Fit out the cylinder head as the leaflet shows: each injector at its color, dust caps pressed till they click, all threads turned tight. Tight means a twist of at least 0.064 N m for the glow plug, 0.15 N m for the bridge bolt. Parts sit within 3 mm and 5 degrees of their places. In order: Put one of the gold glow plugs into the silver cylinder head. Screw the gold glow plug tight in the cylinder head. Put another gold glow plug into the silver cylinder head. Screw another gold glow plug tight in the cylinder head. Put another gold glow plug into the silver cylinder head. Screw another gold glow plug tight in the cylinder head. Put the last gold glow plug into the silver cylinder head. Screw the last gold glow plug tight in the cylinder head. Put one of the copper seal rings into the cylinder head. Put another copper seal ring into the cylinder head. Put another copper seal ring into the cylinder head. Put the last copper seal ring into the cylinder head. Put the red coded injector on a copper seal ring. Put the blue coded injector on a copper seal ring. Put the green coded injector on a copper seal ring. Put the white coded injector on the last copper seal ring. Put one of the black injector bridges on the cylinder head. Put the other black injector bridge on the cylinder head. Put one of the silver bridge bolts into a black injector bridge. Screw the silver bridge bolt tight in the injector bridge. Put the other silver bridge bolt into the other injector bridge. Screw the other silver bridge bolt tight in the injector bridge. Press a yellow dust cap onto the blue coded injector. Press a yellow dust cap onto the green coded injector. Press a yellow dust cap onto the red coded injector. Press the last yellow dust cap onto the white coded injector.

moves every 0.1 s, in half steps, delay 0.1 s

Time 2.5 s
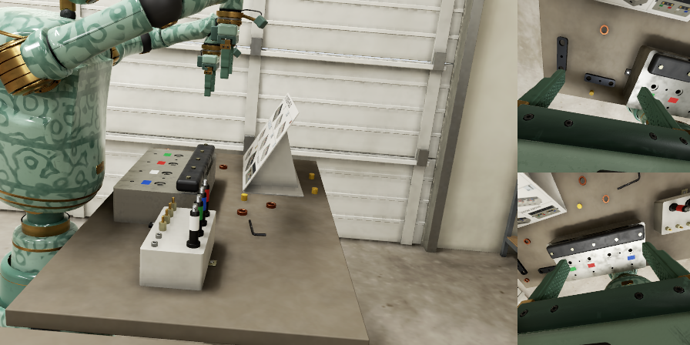C517 R478545596501600500497500400110e445505534 L459574695499600500497500400110e395535724

hold
R498492500e496490502 L498492500
R496476500e486466503 L498476500e500490500
R496460500500500498500e482450507 L496460500500500498500e502482498
R496454500e482450507 L496456500e502474498
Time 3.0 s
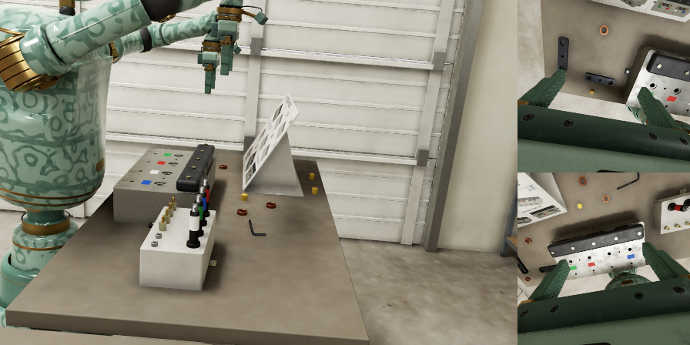C517 R478542596501600500497500400110e443502534 L459570695499600500497500400110e395534723

R498462500500500500500e487460507 L498460500e504472498
R502476498e494472506 L502474500e504480498
R504492498 L502492500500500502500e504494496
hold
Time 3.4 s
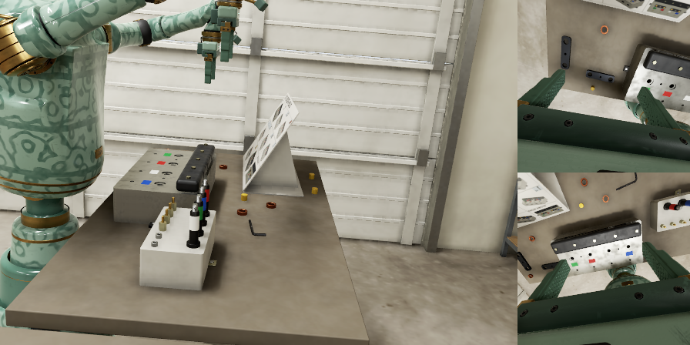C517 R478535596501600500497500400110e440492536 L459563695500600500497500400110e395528723

hold
L500498500
R498498500
R498502496500496500496
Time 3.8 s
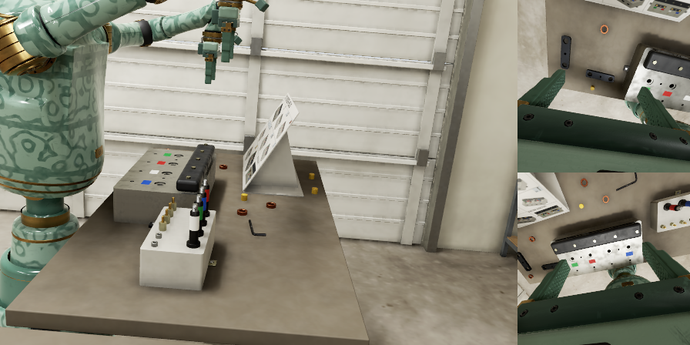C517 R478535596501600500497500400110e440492536 L459564695499600500497500400110e396529723

R495514488500480500500
R490526475500462500493
R484538465500446502500
R481548457500434502493
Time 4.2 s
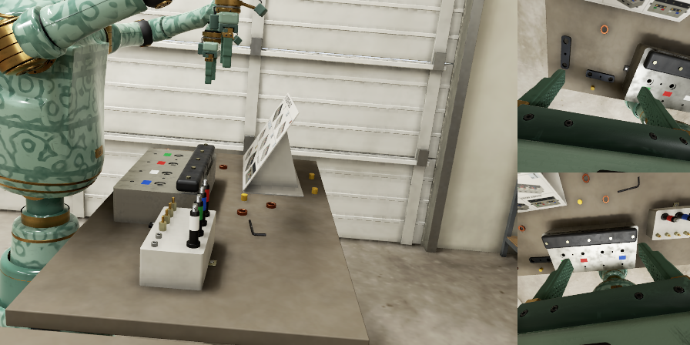C517 R478538594501600500512500401099e442495531 L459564695499600500497500400110e396529723

R481552453502430500500
R481552453502428500493
R479552452500428500500
R479554452500428500493
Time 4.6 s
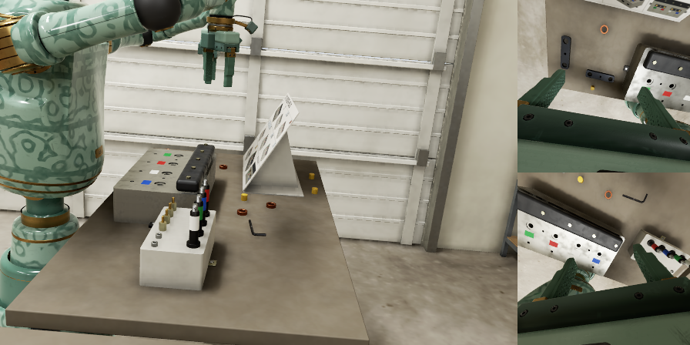C517 R473551582501600501565500424085e446506517 L459563695499600500497500400110e396529723

R481554453500428500500e506572448
R481554453498428502493e501574452
R481554453498428500500e497568458
R479554452500428500493e491570455
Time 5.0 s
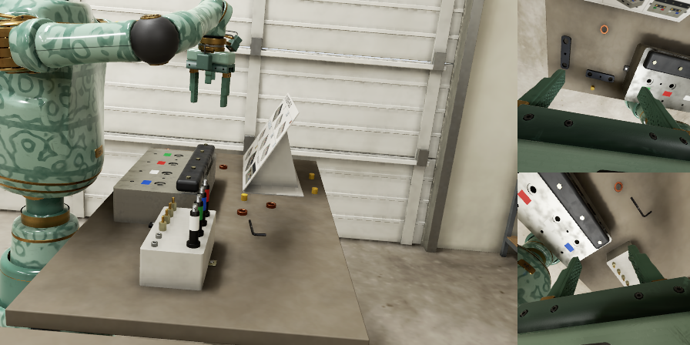C517 R470561573500600501593500462071e448521506 L459563695499600500497500400110e396529723

R479552452500428500500e487572457
R481552453500426500493e483572461
R481554453500428500500e477570460
R481554453500428500493e472570464
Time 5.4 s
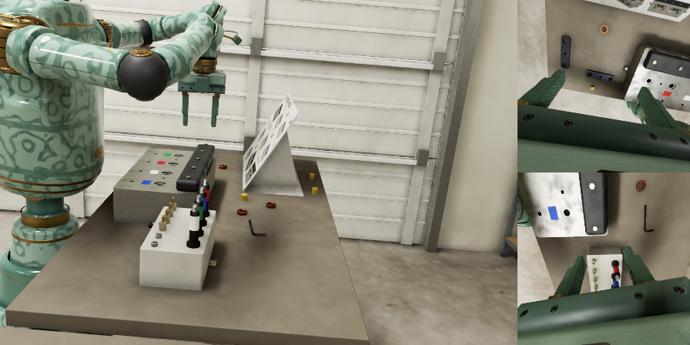C517 R466573563500600501599500517057e445537496 L459563695499600500497500400110e396529723

R479554452498428500500e468570468
R481554453498428500493e464564467
R481552455500428500500e460554463
R481552455500426500493e456554465
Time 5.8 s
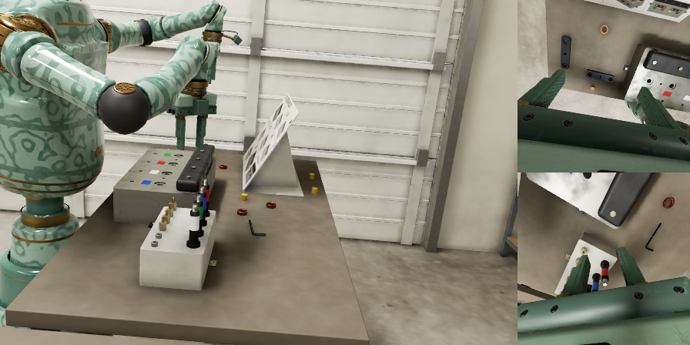C517 R461586552500600500571500570043e438552488 L459563695499600500497500400110e396528723

R481554453500426500500e454548465
R481554453500428500494e450548467
R481552455500430498500
R483548461500442498500
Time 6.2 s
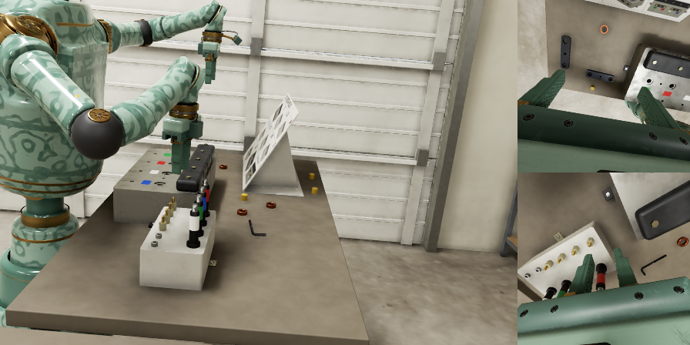C517 R457598541499600500524500597030e427563481 L459563695499600500497500400110e396529723

R486544471500466500500
R493536482
R499520492
hold
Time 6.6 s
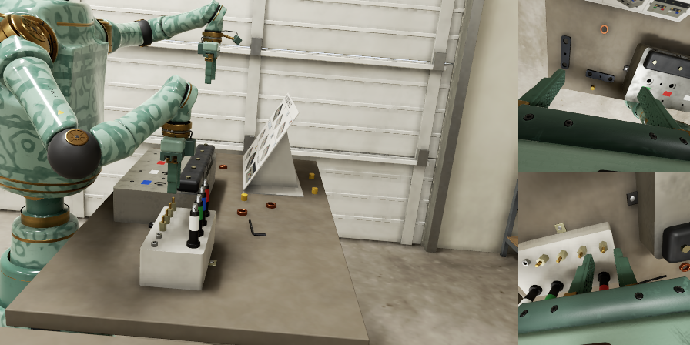C517 R455606536500600500503500600030e418572478 L459563695499600500497500400110e396529723

hold
R498498502
hold
R500504500
R500518500
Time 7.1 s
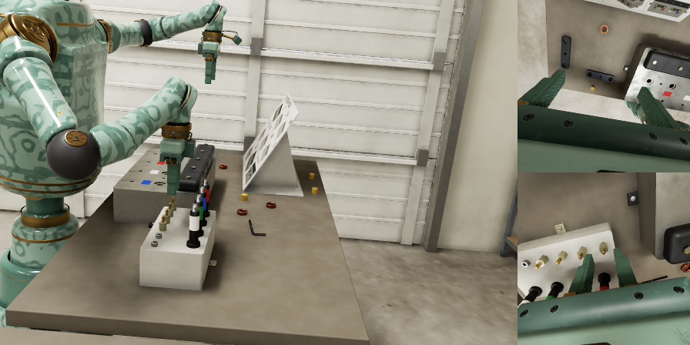C517 R455607536500600500503500600030e417573478 L459563695499600500497500400110e396529723

R498530500
R498534500
R498532500e479532513
R498528500
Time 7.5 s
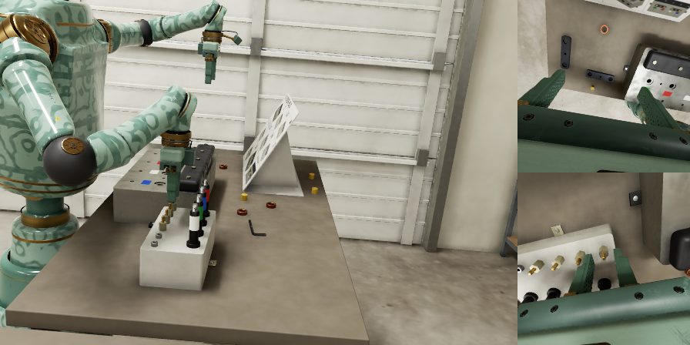C517 R455612536500600500503500600030e415577479 L459563695499600500497500400110e396529723

R498522500
R500512500
hold
hold
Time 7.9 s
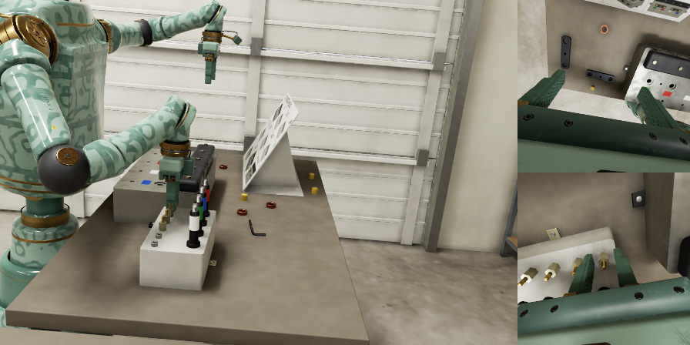C517 R455618536499600500503500600030e412581481 L459563695499600500497500400110e396529723

R498498500500498500478
hold
hold
hold
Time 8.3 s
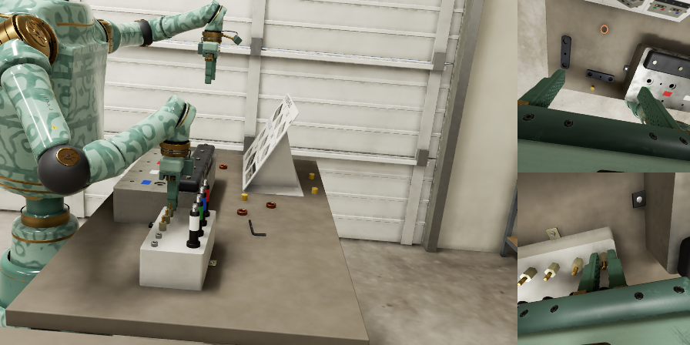C517 R455617536499600500502500600013e412581481 L459563695499600500497500400110e396529723

hold
R500498500500502500495
hold
R500500500500500500504
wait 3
R500478500
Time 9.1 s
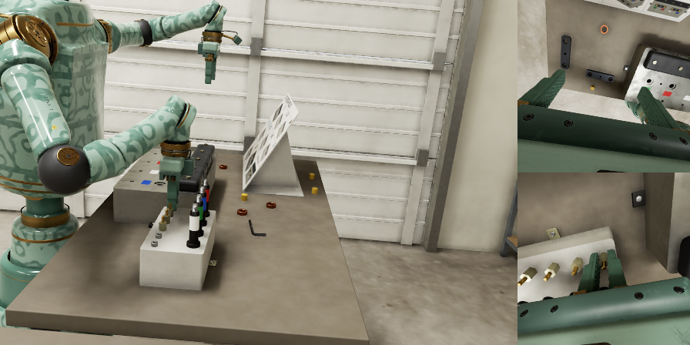C517 R455617536499600500503500600013e412581481 L459563695499600500497500400110e396529723

R500454500
R500442500
R498438500500498500500
R498426502500492500500
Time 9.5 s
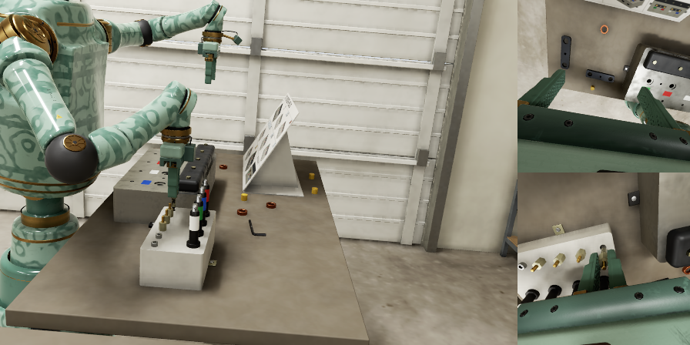C517 R455608536500600500503500600013e416575478 L459563695499600500497500400110e396529723

R499418512500486500500
R497420540500480500500
R493430568500474502500e570428535
R492446590500470502500e572436555
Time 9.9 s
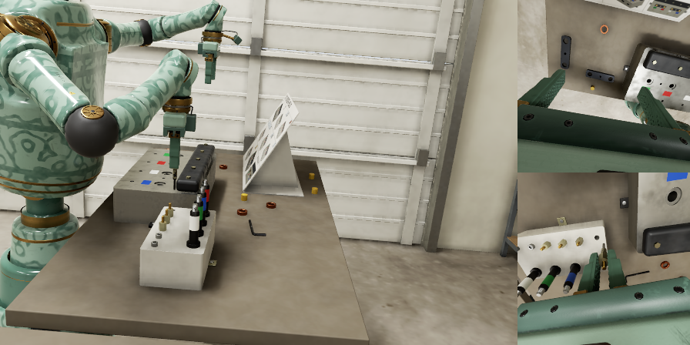C517 R454593540500600500493500600013e426561478 L459563695499600500497500400110e396529723

R491462600502470500500
R489470603502470500500
R489472605502472500500e554466590
R491472606502472498500
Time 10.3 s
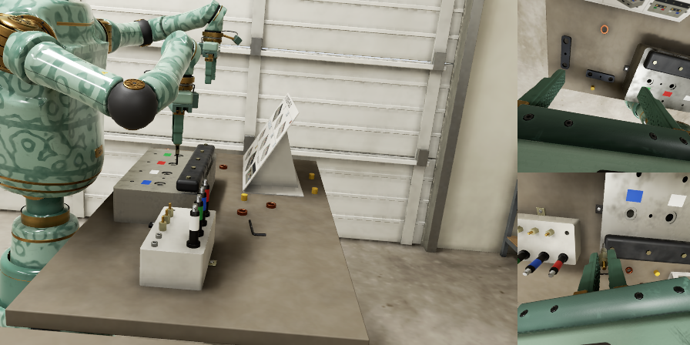C517 R452583563499600500469500595013e440550493 L459563695499600500497500400110e396528723

R491474604502470498500
R489492598502472500500
R492514584502476500500
R496530554502484498500
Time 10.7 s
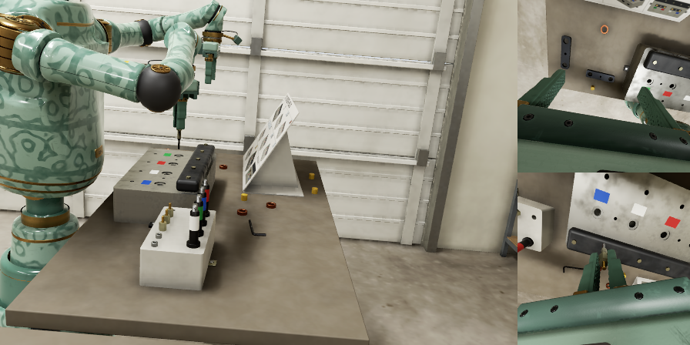C517 R451580582500600499452500588013e449545513 L459563695499600500497500400110e396529723

R497536522502492498500
R498526504
hold
R500500500500500500500
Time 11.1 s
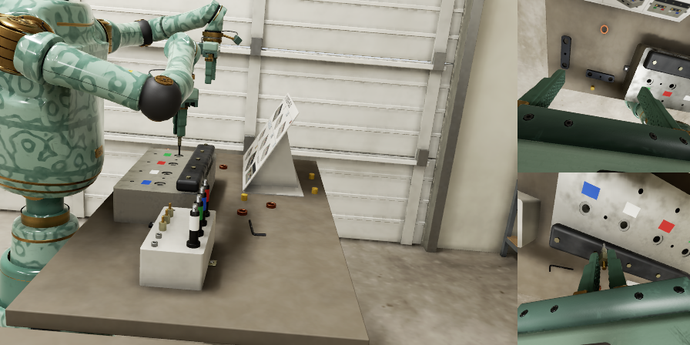C517 R450586589500600500445500583013e448551520 L459563695499600500497500400110e396529723

hold
hold
B498503500
B493509500
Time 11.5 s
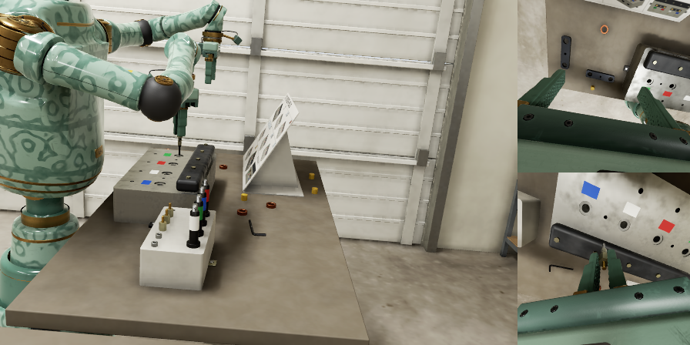C517 R450586590500600500445500583013e448551520 L459563695499600500497500400110e396529723

B488517500
B484523499
B481527499
B479530499
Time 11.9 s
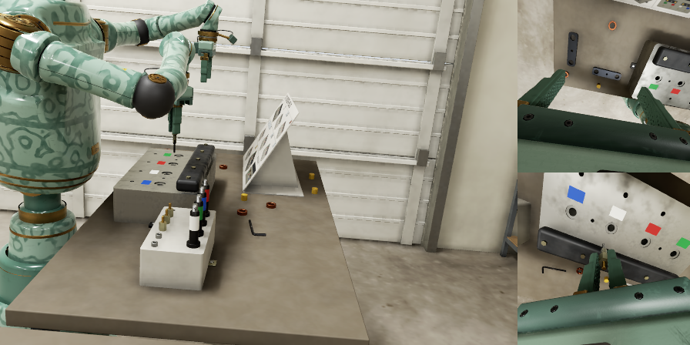C517 R445586598500600500445500584013e443551527 L454563703499600500497500400110e391529730

B478532500
B477533500
B477533499
B478531499
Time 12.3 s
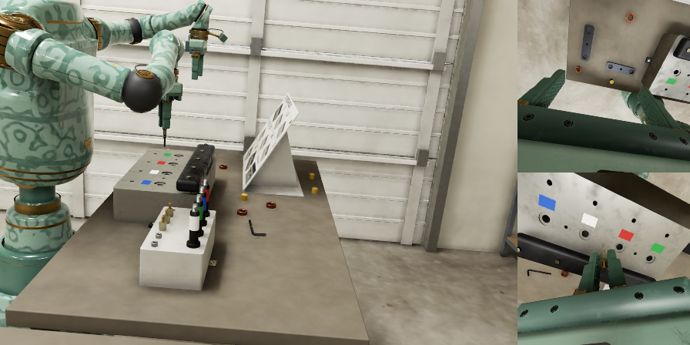C517 R435586612500600500445500584013e434551541 L445564717499600500496500400110e382529743

B481527500
B485522500
B489516499
B493510500
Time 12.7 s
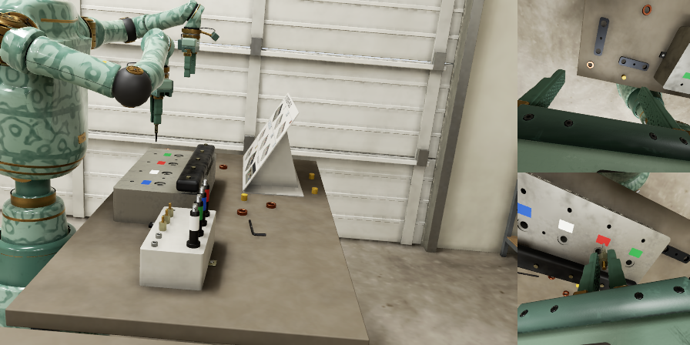C517 R428586622500600500445500584013e426551553 L438563728499600500496500400110e375529756

hold
hold
hold
hold
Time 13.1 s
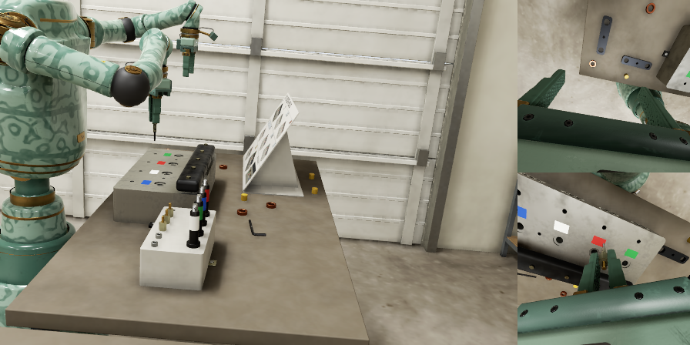C517 R427586625500600500445500584013e424551555 L436563730499600500496500400110e373529758

hold
hold
hold
R497506518500494500500
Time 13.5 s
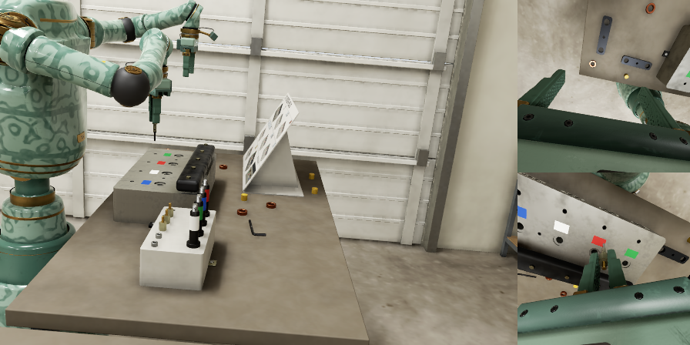C517 R427586624500600500445500584013e425551555 L436563730499600500496500400110e373529758

R493516538500488500500
R490524559500482500500
R489530573502476498500
R487532577502474498500
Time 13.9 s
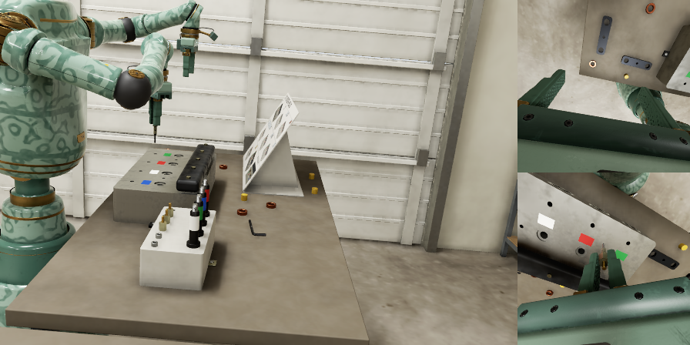C517 R426590634500600500437500577013e424554563 L437563730499600500496500400110e373529758

R487530571500478500500
R491528549500484500500e485520547
R496526528502490498500e489518521
R499516510
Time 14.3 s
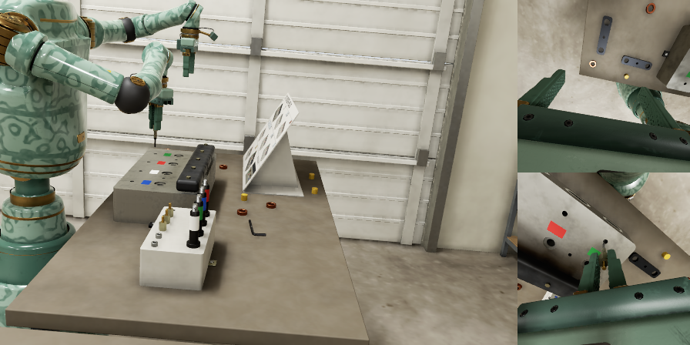C517 R423597647500600499426500567013e420560577 L436564730499600500496500400110e373529758

hold
hold
hold
R500516498
R502534498
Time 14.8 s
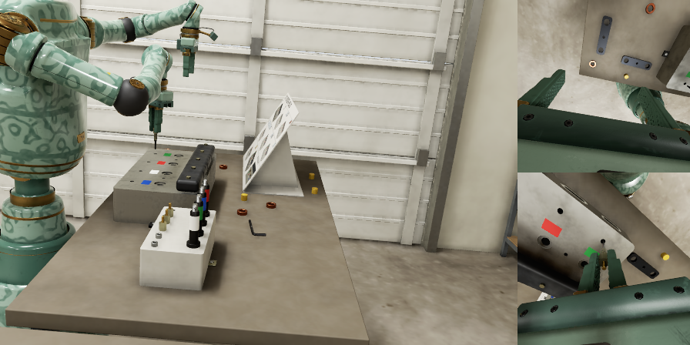C517 R423599648500600500425500567013e419562578 L437563730499600500496500400110e373529758

R500542498
R500542500
R500540500
R498538500
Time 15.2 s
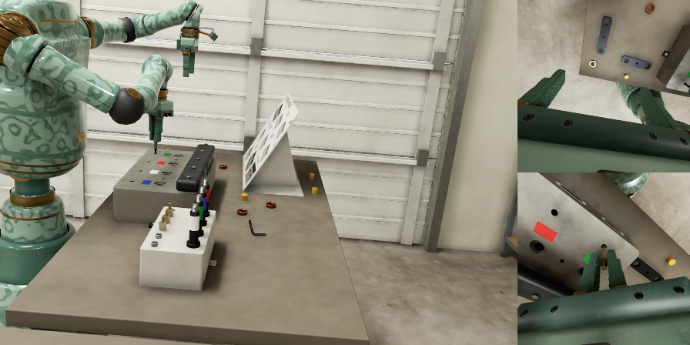C517 R424607647500600500425500567013e416568578 L437563730499600500496500400110e373529758

R498532500
R498524500
R500512500e490514501
hold
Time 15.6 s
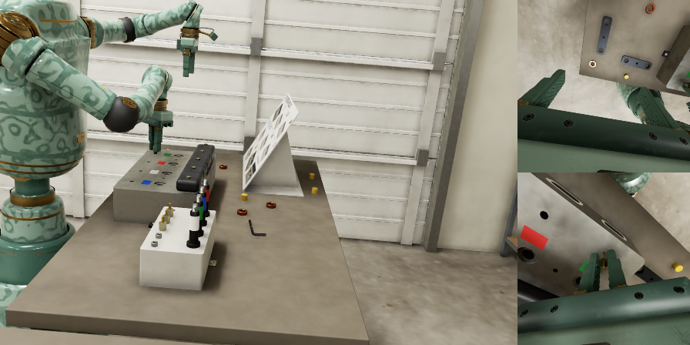C517 R424614647500600500426500567013e413573577 L437563730499600500496500400110e373529758

hold
R500500500500516500500
R500500500500536500500
R500500500500568500500
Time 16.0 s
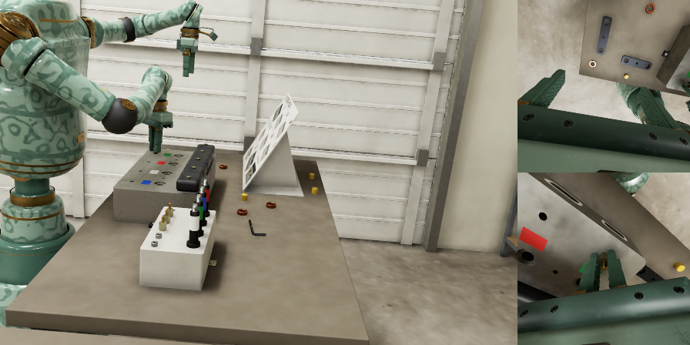C517 R424614647500600500429500570013e413574578 L437563730499600500496500400110e373529758

R500500500500596500500e508490497
R500502500500608500500
R500502498500608500500
R500502498498610502500
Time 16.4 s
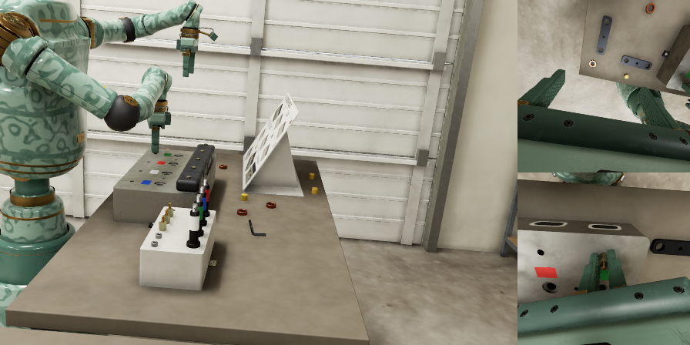C517 R424614648500600500475500597013e415571577 L436564730499600500496500400110e373529758

R500502498498612502500e508484497
R500502496498610500500
R500502496498610500500
R498502496498610502500e508484497
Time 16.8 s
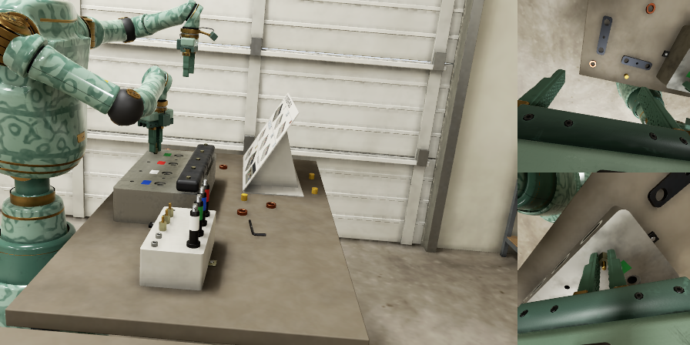C517 R424614648500600500562499578013e417567576 L436563730499600500496500400110e373529758

R498502494498610502500
R498502494498610502500
R498502494498610502500e508484497
R496502494498612502500
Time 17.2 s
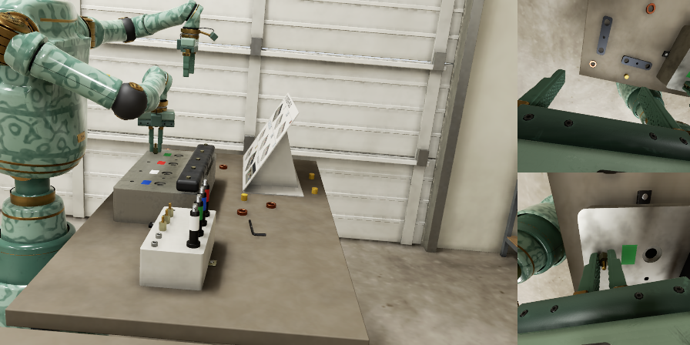C517 R424614648501600501600499507013e419563576 L437564730499600500496500400110e373528758

R496502494498612502500
R494502494498610502500
R494502494498610502500e506484498
R494502494498610504500
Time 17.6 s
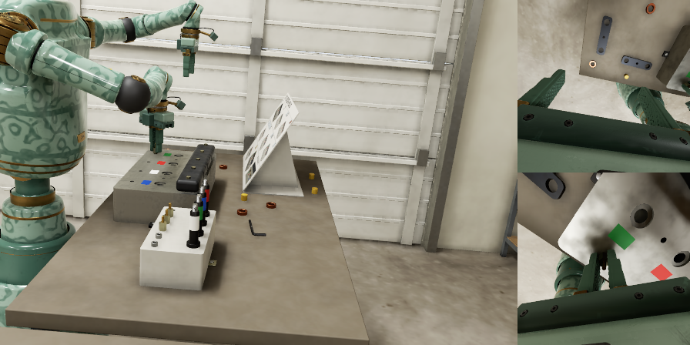C517 R424614648501600501572500431013e421558576 L437564730499600500496500400110e373529758

R494502496500610504500
R492502495500610502500
R492502495498606502500e506484500
R492502497498580502500
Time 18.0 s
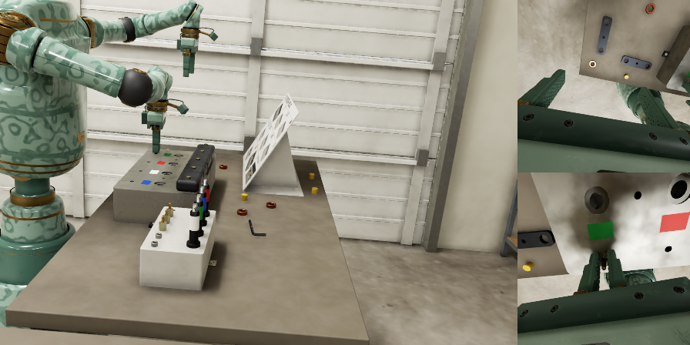C517 R425614648501600501498501400013e423554575 L437564730499600500496500400110e373528758

R492502497500550502500
R492502497500524502500
hold
hold
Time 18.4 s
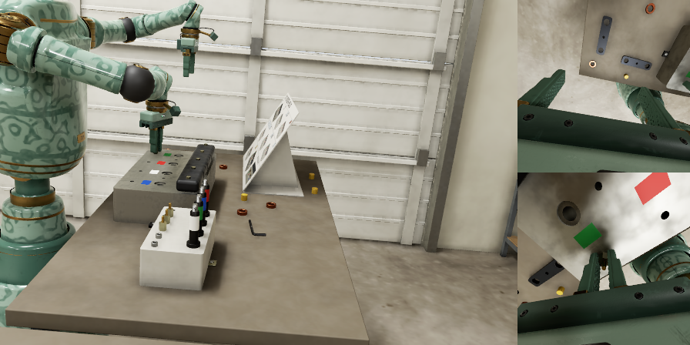C517 R425615648501600500456501410013e423552576 L437564730499600500496500400110e373529758

hold
R498498500500500500500
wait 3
R496500498500496502510
R494502498500490502508
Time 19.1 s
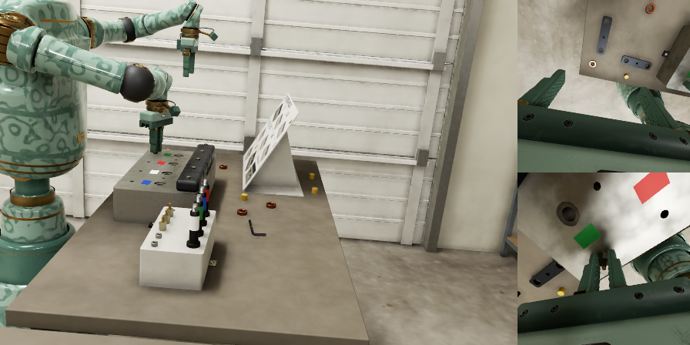C517 R425615648501600500455501411013e423552576 L437564730499600500496500400110e373529758

R496500500500462502500
R498500500500430500500
R498500500500406500500
R498500500500396500500e492524497
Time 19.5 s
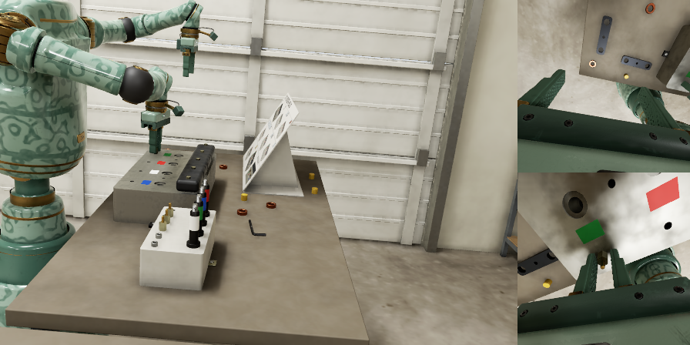C517 R424615648500600500474500403021e423553576 L436563730499600500496500400110e373529758

R500498500502390500500
R500500498502390500500
R500500498500390498500
R500500500500388498500e490522501
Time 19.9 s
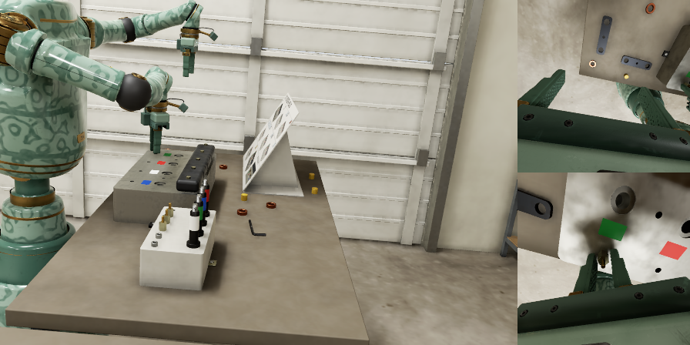C517 R424615647499600500558501419021e421558575 L437563730499600500496500400110e373529758

R500498500500390500500
R498500500500390500500
R498500500502390500500
R500500500502390500500e490524501
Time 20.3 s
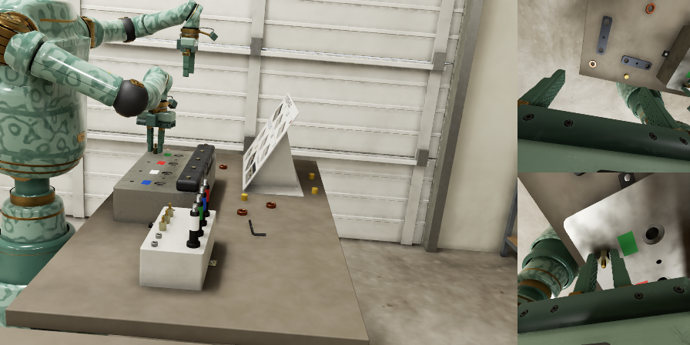C517 R424615647500600500599500489021e420562576 L437563730499600500496500400110e373529758

R500498500500390498500
R498498500500388498500
R500500500502390498500e488520503
R500500500502390500500
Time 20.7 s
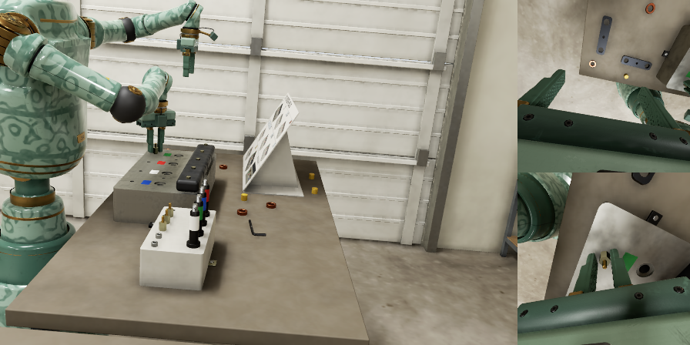C517 R424615647500600500575500566021e418566576 L437563730499600500496500400110e373529758

R500500500500390500500
R500498500500390498500e490520505
R498500500502388498500
R498500500502388500500
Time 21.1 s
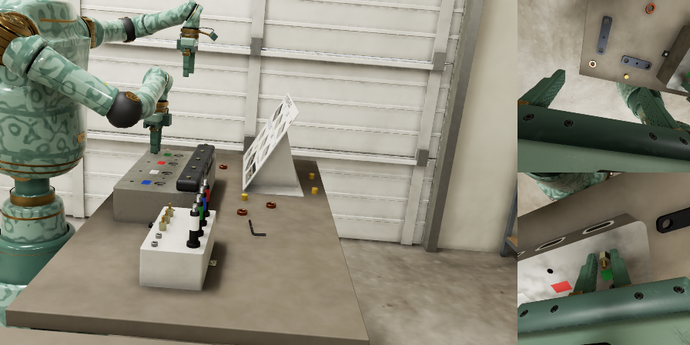C517 R424615647500600500503500600021e415570577 L437564730499600500496500400110e373529758

R500498500500390500500
R500498500500390498500e485518507
R498500500502390498500
R498500500502392500500
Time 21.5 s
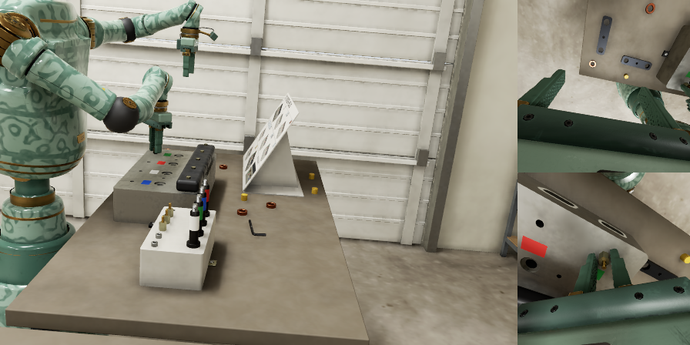C517 R424615648500600500428500569021e413574578 L437563730499600500496500400110e373529758

R500500498500400500500
R500500498500416500487e487514507
R500500500500448500500
hold
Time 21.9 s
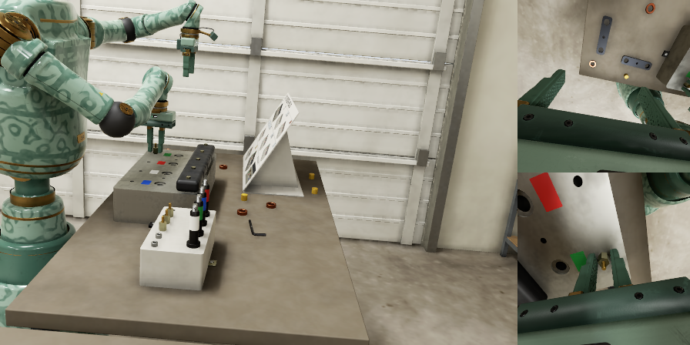C517 R424615647500600500400500510021e410577579 L437563730499600500496500400110e373529758

R498500502500516500500
R498500502500544500500
R498500500500574500500
R498500500500598500500e510488495
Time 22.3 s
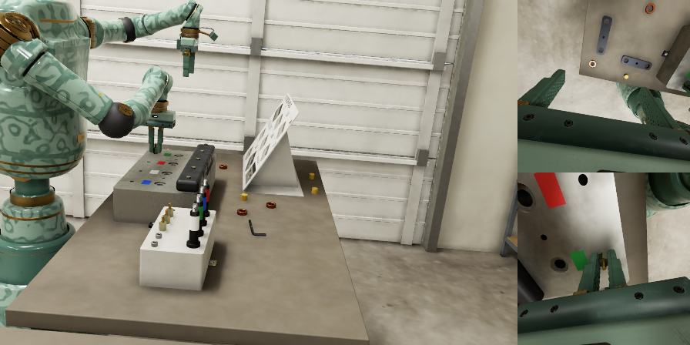C517 R424615647500600500400500509013e410577579 L437563730499600500496500400110e373529758

R500500500500610500500
R500500500498612500500
R500500500498610500500e510484497
R500500500500610500500
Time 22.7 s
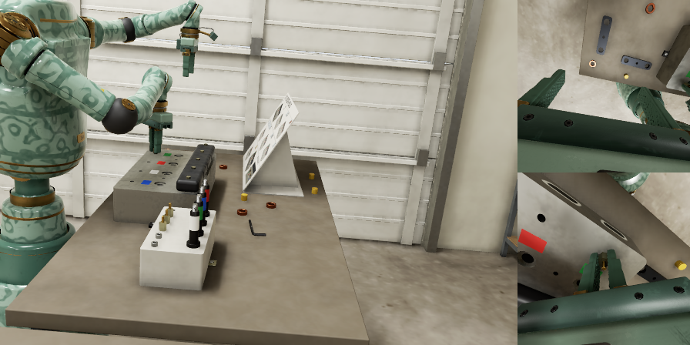C517 R424615647500600500436500577013e413573577 L436563730499600500496500400110e373529758

R500500500500610500504
R500500498498612502500e510484497
R500500498498612502500
R500500498498610500500
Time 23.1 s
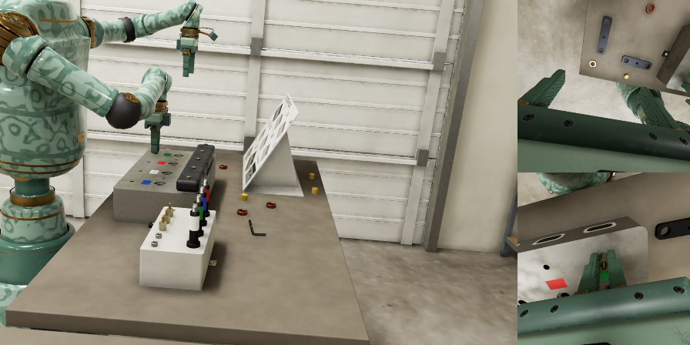C517 R424615648500600500513500599013e415570577 L436563730499600500496500400110e373529758

R500500498498610500500e510484497
R500500496498610502500
R500500496498610502500
R500500496498612500500e508482497
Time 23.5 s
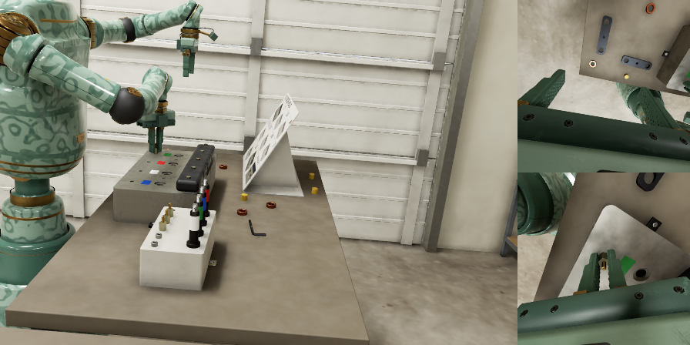C517 R424615648500600500582500558013e418566576 L437564730499600500496500400110e373529758

R498500496498612500500
R498500496498610502500
R498500494498610502500
R496500494498610502500e508484499
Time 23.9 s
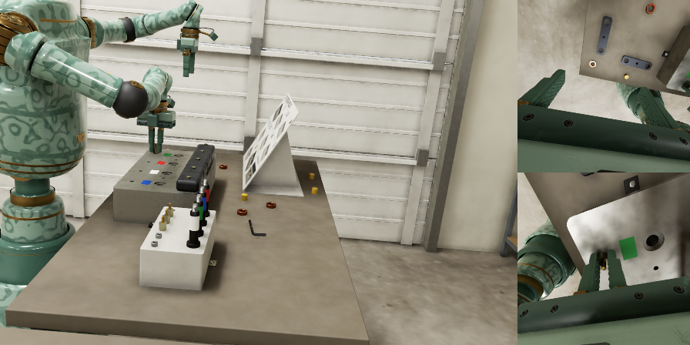C517 R424615648500600500598500478013e420562576 L437564730499600500496500400110e373529758

R496500496498610502500
R496500496498610502500
R496500496498612502500e506482500
R494500496498610502500
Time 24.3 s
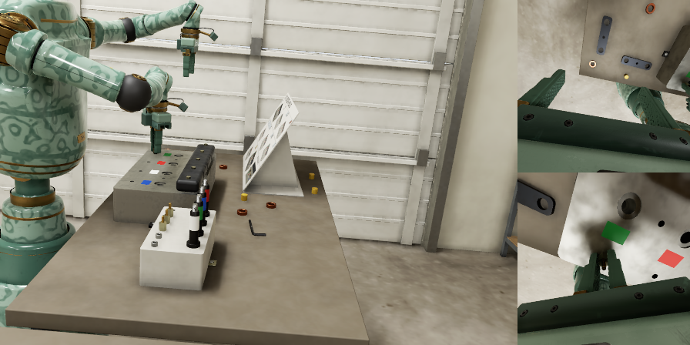C517 R425615648501600500550500413013e422557576 L437564730499600500496500400110e373529758

R494500496500610502500
R494500498500606502500
R494500498500586502500
R494500498500558502500
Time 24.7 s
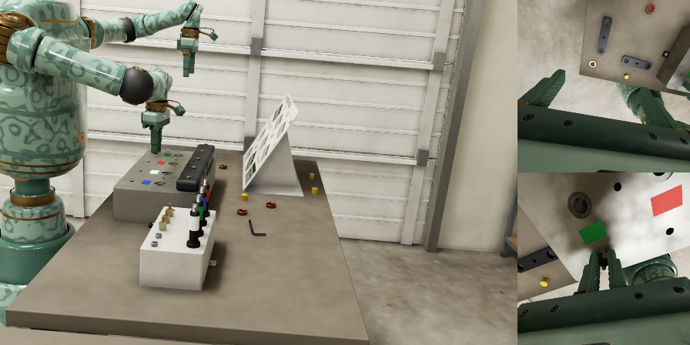C517 R425615648501600500480501402013e423553576 L437564730499600500496500400110e373529758

R494500498500530502500e500502500
R494500498500510502500
hold
hold
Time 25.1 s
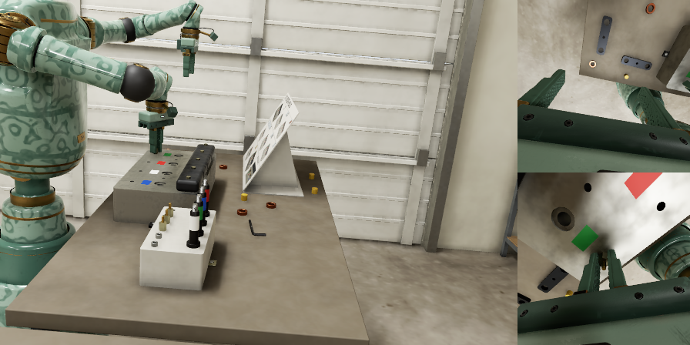C517 R424615648501600500445501417013e423552576 L437564730499600500496500400110e373529758

R498498500500500500500
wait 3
R496500498500496502510
R496500500500488502508
R494500500500460502500
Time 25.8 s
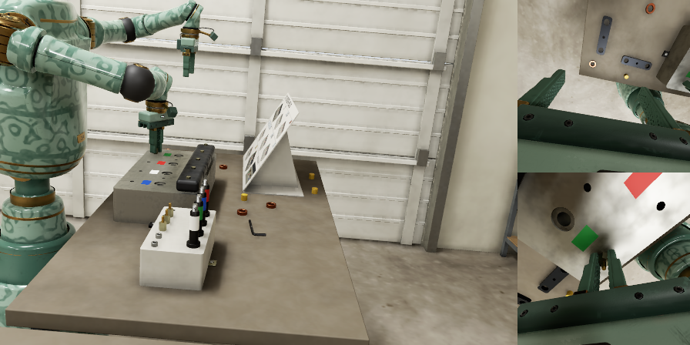C517 R424615648501600500445501416013e423552576 L437564730499600500496500400110e373529758

R498500500500430500500
R500500498500408500500
R500500498500396500500
R498498500502390500500e492526497
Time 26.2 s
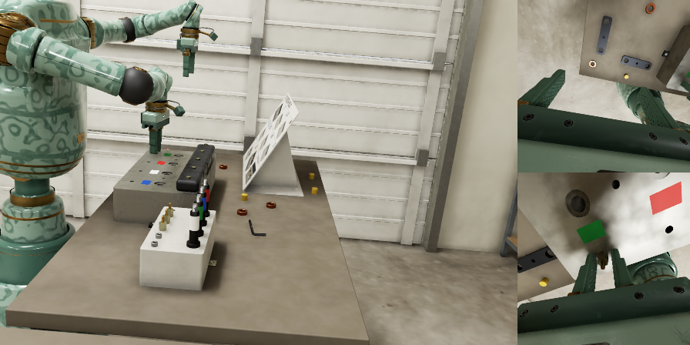C517 R424615647500600500488500401021e423554576 L437563730499600500496500400110e373529758

R500498500502390500500
R500500500500390498500
R500500500500390498500
R498500500500388500500e490524501
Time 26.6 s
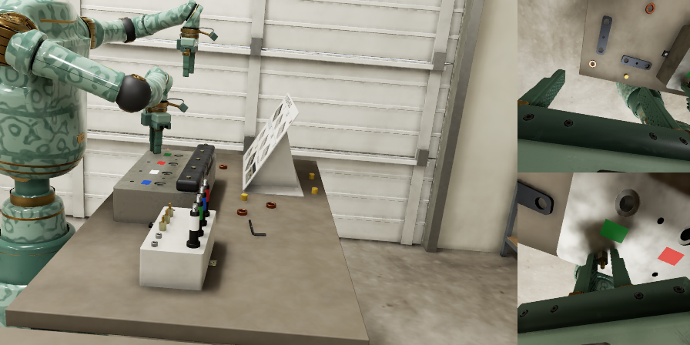C517 R424615647500600500565500424021e421559575 L437563730499600500496500400110e373529758

R500500500500388500500
R500500500502390500500
R498498500502390500500
R498498500500390498500e490520501
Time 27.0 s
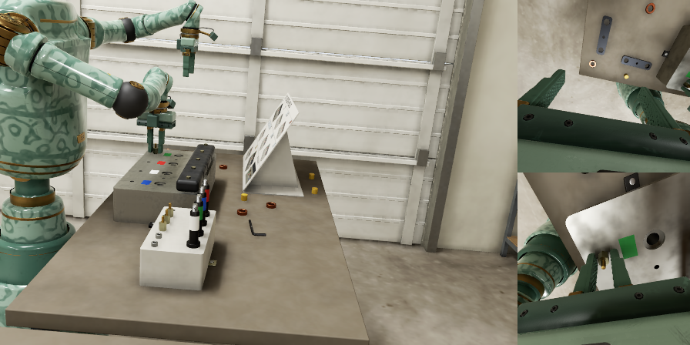C517 R424615648499600500600501497021e419563576 L437563730499600500496500400110e373529758

R498500500500388498500
R500500500500390500500
R500500500502390500500
R500498500502388500500e488522503
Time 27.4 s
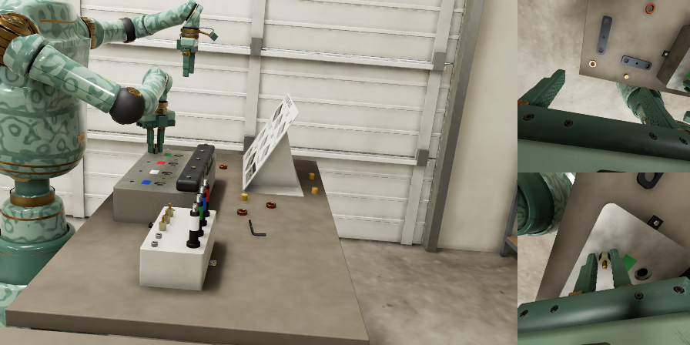C517 R424615648500600500570501572021e417567576 L437563730499600500496500400110e373529758

R500498500502388498500
R500500500502390498500
R498500500500390498500
R498500500500390498500e485516507
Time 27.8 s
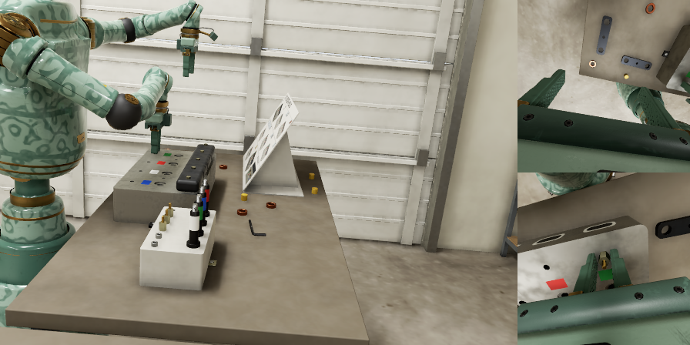C517 R424615648500600500493500600021e415571577 L437563730499600500496500400110e373529758

R498498500500390500500
R500498500500390500500
R500500500502392500500e486520505
R500500500502400500500
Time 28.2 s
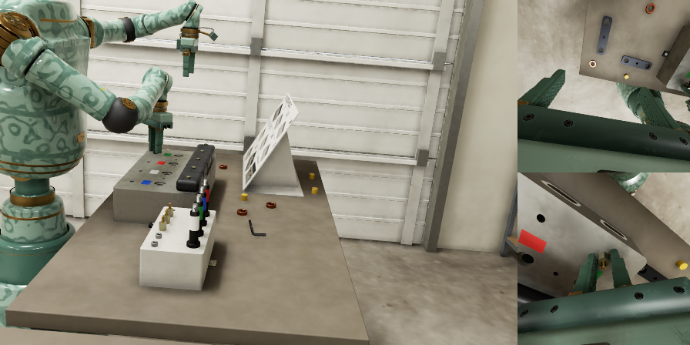C517 R424615648500600500422500563021e413574578 L436563730499600500496500400110e373529758

R498500498500416498487
R500498500500448498500
R500500500500484500500
R498500500500532500500
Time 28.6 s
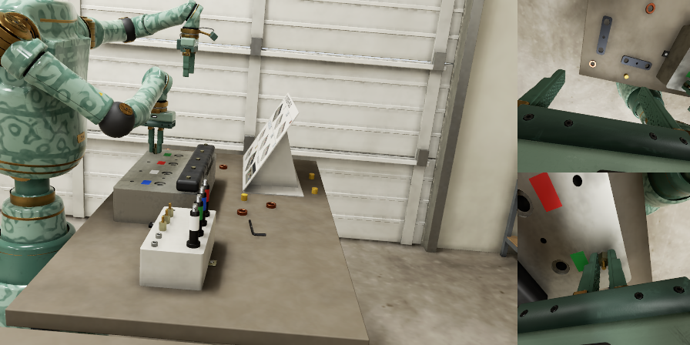C517 R424615647500600500400500508013e411577579 L437563730499600500496500400110e373529758

R498500500500572500500e506494496
R498500500500596502500
R500500500500606502504e510488497
R500500500500610500500
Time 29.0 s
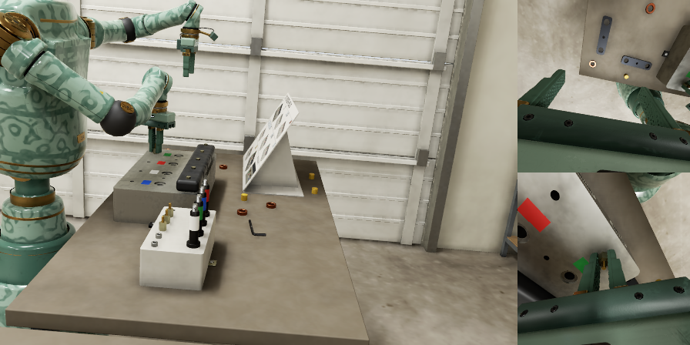C517 R424615648500600500413500550013e412575578 L437564730499600500496500400110e373529758

R500500500498610500500
R500500500498612502500e510484497
R500500500500610500500
R500500498500610500500
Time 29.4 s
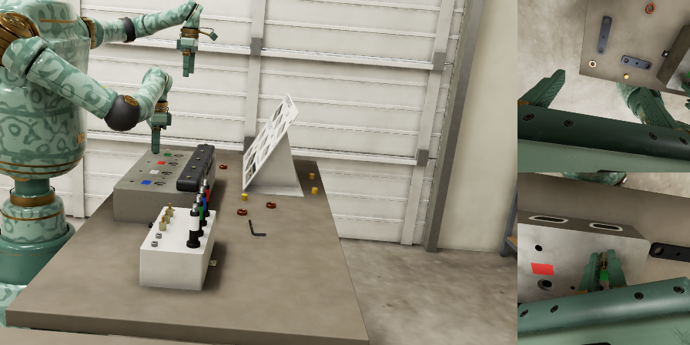C517 R424615648500600500478500598013e414572577 L436563730499600500496500400110e373529758

R500500498498612502500e510484497
R500500498498610500500
R500500498498610500500
R500500498498612502500e508484499
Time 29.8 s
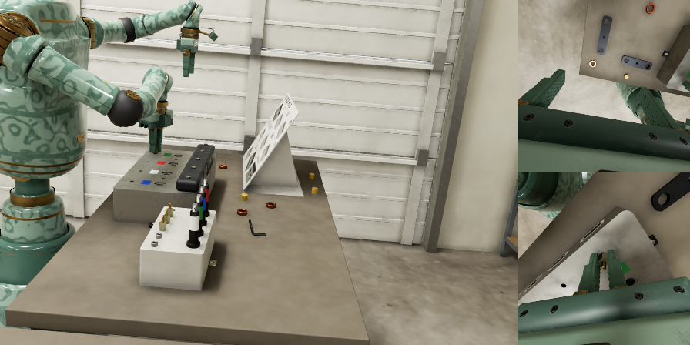C517 R424615648500600500557500582013e417568576 L436564730499600500496500400110e373529758

R500500498498612500500
R498500498498610500500
R498500496498610502500
R498500496498612502500e508484499
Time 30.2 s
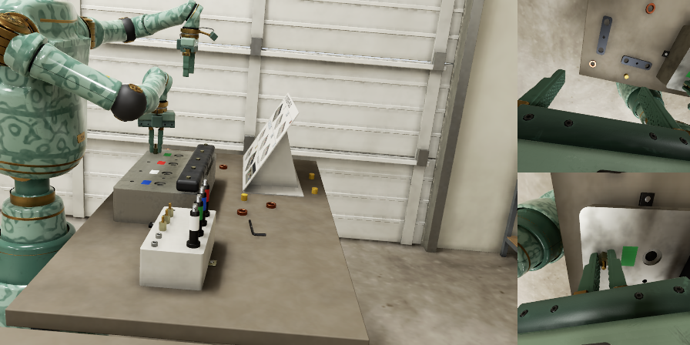C517 R424615648500600500599500513013e419564576 L437563730499600500496500400110e373529758

R498500496498610502500
R498500496498610502500
R498500496498610502500e508482501
R496500498498610502500
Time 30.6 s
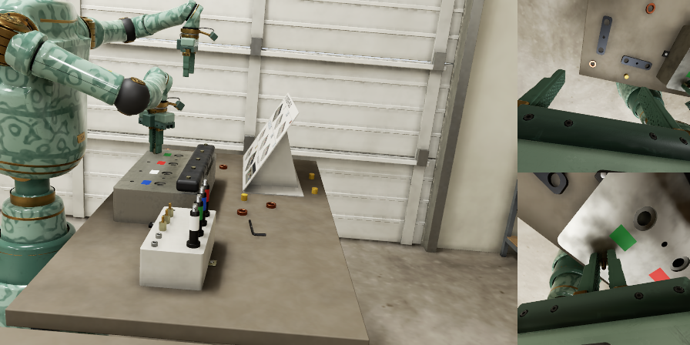C517 R424615648500600500577500436013e421560576 L437564730499600500496500400110e373529758

R496500498498610502500
R496500498500610502500
R496500498500610502500e504484500
R496500498498602502500
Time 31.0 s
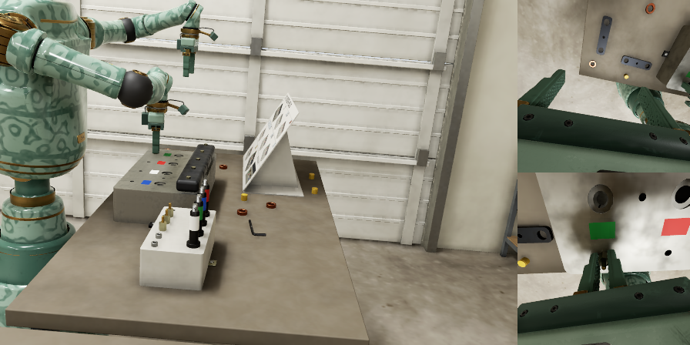C517 R424615648500600500515500401013e423555576 L437563730499600500496500400110e373529758

R496500498498586502500
R496500498500552500500
hold
hold
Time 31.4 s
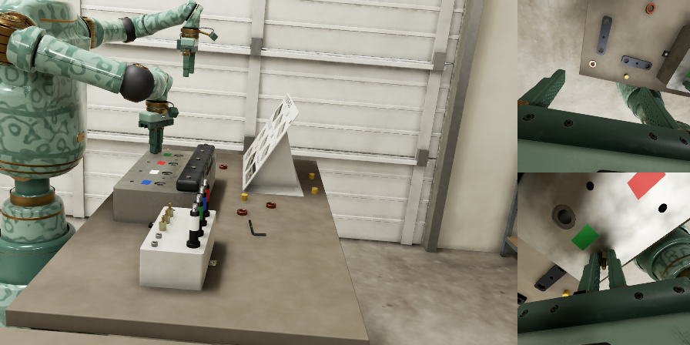C517 R424615648500600500446501416013e423552576 L437564730499600500496500400110e373529758

hold
R496500498500498502510
R496500500500492502508
R498500500500472500500
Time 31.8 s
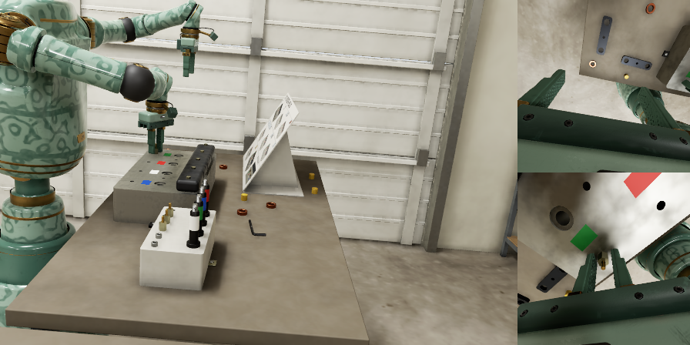C517 R424615647500600500446500416023e423552576 L437564730499600500496500400110e373529758

R500500500500450500500
R500498500500424500500e494520500
R500498500500402498500
R498500500502390498500
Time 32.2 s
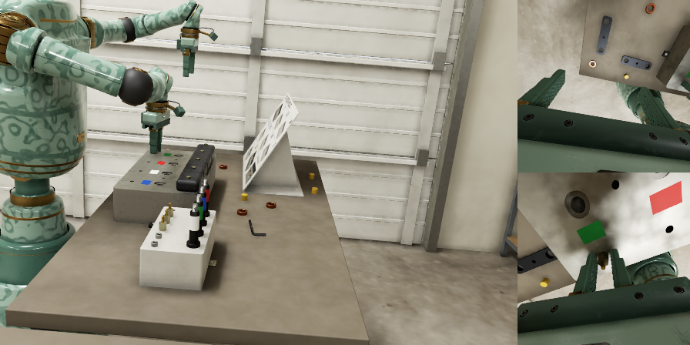C517 R424615648500600500487500401021e423554576 L437564730499600500496500400110e373529758

R498500500500388500500
R500500500500390500500e492522501
R500498500500390500500
R500500498502390500500
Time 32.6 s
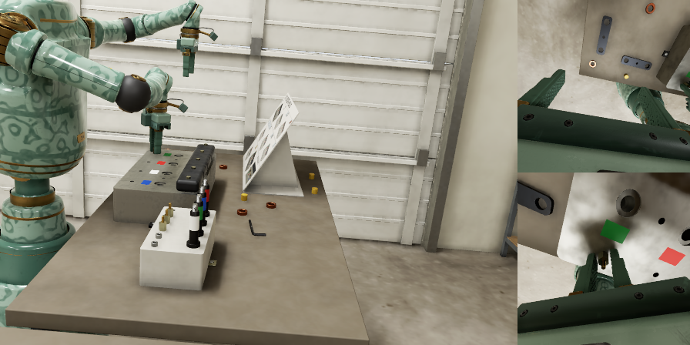C517 R424615648500600500557500418021e421559576 L437563730499600500496500400110e373529758

R498500500502390500500
R498500500500390498500e490522503
R498498500500390498500
R500498500500390500500
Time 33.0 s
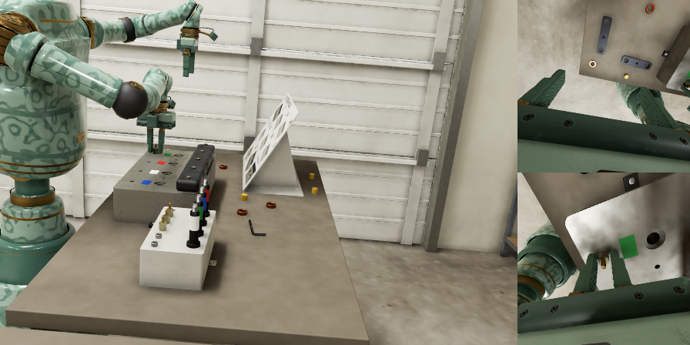C517 R424615648500600500599500486021e419563576 L437563730499600500496500400110e373529758

R500500500500388500500e490520503
R500500500502388500500
R498500500502390498500
R500498500502390498500e490518503
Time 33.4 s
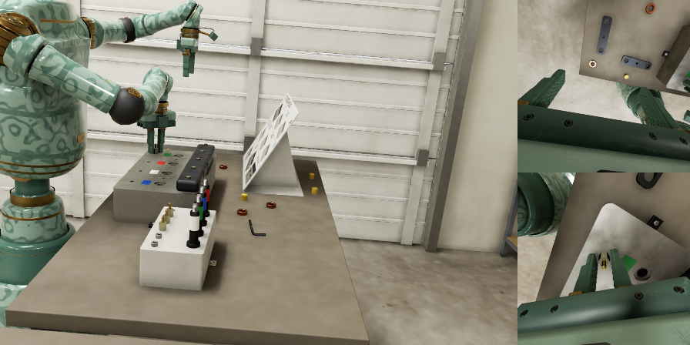C517 R424615648499600500570500572021e417567576 L437564730499600500496500400110e373529758

R500500500500390500500
R500500500500390500500
R498500500502392498500e488518503
R498498500502412498500
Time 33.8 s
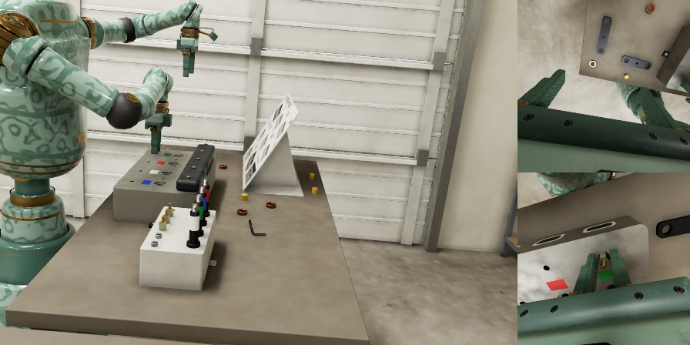C517 R424615648500600500495500600021e415570577 L437563730499600500496500400110e373529758

R498498498500438500487
R500500500500464500500
R500500500500490500500
R500500500500526500500
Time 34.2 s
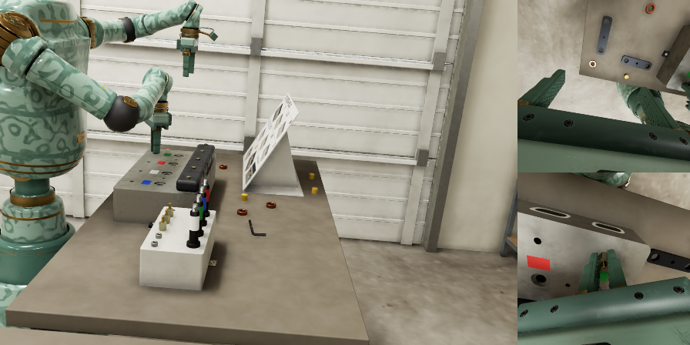C517 R424615648500600500456500590013e414572577 L436563730499600500496500400110e373529758

R500500500500558500500e504496498
R500500500500586500500
R500500500498602500500
R500500498498608500500e508486499
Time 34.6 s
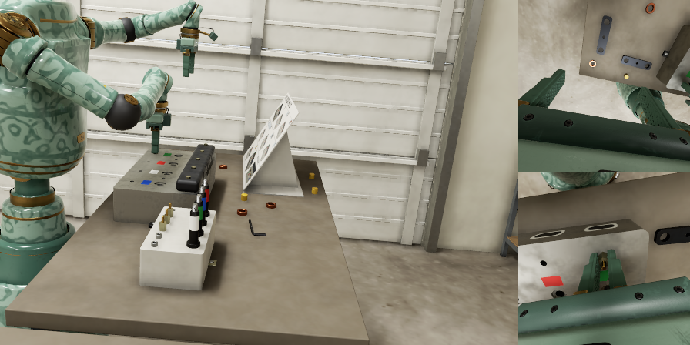C517 R424615648500600500503500600013e415571577 L436563730499600500496500400110e373529758

R500500498498610500500
R500500498498610500504
R500500498498610500500
R500500498498612502500e508486499
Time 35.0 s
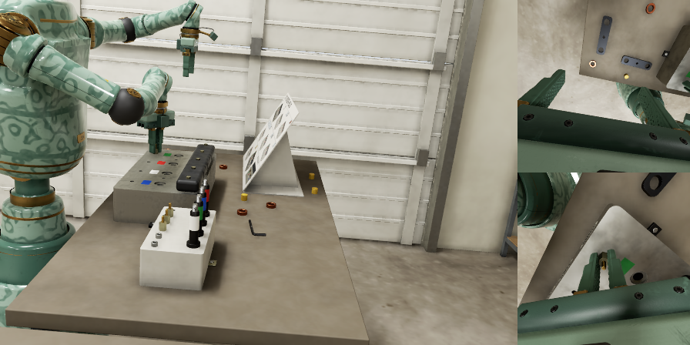C517 R424615648500600500575500566013e417567576 L436563730499600500496500400110e373529758

R500500496498610502500
R500500496498610500500
R498500496498610500500
R498500496498610502500e506484498
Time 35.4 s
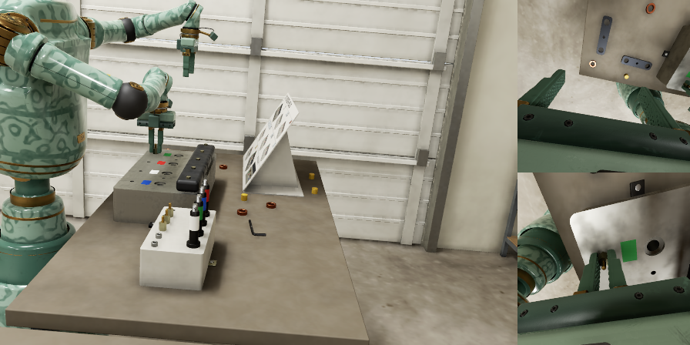C517 R424615648500600500599500488013e419563576 L437564730499600500496500400110e373529758

R498500496498612502500
R498500496498612502500
R496500496498610502500
R496500498498610502500e506484500
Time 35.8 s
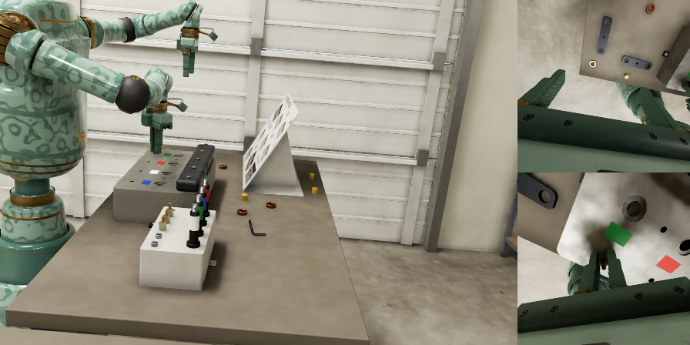C517 R424615648500600500566500425013e421559576 L437563730499600500496500400110e373529758

R496500498498608502500
R496500498500594500500
R496500498500574500500
R496500498500542502500
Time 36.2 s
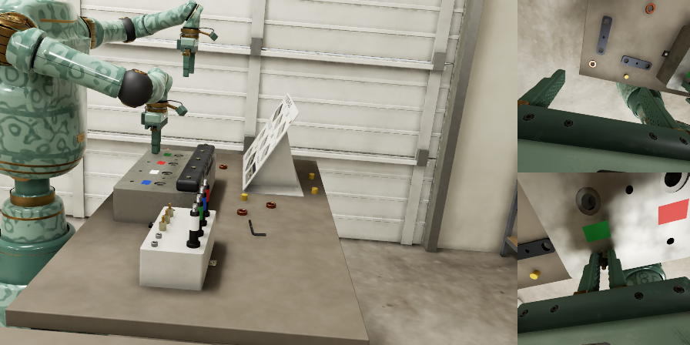C517 R424615648501600500495500400013e422555576 L437564730499600500496500400110e373529758

hold
hold
R498498500500500500500
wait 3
R498498500500500500510
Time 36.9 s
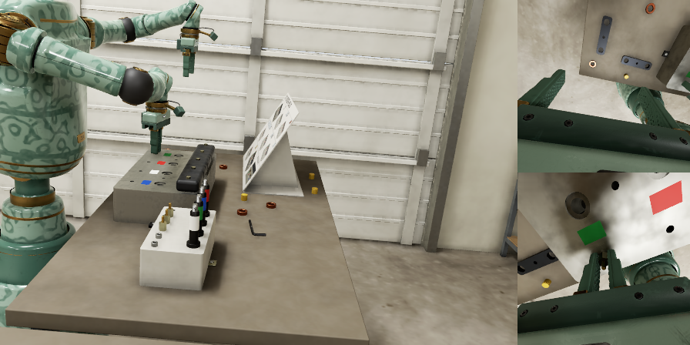C517 R424615648500600500477500403013e423554576 L437563730499600500496500400110e373529758

R498498500500500500508
hold
R500500498
hold
hold
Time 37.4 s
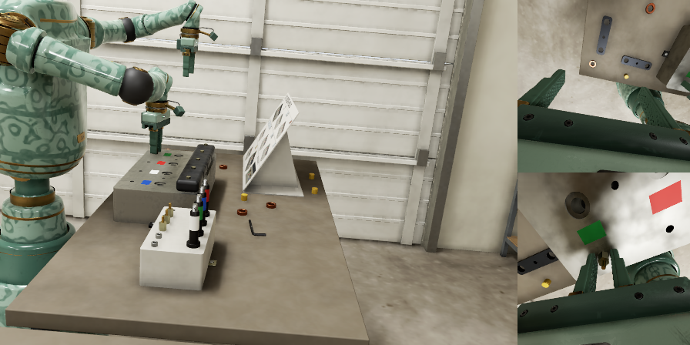C517 R424615648500600500477500403021e423554576 L437563730499600500496500400110e373529758

hold
R498476500
R498450498
R503428484
R506422464500498502500
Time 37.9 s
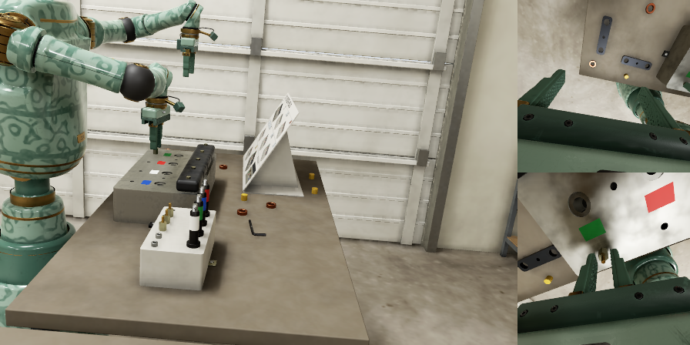C517 R424610648500600501477501403021e424550575 L437563730499600500496500400110e373529758

R515448433498496502500
R524482407498494500503e506494410
R527500394500494500500e497512396
R526506389500494500500e489510393
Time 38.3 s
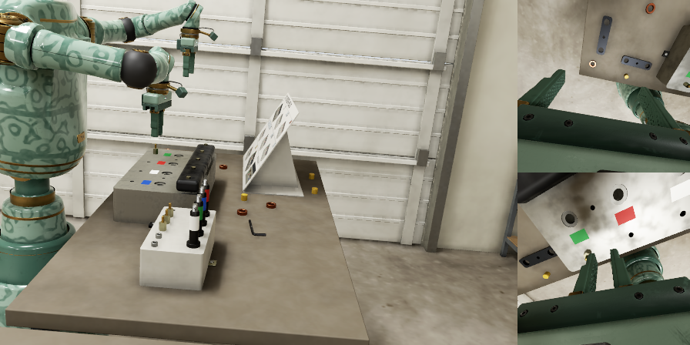C517 R427599635500600500479500402024e427543562 L436564730499600500496500400110e373529758

R526506389498494500500e483508397
R525508391498494502500
R527508392498494502500
R528508390500496500503
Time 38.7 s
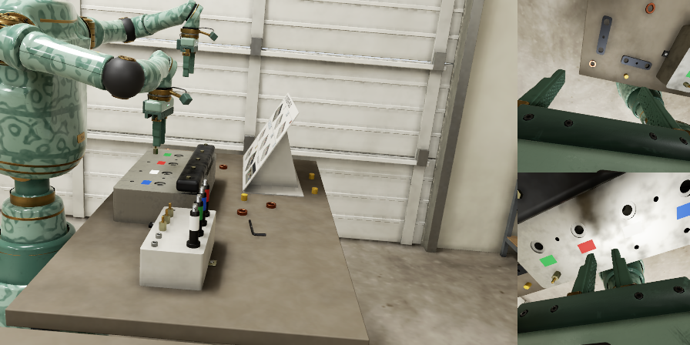C517 R433600611500600500484500401024e423545540 L436564730499600500496500400110e373529758

R525506391500496500500
R525506393498494500500e451510419
R527506394498494500500
R525508393498496500500
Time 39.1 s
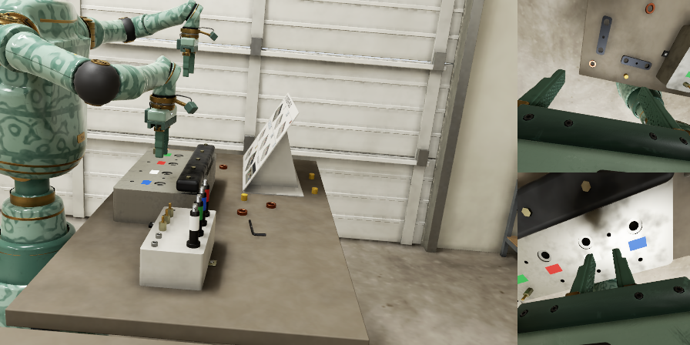C517 R439602588500600501487501401027e414546520 L437563730499600500496500400110e373529758

R525506393500496500500
R527506394500494500500
R527506392498494500500
R525506393498496500503
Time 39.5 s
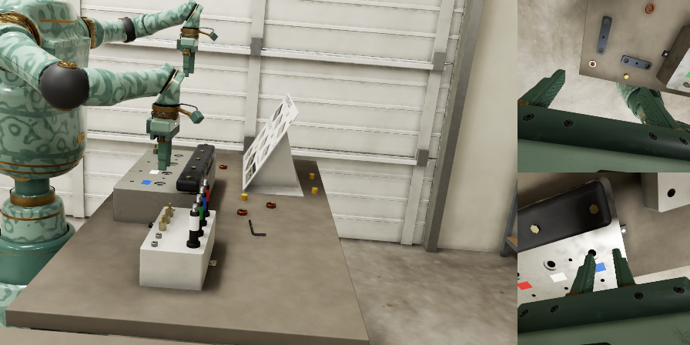C517 R445603565500600501491501400027e402546506 L437563730499600500496500400110e373529758

R525504395500496500500
R525506395500494500500
R525506397
R522506405498496498500
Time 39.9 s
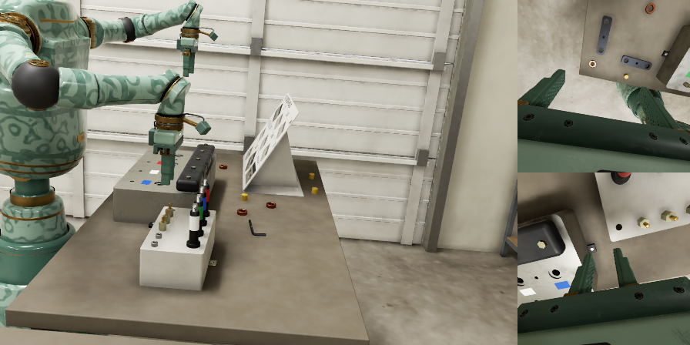C517 R450604544499600501495501400030e393546498 L437563730499600500496500400110e373529758

R517512431
R509518460
R505512484
R502504496
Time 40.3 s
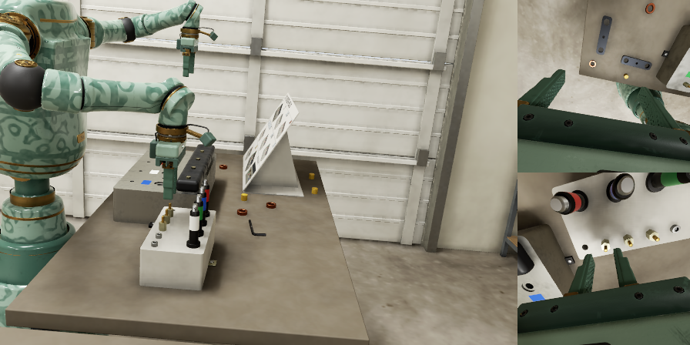C517 R454607526500600500497500400030e389546496 L436563730499600500496500400110e373529758

hold
hold
hold
R500514502
R500528502
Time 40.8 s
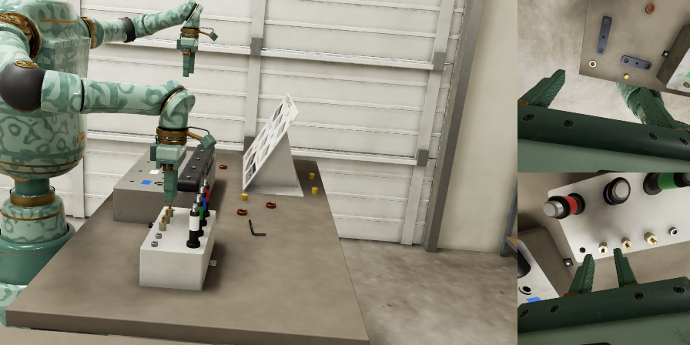C517 R455608525500600500497500400030e389546496 L437563730499600500496500400110e373529758

R500532502
R500530500
R500528500
R498522500
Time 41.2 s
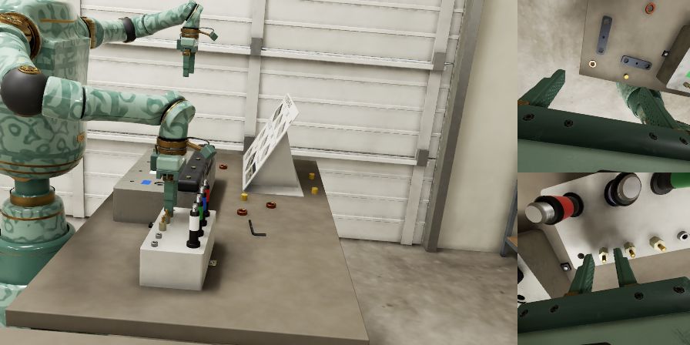C517 R455614526500600500497500400030e389549497 L437563730499600500496500400110e373529758

R498512500
hold
hold
R500498500500500500478
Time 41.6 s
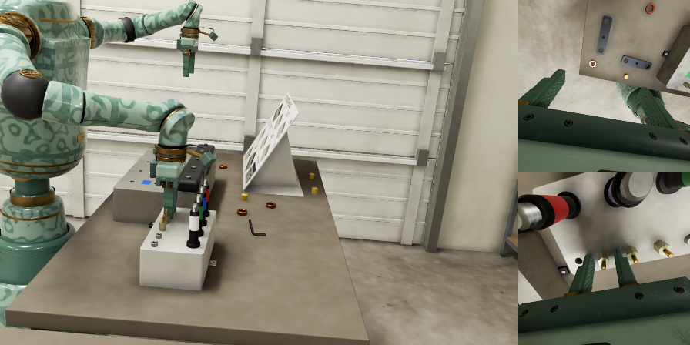C517 R455617526500600500497500400030e389550497 L437563730499600500496500400110e373529758

hold
hold
hold
hold
R498500500500500500504
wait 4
R500478500
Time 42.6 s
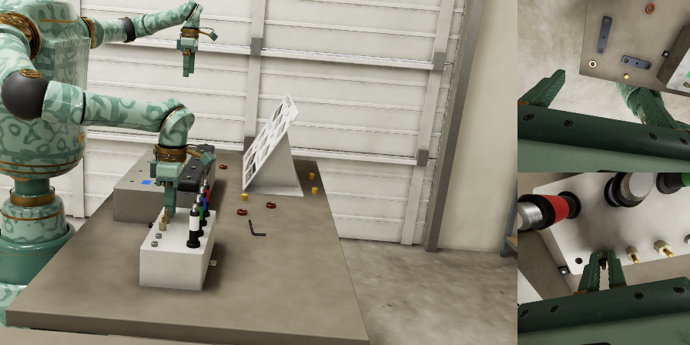C517 R455617526500600500497500400013e389550497 L437563730499600500496500400110e373529758

R500456500
R500442500
R498438502500498500500
R497436508500482500500
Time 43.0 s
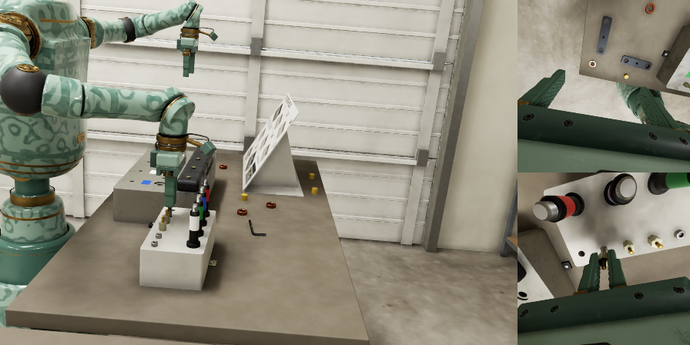C517 R455610526500600500497500400013e389547496 L437563730499600500496500400110e373529758

R495440518500462502500
R487460541500446502500
R480482561500436500500
R477494571502430500500
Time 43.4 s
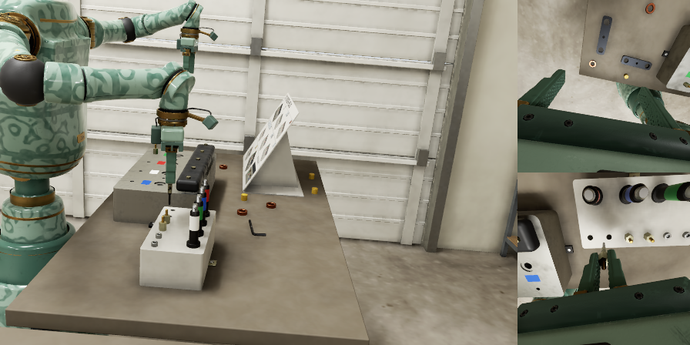C517 R453598530500600500522500403013e390543496 L437563730499600500496500400110e373529758

R475498572502430500500
R475498570500430500500
R477498571500430500500
R477498573502430500500
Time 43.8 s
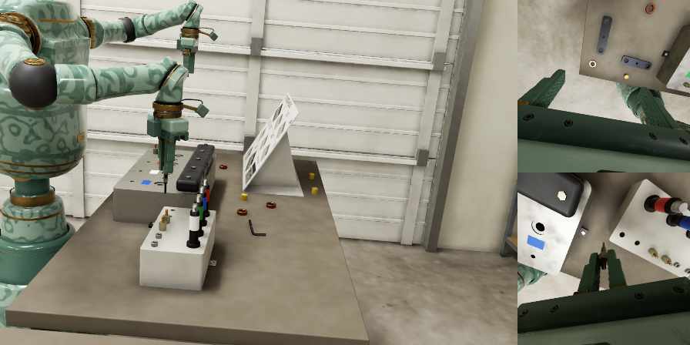C517 R449597544500600500563500423013e394545499 L437563730499600500496500400110e373529758

R477498573502430500500
R475498570500432500500
R475498570500432500500
R477498571502430500500e531522538
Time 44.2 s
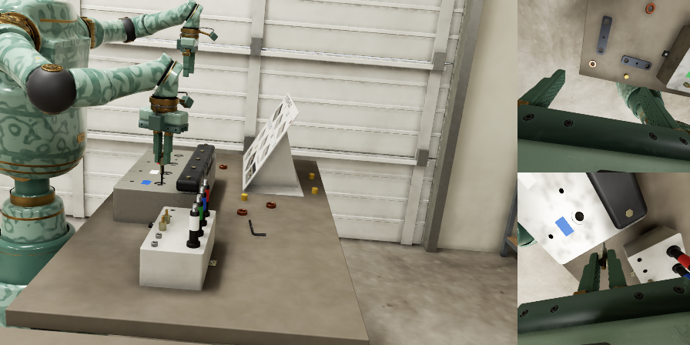C517 R444597559500600500594500466013e400548504 L437563730499600500496500400110e373529758

R477498571502430500500e531524540
R475498572500430500500e533520544
R475498570500430500500
R475498570502430500500
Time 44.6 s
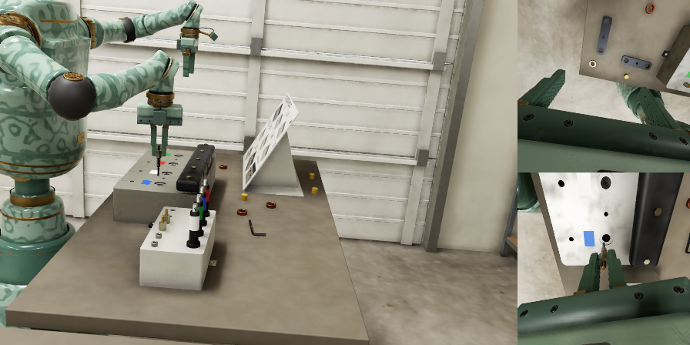C517 R438597577500600500597500524013e407553513 L437563730499600500496500400110e373529758

R475498570502432500500
R477498571500432500500
R477498573500430498500e528520562
R477498573502430498500e524524564
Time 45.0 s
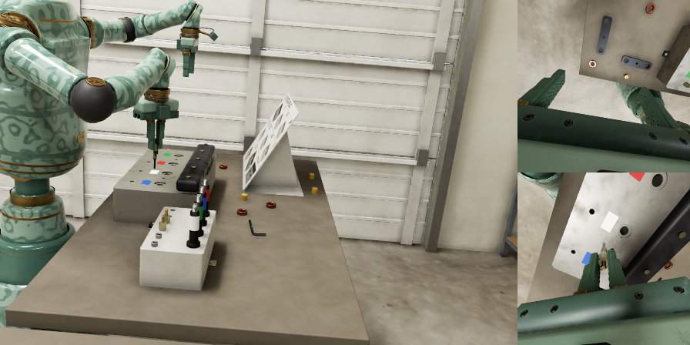C517 R433597592500600500571500570013e414555525 L437563730499600500496500400110e373529758

R475496570502432500500e522520566
R475496570502432500500e519518569
R477498571502432500500e515518571
R477498569500434500500e511518571
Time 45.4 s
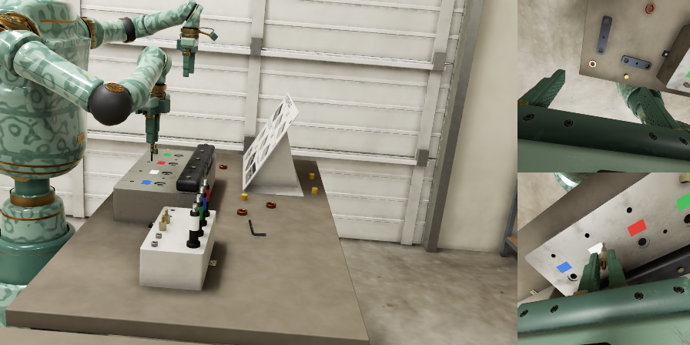C517 R428596608500600500526500597013e419560539 L437563730499600500496500400110e373529758

R478500565500442498500
R483508549502466498500
R490514531
R493512516
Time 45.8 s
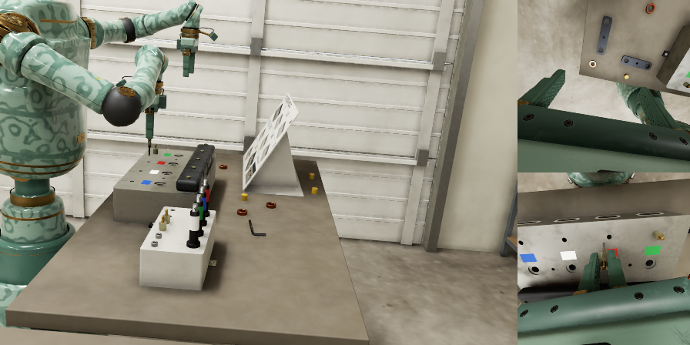C517 R424597622500600500486500599013e420563553 L437563730499600500496500400110e373529758

hold
hold
R500498498
hold
hold
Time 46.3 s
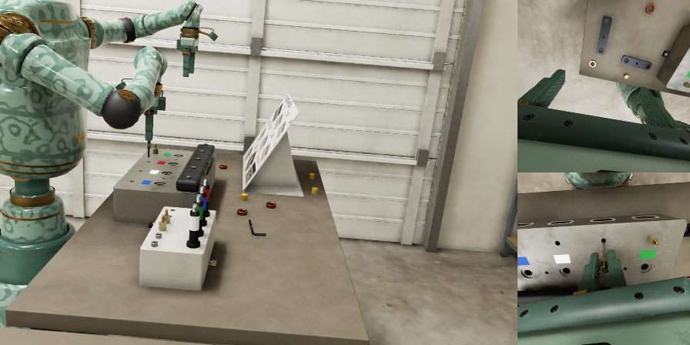C517 R423599624500600501486500599013e419565555 L437563730499600500496500400110e373529758

R500516500498500498500
R498534500496500496500
R498542500e488520497
R500540500e486522495
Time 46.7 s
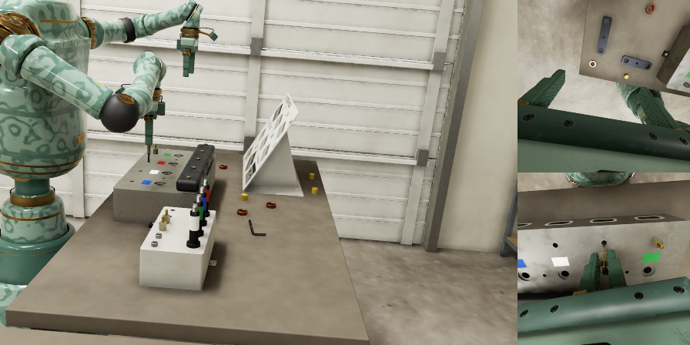C517 R423604624502600499486501599013e418568555 L437563730499600500496500400110e373529758

R498540498
R498540500
R500532500
R500522500
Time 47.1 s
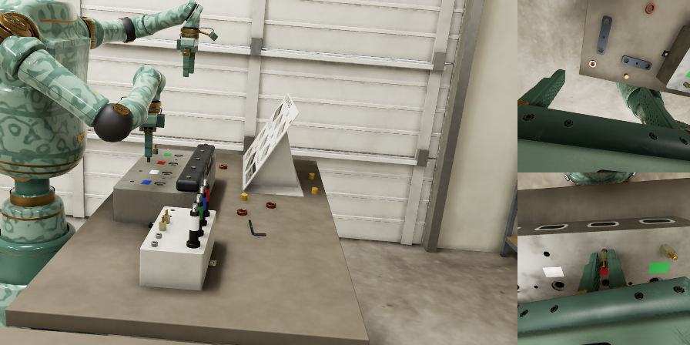C517 R423613624502600499486501599013e415573555 L437563730499600500496500400110e373529758

hold
R498502500
hold
hold
R500500498500520500500
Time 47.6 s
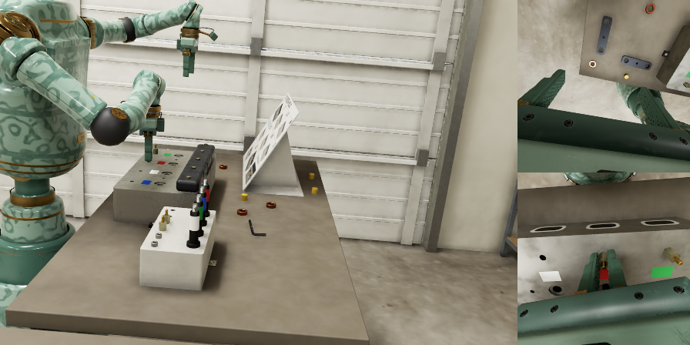C517 R423615624502600499486501599013e413576555 L437563730499600500496500400110e373529758

R500500498500544500500
R500500498500574500500e510486497
R500500498498598500500
R498500498498608500500e514476499
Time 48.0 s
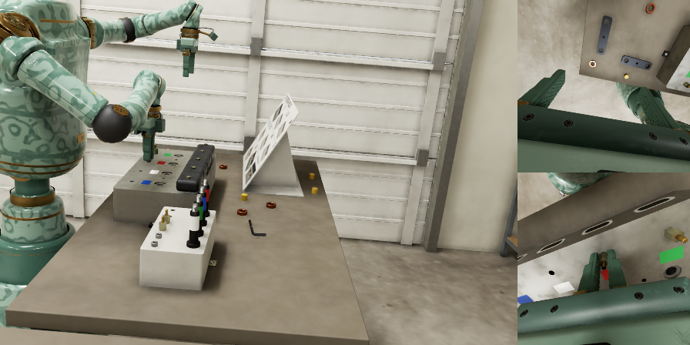C517 R423615624501600499527501596013e414574554 L436564730499600500496500400110e373529758

R498500498498610500500
R498500498498610500500
R498500498498610502500e512476497
R498500498498610502500
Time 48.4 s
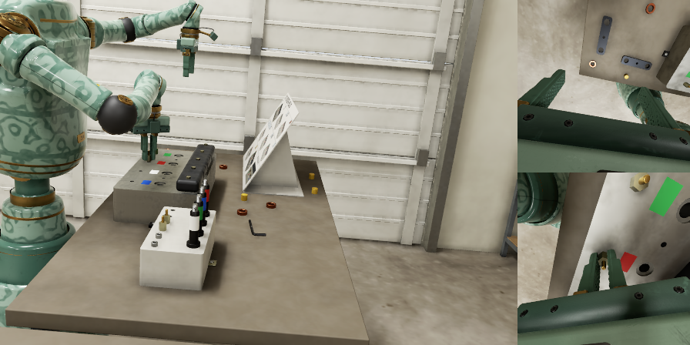C517 R423615624500600499589500545013e418568553 L437563730499600500496500400110e373529758

R496500498498610502500e510478497
R496500498498612502500
R496500498498610502500e510478497
R496500498498610502500
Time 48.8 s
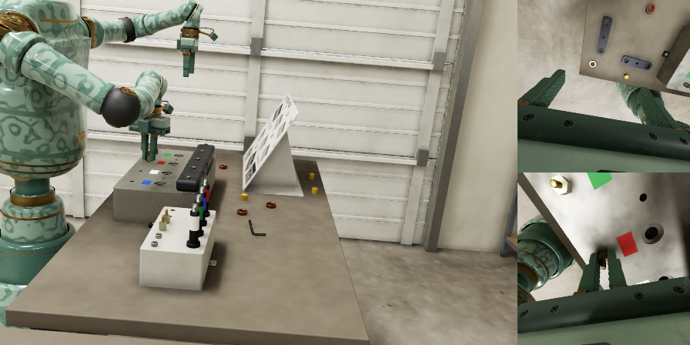C517 R423615624499600499597501474013e420563552 L437564730499600500496500400110e373529758

R496500498498610502500e508482497
R496500498498610502500
R496500500500610502500
R496500500500610502500e506482496
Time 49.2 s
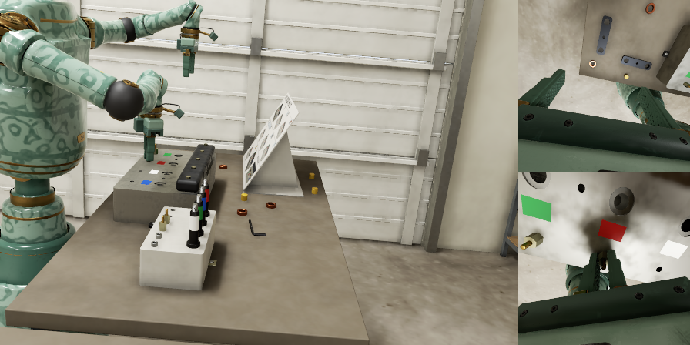C517 R424615624499600500537501407013e422559552 L437564730499600500496500400110e373529758

R496500500500606502500
R496500500500584502500
R496500500500558502500
R496500500500530502500
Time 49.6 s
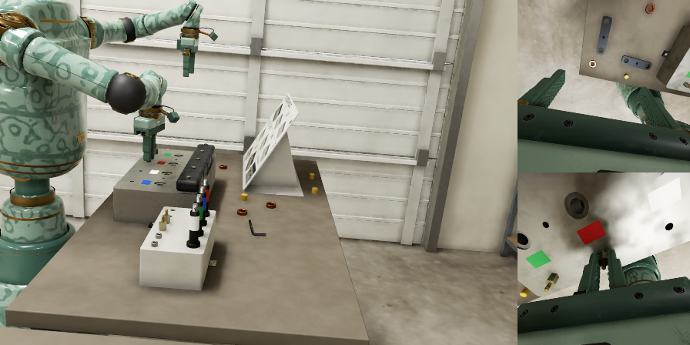C517 R424615624499600501469501405013e423555551 L437564730499600500496500400110e373529758

hold
hold
R496500500502498502510
R496500500502490502508
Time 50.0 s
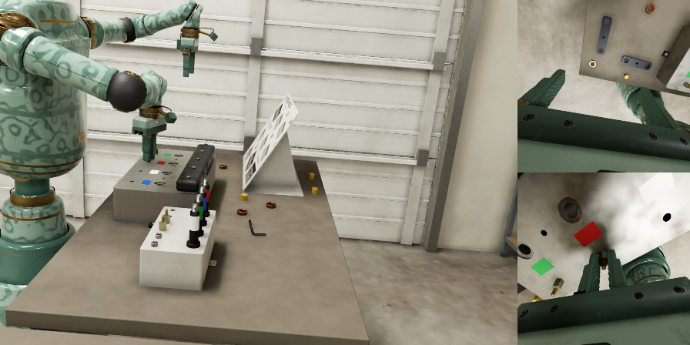C517 R424615624499600501461501408013e423554551 L437564730499600500496500400110e373529758

R496500500500460500500e494514500
R498498500500430500500
R500500500500408500500
R500500500502396500500e494522504
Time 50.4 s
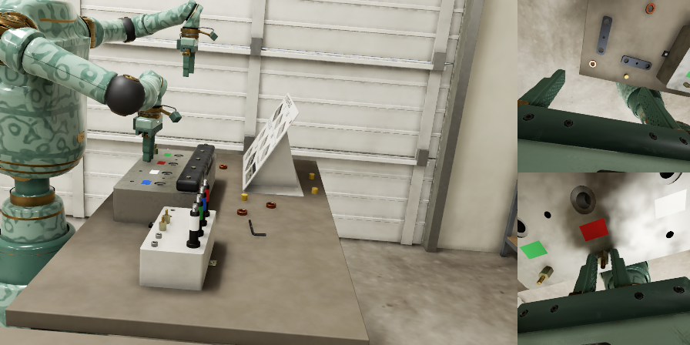C517 R423615624498600501497501400021e423556551 L437563730499600500496500400110e373528758

R498498500502390500500
R498498498500388500500
R500500500500388498500e492520505
R500500500502388500500
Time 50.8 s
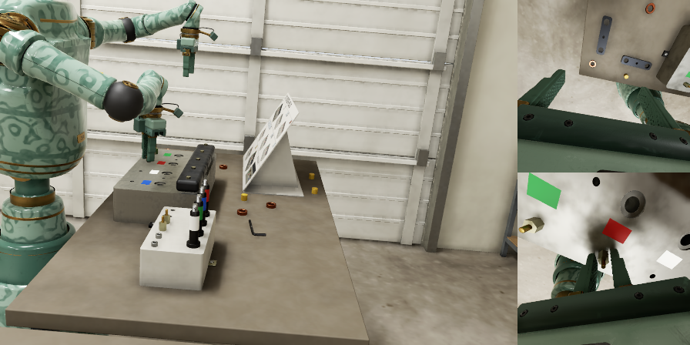C517 R423615623498600499571501430021e421560552 L437563730499600500496500400110e373529758

R500500500502390500500e490524503
R500500498500390500500
R498500500500390498500e490522505
R500498500502390498500
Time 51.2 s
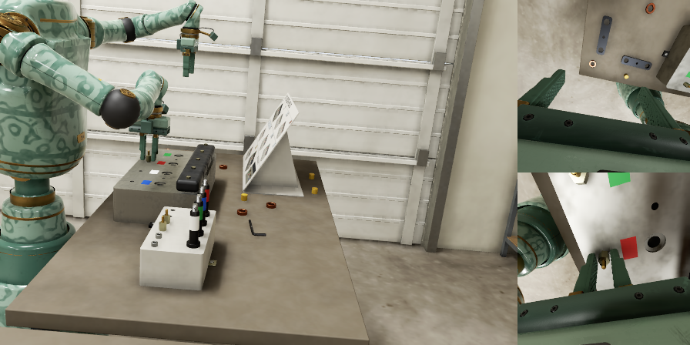C517 R423615623498600498600502505021e419564553 L437563730499600500496500400110e373529758

R500498500502388500500e488526503
R500500498500388500500
R500500500500390498500
R500498500502390498500e484526503
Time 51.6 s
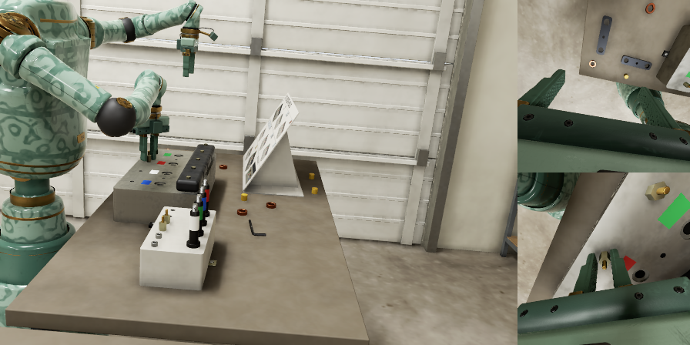C517 R423615623500600498563502577021e417570554 L437564730499600500496500400110e373529758

R500500500502390500500
R500500500500390500500e482528505
R500500500500390498500
R500500502502390498500
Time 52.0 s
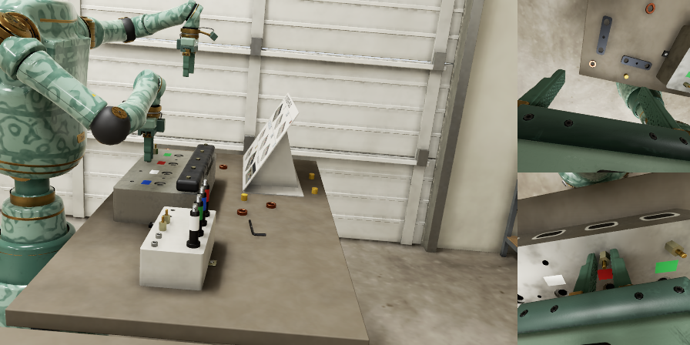C517 R423615624501600499486501599021e413575554 L437563730499600500496500400110e373529758

R498500500502390500500
R498500500500390500500
R500498500500390498500e494508502
R498500502502392498500e500500496
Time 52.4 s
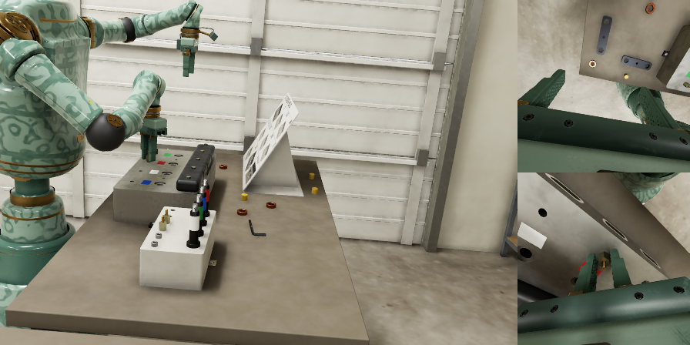C517 R423615624502600501424501565021e410580555 L437563730499600500496500400110e373529758

R498500500502400500500
R500500500500414500487
R500498500500448500500
R498498500
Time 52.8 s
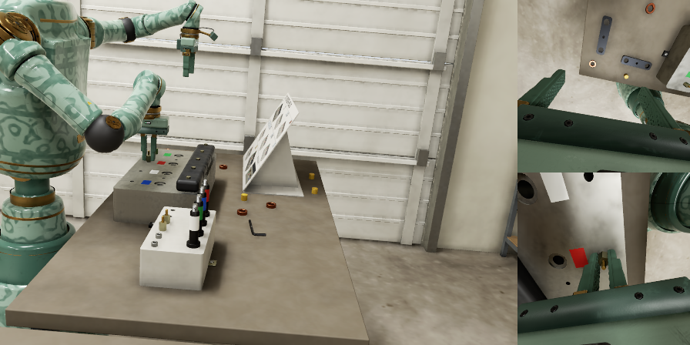C517 R423615624501600502400501492013e410580555 L437563730499600500496500400110e373529758

R498498500500520500500
R498498500500550500500e504494498
R498498500500578500500
R498498500500598500500
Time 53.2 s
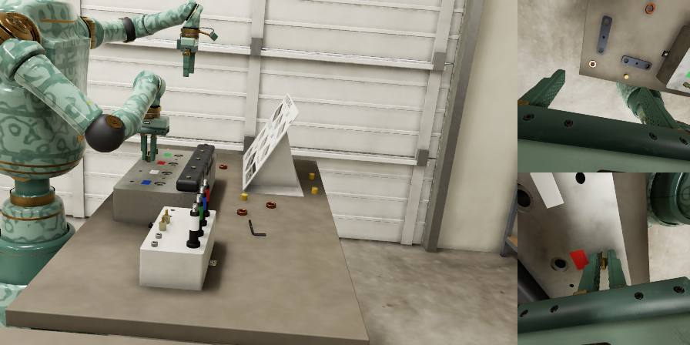C517 R423615624501600502401501513013e410580555 L437563730499600500496500400110e373529758

R498498500498608500500e518476495
R498498500498610502500
R498498498500612502500
R498498498498612500500e516474497
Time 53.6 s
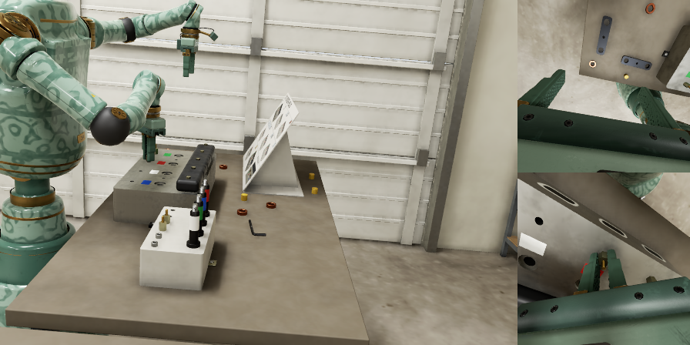C517 R423615624502600500441501581013e413575554 L437564730499600500496500400110e373529758

R498498498498612500500
R498498498498610500500
R498498498498610502504e516474501
R498498498498610502500
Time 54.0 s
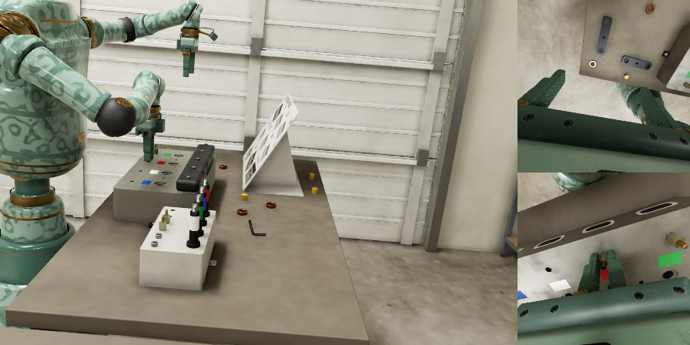C517 R423615624502600499520501598013e417570553 L437563730499600500496500400110e373529758

R498498498498612502500
R498498498498612502500e512476501
R496498498498610502500
R496498498498610502500
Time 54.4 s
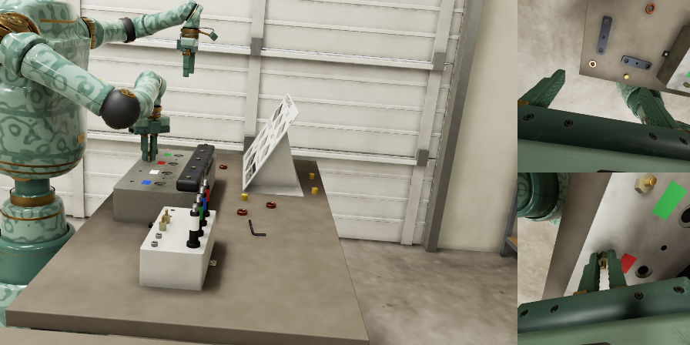C517 R423615624500600498586501551013e419565553 L437564730499600500496500400110e373529758

R496500498498610502500e510476499
R496500498498610502500
R496500498498612502500e506480498
R496500498498612502500
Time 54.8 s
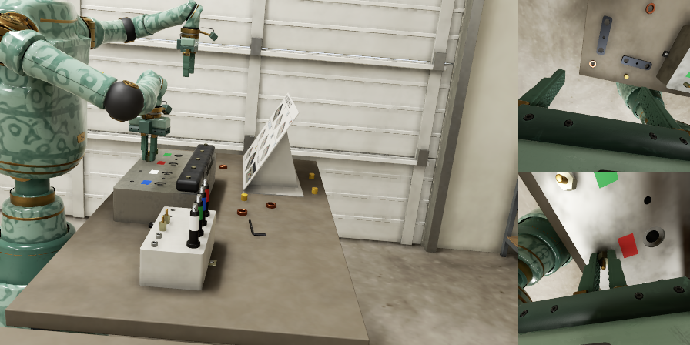C517 R423615624499600499596501471013e422560552 L437564730499600500496500400110e373529758

R496500500500610502500
R496500500500610502500e506482496
R496500500500610502500
R496500500500610502500
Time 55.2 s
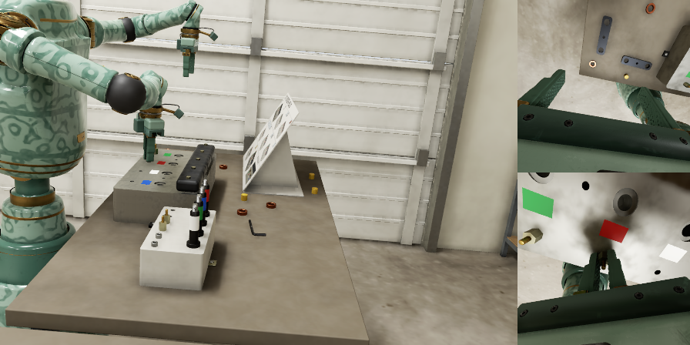C517 R423615624498600500552501415013e423555552 L437564730499600500496500400110e373529758

R496500500500610502500e506484498
R496500500500608502500
R496500500500588502500
R498500500500564502500
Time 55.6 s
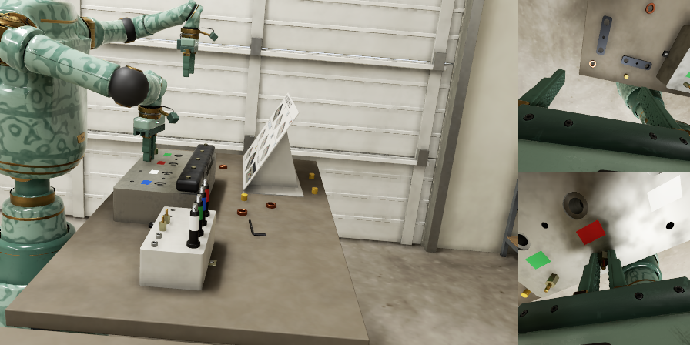C517 R423615624499600502473501404013e424551551 L437564730499600500496500400110e373529758

R498500500500534502500
R498500500500512500500
hold
hold
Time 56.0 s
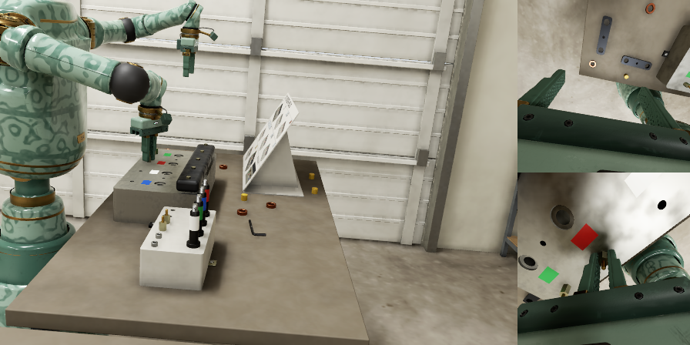C517 R423615624499600502445501416013e425549552 L437563730499600500496500400110e373529758

R496500500500496500510
R496500500500490500508
R498500500500462500500e496514498
R500498500500430500500
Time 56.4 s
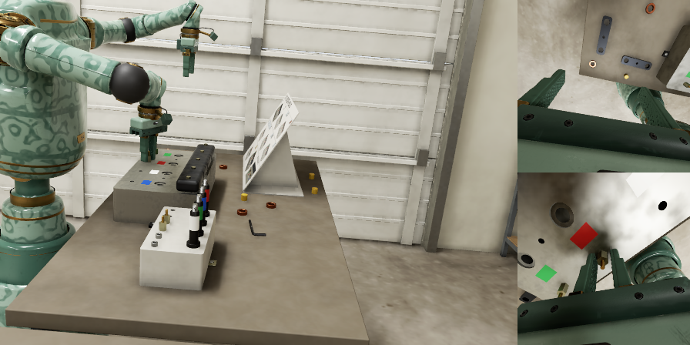C517 R423615624499600502451501413021e425549552 L437563730499600500496500400110e373529758

R500498498502408500500
R500498498502396500500
R498500500500390500500e492524501
R498500500500388500500
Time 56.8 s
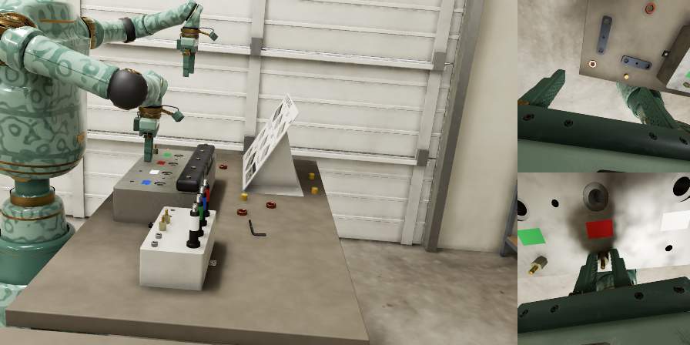C517 R423615624498600501519501402021e424552551 L437563730499600500496500400110e373529758

R500500500500390500500
R500500500502390500500
R500500498502388500500e492524501
R500498498502388498500
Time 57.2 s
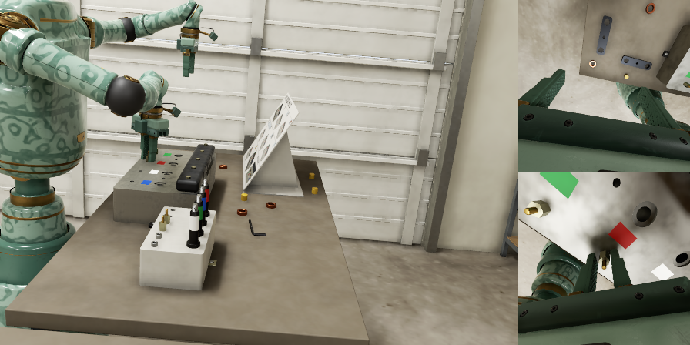C517 R423615624497600499585502448021e422557552 L437564730499600500496500400110e373529758

R498498500500390498500
R500500500500390498500e492522505
R500500500500390500500
R500500498500390500500
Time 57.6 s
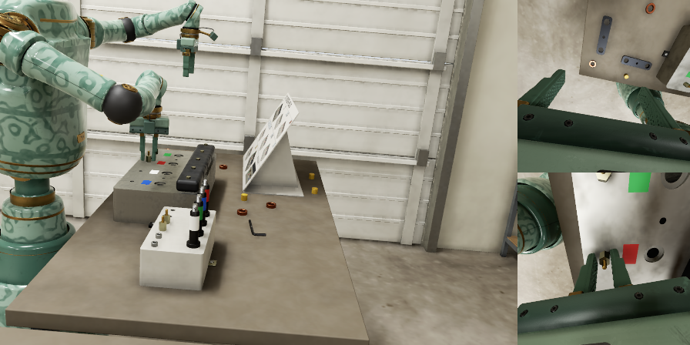C517 R423615624499600498598501518021e421562553 L437563730499600500496500400110e373529758

R500500500502390500500e488526501
R500498500502390500500
R500500500502390500500
R500500500500390498500e486528501
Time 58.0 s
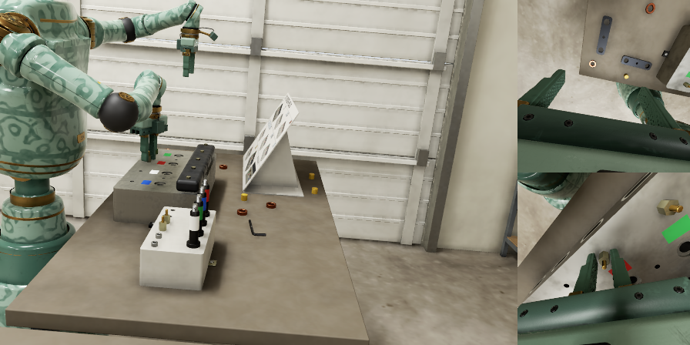C517 R423615623500600498553501585021e418567553 L437563730499600500496500400110e373529758

R500500500500390498500
R498500500502388500500
R500498500502390500500e482526501
R500498500502390498500
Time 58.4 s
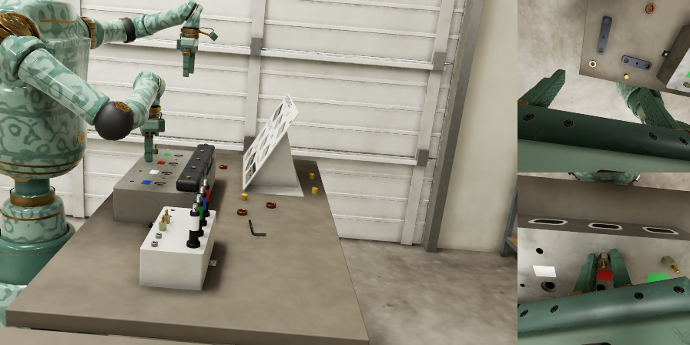C517 R423615624502600500463501593021e416572553 L437563730499600500496500400110e373529758

R498500502500390498500
R498500500500390500500e483526507
R500500500500400500500
R500500500502416500487
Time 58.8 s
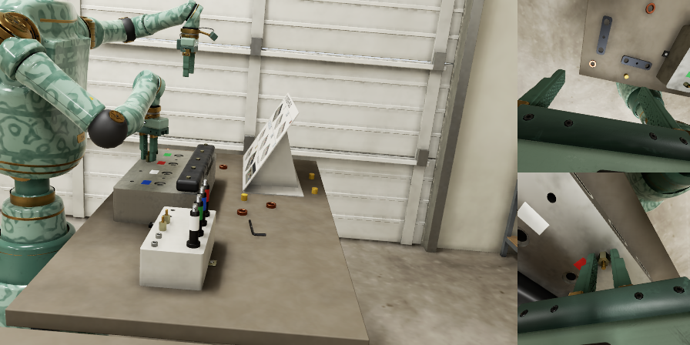C517 R423615624501600501407501537021e412577554 L437564730499600500496500400110e373529758

R498498502502448500500
hold
R498498500500510500500
R500498500500534500500
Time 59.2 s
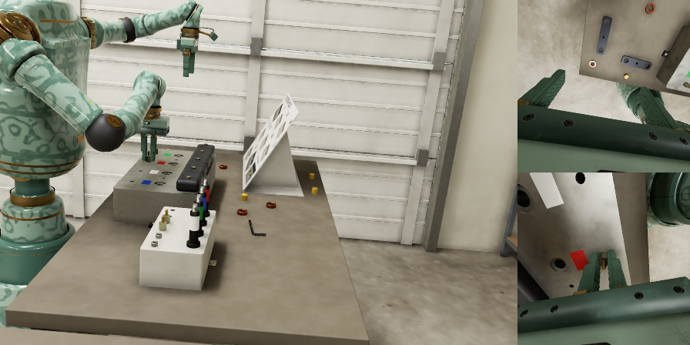C517 R423615624501600502400501506013e410580555 L437563730499600500496500400110e373529758

R500498500500568500504e508488497
R500500500498596500500
R500500500498608500500e516478497
R500500500498610500500
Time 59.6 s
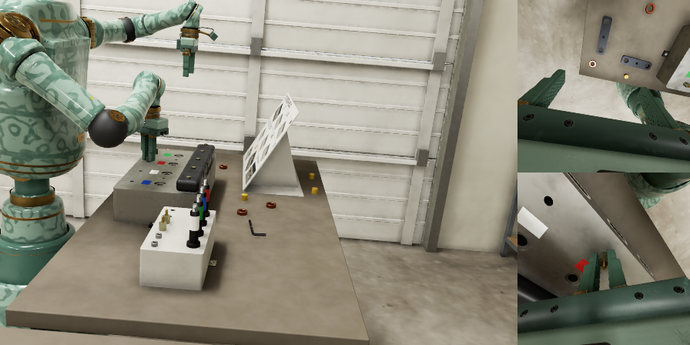C517 R423615624502600501419501559013e412577554 L436563730499600500496500400110e373529758

R500500498498610500500
R498500498498610500500e514476499
R498500498498610500500
R498500498498612502500
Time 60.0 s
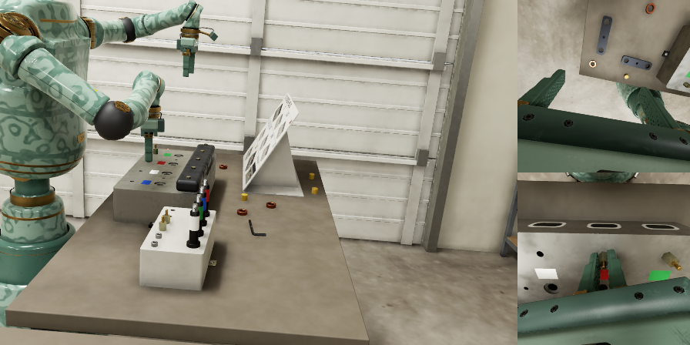C517 R423615624502600499488501599013e416572553 L437563730499600500496500400110e373529758

R498500498498612502500e514476501
R498500498498610502500
R498500498498610502500
R498500498498612502500e512476501
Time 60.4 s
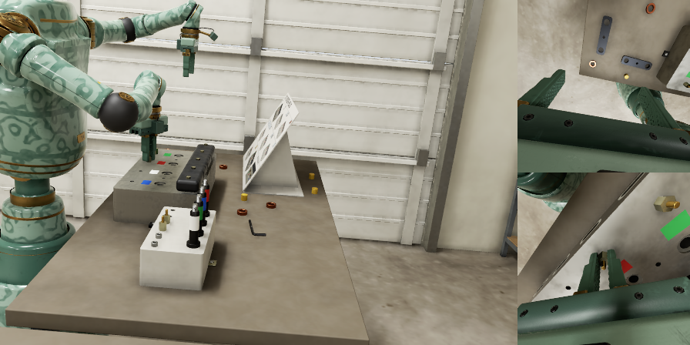C517 R423615624501600498566501575013e418567553 L437564730499600500496500400110e373529758

R498500498498610502500
R498500498498610502500
R496500498498610502500e508480501
R496500498498612502500
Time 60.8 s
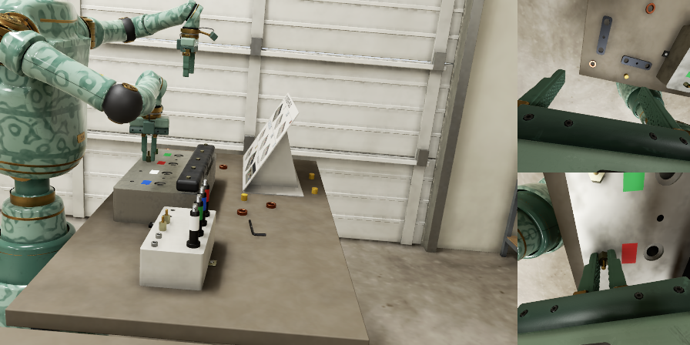C517 R423615624499600499600501502013e421561552 L437563730499600500496500400110e373529758

R496500498498612502500
R496500498498610502500e508480499
R496500500498610502500
R496500500500610502500
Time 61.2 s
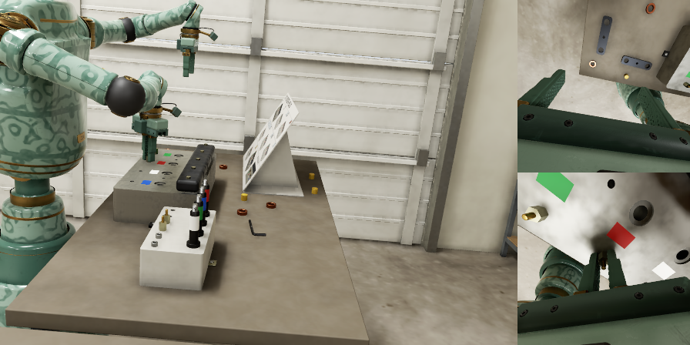C517 R423615624499600499569501427013e423557552 L437564730499600500496500400110e373529758

R496500500500610502500e504484496
R496500500500610502500
R496500500500610502500
R496500500500606502500e504484498
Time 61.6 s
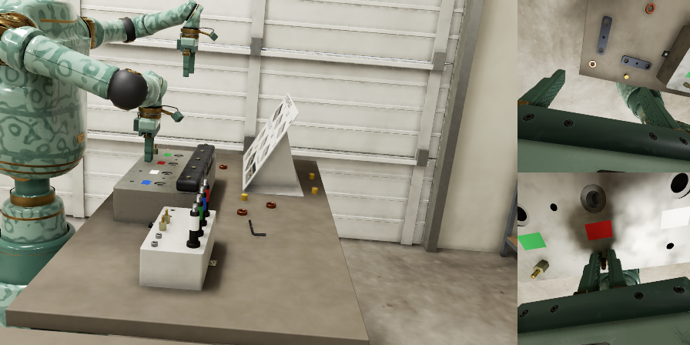C517 R423615624499600501493501400013e424553552 L437563730499600500496500400110e373529758

R496500500500580502500
R498500500500550502500
R498500500500524500500
hold
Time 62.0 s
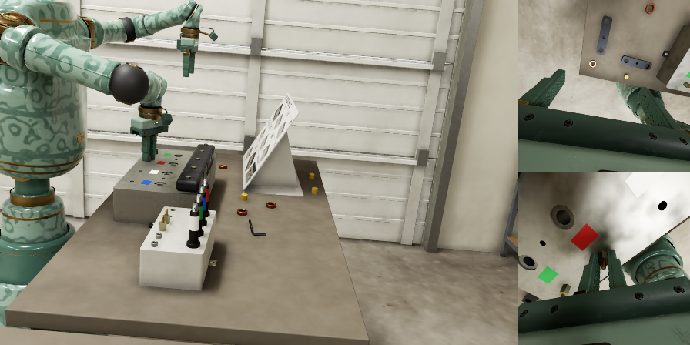C517 R423615624499600502444501417013e425549552 L437563730499600500496500400110e373529758

hold
R498500500500496500510
R496500500500490500508
R498498500500462500500
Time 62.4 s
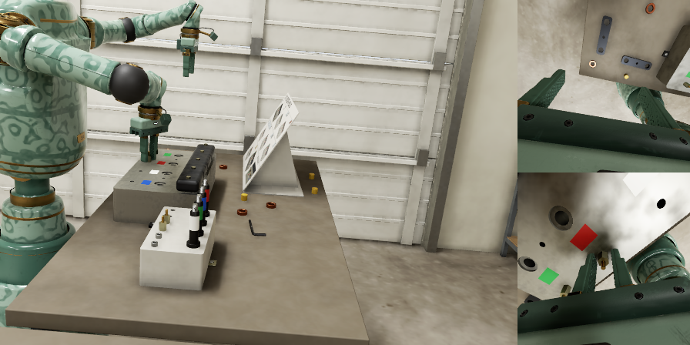C517 R423615624499600502445501417022e425549552 L437563730499600500496500400110e373529758

R500498500502430500500
R500500500502408500500e494522498
R500500498500396500500
R500500498500390500500
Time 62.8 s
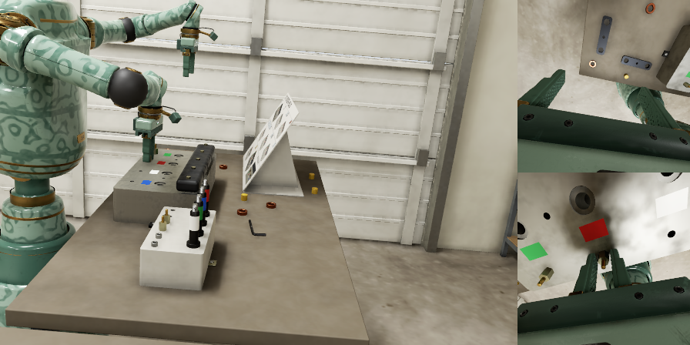C517 R423615624498600501496501400021e424552551 L437564730499600500496500400110e373529758

R498498500502388500500e492522503
R498498500502390500500
R500500498500390500500
R500500500500388498500e494522506
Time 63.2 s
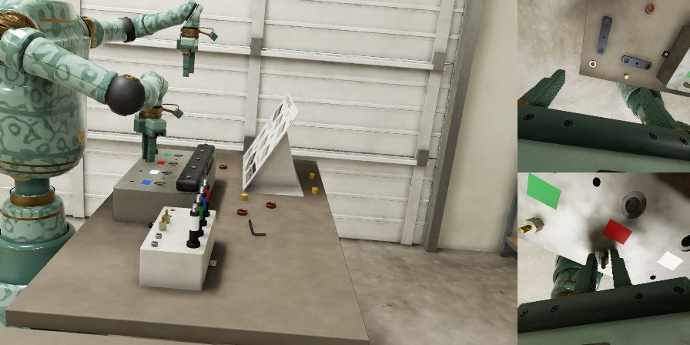C517 R423615624497600500571502430021e423556552 L436563730499600500496500400110e373528758

R500498500502390498500
R498500500500390500500
R500500500500390500500e492522503
R500500500502390500500
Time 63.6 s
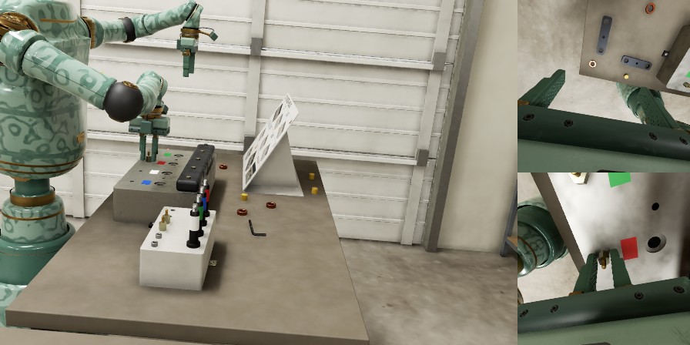C517 R423615624499600498600502505021e421560553 L437563730499600500496500400110e373529758

R500500498502390500500
R500500498500388498500e488524501
R500498500500388498500
R498498502502390500500
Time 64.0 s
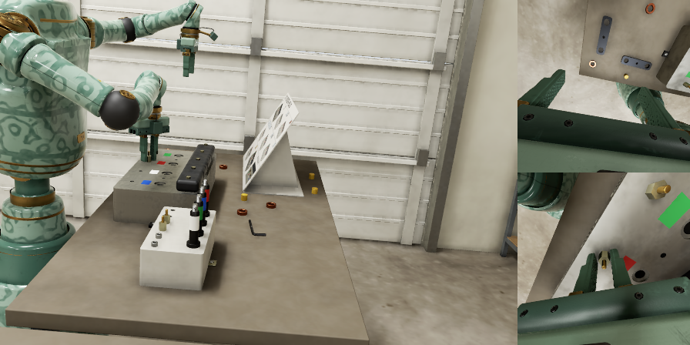C517 R423615623501600498563501578021e419565553 L437563730499600500496500400110e373529758

R500500500502390500500e486526501
R500500500500390498500
R500500500500390498500e486528503
R500500500502390500500
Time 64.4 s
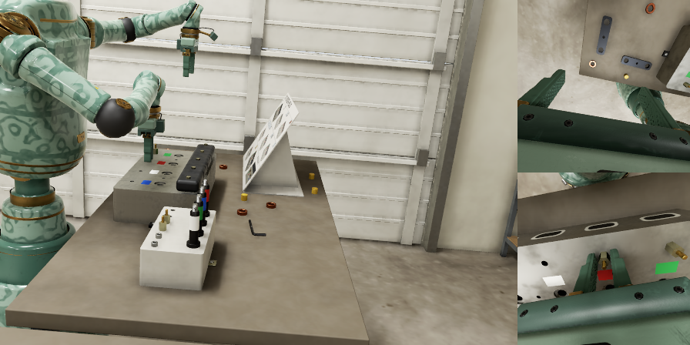C517 R423615624502600499485501599021e416570553 L437563730499600500496500400110e373529758

R500500500502390500500
R500498500502390500500e482524503
R498500500500390498500
R498500500500400498500
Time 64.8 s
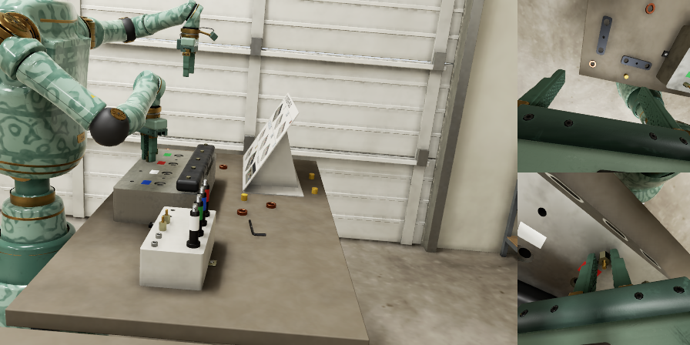C517 R423615624501600501424500564021e413576553 L437563730499600500496500400110e373529758

R500500502500416500487e488520505
R500500502500448500500
R498500500
R498500500500516500500
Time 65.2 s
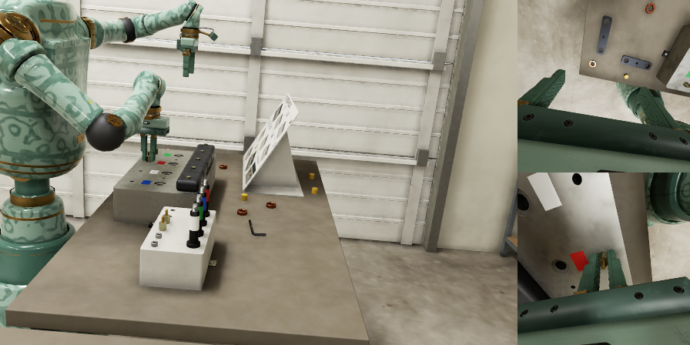C517 R423615624501600501400501509013e410579555 L437563730499600500496500400110e373529758

R500500500500544500500
R500500500500576500504e508486495
R500500500500600500500
R500500500500608500500
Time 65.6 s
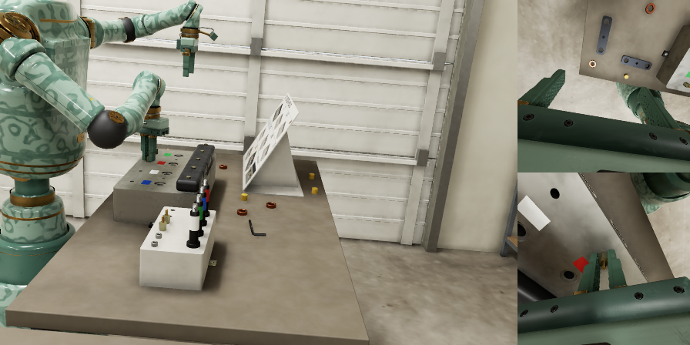C517 R423615624502600501413501548013e412578554 L436563730499600500496500400110e373529758

R500500498498610500500e516478497
R498500498498610500500
R498500498498610500500
R498500498498612500500e514476501
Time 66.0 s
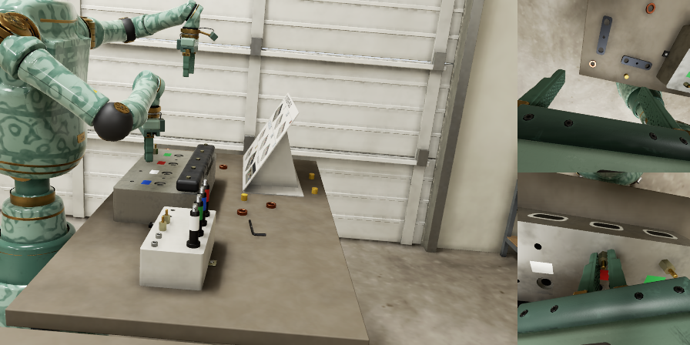C517 R423615624502600500476501597013e415572553 L437564730499600500496500400110e373529758

R498500498498612502500
R498500498498610502500
R498500498498610500500e512476501
R498500498498612500500
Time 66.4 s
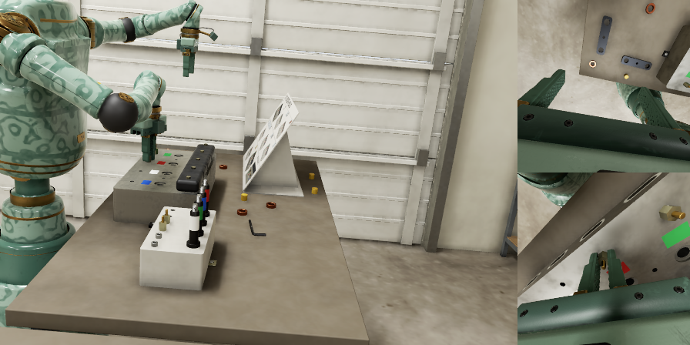C517 R423615624501600498555501583013e418567553 L437563730499600500496500400110e373529758

R498500498498610502500
R498500498498610502500e510480501
R498500498498610502500
R496500498498610502500
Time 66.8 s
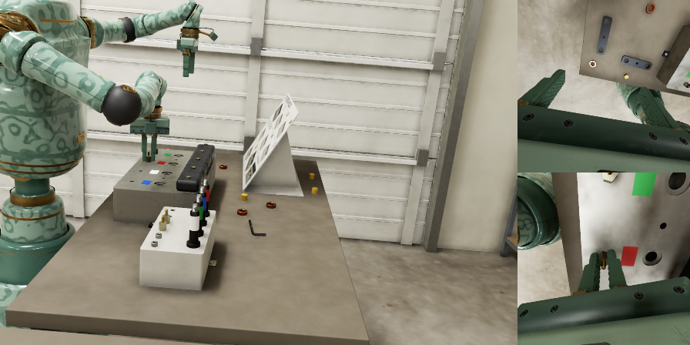C517 R423615624500600498599501515013e420562553 L437564730499600500496500400110e373529758

R496500498498612502500e508480499
R496500498498610502500
R496500498498610502500
R496500500500610502500
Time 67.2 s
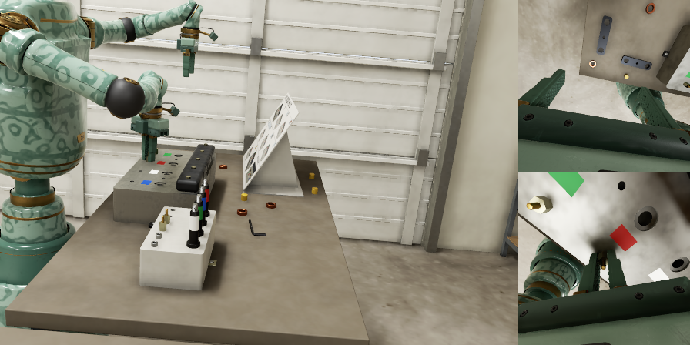C517 R423615624499600499578501437013e422558552 L437564730499600500496500400110e373529758

R496500500500606502500e504486496
R496500500500586502500
R496500500500560502500
R496500500500532502500
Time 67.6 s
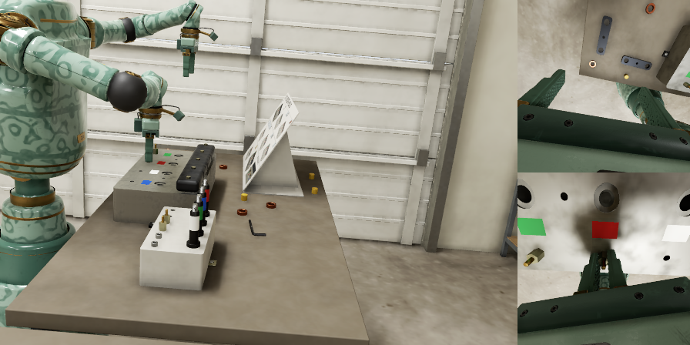C517 R423615624498600501519501402013e423554552 L437564730499600500496500400110e373529758

R496500500500512502500
hold
hold
R498500500500500502510
R498500500500500502508
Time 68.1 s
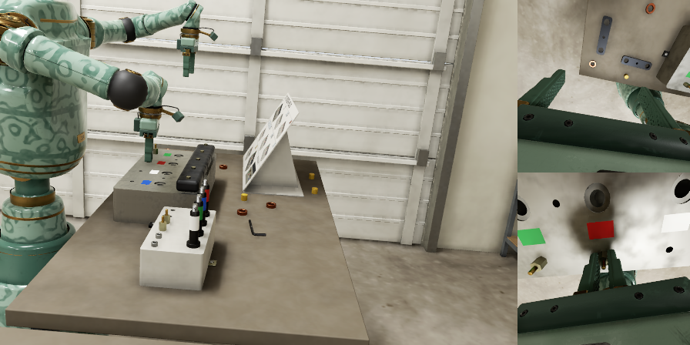C517 R423615624498600501510501400013e424553552 L437564730499600500496500400110e373529758

R498500500
hold
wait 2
R500474500
R500448498
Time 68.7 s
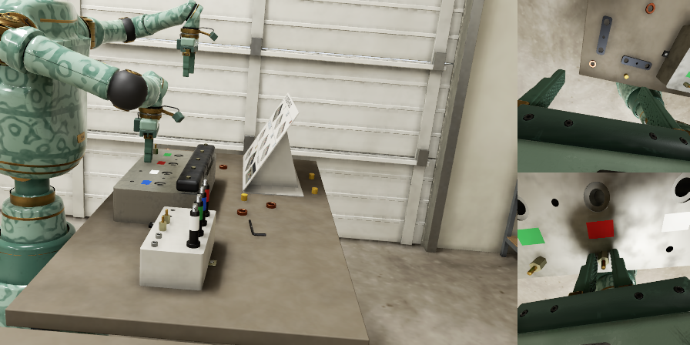C517 R423615624497600500510501400021e424553552 L437563730499600500496500400110e373529758

R503426488
R508420470500502498500e506444470
R516446439e494464441
R524484409500504500503e478492410
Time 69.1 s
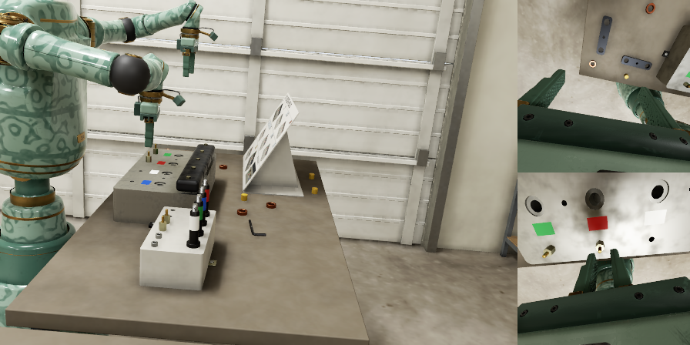C517 R424603622498600501510501400021e426542548 L437564730499600500496500400110e373529758

R531502394e467504400
R531506394498504500500e462506407
R529506396498504500500
R529506396498504500500
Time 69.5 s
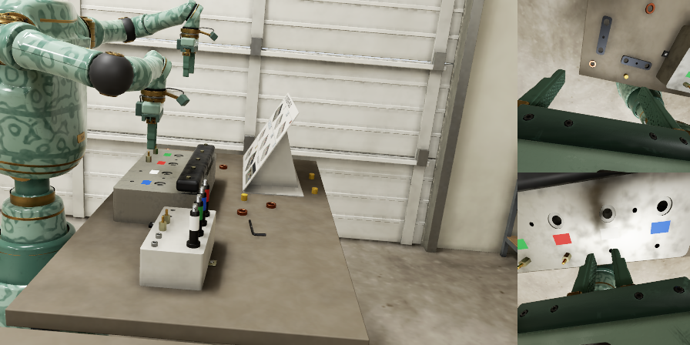C517 R430599600499600501507501400024e419542528 L437563730499600500496500400110e373529758

R529508394498504500500
R529508394498504500503
R531506394
R531506396500504500500
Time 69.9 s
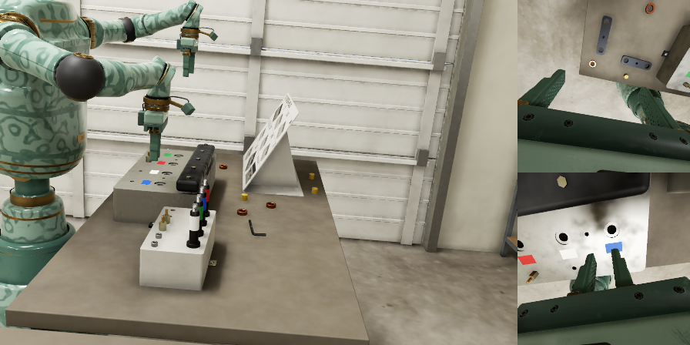C517 R437601577499600501504501400027e408542511 L437563730499600500496500400110e373529758

R529508396
R529506394498504498500
R529506394498504498500
R529506396498504498503
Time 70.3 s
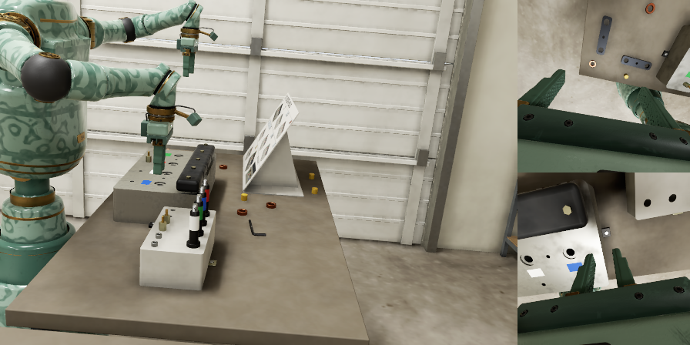C517 R443602554499600501501501400027e396542500 L437563730499600500496500400110e373529758

R531506396498504498500
R531506396
R529506400500504500500
R526506408
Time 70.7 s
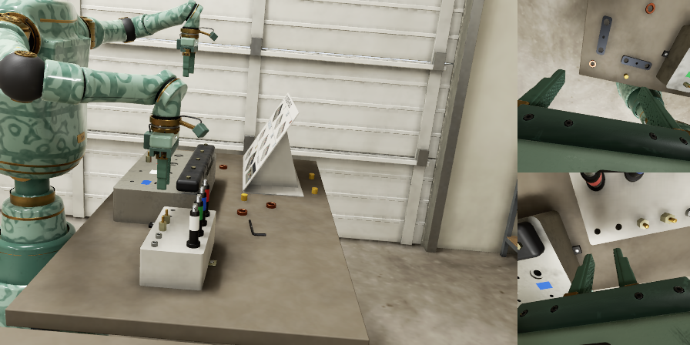C517 R450604531500600500499500400030e388542495 L437563730499600500496500400110e373529758

R519514433498502498500
R511520463
R505512484
hold
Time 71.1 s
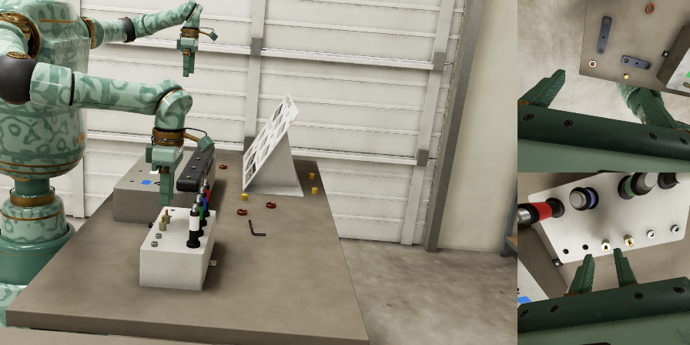C517 R454606517500600500497500400030e386543494 L437563730499600500496500400110e373529758

hold
hold
hold
R500514500
R500530500
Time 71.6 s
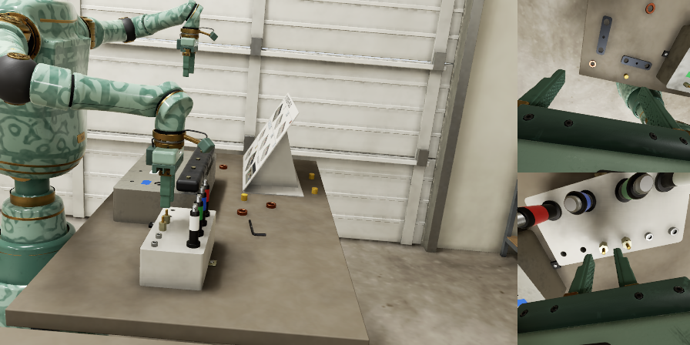C517 R454608516500600500497500400030e386543494 L437563730499600500496500400110e373529758

R500534500
R500532502
R500528502
R500522500
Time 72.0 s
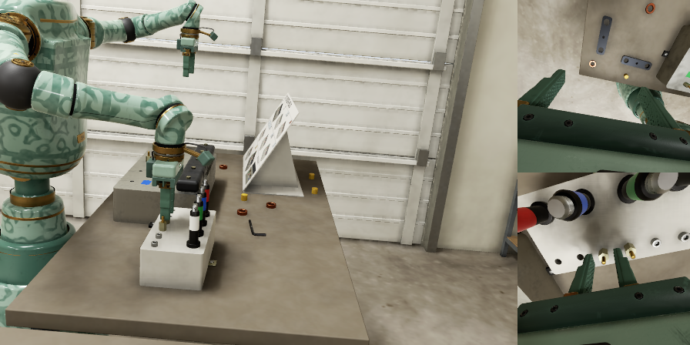C517 R455615516500600500497500400030e387545495 L437563730499600500496500400110e373529758

R498512500
R498504500
hold
R500498500500500500478
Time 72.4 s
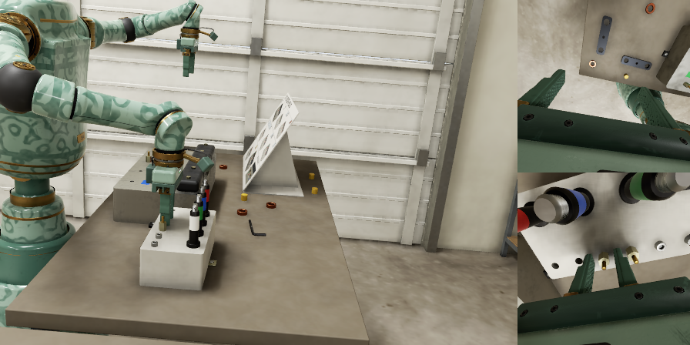C517 R454617516500600500497500400030e387547495 L437563730499600500496500400110e373529758

hold
hold
hold
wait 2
R500476500
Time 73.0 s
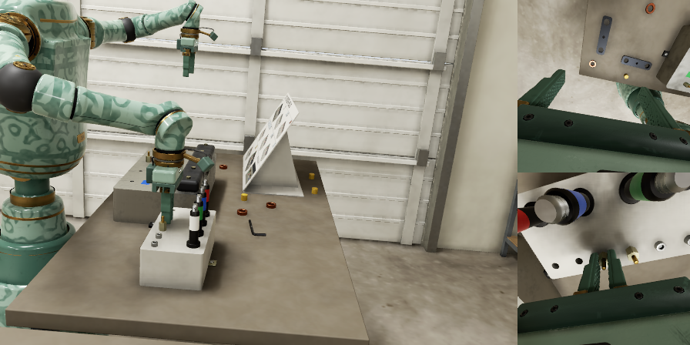C517 R455617516500600500497500400013e387547495 L437563730499600500496500400110e373529758

R500454500
R498440500
R498436502500496502500
R495436510500478502500
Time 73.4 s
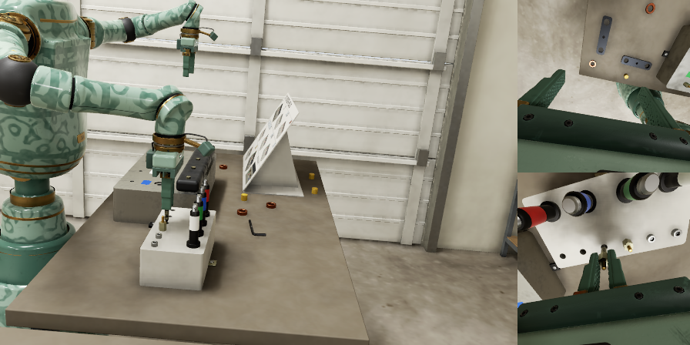C517 R455609516500600500497500400013e386544494 L437563730499600500496500400110e373529758

R490440523500458500500
R483460543500440500500
R476484563502430500500
R471496572502426500500
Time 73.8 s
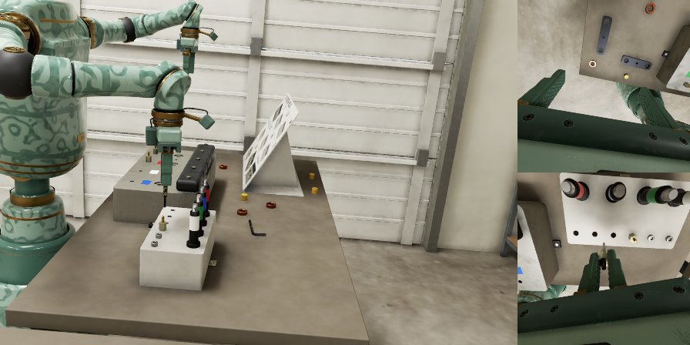C517 R452597523500600500532500405013e386540493 L436563730499600500496500400110e373529758

R471498572500428500500
R471498572500428502500
R471498572500428502500
R471498572502426500500
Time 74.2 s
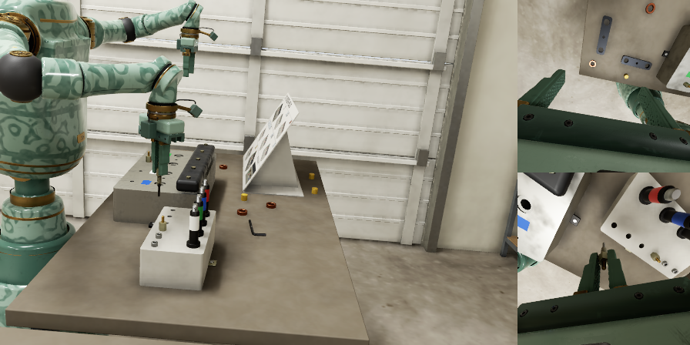C517 R446597539500600499577500436013e388542494 L436563730499600500496500400110e373529758

R471498572502426500500
R471498572502428500500
R471498572500428500500
R471498572500426500500
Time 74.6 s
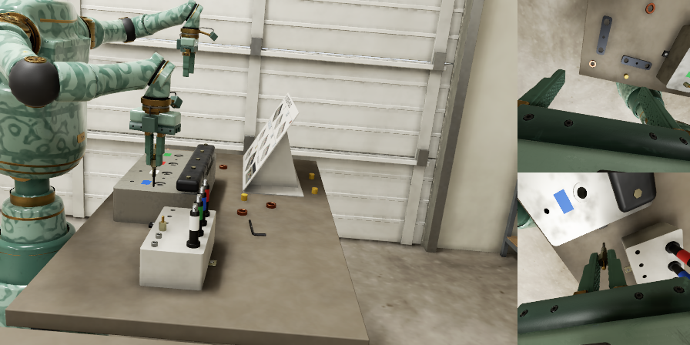C517 R440597554500600500599500487013e393544498 L437563730499600500496500400110e373529758

R471500572502426500500
R471498572502428500500
R473498572500428500500
R473498572500428500500
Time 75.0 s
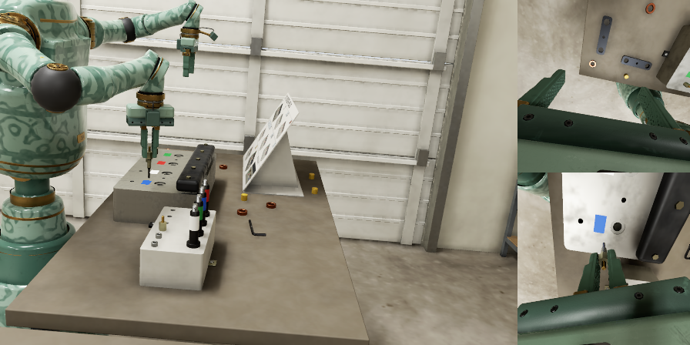C517 R434597570500600500591500541013e400547505 L437563730499600500496500400110e373529758

R471498572502426500500
R471498570502428500500
R471496570502428500500e536522557
R473496570500430500500e534522560
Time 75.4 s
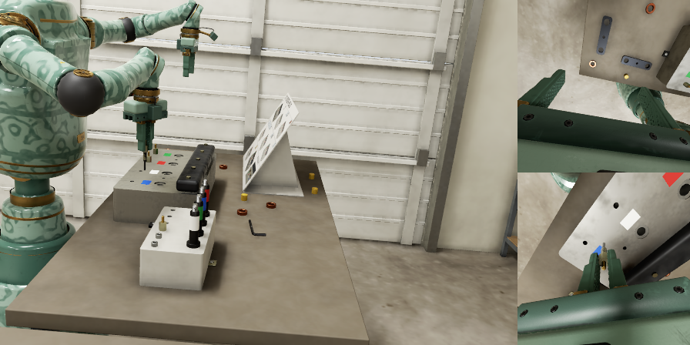C517 R428596586500600500556500583013e409551515 L437563730499600500496500400110e373529758

R475500566500438500500
R479508551500460500500
R484516533
R493512516502498500500
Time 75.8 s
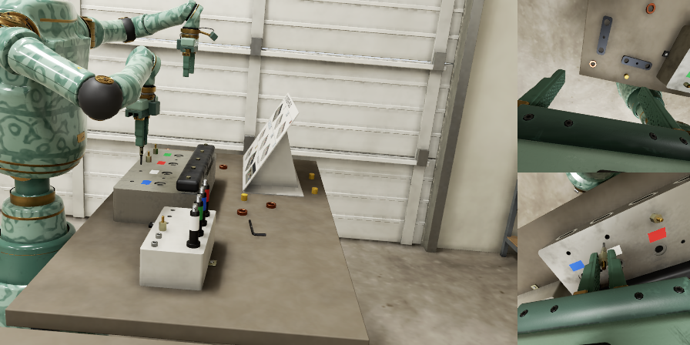C517 R423597598500600499521501598013e415555527 L437564730499600500496500400110e373529758

hold
hold
hold
hold
R500516500498500498500
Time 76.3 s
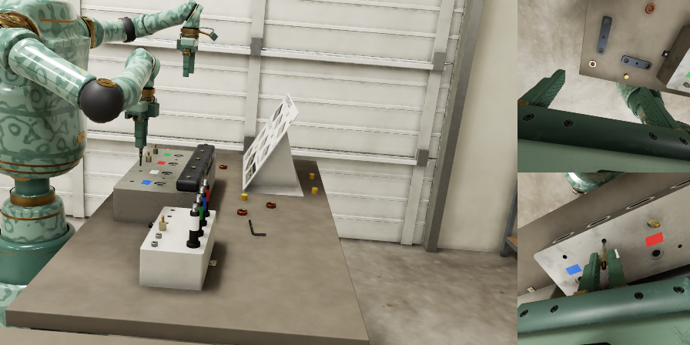C517 R422599600500600500520500598013e416556529 L437563730499600500496500400110e373529758

R500534500498500494500
R498540500
R498540500
R500542500
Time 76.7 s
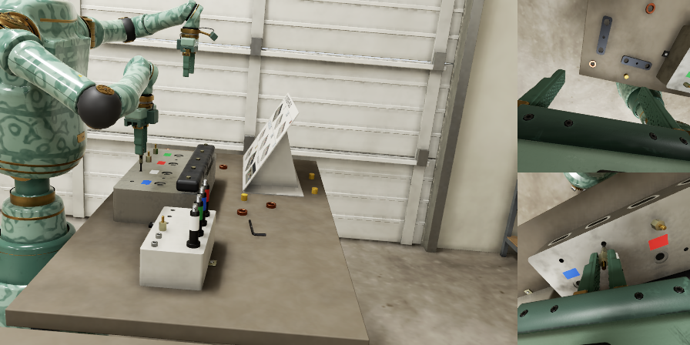C517 R422603600502600499520500598013e414561529 L437564730499600500496500400110e373529758

R500540500e482538503
R498532500
R498522500
R500510500
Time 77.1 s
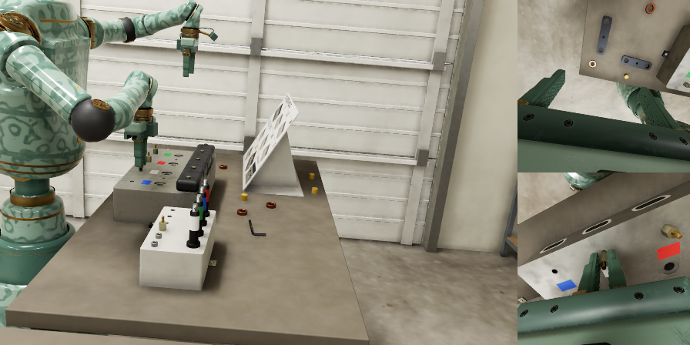C517 R422612600502600499520500598013e410568530 L437564730499600500496500400110e373529758

R500502500500500500504
R498500500
hold
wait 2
R498500500500532500500
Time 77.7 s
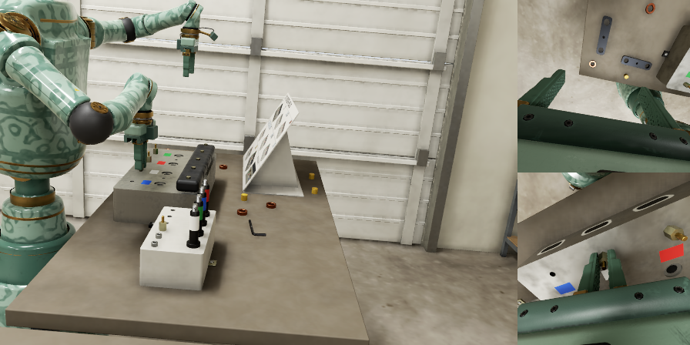C517 R422614600502600499520500598013e410569530 L437563730499600500496500400110e373529758

R498500500498566500500
R498500500498590500500e510484501
R498500498500604500500
R498500498500610500500
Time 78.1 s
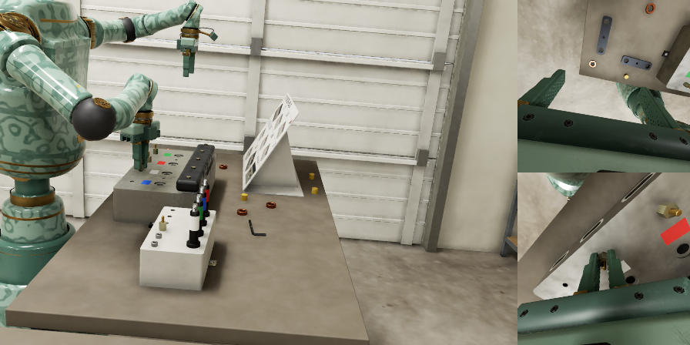C517 R422614600502600498550500586013e411567530 L437563730499600500496500400110e373529758

R496500498498610502500e512480501
R496500498498610502500
R496500498498610502500
R496500498500610502500e508482499
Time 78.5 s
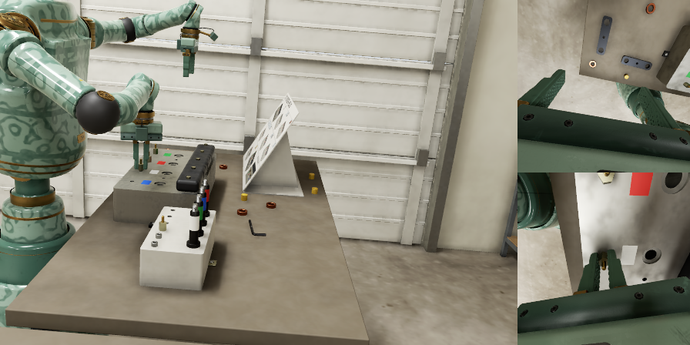C517 R423614600501600498599500512013e413562530 L437564730499600500496500400110e373529758

R494500498500610502500
R494500498498612502500
R494500498498612502500e504484498
R494500500500610502500
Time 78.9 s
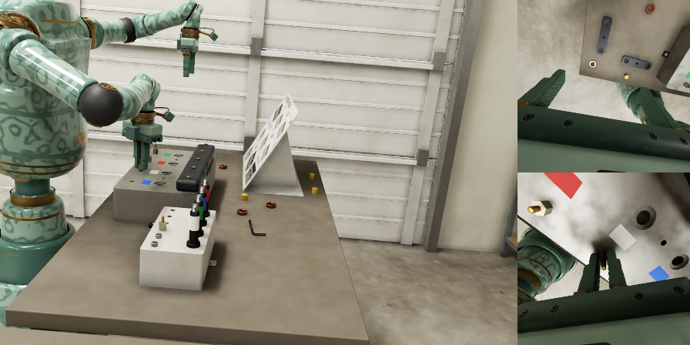C517 R423615600499600498576500435013e415558529 L437564730499600500496500400110e373529758

R492500499500610502500
R492500499500610502500
R492500499500608502500e502490496
R492500501500596502500
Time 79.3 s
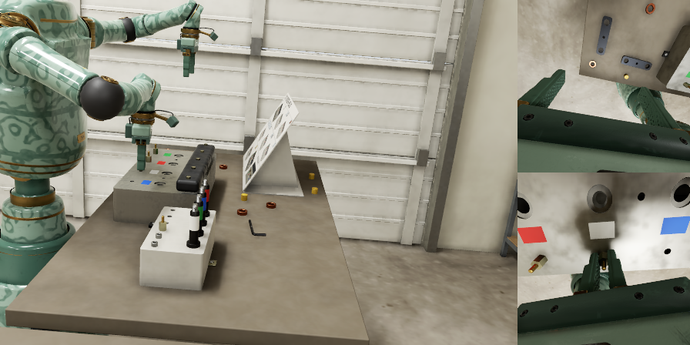C517 R423615600499600500503500400013e416554528 L437564730499600500496500400110e373529758

R492500501500578502500
R494500502502546502500
hold
R494500502500502502500
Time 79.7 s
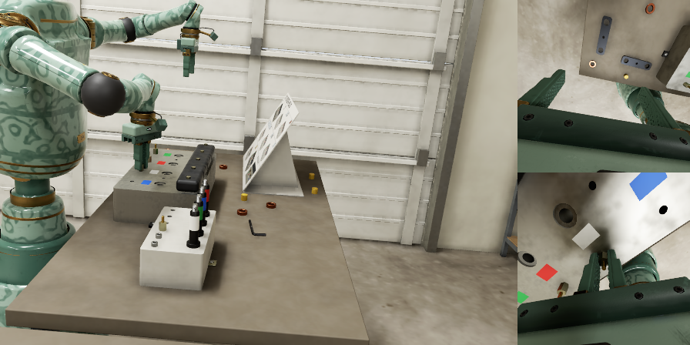C517 R423615600499600501449501414013e416552528 L437564730499600500496500400110e373529758

hold
hold
R498498500500500500500
hold
hold
hold
R498498500500500500500
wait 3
R498500500500500500510
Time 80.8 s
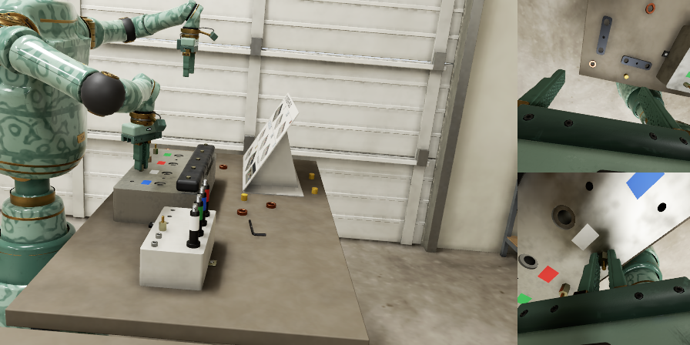C517 R423615600499600501447501415013e417552528 L437563730499600500496500400110e373529758

R496500500500496502508
R494500502500488502500
R496500502502460500500
R498500500502430500500
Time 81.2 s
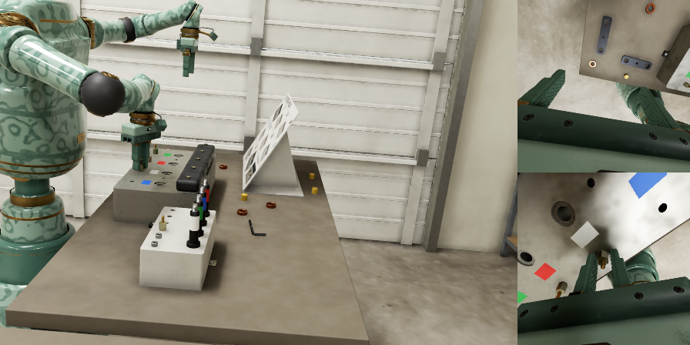C517 R422615600498600501454500411021e417552528 L437563730499600500496500400110e373529758

R500498498500408500500
R500498500500396500500e498516506
R500500500500392500500
R500500500500390500500
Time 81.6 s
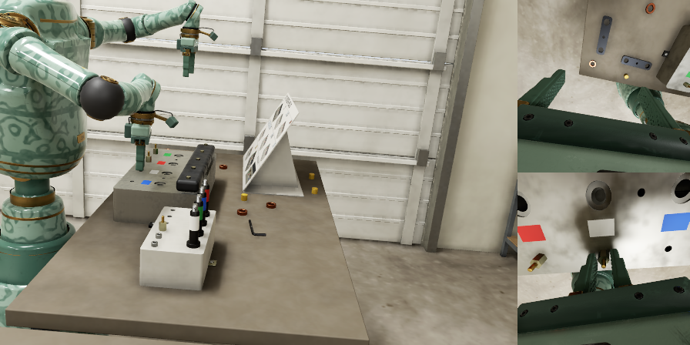C517 R422615600497600500522501402021e416555528 L437564730499600500496500400110e373529758

R500500498500388500500
R498500498502390500500e492522501
R498500500502390500500
R500500500500390500500
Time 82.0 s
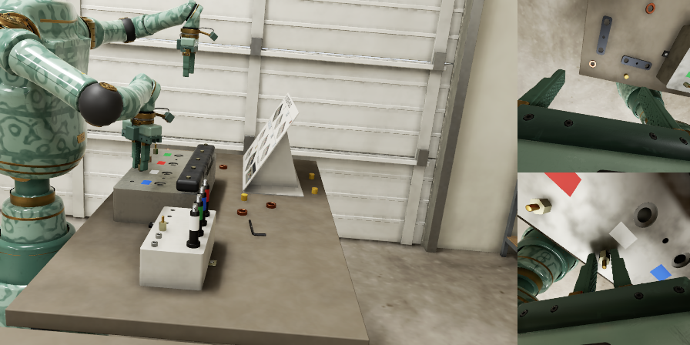C517 R422615600498600498587501450021e415558529 L437564730499600500496500400110e373529758

R500498500500388498500e492518503
R500498500502390498500
R500500498500390500500
R500500500500390500500e490522501
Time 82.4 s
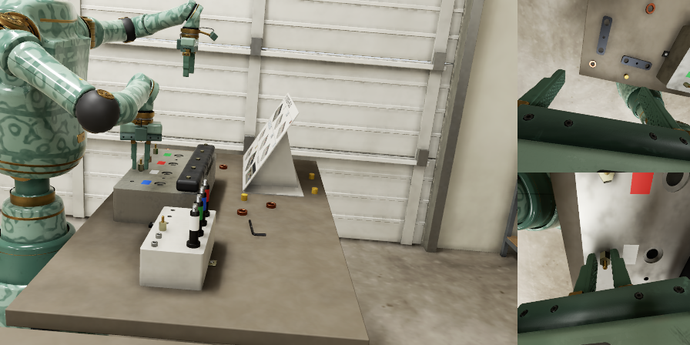C517 R422615600500600498595500531021e413562529 L436563730499600500496500400110e373529758

R502500500500388500500
R500500500502388498500
R500500500502390498500e486524499
R500500500500390500500
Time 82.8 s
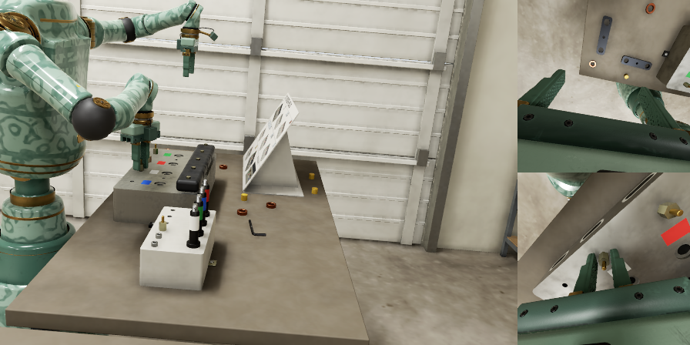C517 R422615600502600499541500591021e411567529 L437564730499600500496500400110e373529758

R500498502500390500500e486524503
R500498502502390498500
R498500500502388498500
R498500498500388500500e488522503
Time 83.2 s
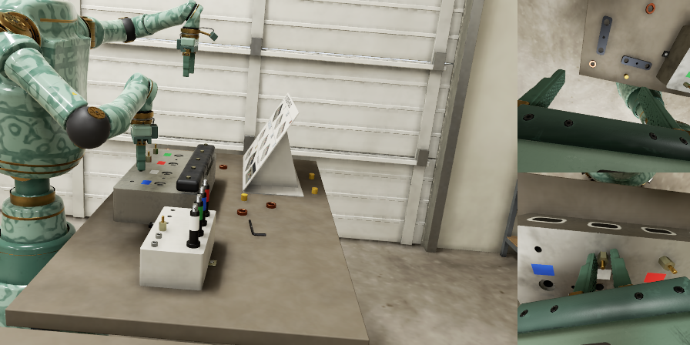C517 R423615600502600501461500592021e408572530 L437563730499600500496500400110e373529758

R500500500500390500500
R500500502502392500500
R498498502502400500500e485520507
R498500500500416498487
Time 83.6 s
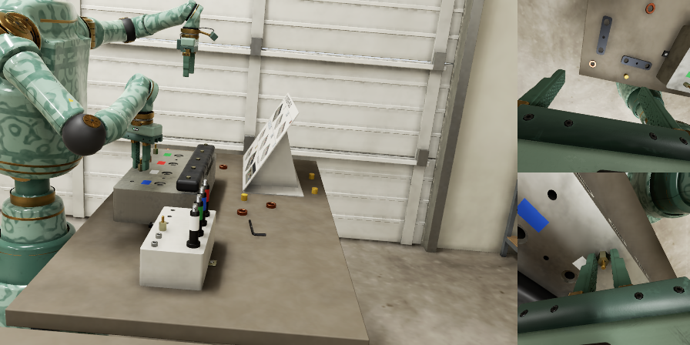C517 R423615600501600502406500534021e405576531 L437563730499600500496500400110e373529758

R500500500500450498500
hold
R498498500500516500500
R498498500500542500500
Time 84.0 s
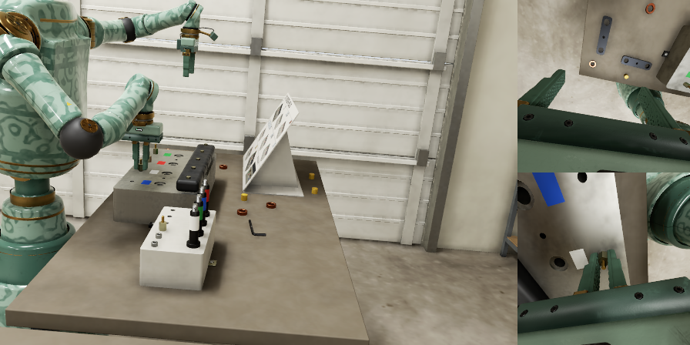C517 R423615600501600502400501505013e404579532 L437563730499600500496500400110e373529758

R498500500500574502500e508488495
R498500500500598502504
R498500500500608500500
R498500500500610500500e514480497
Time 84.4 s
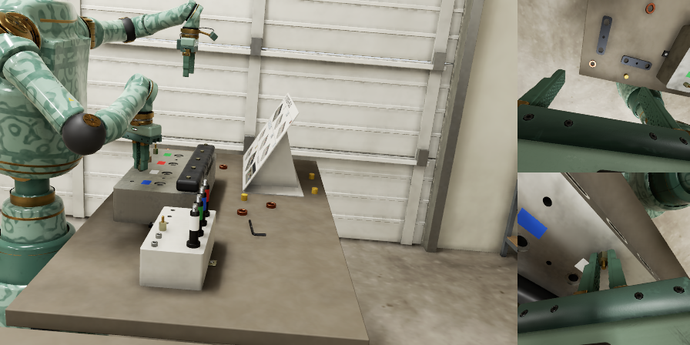C517 R423615600502600502420500560013e405576530 L437563730499600500496500400110e373529758

R498500500500612502500
R498500500500610502500e514480499
R498500500498610502500
R496500500498612502500e514480501
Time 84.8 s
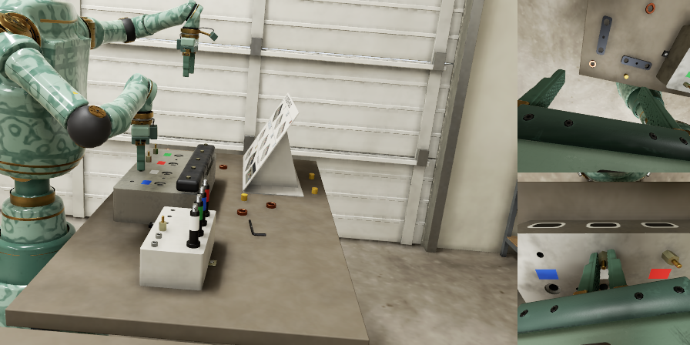C517 R423615600503600500480500598013e409571529 L437563730499600500496500400110e373529758

R496500500500612502500
R496500500500610502500
R496500500498610502500e512478501
R496500500498610502500
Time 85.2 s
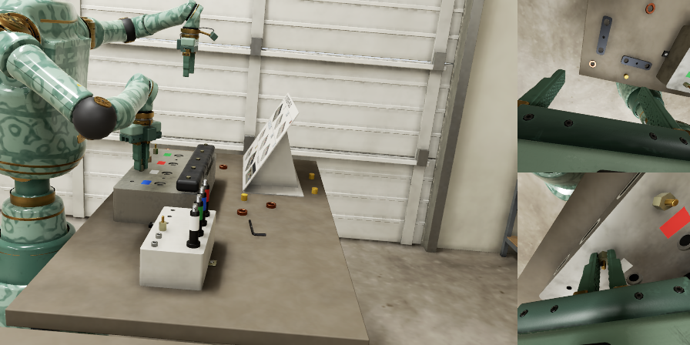C517 R423615600502600498567500574013e412566529 L437563730499600500496500400110e373529758

R496500500500610502500
R496500500500612502500e510482499
R496500500498612502500
R496500500498610502500e506484500
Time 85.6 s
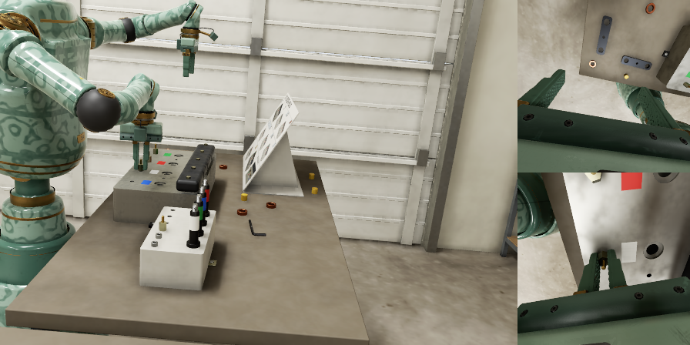C517 R423615600500600498600500500013e414562529 L437564730499600500496500400110e373529758

R496500500500610502500
R496500500500610502500
R496500500498610502500
R496500500500610502500e504488496
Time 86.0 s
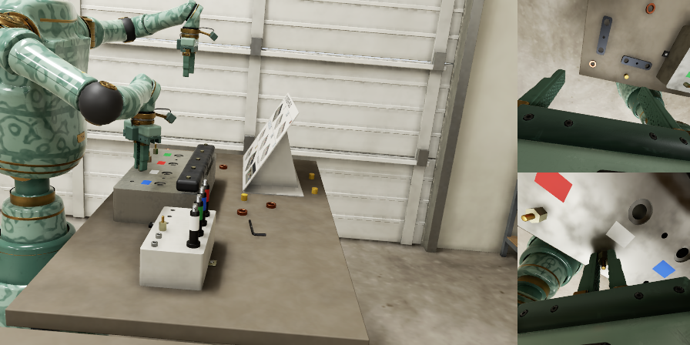C517 R423615600498600499575500434013e415558529 L437563730499600500496500400110e373529758

R496500500500610502500
R496500500500612502500
R496500500500610500500e502488498
R496500500498606502500
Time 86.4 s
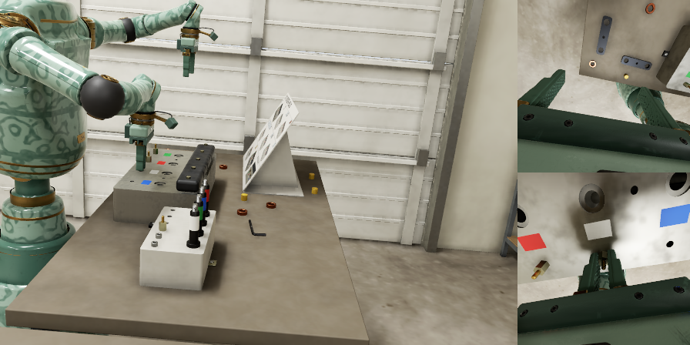C517 R423615600498600501491501400013e416554528 L437563730499600500496500400110e373529758

R496500500500586502500
R496500500500560500500
R496500500500530500500
R496500500500510502500
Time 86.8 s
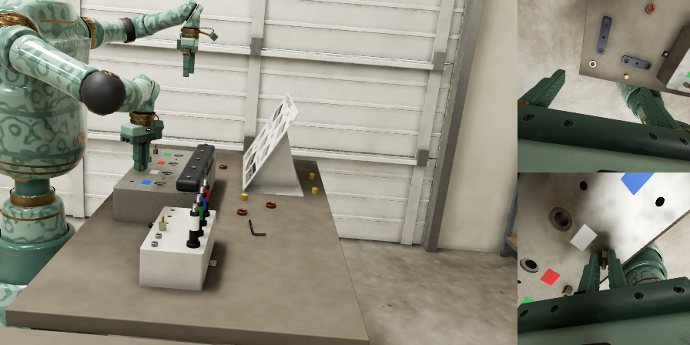C517 R423615600499600502439501421013e417552528 L437564730499600500496500400110e373529758

hold
hold
R498498500500500500500
hold
hold
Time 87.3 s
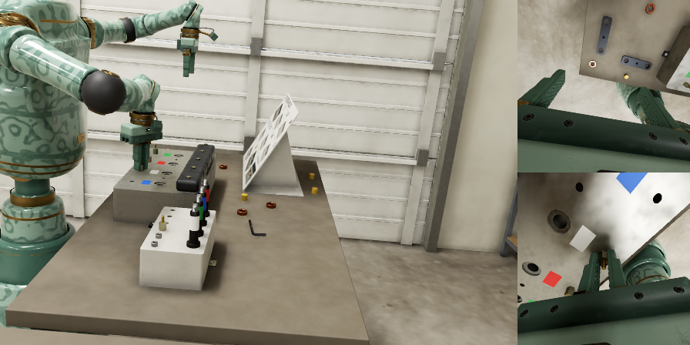C517 R423615600499600502437501422013e417551528 L437564730499600500496500400110e373529758

hold
R498498500500500500500
hold
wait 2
R498500500500498500510
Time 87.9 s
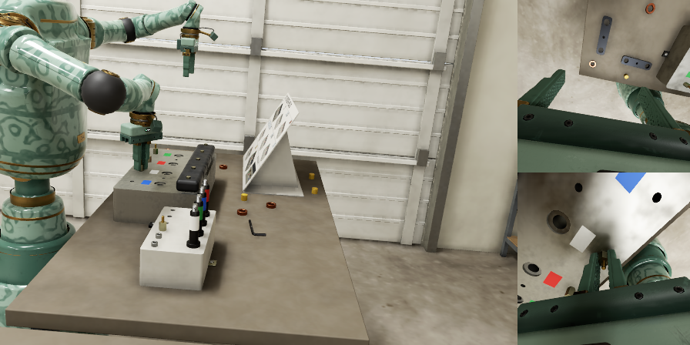C517 R423615600499600502436501423013e417551528 L437563730499600500496500400110e373529758

R498500500500496500508
R498498500500486500500
R500498500500458500500
R500498500500430500500
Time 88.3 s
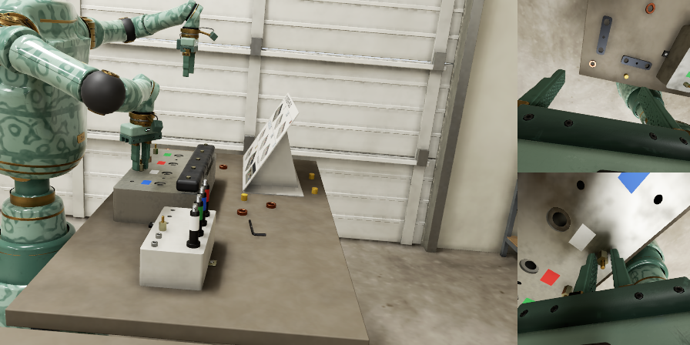C517 R422615600498600502443500418021e417551528 L437563730499600500496500400110e373529758

R498500500500408500500
R498500498500394500500e496518502
R500500500502390500500
R500498500502390500500
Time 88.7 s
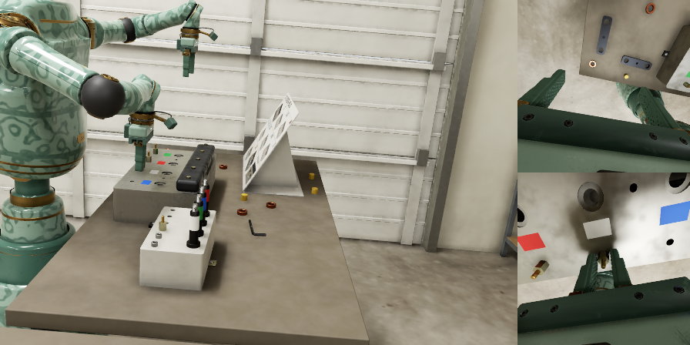C517 R422615600497600500510500401021e416554528 L436564730499600500496500400110e373529758

R500498500500390500500
R500500500500390500500e496518506
R500500500500390500500
R498500498500388500500
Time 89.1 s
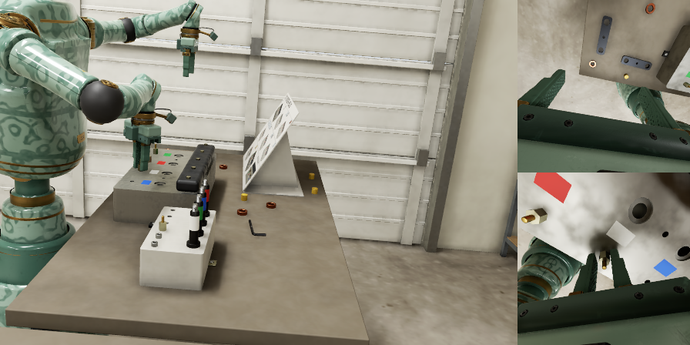C517 R422615600498600498580501440021e416557529 L437563730499600500496500400110e373529758

R498500498502388498500
R500500500502390500500e490524499
R500498500500390500500
R500500500500390498500
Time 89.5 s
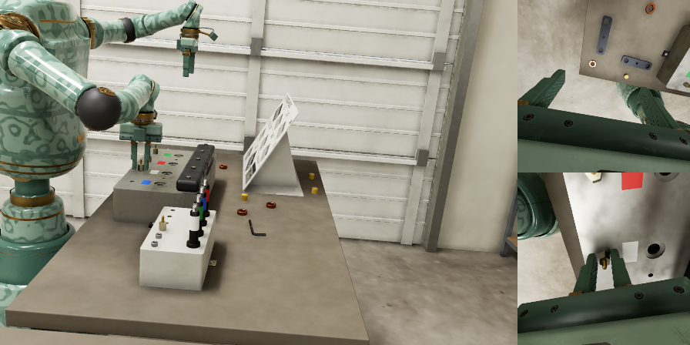C517 R422615600499600498598501519021e414561529 L436563730499600500496500400110e373529758

R500500500502390498500e488522499
R500500500500390500500
R500500500500390500500
R500498500502390500500e484524499
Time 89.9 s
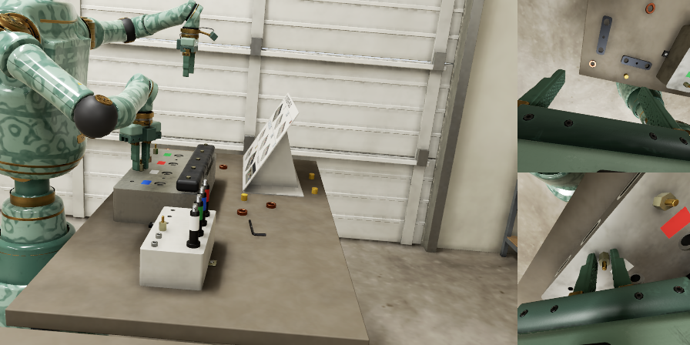C517 R422615600502600498552501585021e412565530 L436563730499600500496500400110e373529758

R500498500502388500500
R500500500500388498500
R500500500500390498500e486524501
R500500502502390500500
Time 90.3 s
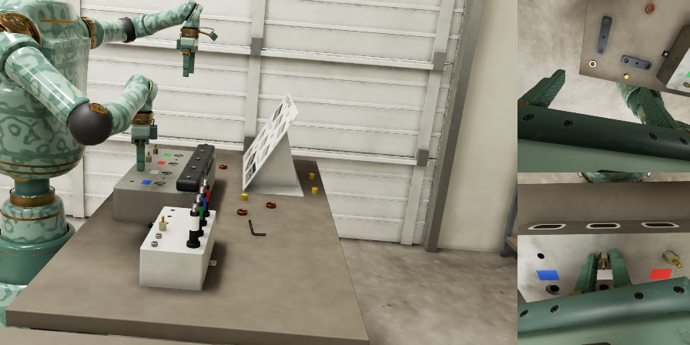C517 R423615600502600500471501596021e409570529 L436563730499600500496500400110e373529758

R498500502502390500500
R498500500500392498500e486522503
R498500500500400498500
R500498500500416500487
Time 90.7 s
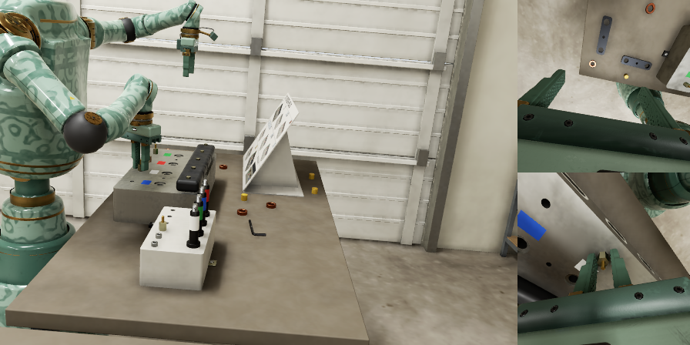C517 R422615600502600502416501554021e406575530 L437563730499600500496500400110e373529758

R500498500500448500500
R498500500500484500500
R498500500500532500500
R498500500500574500500e504492496
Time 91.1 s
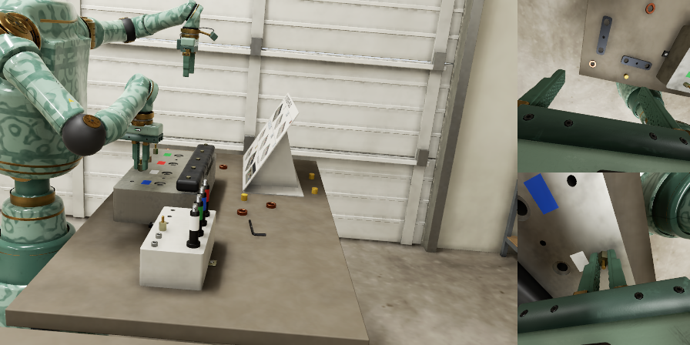C517 R423615600501600502402501519013e405576531 L437563730499600500496500400110e373529758

R498500500500598500500
R498500500500606502500
R498500500500612502500e512480497
R498500500500612500500
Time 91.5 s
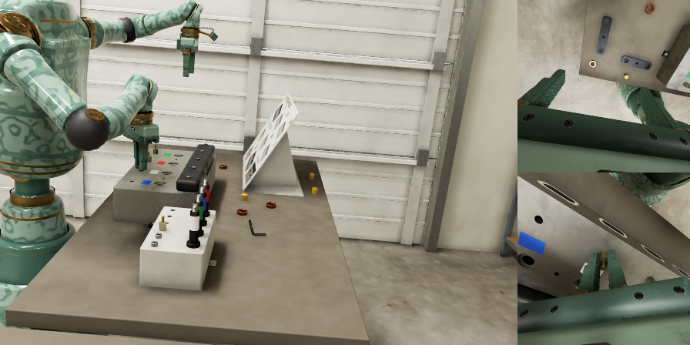C517 R423615600502600501439500580013e407573530 L437563730499600500496500400110e373529758

R498500500500610500500
R498500500500610502500e514480501
R498500500498610502500
R498500500498610502500
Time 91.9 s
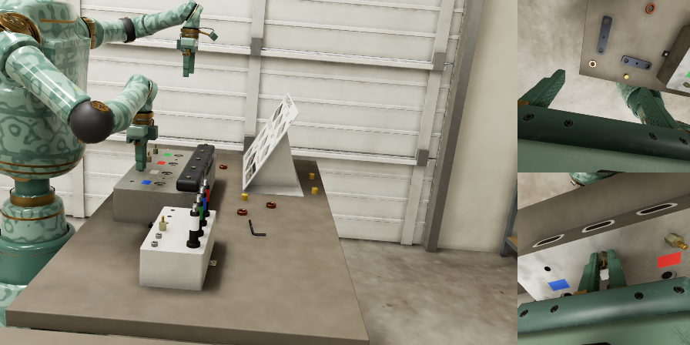C517 R423615600503600500508500600013e410568529 L437564730499600500496500400110e373529758

R498500500500612500500e510482501
R498500500500612500500
R496500500500610502500
R496500500500610502500e510482501
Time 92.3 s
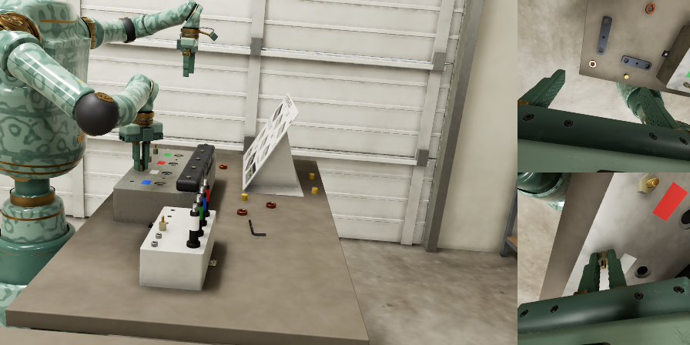C517 R423615600501600498585500553013e413564529 L437563730499600500496500400110e373529758

R496500500498610502500
R496500500498612502500
R496500500500610502500e504486498
R496500500500610502500
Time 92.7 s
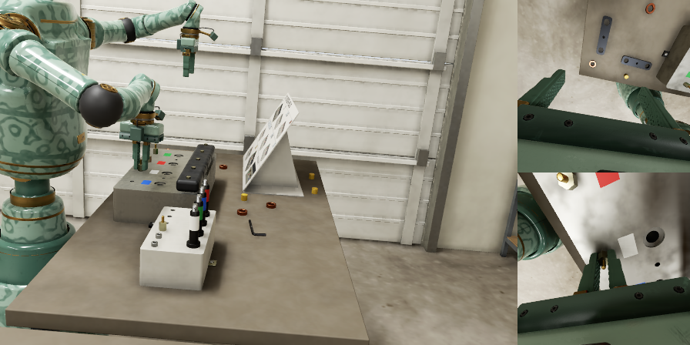C517 R423615600499600498596500473013e415559529 L437563730499600500496500400110e373529758

R496500500500612502500
R496500500500612502500e504486498
R496500500500610502504
R498500500500610502500
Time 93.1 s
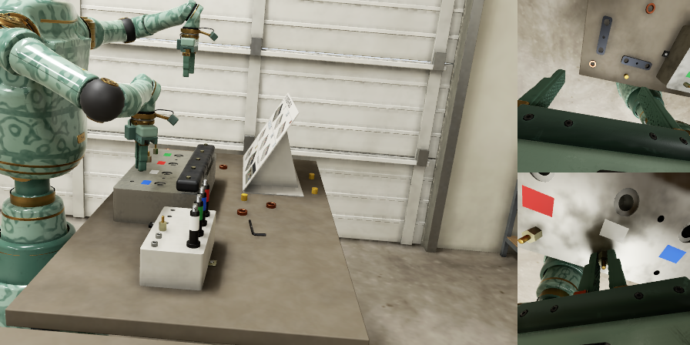C517 R423615600498600499545500411013e416556529 L437564730499600500496500400110e373529758

R498500500498610502500e502488498
R498500500498610500500
R498500500500602500500
R498500500500588500500
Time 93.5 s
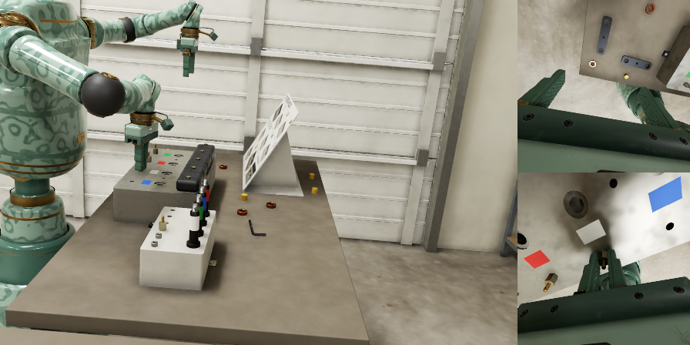C517 R423615600498600501465500406013e417553528 L437563730499600500496500400110e373529758

R498500500500554500500
hold
hold
hold
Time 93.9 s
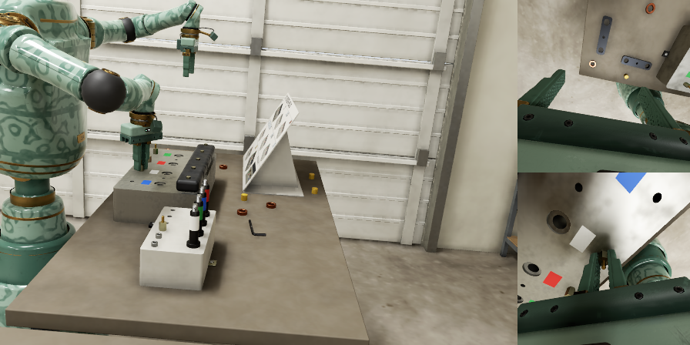C517 R423615600499600502437501423013e417551528 L437564730499600500496500400110e373529758

R498500500500498500510
R498500500500490500508
R498500500500460500500
R500500500500430500500e498514502
R500498500500406500500
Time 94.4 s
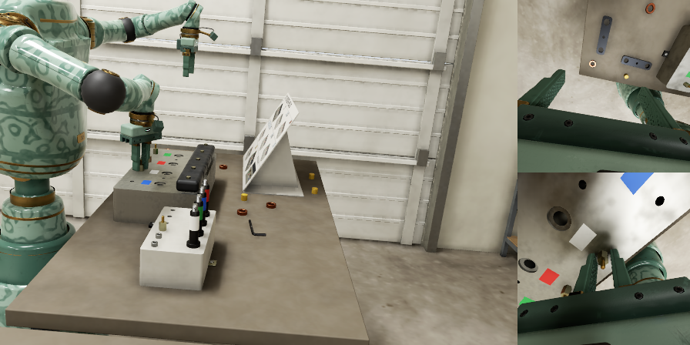C517 R422615600498600502447500415021e417551528 L436563730499600500496500400110e373529758

R500498500500394500500
R498500500502390500500
R498500498502390500500e494520502
R500500498500390500500
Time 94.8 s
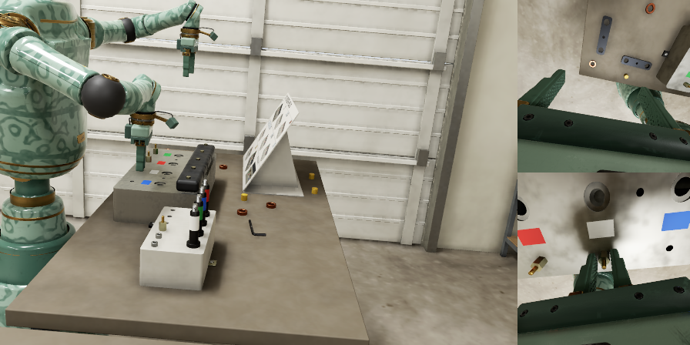C517 R422615600497600500509500400021e416554528 L437563730499600500496500400110e373529758

R500500500500390500500
R500498500500390500500e494518504
R500498500502390498500
R500500500502390498500
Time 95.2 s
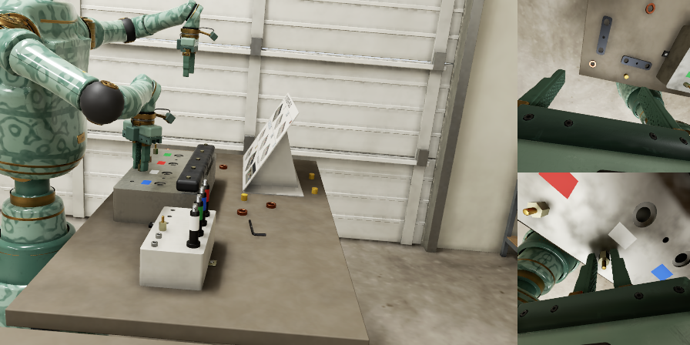C517 R422615600498600498580501439021e415558529 L437563730499600500496500400110e373529758

R500500498500388500500
R500500500500388500500e492520501
R500500500500390500500
R500500500500390498500
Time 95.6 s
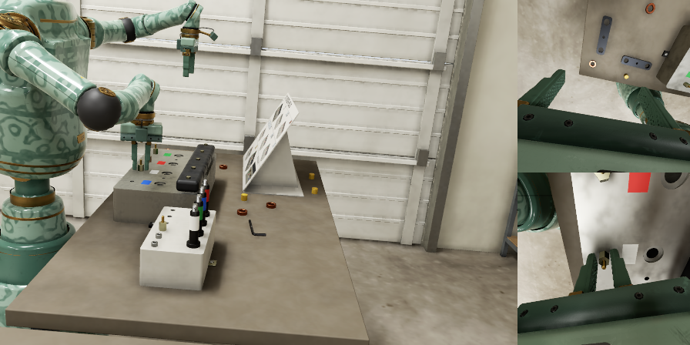C517 R423615600500600498596501528021e414562529 L437564730499600500496500400110e373529758

R500498500502390498500e488522499
R500500500502390500500
R500500500500390500500
R500500500500390498500e486524501
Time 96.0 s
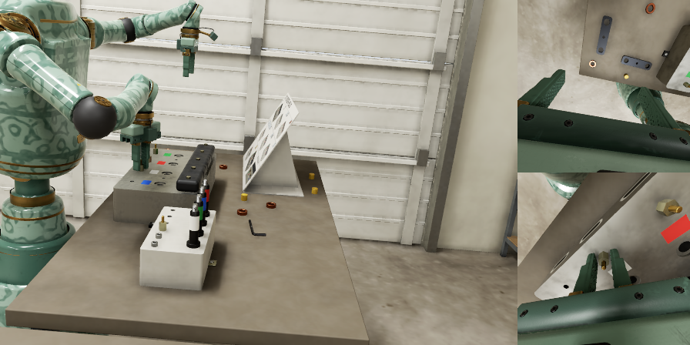C517 R423615600502600499544500590021e411566529 L437563730499600500496500400110e373529758

R500498500502388498500
R498500500502390500500
R498500500500390500500e486522503
R500500502500390500500
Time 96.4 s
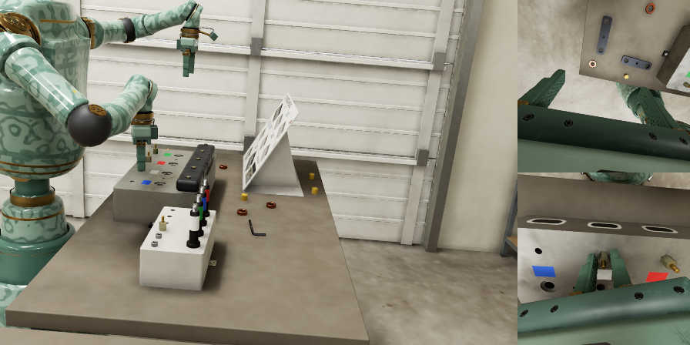C517 R423615600502600501464500593021e409571529 L436563730499600500496500400110e373529758

R500500502500392498500
R498500500502400498500
R498498500502416500487e488518503
R498498500500448500500
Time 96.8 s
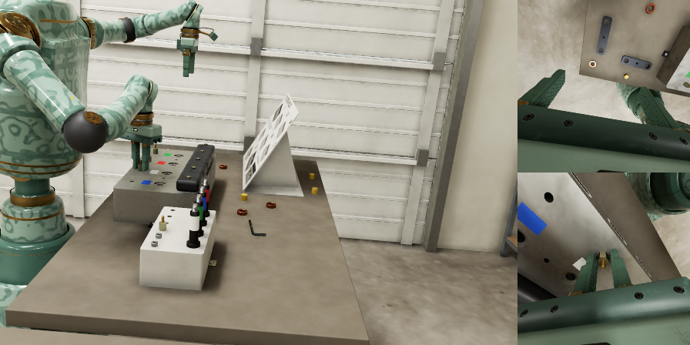C517 R423615600501600502408501539021e406575530 L437563730499600500496500400110e373529758

R500500500500484500500
R498500500500532500500
R498500500500572500500
R498500500498594500500e510484497
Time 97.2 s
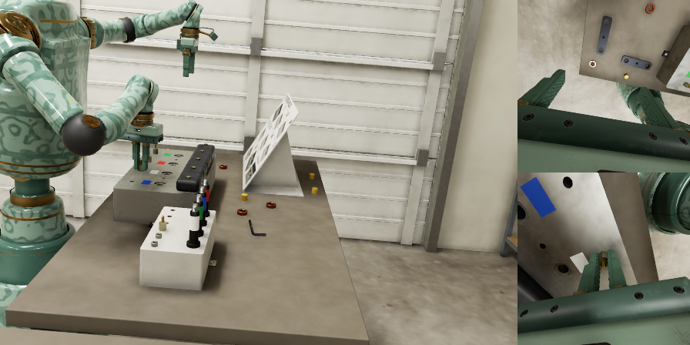C517 R423615600501600502402500521013e405576530 L437563730499600500496500400110e373529758

R498500500498606502504
R498500500500610502500
R498500500500612500500e514482499
R498500500498612500500
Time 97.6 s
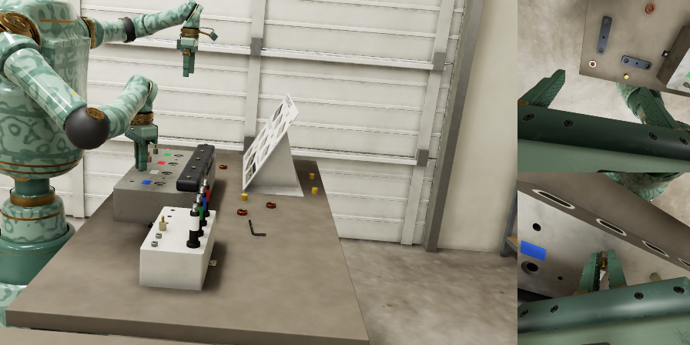C517 R423615600502600501448500586013e408572529 L437563730499600500496500400110e373529758

R498500500500610502500
R498500500500610502500e512480501
R498500500498610502500
R498500500500612502500
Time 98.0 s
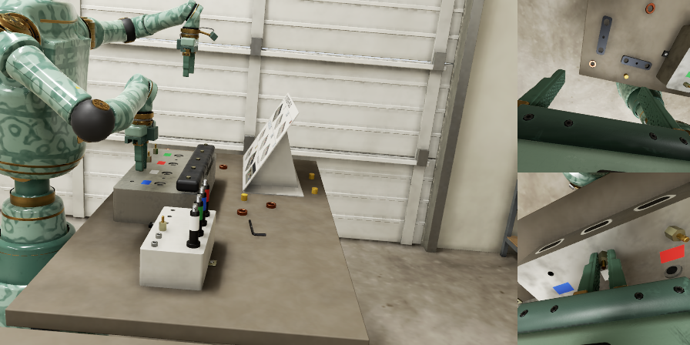C517 R423615600503600499518500598013e411567529 L437563730499600500496500400110e373529758

R498500500500610500500e510482501
R496500500498610502500
R496500500500612502500
R496500500500612502500e506484500
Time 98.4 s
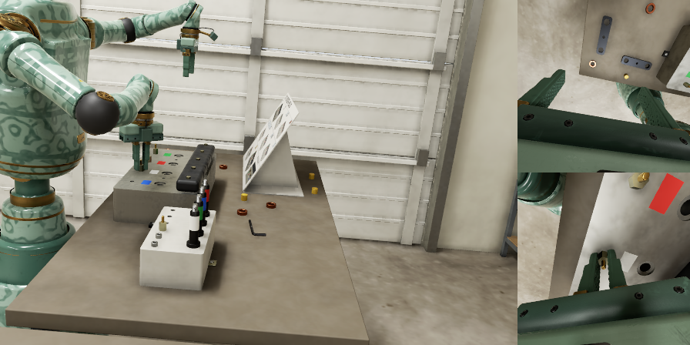C517 R423615600501600498590500544013e413563529 L437564730499600500496500400110e373529758

R496500500498610502500
R496500500500610502500
R498500500500610502500e506486498
R498500500498610502500
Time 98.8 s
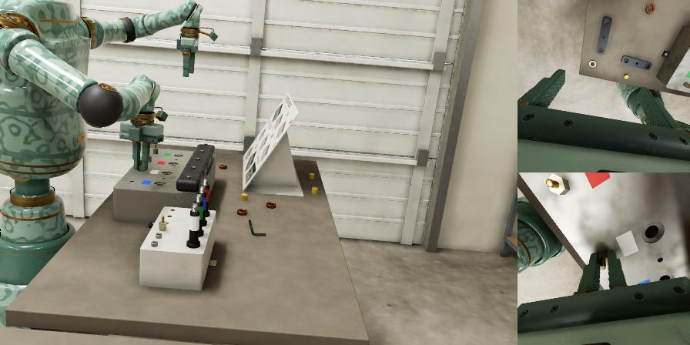C517 R423615600499600498596500473013e415558529 L437563730499600500496500400110e373529758

R498500500500610500500
R498500500500612500500e502486498
R498500500500610502500
R498500500500600502500
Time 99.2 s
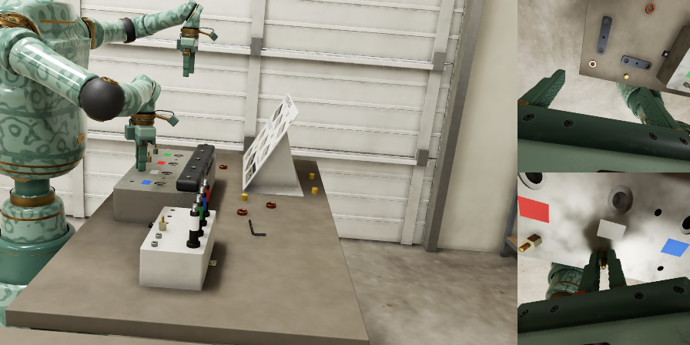C517 R423615600498600499545500410013e416555529 L437563730499600500496500400110e373529758

R498500500498586500500
R498500500500552500500
hold
R498500500500504500500
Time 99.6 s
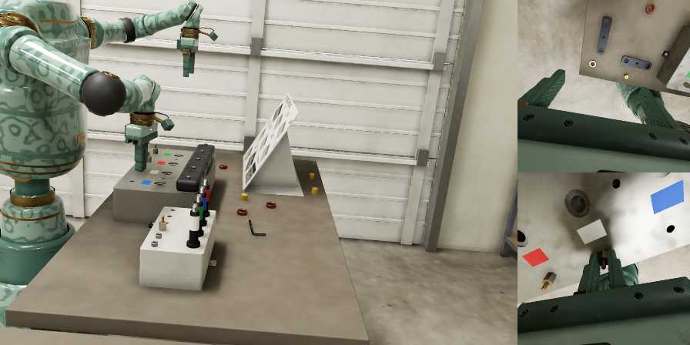C517 R422615600498600501478500402013e417552528 L437564730499600500496500400110e373529758

hold
hold
R498500500500502502510
R498500500500502502508e498508500
R500500500500500500500
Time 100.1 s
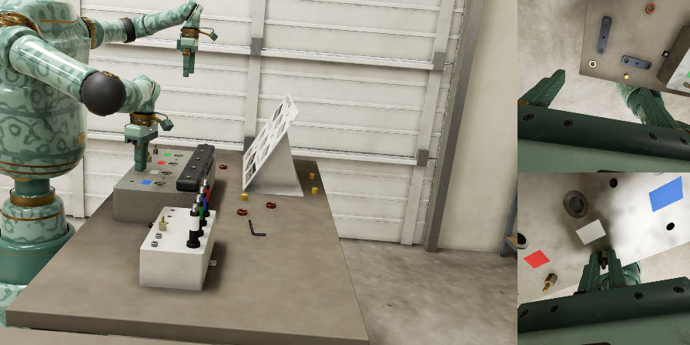C517 R422615600498600501475500403013e417552528 L437563730499600500496500400110e373529758

hold
hold
hold
R498474500
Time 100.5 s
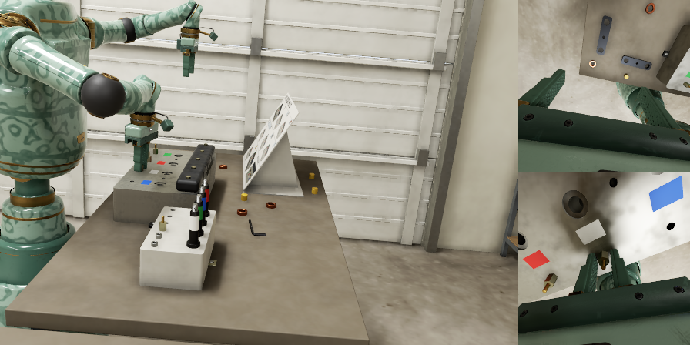C517 R422615600498600501474500403021e417553528 L437563730499600500496500400110e373529758

R500448498
R505426488500498500500
R508420472500496500500
R518446439500494500500
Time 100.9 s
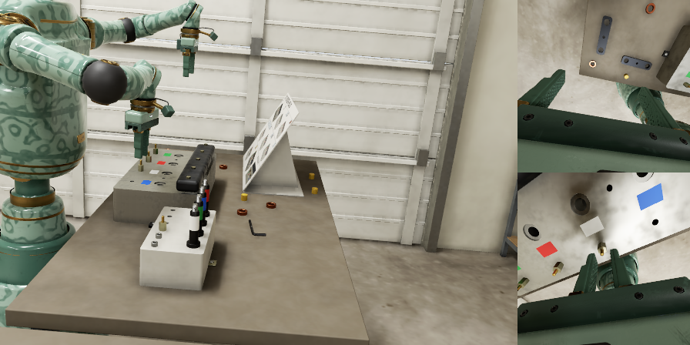C517 R423603598498600501475501403021e418546527 L437563730499600500496500400110e373529758

R530480410498494500503e453492425
R535500396498494500500
R535506394500492500500
R535506394500492500500
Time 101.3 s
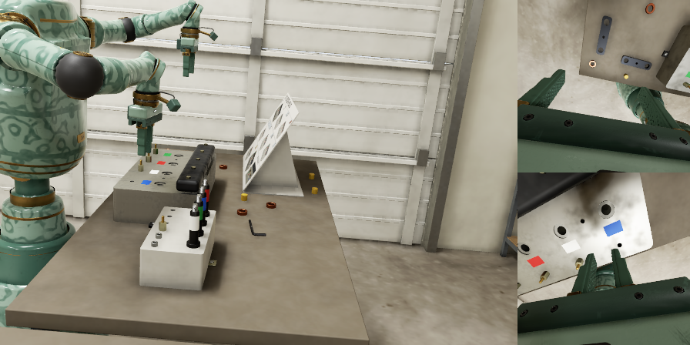C517 R428599582498600501479500402024e409541513 L437563730499600500496500400110e373529758

R535504396498494498500
R535504396498494498500
R535506396498492498503
R535506396498492498500
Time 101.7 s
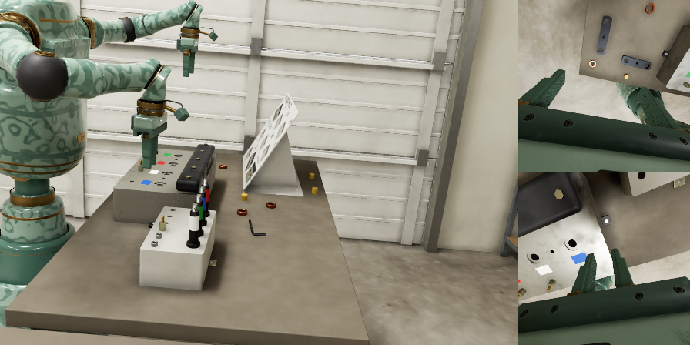C517 R437600556499600501485501401024e396541500 L437563730499600500496500400110e373529758

R533504396500494500500
R535504398500494500500
R535504398498492498500
R535504396498492498500
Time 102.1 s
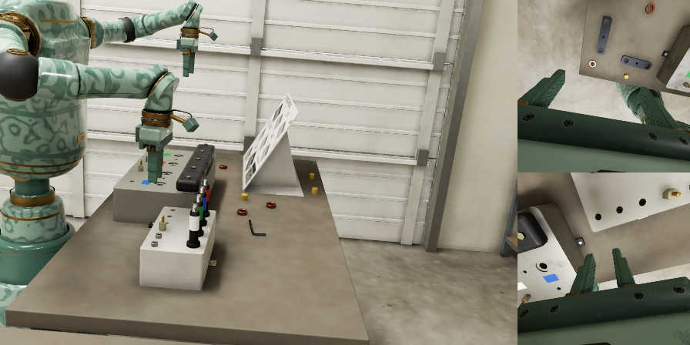C517 R444601537499600501490501401027e387541494 L436563730499600500496500400110e373529758

R535504396498492498503
R535508400498494498500
R530512412498494498500
R520522441
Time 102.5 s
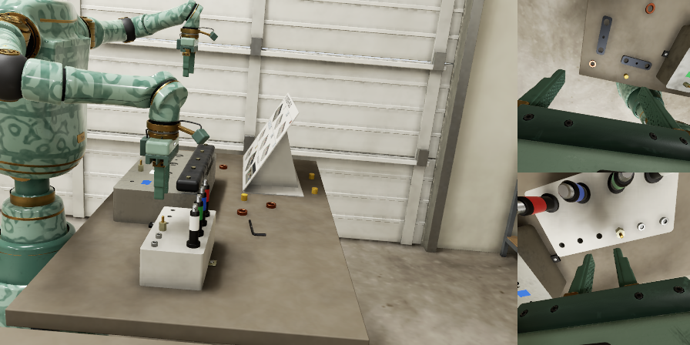C517 R452603512500600500496500400030e383541492 L437563730499600500496500400110e373529758

R510532473
R505522492
hold
hold
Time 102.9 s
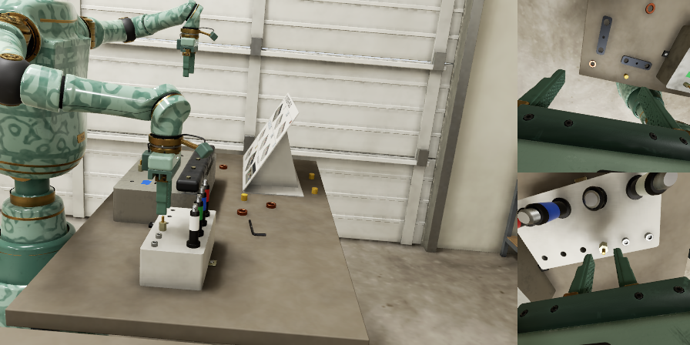C517 R454607506500600500497500400030e384543492 L437563730499600500496500400110e373529758

hold
hold
hold
R500514500
R500528500
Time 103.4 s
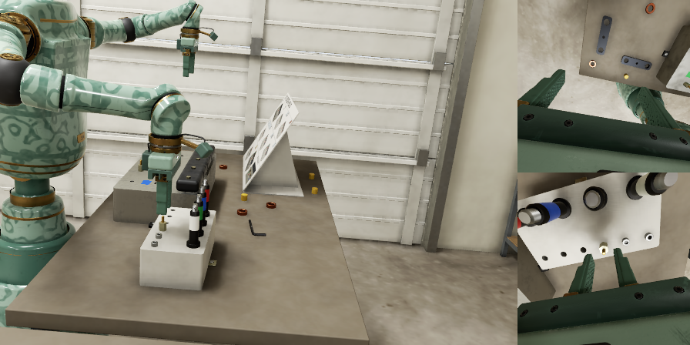C517 R454607506500600500497500400030e384543492 L437563730499600500496500400110e373529758

R500534500
R498534500
R498528502
R498522502
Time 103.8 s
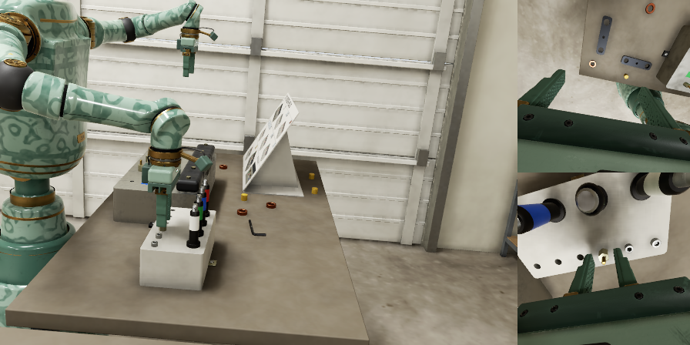C517 R454615506500600500497500400030e384546493 L437563730499600500496500400110e373529758

R500512500
hold
hold
R498498500500500500478
hold
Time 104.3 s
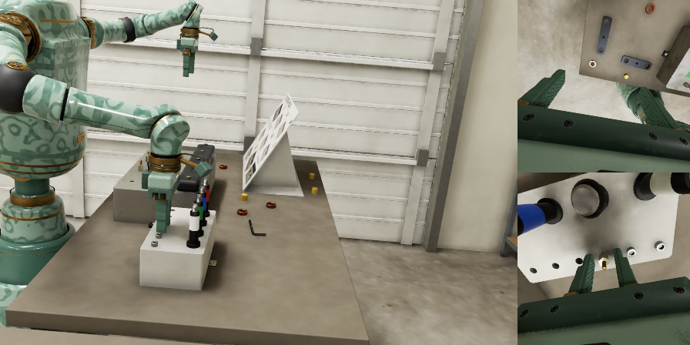C517 R454617506500600500497500400030e385547494 L437563730499600500496500400110e373529758

hold
R500500500
hold
R500500500500500500495
R500500500500500500504
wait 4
R500478500
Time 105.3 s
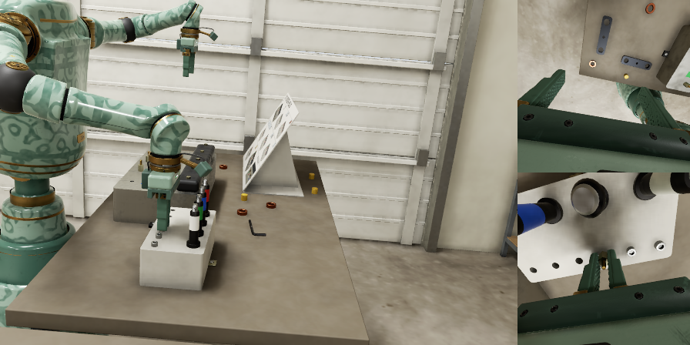C517 R454617506500600500497500400013e385547494 L436563730499600500496500400110e373529758

R500456500
R500442500
R498438502500496500500
R498434502502482500500
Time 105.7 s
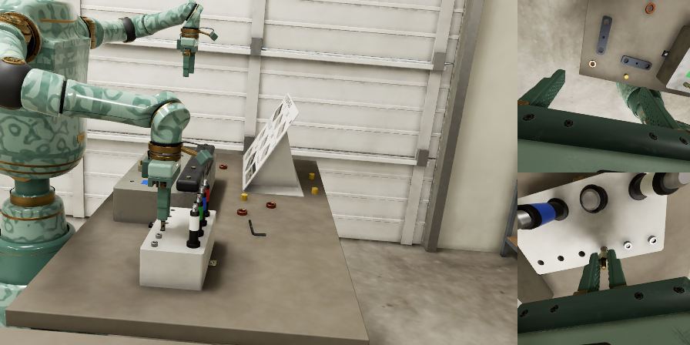C517 R454610506500600499497499400013e384544493 L437563730499600500496500400110e373529758

R496432506502466500500
R489434521500448500500
R481444541500434500500
R474462556500430502500
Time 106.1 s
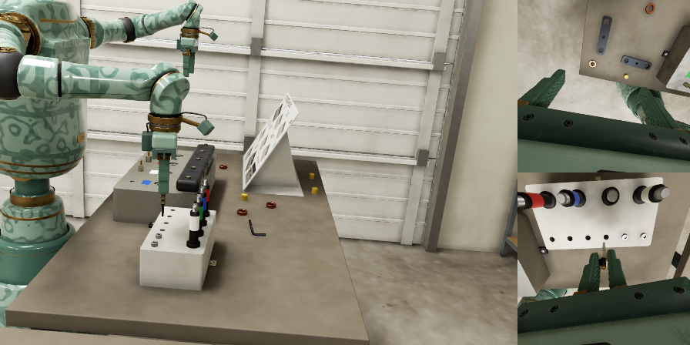C517 R453595508501600500521500402013e382540491 L437563730499600500496500400110e373529758

R470478564500430502500
R467488568500430500500
R465494570502430500500
R465494570502430502500
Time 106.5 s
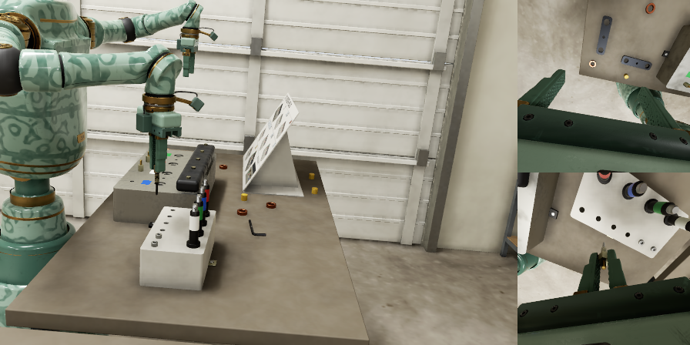C517 R447589521501600499568499427013e382539491 L437563730499600500496500400110e373529758

R467494570502430500500
R467494570500430500500
R467492570500430500500
R467492572502430500500
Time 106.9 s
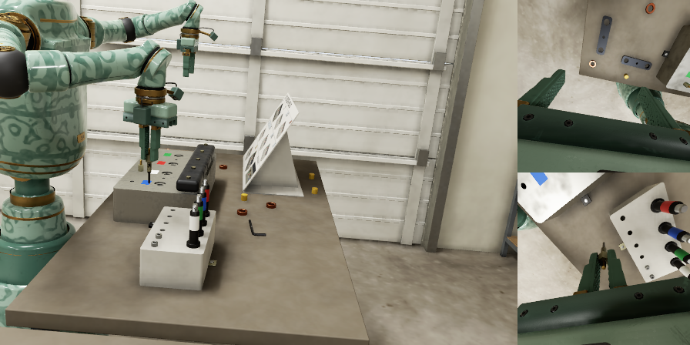C517 R440588536501600500596499471013e383540492 L437563730499600500496500400110e373529758

R467492570502432502500
R467494568500432502500
R467494570500430500500
R465492570502430500500
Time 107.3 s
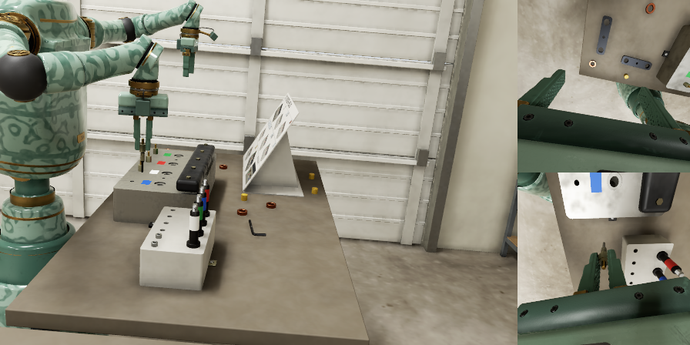C517 R433587552500600500597500523013e389542495 L437563730499600500496500400110e373529758

R465494570502430500500
R467502568500430500500
R470514564500432500500
R474532552502434500500
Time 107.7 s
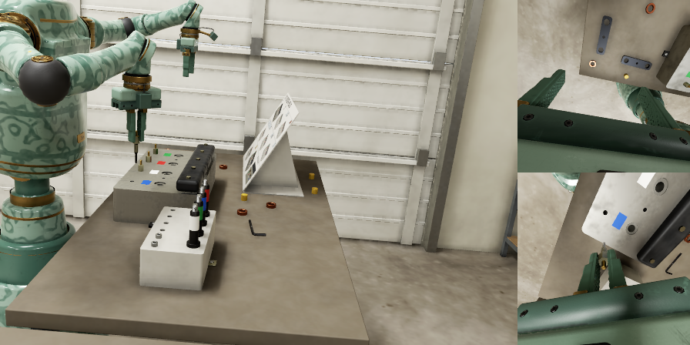C517 R426586567500600500572500570013e398544502 L436563730499600500496500400110e373529758

R481548539502442500500
R489550521502464500500
R493542510
R498524502500498500500
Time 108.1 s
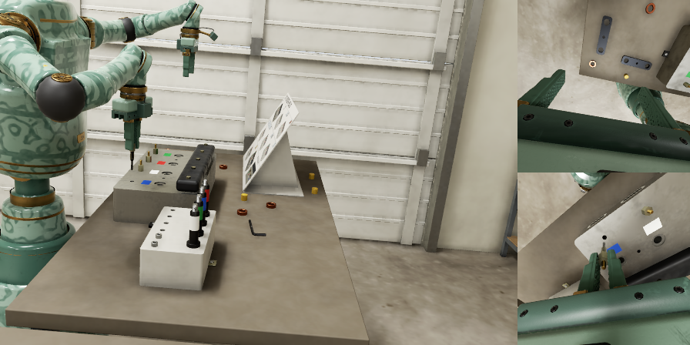C517 R422595576500600500538500593013e401554508 L437563730499600500496500400110e373529758

hold
hold
hold
hold
R500516500498500498500
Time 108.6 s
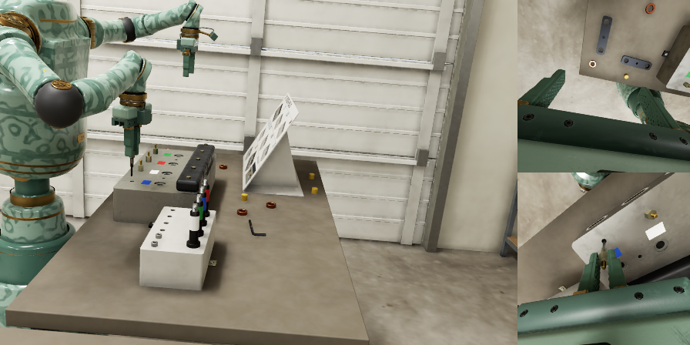C517 R422599576500600500537500593013e400556508 L437563730499600500496500400110e373529758

R500532500498500496500
R500540500498500496500
R500540500
R500542500
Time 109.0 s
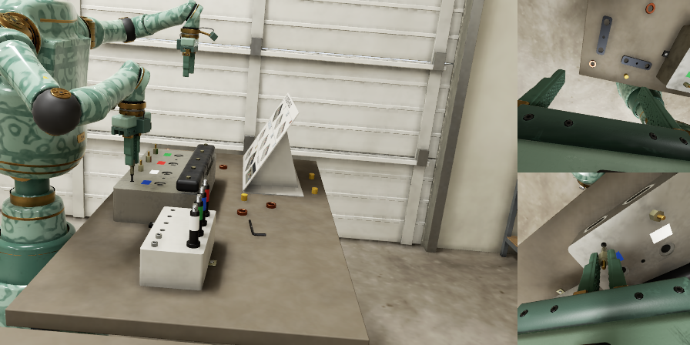C517 R422606576502600499537501593013e399560509 L437563730499600500496500400110e373529758

R498540500
R498532500
R500522500
R500510500e492514501
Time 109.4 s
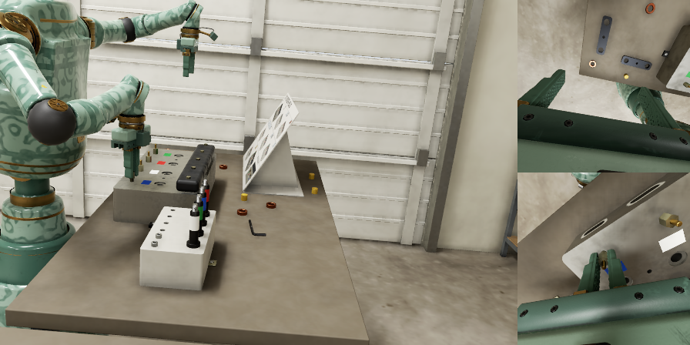C517 R422614576502600499537501593013e396566509 L437563730499600500496500400110e373529758

hold
hold
R498500500500536500500
R498500500500572500500
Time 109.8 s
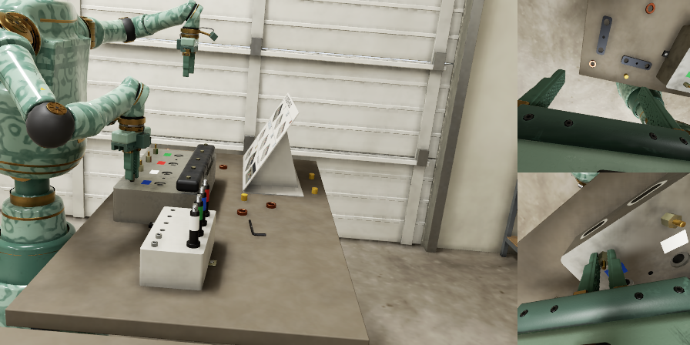C517 R422614576502600499537501593013e395567510 L437563730499600500496500400110e373529758

R498500500500594500500
R498500500500604500500
R498500500500610502500e508490499
R498500500500610502500
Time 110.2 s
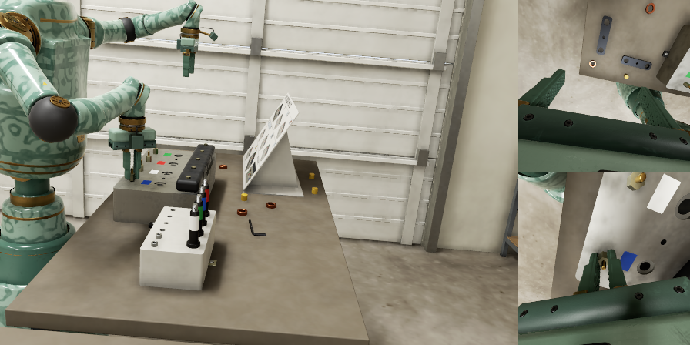C517 R422614576501600498591500542013e397564509 L437563730499600500496500400110e373529758

R496500500500610500500
R496500500500610502500
R496500500500610502500e504490498
R496500500500612502500
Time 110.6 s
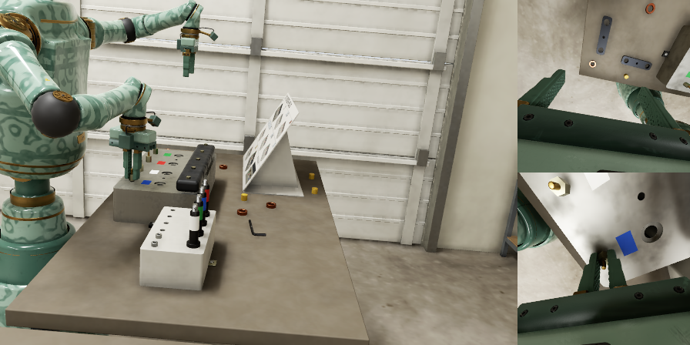C517 R422614576500600499593500462013e398561508 L437564730499600500496500400110e373529758

R496500500500612502500
R496500500500610502500
R494500502500610502500
R494500502500610502500e500494498
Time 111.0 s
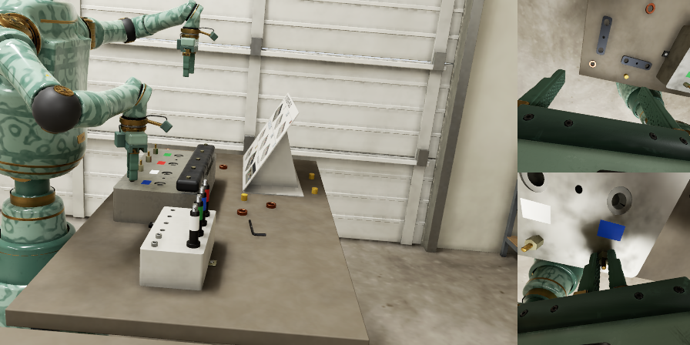C517 R422614576499600500534500406013e399559508 L437563730499600500496500400110e373529758

R494500502500610502500
R494500502500610502500
R496500502502600502500
R496500502502582502500
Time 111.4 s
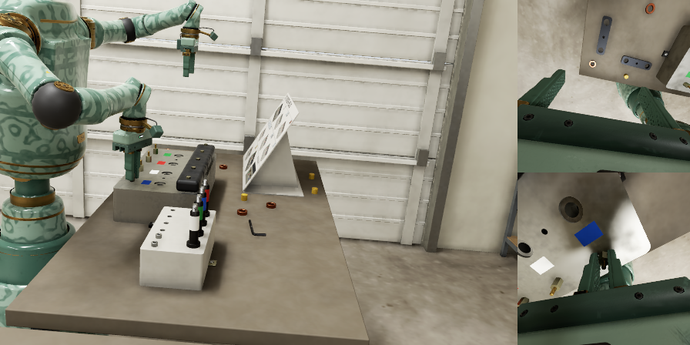C517 R422614576500600501455501411013e399556507 L437563730499600500496500400110e373529758

R496500502502548502500
R496500504502518502500
hold
hold
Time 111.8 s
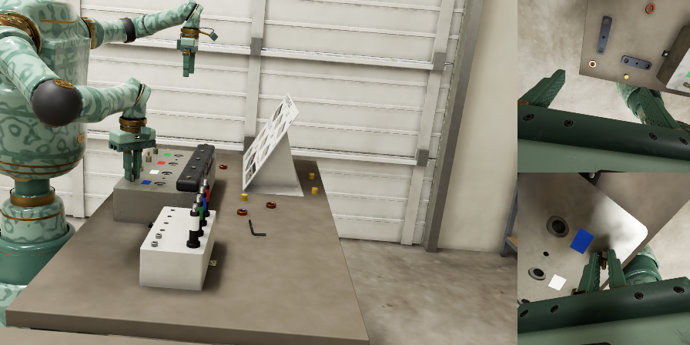C517 R422614576500600502430501429013e400555507 L437563730499600500496500400110e373529758

R498498500500500500500
hold
hold
hold
R498498500500500500500
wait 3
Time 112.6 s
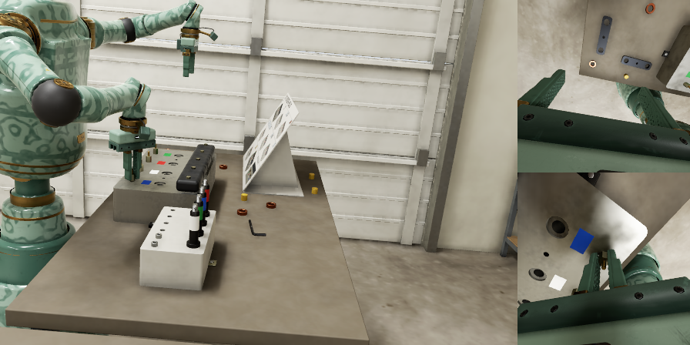C517 R422614576500600501429501429013e400555507 L437563730499600500496500400110e373529758

R498500500500500500510
R498500502500496500508
R496500502500488502500
R498500502500460502500
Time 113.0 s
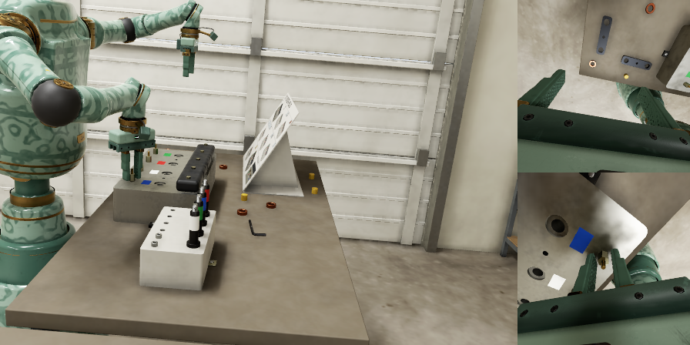C517 R422615576500600502430501429023e400555507 L436563730499600500496500400110e373529758

R500500500502430500500
R498500500502408500500
R498500498500396500500
R500498498500390498500
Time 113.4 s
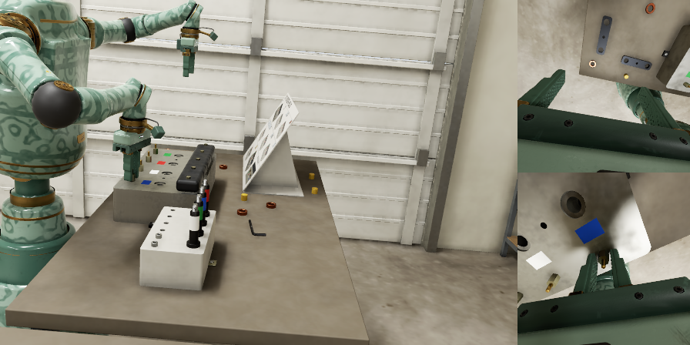C517 R421615576498600501479501402021e400556507 L436563730499600500496500400110e373529758

R500498500500390498500
R500500500500390500500e498516506
R498500500500390500500
R500500498500390500500
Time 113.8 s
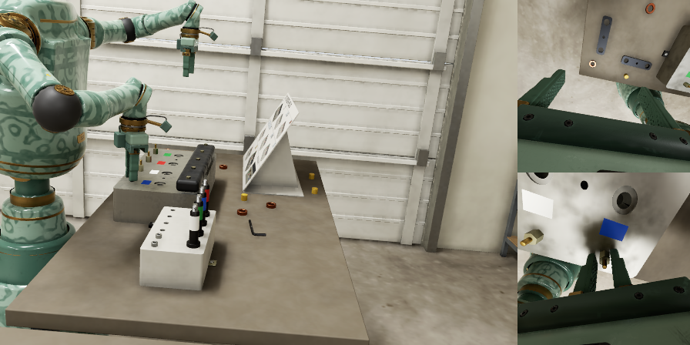C517 R421615576498600499558501419021e399558508 L437563730499600500496500400110e373529758

R500500500500390500500
R500498500502390500500
R500498500502390498500e492518501
R500500500500388498500
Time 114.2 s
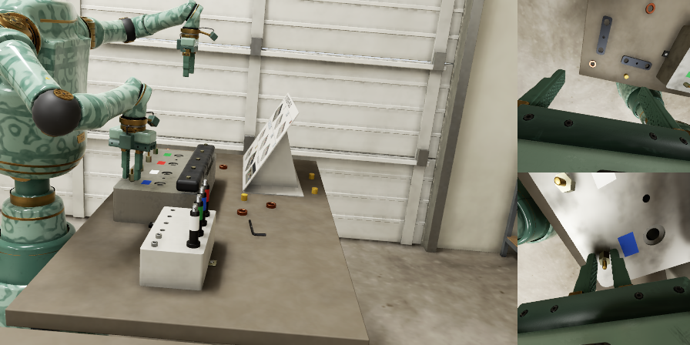C517 R422614576499600498599501488021e399560509 L437564730499600500496500400110e373529758

R500500500500388498500
R500500500500390500500
R500500498500390500500
R500500500500390500500e488518501
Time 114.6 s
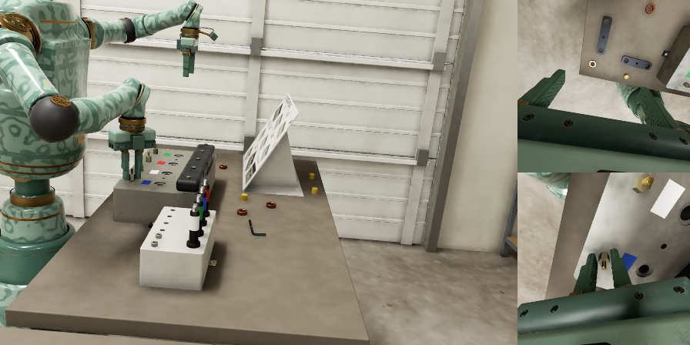C517 R422615576501600498576501565021e397564509 L437563730499600500496500400110e373529758

R500498500500390498500
R498500500502388498500
R498500500502388500500
R500500500500390500500e492518503
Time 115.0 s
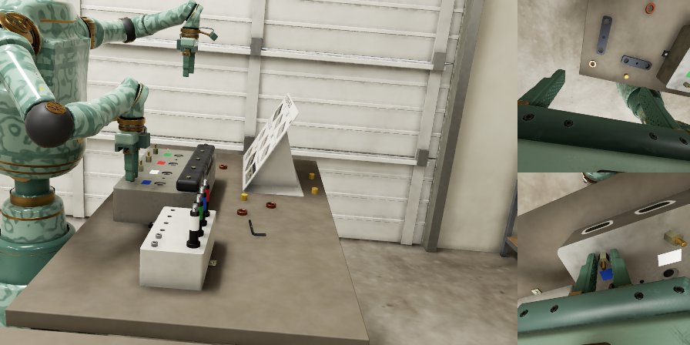C517 R422615576502600500513500599021e395567509 L437563730499600500496500400110e373529758

R500500500500390498500
R500498502500390498500
R500498500500392500500
R498500500500400500500
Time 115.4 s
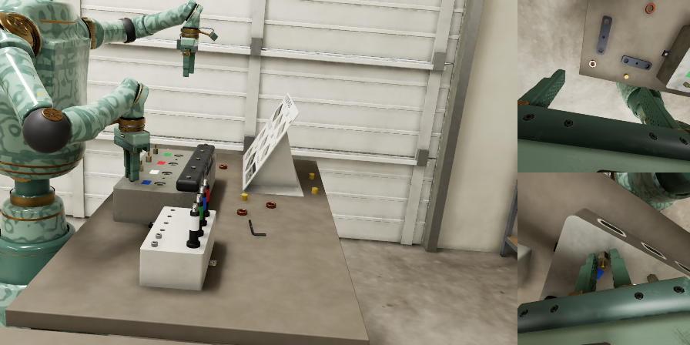C517 R422614576502600501428501570021e393570510 L437563730499600500496500400110e373529758

R498500500502416500487e490516505
R500498500502448500500
R498500502500482500500
R498500502500514500500
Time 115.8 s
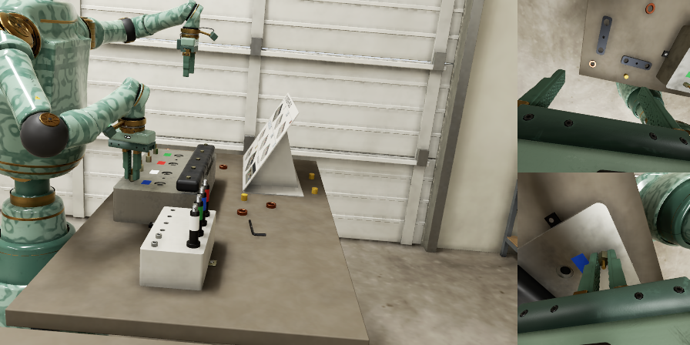C517 R422614576501600502403500526013e392573510 L437563730499600500496500400110e373529758

R498500502500540500500
R498500502500572500500
R498500502500598500500
R498500500500610502500e506488498
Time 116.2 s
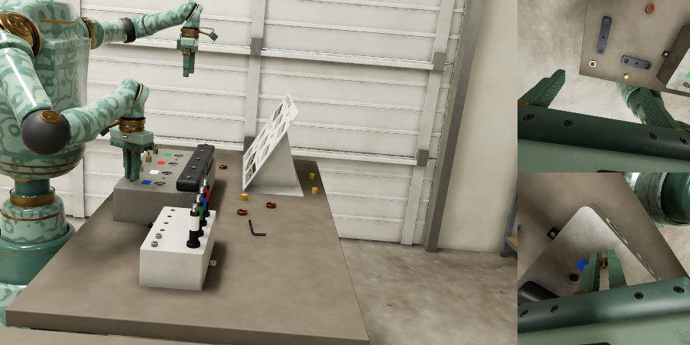C517 R422614576502600501415501552013e392571510 L437563730499600500496500400110e373529758

R498500500500612502500
R498500500500612500500
R498500500500610500500
R498500500500612502500
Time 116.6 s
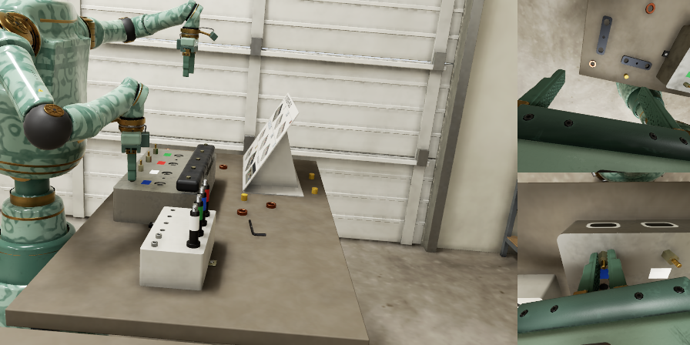C517 R422615576503600500491500600013e394568509 L437563730499600500496500400110e373529758

R498500500500612502500e510490501
R498500500500610502500
R498500500500610502500
R498500500500610502500
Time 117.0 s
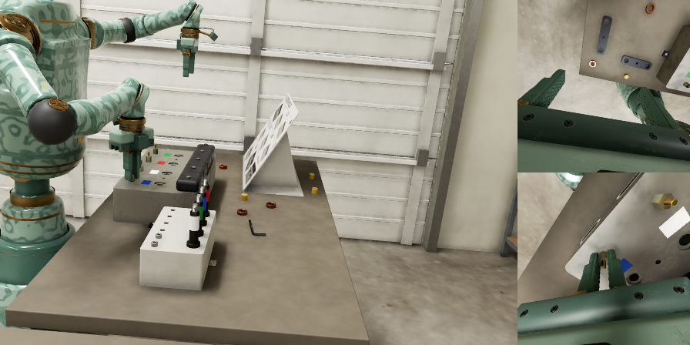C517 R422615576502600499568500574013e396565509 L437563730499600500496500400110e373529758

R496500500500612502500
R496500500500610502504e504492500
R496500500500610502500
R496500502500610502500
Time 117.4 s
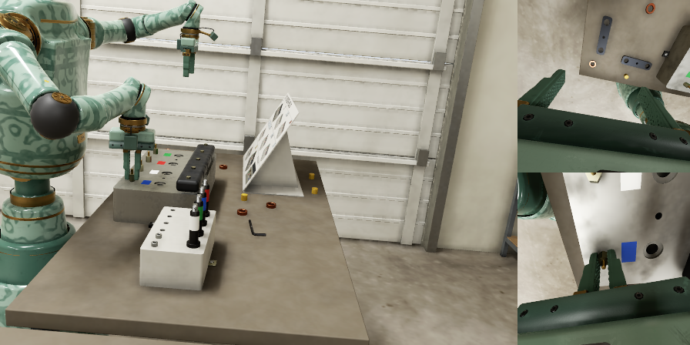C517 R422615576500600498600500500013e398562508 L437563730499600500496500400110e373529758

R496500502500612502500
R496500502500612502500
R496500502500610502500
R496500502500610502500e502494498
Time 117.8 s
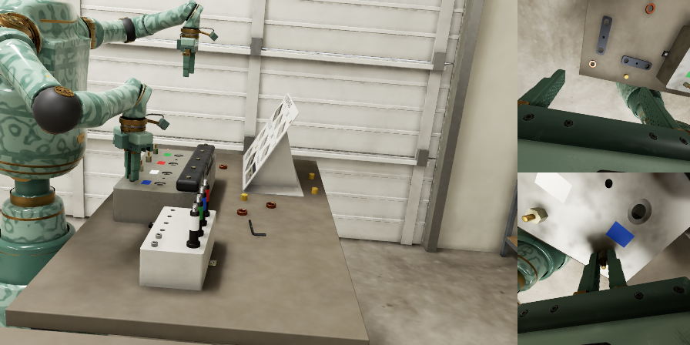C517 R422615576499600499567500426013e399559508 L437564730499600500496500400110e373529758

R496500502500610502500
R496500502502612502500
R496500502502610502500
R498500502500610502500
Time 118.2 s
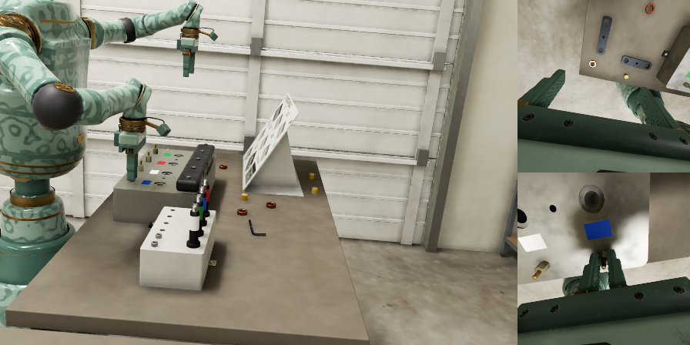C517 R422615576499600500501500400013e400557507 L437563730499600500496500400110e373529758

R498500502500606502500e498496496
R498500502500584502500
R498500502500556500500
R498500502502528500500
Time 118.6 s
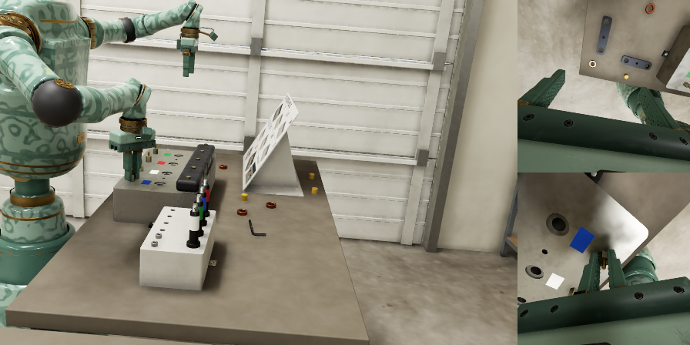C517 R422615576499600501433500426013e400555507 L437563730499600500496500400110e373529758

R498500502502510500500
hold
hold
R500500500500500500500
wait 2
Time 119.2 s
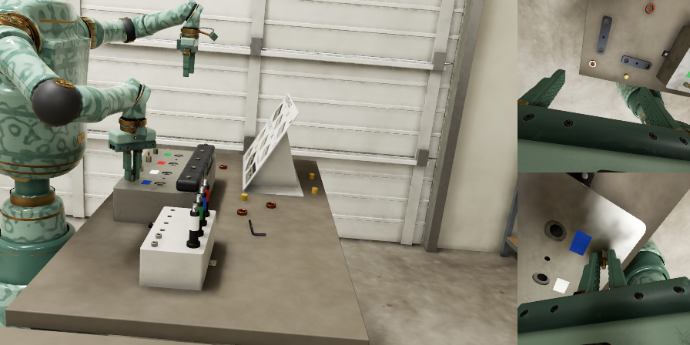C517 R422615576499600502423501436013e400555507 L437563730499600500496500400110e373529758

hold
R498500500500496500510
R498500502500488500508
R498500502500460500500
R498498500500430500500
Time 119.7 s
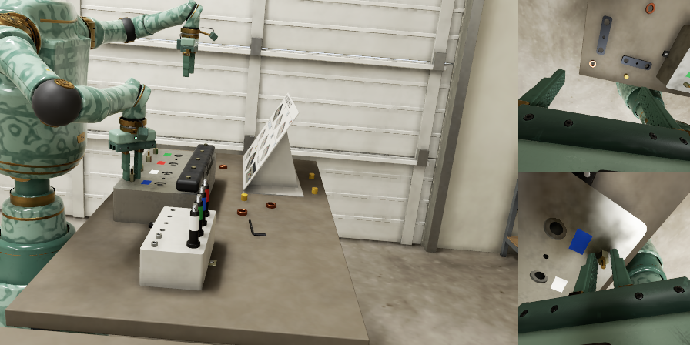C517 R422615576499600502428500430021e400555507 L437563730499600500496500400110e373529758

R498498500502408500500
R498500500502396500500
R500500498500392500500
R500500498500390500500
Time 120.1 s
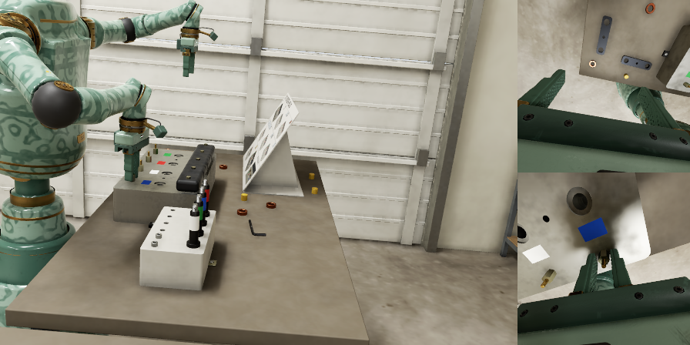C517 R421615576498600501480501402021e400556507 L437563730499600500496500400110e373529758

R500500500500388498500e496516504
R500500500500388498500
R500500498500390500500
R500500498500390500500
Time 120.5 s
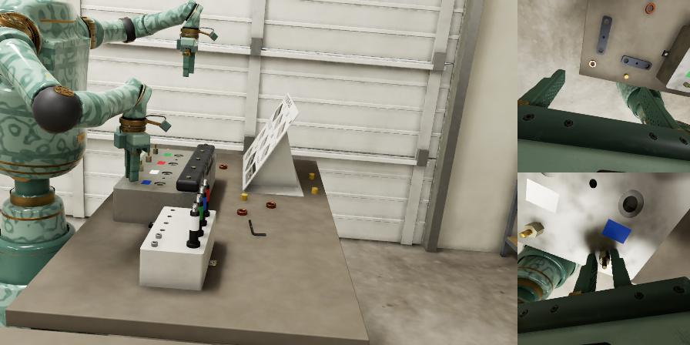C517 R422615576499600499567500426021e399559508 L436563730499600500496500400110e373529758

R500500500500390500500
R498498502500390500500e496516504
R498498500500388500500
R500500500502390498500
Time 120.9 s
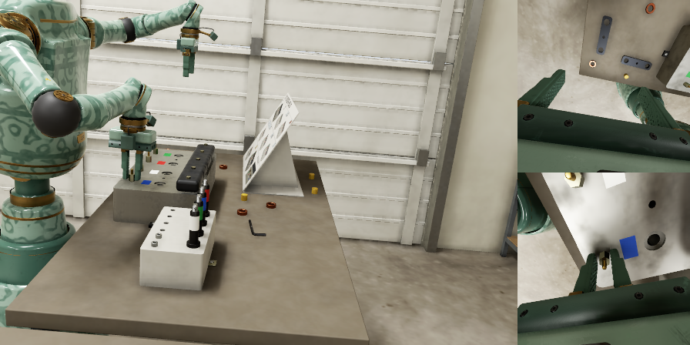C517 R422615576499600498599501489021e399561509 L437563730499600500496500400110e373529758

R500500500502390498500
R500500500500390500500
R500500500500390500500e492518503
R500498500500388498500
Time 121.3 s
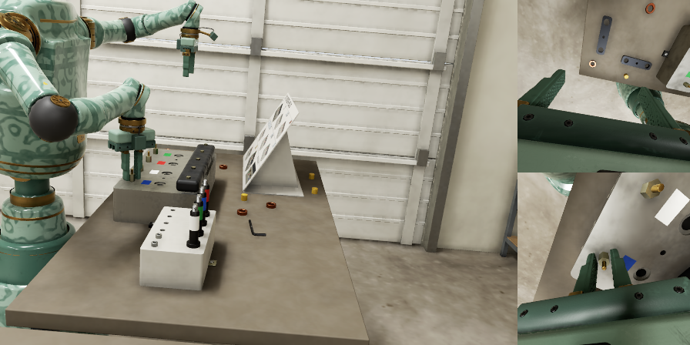C517 R422615576501600498575500566021e397564509 L436563730499600500496500400110e373529758

R500498500500388498500
R500500500500390500500
R500500500500390500500
R500500500502390500500e486518501
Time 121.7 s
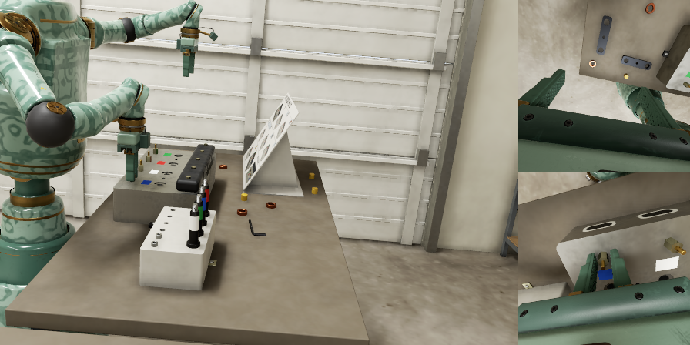C517 R422615576502600499491501600021e395567509 L436563730499600500496500400110e373529758

R498500500502390500500
R498500500500390498500
R500498500500400498500
R500500502502416500487e492514503
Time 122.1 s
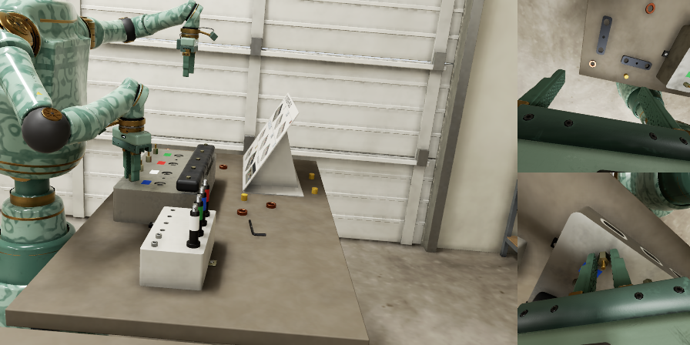C517 R422615576502600501421501562021e393570510 L436563730499600500496500400110e373529758

R498500502502448500500
R498500500500486500500
R498500500500532500500
R498500500500572500500
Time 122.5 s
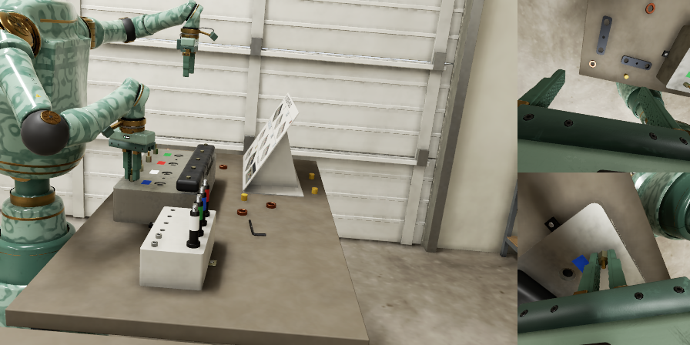C517 R422615576501600502408500538013e392572510 L437563730499600500496500400110e373529758

R498500500500596500504
R498500500500606502500e508490499
R498500500500610502500
R498500500498612502500
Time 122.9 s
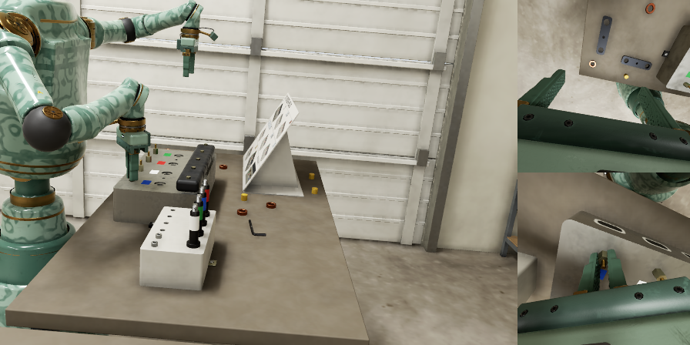C517 R422615576502600501447500585013e393569509 L437564730499600500496500400110e373529758

R498500500500610502500
R498500500500610500500e508490501
R496500500500612502500
R496500500500610502500
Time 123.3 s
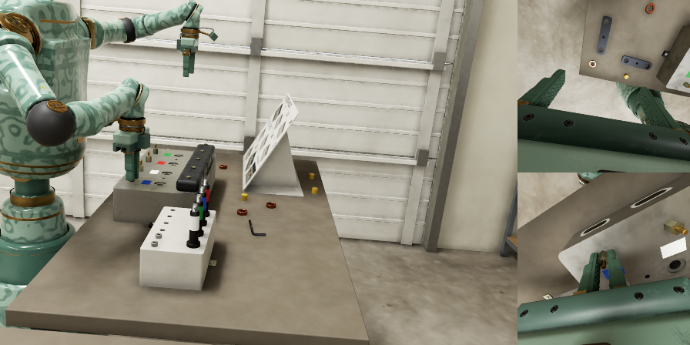C517 R422615576502600499537500593013e395566509 L437564730499600500496500400110e373529758

R496500500500610502500
R496500502500612502500e508490501
R496500502500610502500
R496500502500610502500
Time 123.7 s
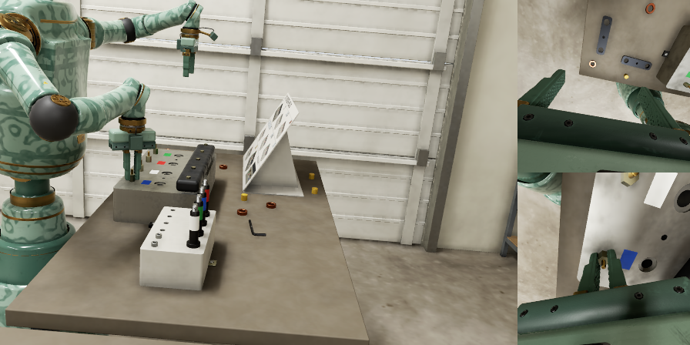C517 R422615575501600498594500535013e397563509 L437563730499600500496500400110e373529758

R496500502500610502500
R498500502500610502500
R498500502500612502500e502492500
R498500502500612502500
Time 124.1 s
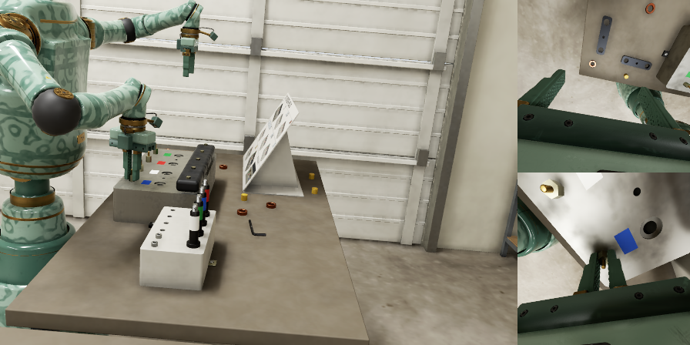C517 R422615576500600498594500465013e399560508 L437563730499600500496500400110e373529758

R498500502500610502500
R498500502500610502500
R498500502500612502500
R498500502500612502500
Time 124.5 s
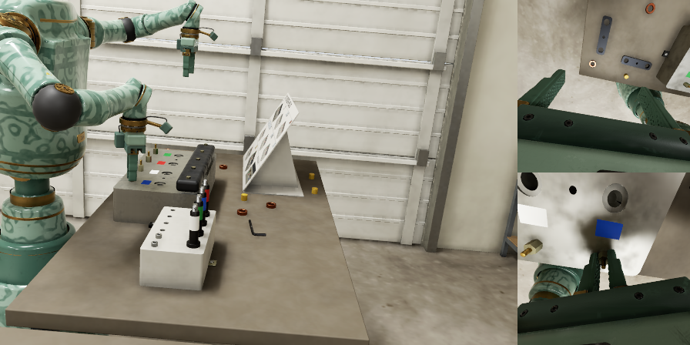C517 R422615576498600500527500404013e399558508 L437563730499600500496500400110e373529758

R498500502500610500500e498496496
R498500502500608500500
R498500502500602500500
R498500502500588500500
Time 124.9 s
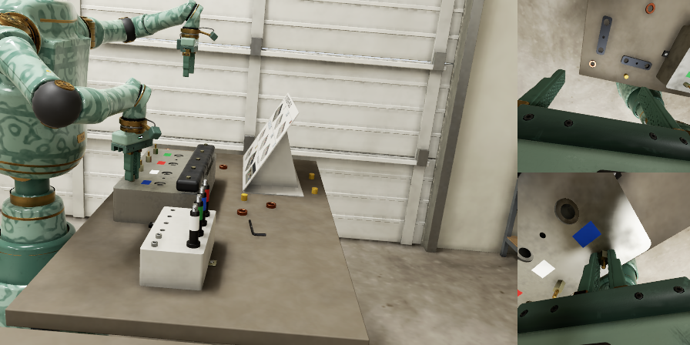C517 R422615576499600501448500414013e400556507 L437563730499600500496500400110e373529758

R498500500502552500500
R498500500502518500500
hold
hold
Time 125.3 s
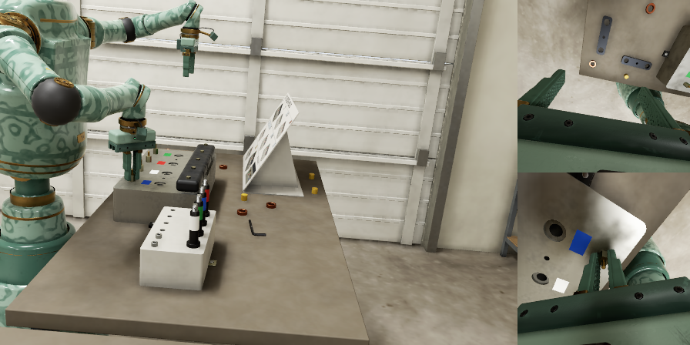C517 R422615576500600502423501436013e400555506 L437563730499600500496500400110e373529758

R498500500500498500510
R498500500500490500508
R500500500500462500500
R500498500500430500500
R500498500500408500500
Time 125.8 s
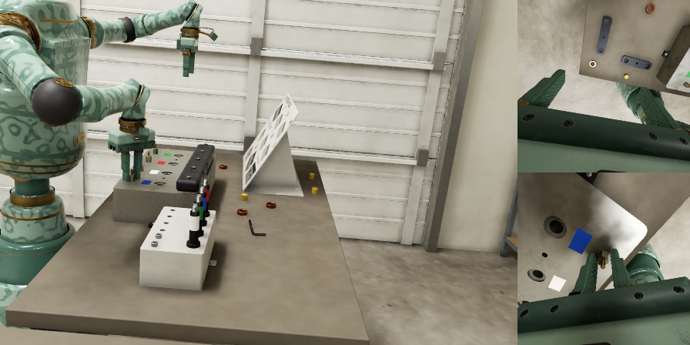C517 R422615576499600502428501431021e400555507 L436563730499600500496500400110e373529758

R500500500500396500500e498516504
R498500500500390500500
R498500498500388500500
R500500498500390500500
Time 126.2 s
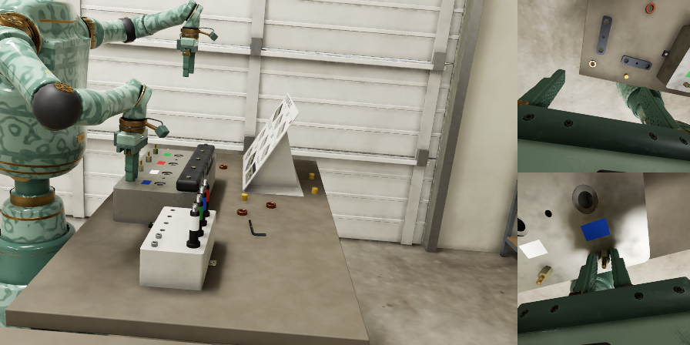C517 R421615576498600500501500400021e399557508 L437563730499600500496500400110e373529758

R500500500502390500500
R500498500502390500500
R500498500500390500500e496516504
R498500500500390498500
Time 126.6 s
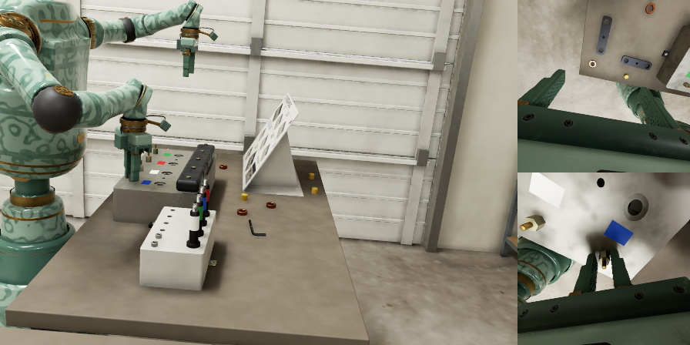C517 R422615576498600499567501426021e399559508 L437563730499600500496500400110e373529758

R500500500500390498500
R500500498500388500500
R500500500500390500500
R500500500500390500500
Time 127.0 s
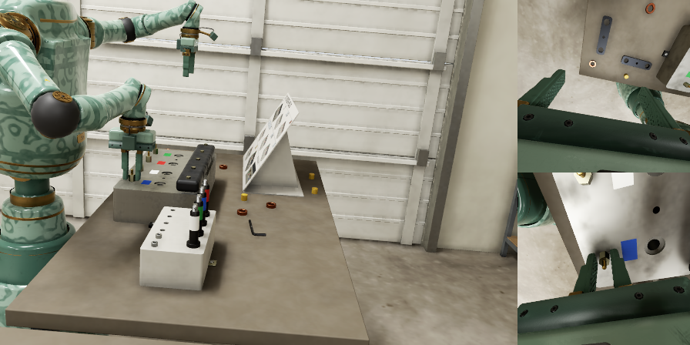C517 R422615576500600498600501510021e398562509 L436563730499600500496500400110e373529758

R500498500502388498500e490518501
R500498500502388498500
R500500500500390498500
R500500500500390500500
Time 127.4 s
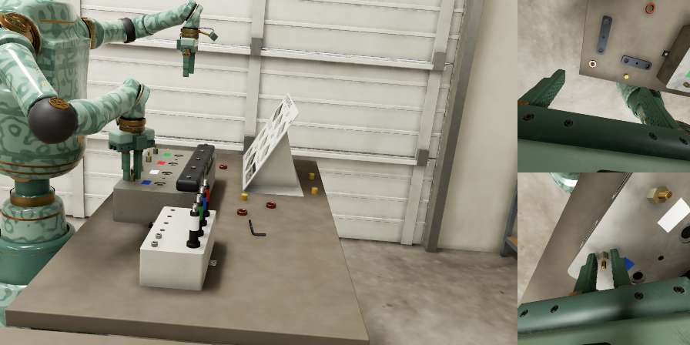C517 R422615576501600499568500573021e396565509 L437564730499600500496500400110e373529758

R500500500500390500500
R500500500500390498500e488518503
R500500500502390498500
R498500500500388500500
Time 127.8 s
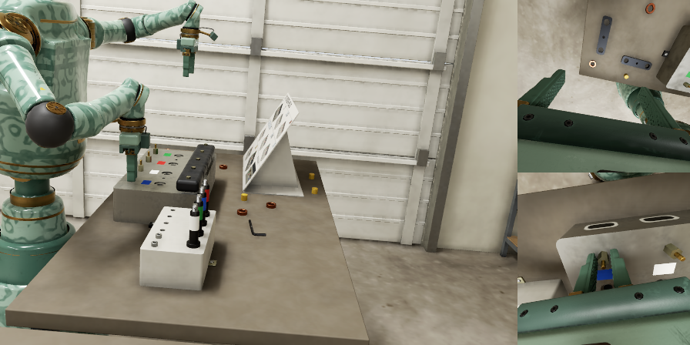C517 R422615576502600500482501598021e394568509 L437563730499600500496500400110e373529758

R498500500500390500500
R500498502500400500500e492516503
R500498500502416500487
R498500500502448500500
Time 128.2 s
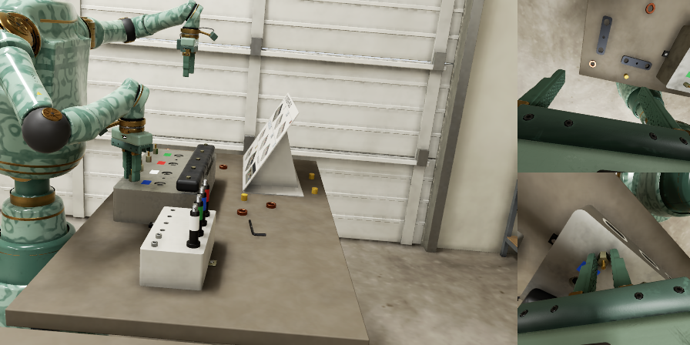C517 R422615576502600501417501555021e393571510 L437563730499600500496500400110e373529758

R498500500500486498500
R498500500498532500500
R498500500500570500500
R498500500500594500500
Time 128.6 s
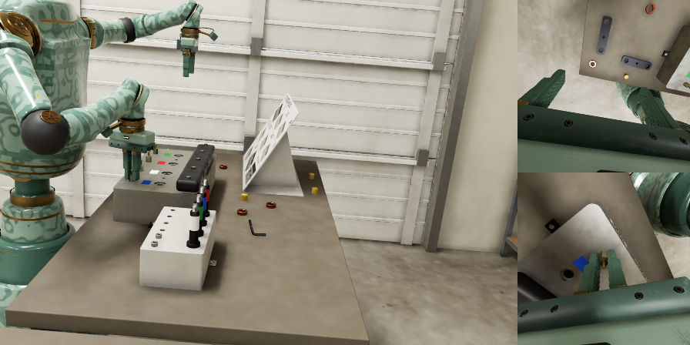C517 R422615576501600502410501544013e392571510 L437563730499600500496500400110e373529758

R498500500500606502500e508490499
R498500500500610502504
R498500500500610502500
R498500500500610502500
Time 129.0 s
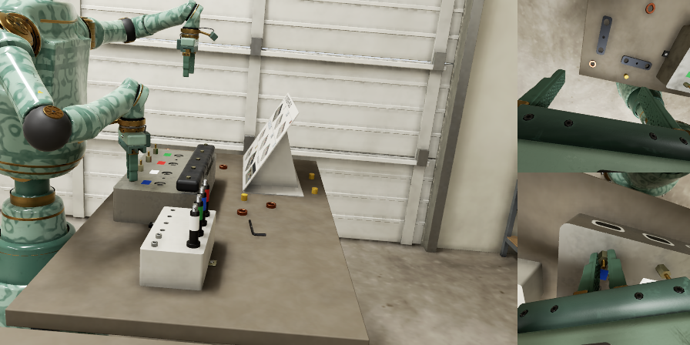C517 R422615576502600500465500594013e394569509 L437564730499600500496500400110e373529758

R498500500500612502500e508490501
R498500500500612502500
R498500500498610502500
R498500500498610502500
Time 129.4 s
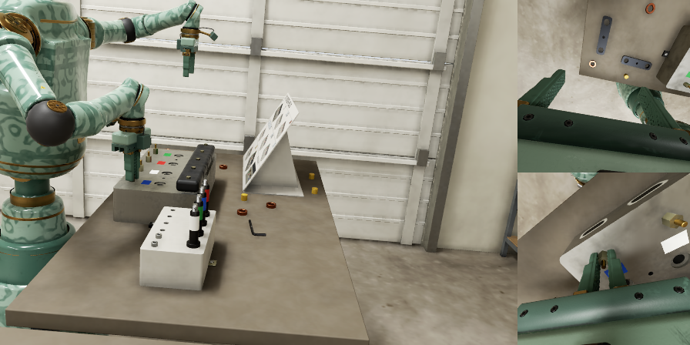C517 R422615576502600499536500593013e396566509 L437563730499600500496500400110e373529758

R498500500500610502500
R498500502500610500500e504492500
R498500502500612500500
R498500502500610502500
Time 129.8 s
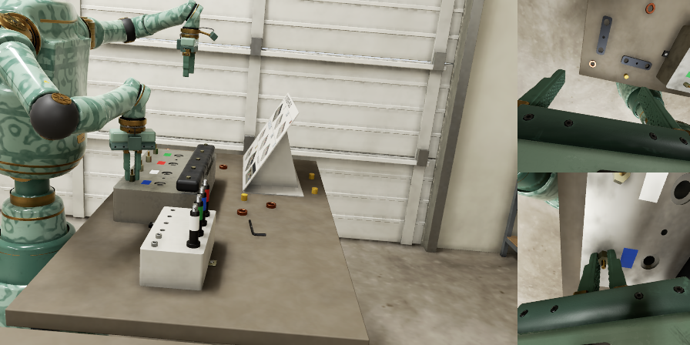C517 R422615576501600498593500536013e398562509 L437563730499600500496500400110e373529758

R498500502500610502500
R498500502500612502500
R498500502500612502500e502494498
R498500502500610500500
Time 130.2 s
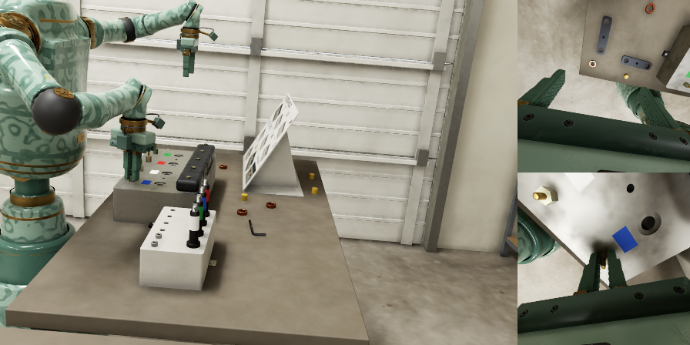C517 R422615576499600498584500447013e399559508 L437563730499600500496500400110e373529758

R498500502500610500500
R498500502500612502500
R498500502500610502500
R498500502500600500500
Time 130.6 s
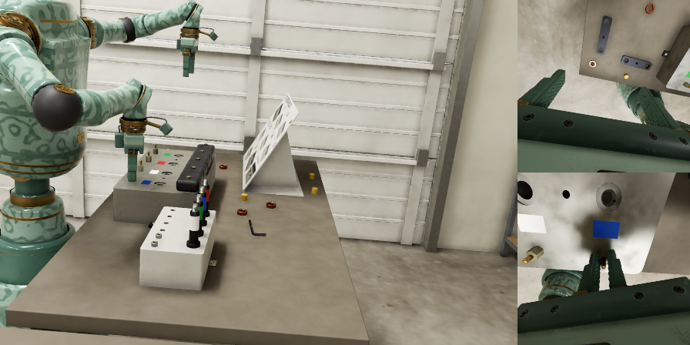C517 R422615576498600500517500402013e400557508 L437563730499600500496500400110e373529758

R498500502500584500500
R498500502500550500500
R498500502500518500500
hold
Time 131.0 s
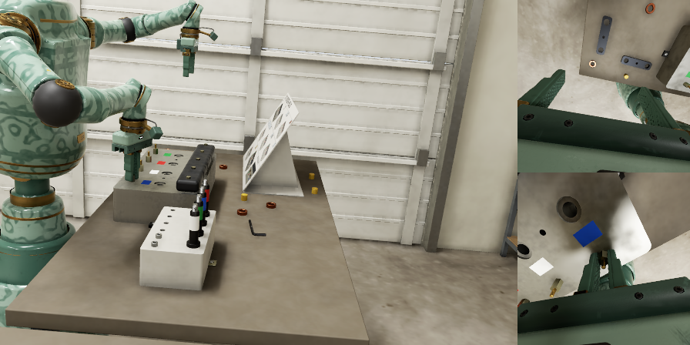C517 R422615576499600501460500408013e400555507 L437563730499600500496500400110e373529758

hold
R500500500500500500500
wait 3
R500500500500500500510
R498500500500500500508
hold
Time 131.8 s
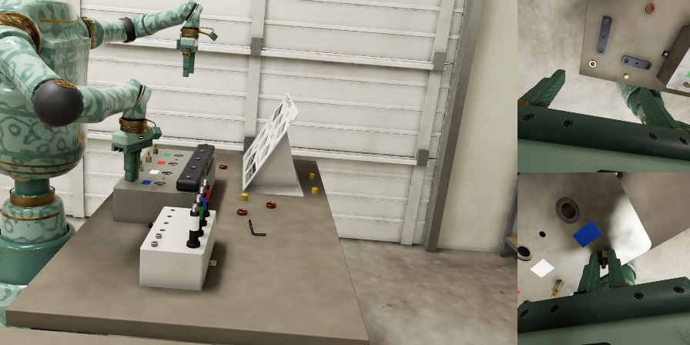C517 R422615576499600501459500409021e400555507 L436563730499600500496500400110e373529758

R500498500
hold
hold
R498478500502502500500 L494520502500500500495
R498456498 L488542505500500500485
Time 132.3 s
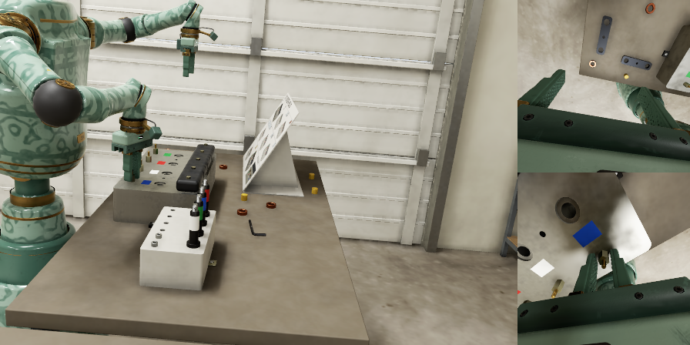C517 R422615576499600501458500409021e400555507 L437563730499600500496500400110e373529758

R498440494500500500500 L481564509
R499430484 L477580510500500500490
R497426460 L475590512
R492428433 L473592512500500498490
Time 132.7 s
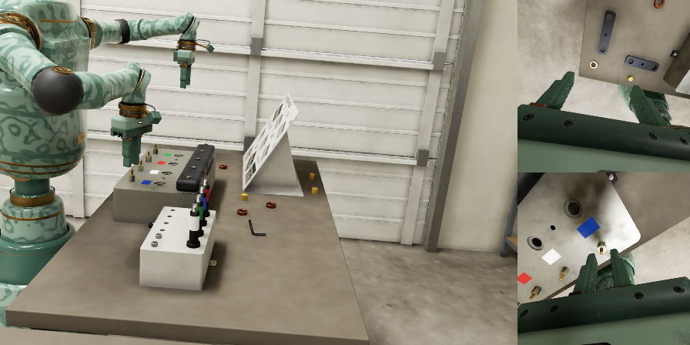C517 R421605575499600502458501409021e400547505 L434574731499600500496500400085e367531759

R489430421498500500500 L473592512
R491430419 L473594512500500500490
R493430421 L475594512
R491430421 L475594512500498498490
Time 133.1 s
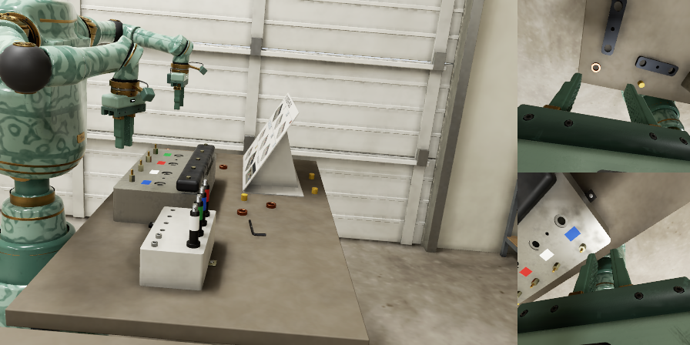C517 R420587559500600501458501409021e388536494 L427598734499600500496500400065e361532760

R491428419498500500500 L475592512
R491430419 L475590512500500498491
R493432423498500500500 L477588512
R493440429 L479580511
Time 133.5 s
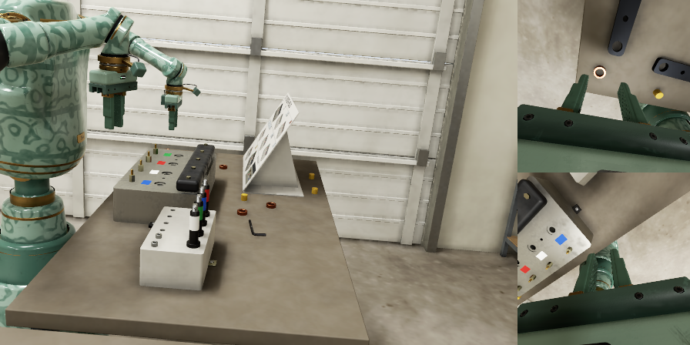C517 R418572542500600501458501409021e373529487 L422618737500600500497500400046e360533760

R494462445 L485562507
R496486466 L492542501
R499500482 L496522502
hold
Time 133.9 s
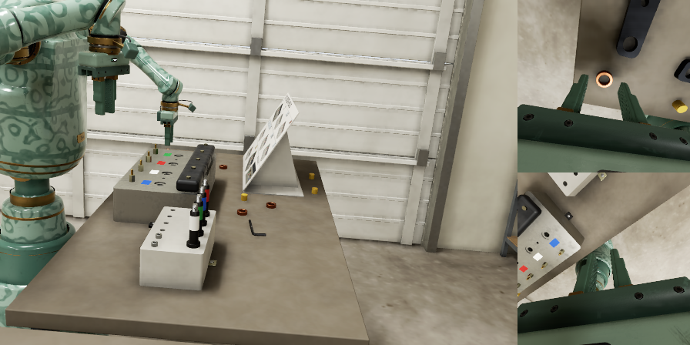C517 R417563531500600501458501409021e364528485 L419632739500600500497500400046e363536760

hold
hold
hold
L498510498
L494520496
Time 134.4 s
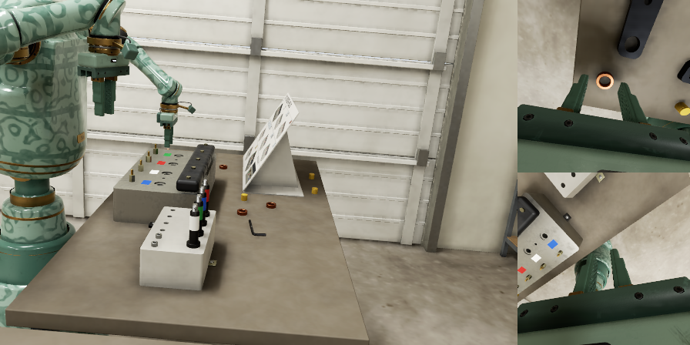C517 R417564530500600500458500409021e364528485 L418633739500600500497500400046e363536760

L494524496
L496520498
L498510500
hold
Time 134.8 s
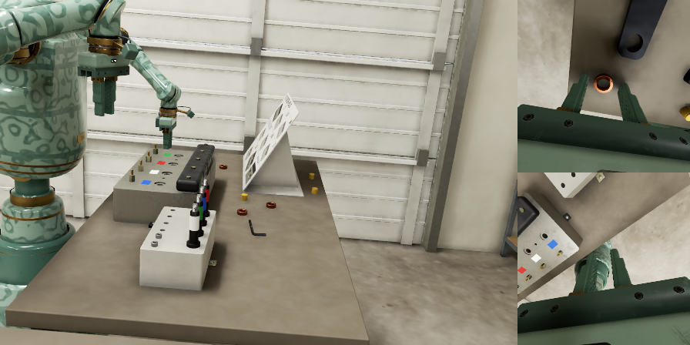C517 R417564530500600500458500409021e364528485 L418637738500600500497500400046e364538760

hold
L500500498502500500460
L500500500502500500460
L500498500500500500460
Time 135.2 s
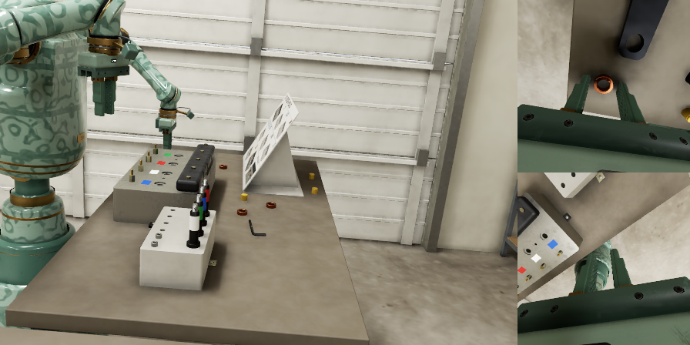C517 R417564530500600500458500409021e364528485 L418638738500600500497500400028e365538760

hold
hold
L500500500
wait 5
L500476498
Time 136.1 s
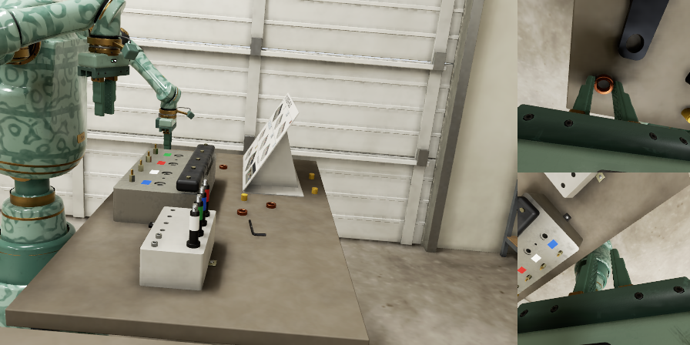C517 R417564530500600500458500409021e364528485 L418638738500600500497500400027e365538760

L500452494
L503436478500500498500
L511430457500500496500
L519444433
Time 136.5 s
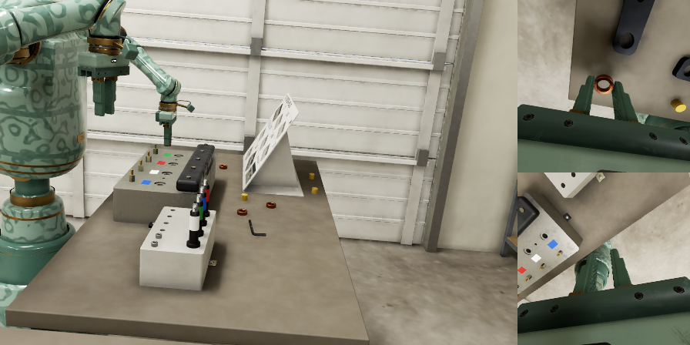C517 R417564530500600500458500409021e364528485 L418629736501600500497500400027e362535760

L524464413498500498500
L527476404498500496500
L527480402500500494500e561520486
R498498500 L525482401500500496500
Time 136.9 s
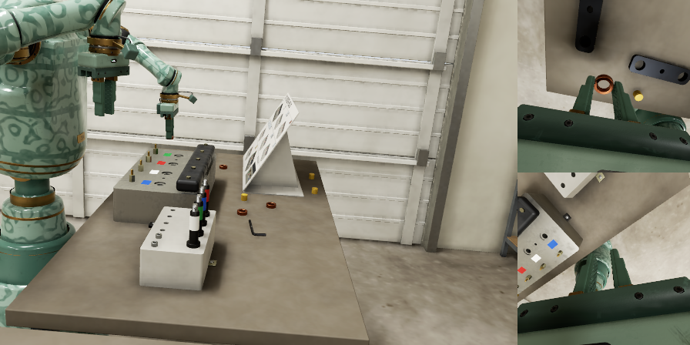C517 R417564530500600500458500409021e364528485 L422621721503600500497500400027e367538759

L527480402498500496500
L527482402498500496500
L527482402498500496500
L525482401498500496500
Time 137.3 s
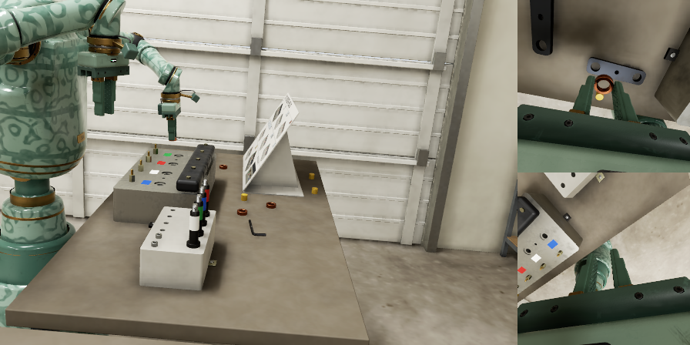C517 R417564530500600500458500409021e364528485 L428617700506600500497500400027e383542754

L525480401498500496500
L525480401500500496500
L527480402500500496500
L525480401498500494500
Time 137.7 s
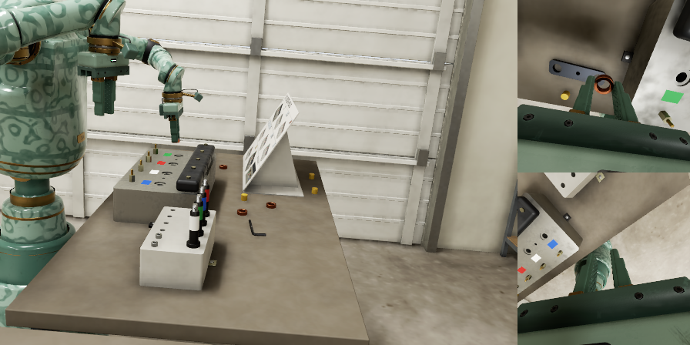C517 R417564530500600500458500409021e364528485 L434612676509600500497500400027e401546742

L525482403
L524486407498500496500
L522492415
L514508443
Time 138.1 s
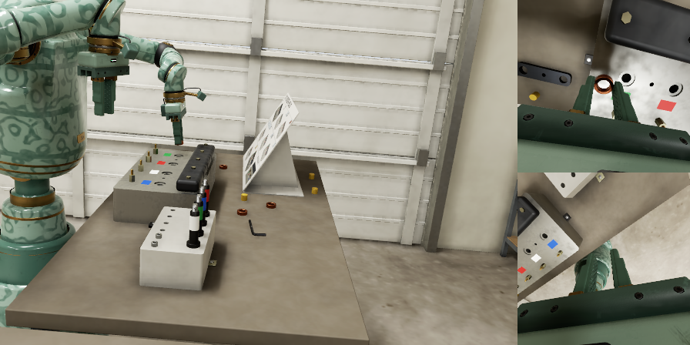C517 R417564530500600500458500409021e364528485 L440609655512599500497500400027e416547725

L506522474500500498500
L500520494
hold
hold
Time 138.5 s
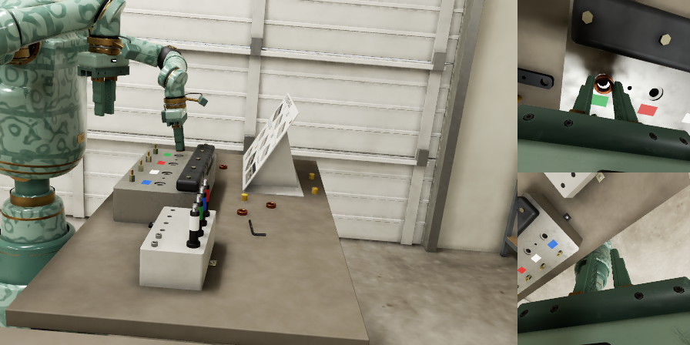C517 R417564530500600500458500409021e364528485 L442612647514599500497501400027e420549718

hold
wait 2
L498498502
hold
hold
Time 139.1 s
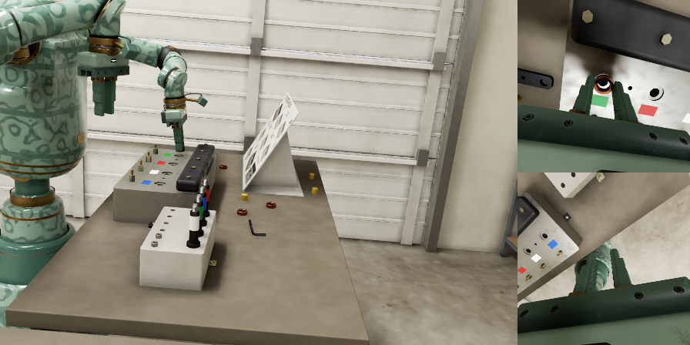C517 R417564530500600500458500409021e364528485 L442612647514599500497500400027e420549718

hold
L498508500498500498500
L496518500
L496520502500500498500
L496514500
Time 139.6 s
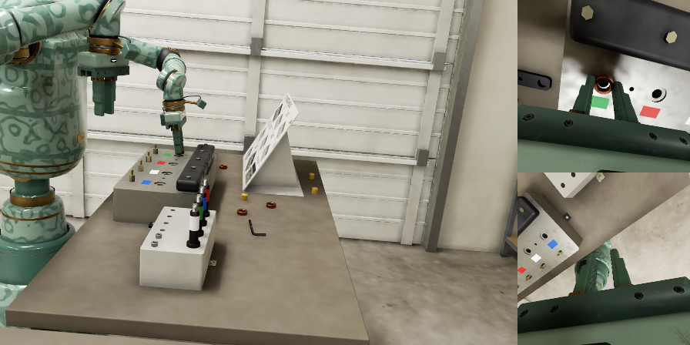C517 R417564530500600500458500409021e364528485 L441614647514599499497500400027e420550718

L496510500500500500500
L496506500500500506500
L498502502501500516500
L500502500500500524500
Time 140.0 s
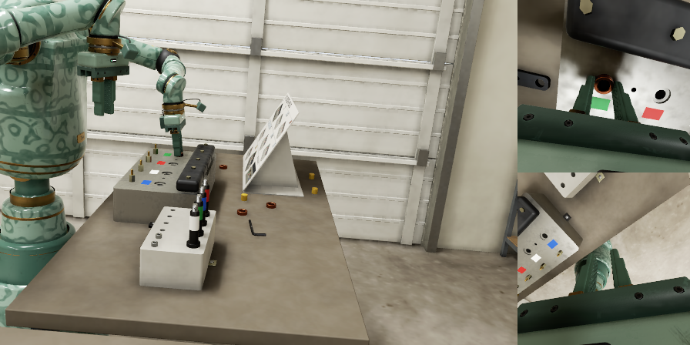C517 R417564530500600500458500409021e364528485 L441616647512599500497500400027e419552718

L500500500501500518500
hold
hold
hold
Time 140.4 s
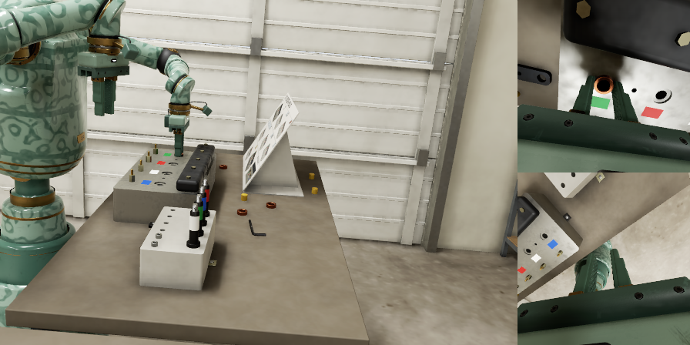C517 R417564530500600500458500409021e364528485 L441616647501600500497500400027e421551716

L500500500500500500510
hold
hold
hold
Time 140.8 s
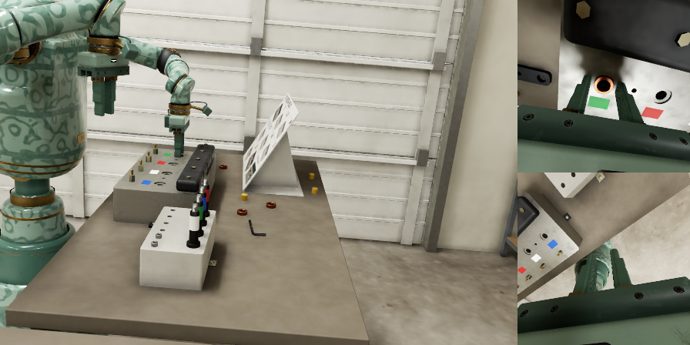C517 R417564530500600500458500409021e364528485 L441617647501600500497500400037e421551716

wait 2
L498476502
L502454506500502500500
L518448527500504500500
L533454550500506502503
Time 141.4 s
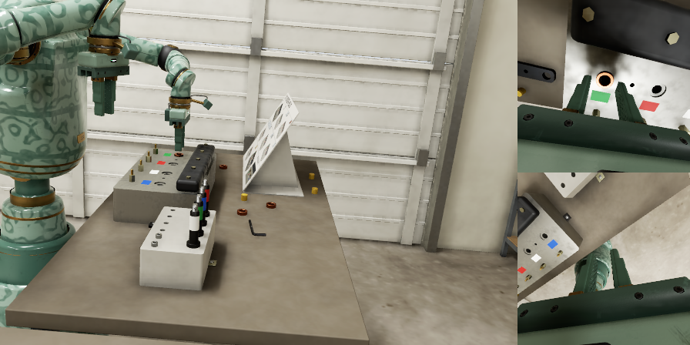C517 R417564530500600500458500409021e364528485 L441612648501600500497500400037e421548717

L545470571500506502500
L555488582500506500504
L556498586500508500500
L556500586500508500500
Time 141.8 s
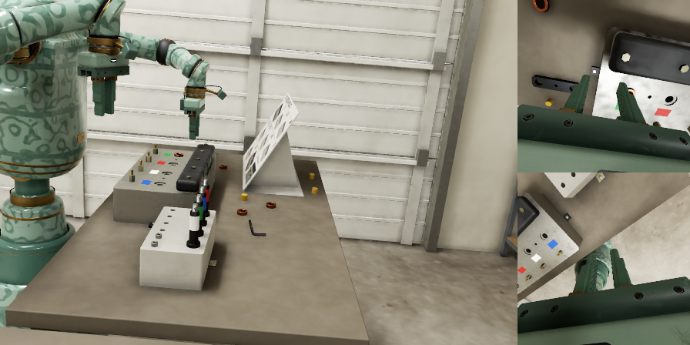C517 R417564530500600500458500409021e364528485 L451605662501600500492500400041e417544726

L556502588500506500500
L556508586502506500500
L553522582502506500503
L549538575500506500500
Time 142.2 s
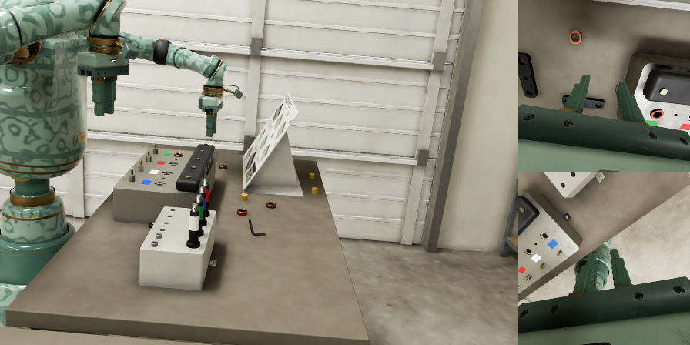C517 R417564530500600500458500409021e364528485 L465607683500600500486500401044e412544732

L544558565500506498500
L535576552502508498500
L524584536502506500500
L515584519500506500500
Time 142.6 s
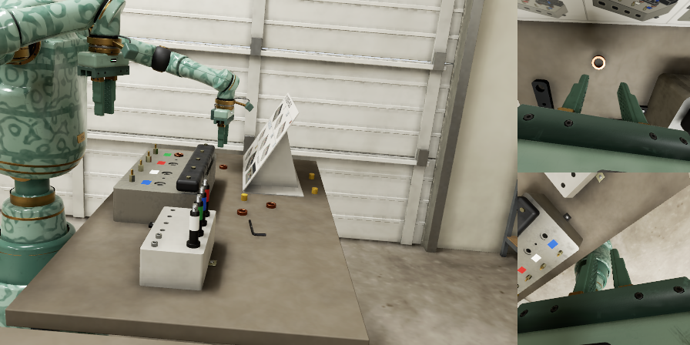C517 R417564530500600500458500409021e364528485 L473618695500600500482500402044e411550731

L505568508500504498500
L502548502
L500524498
hold
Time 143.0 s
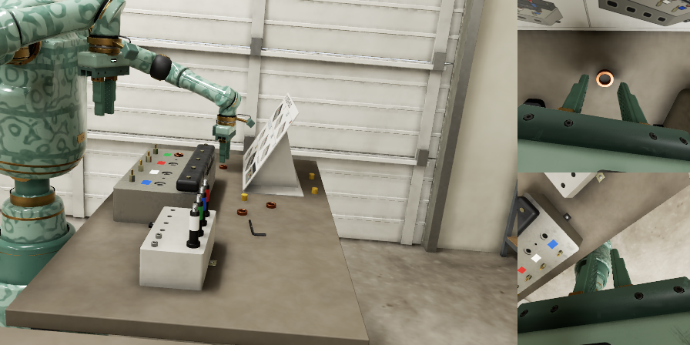C517 R417564530500600500458500409021e364528485 L475634698500600500479500402044e412557727

hold
hold
hold
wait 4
L500510498
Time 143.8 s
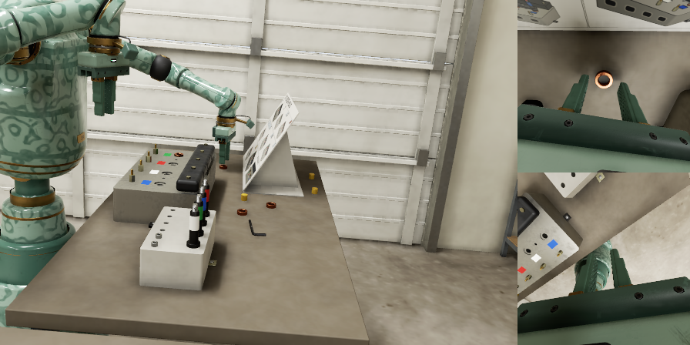C517 R417564530500600500458500409021e364528485 L475634698500600500479500402044e412558727

L498520498
L498522500
L500516502
L500510500
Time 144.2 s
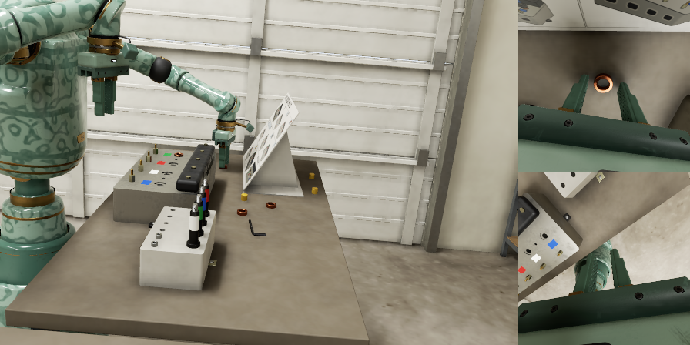C517 R417564530500600500458500409021e364528485 L475638697500600500479500402044e412559726

hold
hold
L498498500500500500460
L498498500500500500460
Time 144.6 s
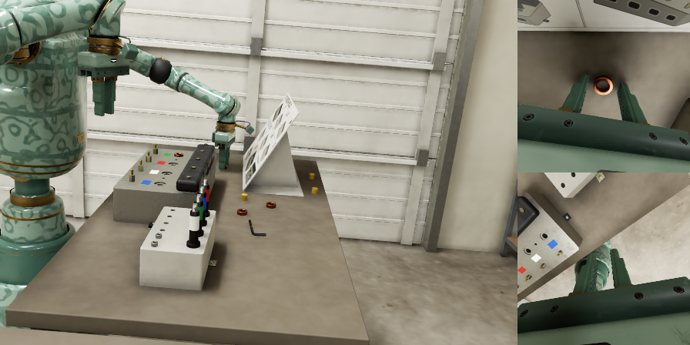C517 R417564530500600500458500409021e364528485 L475639697500600500479500402044e412560725

L500498500500500500472
hold
hold
hold
L498476500
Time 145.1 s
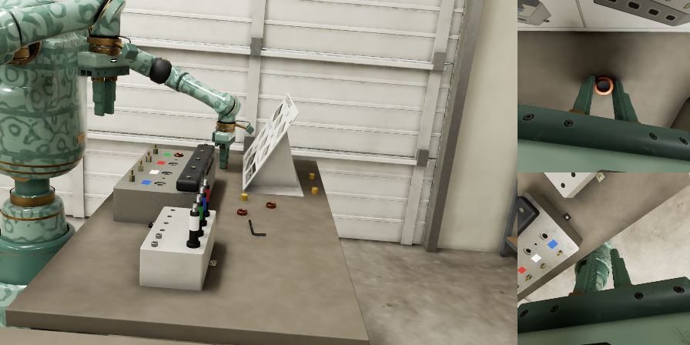C517 R417564530500600500458500409021e364528485 L475638697500600500479500402028e412560725

L498450498500500498500
L496424494
L495408488498500498500
L488404473498500496500
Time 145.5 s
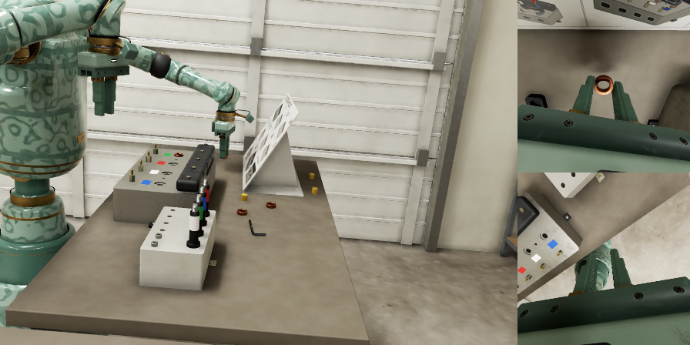C517 R417564530500600500458500409021e364528485 L474626696501600500479500402028e411556729

L481408459
L472420442500500498500
L465434427498500496500
L460454415
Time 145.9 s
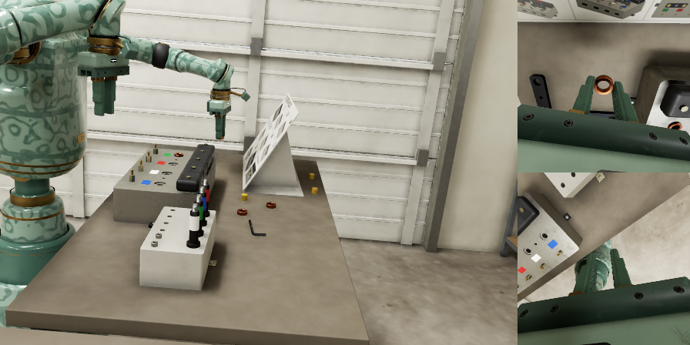C517 R417564530500600500458500409021e364528485 L470608686505600499479500402028e411547732

L456472409498500498500
L456486405500500496500
L456494403
L454498403498500498500
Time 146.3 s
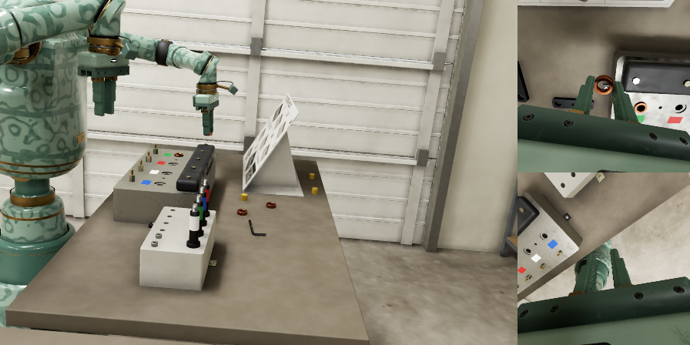C517 R417564530500600500458500409021e364528485 L461603667508600499479501402028e415544728

L454500405496500496500
L454498405
L454498405498500496500
L456500403
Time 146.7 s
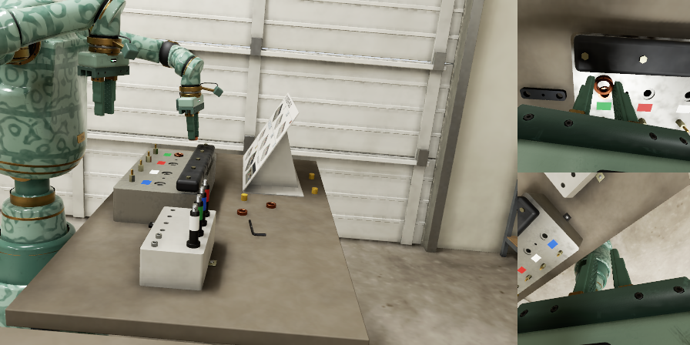C517 R417564530500600500458500409021e364528485 L452602648510600498480500402028e422544718

L456504405498500496500
L462520417
L466538434498502496500
L479546460
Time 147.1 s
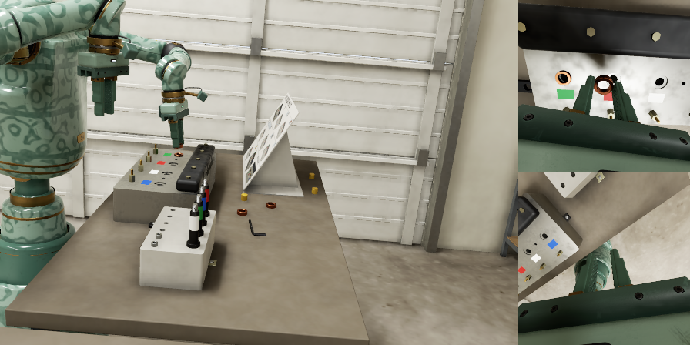C517 R417564530500600500458500409021e364528485 L442606627513599498479500402028e428545702

L491540485
L498524498
hold
hold
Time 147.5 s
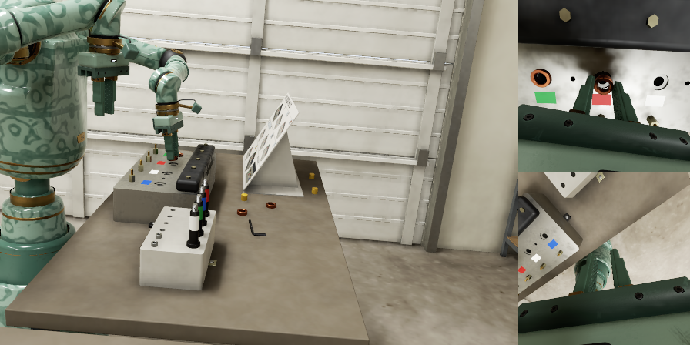C517 R417564530500600500458500409021e364528485 L440613623514599497479500402028e428550697

hold
hold
hold
L500498502
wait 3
L502506500
L504514500
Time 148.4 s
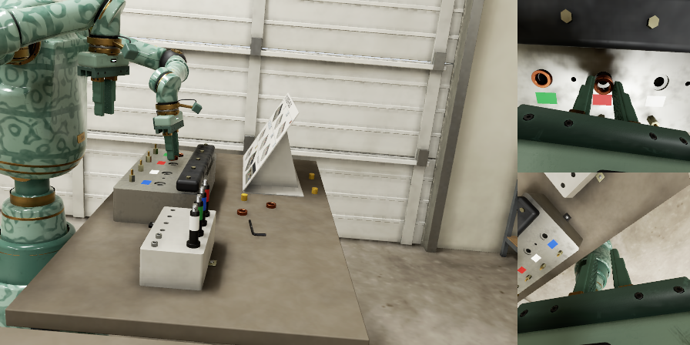C517 R417564530500600500458500409021e364528485 L440613623514599497479500402028e427550697

L502516500
L498514502
L496508502500500502500
L496504502502500506500
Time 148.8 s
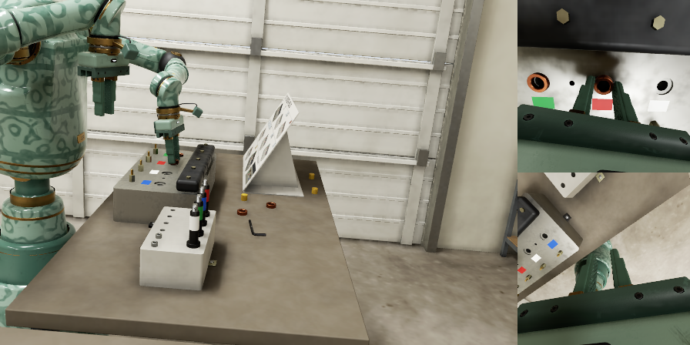C517 R417564530500600500458500409021e364528485 L441616623514599497479500402028e427552697

L498502502503500516500
L500502500504498524500
L500500500503500516500
L500498500502500506500
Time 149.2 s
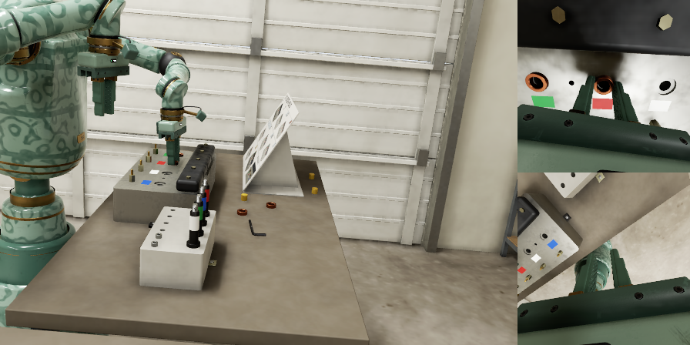C517 R417564530500600500458500409021e364528485 L440616623505600499479500402028e427552695

hold
hold
L498500500500500500510
hold
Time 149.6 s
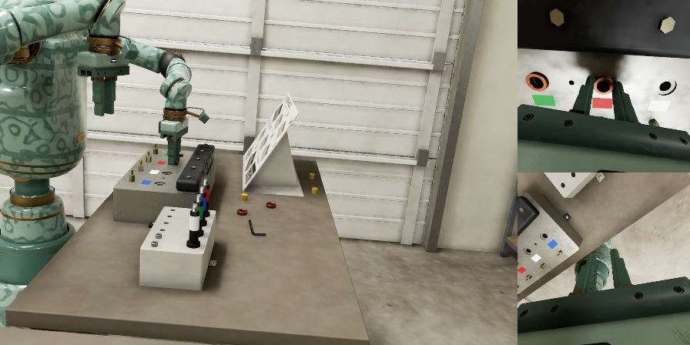C517 R417564530500600500458500409021e364528485 L441617623500600500479500402028e427552694

hold
L500498502
hold
hold
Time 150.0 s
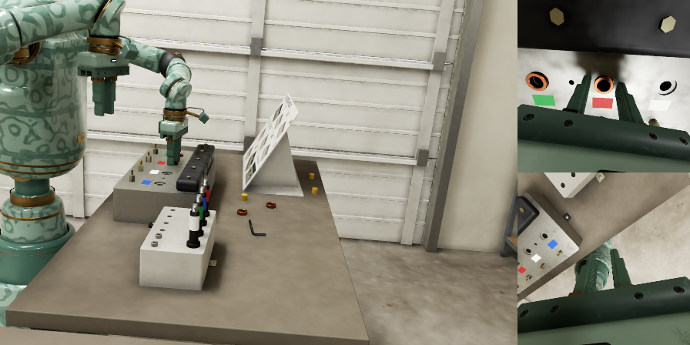C517 R417564530500600500458500409021e364528485 L440616623500600500479500402038e427552694

hold
R513514491 L498478500
R527532482500498500505 L498454506
R542550473500496500500 L494442528
R552562467500496498504 L488440555500500500500
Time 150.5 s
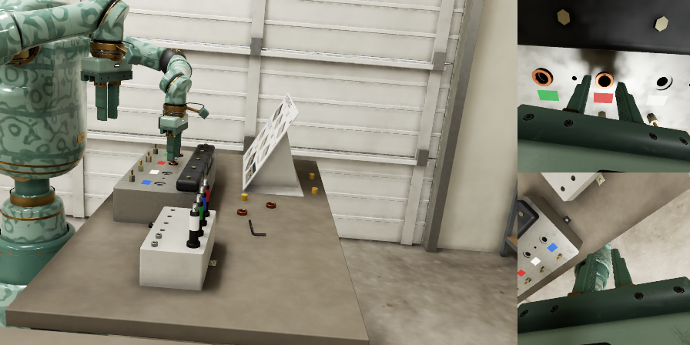C517 R420567528499600500458500409026e364529485 L440612624500600500479500402038e428548695

R558568466500496498500 L483442577e487462575
R559570464500496498503 L480448585e478468583
R557568464498496498500 L480452589e470470584
R552564467498496498500 L480452589
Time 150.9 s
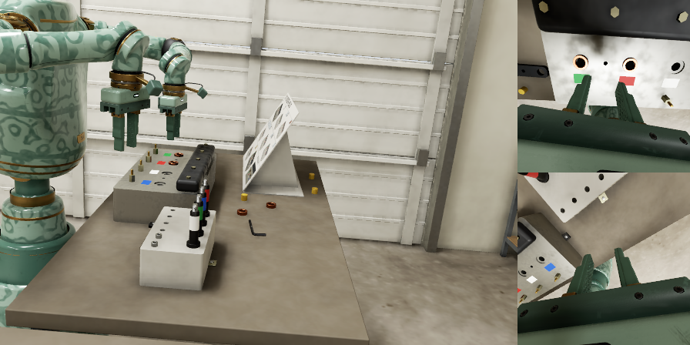C517 R432582520499600501461500408033e369533486 L437600639501600500479500402038e425540710

R536550476500496498500 L480452591
R519538487 L478454591
R506518496 L478454591
L480452591
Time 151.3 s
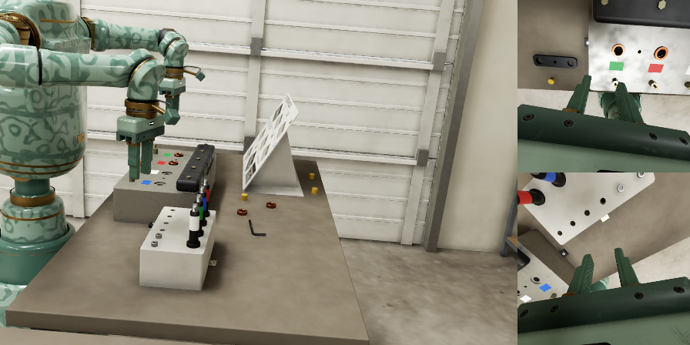C517 R440593515499600501464500407033e373536487 L433589658500600499479499402038e416533729

R500498500 L480452591
L480452591
L480452591
L480452591
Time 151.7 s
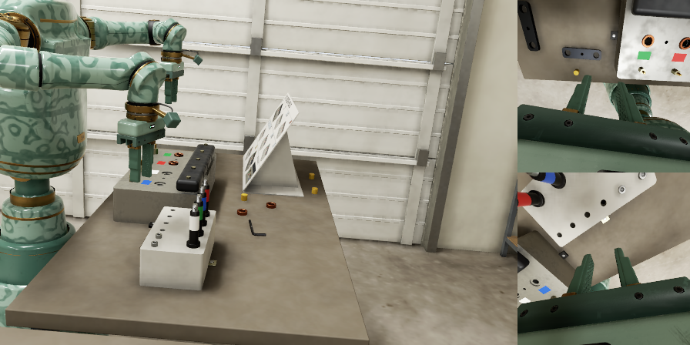C517 R440594515500600500464500407033e374536487 L429579677500600499479499402038e401528744

L480452591
L480452589
L480454585
L483462579
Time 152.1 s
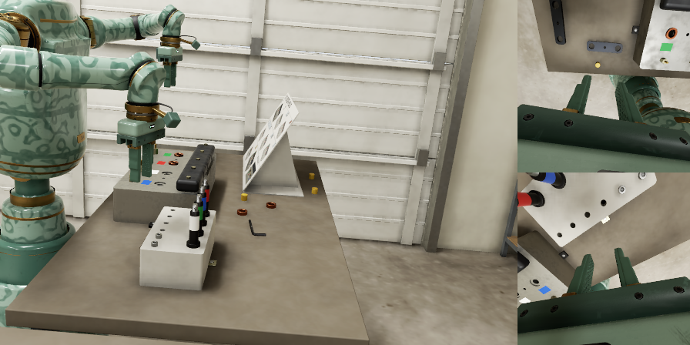C517 R440594515500600500464500407033e373536487 L425569696500600499479499402038e383525755

L486480559
L491498538
L497504518
hold
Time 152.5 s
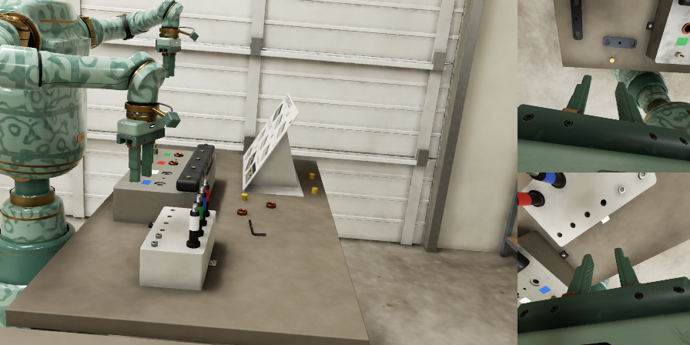C517 R440594515500600500464500407033e373536487 L422564708500600499480499402038e371526758

hold
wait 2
B500500501
B501501507
B502502518
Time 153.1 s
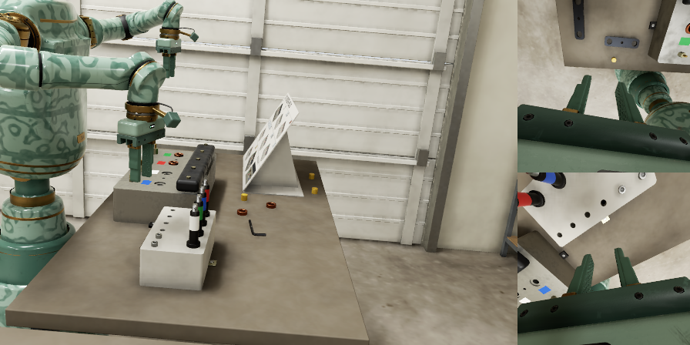C517 R440594515500600500464500407033e374536487 L422564710500600500480500402038e371527759

B502503531
B503504544
B505505555
B505505563
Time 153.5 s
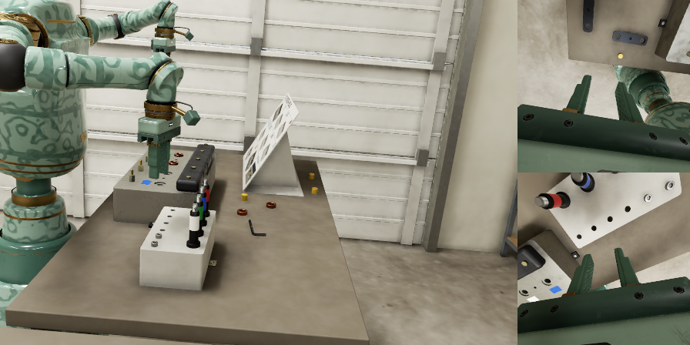C517 R450594526500600500472500404033e386536492 L415564718500600500488500401038e360527762

B505506569
B506507573
B507507576
B506507576
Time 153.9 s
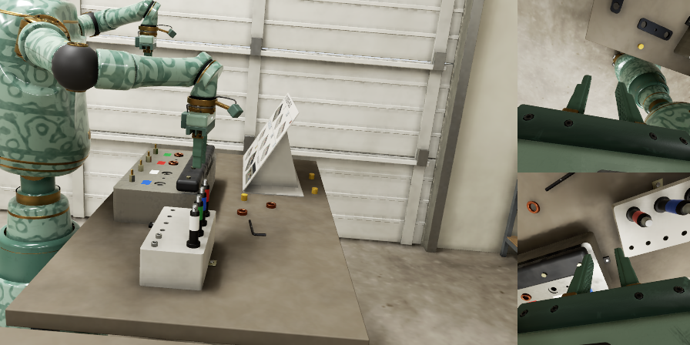C517 R468594549500600500489500401033e414536508 L399564732500600500506500400038e333527767

B506507573
B505506567
B505505559
B504505549
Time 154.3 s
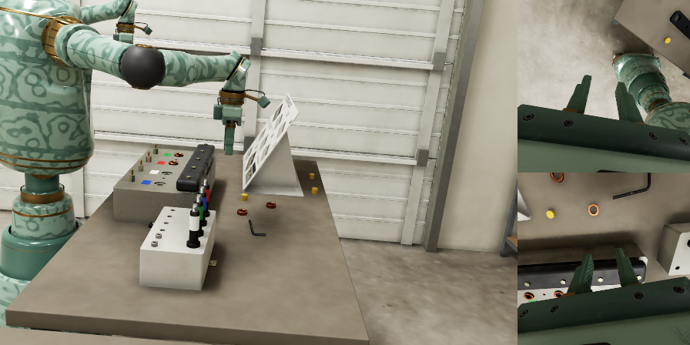C517 R484594588500600500514500401033e440536531 L373564748500600500530500405038e304527766

B503504538
B502502526
B501501513
hold
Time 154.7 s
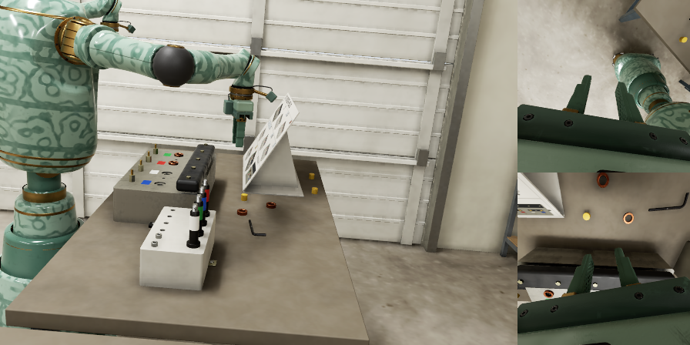C517 R489594607500600500526500403033e452536545 L359564753500600500542500409038e289527762

hold
hold
hold
R510516501
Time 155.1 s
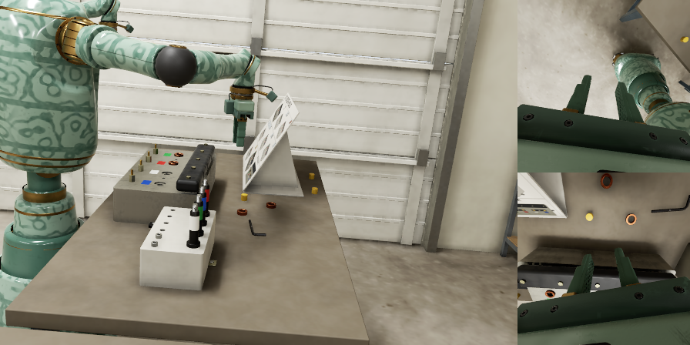C517 R489594608500600500526500404033e452536546 L358564753500600500542500409038e288527762

R524534500500498500504
R538552501
R548564501500498500503
R552572500500496498500
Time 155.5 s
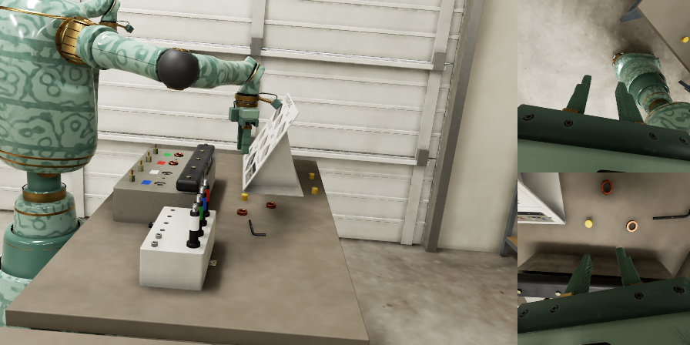C517 R494600608499600500527500404037e454539549 L358564753500600500542500409038e288527762

R554574500500496498503
R556576502
R556576502500496498500
R552572502
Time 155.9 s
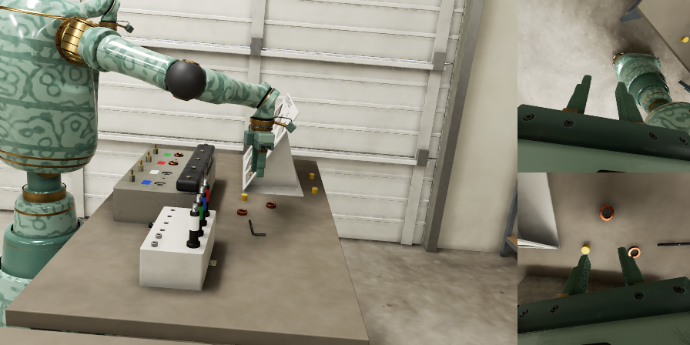C517 R506617608499600500529500404043e457546558 L358564753500600500542500409038e288527762

R546564501500498498500
R530550500500498498500
R516536499500498498503
R506518498
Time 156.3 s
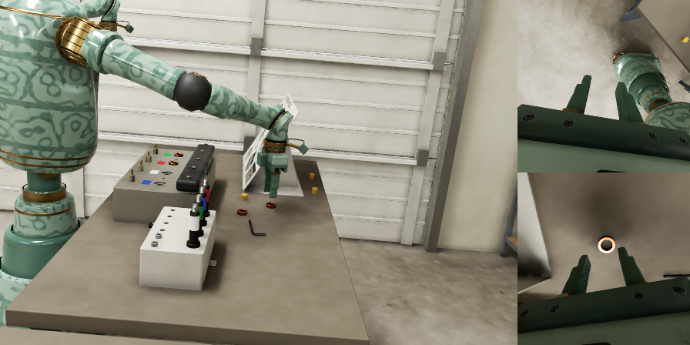C517 R515629609499600500531500405043e460554568 L358564753500600500542500409038e288527762

hold
hold
hold
hold
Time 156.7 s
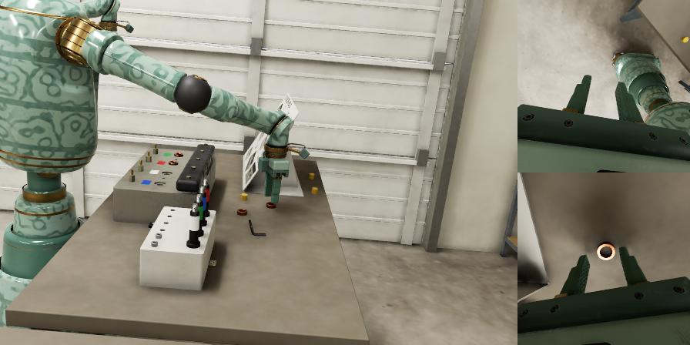C517 R516633608500600500532500405046e460555570 L358564753500600500542500409038e288527762

hold
R500508498
R502518494
R502520496
R502514498
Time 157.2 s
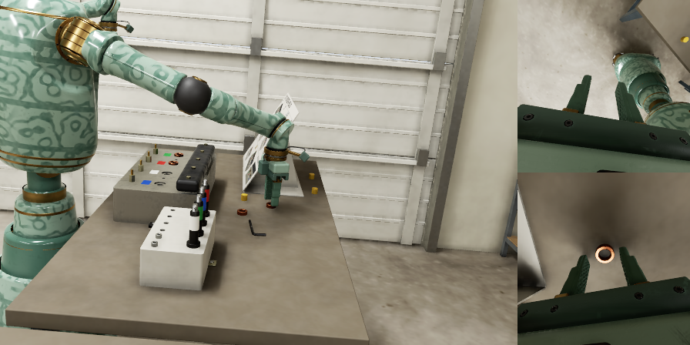C517 R516636608500600500532500405046e459556570 L358564753500600500542500409038e288527762

R500508500
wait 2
R500498500500500500460
R500498498500500500460
R500498500500500500460
hold
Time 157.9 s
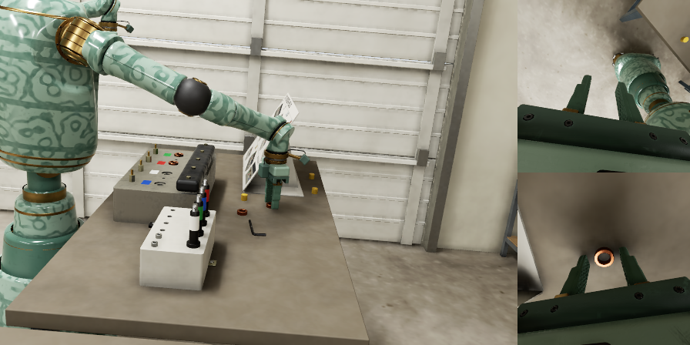C517 R517637608500600500532500405046e459557571 L358564753500600500542500409038e288527762

hold
R500500500500500500490
R500500500500500500490
R498500498500500500490
hold
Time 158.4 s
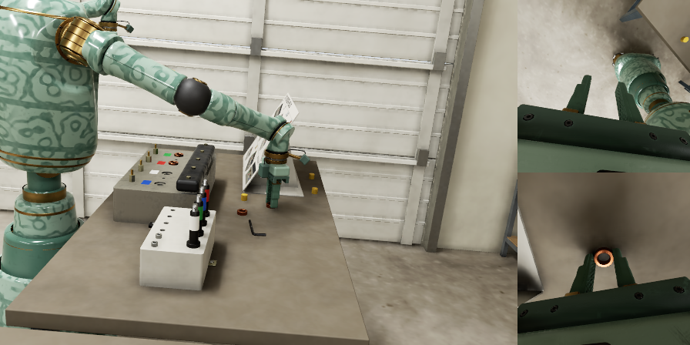C517 R517637608500600500532500405028e459557572 L358564753500600500542500409038e288527762

hold
R500500500
hold
hold
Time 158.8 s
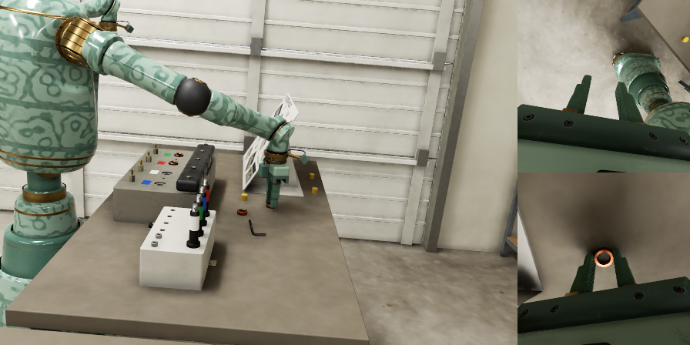C517 R517637608500600500532500405028e459557571 L358564753500600500542500409038e288527762

R487484507
R473466514500498500500
R454450523500494500500
R436440534502492500500
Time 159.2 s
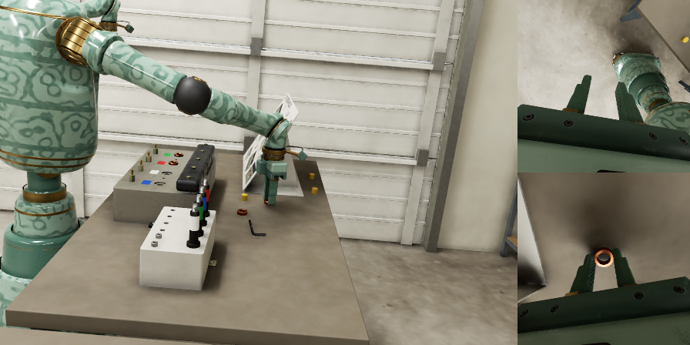C517 R514634609500600499532499405028e459555568 L358564753500600500542500409038e288527762

R425438539500490500500
R423438541500490502500e498466474
R423436541500492502500
R423436541500492502500
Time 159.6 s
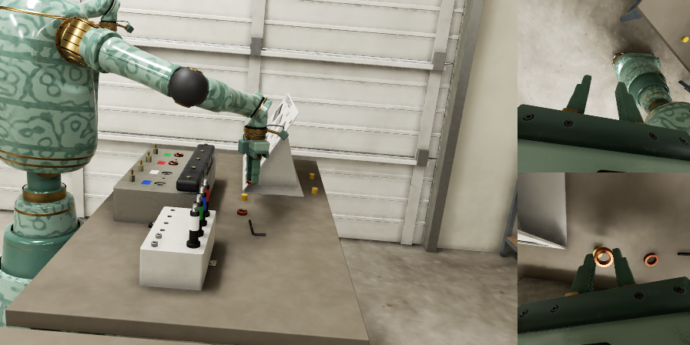C517 R501623616501600500538499408028e458549560 L358564753500600500542500409038e288526762

R423436541500490502500
R425436541500490502500
R423436541500492502500
R423440541500492502500
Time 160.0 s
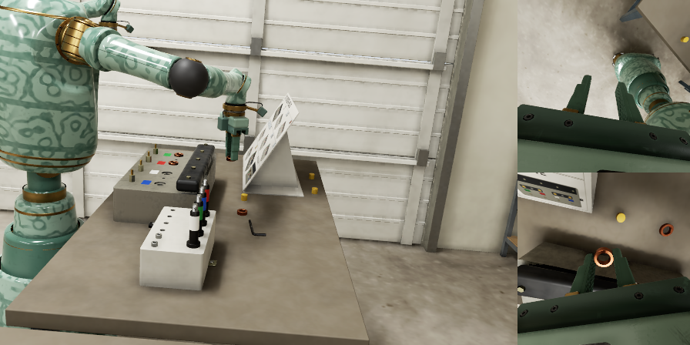C517 R485609625501600500544499410028e458543559 L358564753500600500542500409038e288526762

R425448541500490502500
R431462537500492502500
R454494525500496502500
R477520512500498502500
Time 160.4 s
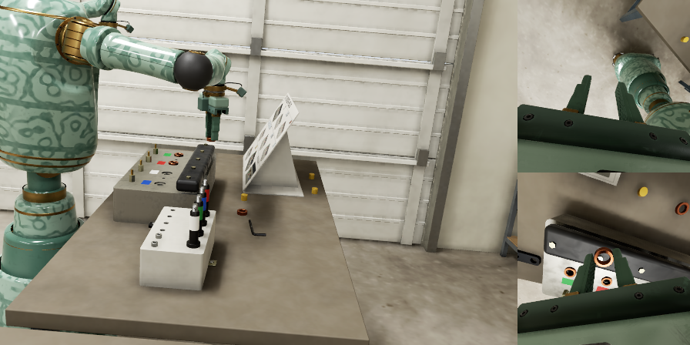C517 R467596635501600500550500413028e461540563 L358564753500600500542500409038e288526762

R492520503
hold
hold
hold
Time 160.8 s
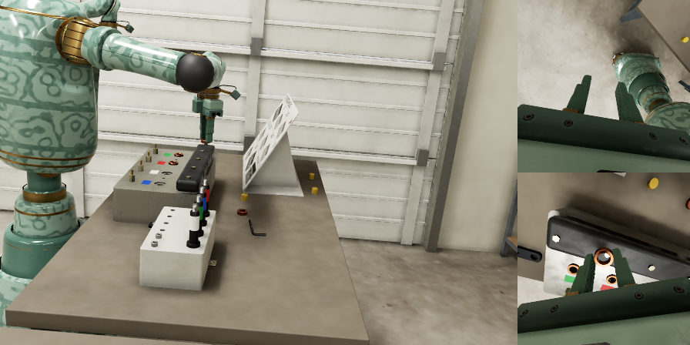C517 R464600636500600500551500414028e461541564 L358564753500600500542500409038e288526762

R500500500 B500500499
R500500500 B500500492
B500500479
B501500464
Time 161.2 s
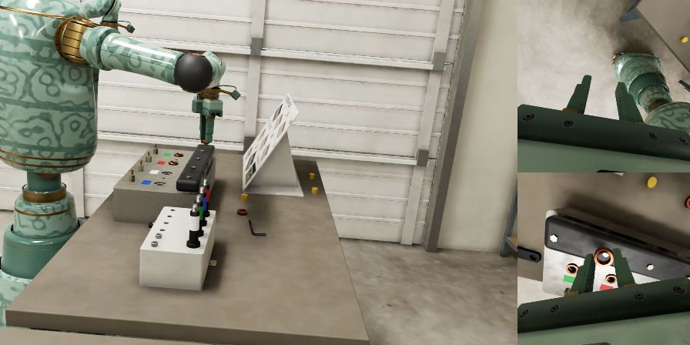C517 R464600635500600500550500413028e460541563 L359564753500600500541500409038e289526763

B501499450
B501499440
B501499433
B502499429
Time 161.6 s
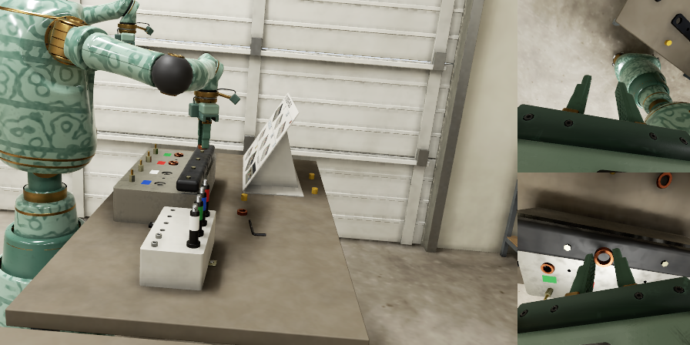C517 R464600618500600500537500407028e450541547 L376564750500600500528500404038e308526769

B502499428
B501500432
B501500438
B501499448
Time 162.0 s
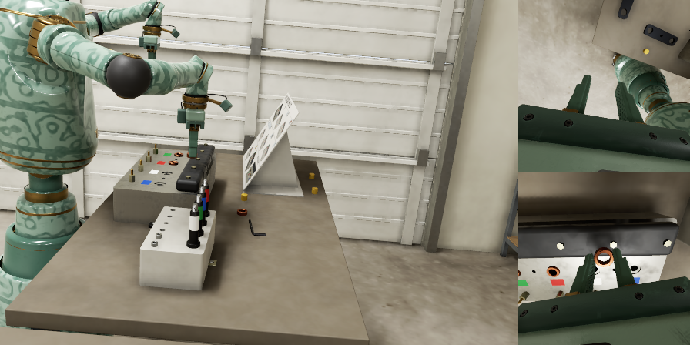C517 R459600592500600500517500401028e430541526 L401564740500600500507500400038e339526773

B501499461
B500500475
B500500489
hold
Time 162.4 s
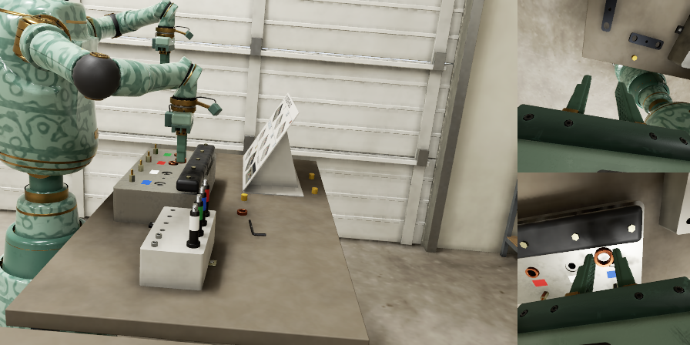C517 R453600578500600500504500400028e417541516 L415564731500600500494500400038e357526772

hold
hold
hold
hold
R489502519500498496500
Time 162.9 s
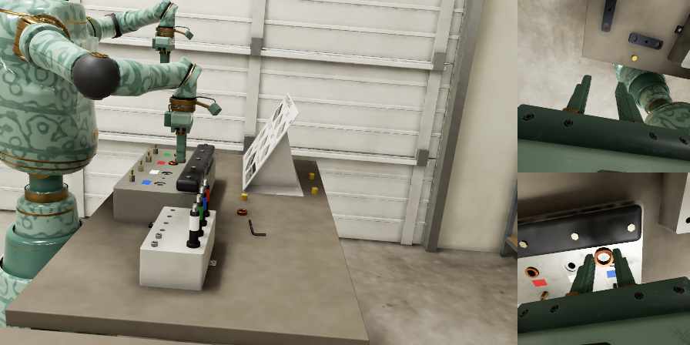C517 R453600578500600500504500400028e416541516 L415564731500600500494500400038e357526772

R475508540500496494500
R464512560501492490500
R457516573501490488500
R457528573503490488500
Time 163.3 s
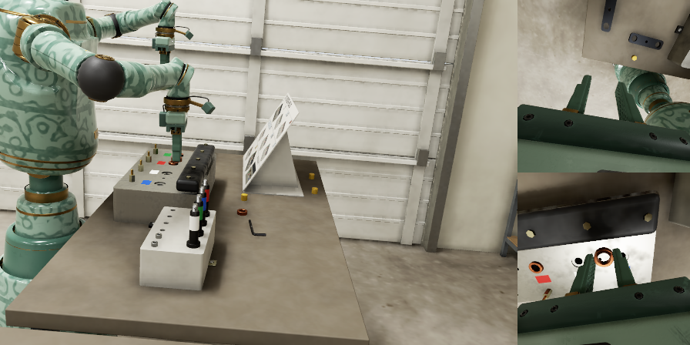C517 R449601586505600500507500400028e419543519 L415564731500600500494500400038e357526772

R464538564503492488500
R475540538503494490500
R489536517
R496522504500498498500
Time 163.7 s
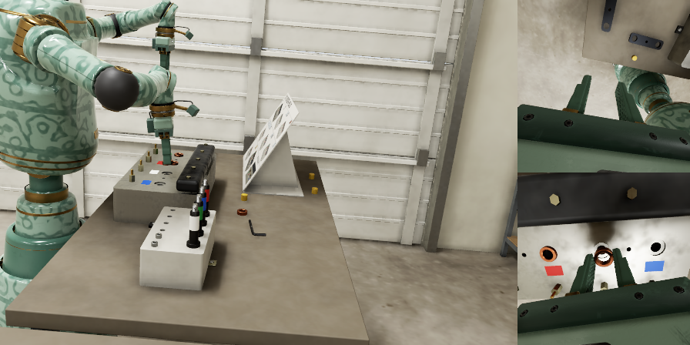C517 R441609599513599502514500401028e424550526 L415564731500600500494500400038e357526772

hold
hold
hold
hold
hold
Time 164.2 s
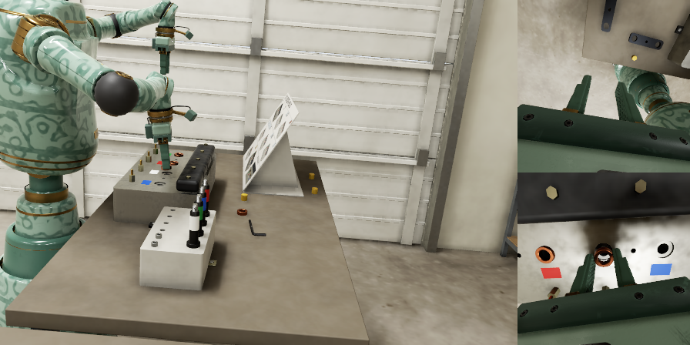C517 R441612599514599502514500401028e424551527 L415564731500600500494500400038e357526772

hold
R500498500
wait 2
R504506500
R506512500
R504514500
R500514500
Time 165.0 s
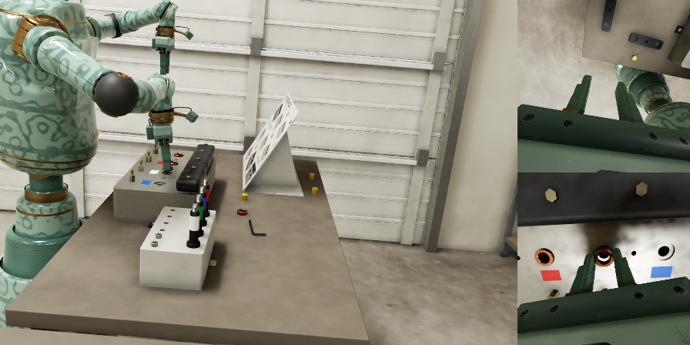C517 R441613599514599502514500401028e424552527 L415564731500600500494500400038e357526772

R496510500
R494504500500500504500
R496502500497500518500
R500502500496500526500
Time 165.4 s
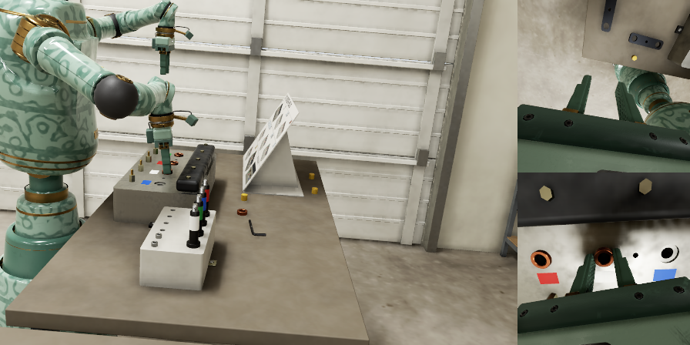C517 R441615599513599502514500401028e424553527 L415564731500600500494500400038e357526772

R500500500499500518500
hold
hold
hold
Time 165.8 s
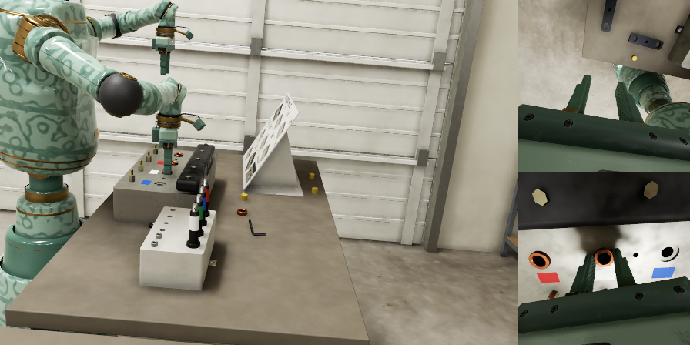C517 R441615599500600500514500401028e426552529 L415564731500600500494500400038e357526772

R500500500500500500510
hold
hold
hold
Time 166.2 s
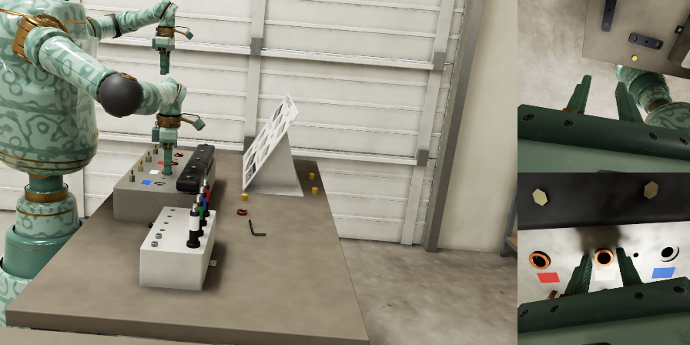C517 R441615599500600500514500401038e426552529 L415564731500600500494500400038e357526772

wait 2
R500478500
R504456498500502500500
R524446494498506500500
R551448489498510500503
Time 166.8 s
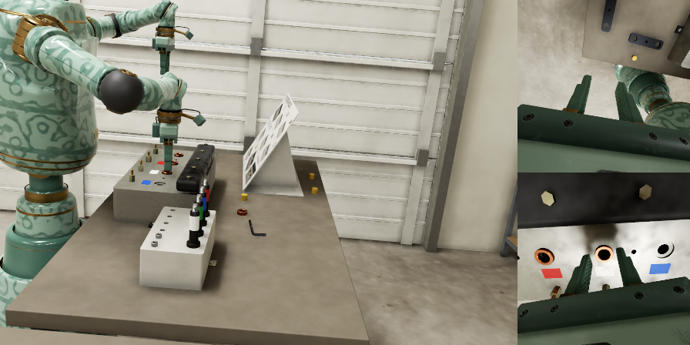C517 R442611599500600500514500401038e426550529 L415564731500600500494500400038e357526772

R575466487500512500500
R591484484500514500500
R597492483500514500500
R597496483500514500500
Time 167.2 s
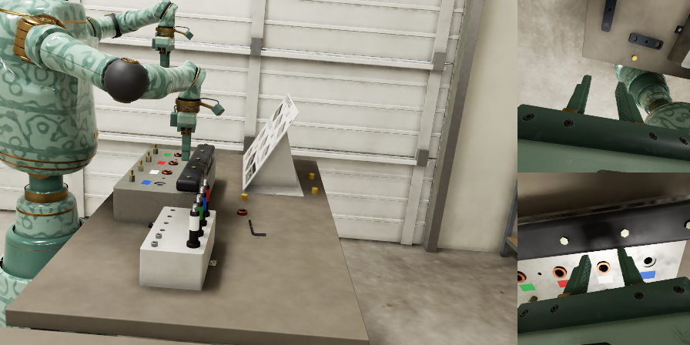C517 R457603596500600500505500400041e429544530 L415564731500600500494500400038e357526772

R597504483500514500500
R595514482500512498503
R589532482500512498500
R583548484500514498500
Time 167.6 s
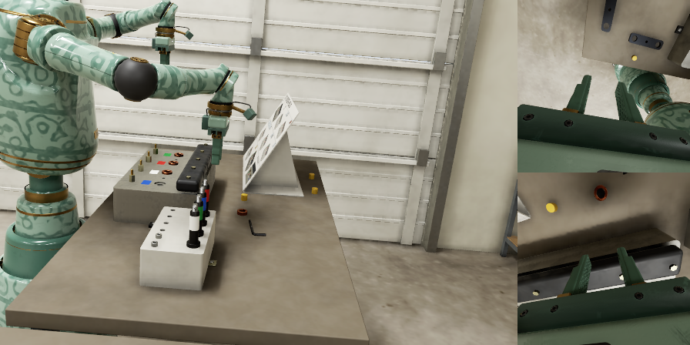C517 R478604593499600500495500400044e433545537 L415564731500600500494500400038e357526772

R569566487500514498500
R553580490500514498500
R534588494500512498500
R518584497498510496503
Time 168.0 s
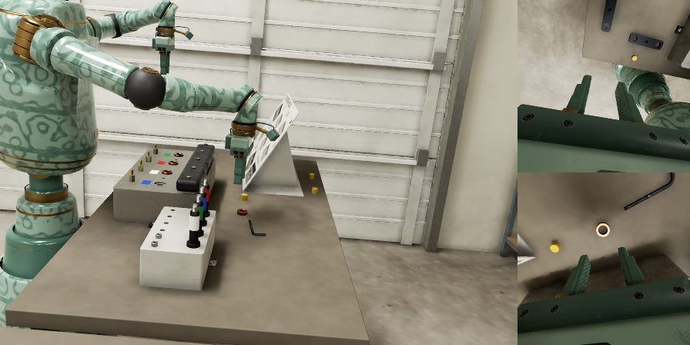C517 R492615590499600500486500401044e436552548 L415564731500600500494500400038e357526772

R508568497498506496500
R502546498
R500524500
hold
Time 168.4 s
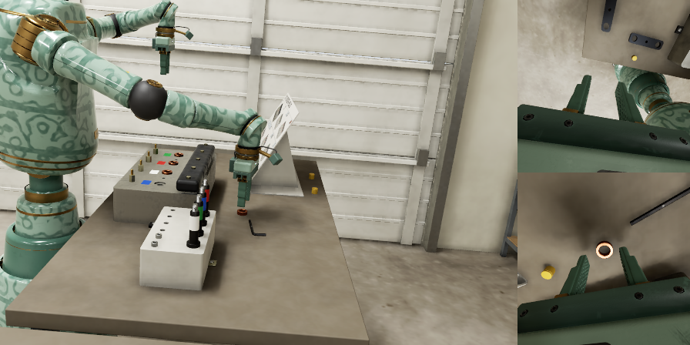C517 R496631589500600500480500402047e435559554 L415564731500600500494500400038e357526772

hold
R498500500
hold
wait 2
R498510498
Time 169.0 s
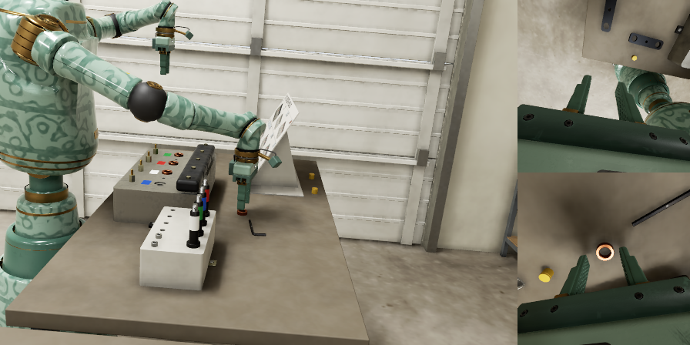C517 R496633589500600500480500402047e435559554 L415564731500600500494500400038e357526772

R498518496
R498520498
R498516500
R500510500
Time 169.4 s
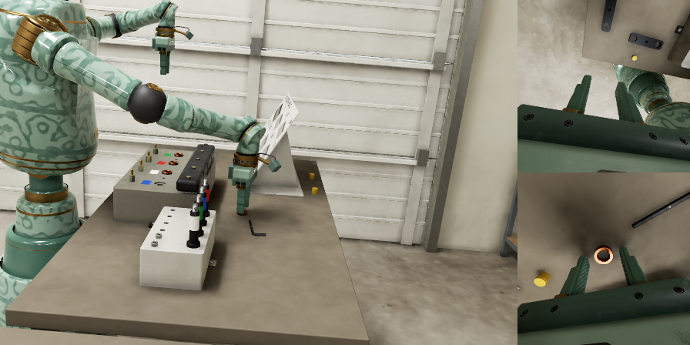C517 R496636589500600500480500402047e435561555 L415564731500600500494500400038e357526772

R500502500
hold
R500498500500500500460
R500498500500500500460
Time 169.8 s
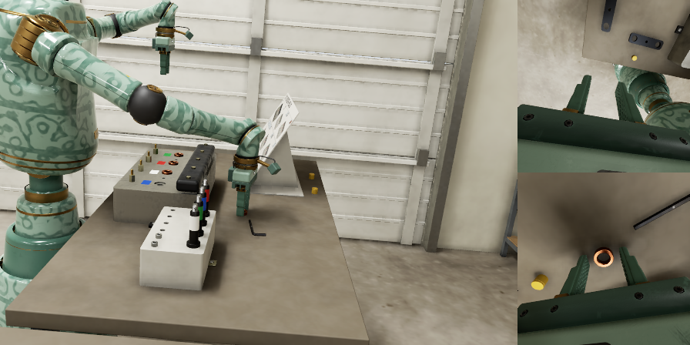C517 R496637589500600500480500402047e435561556 L415564731500600500494500400038e357526772

R498498500500500500462
hold
R500500500
R500500500
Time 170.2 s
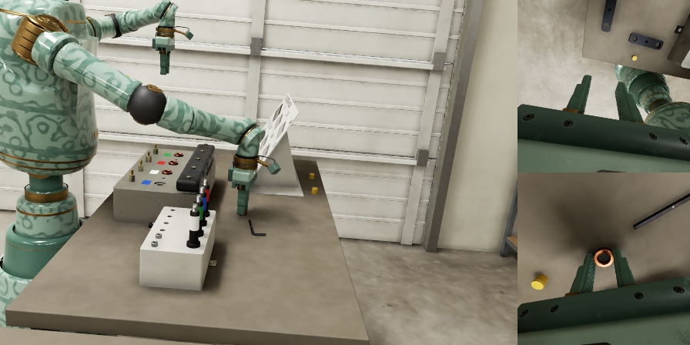C517 R496637589500600500480500402028e435561556 L415564731500600500494500400038e357526772

hold
hold
R498476500
R498450500500498498500
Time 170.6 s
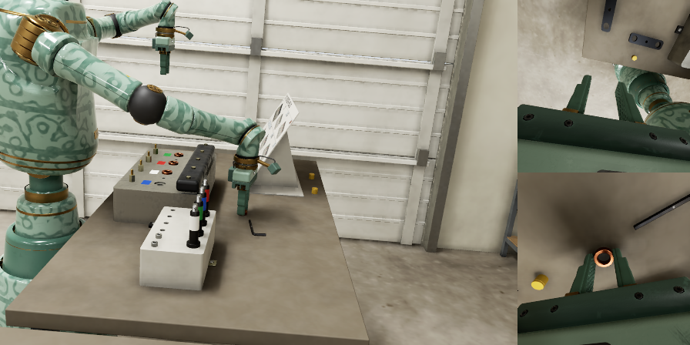C517 R496637589500600500480500402028e435561556 L415564731500600500494500400038e357526772

R494426498500496498500
R486410495500496498500
R474404492498494496500
R459408489498494496500
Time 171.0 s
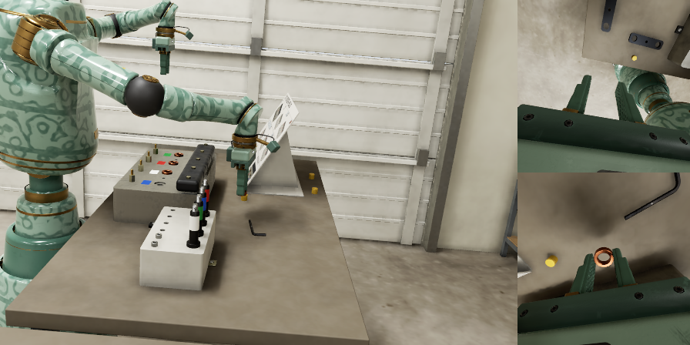C517 R494623588502600500482500402028e435555548 L415564731500600500494500400038e357526772

R439420484500494496500
R423434481500494496500
R409454478498494498500
R403470475498494498500
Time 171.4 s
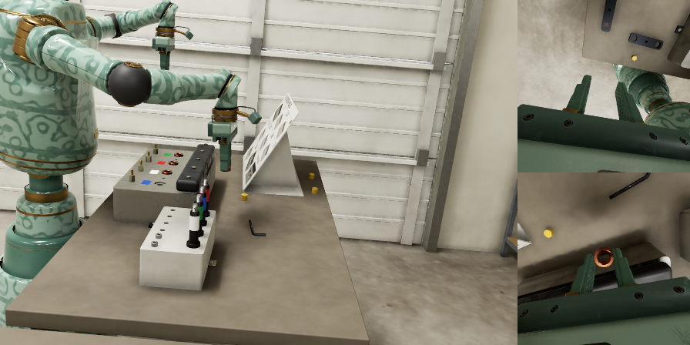C517 R482605586507600500487501401028e430547533 L415564731500600500494500400038e357526772

R399484475500492498500
R397494475500494498500
R397500475500494498500
R401504477500494496500
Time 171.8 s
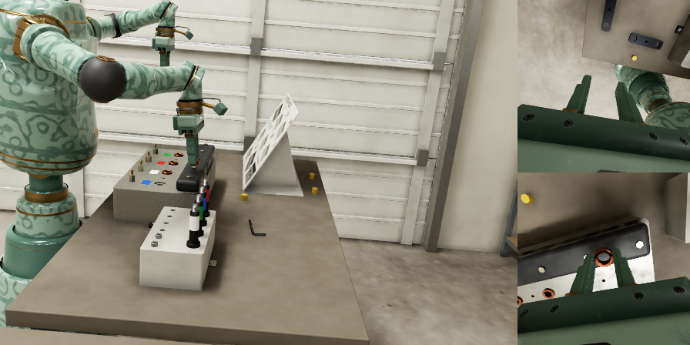C517 R459601580511599499492500400028e419543519 L415564731500600500494500400038e357527772

R411522480500494496500
R427542483500494498500
R457546489
R482540495
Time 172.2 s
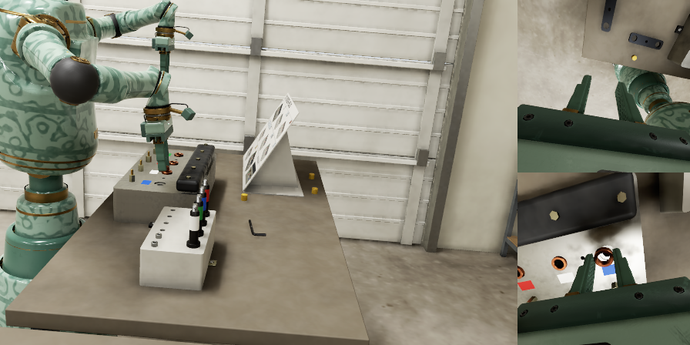C517 R443606576514599500497500400028e408544510 L414564731500600500494500400038e357526772

R494524500
hold
hold
hold
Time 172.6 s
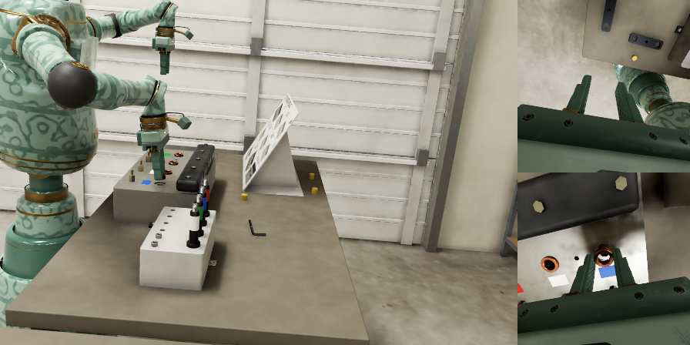C517 R440612575514599500497500400028e406546509 L415564731500600500494500400038e357526772

R502506498498500498500
R504512498
R502516500500500498500
R498514500
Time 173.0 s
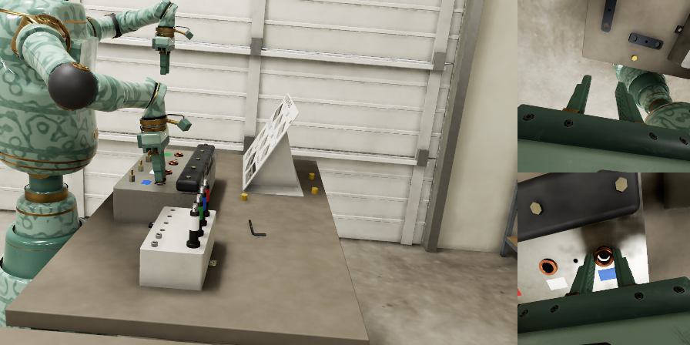C517 R441613575515599499497500400028e407547509 L415564731500600500494500400038e357526772

R496508500500500502500
R496504500500500506500
R498502500501500516500
R500502500500500524500
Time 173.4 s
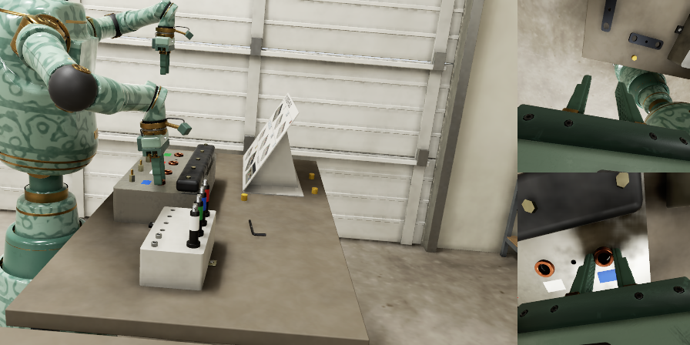C517 R440615575513599499497500400028e407548510 L415564731500600500494500400038e357526772

R500500500501500518500
hold
hold
hold
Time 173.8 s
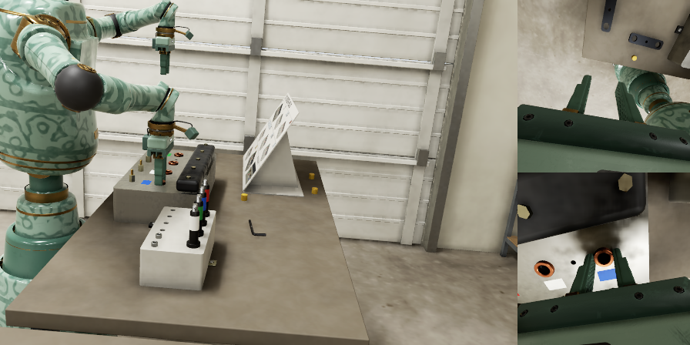C517 R440616575501600500497500400028e409547511 L415564731500600500494500400038e357526772

hold
R500500500500500500510
hold
hold
hold
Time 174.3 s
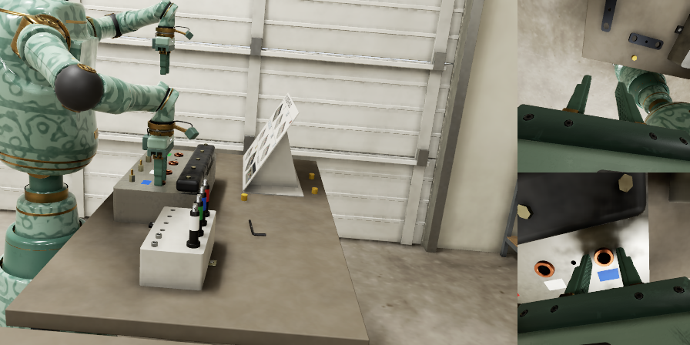C517 R441616575501600500497500400038e409547511 L415564731500600500494500400038e357526772

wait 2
R500478500500498500500
R502456496500494500500
R513440481500484500500
R527436464500476500500
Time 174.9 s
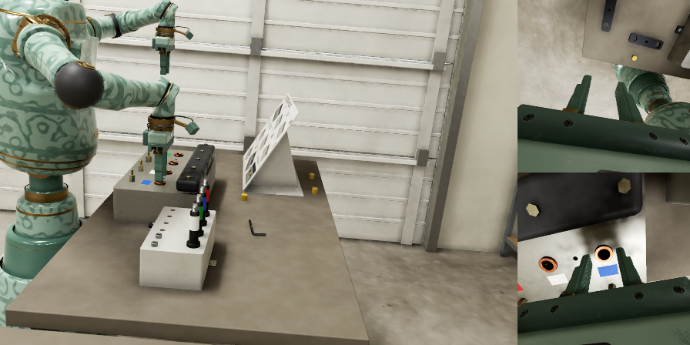C517 R441612575501600500498500400038e409545511 L415564731500600500494500400038e357526772

R542446445500472500500
R553462431500470500500
R555468426500470502500
R555468426500470500500
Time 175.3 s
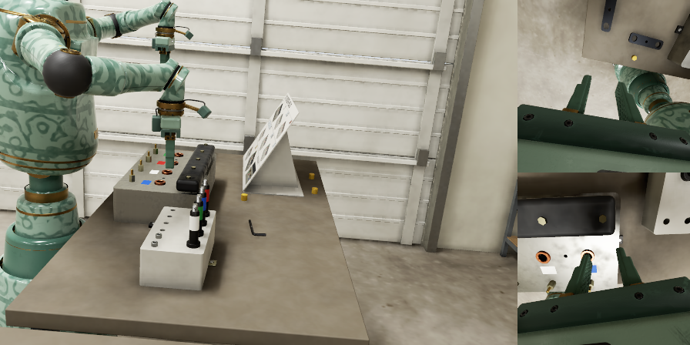C517 R449600564501600500519500402038e405540507 L415564731500600500494500400038e357526772

R557468428500468500500
R557468428498468500500
R557468426498470500500
R555470428498470500500
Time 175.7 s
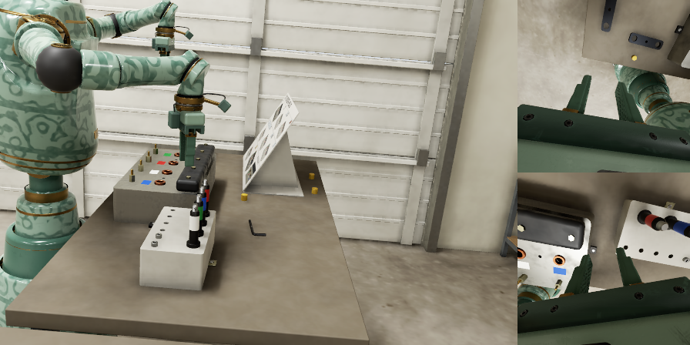C517 R461593548500600501541501409038e403538506 L415564731500600500494500400038e357526772

R551484431498470500500
R546500441498474498500
R529518464500484498500
R513528485
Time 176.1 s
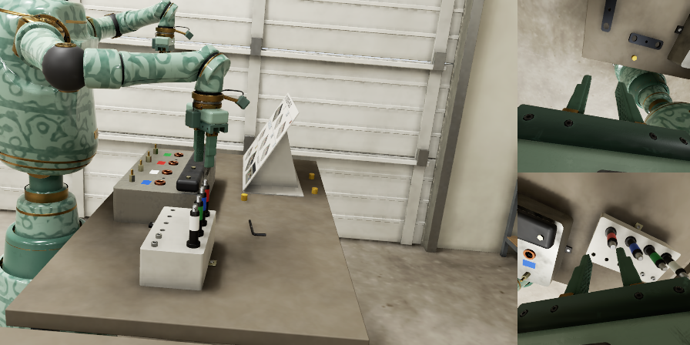C517 R471589535499600500558501419038e406538507 L415564731500600500494500400038e357526772

R502520496
R500508500498500500500
hold
hold
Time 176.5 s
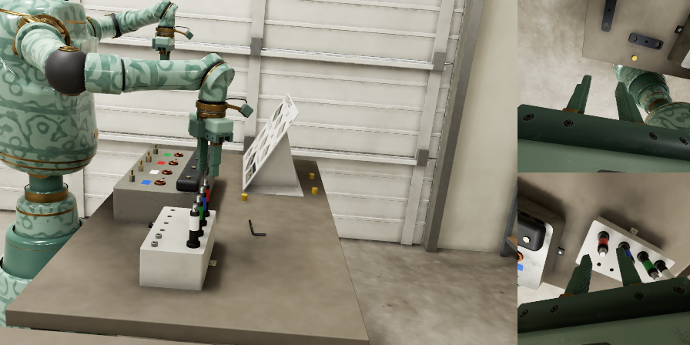C517 R474593531500600500562500422038e406539508 L415564731500600500494500400038e357526772

hold
hold
R498498500
hold
R498500500
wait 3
R496520500
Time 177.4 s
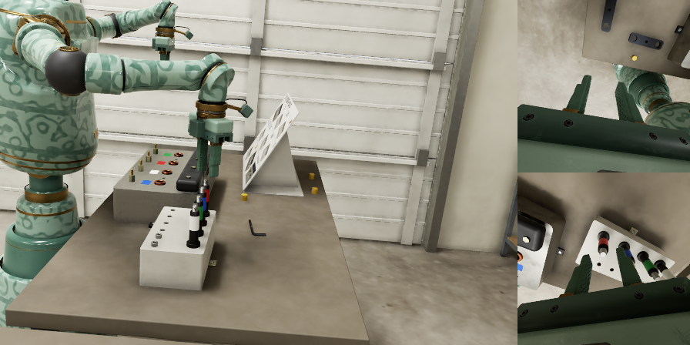C517 R474593531500600500562500422038e406539508 L415564731500600500494500400038e357526772

R494544500
R496558500
R498560502
R498552502
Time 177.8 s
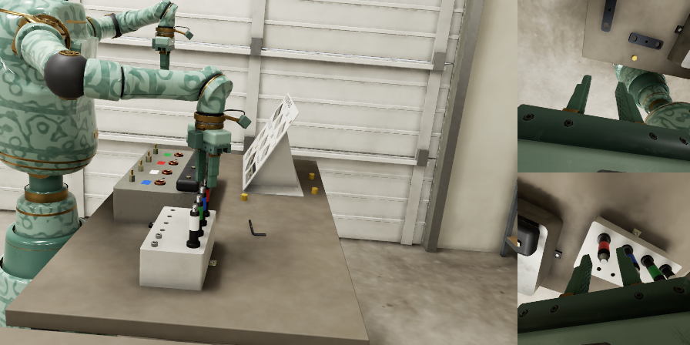C517 R474599531500600500562500421038e406542508 L415564731500600500494500400038e357526772

R498538500
R500520500
R500506500
hold
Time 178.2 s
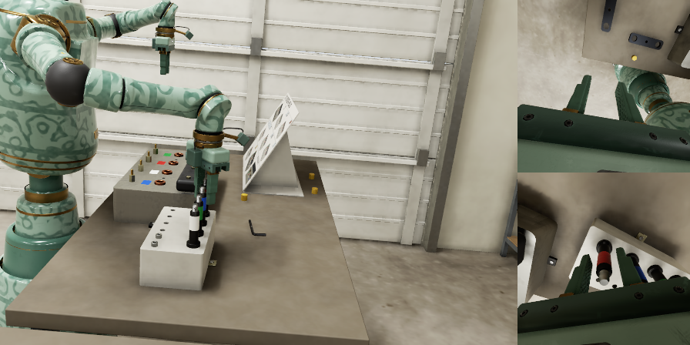C517 R473610531500600500562500422038e406545509 L415564731500600500494500400038e357526772

R498498500500500500462
hold
hold
hold
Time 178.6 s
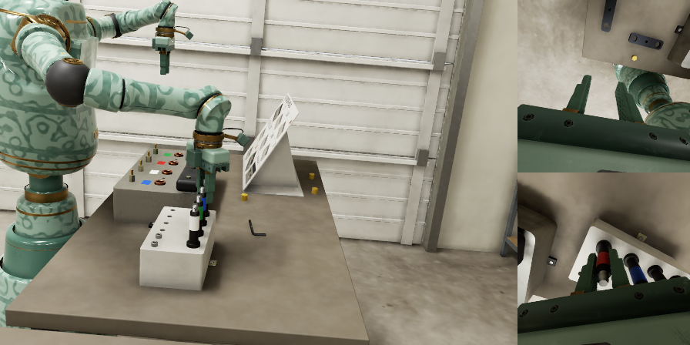C517 R473610531500600500562500422018e406545509 L415564731500600500494500400038e357526772

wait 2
R500476500
R500454500
R500438500
R500434500
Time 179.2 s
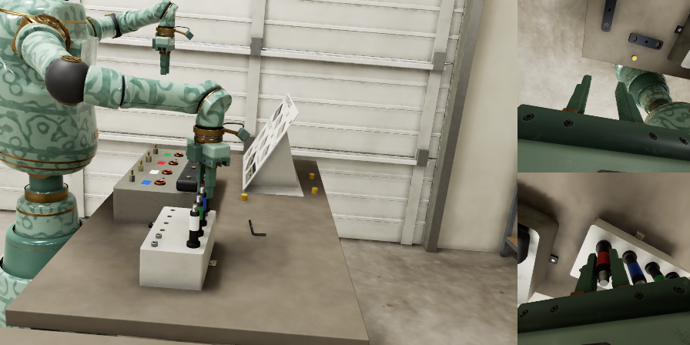C517 R473605531500600500562500422018e406543508 L415564731500600500494500400038e357526772

R500432500
R498430502
R495420516500504500500
R488416533500508500500
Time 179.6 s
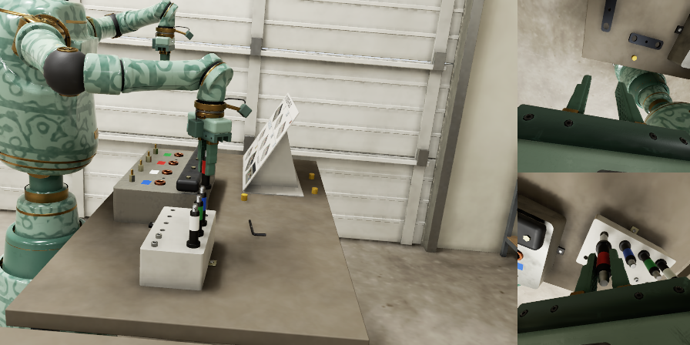C517 R473591531500600500562500421018e405539507 L415564731500600500494500400038e357526772

R478436565500510500500e506474502
R470464590500510500500e515480509
R465484602500510500500e521488513
R463492606500510500500
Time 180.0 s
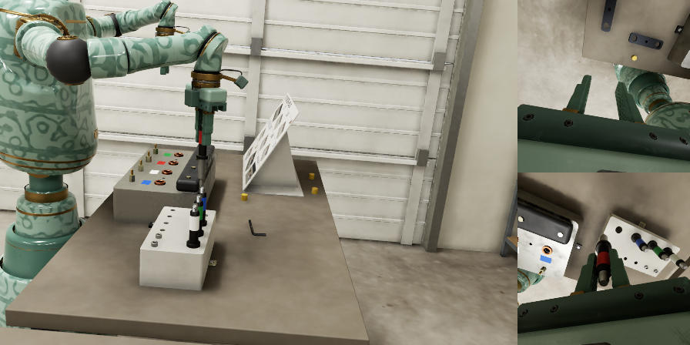C517 R469578544500600500556500417018e407533508 L415564731500600500494500400038e357526772

R461494608500510500500
R461494606502510502500
R463496606502510502500
R463496606502512500500
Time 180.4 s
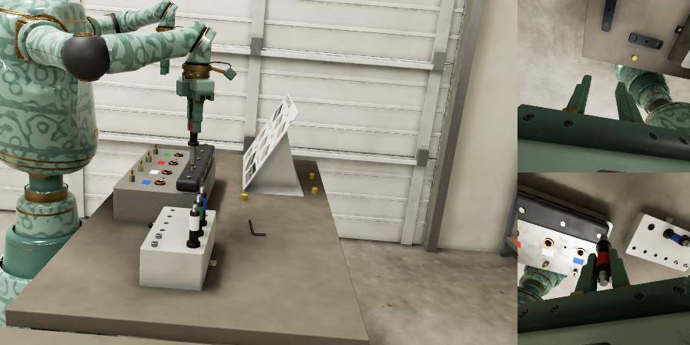C517 R462577564501600499551499414018e414532513 L415564731500600500494500400038e357526772

R463494606500512500500
R461494606500510500500
R463494606502510500500
R463494606502510500500
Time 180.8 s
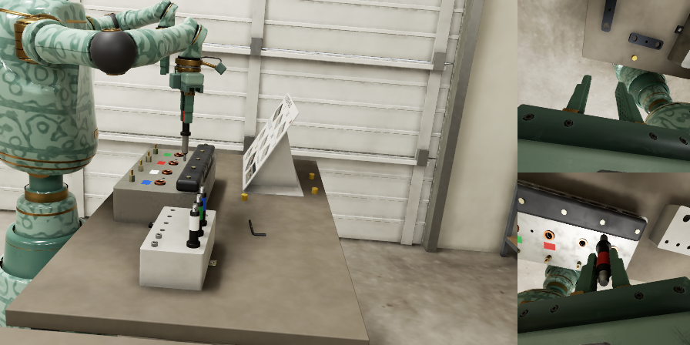C517 R453576589500600499543499410018e425529524 L415564731500600500494500400038e357526772

R463494604500510500500
R463498604500510500500
R466514594502510500500e538506583
R471532578502508500500e529522570
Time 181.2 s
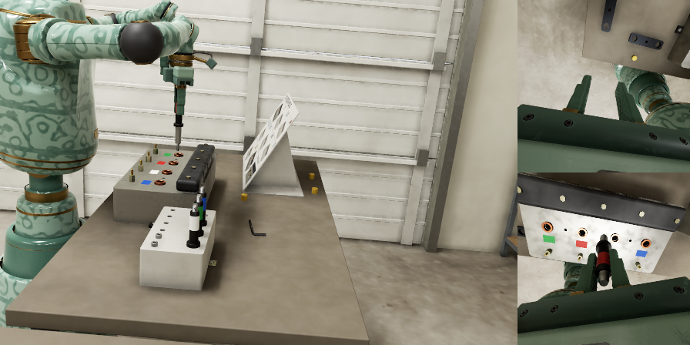C517 R446575612501600499536499407018e436524541 L415564731500600500494500400038e357526772

R483542549502506500500
R493540522
R498526504
hold
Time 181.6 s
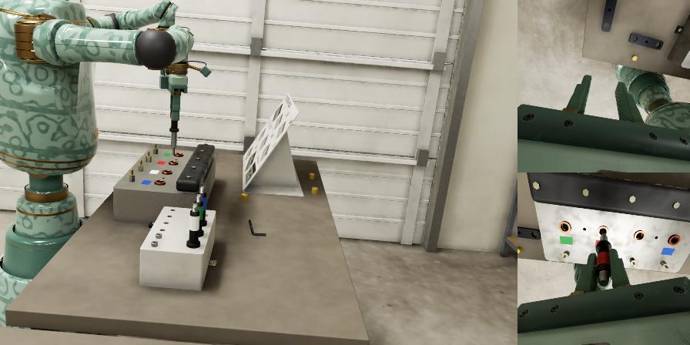C517 R442582623500600500531499405018e440529551 L415564731500600500494500400038e357526772

R498498500
hold
R498500500
R500516500
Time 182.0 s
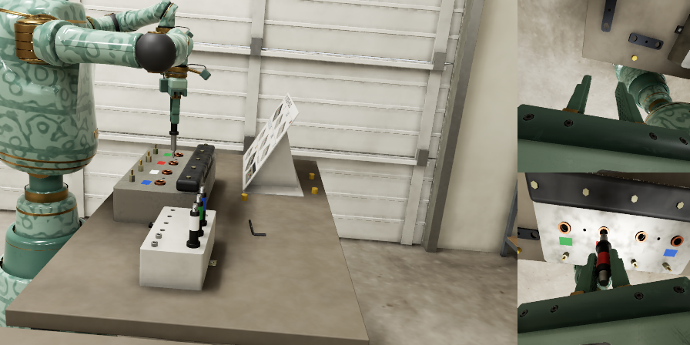C517 R442585623500600500531500405018e440530551 L415564731500600500494500400038e357526772

R500532502
R500540502
R500540500
R498540500
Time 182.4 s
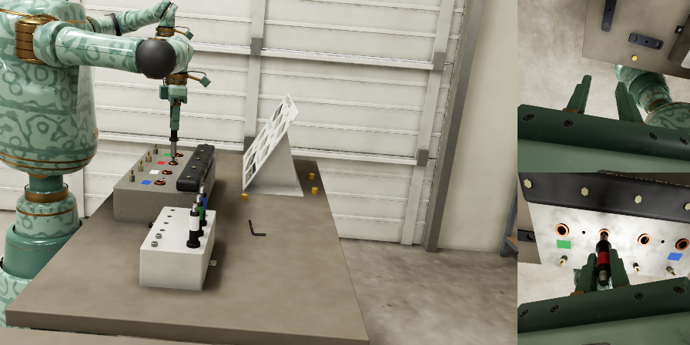C517 R442591624500600500531500405018e440534552 L415564731500600500494500400038e357526772

R498542498
R498542500
R498540500
R498530500
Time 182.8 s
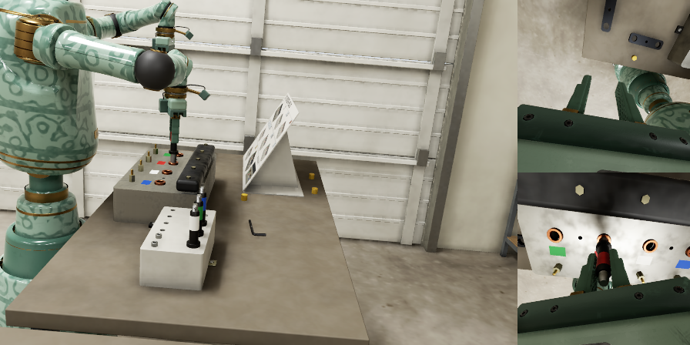C517 R442600624501600500531500405019e439541552 L415564731500600500494500400038e357526772

R498520500
R498510500
hold
hold
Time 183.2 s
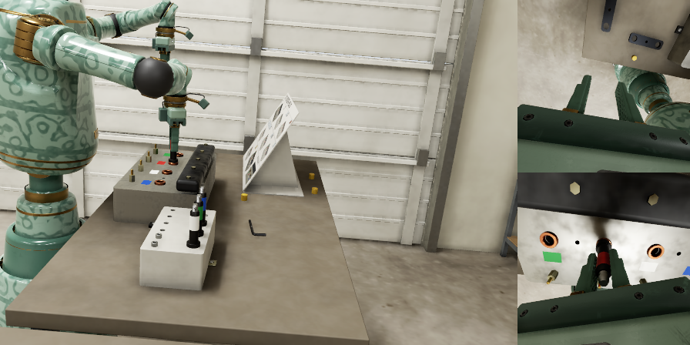C517 R442606623501600500531500405018e439545552 L415564731500600500494500400038e357526772

hold
R498500500500500502512
hold
R500498500
hold
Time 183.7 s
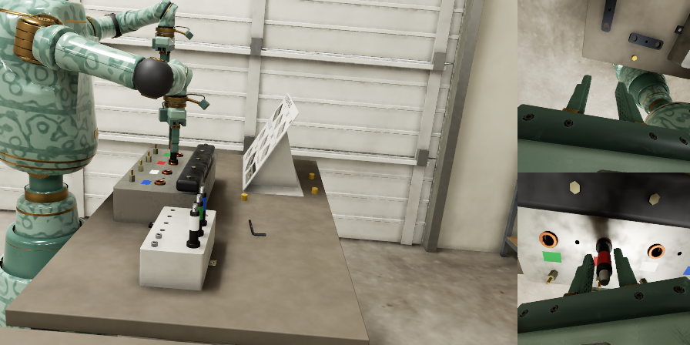C517 R442606624500600500531500405030e439545552 L415564731500600500494500400038e357526772

hold
hold
R498478500e500496496
R500452500e504474496
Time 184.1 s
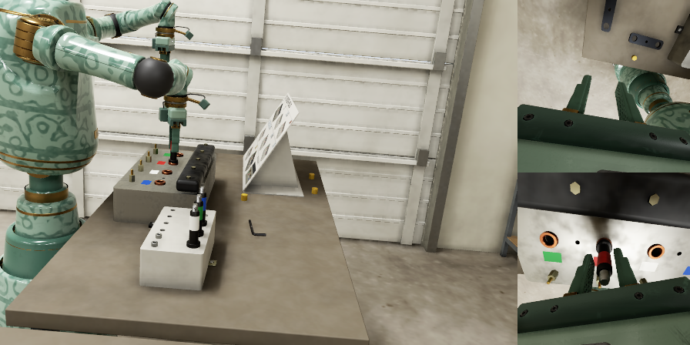C517 R442605624500600500531500405030e439545552 L415564731500600500494500400038e357526772

R500426500e508448501
R500414494500498500500
R508428466500494500500
R519454433500492500500
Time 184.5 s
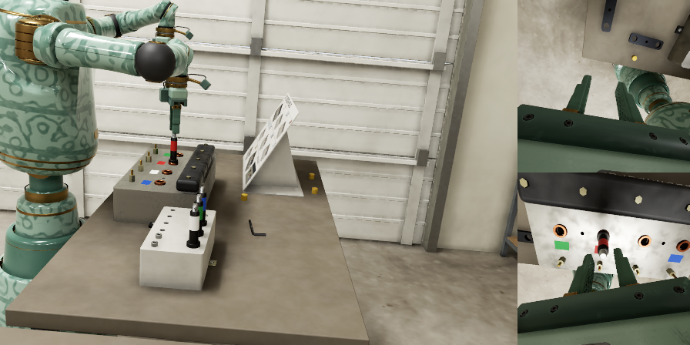C517 R442589622500600500532500405030e440535551 L415564731500600500494500400038e357527772

R526480412500492500500
R529496404500492500500
R529502402500490500500
R529502400498490500503e449516426
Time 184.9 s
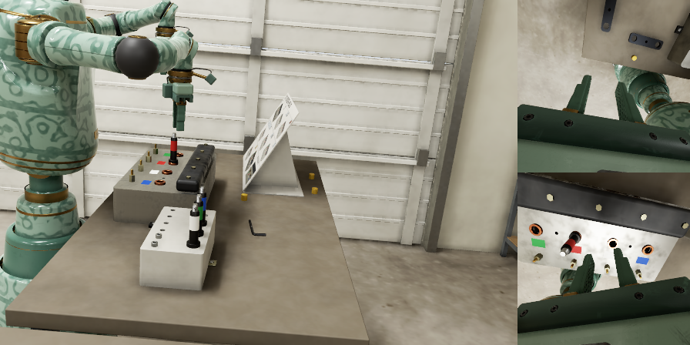C517 R448586603500600501538501408030e433532535 L415564731500600500494500400038e357527772

R529502400498490500500
R529504400500490500500
R529504400500492500500
R529502402498492500500
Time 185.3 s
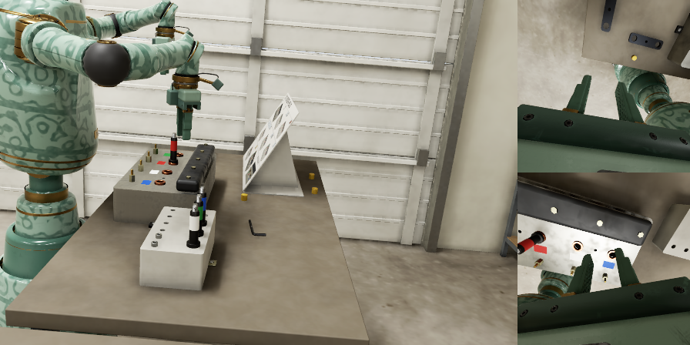C517 R454586582500600501545501411033e421535519 L415564731500600500494500400038e357526772

R529502402498490500500
R529502402498490500500
R529502402500492500500
R529502402500492500500
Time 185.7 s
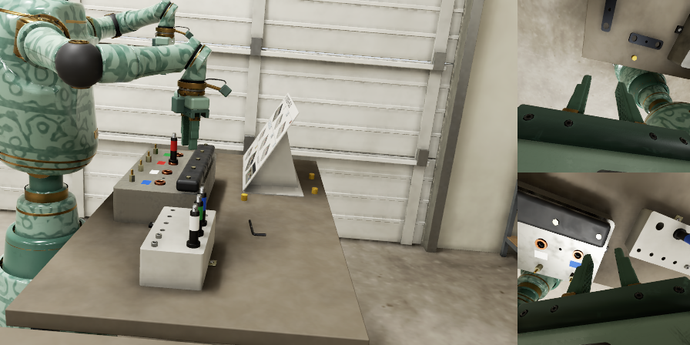C517 R460587560500600500551500414033e410536510 L415564731500600500494500400038e357526772

R529502400498490500500
R529502400498490498503
R529502402500490498500
R531502404500492498500
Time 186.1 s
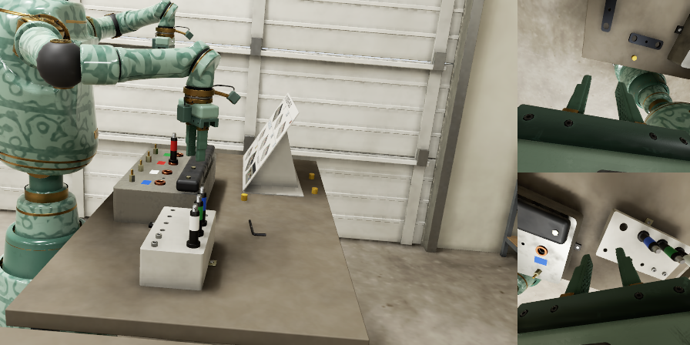C517 R466587541500600500557501418036e403536506 L415564731500600500494500400038e357526772

R528506408498492500500
R526512418498492500500
R516522445
R508530474
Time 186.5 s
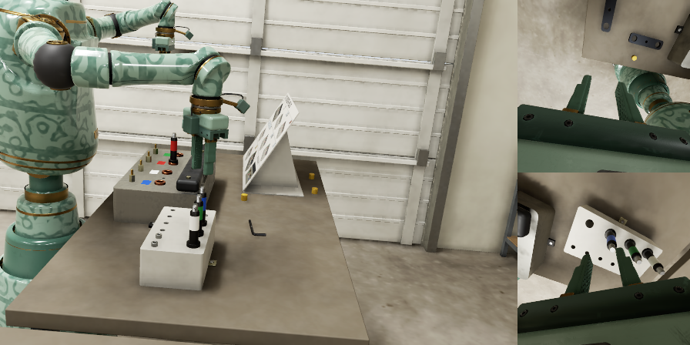C517 R472589521499600501562501421036e402536505 L415564731500600500494500400038e357526772

R502520494
hold
hold
hold
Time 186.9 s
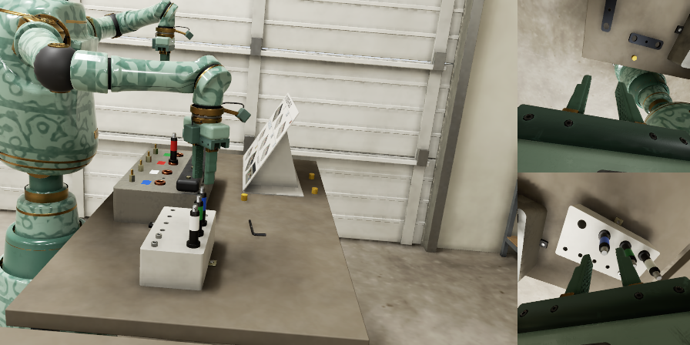C517 R473593518500600500562500422036e402538505 L415564731500600500494500400038e357526772

R500522500
R502544498
R502558498
R500558500
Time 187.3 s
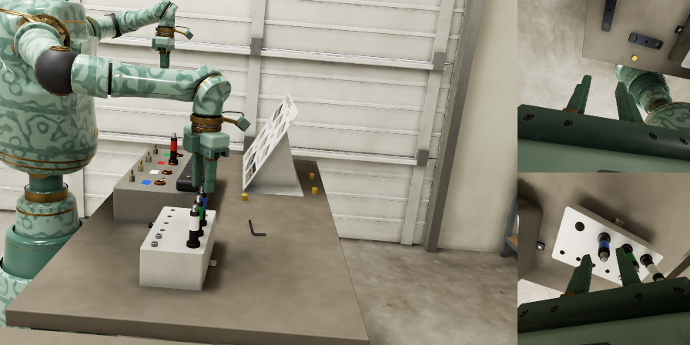C517 R473599517500600500562500422036e402539506 L415564731500600500494500400038e357526772

R498550502
R498538500
R500520500
hold
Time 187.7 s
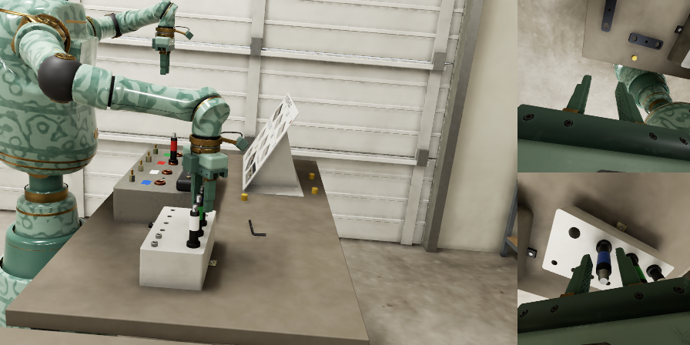C517 R473609517500600500562500422036e403543506 L415564731500600500494500400038e357526772

hold
R498498500500500500464
R498500500
hold
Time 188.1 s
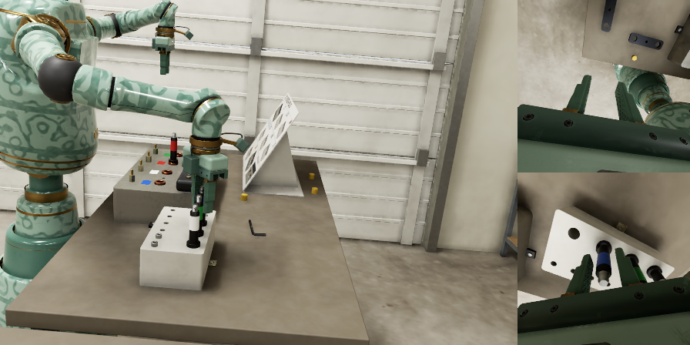C517 R473609517500600500562500422035e403543507 L415564731500600500494500400038e357526772

hold
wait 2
R500478500
R500454500
R500438500
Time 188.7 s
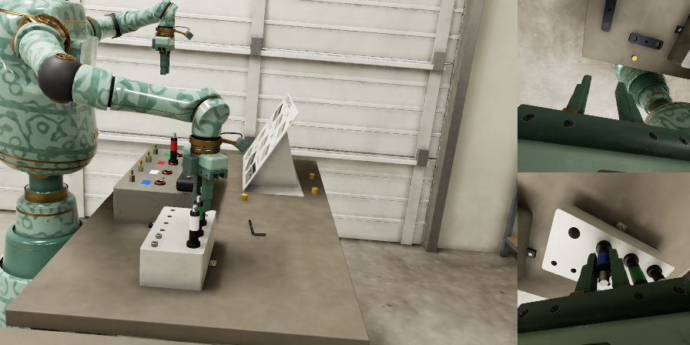C517 R473608517500600500562500422018e403542506 L415564731500600500494500400038e357526772

R498432500
R500430500
R498432506500502500500
R479446537500512500500
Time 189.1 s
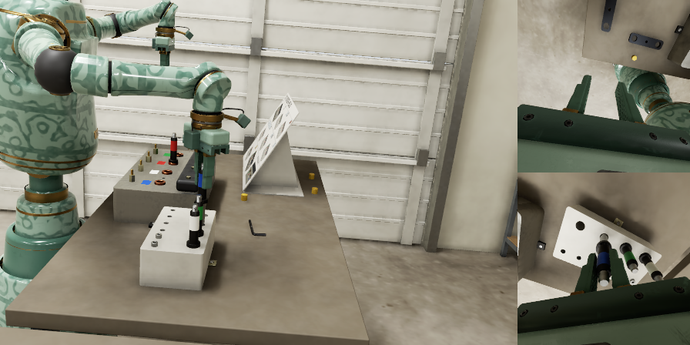C517 R473594517500600500562500422018e402538505 L415564731500600500494500400038e357526772

R459462571500524500500
R448468591500530500500
R445468595500530500500
R445470597500530502500
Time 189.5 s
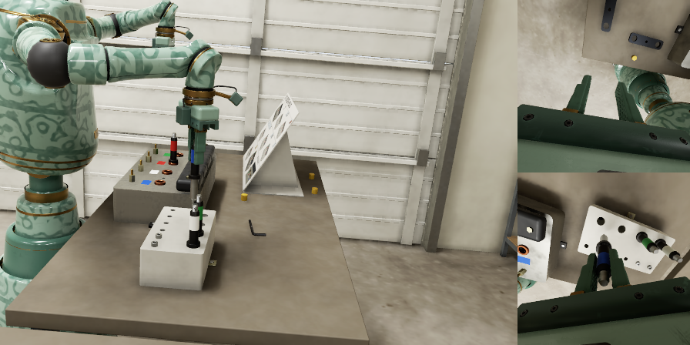C517 R468586527500600500552499415018e399535503 L415564731500600500494500400038e357526772

R445470595502532502500
R445468595502532500500
R445468597502532500500
R445470599502532502500e535482518
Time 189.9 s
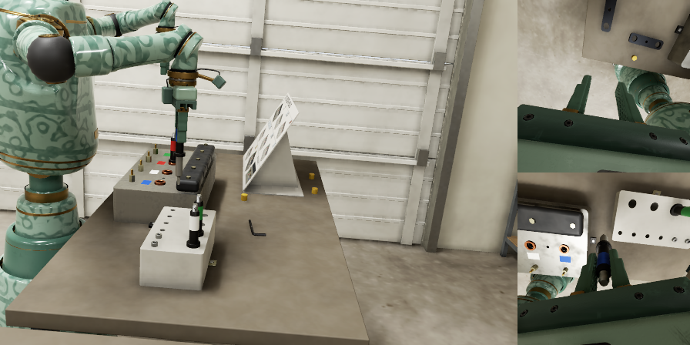C517 R455579550501600500528499404018e400533504 L415564731500600500494500400038e357526772

R447478595500530502500e541478523
R452506585500530502500
R459536569502528500500
R475550542502518500500
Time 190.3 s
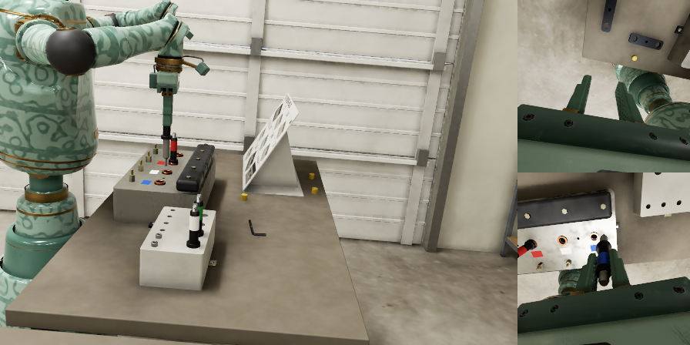C517 R444576570500600499506499400018e408530508 L415564731500600500494500400038e357526772

R489544517502508500500
R496526506
hold
hold
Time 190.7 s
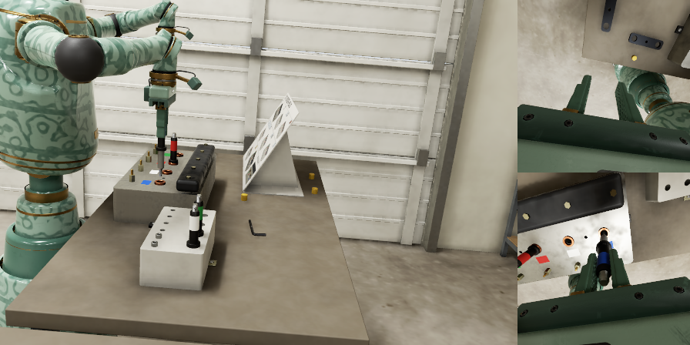C517 R441585575501600500497500400018e410533510 L415564731500600500494500400038e357526772

hold
R500516500
R498534498
R498540498
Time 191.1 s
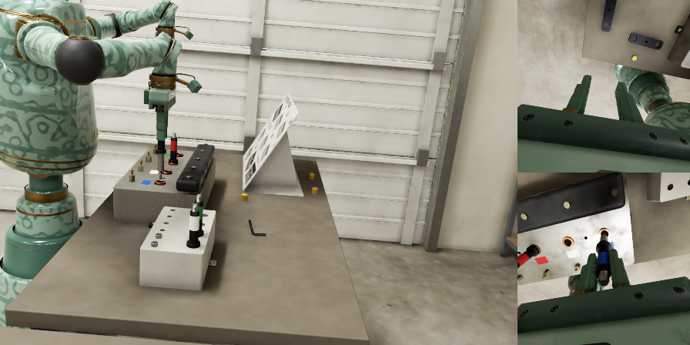C517 R441586576501600500497500400018e410534510 L415564731500600500494500400038e357526772

R498540500
R498542500
R498542500
R500540500
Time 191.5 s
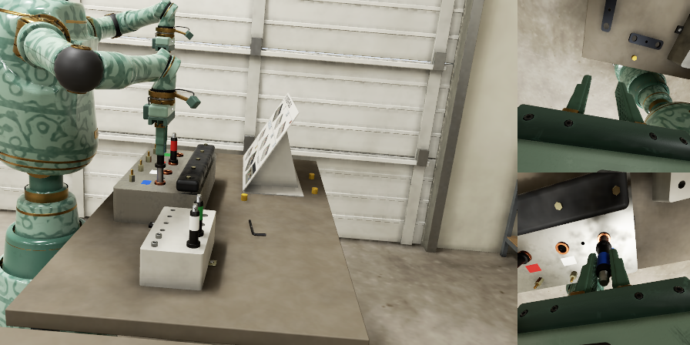C517 R440597575501600500497500400018e410538510 L415564731500600500494500400038e357526772

R500538500
R498530500
R498522500
R498510500
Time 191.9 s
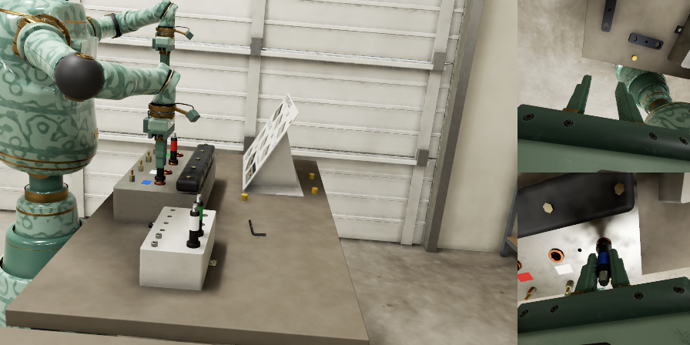C517 R441604575500600500497500400018e410542510 L415564731500600500494500400038e357526772

hold
hold
R498500500500500502512
hold
hold
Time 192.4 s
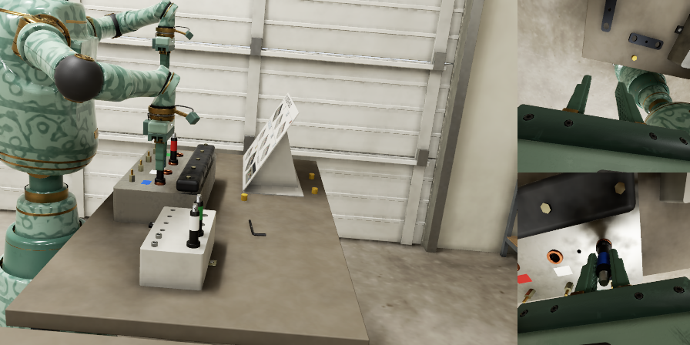C517 R441606575500600500497500400020e410543511 L415564731500600500494500400038e357526772

hold
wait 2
R500478500
R500452500
R500426500
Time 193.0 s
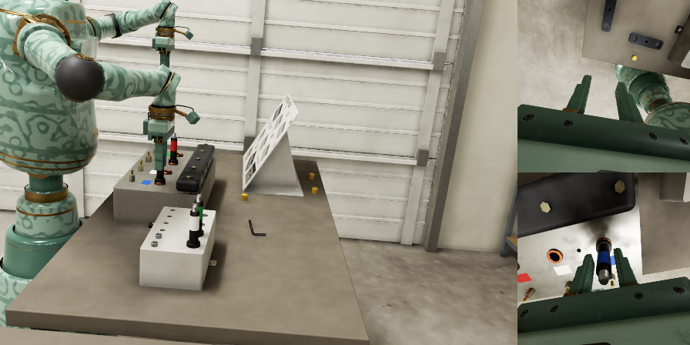C517 R440604575500600500497500400030e410542511 L415564731500600500494500400038e357526772

R502416494500496500500
R517440463500488500500
R533472428500478500500
R538494410500474500500
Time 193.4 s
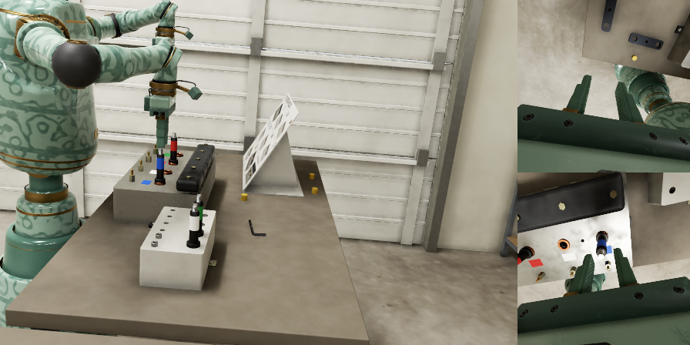C517 R442589572500600500501500400030e408535508 L415564731500600500494500400038e357526772

R540502407500474500503
R541504405500474500500
R542502407498474500500
R542504407498474500500
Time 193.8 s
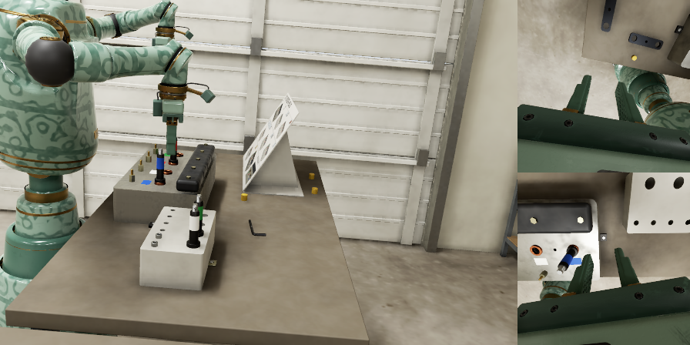C517 R450589555500600501518501402033e398535503 L415564731500600500494500400038e357526772

R543504405500474498500
R541504405500474498500
R543502405498474498500
R542504407498474500500
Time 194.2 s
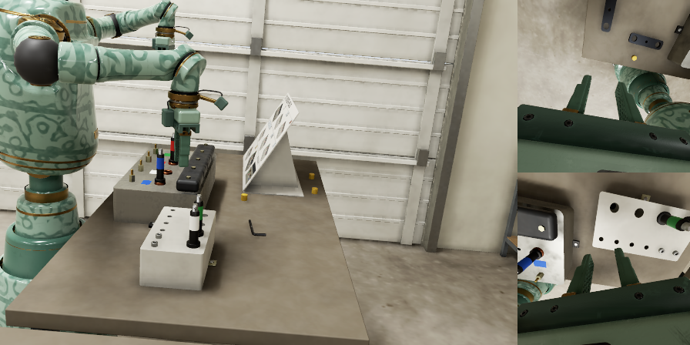C517 R459589534500600501537501407033e394535501 L415564731500600500494500400038e357526772

R542504409498474500503
R540504411498474498500
R536506418498476498500
R526512442498486498500
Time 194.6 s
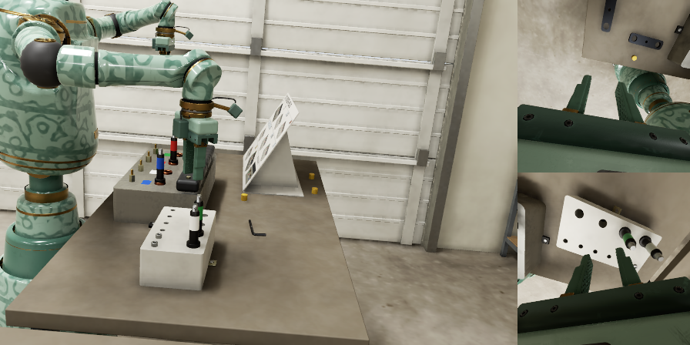C517 R469590512499600501557501418036e397536503 L415564731500600500494500400038e357526772

R516518467
R509514487
hold
hold
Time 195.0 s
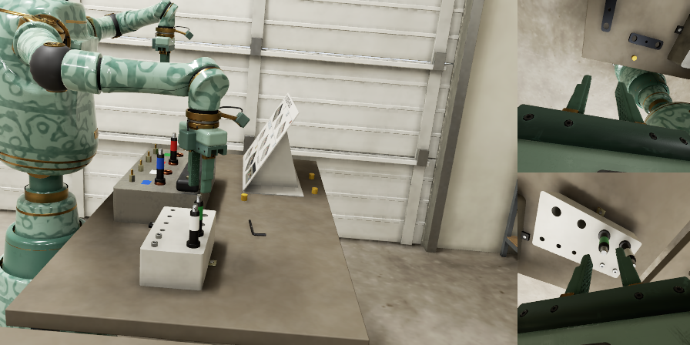C517 R473593503500600500562500421036e401537504 L415564731500600500494500400038e357526772

hold
R498522502
R498544502
R500558500
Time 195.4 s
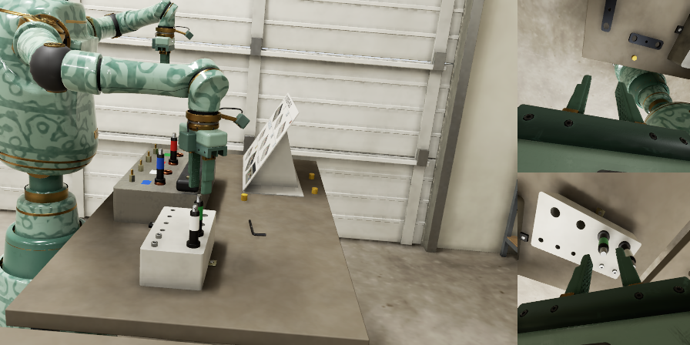C517 R473595503500600500562500421036e400538504 L415564731500600500494500400038e357526772

R500560500
R500550502
R498536500
R498520500
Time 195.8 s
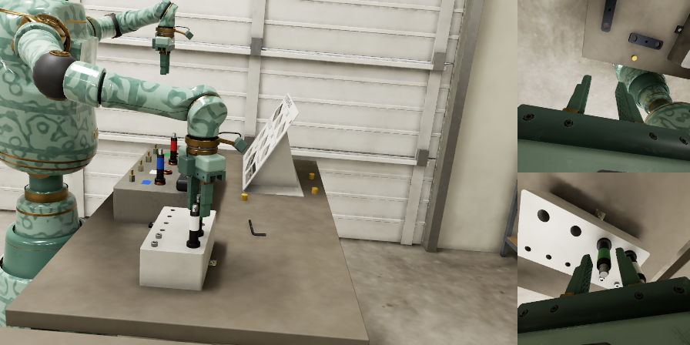C517 R473607503500600500562500421036e401542505 L415564731500600500494500400038e357526772

hold
hold
R500498500500500500464
hold
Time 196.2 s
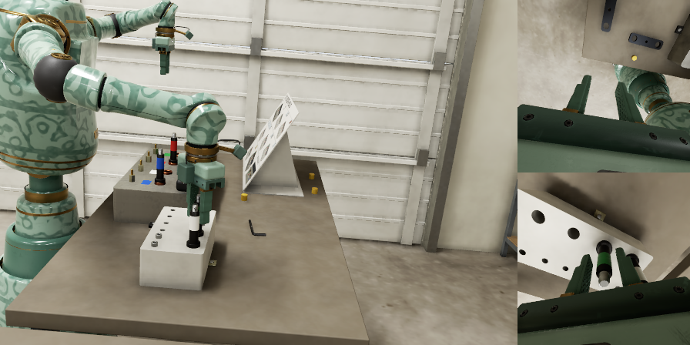C517 R473610503500600500562500421036e401542506 L415564731500600500494500400038e357526772

hold
hold
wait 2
R500476500
R500454500e496480496
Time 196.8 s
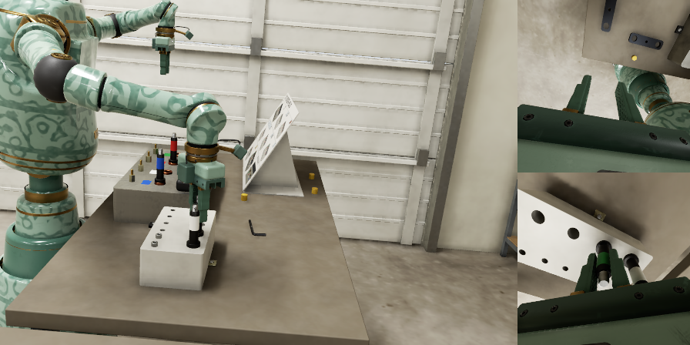C517 R473610503500600500562500421018e402542506 L415564731500600500494500400038e357526772

R500440500e496474494
R498436500
R500434500
R500434506
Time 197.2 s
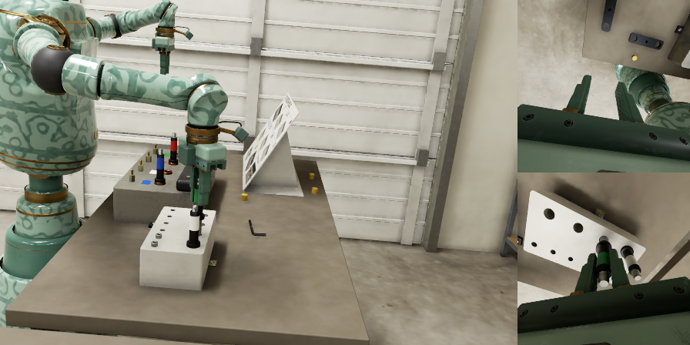C517 R473599503500600500562500421018e401538504 L415564731500600500495500400038e357527772

R491450538
R483464573500502500500
R480470595
R477472603500502500500
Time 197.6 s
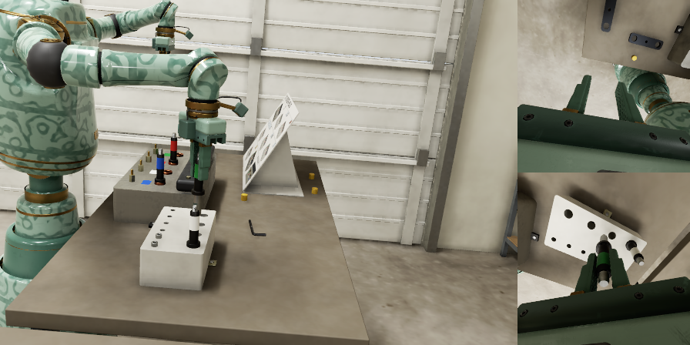C517 R471588511500600500561500421018e399535503 L415564731500600500494500400038e357527772

R477474605502504502500
R477476605502504502500
R479476605502504500500
R477474607
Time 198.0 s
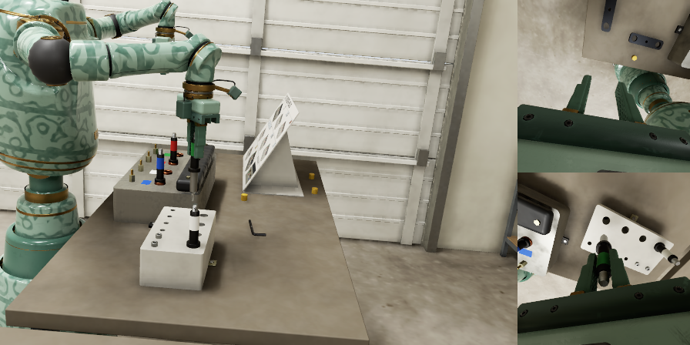C517 R466583533500600500559500419018e401534504 L415564731500600500494500400038e357527772

R477474605500502500500
R477474607500504502500
R477474605502504502500
R477474605502504500500
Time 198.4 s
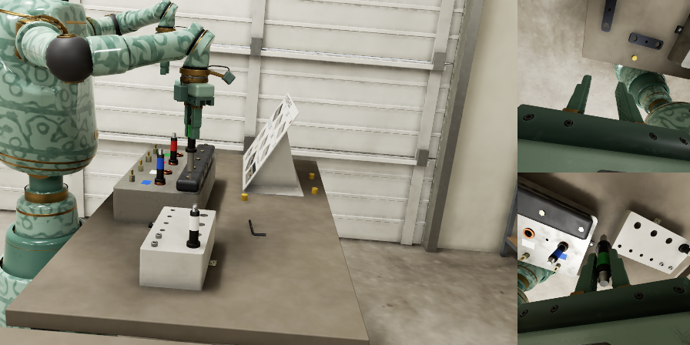C517 R462578552501600499558499418018e408533509 L415564731500600500494500400038e357527772

R477474605
R477474605500502500500
R477474605500504500500
R477476603
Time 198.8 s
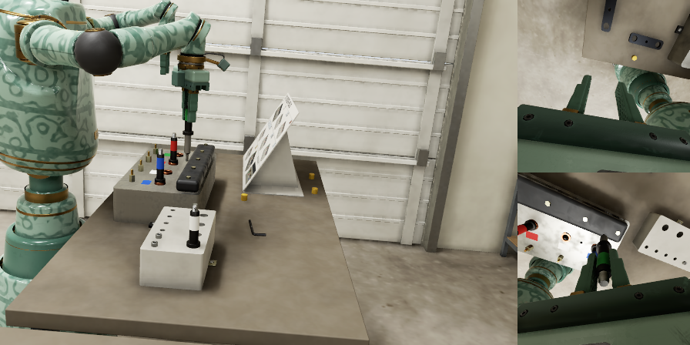C517 R457572578500600500555499417018e419529518 L415564731500600500494500400038e357527772

R477474603502504500500
R477474603
R477474603502504500500
R477474603
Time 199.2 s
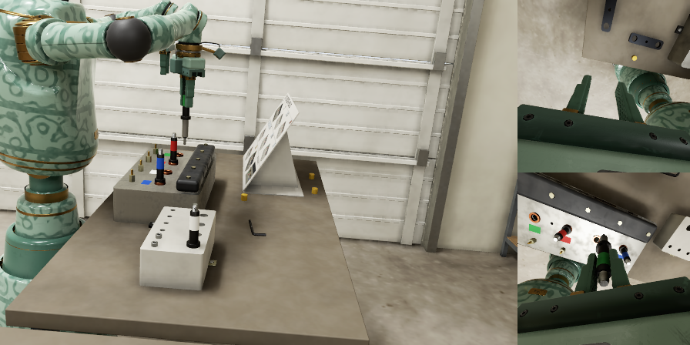C517 R453568597500600500553499415018e431522532 L415564731500600500494500400038e357527772

R477474603500504500500
R477478603e530474594
R477488605502502500500e525488598
R479504603502504500500
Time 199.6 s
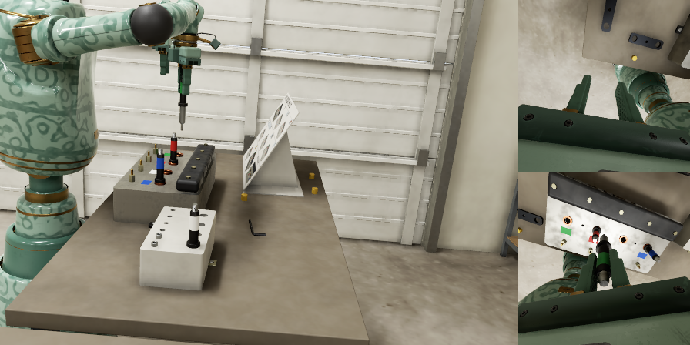C517 R447562623500600499551499414018e438515552 L415564731500600500494500400038e357527772

R480532593
R483556579502502500500
R488576555502502500500
R494584532502502500500
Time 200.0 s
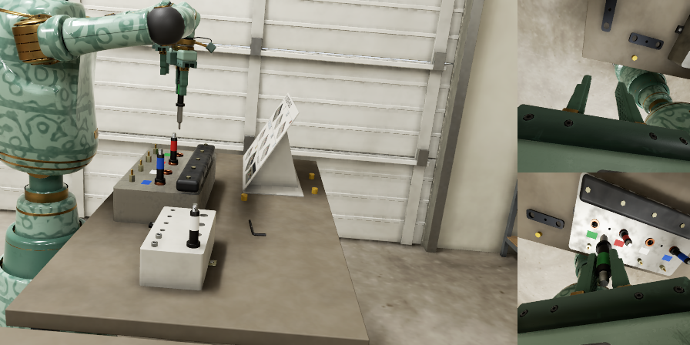C517 R443569643500600499549499413018e442517571 L415564731500600500494500400038e357526772

R497570514e505558510
R498550504
R498526500
hold
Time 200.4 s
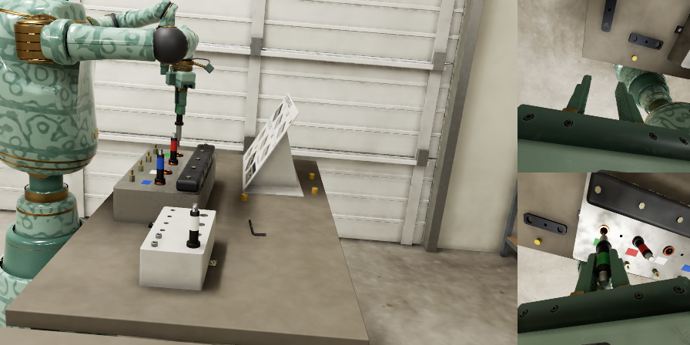C517 R442584647500600500548500412018e443528576 L415564731500600500494500400038e357526772

hold
hold
R502516500
R506532500
R504540500
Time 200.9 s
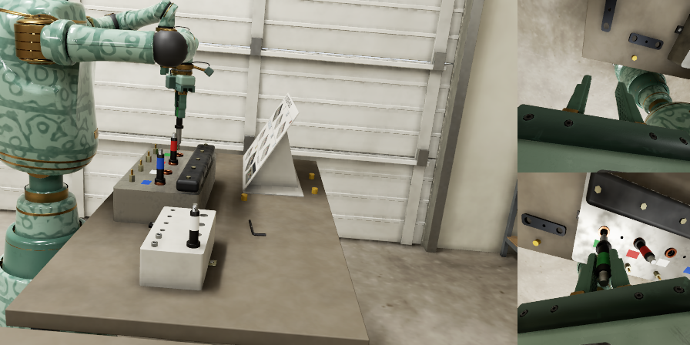C517 R442586647500600500548500412018e443530575 L415564731500600500494500400038e357526772

R500540500
R498542500
R498542500
R500540500
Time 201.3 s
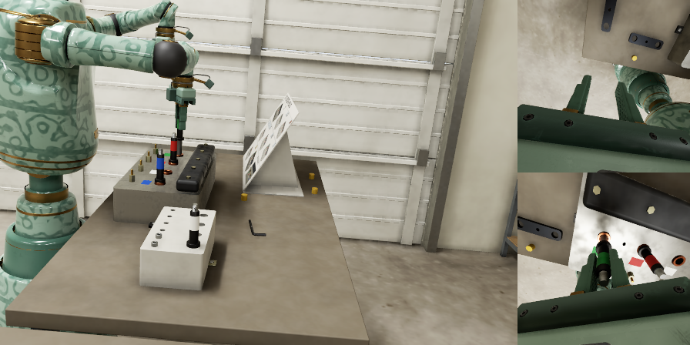C517 R443595648500600500548500412018e443537576 L415564731500600500494500400038e357526772

R498538500e496536500
R498532500
R498522500
R498510500
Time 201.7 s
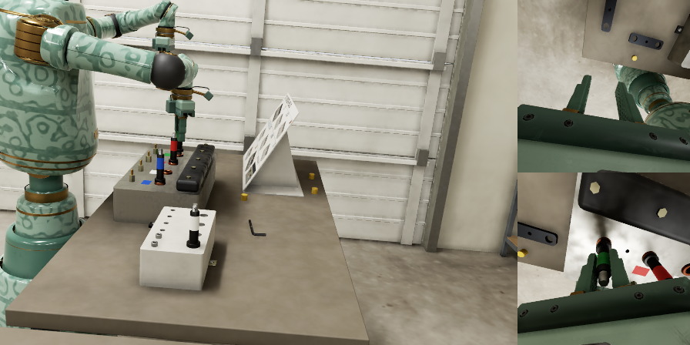C517 R443605648500600500548500412018e442544576 L415564731500600500494500400038e357527772

hold
hold
R500500500500500500512
hold
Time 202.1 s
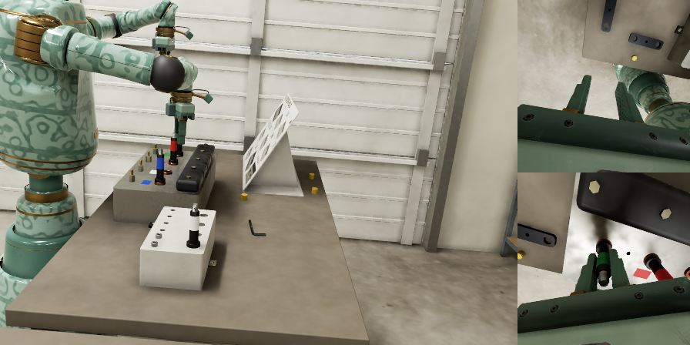C517 R443606648500600500548500412018e442545576 L415564731500600500494500400038e357526772

hold
hold
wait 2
R498476498
R498450498
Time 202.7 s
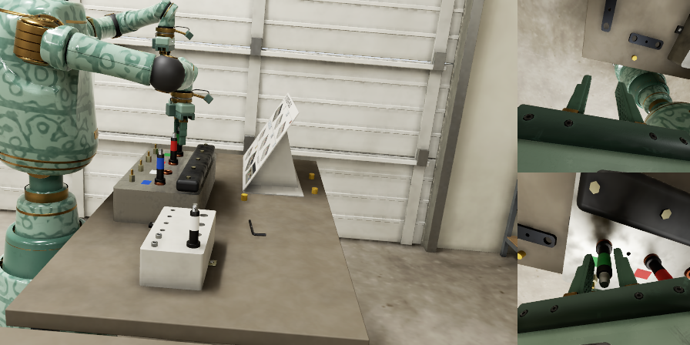C517 R443606648500600500548500412030e442545576 L415564731500600500494500400038e357526772

R500424500
R500412494
R507428462
R513456429
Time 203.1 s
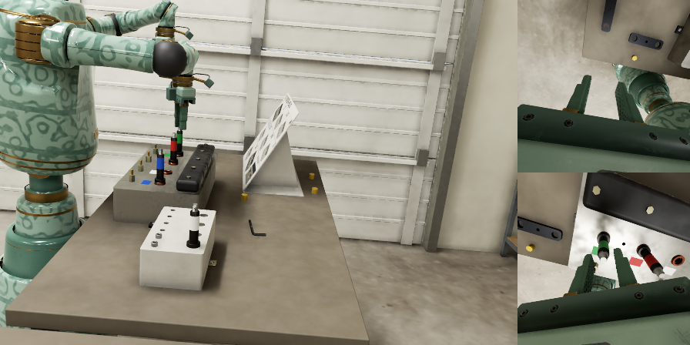C517 R443594647500600500548500412030e443534575 L415564731500600500494500400038e357526772

R516480407e492496411
R519496397
R519504395
R519504393
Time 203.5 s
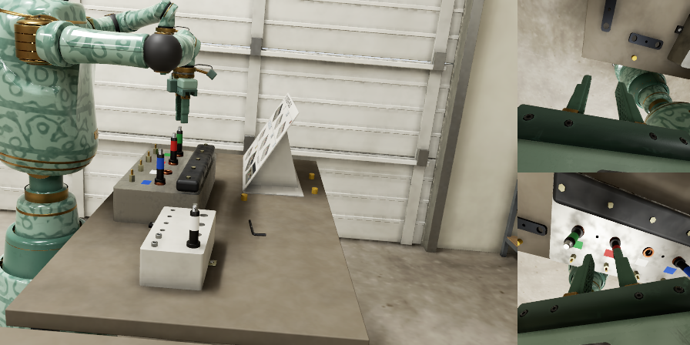C517 R446586629500600500548500412030e441531557 L415564731500600500494500400038e357527772

R517506393
R519506393500502500500
R519506395
R519504395498500500503
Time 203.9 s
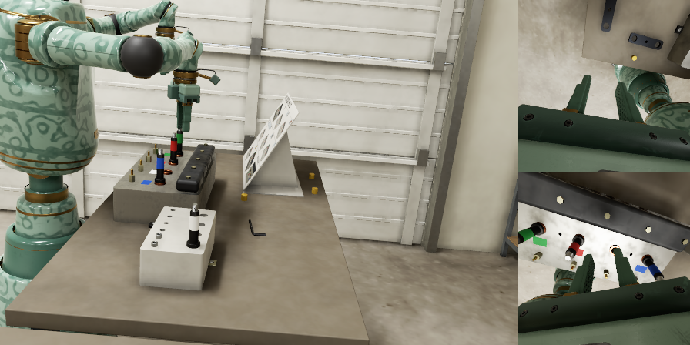C517 R450587606500600501548501412030e433532536 L415564731500600500494500400038e357527772

R519504395
R519504395
R517504395
R517502397
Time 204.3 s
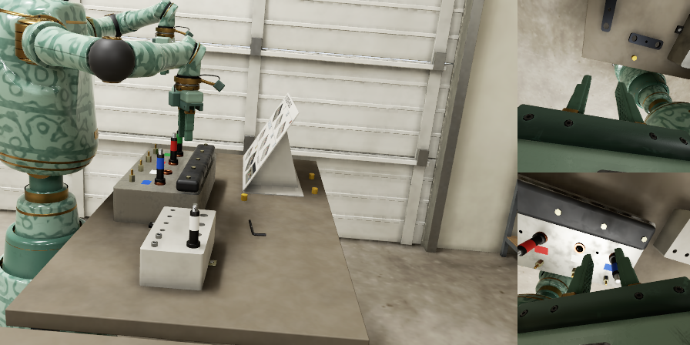C517 R455587584500600500548500412033e421533520 L415564731500600500494500400038e357527772

R519502397
R519504397
R519504397
R519504397
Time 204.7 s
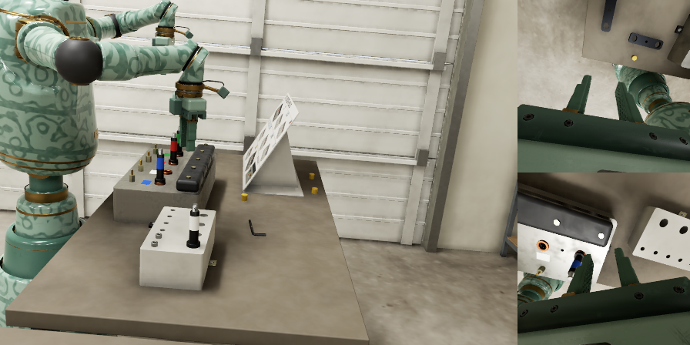C517 R459588561500600500548500412033e409534509 L415564731500600500494500400038e357527772

R519502397
R519502395
R517504397
R519504397500500500503
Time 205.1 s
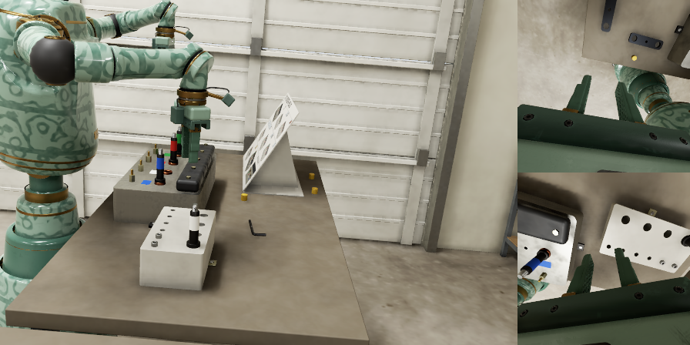C517 R463589538500600500548500412033e400534504 L415564731500600500494500400038e357527772

R519502397
R519502397
R519502397
R519504397
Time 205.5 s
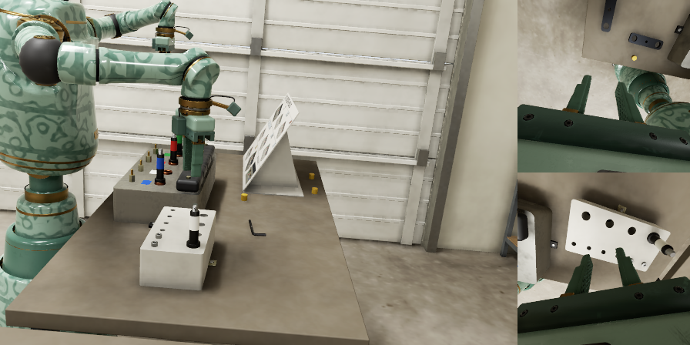C517 R467590519499600501548501412036e396534502 L415564731500600500494500400038e357527772

R519504401
R518504411
R514510437
R508516464
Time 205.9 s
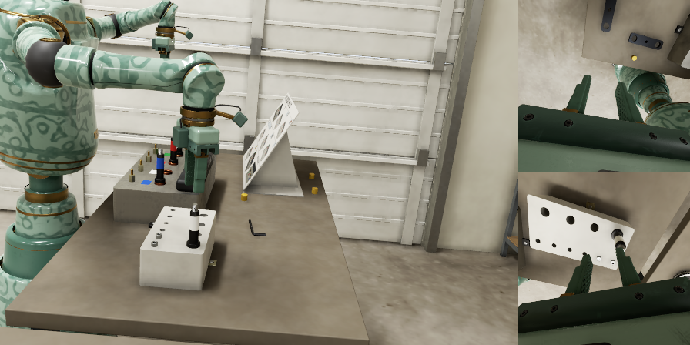C517 R471591494499600501548501412036e400535504 L415564731500600500494500400038e357527772

R505512484498502498500
hold
R500500502
hold
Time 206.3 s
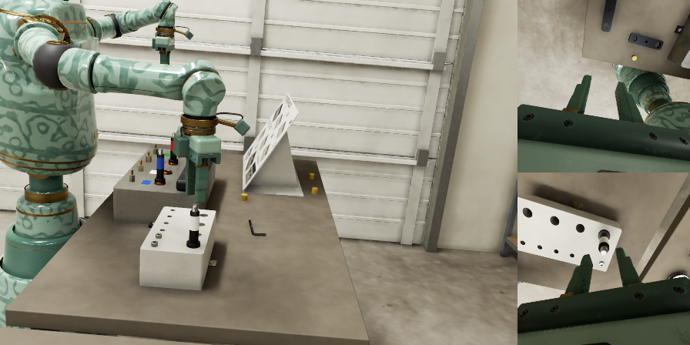C517 R472593489500600500547500412036e402536505 L415564731500600500494500400038e357527772

hold
R500522500
R500544500
R500558500
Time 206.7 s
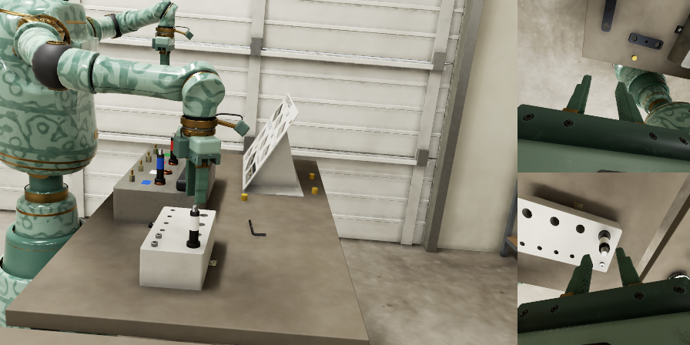C517 R472595489500600500547500412036e401537505 L415564731500600500494500400038e357527772

R500560500
R500550500
R500536500
R500520500
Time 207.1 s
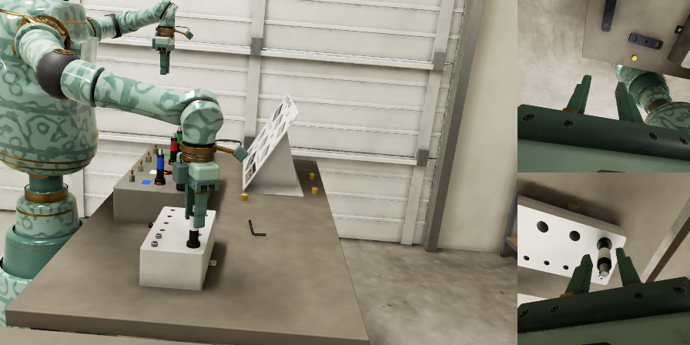C517 R472606489500600500547500412036e403541506 L415564731500600500494500400038e357527772

hold
hold
R498498500500500500464
hold
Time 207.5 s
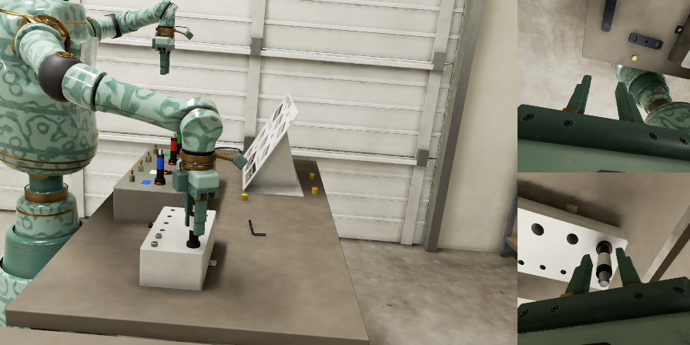C517 R472610489500600500547500412036e403542506 L415564731500600500494500400038e357527772

hold
hold
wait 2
R500476500
R500454500
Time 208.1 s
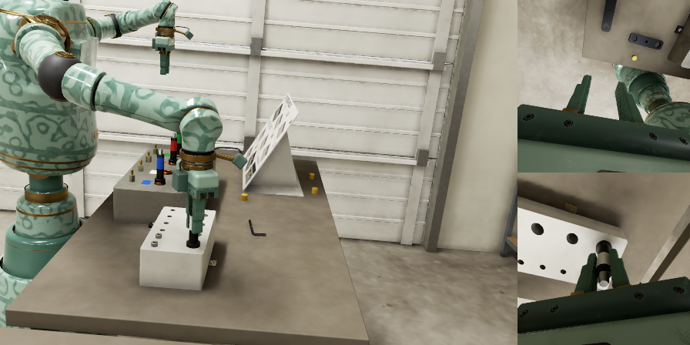C517 R472610489500600500547500412018e403542506 L415564731500600500494500400038e357527772

R500440500
R498434500
R500432500
R498434506
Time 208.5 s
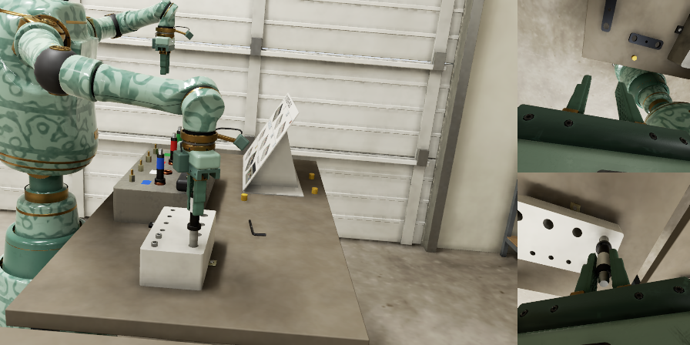C517 R472600489500600500547500412018e402538505 L415564731500600500494500400038e357527772

R489446539
R479460575500502500500
R472466594500504500500
R469468600502504502500
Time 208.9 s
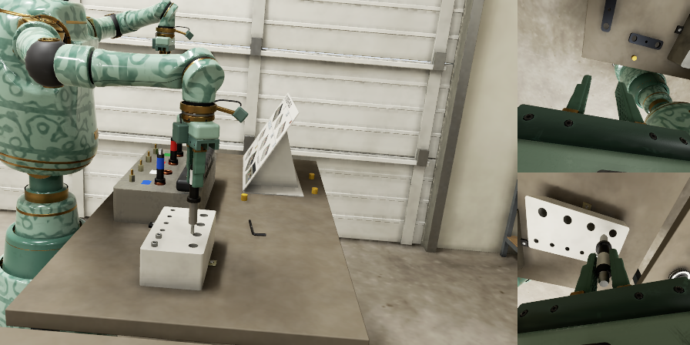C517 R470587497501600500546499411018e398535503 L415564731500600500494500400038e357527772

R469468602502504502500
R471468604502504500500e496488498
R471468604500506500500e502486500
R469468604
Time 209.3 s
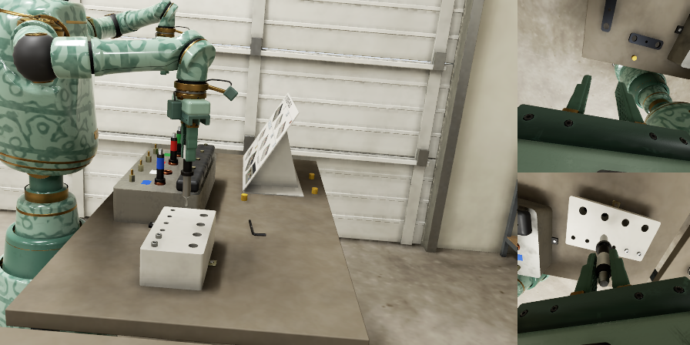C517 R464580519500600499544499410018e394533501 L415564731500600500494500400038e357527772

R469468604502504502500
R471468604502504502500
R471468602502504502500
R471468604502504500500
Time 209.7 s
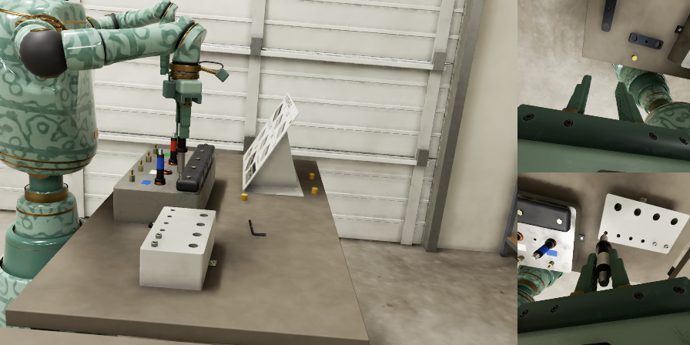C517 R458574541500600499540499409018e398531503 L415564731500600500494500400038e357526772

R471468604502504500500
R469468604502504502500
R469468604500506502500
R471470604
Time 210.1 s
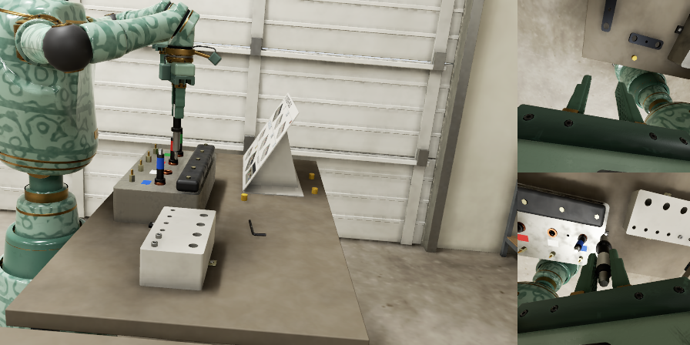C517 R452568560500600500538500408018e407527508 L415564731500600500494500400038e357526772

R471480606502504500500
R469494604502504500500
R471522596502504500500
R474550584502504500500
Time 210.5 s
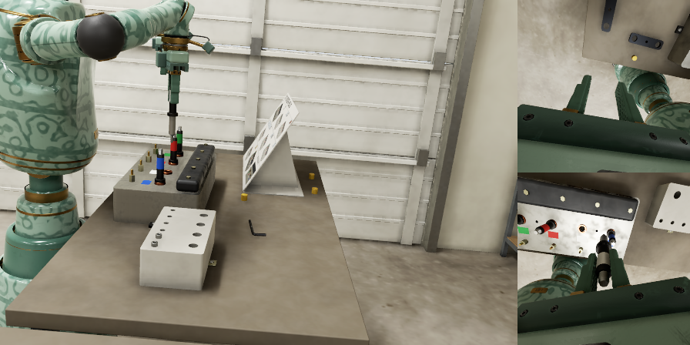C517 R445563585500600499534499406018e420522519 L415564731500600500494500400038e357526772

R480574561502504502500
R487586537502504502500
R493574518
R495550508
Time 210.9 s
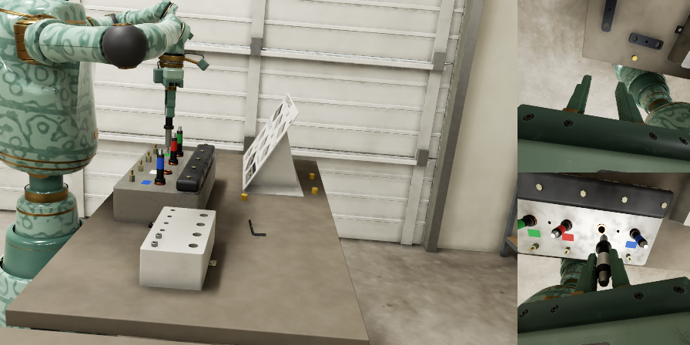C517 R442578599500600500531500405018e428528528 L415564731500600500494500400038e357526772

R496526502
R498508500
hold
hold
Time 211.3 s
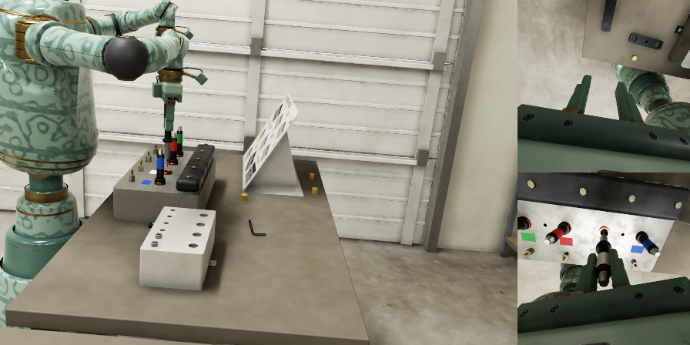C517 R441585600500600500531500405018e429533528 L415564731500600500494500400038e357526772

R500516500
R500534500
R500542500
R500540500
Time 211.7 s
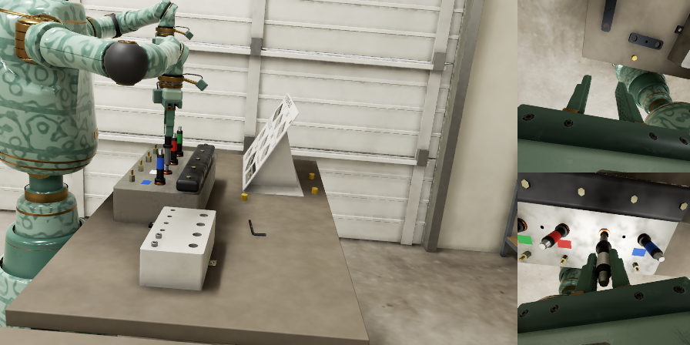C517 R441590600500600500531500405018e429535529 L415564731500600500494500400038e357526772

R498540500
R498542500
R498542500
R498540500
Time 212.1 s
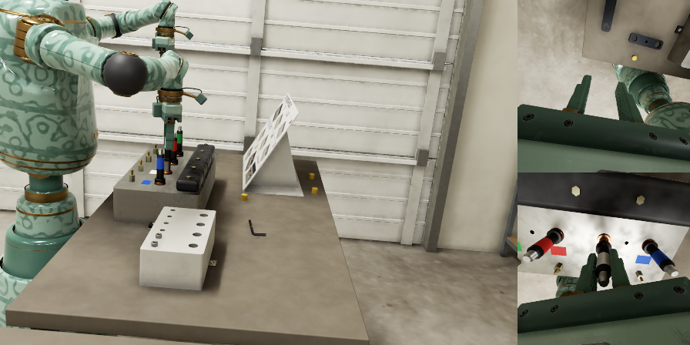C517 R441600600500600500531500405019e428541529 L415564731500600500494500400038e357526772

R498532500e494530500
R498522500
R498510500
hold
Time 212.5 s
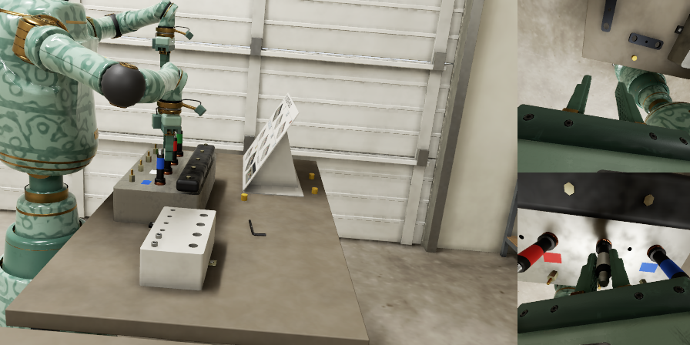C517 R441606599500600500531500405018e427547529 L415564731500600500494500400038e357527772

hold
R500500500500500500512
hold
hold
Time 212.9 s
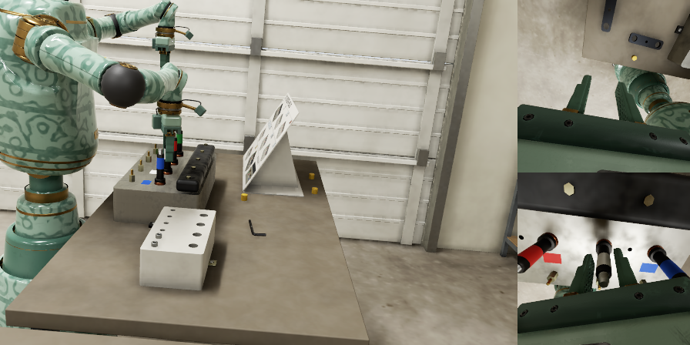C517 R441606599500600500531500405031e427547529 L415564731500600500494500400038e357527772

R498500500
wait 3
R500476500 L508520501
R500454500 L520542501500500500504
R500442500 L532564502
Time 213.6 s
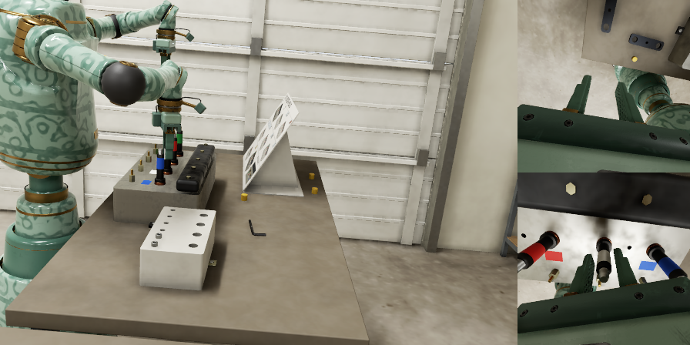C517 R441603600500600500531500405030e427546529 L416567731500600500495500400038e357527772

R500438498 L538578501500498500503
R499428490 L542588501
R498422476 L544592501
R496430446 L544592501
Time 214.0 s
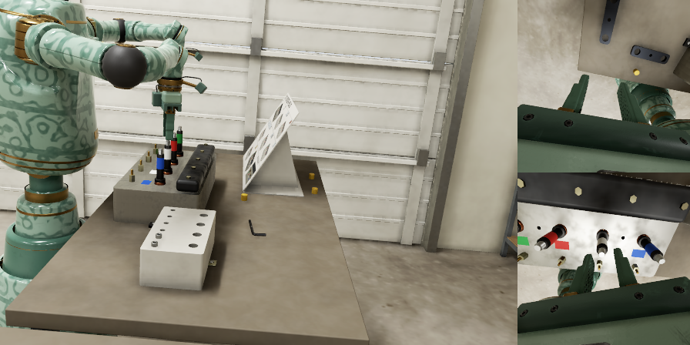C517 R441589598500600500531500405030e428537528 L424585731499600500495500400044e363530771

R492442417 L544592501500500498505
R489448403 L544590501
R489450401 L544590501502498496500
R491450401 L544592503
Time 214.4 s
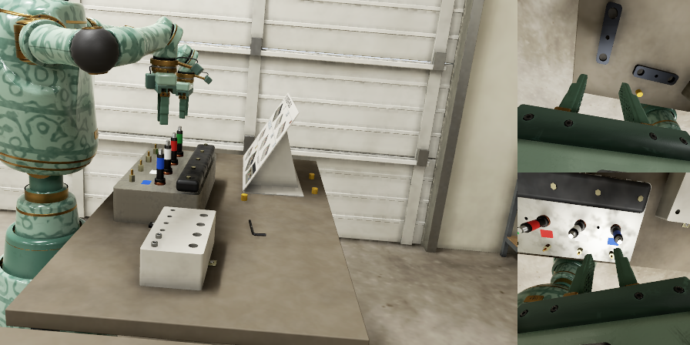C517 R439576581500600501531501405030e416529515 L434605732499600500495500400049e372536769

R491450401 L544592503500498498505e546532479
R491452403 L544588501
R490458411 L540580501
R492476433 L526564502
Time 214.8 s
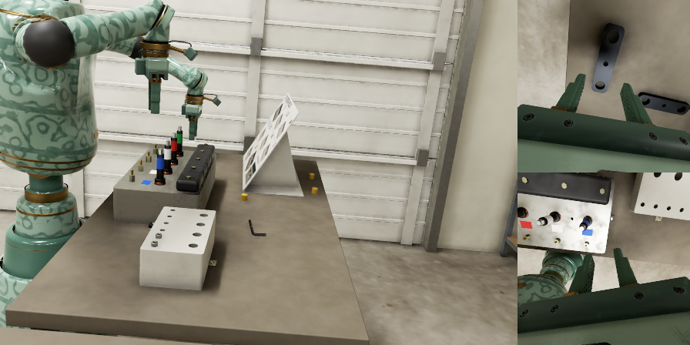C517 R437565560500600501531501405030e398526503 L443625732499600500497500400054e382544764

R497496458 L514544503
R499504478 L506522500
R499502492498500500500 L502506500
hold
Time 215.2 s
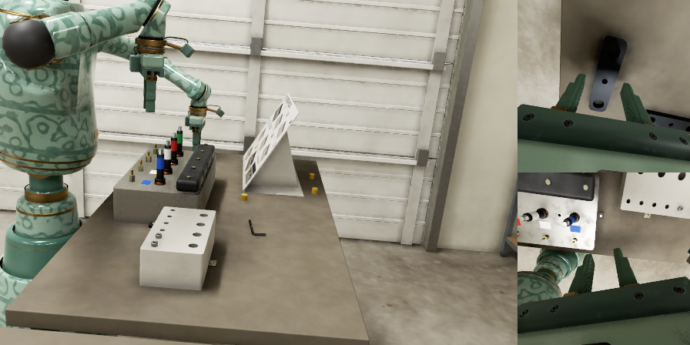C517 R437564552500600500531501405030e390527500 L446633732500600500497500400054e386549761

hold
L496512500
L496526498
L496528498500502500500
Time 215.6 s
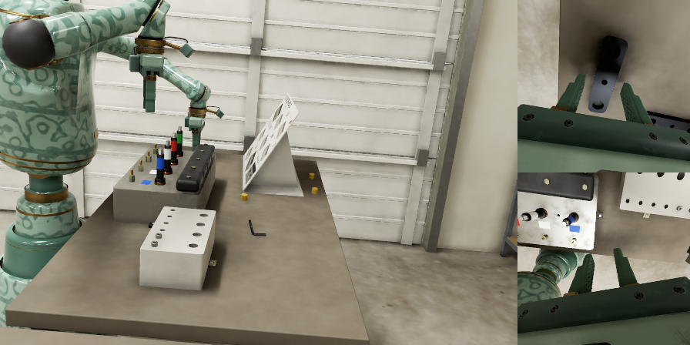C517 R436564552500600500531500405030e390527500 L446635732500600500497500400054e386550761

L498520498
L498512500
L500504500
hold
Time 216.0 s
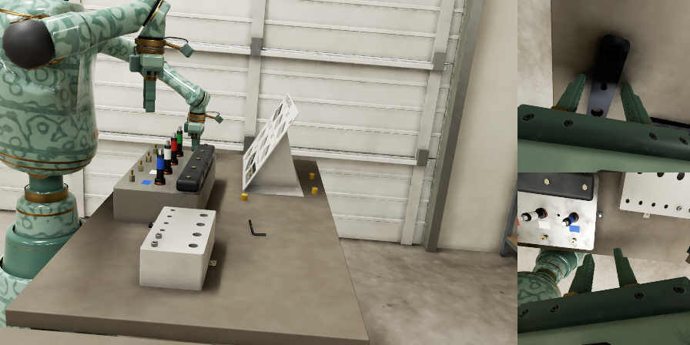C517 R436564552500600500531500405030e390527500 L445639732500600500496500400054e387552760

L500498500500500500460
L500498500500500500460
L500498500500500500460
L500498500500500500490
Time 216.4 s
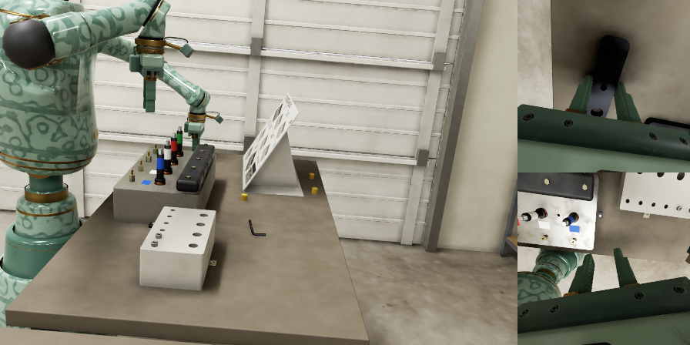C517 R436564552500600500531500405030e390527500 L446639732500600500496500400033e387552760

L500498500500500500490
L500498500500500500490
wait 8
L498474498
L498448496
L499422486
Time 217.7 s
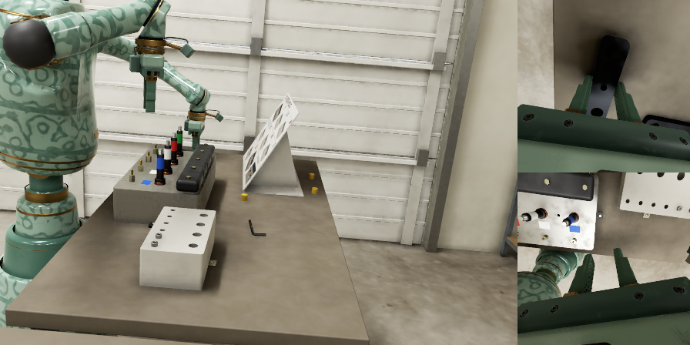C517 R437564552500600500531500405030e390527500 L446636732500600500496500400034e386551760

L498406472
L497406452
L496418434500500500500
L496432416
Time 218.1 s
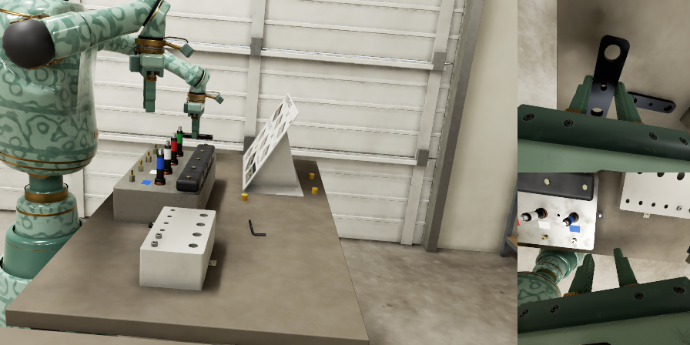C517 R436564552500600500531500405030e390527500 L445617724500600500496500400034e386544763

L497444404500502500500
L495454399500514500500e552478469
L495458399500530500500
L495458399500546500500
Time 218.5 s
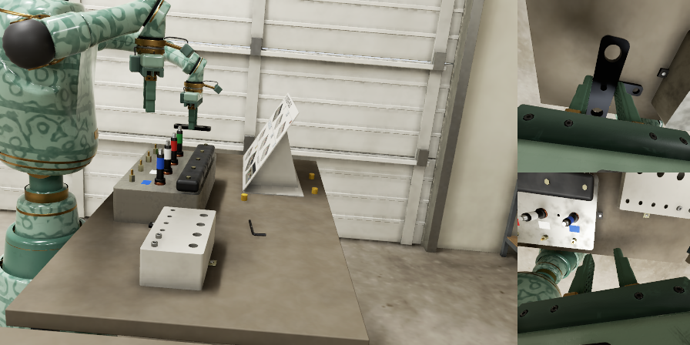C517 R437564552500600500531500405030e390527500 L444606704500600501489501401034e395539758

L495458397500558500500
L495458399500562500500
L495458399500564500500
L495458399498564500500
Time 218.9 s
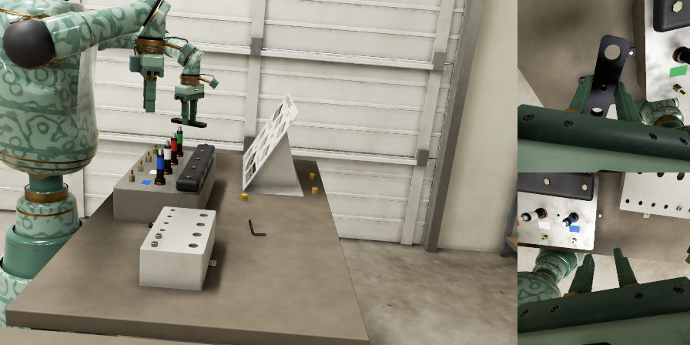C517 R437564552500600500531500405030e390527500 L443598682500600501448501414034e407536747

L495458399500562502500
L495458401500562500500
L493458399500562500500
L495456399500562500500
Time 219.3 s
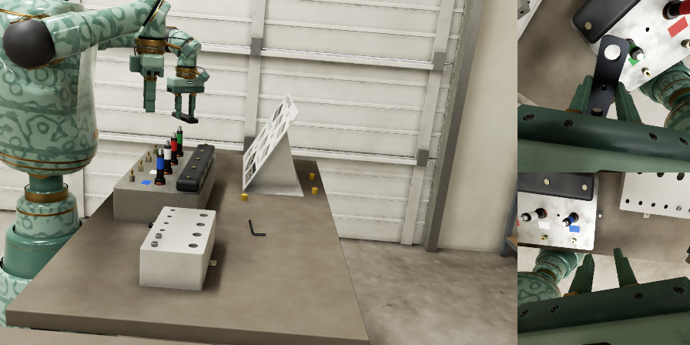C517 R437564552500600500531500405030e390527500 L442589660500600501414500448034e419532731

L495462401500562500500e532496414
L494482407498560500500
L495504420498554500500
L497522450500534500500
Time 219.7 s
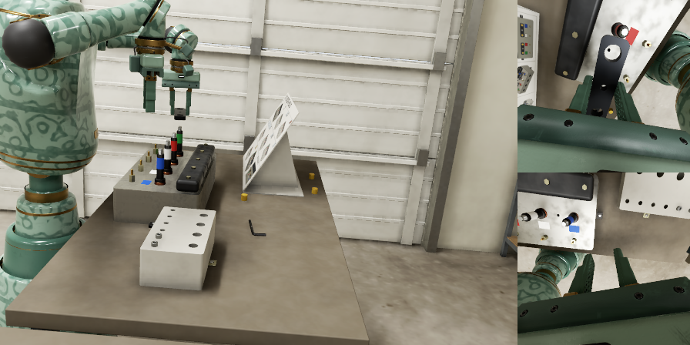C517 R436564552500600500531500405030e390527500 L441584639500600500400500492034e426531712

L499532480500514498500
L498524498
hold
hold
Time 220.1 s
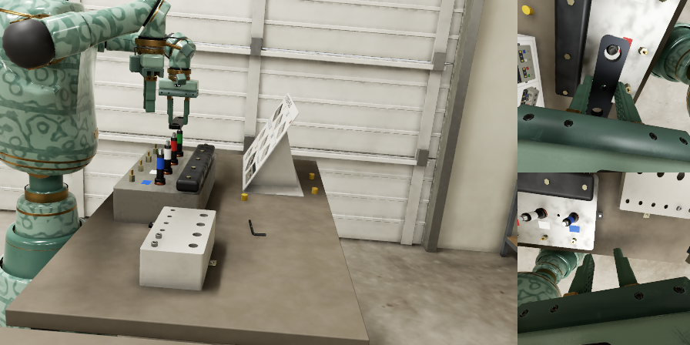C517 R437564552500600500531500405030e390527500 L441589635500600500400500503034e428537706

hold
L498508502
L496522504
L494530504
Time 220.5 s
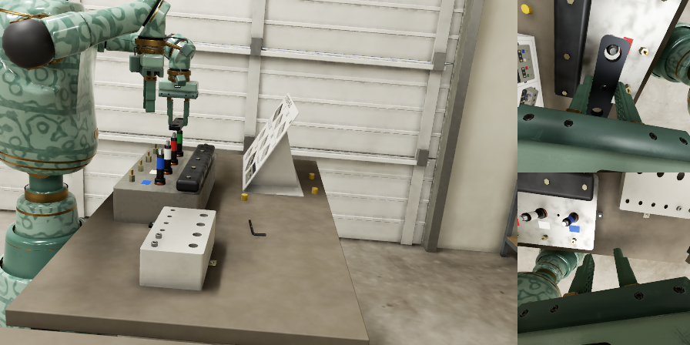C517 R436564552500600500531500405030e390527500 L441591635501600500400501503034e427537706

L496534502500502500500
L500538500
L500540500
L498540502e492540499
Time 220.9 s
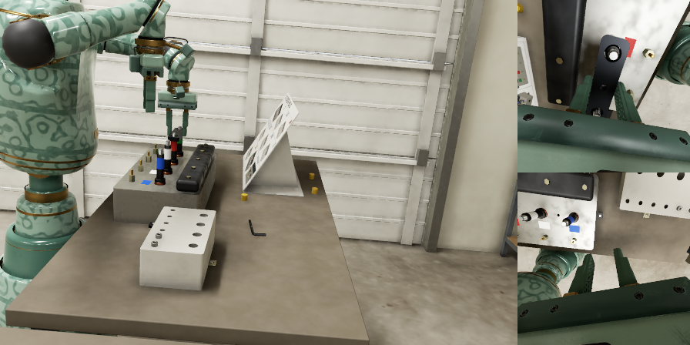C517 R436564552500600500531500405030e390527500 L441598635500600500400500504034e427543706

L498540502e492540499
L500540502
L500538500
L498532500
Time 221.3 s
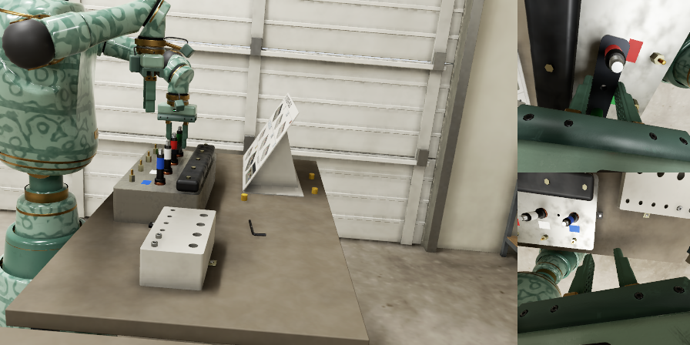C517 R436564552500600500531500405030e390527500 L441608635500600500400500504034e425551706

L498520500
L500508500
L500500500
hold
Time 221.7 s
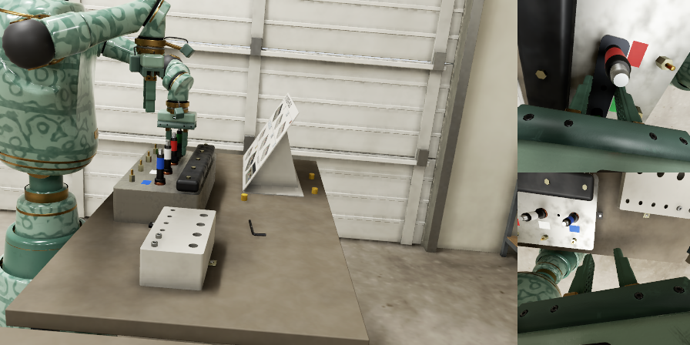C517 R436564552500600500531500405030e390527500 L441613635500600500400500504034e424555706

hold
L498500500500500500511
hold
hold
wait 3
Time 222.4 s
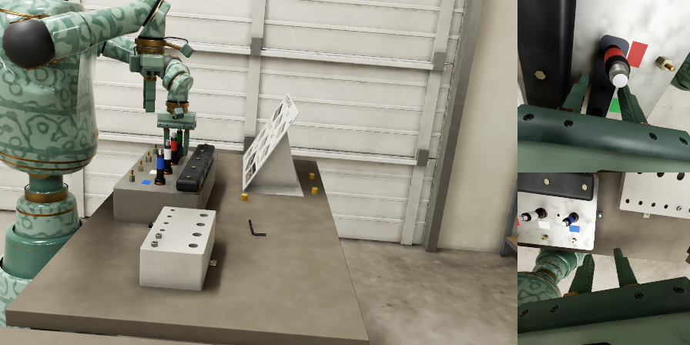C517 R436564552500600500531500405030e390527500 L440613635500600500400500504045e424555706

R499510520500494500500 L500474502
R497520544500488500503 L500448502
R496532566500482500500 L497422512
R494540582500478500500 L492410524
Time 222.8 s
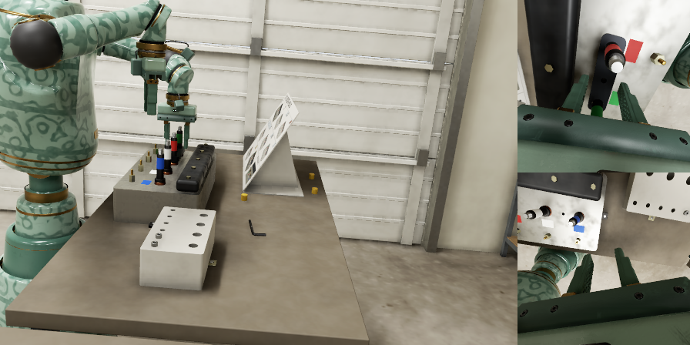C517 R436567558500600500537500407033e393527501 L440606636501600500400501504045e425551706

R492544590500474500500 L485412545
R492544592500472500503 L479422567
R492542590502474500500 L474442586e478462581
R494540582502478500500 L469460596
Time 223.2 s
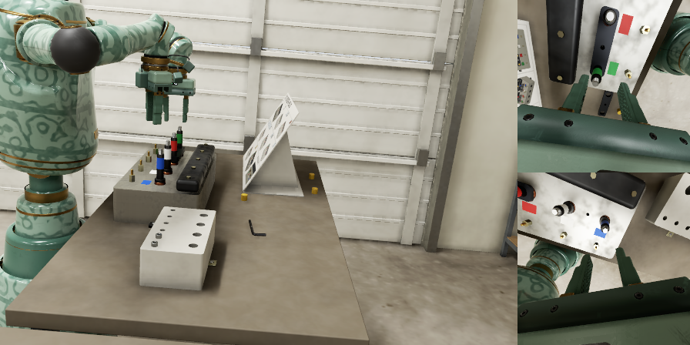C517 R435576575500600499552499415036e409529509 L438589644501600500400501504045e425537716

R496538558502484498500 L469470602
R498532532502490498500 L469472604
R497518512 L467476602
L467476602
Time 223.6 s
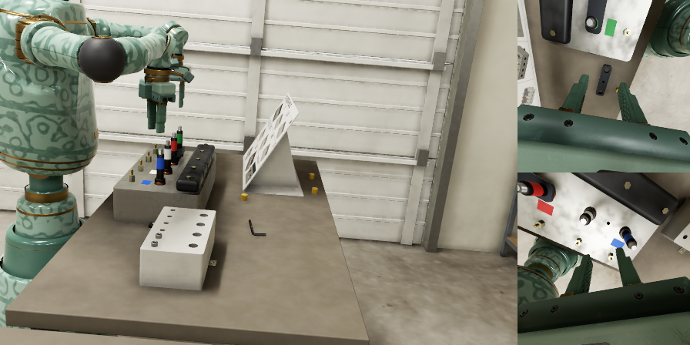C517 R435584588500600500563500422036e419533517 L431581669501600500400501504045e416532737

L469476604e422492583
L469474604e412496582
L467476604
L467476604
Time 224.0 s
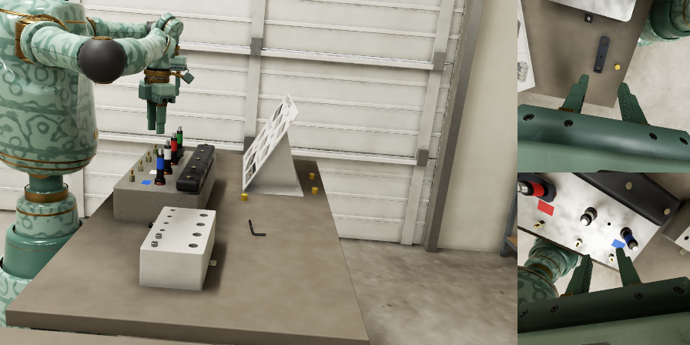C517 R435585588500600500563500422036e419533517 L425576688501600499400501504045e399530755

L469476604
L469476604
L467474604
L467474604
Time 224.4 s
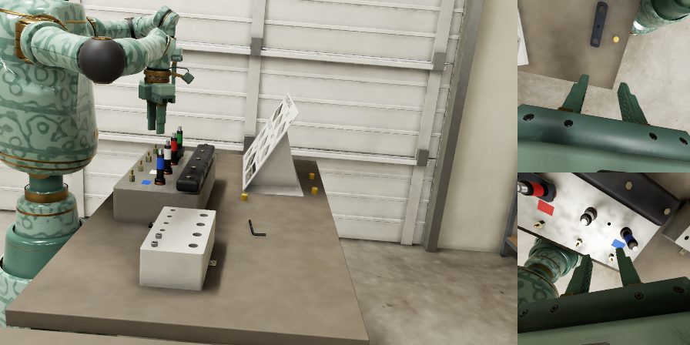C517 R435585588500600500563500422036e419533517 L419571710501600499400501504045e376529768

L469476604
L469476604
L469476600
L472480592
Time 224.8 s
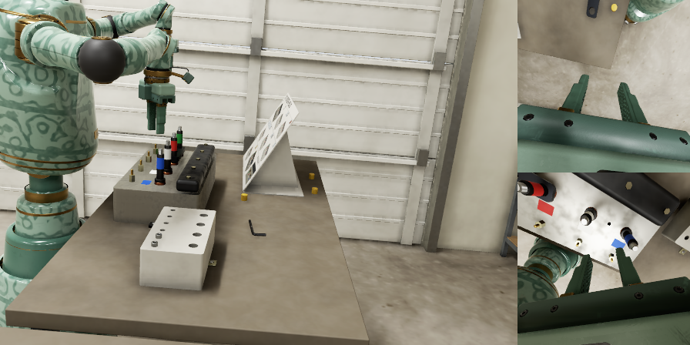C517 R434585588500600500563500422036e419533517 L411565734501600499400501504045e354528772

L479494569
L487506543
L493508520
L498504506
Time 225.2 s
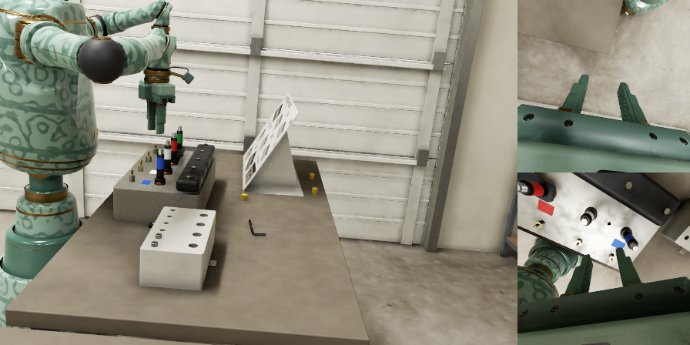C517 R434585588500600500563500422036e419533517 L408564747500600500400500504045e342529772

hold
hold
B500501500
B501508500
B502521501
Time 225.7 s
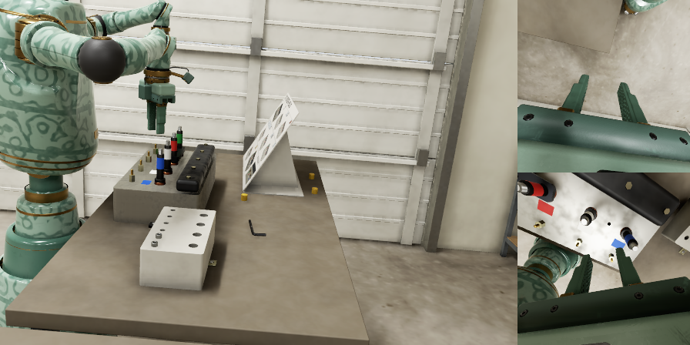C517 R435585588500600500563500422036e419533518 L408565747500600500400500504045e342529772

B503533501
B504538502
R498498506 B504537502
B503528501
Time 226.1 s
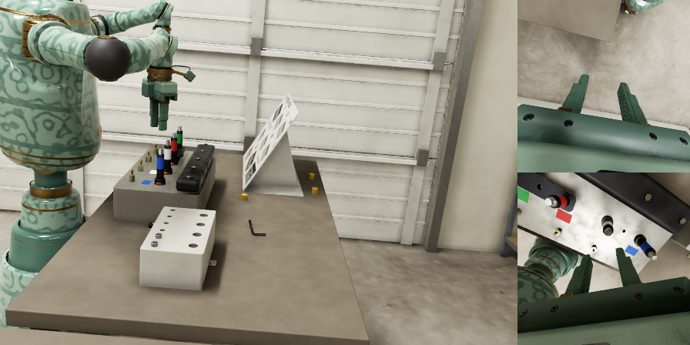C517 R434585598500600500563500422036e419533530 L407565757500600500400500503045e341529784

L498496494 B502515500
hold
hold
hold
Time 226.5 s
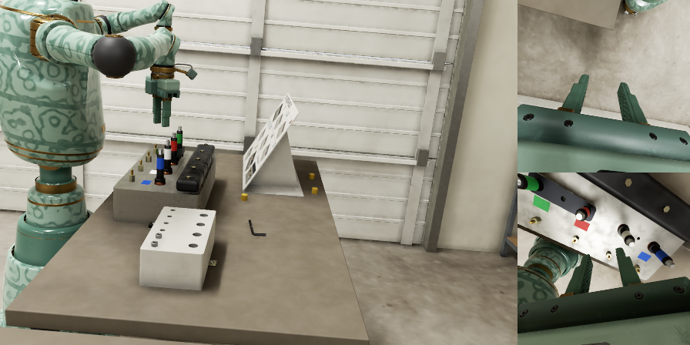C517 R434584609500600500563500423036e420533538 L407565768500600500400500503045e341529792

hold
hold
hold
hold
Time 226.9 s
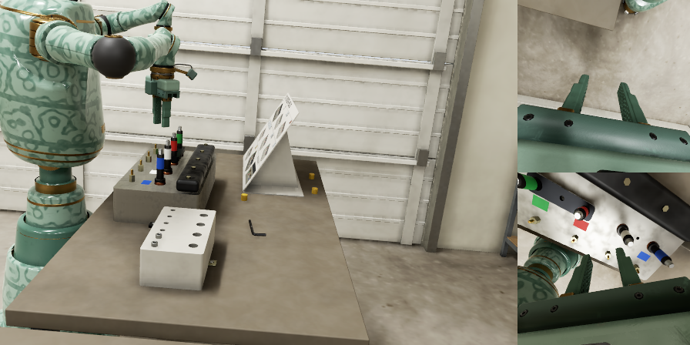C517 R434584609500600500563500423036e420533538 L407565768500600500400500503045e341529792

R499502522500494500500
R497504550500488500503
R495506578500484500500
R494508594500480500500
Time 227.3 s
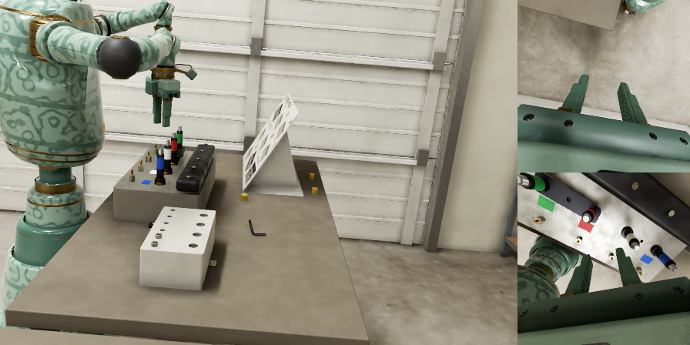C517 R434585614500600500567500425039e424534543 L407564768500600500400500503045e341529792

R493508602500478500500
R493508606502476500504
R493508608502476498500e545516609
R493508608502476498500e535520611
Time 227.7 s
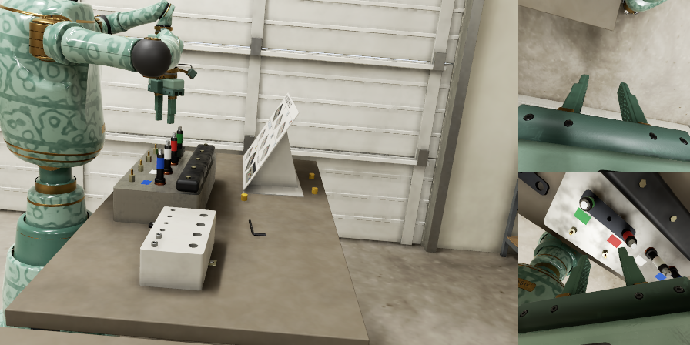C517 R433587635500600500578500437043e437534563 L407565768500600500400500503045e341529792

R493508608502476500500e525518610
R493510608502476500504e515516609
R493514606502476500500e507518607
R493520604502476498500e497526604
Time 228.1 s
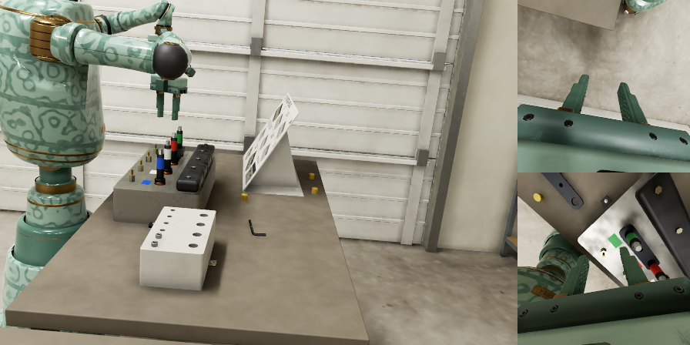C517 R431589656500600500586500450048e443538588 L407565768500600500400500503045e341529792

R493532602502476498500e487540599
R494544594502476500503
R494564582502476500500
R497578570502476498500
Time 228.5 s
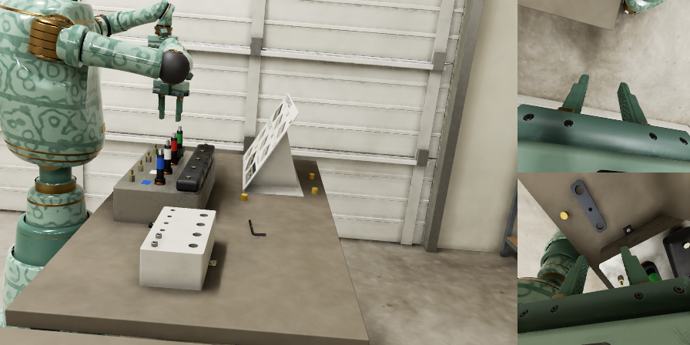C517 R430596680499600499595500468050e440545609 L407565768500600500400500503045e341529792

R498590552502476498500
R498598534502476498504
R499600518502478498500
R499594508502482498500
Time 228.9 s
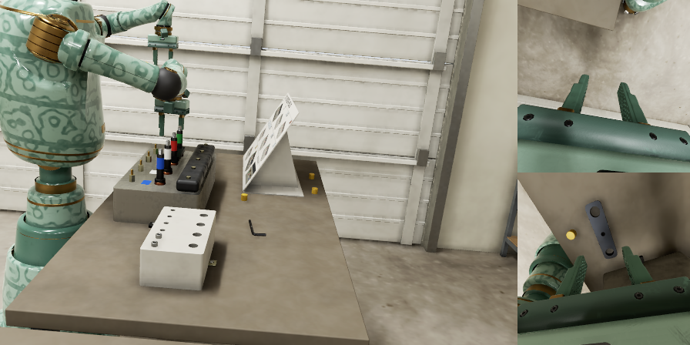C517 R429612692500600499599500483055e433559621 L407565768500600500400500503045e341529792

R500576502502488500500
R500552498
R502526498
hold
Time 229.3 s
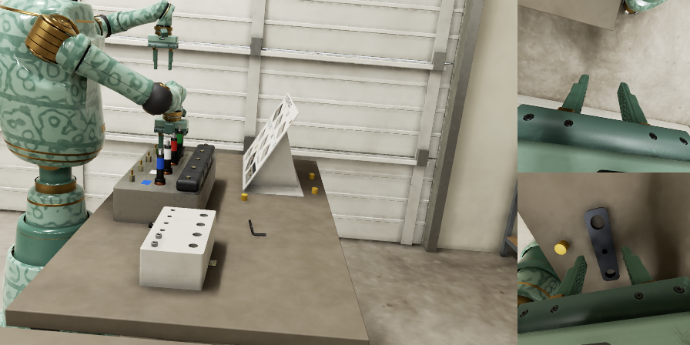C517 R429631693499600500600501495054e428569622 L407565768500600500400500503045e341529792

hold
hold
R500512498
R500526496
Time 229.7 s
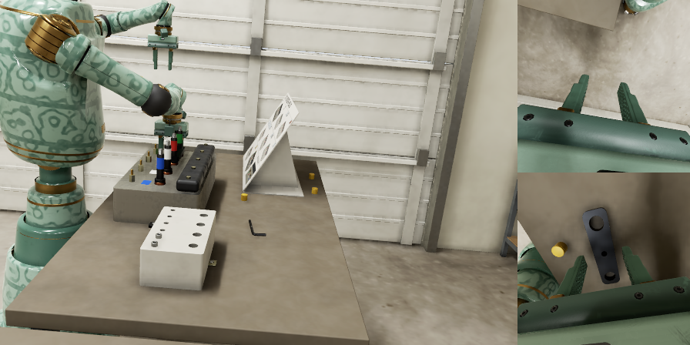C517 R429632693500600500600500495054e427569622 L407565768500600500400500503045e341529792

R500528496
R500522498
R500510500
hold
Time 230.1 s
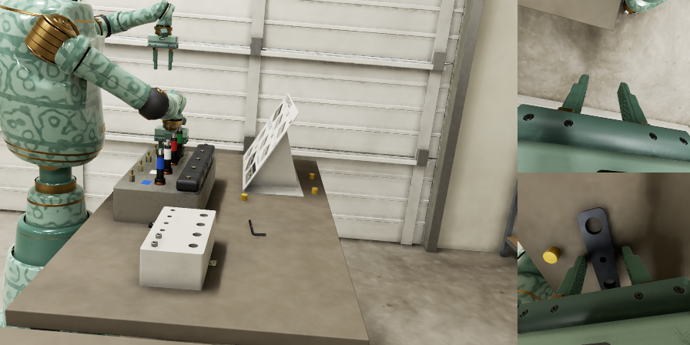C517 R429638693500600500600500495054e426572622 L407565768500600500400500503045e341529792

R498500500
R498500500500500500460
R500500500500500500460
R500500498500500500466
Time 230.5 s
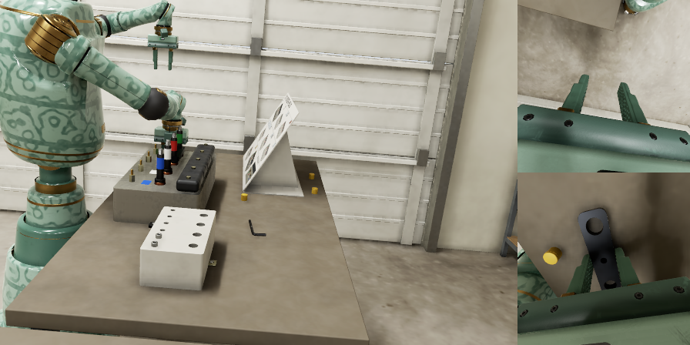C517 R429638693500600500600500495033e425572622 L407565768500600500400500503045e341529792

hold
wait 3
R500474500
R500446500
R500416500e524466494
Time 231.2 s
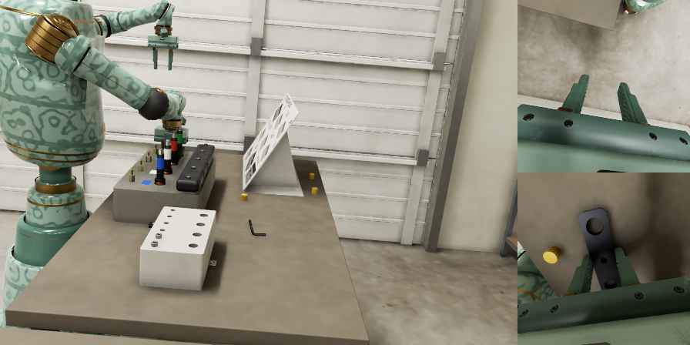C517 R429638693500600500600500495034e426572621 L407565768500600500400500503045e341529792

R498396498
R501386490
R503386480
R502394464
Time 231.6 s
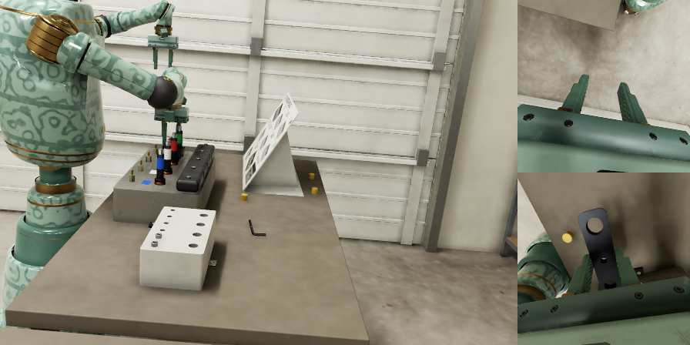C517 R429616692500600500600500495034e432562620 L407565768500600500400500503045e341529792

R506402446
R507418426500498500500
R510434412e524458417
R511452400
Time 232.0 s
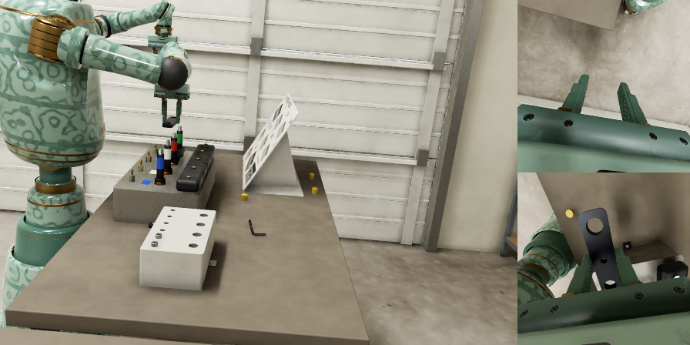C517 R431596681500600501600500495034e440547609 L407565768500600500400500503045e341529792

R511468393
R512482389
R512488389e489496389
R510492386e480502388
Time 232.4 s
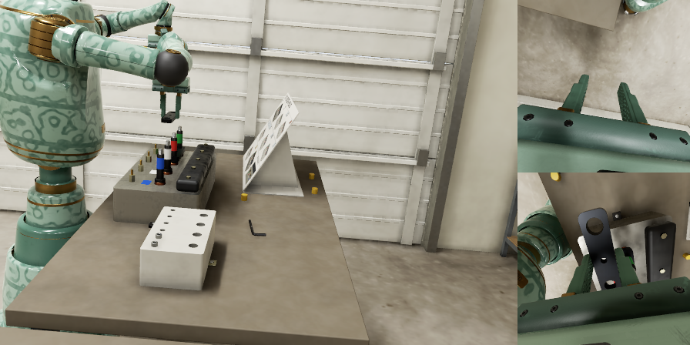C517 R433589659500600501600500496034e442542587 L407565768500600500400500503045e341529792

R510492386e470500388
R512492389
R512492389498498500500
R512494387
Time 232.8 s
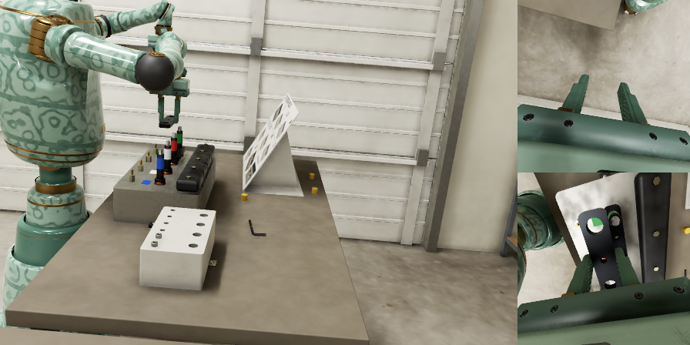C517 R436588635500600501600500496034e436543563 L407565768500600500400500503045e341529792

R512492387
R512492387
R510492388
R509492392500500500500
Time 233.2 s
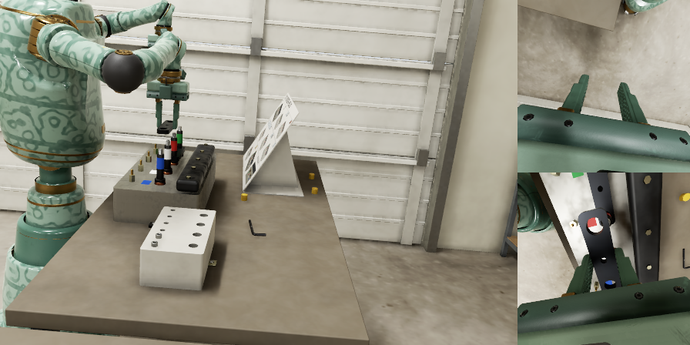C517 R438587613500600500600500497034e421541541 L407565768500600500400500503045e341529792

R511494400
R509504424
R505512454
R501510480
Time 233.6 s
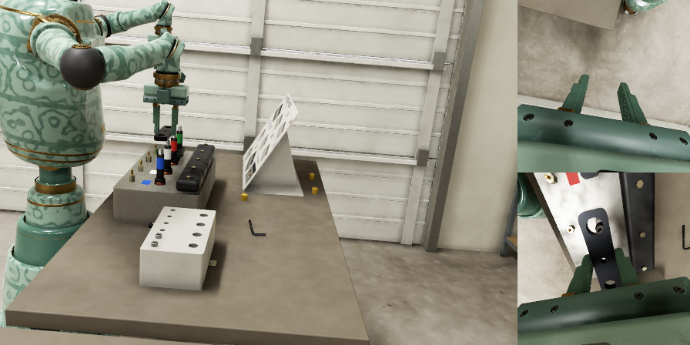C517 R440587590500600501600500497034e405539527 L407564768500600500400500503045e341529792

hold
hold
hold
R500516500
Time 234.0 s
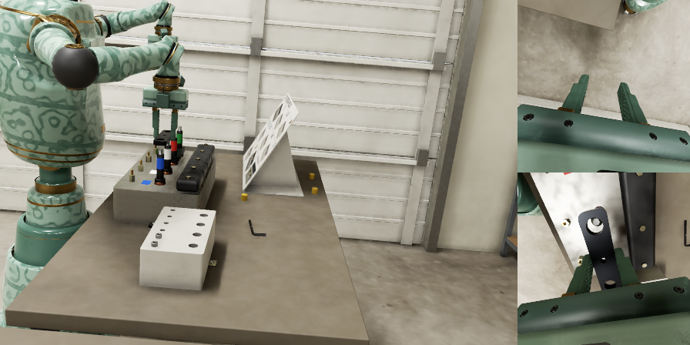C517 R440588587500600500600500497034e403539526 L407565768500600500400500503045e341529792

R500536500500498500500
R498544500
R498544500
R498546500
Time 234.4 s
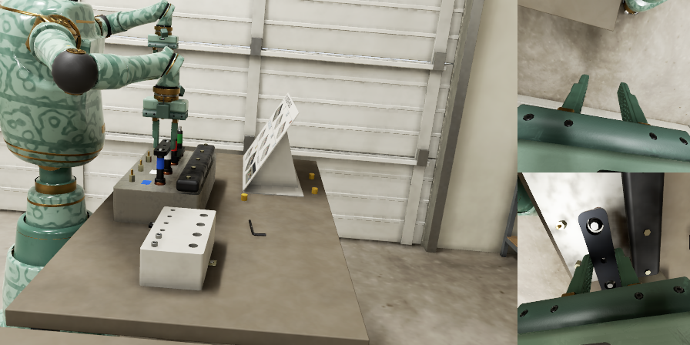C517 R441596587500600500600500497034e402541526 L407565768500600500400500503045e341529792

R498546500
R498544500
R498542500
R498534500
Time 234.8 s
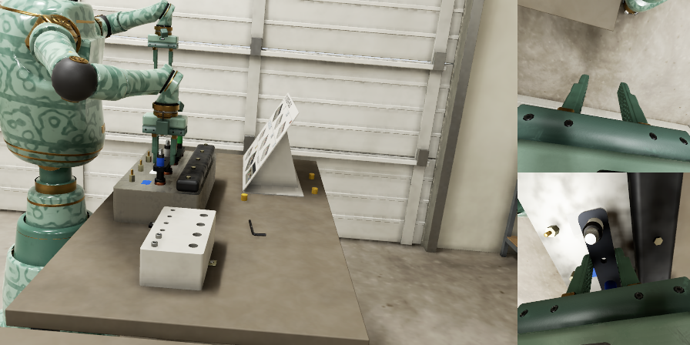C517 R440607587500600500600500498034e402545527 L407565768500600500400500503045e341529792

R498524500
R498512500
hold
hold
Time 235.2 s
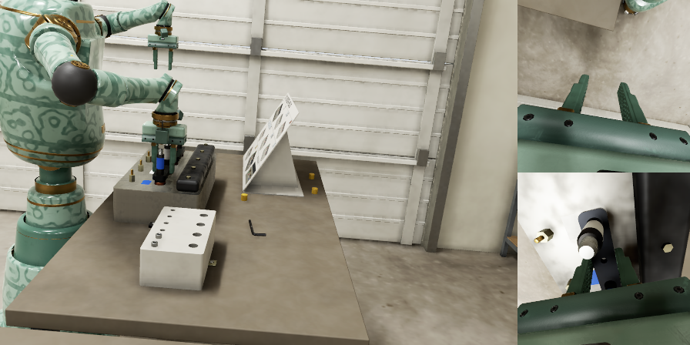C517 R440612587500600500600500497034e402548527 L407565768500600500400500503045e341529792

R500500500500500500511
hold
hold
hold
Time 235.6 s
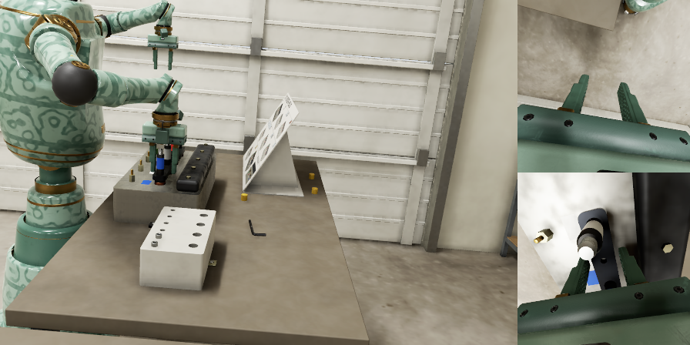C517 R440612587500600500600500497045e402548527 L407565768500600500400500503045e341529792

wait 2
R498476500
R500448498500500500497
R501424492500498500500
R501412480500496500500
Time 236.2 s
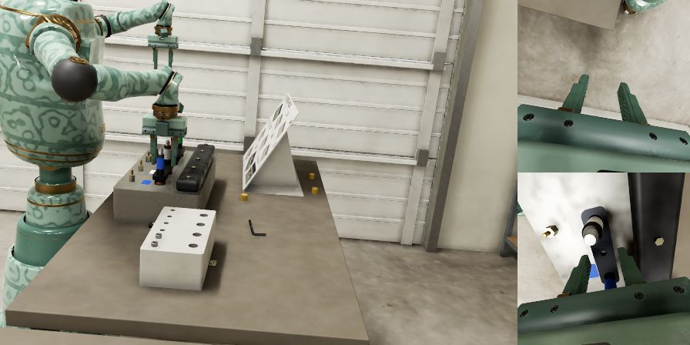C517 R440605587500600500600500498042e402546527 L407565768500600500400500503045e341529792

R507420452500494500500
R511444425
R512478405500496500500
R513508397500494500496
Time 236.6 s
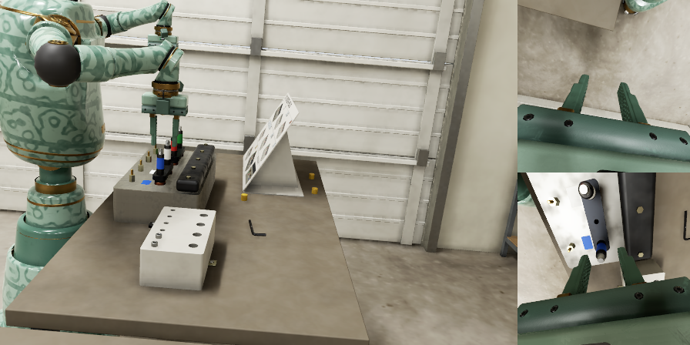C517 R442590575501600500600499501042e395538522 L407565768500600500400500503045e341529792

R513524397500494500500
R515526397500496500500
R515528397500496500500
R513528397498494500496
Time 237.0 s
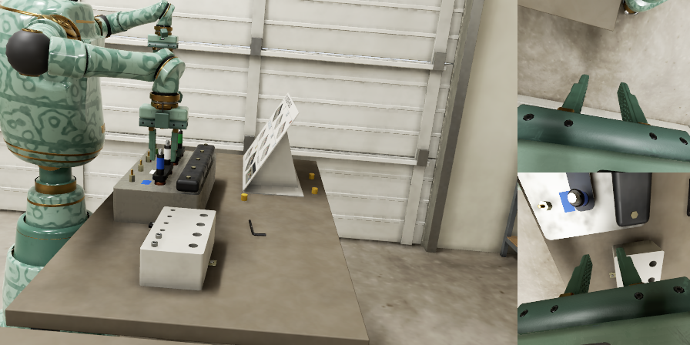C517 R445595552500600501600500505038e383533518 L407565768500600500400500503045e341529792

R513528397498494500500
R513530399500494498500
R513530399
R515528397498496498497
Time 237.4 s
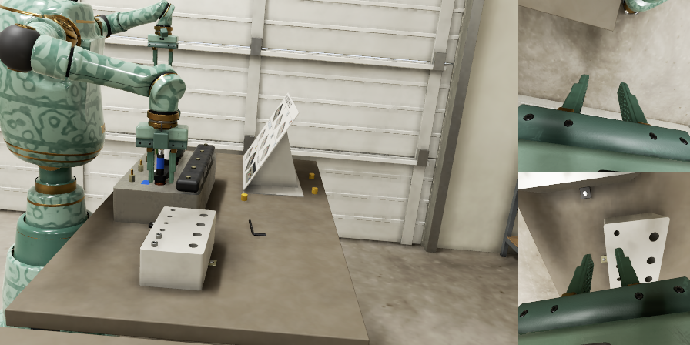C517 R448601533500600501600500509034e379531517 L407565768500600500400500503045e341529792

R515528399498494500500
R515530399498494500500
R515530403498496500500
R512528413498496500500
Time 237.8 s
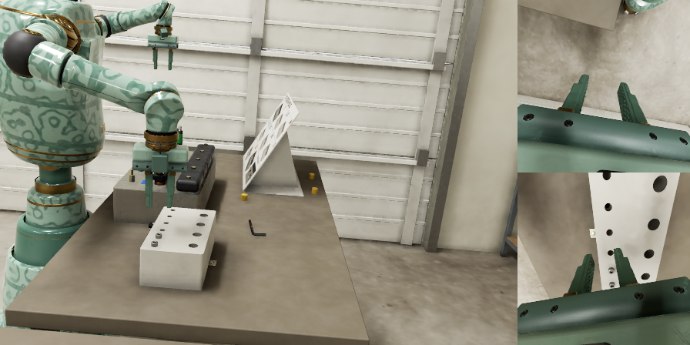C517 R451607510500600501599500512031e382533518 L407565768500600500400500503045e341529792

R508528438
R506526466498498498497
R503518486498500498497
hold
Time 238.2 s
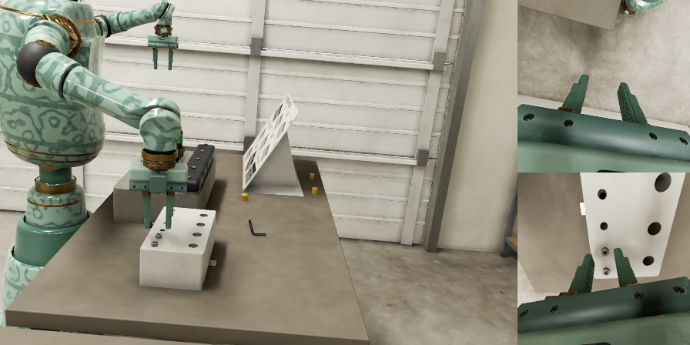C517 R453613496500600500599500515028e387538519 L407565768500600500400500503045e341529792

R500500500500500500500
hold
hold
hold
hold
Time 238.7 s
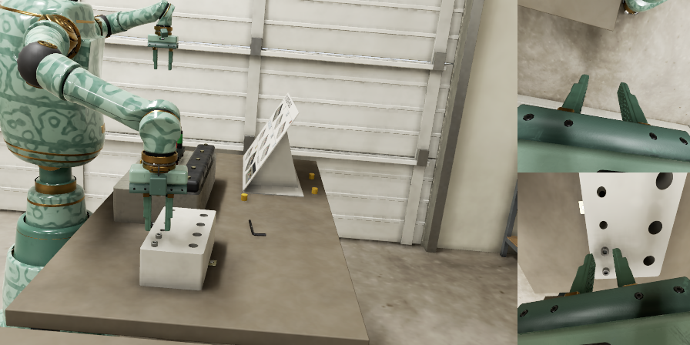C517 R453614495500600500599500514028e388538520 L407565768500600500400500503045e341529792

R502510502
R502518504
R502520504
R500516502
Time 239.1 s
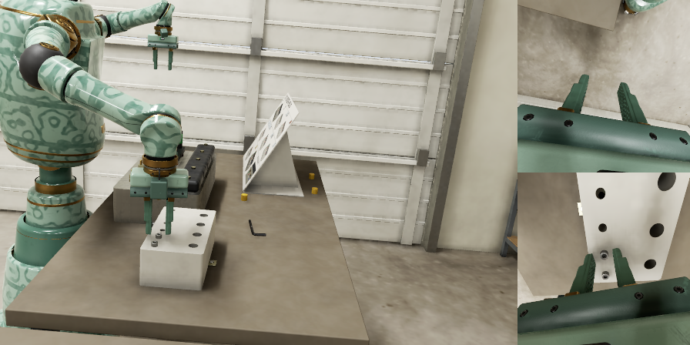C517 R453616496500600500599500514028e388539520 L407565768500600500400500503045e341529792

R500510500
hold
hold
R500498500500500500472
hold
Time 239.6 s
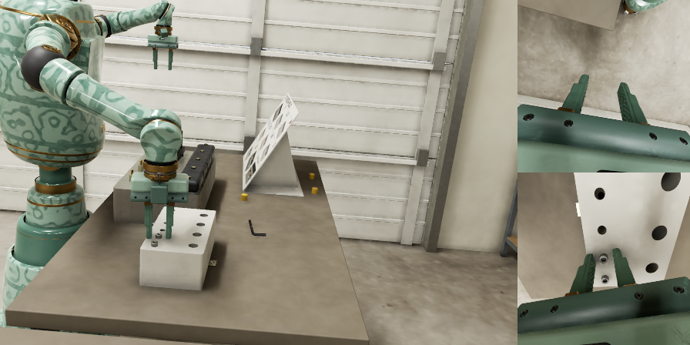C517 R454618496500600500599500514028e389540520 L407565768500600500400500503045e341529792

hold
hold
hold
hold
R498478500
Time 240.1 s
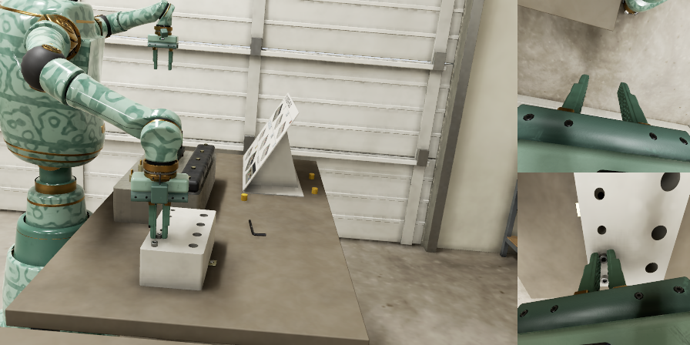C517 R454618496500600500599500515012e389540520 L407565768500600500400500503045e341529792

R498456500
R500440502
R500436506
R498438532
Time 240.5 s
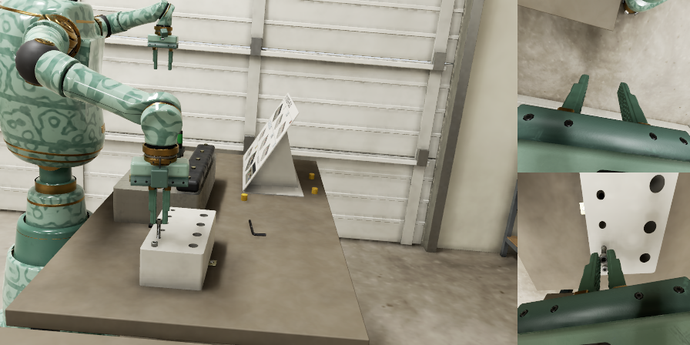C517 R453608496501600500599499514012e387537519 L407565768500600500400500503045e341529792

R494442562
R492454586
R491466598
R491472604
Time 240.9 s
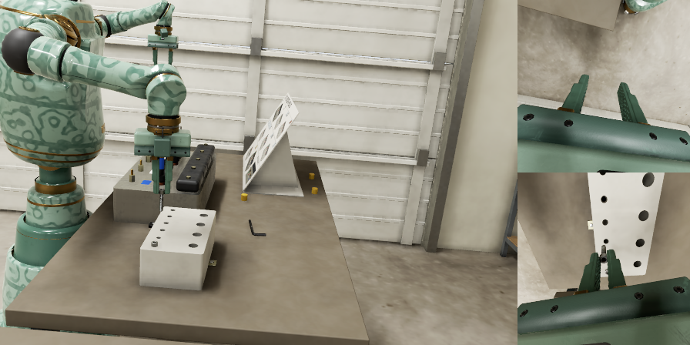C517 R452597510501600499599499514012e381532518 L407565768500600500400500503045e341529792

R491472604
R491474604
R491474604
R491474604
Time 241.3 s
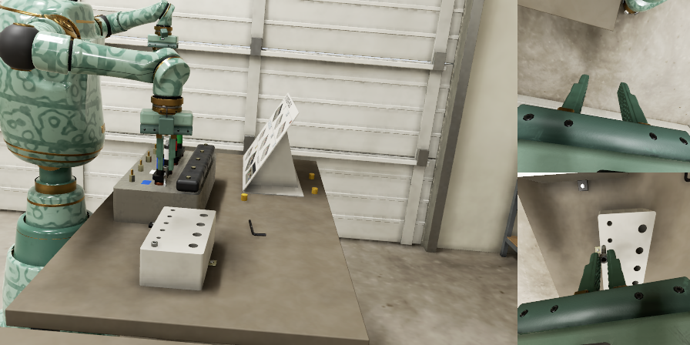C517 R450591532501600499599499514012e380530517 L407565768500600500400500503045e341529792

R491472604502494502500
R491472604502470502500
R491474604502444500500
R491472604502434500500e551516515
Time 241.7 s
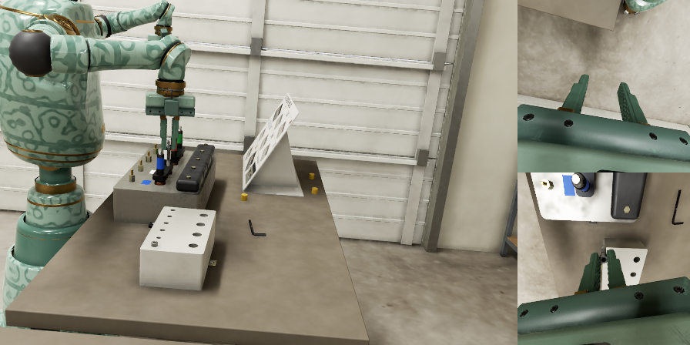C517 R449585554501600500596500529012e385533518 L407565768500600500400500503045e341529792

R491472604502432500500e563514524
R491472604500432500500e568516529
R491474604500432500500
R491472602502432502500
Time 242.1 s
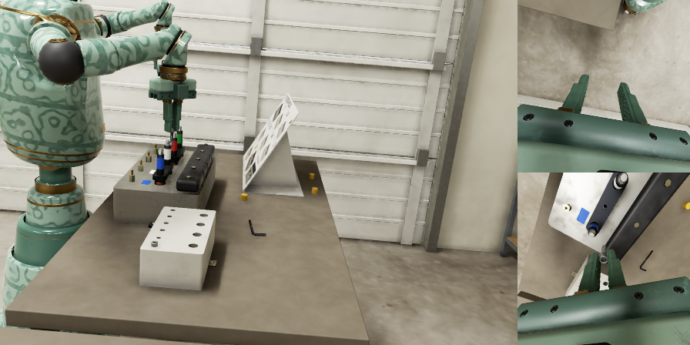C517 R447579577501600500569500572012e397536523 L407565768500600500400500503045e341529792

R491472600502434502500
R491472602502434500500
R491474602502434500500
R491478602500432500500
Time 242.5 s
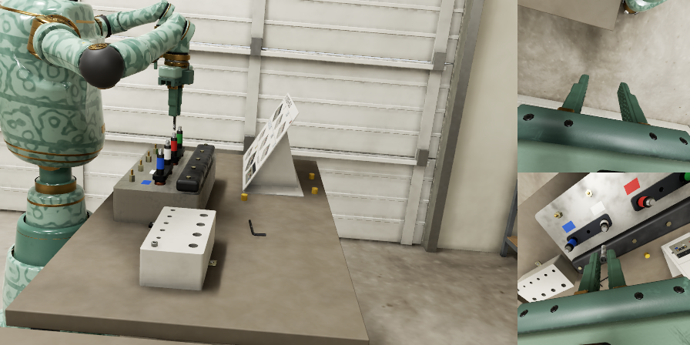C517 R445574596500600500531500595012e414538534 L407565768500600500400500503045e341529792

R491484604500432500500e573490581
R491498604502434500500e563500582
R489518598502434500500e552516584
R492546584502434500500e537542573
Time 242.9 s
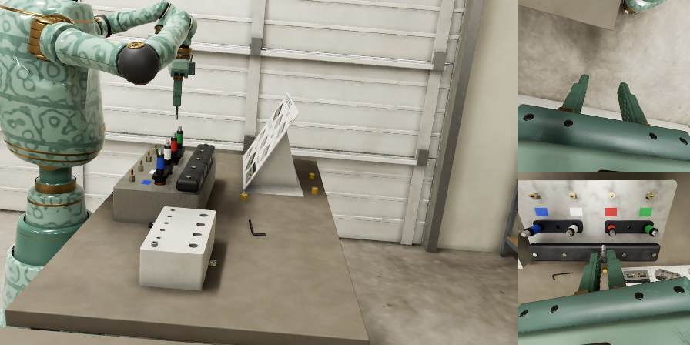C517 R443572621500600499474500597012e430537551 L407565768500600500400500503045e341529792

R493570568502434500500e520570561
R495584546504438498500
R496588526504446498500
R497572512502468500500
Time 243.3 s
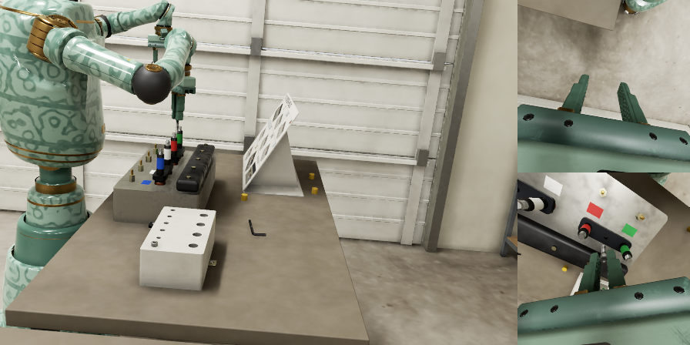C517 R442587635500600500432500573012e435550565 L407565768500600500400500503045e341529792

R500550504500488500500
R500526500
hold
hold
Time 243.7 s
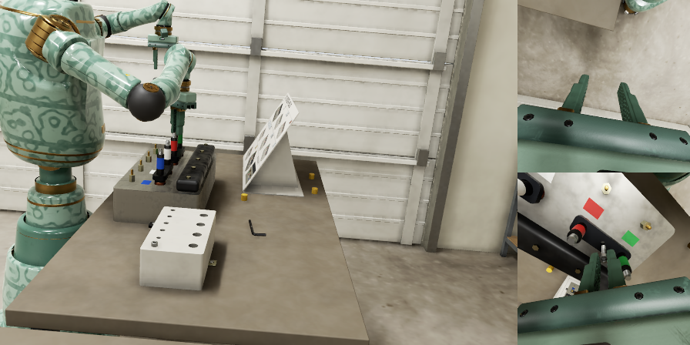C517 R442596636500600500425500566012e432562567 L407565768500600500400500503045e341529792

R500500498
hold
R500504498
R500508498
R500510498
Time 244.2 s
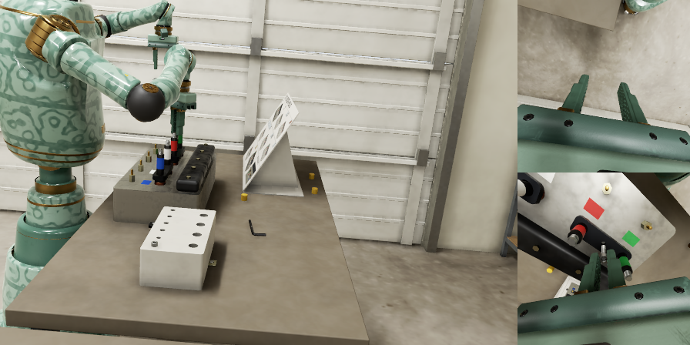C517 R442597635500600500425500566012e431562567 L407565768500600500400500503045e341529792

R500512498
R500512498
R498510500
R498510500
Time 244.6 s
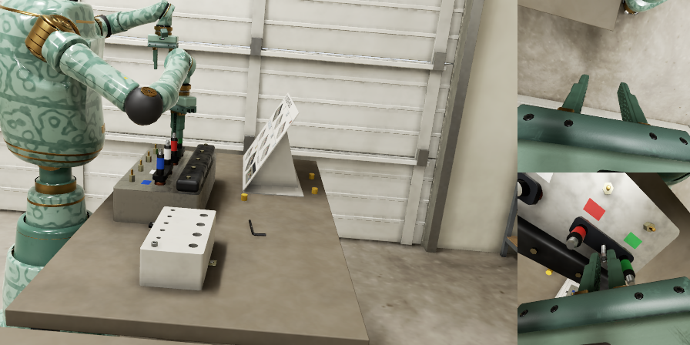C517 R442599635500600500425500566012e430565567 L407565768500600500400500503045e341529792

R498510500
R500510500
R500510500
R500512500
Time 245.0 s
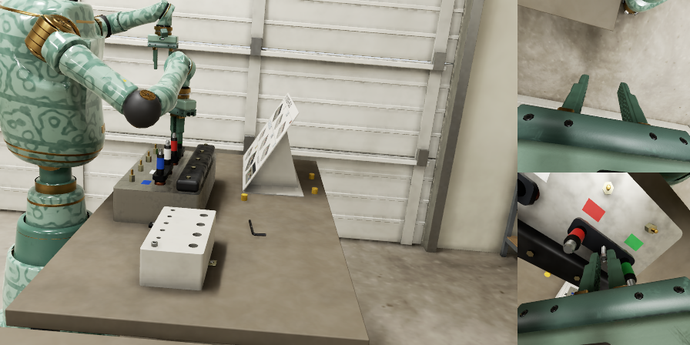C517 R442602635500600500425500566012e429566567 L407565768500600500400500503045e341529792

R498512500e490518501
R500510500
R500510500
R500510500
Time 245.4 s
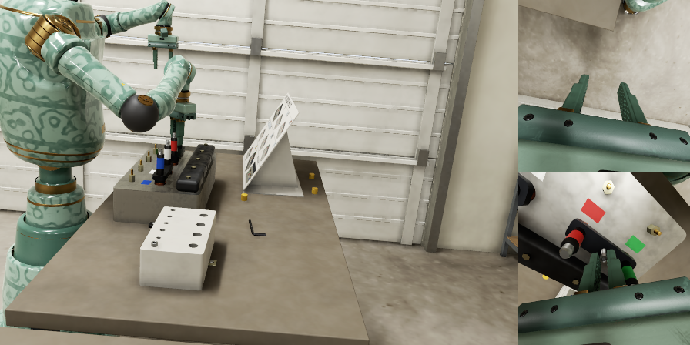C517 R442604635500600500425500566012e428570567 L407565768500600500400500503045e341529792

R498510500
R498510500
R500510500
R500510500
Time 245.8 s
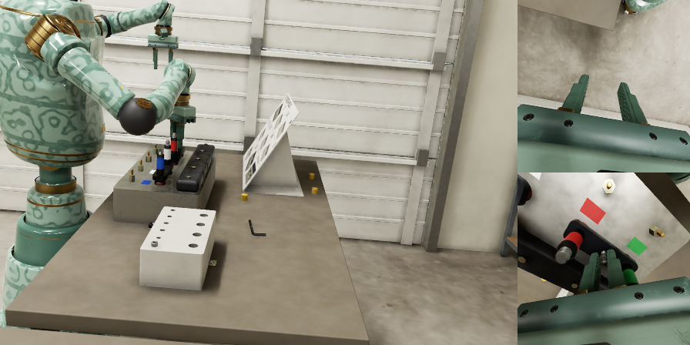C517 R442606635500600500425500566012e426571567 L407565768500600500400500503045e341529792

hold
R500502498
hold
hold
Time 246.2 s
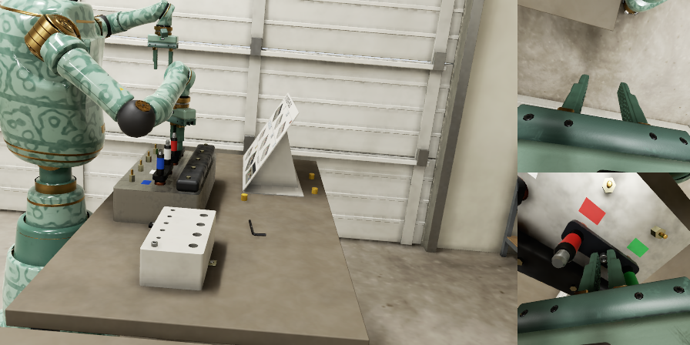C517 R442608635500600500425500566012e426573568 L407565768500600500400500503045e341529792

R500500500500518500500
R500500500500538500500
R500500498500568500500e506488494
R500500498500594500500
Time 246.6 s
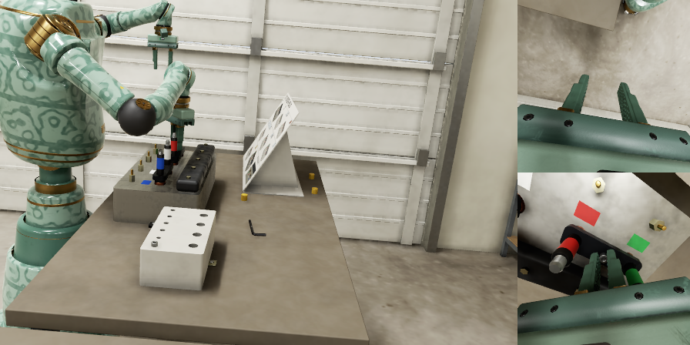C517 R442608635500600500440500580012e426572567 L407565768500600500400500503045e341529792

R500500498498608500500
R500500498498610500500e510476495
R500500498498610500500
R500500498498612500500
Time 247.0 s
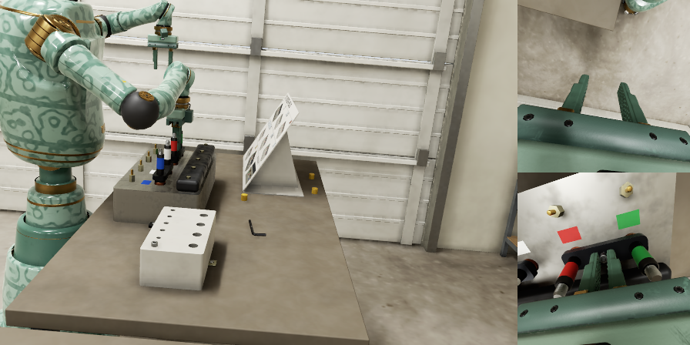C517 R442608635500600500505500600012e428567565 L407565768500600500400500503045e341529792

R500500498500610502500e508478495
R500500498500610502500
R500500498498610500500
R500500498498612500500e510478499
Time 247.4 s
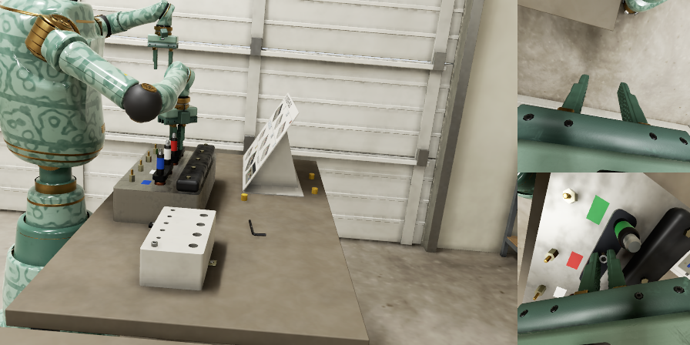C517 R442608635500600501577499564012e430562564 L407565768500600500400500503045e341529792

R498500498498610502500
R498500498500610502500
R498500498500610502500e506480498
R498500498498612502500
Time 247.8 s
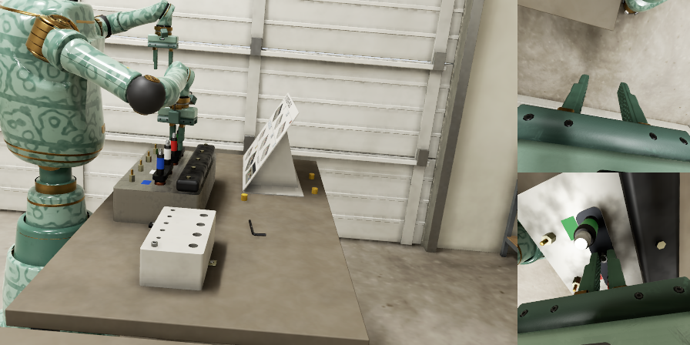C517 R442608635500600501599500486012e432557564 L407565768500600500400500503045e341529792

R498500498498612502500
R498500498500610500500e504482500
R498500498500610500500
R498500498498610502500
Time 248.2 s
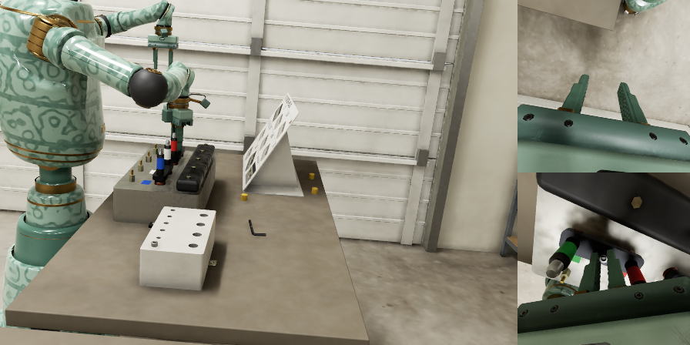C517 R442608635501600500547500412012e434553563 L407565768500600500400500503045e341529792

R498500498498610502500
R498500498500606500500e504486500
R498500498500580500500
R498500498500552500500
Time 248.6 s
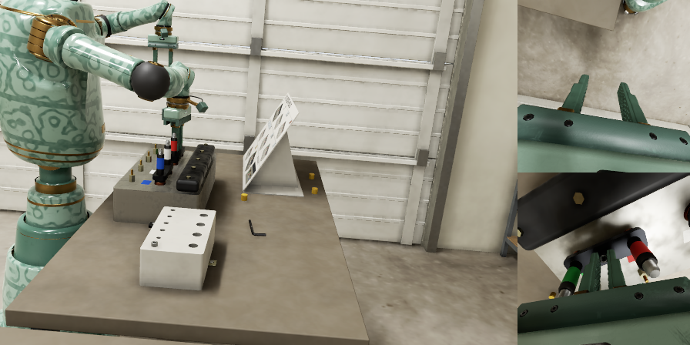C517 R442608635500600500471500404012e435548563 L407565768500600500400500503045e341529792

R498500498500526500500
hold
hold
R498500498500496500510
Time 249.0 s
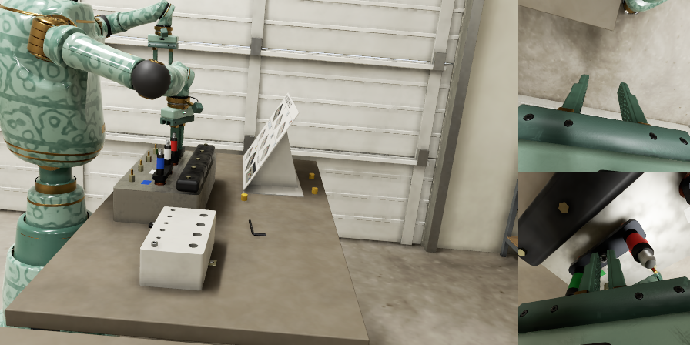C517 R442608635500600501455501411012e435547563 L407565768500600500400500503045e341529792

R498500498500492500507
R498500498500474500500
R500500500500452500500
R500500500500424500500
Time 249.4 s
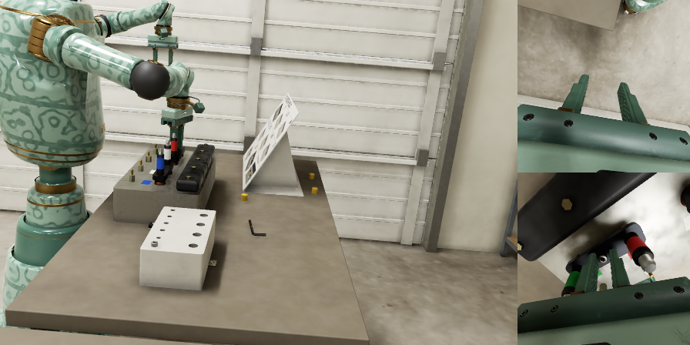C517 R442608635500600501467501406019e435548563 L407565768500600500400500503045e341529792

R500498502500402500500e496520502
R498498500500392500500
R500500500500388500500
R500500500500388500500
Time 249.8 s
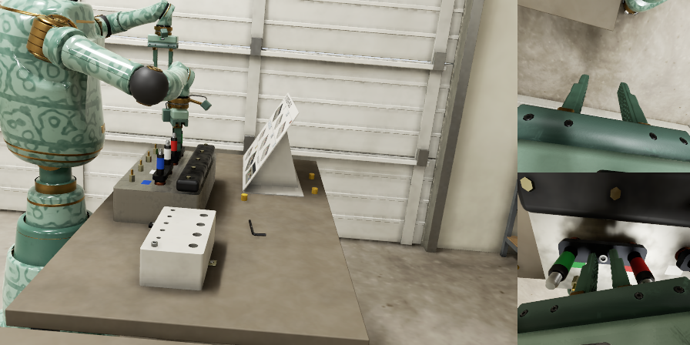C517 R442608635500600500538500408019e434551563 L407565768500600500400500503045e341529792

R500500500500390500500e492524501
R498500500500390498500
R498500500502390498500
R500500500502390500500
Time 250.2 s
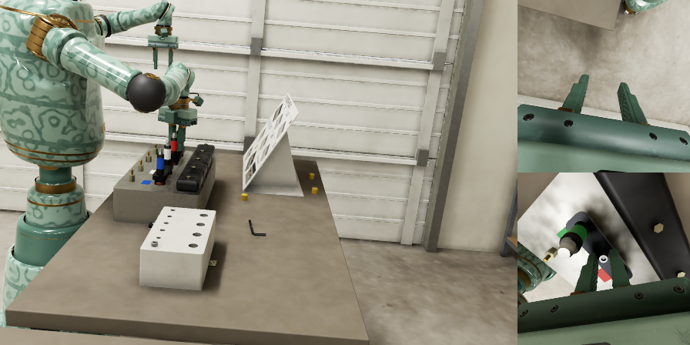C517 R442609635500600500594500466019e433556564 L407565768500600500400500503045e341529792

R500498498500390500500e494522504
R500498500500390500500
R500500500500388498500
R500500500500388498500
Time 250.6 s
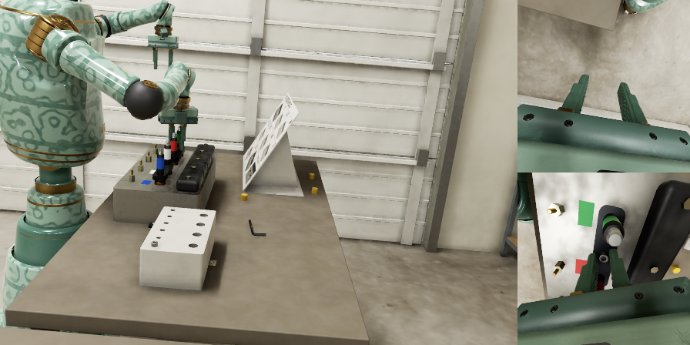C517 R442608635500600500588500547019e431560564 L407565768500600500400500503045e341529792

R498500500502390500500e490526505
R498500500502390500500
R498500500500390498500
R500500500500390498500e489524507
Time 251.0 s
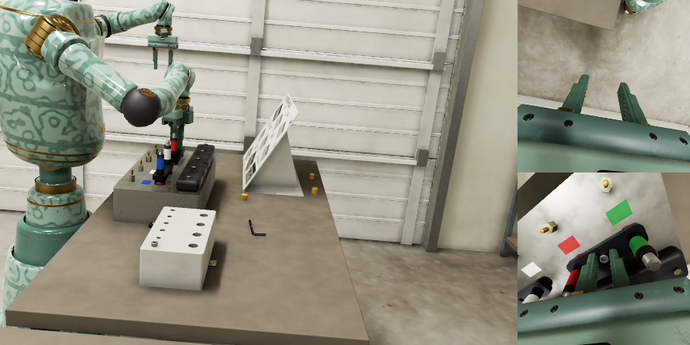C517 R442608635500600500525500597019e429565565 L407565768500600500400500503045e341529792

R500498500500390500500
R500500500500390500500e487528509
R500500500502390500500
R498500500502390498500
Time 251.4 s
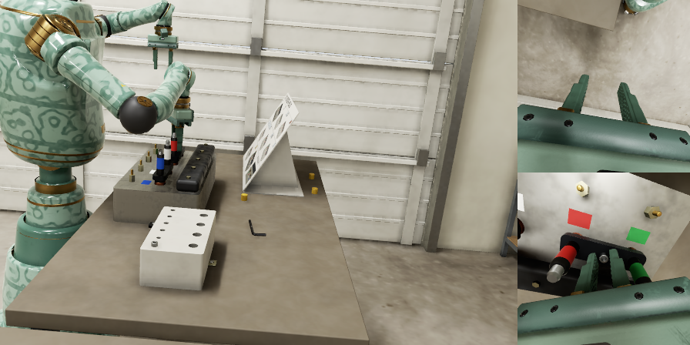C517 R442609635500600500445500584019e427570567 L407565768500600500400500503045e341529792

R500498500500390498500
R498500500500388500500e494512506
R500500500500392500500e498502500
R500500498500414500500
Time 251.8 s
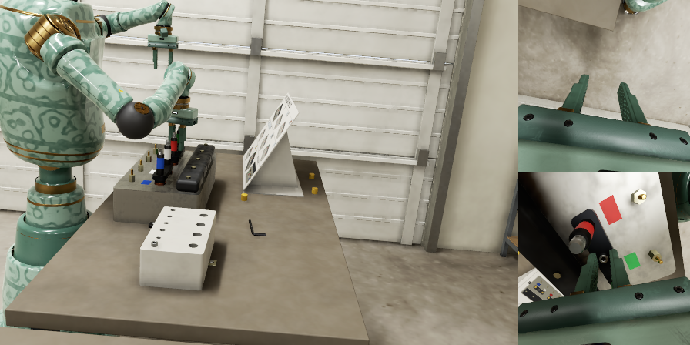C517 R442608635500600500401500516019e425574568 L407565768500600500400500503045e341529792

R500500498500440500481
R498500500502466500500
R498500500502492500500
R498500500500532500500
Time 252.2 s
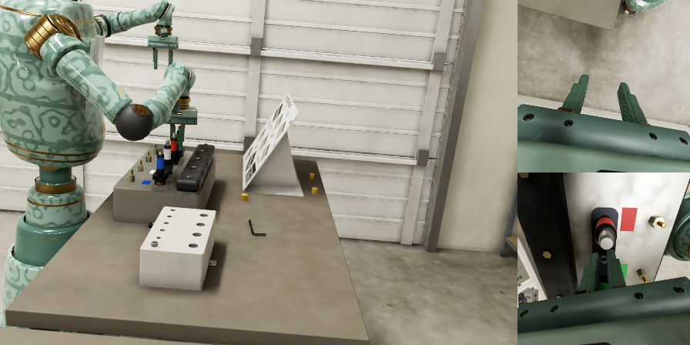C517 R442608635500600500403500478012e424575569 L407565768500600500400500503045e341529792

R498500500498568500500
R498500500500592500500
R500500500500604500500
R500500500498610502500e513476493
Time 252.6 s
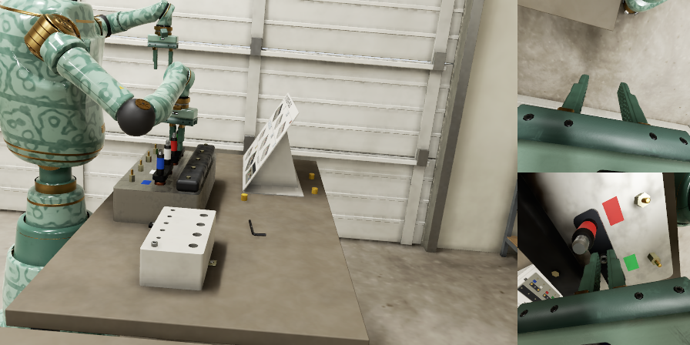C517 R442609635500600501405500530012e426572567 L407565768500600500400500503045e341529792

R500500500498610502500
R500500500500610500500
R500500500500610500500e510478495
R500500500498610500500
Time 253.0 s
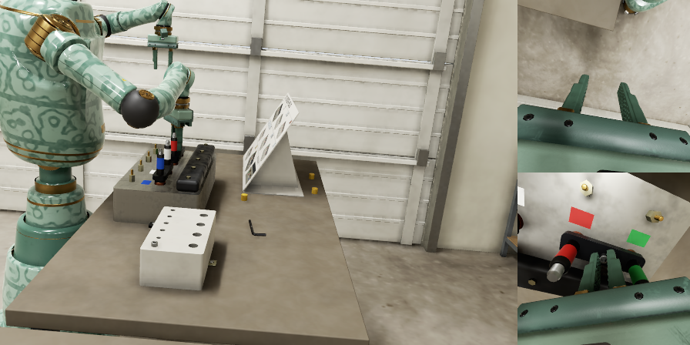C517 R442609635500600501458499591012e429566565 L407565768500600500400500503045e341529792

R500500500498610500500
R500500498500612500500e508480497
R500500498500610500500
R500500498498610502500
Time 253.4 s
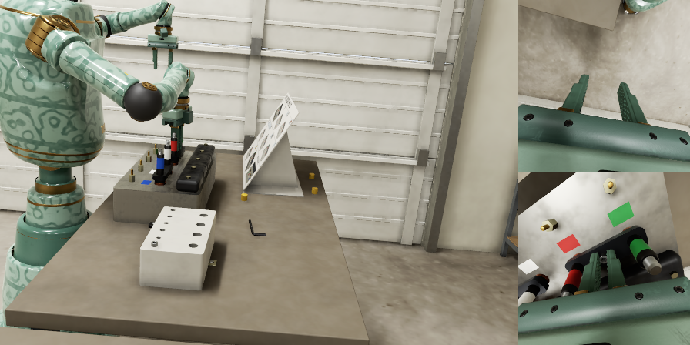C517 R442609635500600501529499596012e431561564 L407565768500600500400500503045e341529792

R500500498498612502500e506480500
R500500498498610500500
R500500498498610500500
R500500498498610502500
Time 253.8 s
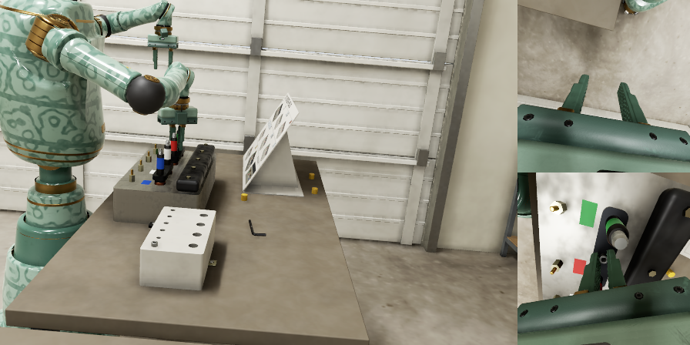C517 R442609635501600500590499543012e432557564 L407565768500600500400500503045e341529792

R500500498500610502500
R498500496500610500500e504484498
R498500496498612500500
R498500496498612502500
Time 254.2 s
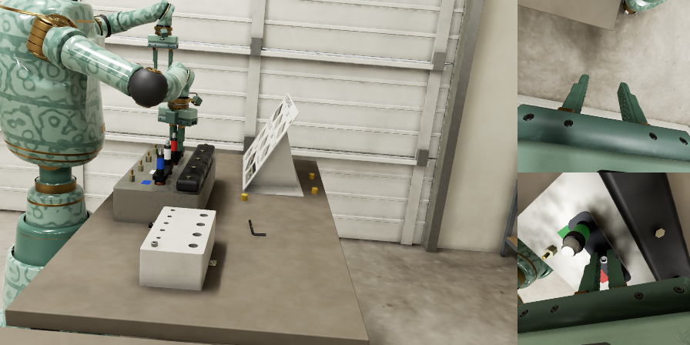C517 R442609635501600501588500453012e434552563 L407565768500600500400500503045e341529792

R498500498498610502500
R498500498498610502500e504488498
R498500498500610502500
R498500498500610500500
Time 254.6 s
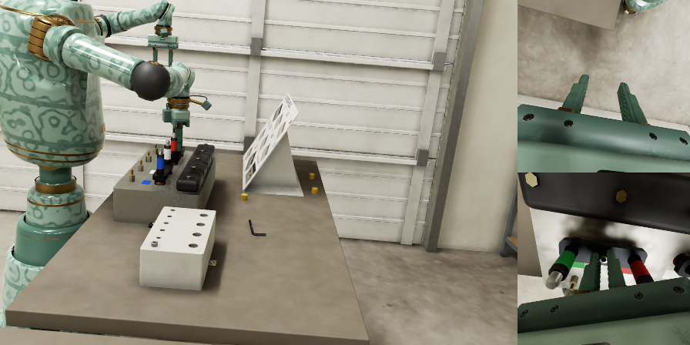C517 R442609635500600500525500403012e435548564 L407565768500600500400500503045e341529792

R498500498498608500500
R498500498498600500500
R498500498500584500500
R498500498500548500500
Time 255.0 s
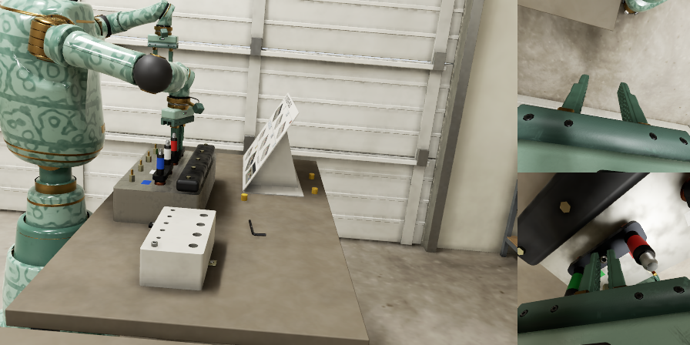C517 R442609635500600500457500409012e436544564 L407565768500600500400500503045e341529792

R498500498500516502500
hold
hold
R498500500500498500510
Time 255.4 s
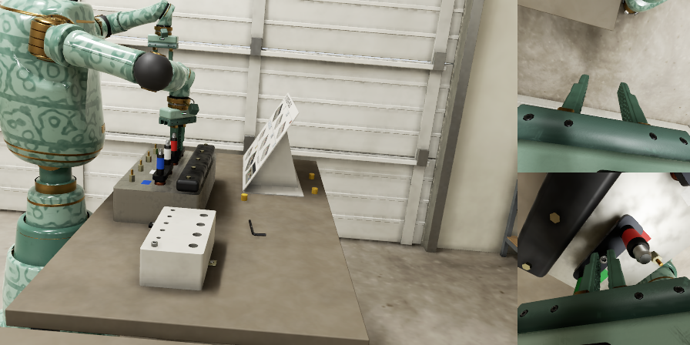C517 R442609635500600501439500421012e436543564 L407565768500600500400500503045e341529792

R498500500500492500507
R498500500500468500500
R498498500500440500500e498514500
R498498500500416500500
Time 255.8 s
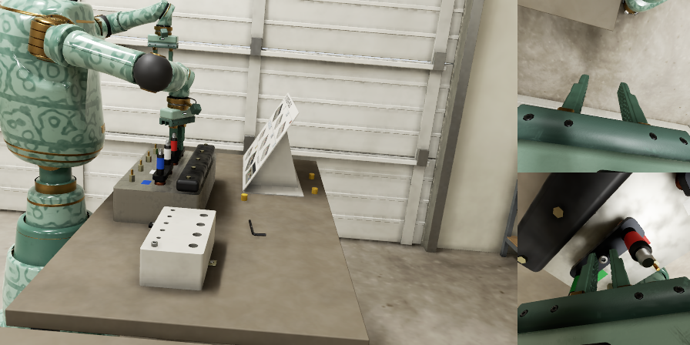C517 R442609635500600500447500415019e436543564 L407565768500600500400500503045e341529792

R500498500500398500500
R500500500500392500500
R500500500500390498500
R500498500502390498500e492524497
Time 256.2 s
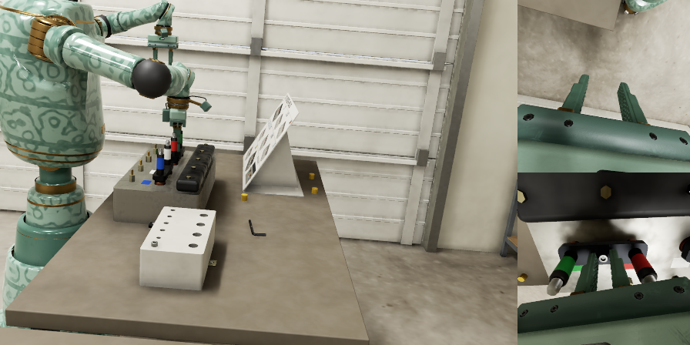C517 R442609635500600500526500403019e436547564 L407565768500600500400500503045e341529792

R500500498502388500500
R500500498500390500500
R500500500500390500500
R498500502500390500500e494524502
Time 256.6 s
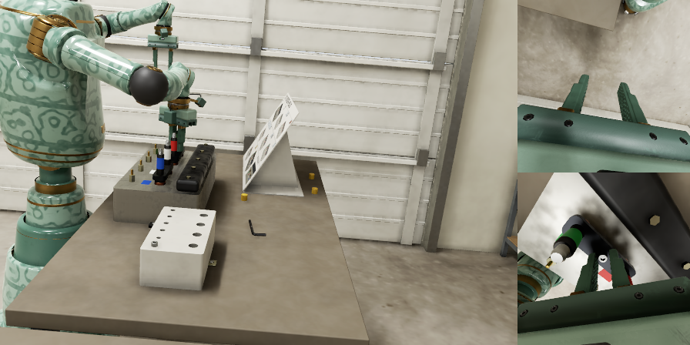C517 R442609635500600500583500445019e434551563 L407565768500600500400500503045e341529792

R500500500500388498500
R500500500500388498500
R500498500500390500500
R498498500502390500500
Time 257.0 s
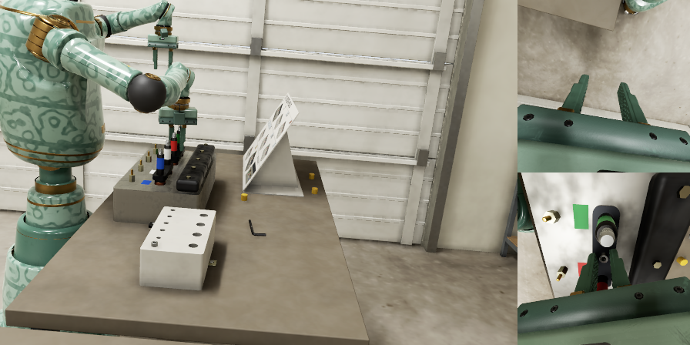C517 R442609635500600500597500525019e433556564 L407565768500600500400500503045e341529792

R498500500502390500500e490526501
R500500498500390498500
R500500500500390498500
R500500500500390500500
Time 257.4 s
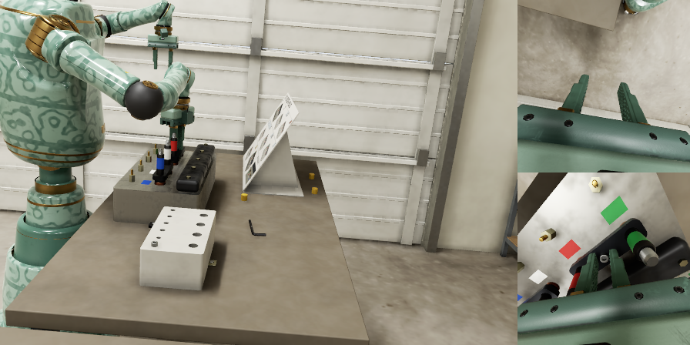C517 R442609635500600500538500593019e431560564 L407565768500600500400500503045e341529792

R500500500500390500500e490526505
R498500500502390500500
R498500500502390500500
R498500500500388498500
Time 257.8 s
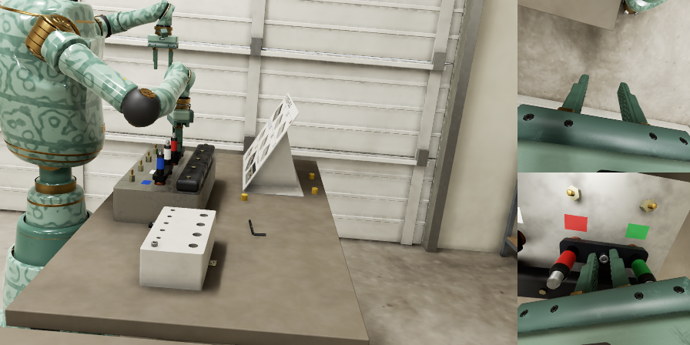C517 R442609635500600500457500590019e429565565 L407565768500600500400500503045e341529792

R500498500500390498500e487526509
R500498500502390500500
R500500500502392500500
R498500500500406500500
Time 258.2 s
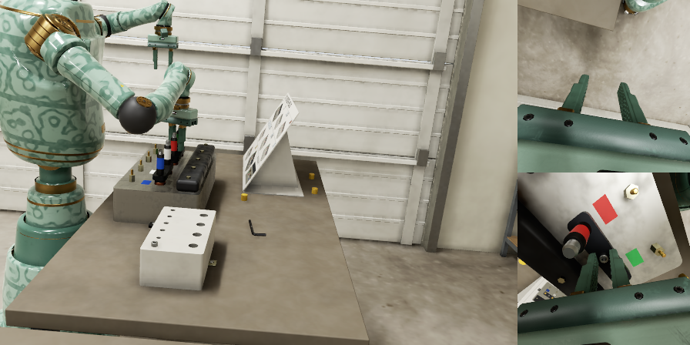C517 R442609635500600501404500530019e427570567 L407565768500600500400500503045e341529792

R498500500500428500481
R500500500500458500500e494516506
R500500500500488500500
R500500500500528500500
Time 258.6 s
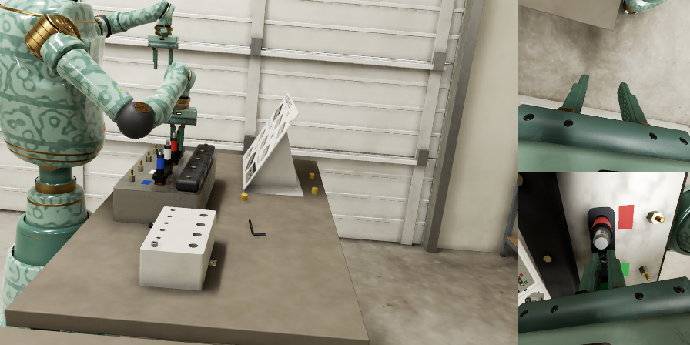C517 R442609635500600500401500486011e425574568 L407565768500600500400500503045e341529792

R500500500500564500500
R498500500500590500500
R500500500498604500500e511478493
R500500500498608500500
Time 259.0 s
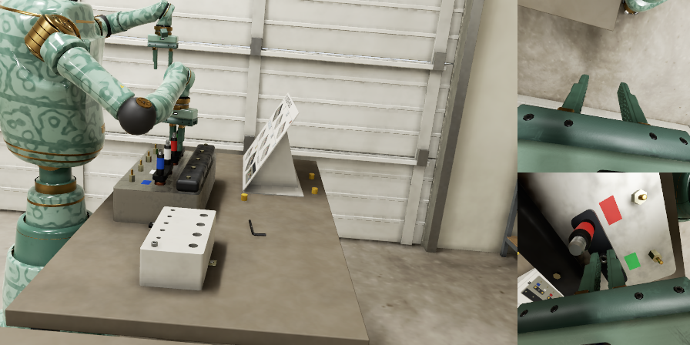C517 R442609635500600500404500526011e427571567 L407565768500600500400500503045e341529792

R500500500500610500500
R500500500500610500500
R500500500498610500500e508480495
R500500500498612502500
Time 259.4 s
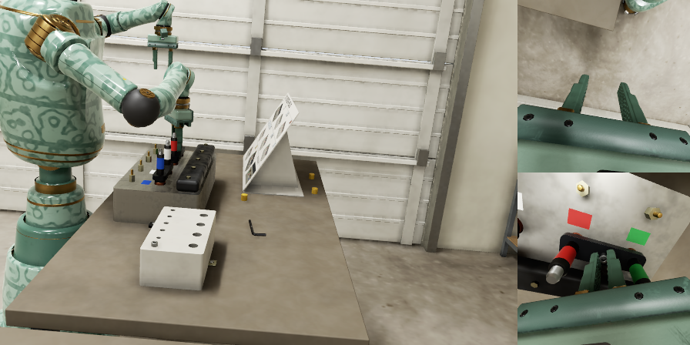C517 R442609635500600500463500593011e429565565 L407565768500600500400500503045e341529792

R500500500500610500500
R500500498500610500500
R500500498498610500500e508482497
R500500498498610502500
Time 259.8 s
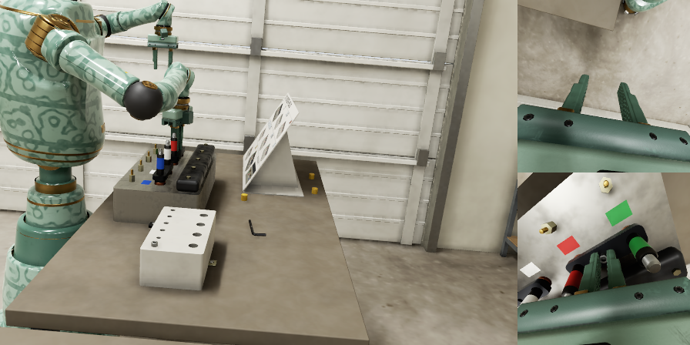C517 R442609635500600501543499590011e431560564 L407565768500600500400500503045e341529792

R500500498498612502500
R500500498498610500500
R500500498498610500500e506484498
R500500498500610500500
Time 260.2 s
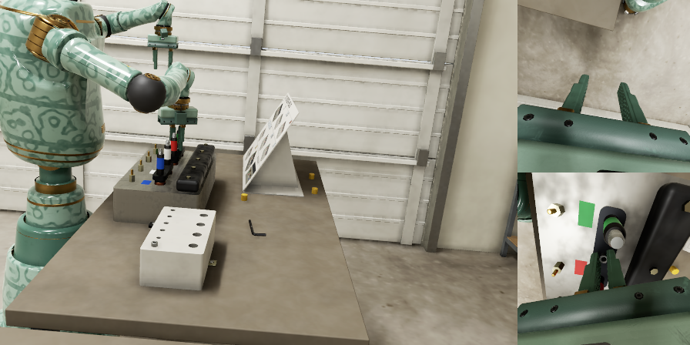C517 R442609635500600500596500529011e433556564 L407565768500600500400500503045e341529792

R498500498500612500500
R498500498498612502500
R498500498498610502500
R498500498498610502500e504486500
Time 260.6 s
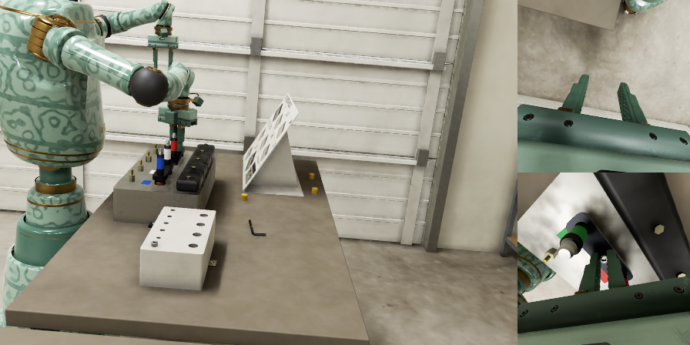C517 R442609635500600500585500448011e434552564 L407565768500600500400500503045e341529792

R498500498500610500500
R498500498500610500500
R498500498500610502500
R498500498500610502500
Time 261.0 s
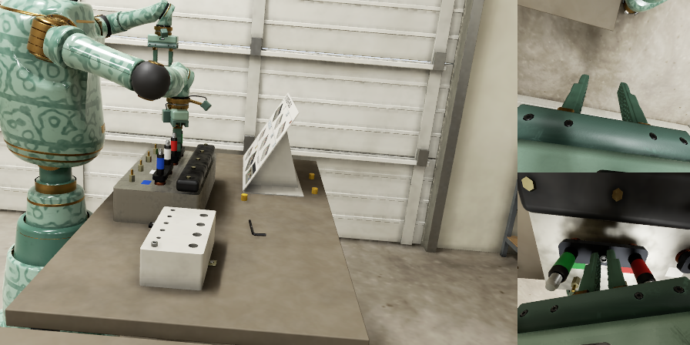C517 R442609635501600500520500402011e435548564 L407565768500600500400500503045e341529792

R498500498498608502500
R498500498498596500500e504488502
R498500498498580500500
R498500498500546500500
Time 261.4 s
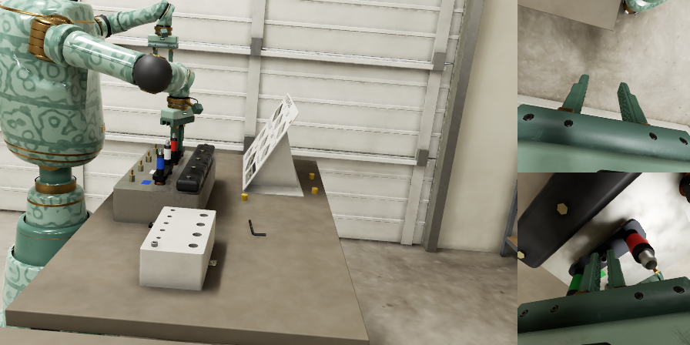C517 R442609635500600500447500415011e436544564 L407565768500600500400500503045e341529792

R498500498500516500500
hold
hold
R498500498500498500510
R498500498500490500508
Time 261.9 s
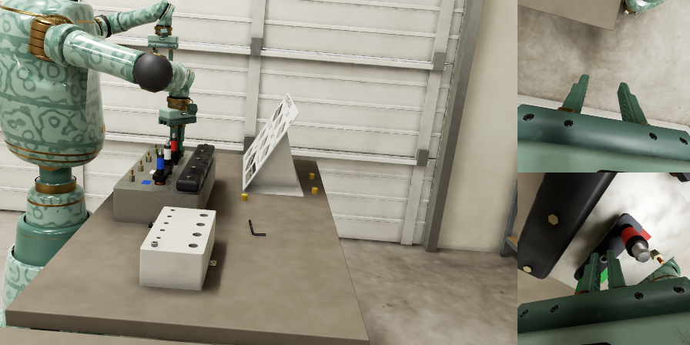C517 R442609635500600500436500423011e436543564 L407565768500600500400500503045e341529792

R498500500500466500500
R500500500500440500500
R500500500500414500500
R500498500500398500500
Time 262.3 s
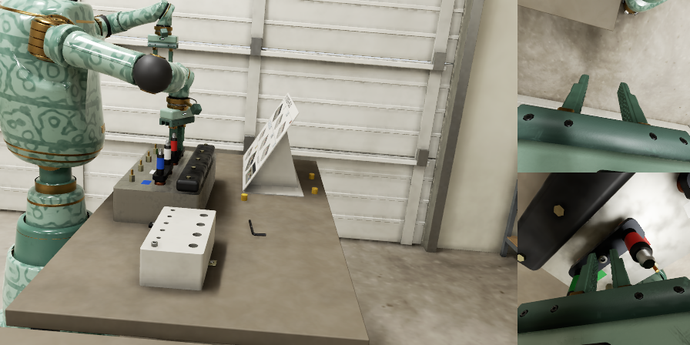C517 R442609635500600500456500410019e436544564 L407565768500600500400500503045e341529792

R498498500500392500500e494522500
R498500500500390500500
R500500500500388500500
R500500500502388500500
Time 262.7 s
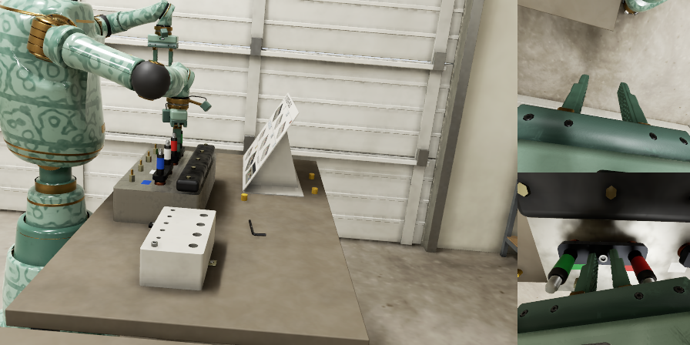C517 R442609635500600500532500405019e435548564 L407565768500600500400500503045e341529792

R500500500502388500500
R500498500500390498500e494522500
R498498500500390498500
R498500500500390500500
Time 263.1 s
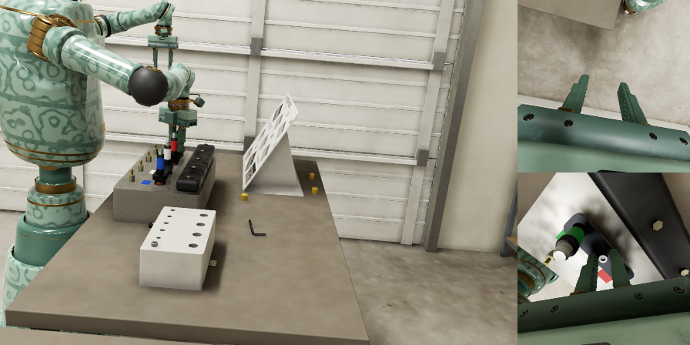C517 R442609635500600500592500461019e434552563 L407565768500600500400500503045e341529792

R500500500500390500500
R500500500500390500500e494524502
R500498500502388498500
R498500500502390500500
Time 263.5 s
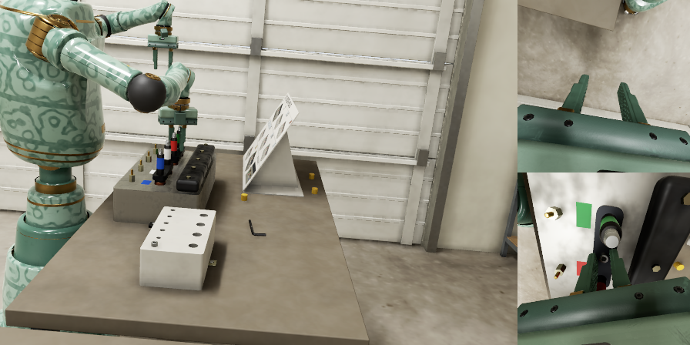C517 R442609635500600500591500541019e432557564 L407565768500600500400500503045e341529792

R500500500500390500500
R500500500500390498500
R500500500502390498500e488526503
R498500500500388500500
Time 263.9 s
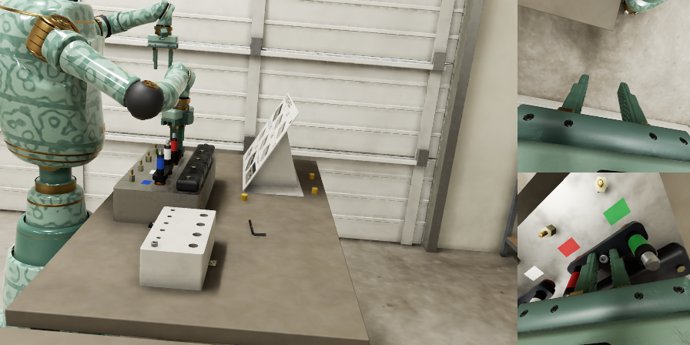C517 R442609635500600500531500595019e431561564 L407565768500600500400500503045e341529792

R498500500500390500500
R500500500502390498500e490526505
R500498500502390498500
R498500500500388500500
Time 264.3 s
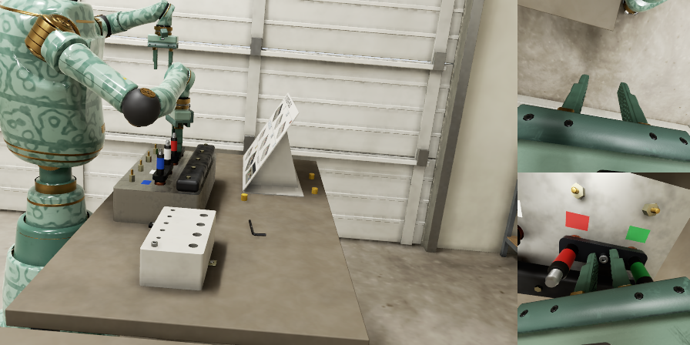C517 R442609635500600500451500587019e429566565 L407565768500600500400500503045e341529792

R500500500500388500500e487526509
R500500500502394500500
R498500500500406500500
R500500498500426498481
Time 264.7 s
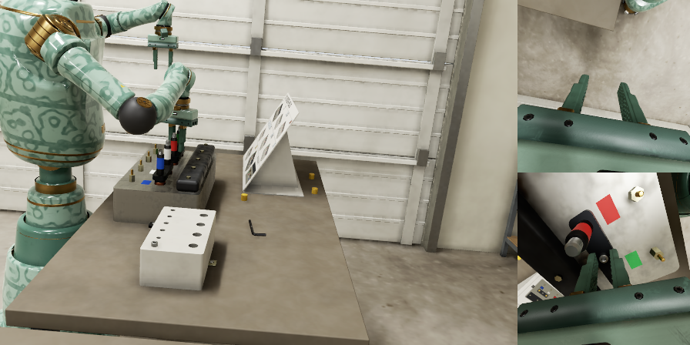C517 R442609635500600500403499523019e426571567 L407565768500600500400500503045e341529792

R500498500500456498500
R498498500500486500500
R498498500500526500500e500500500
R498498500500562500500
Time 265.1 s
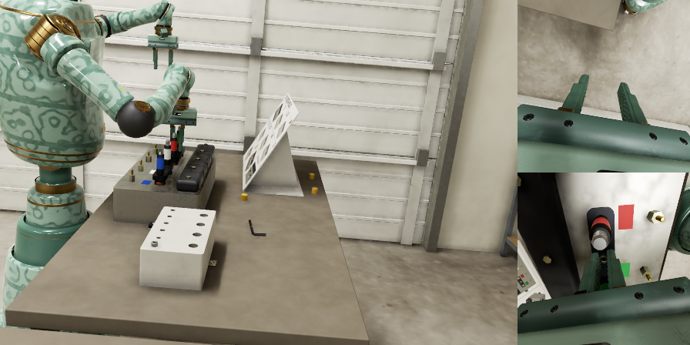C517 R442609635500600500401500487012e426573568 L407565768500600500400500503045e341529792

R498498500500588500500
R498498500500604500500
R500498500500610502500e511476493
R500498500500610502500
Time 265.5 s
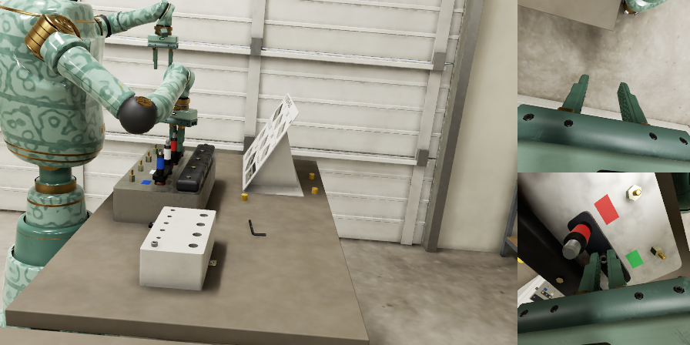C517 R442609635500600500411500546012e427569566 L407565768500600500400500503045e341529792

R500498500498610500500
R500500500498610500500e510478495
R500500500500610500500
R500500500500612500500
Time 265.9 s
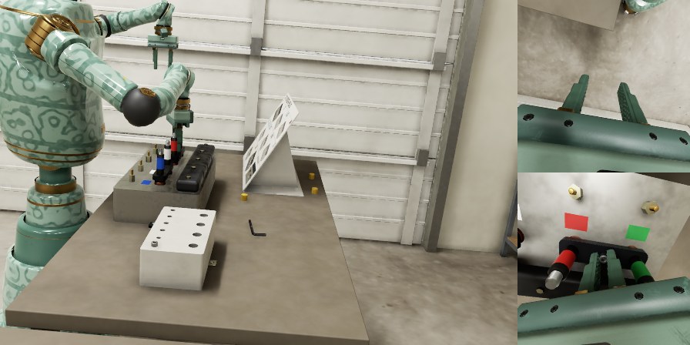C517 R442609635500600500473500596012e429564565 L407565768500600500400500503045e341529792

R500500500500612502500
R500500500500610502500e508482499
R500500500498610500500
R500500498498610500500
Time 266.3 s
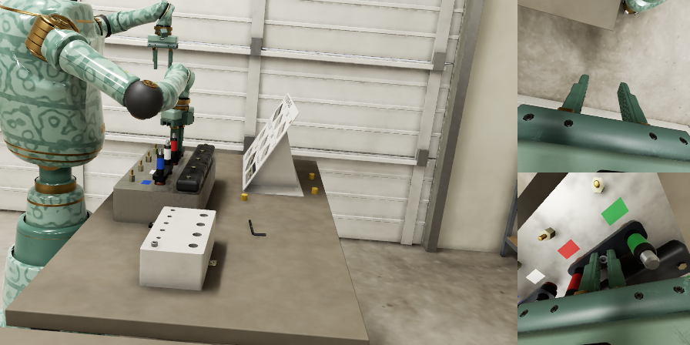C517 R442609635500600501553499585012e431560564 L407565768500600500400500503045e341529792

R498500498498610500500
R498500498500610502500e506484500
R498500498500612502500
R498500498500610502500
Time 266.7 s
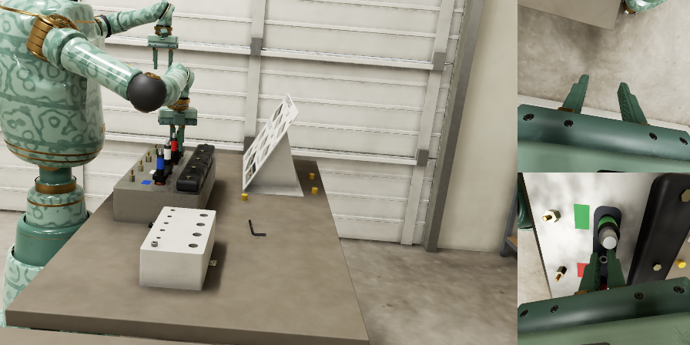C517 R442609635500600500598499518012e433555564 L407565768500600500400500503045e341529792

R498500498498610502500
R498500498498610502500e504484502
R498500498498610502500
R498500498500610500500
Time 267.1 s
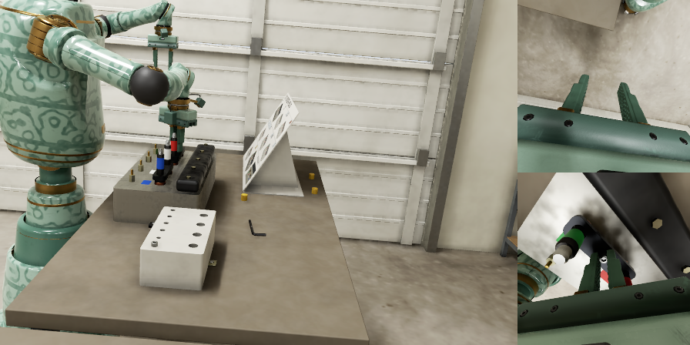C517 R442609635500600500579500439012e434551564 L407565768500600500400500503045e341529792

R498500498500610500500
R498500498498610502500
R498500498498610502500e506486502
R498500498500608500500
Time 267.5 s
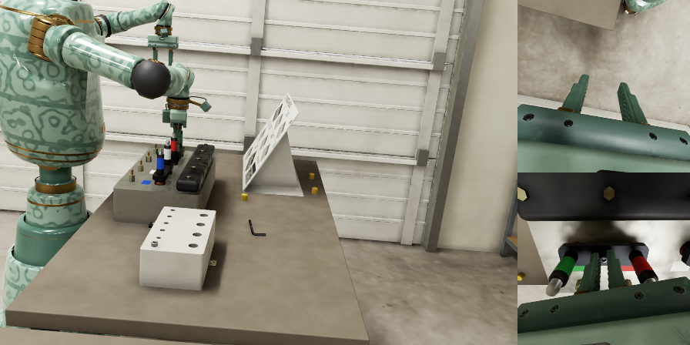C517 R442609635501600500519500402012e435546564 L407565768500600500400500503045e341529792

R498500498500596500500
R498500498500576500500
R498500498500544500500
R498500498500516500500
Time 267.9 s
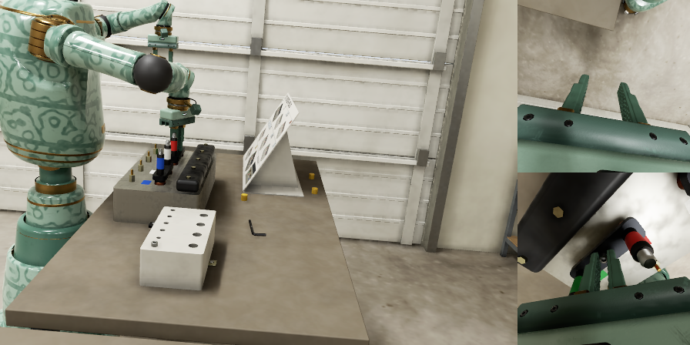C517 R442609635500600500447501415012e436544564 L407565768500600500400500503045e341529792

hold
hold
R498500500500496500510
R498500500500490500507
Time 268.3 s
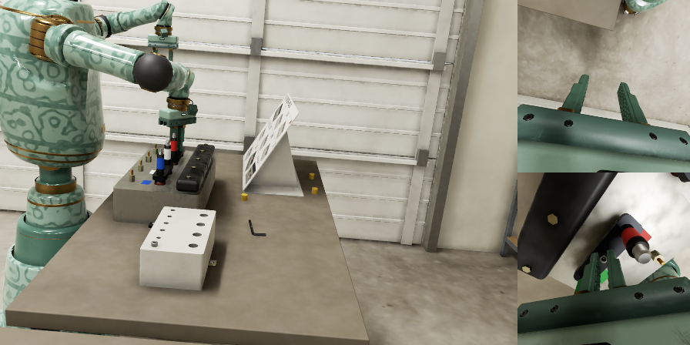C517 R442609635500600501436501423012e436543564 L407565768500600500400500503045e341529792

R500498500500468500500
R500498500500442500500
R500500500500416500500
R500500500500398500500e494522498
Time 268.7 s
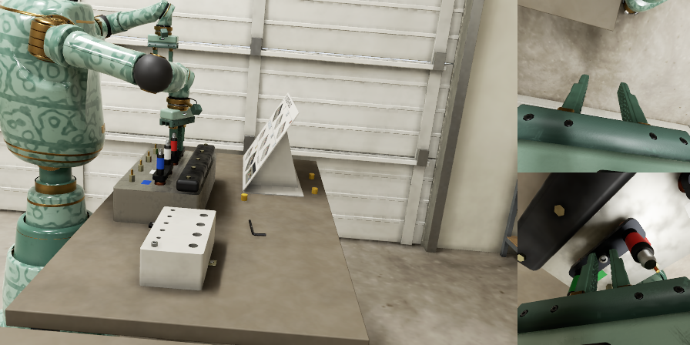C517 R442609635500600500456500410019e436544564 L407565768500600500400500503045e341529792

R500498498500390500500
R498498498500390500500
R498500500500390500500
R500500502502390500500
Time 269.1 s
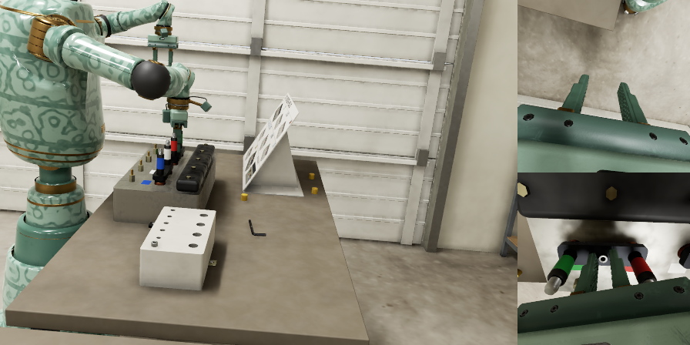C517 R442609635500600500533500406019e435548564 L407565768500600500400500503045e341529792

R500500500502388500500e492524499
R500500498500388498500
R498500500500390498500
R498498502500390500500
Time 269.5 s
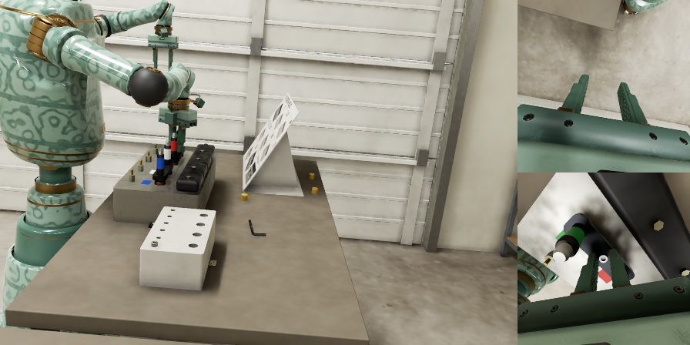C517 R442609635500600500587500452019e434552563 L407565768500600500400500503045e341529792

R500498500500388500500e494524502
R500500500502390500500
R500500500502390500500
R500498500500390498500
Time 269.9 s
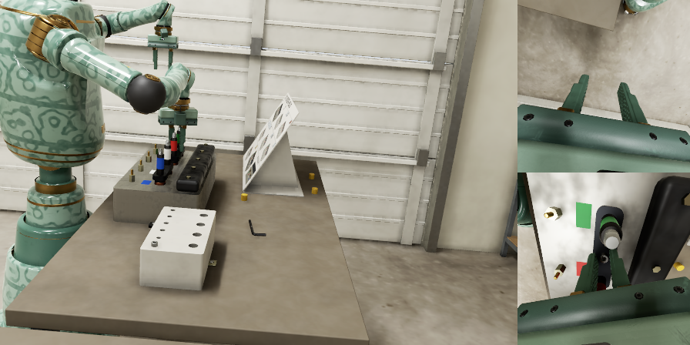C517 R442609635500600500591500541019e432557564 L407565768500600500400500503045e341529792

R498500500500390498500
R498500500502388500500e490526503
R500500500502390500500
R500500500500390498500
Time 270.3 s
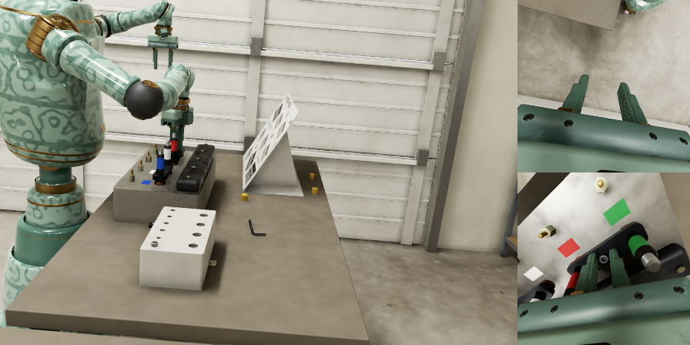C517 R442609635500600500540500592019e431561564 L407565768500600500400500503045e341529792

R500500500500390498500
R498500500500390500500e488526505
R500500498502390500500
R500500500502390500500
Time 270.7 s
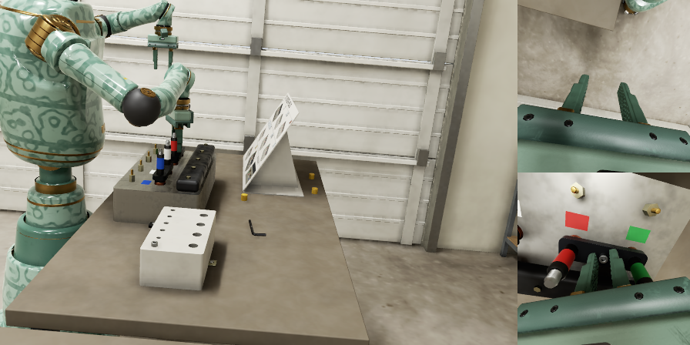C517 R442609635500600500450500587019e429566565 L407565768500600500400500503045e341529792

R498500500500390498500
R498498500500392498500e489526509
R500498500500406500500
R500500500500426500481
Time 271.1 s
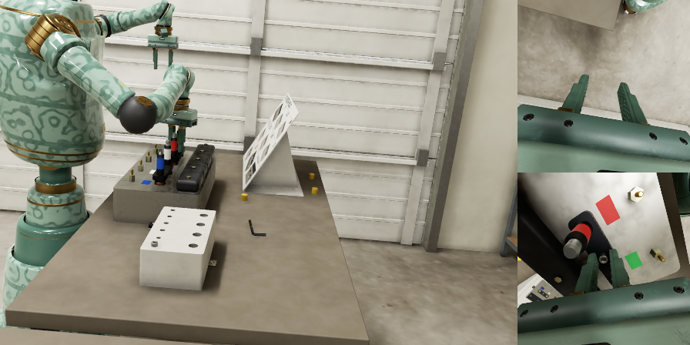C517 R442609635500600500403500523019e426571567 L407565768500600500400500503045e341529792

R500500500500458500500
R498500500500488500500
R500500500500528500500
R500500500500564500500
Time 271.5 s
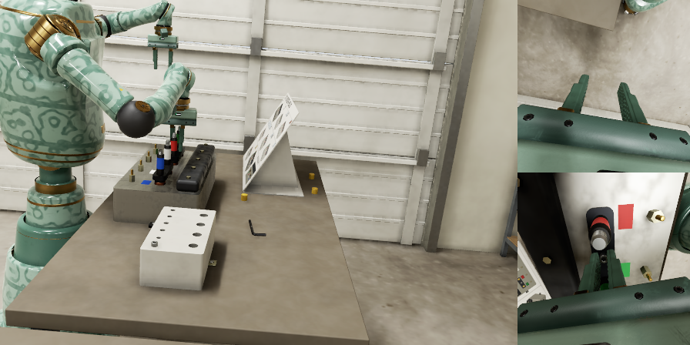C517 R442609635500600500401500488012e426573568 L407565768500600500400500503045e341529792

R500500500500590500500e507484492
R500500500500604500500
R500500500500608500500
R500500500500610502500
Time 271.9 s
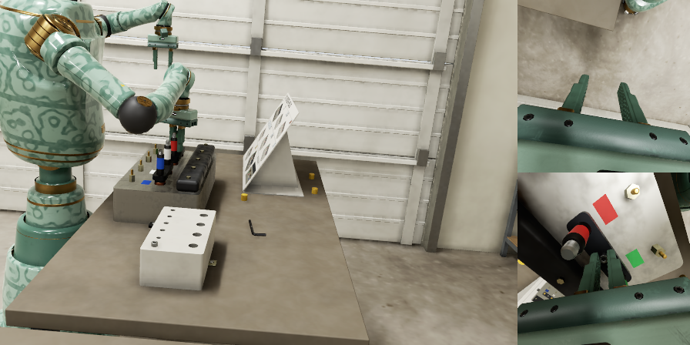C517 R442609635500600500408500538012e427569566 L407565768500600500400500503045e341529792

R498500500500610502500e510480495
R498500500498610500500
R500500500498610500500
R500500500500612500500e506480496
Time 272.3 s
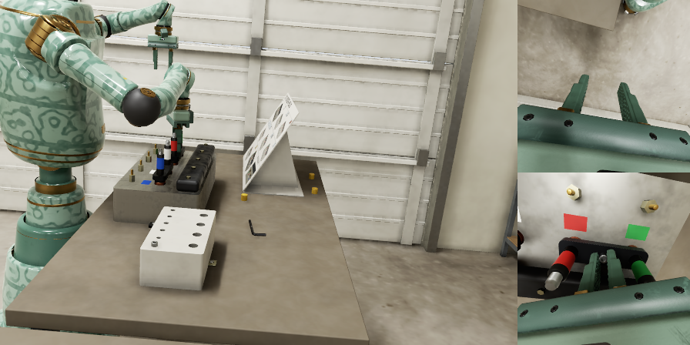C517 R442609635500600500475500597012e430564565 L407565768500600500400500503045e341529792

R500500500500610500500
R498500500500610502500
R498500500500610502500e508482499
R498500500498612502500
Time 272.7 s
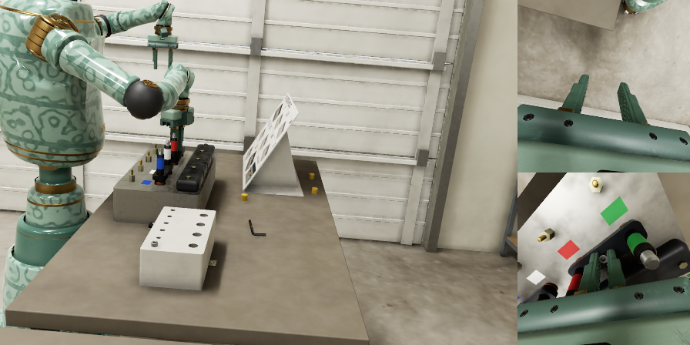C517 R442609635500600500555499584012e431559564 L407565768500600500400500503045e341529792

R498500500498612502500
R498500500500610500500e504482500
R500500500500610500500
R500500500500610502500
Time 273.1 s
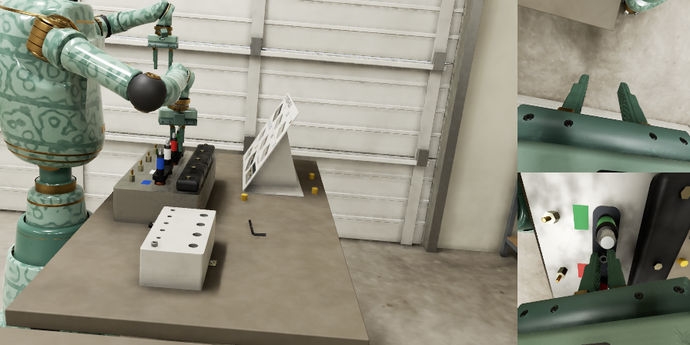C517 R442609635500600500599500516012e433555564 L407565768500600500400500503045e341529792

R500500500500610502500
R498500500498610502500e506486500
R498500500498612500500
R498500500500608500500
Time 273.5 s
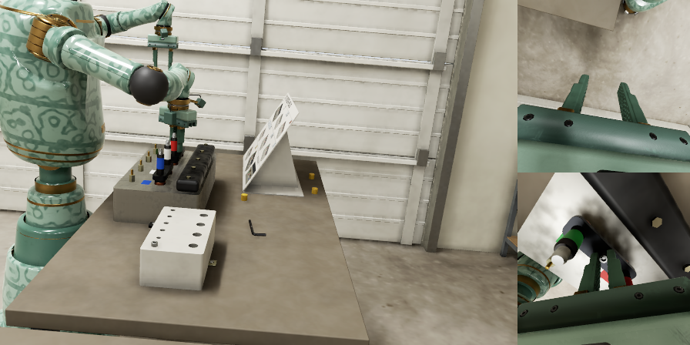C517 R442609635500600500578500438012e434551564 L407565768500600500400500503045e341529792

R500500500500596500500
R500500500500580500500
R500500500500548500500
hold
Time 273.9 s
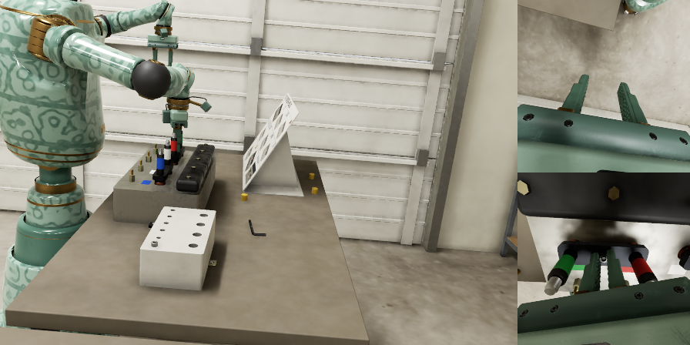C517 R442609635500600500519500402012e435547564 L407565768500600500400500503045e341529792

R498500500500504500500
hold
hold
R498500500500518500500
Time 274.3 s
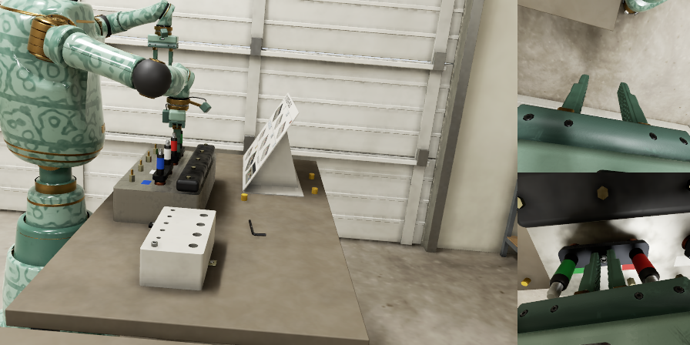C517 R442610635500600500511500401012e436547564 L407565768500600500400500503045e341529792

R498500500500532500500
R500500500500524500500
hold
hold
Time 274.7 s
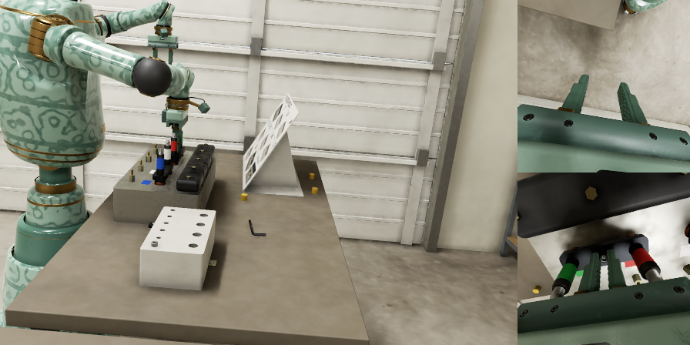C517 R442610635500600500497500400012e436546564 L407565768500600500400500503045e341529792

R500500498500502500510
R500500498500502500507
hold
R500498500
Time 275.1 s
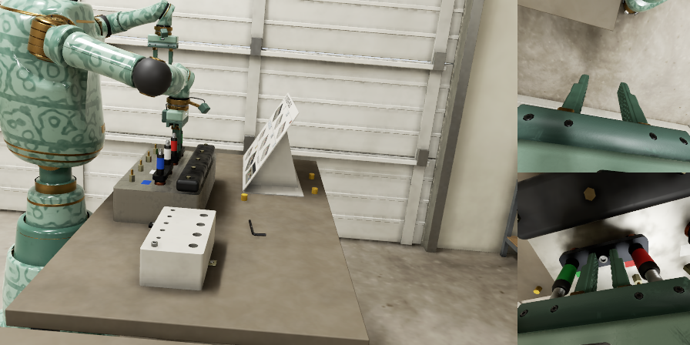C517 R442610635500600500495500400019e436546564 L407565768500600500400500503045e341529792

hold
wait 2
R498476500
R498448498e502472494
R501422490
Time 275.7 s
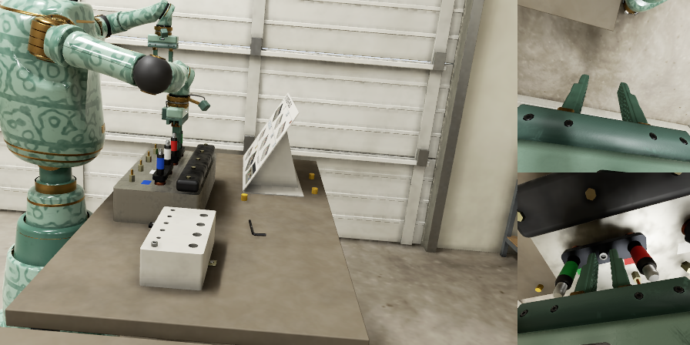C517 R442606635500600500495500400019e436544564 L407565768500600500400500503045e341529792

R501406478
R503408454
R505424430
R506452408
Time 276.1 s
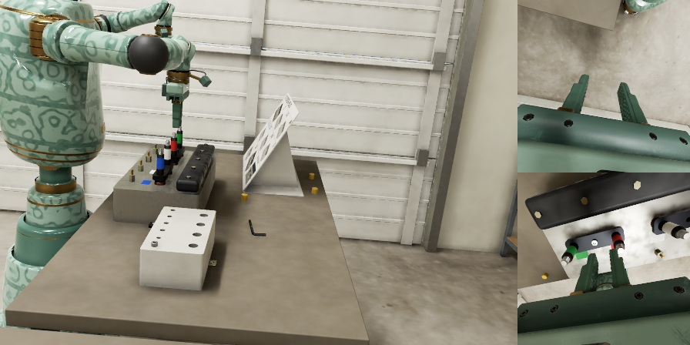C517 R443587628501600500495500400019e434532558 L407565768500600500400500503045e341529792

R507478396
R507500390
R507512390
R505516390500498500500
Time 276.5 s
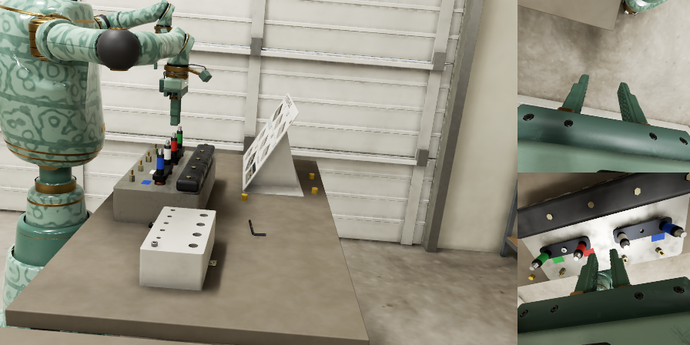C517 R444584606500600500495501400019e422529540 L407565768500600500400500503045e341529792

R506518388500494500500
R507518390498476500500
R507518390498458500503
R507518390498450500500
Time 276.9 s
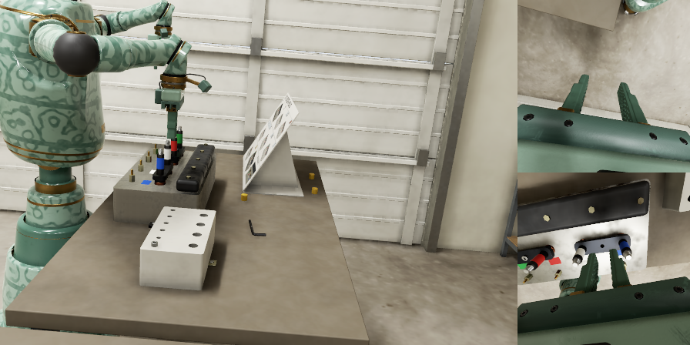C517 R446587585500600501503501400019e404532526 L407565768500600500400500503045e341529792

R507518390498448500500
R507518390500448500500
R507518392500448500500
R507518392498446498500
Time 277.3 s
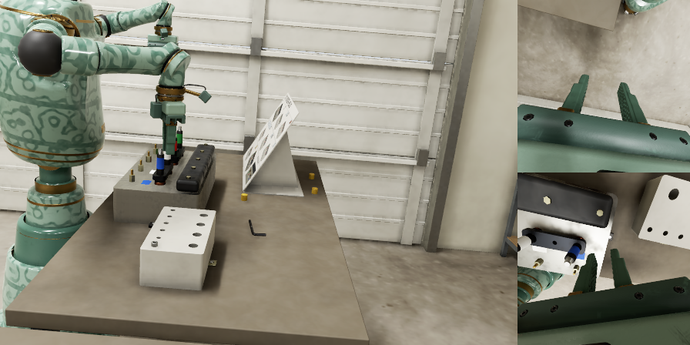C517 R447591558500600501545501410022e389532520 L407565768500600500400500503045e341529792

R507518392498446498503
R507516392500448500500
R507516392500448500500
R507518392498448498500
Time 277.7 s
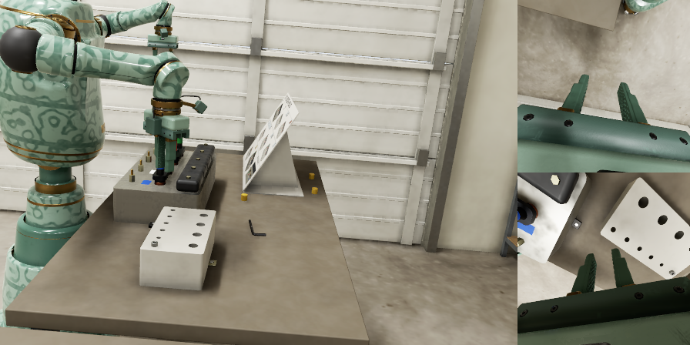C517 R449595538500600501572501431025e380531517 L407565768500600500400500503045e341529792

R509518392498446498500
R507518392498446500500
R509518392500448500503
R509518392500448498500
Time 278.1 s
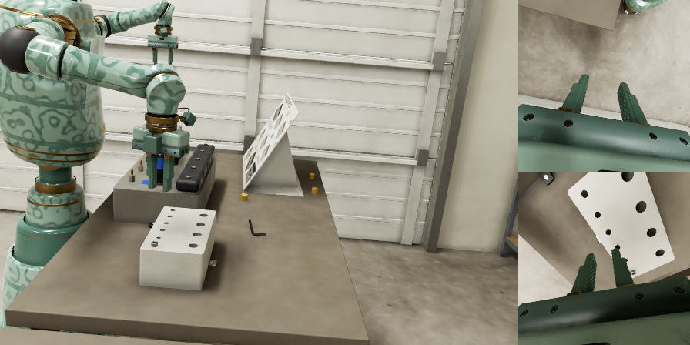C517 R450599511499600500595501469025e380531517 L407565768500600500400500503045e341529792

R509520394498448498504
R508536406498448498500
R507552426498454498500
R505554456498472498500
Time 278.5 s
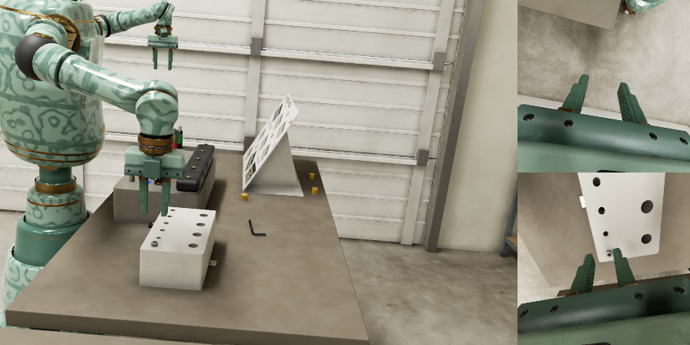C517 R452606489500600501600500506029e387534519 L407565768500600500400500503045e341529792

R503544482
R502526496498498500500
hold
hold
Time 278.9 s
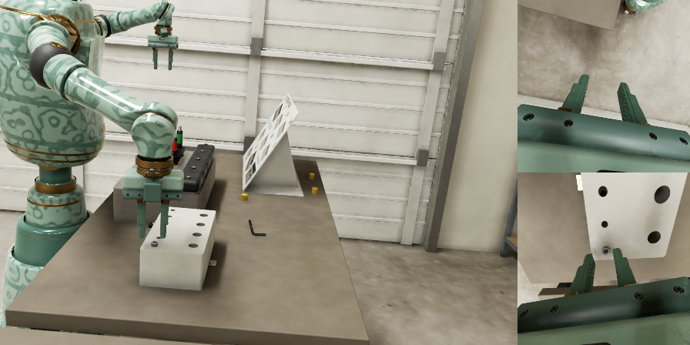C517 R452613485500600500599500514029e393539521 L407565768500600500400500503045e341529792

hold
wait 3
R502500502
hold
hold
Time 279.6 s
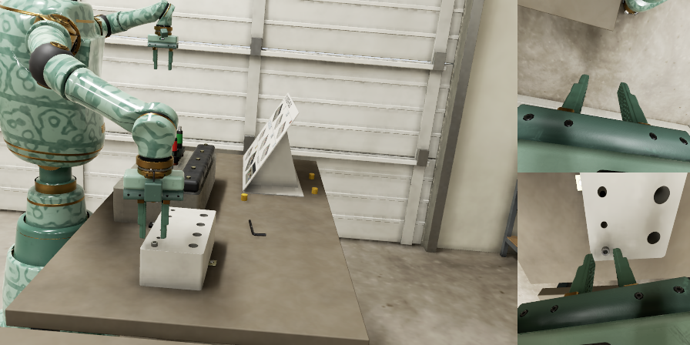C517 R452613485500600500599500514029e393539521 L407565768500600500400500503045e341529792

hold
R502508500
R502520502
R502522502
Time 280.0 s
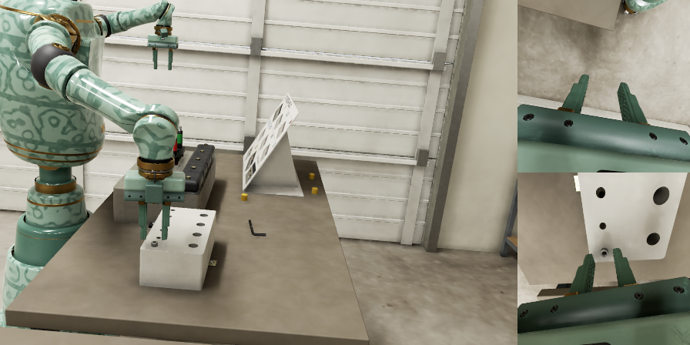C517 R453615486500600500599500514029e394539522 L407565768500600500400500503045e341529792

R500518502
hold
R500502500
hold
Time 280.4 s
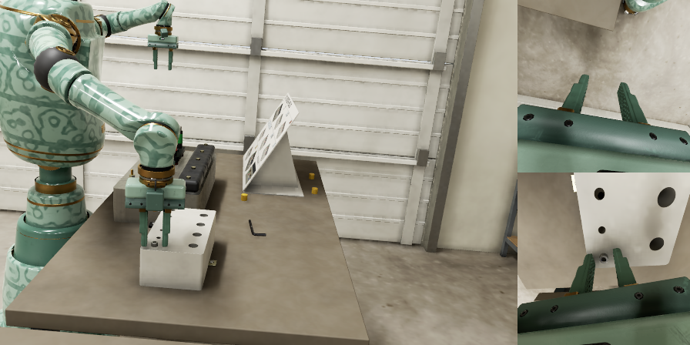C517 R453618486500600500599500514029e395541522 L407565768500600500400500503045e341529792

R500500500500500500471
hold
hold
hold
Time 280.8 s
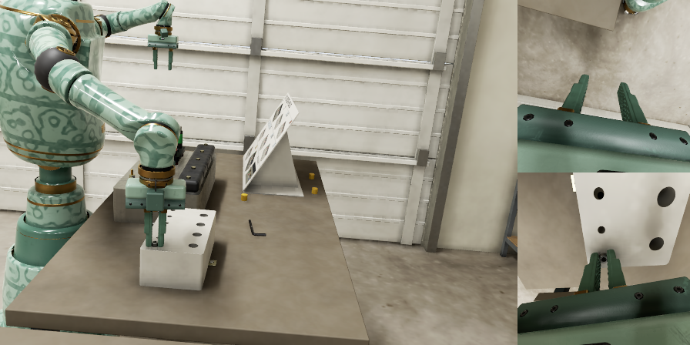C517 R453618486500600500599500514012e395541523 L407565768500600500400500503045e341529792

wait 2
R498478500
R498456500
R500440500
R500434502500496500500
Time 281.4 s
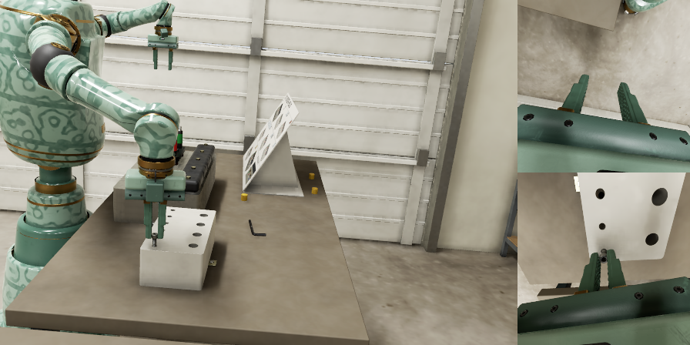C517 R453612486500600500599500514012e393539522 L407565768500600500400500503045e341529792

R499428510500484500500
R497422520500472500500
R495428538502464500500
R492440558502464500500
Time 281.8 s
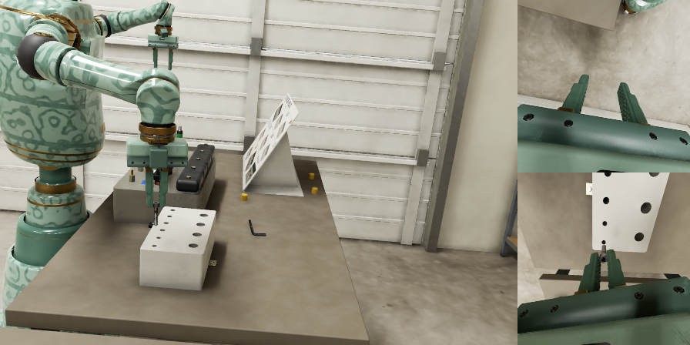C517 R453596489501600499596500528012e388534519 L407565768500600500400500503045e341529792

R491458574502464502500
R488472581502464502500
R488482587502464500500
R488486589502464500500
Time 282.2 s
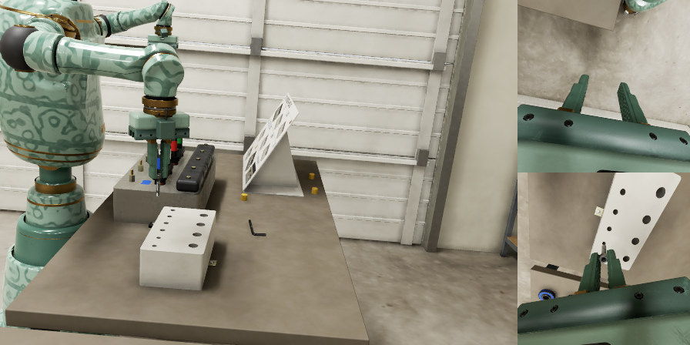C517 R451588505500600499585500553012e380531517 L407565768500600500400500503045e341529792

R488488589502462502500
R488488589502462502500
R488488589502464500500
R490488590502464500500
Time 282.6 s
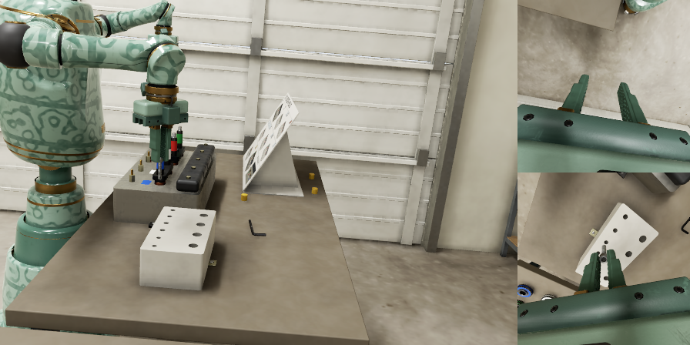C517 R448585524500600499567501574012e377529517 L407565768500600500400500503045e341529792

R488488589502464502500
R488488589502464502500
R490486590502464500500
R488486589502464500500
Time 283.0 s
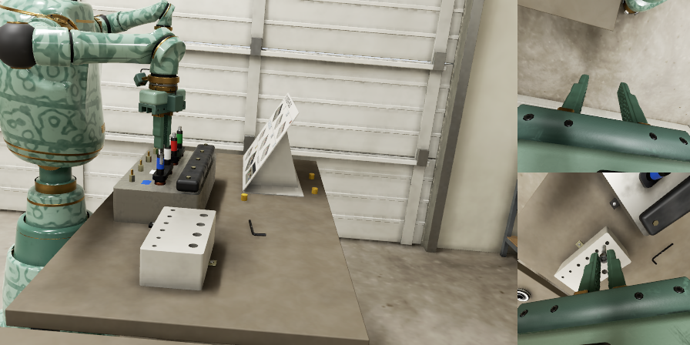C517 R446582540500600499548501588012e378529517 L407565768500600500400500503045e341529792

R488486587502464502500
R488488587502464502500
R490488588502464500500
R488486587502464500500e551506515
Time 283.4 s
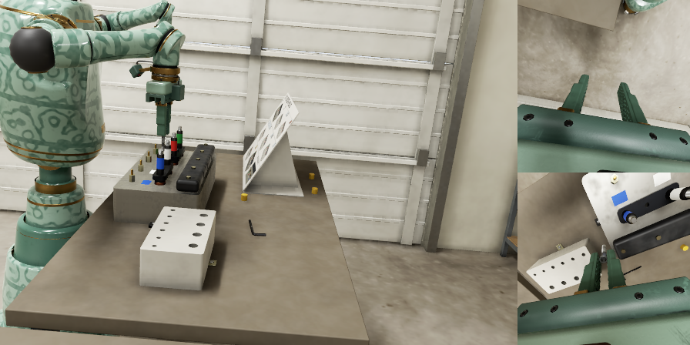C517 R444579562500600499519501598012e385531518 L407565768500600500400500503045e341529792

R488488585502464500500e555500520
R488494583502464500500
R489518575500464500500
R490544563500464502500
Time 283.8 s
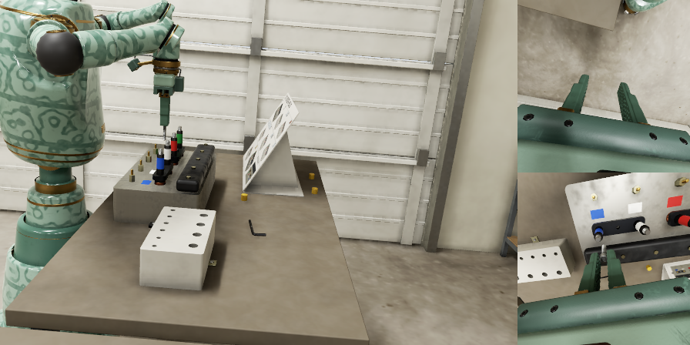C517 R441578580500600500491500600012e396532522 L407565768500600500400500503045e341529792

R495564540502468500500
R497574516502474500500
R498564502502484500500
R500546498
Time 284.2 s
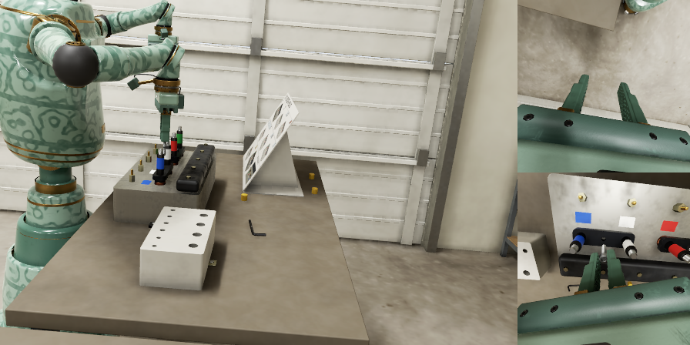C517 R440590587499600500471500596012e403538526 L407565768500600500400500503045e341529792

R500524500500500498500
hold
hold
hold
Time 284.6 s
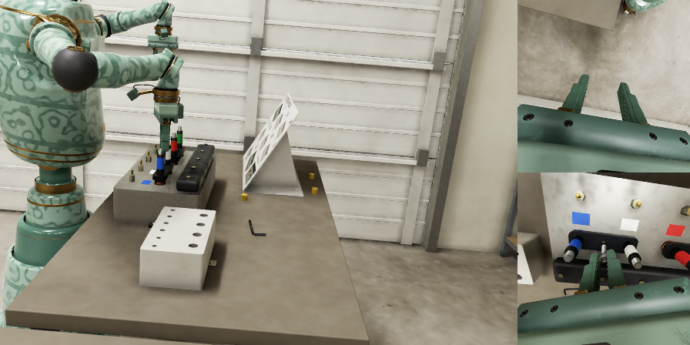C517 R440596587500600500469500595012e402540526 L407565768500600500400500503045e341529792

hold
R500498498
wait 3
R498502498
R498506498
R498510500
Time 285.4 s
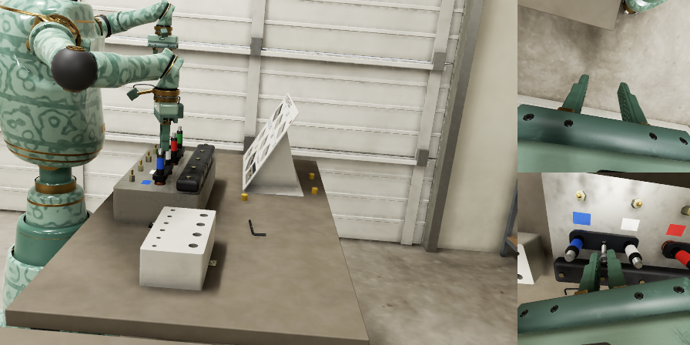C517 R440596587500600500469500595012e402540526 L407565768500600500400500503045e341529792

R500510500
R500510500
R498512500
R498512500
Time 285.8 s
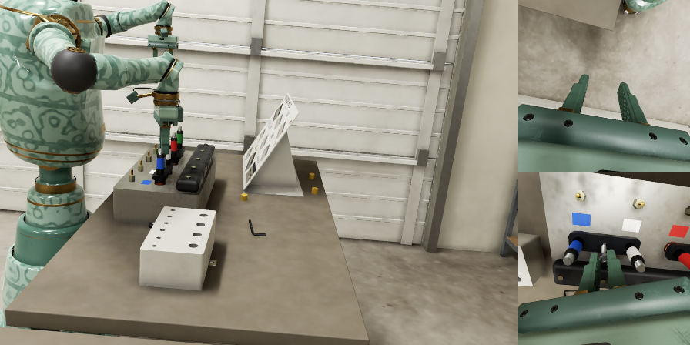C517 R440598587500600500469500595012e402541526 L407565768500600500400500503045e341529792

R500510500
R500510500
R500510500
R500510500
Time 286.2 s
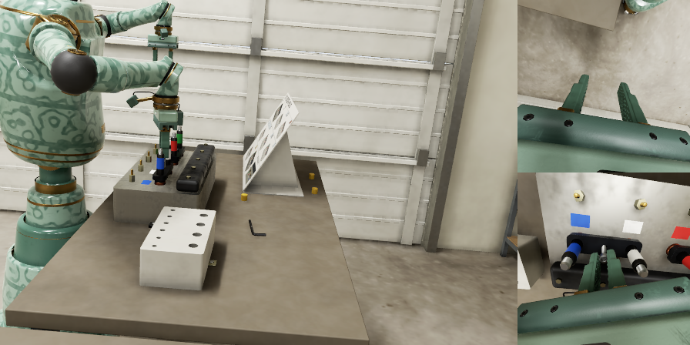C517 R440601587500600500469500595012e402542526 L407565768500600500400500503045e341529792

R498510500
R498512500
R500512500
R500510500
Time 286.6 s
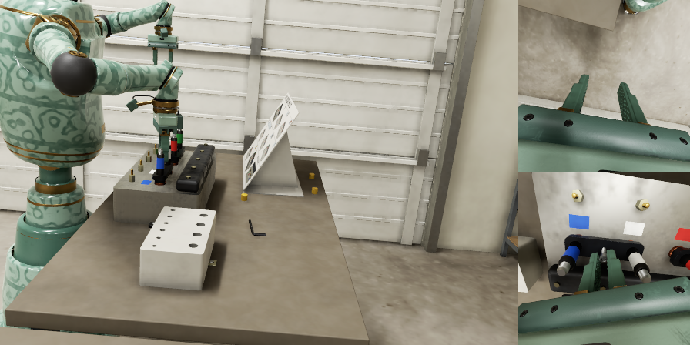C517 R440604587500600500469500595012e402543526 L407565768500600500400500503045e341529792

R498510500
R498510500
R500510500
R500500500
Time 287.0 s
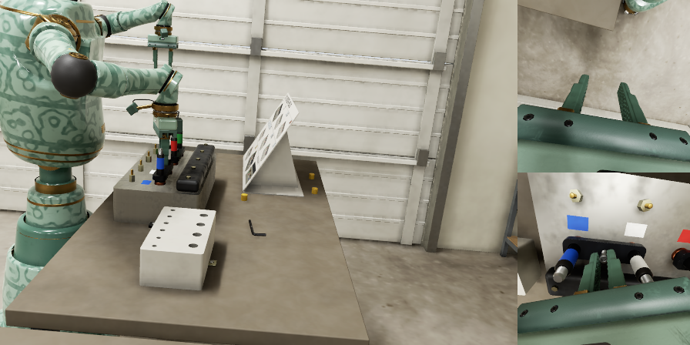C517 R440606587500600500469500595012e402544526 L407565768500600500400500503045e341529792

hold
hold
hold
hold
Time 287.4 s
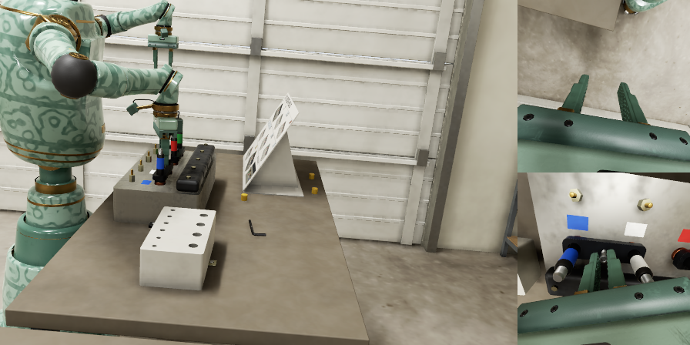C517 R440606587500600500469500595012e402544526 L407565768500600500400500503045e341529792

hold
R500488500
R500476500
R500472500
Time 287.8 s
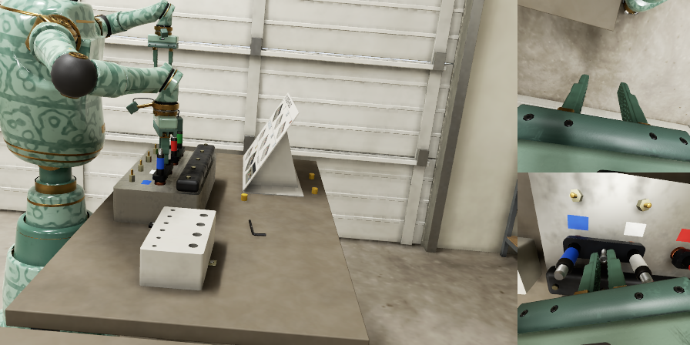C517 R440605587500600500469500595012e402543526 L407565768500600500400500503045e341529792

R500472500
R500474500
R500478500
R498486500
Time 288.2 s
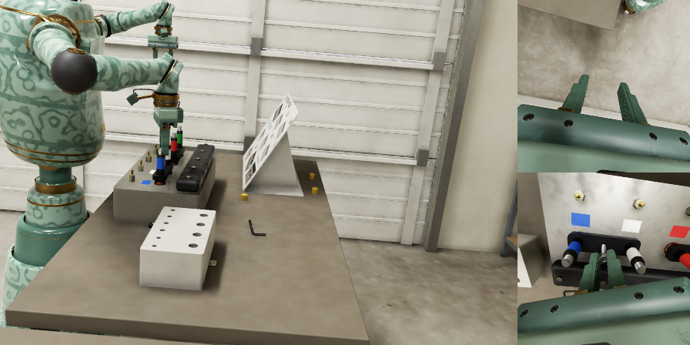C517 R440599587500600500469500595012e402541526 L407565768500600500400500503045e341529792

hold
hold
hold
R500502500500500498500
R500506500500500496500
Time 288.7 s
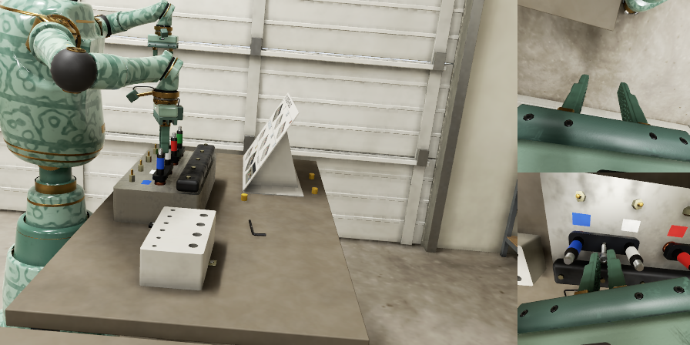C517 R440598587500600500469500595012e402541526 L407565768500600500400500503045e341529792

R500510502500500496500
R500510500
R498510500
R500510500
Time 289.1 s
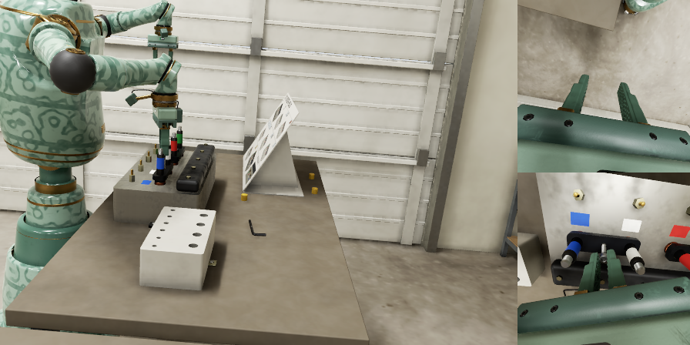C517 R440600587502600500469501595012e402541526 L407565768500600500400500503045e341529792

R500512500
R500512500
R498510500
R498510500
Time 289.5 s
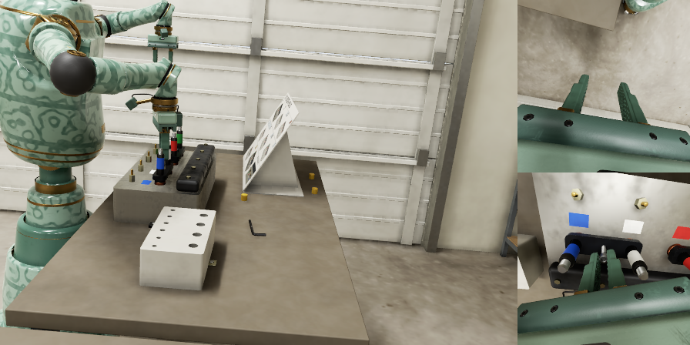C517 R440602587502600500469501595012e402542526 L407565768500600500400500503045e341529792

R498510500
R500510500
R500510500
R500510500
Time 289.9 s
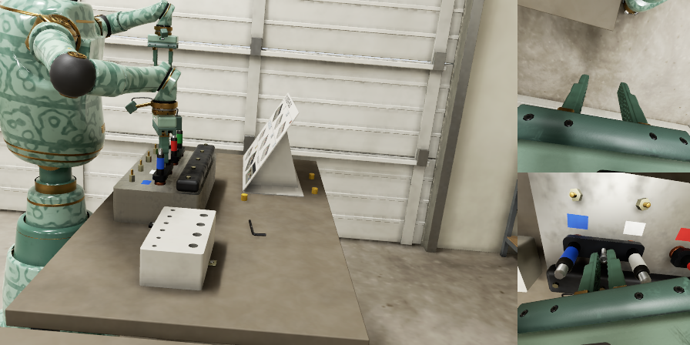C517 R440605587502600500469501595012e401543526 L407565768500600500400500503045e341529792

R498510500
R498512500
R500512500
R500508500
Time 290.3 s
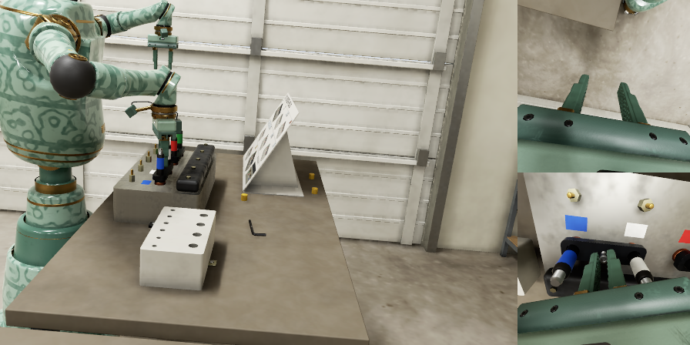C517 R440607587502600500469501595012e401544526 L407565768500600500400500503045e341529792

hold
R500500500
hold
hold
R500500500500526500500
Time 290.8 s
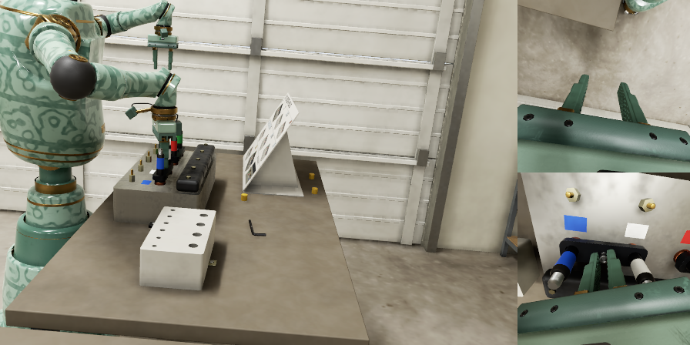C517 R440608587502600500469501595012e401545526 L407565768500600500400500503045e341529792

R500500500500554500500
R500500500498580500500
R500500498498600500500
R498500498500610500500
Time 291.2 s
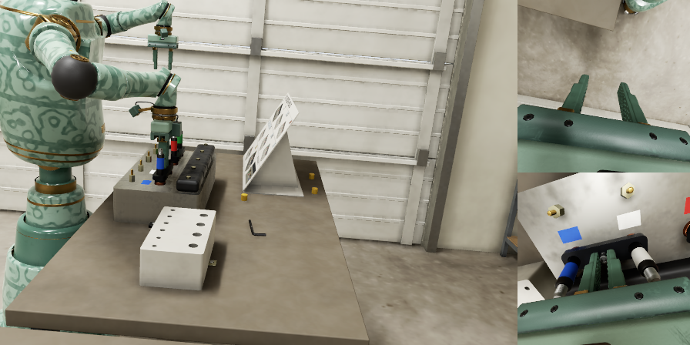C517 R440608587502600499514501599012e402545527 L407565768500600500400500503045e341529792

R498500498498610500500
R498500498498610502500
R498500496498612502500
R498500496498612502500
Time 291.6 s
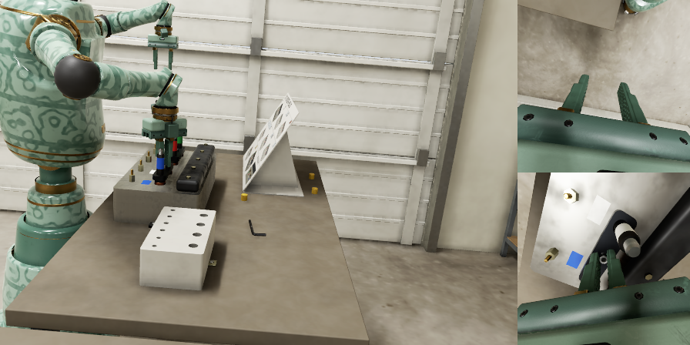C517 R440608588501600498583501556012e403544527 L407565768500600500400500503045e341529792

R496500496498610502500
R496500496498610502500
R494500496498612502500
R494500496498610502500
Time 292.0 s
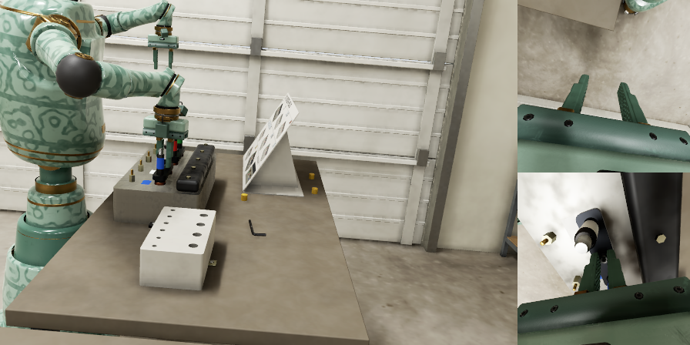C517 R441608588499600498597501477012e404544527 L407565768500600500400500503045e341529792

R494500498498610502500
R494500498500612502500
R492500497500610502500e498488498
R492500497500610502500
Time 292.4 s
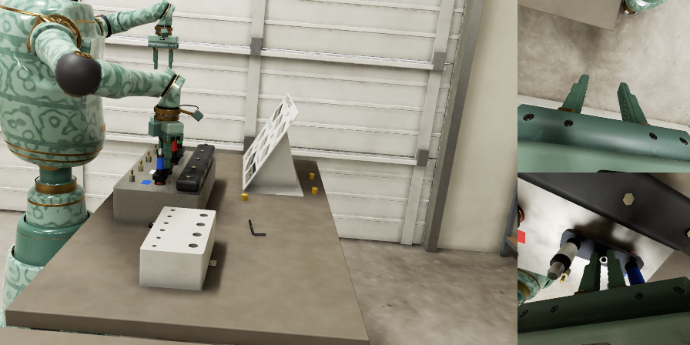C517 R441608587498600500548501413012e404543527 L407565768500600500400500503045e341529792

R492500499500610504500
R492500499500610504500
R492500499500612502500
R494500502500610502500
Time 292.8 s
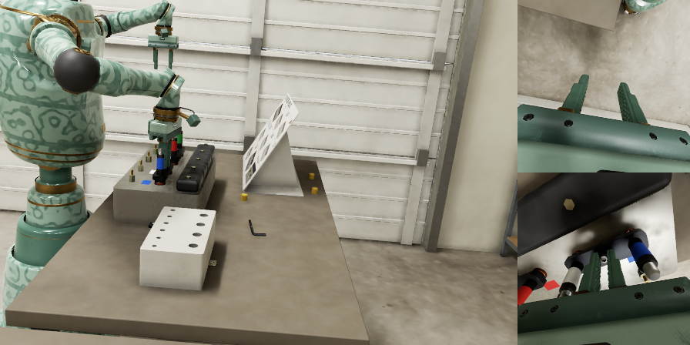C517 R441608587499600502468502405012e403541526 L407565768500600500400500503045e341529792

R494500502500606504500
R494500502500590502500
R494500502500568502500
R494500502502538502500
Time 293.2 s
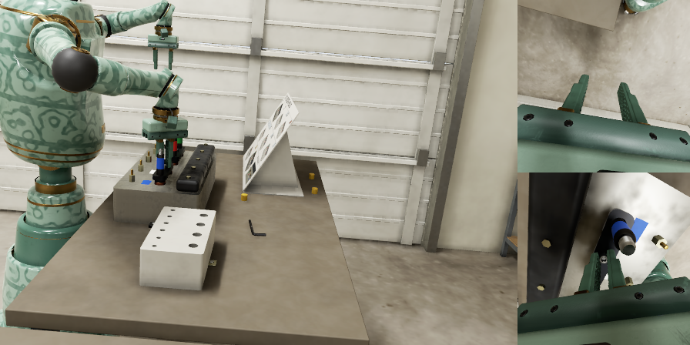C517 R441608587500600502417501445012e402540526 L407565768500600500400500503045e341529792

hold
hold
R498498500500500500500
hold
hold
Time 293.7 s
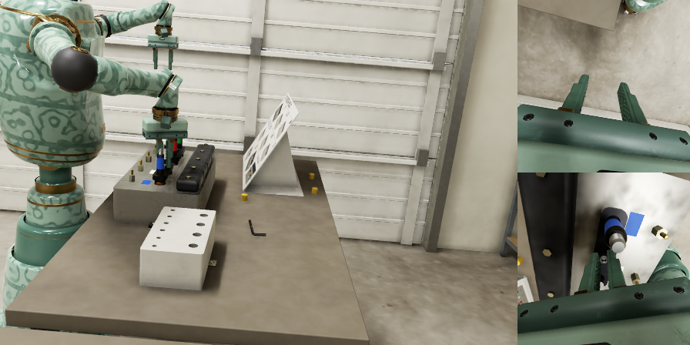C517 R441608587500600503408501460012e402540526 L407565768500600500400500503045e341529792

hold
R500500500500500500500
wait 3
R498500500500500500510
R498500502500496500507
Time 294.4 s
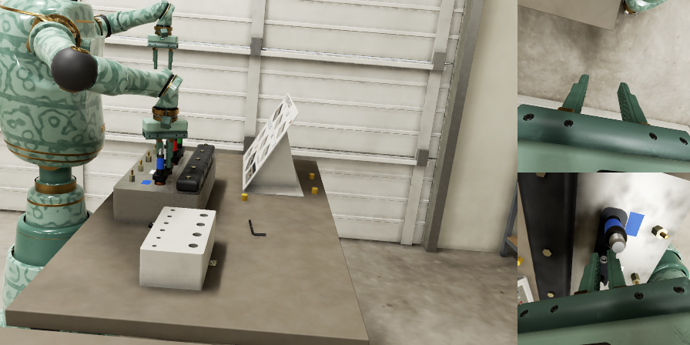C517 R441608587500600503408501460012e402540526 L407565768500600500400500503045e341529792

R496500502500490500500
R496500502500466500500
R498500500500440500500
R500498500500414500500
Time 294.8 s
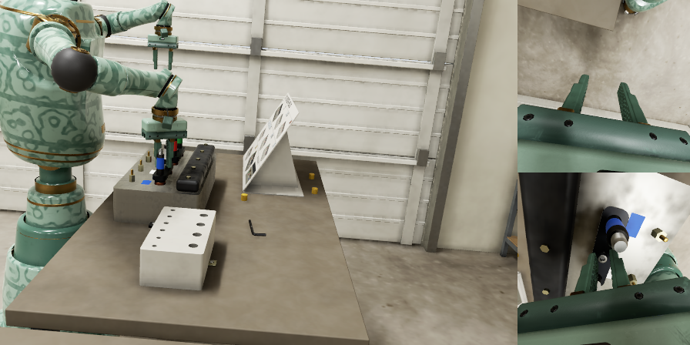C517 R440609587500600503414501449019e402541526 L407565768500600500400500503045e341529792

R500498500502398500500
R498500500502392500500
R498500498500390500500
R500500498500388500500
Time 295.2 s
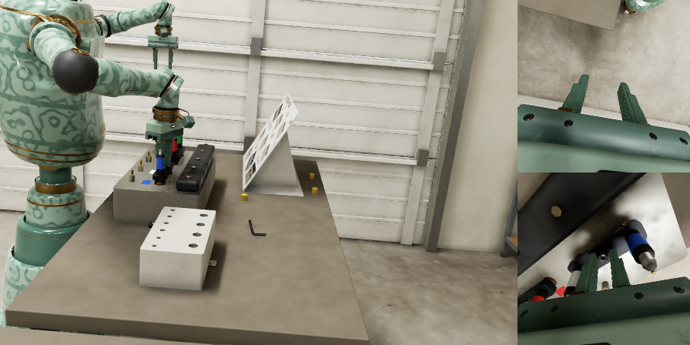C517 R440608587498600503458502409019e403542526 L407565768500600500400500503045e341529792

R500500500500390500500
R498500500502390500500
R498498500502388500500
R500498498500388498500
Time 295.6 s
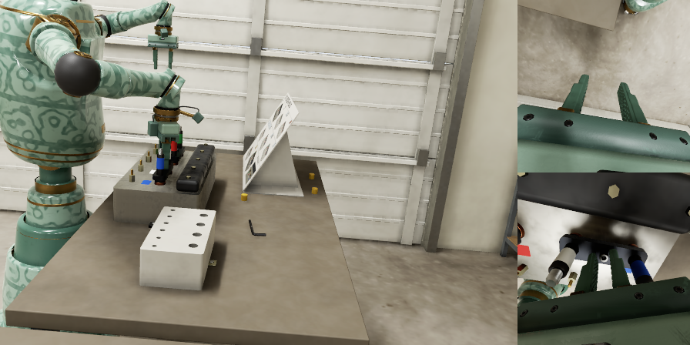C517 R440609587497600500539501408019e403543527 L407565768500600500400500503045e341529792

R500500500500390498500
R500500500500390500500
R500500500502388500500e500498500
R500500498502390500500
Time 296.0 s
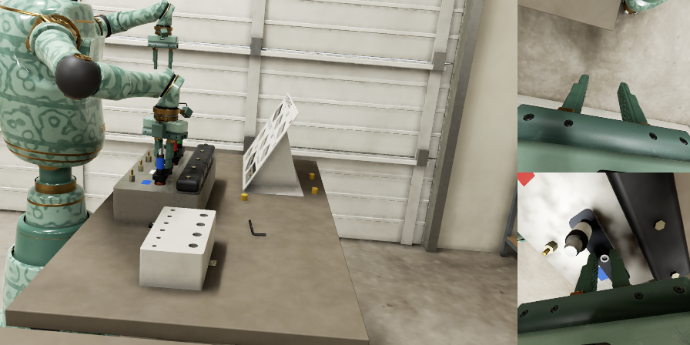C517 R440608587498600498594501467019e404544527 L407565768500600500400500503045e341529792

R500498498500390498500
R500500500500390498500
R500500500502390500500
R500498500502390500500
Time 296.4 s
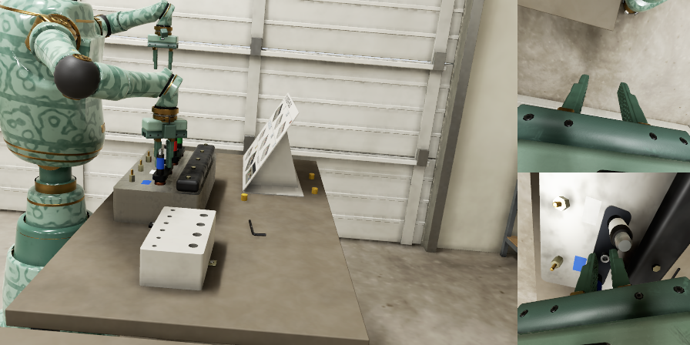C517 R440608587500600497588501548019e403544527 L407565768500600500400500503045e341529792

R500498500500390498500
R500500500500390498500
R500500500502388500500
R500500502502388500500
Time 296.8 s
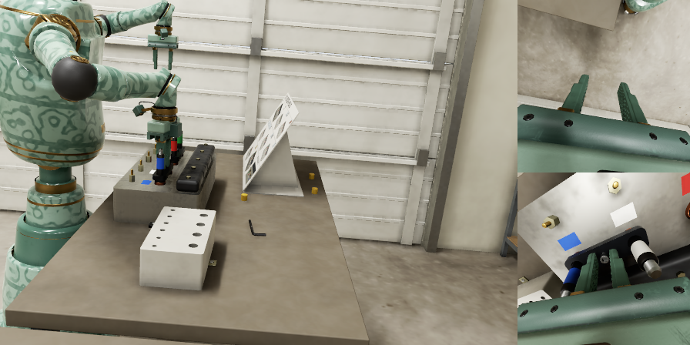C517 R440608587502600498514501599019e402545527 L407565768500600500400500503045e341529792

R500500502500390500500
R500498500500390498500
R500500500502392500500
R500500500502406500500
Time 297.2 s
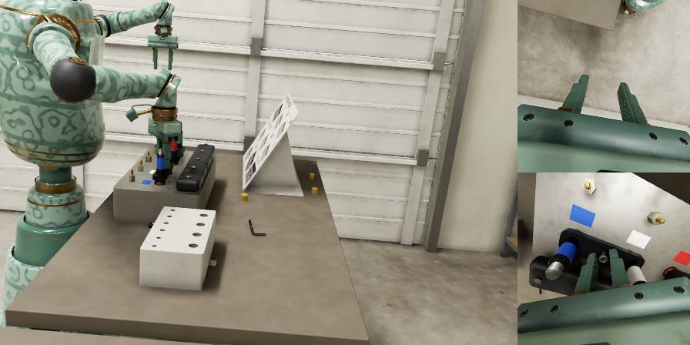C517 R441608587502600500445501583019e401546526 L407565768500600500400500503045e341529792

R498500500502426500481
R498498500500456500500
R500498500500488498500
R498498502500530500500e502492498
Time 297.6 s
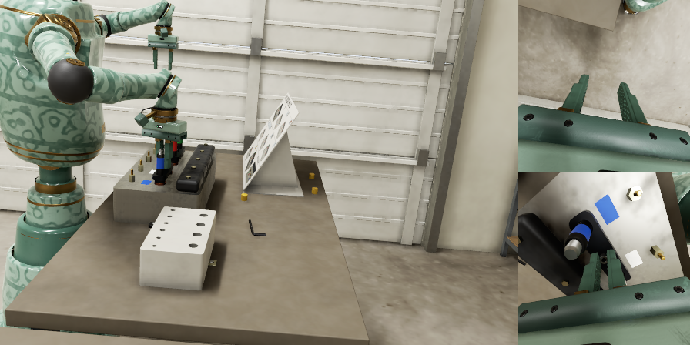C517 R441609587501600502406500533012e400547526 L407565768500600500400500503045e341529792

R498498502500566500500
R498498502500592500500
R498498500500606502500
R498498500500610502500
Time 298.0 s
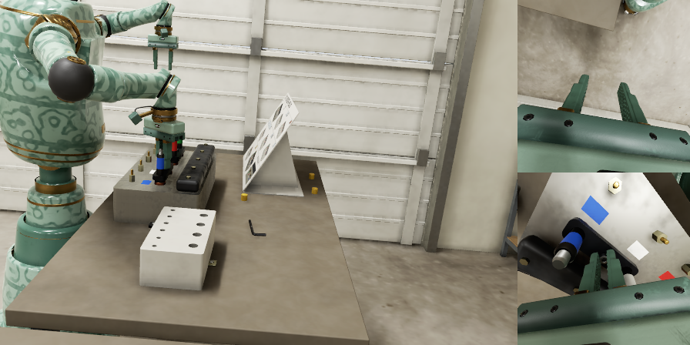C517 R441609587502600502420501561011e401546526 L407565768500600500400500503045e341529792

R500498500498612500500
R500498500498612500500
R500498498498610502500
R498498498498610502500
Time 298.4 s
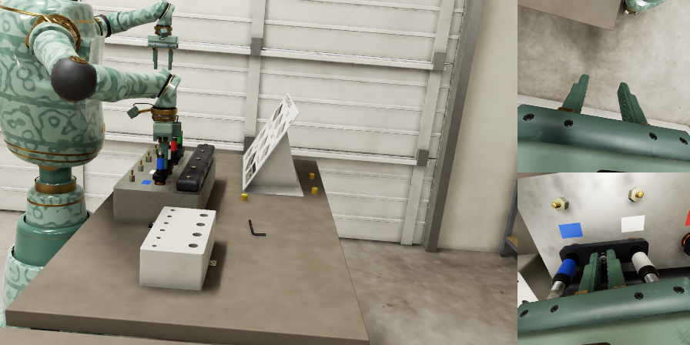C517 R440609587502600499501501600011e402545527 L407565768500600500400500503045e341529792

R498498498498610500500
R498498498498610500500
R498498498498612500500
R498498498498612502500
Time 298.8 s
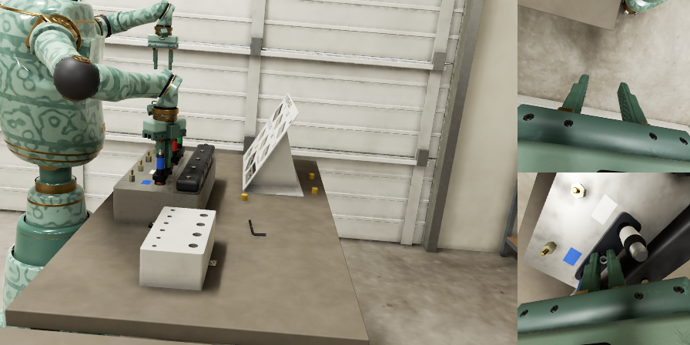C517 R440609587501600498574501567011e403545527 L407565768500600500400500503045e341529792

R496498498498610502500
R496498498498610502500
R496498498498610502500
R496498498498612502500
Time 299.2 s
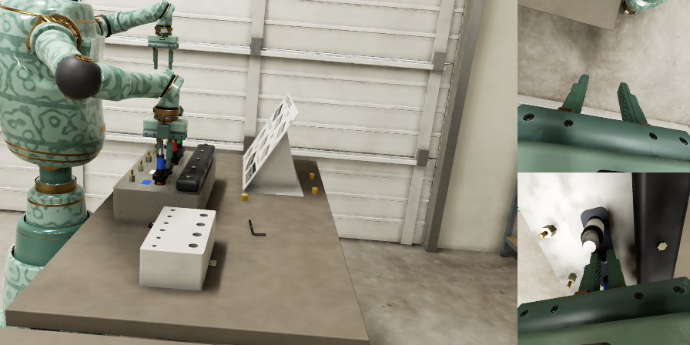C517 R441609587499600498600501490011e403544527 L407565768500600500400500503045e341529792

R496498498500612502500
R494498498500610502500
R494498498498610502500e500488498
R494498498500612504500
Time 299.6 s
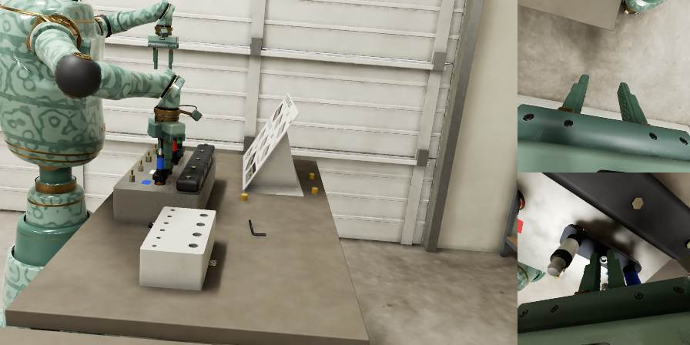C517 R441609587498600500560501420011e403544527 L407565768500600500400500503045e341529792

R494498500500612502500
R494498500500610502500
R494498500500610502500
R494498500500612502500
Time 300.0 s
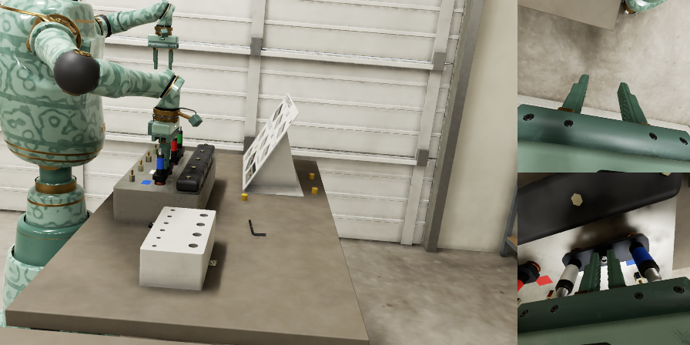C517 R441609587499600501491501400011e403542527 L407565768500600500400500503045e341529792

R496498502500608502500
R496498502500600502500
R496498502500582502500
R496498502500550502500
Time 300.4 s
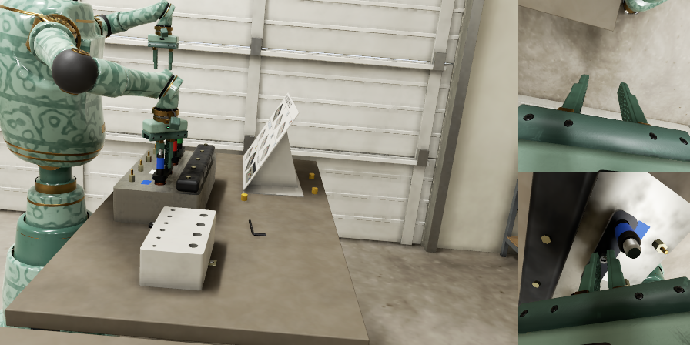C517 R441609587500600503416502445011e402541526 L407565768500600500400500503045e341529792

hold
hold
hold
R496498502502498502510
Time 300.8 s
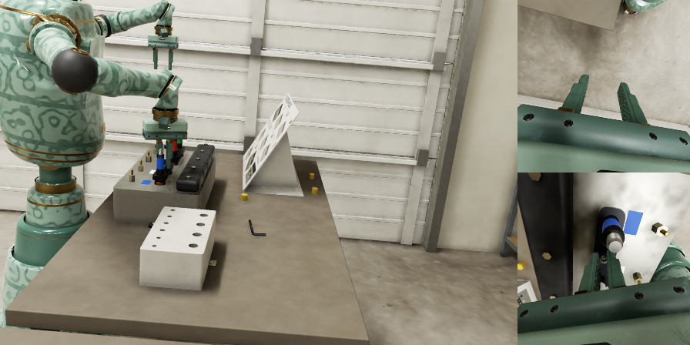C517 R441609587500600502406501465011e402541526 L407565768500600500400500503045e341529792

R496498502502490500508
R498498500500466500500
R498500500500440500500
R500500500500414500500
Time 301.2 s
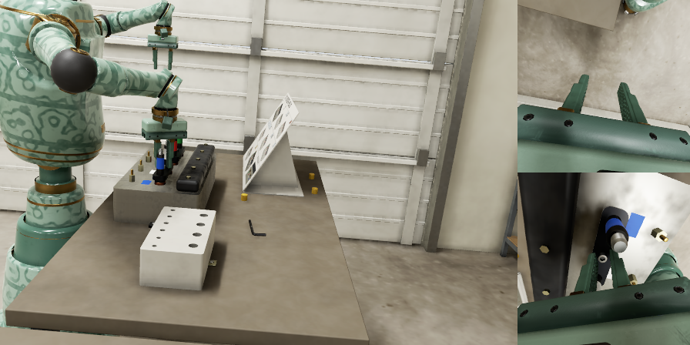C517 R440609587500600503414501449019e402541526 L407565768500600500400500503045e341529792

R500500500500398500500
R498500500502390500500
R498500500502390500500e506496502
R498498498500390500500
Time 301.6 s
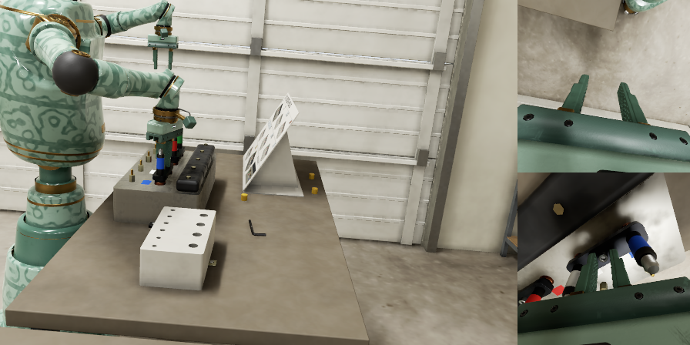C517 R440609587498600502473501404019e403542526 L407565768500600500400500503045e341529792

R500498500500390500500
R500500500502390500500
R500500498502390500500
R498500498500390498500
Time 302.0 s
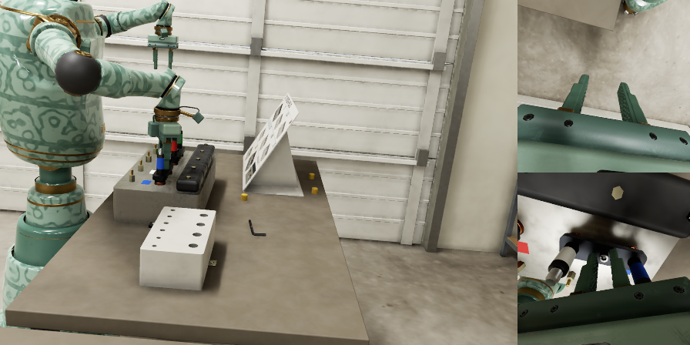C517 R440609587497600500552502415019e404542527 L407565768500600500400500503045e341529792

R498500500500388498500
R500498500500388500500
R500498500502390500500
R500500500502390500500
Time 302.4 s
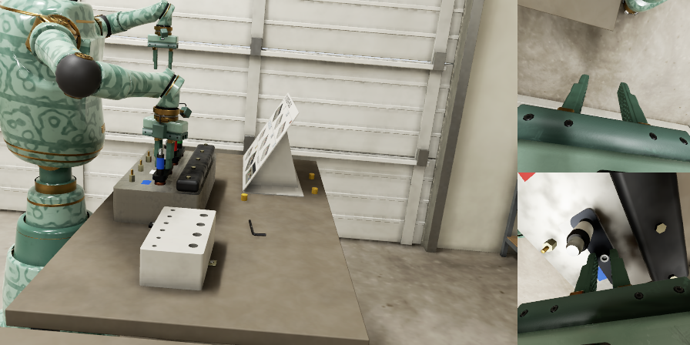C517 R440609587498600498596501471019e404544527 L407565768500600500400500503045e341529792

R500500498500390498500
R500500500500390498500
R500500500502390500500
R500500500502388500500
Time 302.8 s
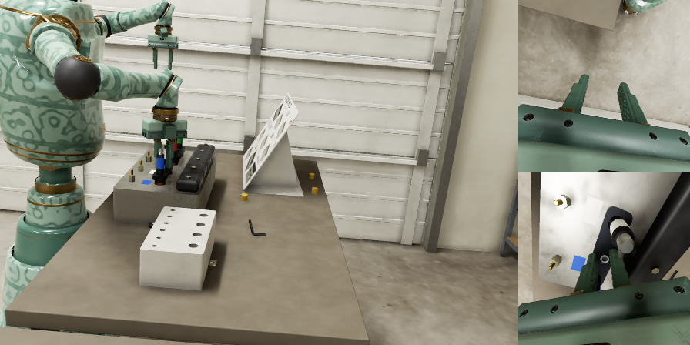C517 R440609587500600498580501560019e403545527 L407565768500600500400500503045e341529792

R500498500500390498500
R500498500500390498500
R500500500502390500500
R500500500502390500500
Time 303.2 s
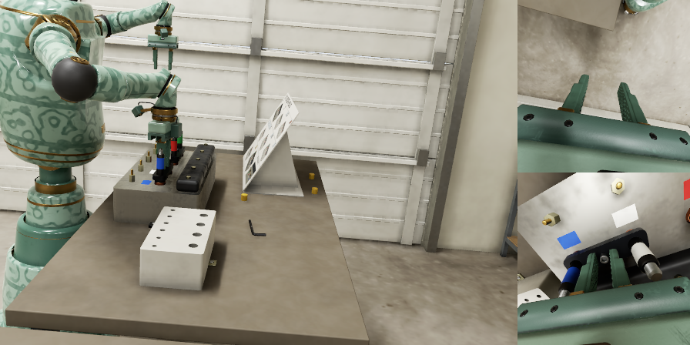C517 R440609587502600499510501600019e402546527 L407565768500600500400500503045e341529792

R500500500500390500500e498496498
R500498500500388498500
R500498502502392498500
R498500502502406500500
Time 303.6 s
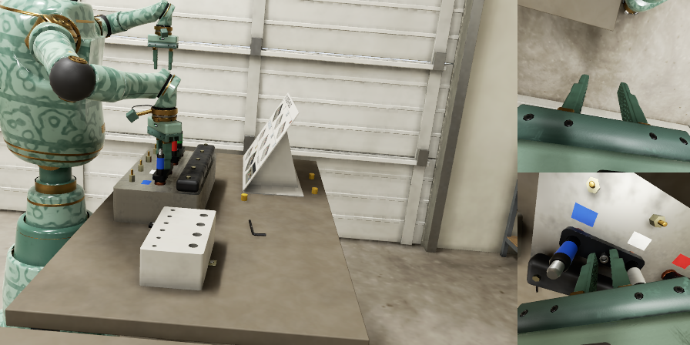C517 R441609587503600501433501575019e401545526 L407565768500600500400500503045e341529792

R500500500500426500481
R500500500500456500500
R500500500500486500500
R498500500500526500500
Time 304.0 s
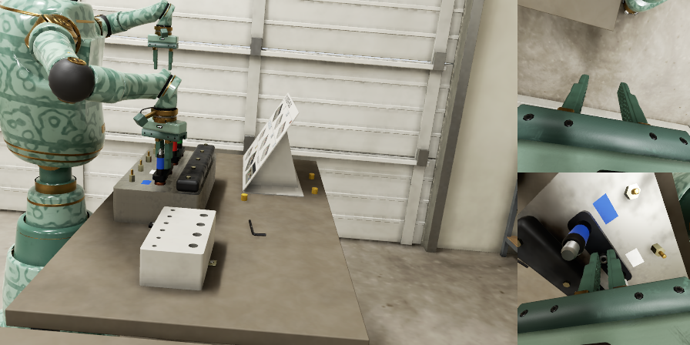C517 R441609587502600502408501538012e401546526 L407565768500600500400500503045e341529792

R498500500500560500500
R498500500500588500500
R498500500500604500500
R498500500500608502500
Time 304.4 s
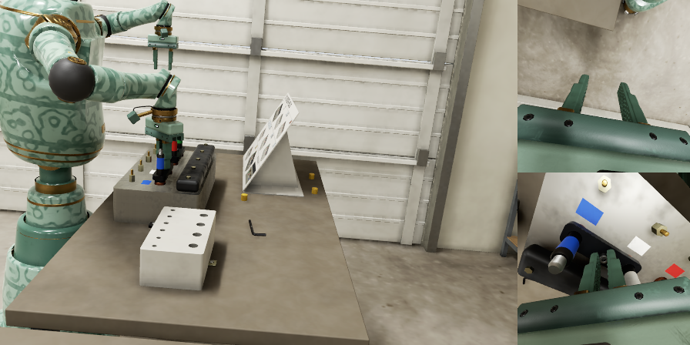C517 R441609587503600501437501577012e401546526 L407565768500600500400500503045e341529792

R498500500500610502500
R498500498498610502500
R498500498498610500500
R498500498498612500500
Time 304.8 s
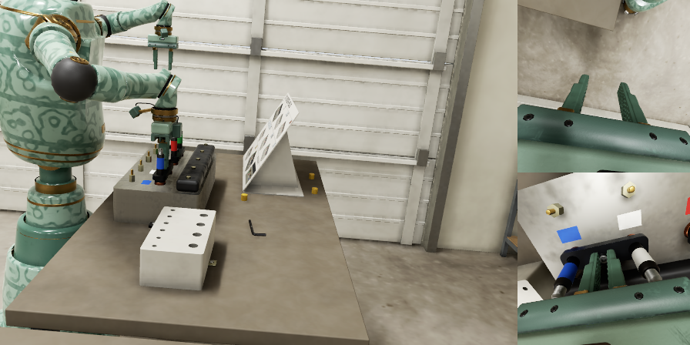C517 R441609587502600499513501599012e402546527 L407565768500600500400500503045e341529792

R498500498498612502500
R498500498498610502500
R498500498498610500500
R498500498498612500500
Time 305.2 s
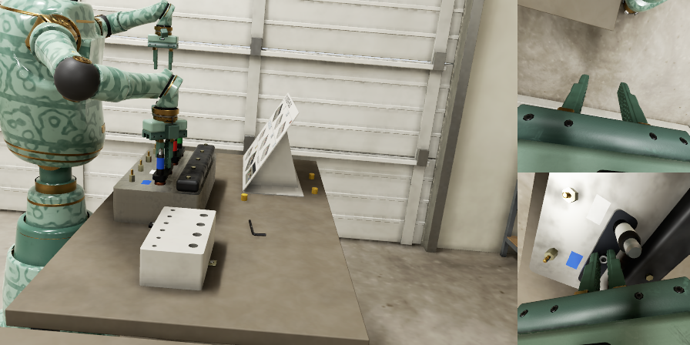C517 R441609587500600498583501556012e403545527 L407565768500600500400500503045e341529792

R496500498500610502500
R496500498500610502500e504488500
R496500498498610502500
R496500498498612502500
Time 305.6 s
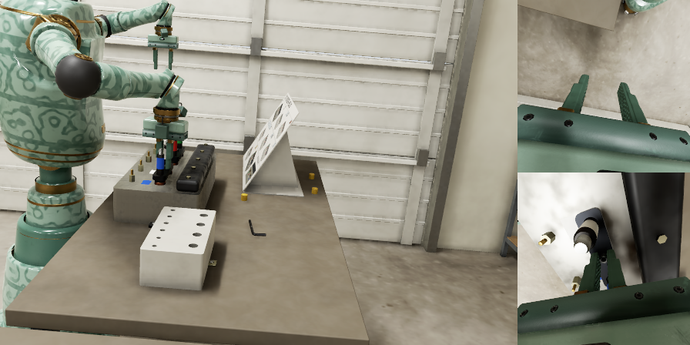C517 R441609587499600498597501477012e404544527 L407565768500600500400500503045e341529792

R496500498500612502500
R496500498500610502500
R496500500500610502500
R496500500500612502500
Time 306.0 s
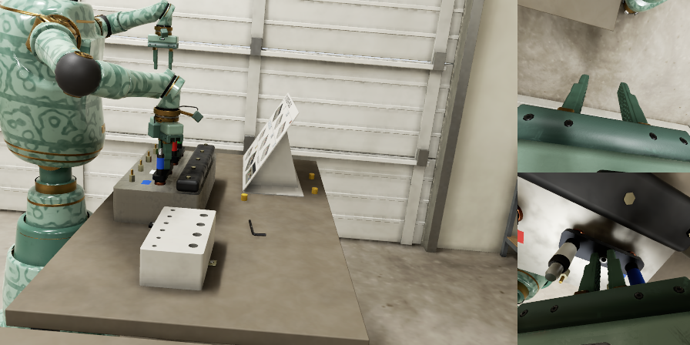C517 R441609587498600500558501418012e404543527 L407565768500600500400500503045e341529792

R496500500500612502500
R496500500500610502500
R496500500500610502500
R496500500500610502500
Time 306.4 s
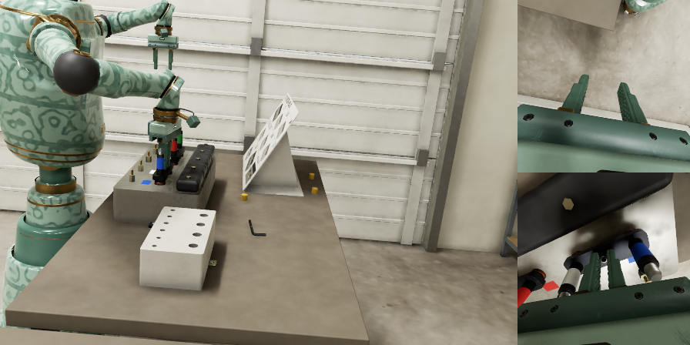C517 R441609587499600502468501405012e403542527 L407565768500600500400500503045e341529792

R496498500500608502500
R496498500500596502500
R496498502500576502500
R498498502500544502500
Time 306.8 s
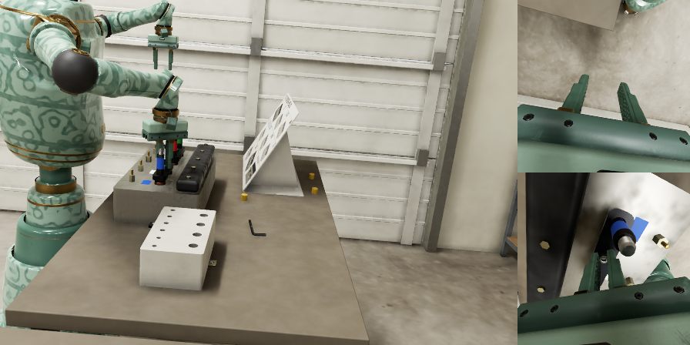C517 R441609587500600503416501446012e402541526 L407565768500600500400500503045e341529792

R498498502500516500500
hold
hold
R496498502502496500510
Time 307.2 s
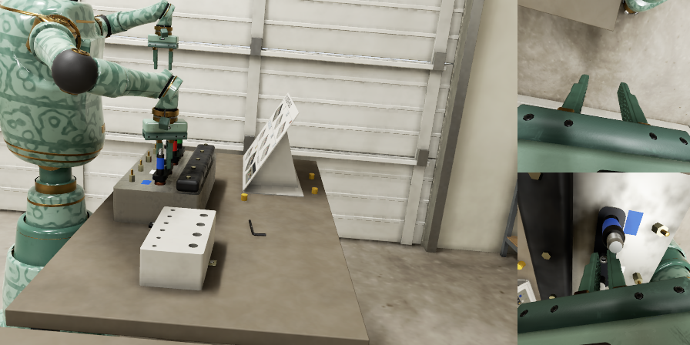C517 R441609587500600502407501465012e402541526 L407565768500600500400500503045e341529792

R496498502502490500507
R496498502500466500500
R496498502500440500500
R496498502502414500500
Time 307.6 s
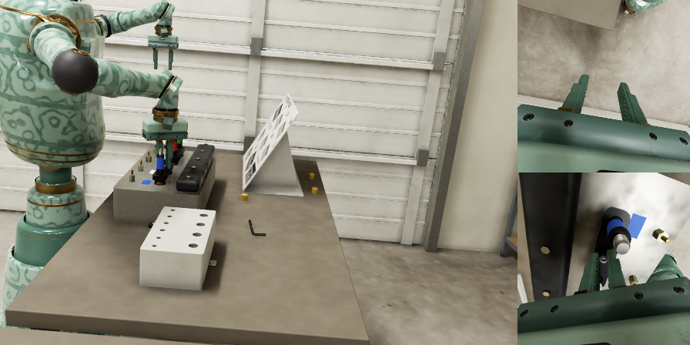C517 R441609587500600502411501454012e402541526 L407565768500600500400500503045e341529792

R496500502502396500500
R496500500502388500500e504498502
R500498500500388500500
R500498500500388500500
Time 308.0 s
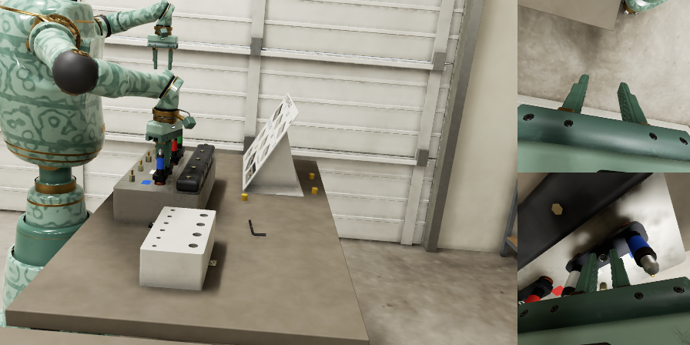C517 R440609587498600502473501404019e403542526 L407564768500600500400500503045e341529792

R500500500502390500500
R500500498502390500500
R500498498500390498500
R498498498500390498500
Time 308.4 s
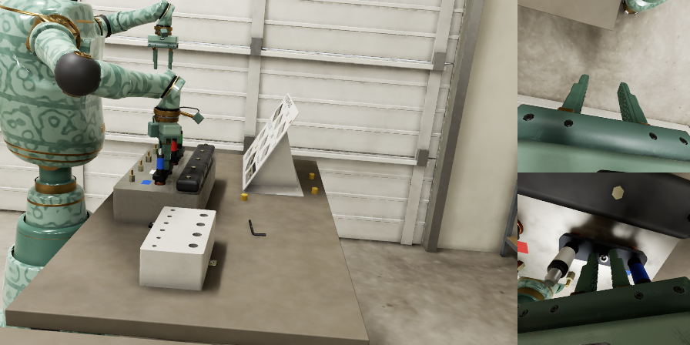C517 R440609587497600500553502415019e403543527 L407565768500600500400500503045e341529792

R498500500500390500500
R500500500500388500500
R502500498500388500500
R500500500502390500500
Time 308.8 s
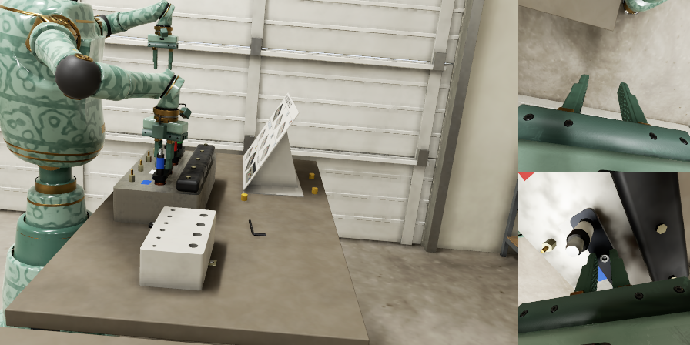C517 R440609587498600498598501482019e404544527 L407565768500600500400500503045e341529792

R500500500502390500500
R500498500502390498500
R500498500500388498500e498496498
R500500500500390498500
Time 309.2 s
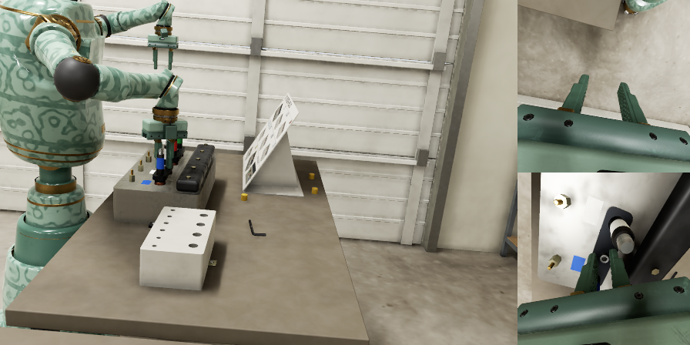C517 R440609587500600498580501560019e403545527 L407565768500600500400500503045e341529792

R500500500502390500500
R500500500502390500500
R500498500500388498500
R500498500500388498500
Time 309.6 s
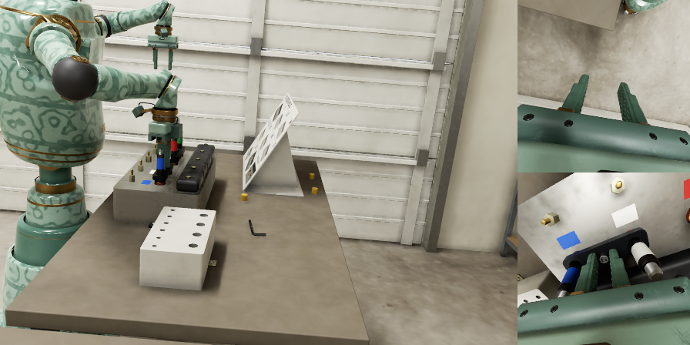C517 R441609587502600499520501598019e402545527 L407565768500600500400500503045e341529792

R500500500500390500500
R500500500502390500500
R498500500502392500500
R498500500502406500500
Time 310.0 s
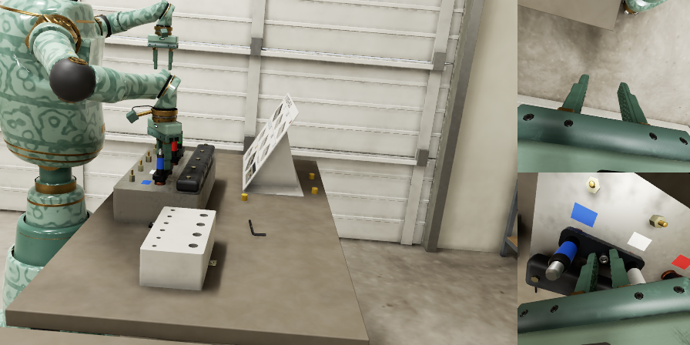C517 R441609587502600501433501574019e401546526 L407565768500600500400500503045e341529792

R500500502500426500481
R500498502500456498500
R500498502500488500500
R498498502500526500500
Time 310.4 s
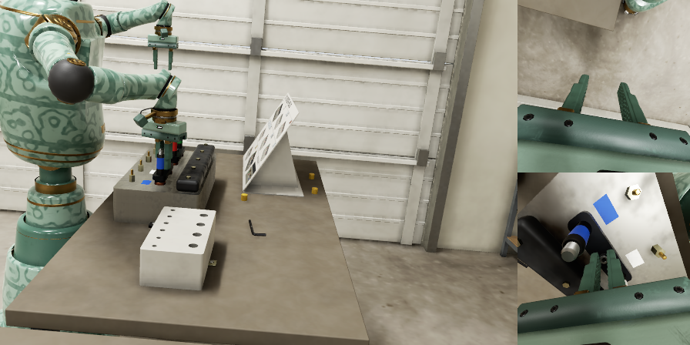C517 R441609587502600502407501538011e400546526 L407565768500600500400500503045e341529792

R500498502500560500500
R500498500500588500500
R500498500500606500500
R500498500500610500500
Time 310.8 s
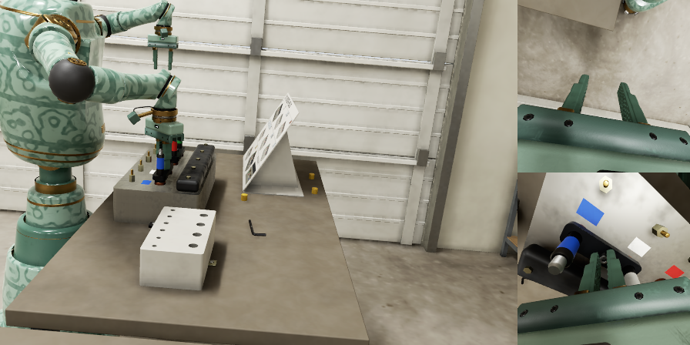C517 R441609587502600501436501577011e401546526 L407565768500600500400500503045e341529792

R500498500500610500500
R500498500498610500500
R500498498498610502500e510494505
R500498498498612502500
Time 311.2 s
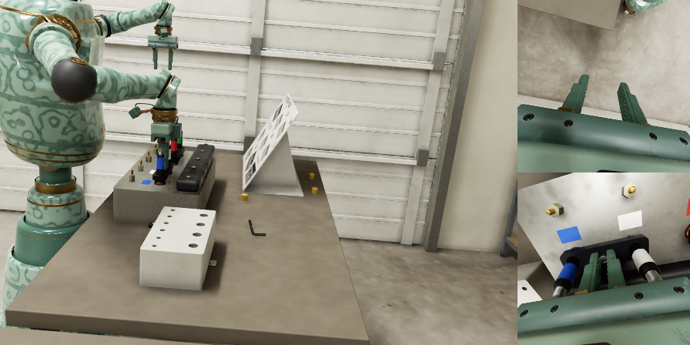C517 R440609587502600499513501599011e402546527 L407565768500600500400500503045e341529792

R500498498498612500500
R498498498498610500500
R498498498498610500500
R498498498498612502500
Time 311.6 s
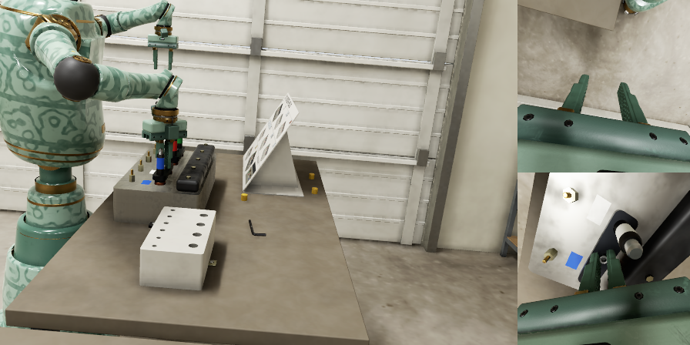C517 R441609587500600498582501557011e403545527 L407565768500600500400500503045e341529792

R498498498498610502500
R498498498498610502500
R496498498498612502500
R496498498498612502500
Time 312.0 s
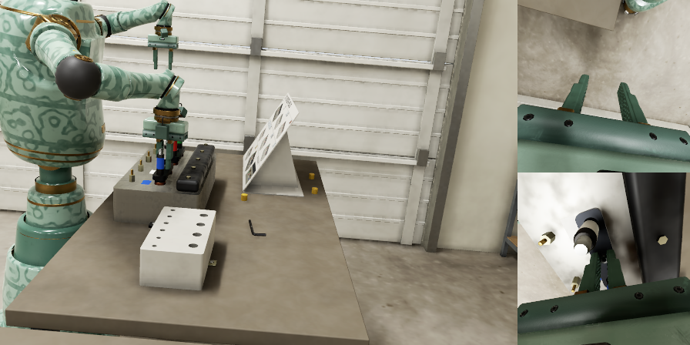C517 R441609587499600498599501488011e404545527 L407565768500600500400500503045e341529792

R496498498498610502500
R496498498500610502500
R496498498500612502500
R496498498500610502500
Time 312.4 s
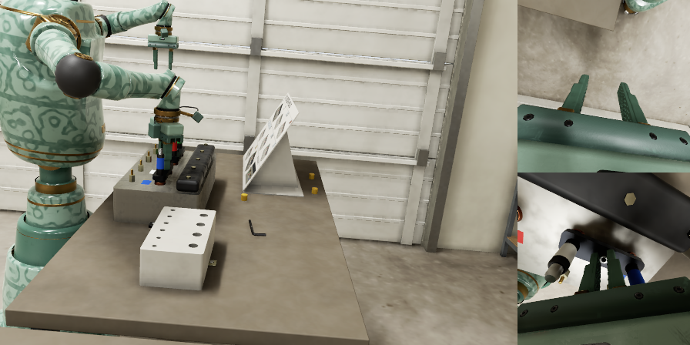C517 R441609587498600500549501413011e403544527 L407565768500600500400500503045e341529792

R496498500500610502500e500486498
R496498500500612502500
R496498500500612502500
R496498500500610502500
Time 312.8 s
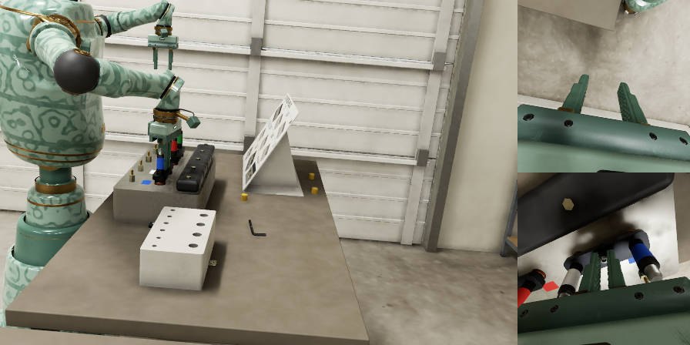C517 R441609587499600502468502405011e403542527 L407565768500600500400500503045e341529792

R496498500500608502500
R496498502500596502500
R496498502500578502500
R496498502500544502500
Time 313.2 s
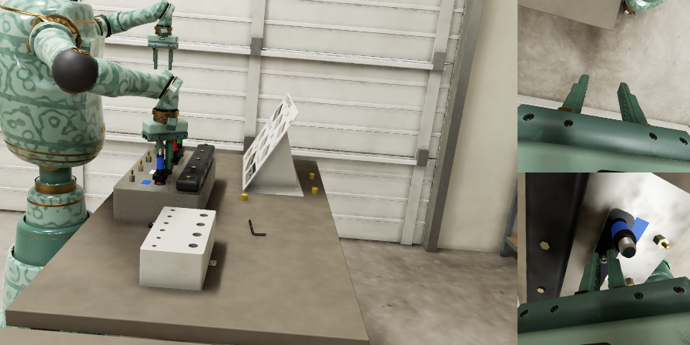C517 R441609587500600503412501452011e402541526 L407565768500600500400500503045e341529792

hold
R496498502500502500500
hold
hold
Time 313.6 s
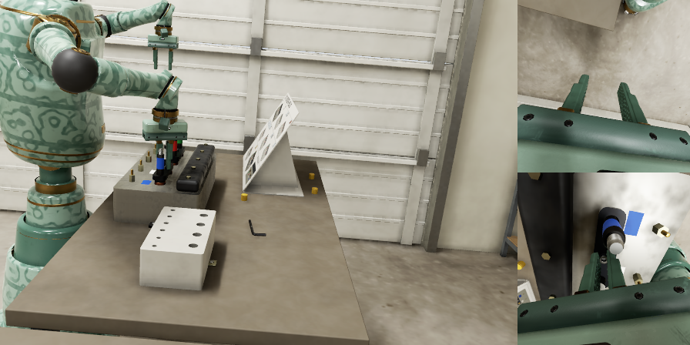C517 R441609587500600502407501464011e402541526 L407565768500600500400500503045e341529792

R496498502502496502510
R496498502502490502508
R498498500500466500500
R500500500500440498500
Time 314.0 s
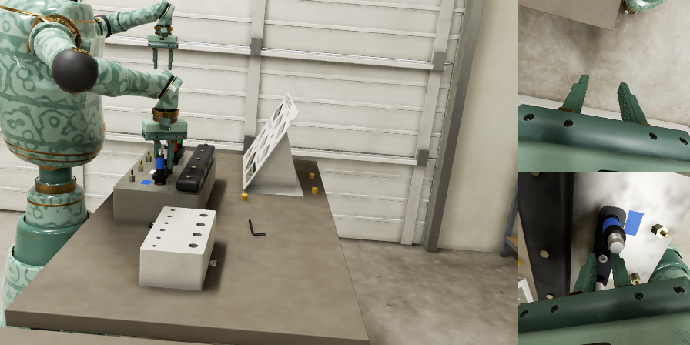C517 R440609587499600503408501462021e402541526 L407565768500600500400500503045e341529792

R500500500500416500500
R498500500500398500500
R498500500502390500500
R498500500502388500500
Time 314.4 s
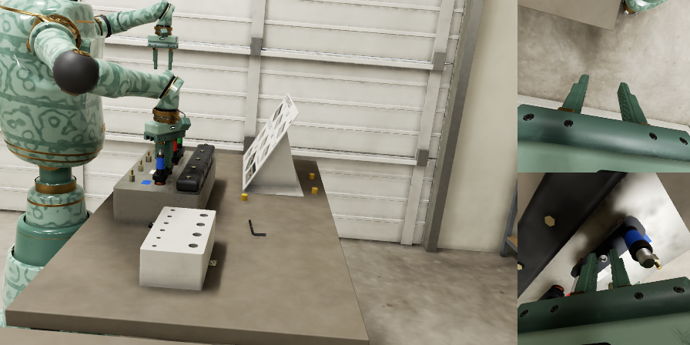C517 R440609587498600502454501411019e403542526 L407565768500600500400500503045e341529792

R498500500500390500500
R500500500500390500500
R500498498502390500500
R500498498502390500500
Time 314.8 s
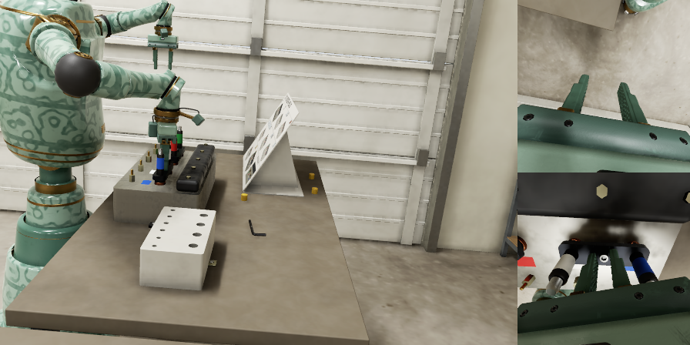C517 R440609587497600500535501406019e404543527 L407565768500600500400500503045e341529792

R498500498500390498500
R498500500500390498500e504496502
R500500500500390500500
R502498500502390500500
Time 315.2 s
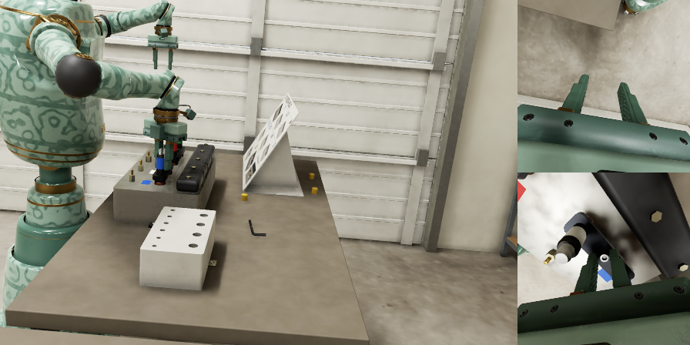C517 R440609587498600498592501462019e404544527 L407565768500600500400500503045e341529792

R500500500502388500500
R500500498500388498500
R500500498500390498500
R500498500502390500500
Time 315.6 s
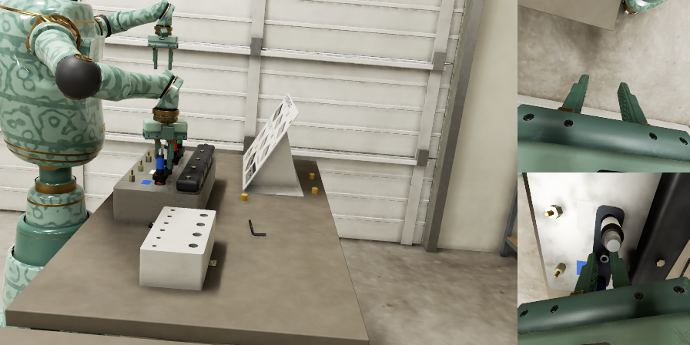C517 R440609587500600497590501543019e404544527 L407565768500600500400500503045e341529792

R500498500502390500500
R500500500500390498500
R500500500500388498500
R500500502502388500500
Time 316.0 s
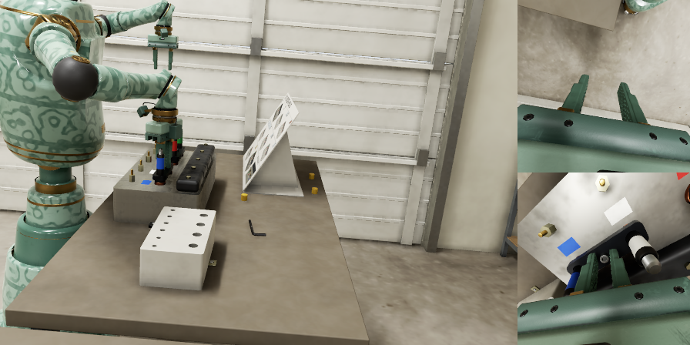C517 R441609587502600498529501596019e402545527 L407565768500600500400500503045e341529792

R500500500502390500500
R500498500500390498500
R500498500500390498500
R500500502502392500500
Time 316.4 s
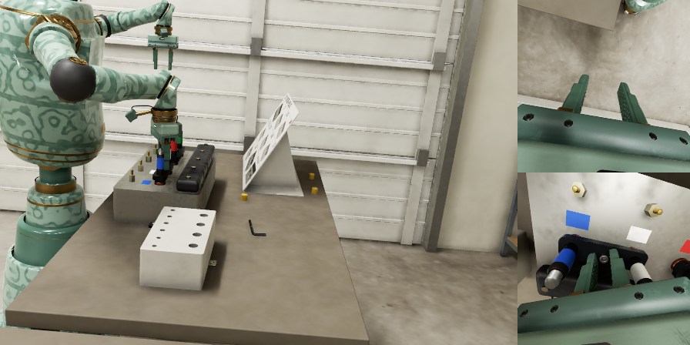C517 R441609587503600500449501586019e401546526 L407565768500600500400500503045e341529792

R498500502502406500500
R498500500500424500481
R498498500500456500500
R500500500500488500500
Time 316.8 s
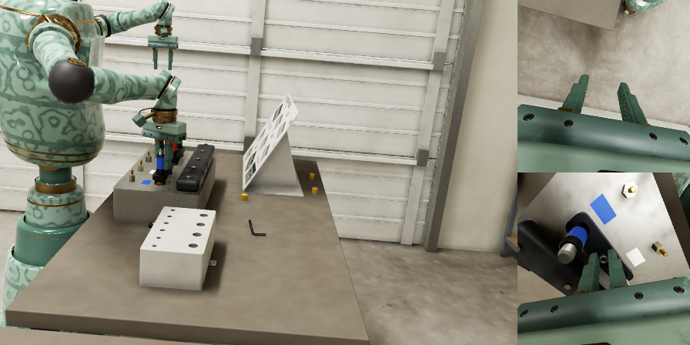C517 R441609587502600502408501539012e400547526 L407565768500600500400500503045e341529792

R500500500500528500500
R500500500500564500500
R500500500500590500500
R500500500500604500500
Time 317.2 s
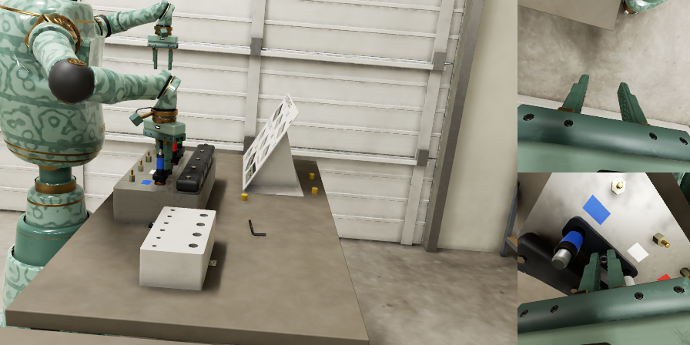C517 R441609587502600501423501564012e400547526 L407565768500600500400500503045e341529792

R500500500498610500500e508494503
R500500500498610502500
R500500498500610502500
R500500498500612500500
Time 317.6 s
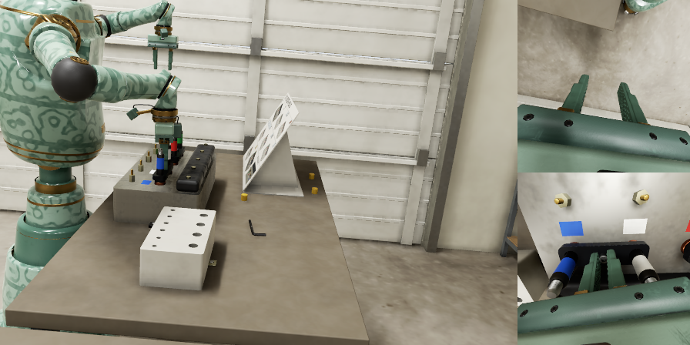C517 R441609587502600499484501599012e402546527 L407565768500600500400500503045e341529792

R500500498498612500500
R498500498498610500500
R498500498498610500500
R498500498498610502500
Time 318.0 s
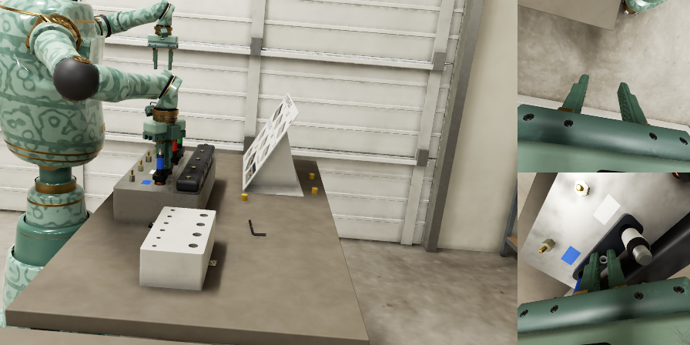C517 R441609587501600498562501578012e403545527 L407565768500600500400500503045e341529792

R498500498498610502500
R498500498498612502500
R498500498498612502500
R496500498498612502500
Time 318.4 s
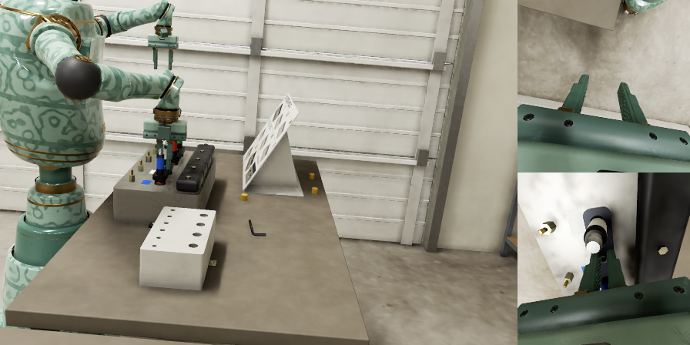C517 R441609587499600498600501507012e403545527 L407565768500600500400500503045e341529792

R496500498498610502500
R496500498500610502500
R496500498500610502500
R496500500500610502500e500488498
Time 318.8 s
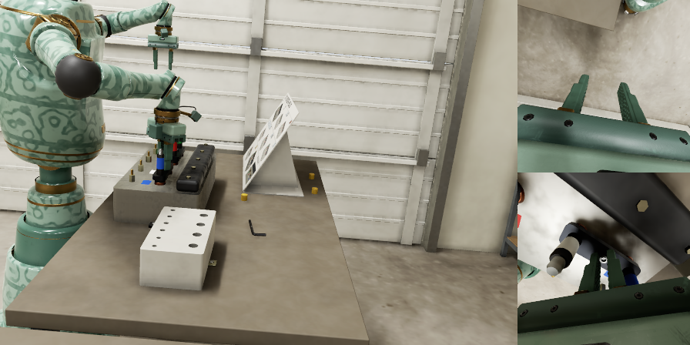C517 R441609587498600500565501424012e403544527 L407565768500600500400500503045e341529792

R496500500500610502500
R496500500500610502500
R496500500500600504500
R496500500500580502500
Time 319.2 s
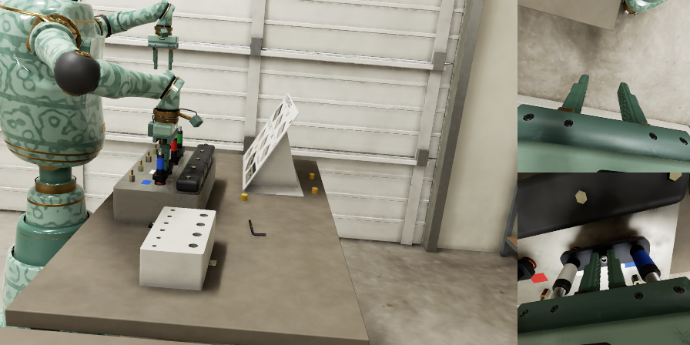C517 R441609587498600501490501401012e403542527 L407565768500600500400500503045e341529792

R498500500500548502500
R498500500500518500500
hold
hold
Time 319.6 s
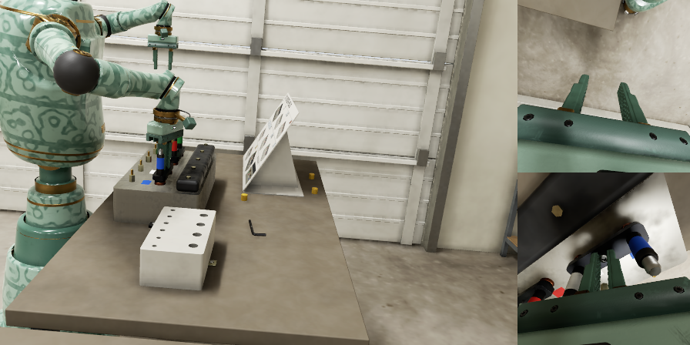C517 R440609587498600502461501408011e403542527 L407565768500600500400500503045e341529792

R498500500500518500500
R498500500500532500500
R500500500500524500500
R500500498
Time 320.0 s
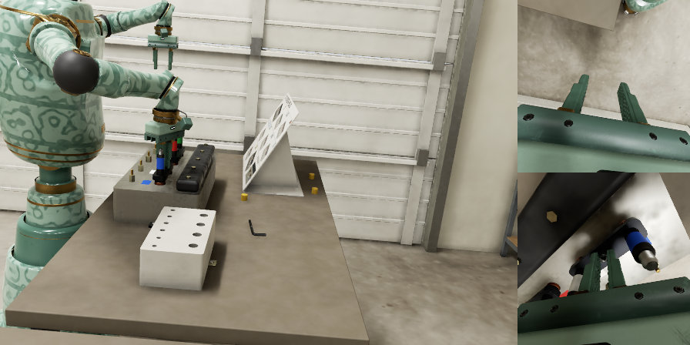C517 R440609588499600502449501414012e403542527 L407565768500600500400500503045e341529792

hold
hold
R500500498500518500500
R500500498500534500500
R500500498500526500500
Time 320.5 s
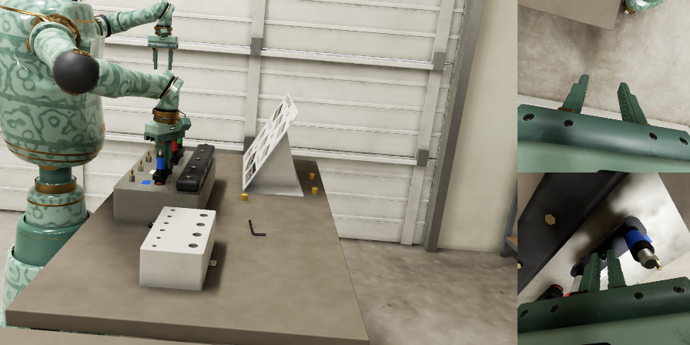C517 R440609588498600502444501417012e403542526 L407565768500600500400500503045e341529792

hold
hold
R500500498500518500500
R500500498500532500500
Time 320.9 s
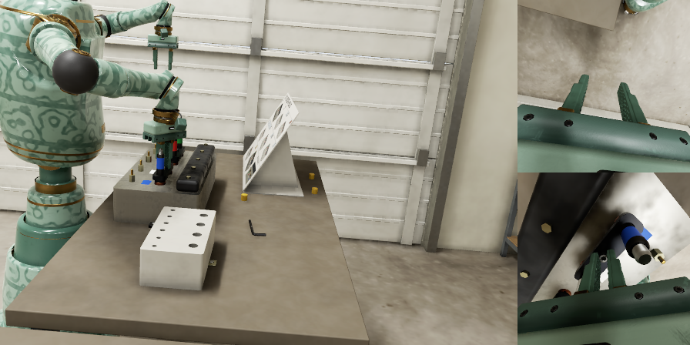C517 R440609587499600503435501424012e403542526 L407565768500600500400500503045e341529792

R500500498500524500500
R500500498500510500500
hold
hold
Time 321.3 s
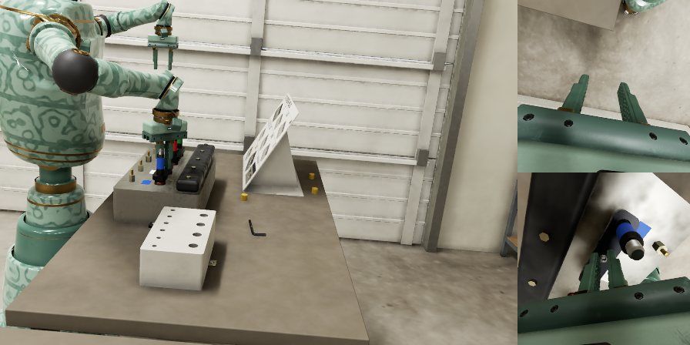C517 R440609587499600503424501435012e402542526 L407565768500600500400500503045e341529792

R498500498500502500510
R498500498500502500507
hold
hold
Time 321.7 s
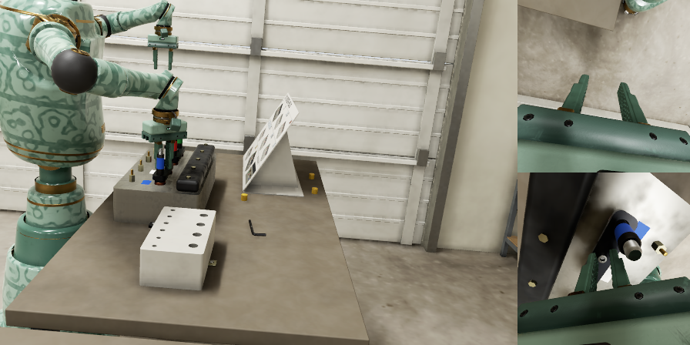C517 R440609587499600503423501436019e402541526 L407565768500600500400500503045e341529792

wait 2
R500476502
R506452504
R529448516
R558462532
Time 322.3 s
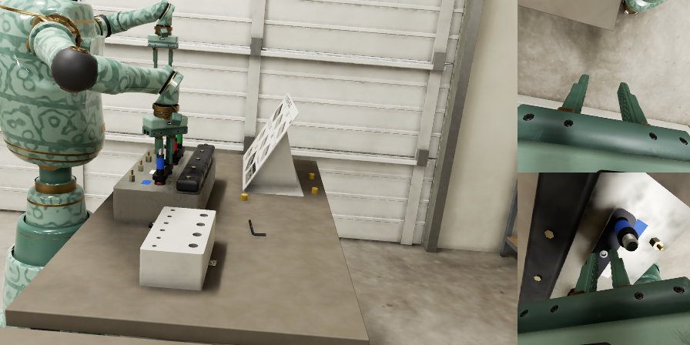C517 R441605588499600503423501436019e402540526 L407565768500600500400500503045e341529792

R579486543
R589508548500496500500
R585518548500480500500
R581518546498462498505
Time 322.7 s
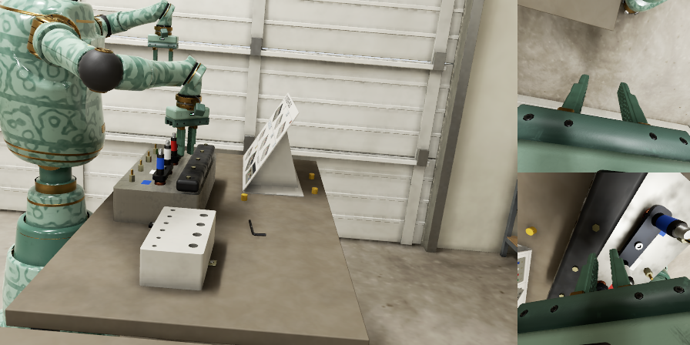C517 R454600595499600503423501436019e416541535 L407565768500600500400500503045e341529792

R577518543500446498500
R573518541500434498507
R572518539500428496500
R570520539500428496503
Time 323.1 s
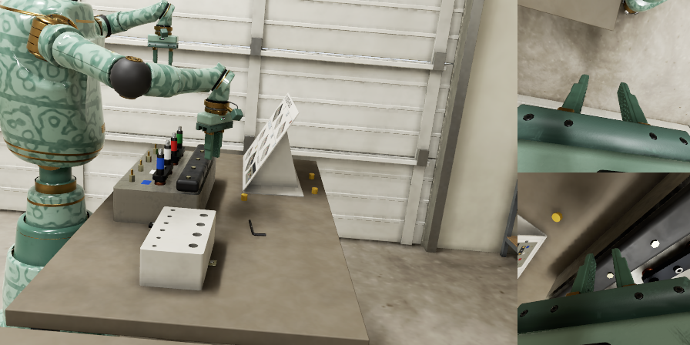C517 R473604605497600502453500412026e428546550 L407565768500600500400500503045e341529792

R568528537500428496500
R564540534500428496503
R554552530500428496500
R544564525500428496500
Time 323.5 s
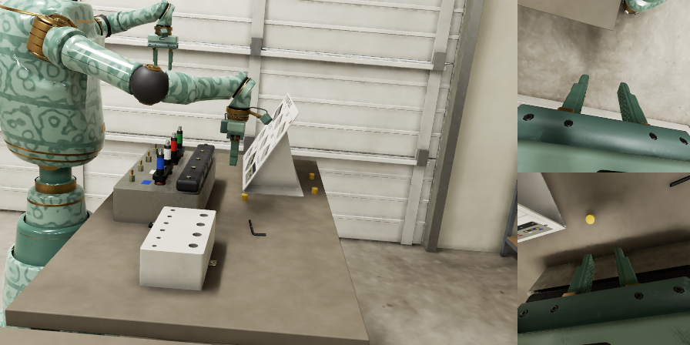C517 R488610614498600501504501400032e435551566 L407565768500600500400500503045e341529792

R531570516500430496500
R517572509500436496503
R508562503500454496500
R504546500500476498500
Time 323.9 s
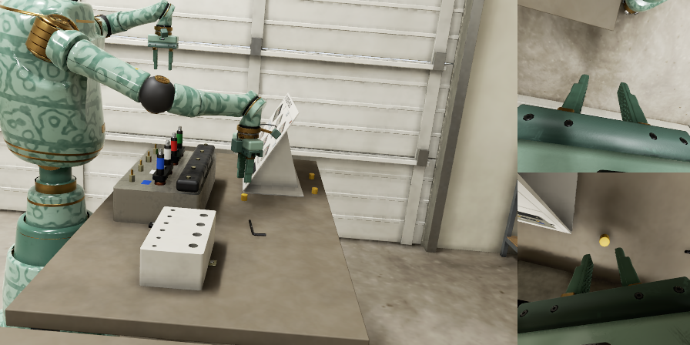C517 R495625618499600500552501415035e436559579 L407565768500600500400500503045e341529792

R500524498500490498500
hold
hold
hold
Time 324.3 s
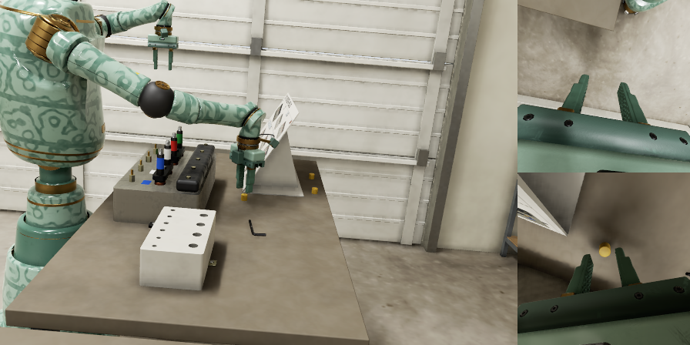C517 R496631618499600500562501421035e435562581 L407565768500600500400500503045e341529792

R504516500
R506532500
R502532500
R500524498
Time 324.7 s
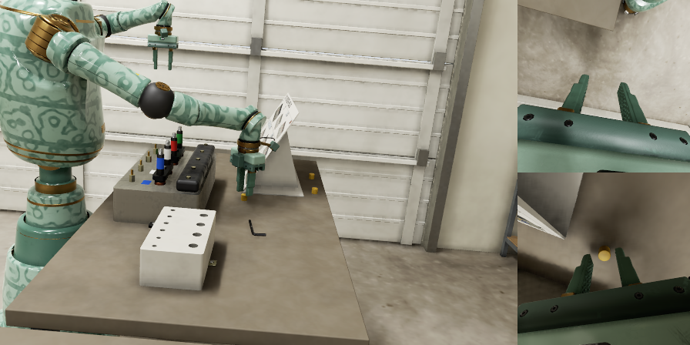C517 R497634618499600500562501421035e435563583 L407565768500600500400500503045e341529792

R500514498
hold
hold
R498500500500500500465
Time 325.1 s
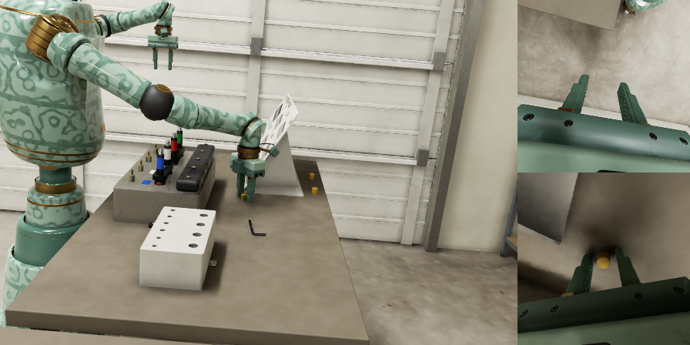C517 R497638618500600500562500421035e435565585 L407565768500600500400500503045e341529792

hold
hold
hold
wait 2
R500476500500504500500
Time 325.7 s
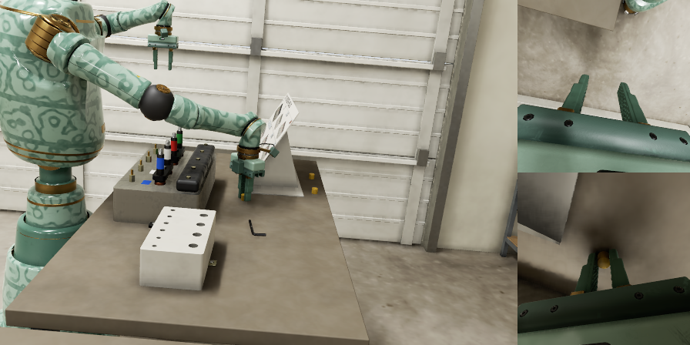C517 R497638618500600500562500421018e435565585 L407565768500600500400500503045e341529792

R498452498500506500500
R492428493500512500500e507468456
R483414487500518500500
R471410478500522502500
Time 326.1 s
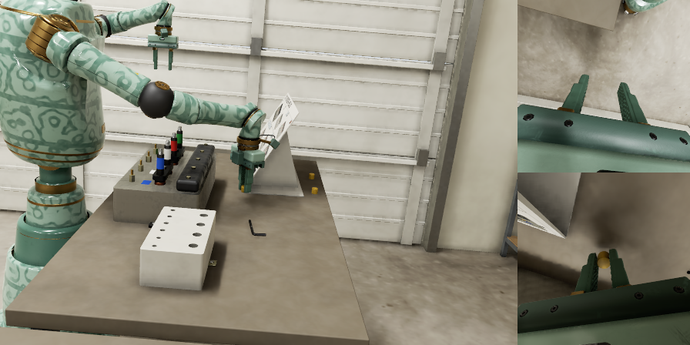C517 R496631618500600500559500419018e436561579 L407565768500600500400500503045e341529792

R458414469500524502500
R445424458500524502500
R435436450500522502500
R429450447500522502500
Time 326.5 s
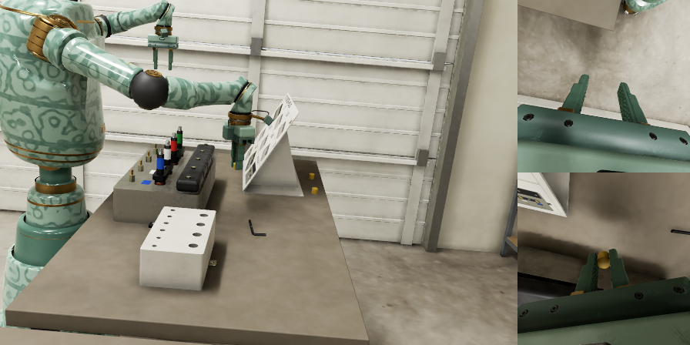C517 R488611611501600500543500410018e433553563 L407565768500600500400500503045e341529792

R426458445500524502500
R422460443500524504500
R422462441500524504500
R422462441500522502500
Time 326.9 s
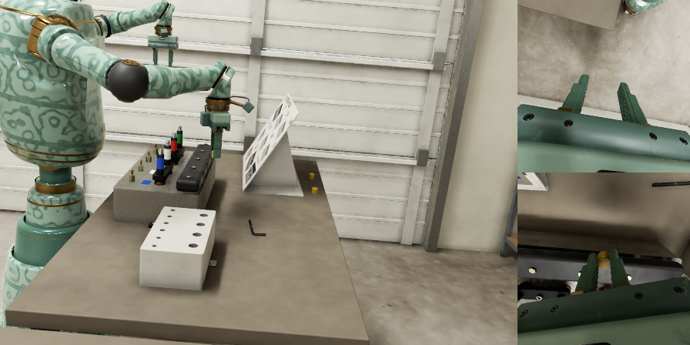C517 R472601599501600500527500404018e424546545 L407565768500600500400500503045e341529792

R422462441500522502500
R422462443500524502500
R424462443500524502500
R428464445500522502500
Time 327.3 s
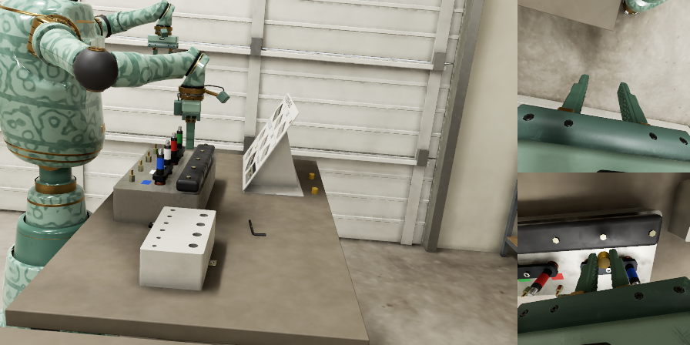C517 R457594588501600500512500401018e410539530 L407565768500600500400500503045e341529792

R433468449500518502500
R450486463500512502500
R469502478
R487506489
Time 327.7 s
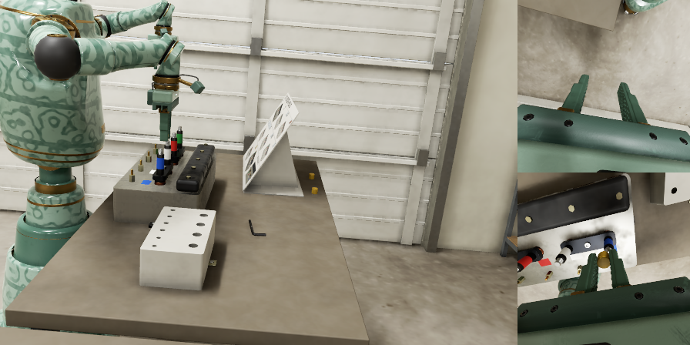C517 R442587577501600500498500400018e394534522 L407565768500600500400500503045e341529792

hold
R500500500
hold
R500502500
R502516500
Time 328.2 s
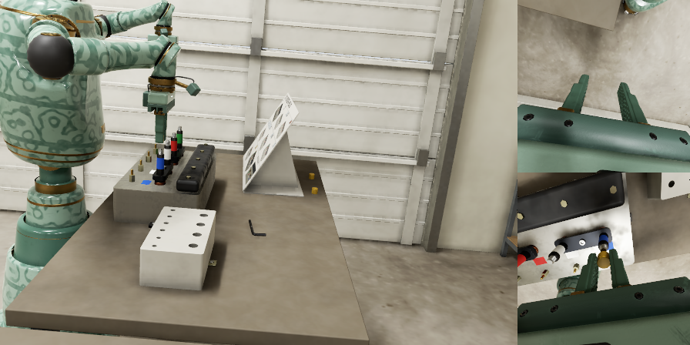C517 R440588575500600500496500400018e392534521 L407565768500600500400500503045e341529792

R502528500
R502530500
R500526500
R498522500
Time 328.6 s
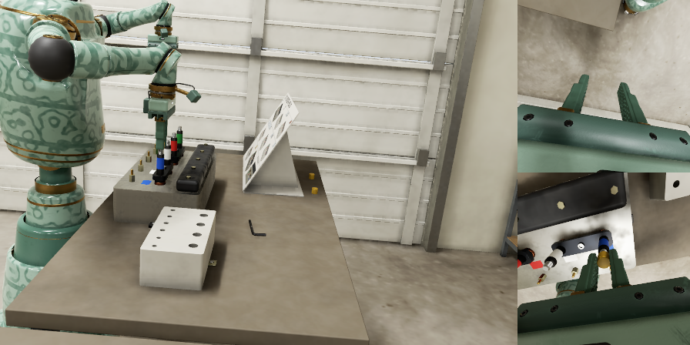C517 R440593575500600500496500400018e393535521 L407565768500600500400500503045e341529792

R500518502
R500516500
R498520500
hold
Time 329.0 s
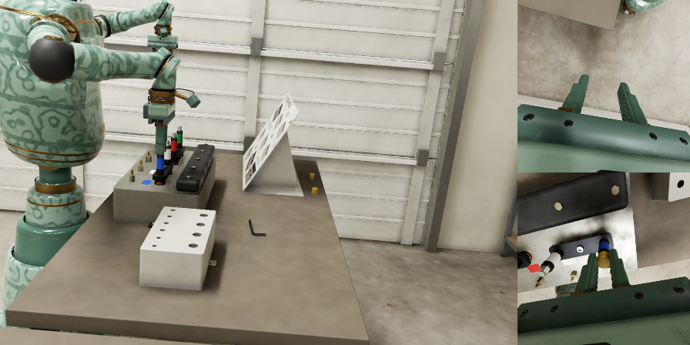C517 R440595575501600500497500400018e393536521 L406564768500600500400500503045e341529792

R498520500
hold
hold
R498512500
R498506500
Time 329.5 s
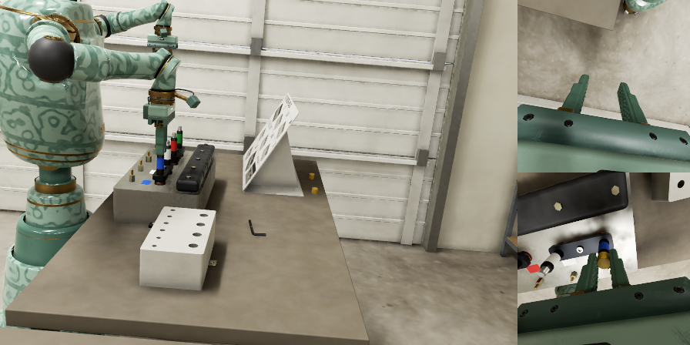C517 R440595575501600500497500400018e393536521 L406565768500600500400500503045e341529792

R498502500
R498496500
hold
hold
hold
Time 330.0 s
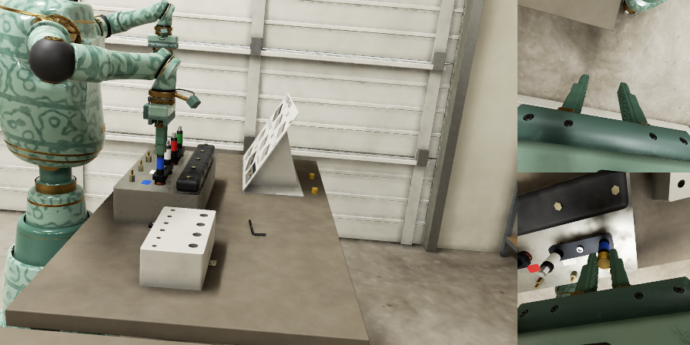C517 R440595575500600500497500400018e393536521 L407565768500600500400500503045e341529792

R498498500
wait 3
R498498500500500500512
hold
hold
R500500500
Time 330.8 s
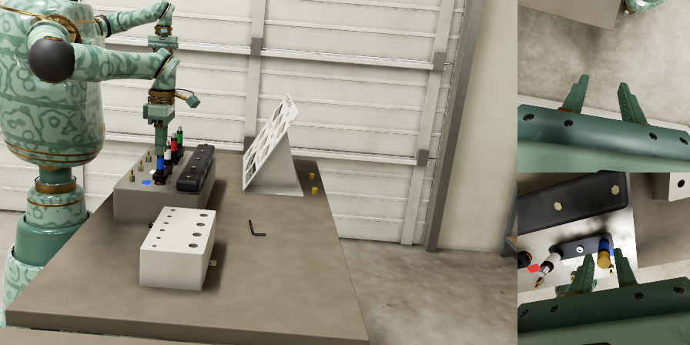C517 R440595575500600500497500400030e393536521 L407565768500600500400500503045e341529792

hold
hold
hold
R498480500 L513514487500498500500
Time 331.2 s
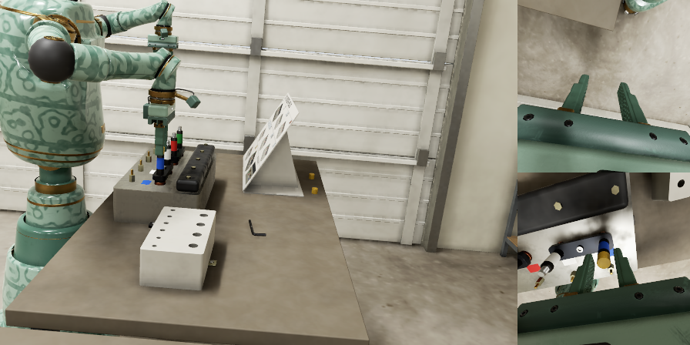C517 R440595575500600500496500400030e393536521 L407565768500600500400500503045e341529792

R498458500 L530532472500494500500
R497438492 L543550457500492500500
R491426485 L552560447500490500497
R485418481 L550566437500490500500
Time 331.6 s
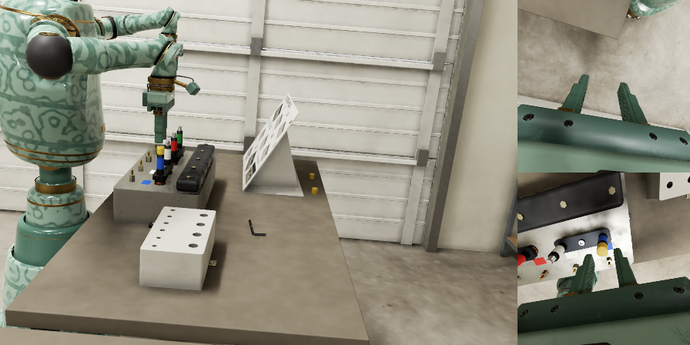C517 R440587575500600500496500400030e392534521 L412571762500600500400500499045e347529792

R485416481 L549568431500490498500
R485420481 L543568427500490498500
R487430483 L535568422498488498500
R491456487 L525568420498488498500
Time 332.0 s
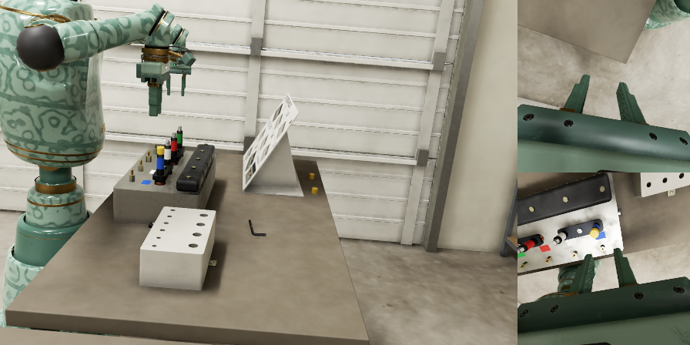C517 R436568570501600500496500400030e388530519 L424588746500600501400500491042e364533791

R493480489 L516568417500490500497
L504568416500490500500
L494570415498488498495
L481570419498488498500
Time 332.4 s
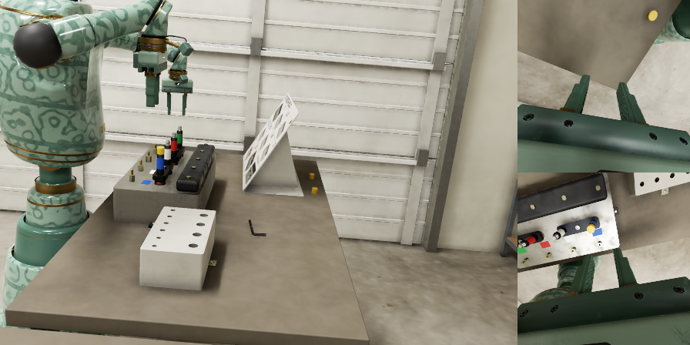C517 R435564569500600500496500400030e387529519 L426603728500600501402500482042e380541786

L473568420500490500500
L465568423500490500500
L461568427500488498500e539546461
L456566433498490498500
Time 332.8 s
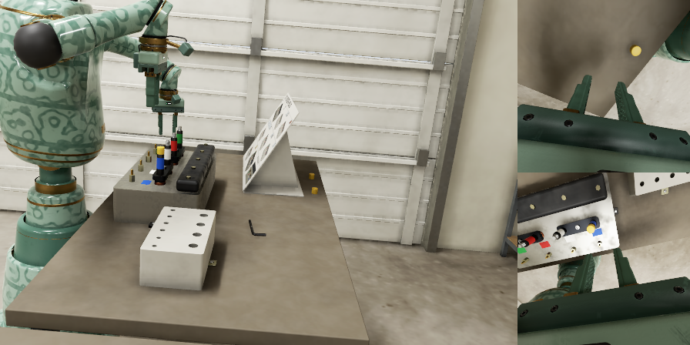C517 R435564569500600500496500400030e387529519 L421616713500600501403500475037e391551778

L456560441498492500500
L467550460500494500497
L481538479500498500500
L491522491
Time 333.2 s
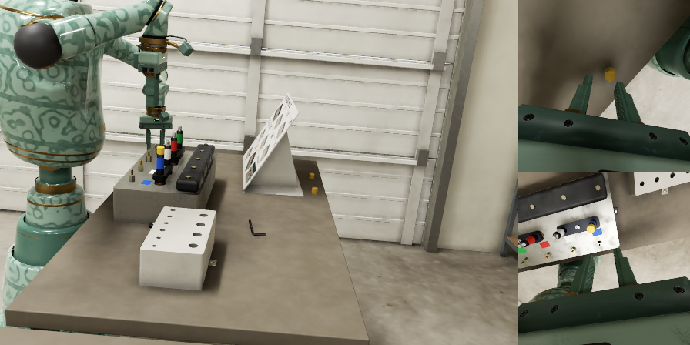C517 R435564569500600500496500400030e387529519 L412630700500600501405500469034e396561770

hold
hold
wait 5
L500500502
hold
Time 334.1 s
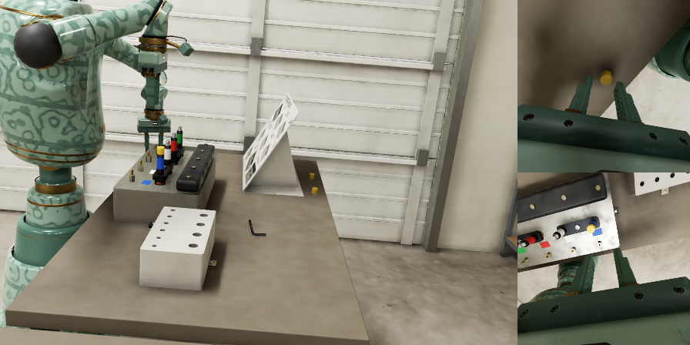C517 R435564569500600500496500400030e387529519 L411632700500600500405500469034e396563769

L500500500
hold
hold
L496514496
L495526492
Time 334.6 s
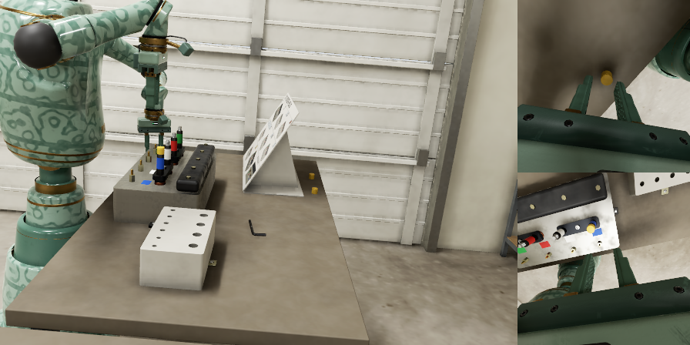C517 R435564569500600500496500400030e387529519 L411632700500600500405500469034e396563769

L496528494
L498524498
L498514500
hold
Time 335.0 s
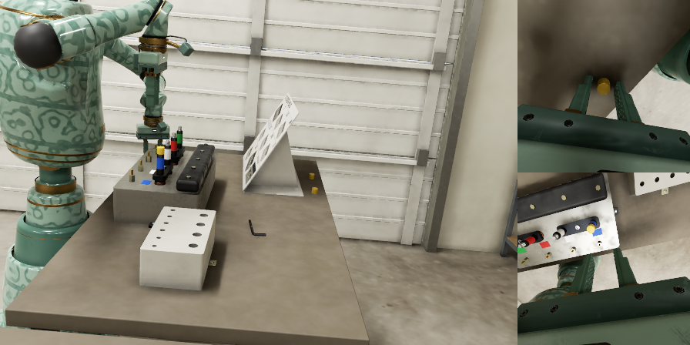C517 R435564569500600500496500400030e387529519 L410638698500600500405500469034e395566767

hold
L500500500500500500466
hold
hold
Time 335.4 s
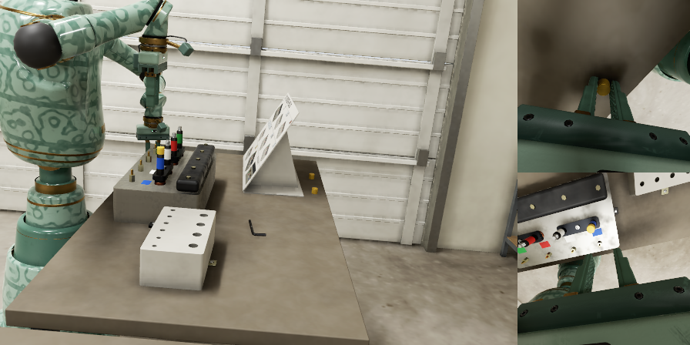C517 R435564569500600500496500400030e387529519 L410638698500600500405500469018e395567767

hold
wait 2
L507482490500494500500
L514462477500486500500
L523446459500476500500
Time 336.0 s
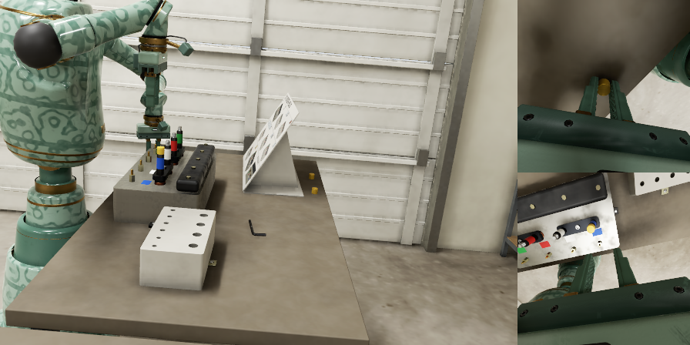C517 R435564569500600500496500400030e387529519 L412636697500600500406500466018e396566767

L532438446500468500500
L536434438498464500500
L536432436498462500500
L534430436500462500500
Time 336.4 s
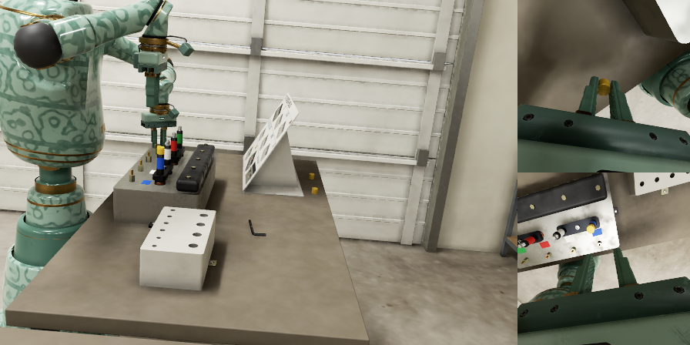C517 R435564569500600500496500400030e387529519 L419623686500600500417500444018e407561759

L534432438500464500500
L536432436498464500500
L536430436498462500500
L536432438498462500500
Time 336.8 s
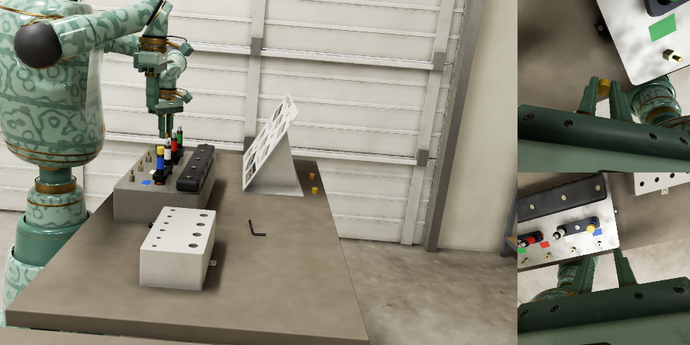C517 R435564569500600500496500400030e387529519 L426610674500600500433500426018e419550746

L536432438498462500500e528446440
L534432438500462500500e524446436
L534432438500464500500
L536438438498464500500
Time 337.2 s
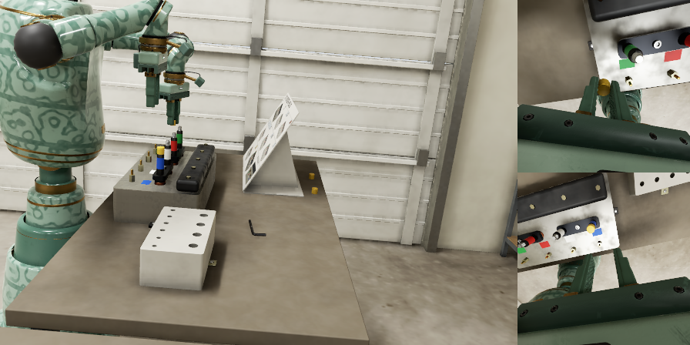C517 R435564569500600500496500400030e387529519 L435593659500600501460500408018e426537732

L534452442498468498500
L523488461498480498500
L511520481500492500500
L504522494500498500500
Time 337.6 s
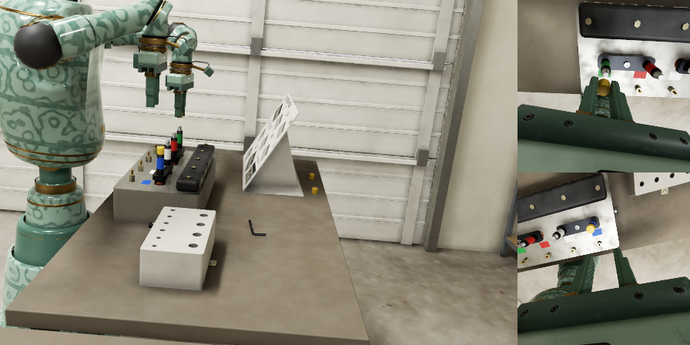C517 R435564568500600500496500400030e387529519 L441586648500600500478500402018e428528720

hold
hold
hold
hold
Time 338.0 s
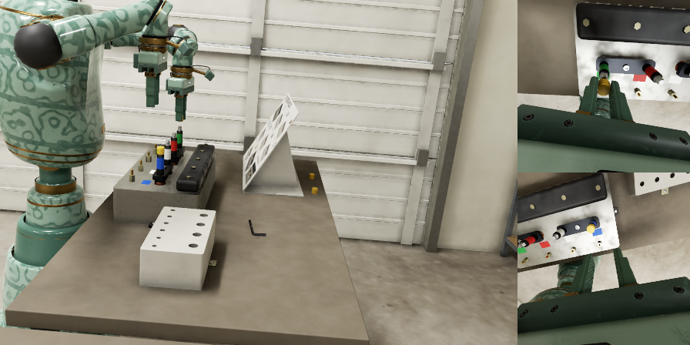C517 R435564569500600500496500400030e387529519 L441589648500600500479500402018e428530719

L498516500
L498532500
L500532500
L500524500
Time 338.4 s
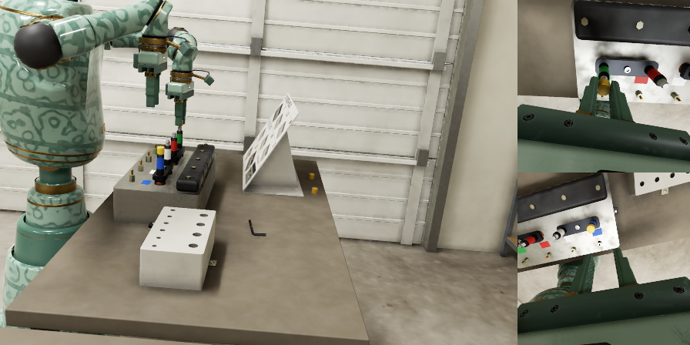C517 R435564569500600500496500400030e387529519 L441593648500600500479500402018e428532719

L498520500
L498518500
L500518502e498520502
L498522502
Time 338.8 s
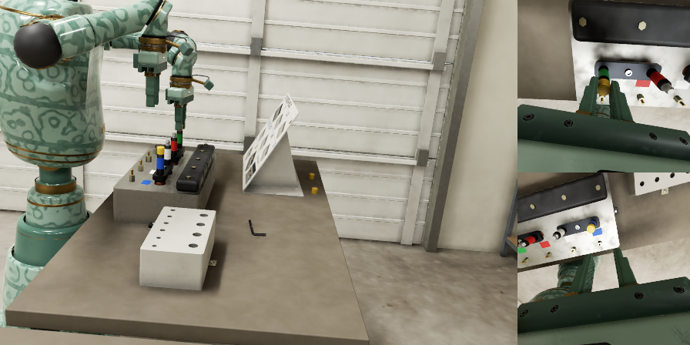C517 R435564569500600500496500400030e387529519 L441596647500600500479500402018e428535719

L498522502
hold
hold
hold
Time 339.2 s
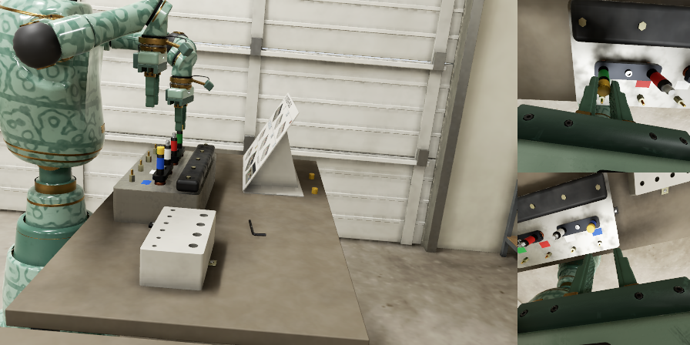C517 R435564569500600500496500400030e387529519 L441596647501600500479500402018e428536719

L498514502
L498508502
L498502502
L498498502
L498496502
hold
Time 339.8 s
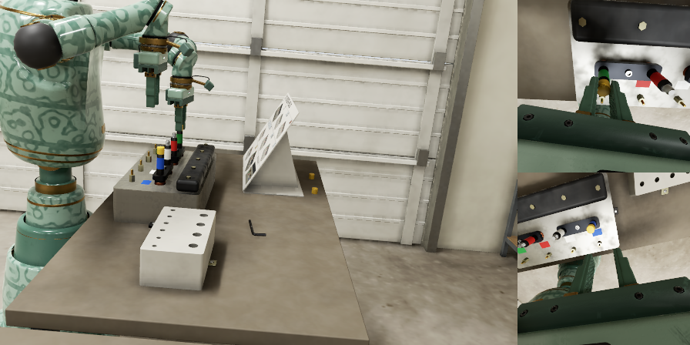C517 R435564568500600500496500400030e387529519 L441596647500600500479500402018e428536719

hold
L498498500500500500500
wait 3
L498498502500500500512
hold
hold
L500500500
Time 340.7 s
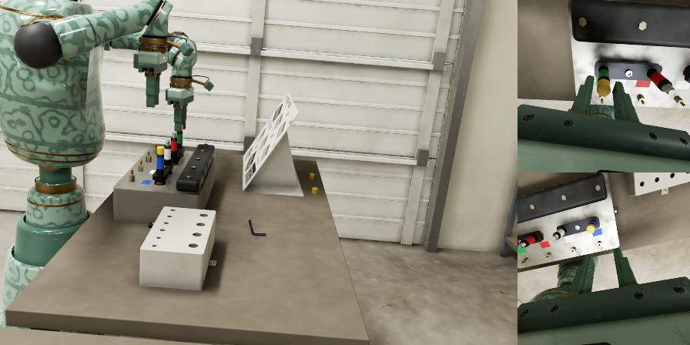C517 R435564569500600500496500400030e387529519 L441596647500600500479500402030e428536719

hold
hold
hold
L498474502
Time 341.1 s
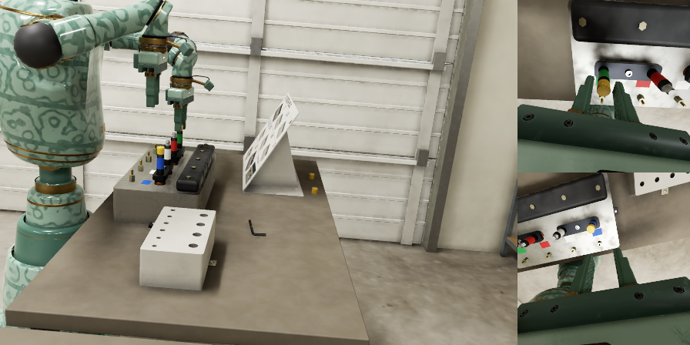C517 R435564569500600500496500400030e387529519 L441596647500600500479500402030e428536719

L495454508
L489454539
L481466573
L476472593
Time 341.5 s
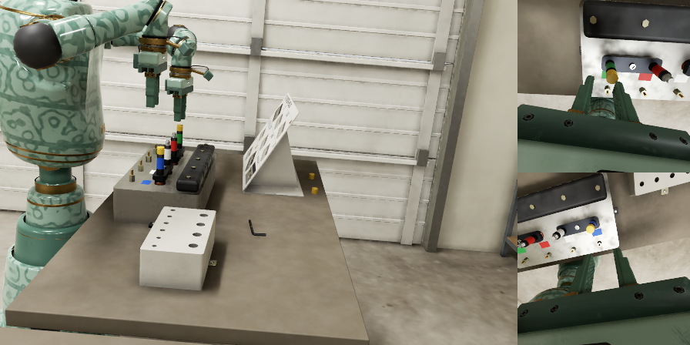C517 R435564568500600500496500400030e387529519 L440588653501600500479500402030e428530723

L473472598e476484595
L471472598e467484598
L471474598e462486592
L473472598
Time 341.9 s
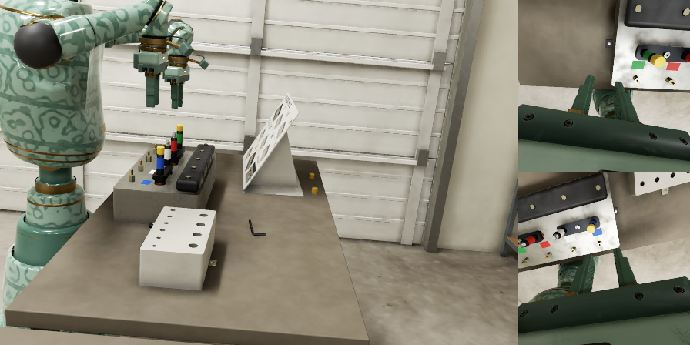C517 R435564569500600500496500400030e387529519 L434583674501600499479499402030e422526743

L473472600
L473472598
L471472598
L471472598
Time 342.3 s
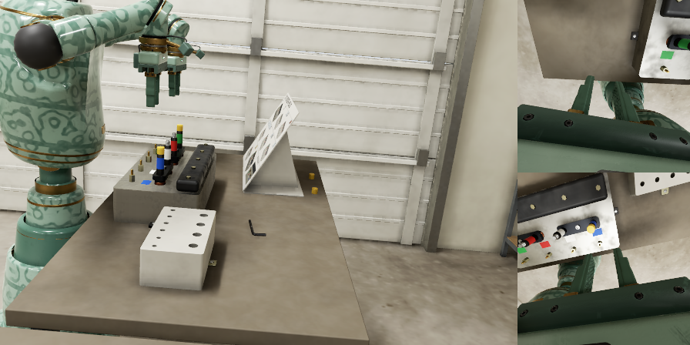C517 R435564569500600500496500400030e387529519 L429577692501600499479499402030e410523763

L471472600
L473472600
L473472598
L473472598
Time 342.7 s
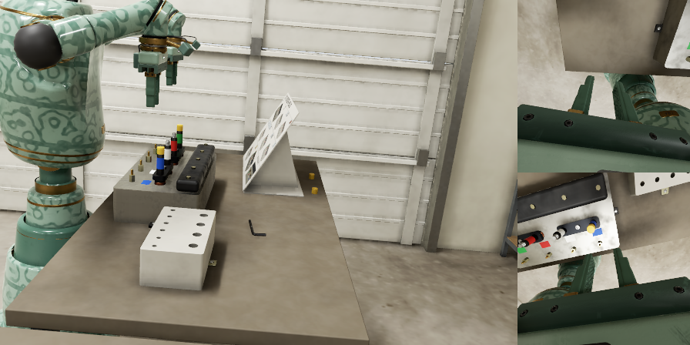C517 R435564569500600500496500400030e387529519 L423570716501600499479499402030e392521779

L471472598
L471472598
L473474598
L475478597
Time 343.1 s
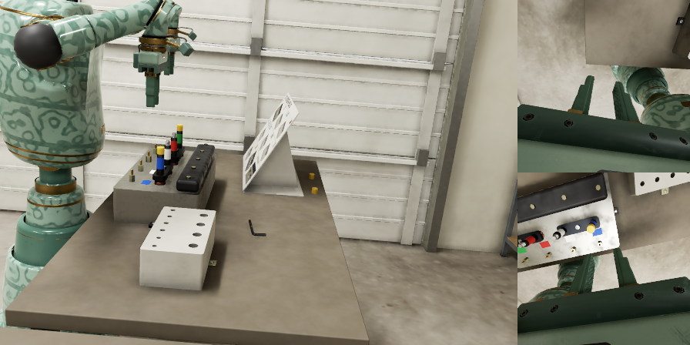C517 R435564569500600500496500400030e387529519 L417564737501600499479499402030e371522789

L476484587
L484504559
L492520532
L497518514
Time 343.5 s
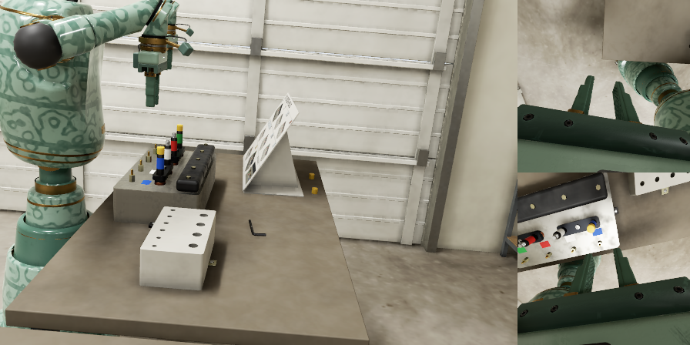C517 R435564569500600500496500400030e387529519 L413563752500600499479499402030e356526792

hold
hold
hold
B500501499
B499503497
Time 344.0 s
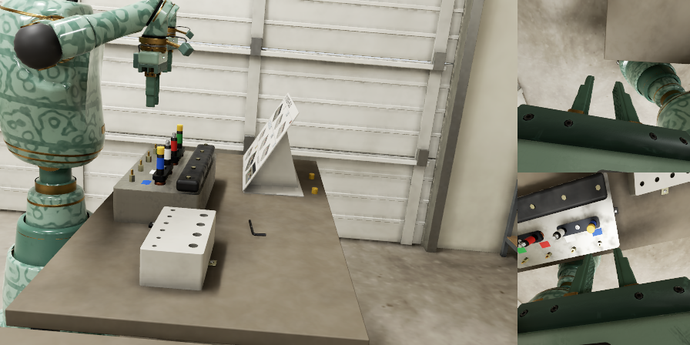C517 R435564569500600500496500400030e387529519 L413565753500600500479500402030e354527792

B497505494
B495508491
B494511488
L498500500 B493514485
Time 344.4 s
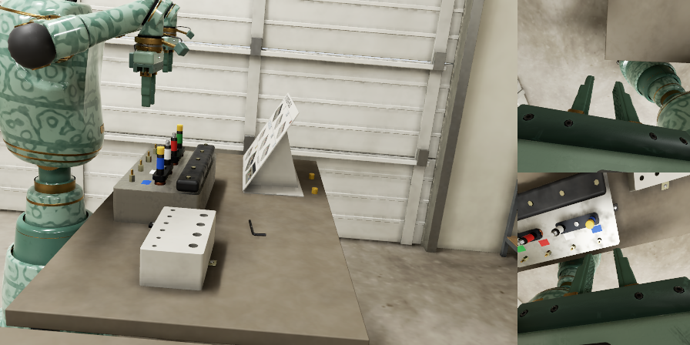C517 R432564569500600500494500400030e383529520 L413565754500600500477500403030e355527794

B491517482
B489520479
B488523477
B487526474
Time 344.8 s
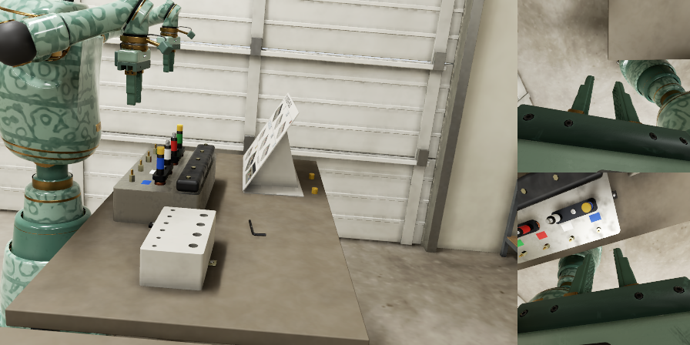C517 R423564571500600500489500401030e372529525 L414565756500600500473500404030e358527800

B486528471
B485530468
B484532466
B483534464
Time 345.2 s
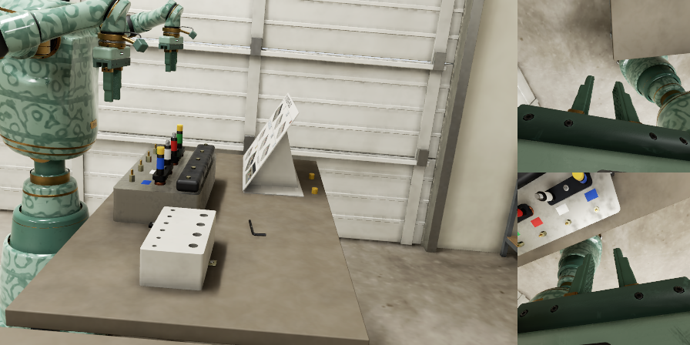C517 R407564576500600500480500402030e353529534 L416565762500600500463500407030e363527809

B482536462
B481539460
B480540459
B480542457
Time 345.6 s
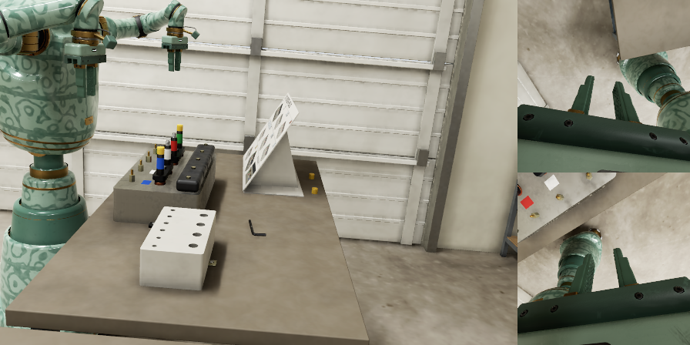C517 R388564585500600500468500405030e330529549 L418565768500600500453500412030e372527821

B479543455
B478544454
B478545453
B478546452
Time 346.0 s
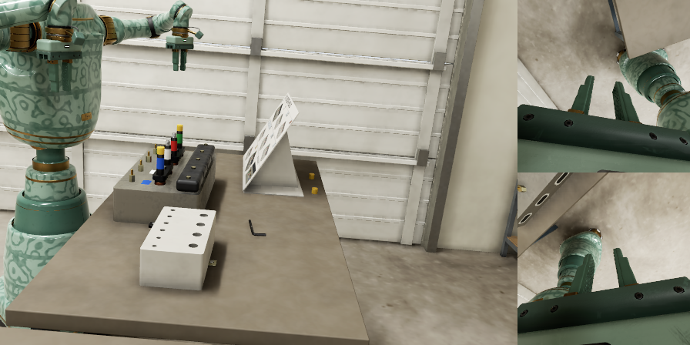C517 R367564597500600500456500410030e305529569 L422565774500600500441500419030e383527833

B477547451
B477547451
B477548451
B477547451
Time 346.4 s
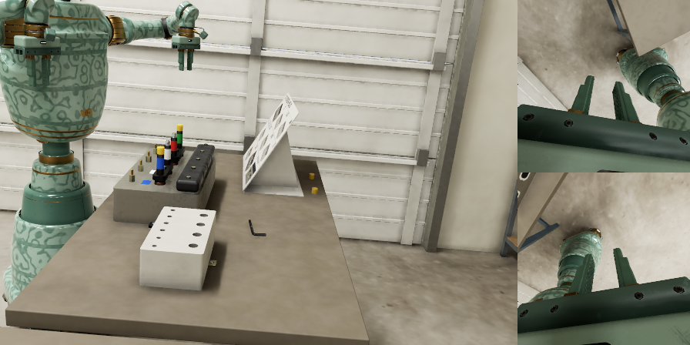C517 R346564614500600500443500418030e282529595 L427565781500600500430500429030e398527844

B477547451
B478547452
B478547452
B478546452
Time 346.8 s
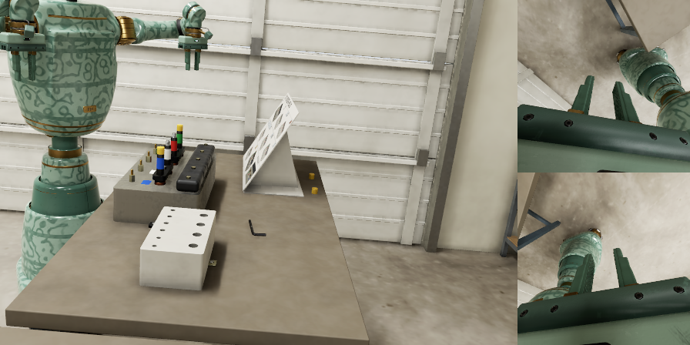C517 R329564633500600500431500427030e262529624 L434565786500600500420500440030e414527853

B478545453
B478544454
B479542456
B480541458
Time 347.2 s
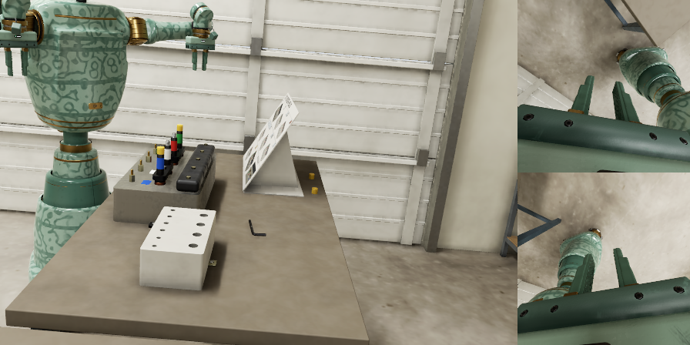C517 R315564654500600500422500438030e247529654 L440565790500600500412500452030e430527860

B480540459
B481538460
B482536462
B483534465
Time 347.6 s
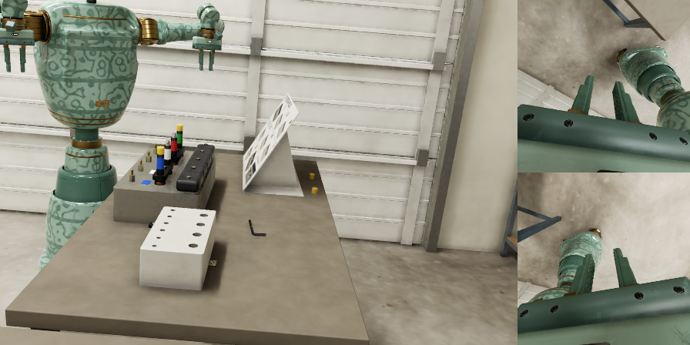C517 R305564673500600500415500448030e238529683 L447565794500600500407500463030e445527864

B484532467
B486529469
B487527472
B488524475
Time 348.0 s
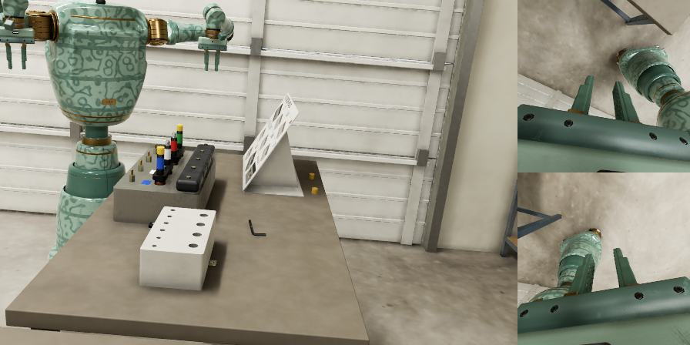C517 R300564688500600500410500456030e233529706 L451565795500600500404500472030e458527865

B488522477
B490519480
B492516483
B493513486
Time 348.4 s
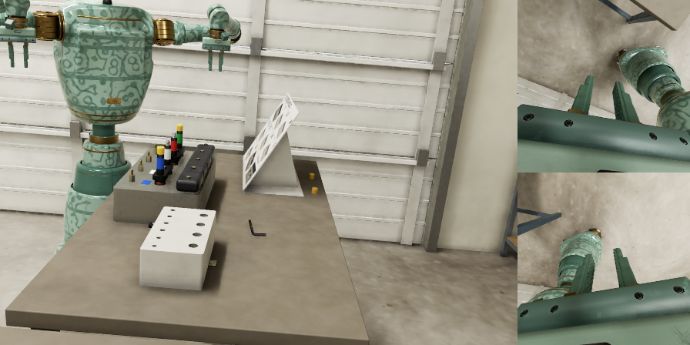C517 R296564701500600500407500463030e232529723 L455565796500600500402500479030e467527866

B494511489
B496508492
B498505495
hold
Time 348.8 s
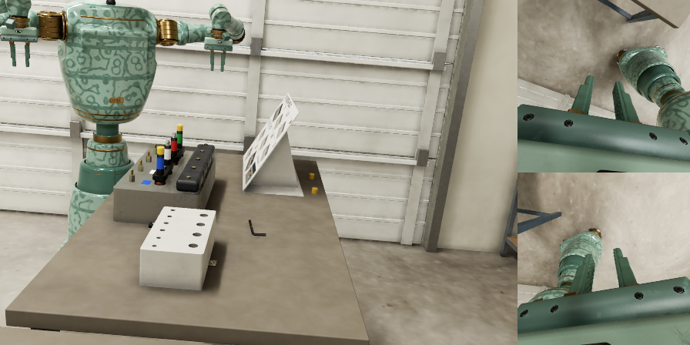C517 R295564706500600500406500465030e231529731 L457565797500600500402500482030e471527866

B500501499
B500503498
B500507497
B500510496
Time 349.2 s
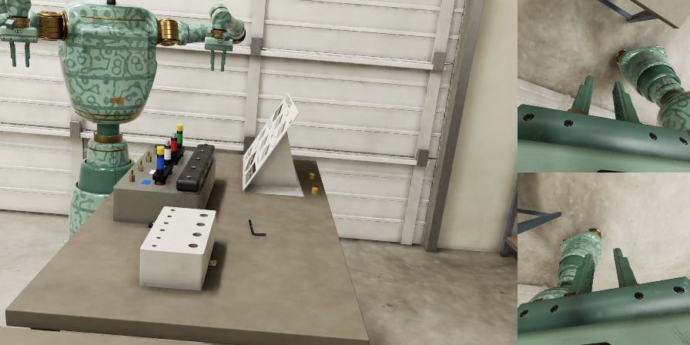C517 R295564707500600500406500466030e231529733 L458565796500600500402500483030e472527866

B500512495
B501514493
B501517492
B501520491
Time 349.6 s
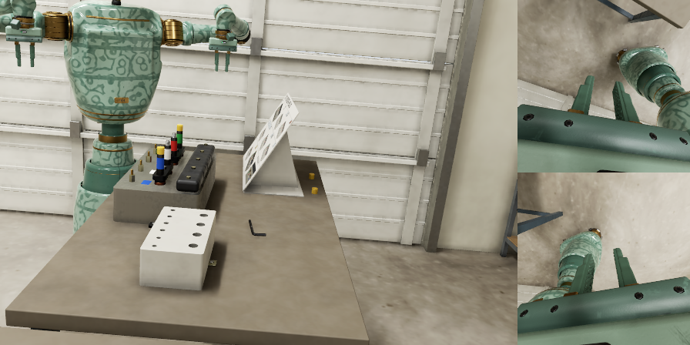C517 R298564710500600500405500467030e234529737 L462565797500600500401500484030e477527866

B501523490
B501525488
B501528487
B501530487
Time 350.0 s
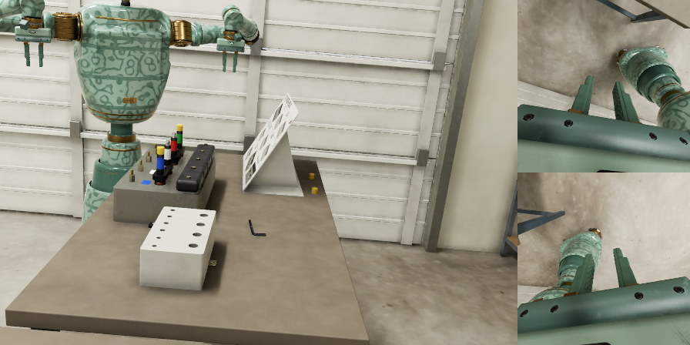C517 R304564716500600500404500471030e240529744 L471565797500600500401500488030e487527866

B501532486
B502535484
B502537483
B502539482
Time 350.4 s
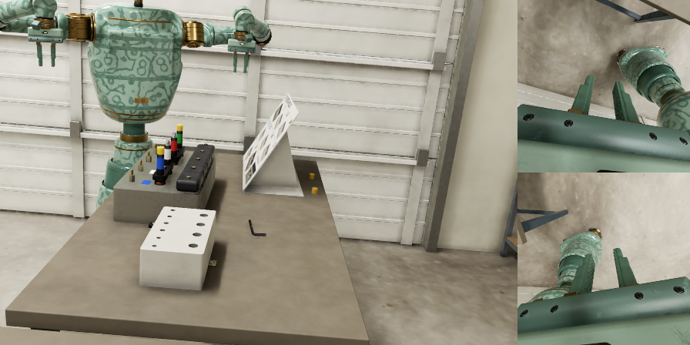C517 R311564723500600500403500475030e250529755 L481565798500600500400500491030e502527865

B502541481
B502543480
B502545480
B503547479
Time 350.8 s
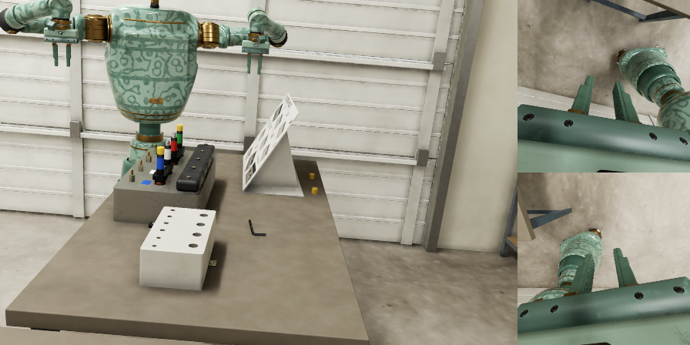C517 R323564734500600500402500481030e262529768 L497565797500600500400500498030e520527864

B503549478
B503551477
B502552476
B503554476
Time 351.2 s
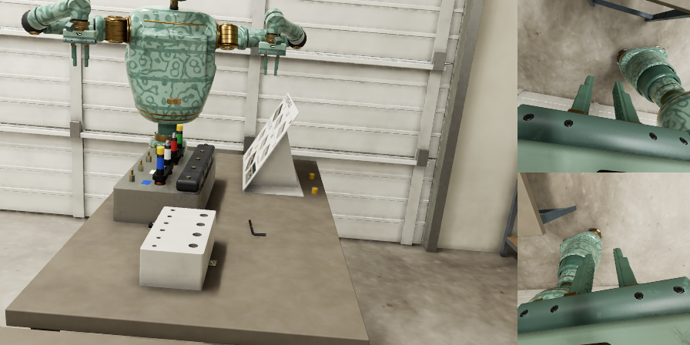C517 R336564744500600500401500488030e278529782 L515565796500600500400500505030e541527861

B503555475
B503556474
B503558474
B503559473
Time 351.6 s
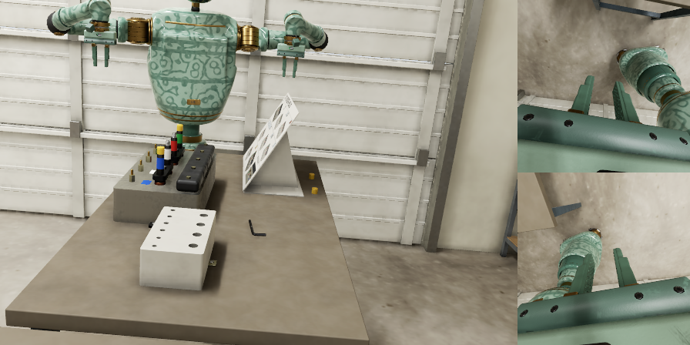C517 R350564754500600500400500494030e296529797 L531565793500600500401500511030e565527855

B504559473
B504560473
B504562472
B503562471
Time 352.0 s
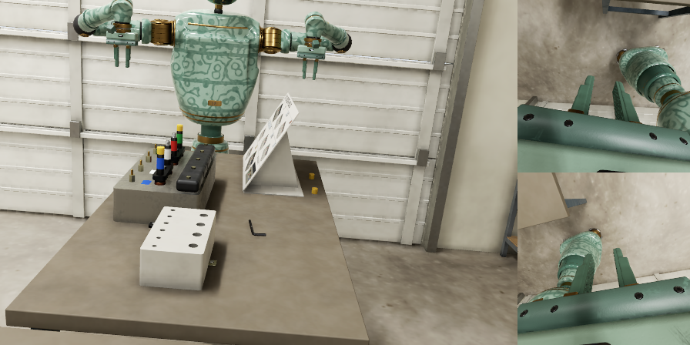C517 R370564765500600500400500503030e318529811 L554565788500600500402500520030e590527848

B503562472
B504563472
B504563471
B504563471
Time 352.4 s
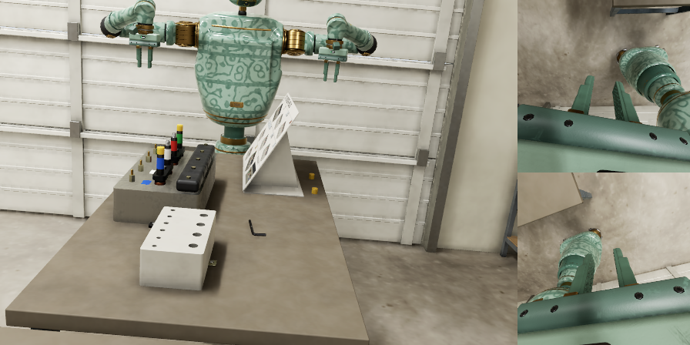C517 R390564774500600500401500512030e342529825 L575565781500600500404500529030e616527837

B504564471
B504564471
B503563471
B503563472
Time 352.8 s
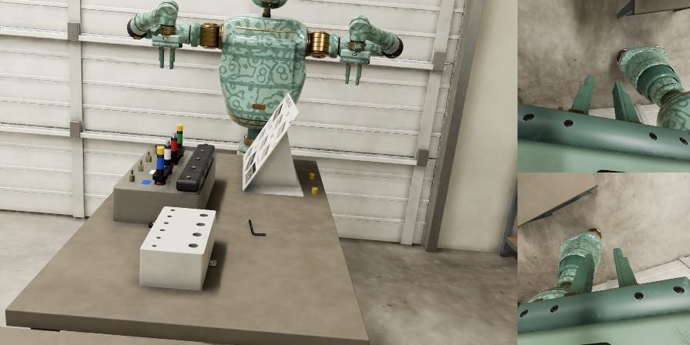C517 R408564781500600500402500520030e367529836 L593565773500600500407500536030e642527824

B504562472
B504562472
B503561472
B503561472
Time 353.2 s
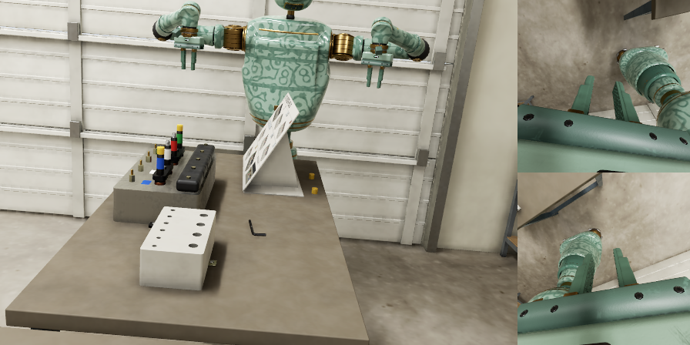C517 R431564787500600500404500529030e393529845 L615565761500600500411500545030e665527810

B504560473
B504559473
B503558474
B503556475
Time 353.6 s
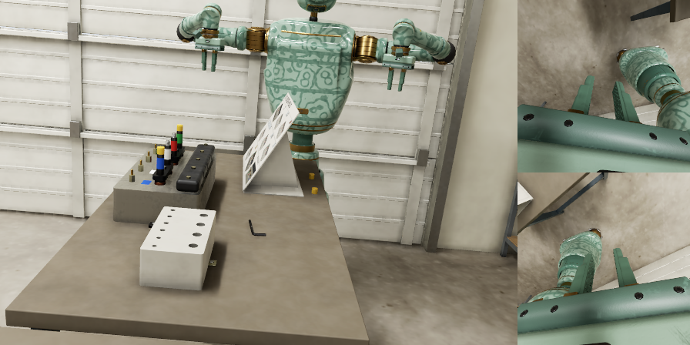C517 R452564790500600500407500537030e418529852 L633565749500600500415500552030e687527794

B503555475
B503554475
B503552476
B503551477
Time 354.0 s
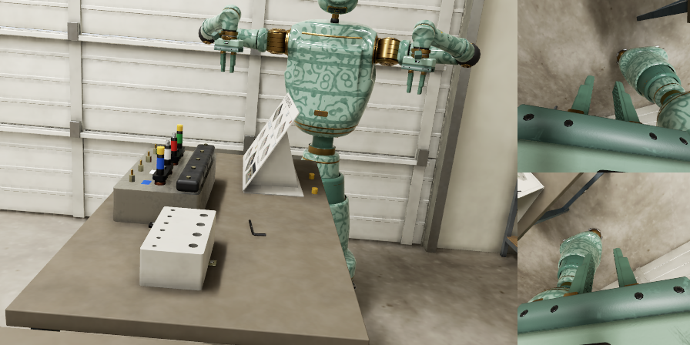C517 R470564792500600500410500544030e442529856 L648565738500600500419500559030e706527777

B502549478
B502547479
B502545480
B502543480
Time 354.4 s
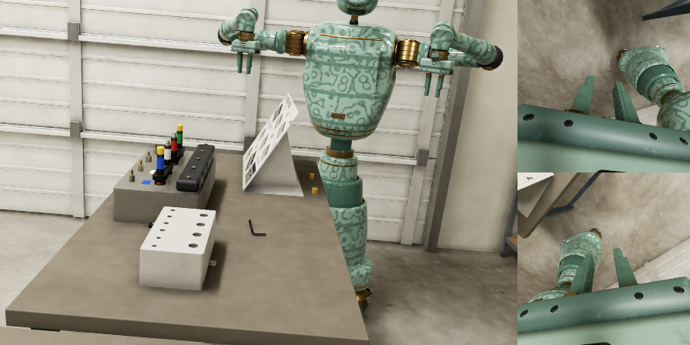C517 R485564792500600500413500549030e463529858 L659565728500600500423500563030e721527762

B502542481
B502540482
B502537483
B502534484
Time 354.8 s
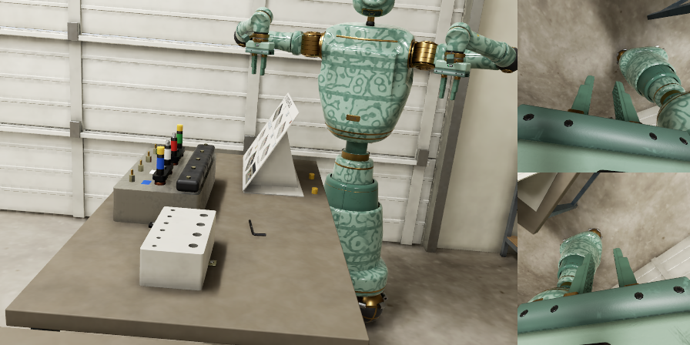C517 R501564792500600500416500555030e482529859 L671565716500600500427500568030e733527748

B502532486
B501530487
B501528487
B501525488
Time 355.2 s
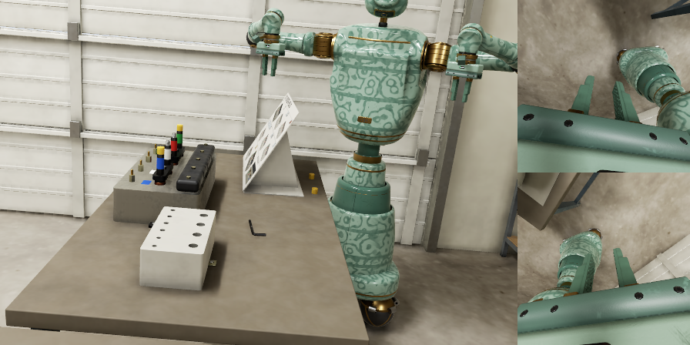C517 R511564791500600500418500558030e496529858 L677565709500600500429500571030e742527736

B501523490
B501520491
B501517492
B501514493
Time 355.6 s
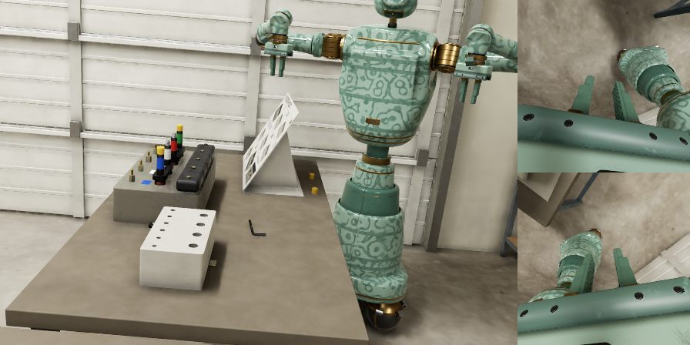C517 R520564790500600500420500561030e506529858 L683565702500600500432500573030e748527728

B500512495
B500510496
B500507497
hold
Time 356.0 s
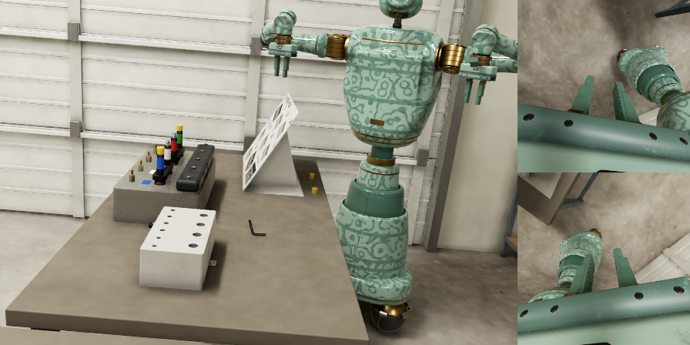C517 R523564789500600500421500562030e511529858 L685565699500600500433500574030e751527723

B500501499
B501502499
B503503498
B504505497
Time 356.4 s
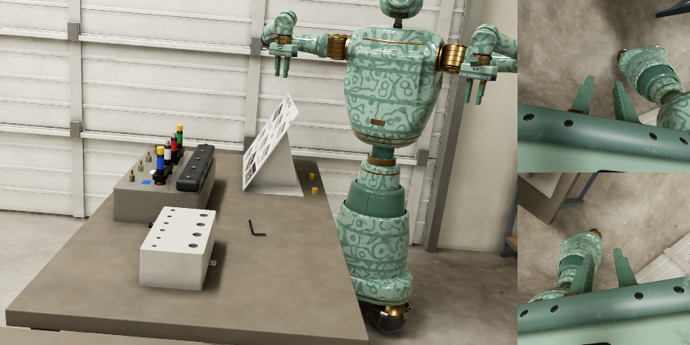C517 R524564789500600500422500562030e512529857 L685565698500600500433500575030e752527722

B506507496
B507509495
B509510494
B510512492
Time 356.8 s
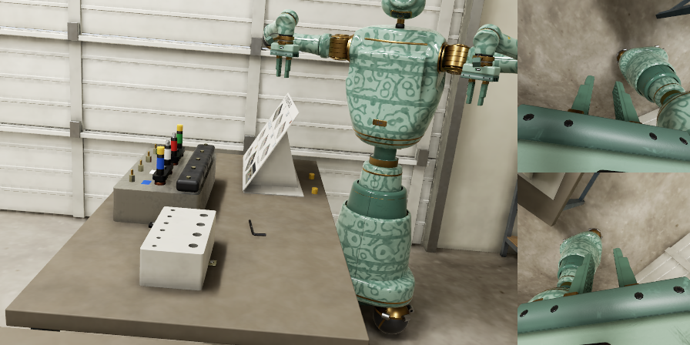C517 R525564787500600500422500563030e514529855 L685565694500600500434500575030e752527717

B512514491
B513516490
B514518490
B516520488
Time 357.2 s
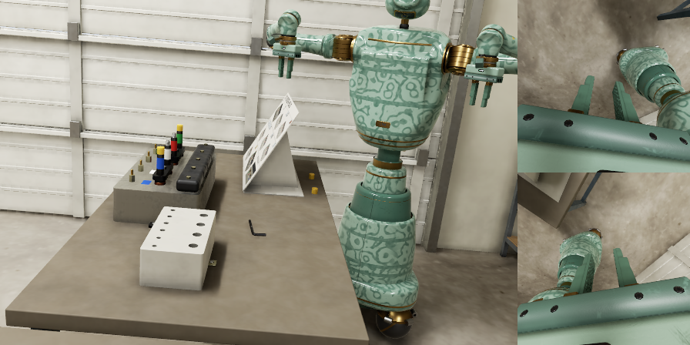C517 R527564782500600500424500565030e518529852 L685565685500600500437500577030e752527707

B518521487
B519523486
B520524485
B522526484
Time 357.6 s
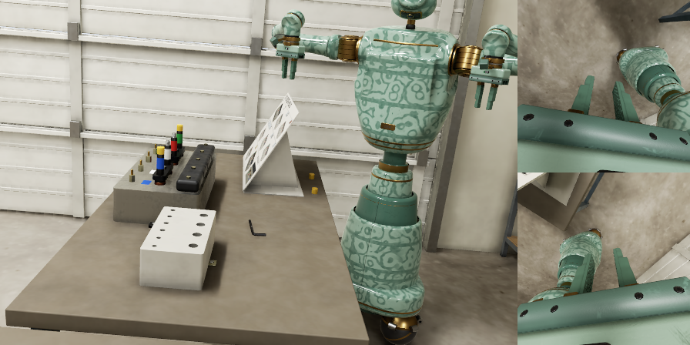C517 R530564776500600500427500568030e524529845 L684565672500600500440500580030e753527692

B523527484
B524529483
B525530481
B526531480
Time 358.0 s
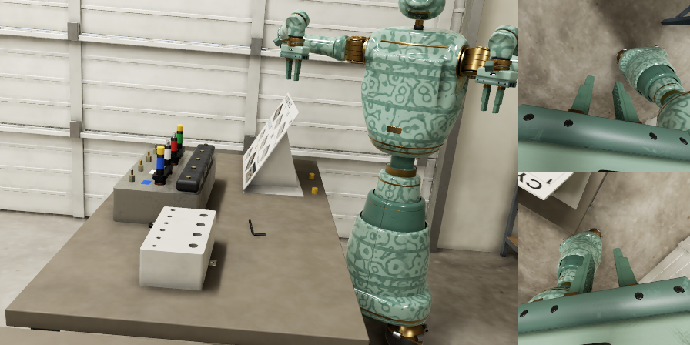C517 R534564768500600500430500571030e531529837 L683565657500600500443500582030e752527673

B527532480
B529534480
B530535479
B530536478
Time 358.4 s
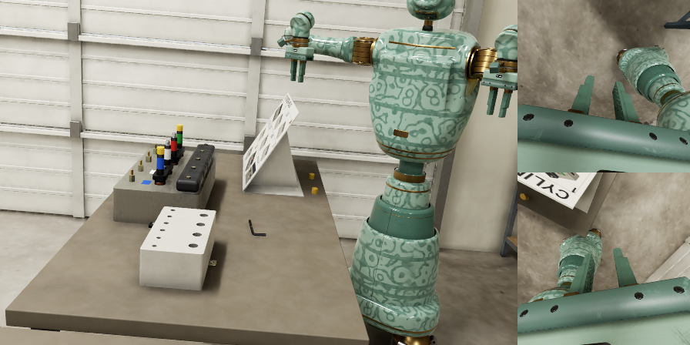C517 R538564756500600500435500576030e539529827 L679565636500600500449500586030e749527649

B531536477
B532538477
B533538477
B533539476
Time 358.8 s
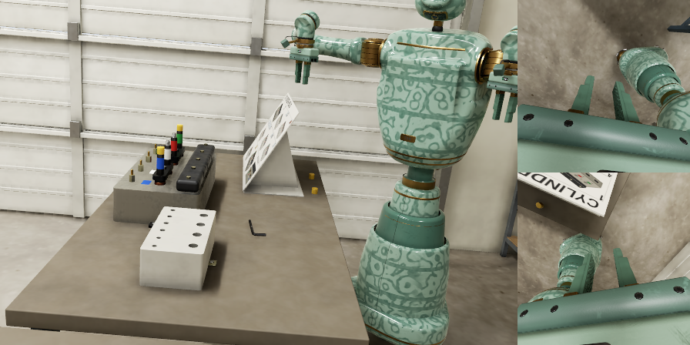C517 R541564744500600500441500580030e547529814 L674565614500600500455500589030e745527623

B534540475
B534541475
B535541475
B535541474
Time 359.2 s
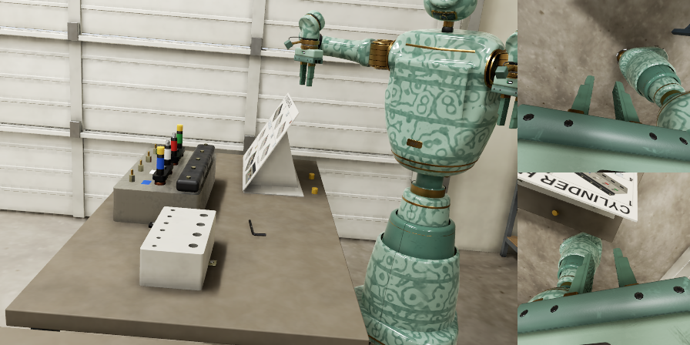C517 R544564730500600500447500585030e555529800 L666565591500600500462500592030e738527595

B536541474
B536542474
B536542474
B536543474
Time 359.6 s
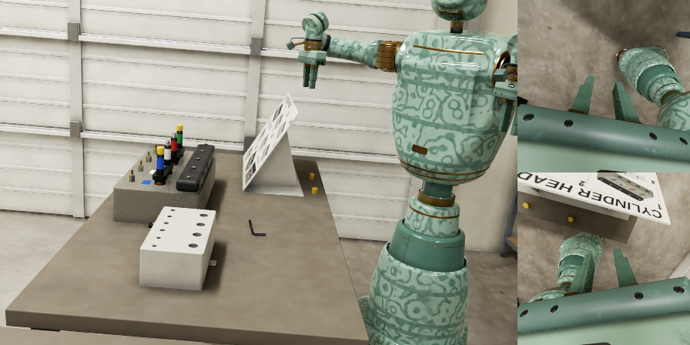C517 R545564718500600500453500588030e562529785 L658565570500600500468500595030e728527566

B536542474
B536542474
B536542474
B536542474
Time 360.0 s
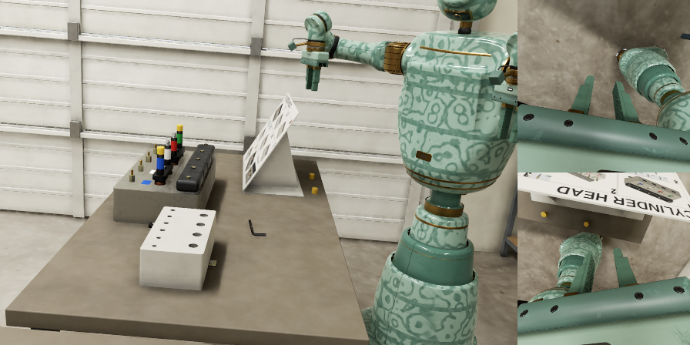C517 R546564701500600500461500592030e568529769 L645565544500600500477500597030e716527537

B535541475
B535541475
B534541475
B534540475
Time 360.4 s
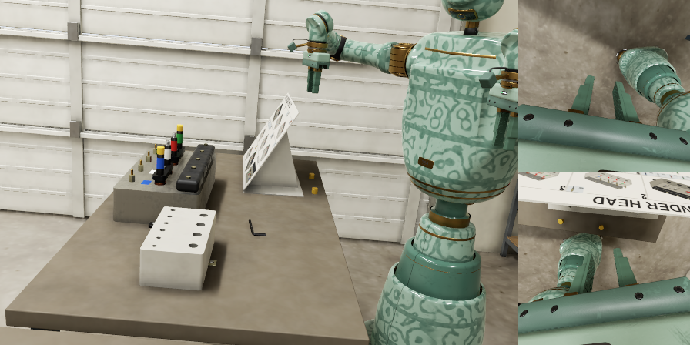C517 R546564687500600500468500595030e573529753 L632565523500600500485500599030e703527510

B534539476
B533539476
B532538477
B531537477
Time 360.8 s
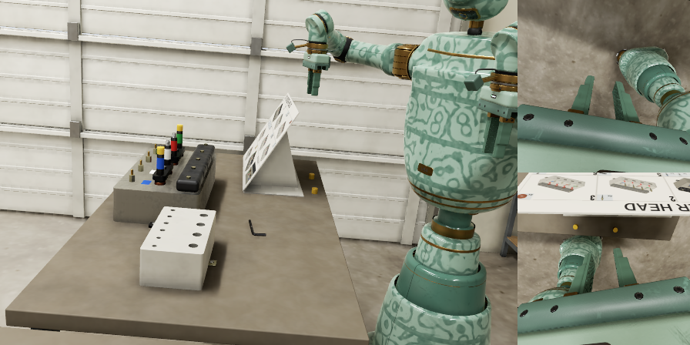C517 R544564673500600500475500597030e576529737 L618565503500600500492500600030e688527485

B531536478
B530535478
B529534479
B528533480
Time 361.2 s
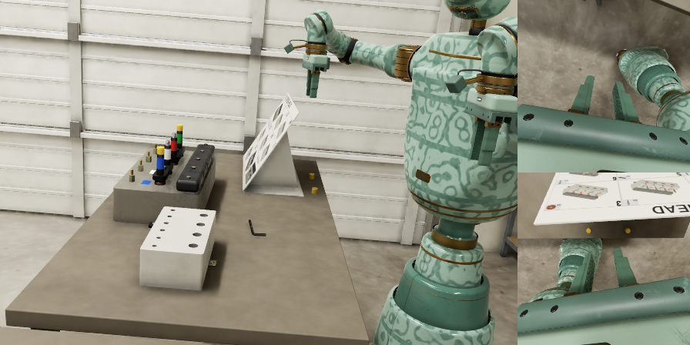C517 R542564663500600500481500598030e578529722 L606565489500600500498500600030e672527464

B527532481
B525531481
B524529482
B523528483
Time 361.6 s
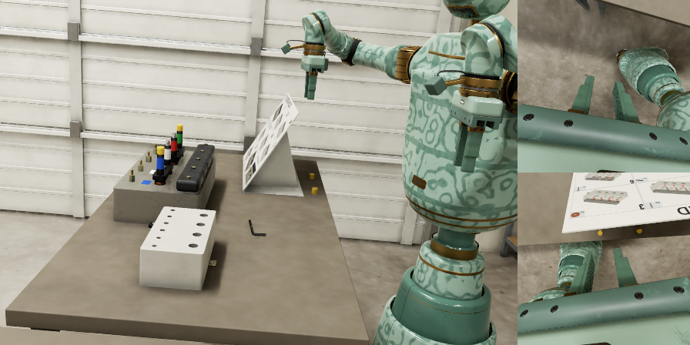C517 R539564651500600500487500599030e579529709 L591565473500600500505500600030e657527445

B522526484
B521525485
B520523486
B518522486
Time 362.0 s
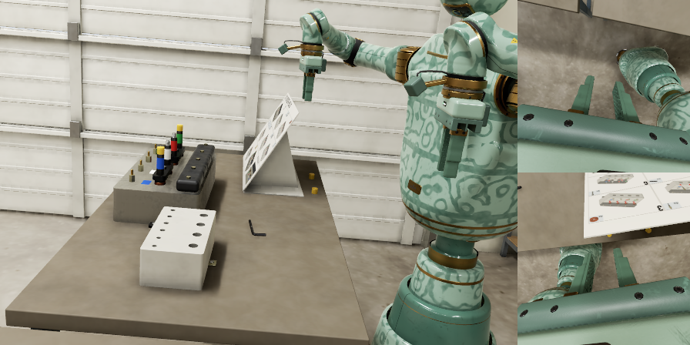C517 R537564643500600500492500600030e579529698 L581565463500600500509500600030e644527431

B517520487
B516519489
B514517490
B512515491
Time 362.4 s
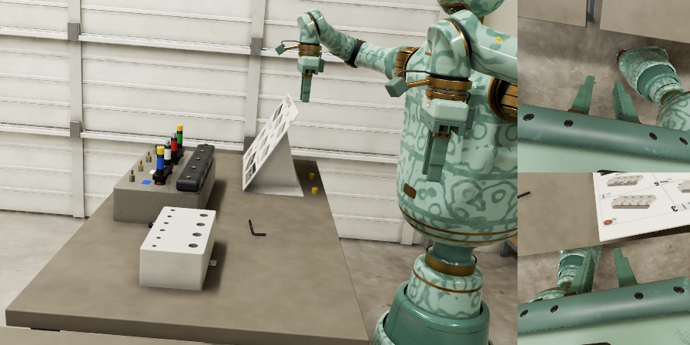C517 R535564637500600500495500600030e579529690 L572565455500600500513500599030e634527420

B511513492
B509511493
B507509494
B506508496
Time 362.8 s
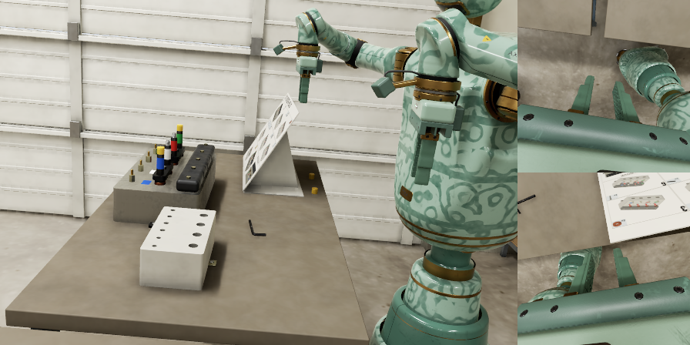C517 R533564632500600500498500600030e579529685 L565565449500600500515500599030e627527414

B505506497
B503504498
hold
hold
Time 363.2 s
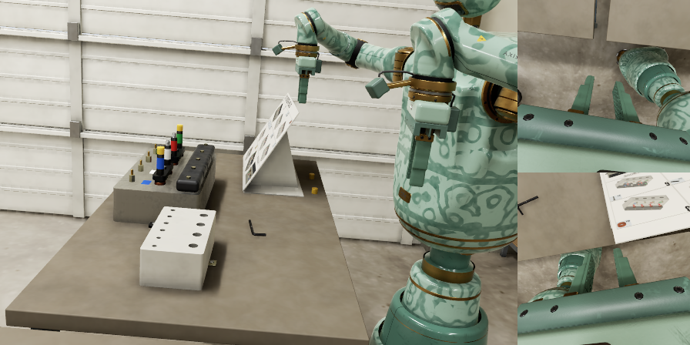C517 R532564630500600500499500600030e578529682 L563565447500600500516500599030e624527411

R504500504
R510498523500498502500
R519498545500494502500
R531496570500490504500
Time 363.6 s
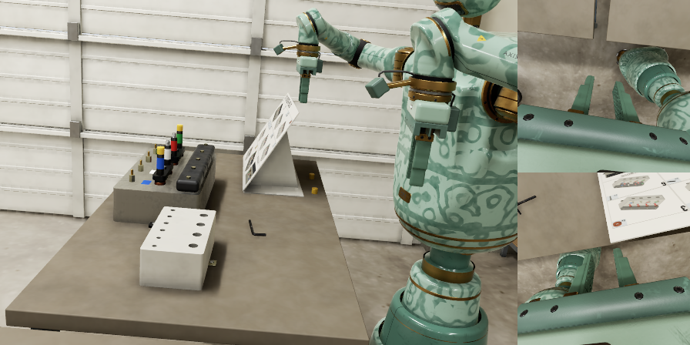C517 R533564632499600500498500600030e581529683 L563565447500600500516500599030e624527411

R540496589500488504503
R544496597500488504500
R543496599500488504500e606512503
R543498599500488504500e591518494
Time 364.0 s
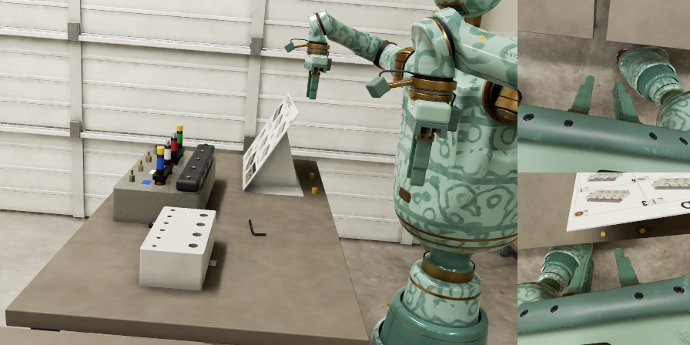C517 R541563650496600499490501600033e602528686 L563565448500600500516500599030e624527411

R541502599500488504500e583528492
R542514597502488504500
R540528593502488506500
R535550583502488506500e551556483
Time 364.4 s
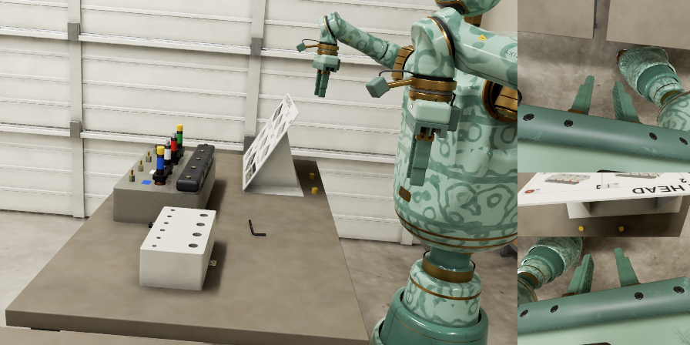C517 R551565674492600498480501598033e621534685 L563565447500600500516500599030e624527411

R529570568500488504503e538572478
R519586547500488504500e524578478
R512590531502488504500e516578475
R505572514502492502500e507558480
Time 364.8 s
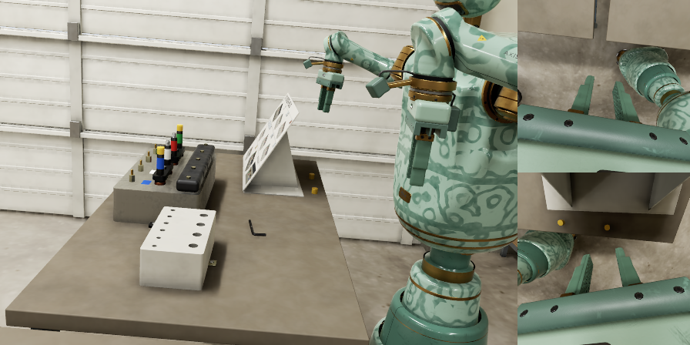C517 R557581687489599496471501596036e630548680 L563565448500600500516500599030e624527411

R502548504e503538486
R500524500
R500508500
hold
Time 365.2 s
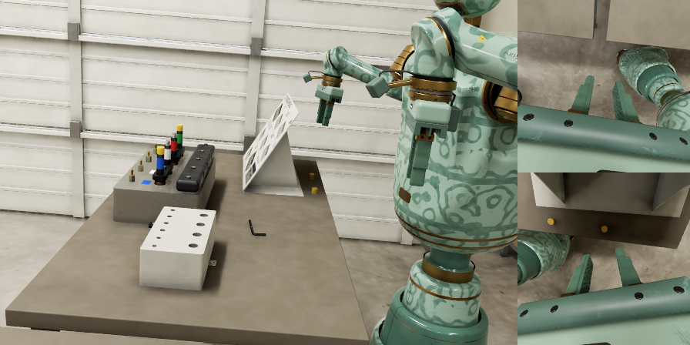C517 R557591688489599496469500595036e631558677 L563565447500600500516500599030e624527411

hold
R500478500500504502500
R498454500498508506500
R496432500497512510500e503472508
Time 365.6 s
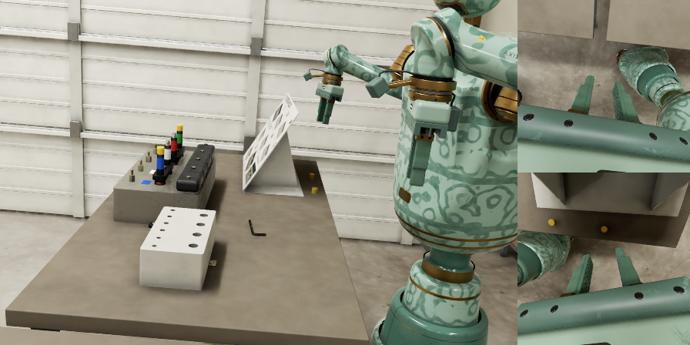C517 R557589688488599496470500595036e631557677 L563565448500600500516500599030e624527411

R494418498497514510500e497464512
R488416495497516510500e495456514
R484426495497516510500e495462512
R484464495497512508500
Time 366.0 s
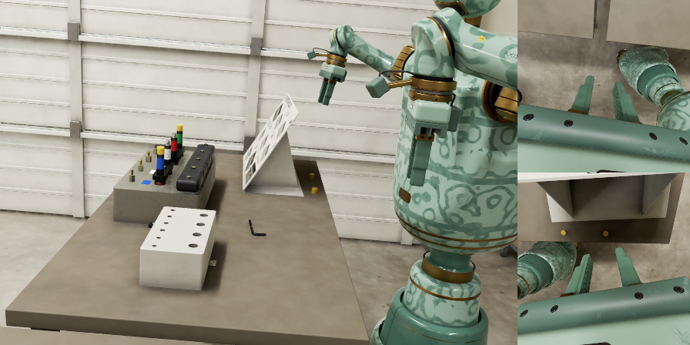C517 R556573688480598496480500598036e631549679 L563565447500600500516500599030e624527411

R488502497500506506500
R492510497
hold
R500500500
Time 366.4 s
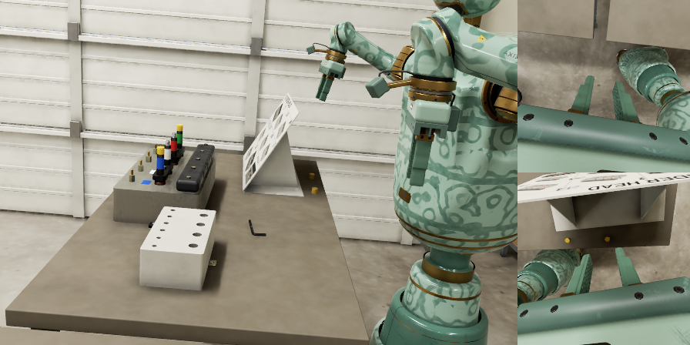C517 R553569687476597497485500599036e631548680 L563565448500600500516500599030e624527411

hold
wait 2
R502520500
R502542500
R500552500e503538488
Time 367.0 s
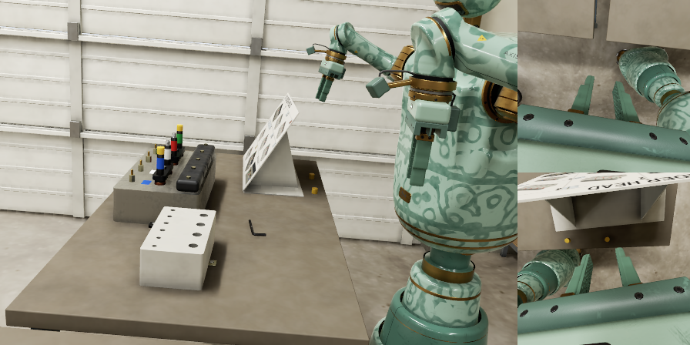C517 R553571687476597497485500599036e631549680 L563565447500600500516500599030e624527411

R500556502e501542486
R500558500e503540484
R502558500e503540482
R502558500e503542480
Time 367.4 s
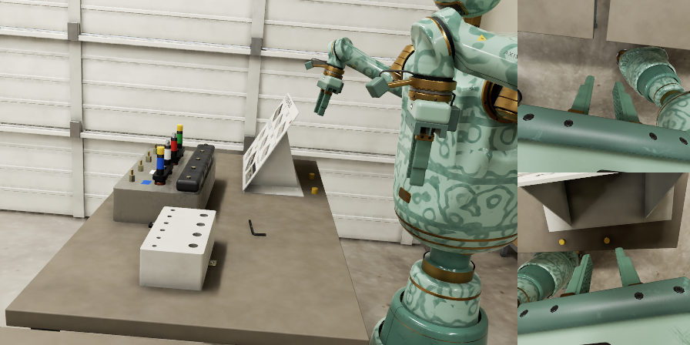C517 R553583687476597497485500599036e632557677 L563565447500600500516500599030e624527411

R502558500e501540480
R500558500e501542478
R500558500e501540478
R500558500e507522484
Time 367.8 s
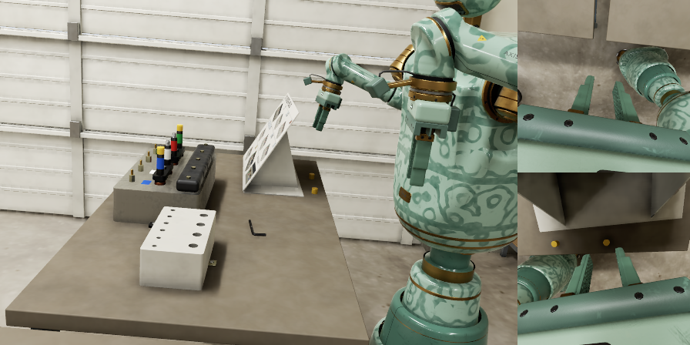C517 R553596687476597497485500599036e632566672 L563565447500600500516500599030e624527411

R502558500e513504491
R502558500e516494495
R502558500e514488499
R502558500e510486503
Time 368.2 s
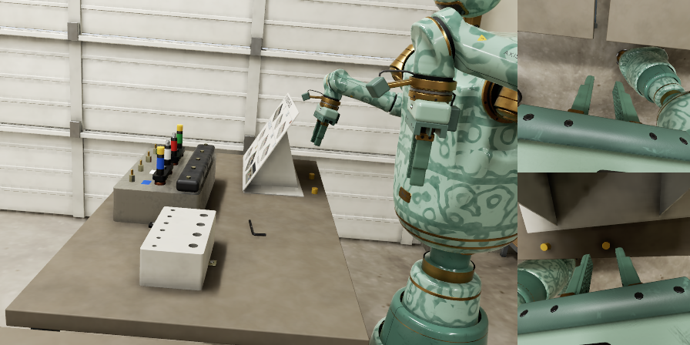C517 R553609687476597497485500599036e635569670 L563565447500600500516500599030e624527411

R500558500e506484506
R500558500e503482508
R502556500e501480510
R502548500e495482512
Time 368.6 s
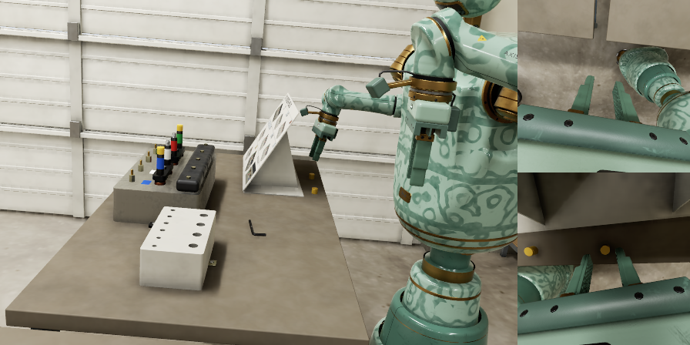C517 R553623687476597497485500599036e636565671 L563565447500600500516500599030e624527411

R502538500e493486510
R500520500e496492506
R500506500
R500500500
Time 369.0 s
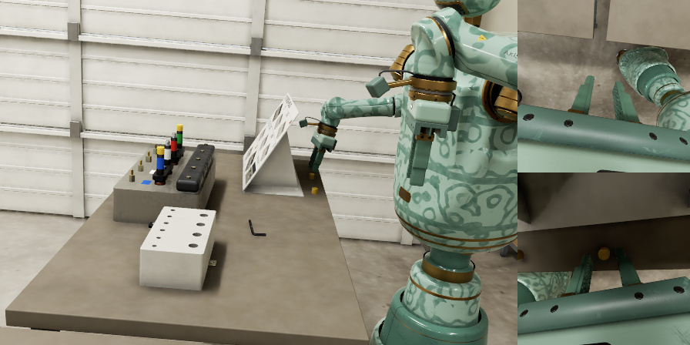C517 R553631687476597497485500599036e635562673 L563565447500600500516500599030e624527411

hold
R500502500
R500514498e496492506
R500526498e491488509
R500530500
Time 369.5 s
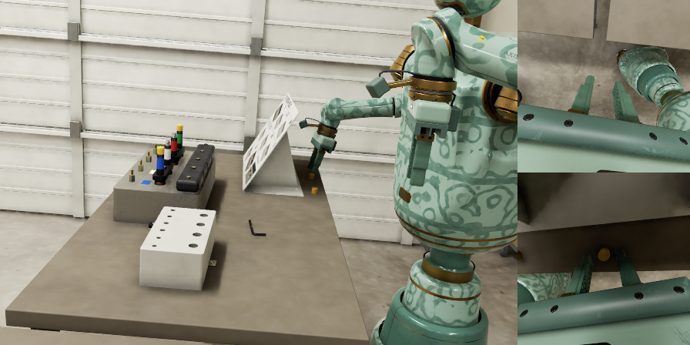C517 R553632687476597497485500599036e635562673 L563565447500600500516500599030e624527411

R500526500
hold
R500502500500502500500
hold
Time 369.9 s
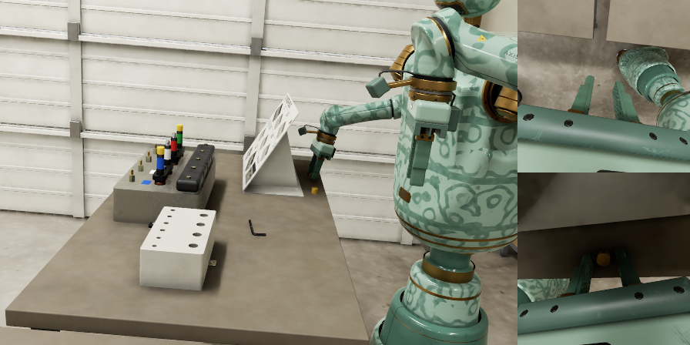C517 R553638687476597497485500599036e633562674 L563565447500600500516500599030e624527411

R502500500500500500464
hold
hold
hold
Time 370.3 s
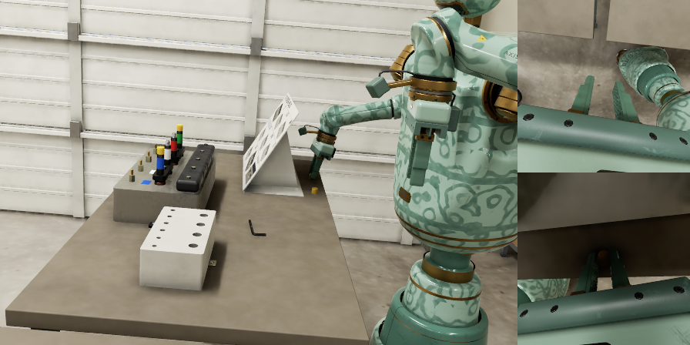C517 R553638687476597497486500599018e633562674 L563565447500600500516500599030e624527411

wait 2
R500474500
R500446500e505474508
R500420498e511464509
R500400498e511454511
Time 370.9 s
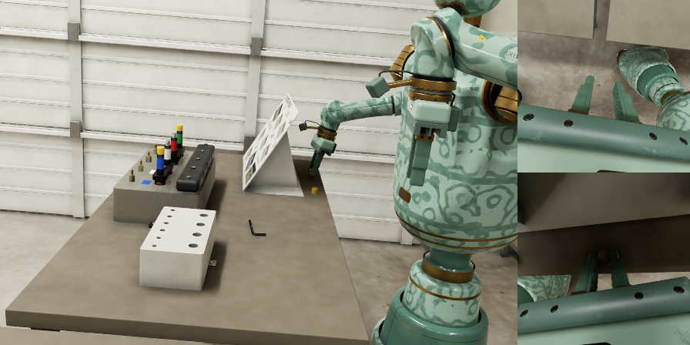C517 R553634687476597497486500599018e635559675 L563565448500600500516500599030e624527411

R500390500e511452511
R498388500e507454511
R498390500e505452510
R498390498498498498500e501452512
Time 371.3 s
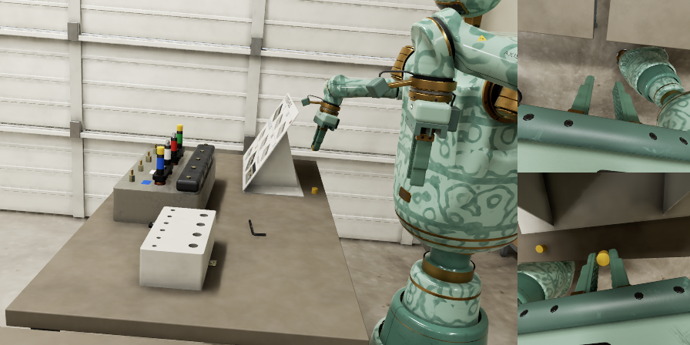C517 R553612687476597497486499599018e637549677 L563565447500600500516500599030e624527411

R500388498498490496500e493450512 Le502498500
R500388500500480496500e485450513
R494388498500472494500e473450516
R486392495501468492500e461450519
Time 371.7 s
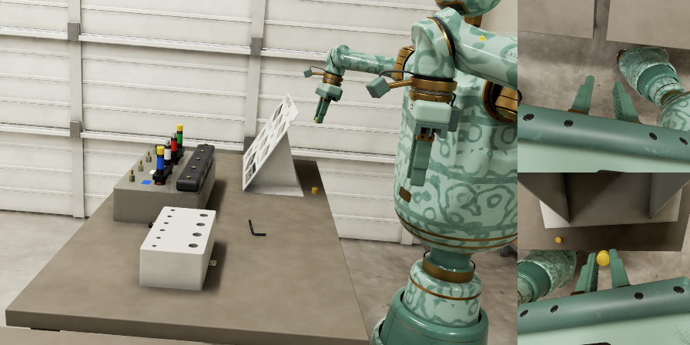C517 R553585687478597496479500598018e636539679 L563565448500600500516500599030e624527411

R466400492503466492500e438450524
R445414486503466492500e416456526
R419448480503466492500e396476525
R401484477502466494500
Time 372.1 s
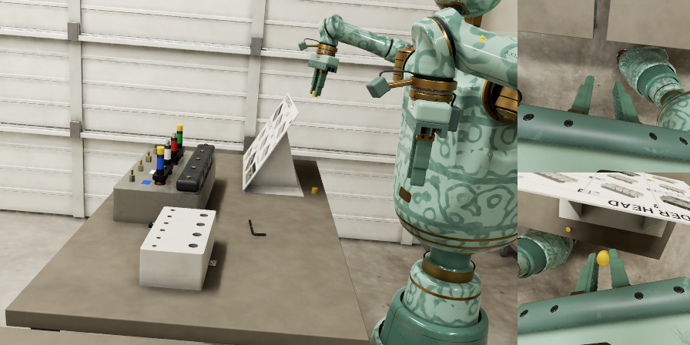C517 R548565685484598493458500591018e624528684 L563565447500600500516500599030e624527411

R395514477504466494500
R397532479504466496500
R401542479506466496500
R401546479506468496500
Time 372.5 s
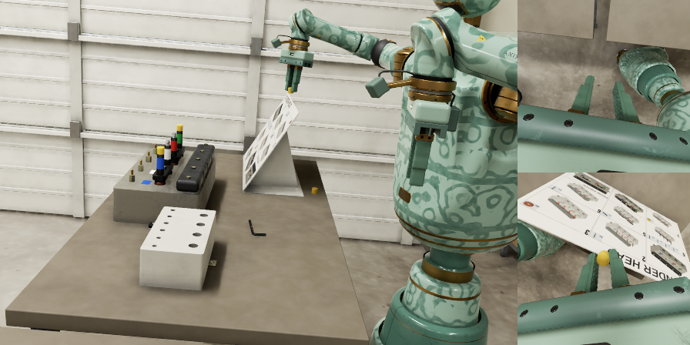C517 R525564680492599492434501575018e599528686 L563565447500600500516500599030e624527411

R401548477506468496500
R403550479506466496500
R409560482508466499500
R419572482508468499500
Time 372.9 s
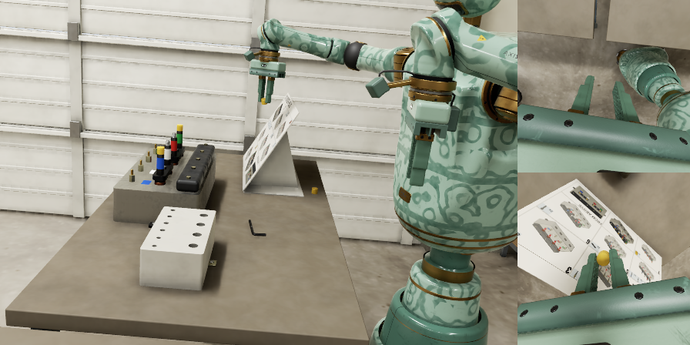C517 R504574675498600494418502557018e576532681 L563565447500600500516500599030e624527411

R439582488508468499500
R458588493506472500500e460524475
R478576499504482502500
R492552501
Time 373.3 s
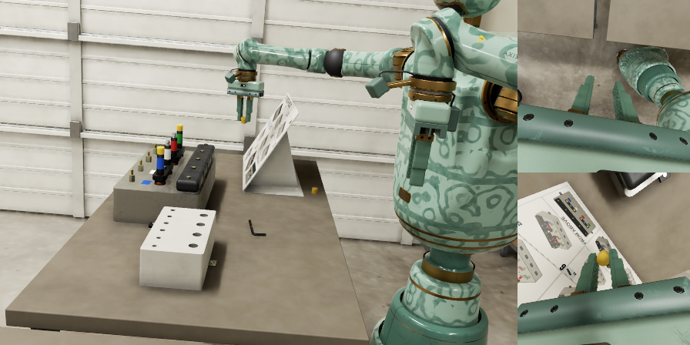C517 R490592672501600499407501537018e562537674 L563565447500600500516500599030e624527411

R500528502
hold
hold
hold
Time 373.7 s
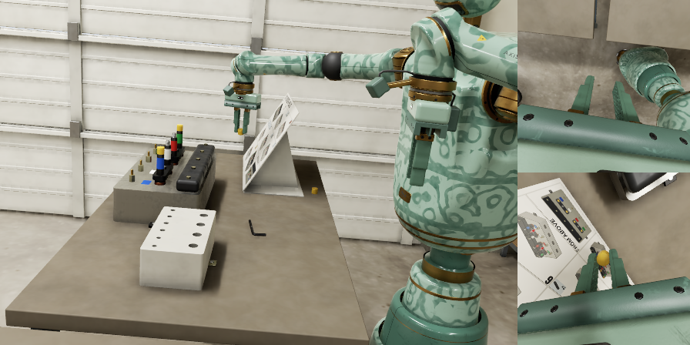C517 R489599673500600500406500534018e561540673 L563565447500600500516500599030e624527411

B502502501
B506505504
B512510508
B517516513
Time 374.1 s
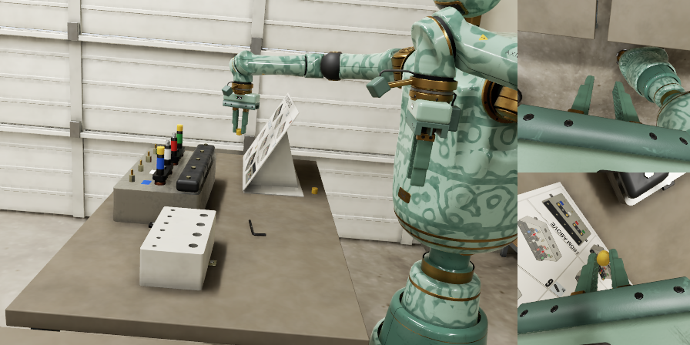C517 R487599670500600499406500533018e560539672 L563565446500600500515500599030e623527410

B522520516
B524522518
B525523518
B525522518
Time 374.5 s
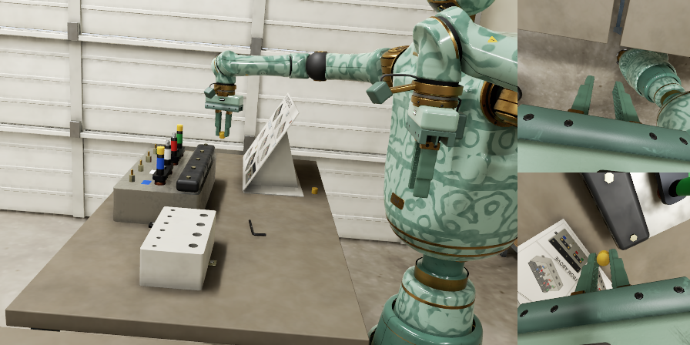C517 R475599655500600500404500529018e547539659 L560565434500600500511500599030e623527400

B522520516
B518516513
B513511509
R502498502500500500500 B507506505
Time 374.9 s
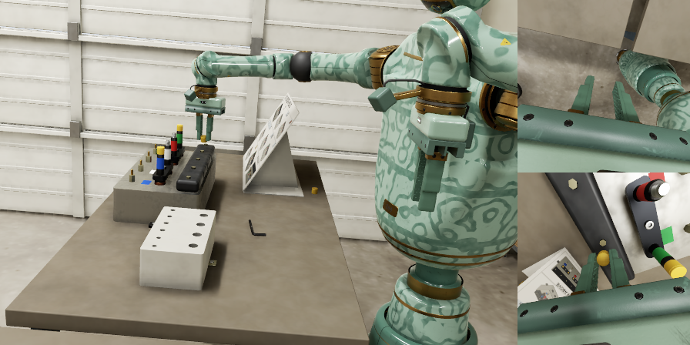C517 R461599635500600500403500524018e534539645 L558565419500600501506499600030e622527390

R502500502
hold
hold
hold
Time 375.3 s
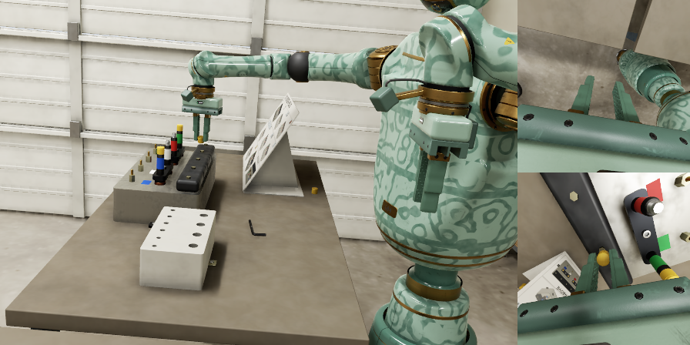C517 R460599634500600500403500524018e531539642 L558565418500600500506500600030e622527388

hold
hold
hold
R488486493496514502500
R471472484490530503500
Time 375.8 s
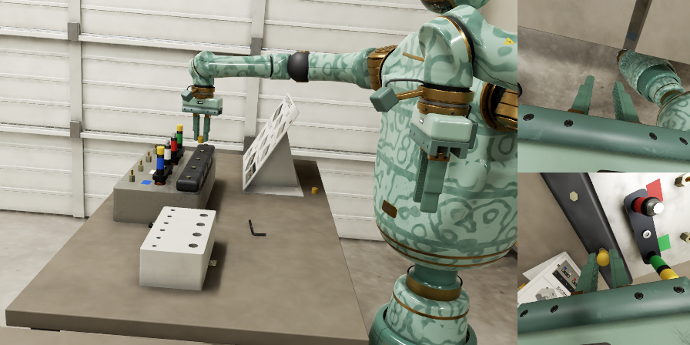C517 R460599634500600500403500523018e531539642 L558565418500600500506500600030e622527388

R456460475483546507500
R444450470481556511500
R440448470483560513500
R442454474485558515500
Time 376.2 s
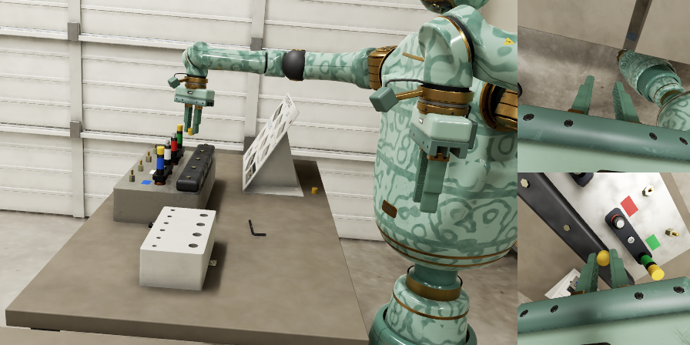C517 R451591629494599490415500553018e527538638 L558565418500600500506500600030e622527388

R459482483489542511500
R477508488493524508500
R490514497496512504500
R498506500
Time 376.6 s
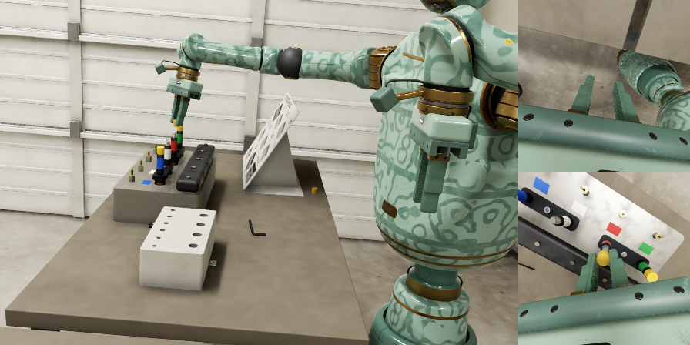C517 R442586625483597485435500576018e524537635 L558565418500600500506500600030e622527388

hold
hold
hold
hold
R500514500
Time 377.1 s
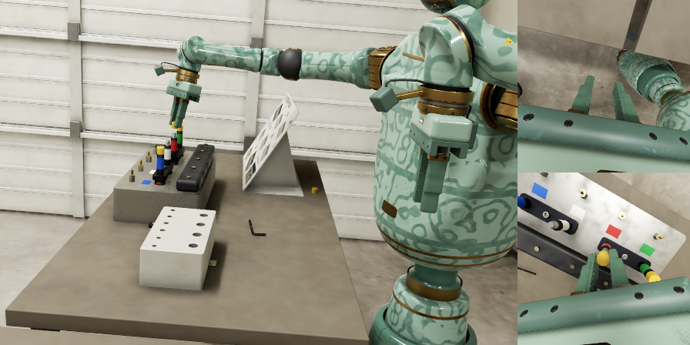C517 R441587625481597485437500578018e524538635 L558565418500600500506500600030e622527388

R500528500
R500530500
R502524500
R502520500
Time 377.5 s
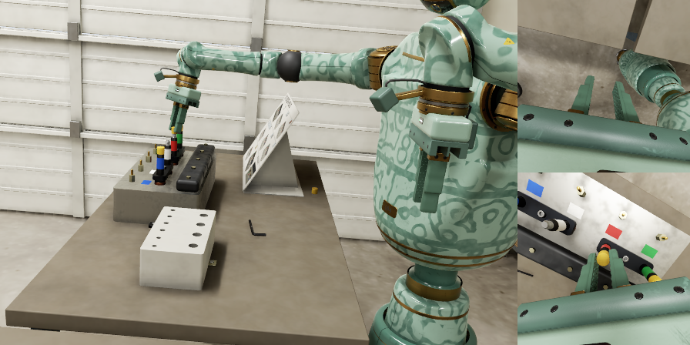C517 R441592625481597485437500578018e524540635 L558565418500600500506500600030e622527388

R502516500
R502516500
R502522502
hold
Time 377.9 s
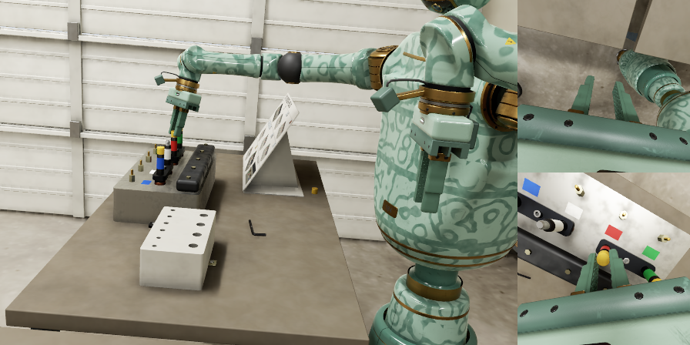C517 R441594625480597484438500578018e524541635 L558565418500600500506500600030e622527388

hold
R502514500
R502508500
R502502500
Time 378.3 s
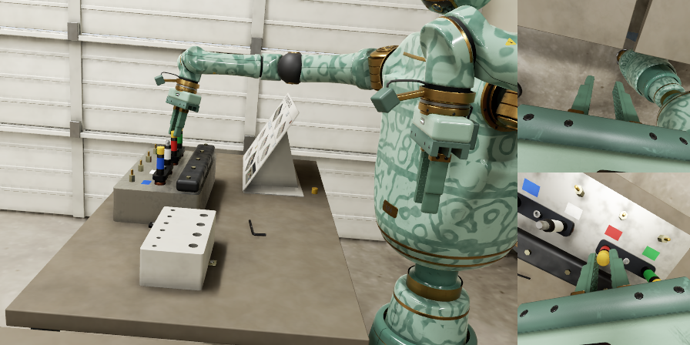C517 R441594625480597484438500578018e524541635 L558565418500600500506500600030e622527388

R502496500
hold
hold
hold
R502496500500500500512
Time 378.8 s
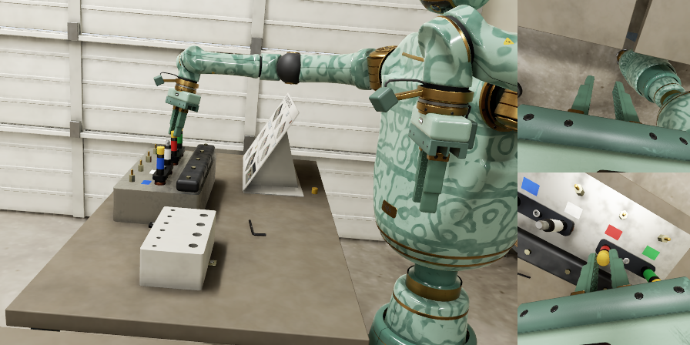C517 R441594625481597485437500578018e524541635 L558565418500600500506500600030e622527388

hold
hold
R502498500
hold
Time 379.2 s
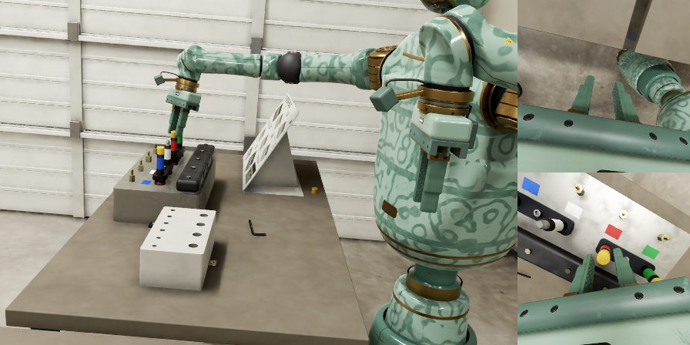C517 R441594625481597485437500578030e524540635 L558565418500600500506500600030e622527388

hold
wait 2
R504478502
R512452503
R534432506500502500500
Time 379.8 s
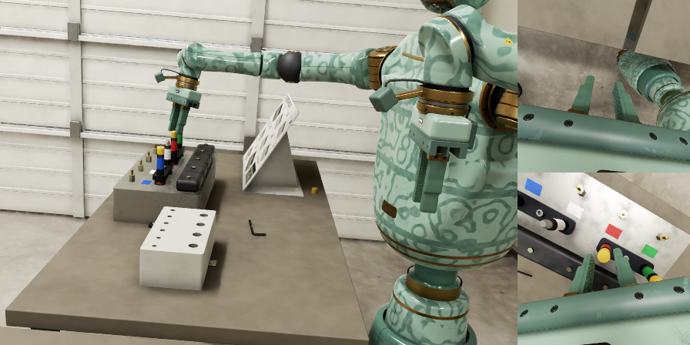C517 R442591625481597485437500578030e524540635 L558565418500600500506500600030e622527388

R553426510502504498500
R573430515502510496500
R585440518505518492503
R595450518505522490500
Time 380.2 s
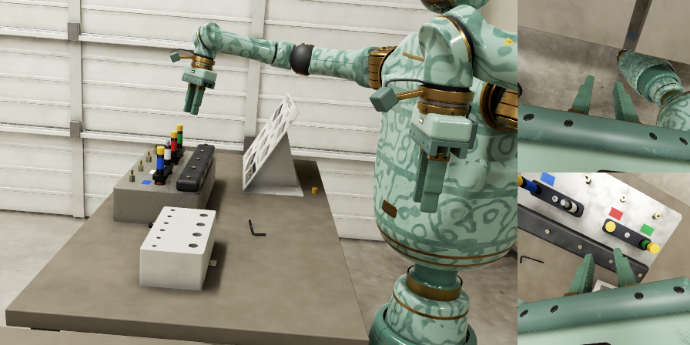C517 R454576627481597488442499582030e533534644 L558565418500600500506500600030e622527388

R599458519505522490500
R601464521505520488500
R603468521505520488500
R605472519503522488500
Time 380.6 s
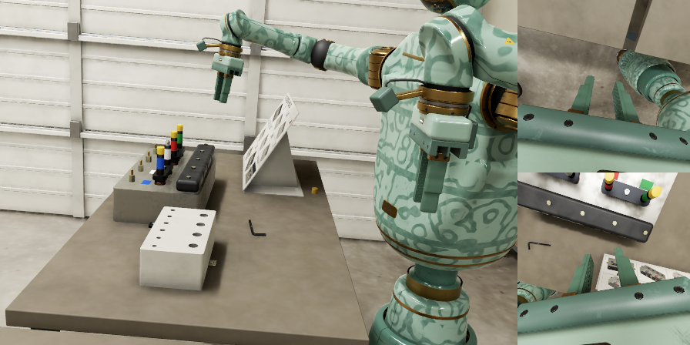C517 R475567631486599494456499590033e548530653 L558565418500600500506500600030e622527388

R607476519503522488500
R609480519503522488500e579496521
R609484519503522488500e579498515
R607488519501522488500e585496512
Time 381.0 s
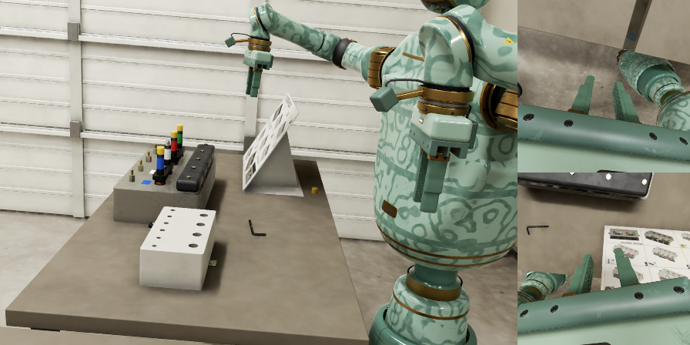C517 R495563635492600498469499595033e565529659 L558565418500600500506500600030e622527388

R609492519501520488500
R609498517501516490500
R609502517501510492500
R607508517
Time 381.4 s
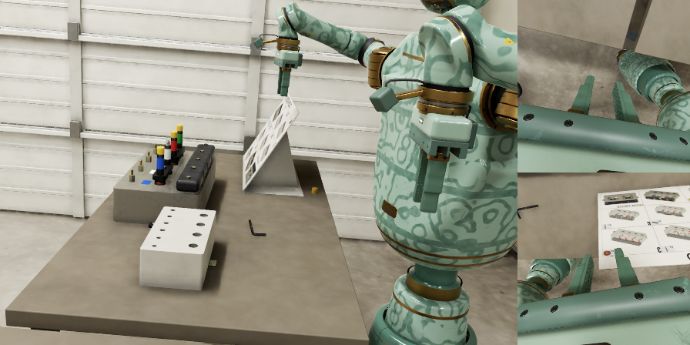C517 R518561639498600500483499599033e585527660 L558565418500600500506500600030e622527388

R603516519500502498500
R595536518
R581558516e592548466
R559580514e562574470
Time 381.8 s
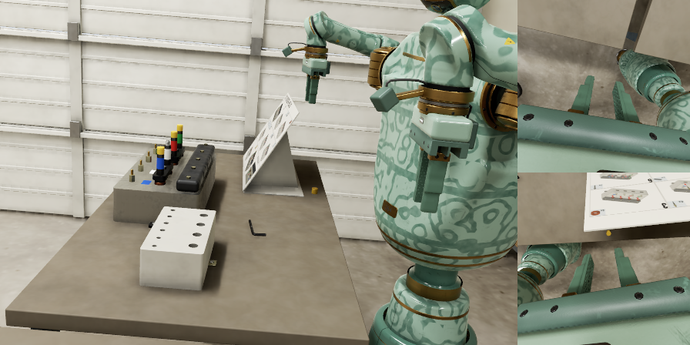C517 R542567643499600501485499599033e609528655 L558565418500600500506500600030e622527388

R537594513e542582473
R519600509e526582476
R512602507e516586471
R506602504500500502500e522554473
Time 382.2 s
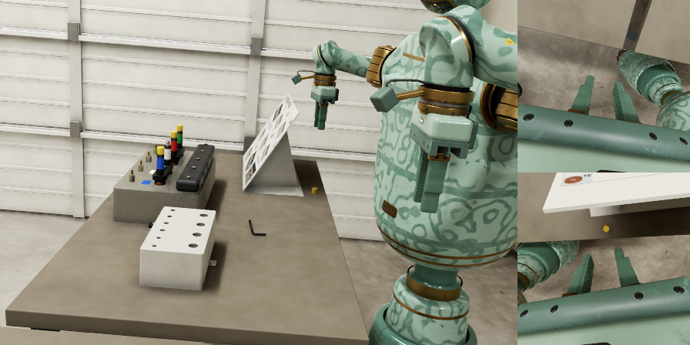C517 R549585645500600500485500599033e620545649 L558565418500600500506500600030e622527388

R506602504500500506500e527486486 Le502500500
R508604507499500510500e526444498
R507600509499500514500e518450499
R507598509499500514500e512480497
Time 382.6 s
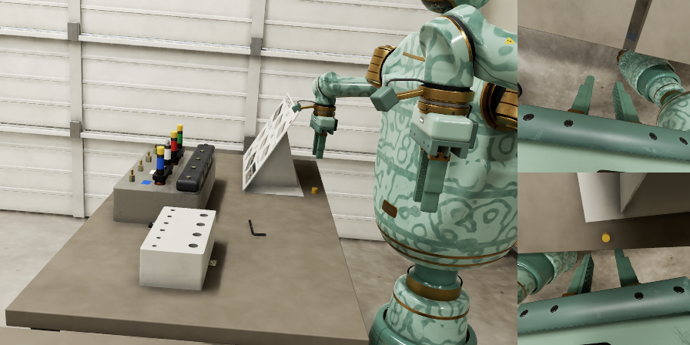C517 R551611646495600499485500599033e624547645 L558565418500600500506500600030e622527388

R505590508499500512500e502502498
R502568506499500508500e496502504
R502546502e487496509
R500522500e491496507
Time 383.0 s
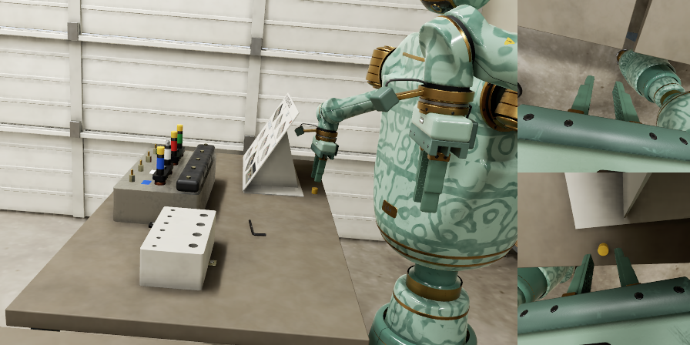C517 R552627647489599498485500599033e625545646 L558565418500600500506500600030e622527388

R500506502e500498502
Re500500500
hold
hold
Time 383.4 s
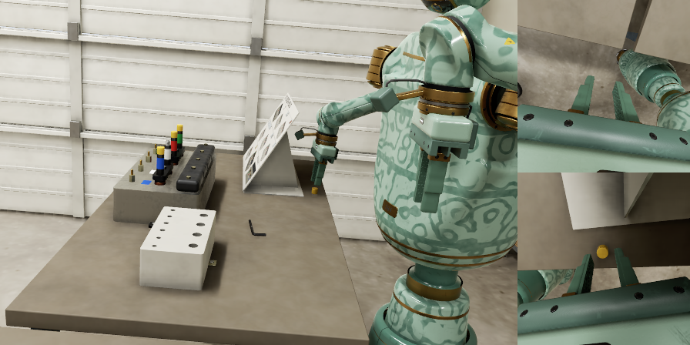C517 R552631647488599498485500599033e623545647 L558565418500600500506500600030e622527388

R498516498e489494509
R500532496e479494515
R500534498e479494515
R500526498e485500509
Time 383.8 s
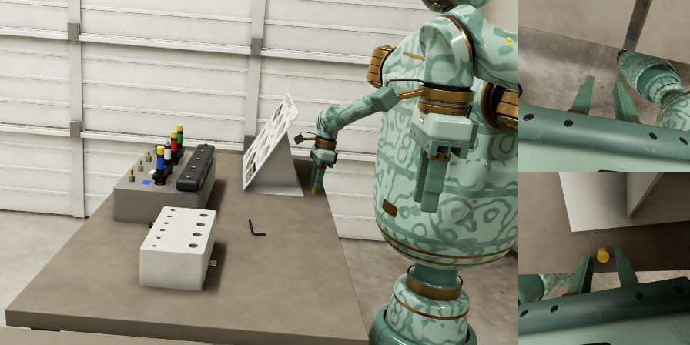C517 R551635647488599498485500599033e621544648 L558565418500600500506500600030e622527388

R500514500e494502504
R500504500e496500502
hold
R500498500500500500467
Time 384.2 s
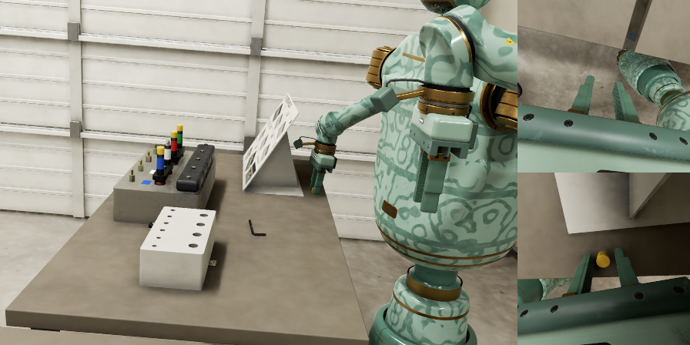C517 R551638647488599498485500599033e619544649 L558565418500600500505500600030e622527388

hold
hold
R500500500
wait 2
R500476500e500472506
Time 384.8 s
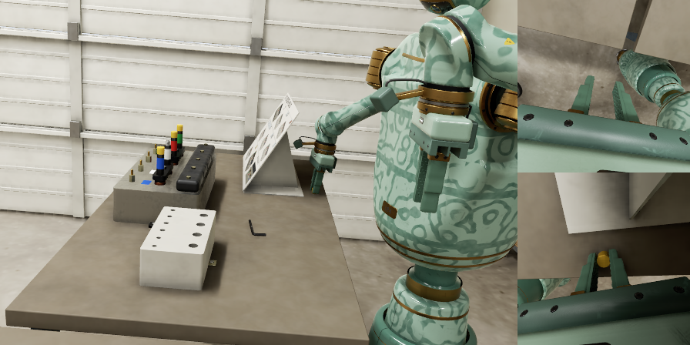C517 R551638647488599498485500599018e619544649 L558565418500600500506500600030e622527388

R500450500e493442512
R500426498500500498500e481406517
R498410496500500496500e473388512
R496398494501500490500e478398503
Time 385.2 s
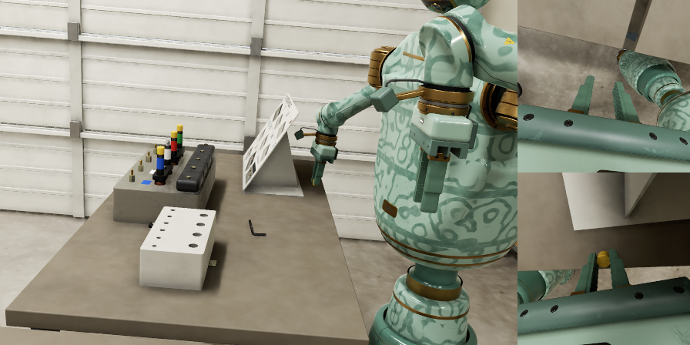C517 R551628647488599499485500599018e617533652 L558565418500600500506500600030e622527388

R494396494501500488500e488420493
R494394494501500486500e493432489
R496394494501500488500e497434484
R496394494501500492500e507444478
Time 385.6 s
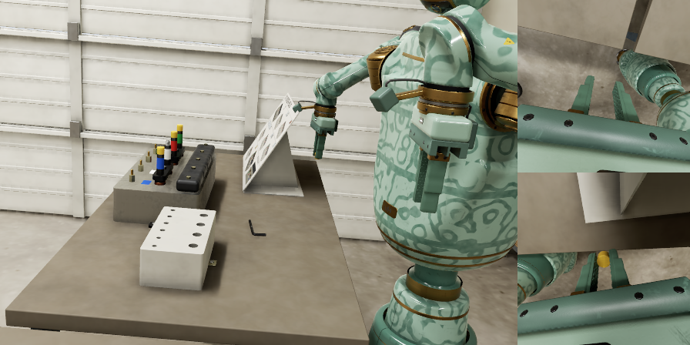C517 R550605646496600500485499599018e614514651 L558565418500600500506500600030e622527388

R496394496e520458473
R492394493e518458473
R487396491e506452474
R473400486e491464487
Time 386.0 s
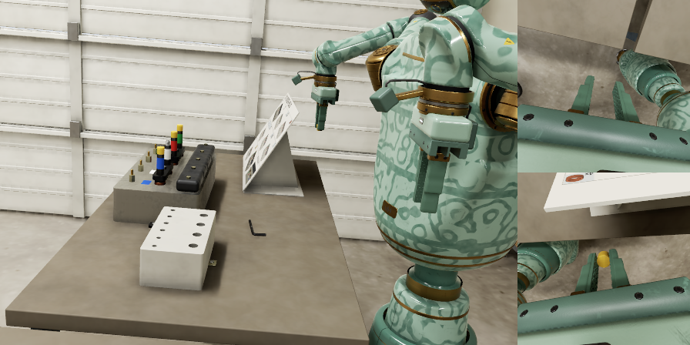C517 R549582644500600501485499599018e617503645 L558565418500600500506500600030e622527388

R455410479e475490508
R434432471e446500528
R416456464e418492533
R407478460e398488531
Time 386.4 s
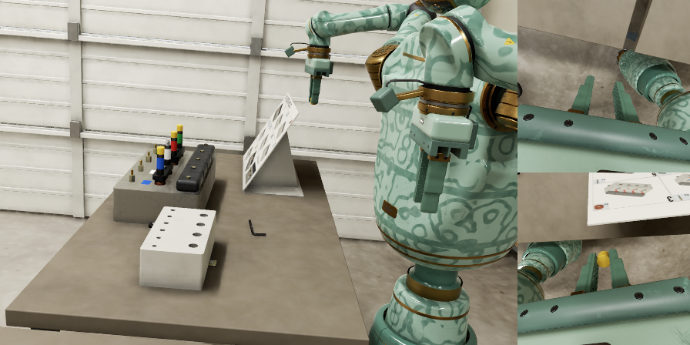C517 R540564640500600501485499599018e611498646 L558565418500600500506500600030e622527388

R401490457e392496527
R401498457498494504500e392512525
R401504457498486506500e392526521
R399508459498482506500e392540519
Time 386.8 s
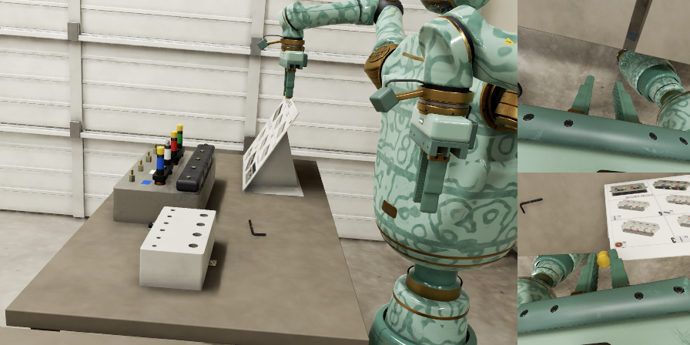C517 R520561631500600500484500599018e588497652 L558565418500600500506500600030e622527388

R401510459498482506500e393550513
R404512461500482506500e401550505
R408512466500482506500e408554498
R418512470498484506500e420544491
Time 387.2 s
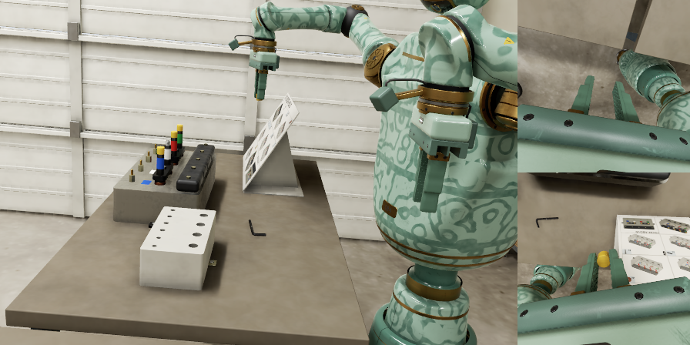C517 R498563622498600499470500595018e565506654 L558565418500600500506500600030e622527388

R428512475498486506500e439504480
R429512477498486506500e442470466
R420514473498484506500e437468458
R406516468497482508500e425478449
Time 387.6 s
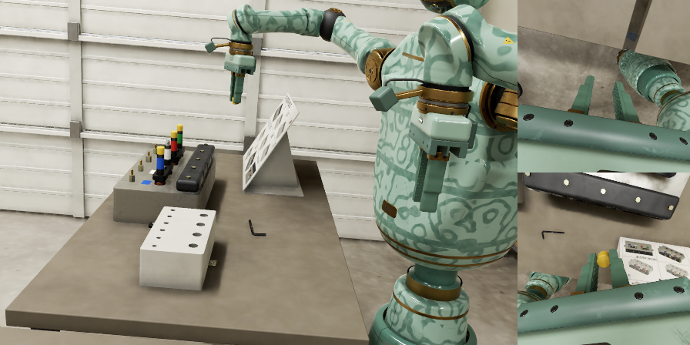C517 R482565616495600498459500591018e549507649 L558565418500600500506500600030e622527388

R398520465497480508500
R398524465497478508500
R400530467497478508500
R404536467495480508500
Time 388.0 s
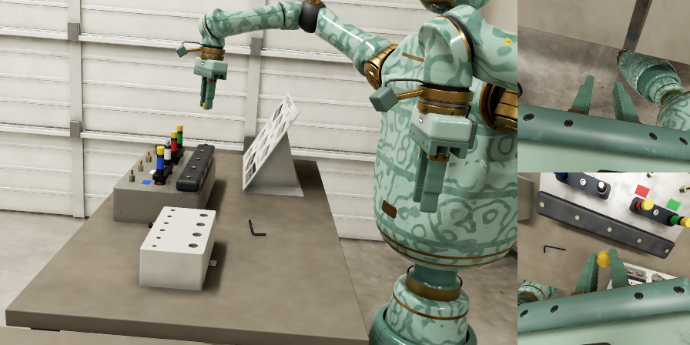C517 R462570608493600495446500584018e532503636 L558565418500600500506500600030e622527388

R414548470498488506500
R428558475
R451554485
R476544494
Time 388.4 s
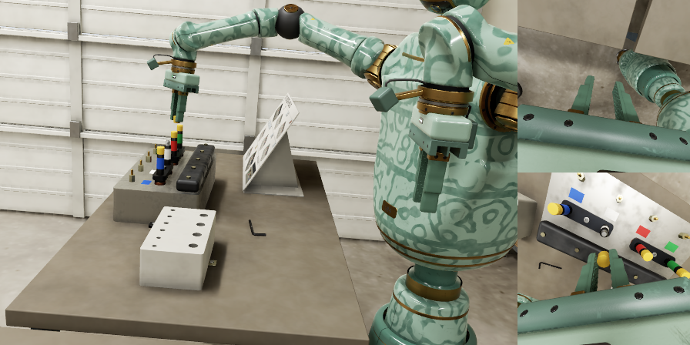C517 R445579602492599493438501579018e517509621 L558565418500600500506500600030e622527388

R492526499
hold
hold
R500508498
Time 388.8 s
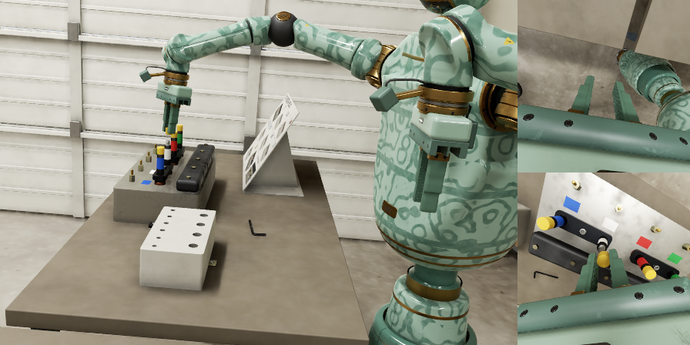C517 R440587600490599493438500579018e514513619 L558565418500600500506500600030e622527388

R498516496
R498516494
R498514494
R500518496
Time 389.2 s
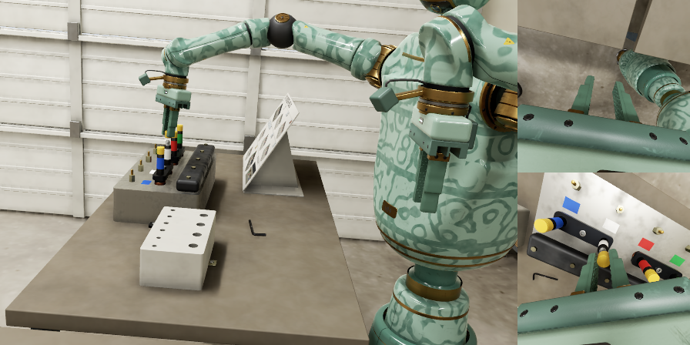C517 R440590600490599493438500579018e513515618 L558565418500600500506500600030e622527388

R500520500
R500520502
R500520500
R502518502
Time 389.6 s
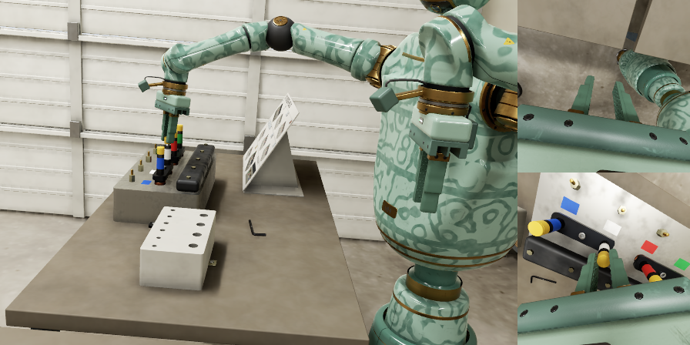C517 R440594599490599493438500579018e513517617 L558565418500600500506500600030e622527388

R502522502
hold
R502524502
hold
hold
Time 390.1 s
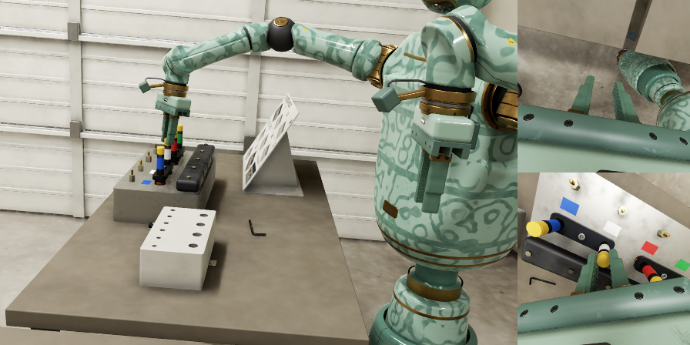C517 R440594599489599493438499579018e513517617 L559565418500600500506500600030e622527388

R502528502
R502532502
hold
hold
hold
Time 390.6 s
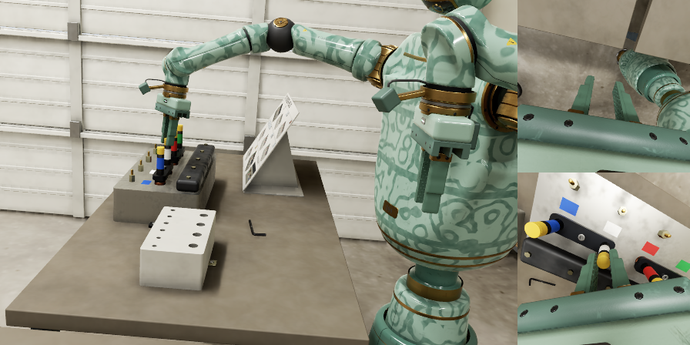C517 R440595599489599493438499579019e512518617 L559565418500600500506500600030e622527388

R496502502500500500500
hold
hold
hold
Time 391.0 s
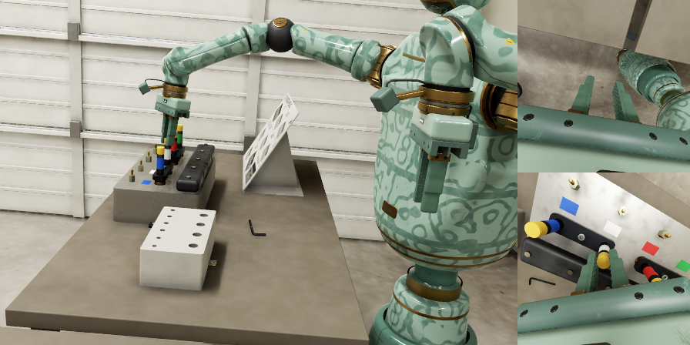C517 R440595599489599493438499579018e513517617 L558565418500600500506500600030e622527388

R500500500500500500500
hold
hold
hold
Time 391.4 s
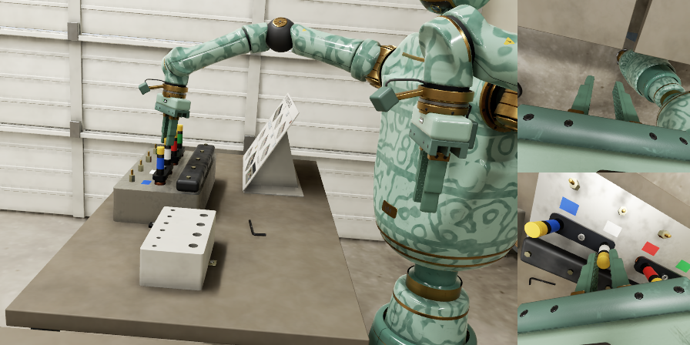C517 R440595599489599492438499579018e513517617 L558565418500600500506500600030e622527388

R500500500500500500512
hold
hold
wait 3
R502492500505500492500
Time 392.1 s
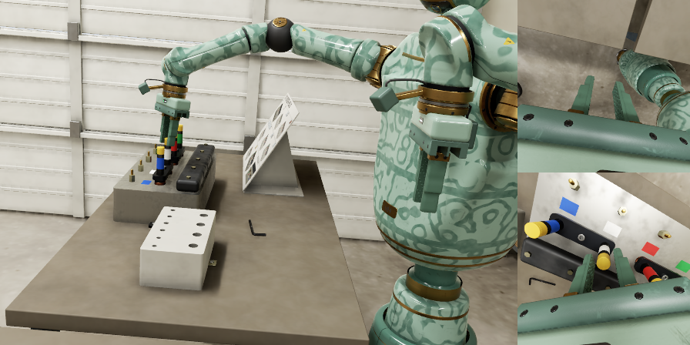C517 R440595599489599493438499579030e513517617 L558565418500600500506500600030e622527388

R504482502509500487500
R502472500511500487500
R502470500509500489500
R502480500505500492500
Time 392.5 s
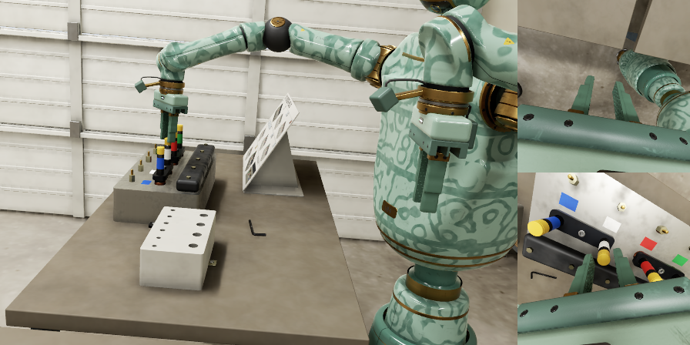C517 R440592599497600498438500579030e510517613 L558565418500600500506500600030e622527388

hold
hold
R502498502500500500470
R502498500
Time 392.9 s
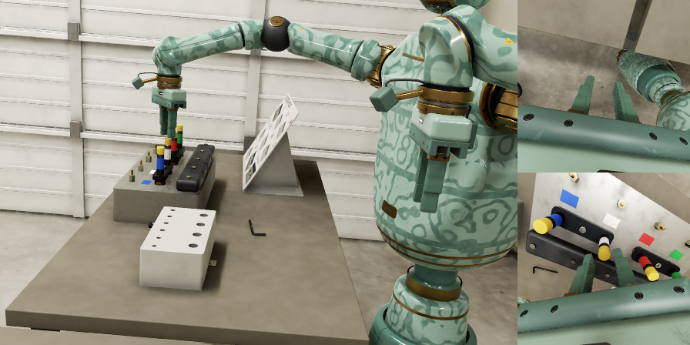C517 R440589599500600500438500579030e509517610 L558565418500600500506500600030e622527388

hold
R500500500
hold
hold
hold
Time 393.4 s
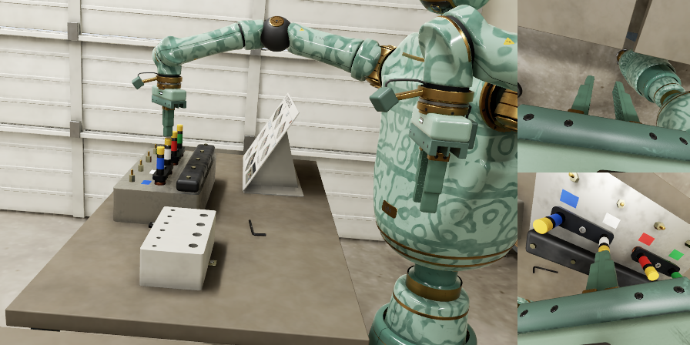C517 R440589599500600500438500579000e510517610 L558565418500600500506500600030e622527388

R500506500
R500512500
R502512502
R502512502
R502514502
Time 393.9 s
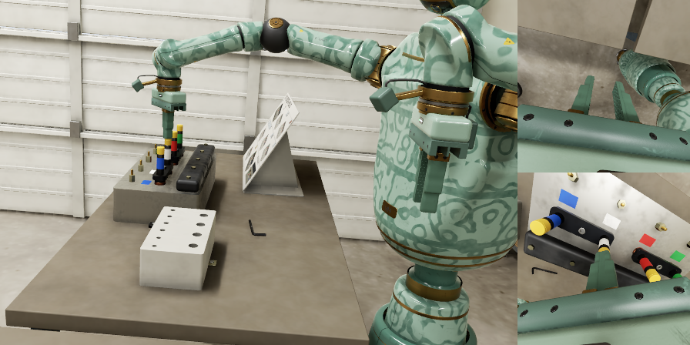C517 R440591599500600500438500579000e509517610 L558565418500600500506500600030e622527388

R502520502
R502526502
R502530502
R502532502
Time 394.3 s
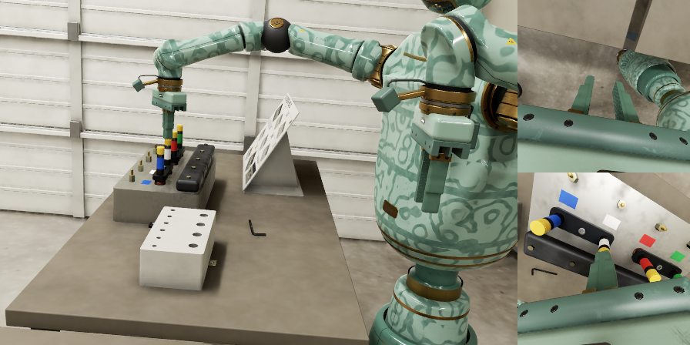C517 R440591599499600500438500579000e509518610 L559565418500600500506500600030e622527388

R502530502
hold
hold
R502520502
R502510502
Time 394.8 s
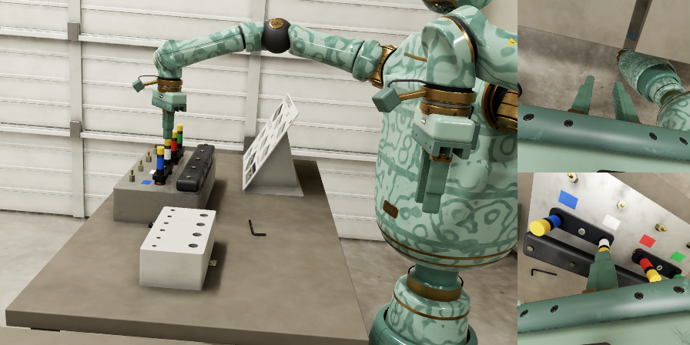C517 R440591599499600500438499579000e509518610 L559565418500600500506500600030e622527388

R502502502
R502494502500500500530
hold
hold
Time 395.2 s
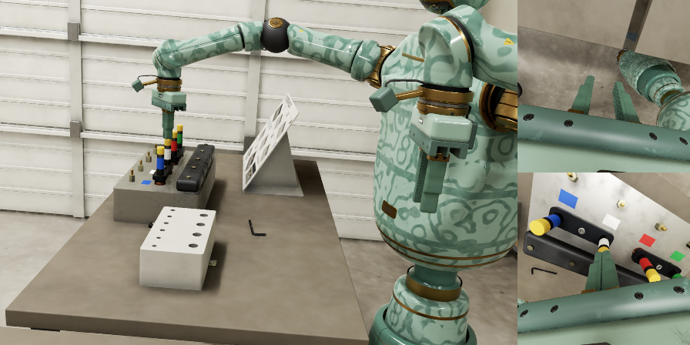C517 R440591599500600500438500579015e509517610 L558565418500600500506500600030e622527388

hold
hold
R500508500
R502516500
R502520500
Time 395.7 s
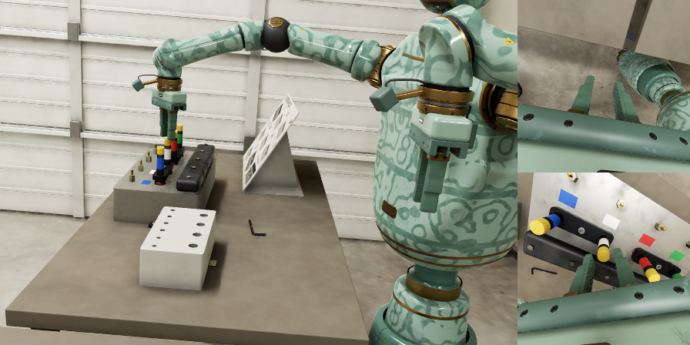C517 R440591599500600500438500579030e509518610 L558565418500600500506500600030e622527388

R500518500
R500510500
hold
hold
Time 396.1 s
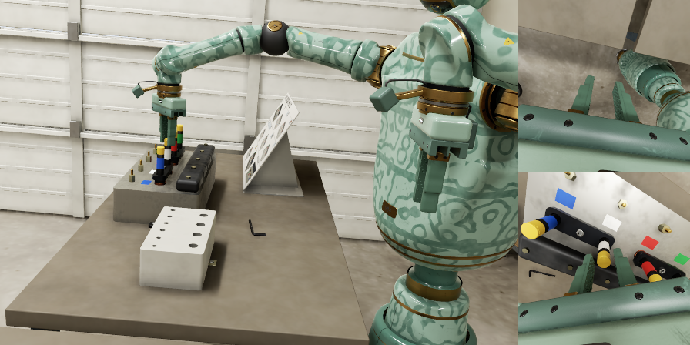C517 R440595599500600500438500579030e509519610 L558565418500600500506500600030e622527388

R502500500500500500470
R500500500
hold
hold
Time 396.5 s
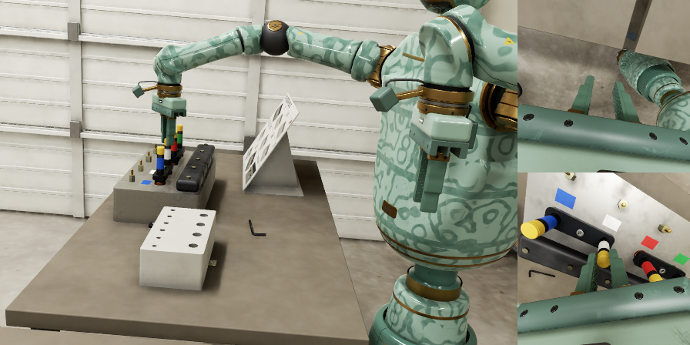C517 R440595599500600500438500579018e509519610 L558565418500600500506500600030e622527388

hold
hold
R500498500
R500496500
hold
hold
R502498500
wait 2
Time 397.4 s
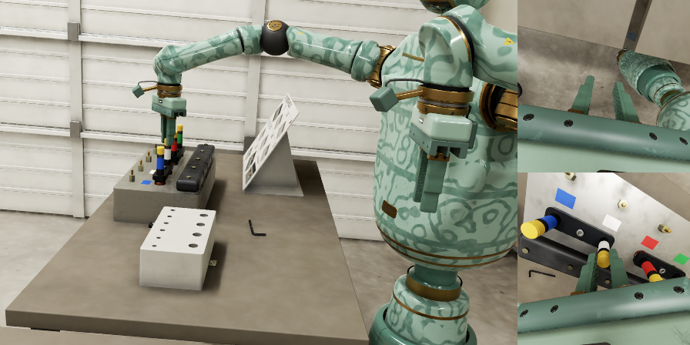C517 R440595599500600500438500579018e509519610 L558565418500600500506500600030e622527388

hold
R500498500500500500512
hold
R502500500
hold
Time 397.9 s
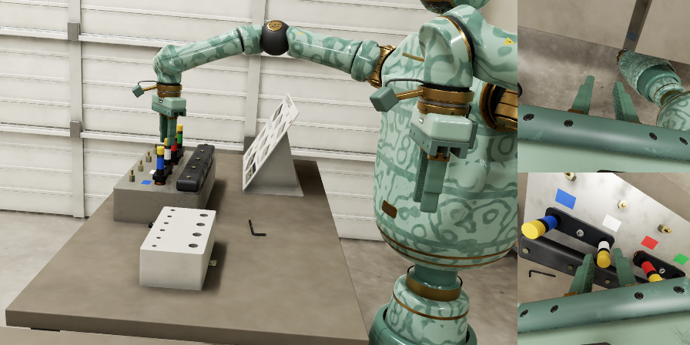C517 R440594599500600500438500579030e509519610 L558565418500600500506500600030e622527388

hold
hold
R500474500 L502500500500500500540
R506448498500500500513 L500500500500500500540
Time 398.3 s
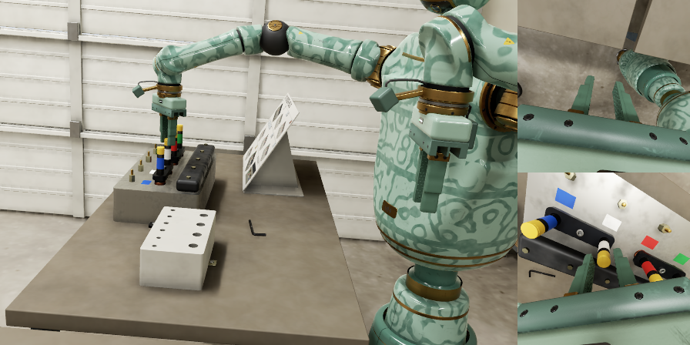C517 R440595599500600500438500579030e509519610 L558565418500600500506500600030e622527388

R535436490 L502498500500500500540
R563436484500500500513e544440557 L502498500500500500514
R581438481
R588440478500500498512
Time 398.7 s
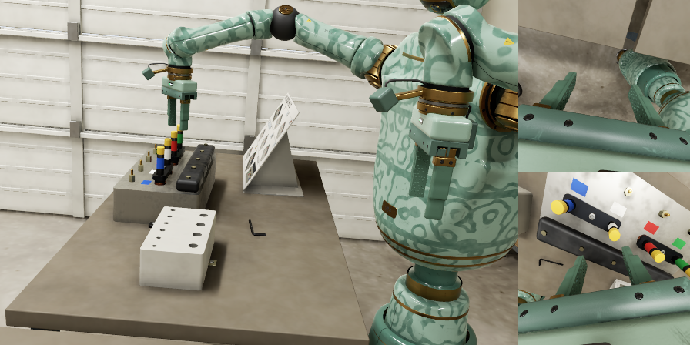C517 R449581597499600500438499579054e515509617 L558565418500600500506500600079e622527388

R590442476
R590444476500500498511
R590444478
R582450479500498498503
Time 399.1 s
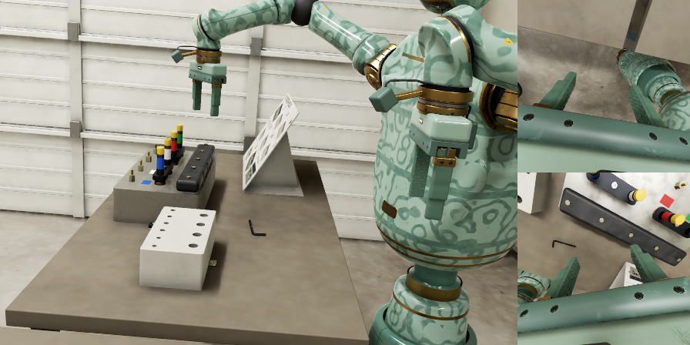C517 R468568592499600500438499579077e527499628 L558565418500600500506500600079e622527388

R561472484
R539494491 L500500500
R518502497
hold
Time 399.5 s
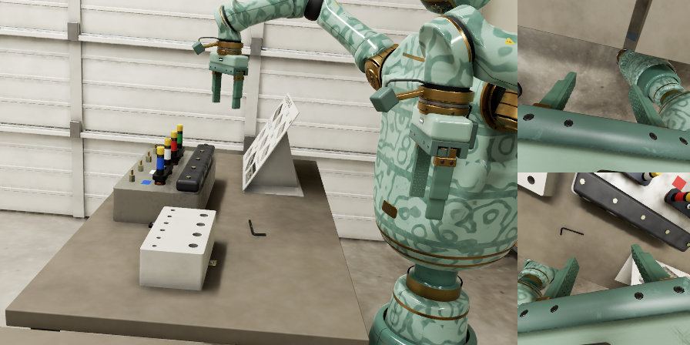C517 R479564589499600501438499578080e535494633 L558565418500600500506500600079e622527388

hold
hold
hold
hold
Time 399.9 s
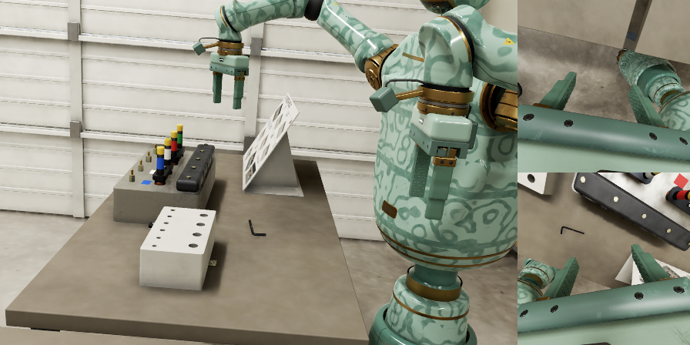C517 R480564589499600500438499578080e535494634 L558565418500600500506500600079e622527388

R502500500
hold
hold
hold
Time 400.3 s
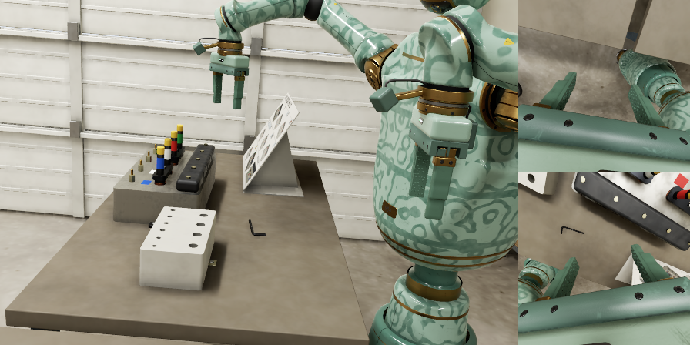C517 R480564589500600500438499578080e535494634 L558565418500600500506500600079e622527388

done
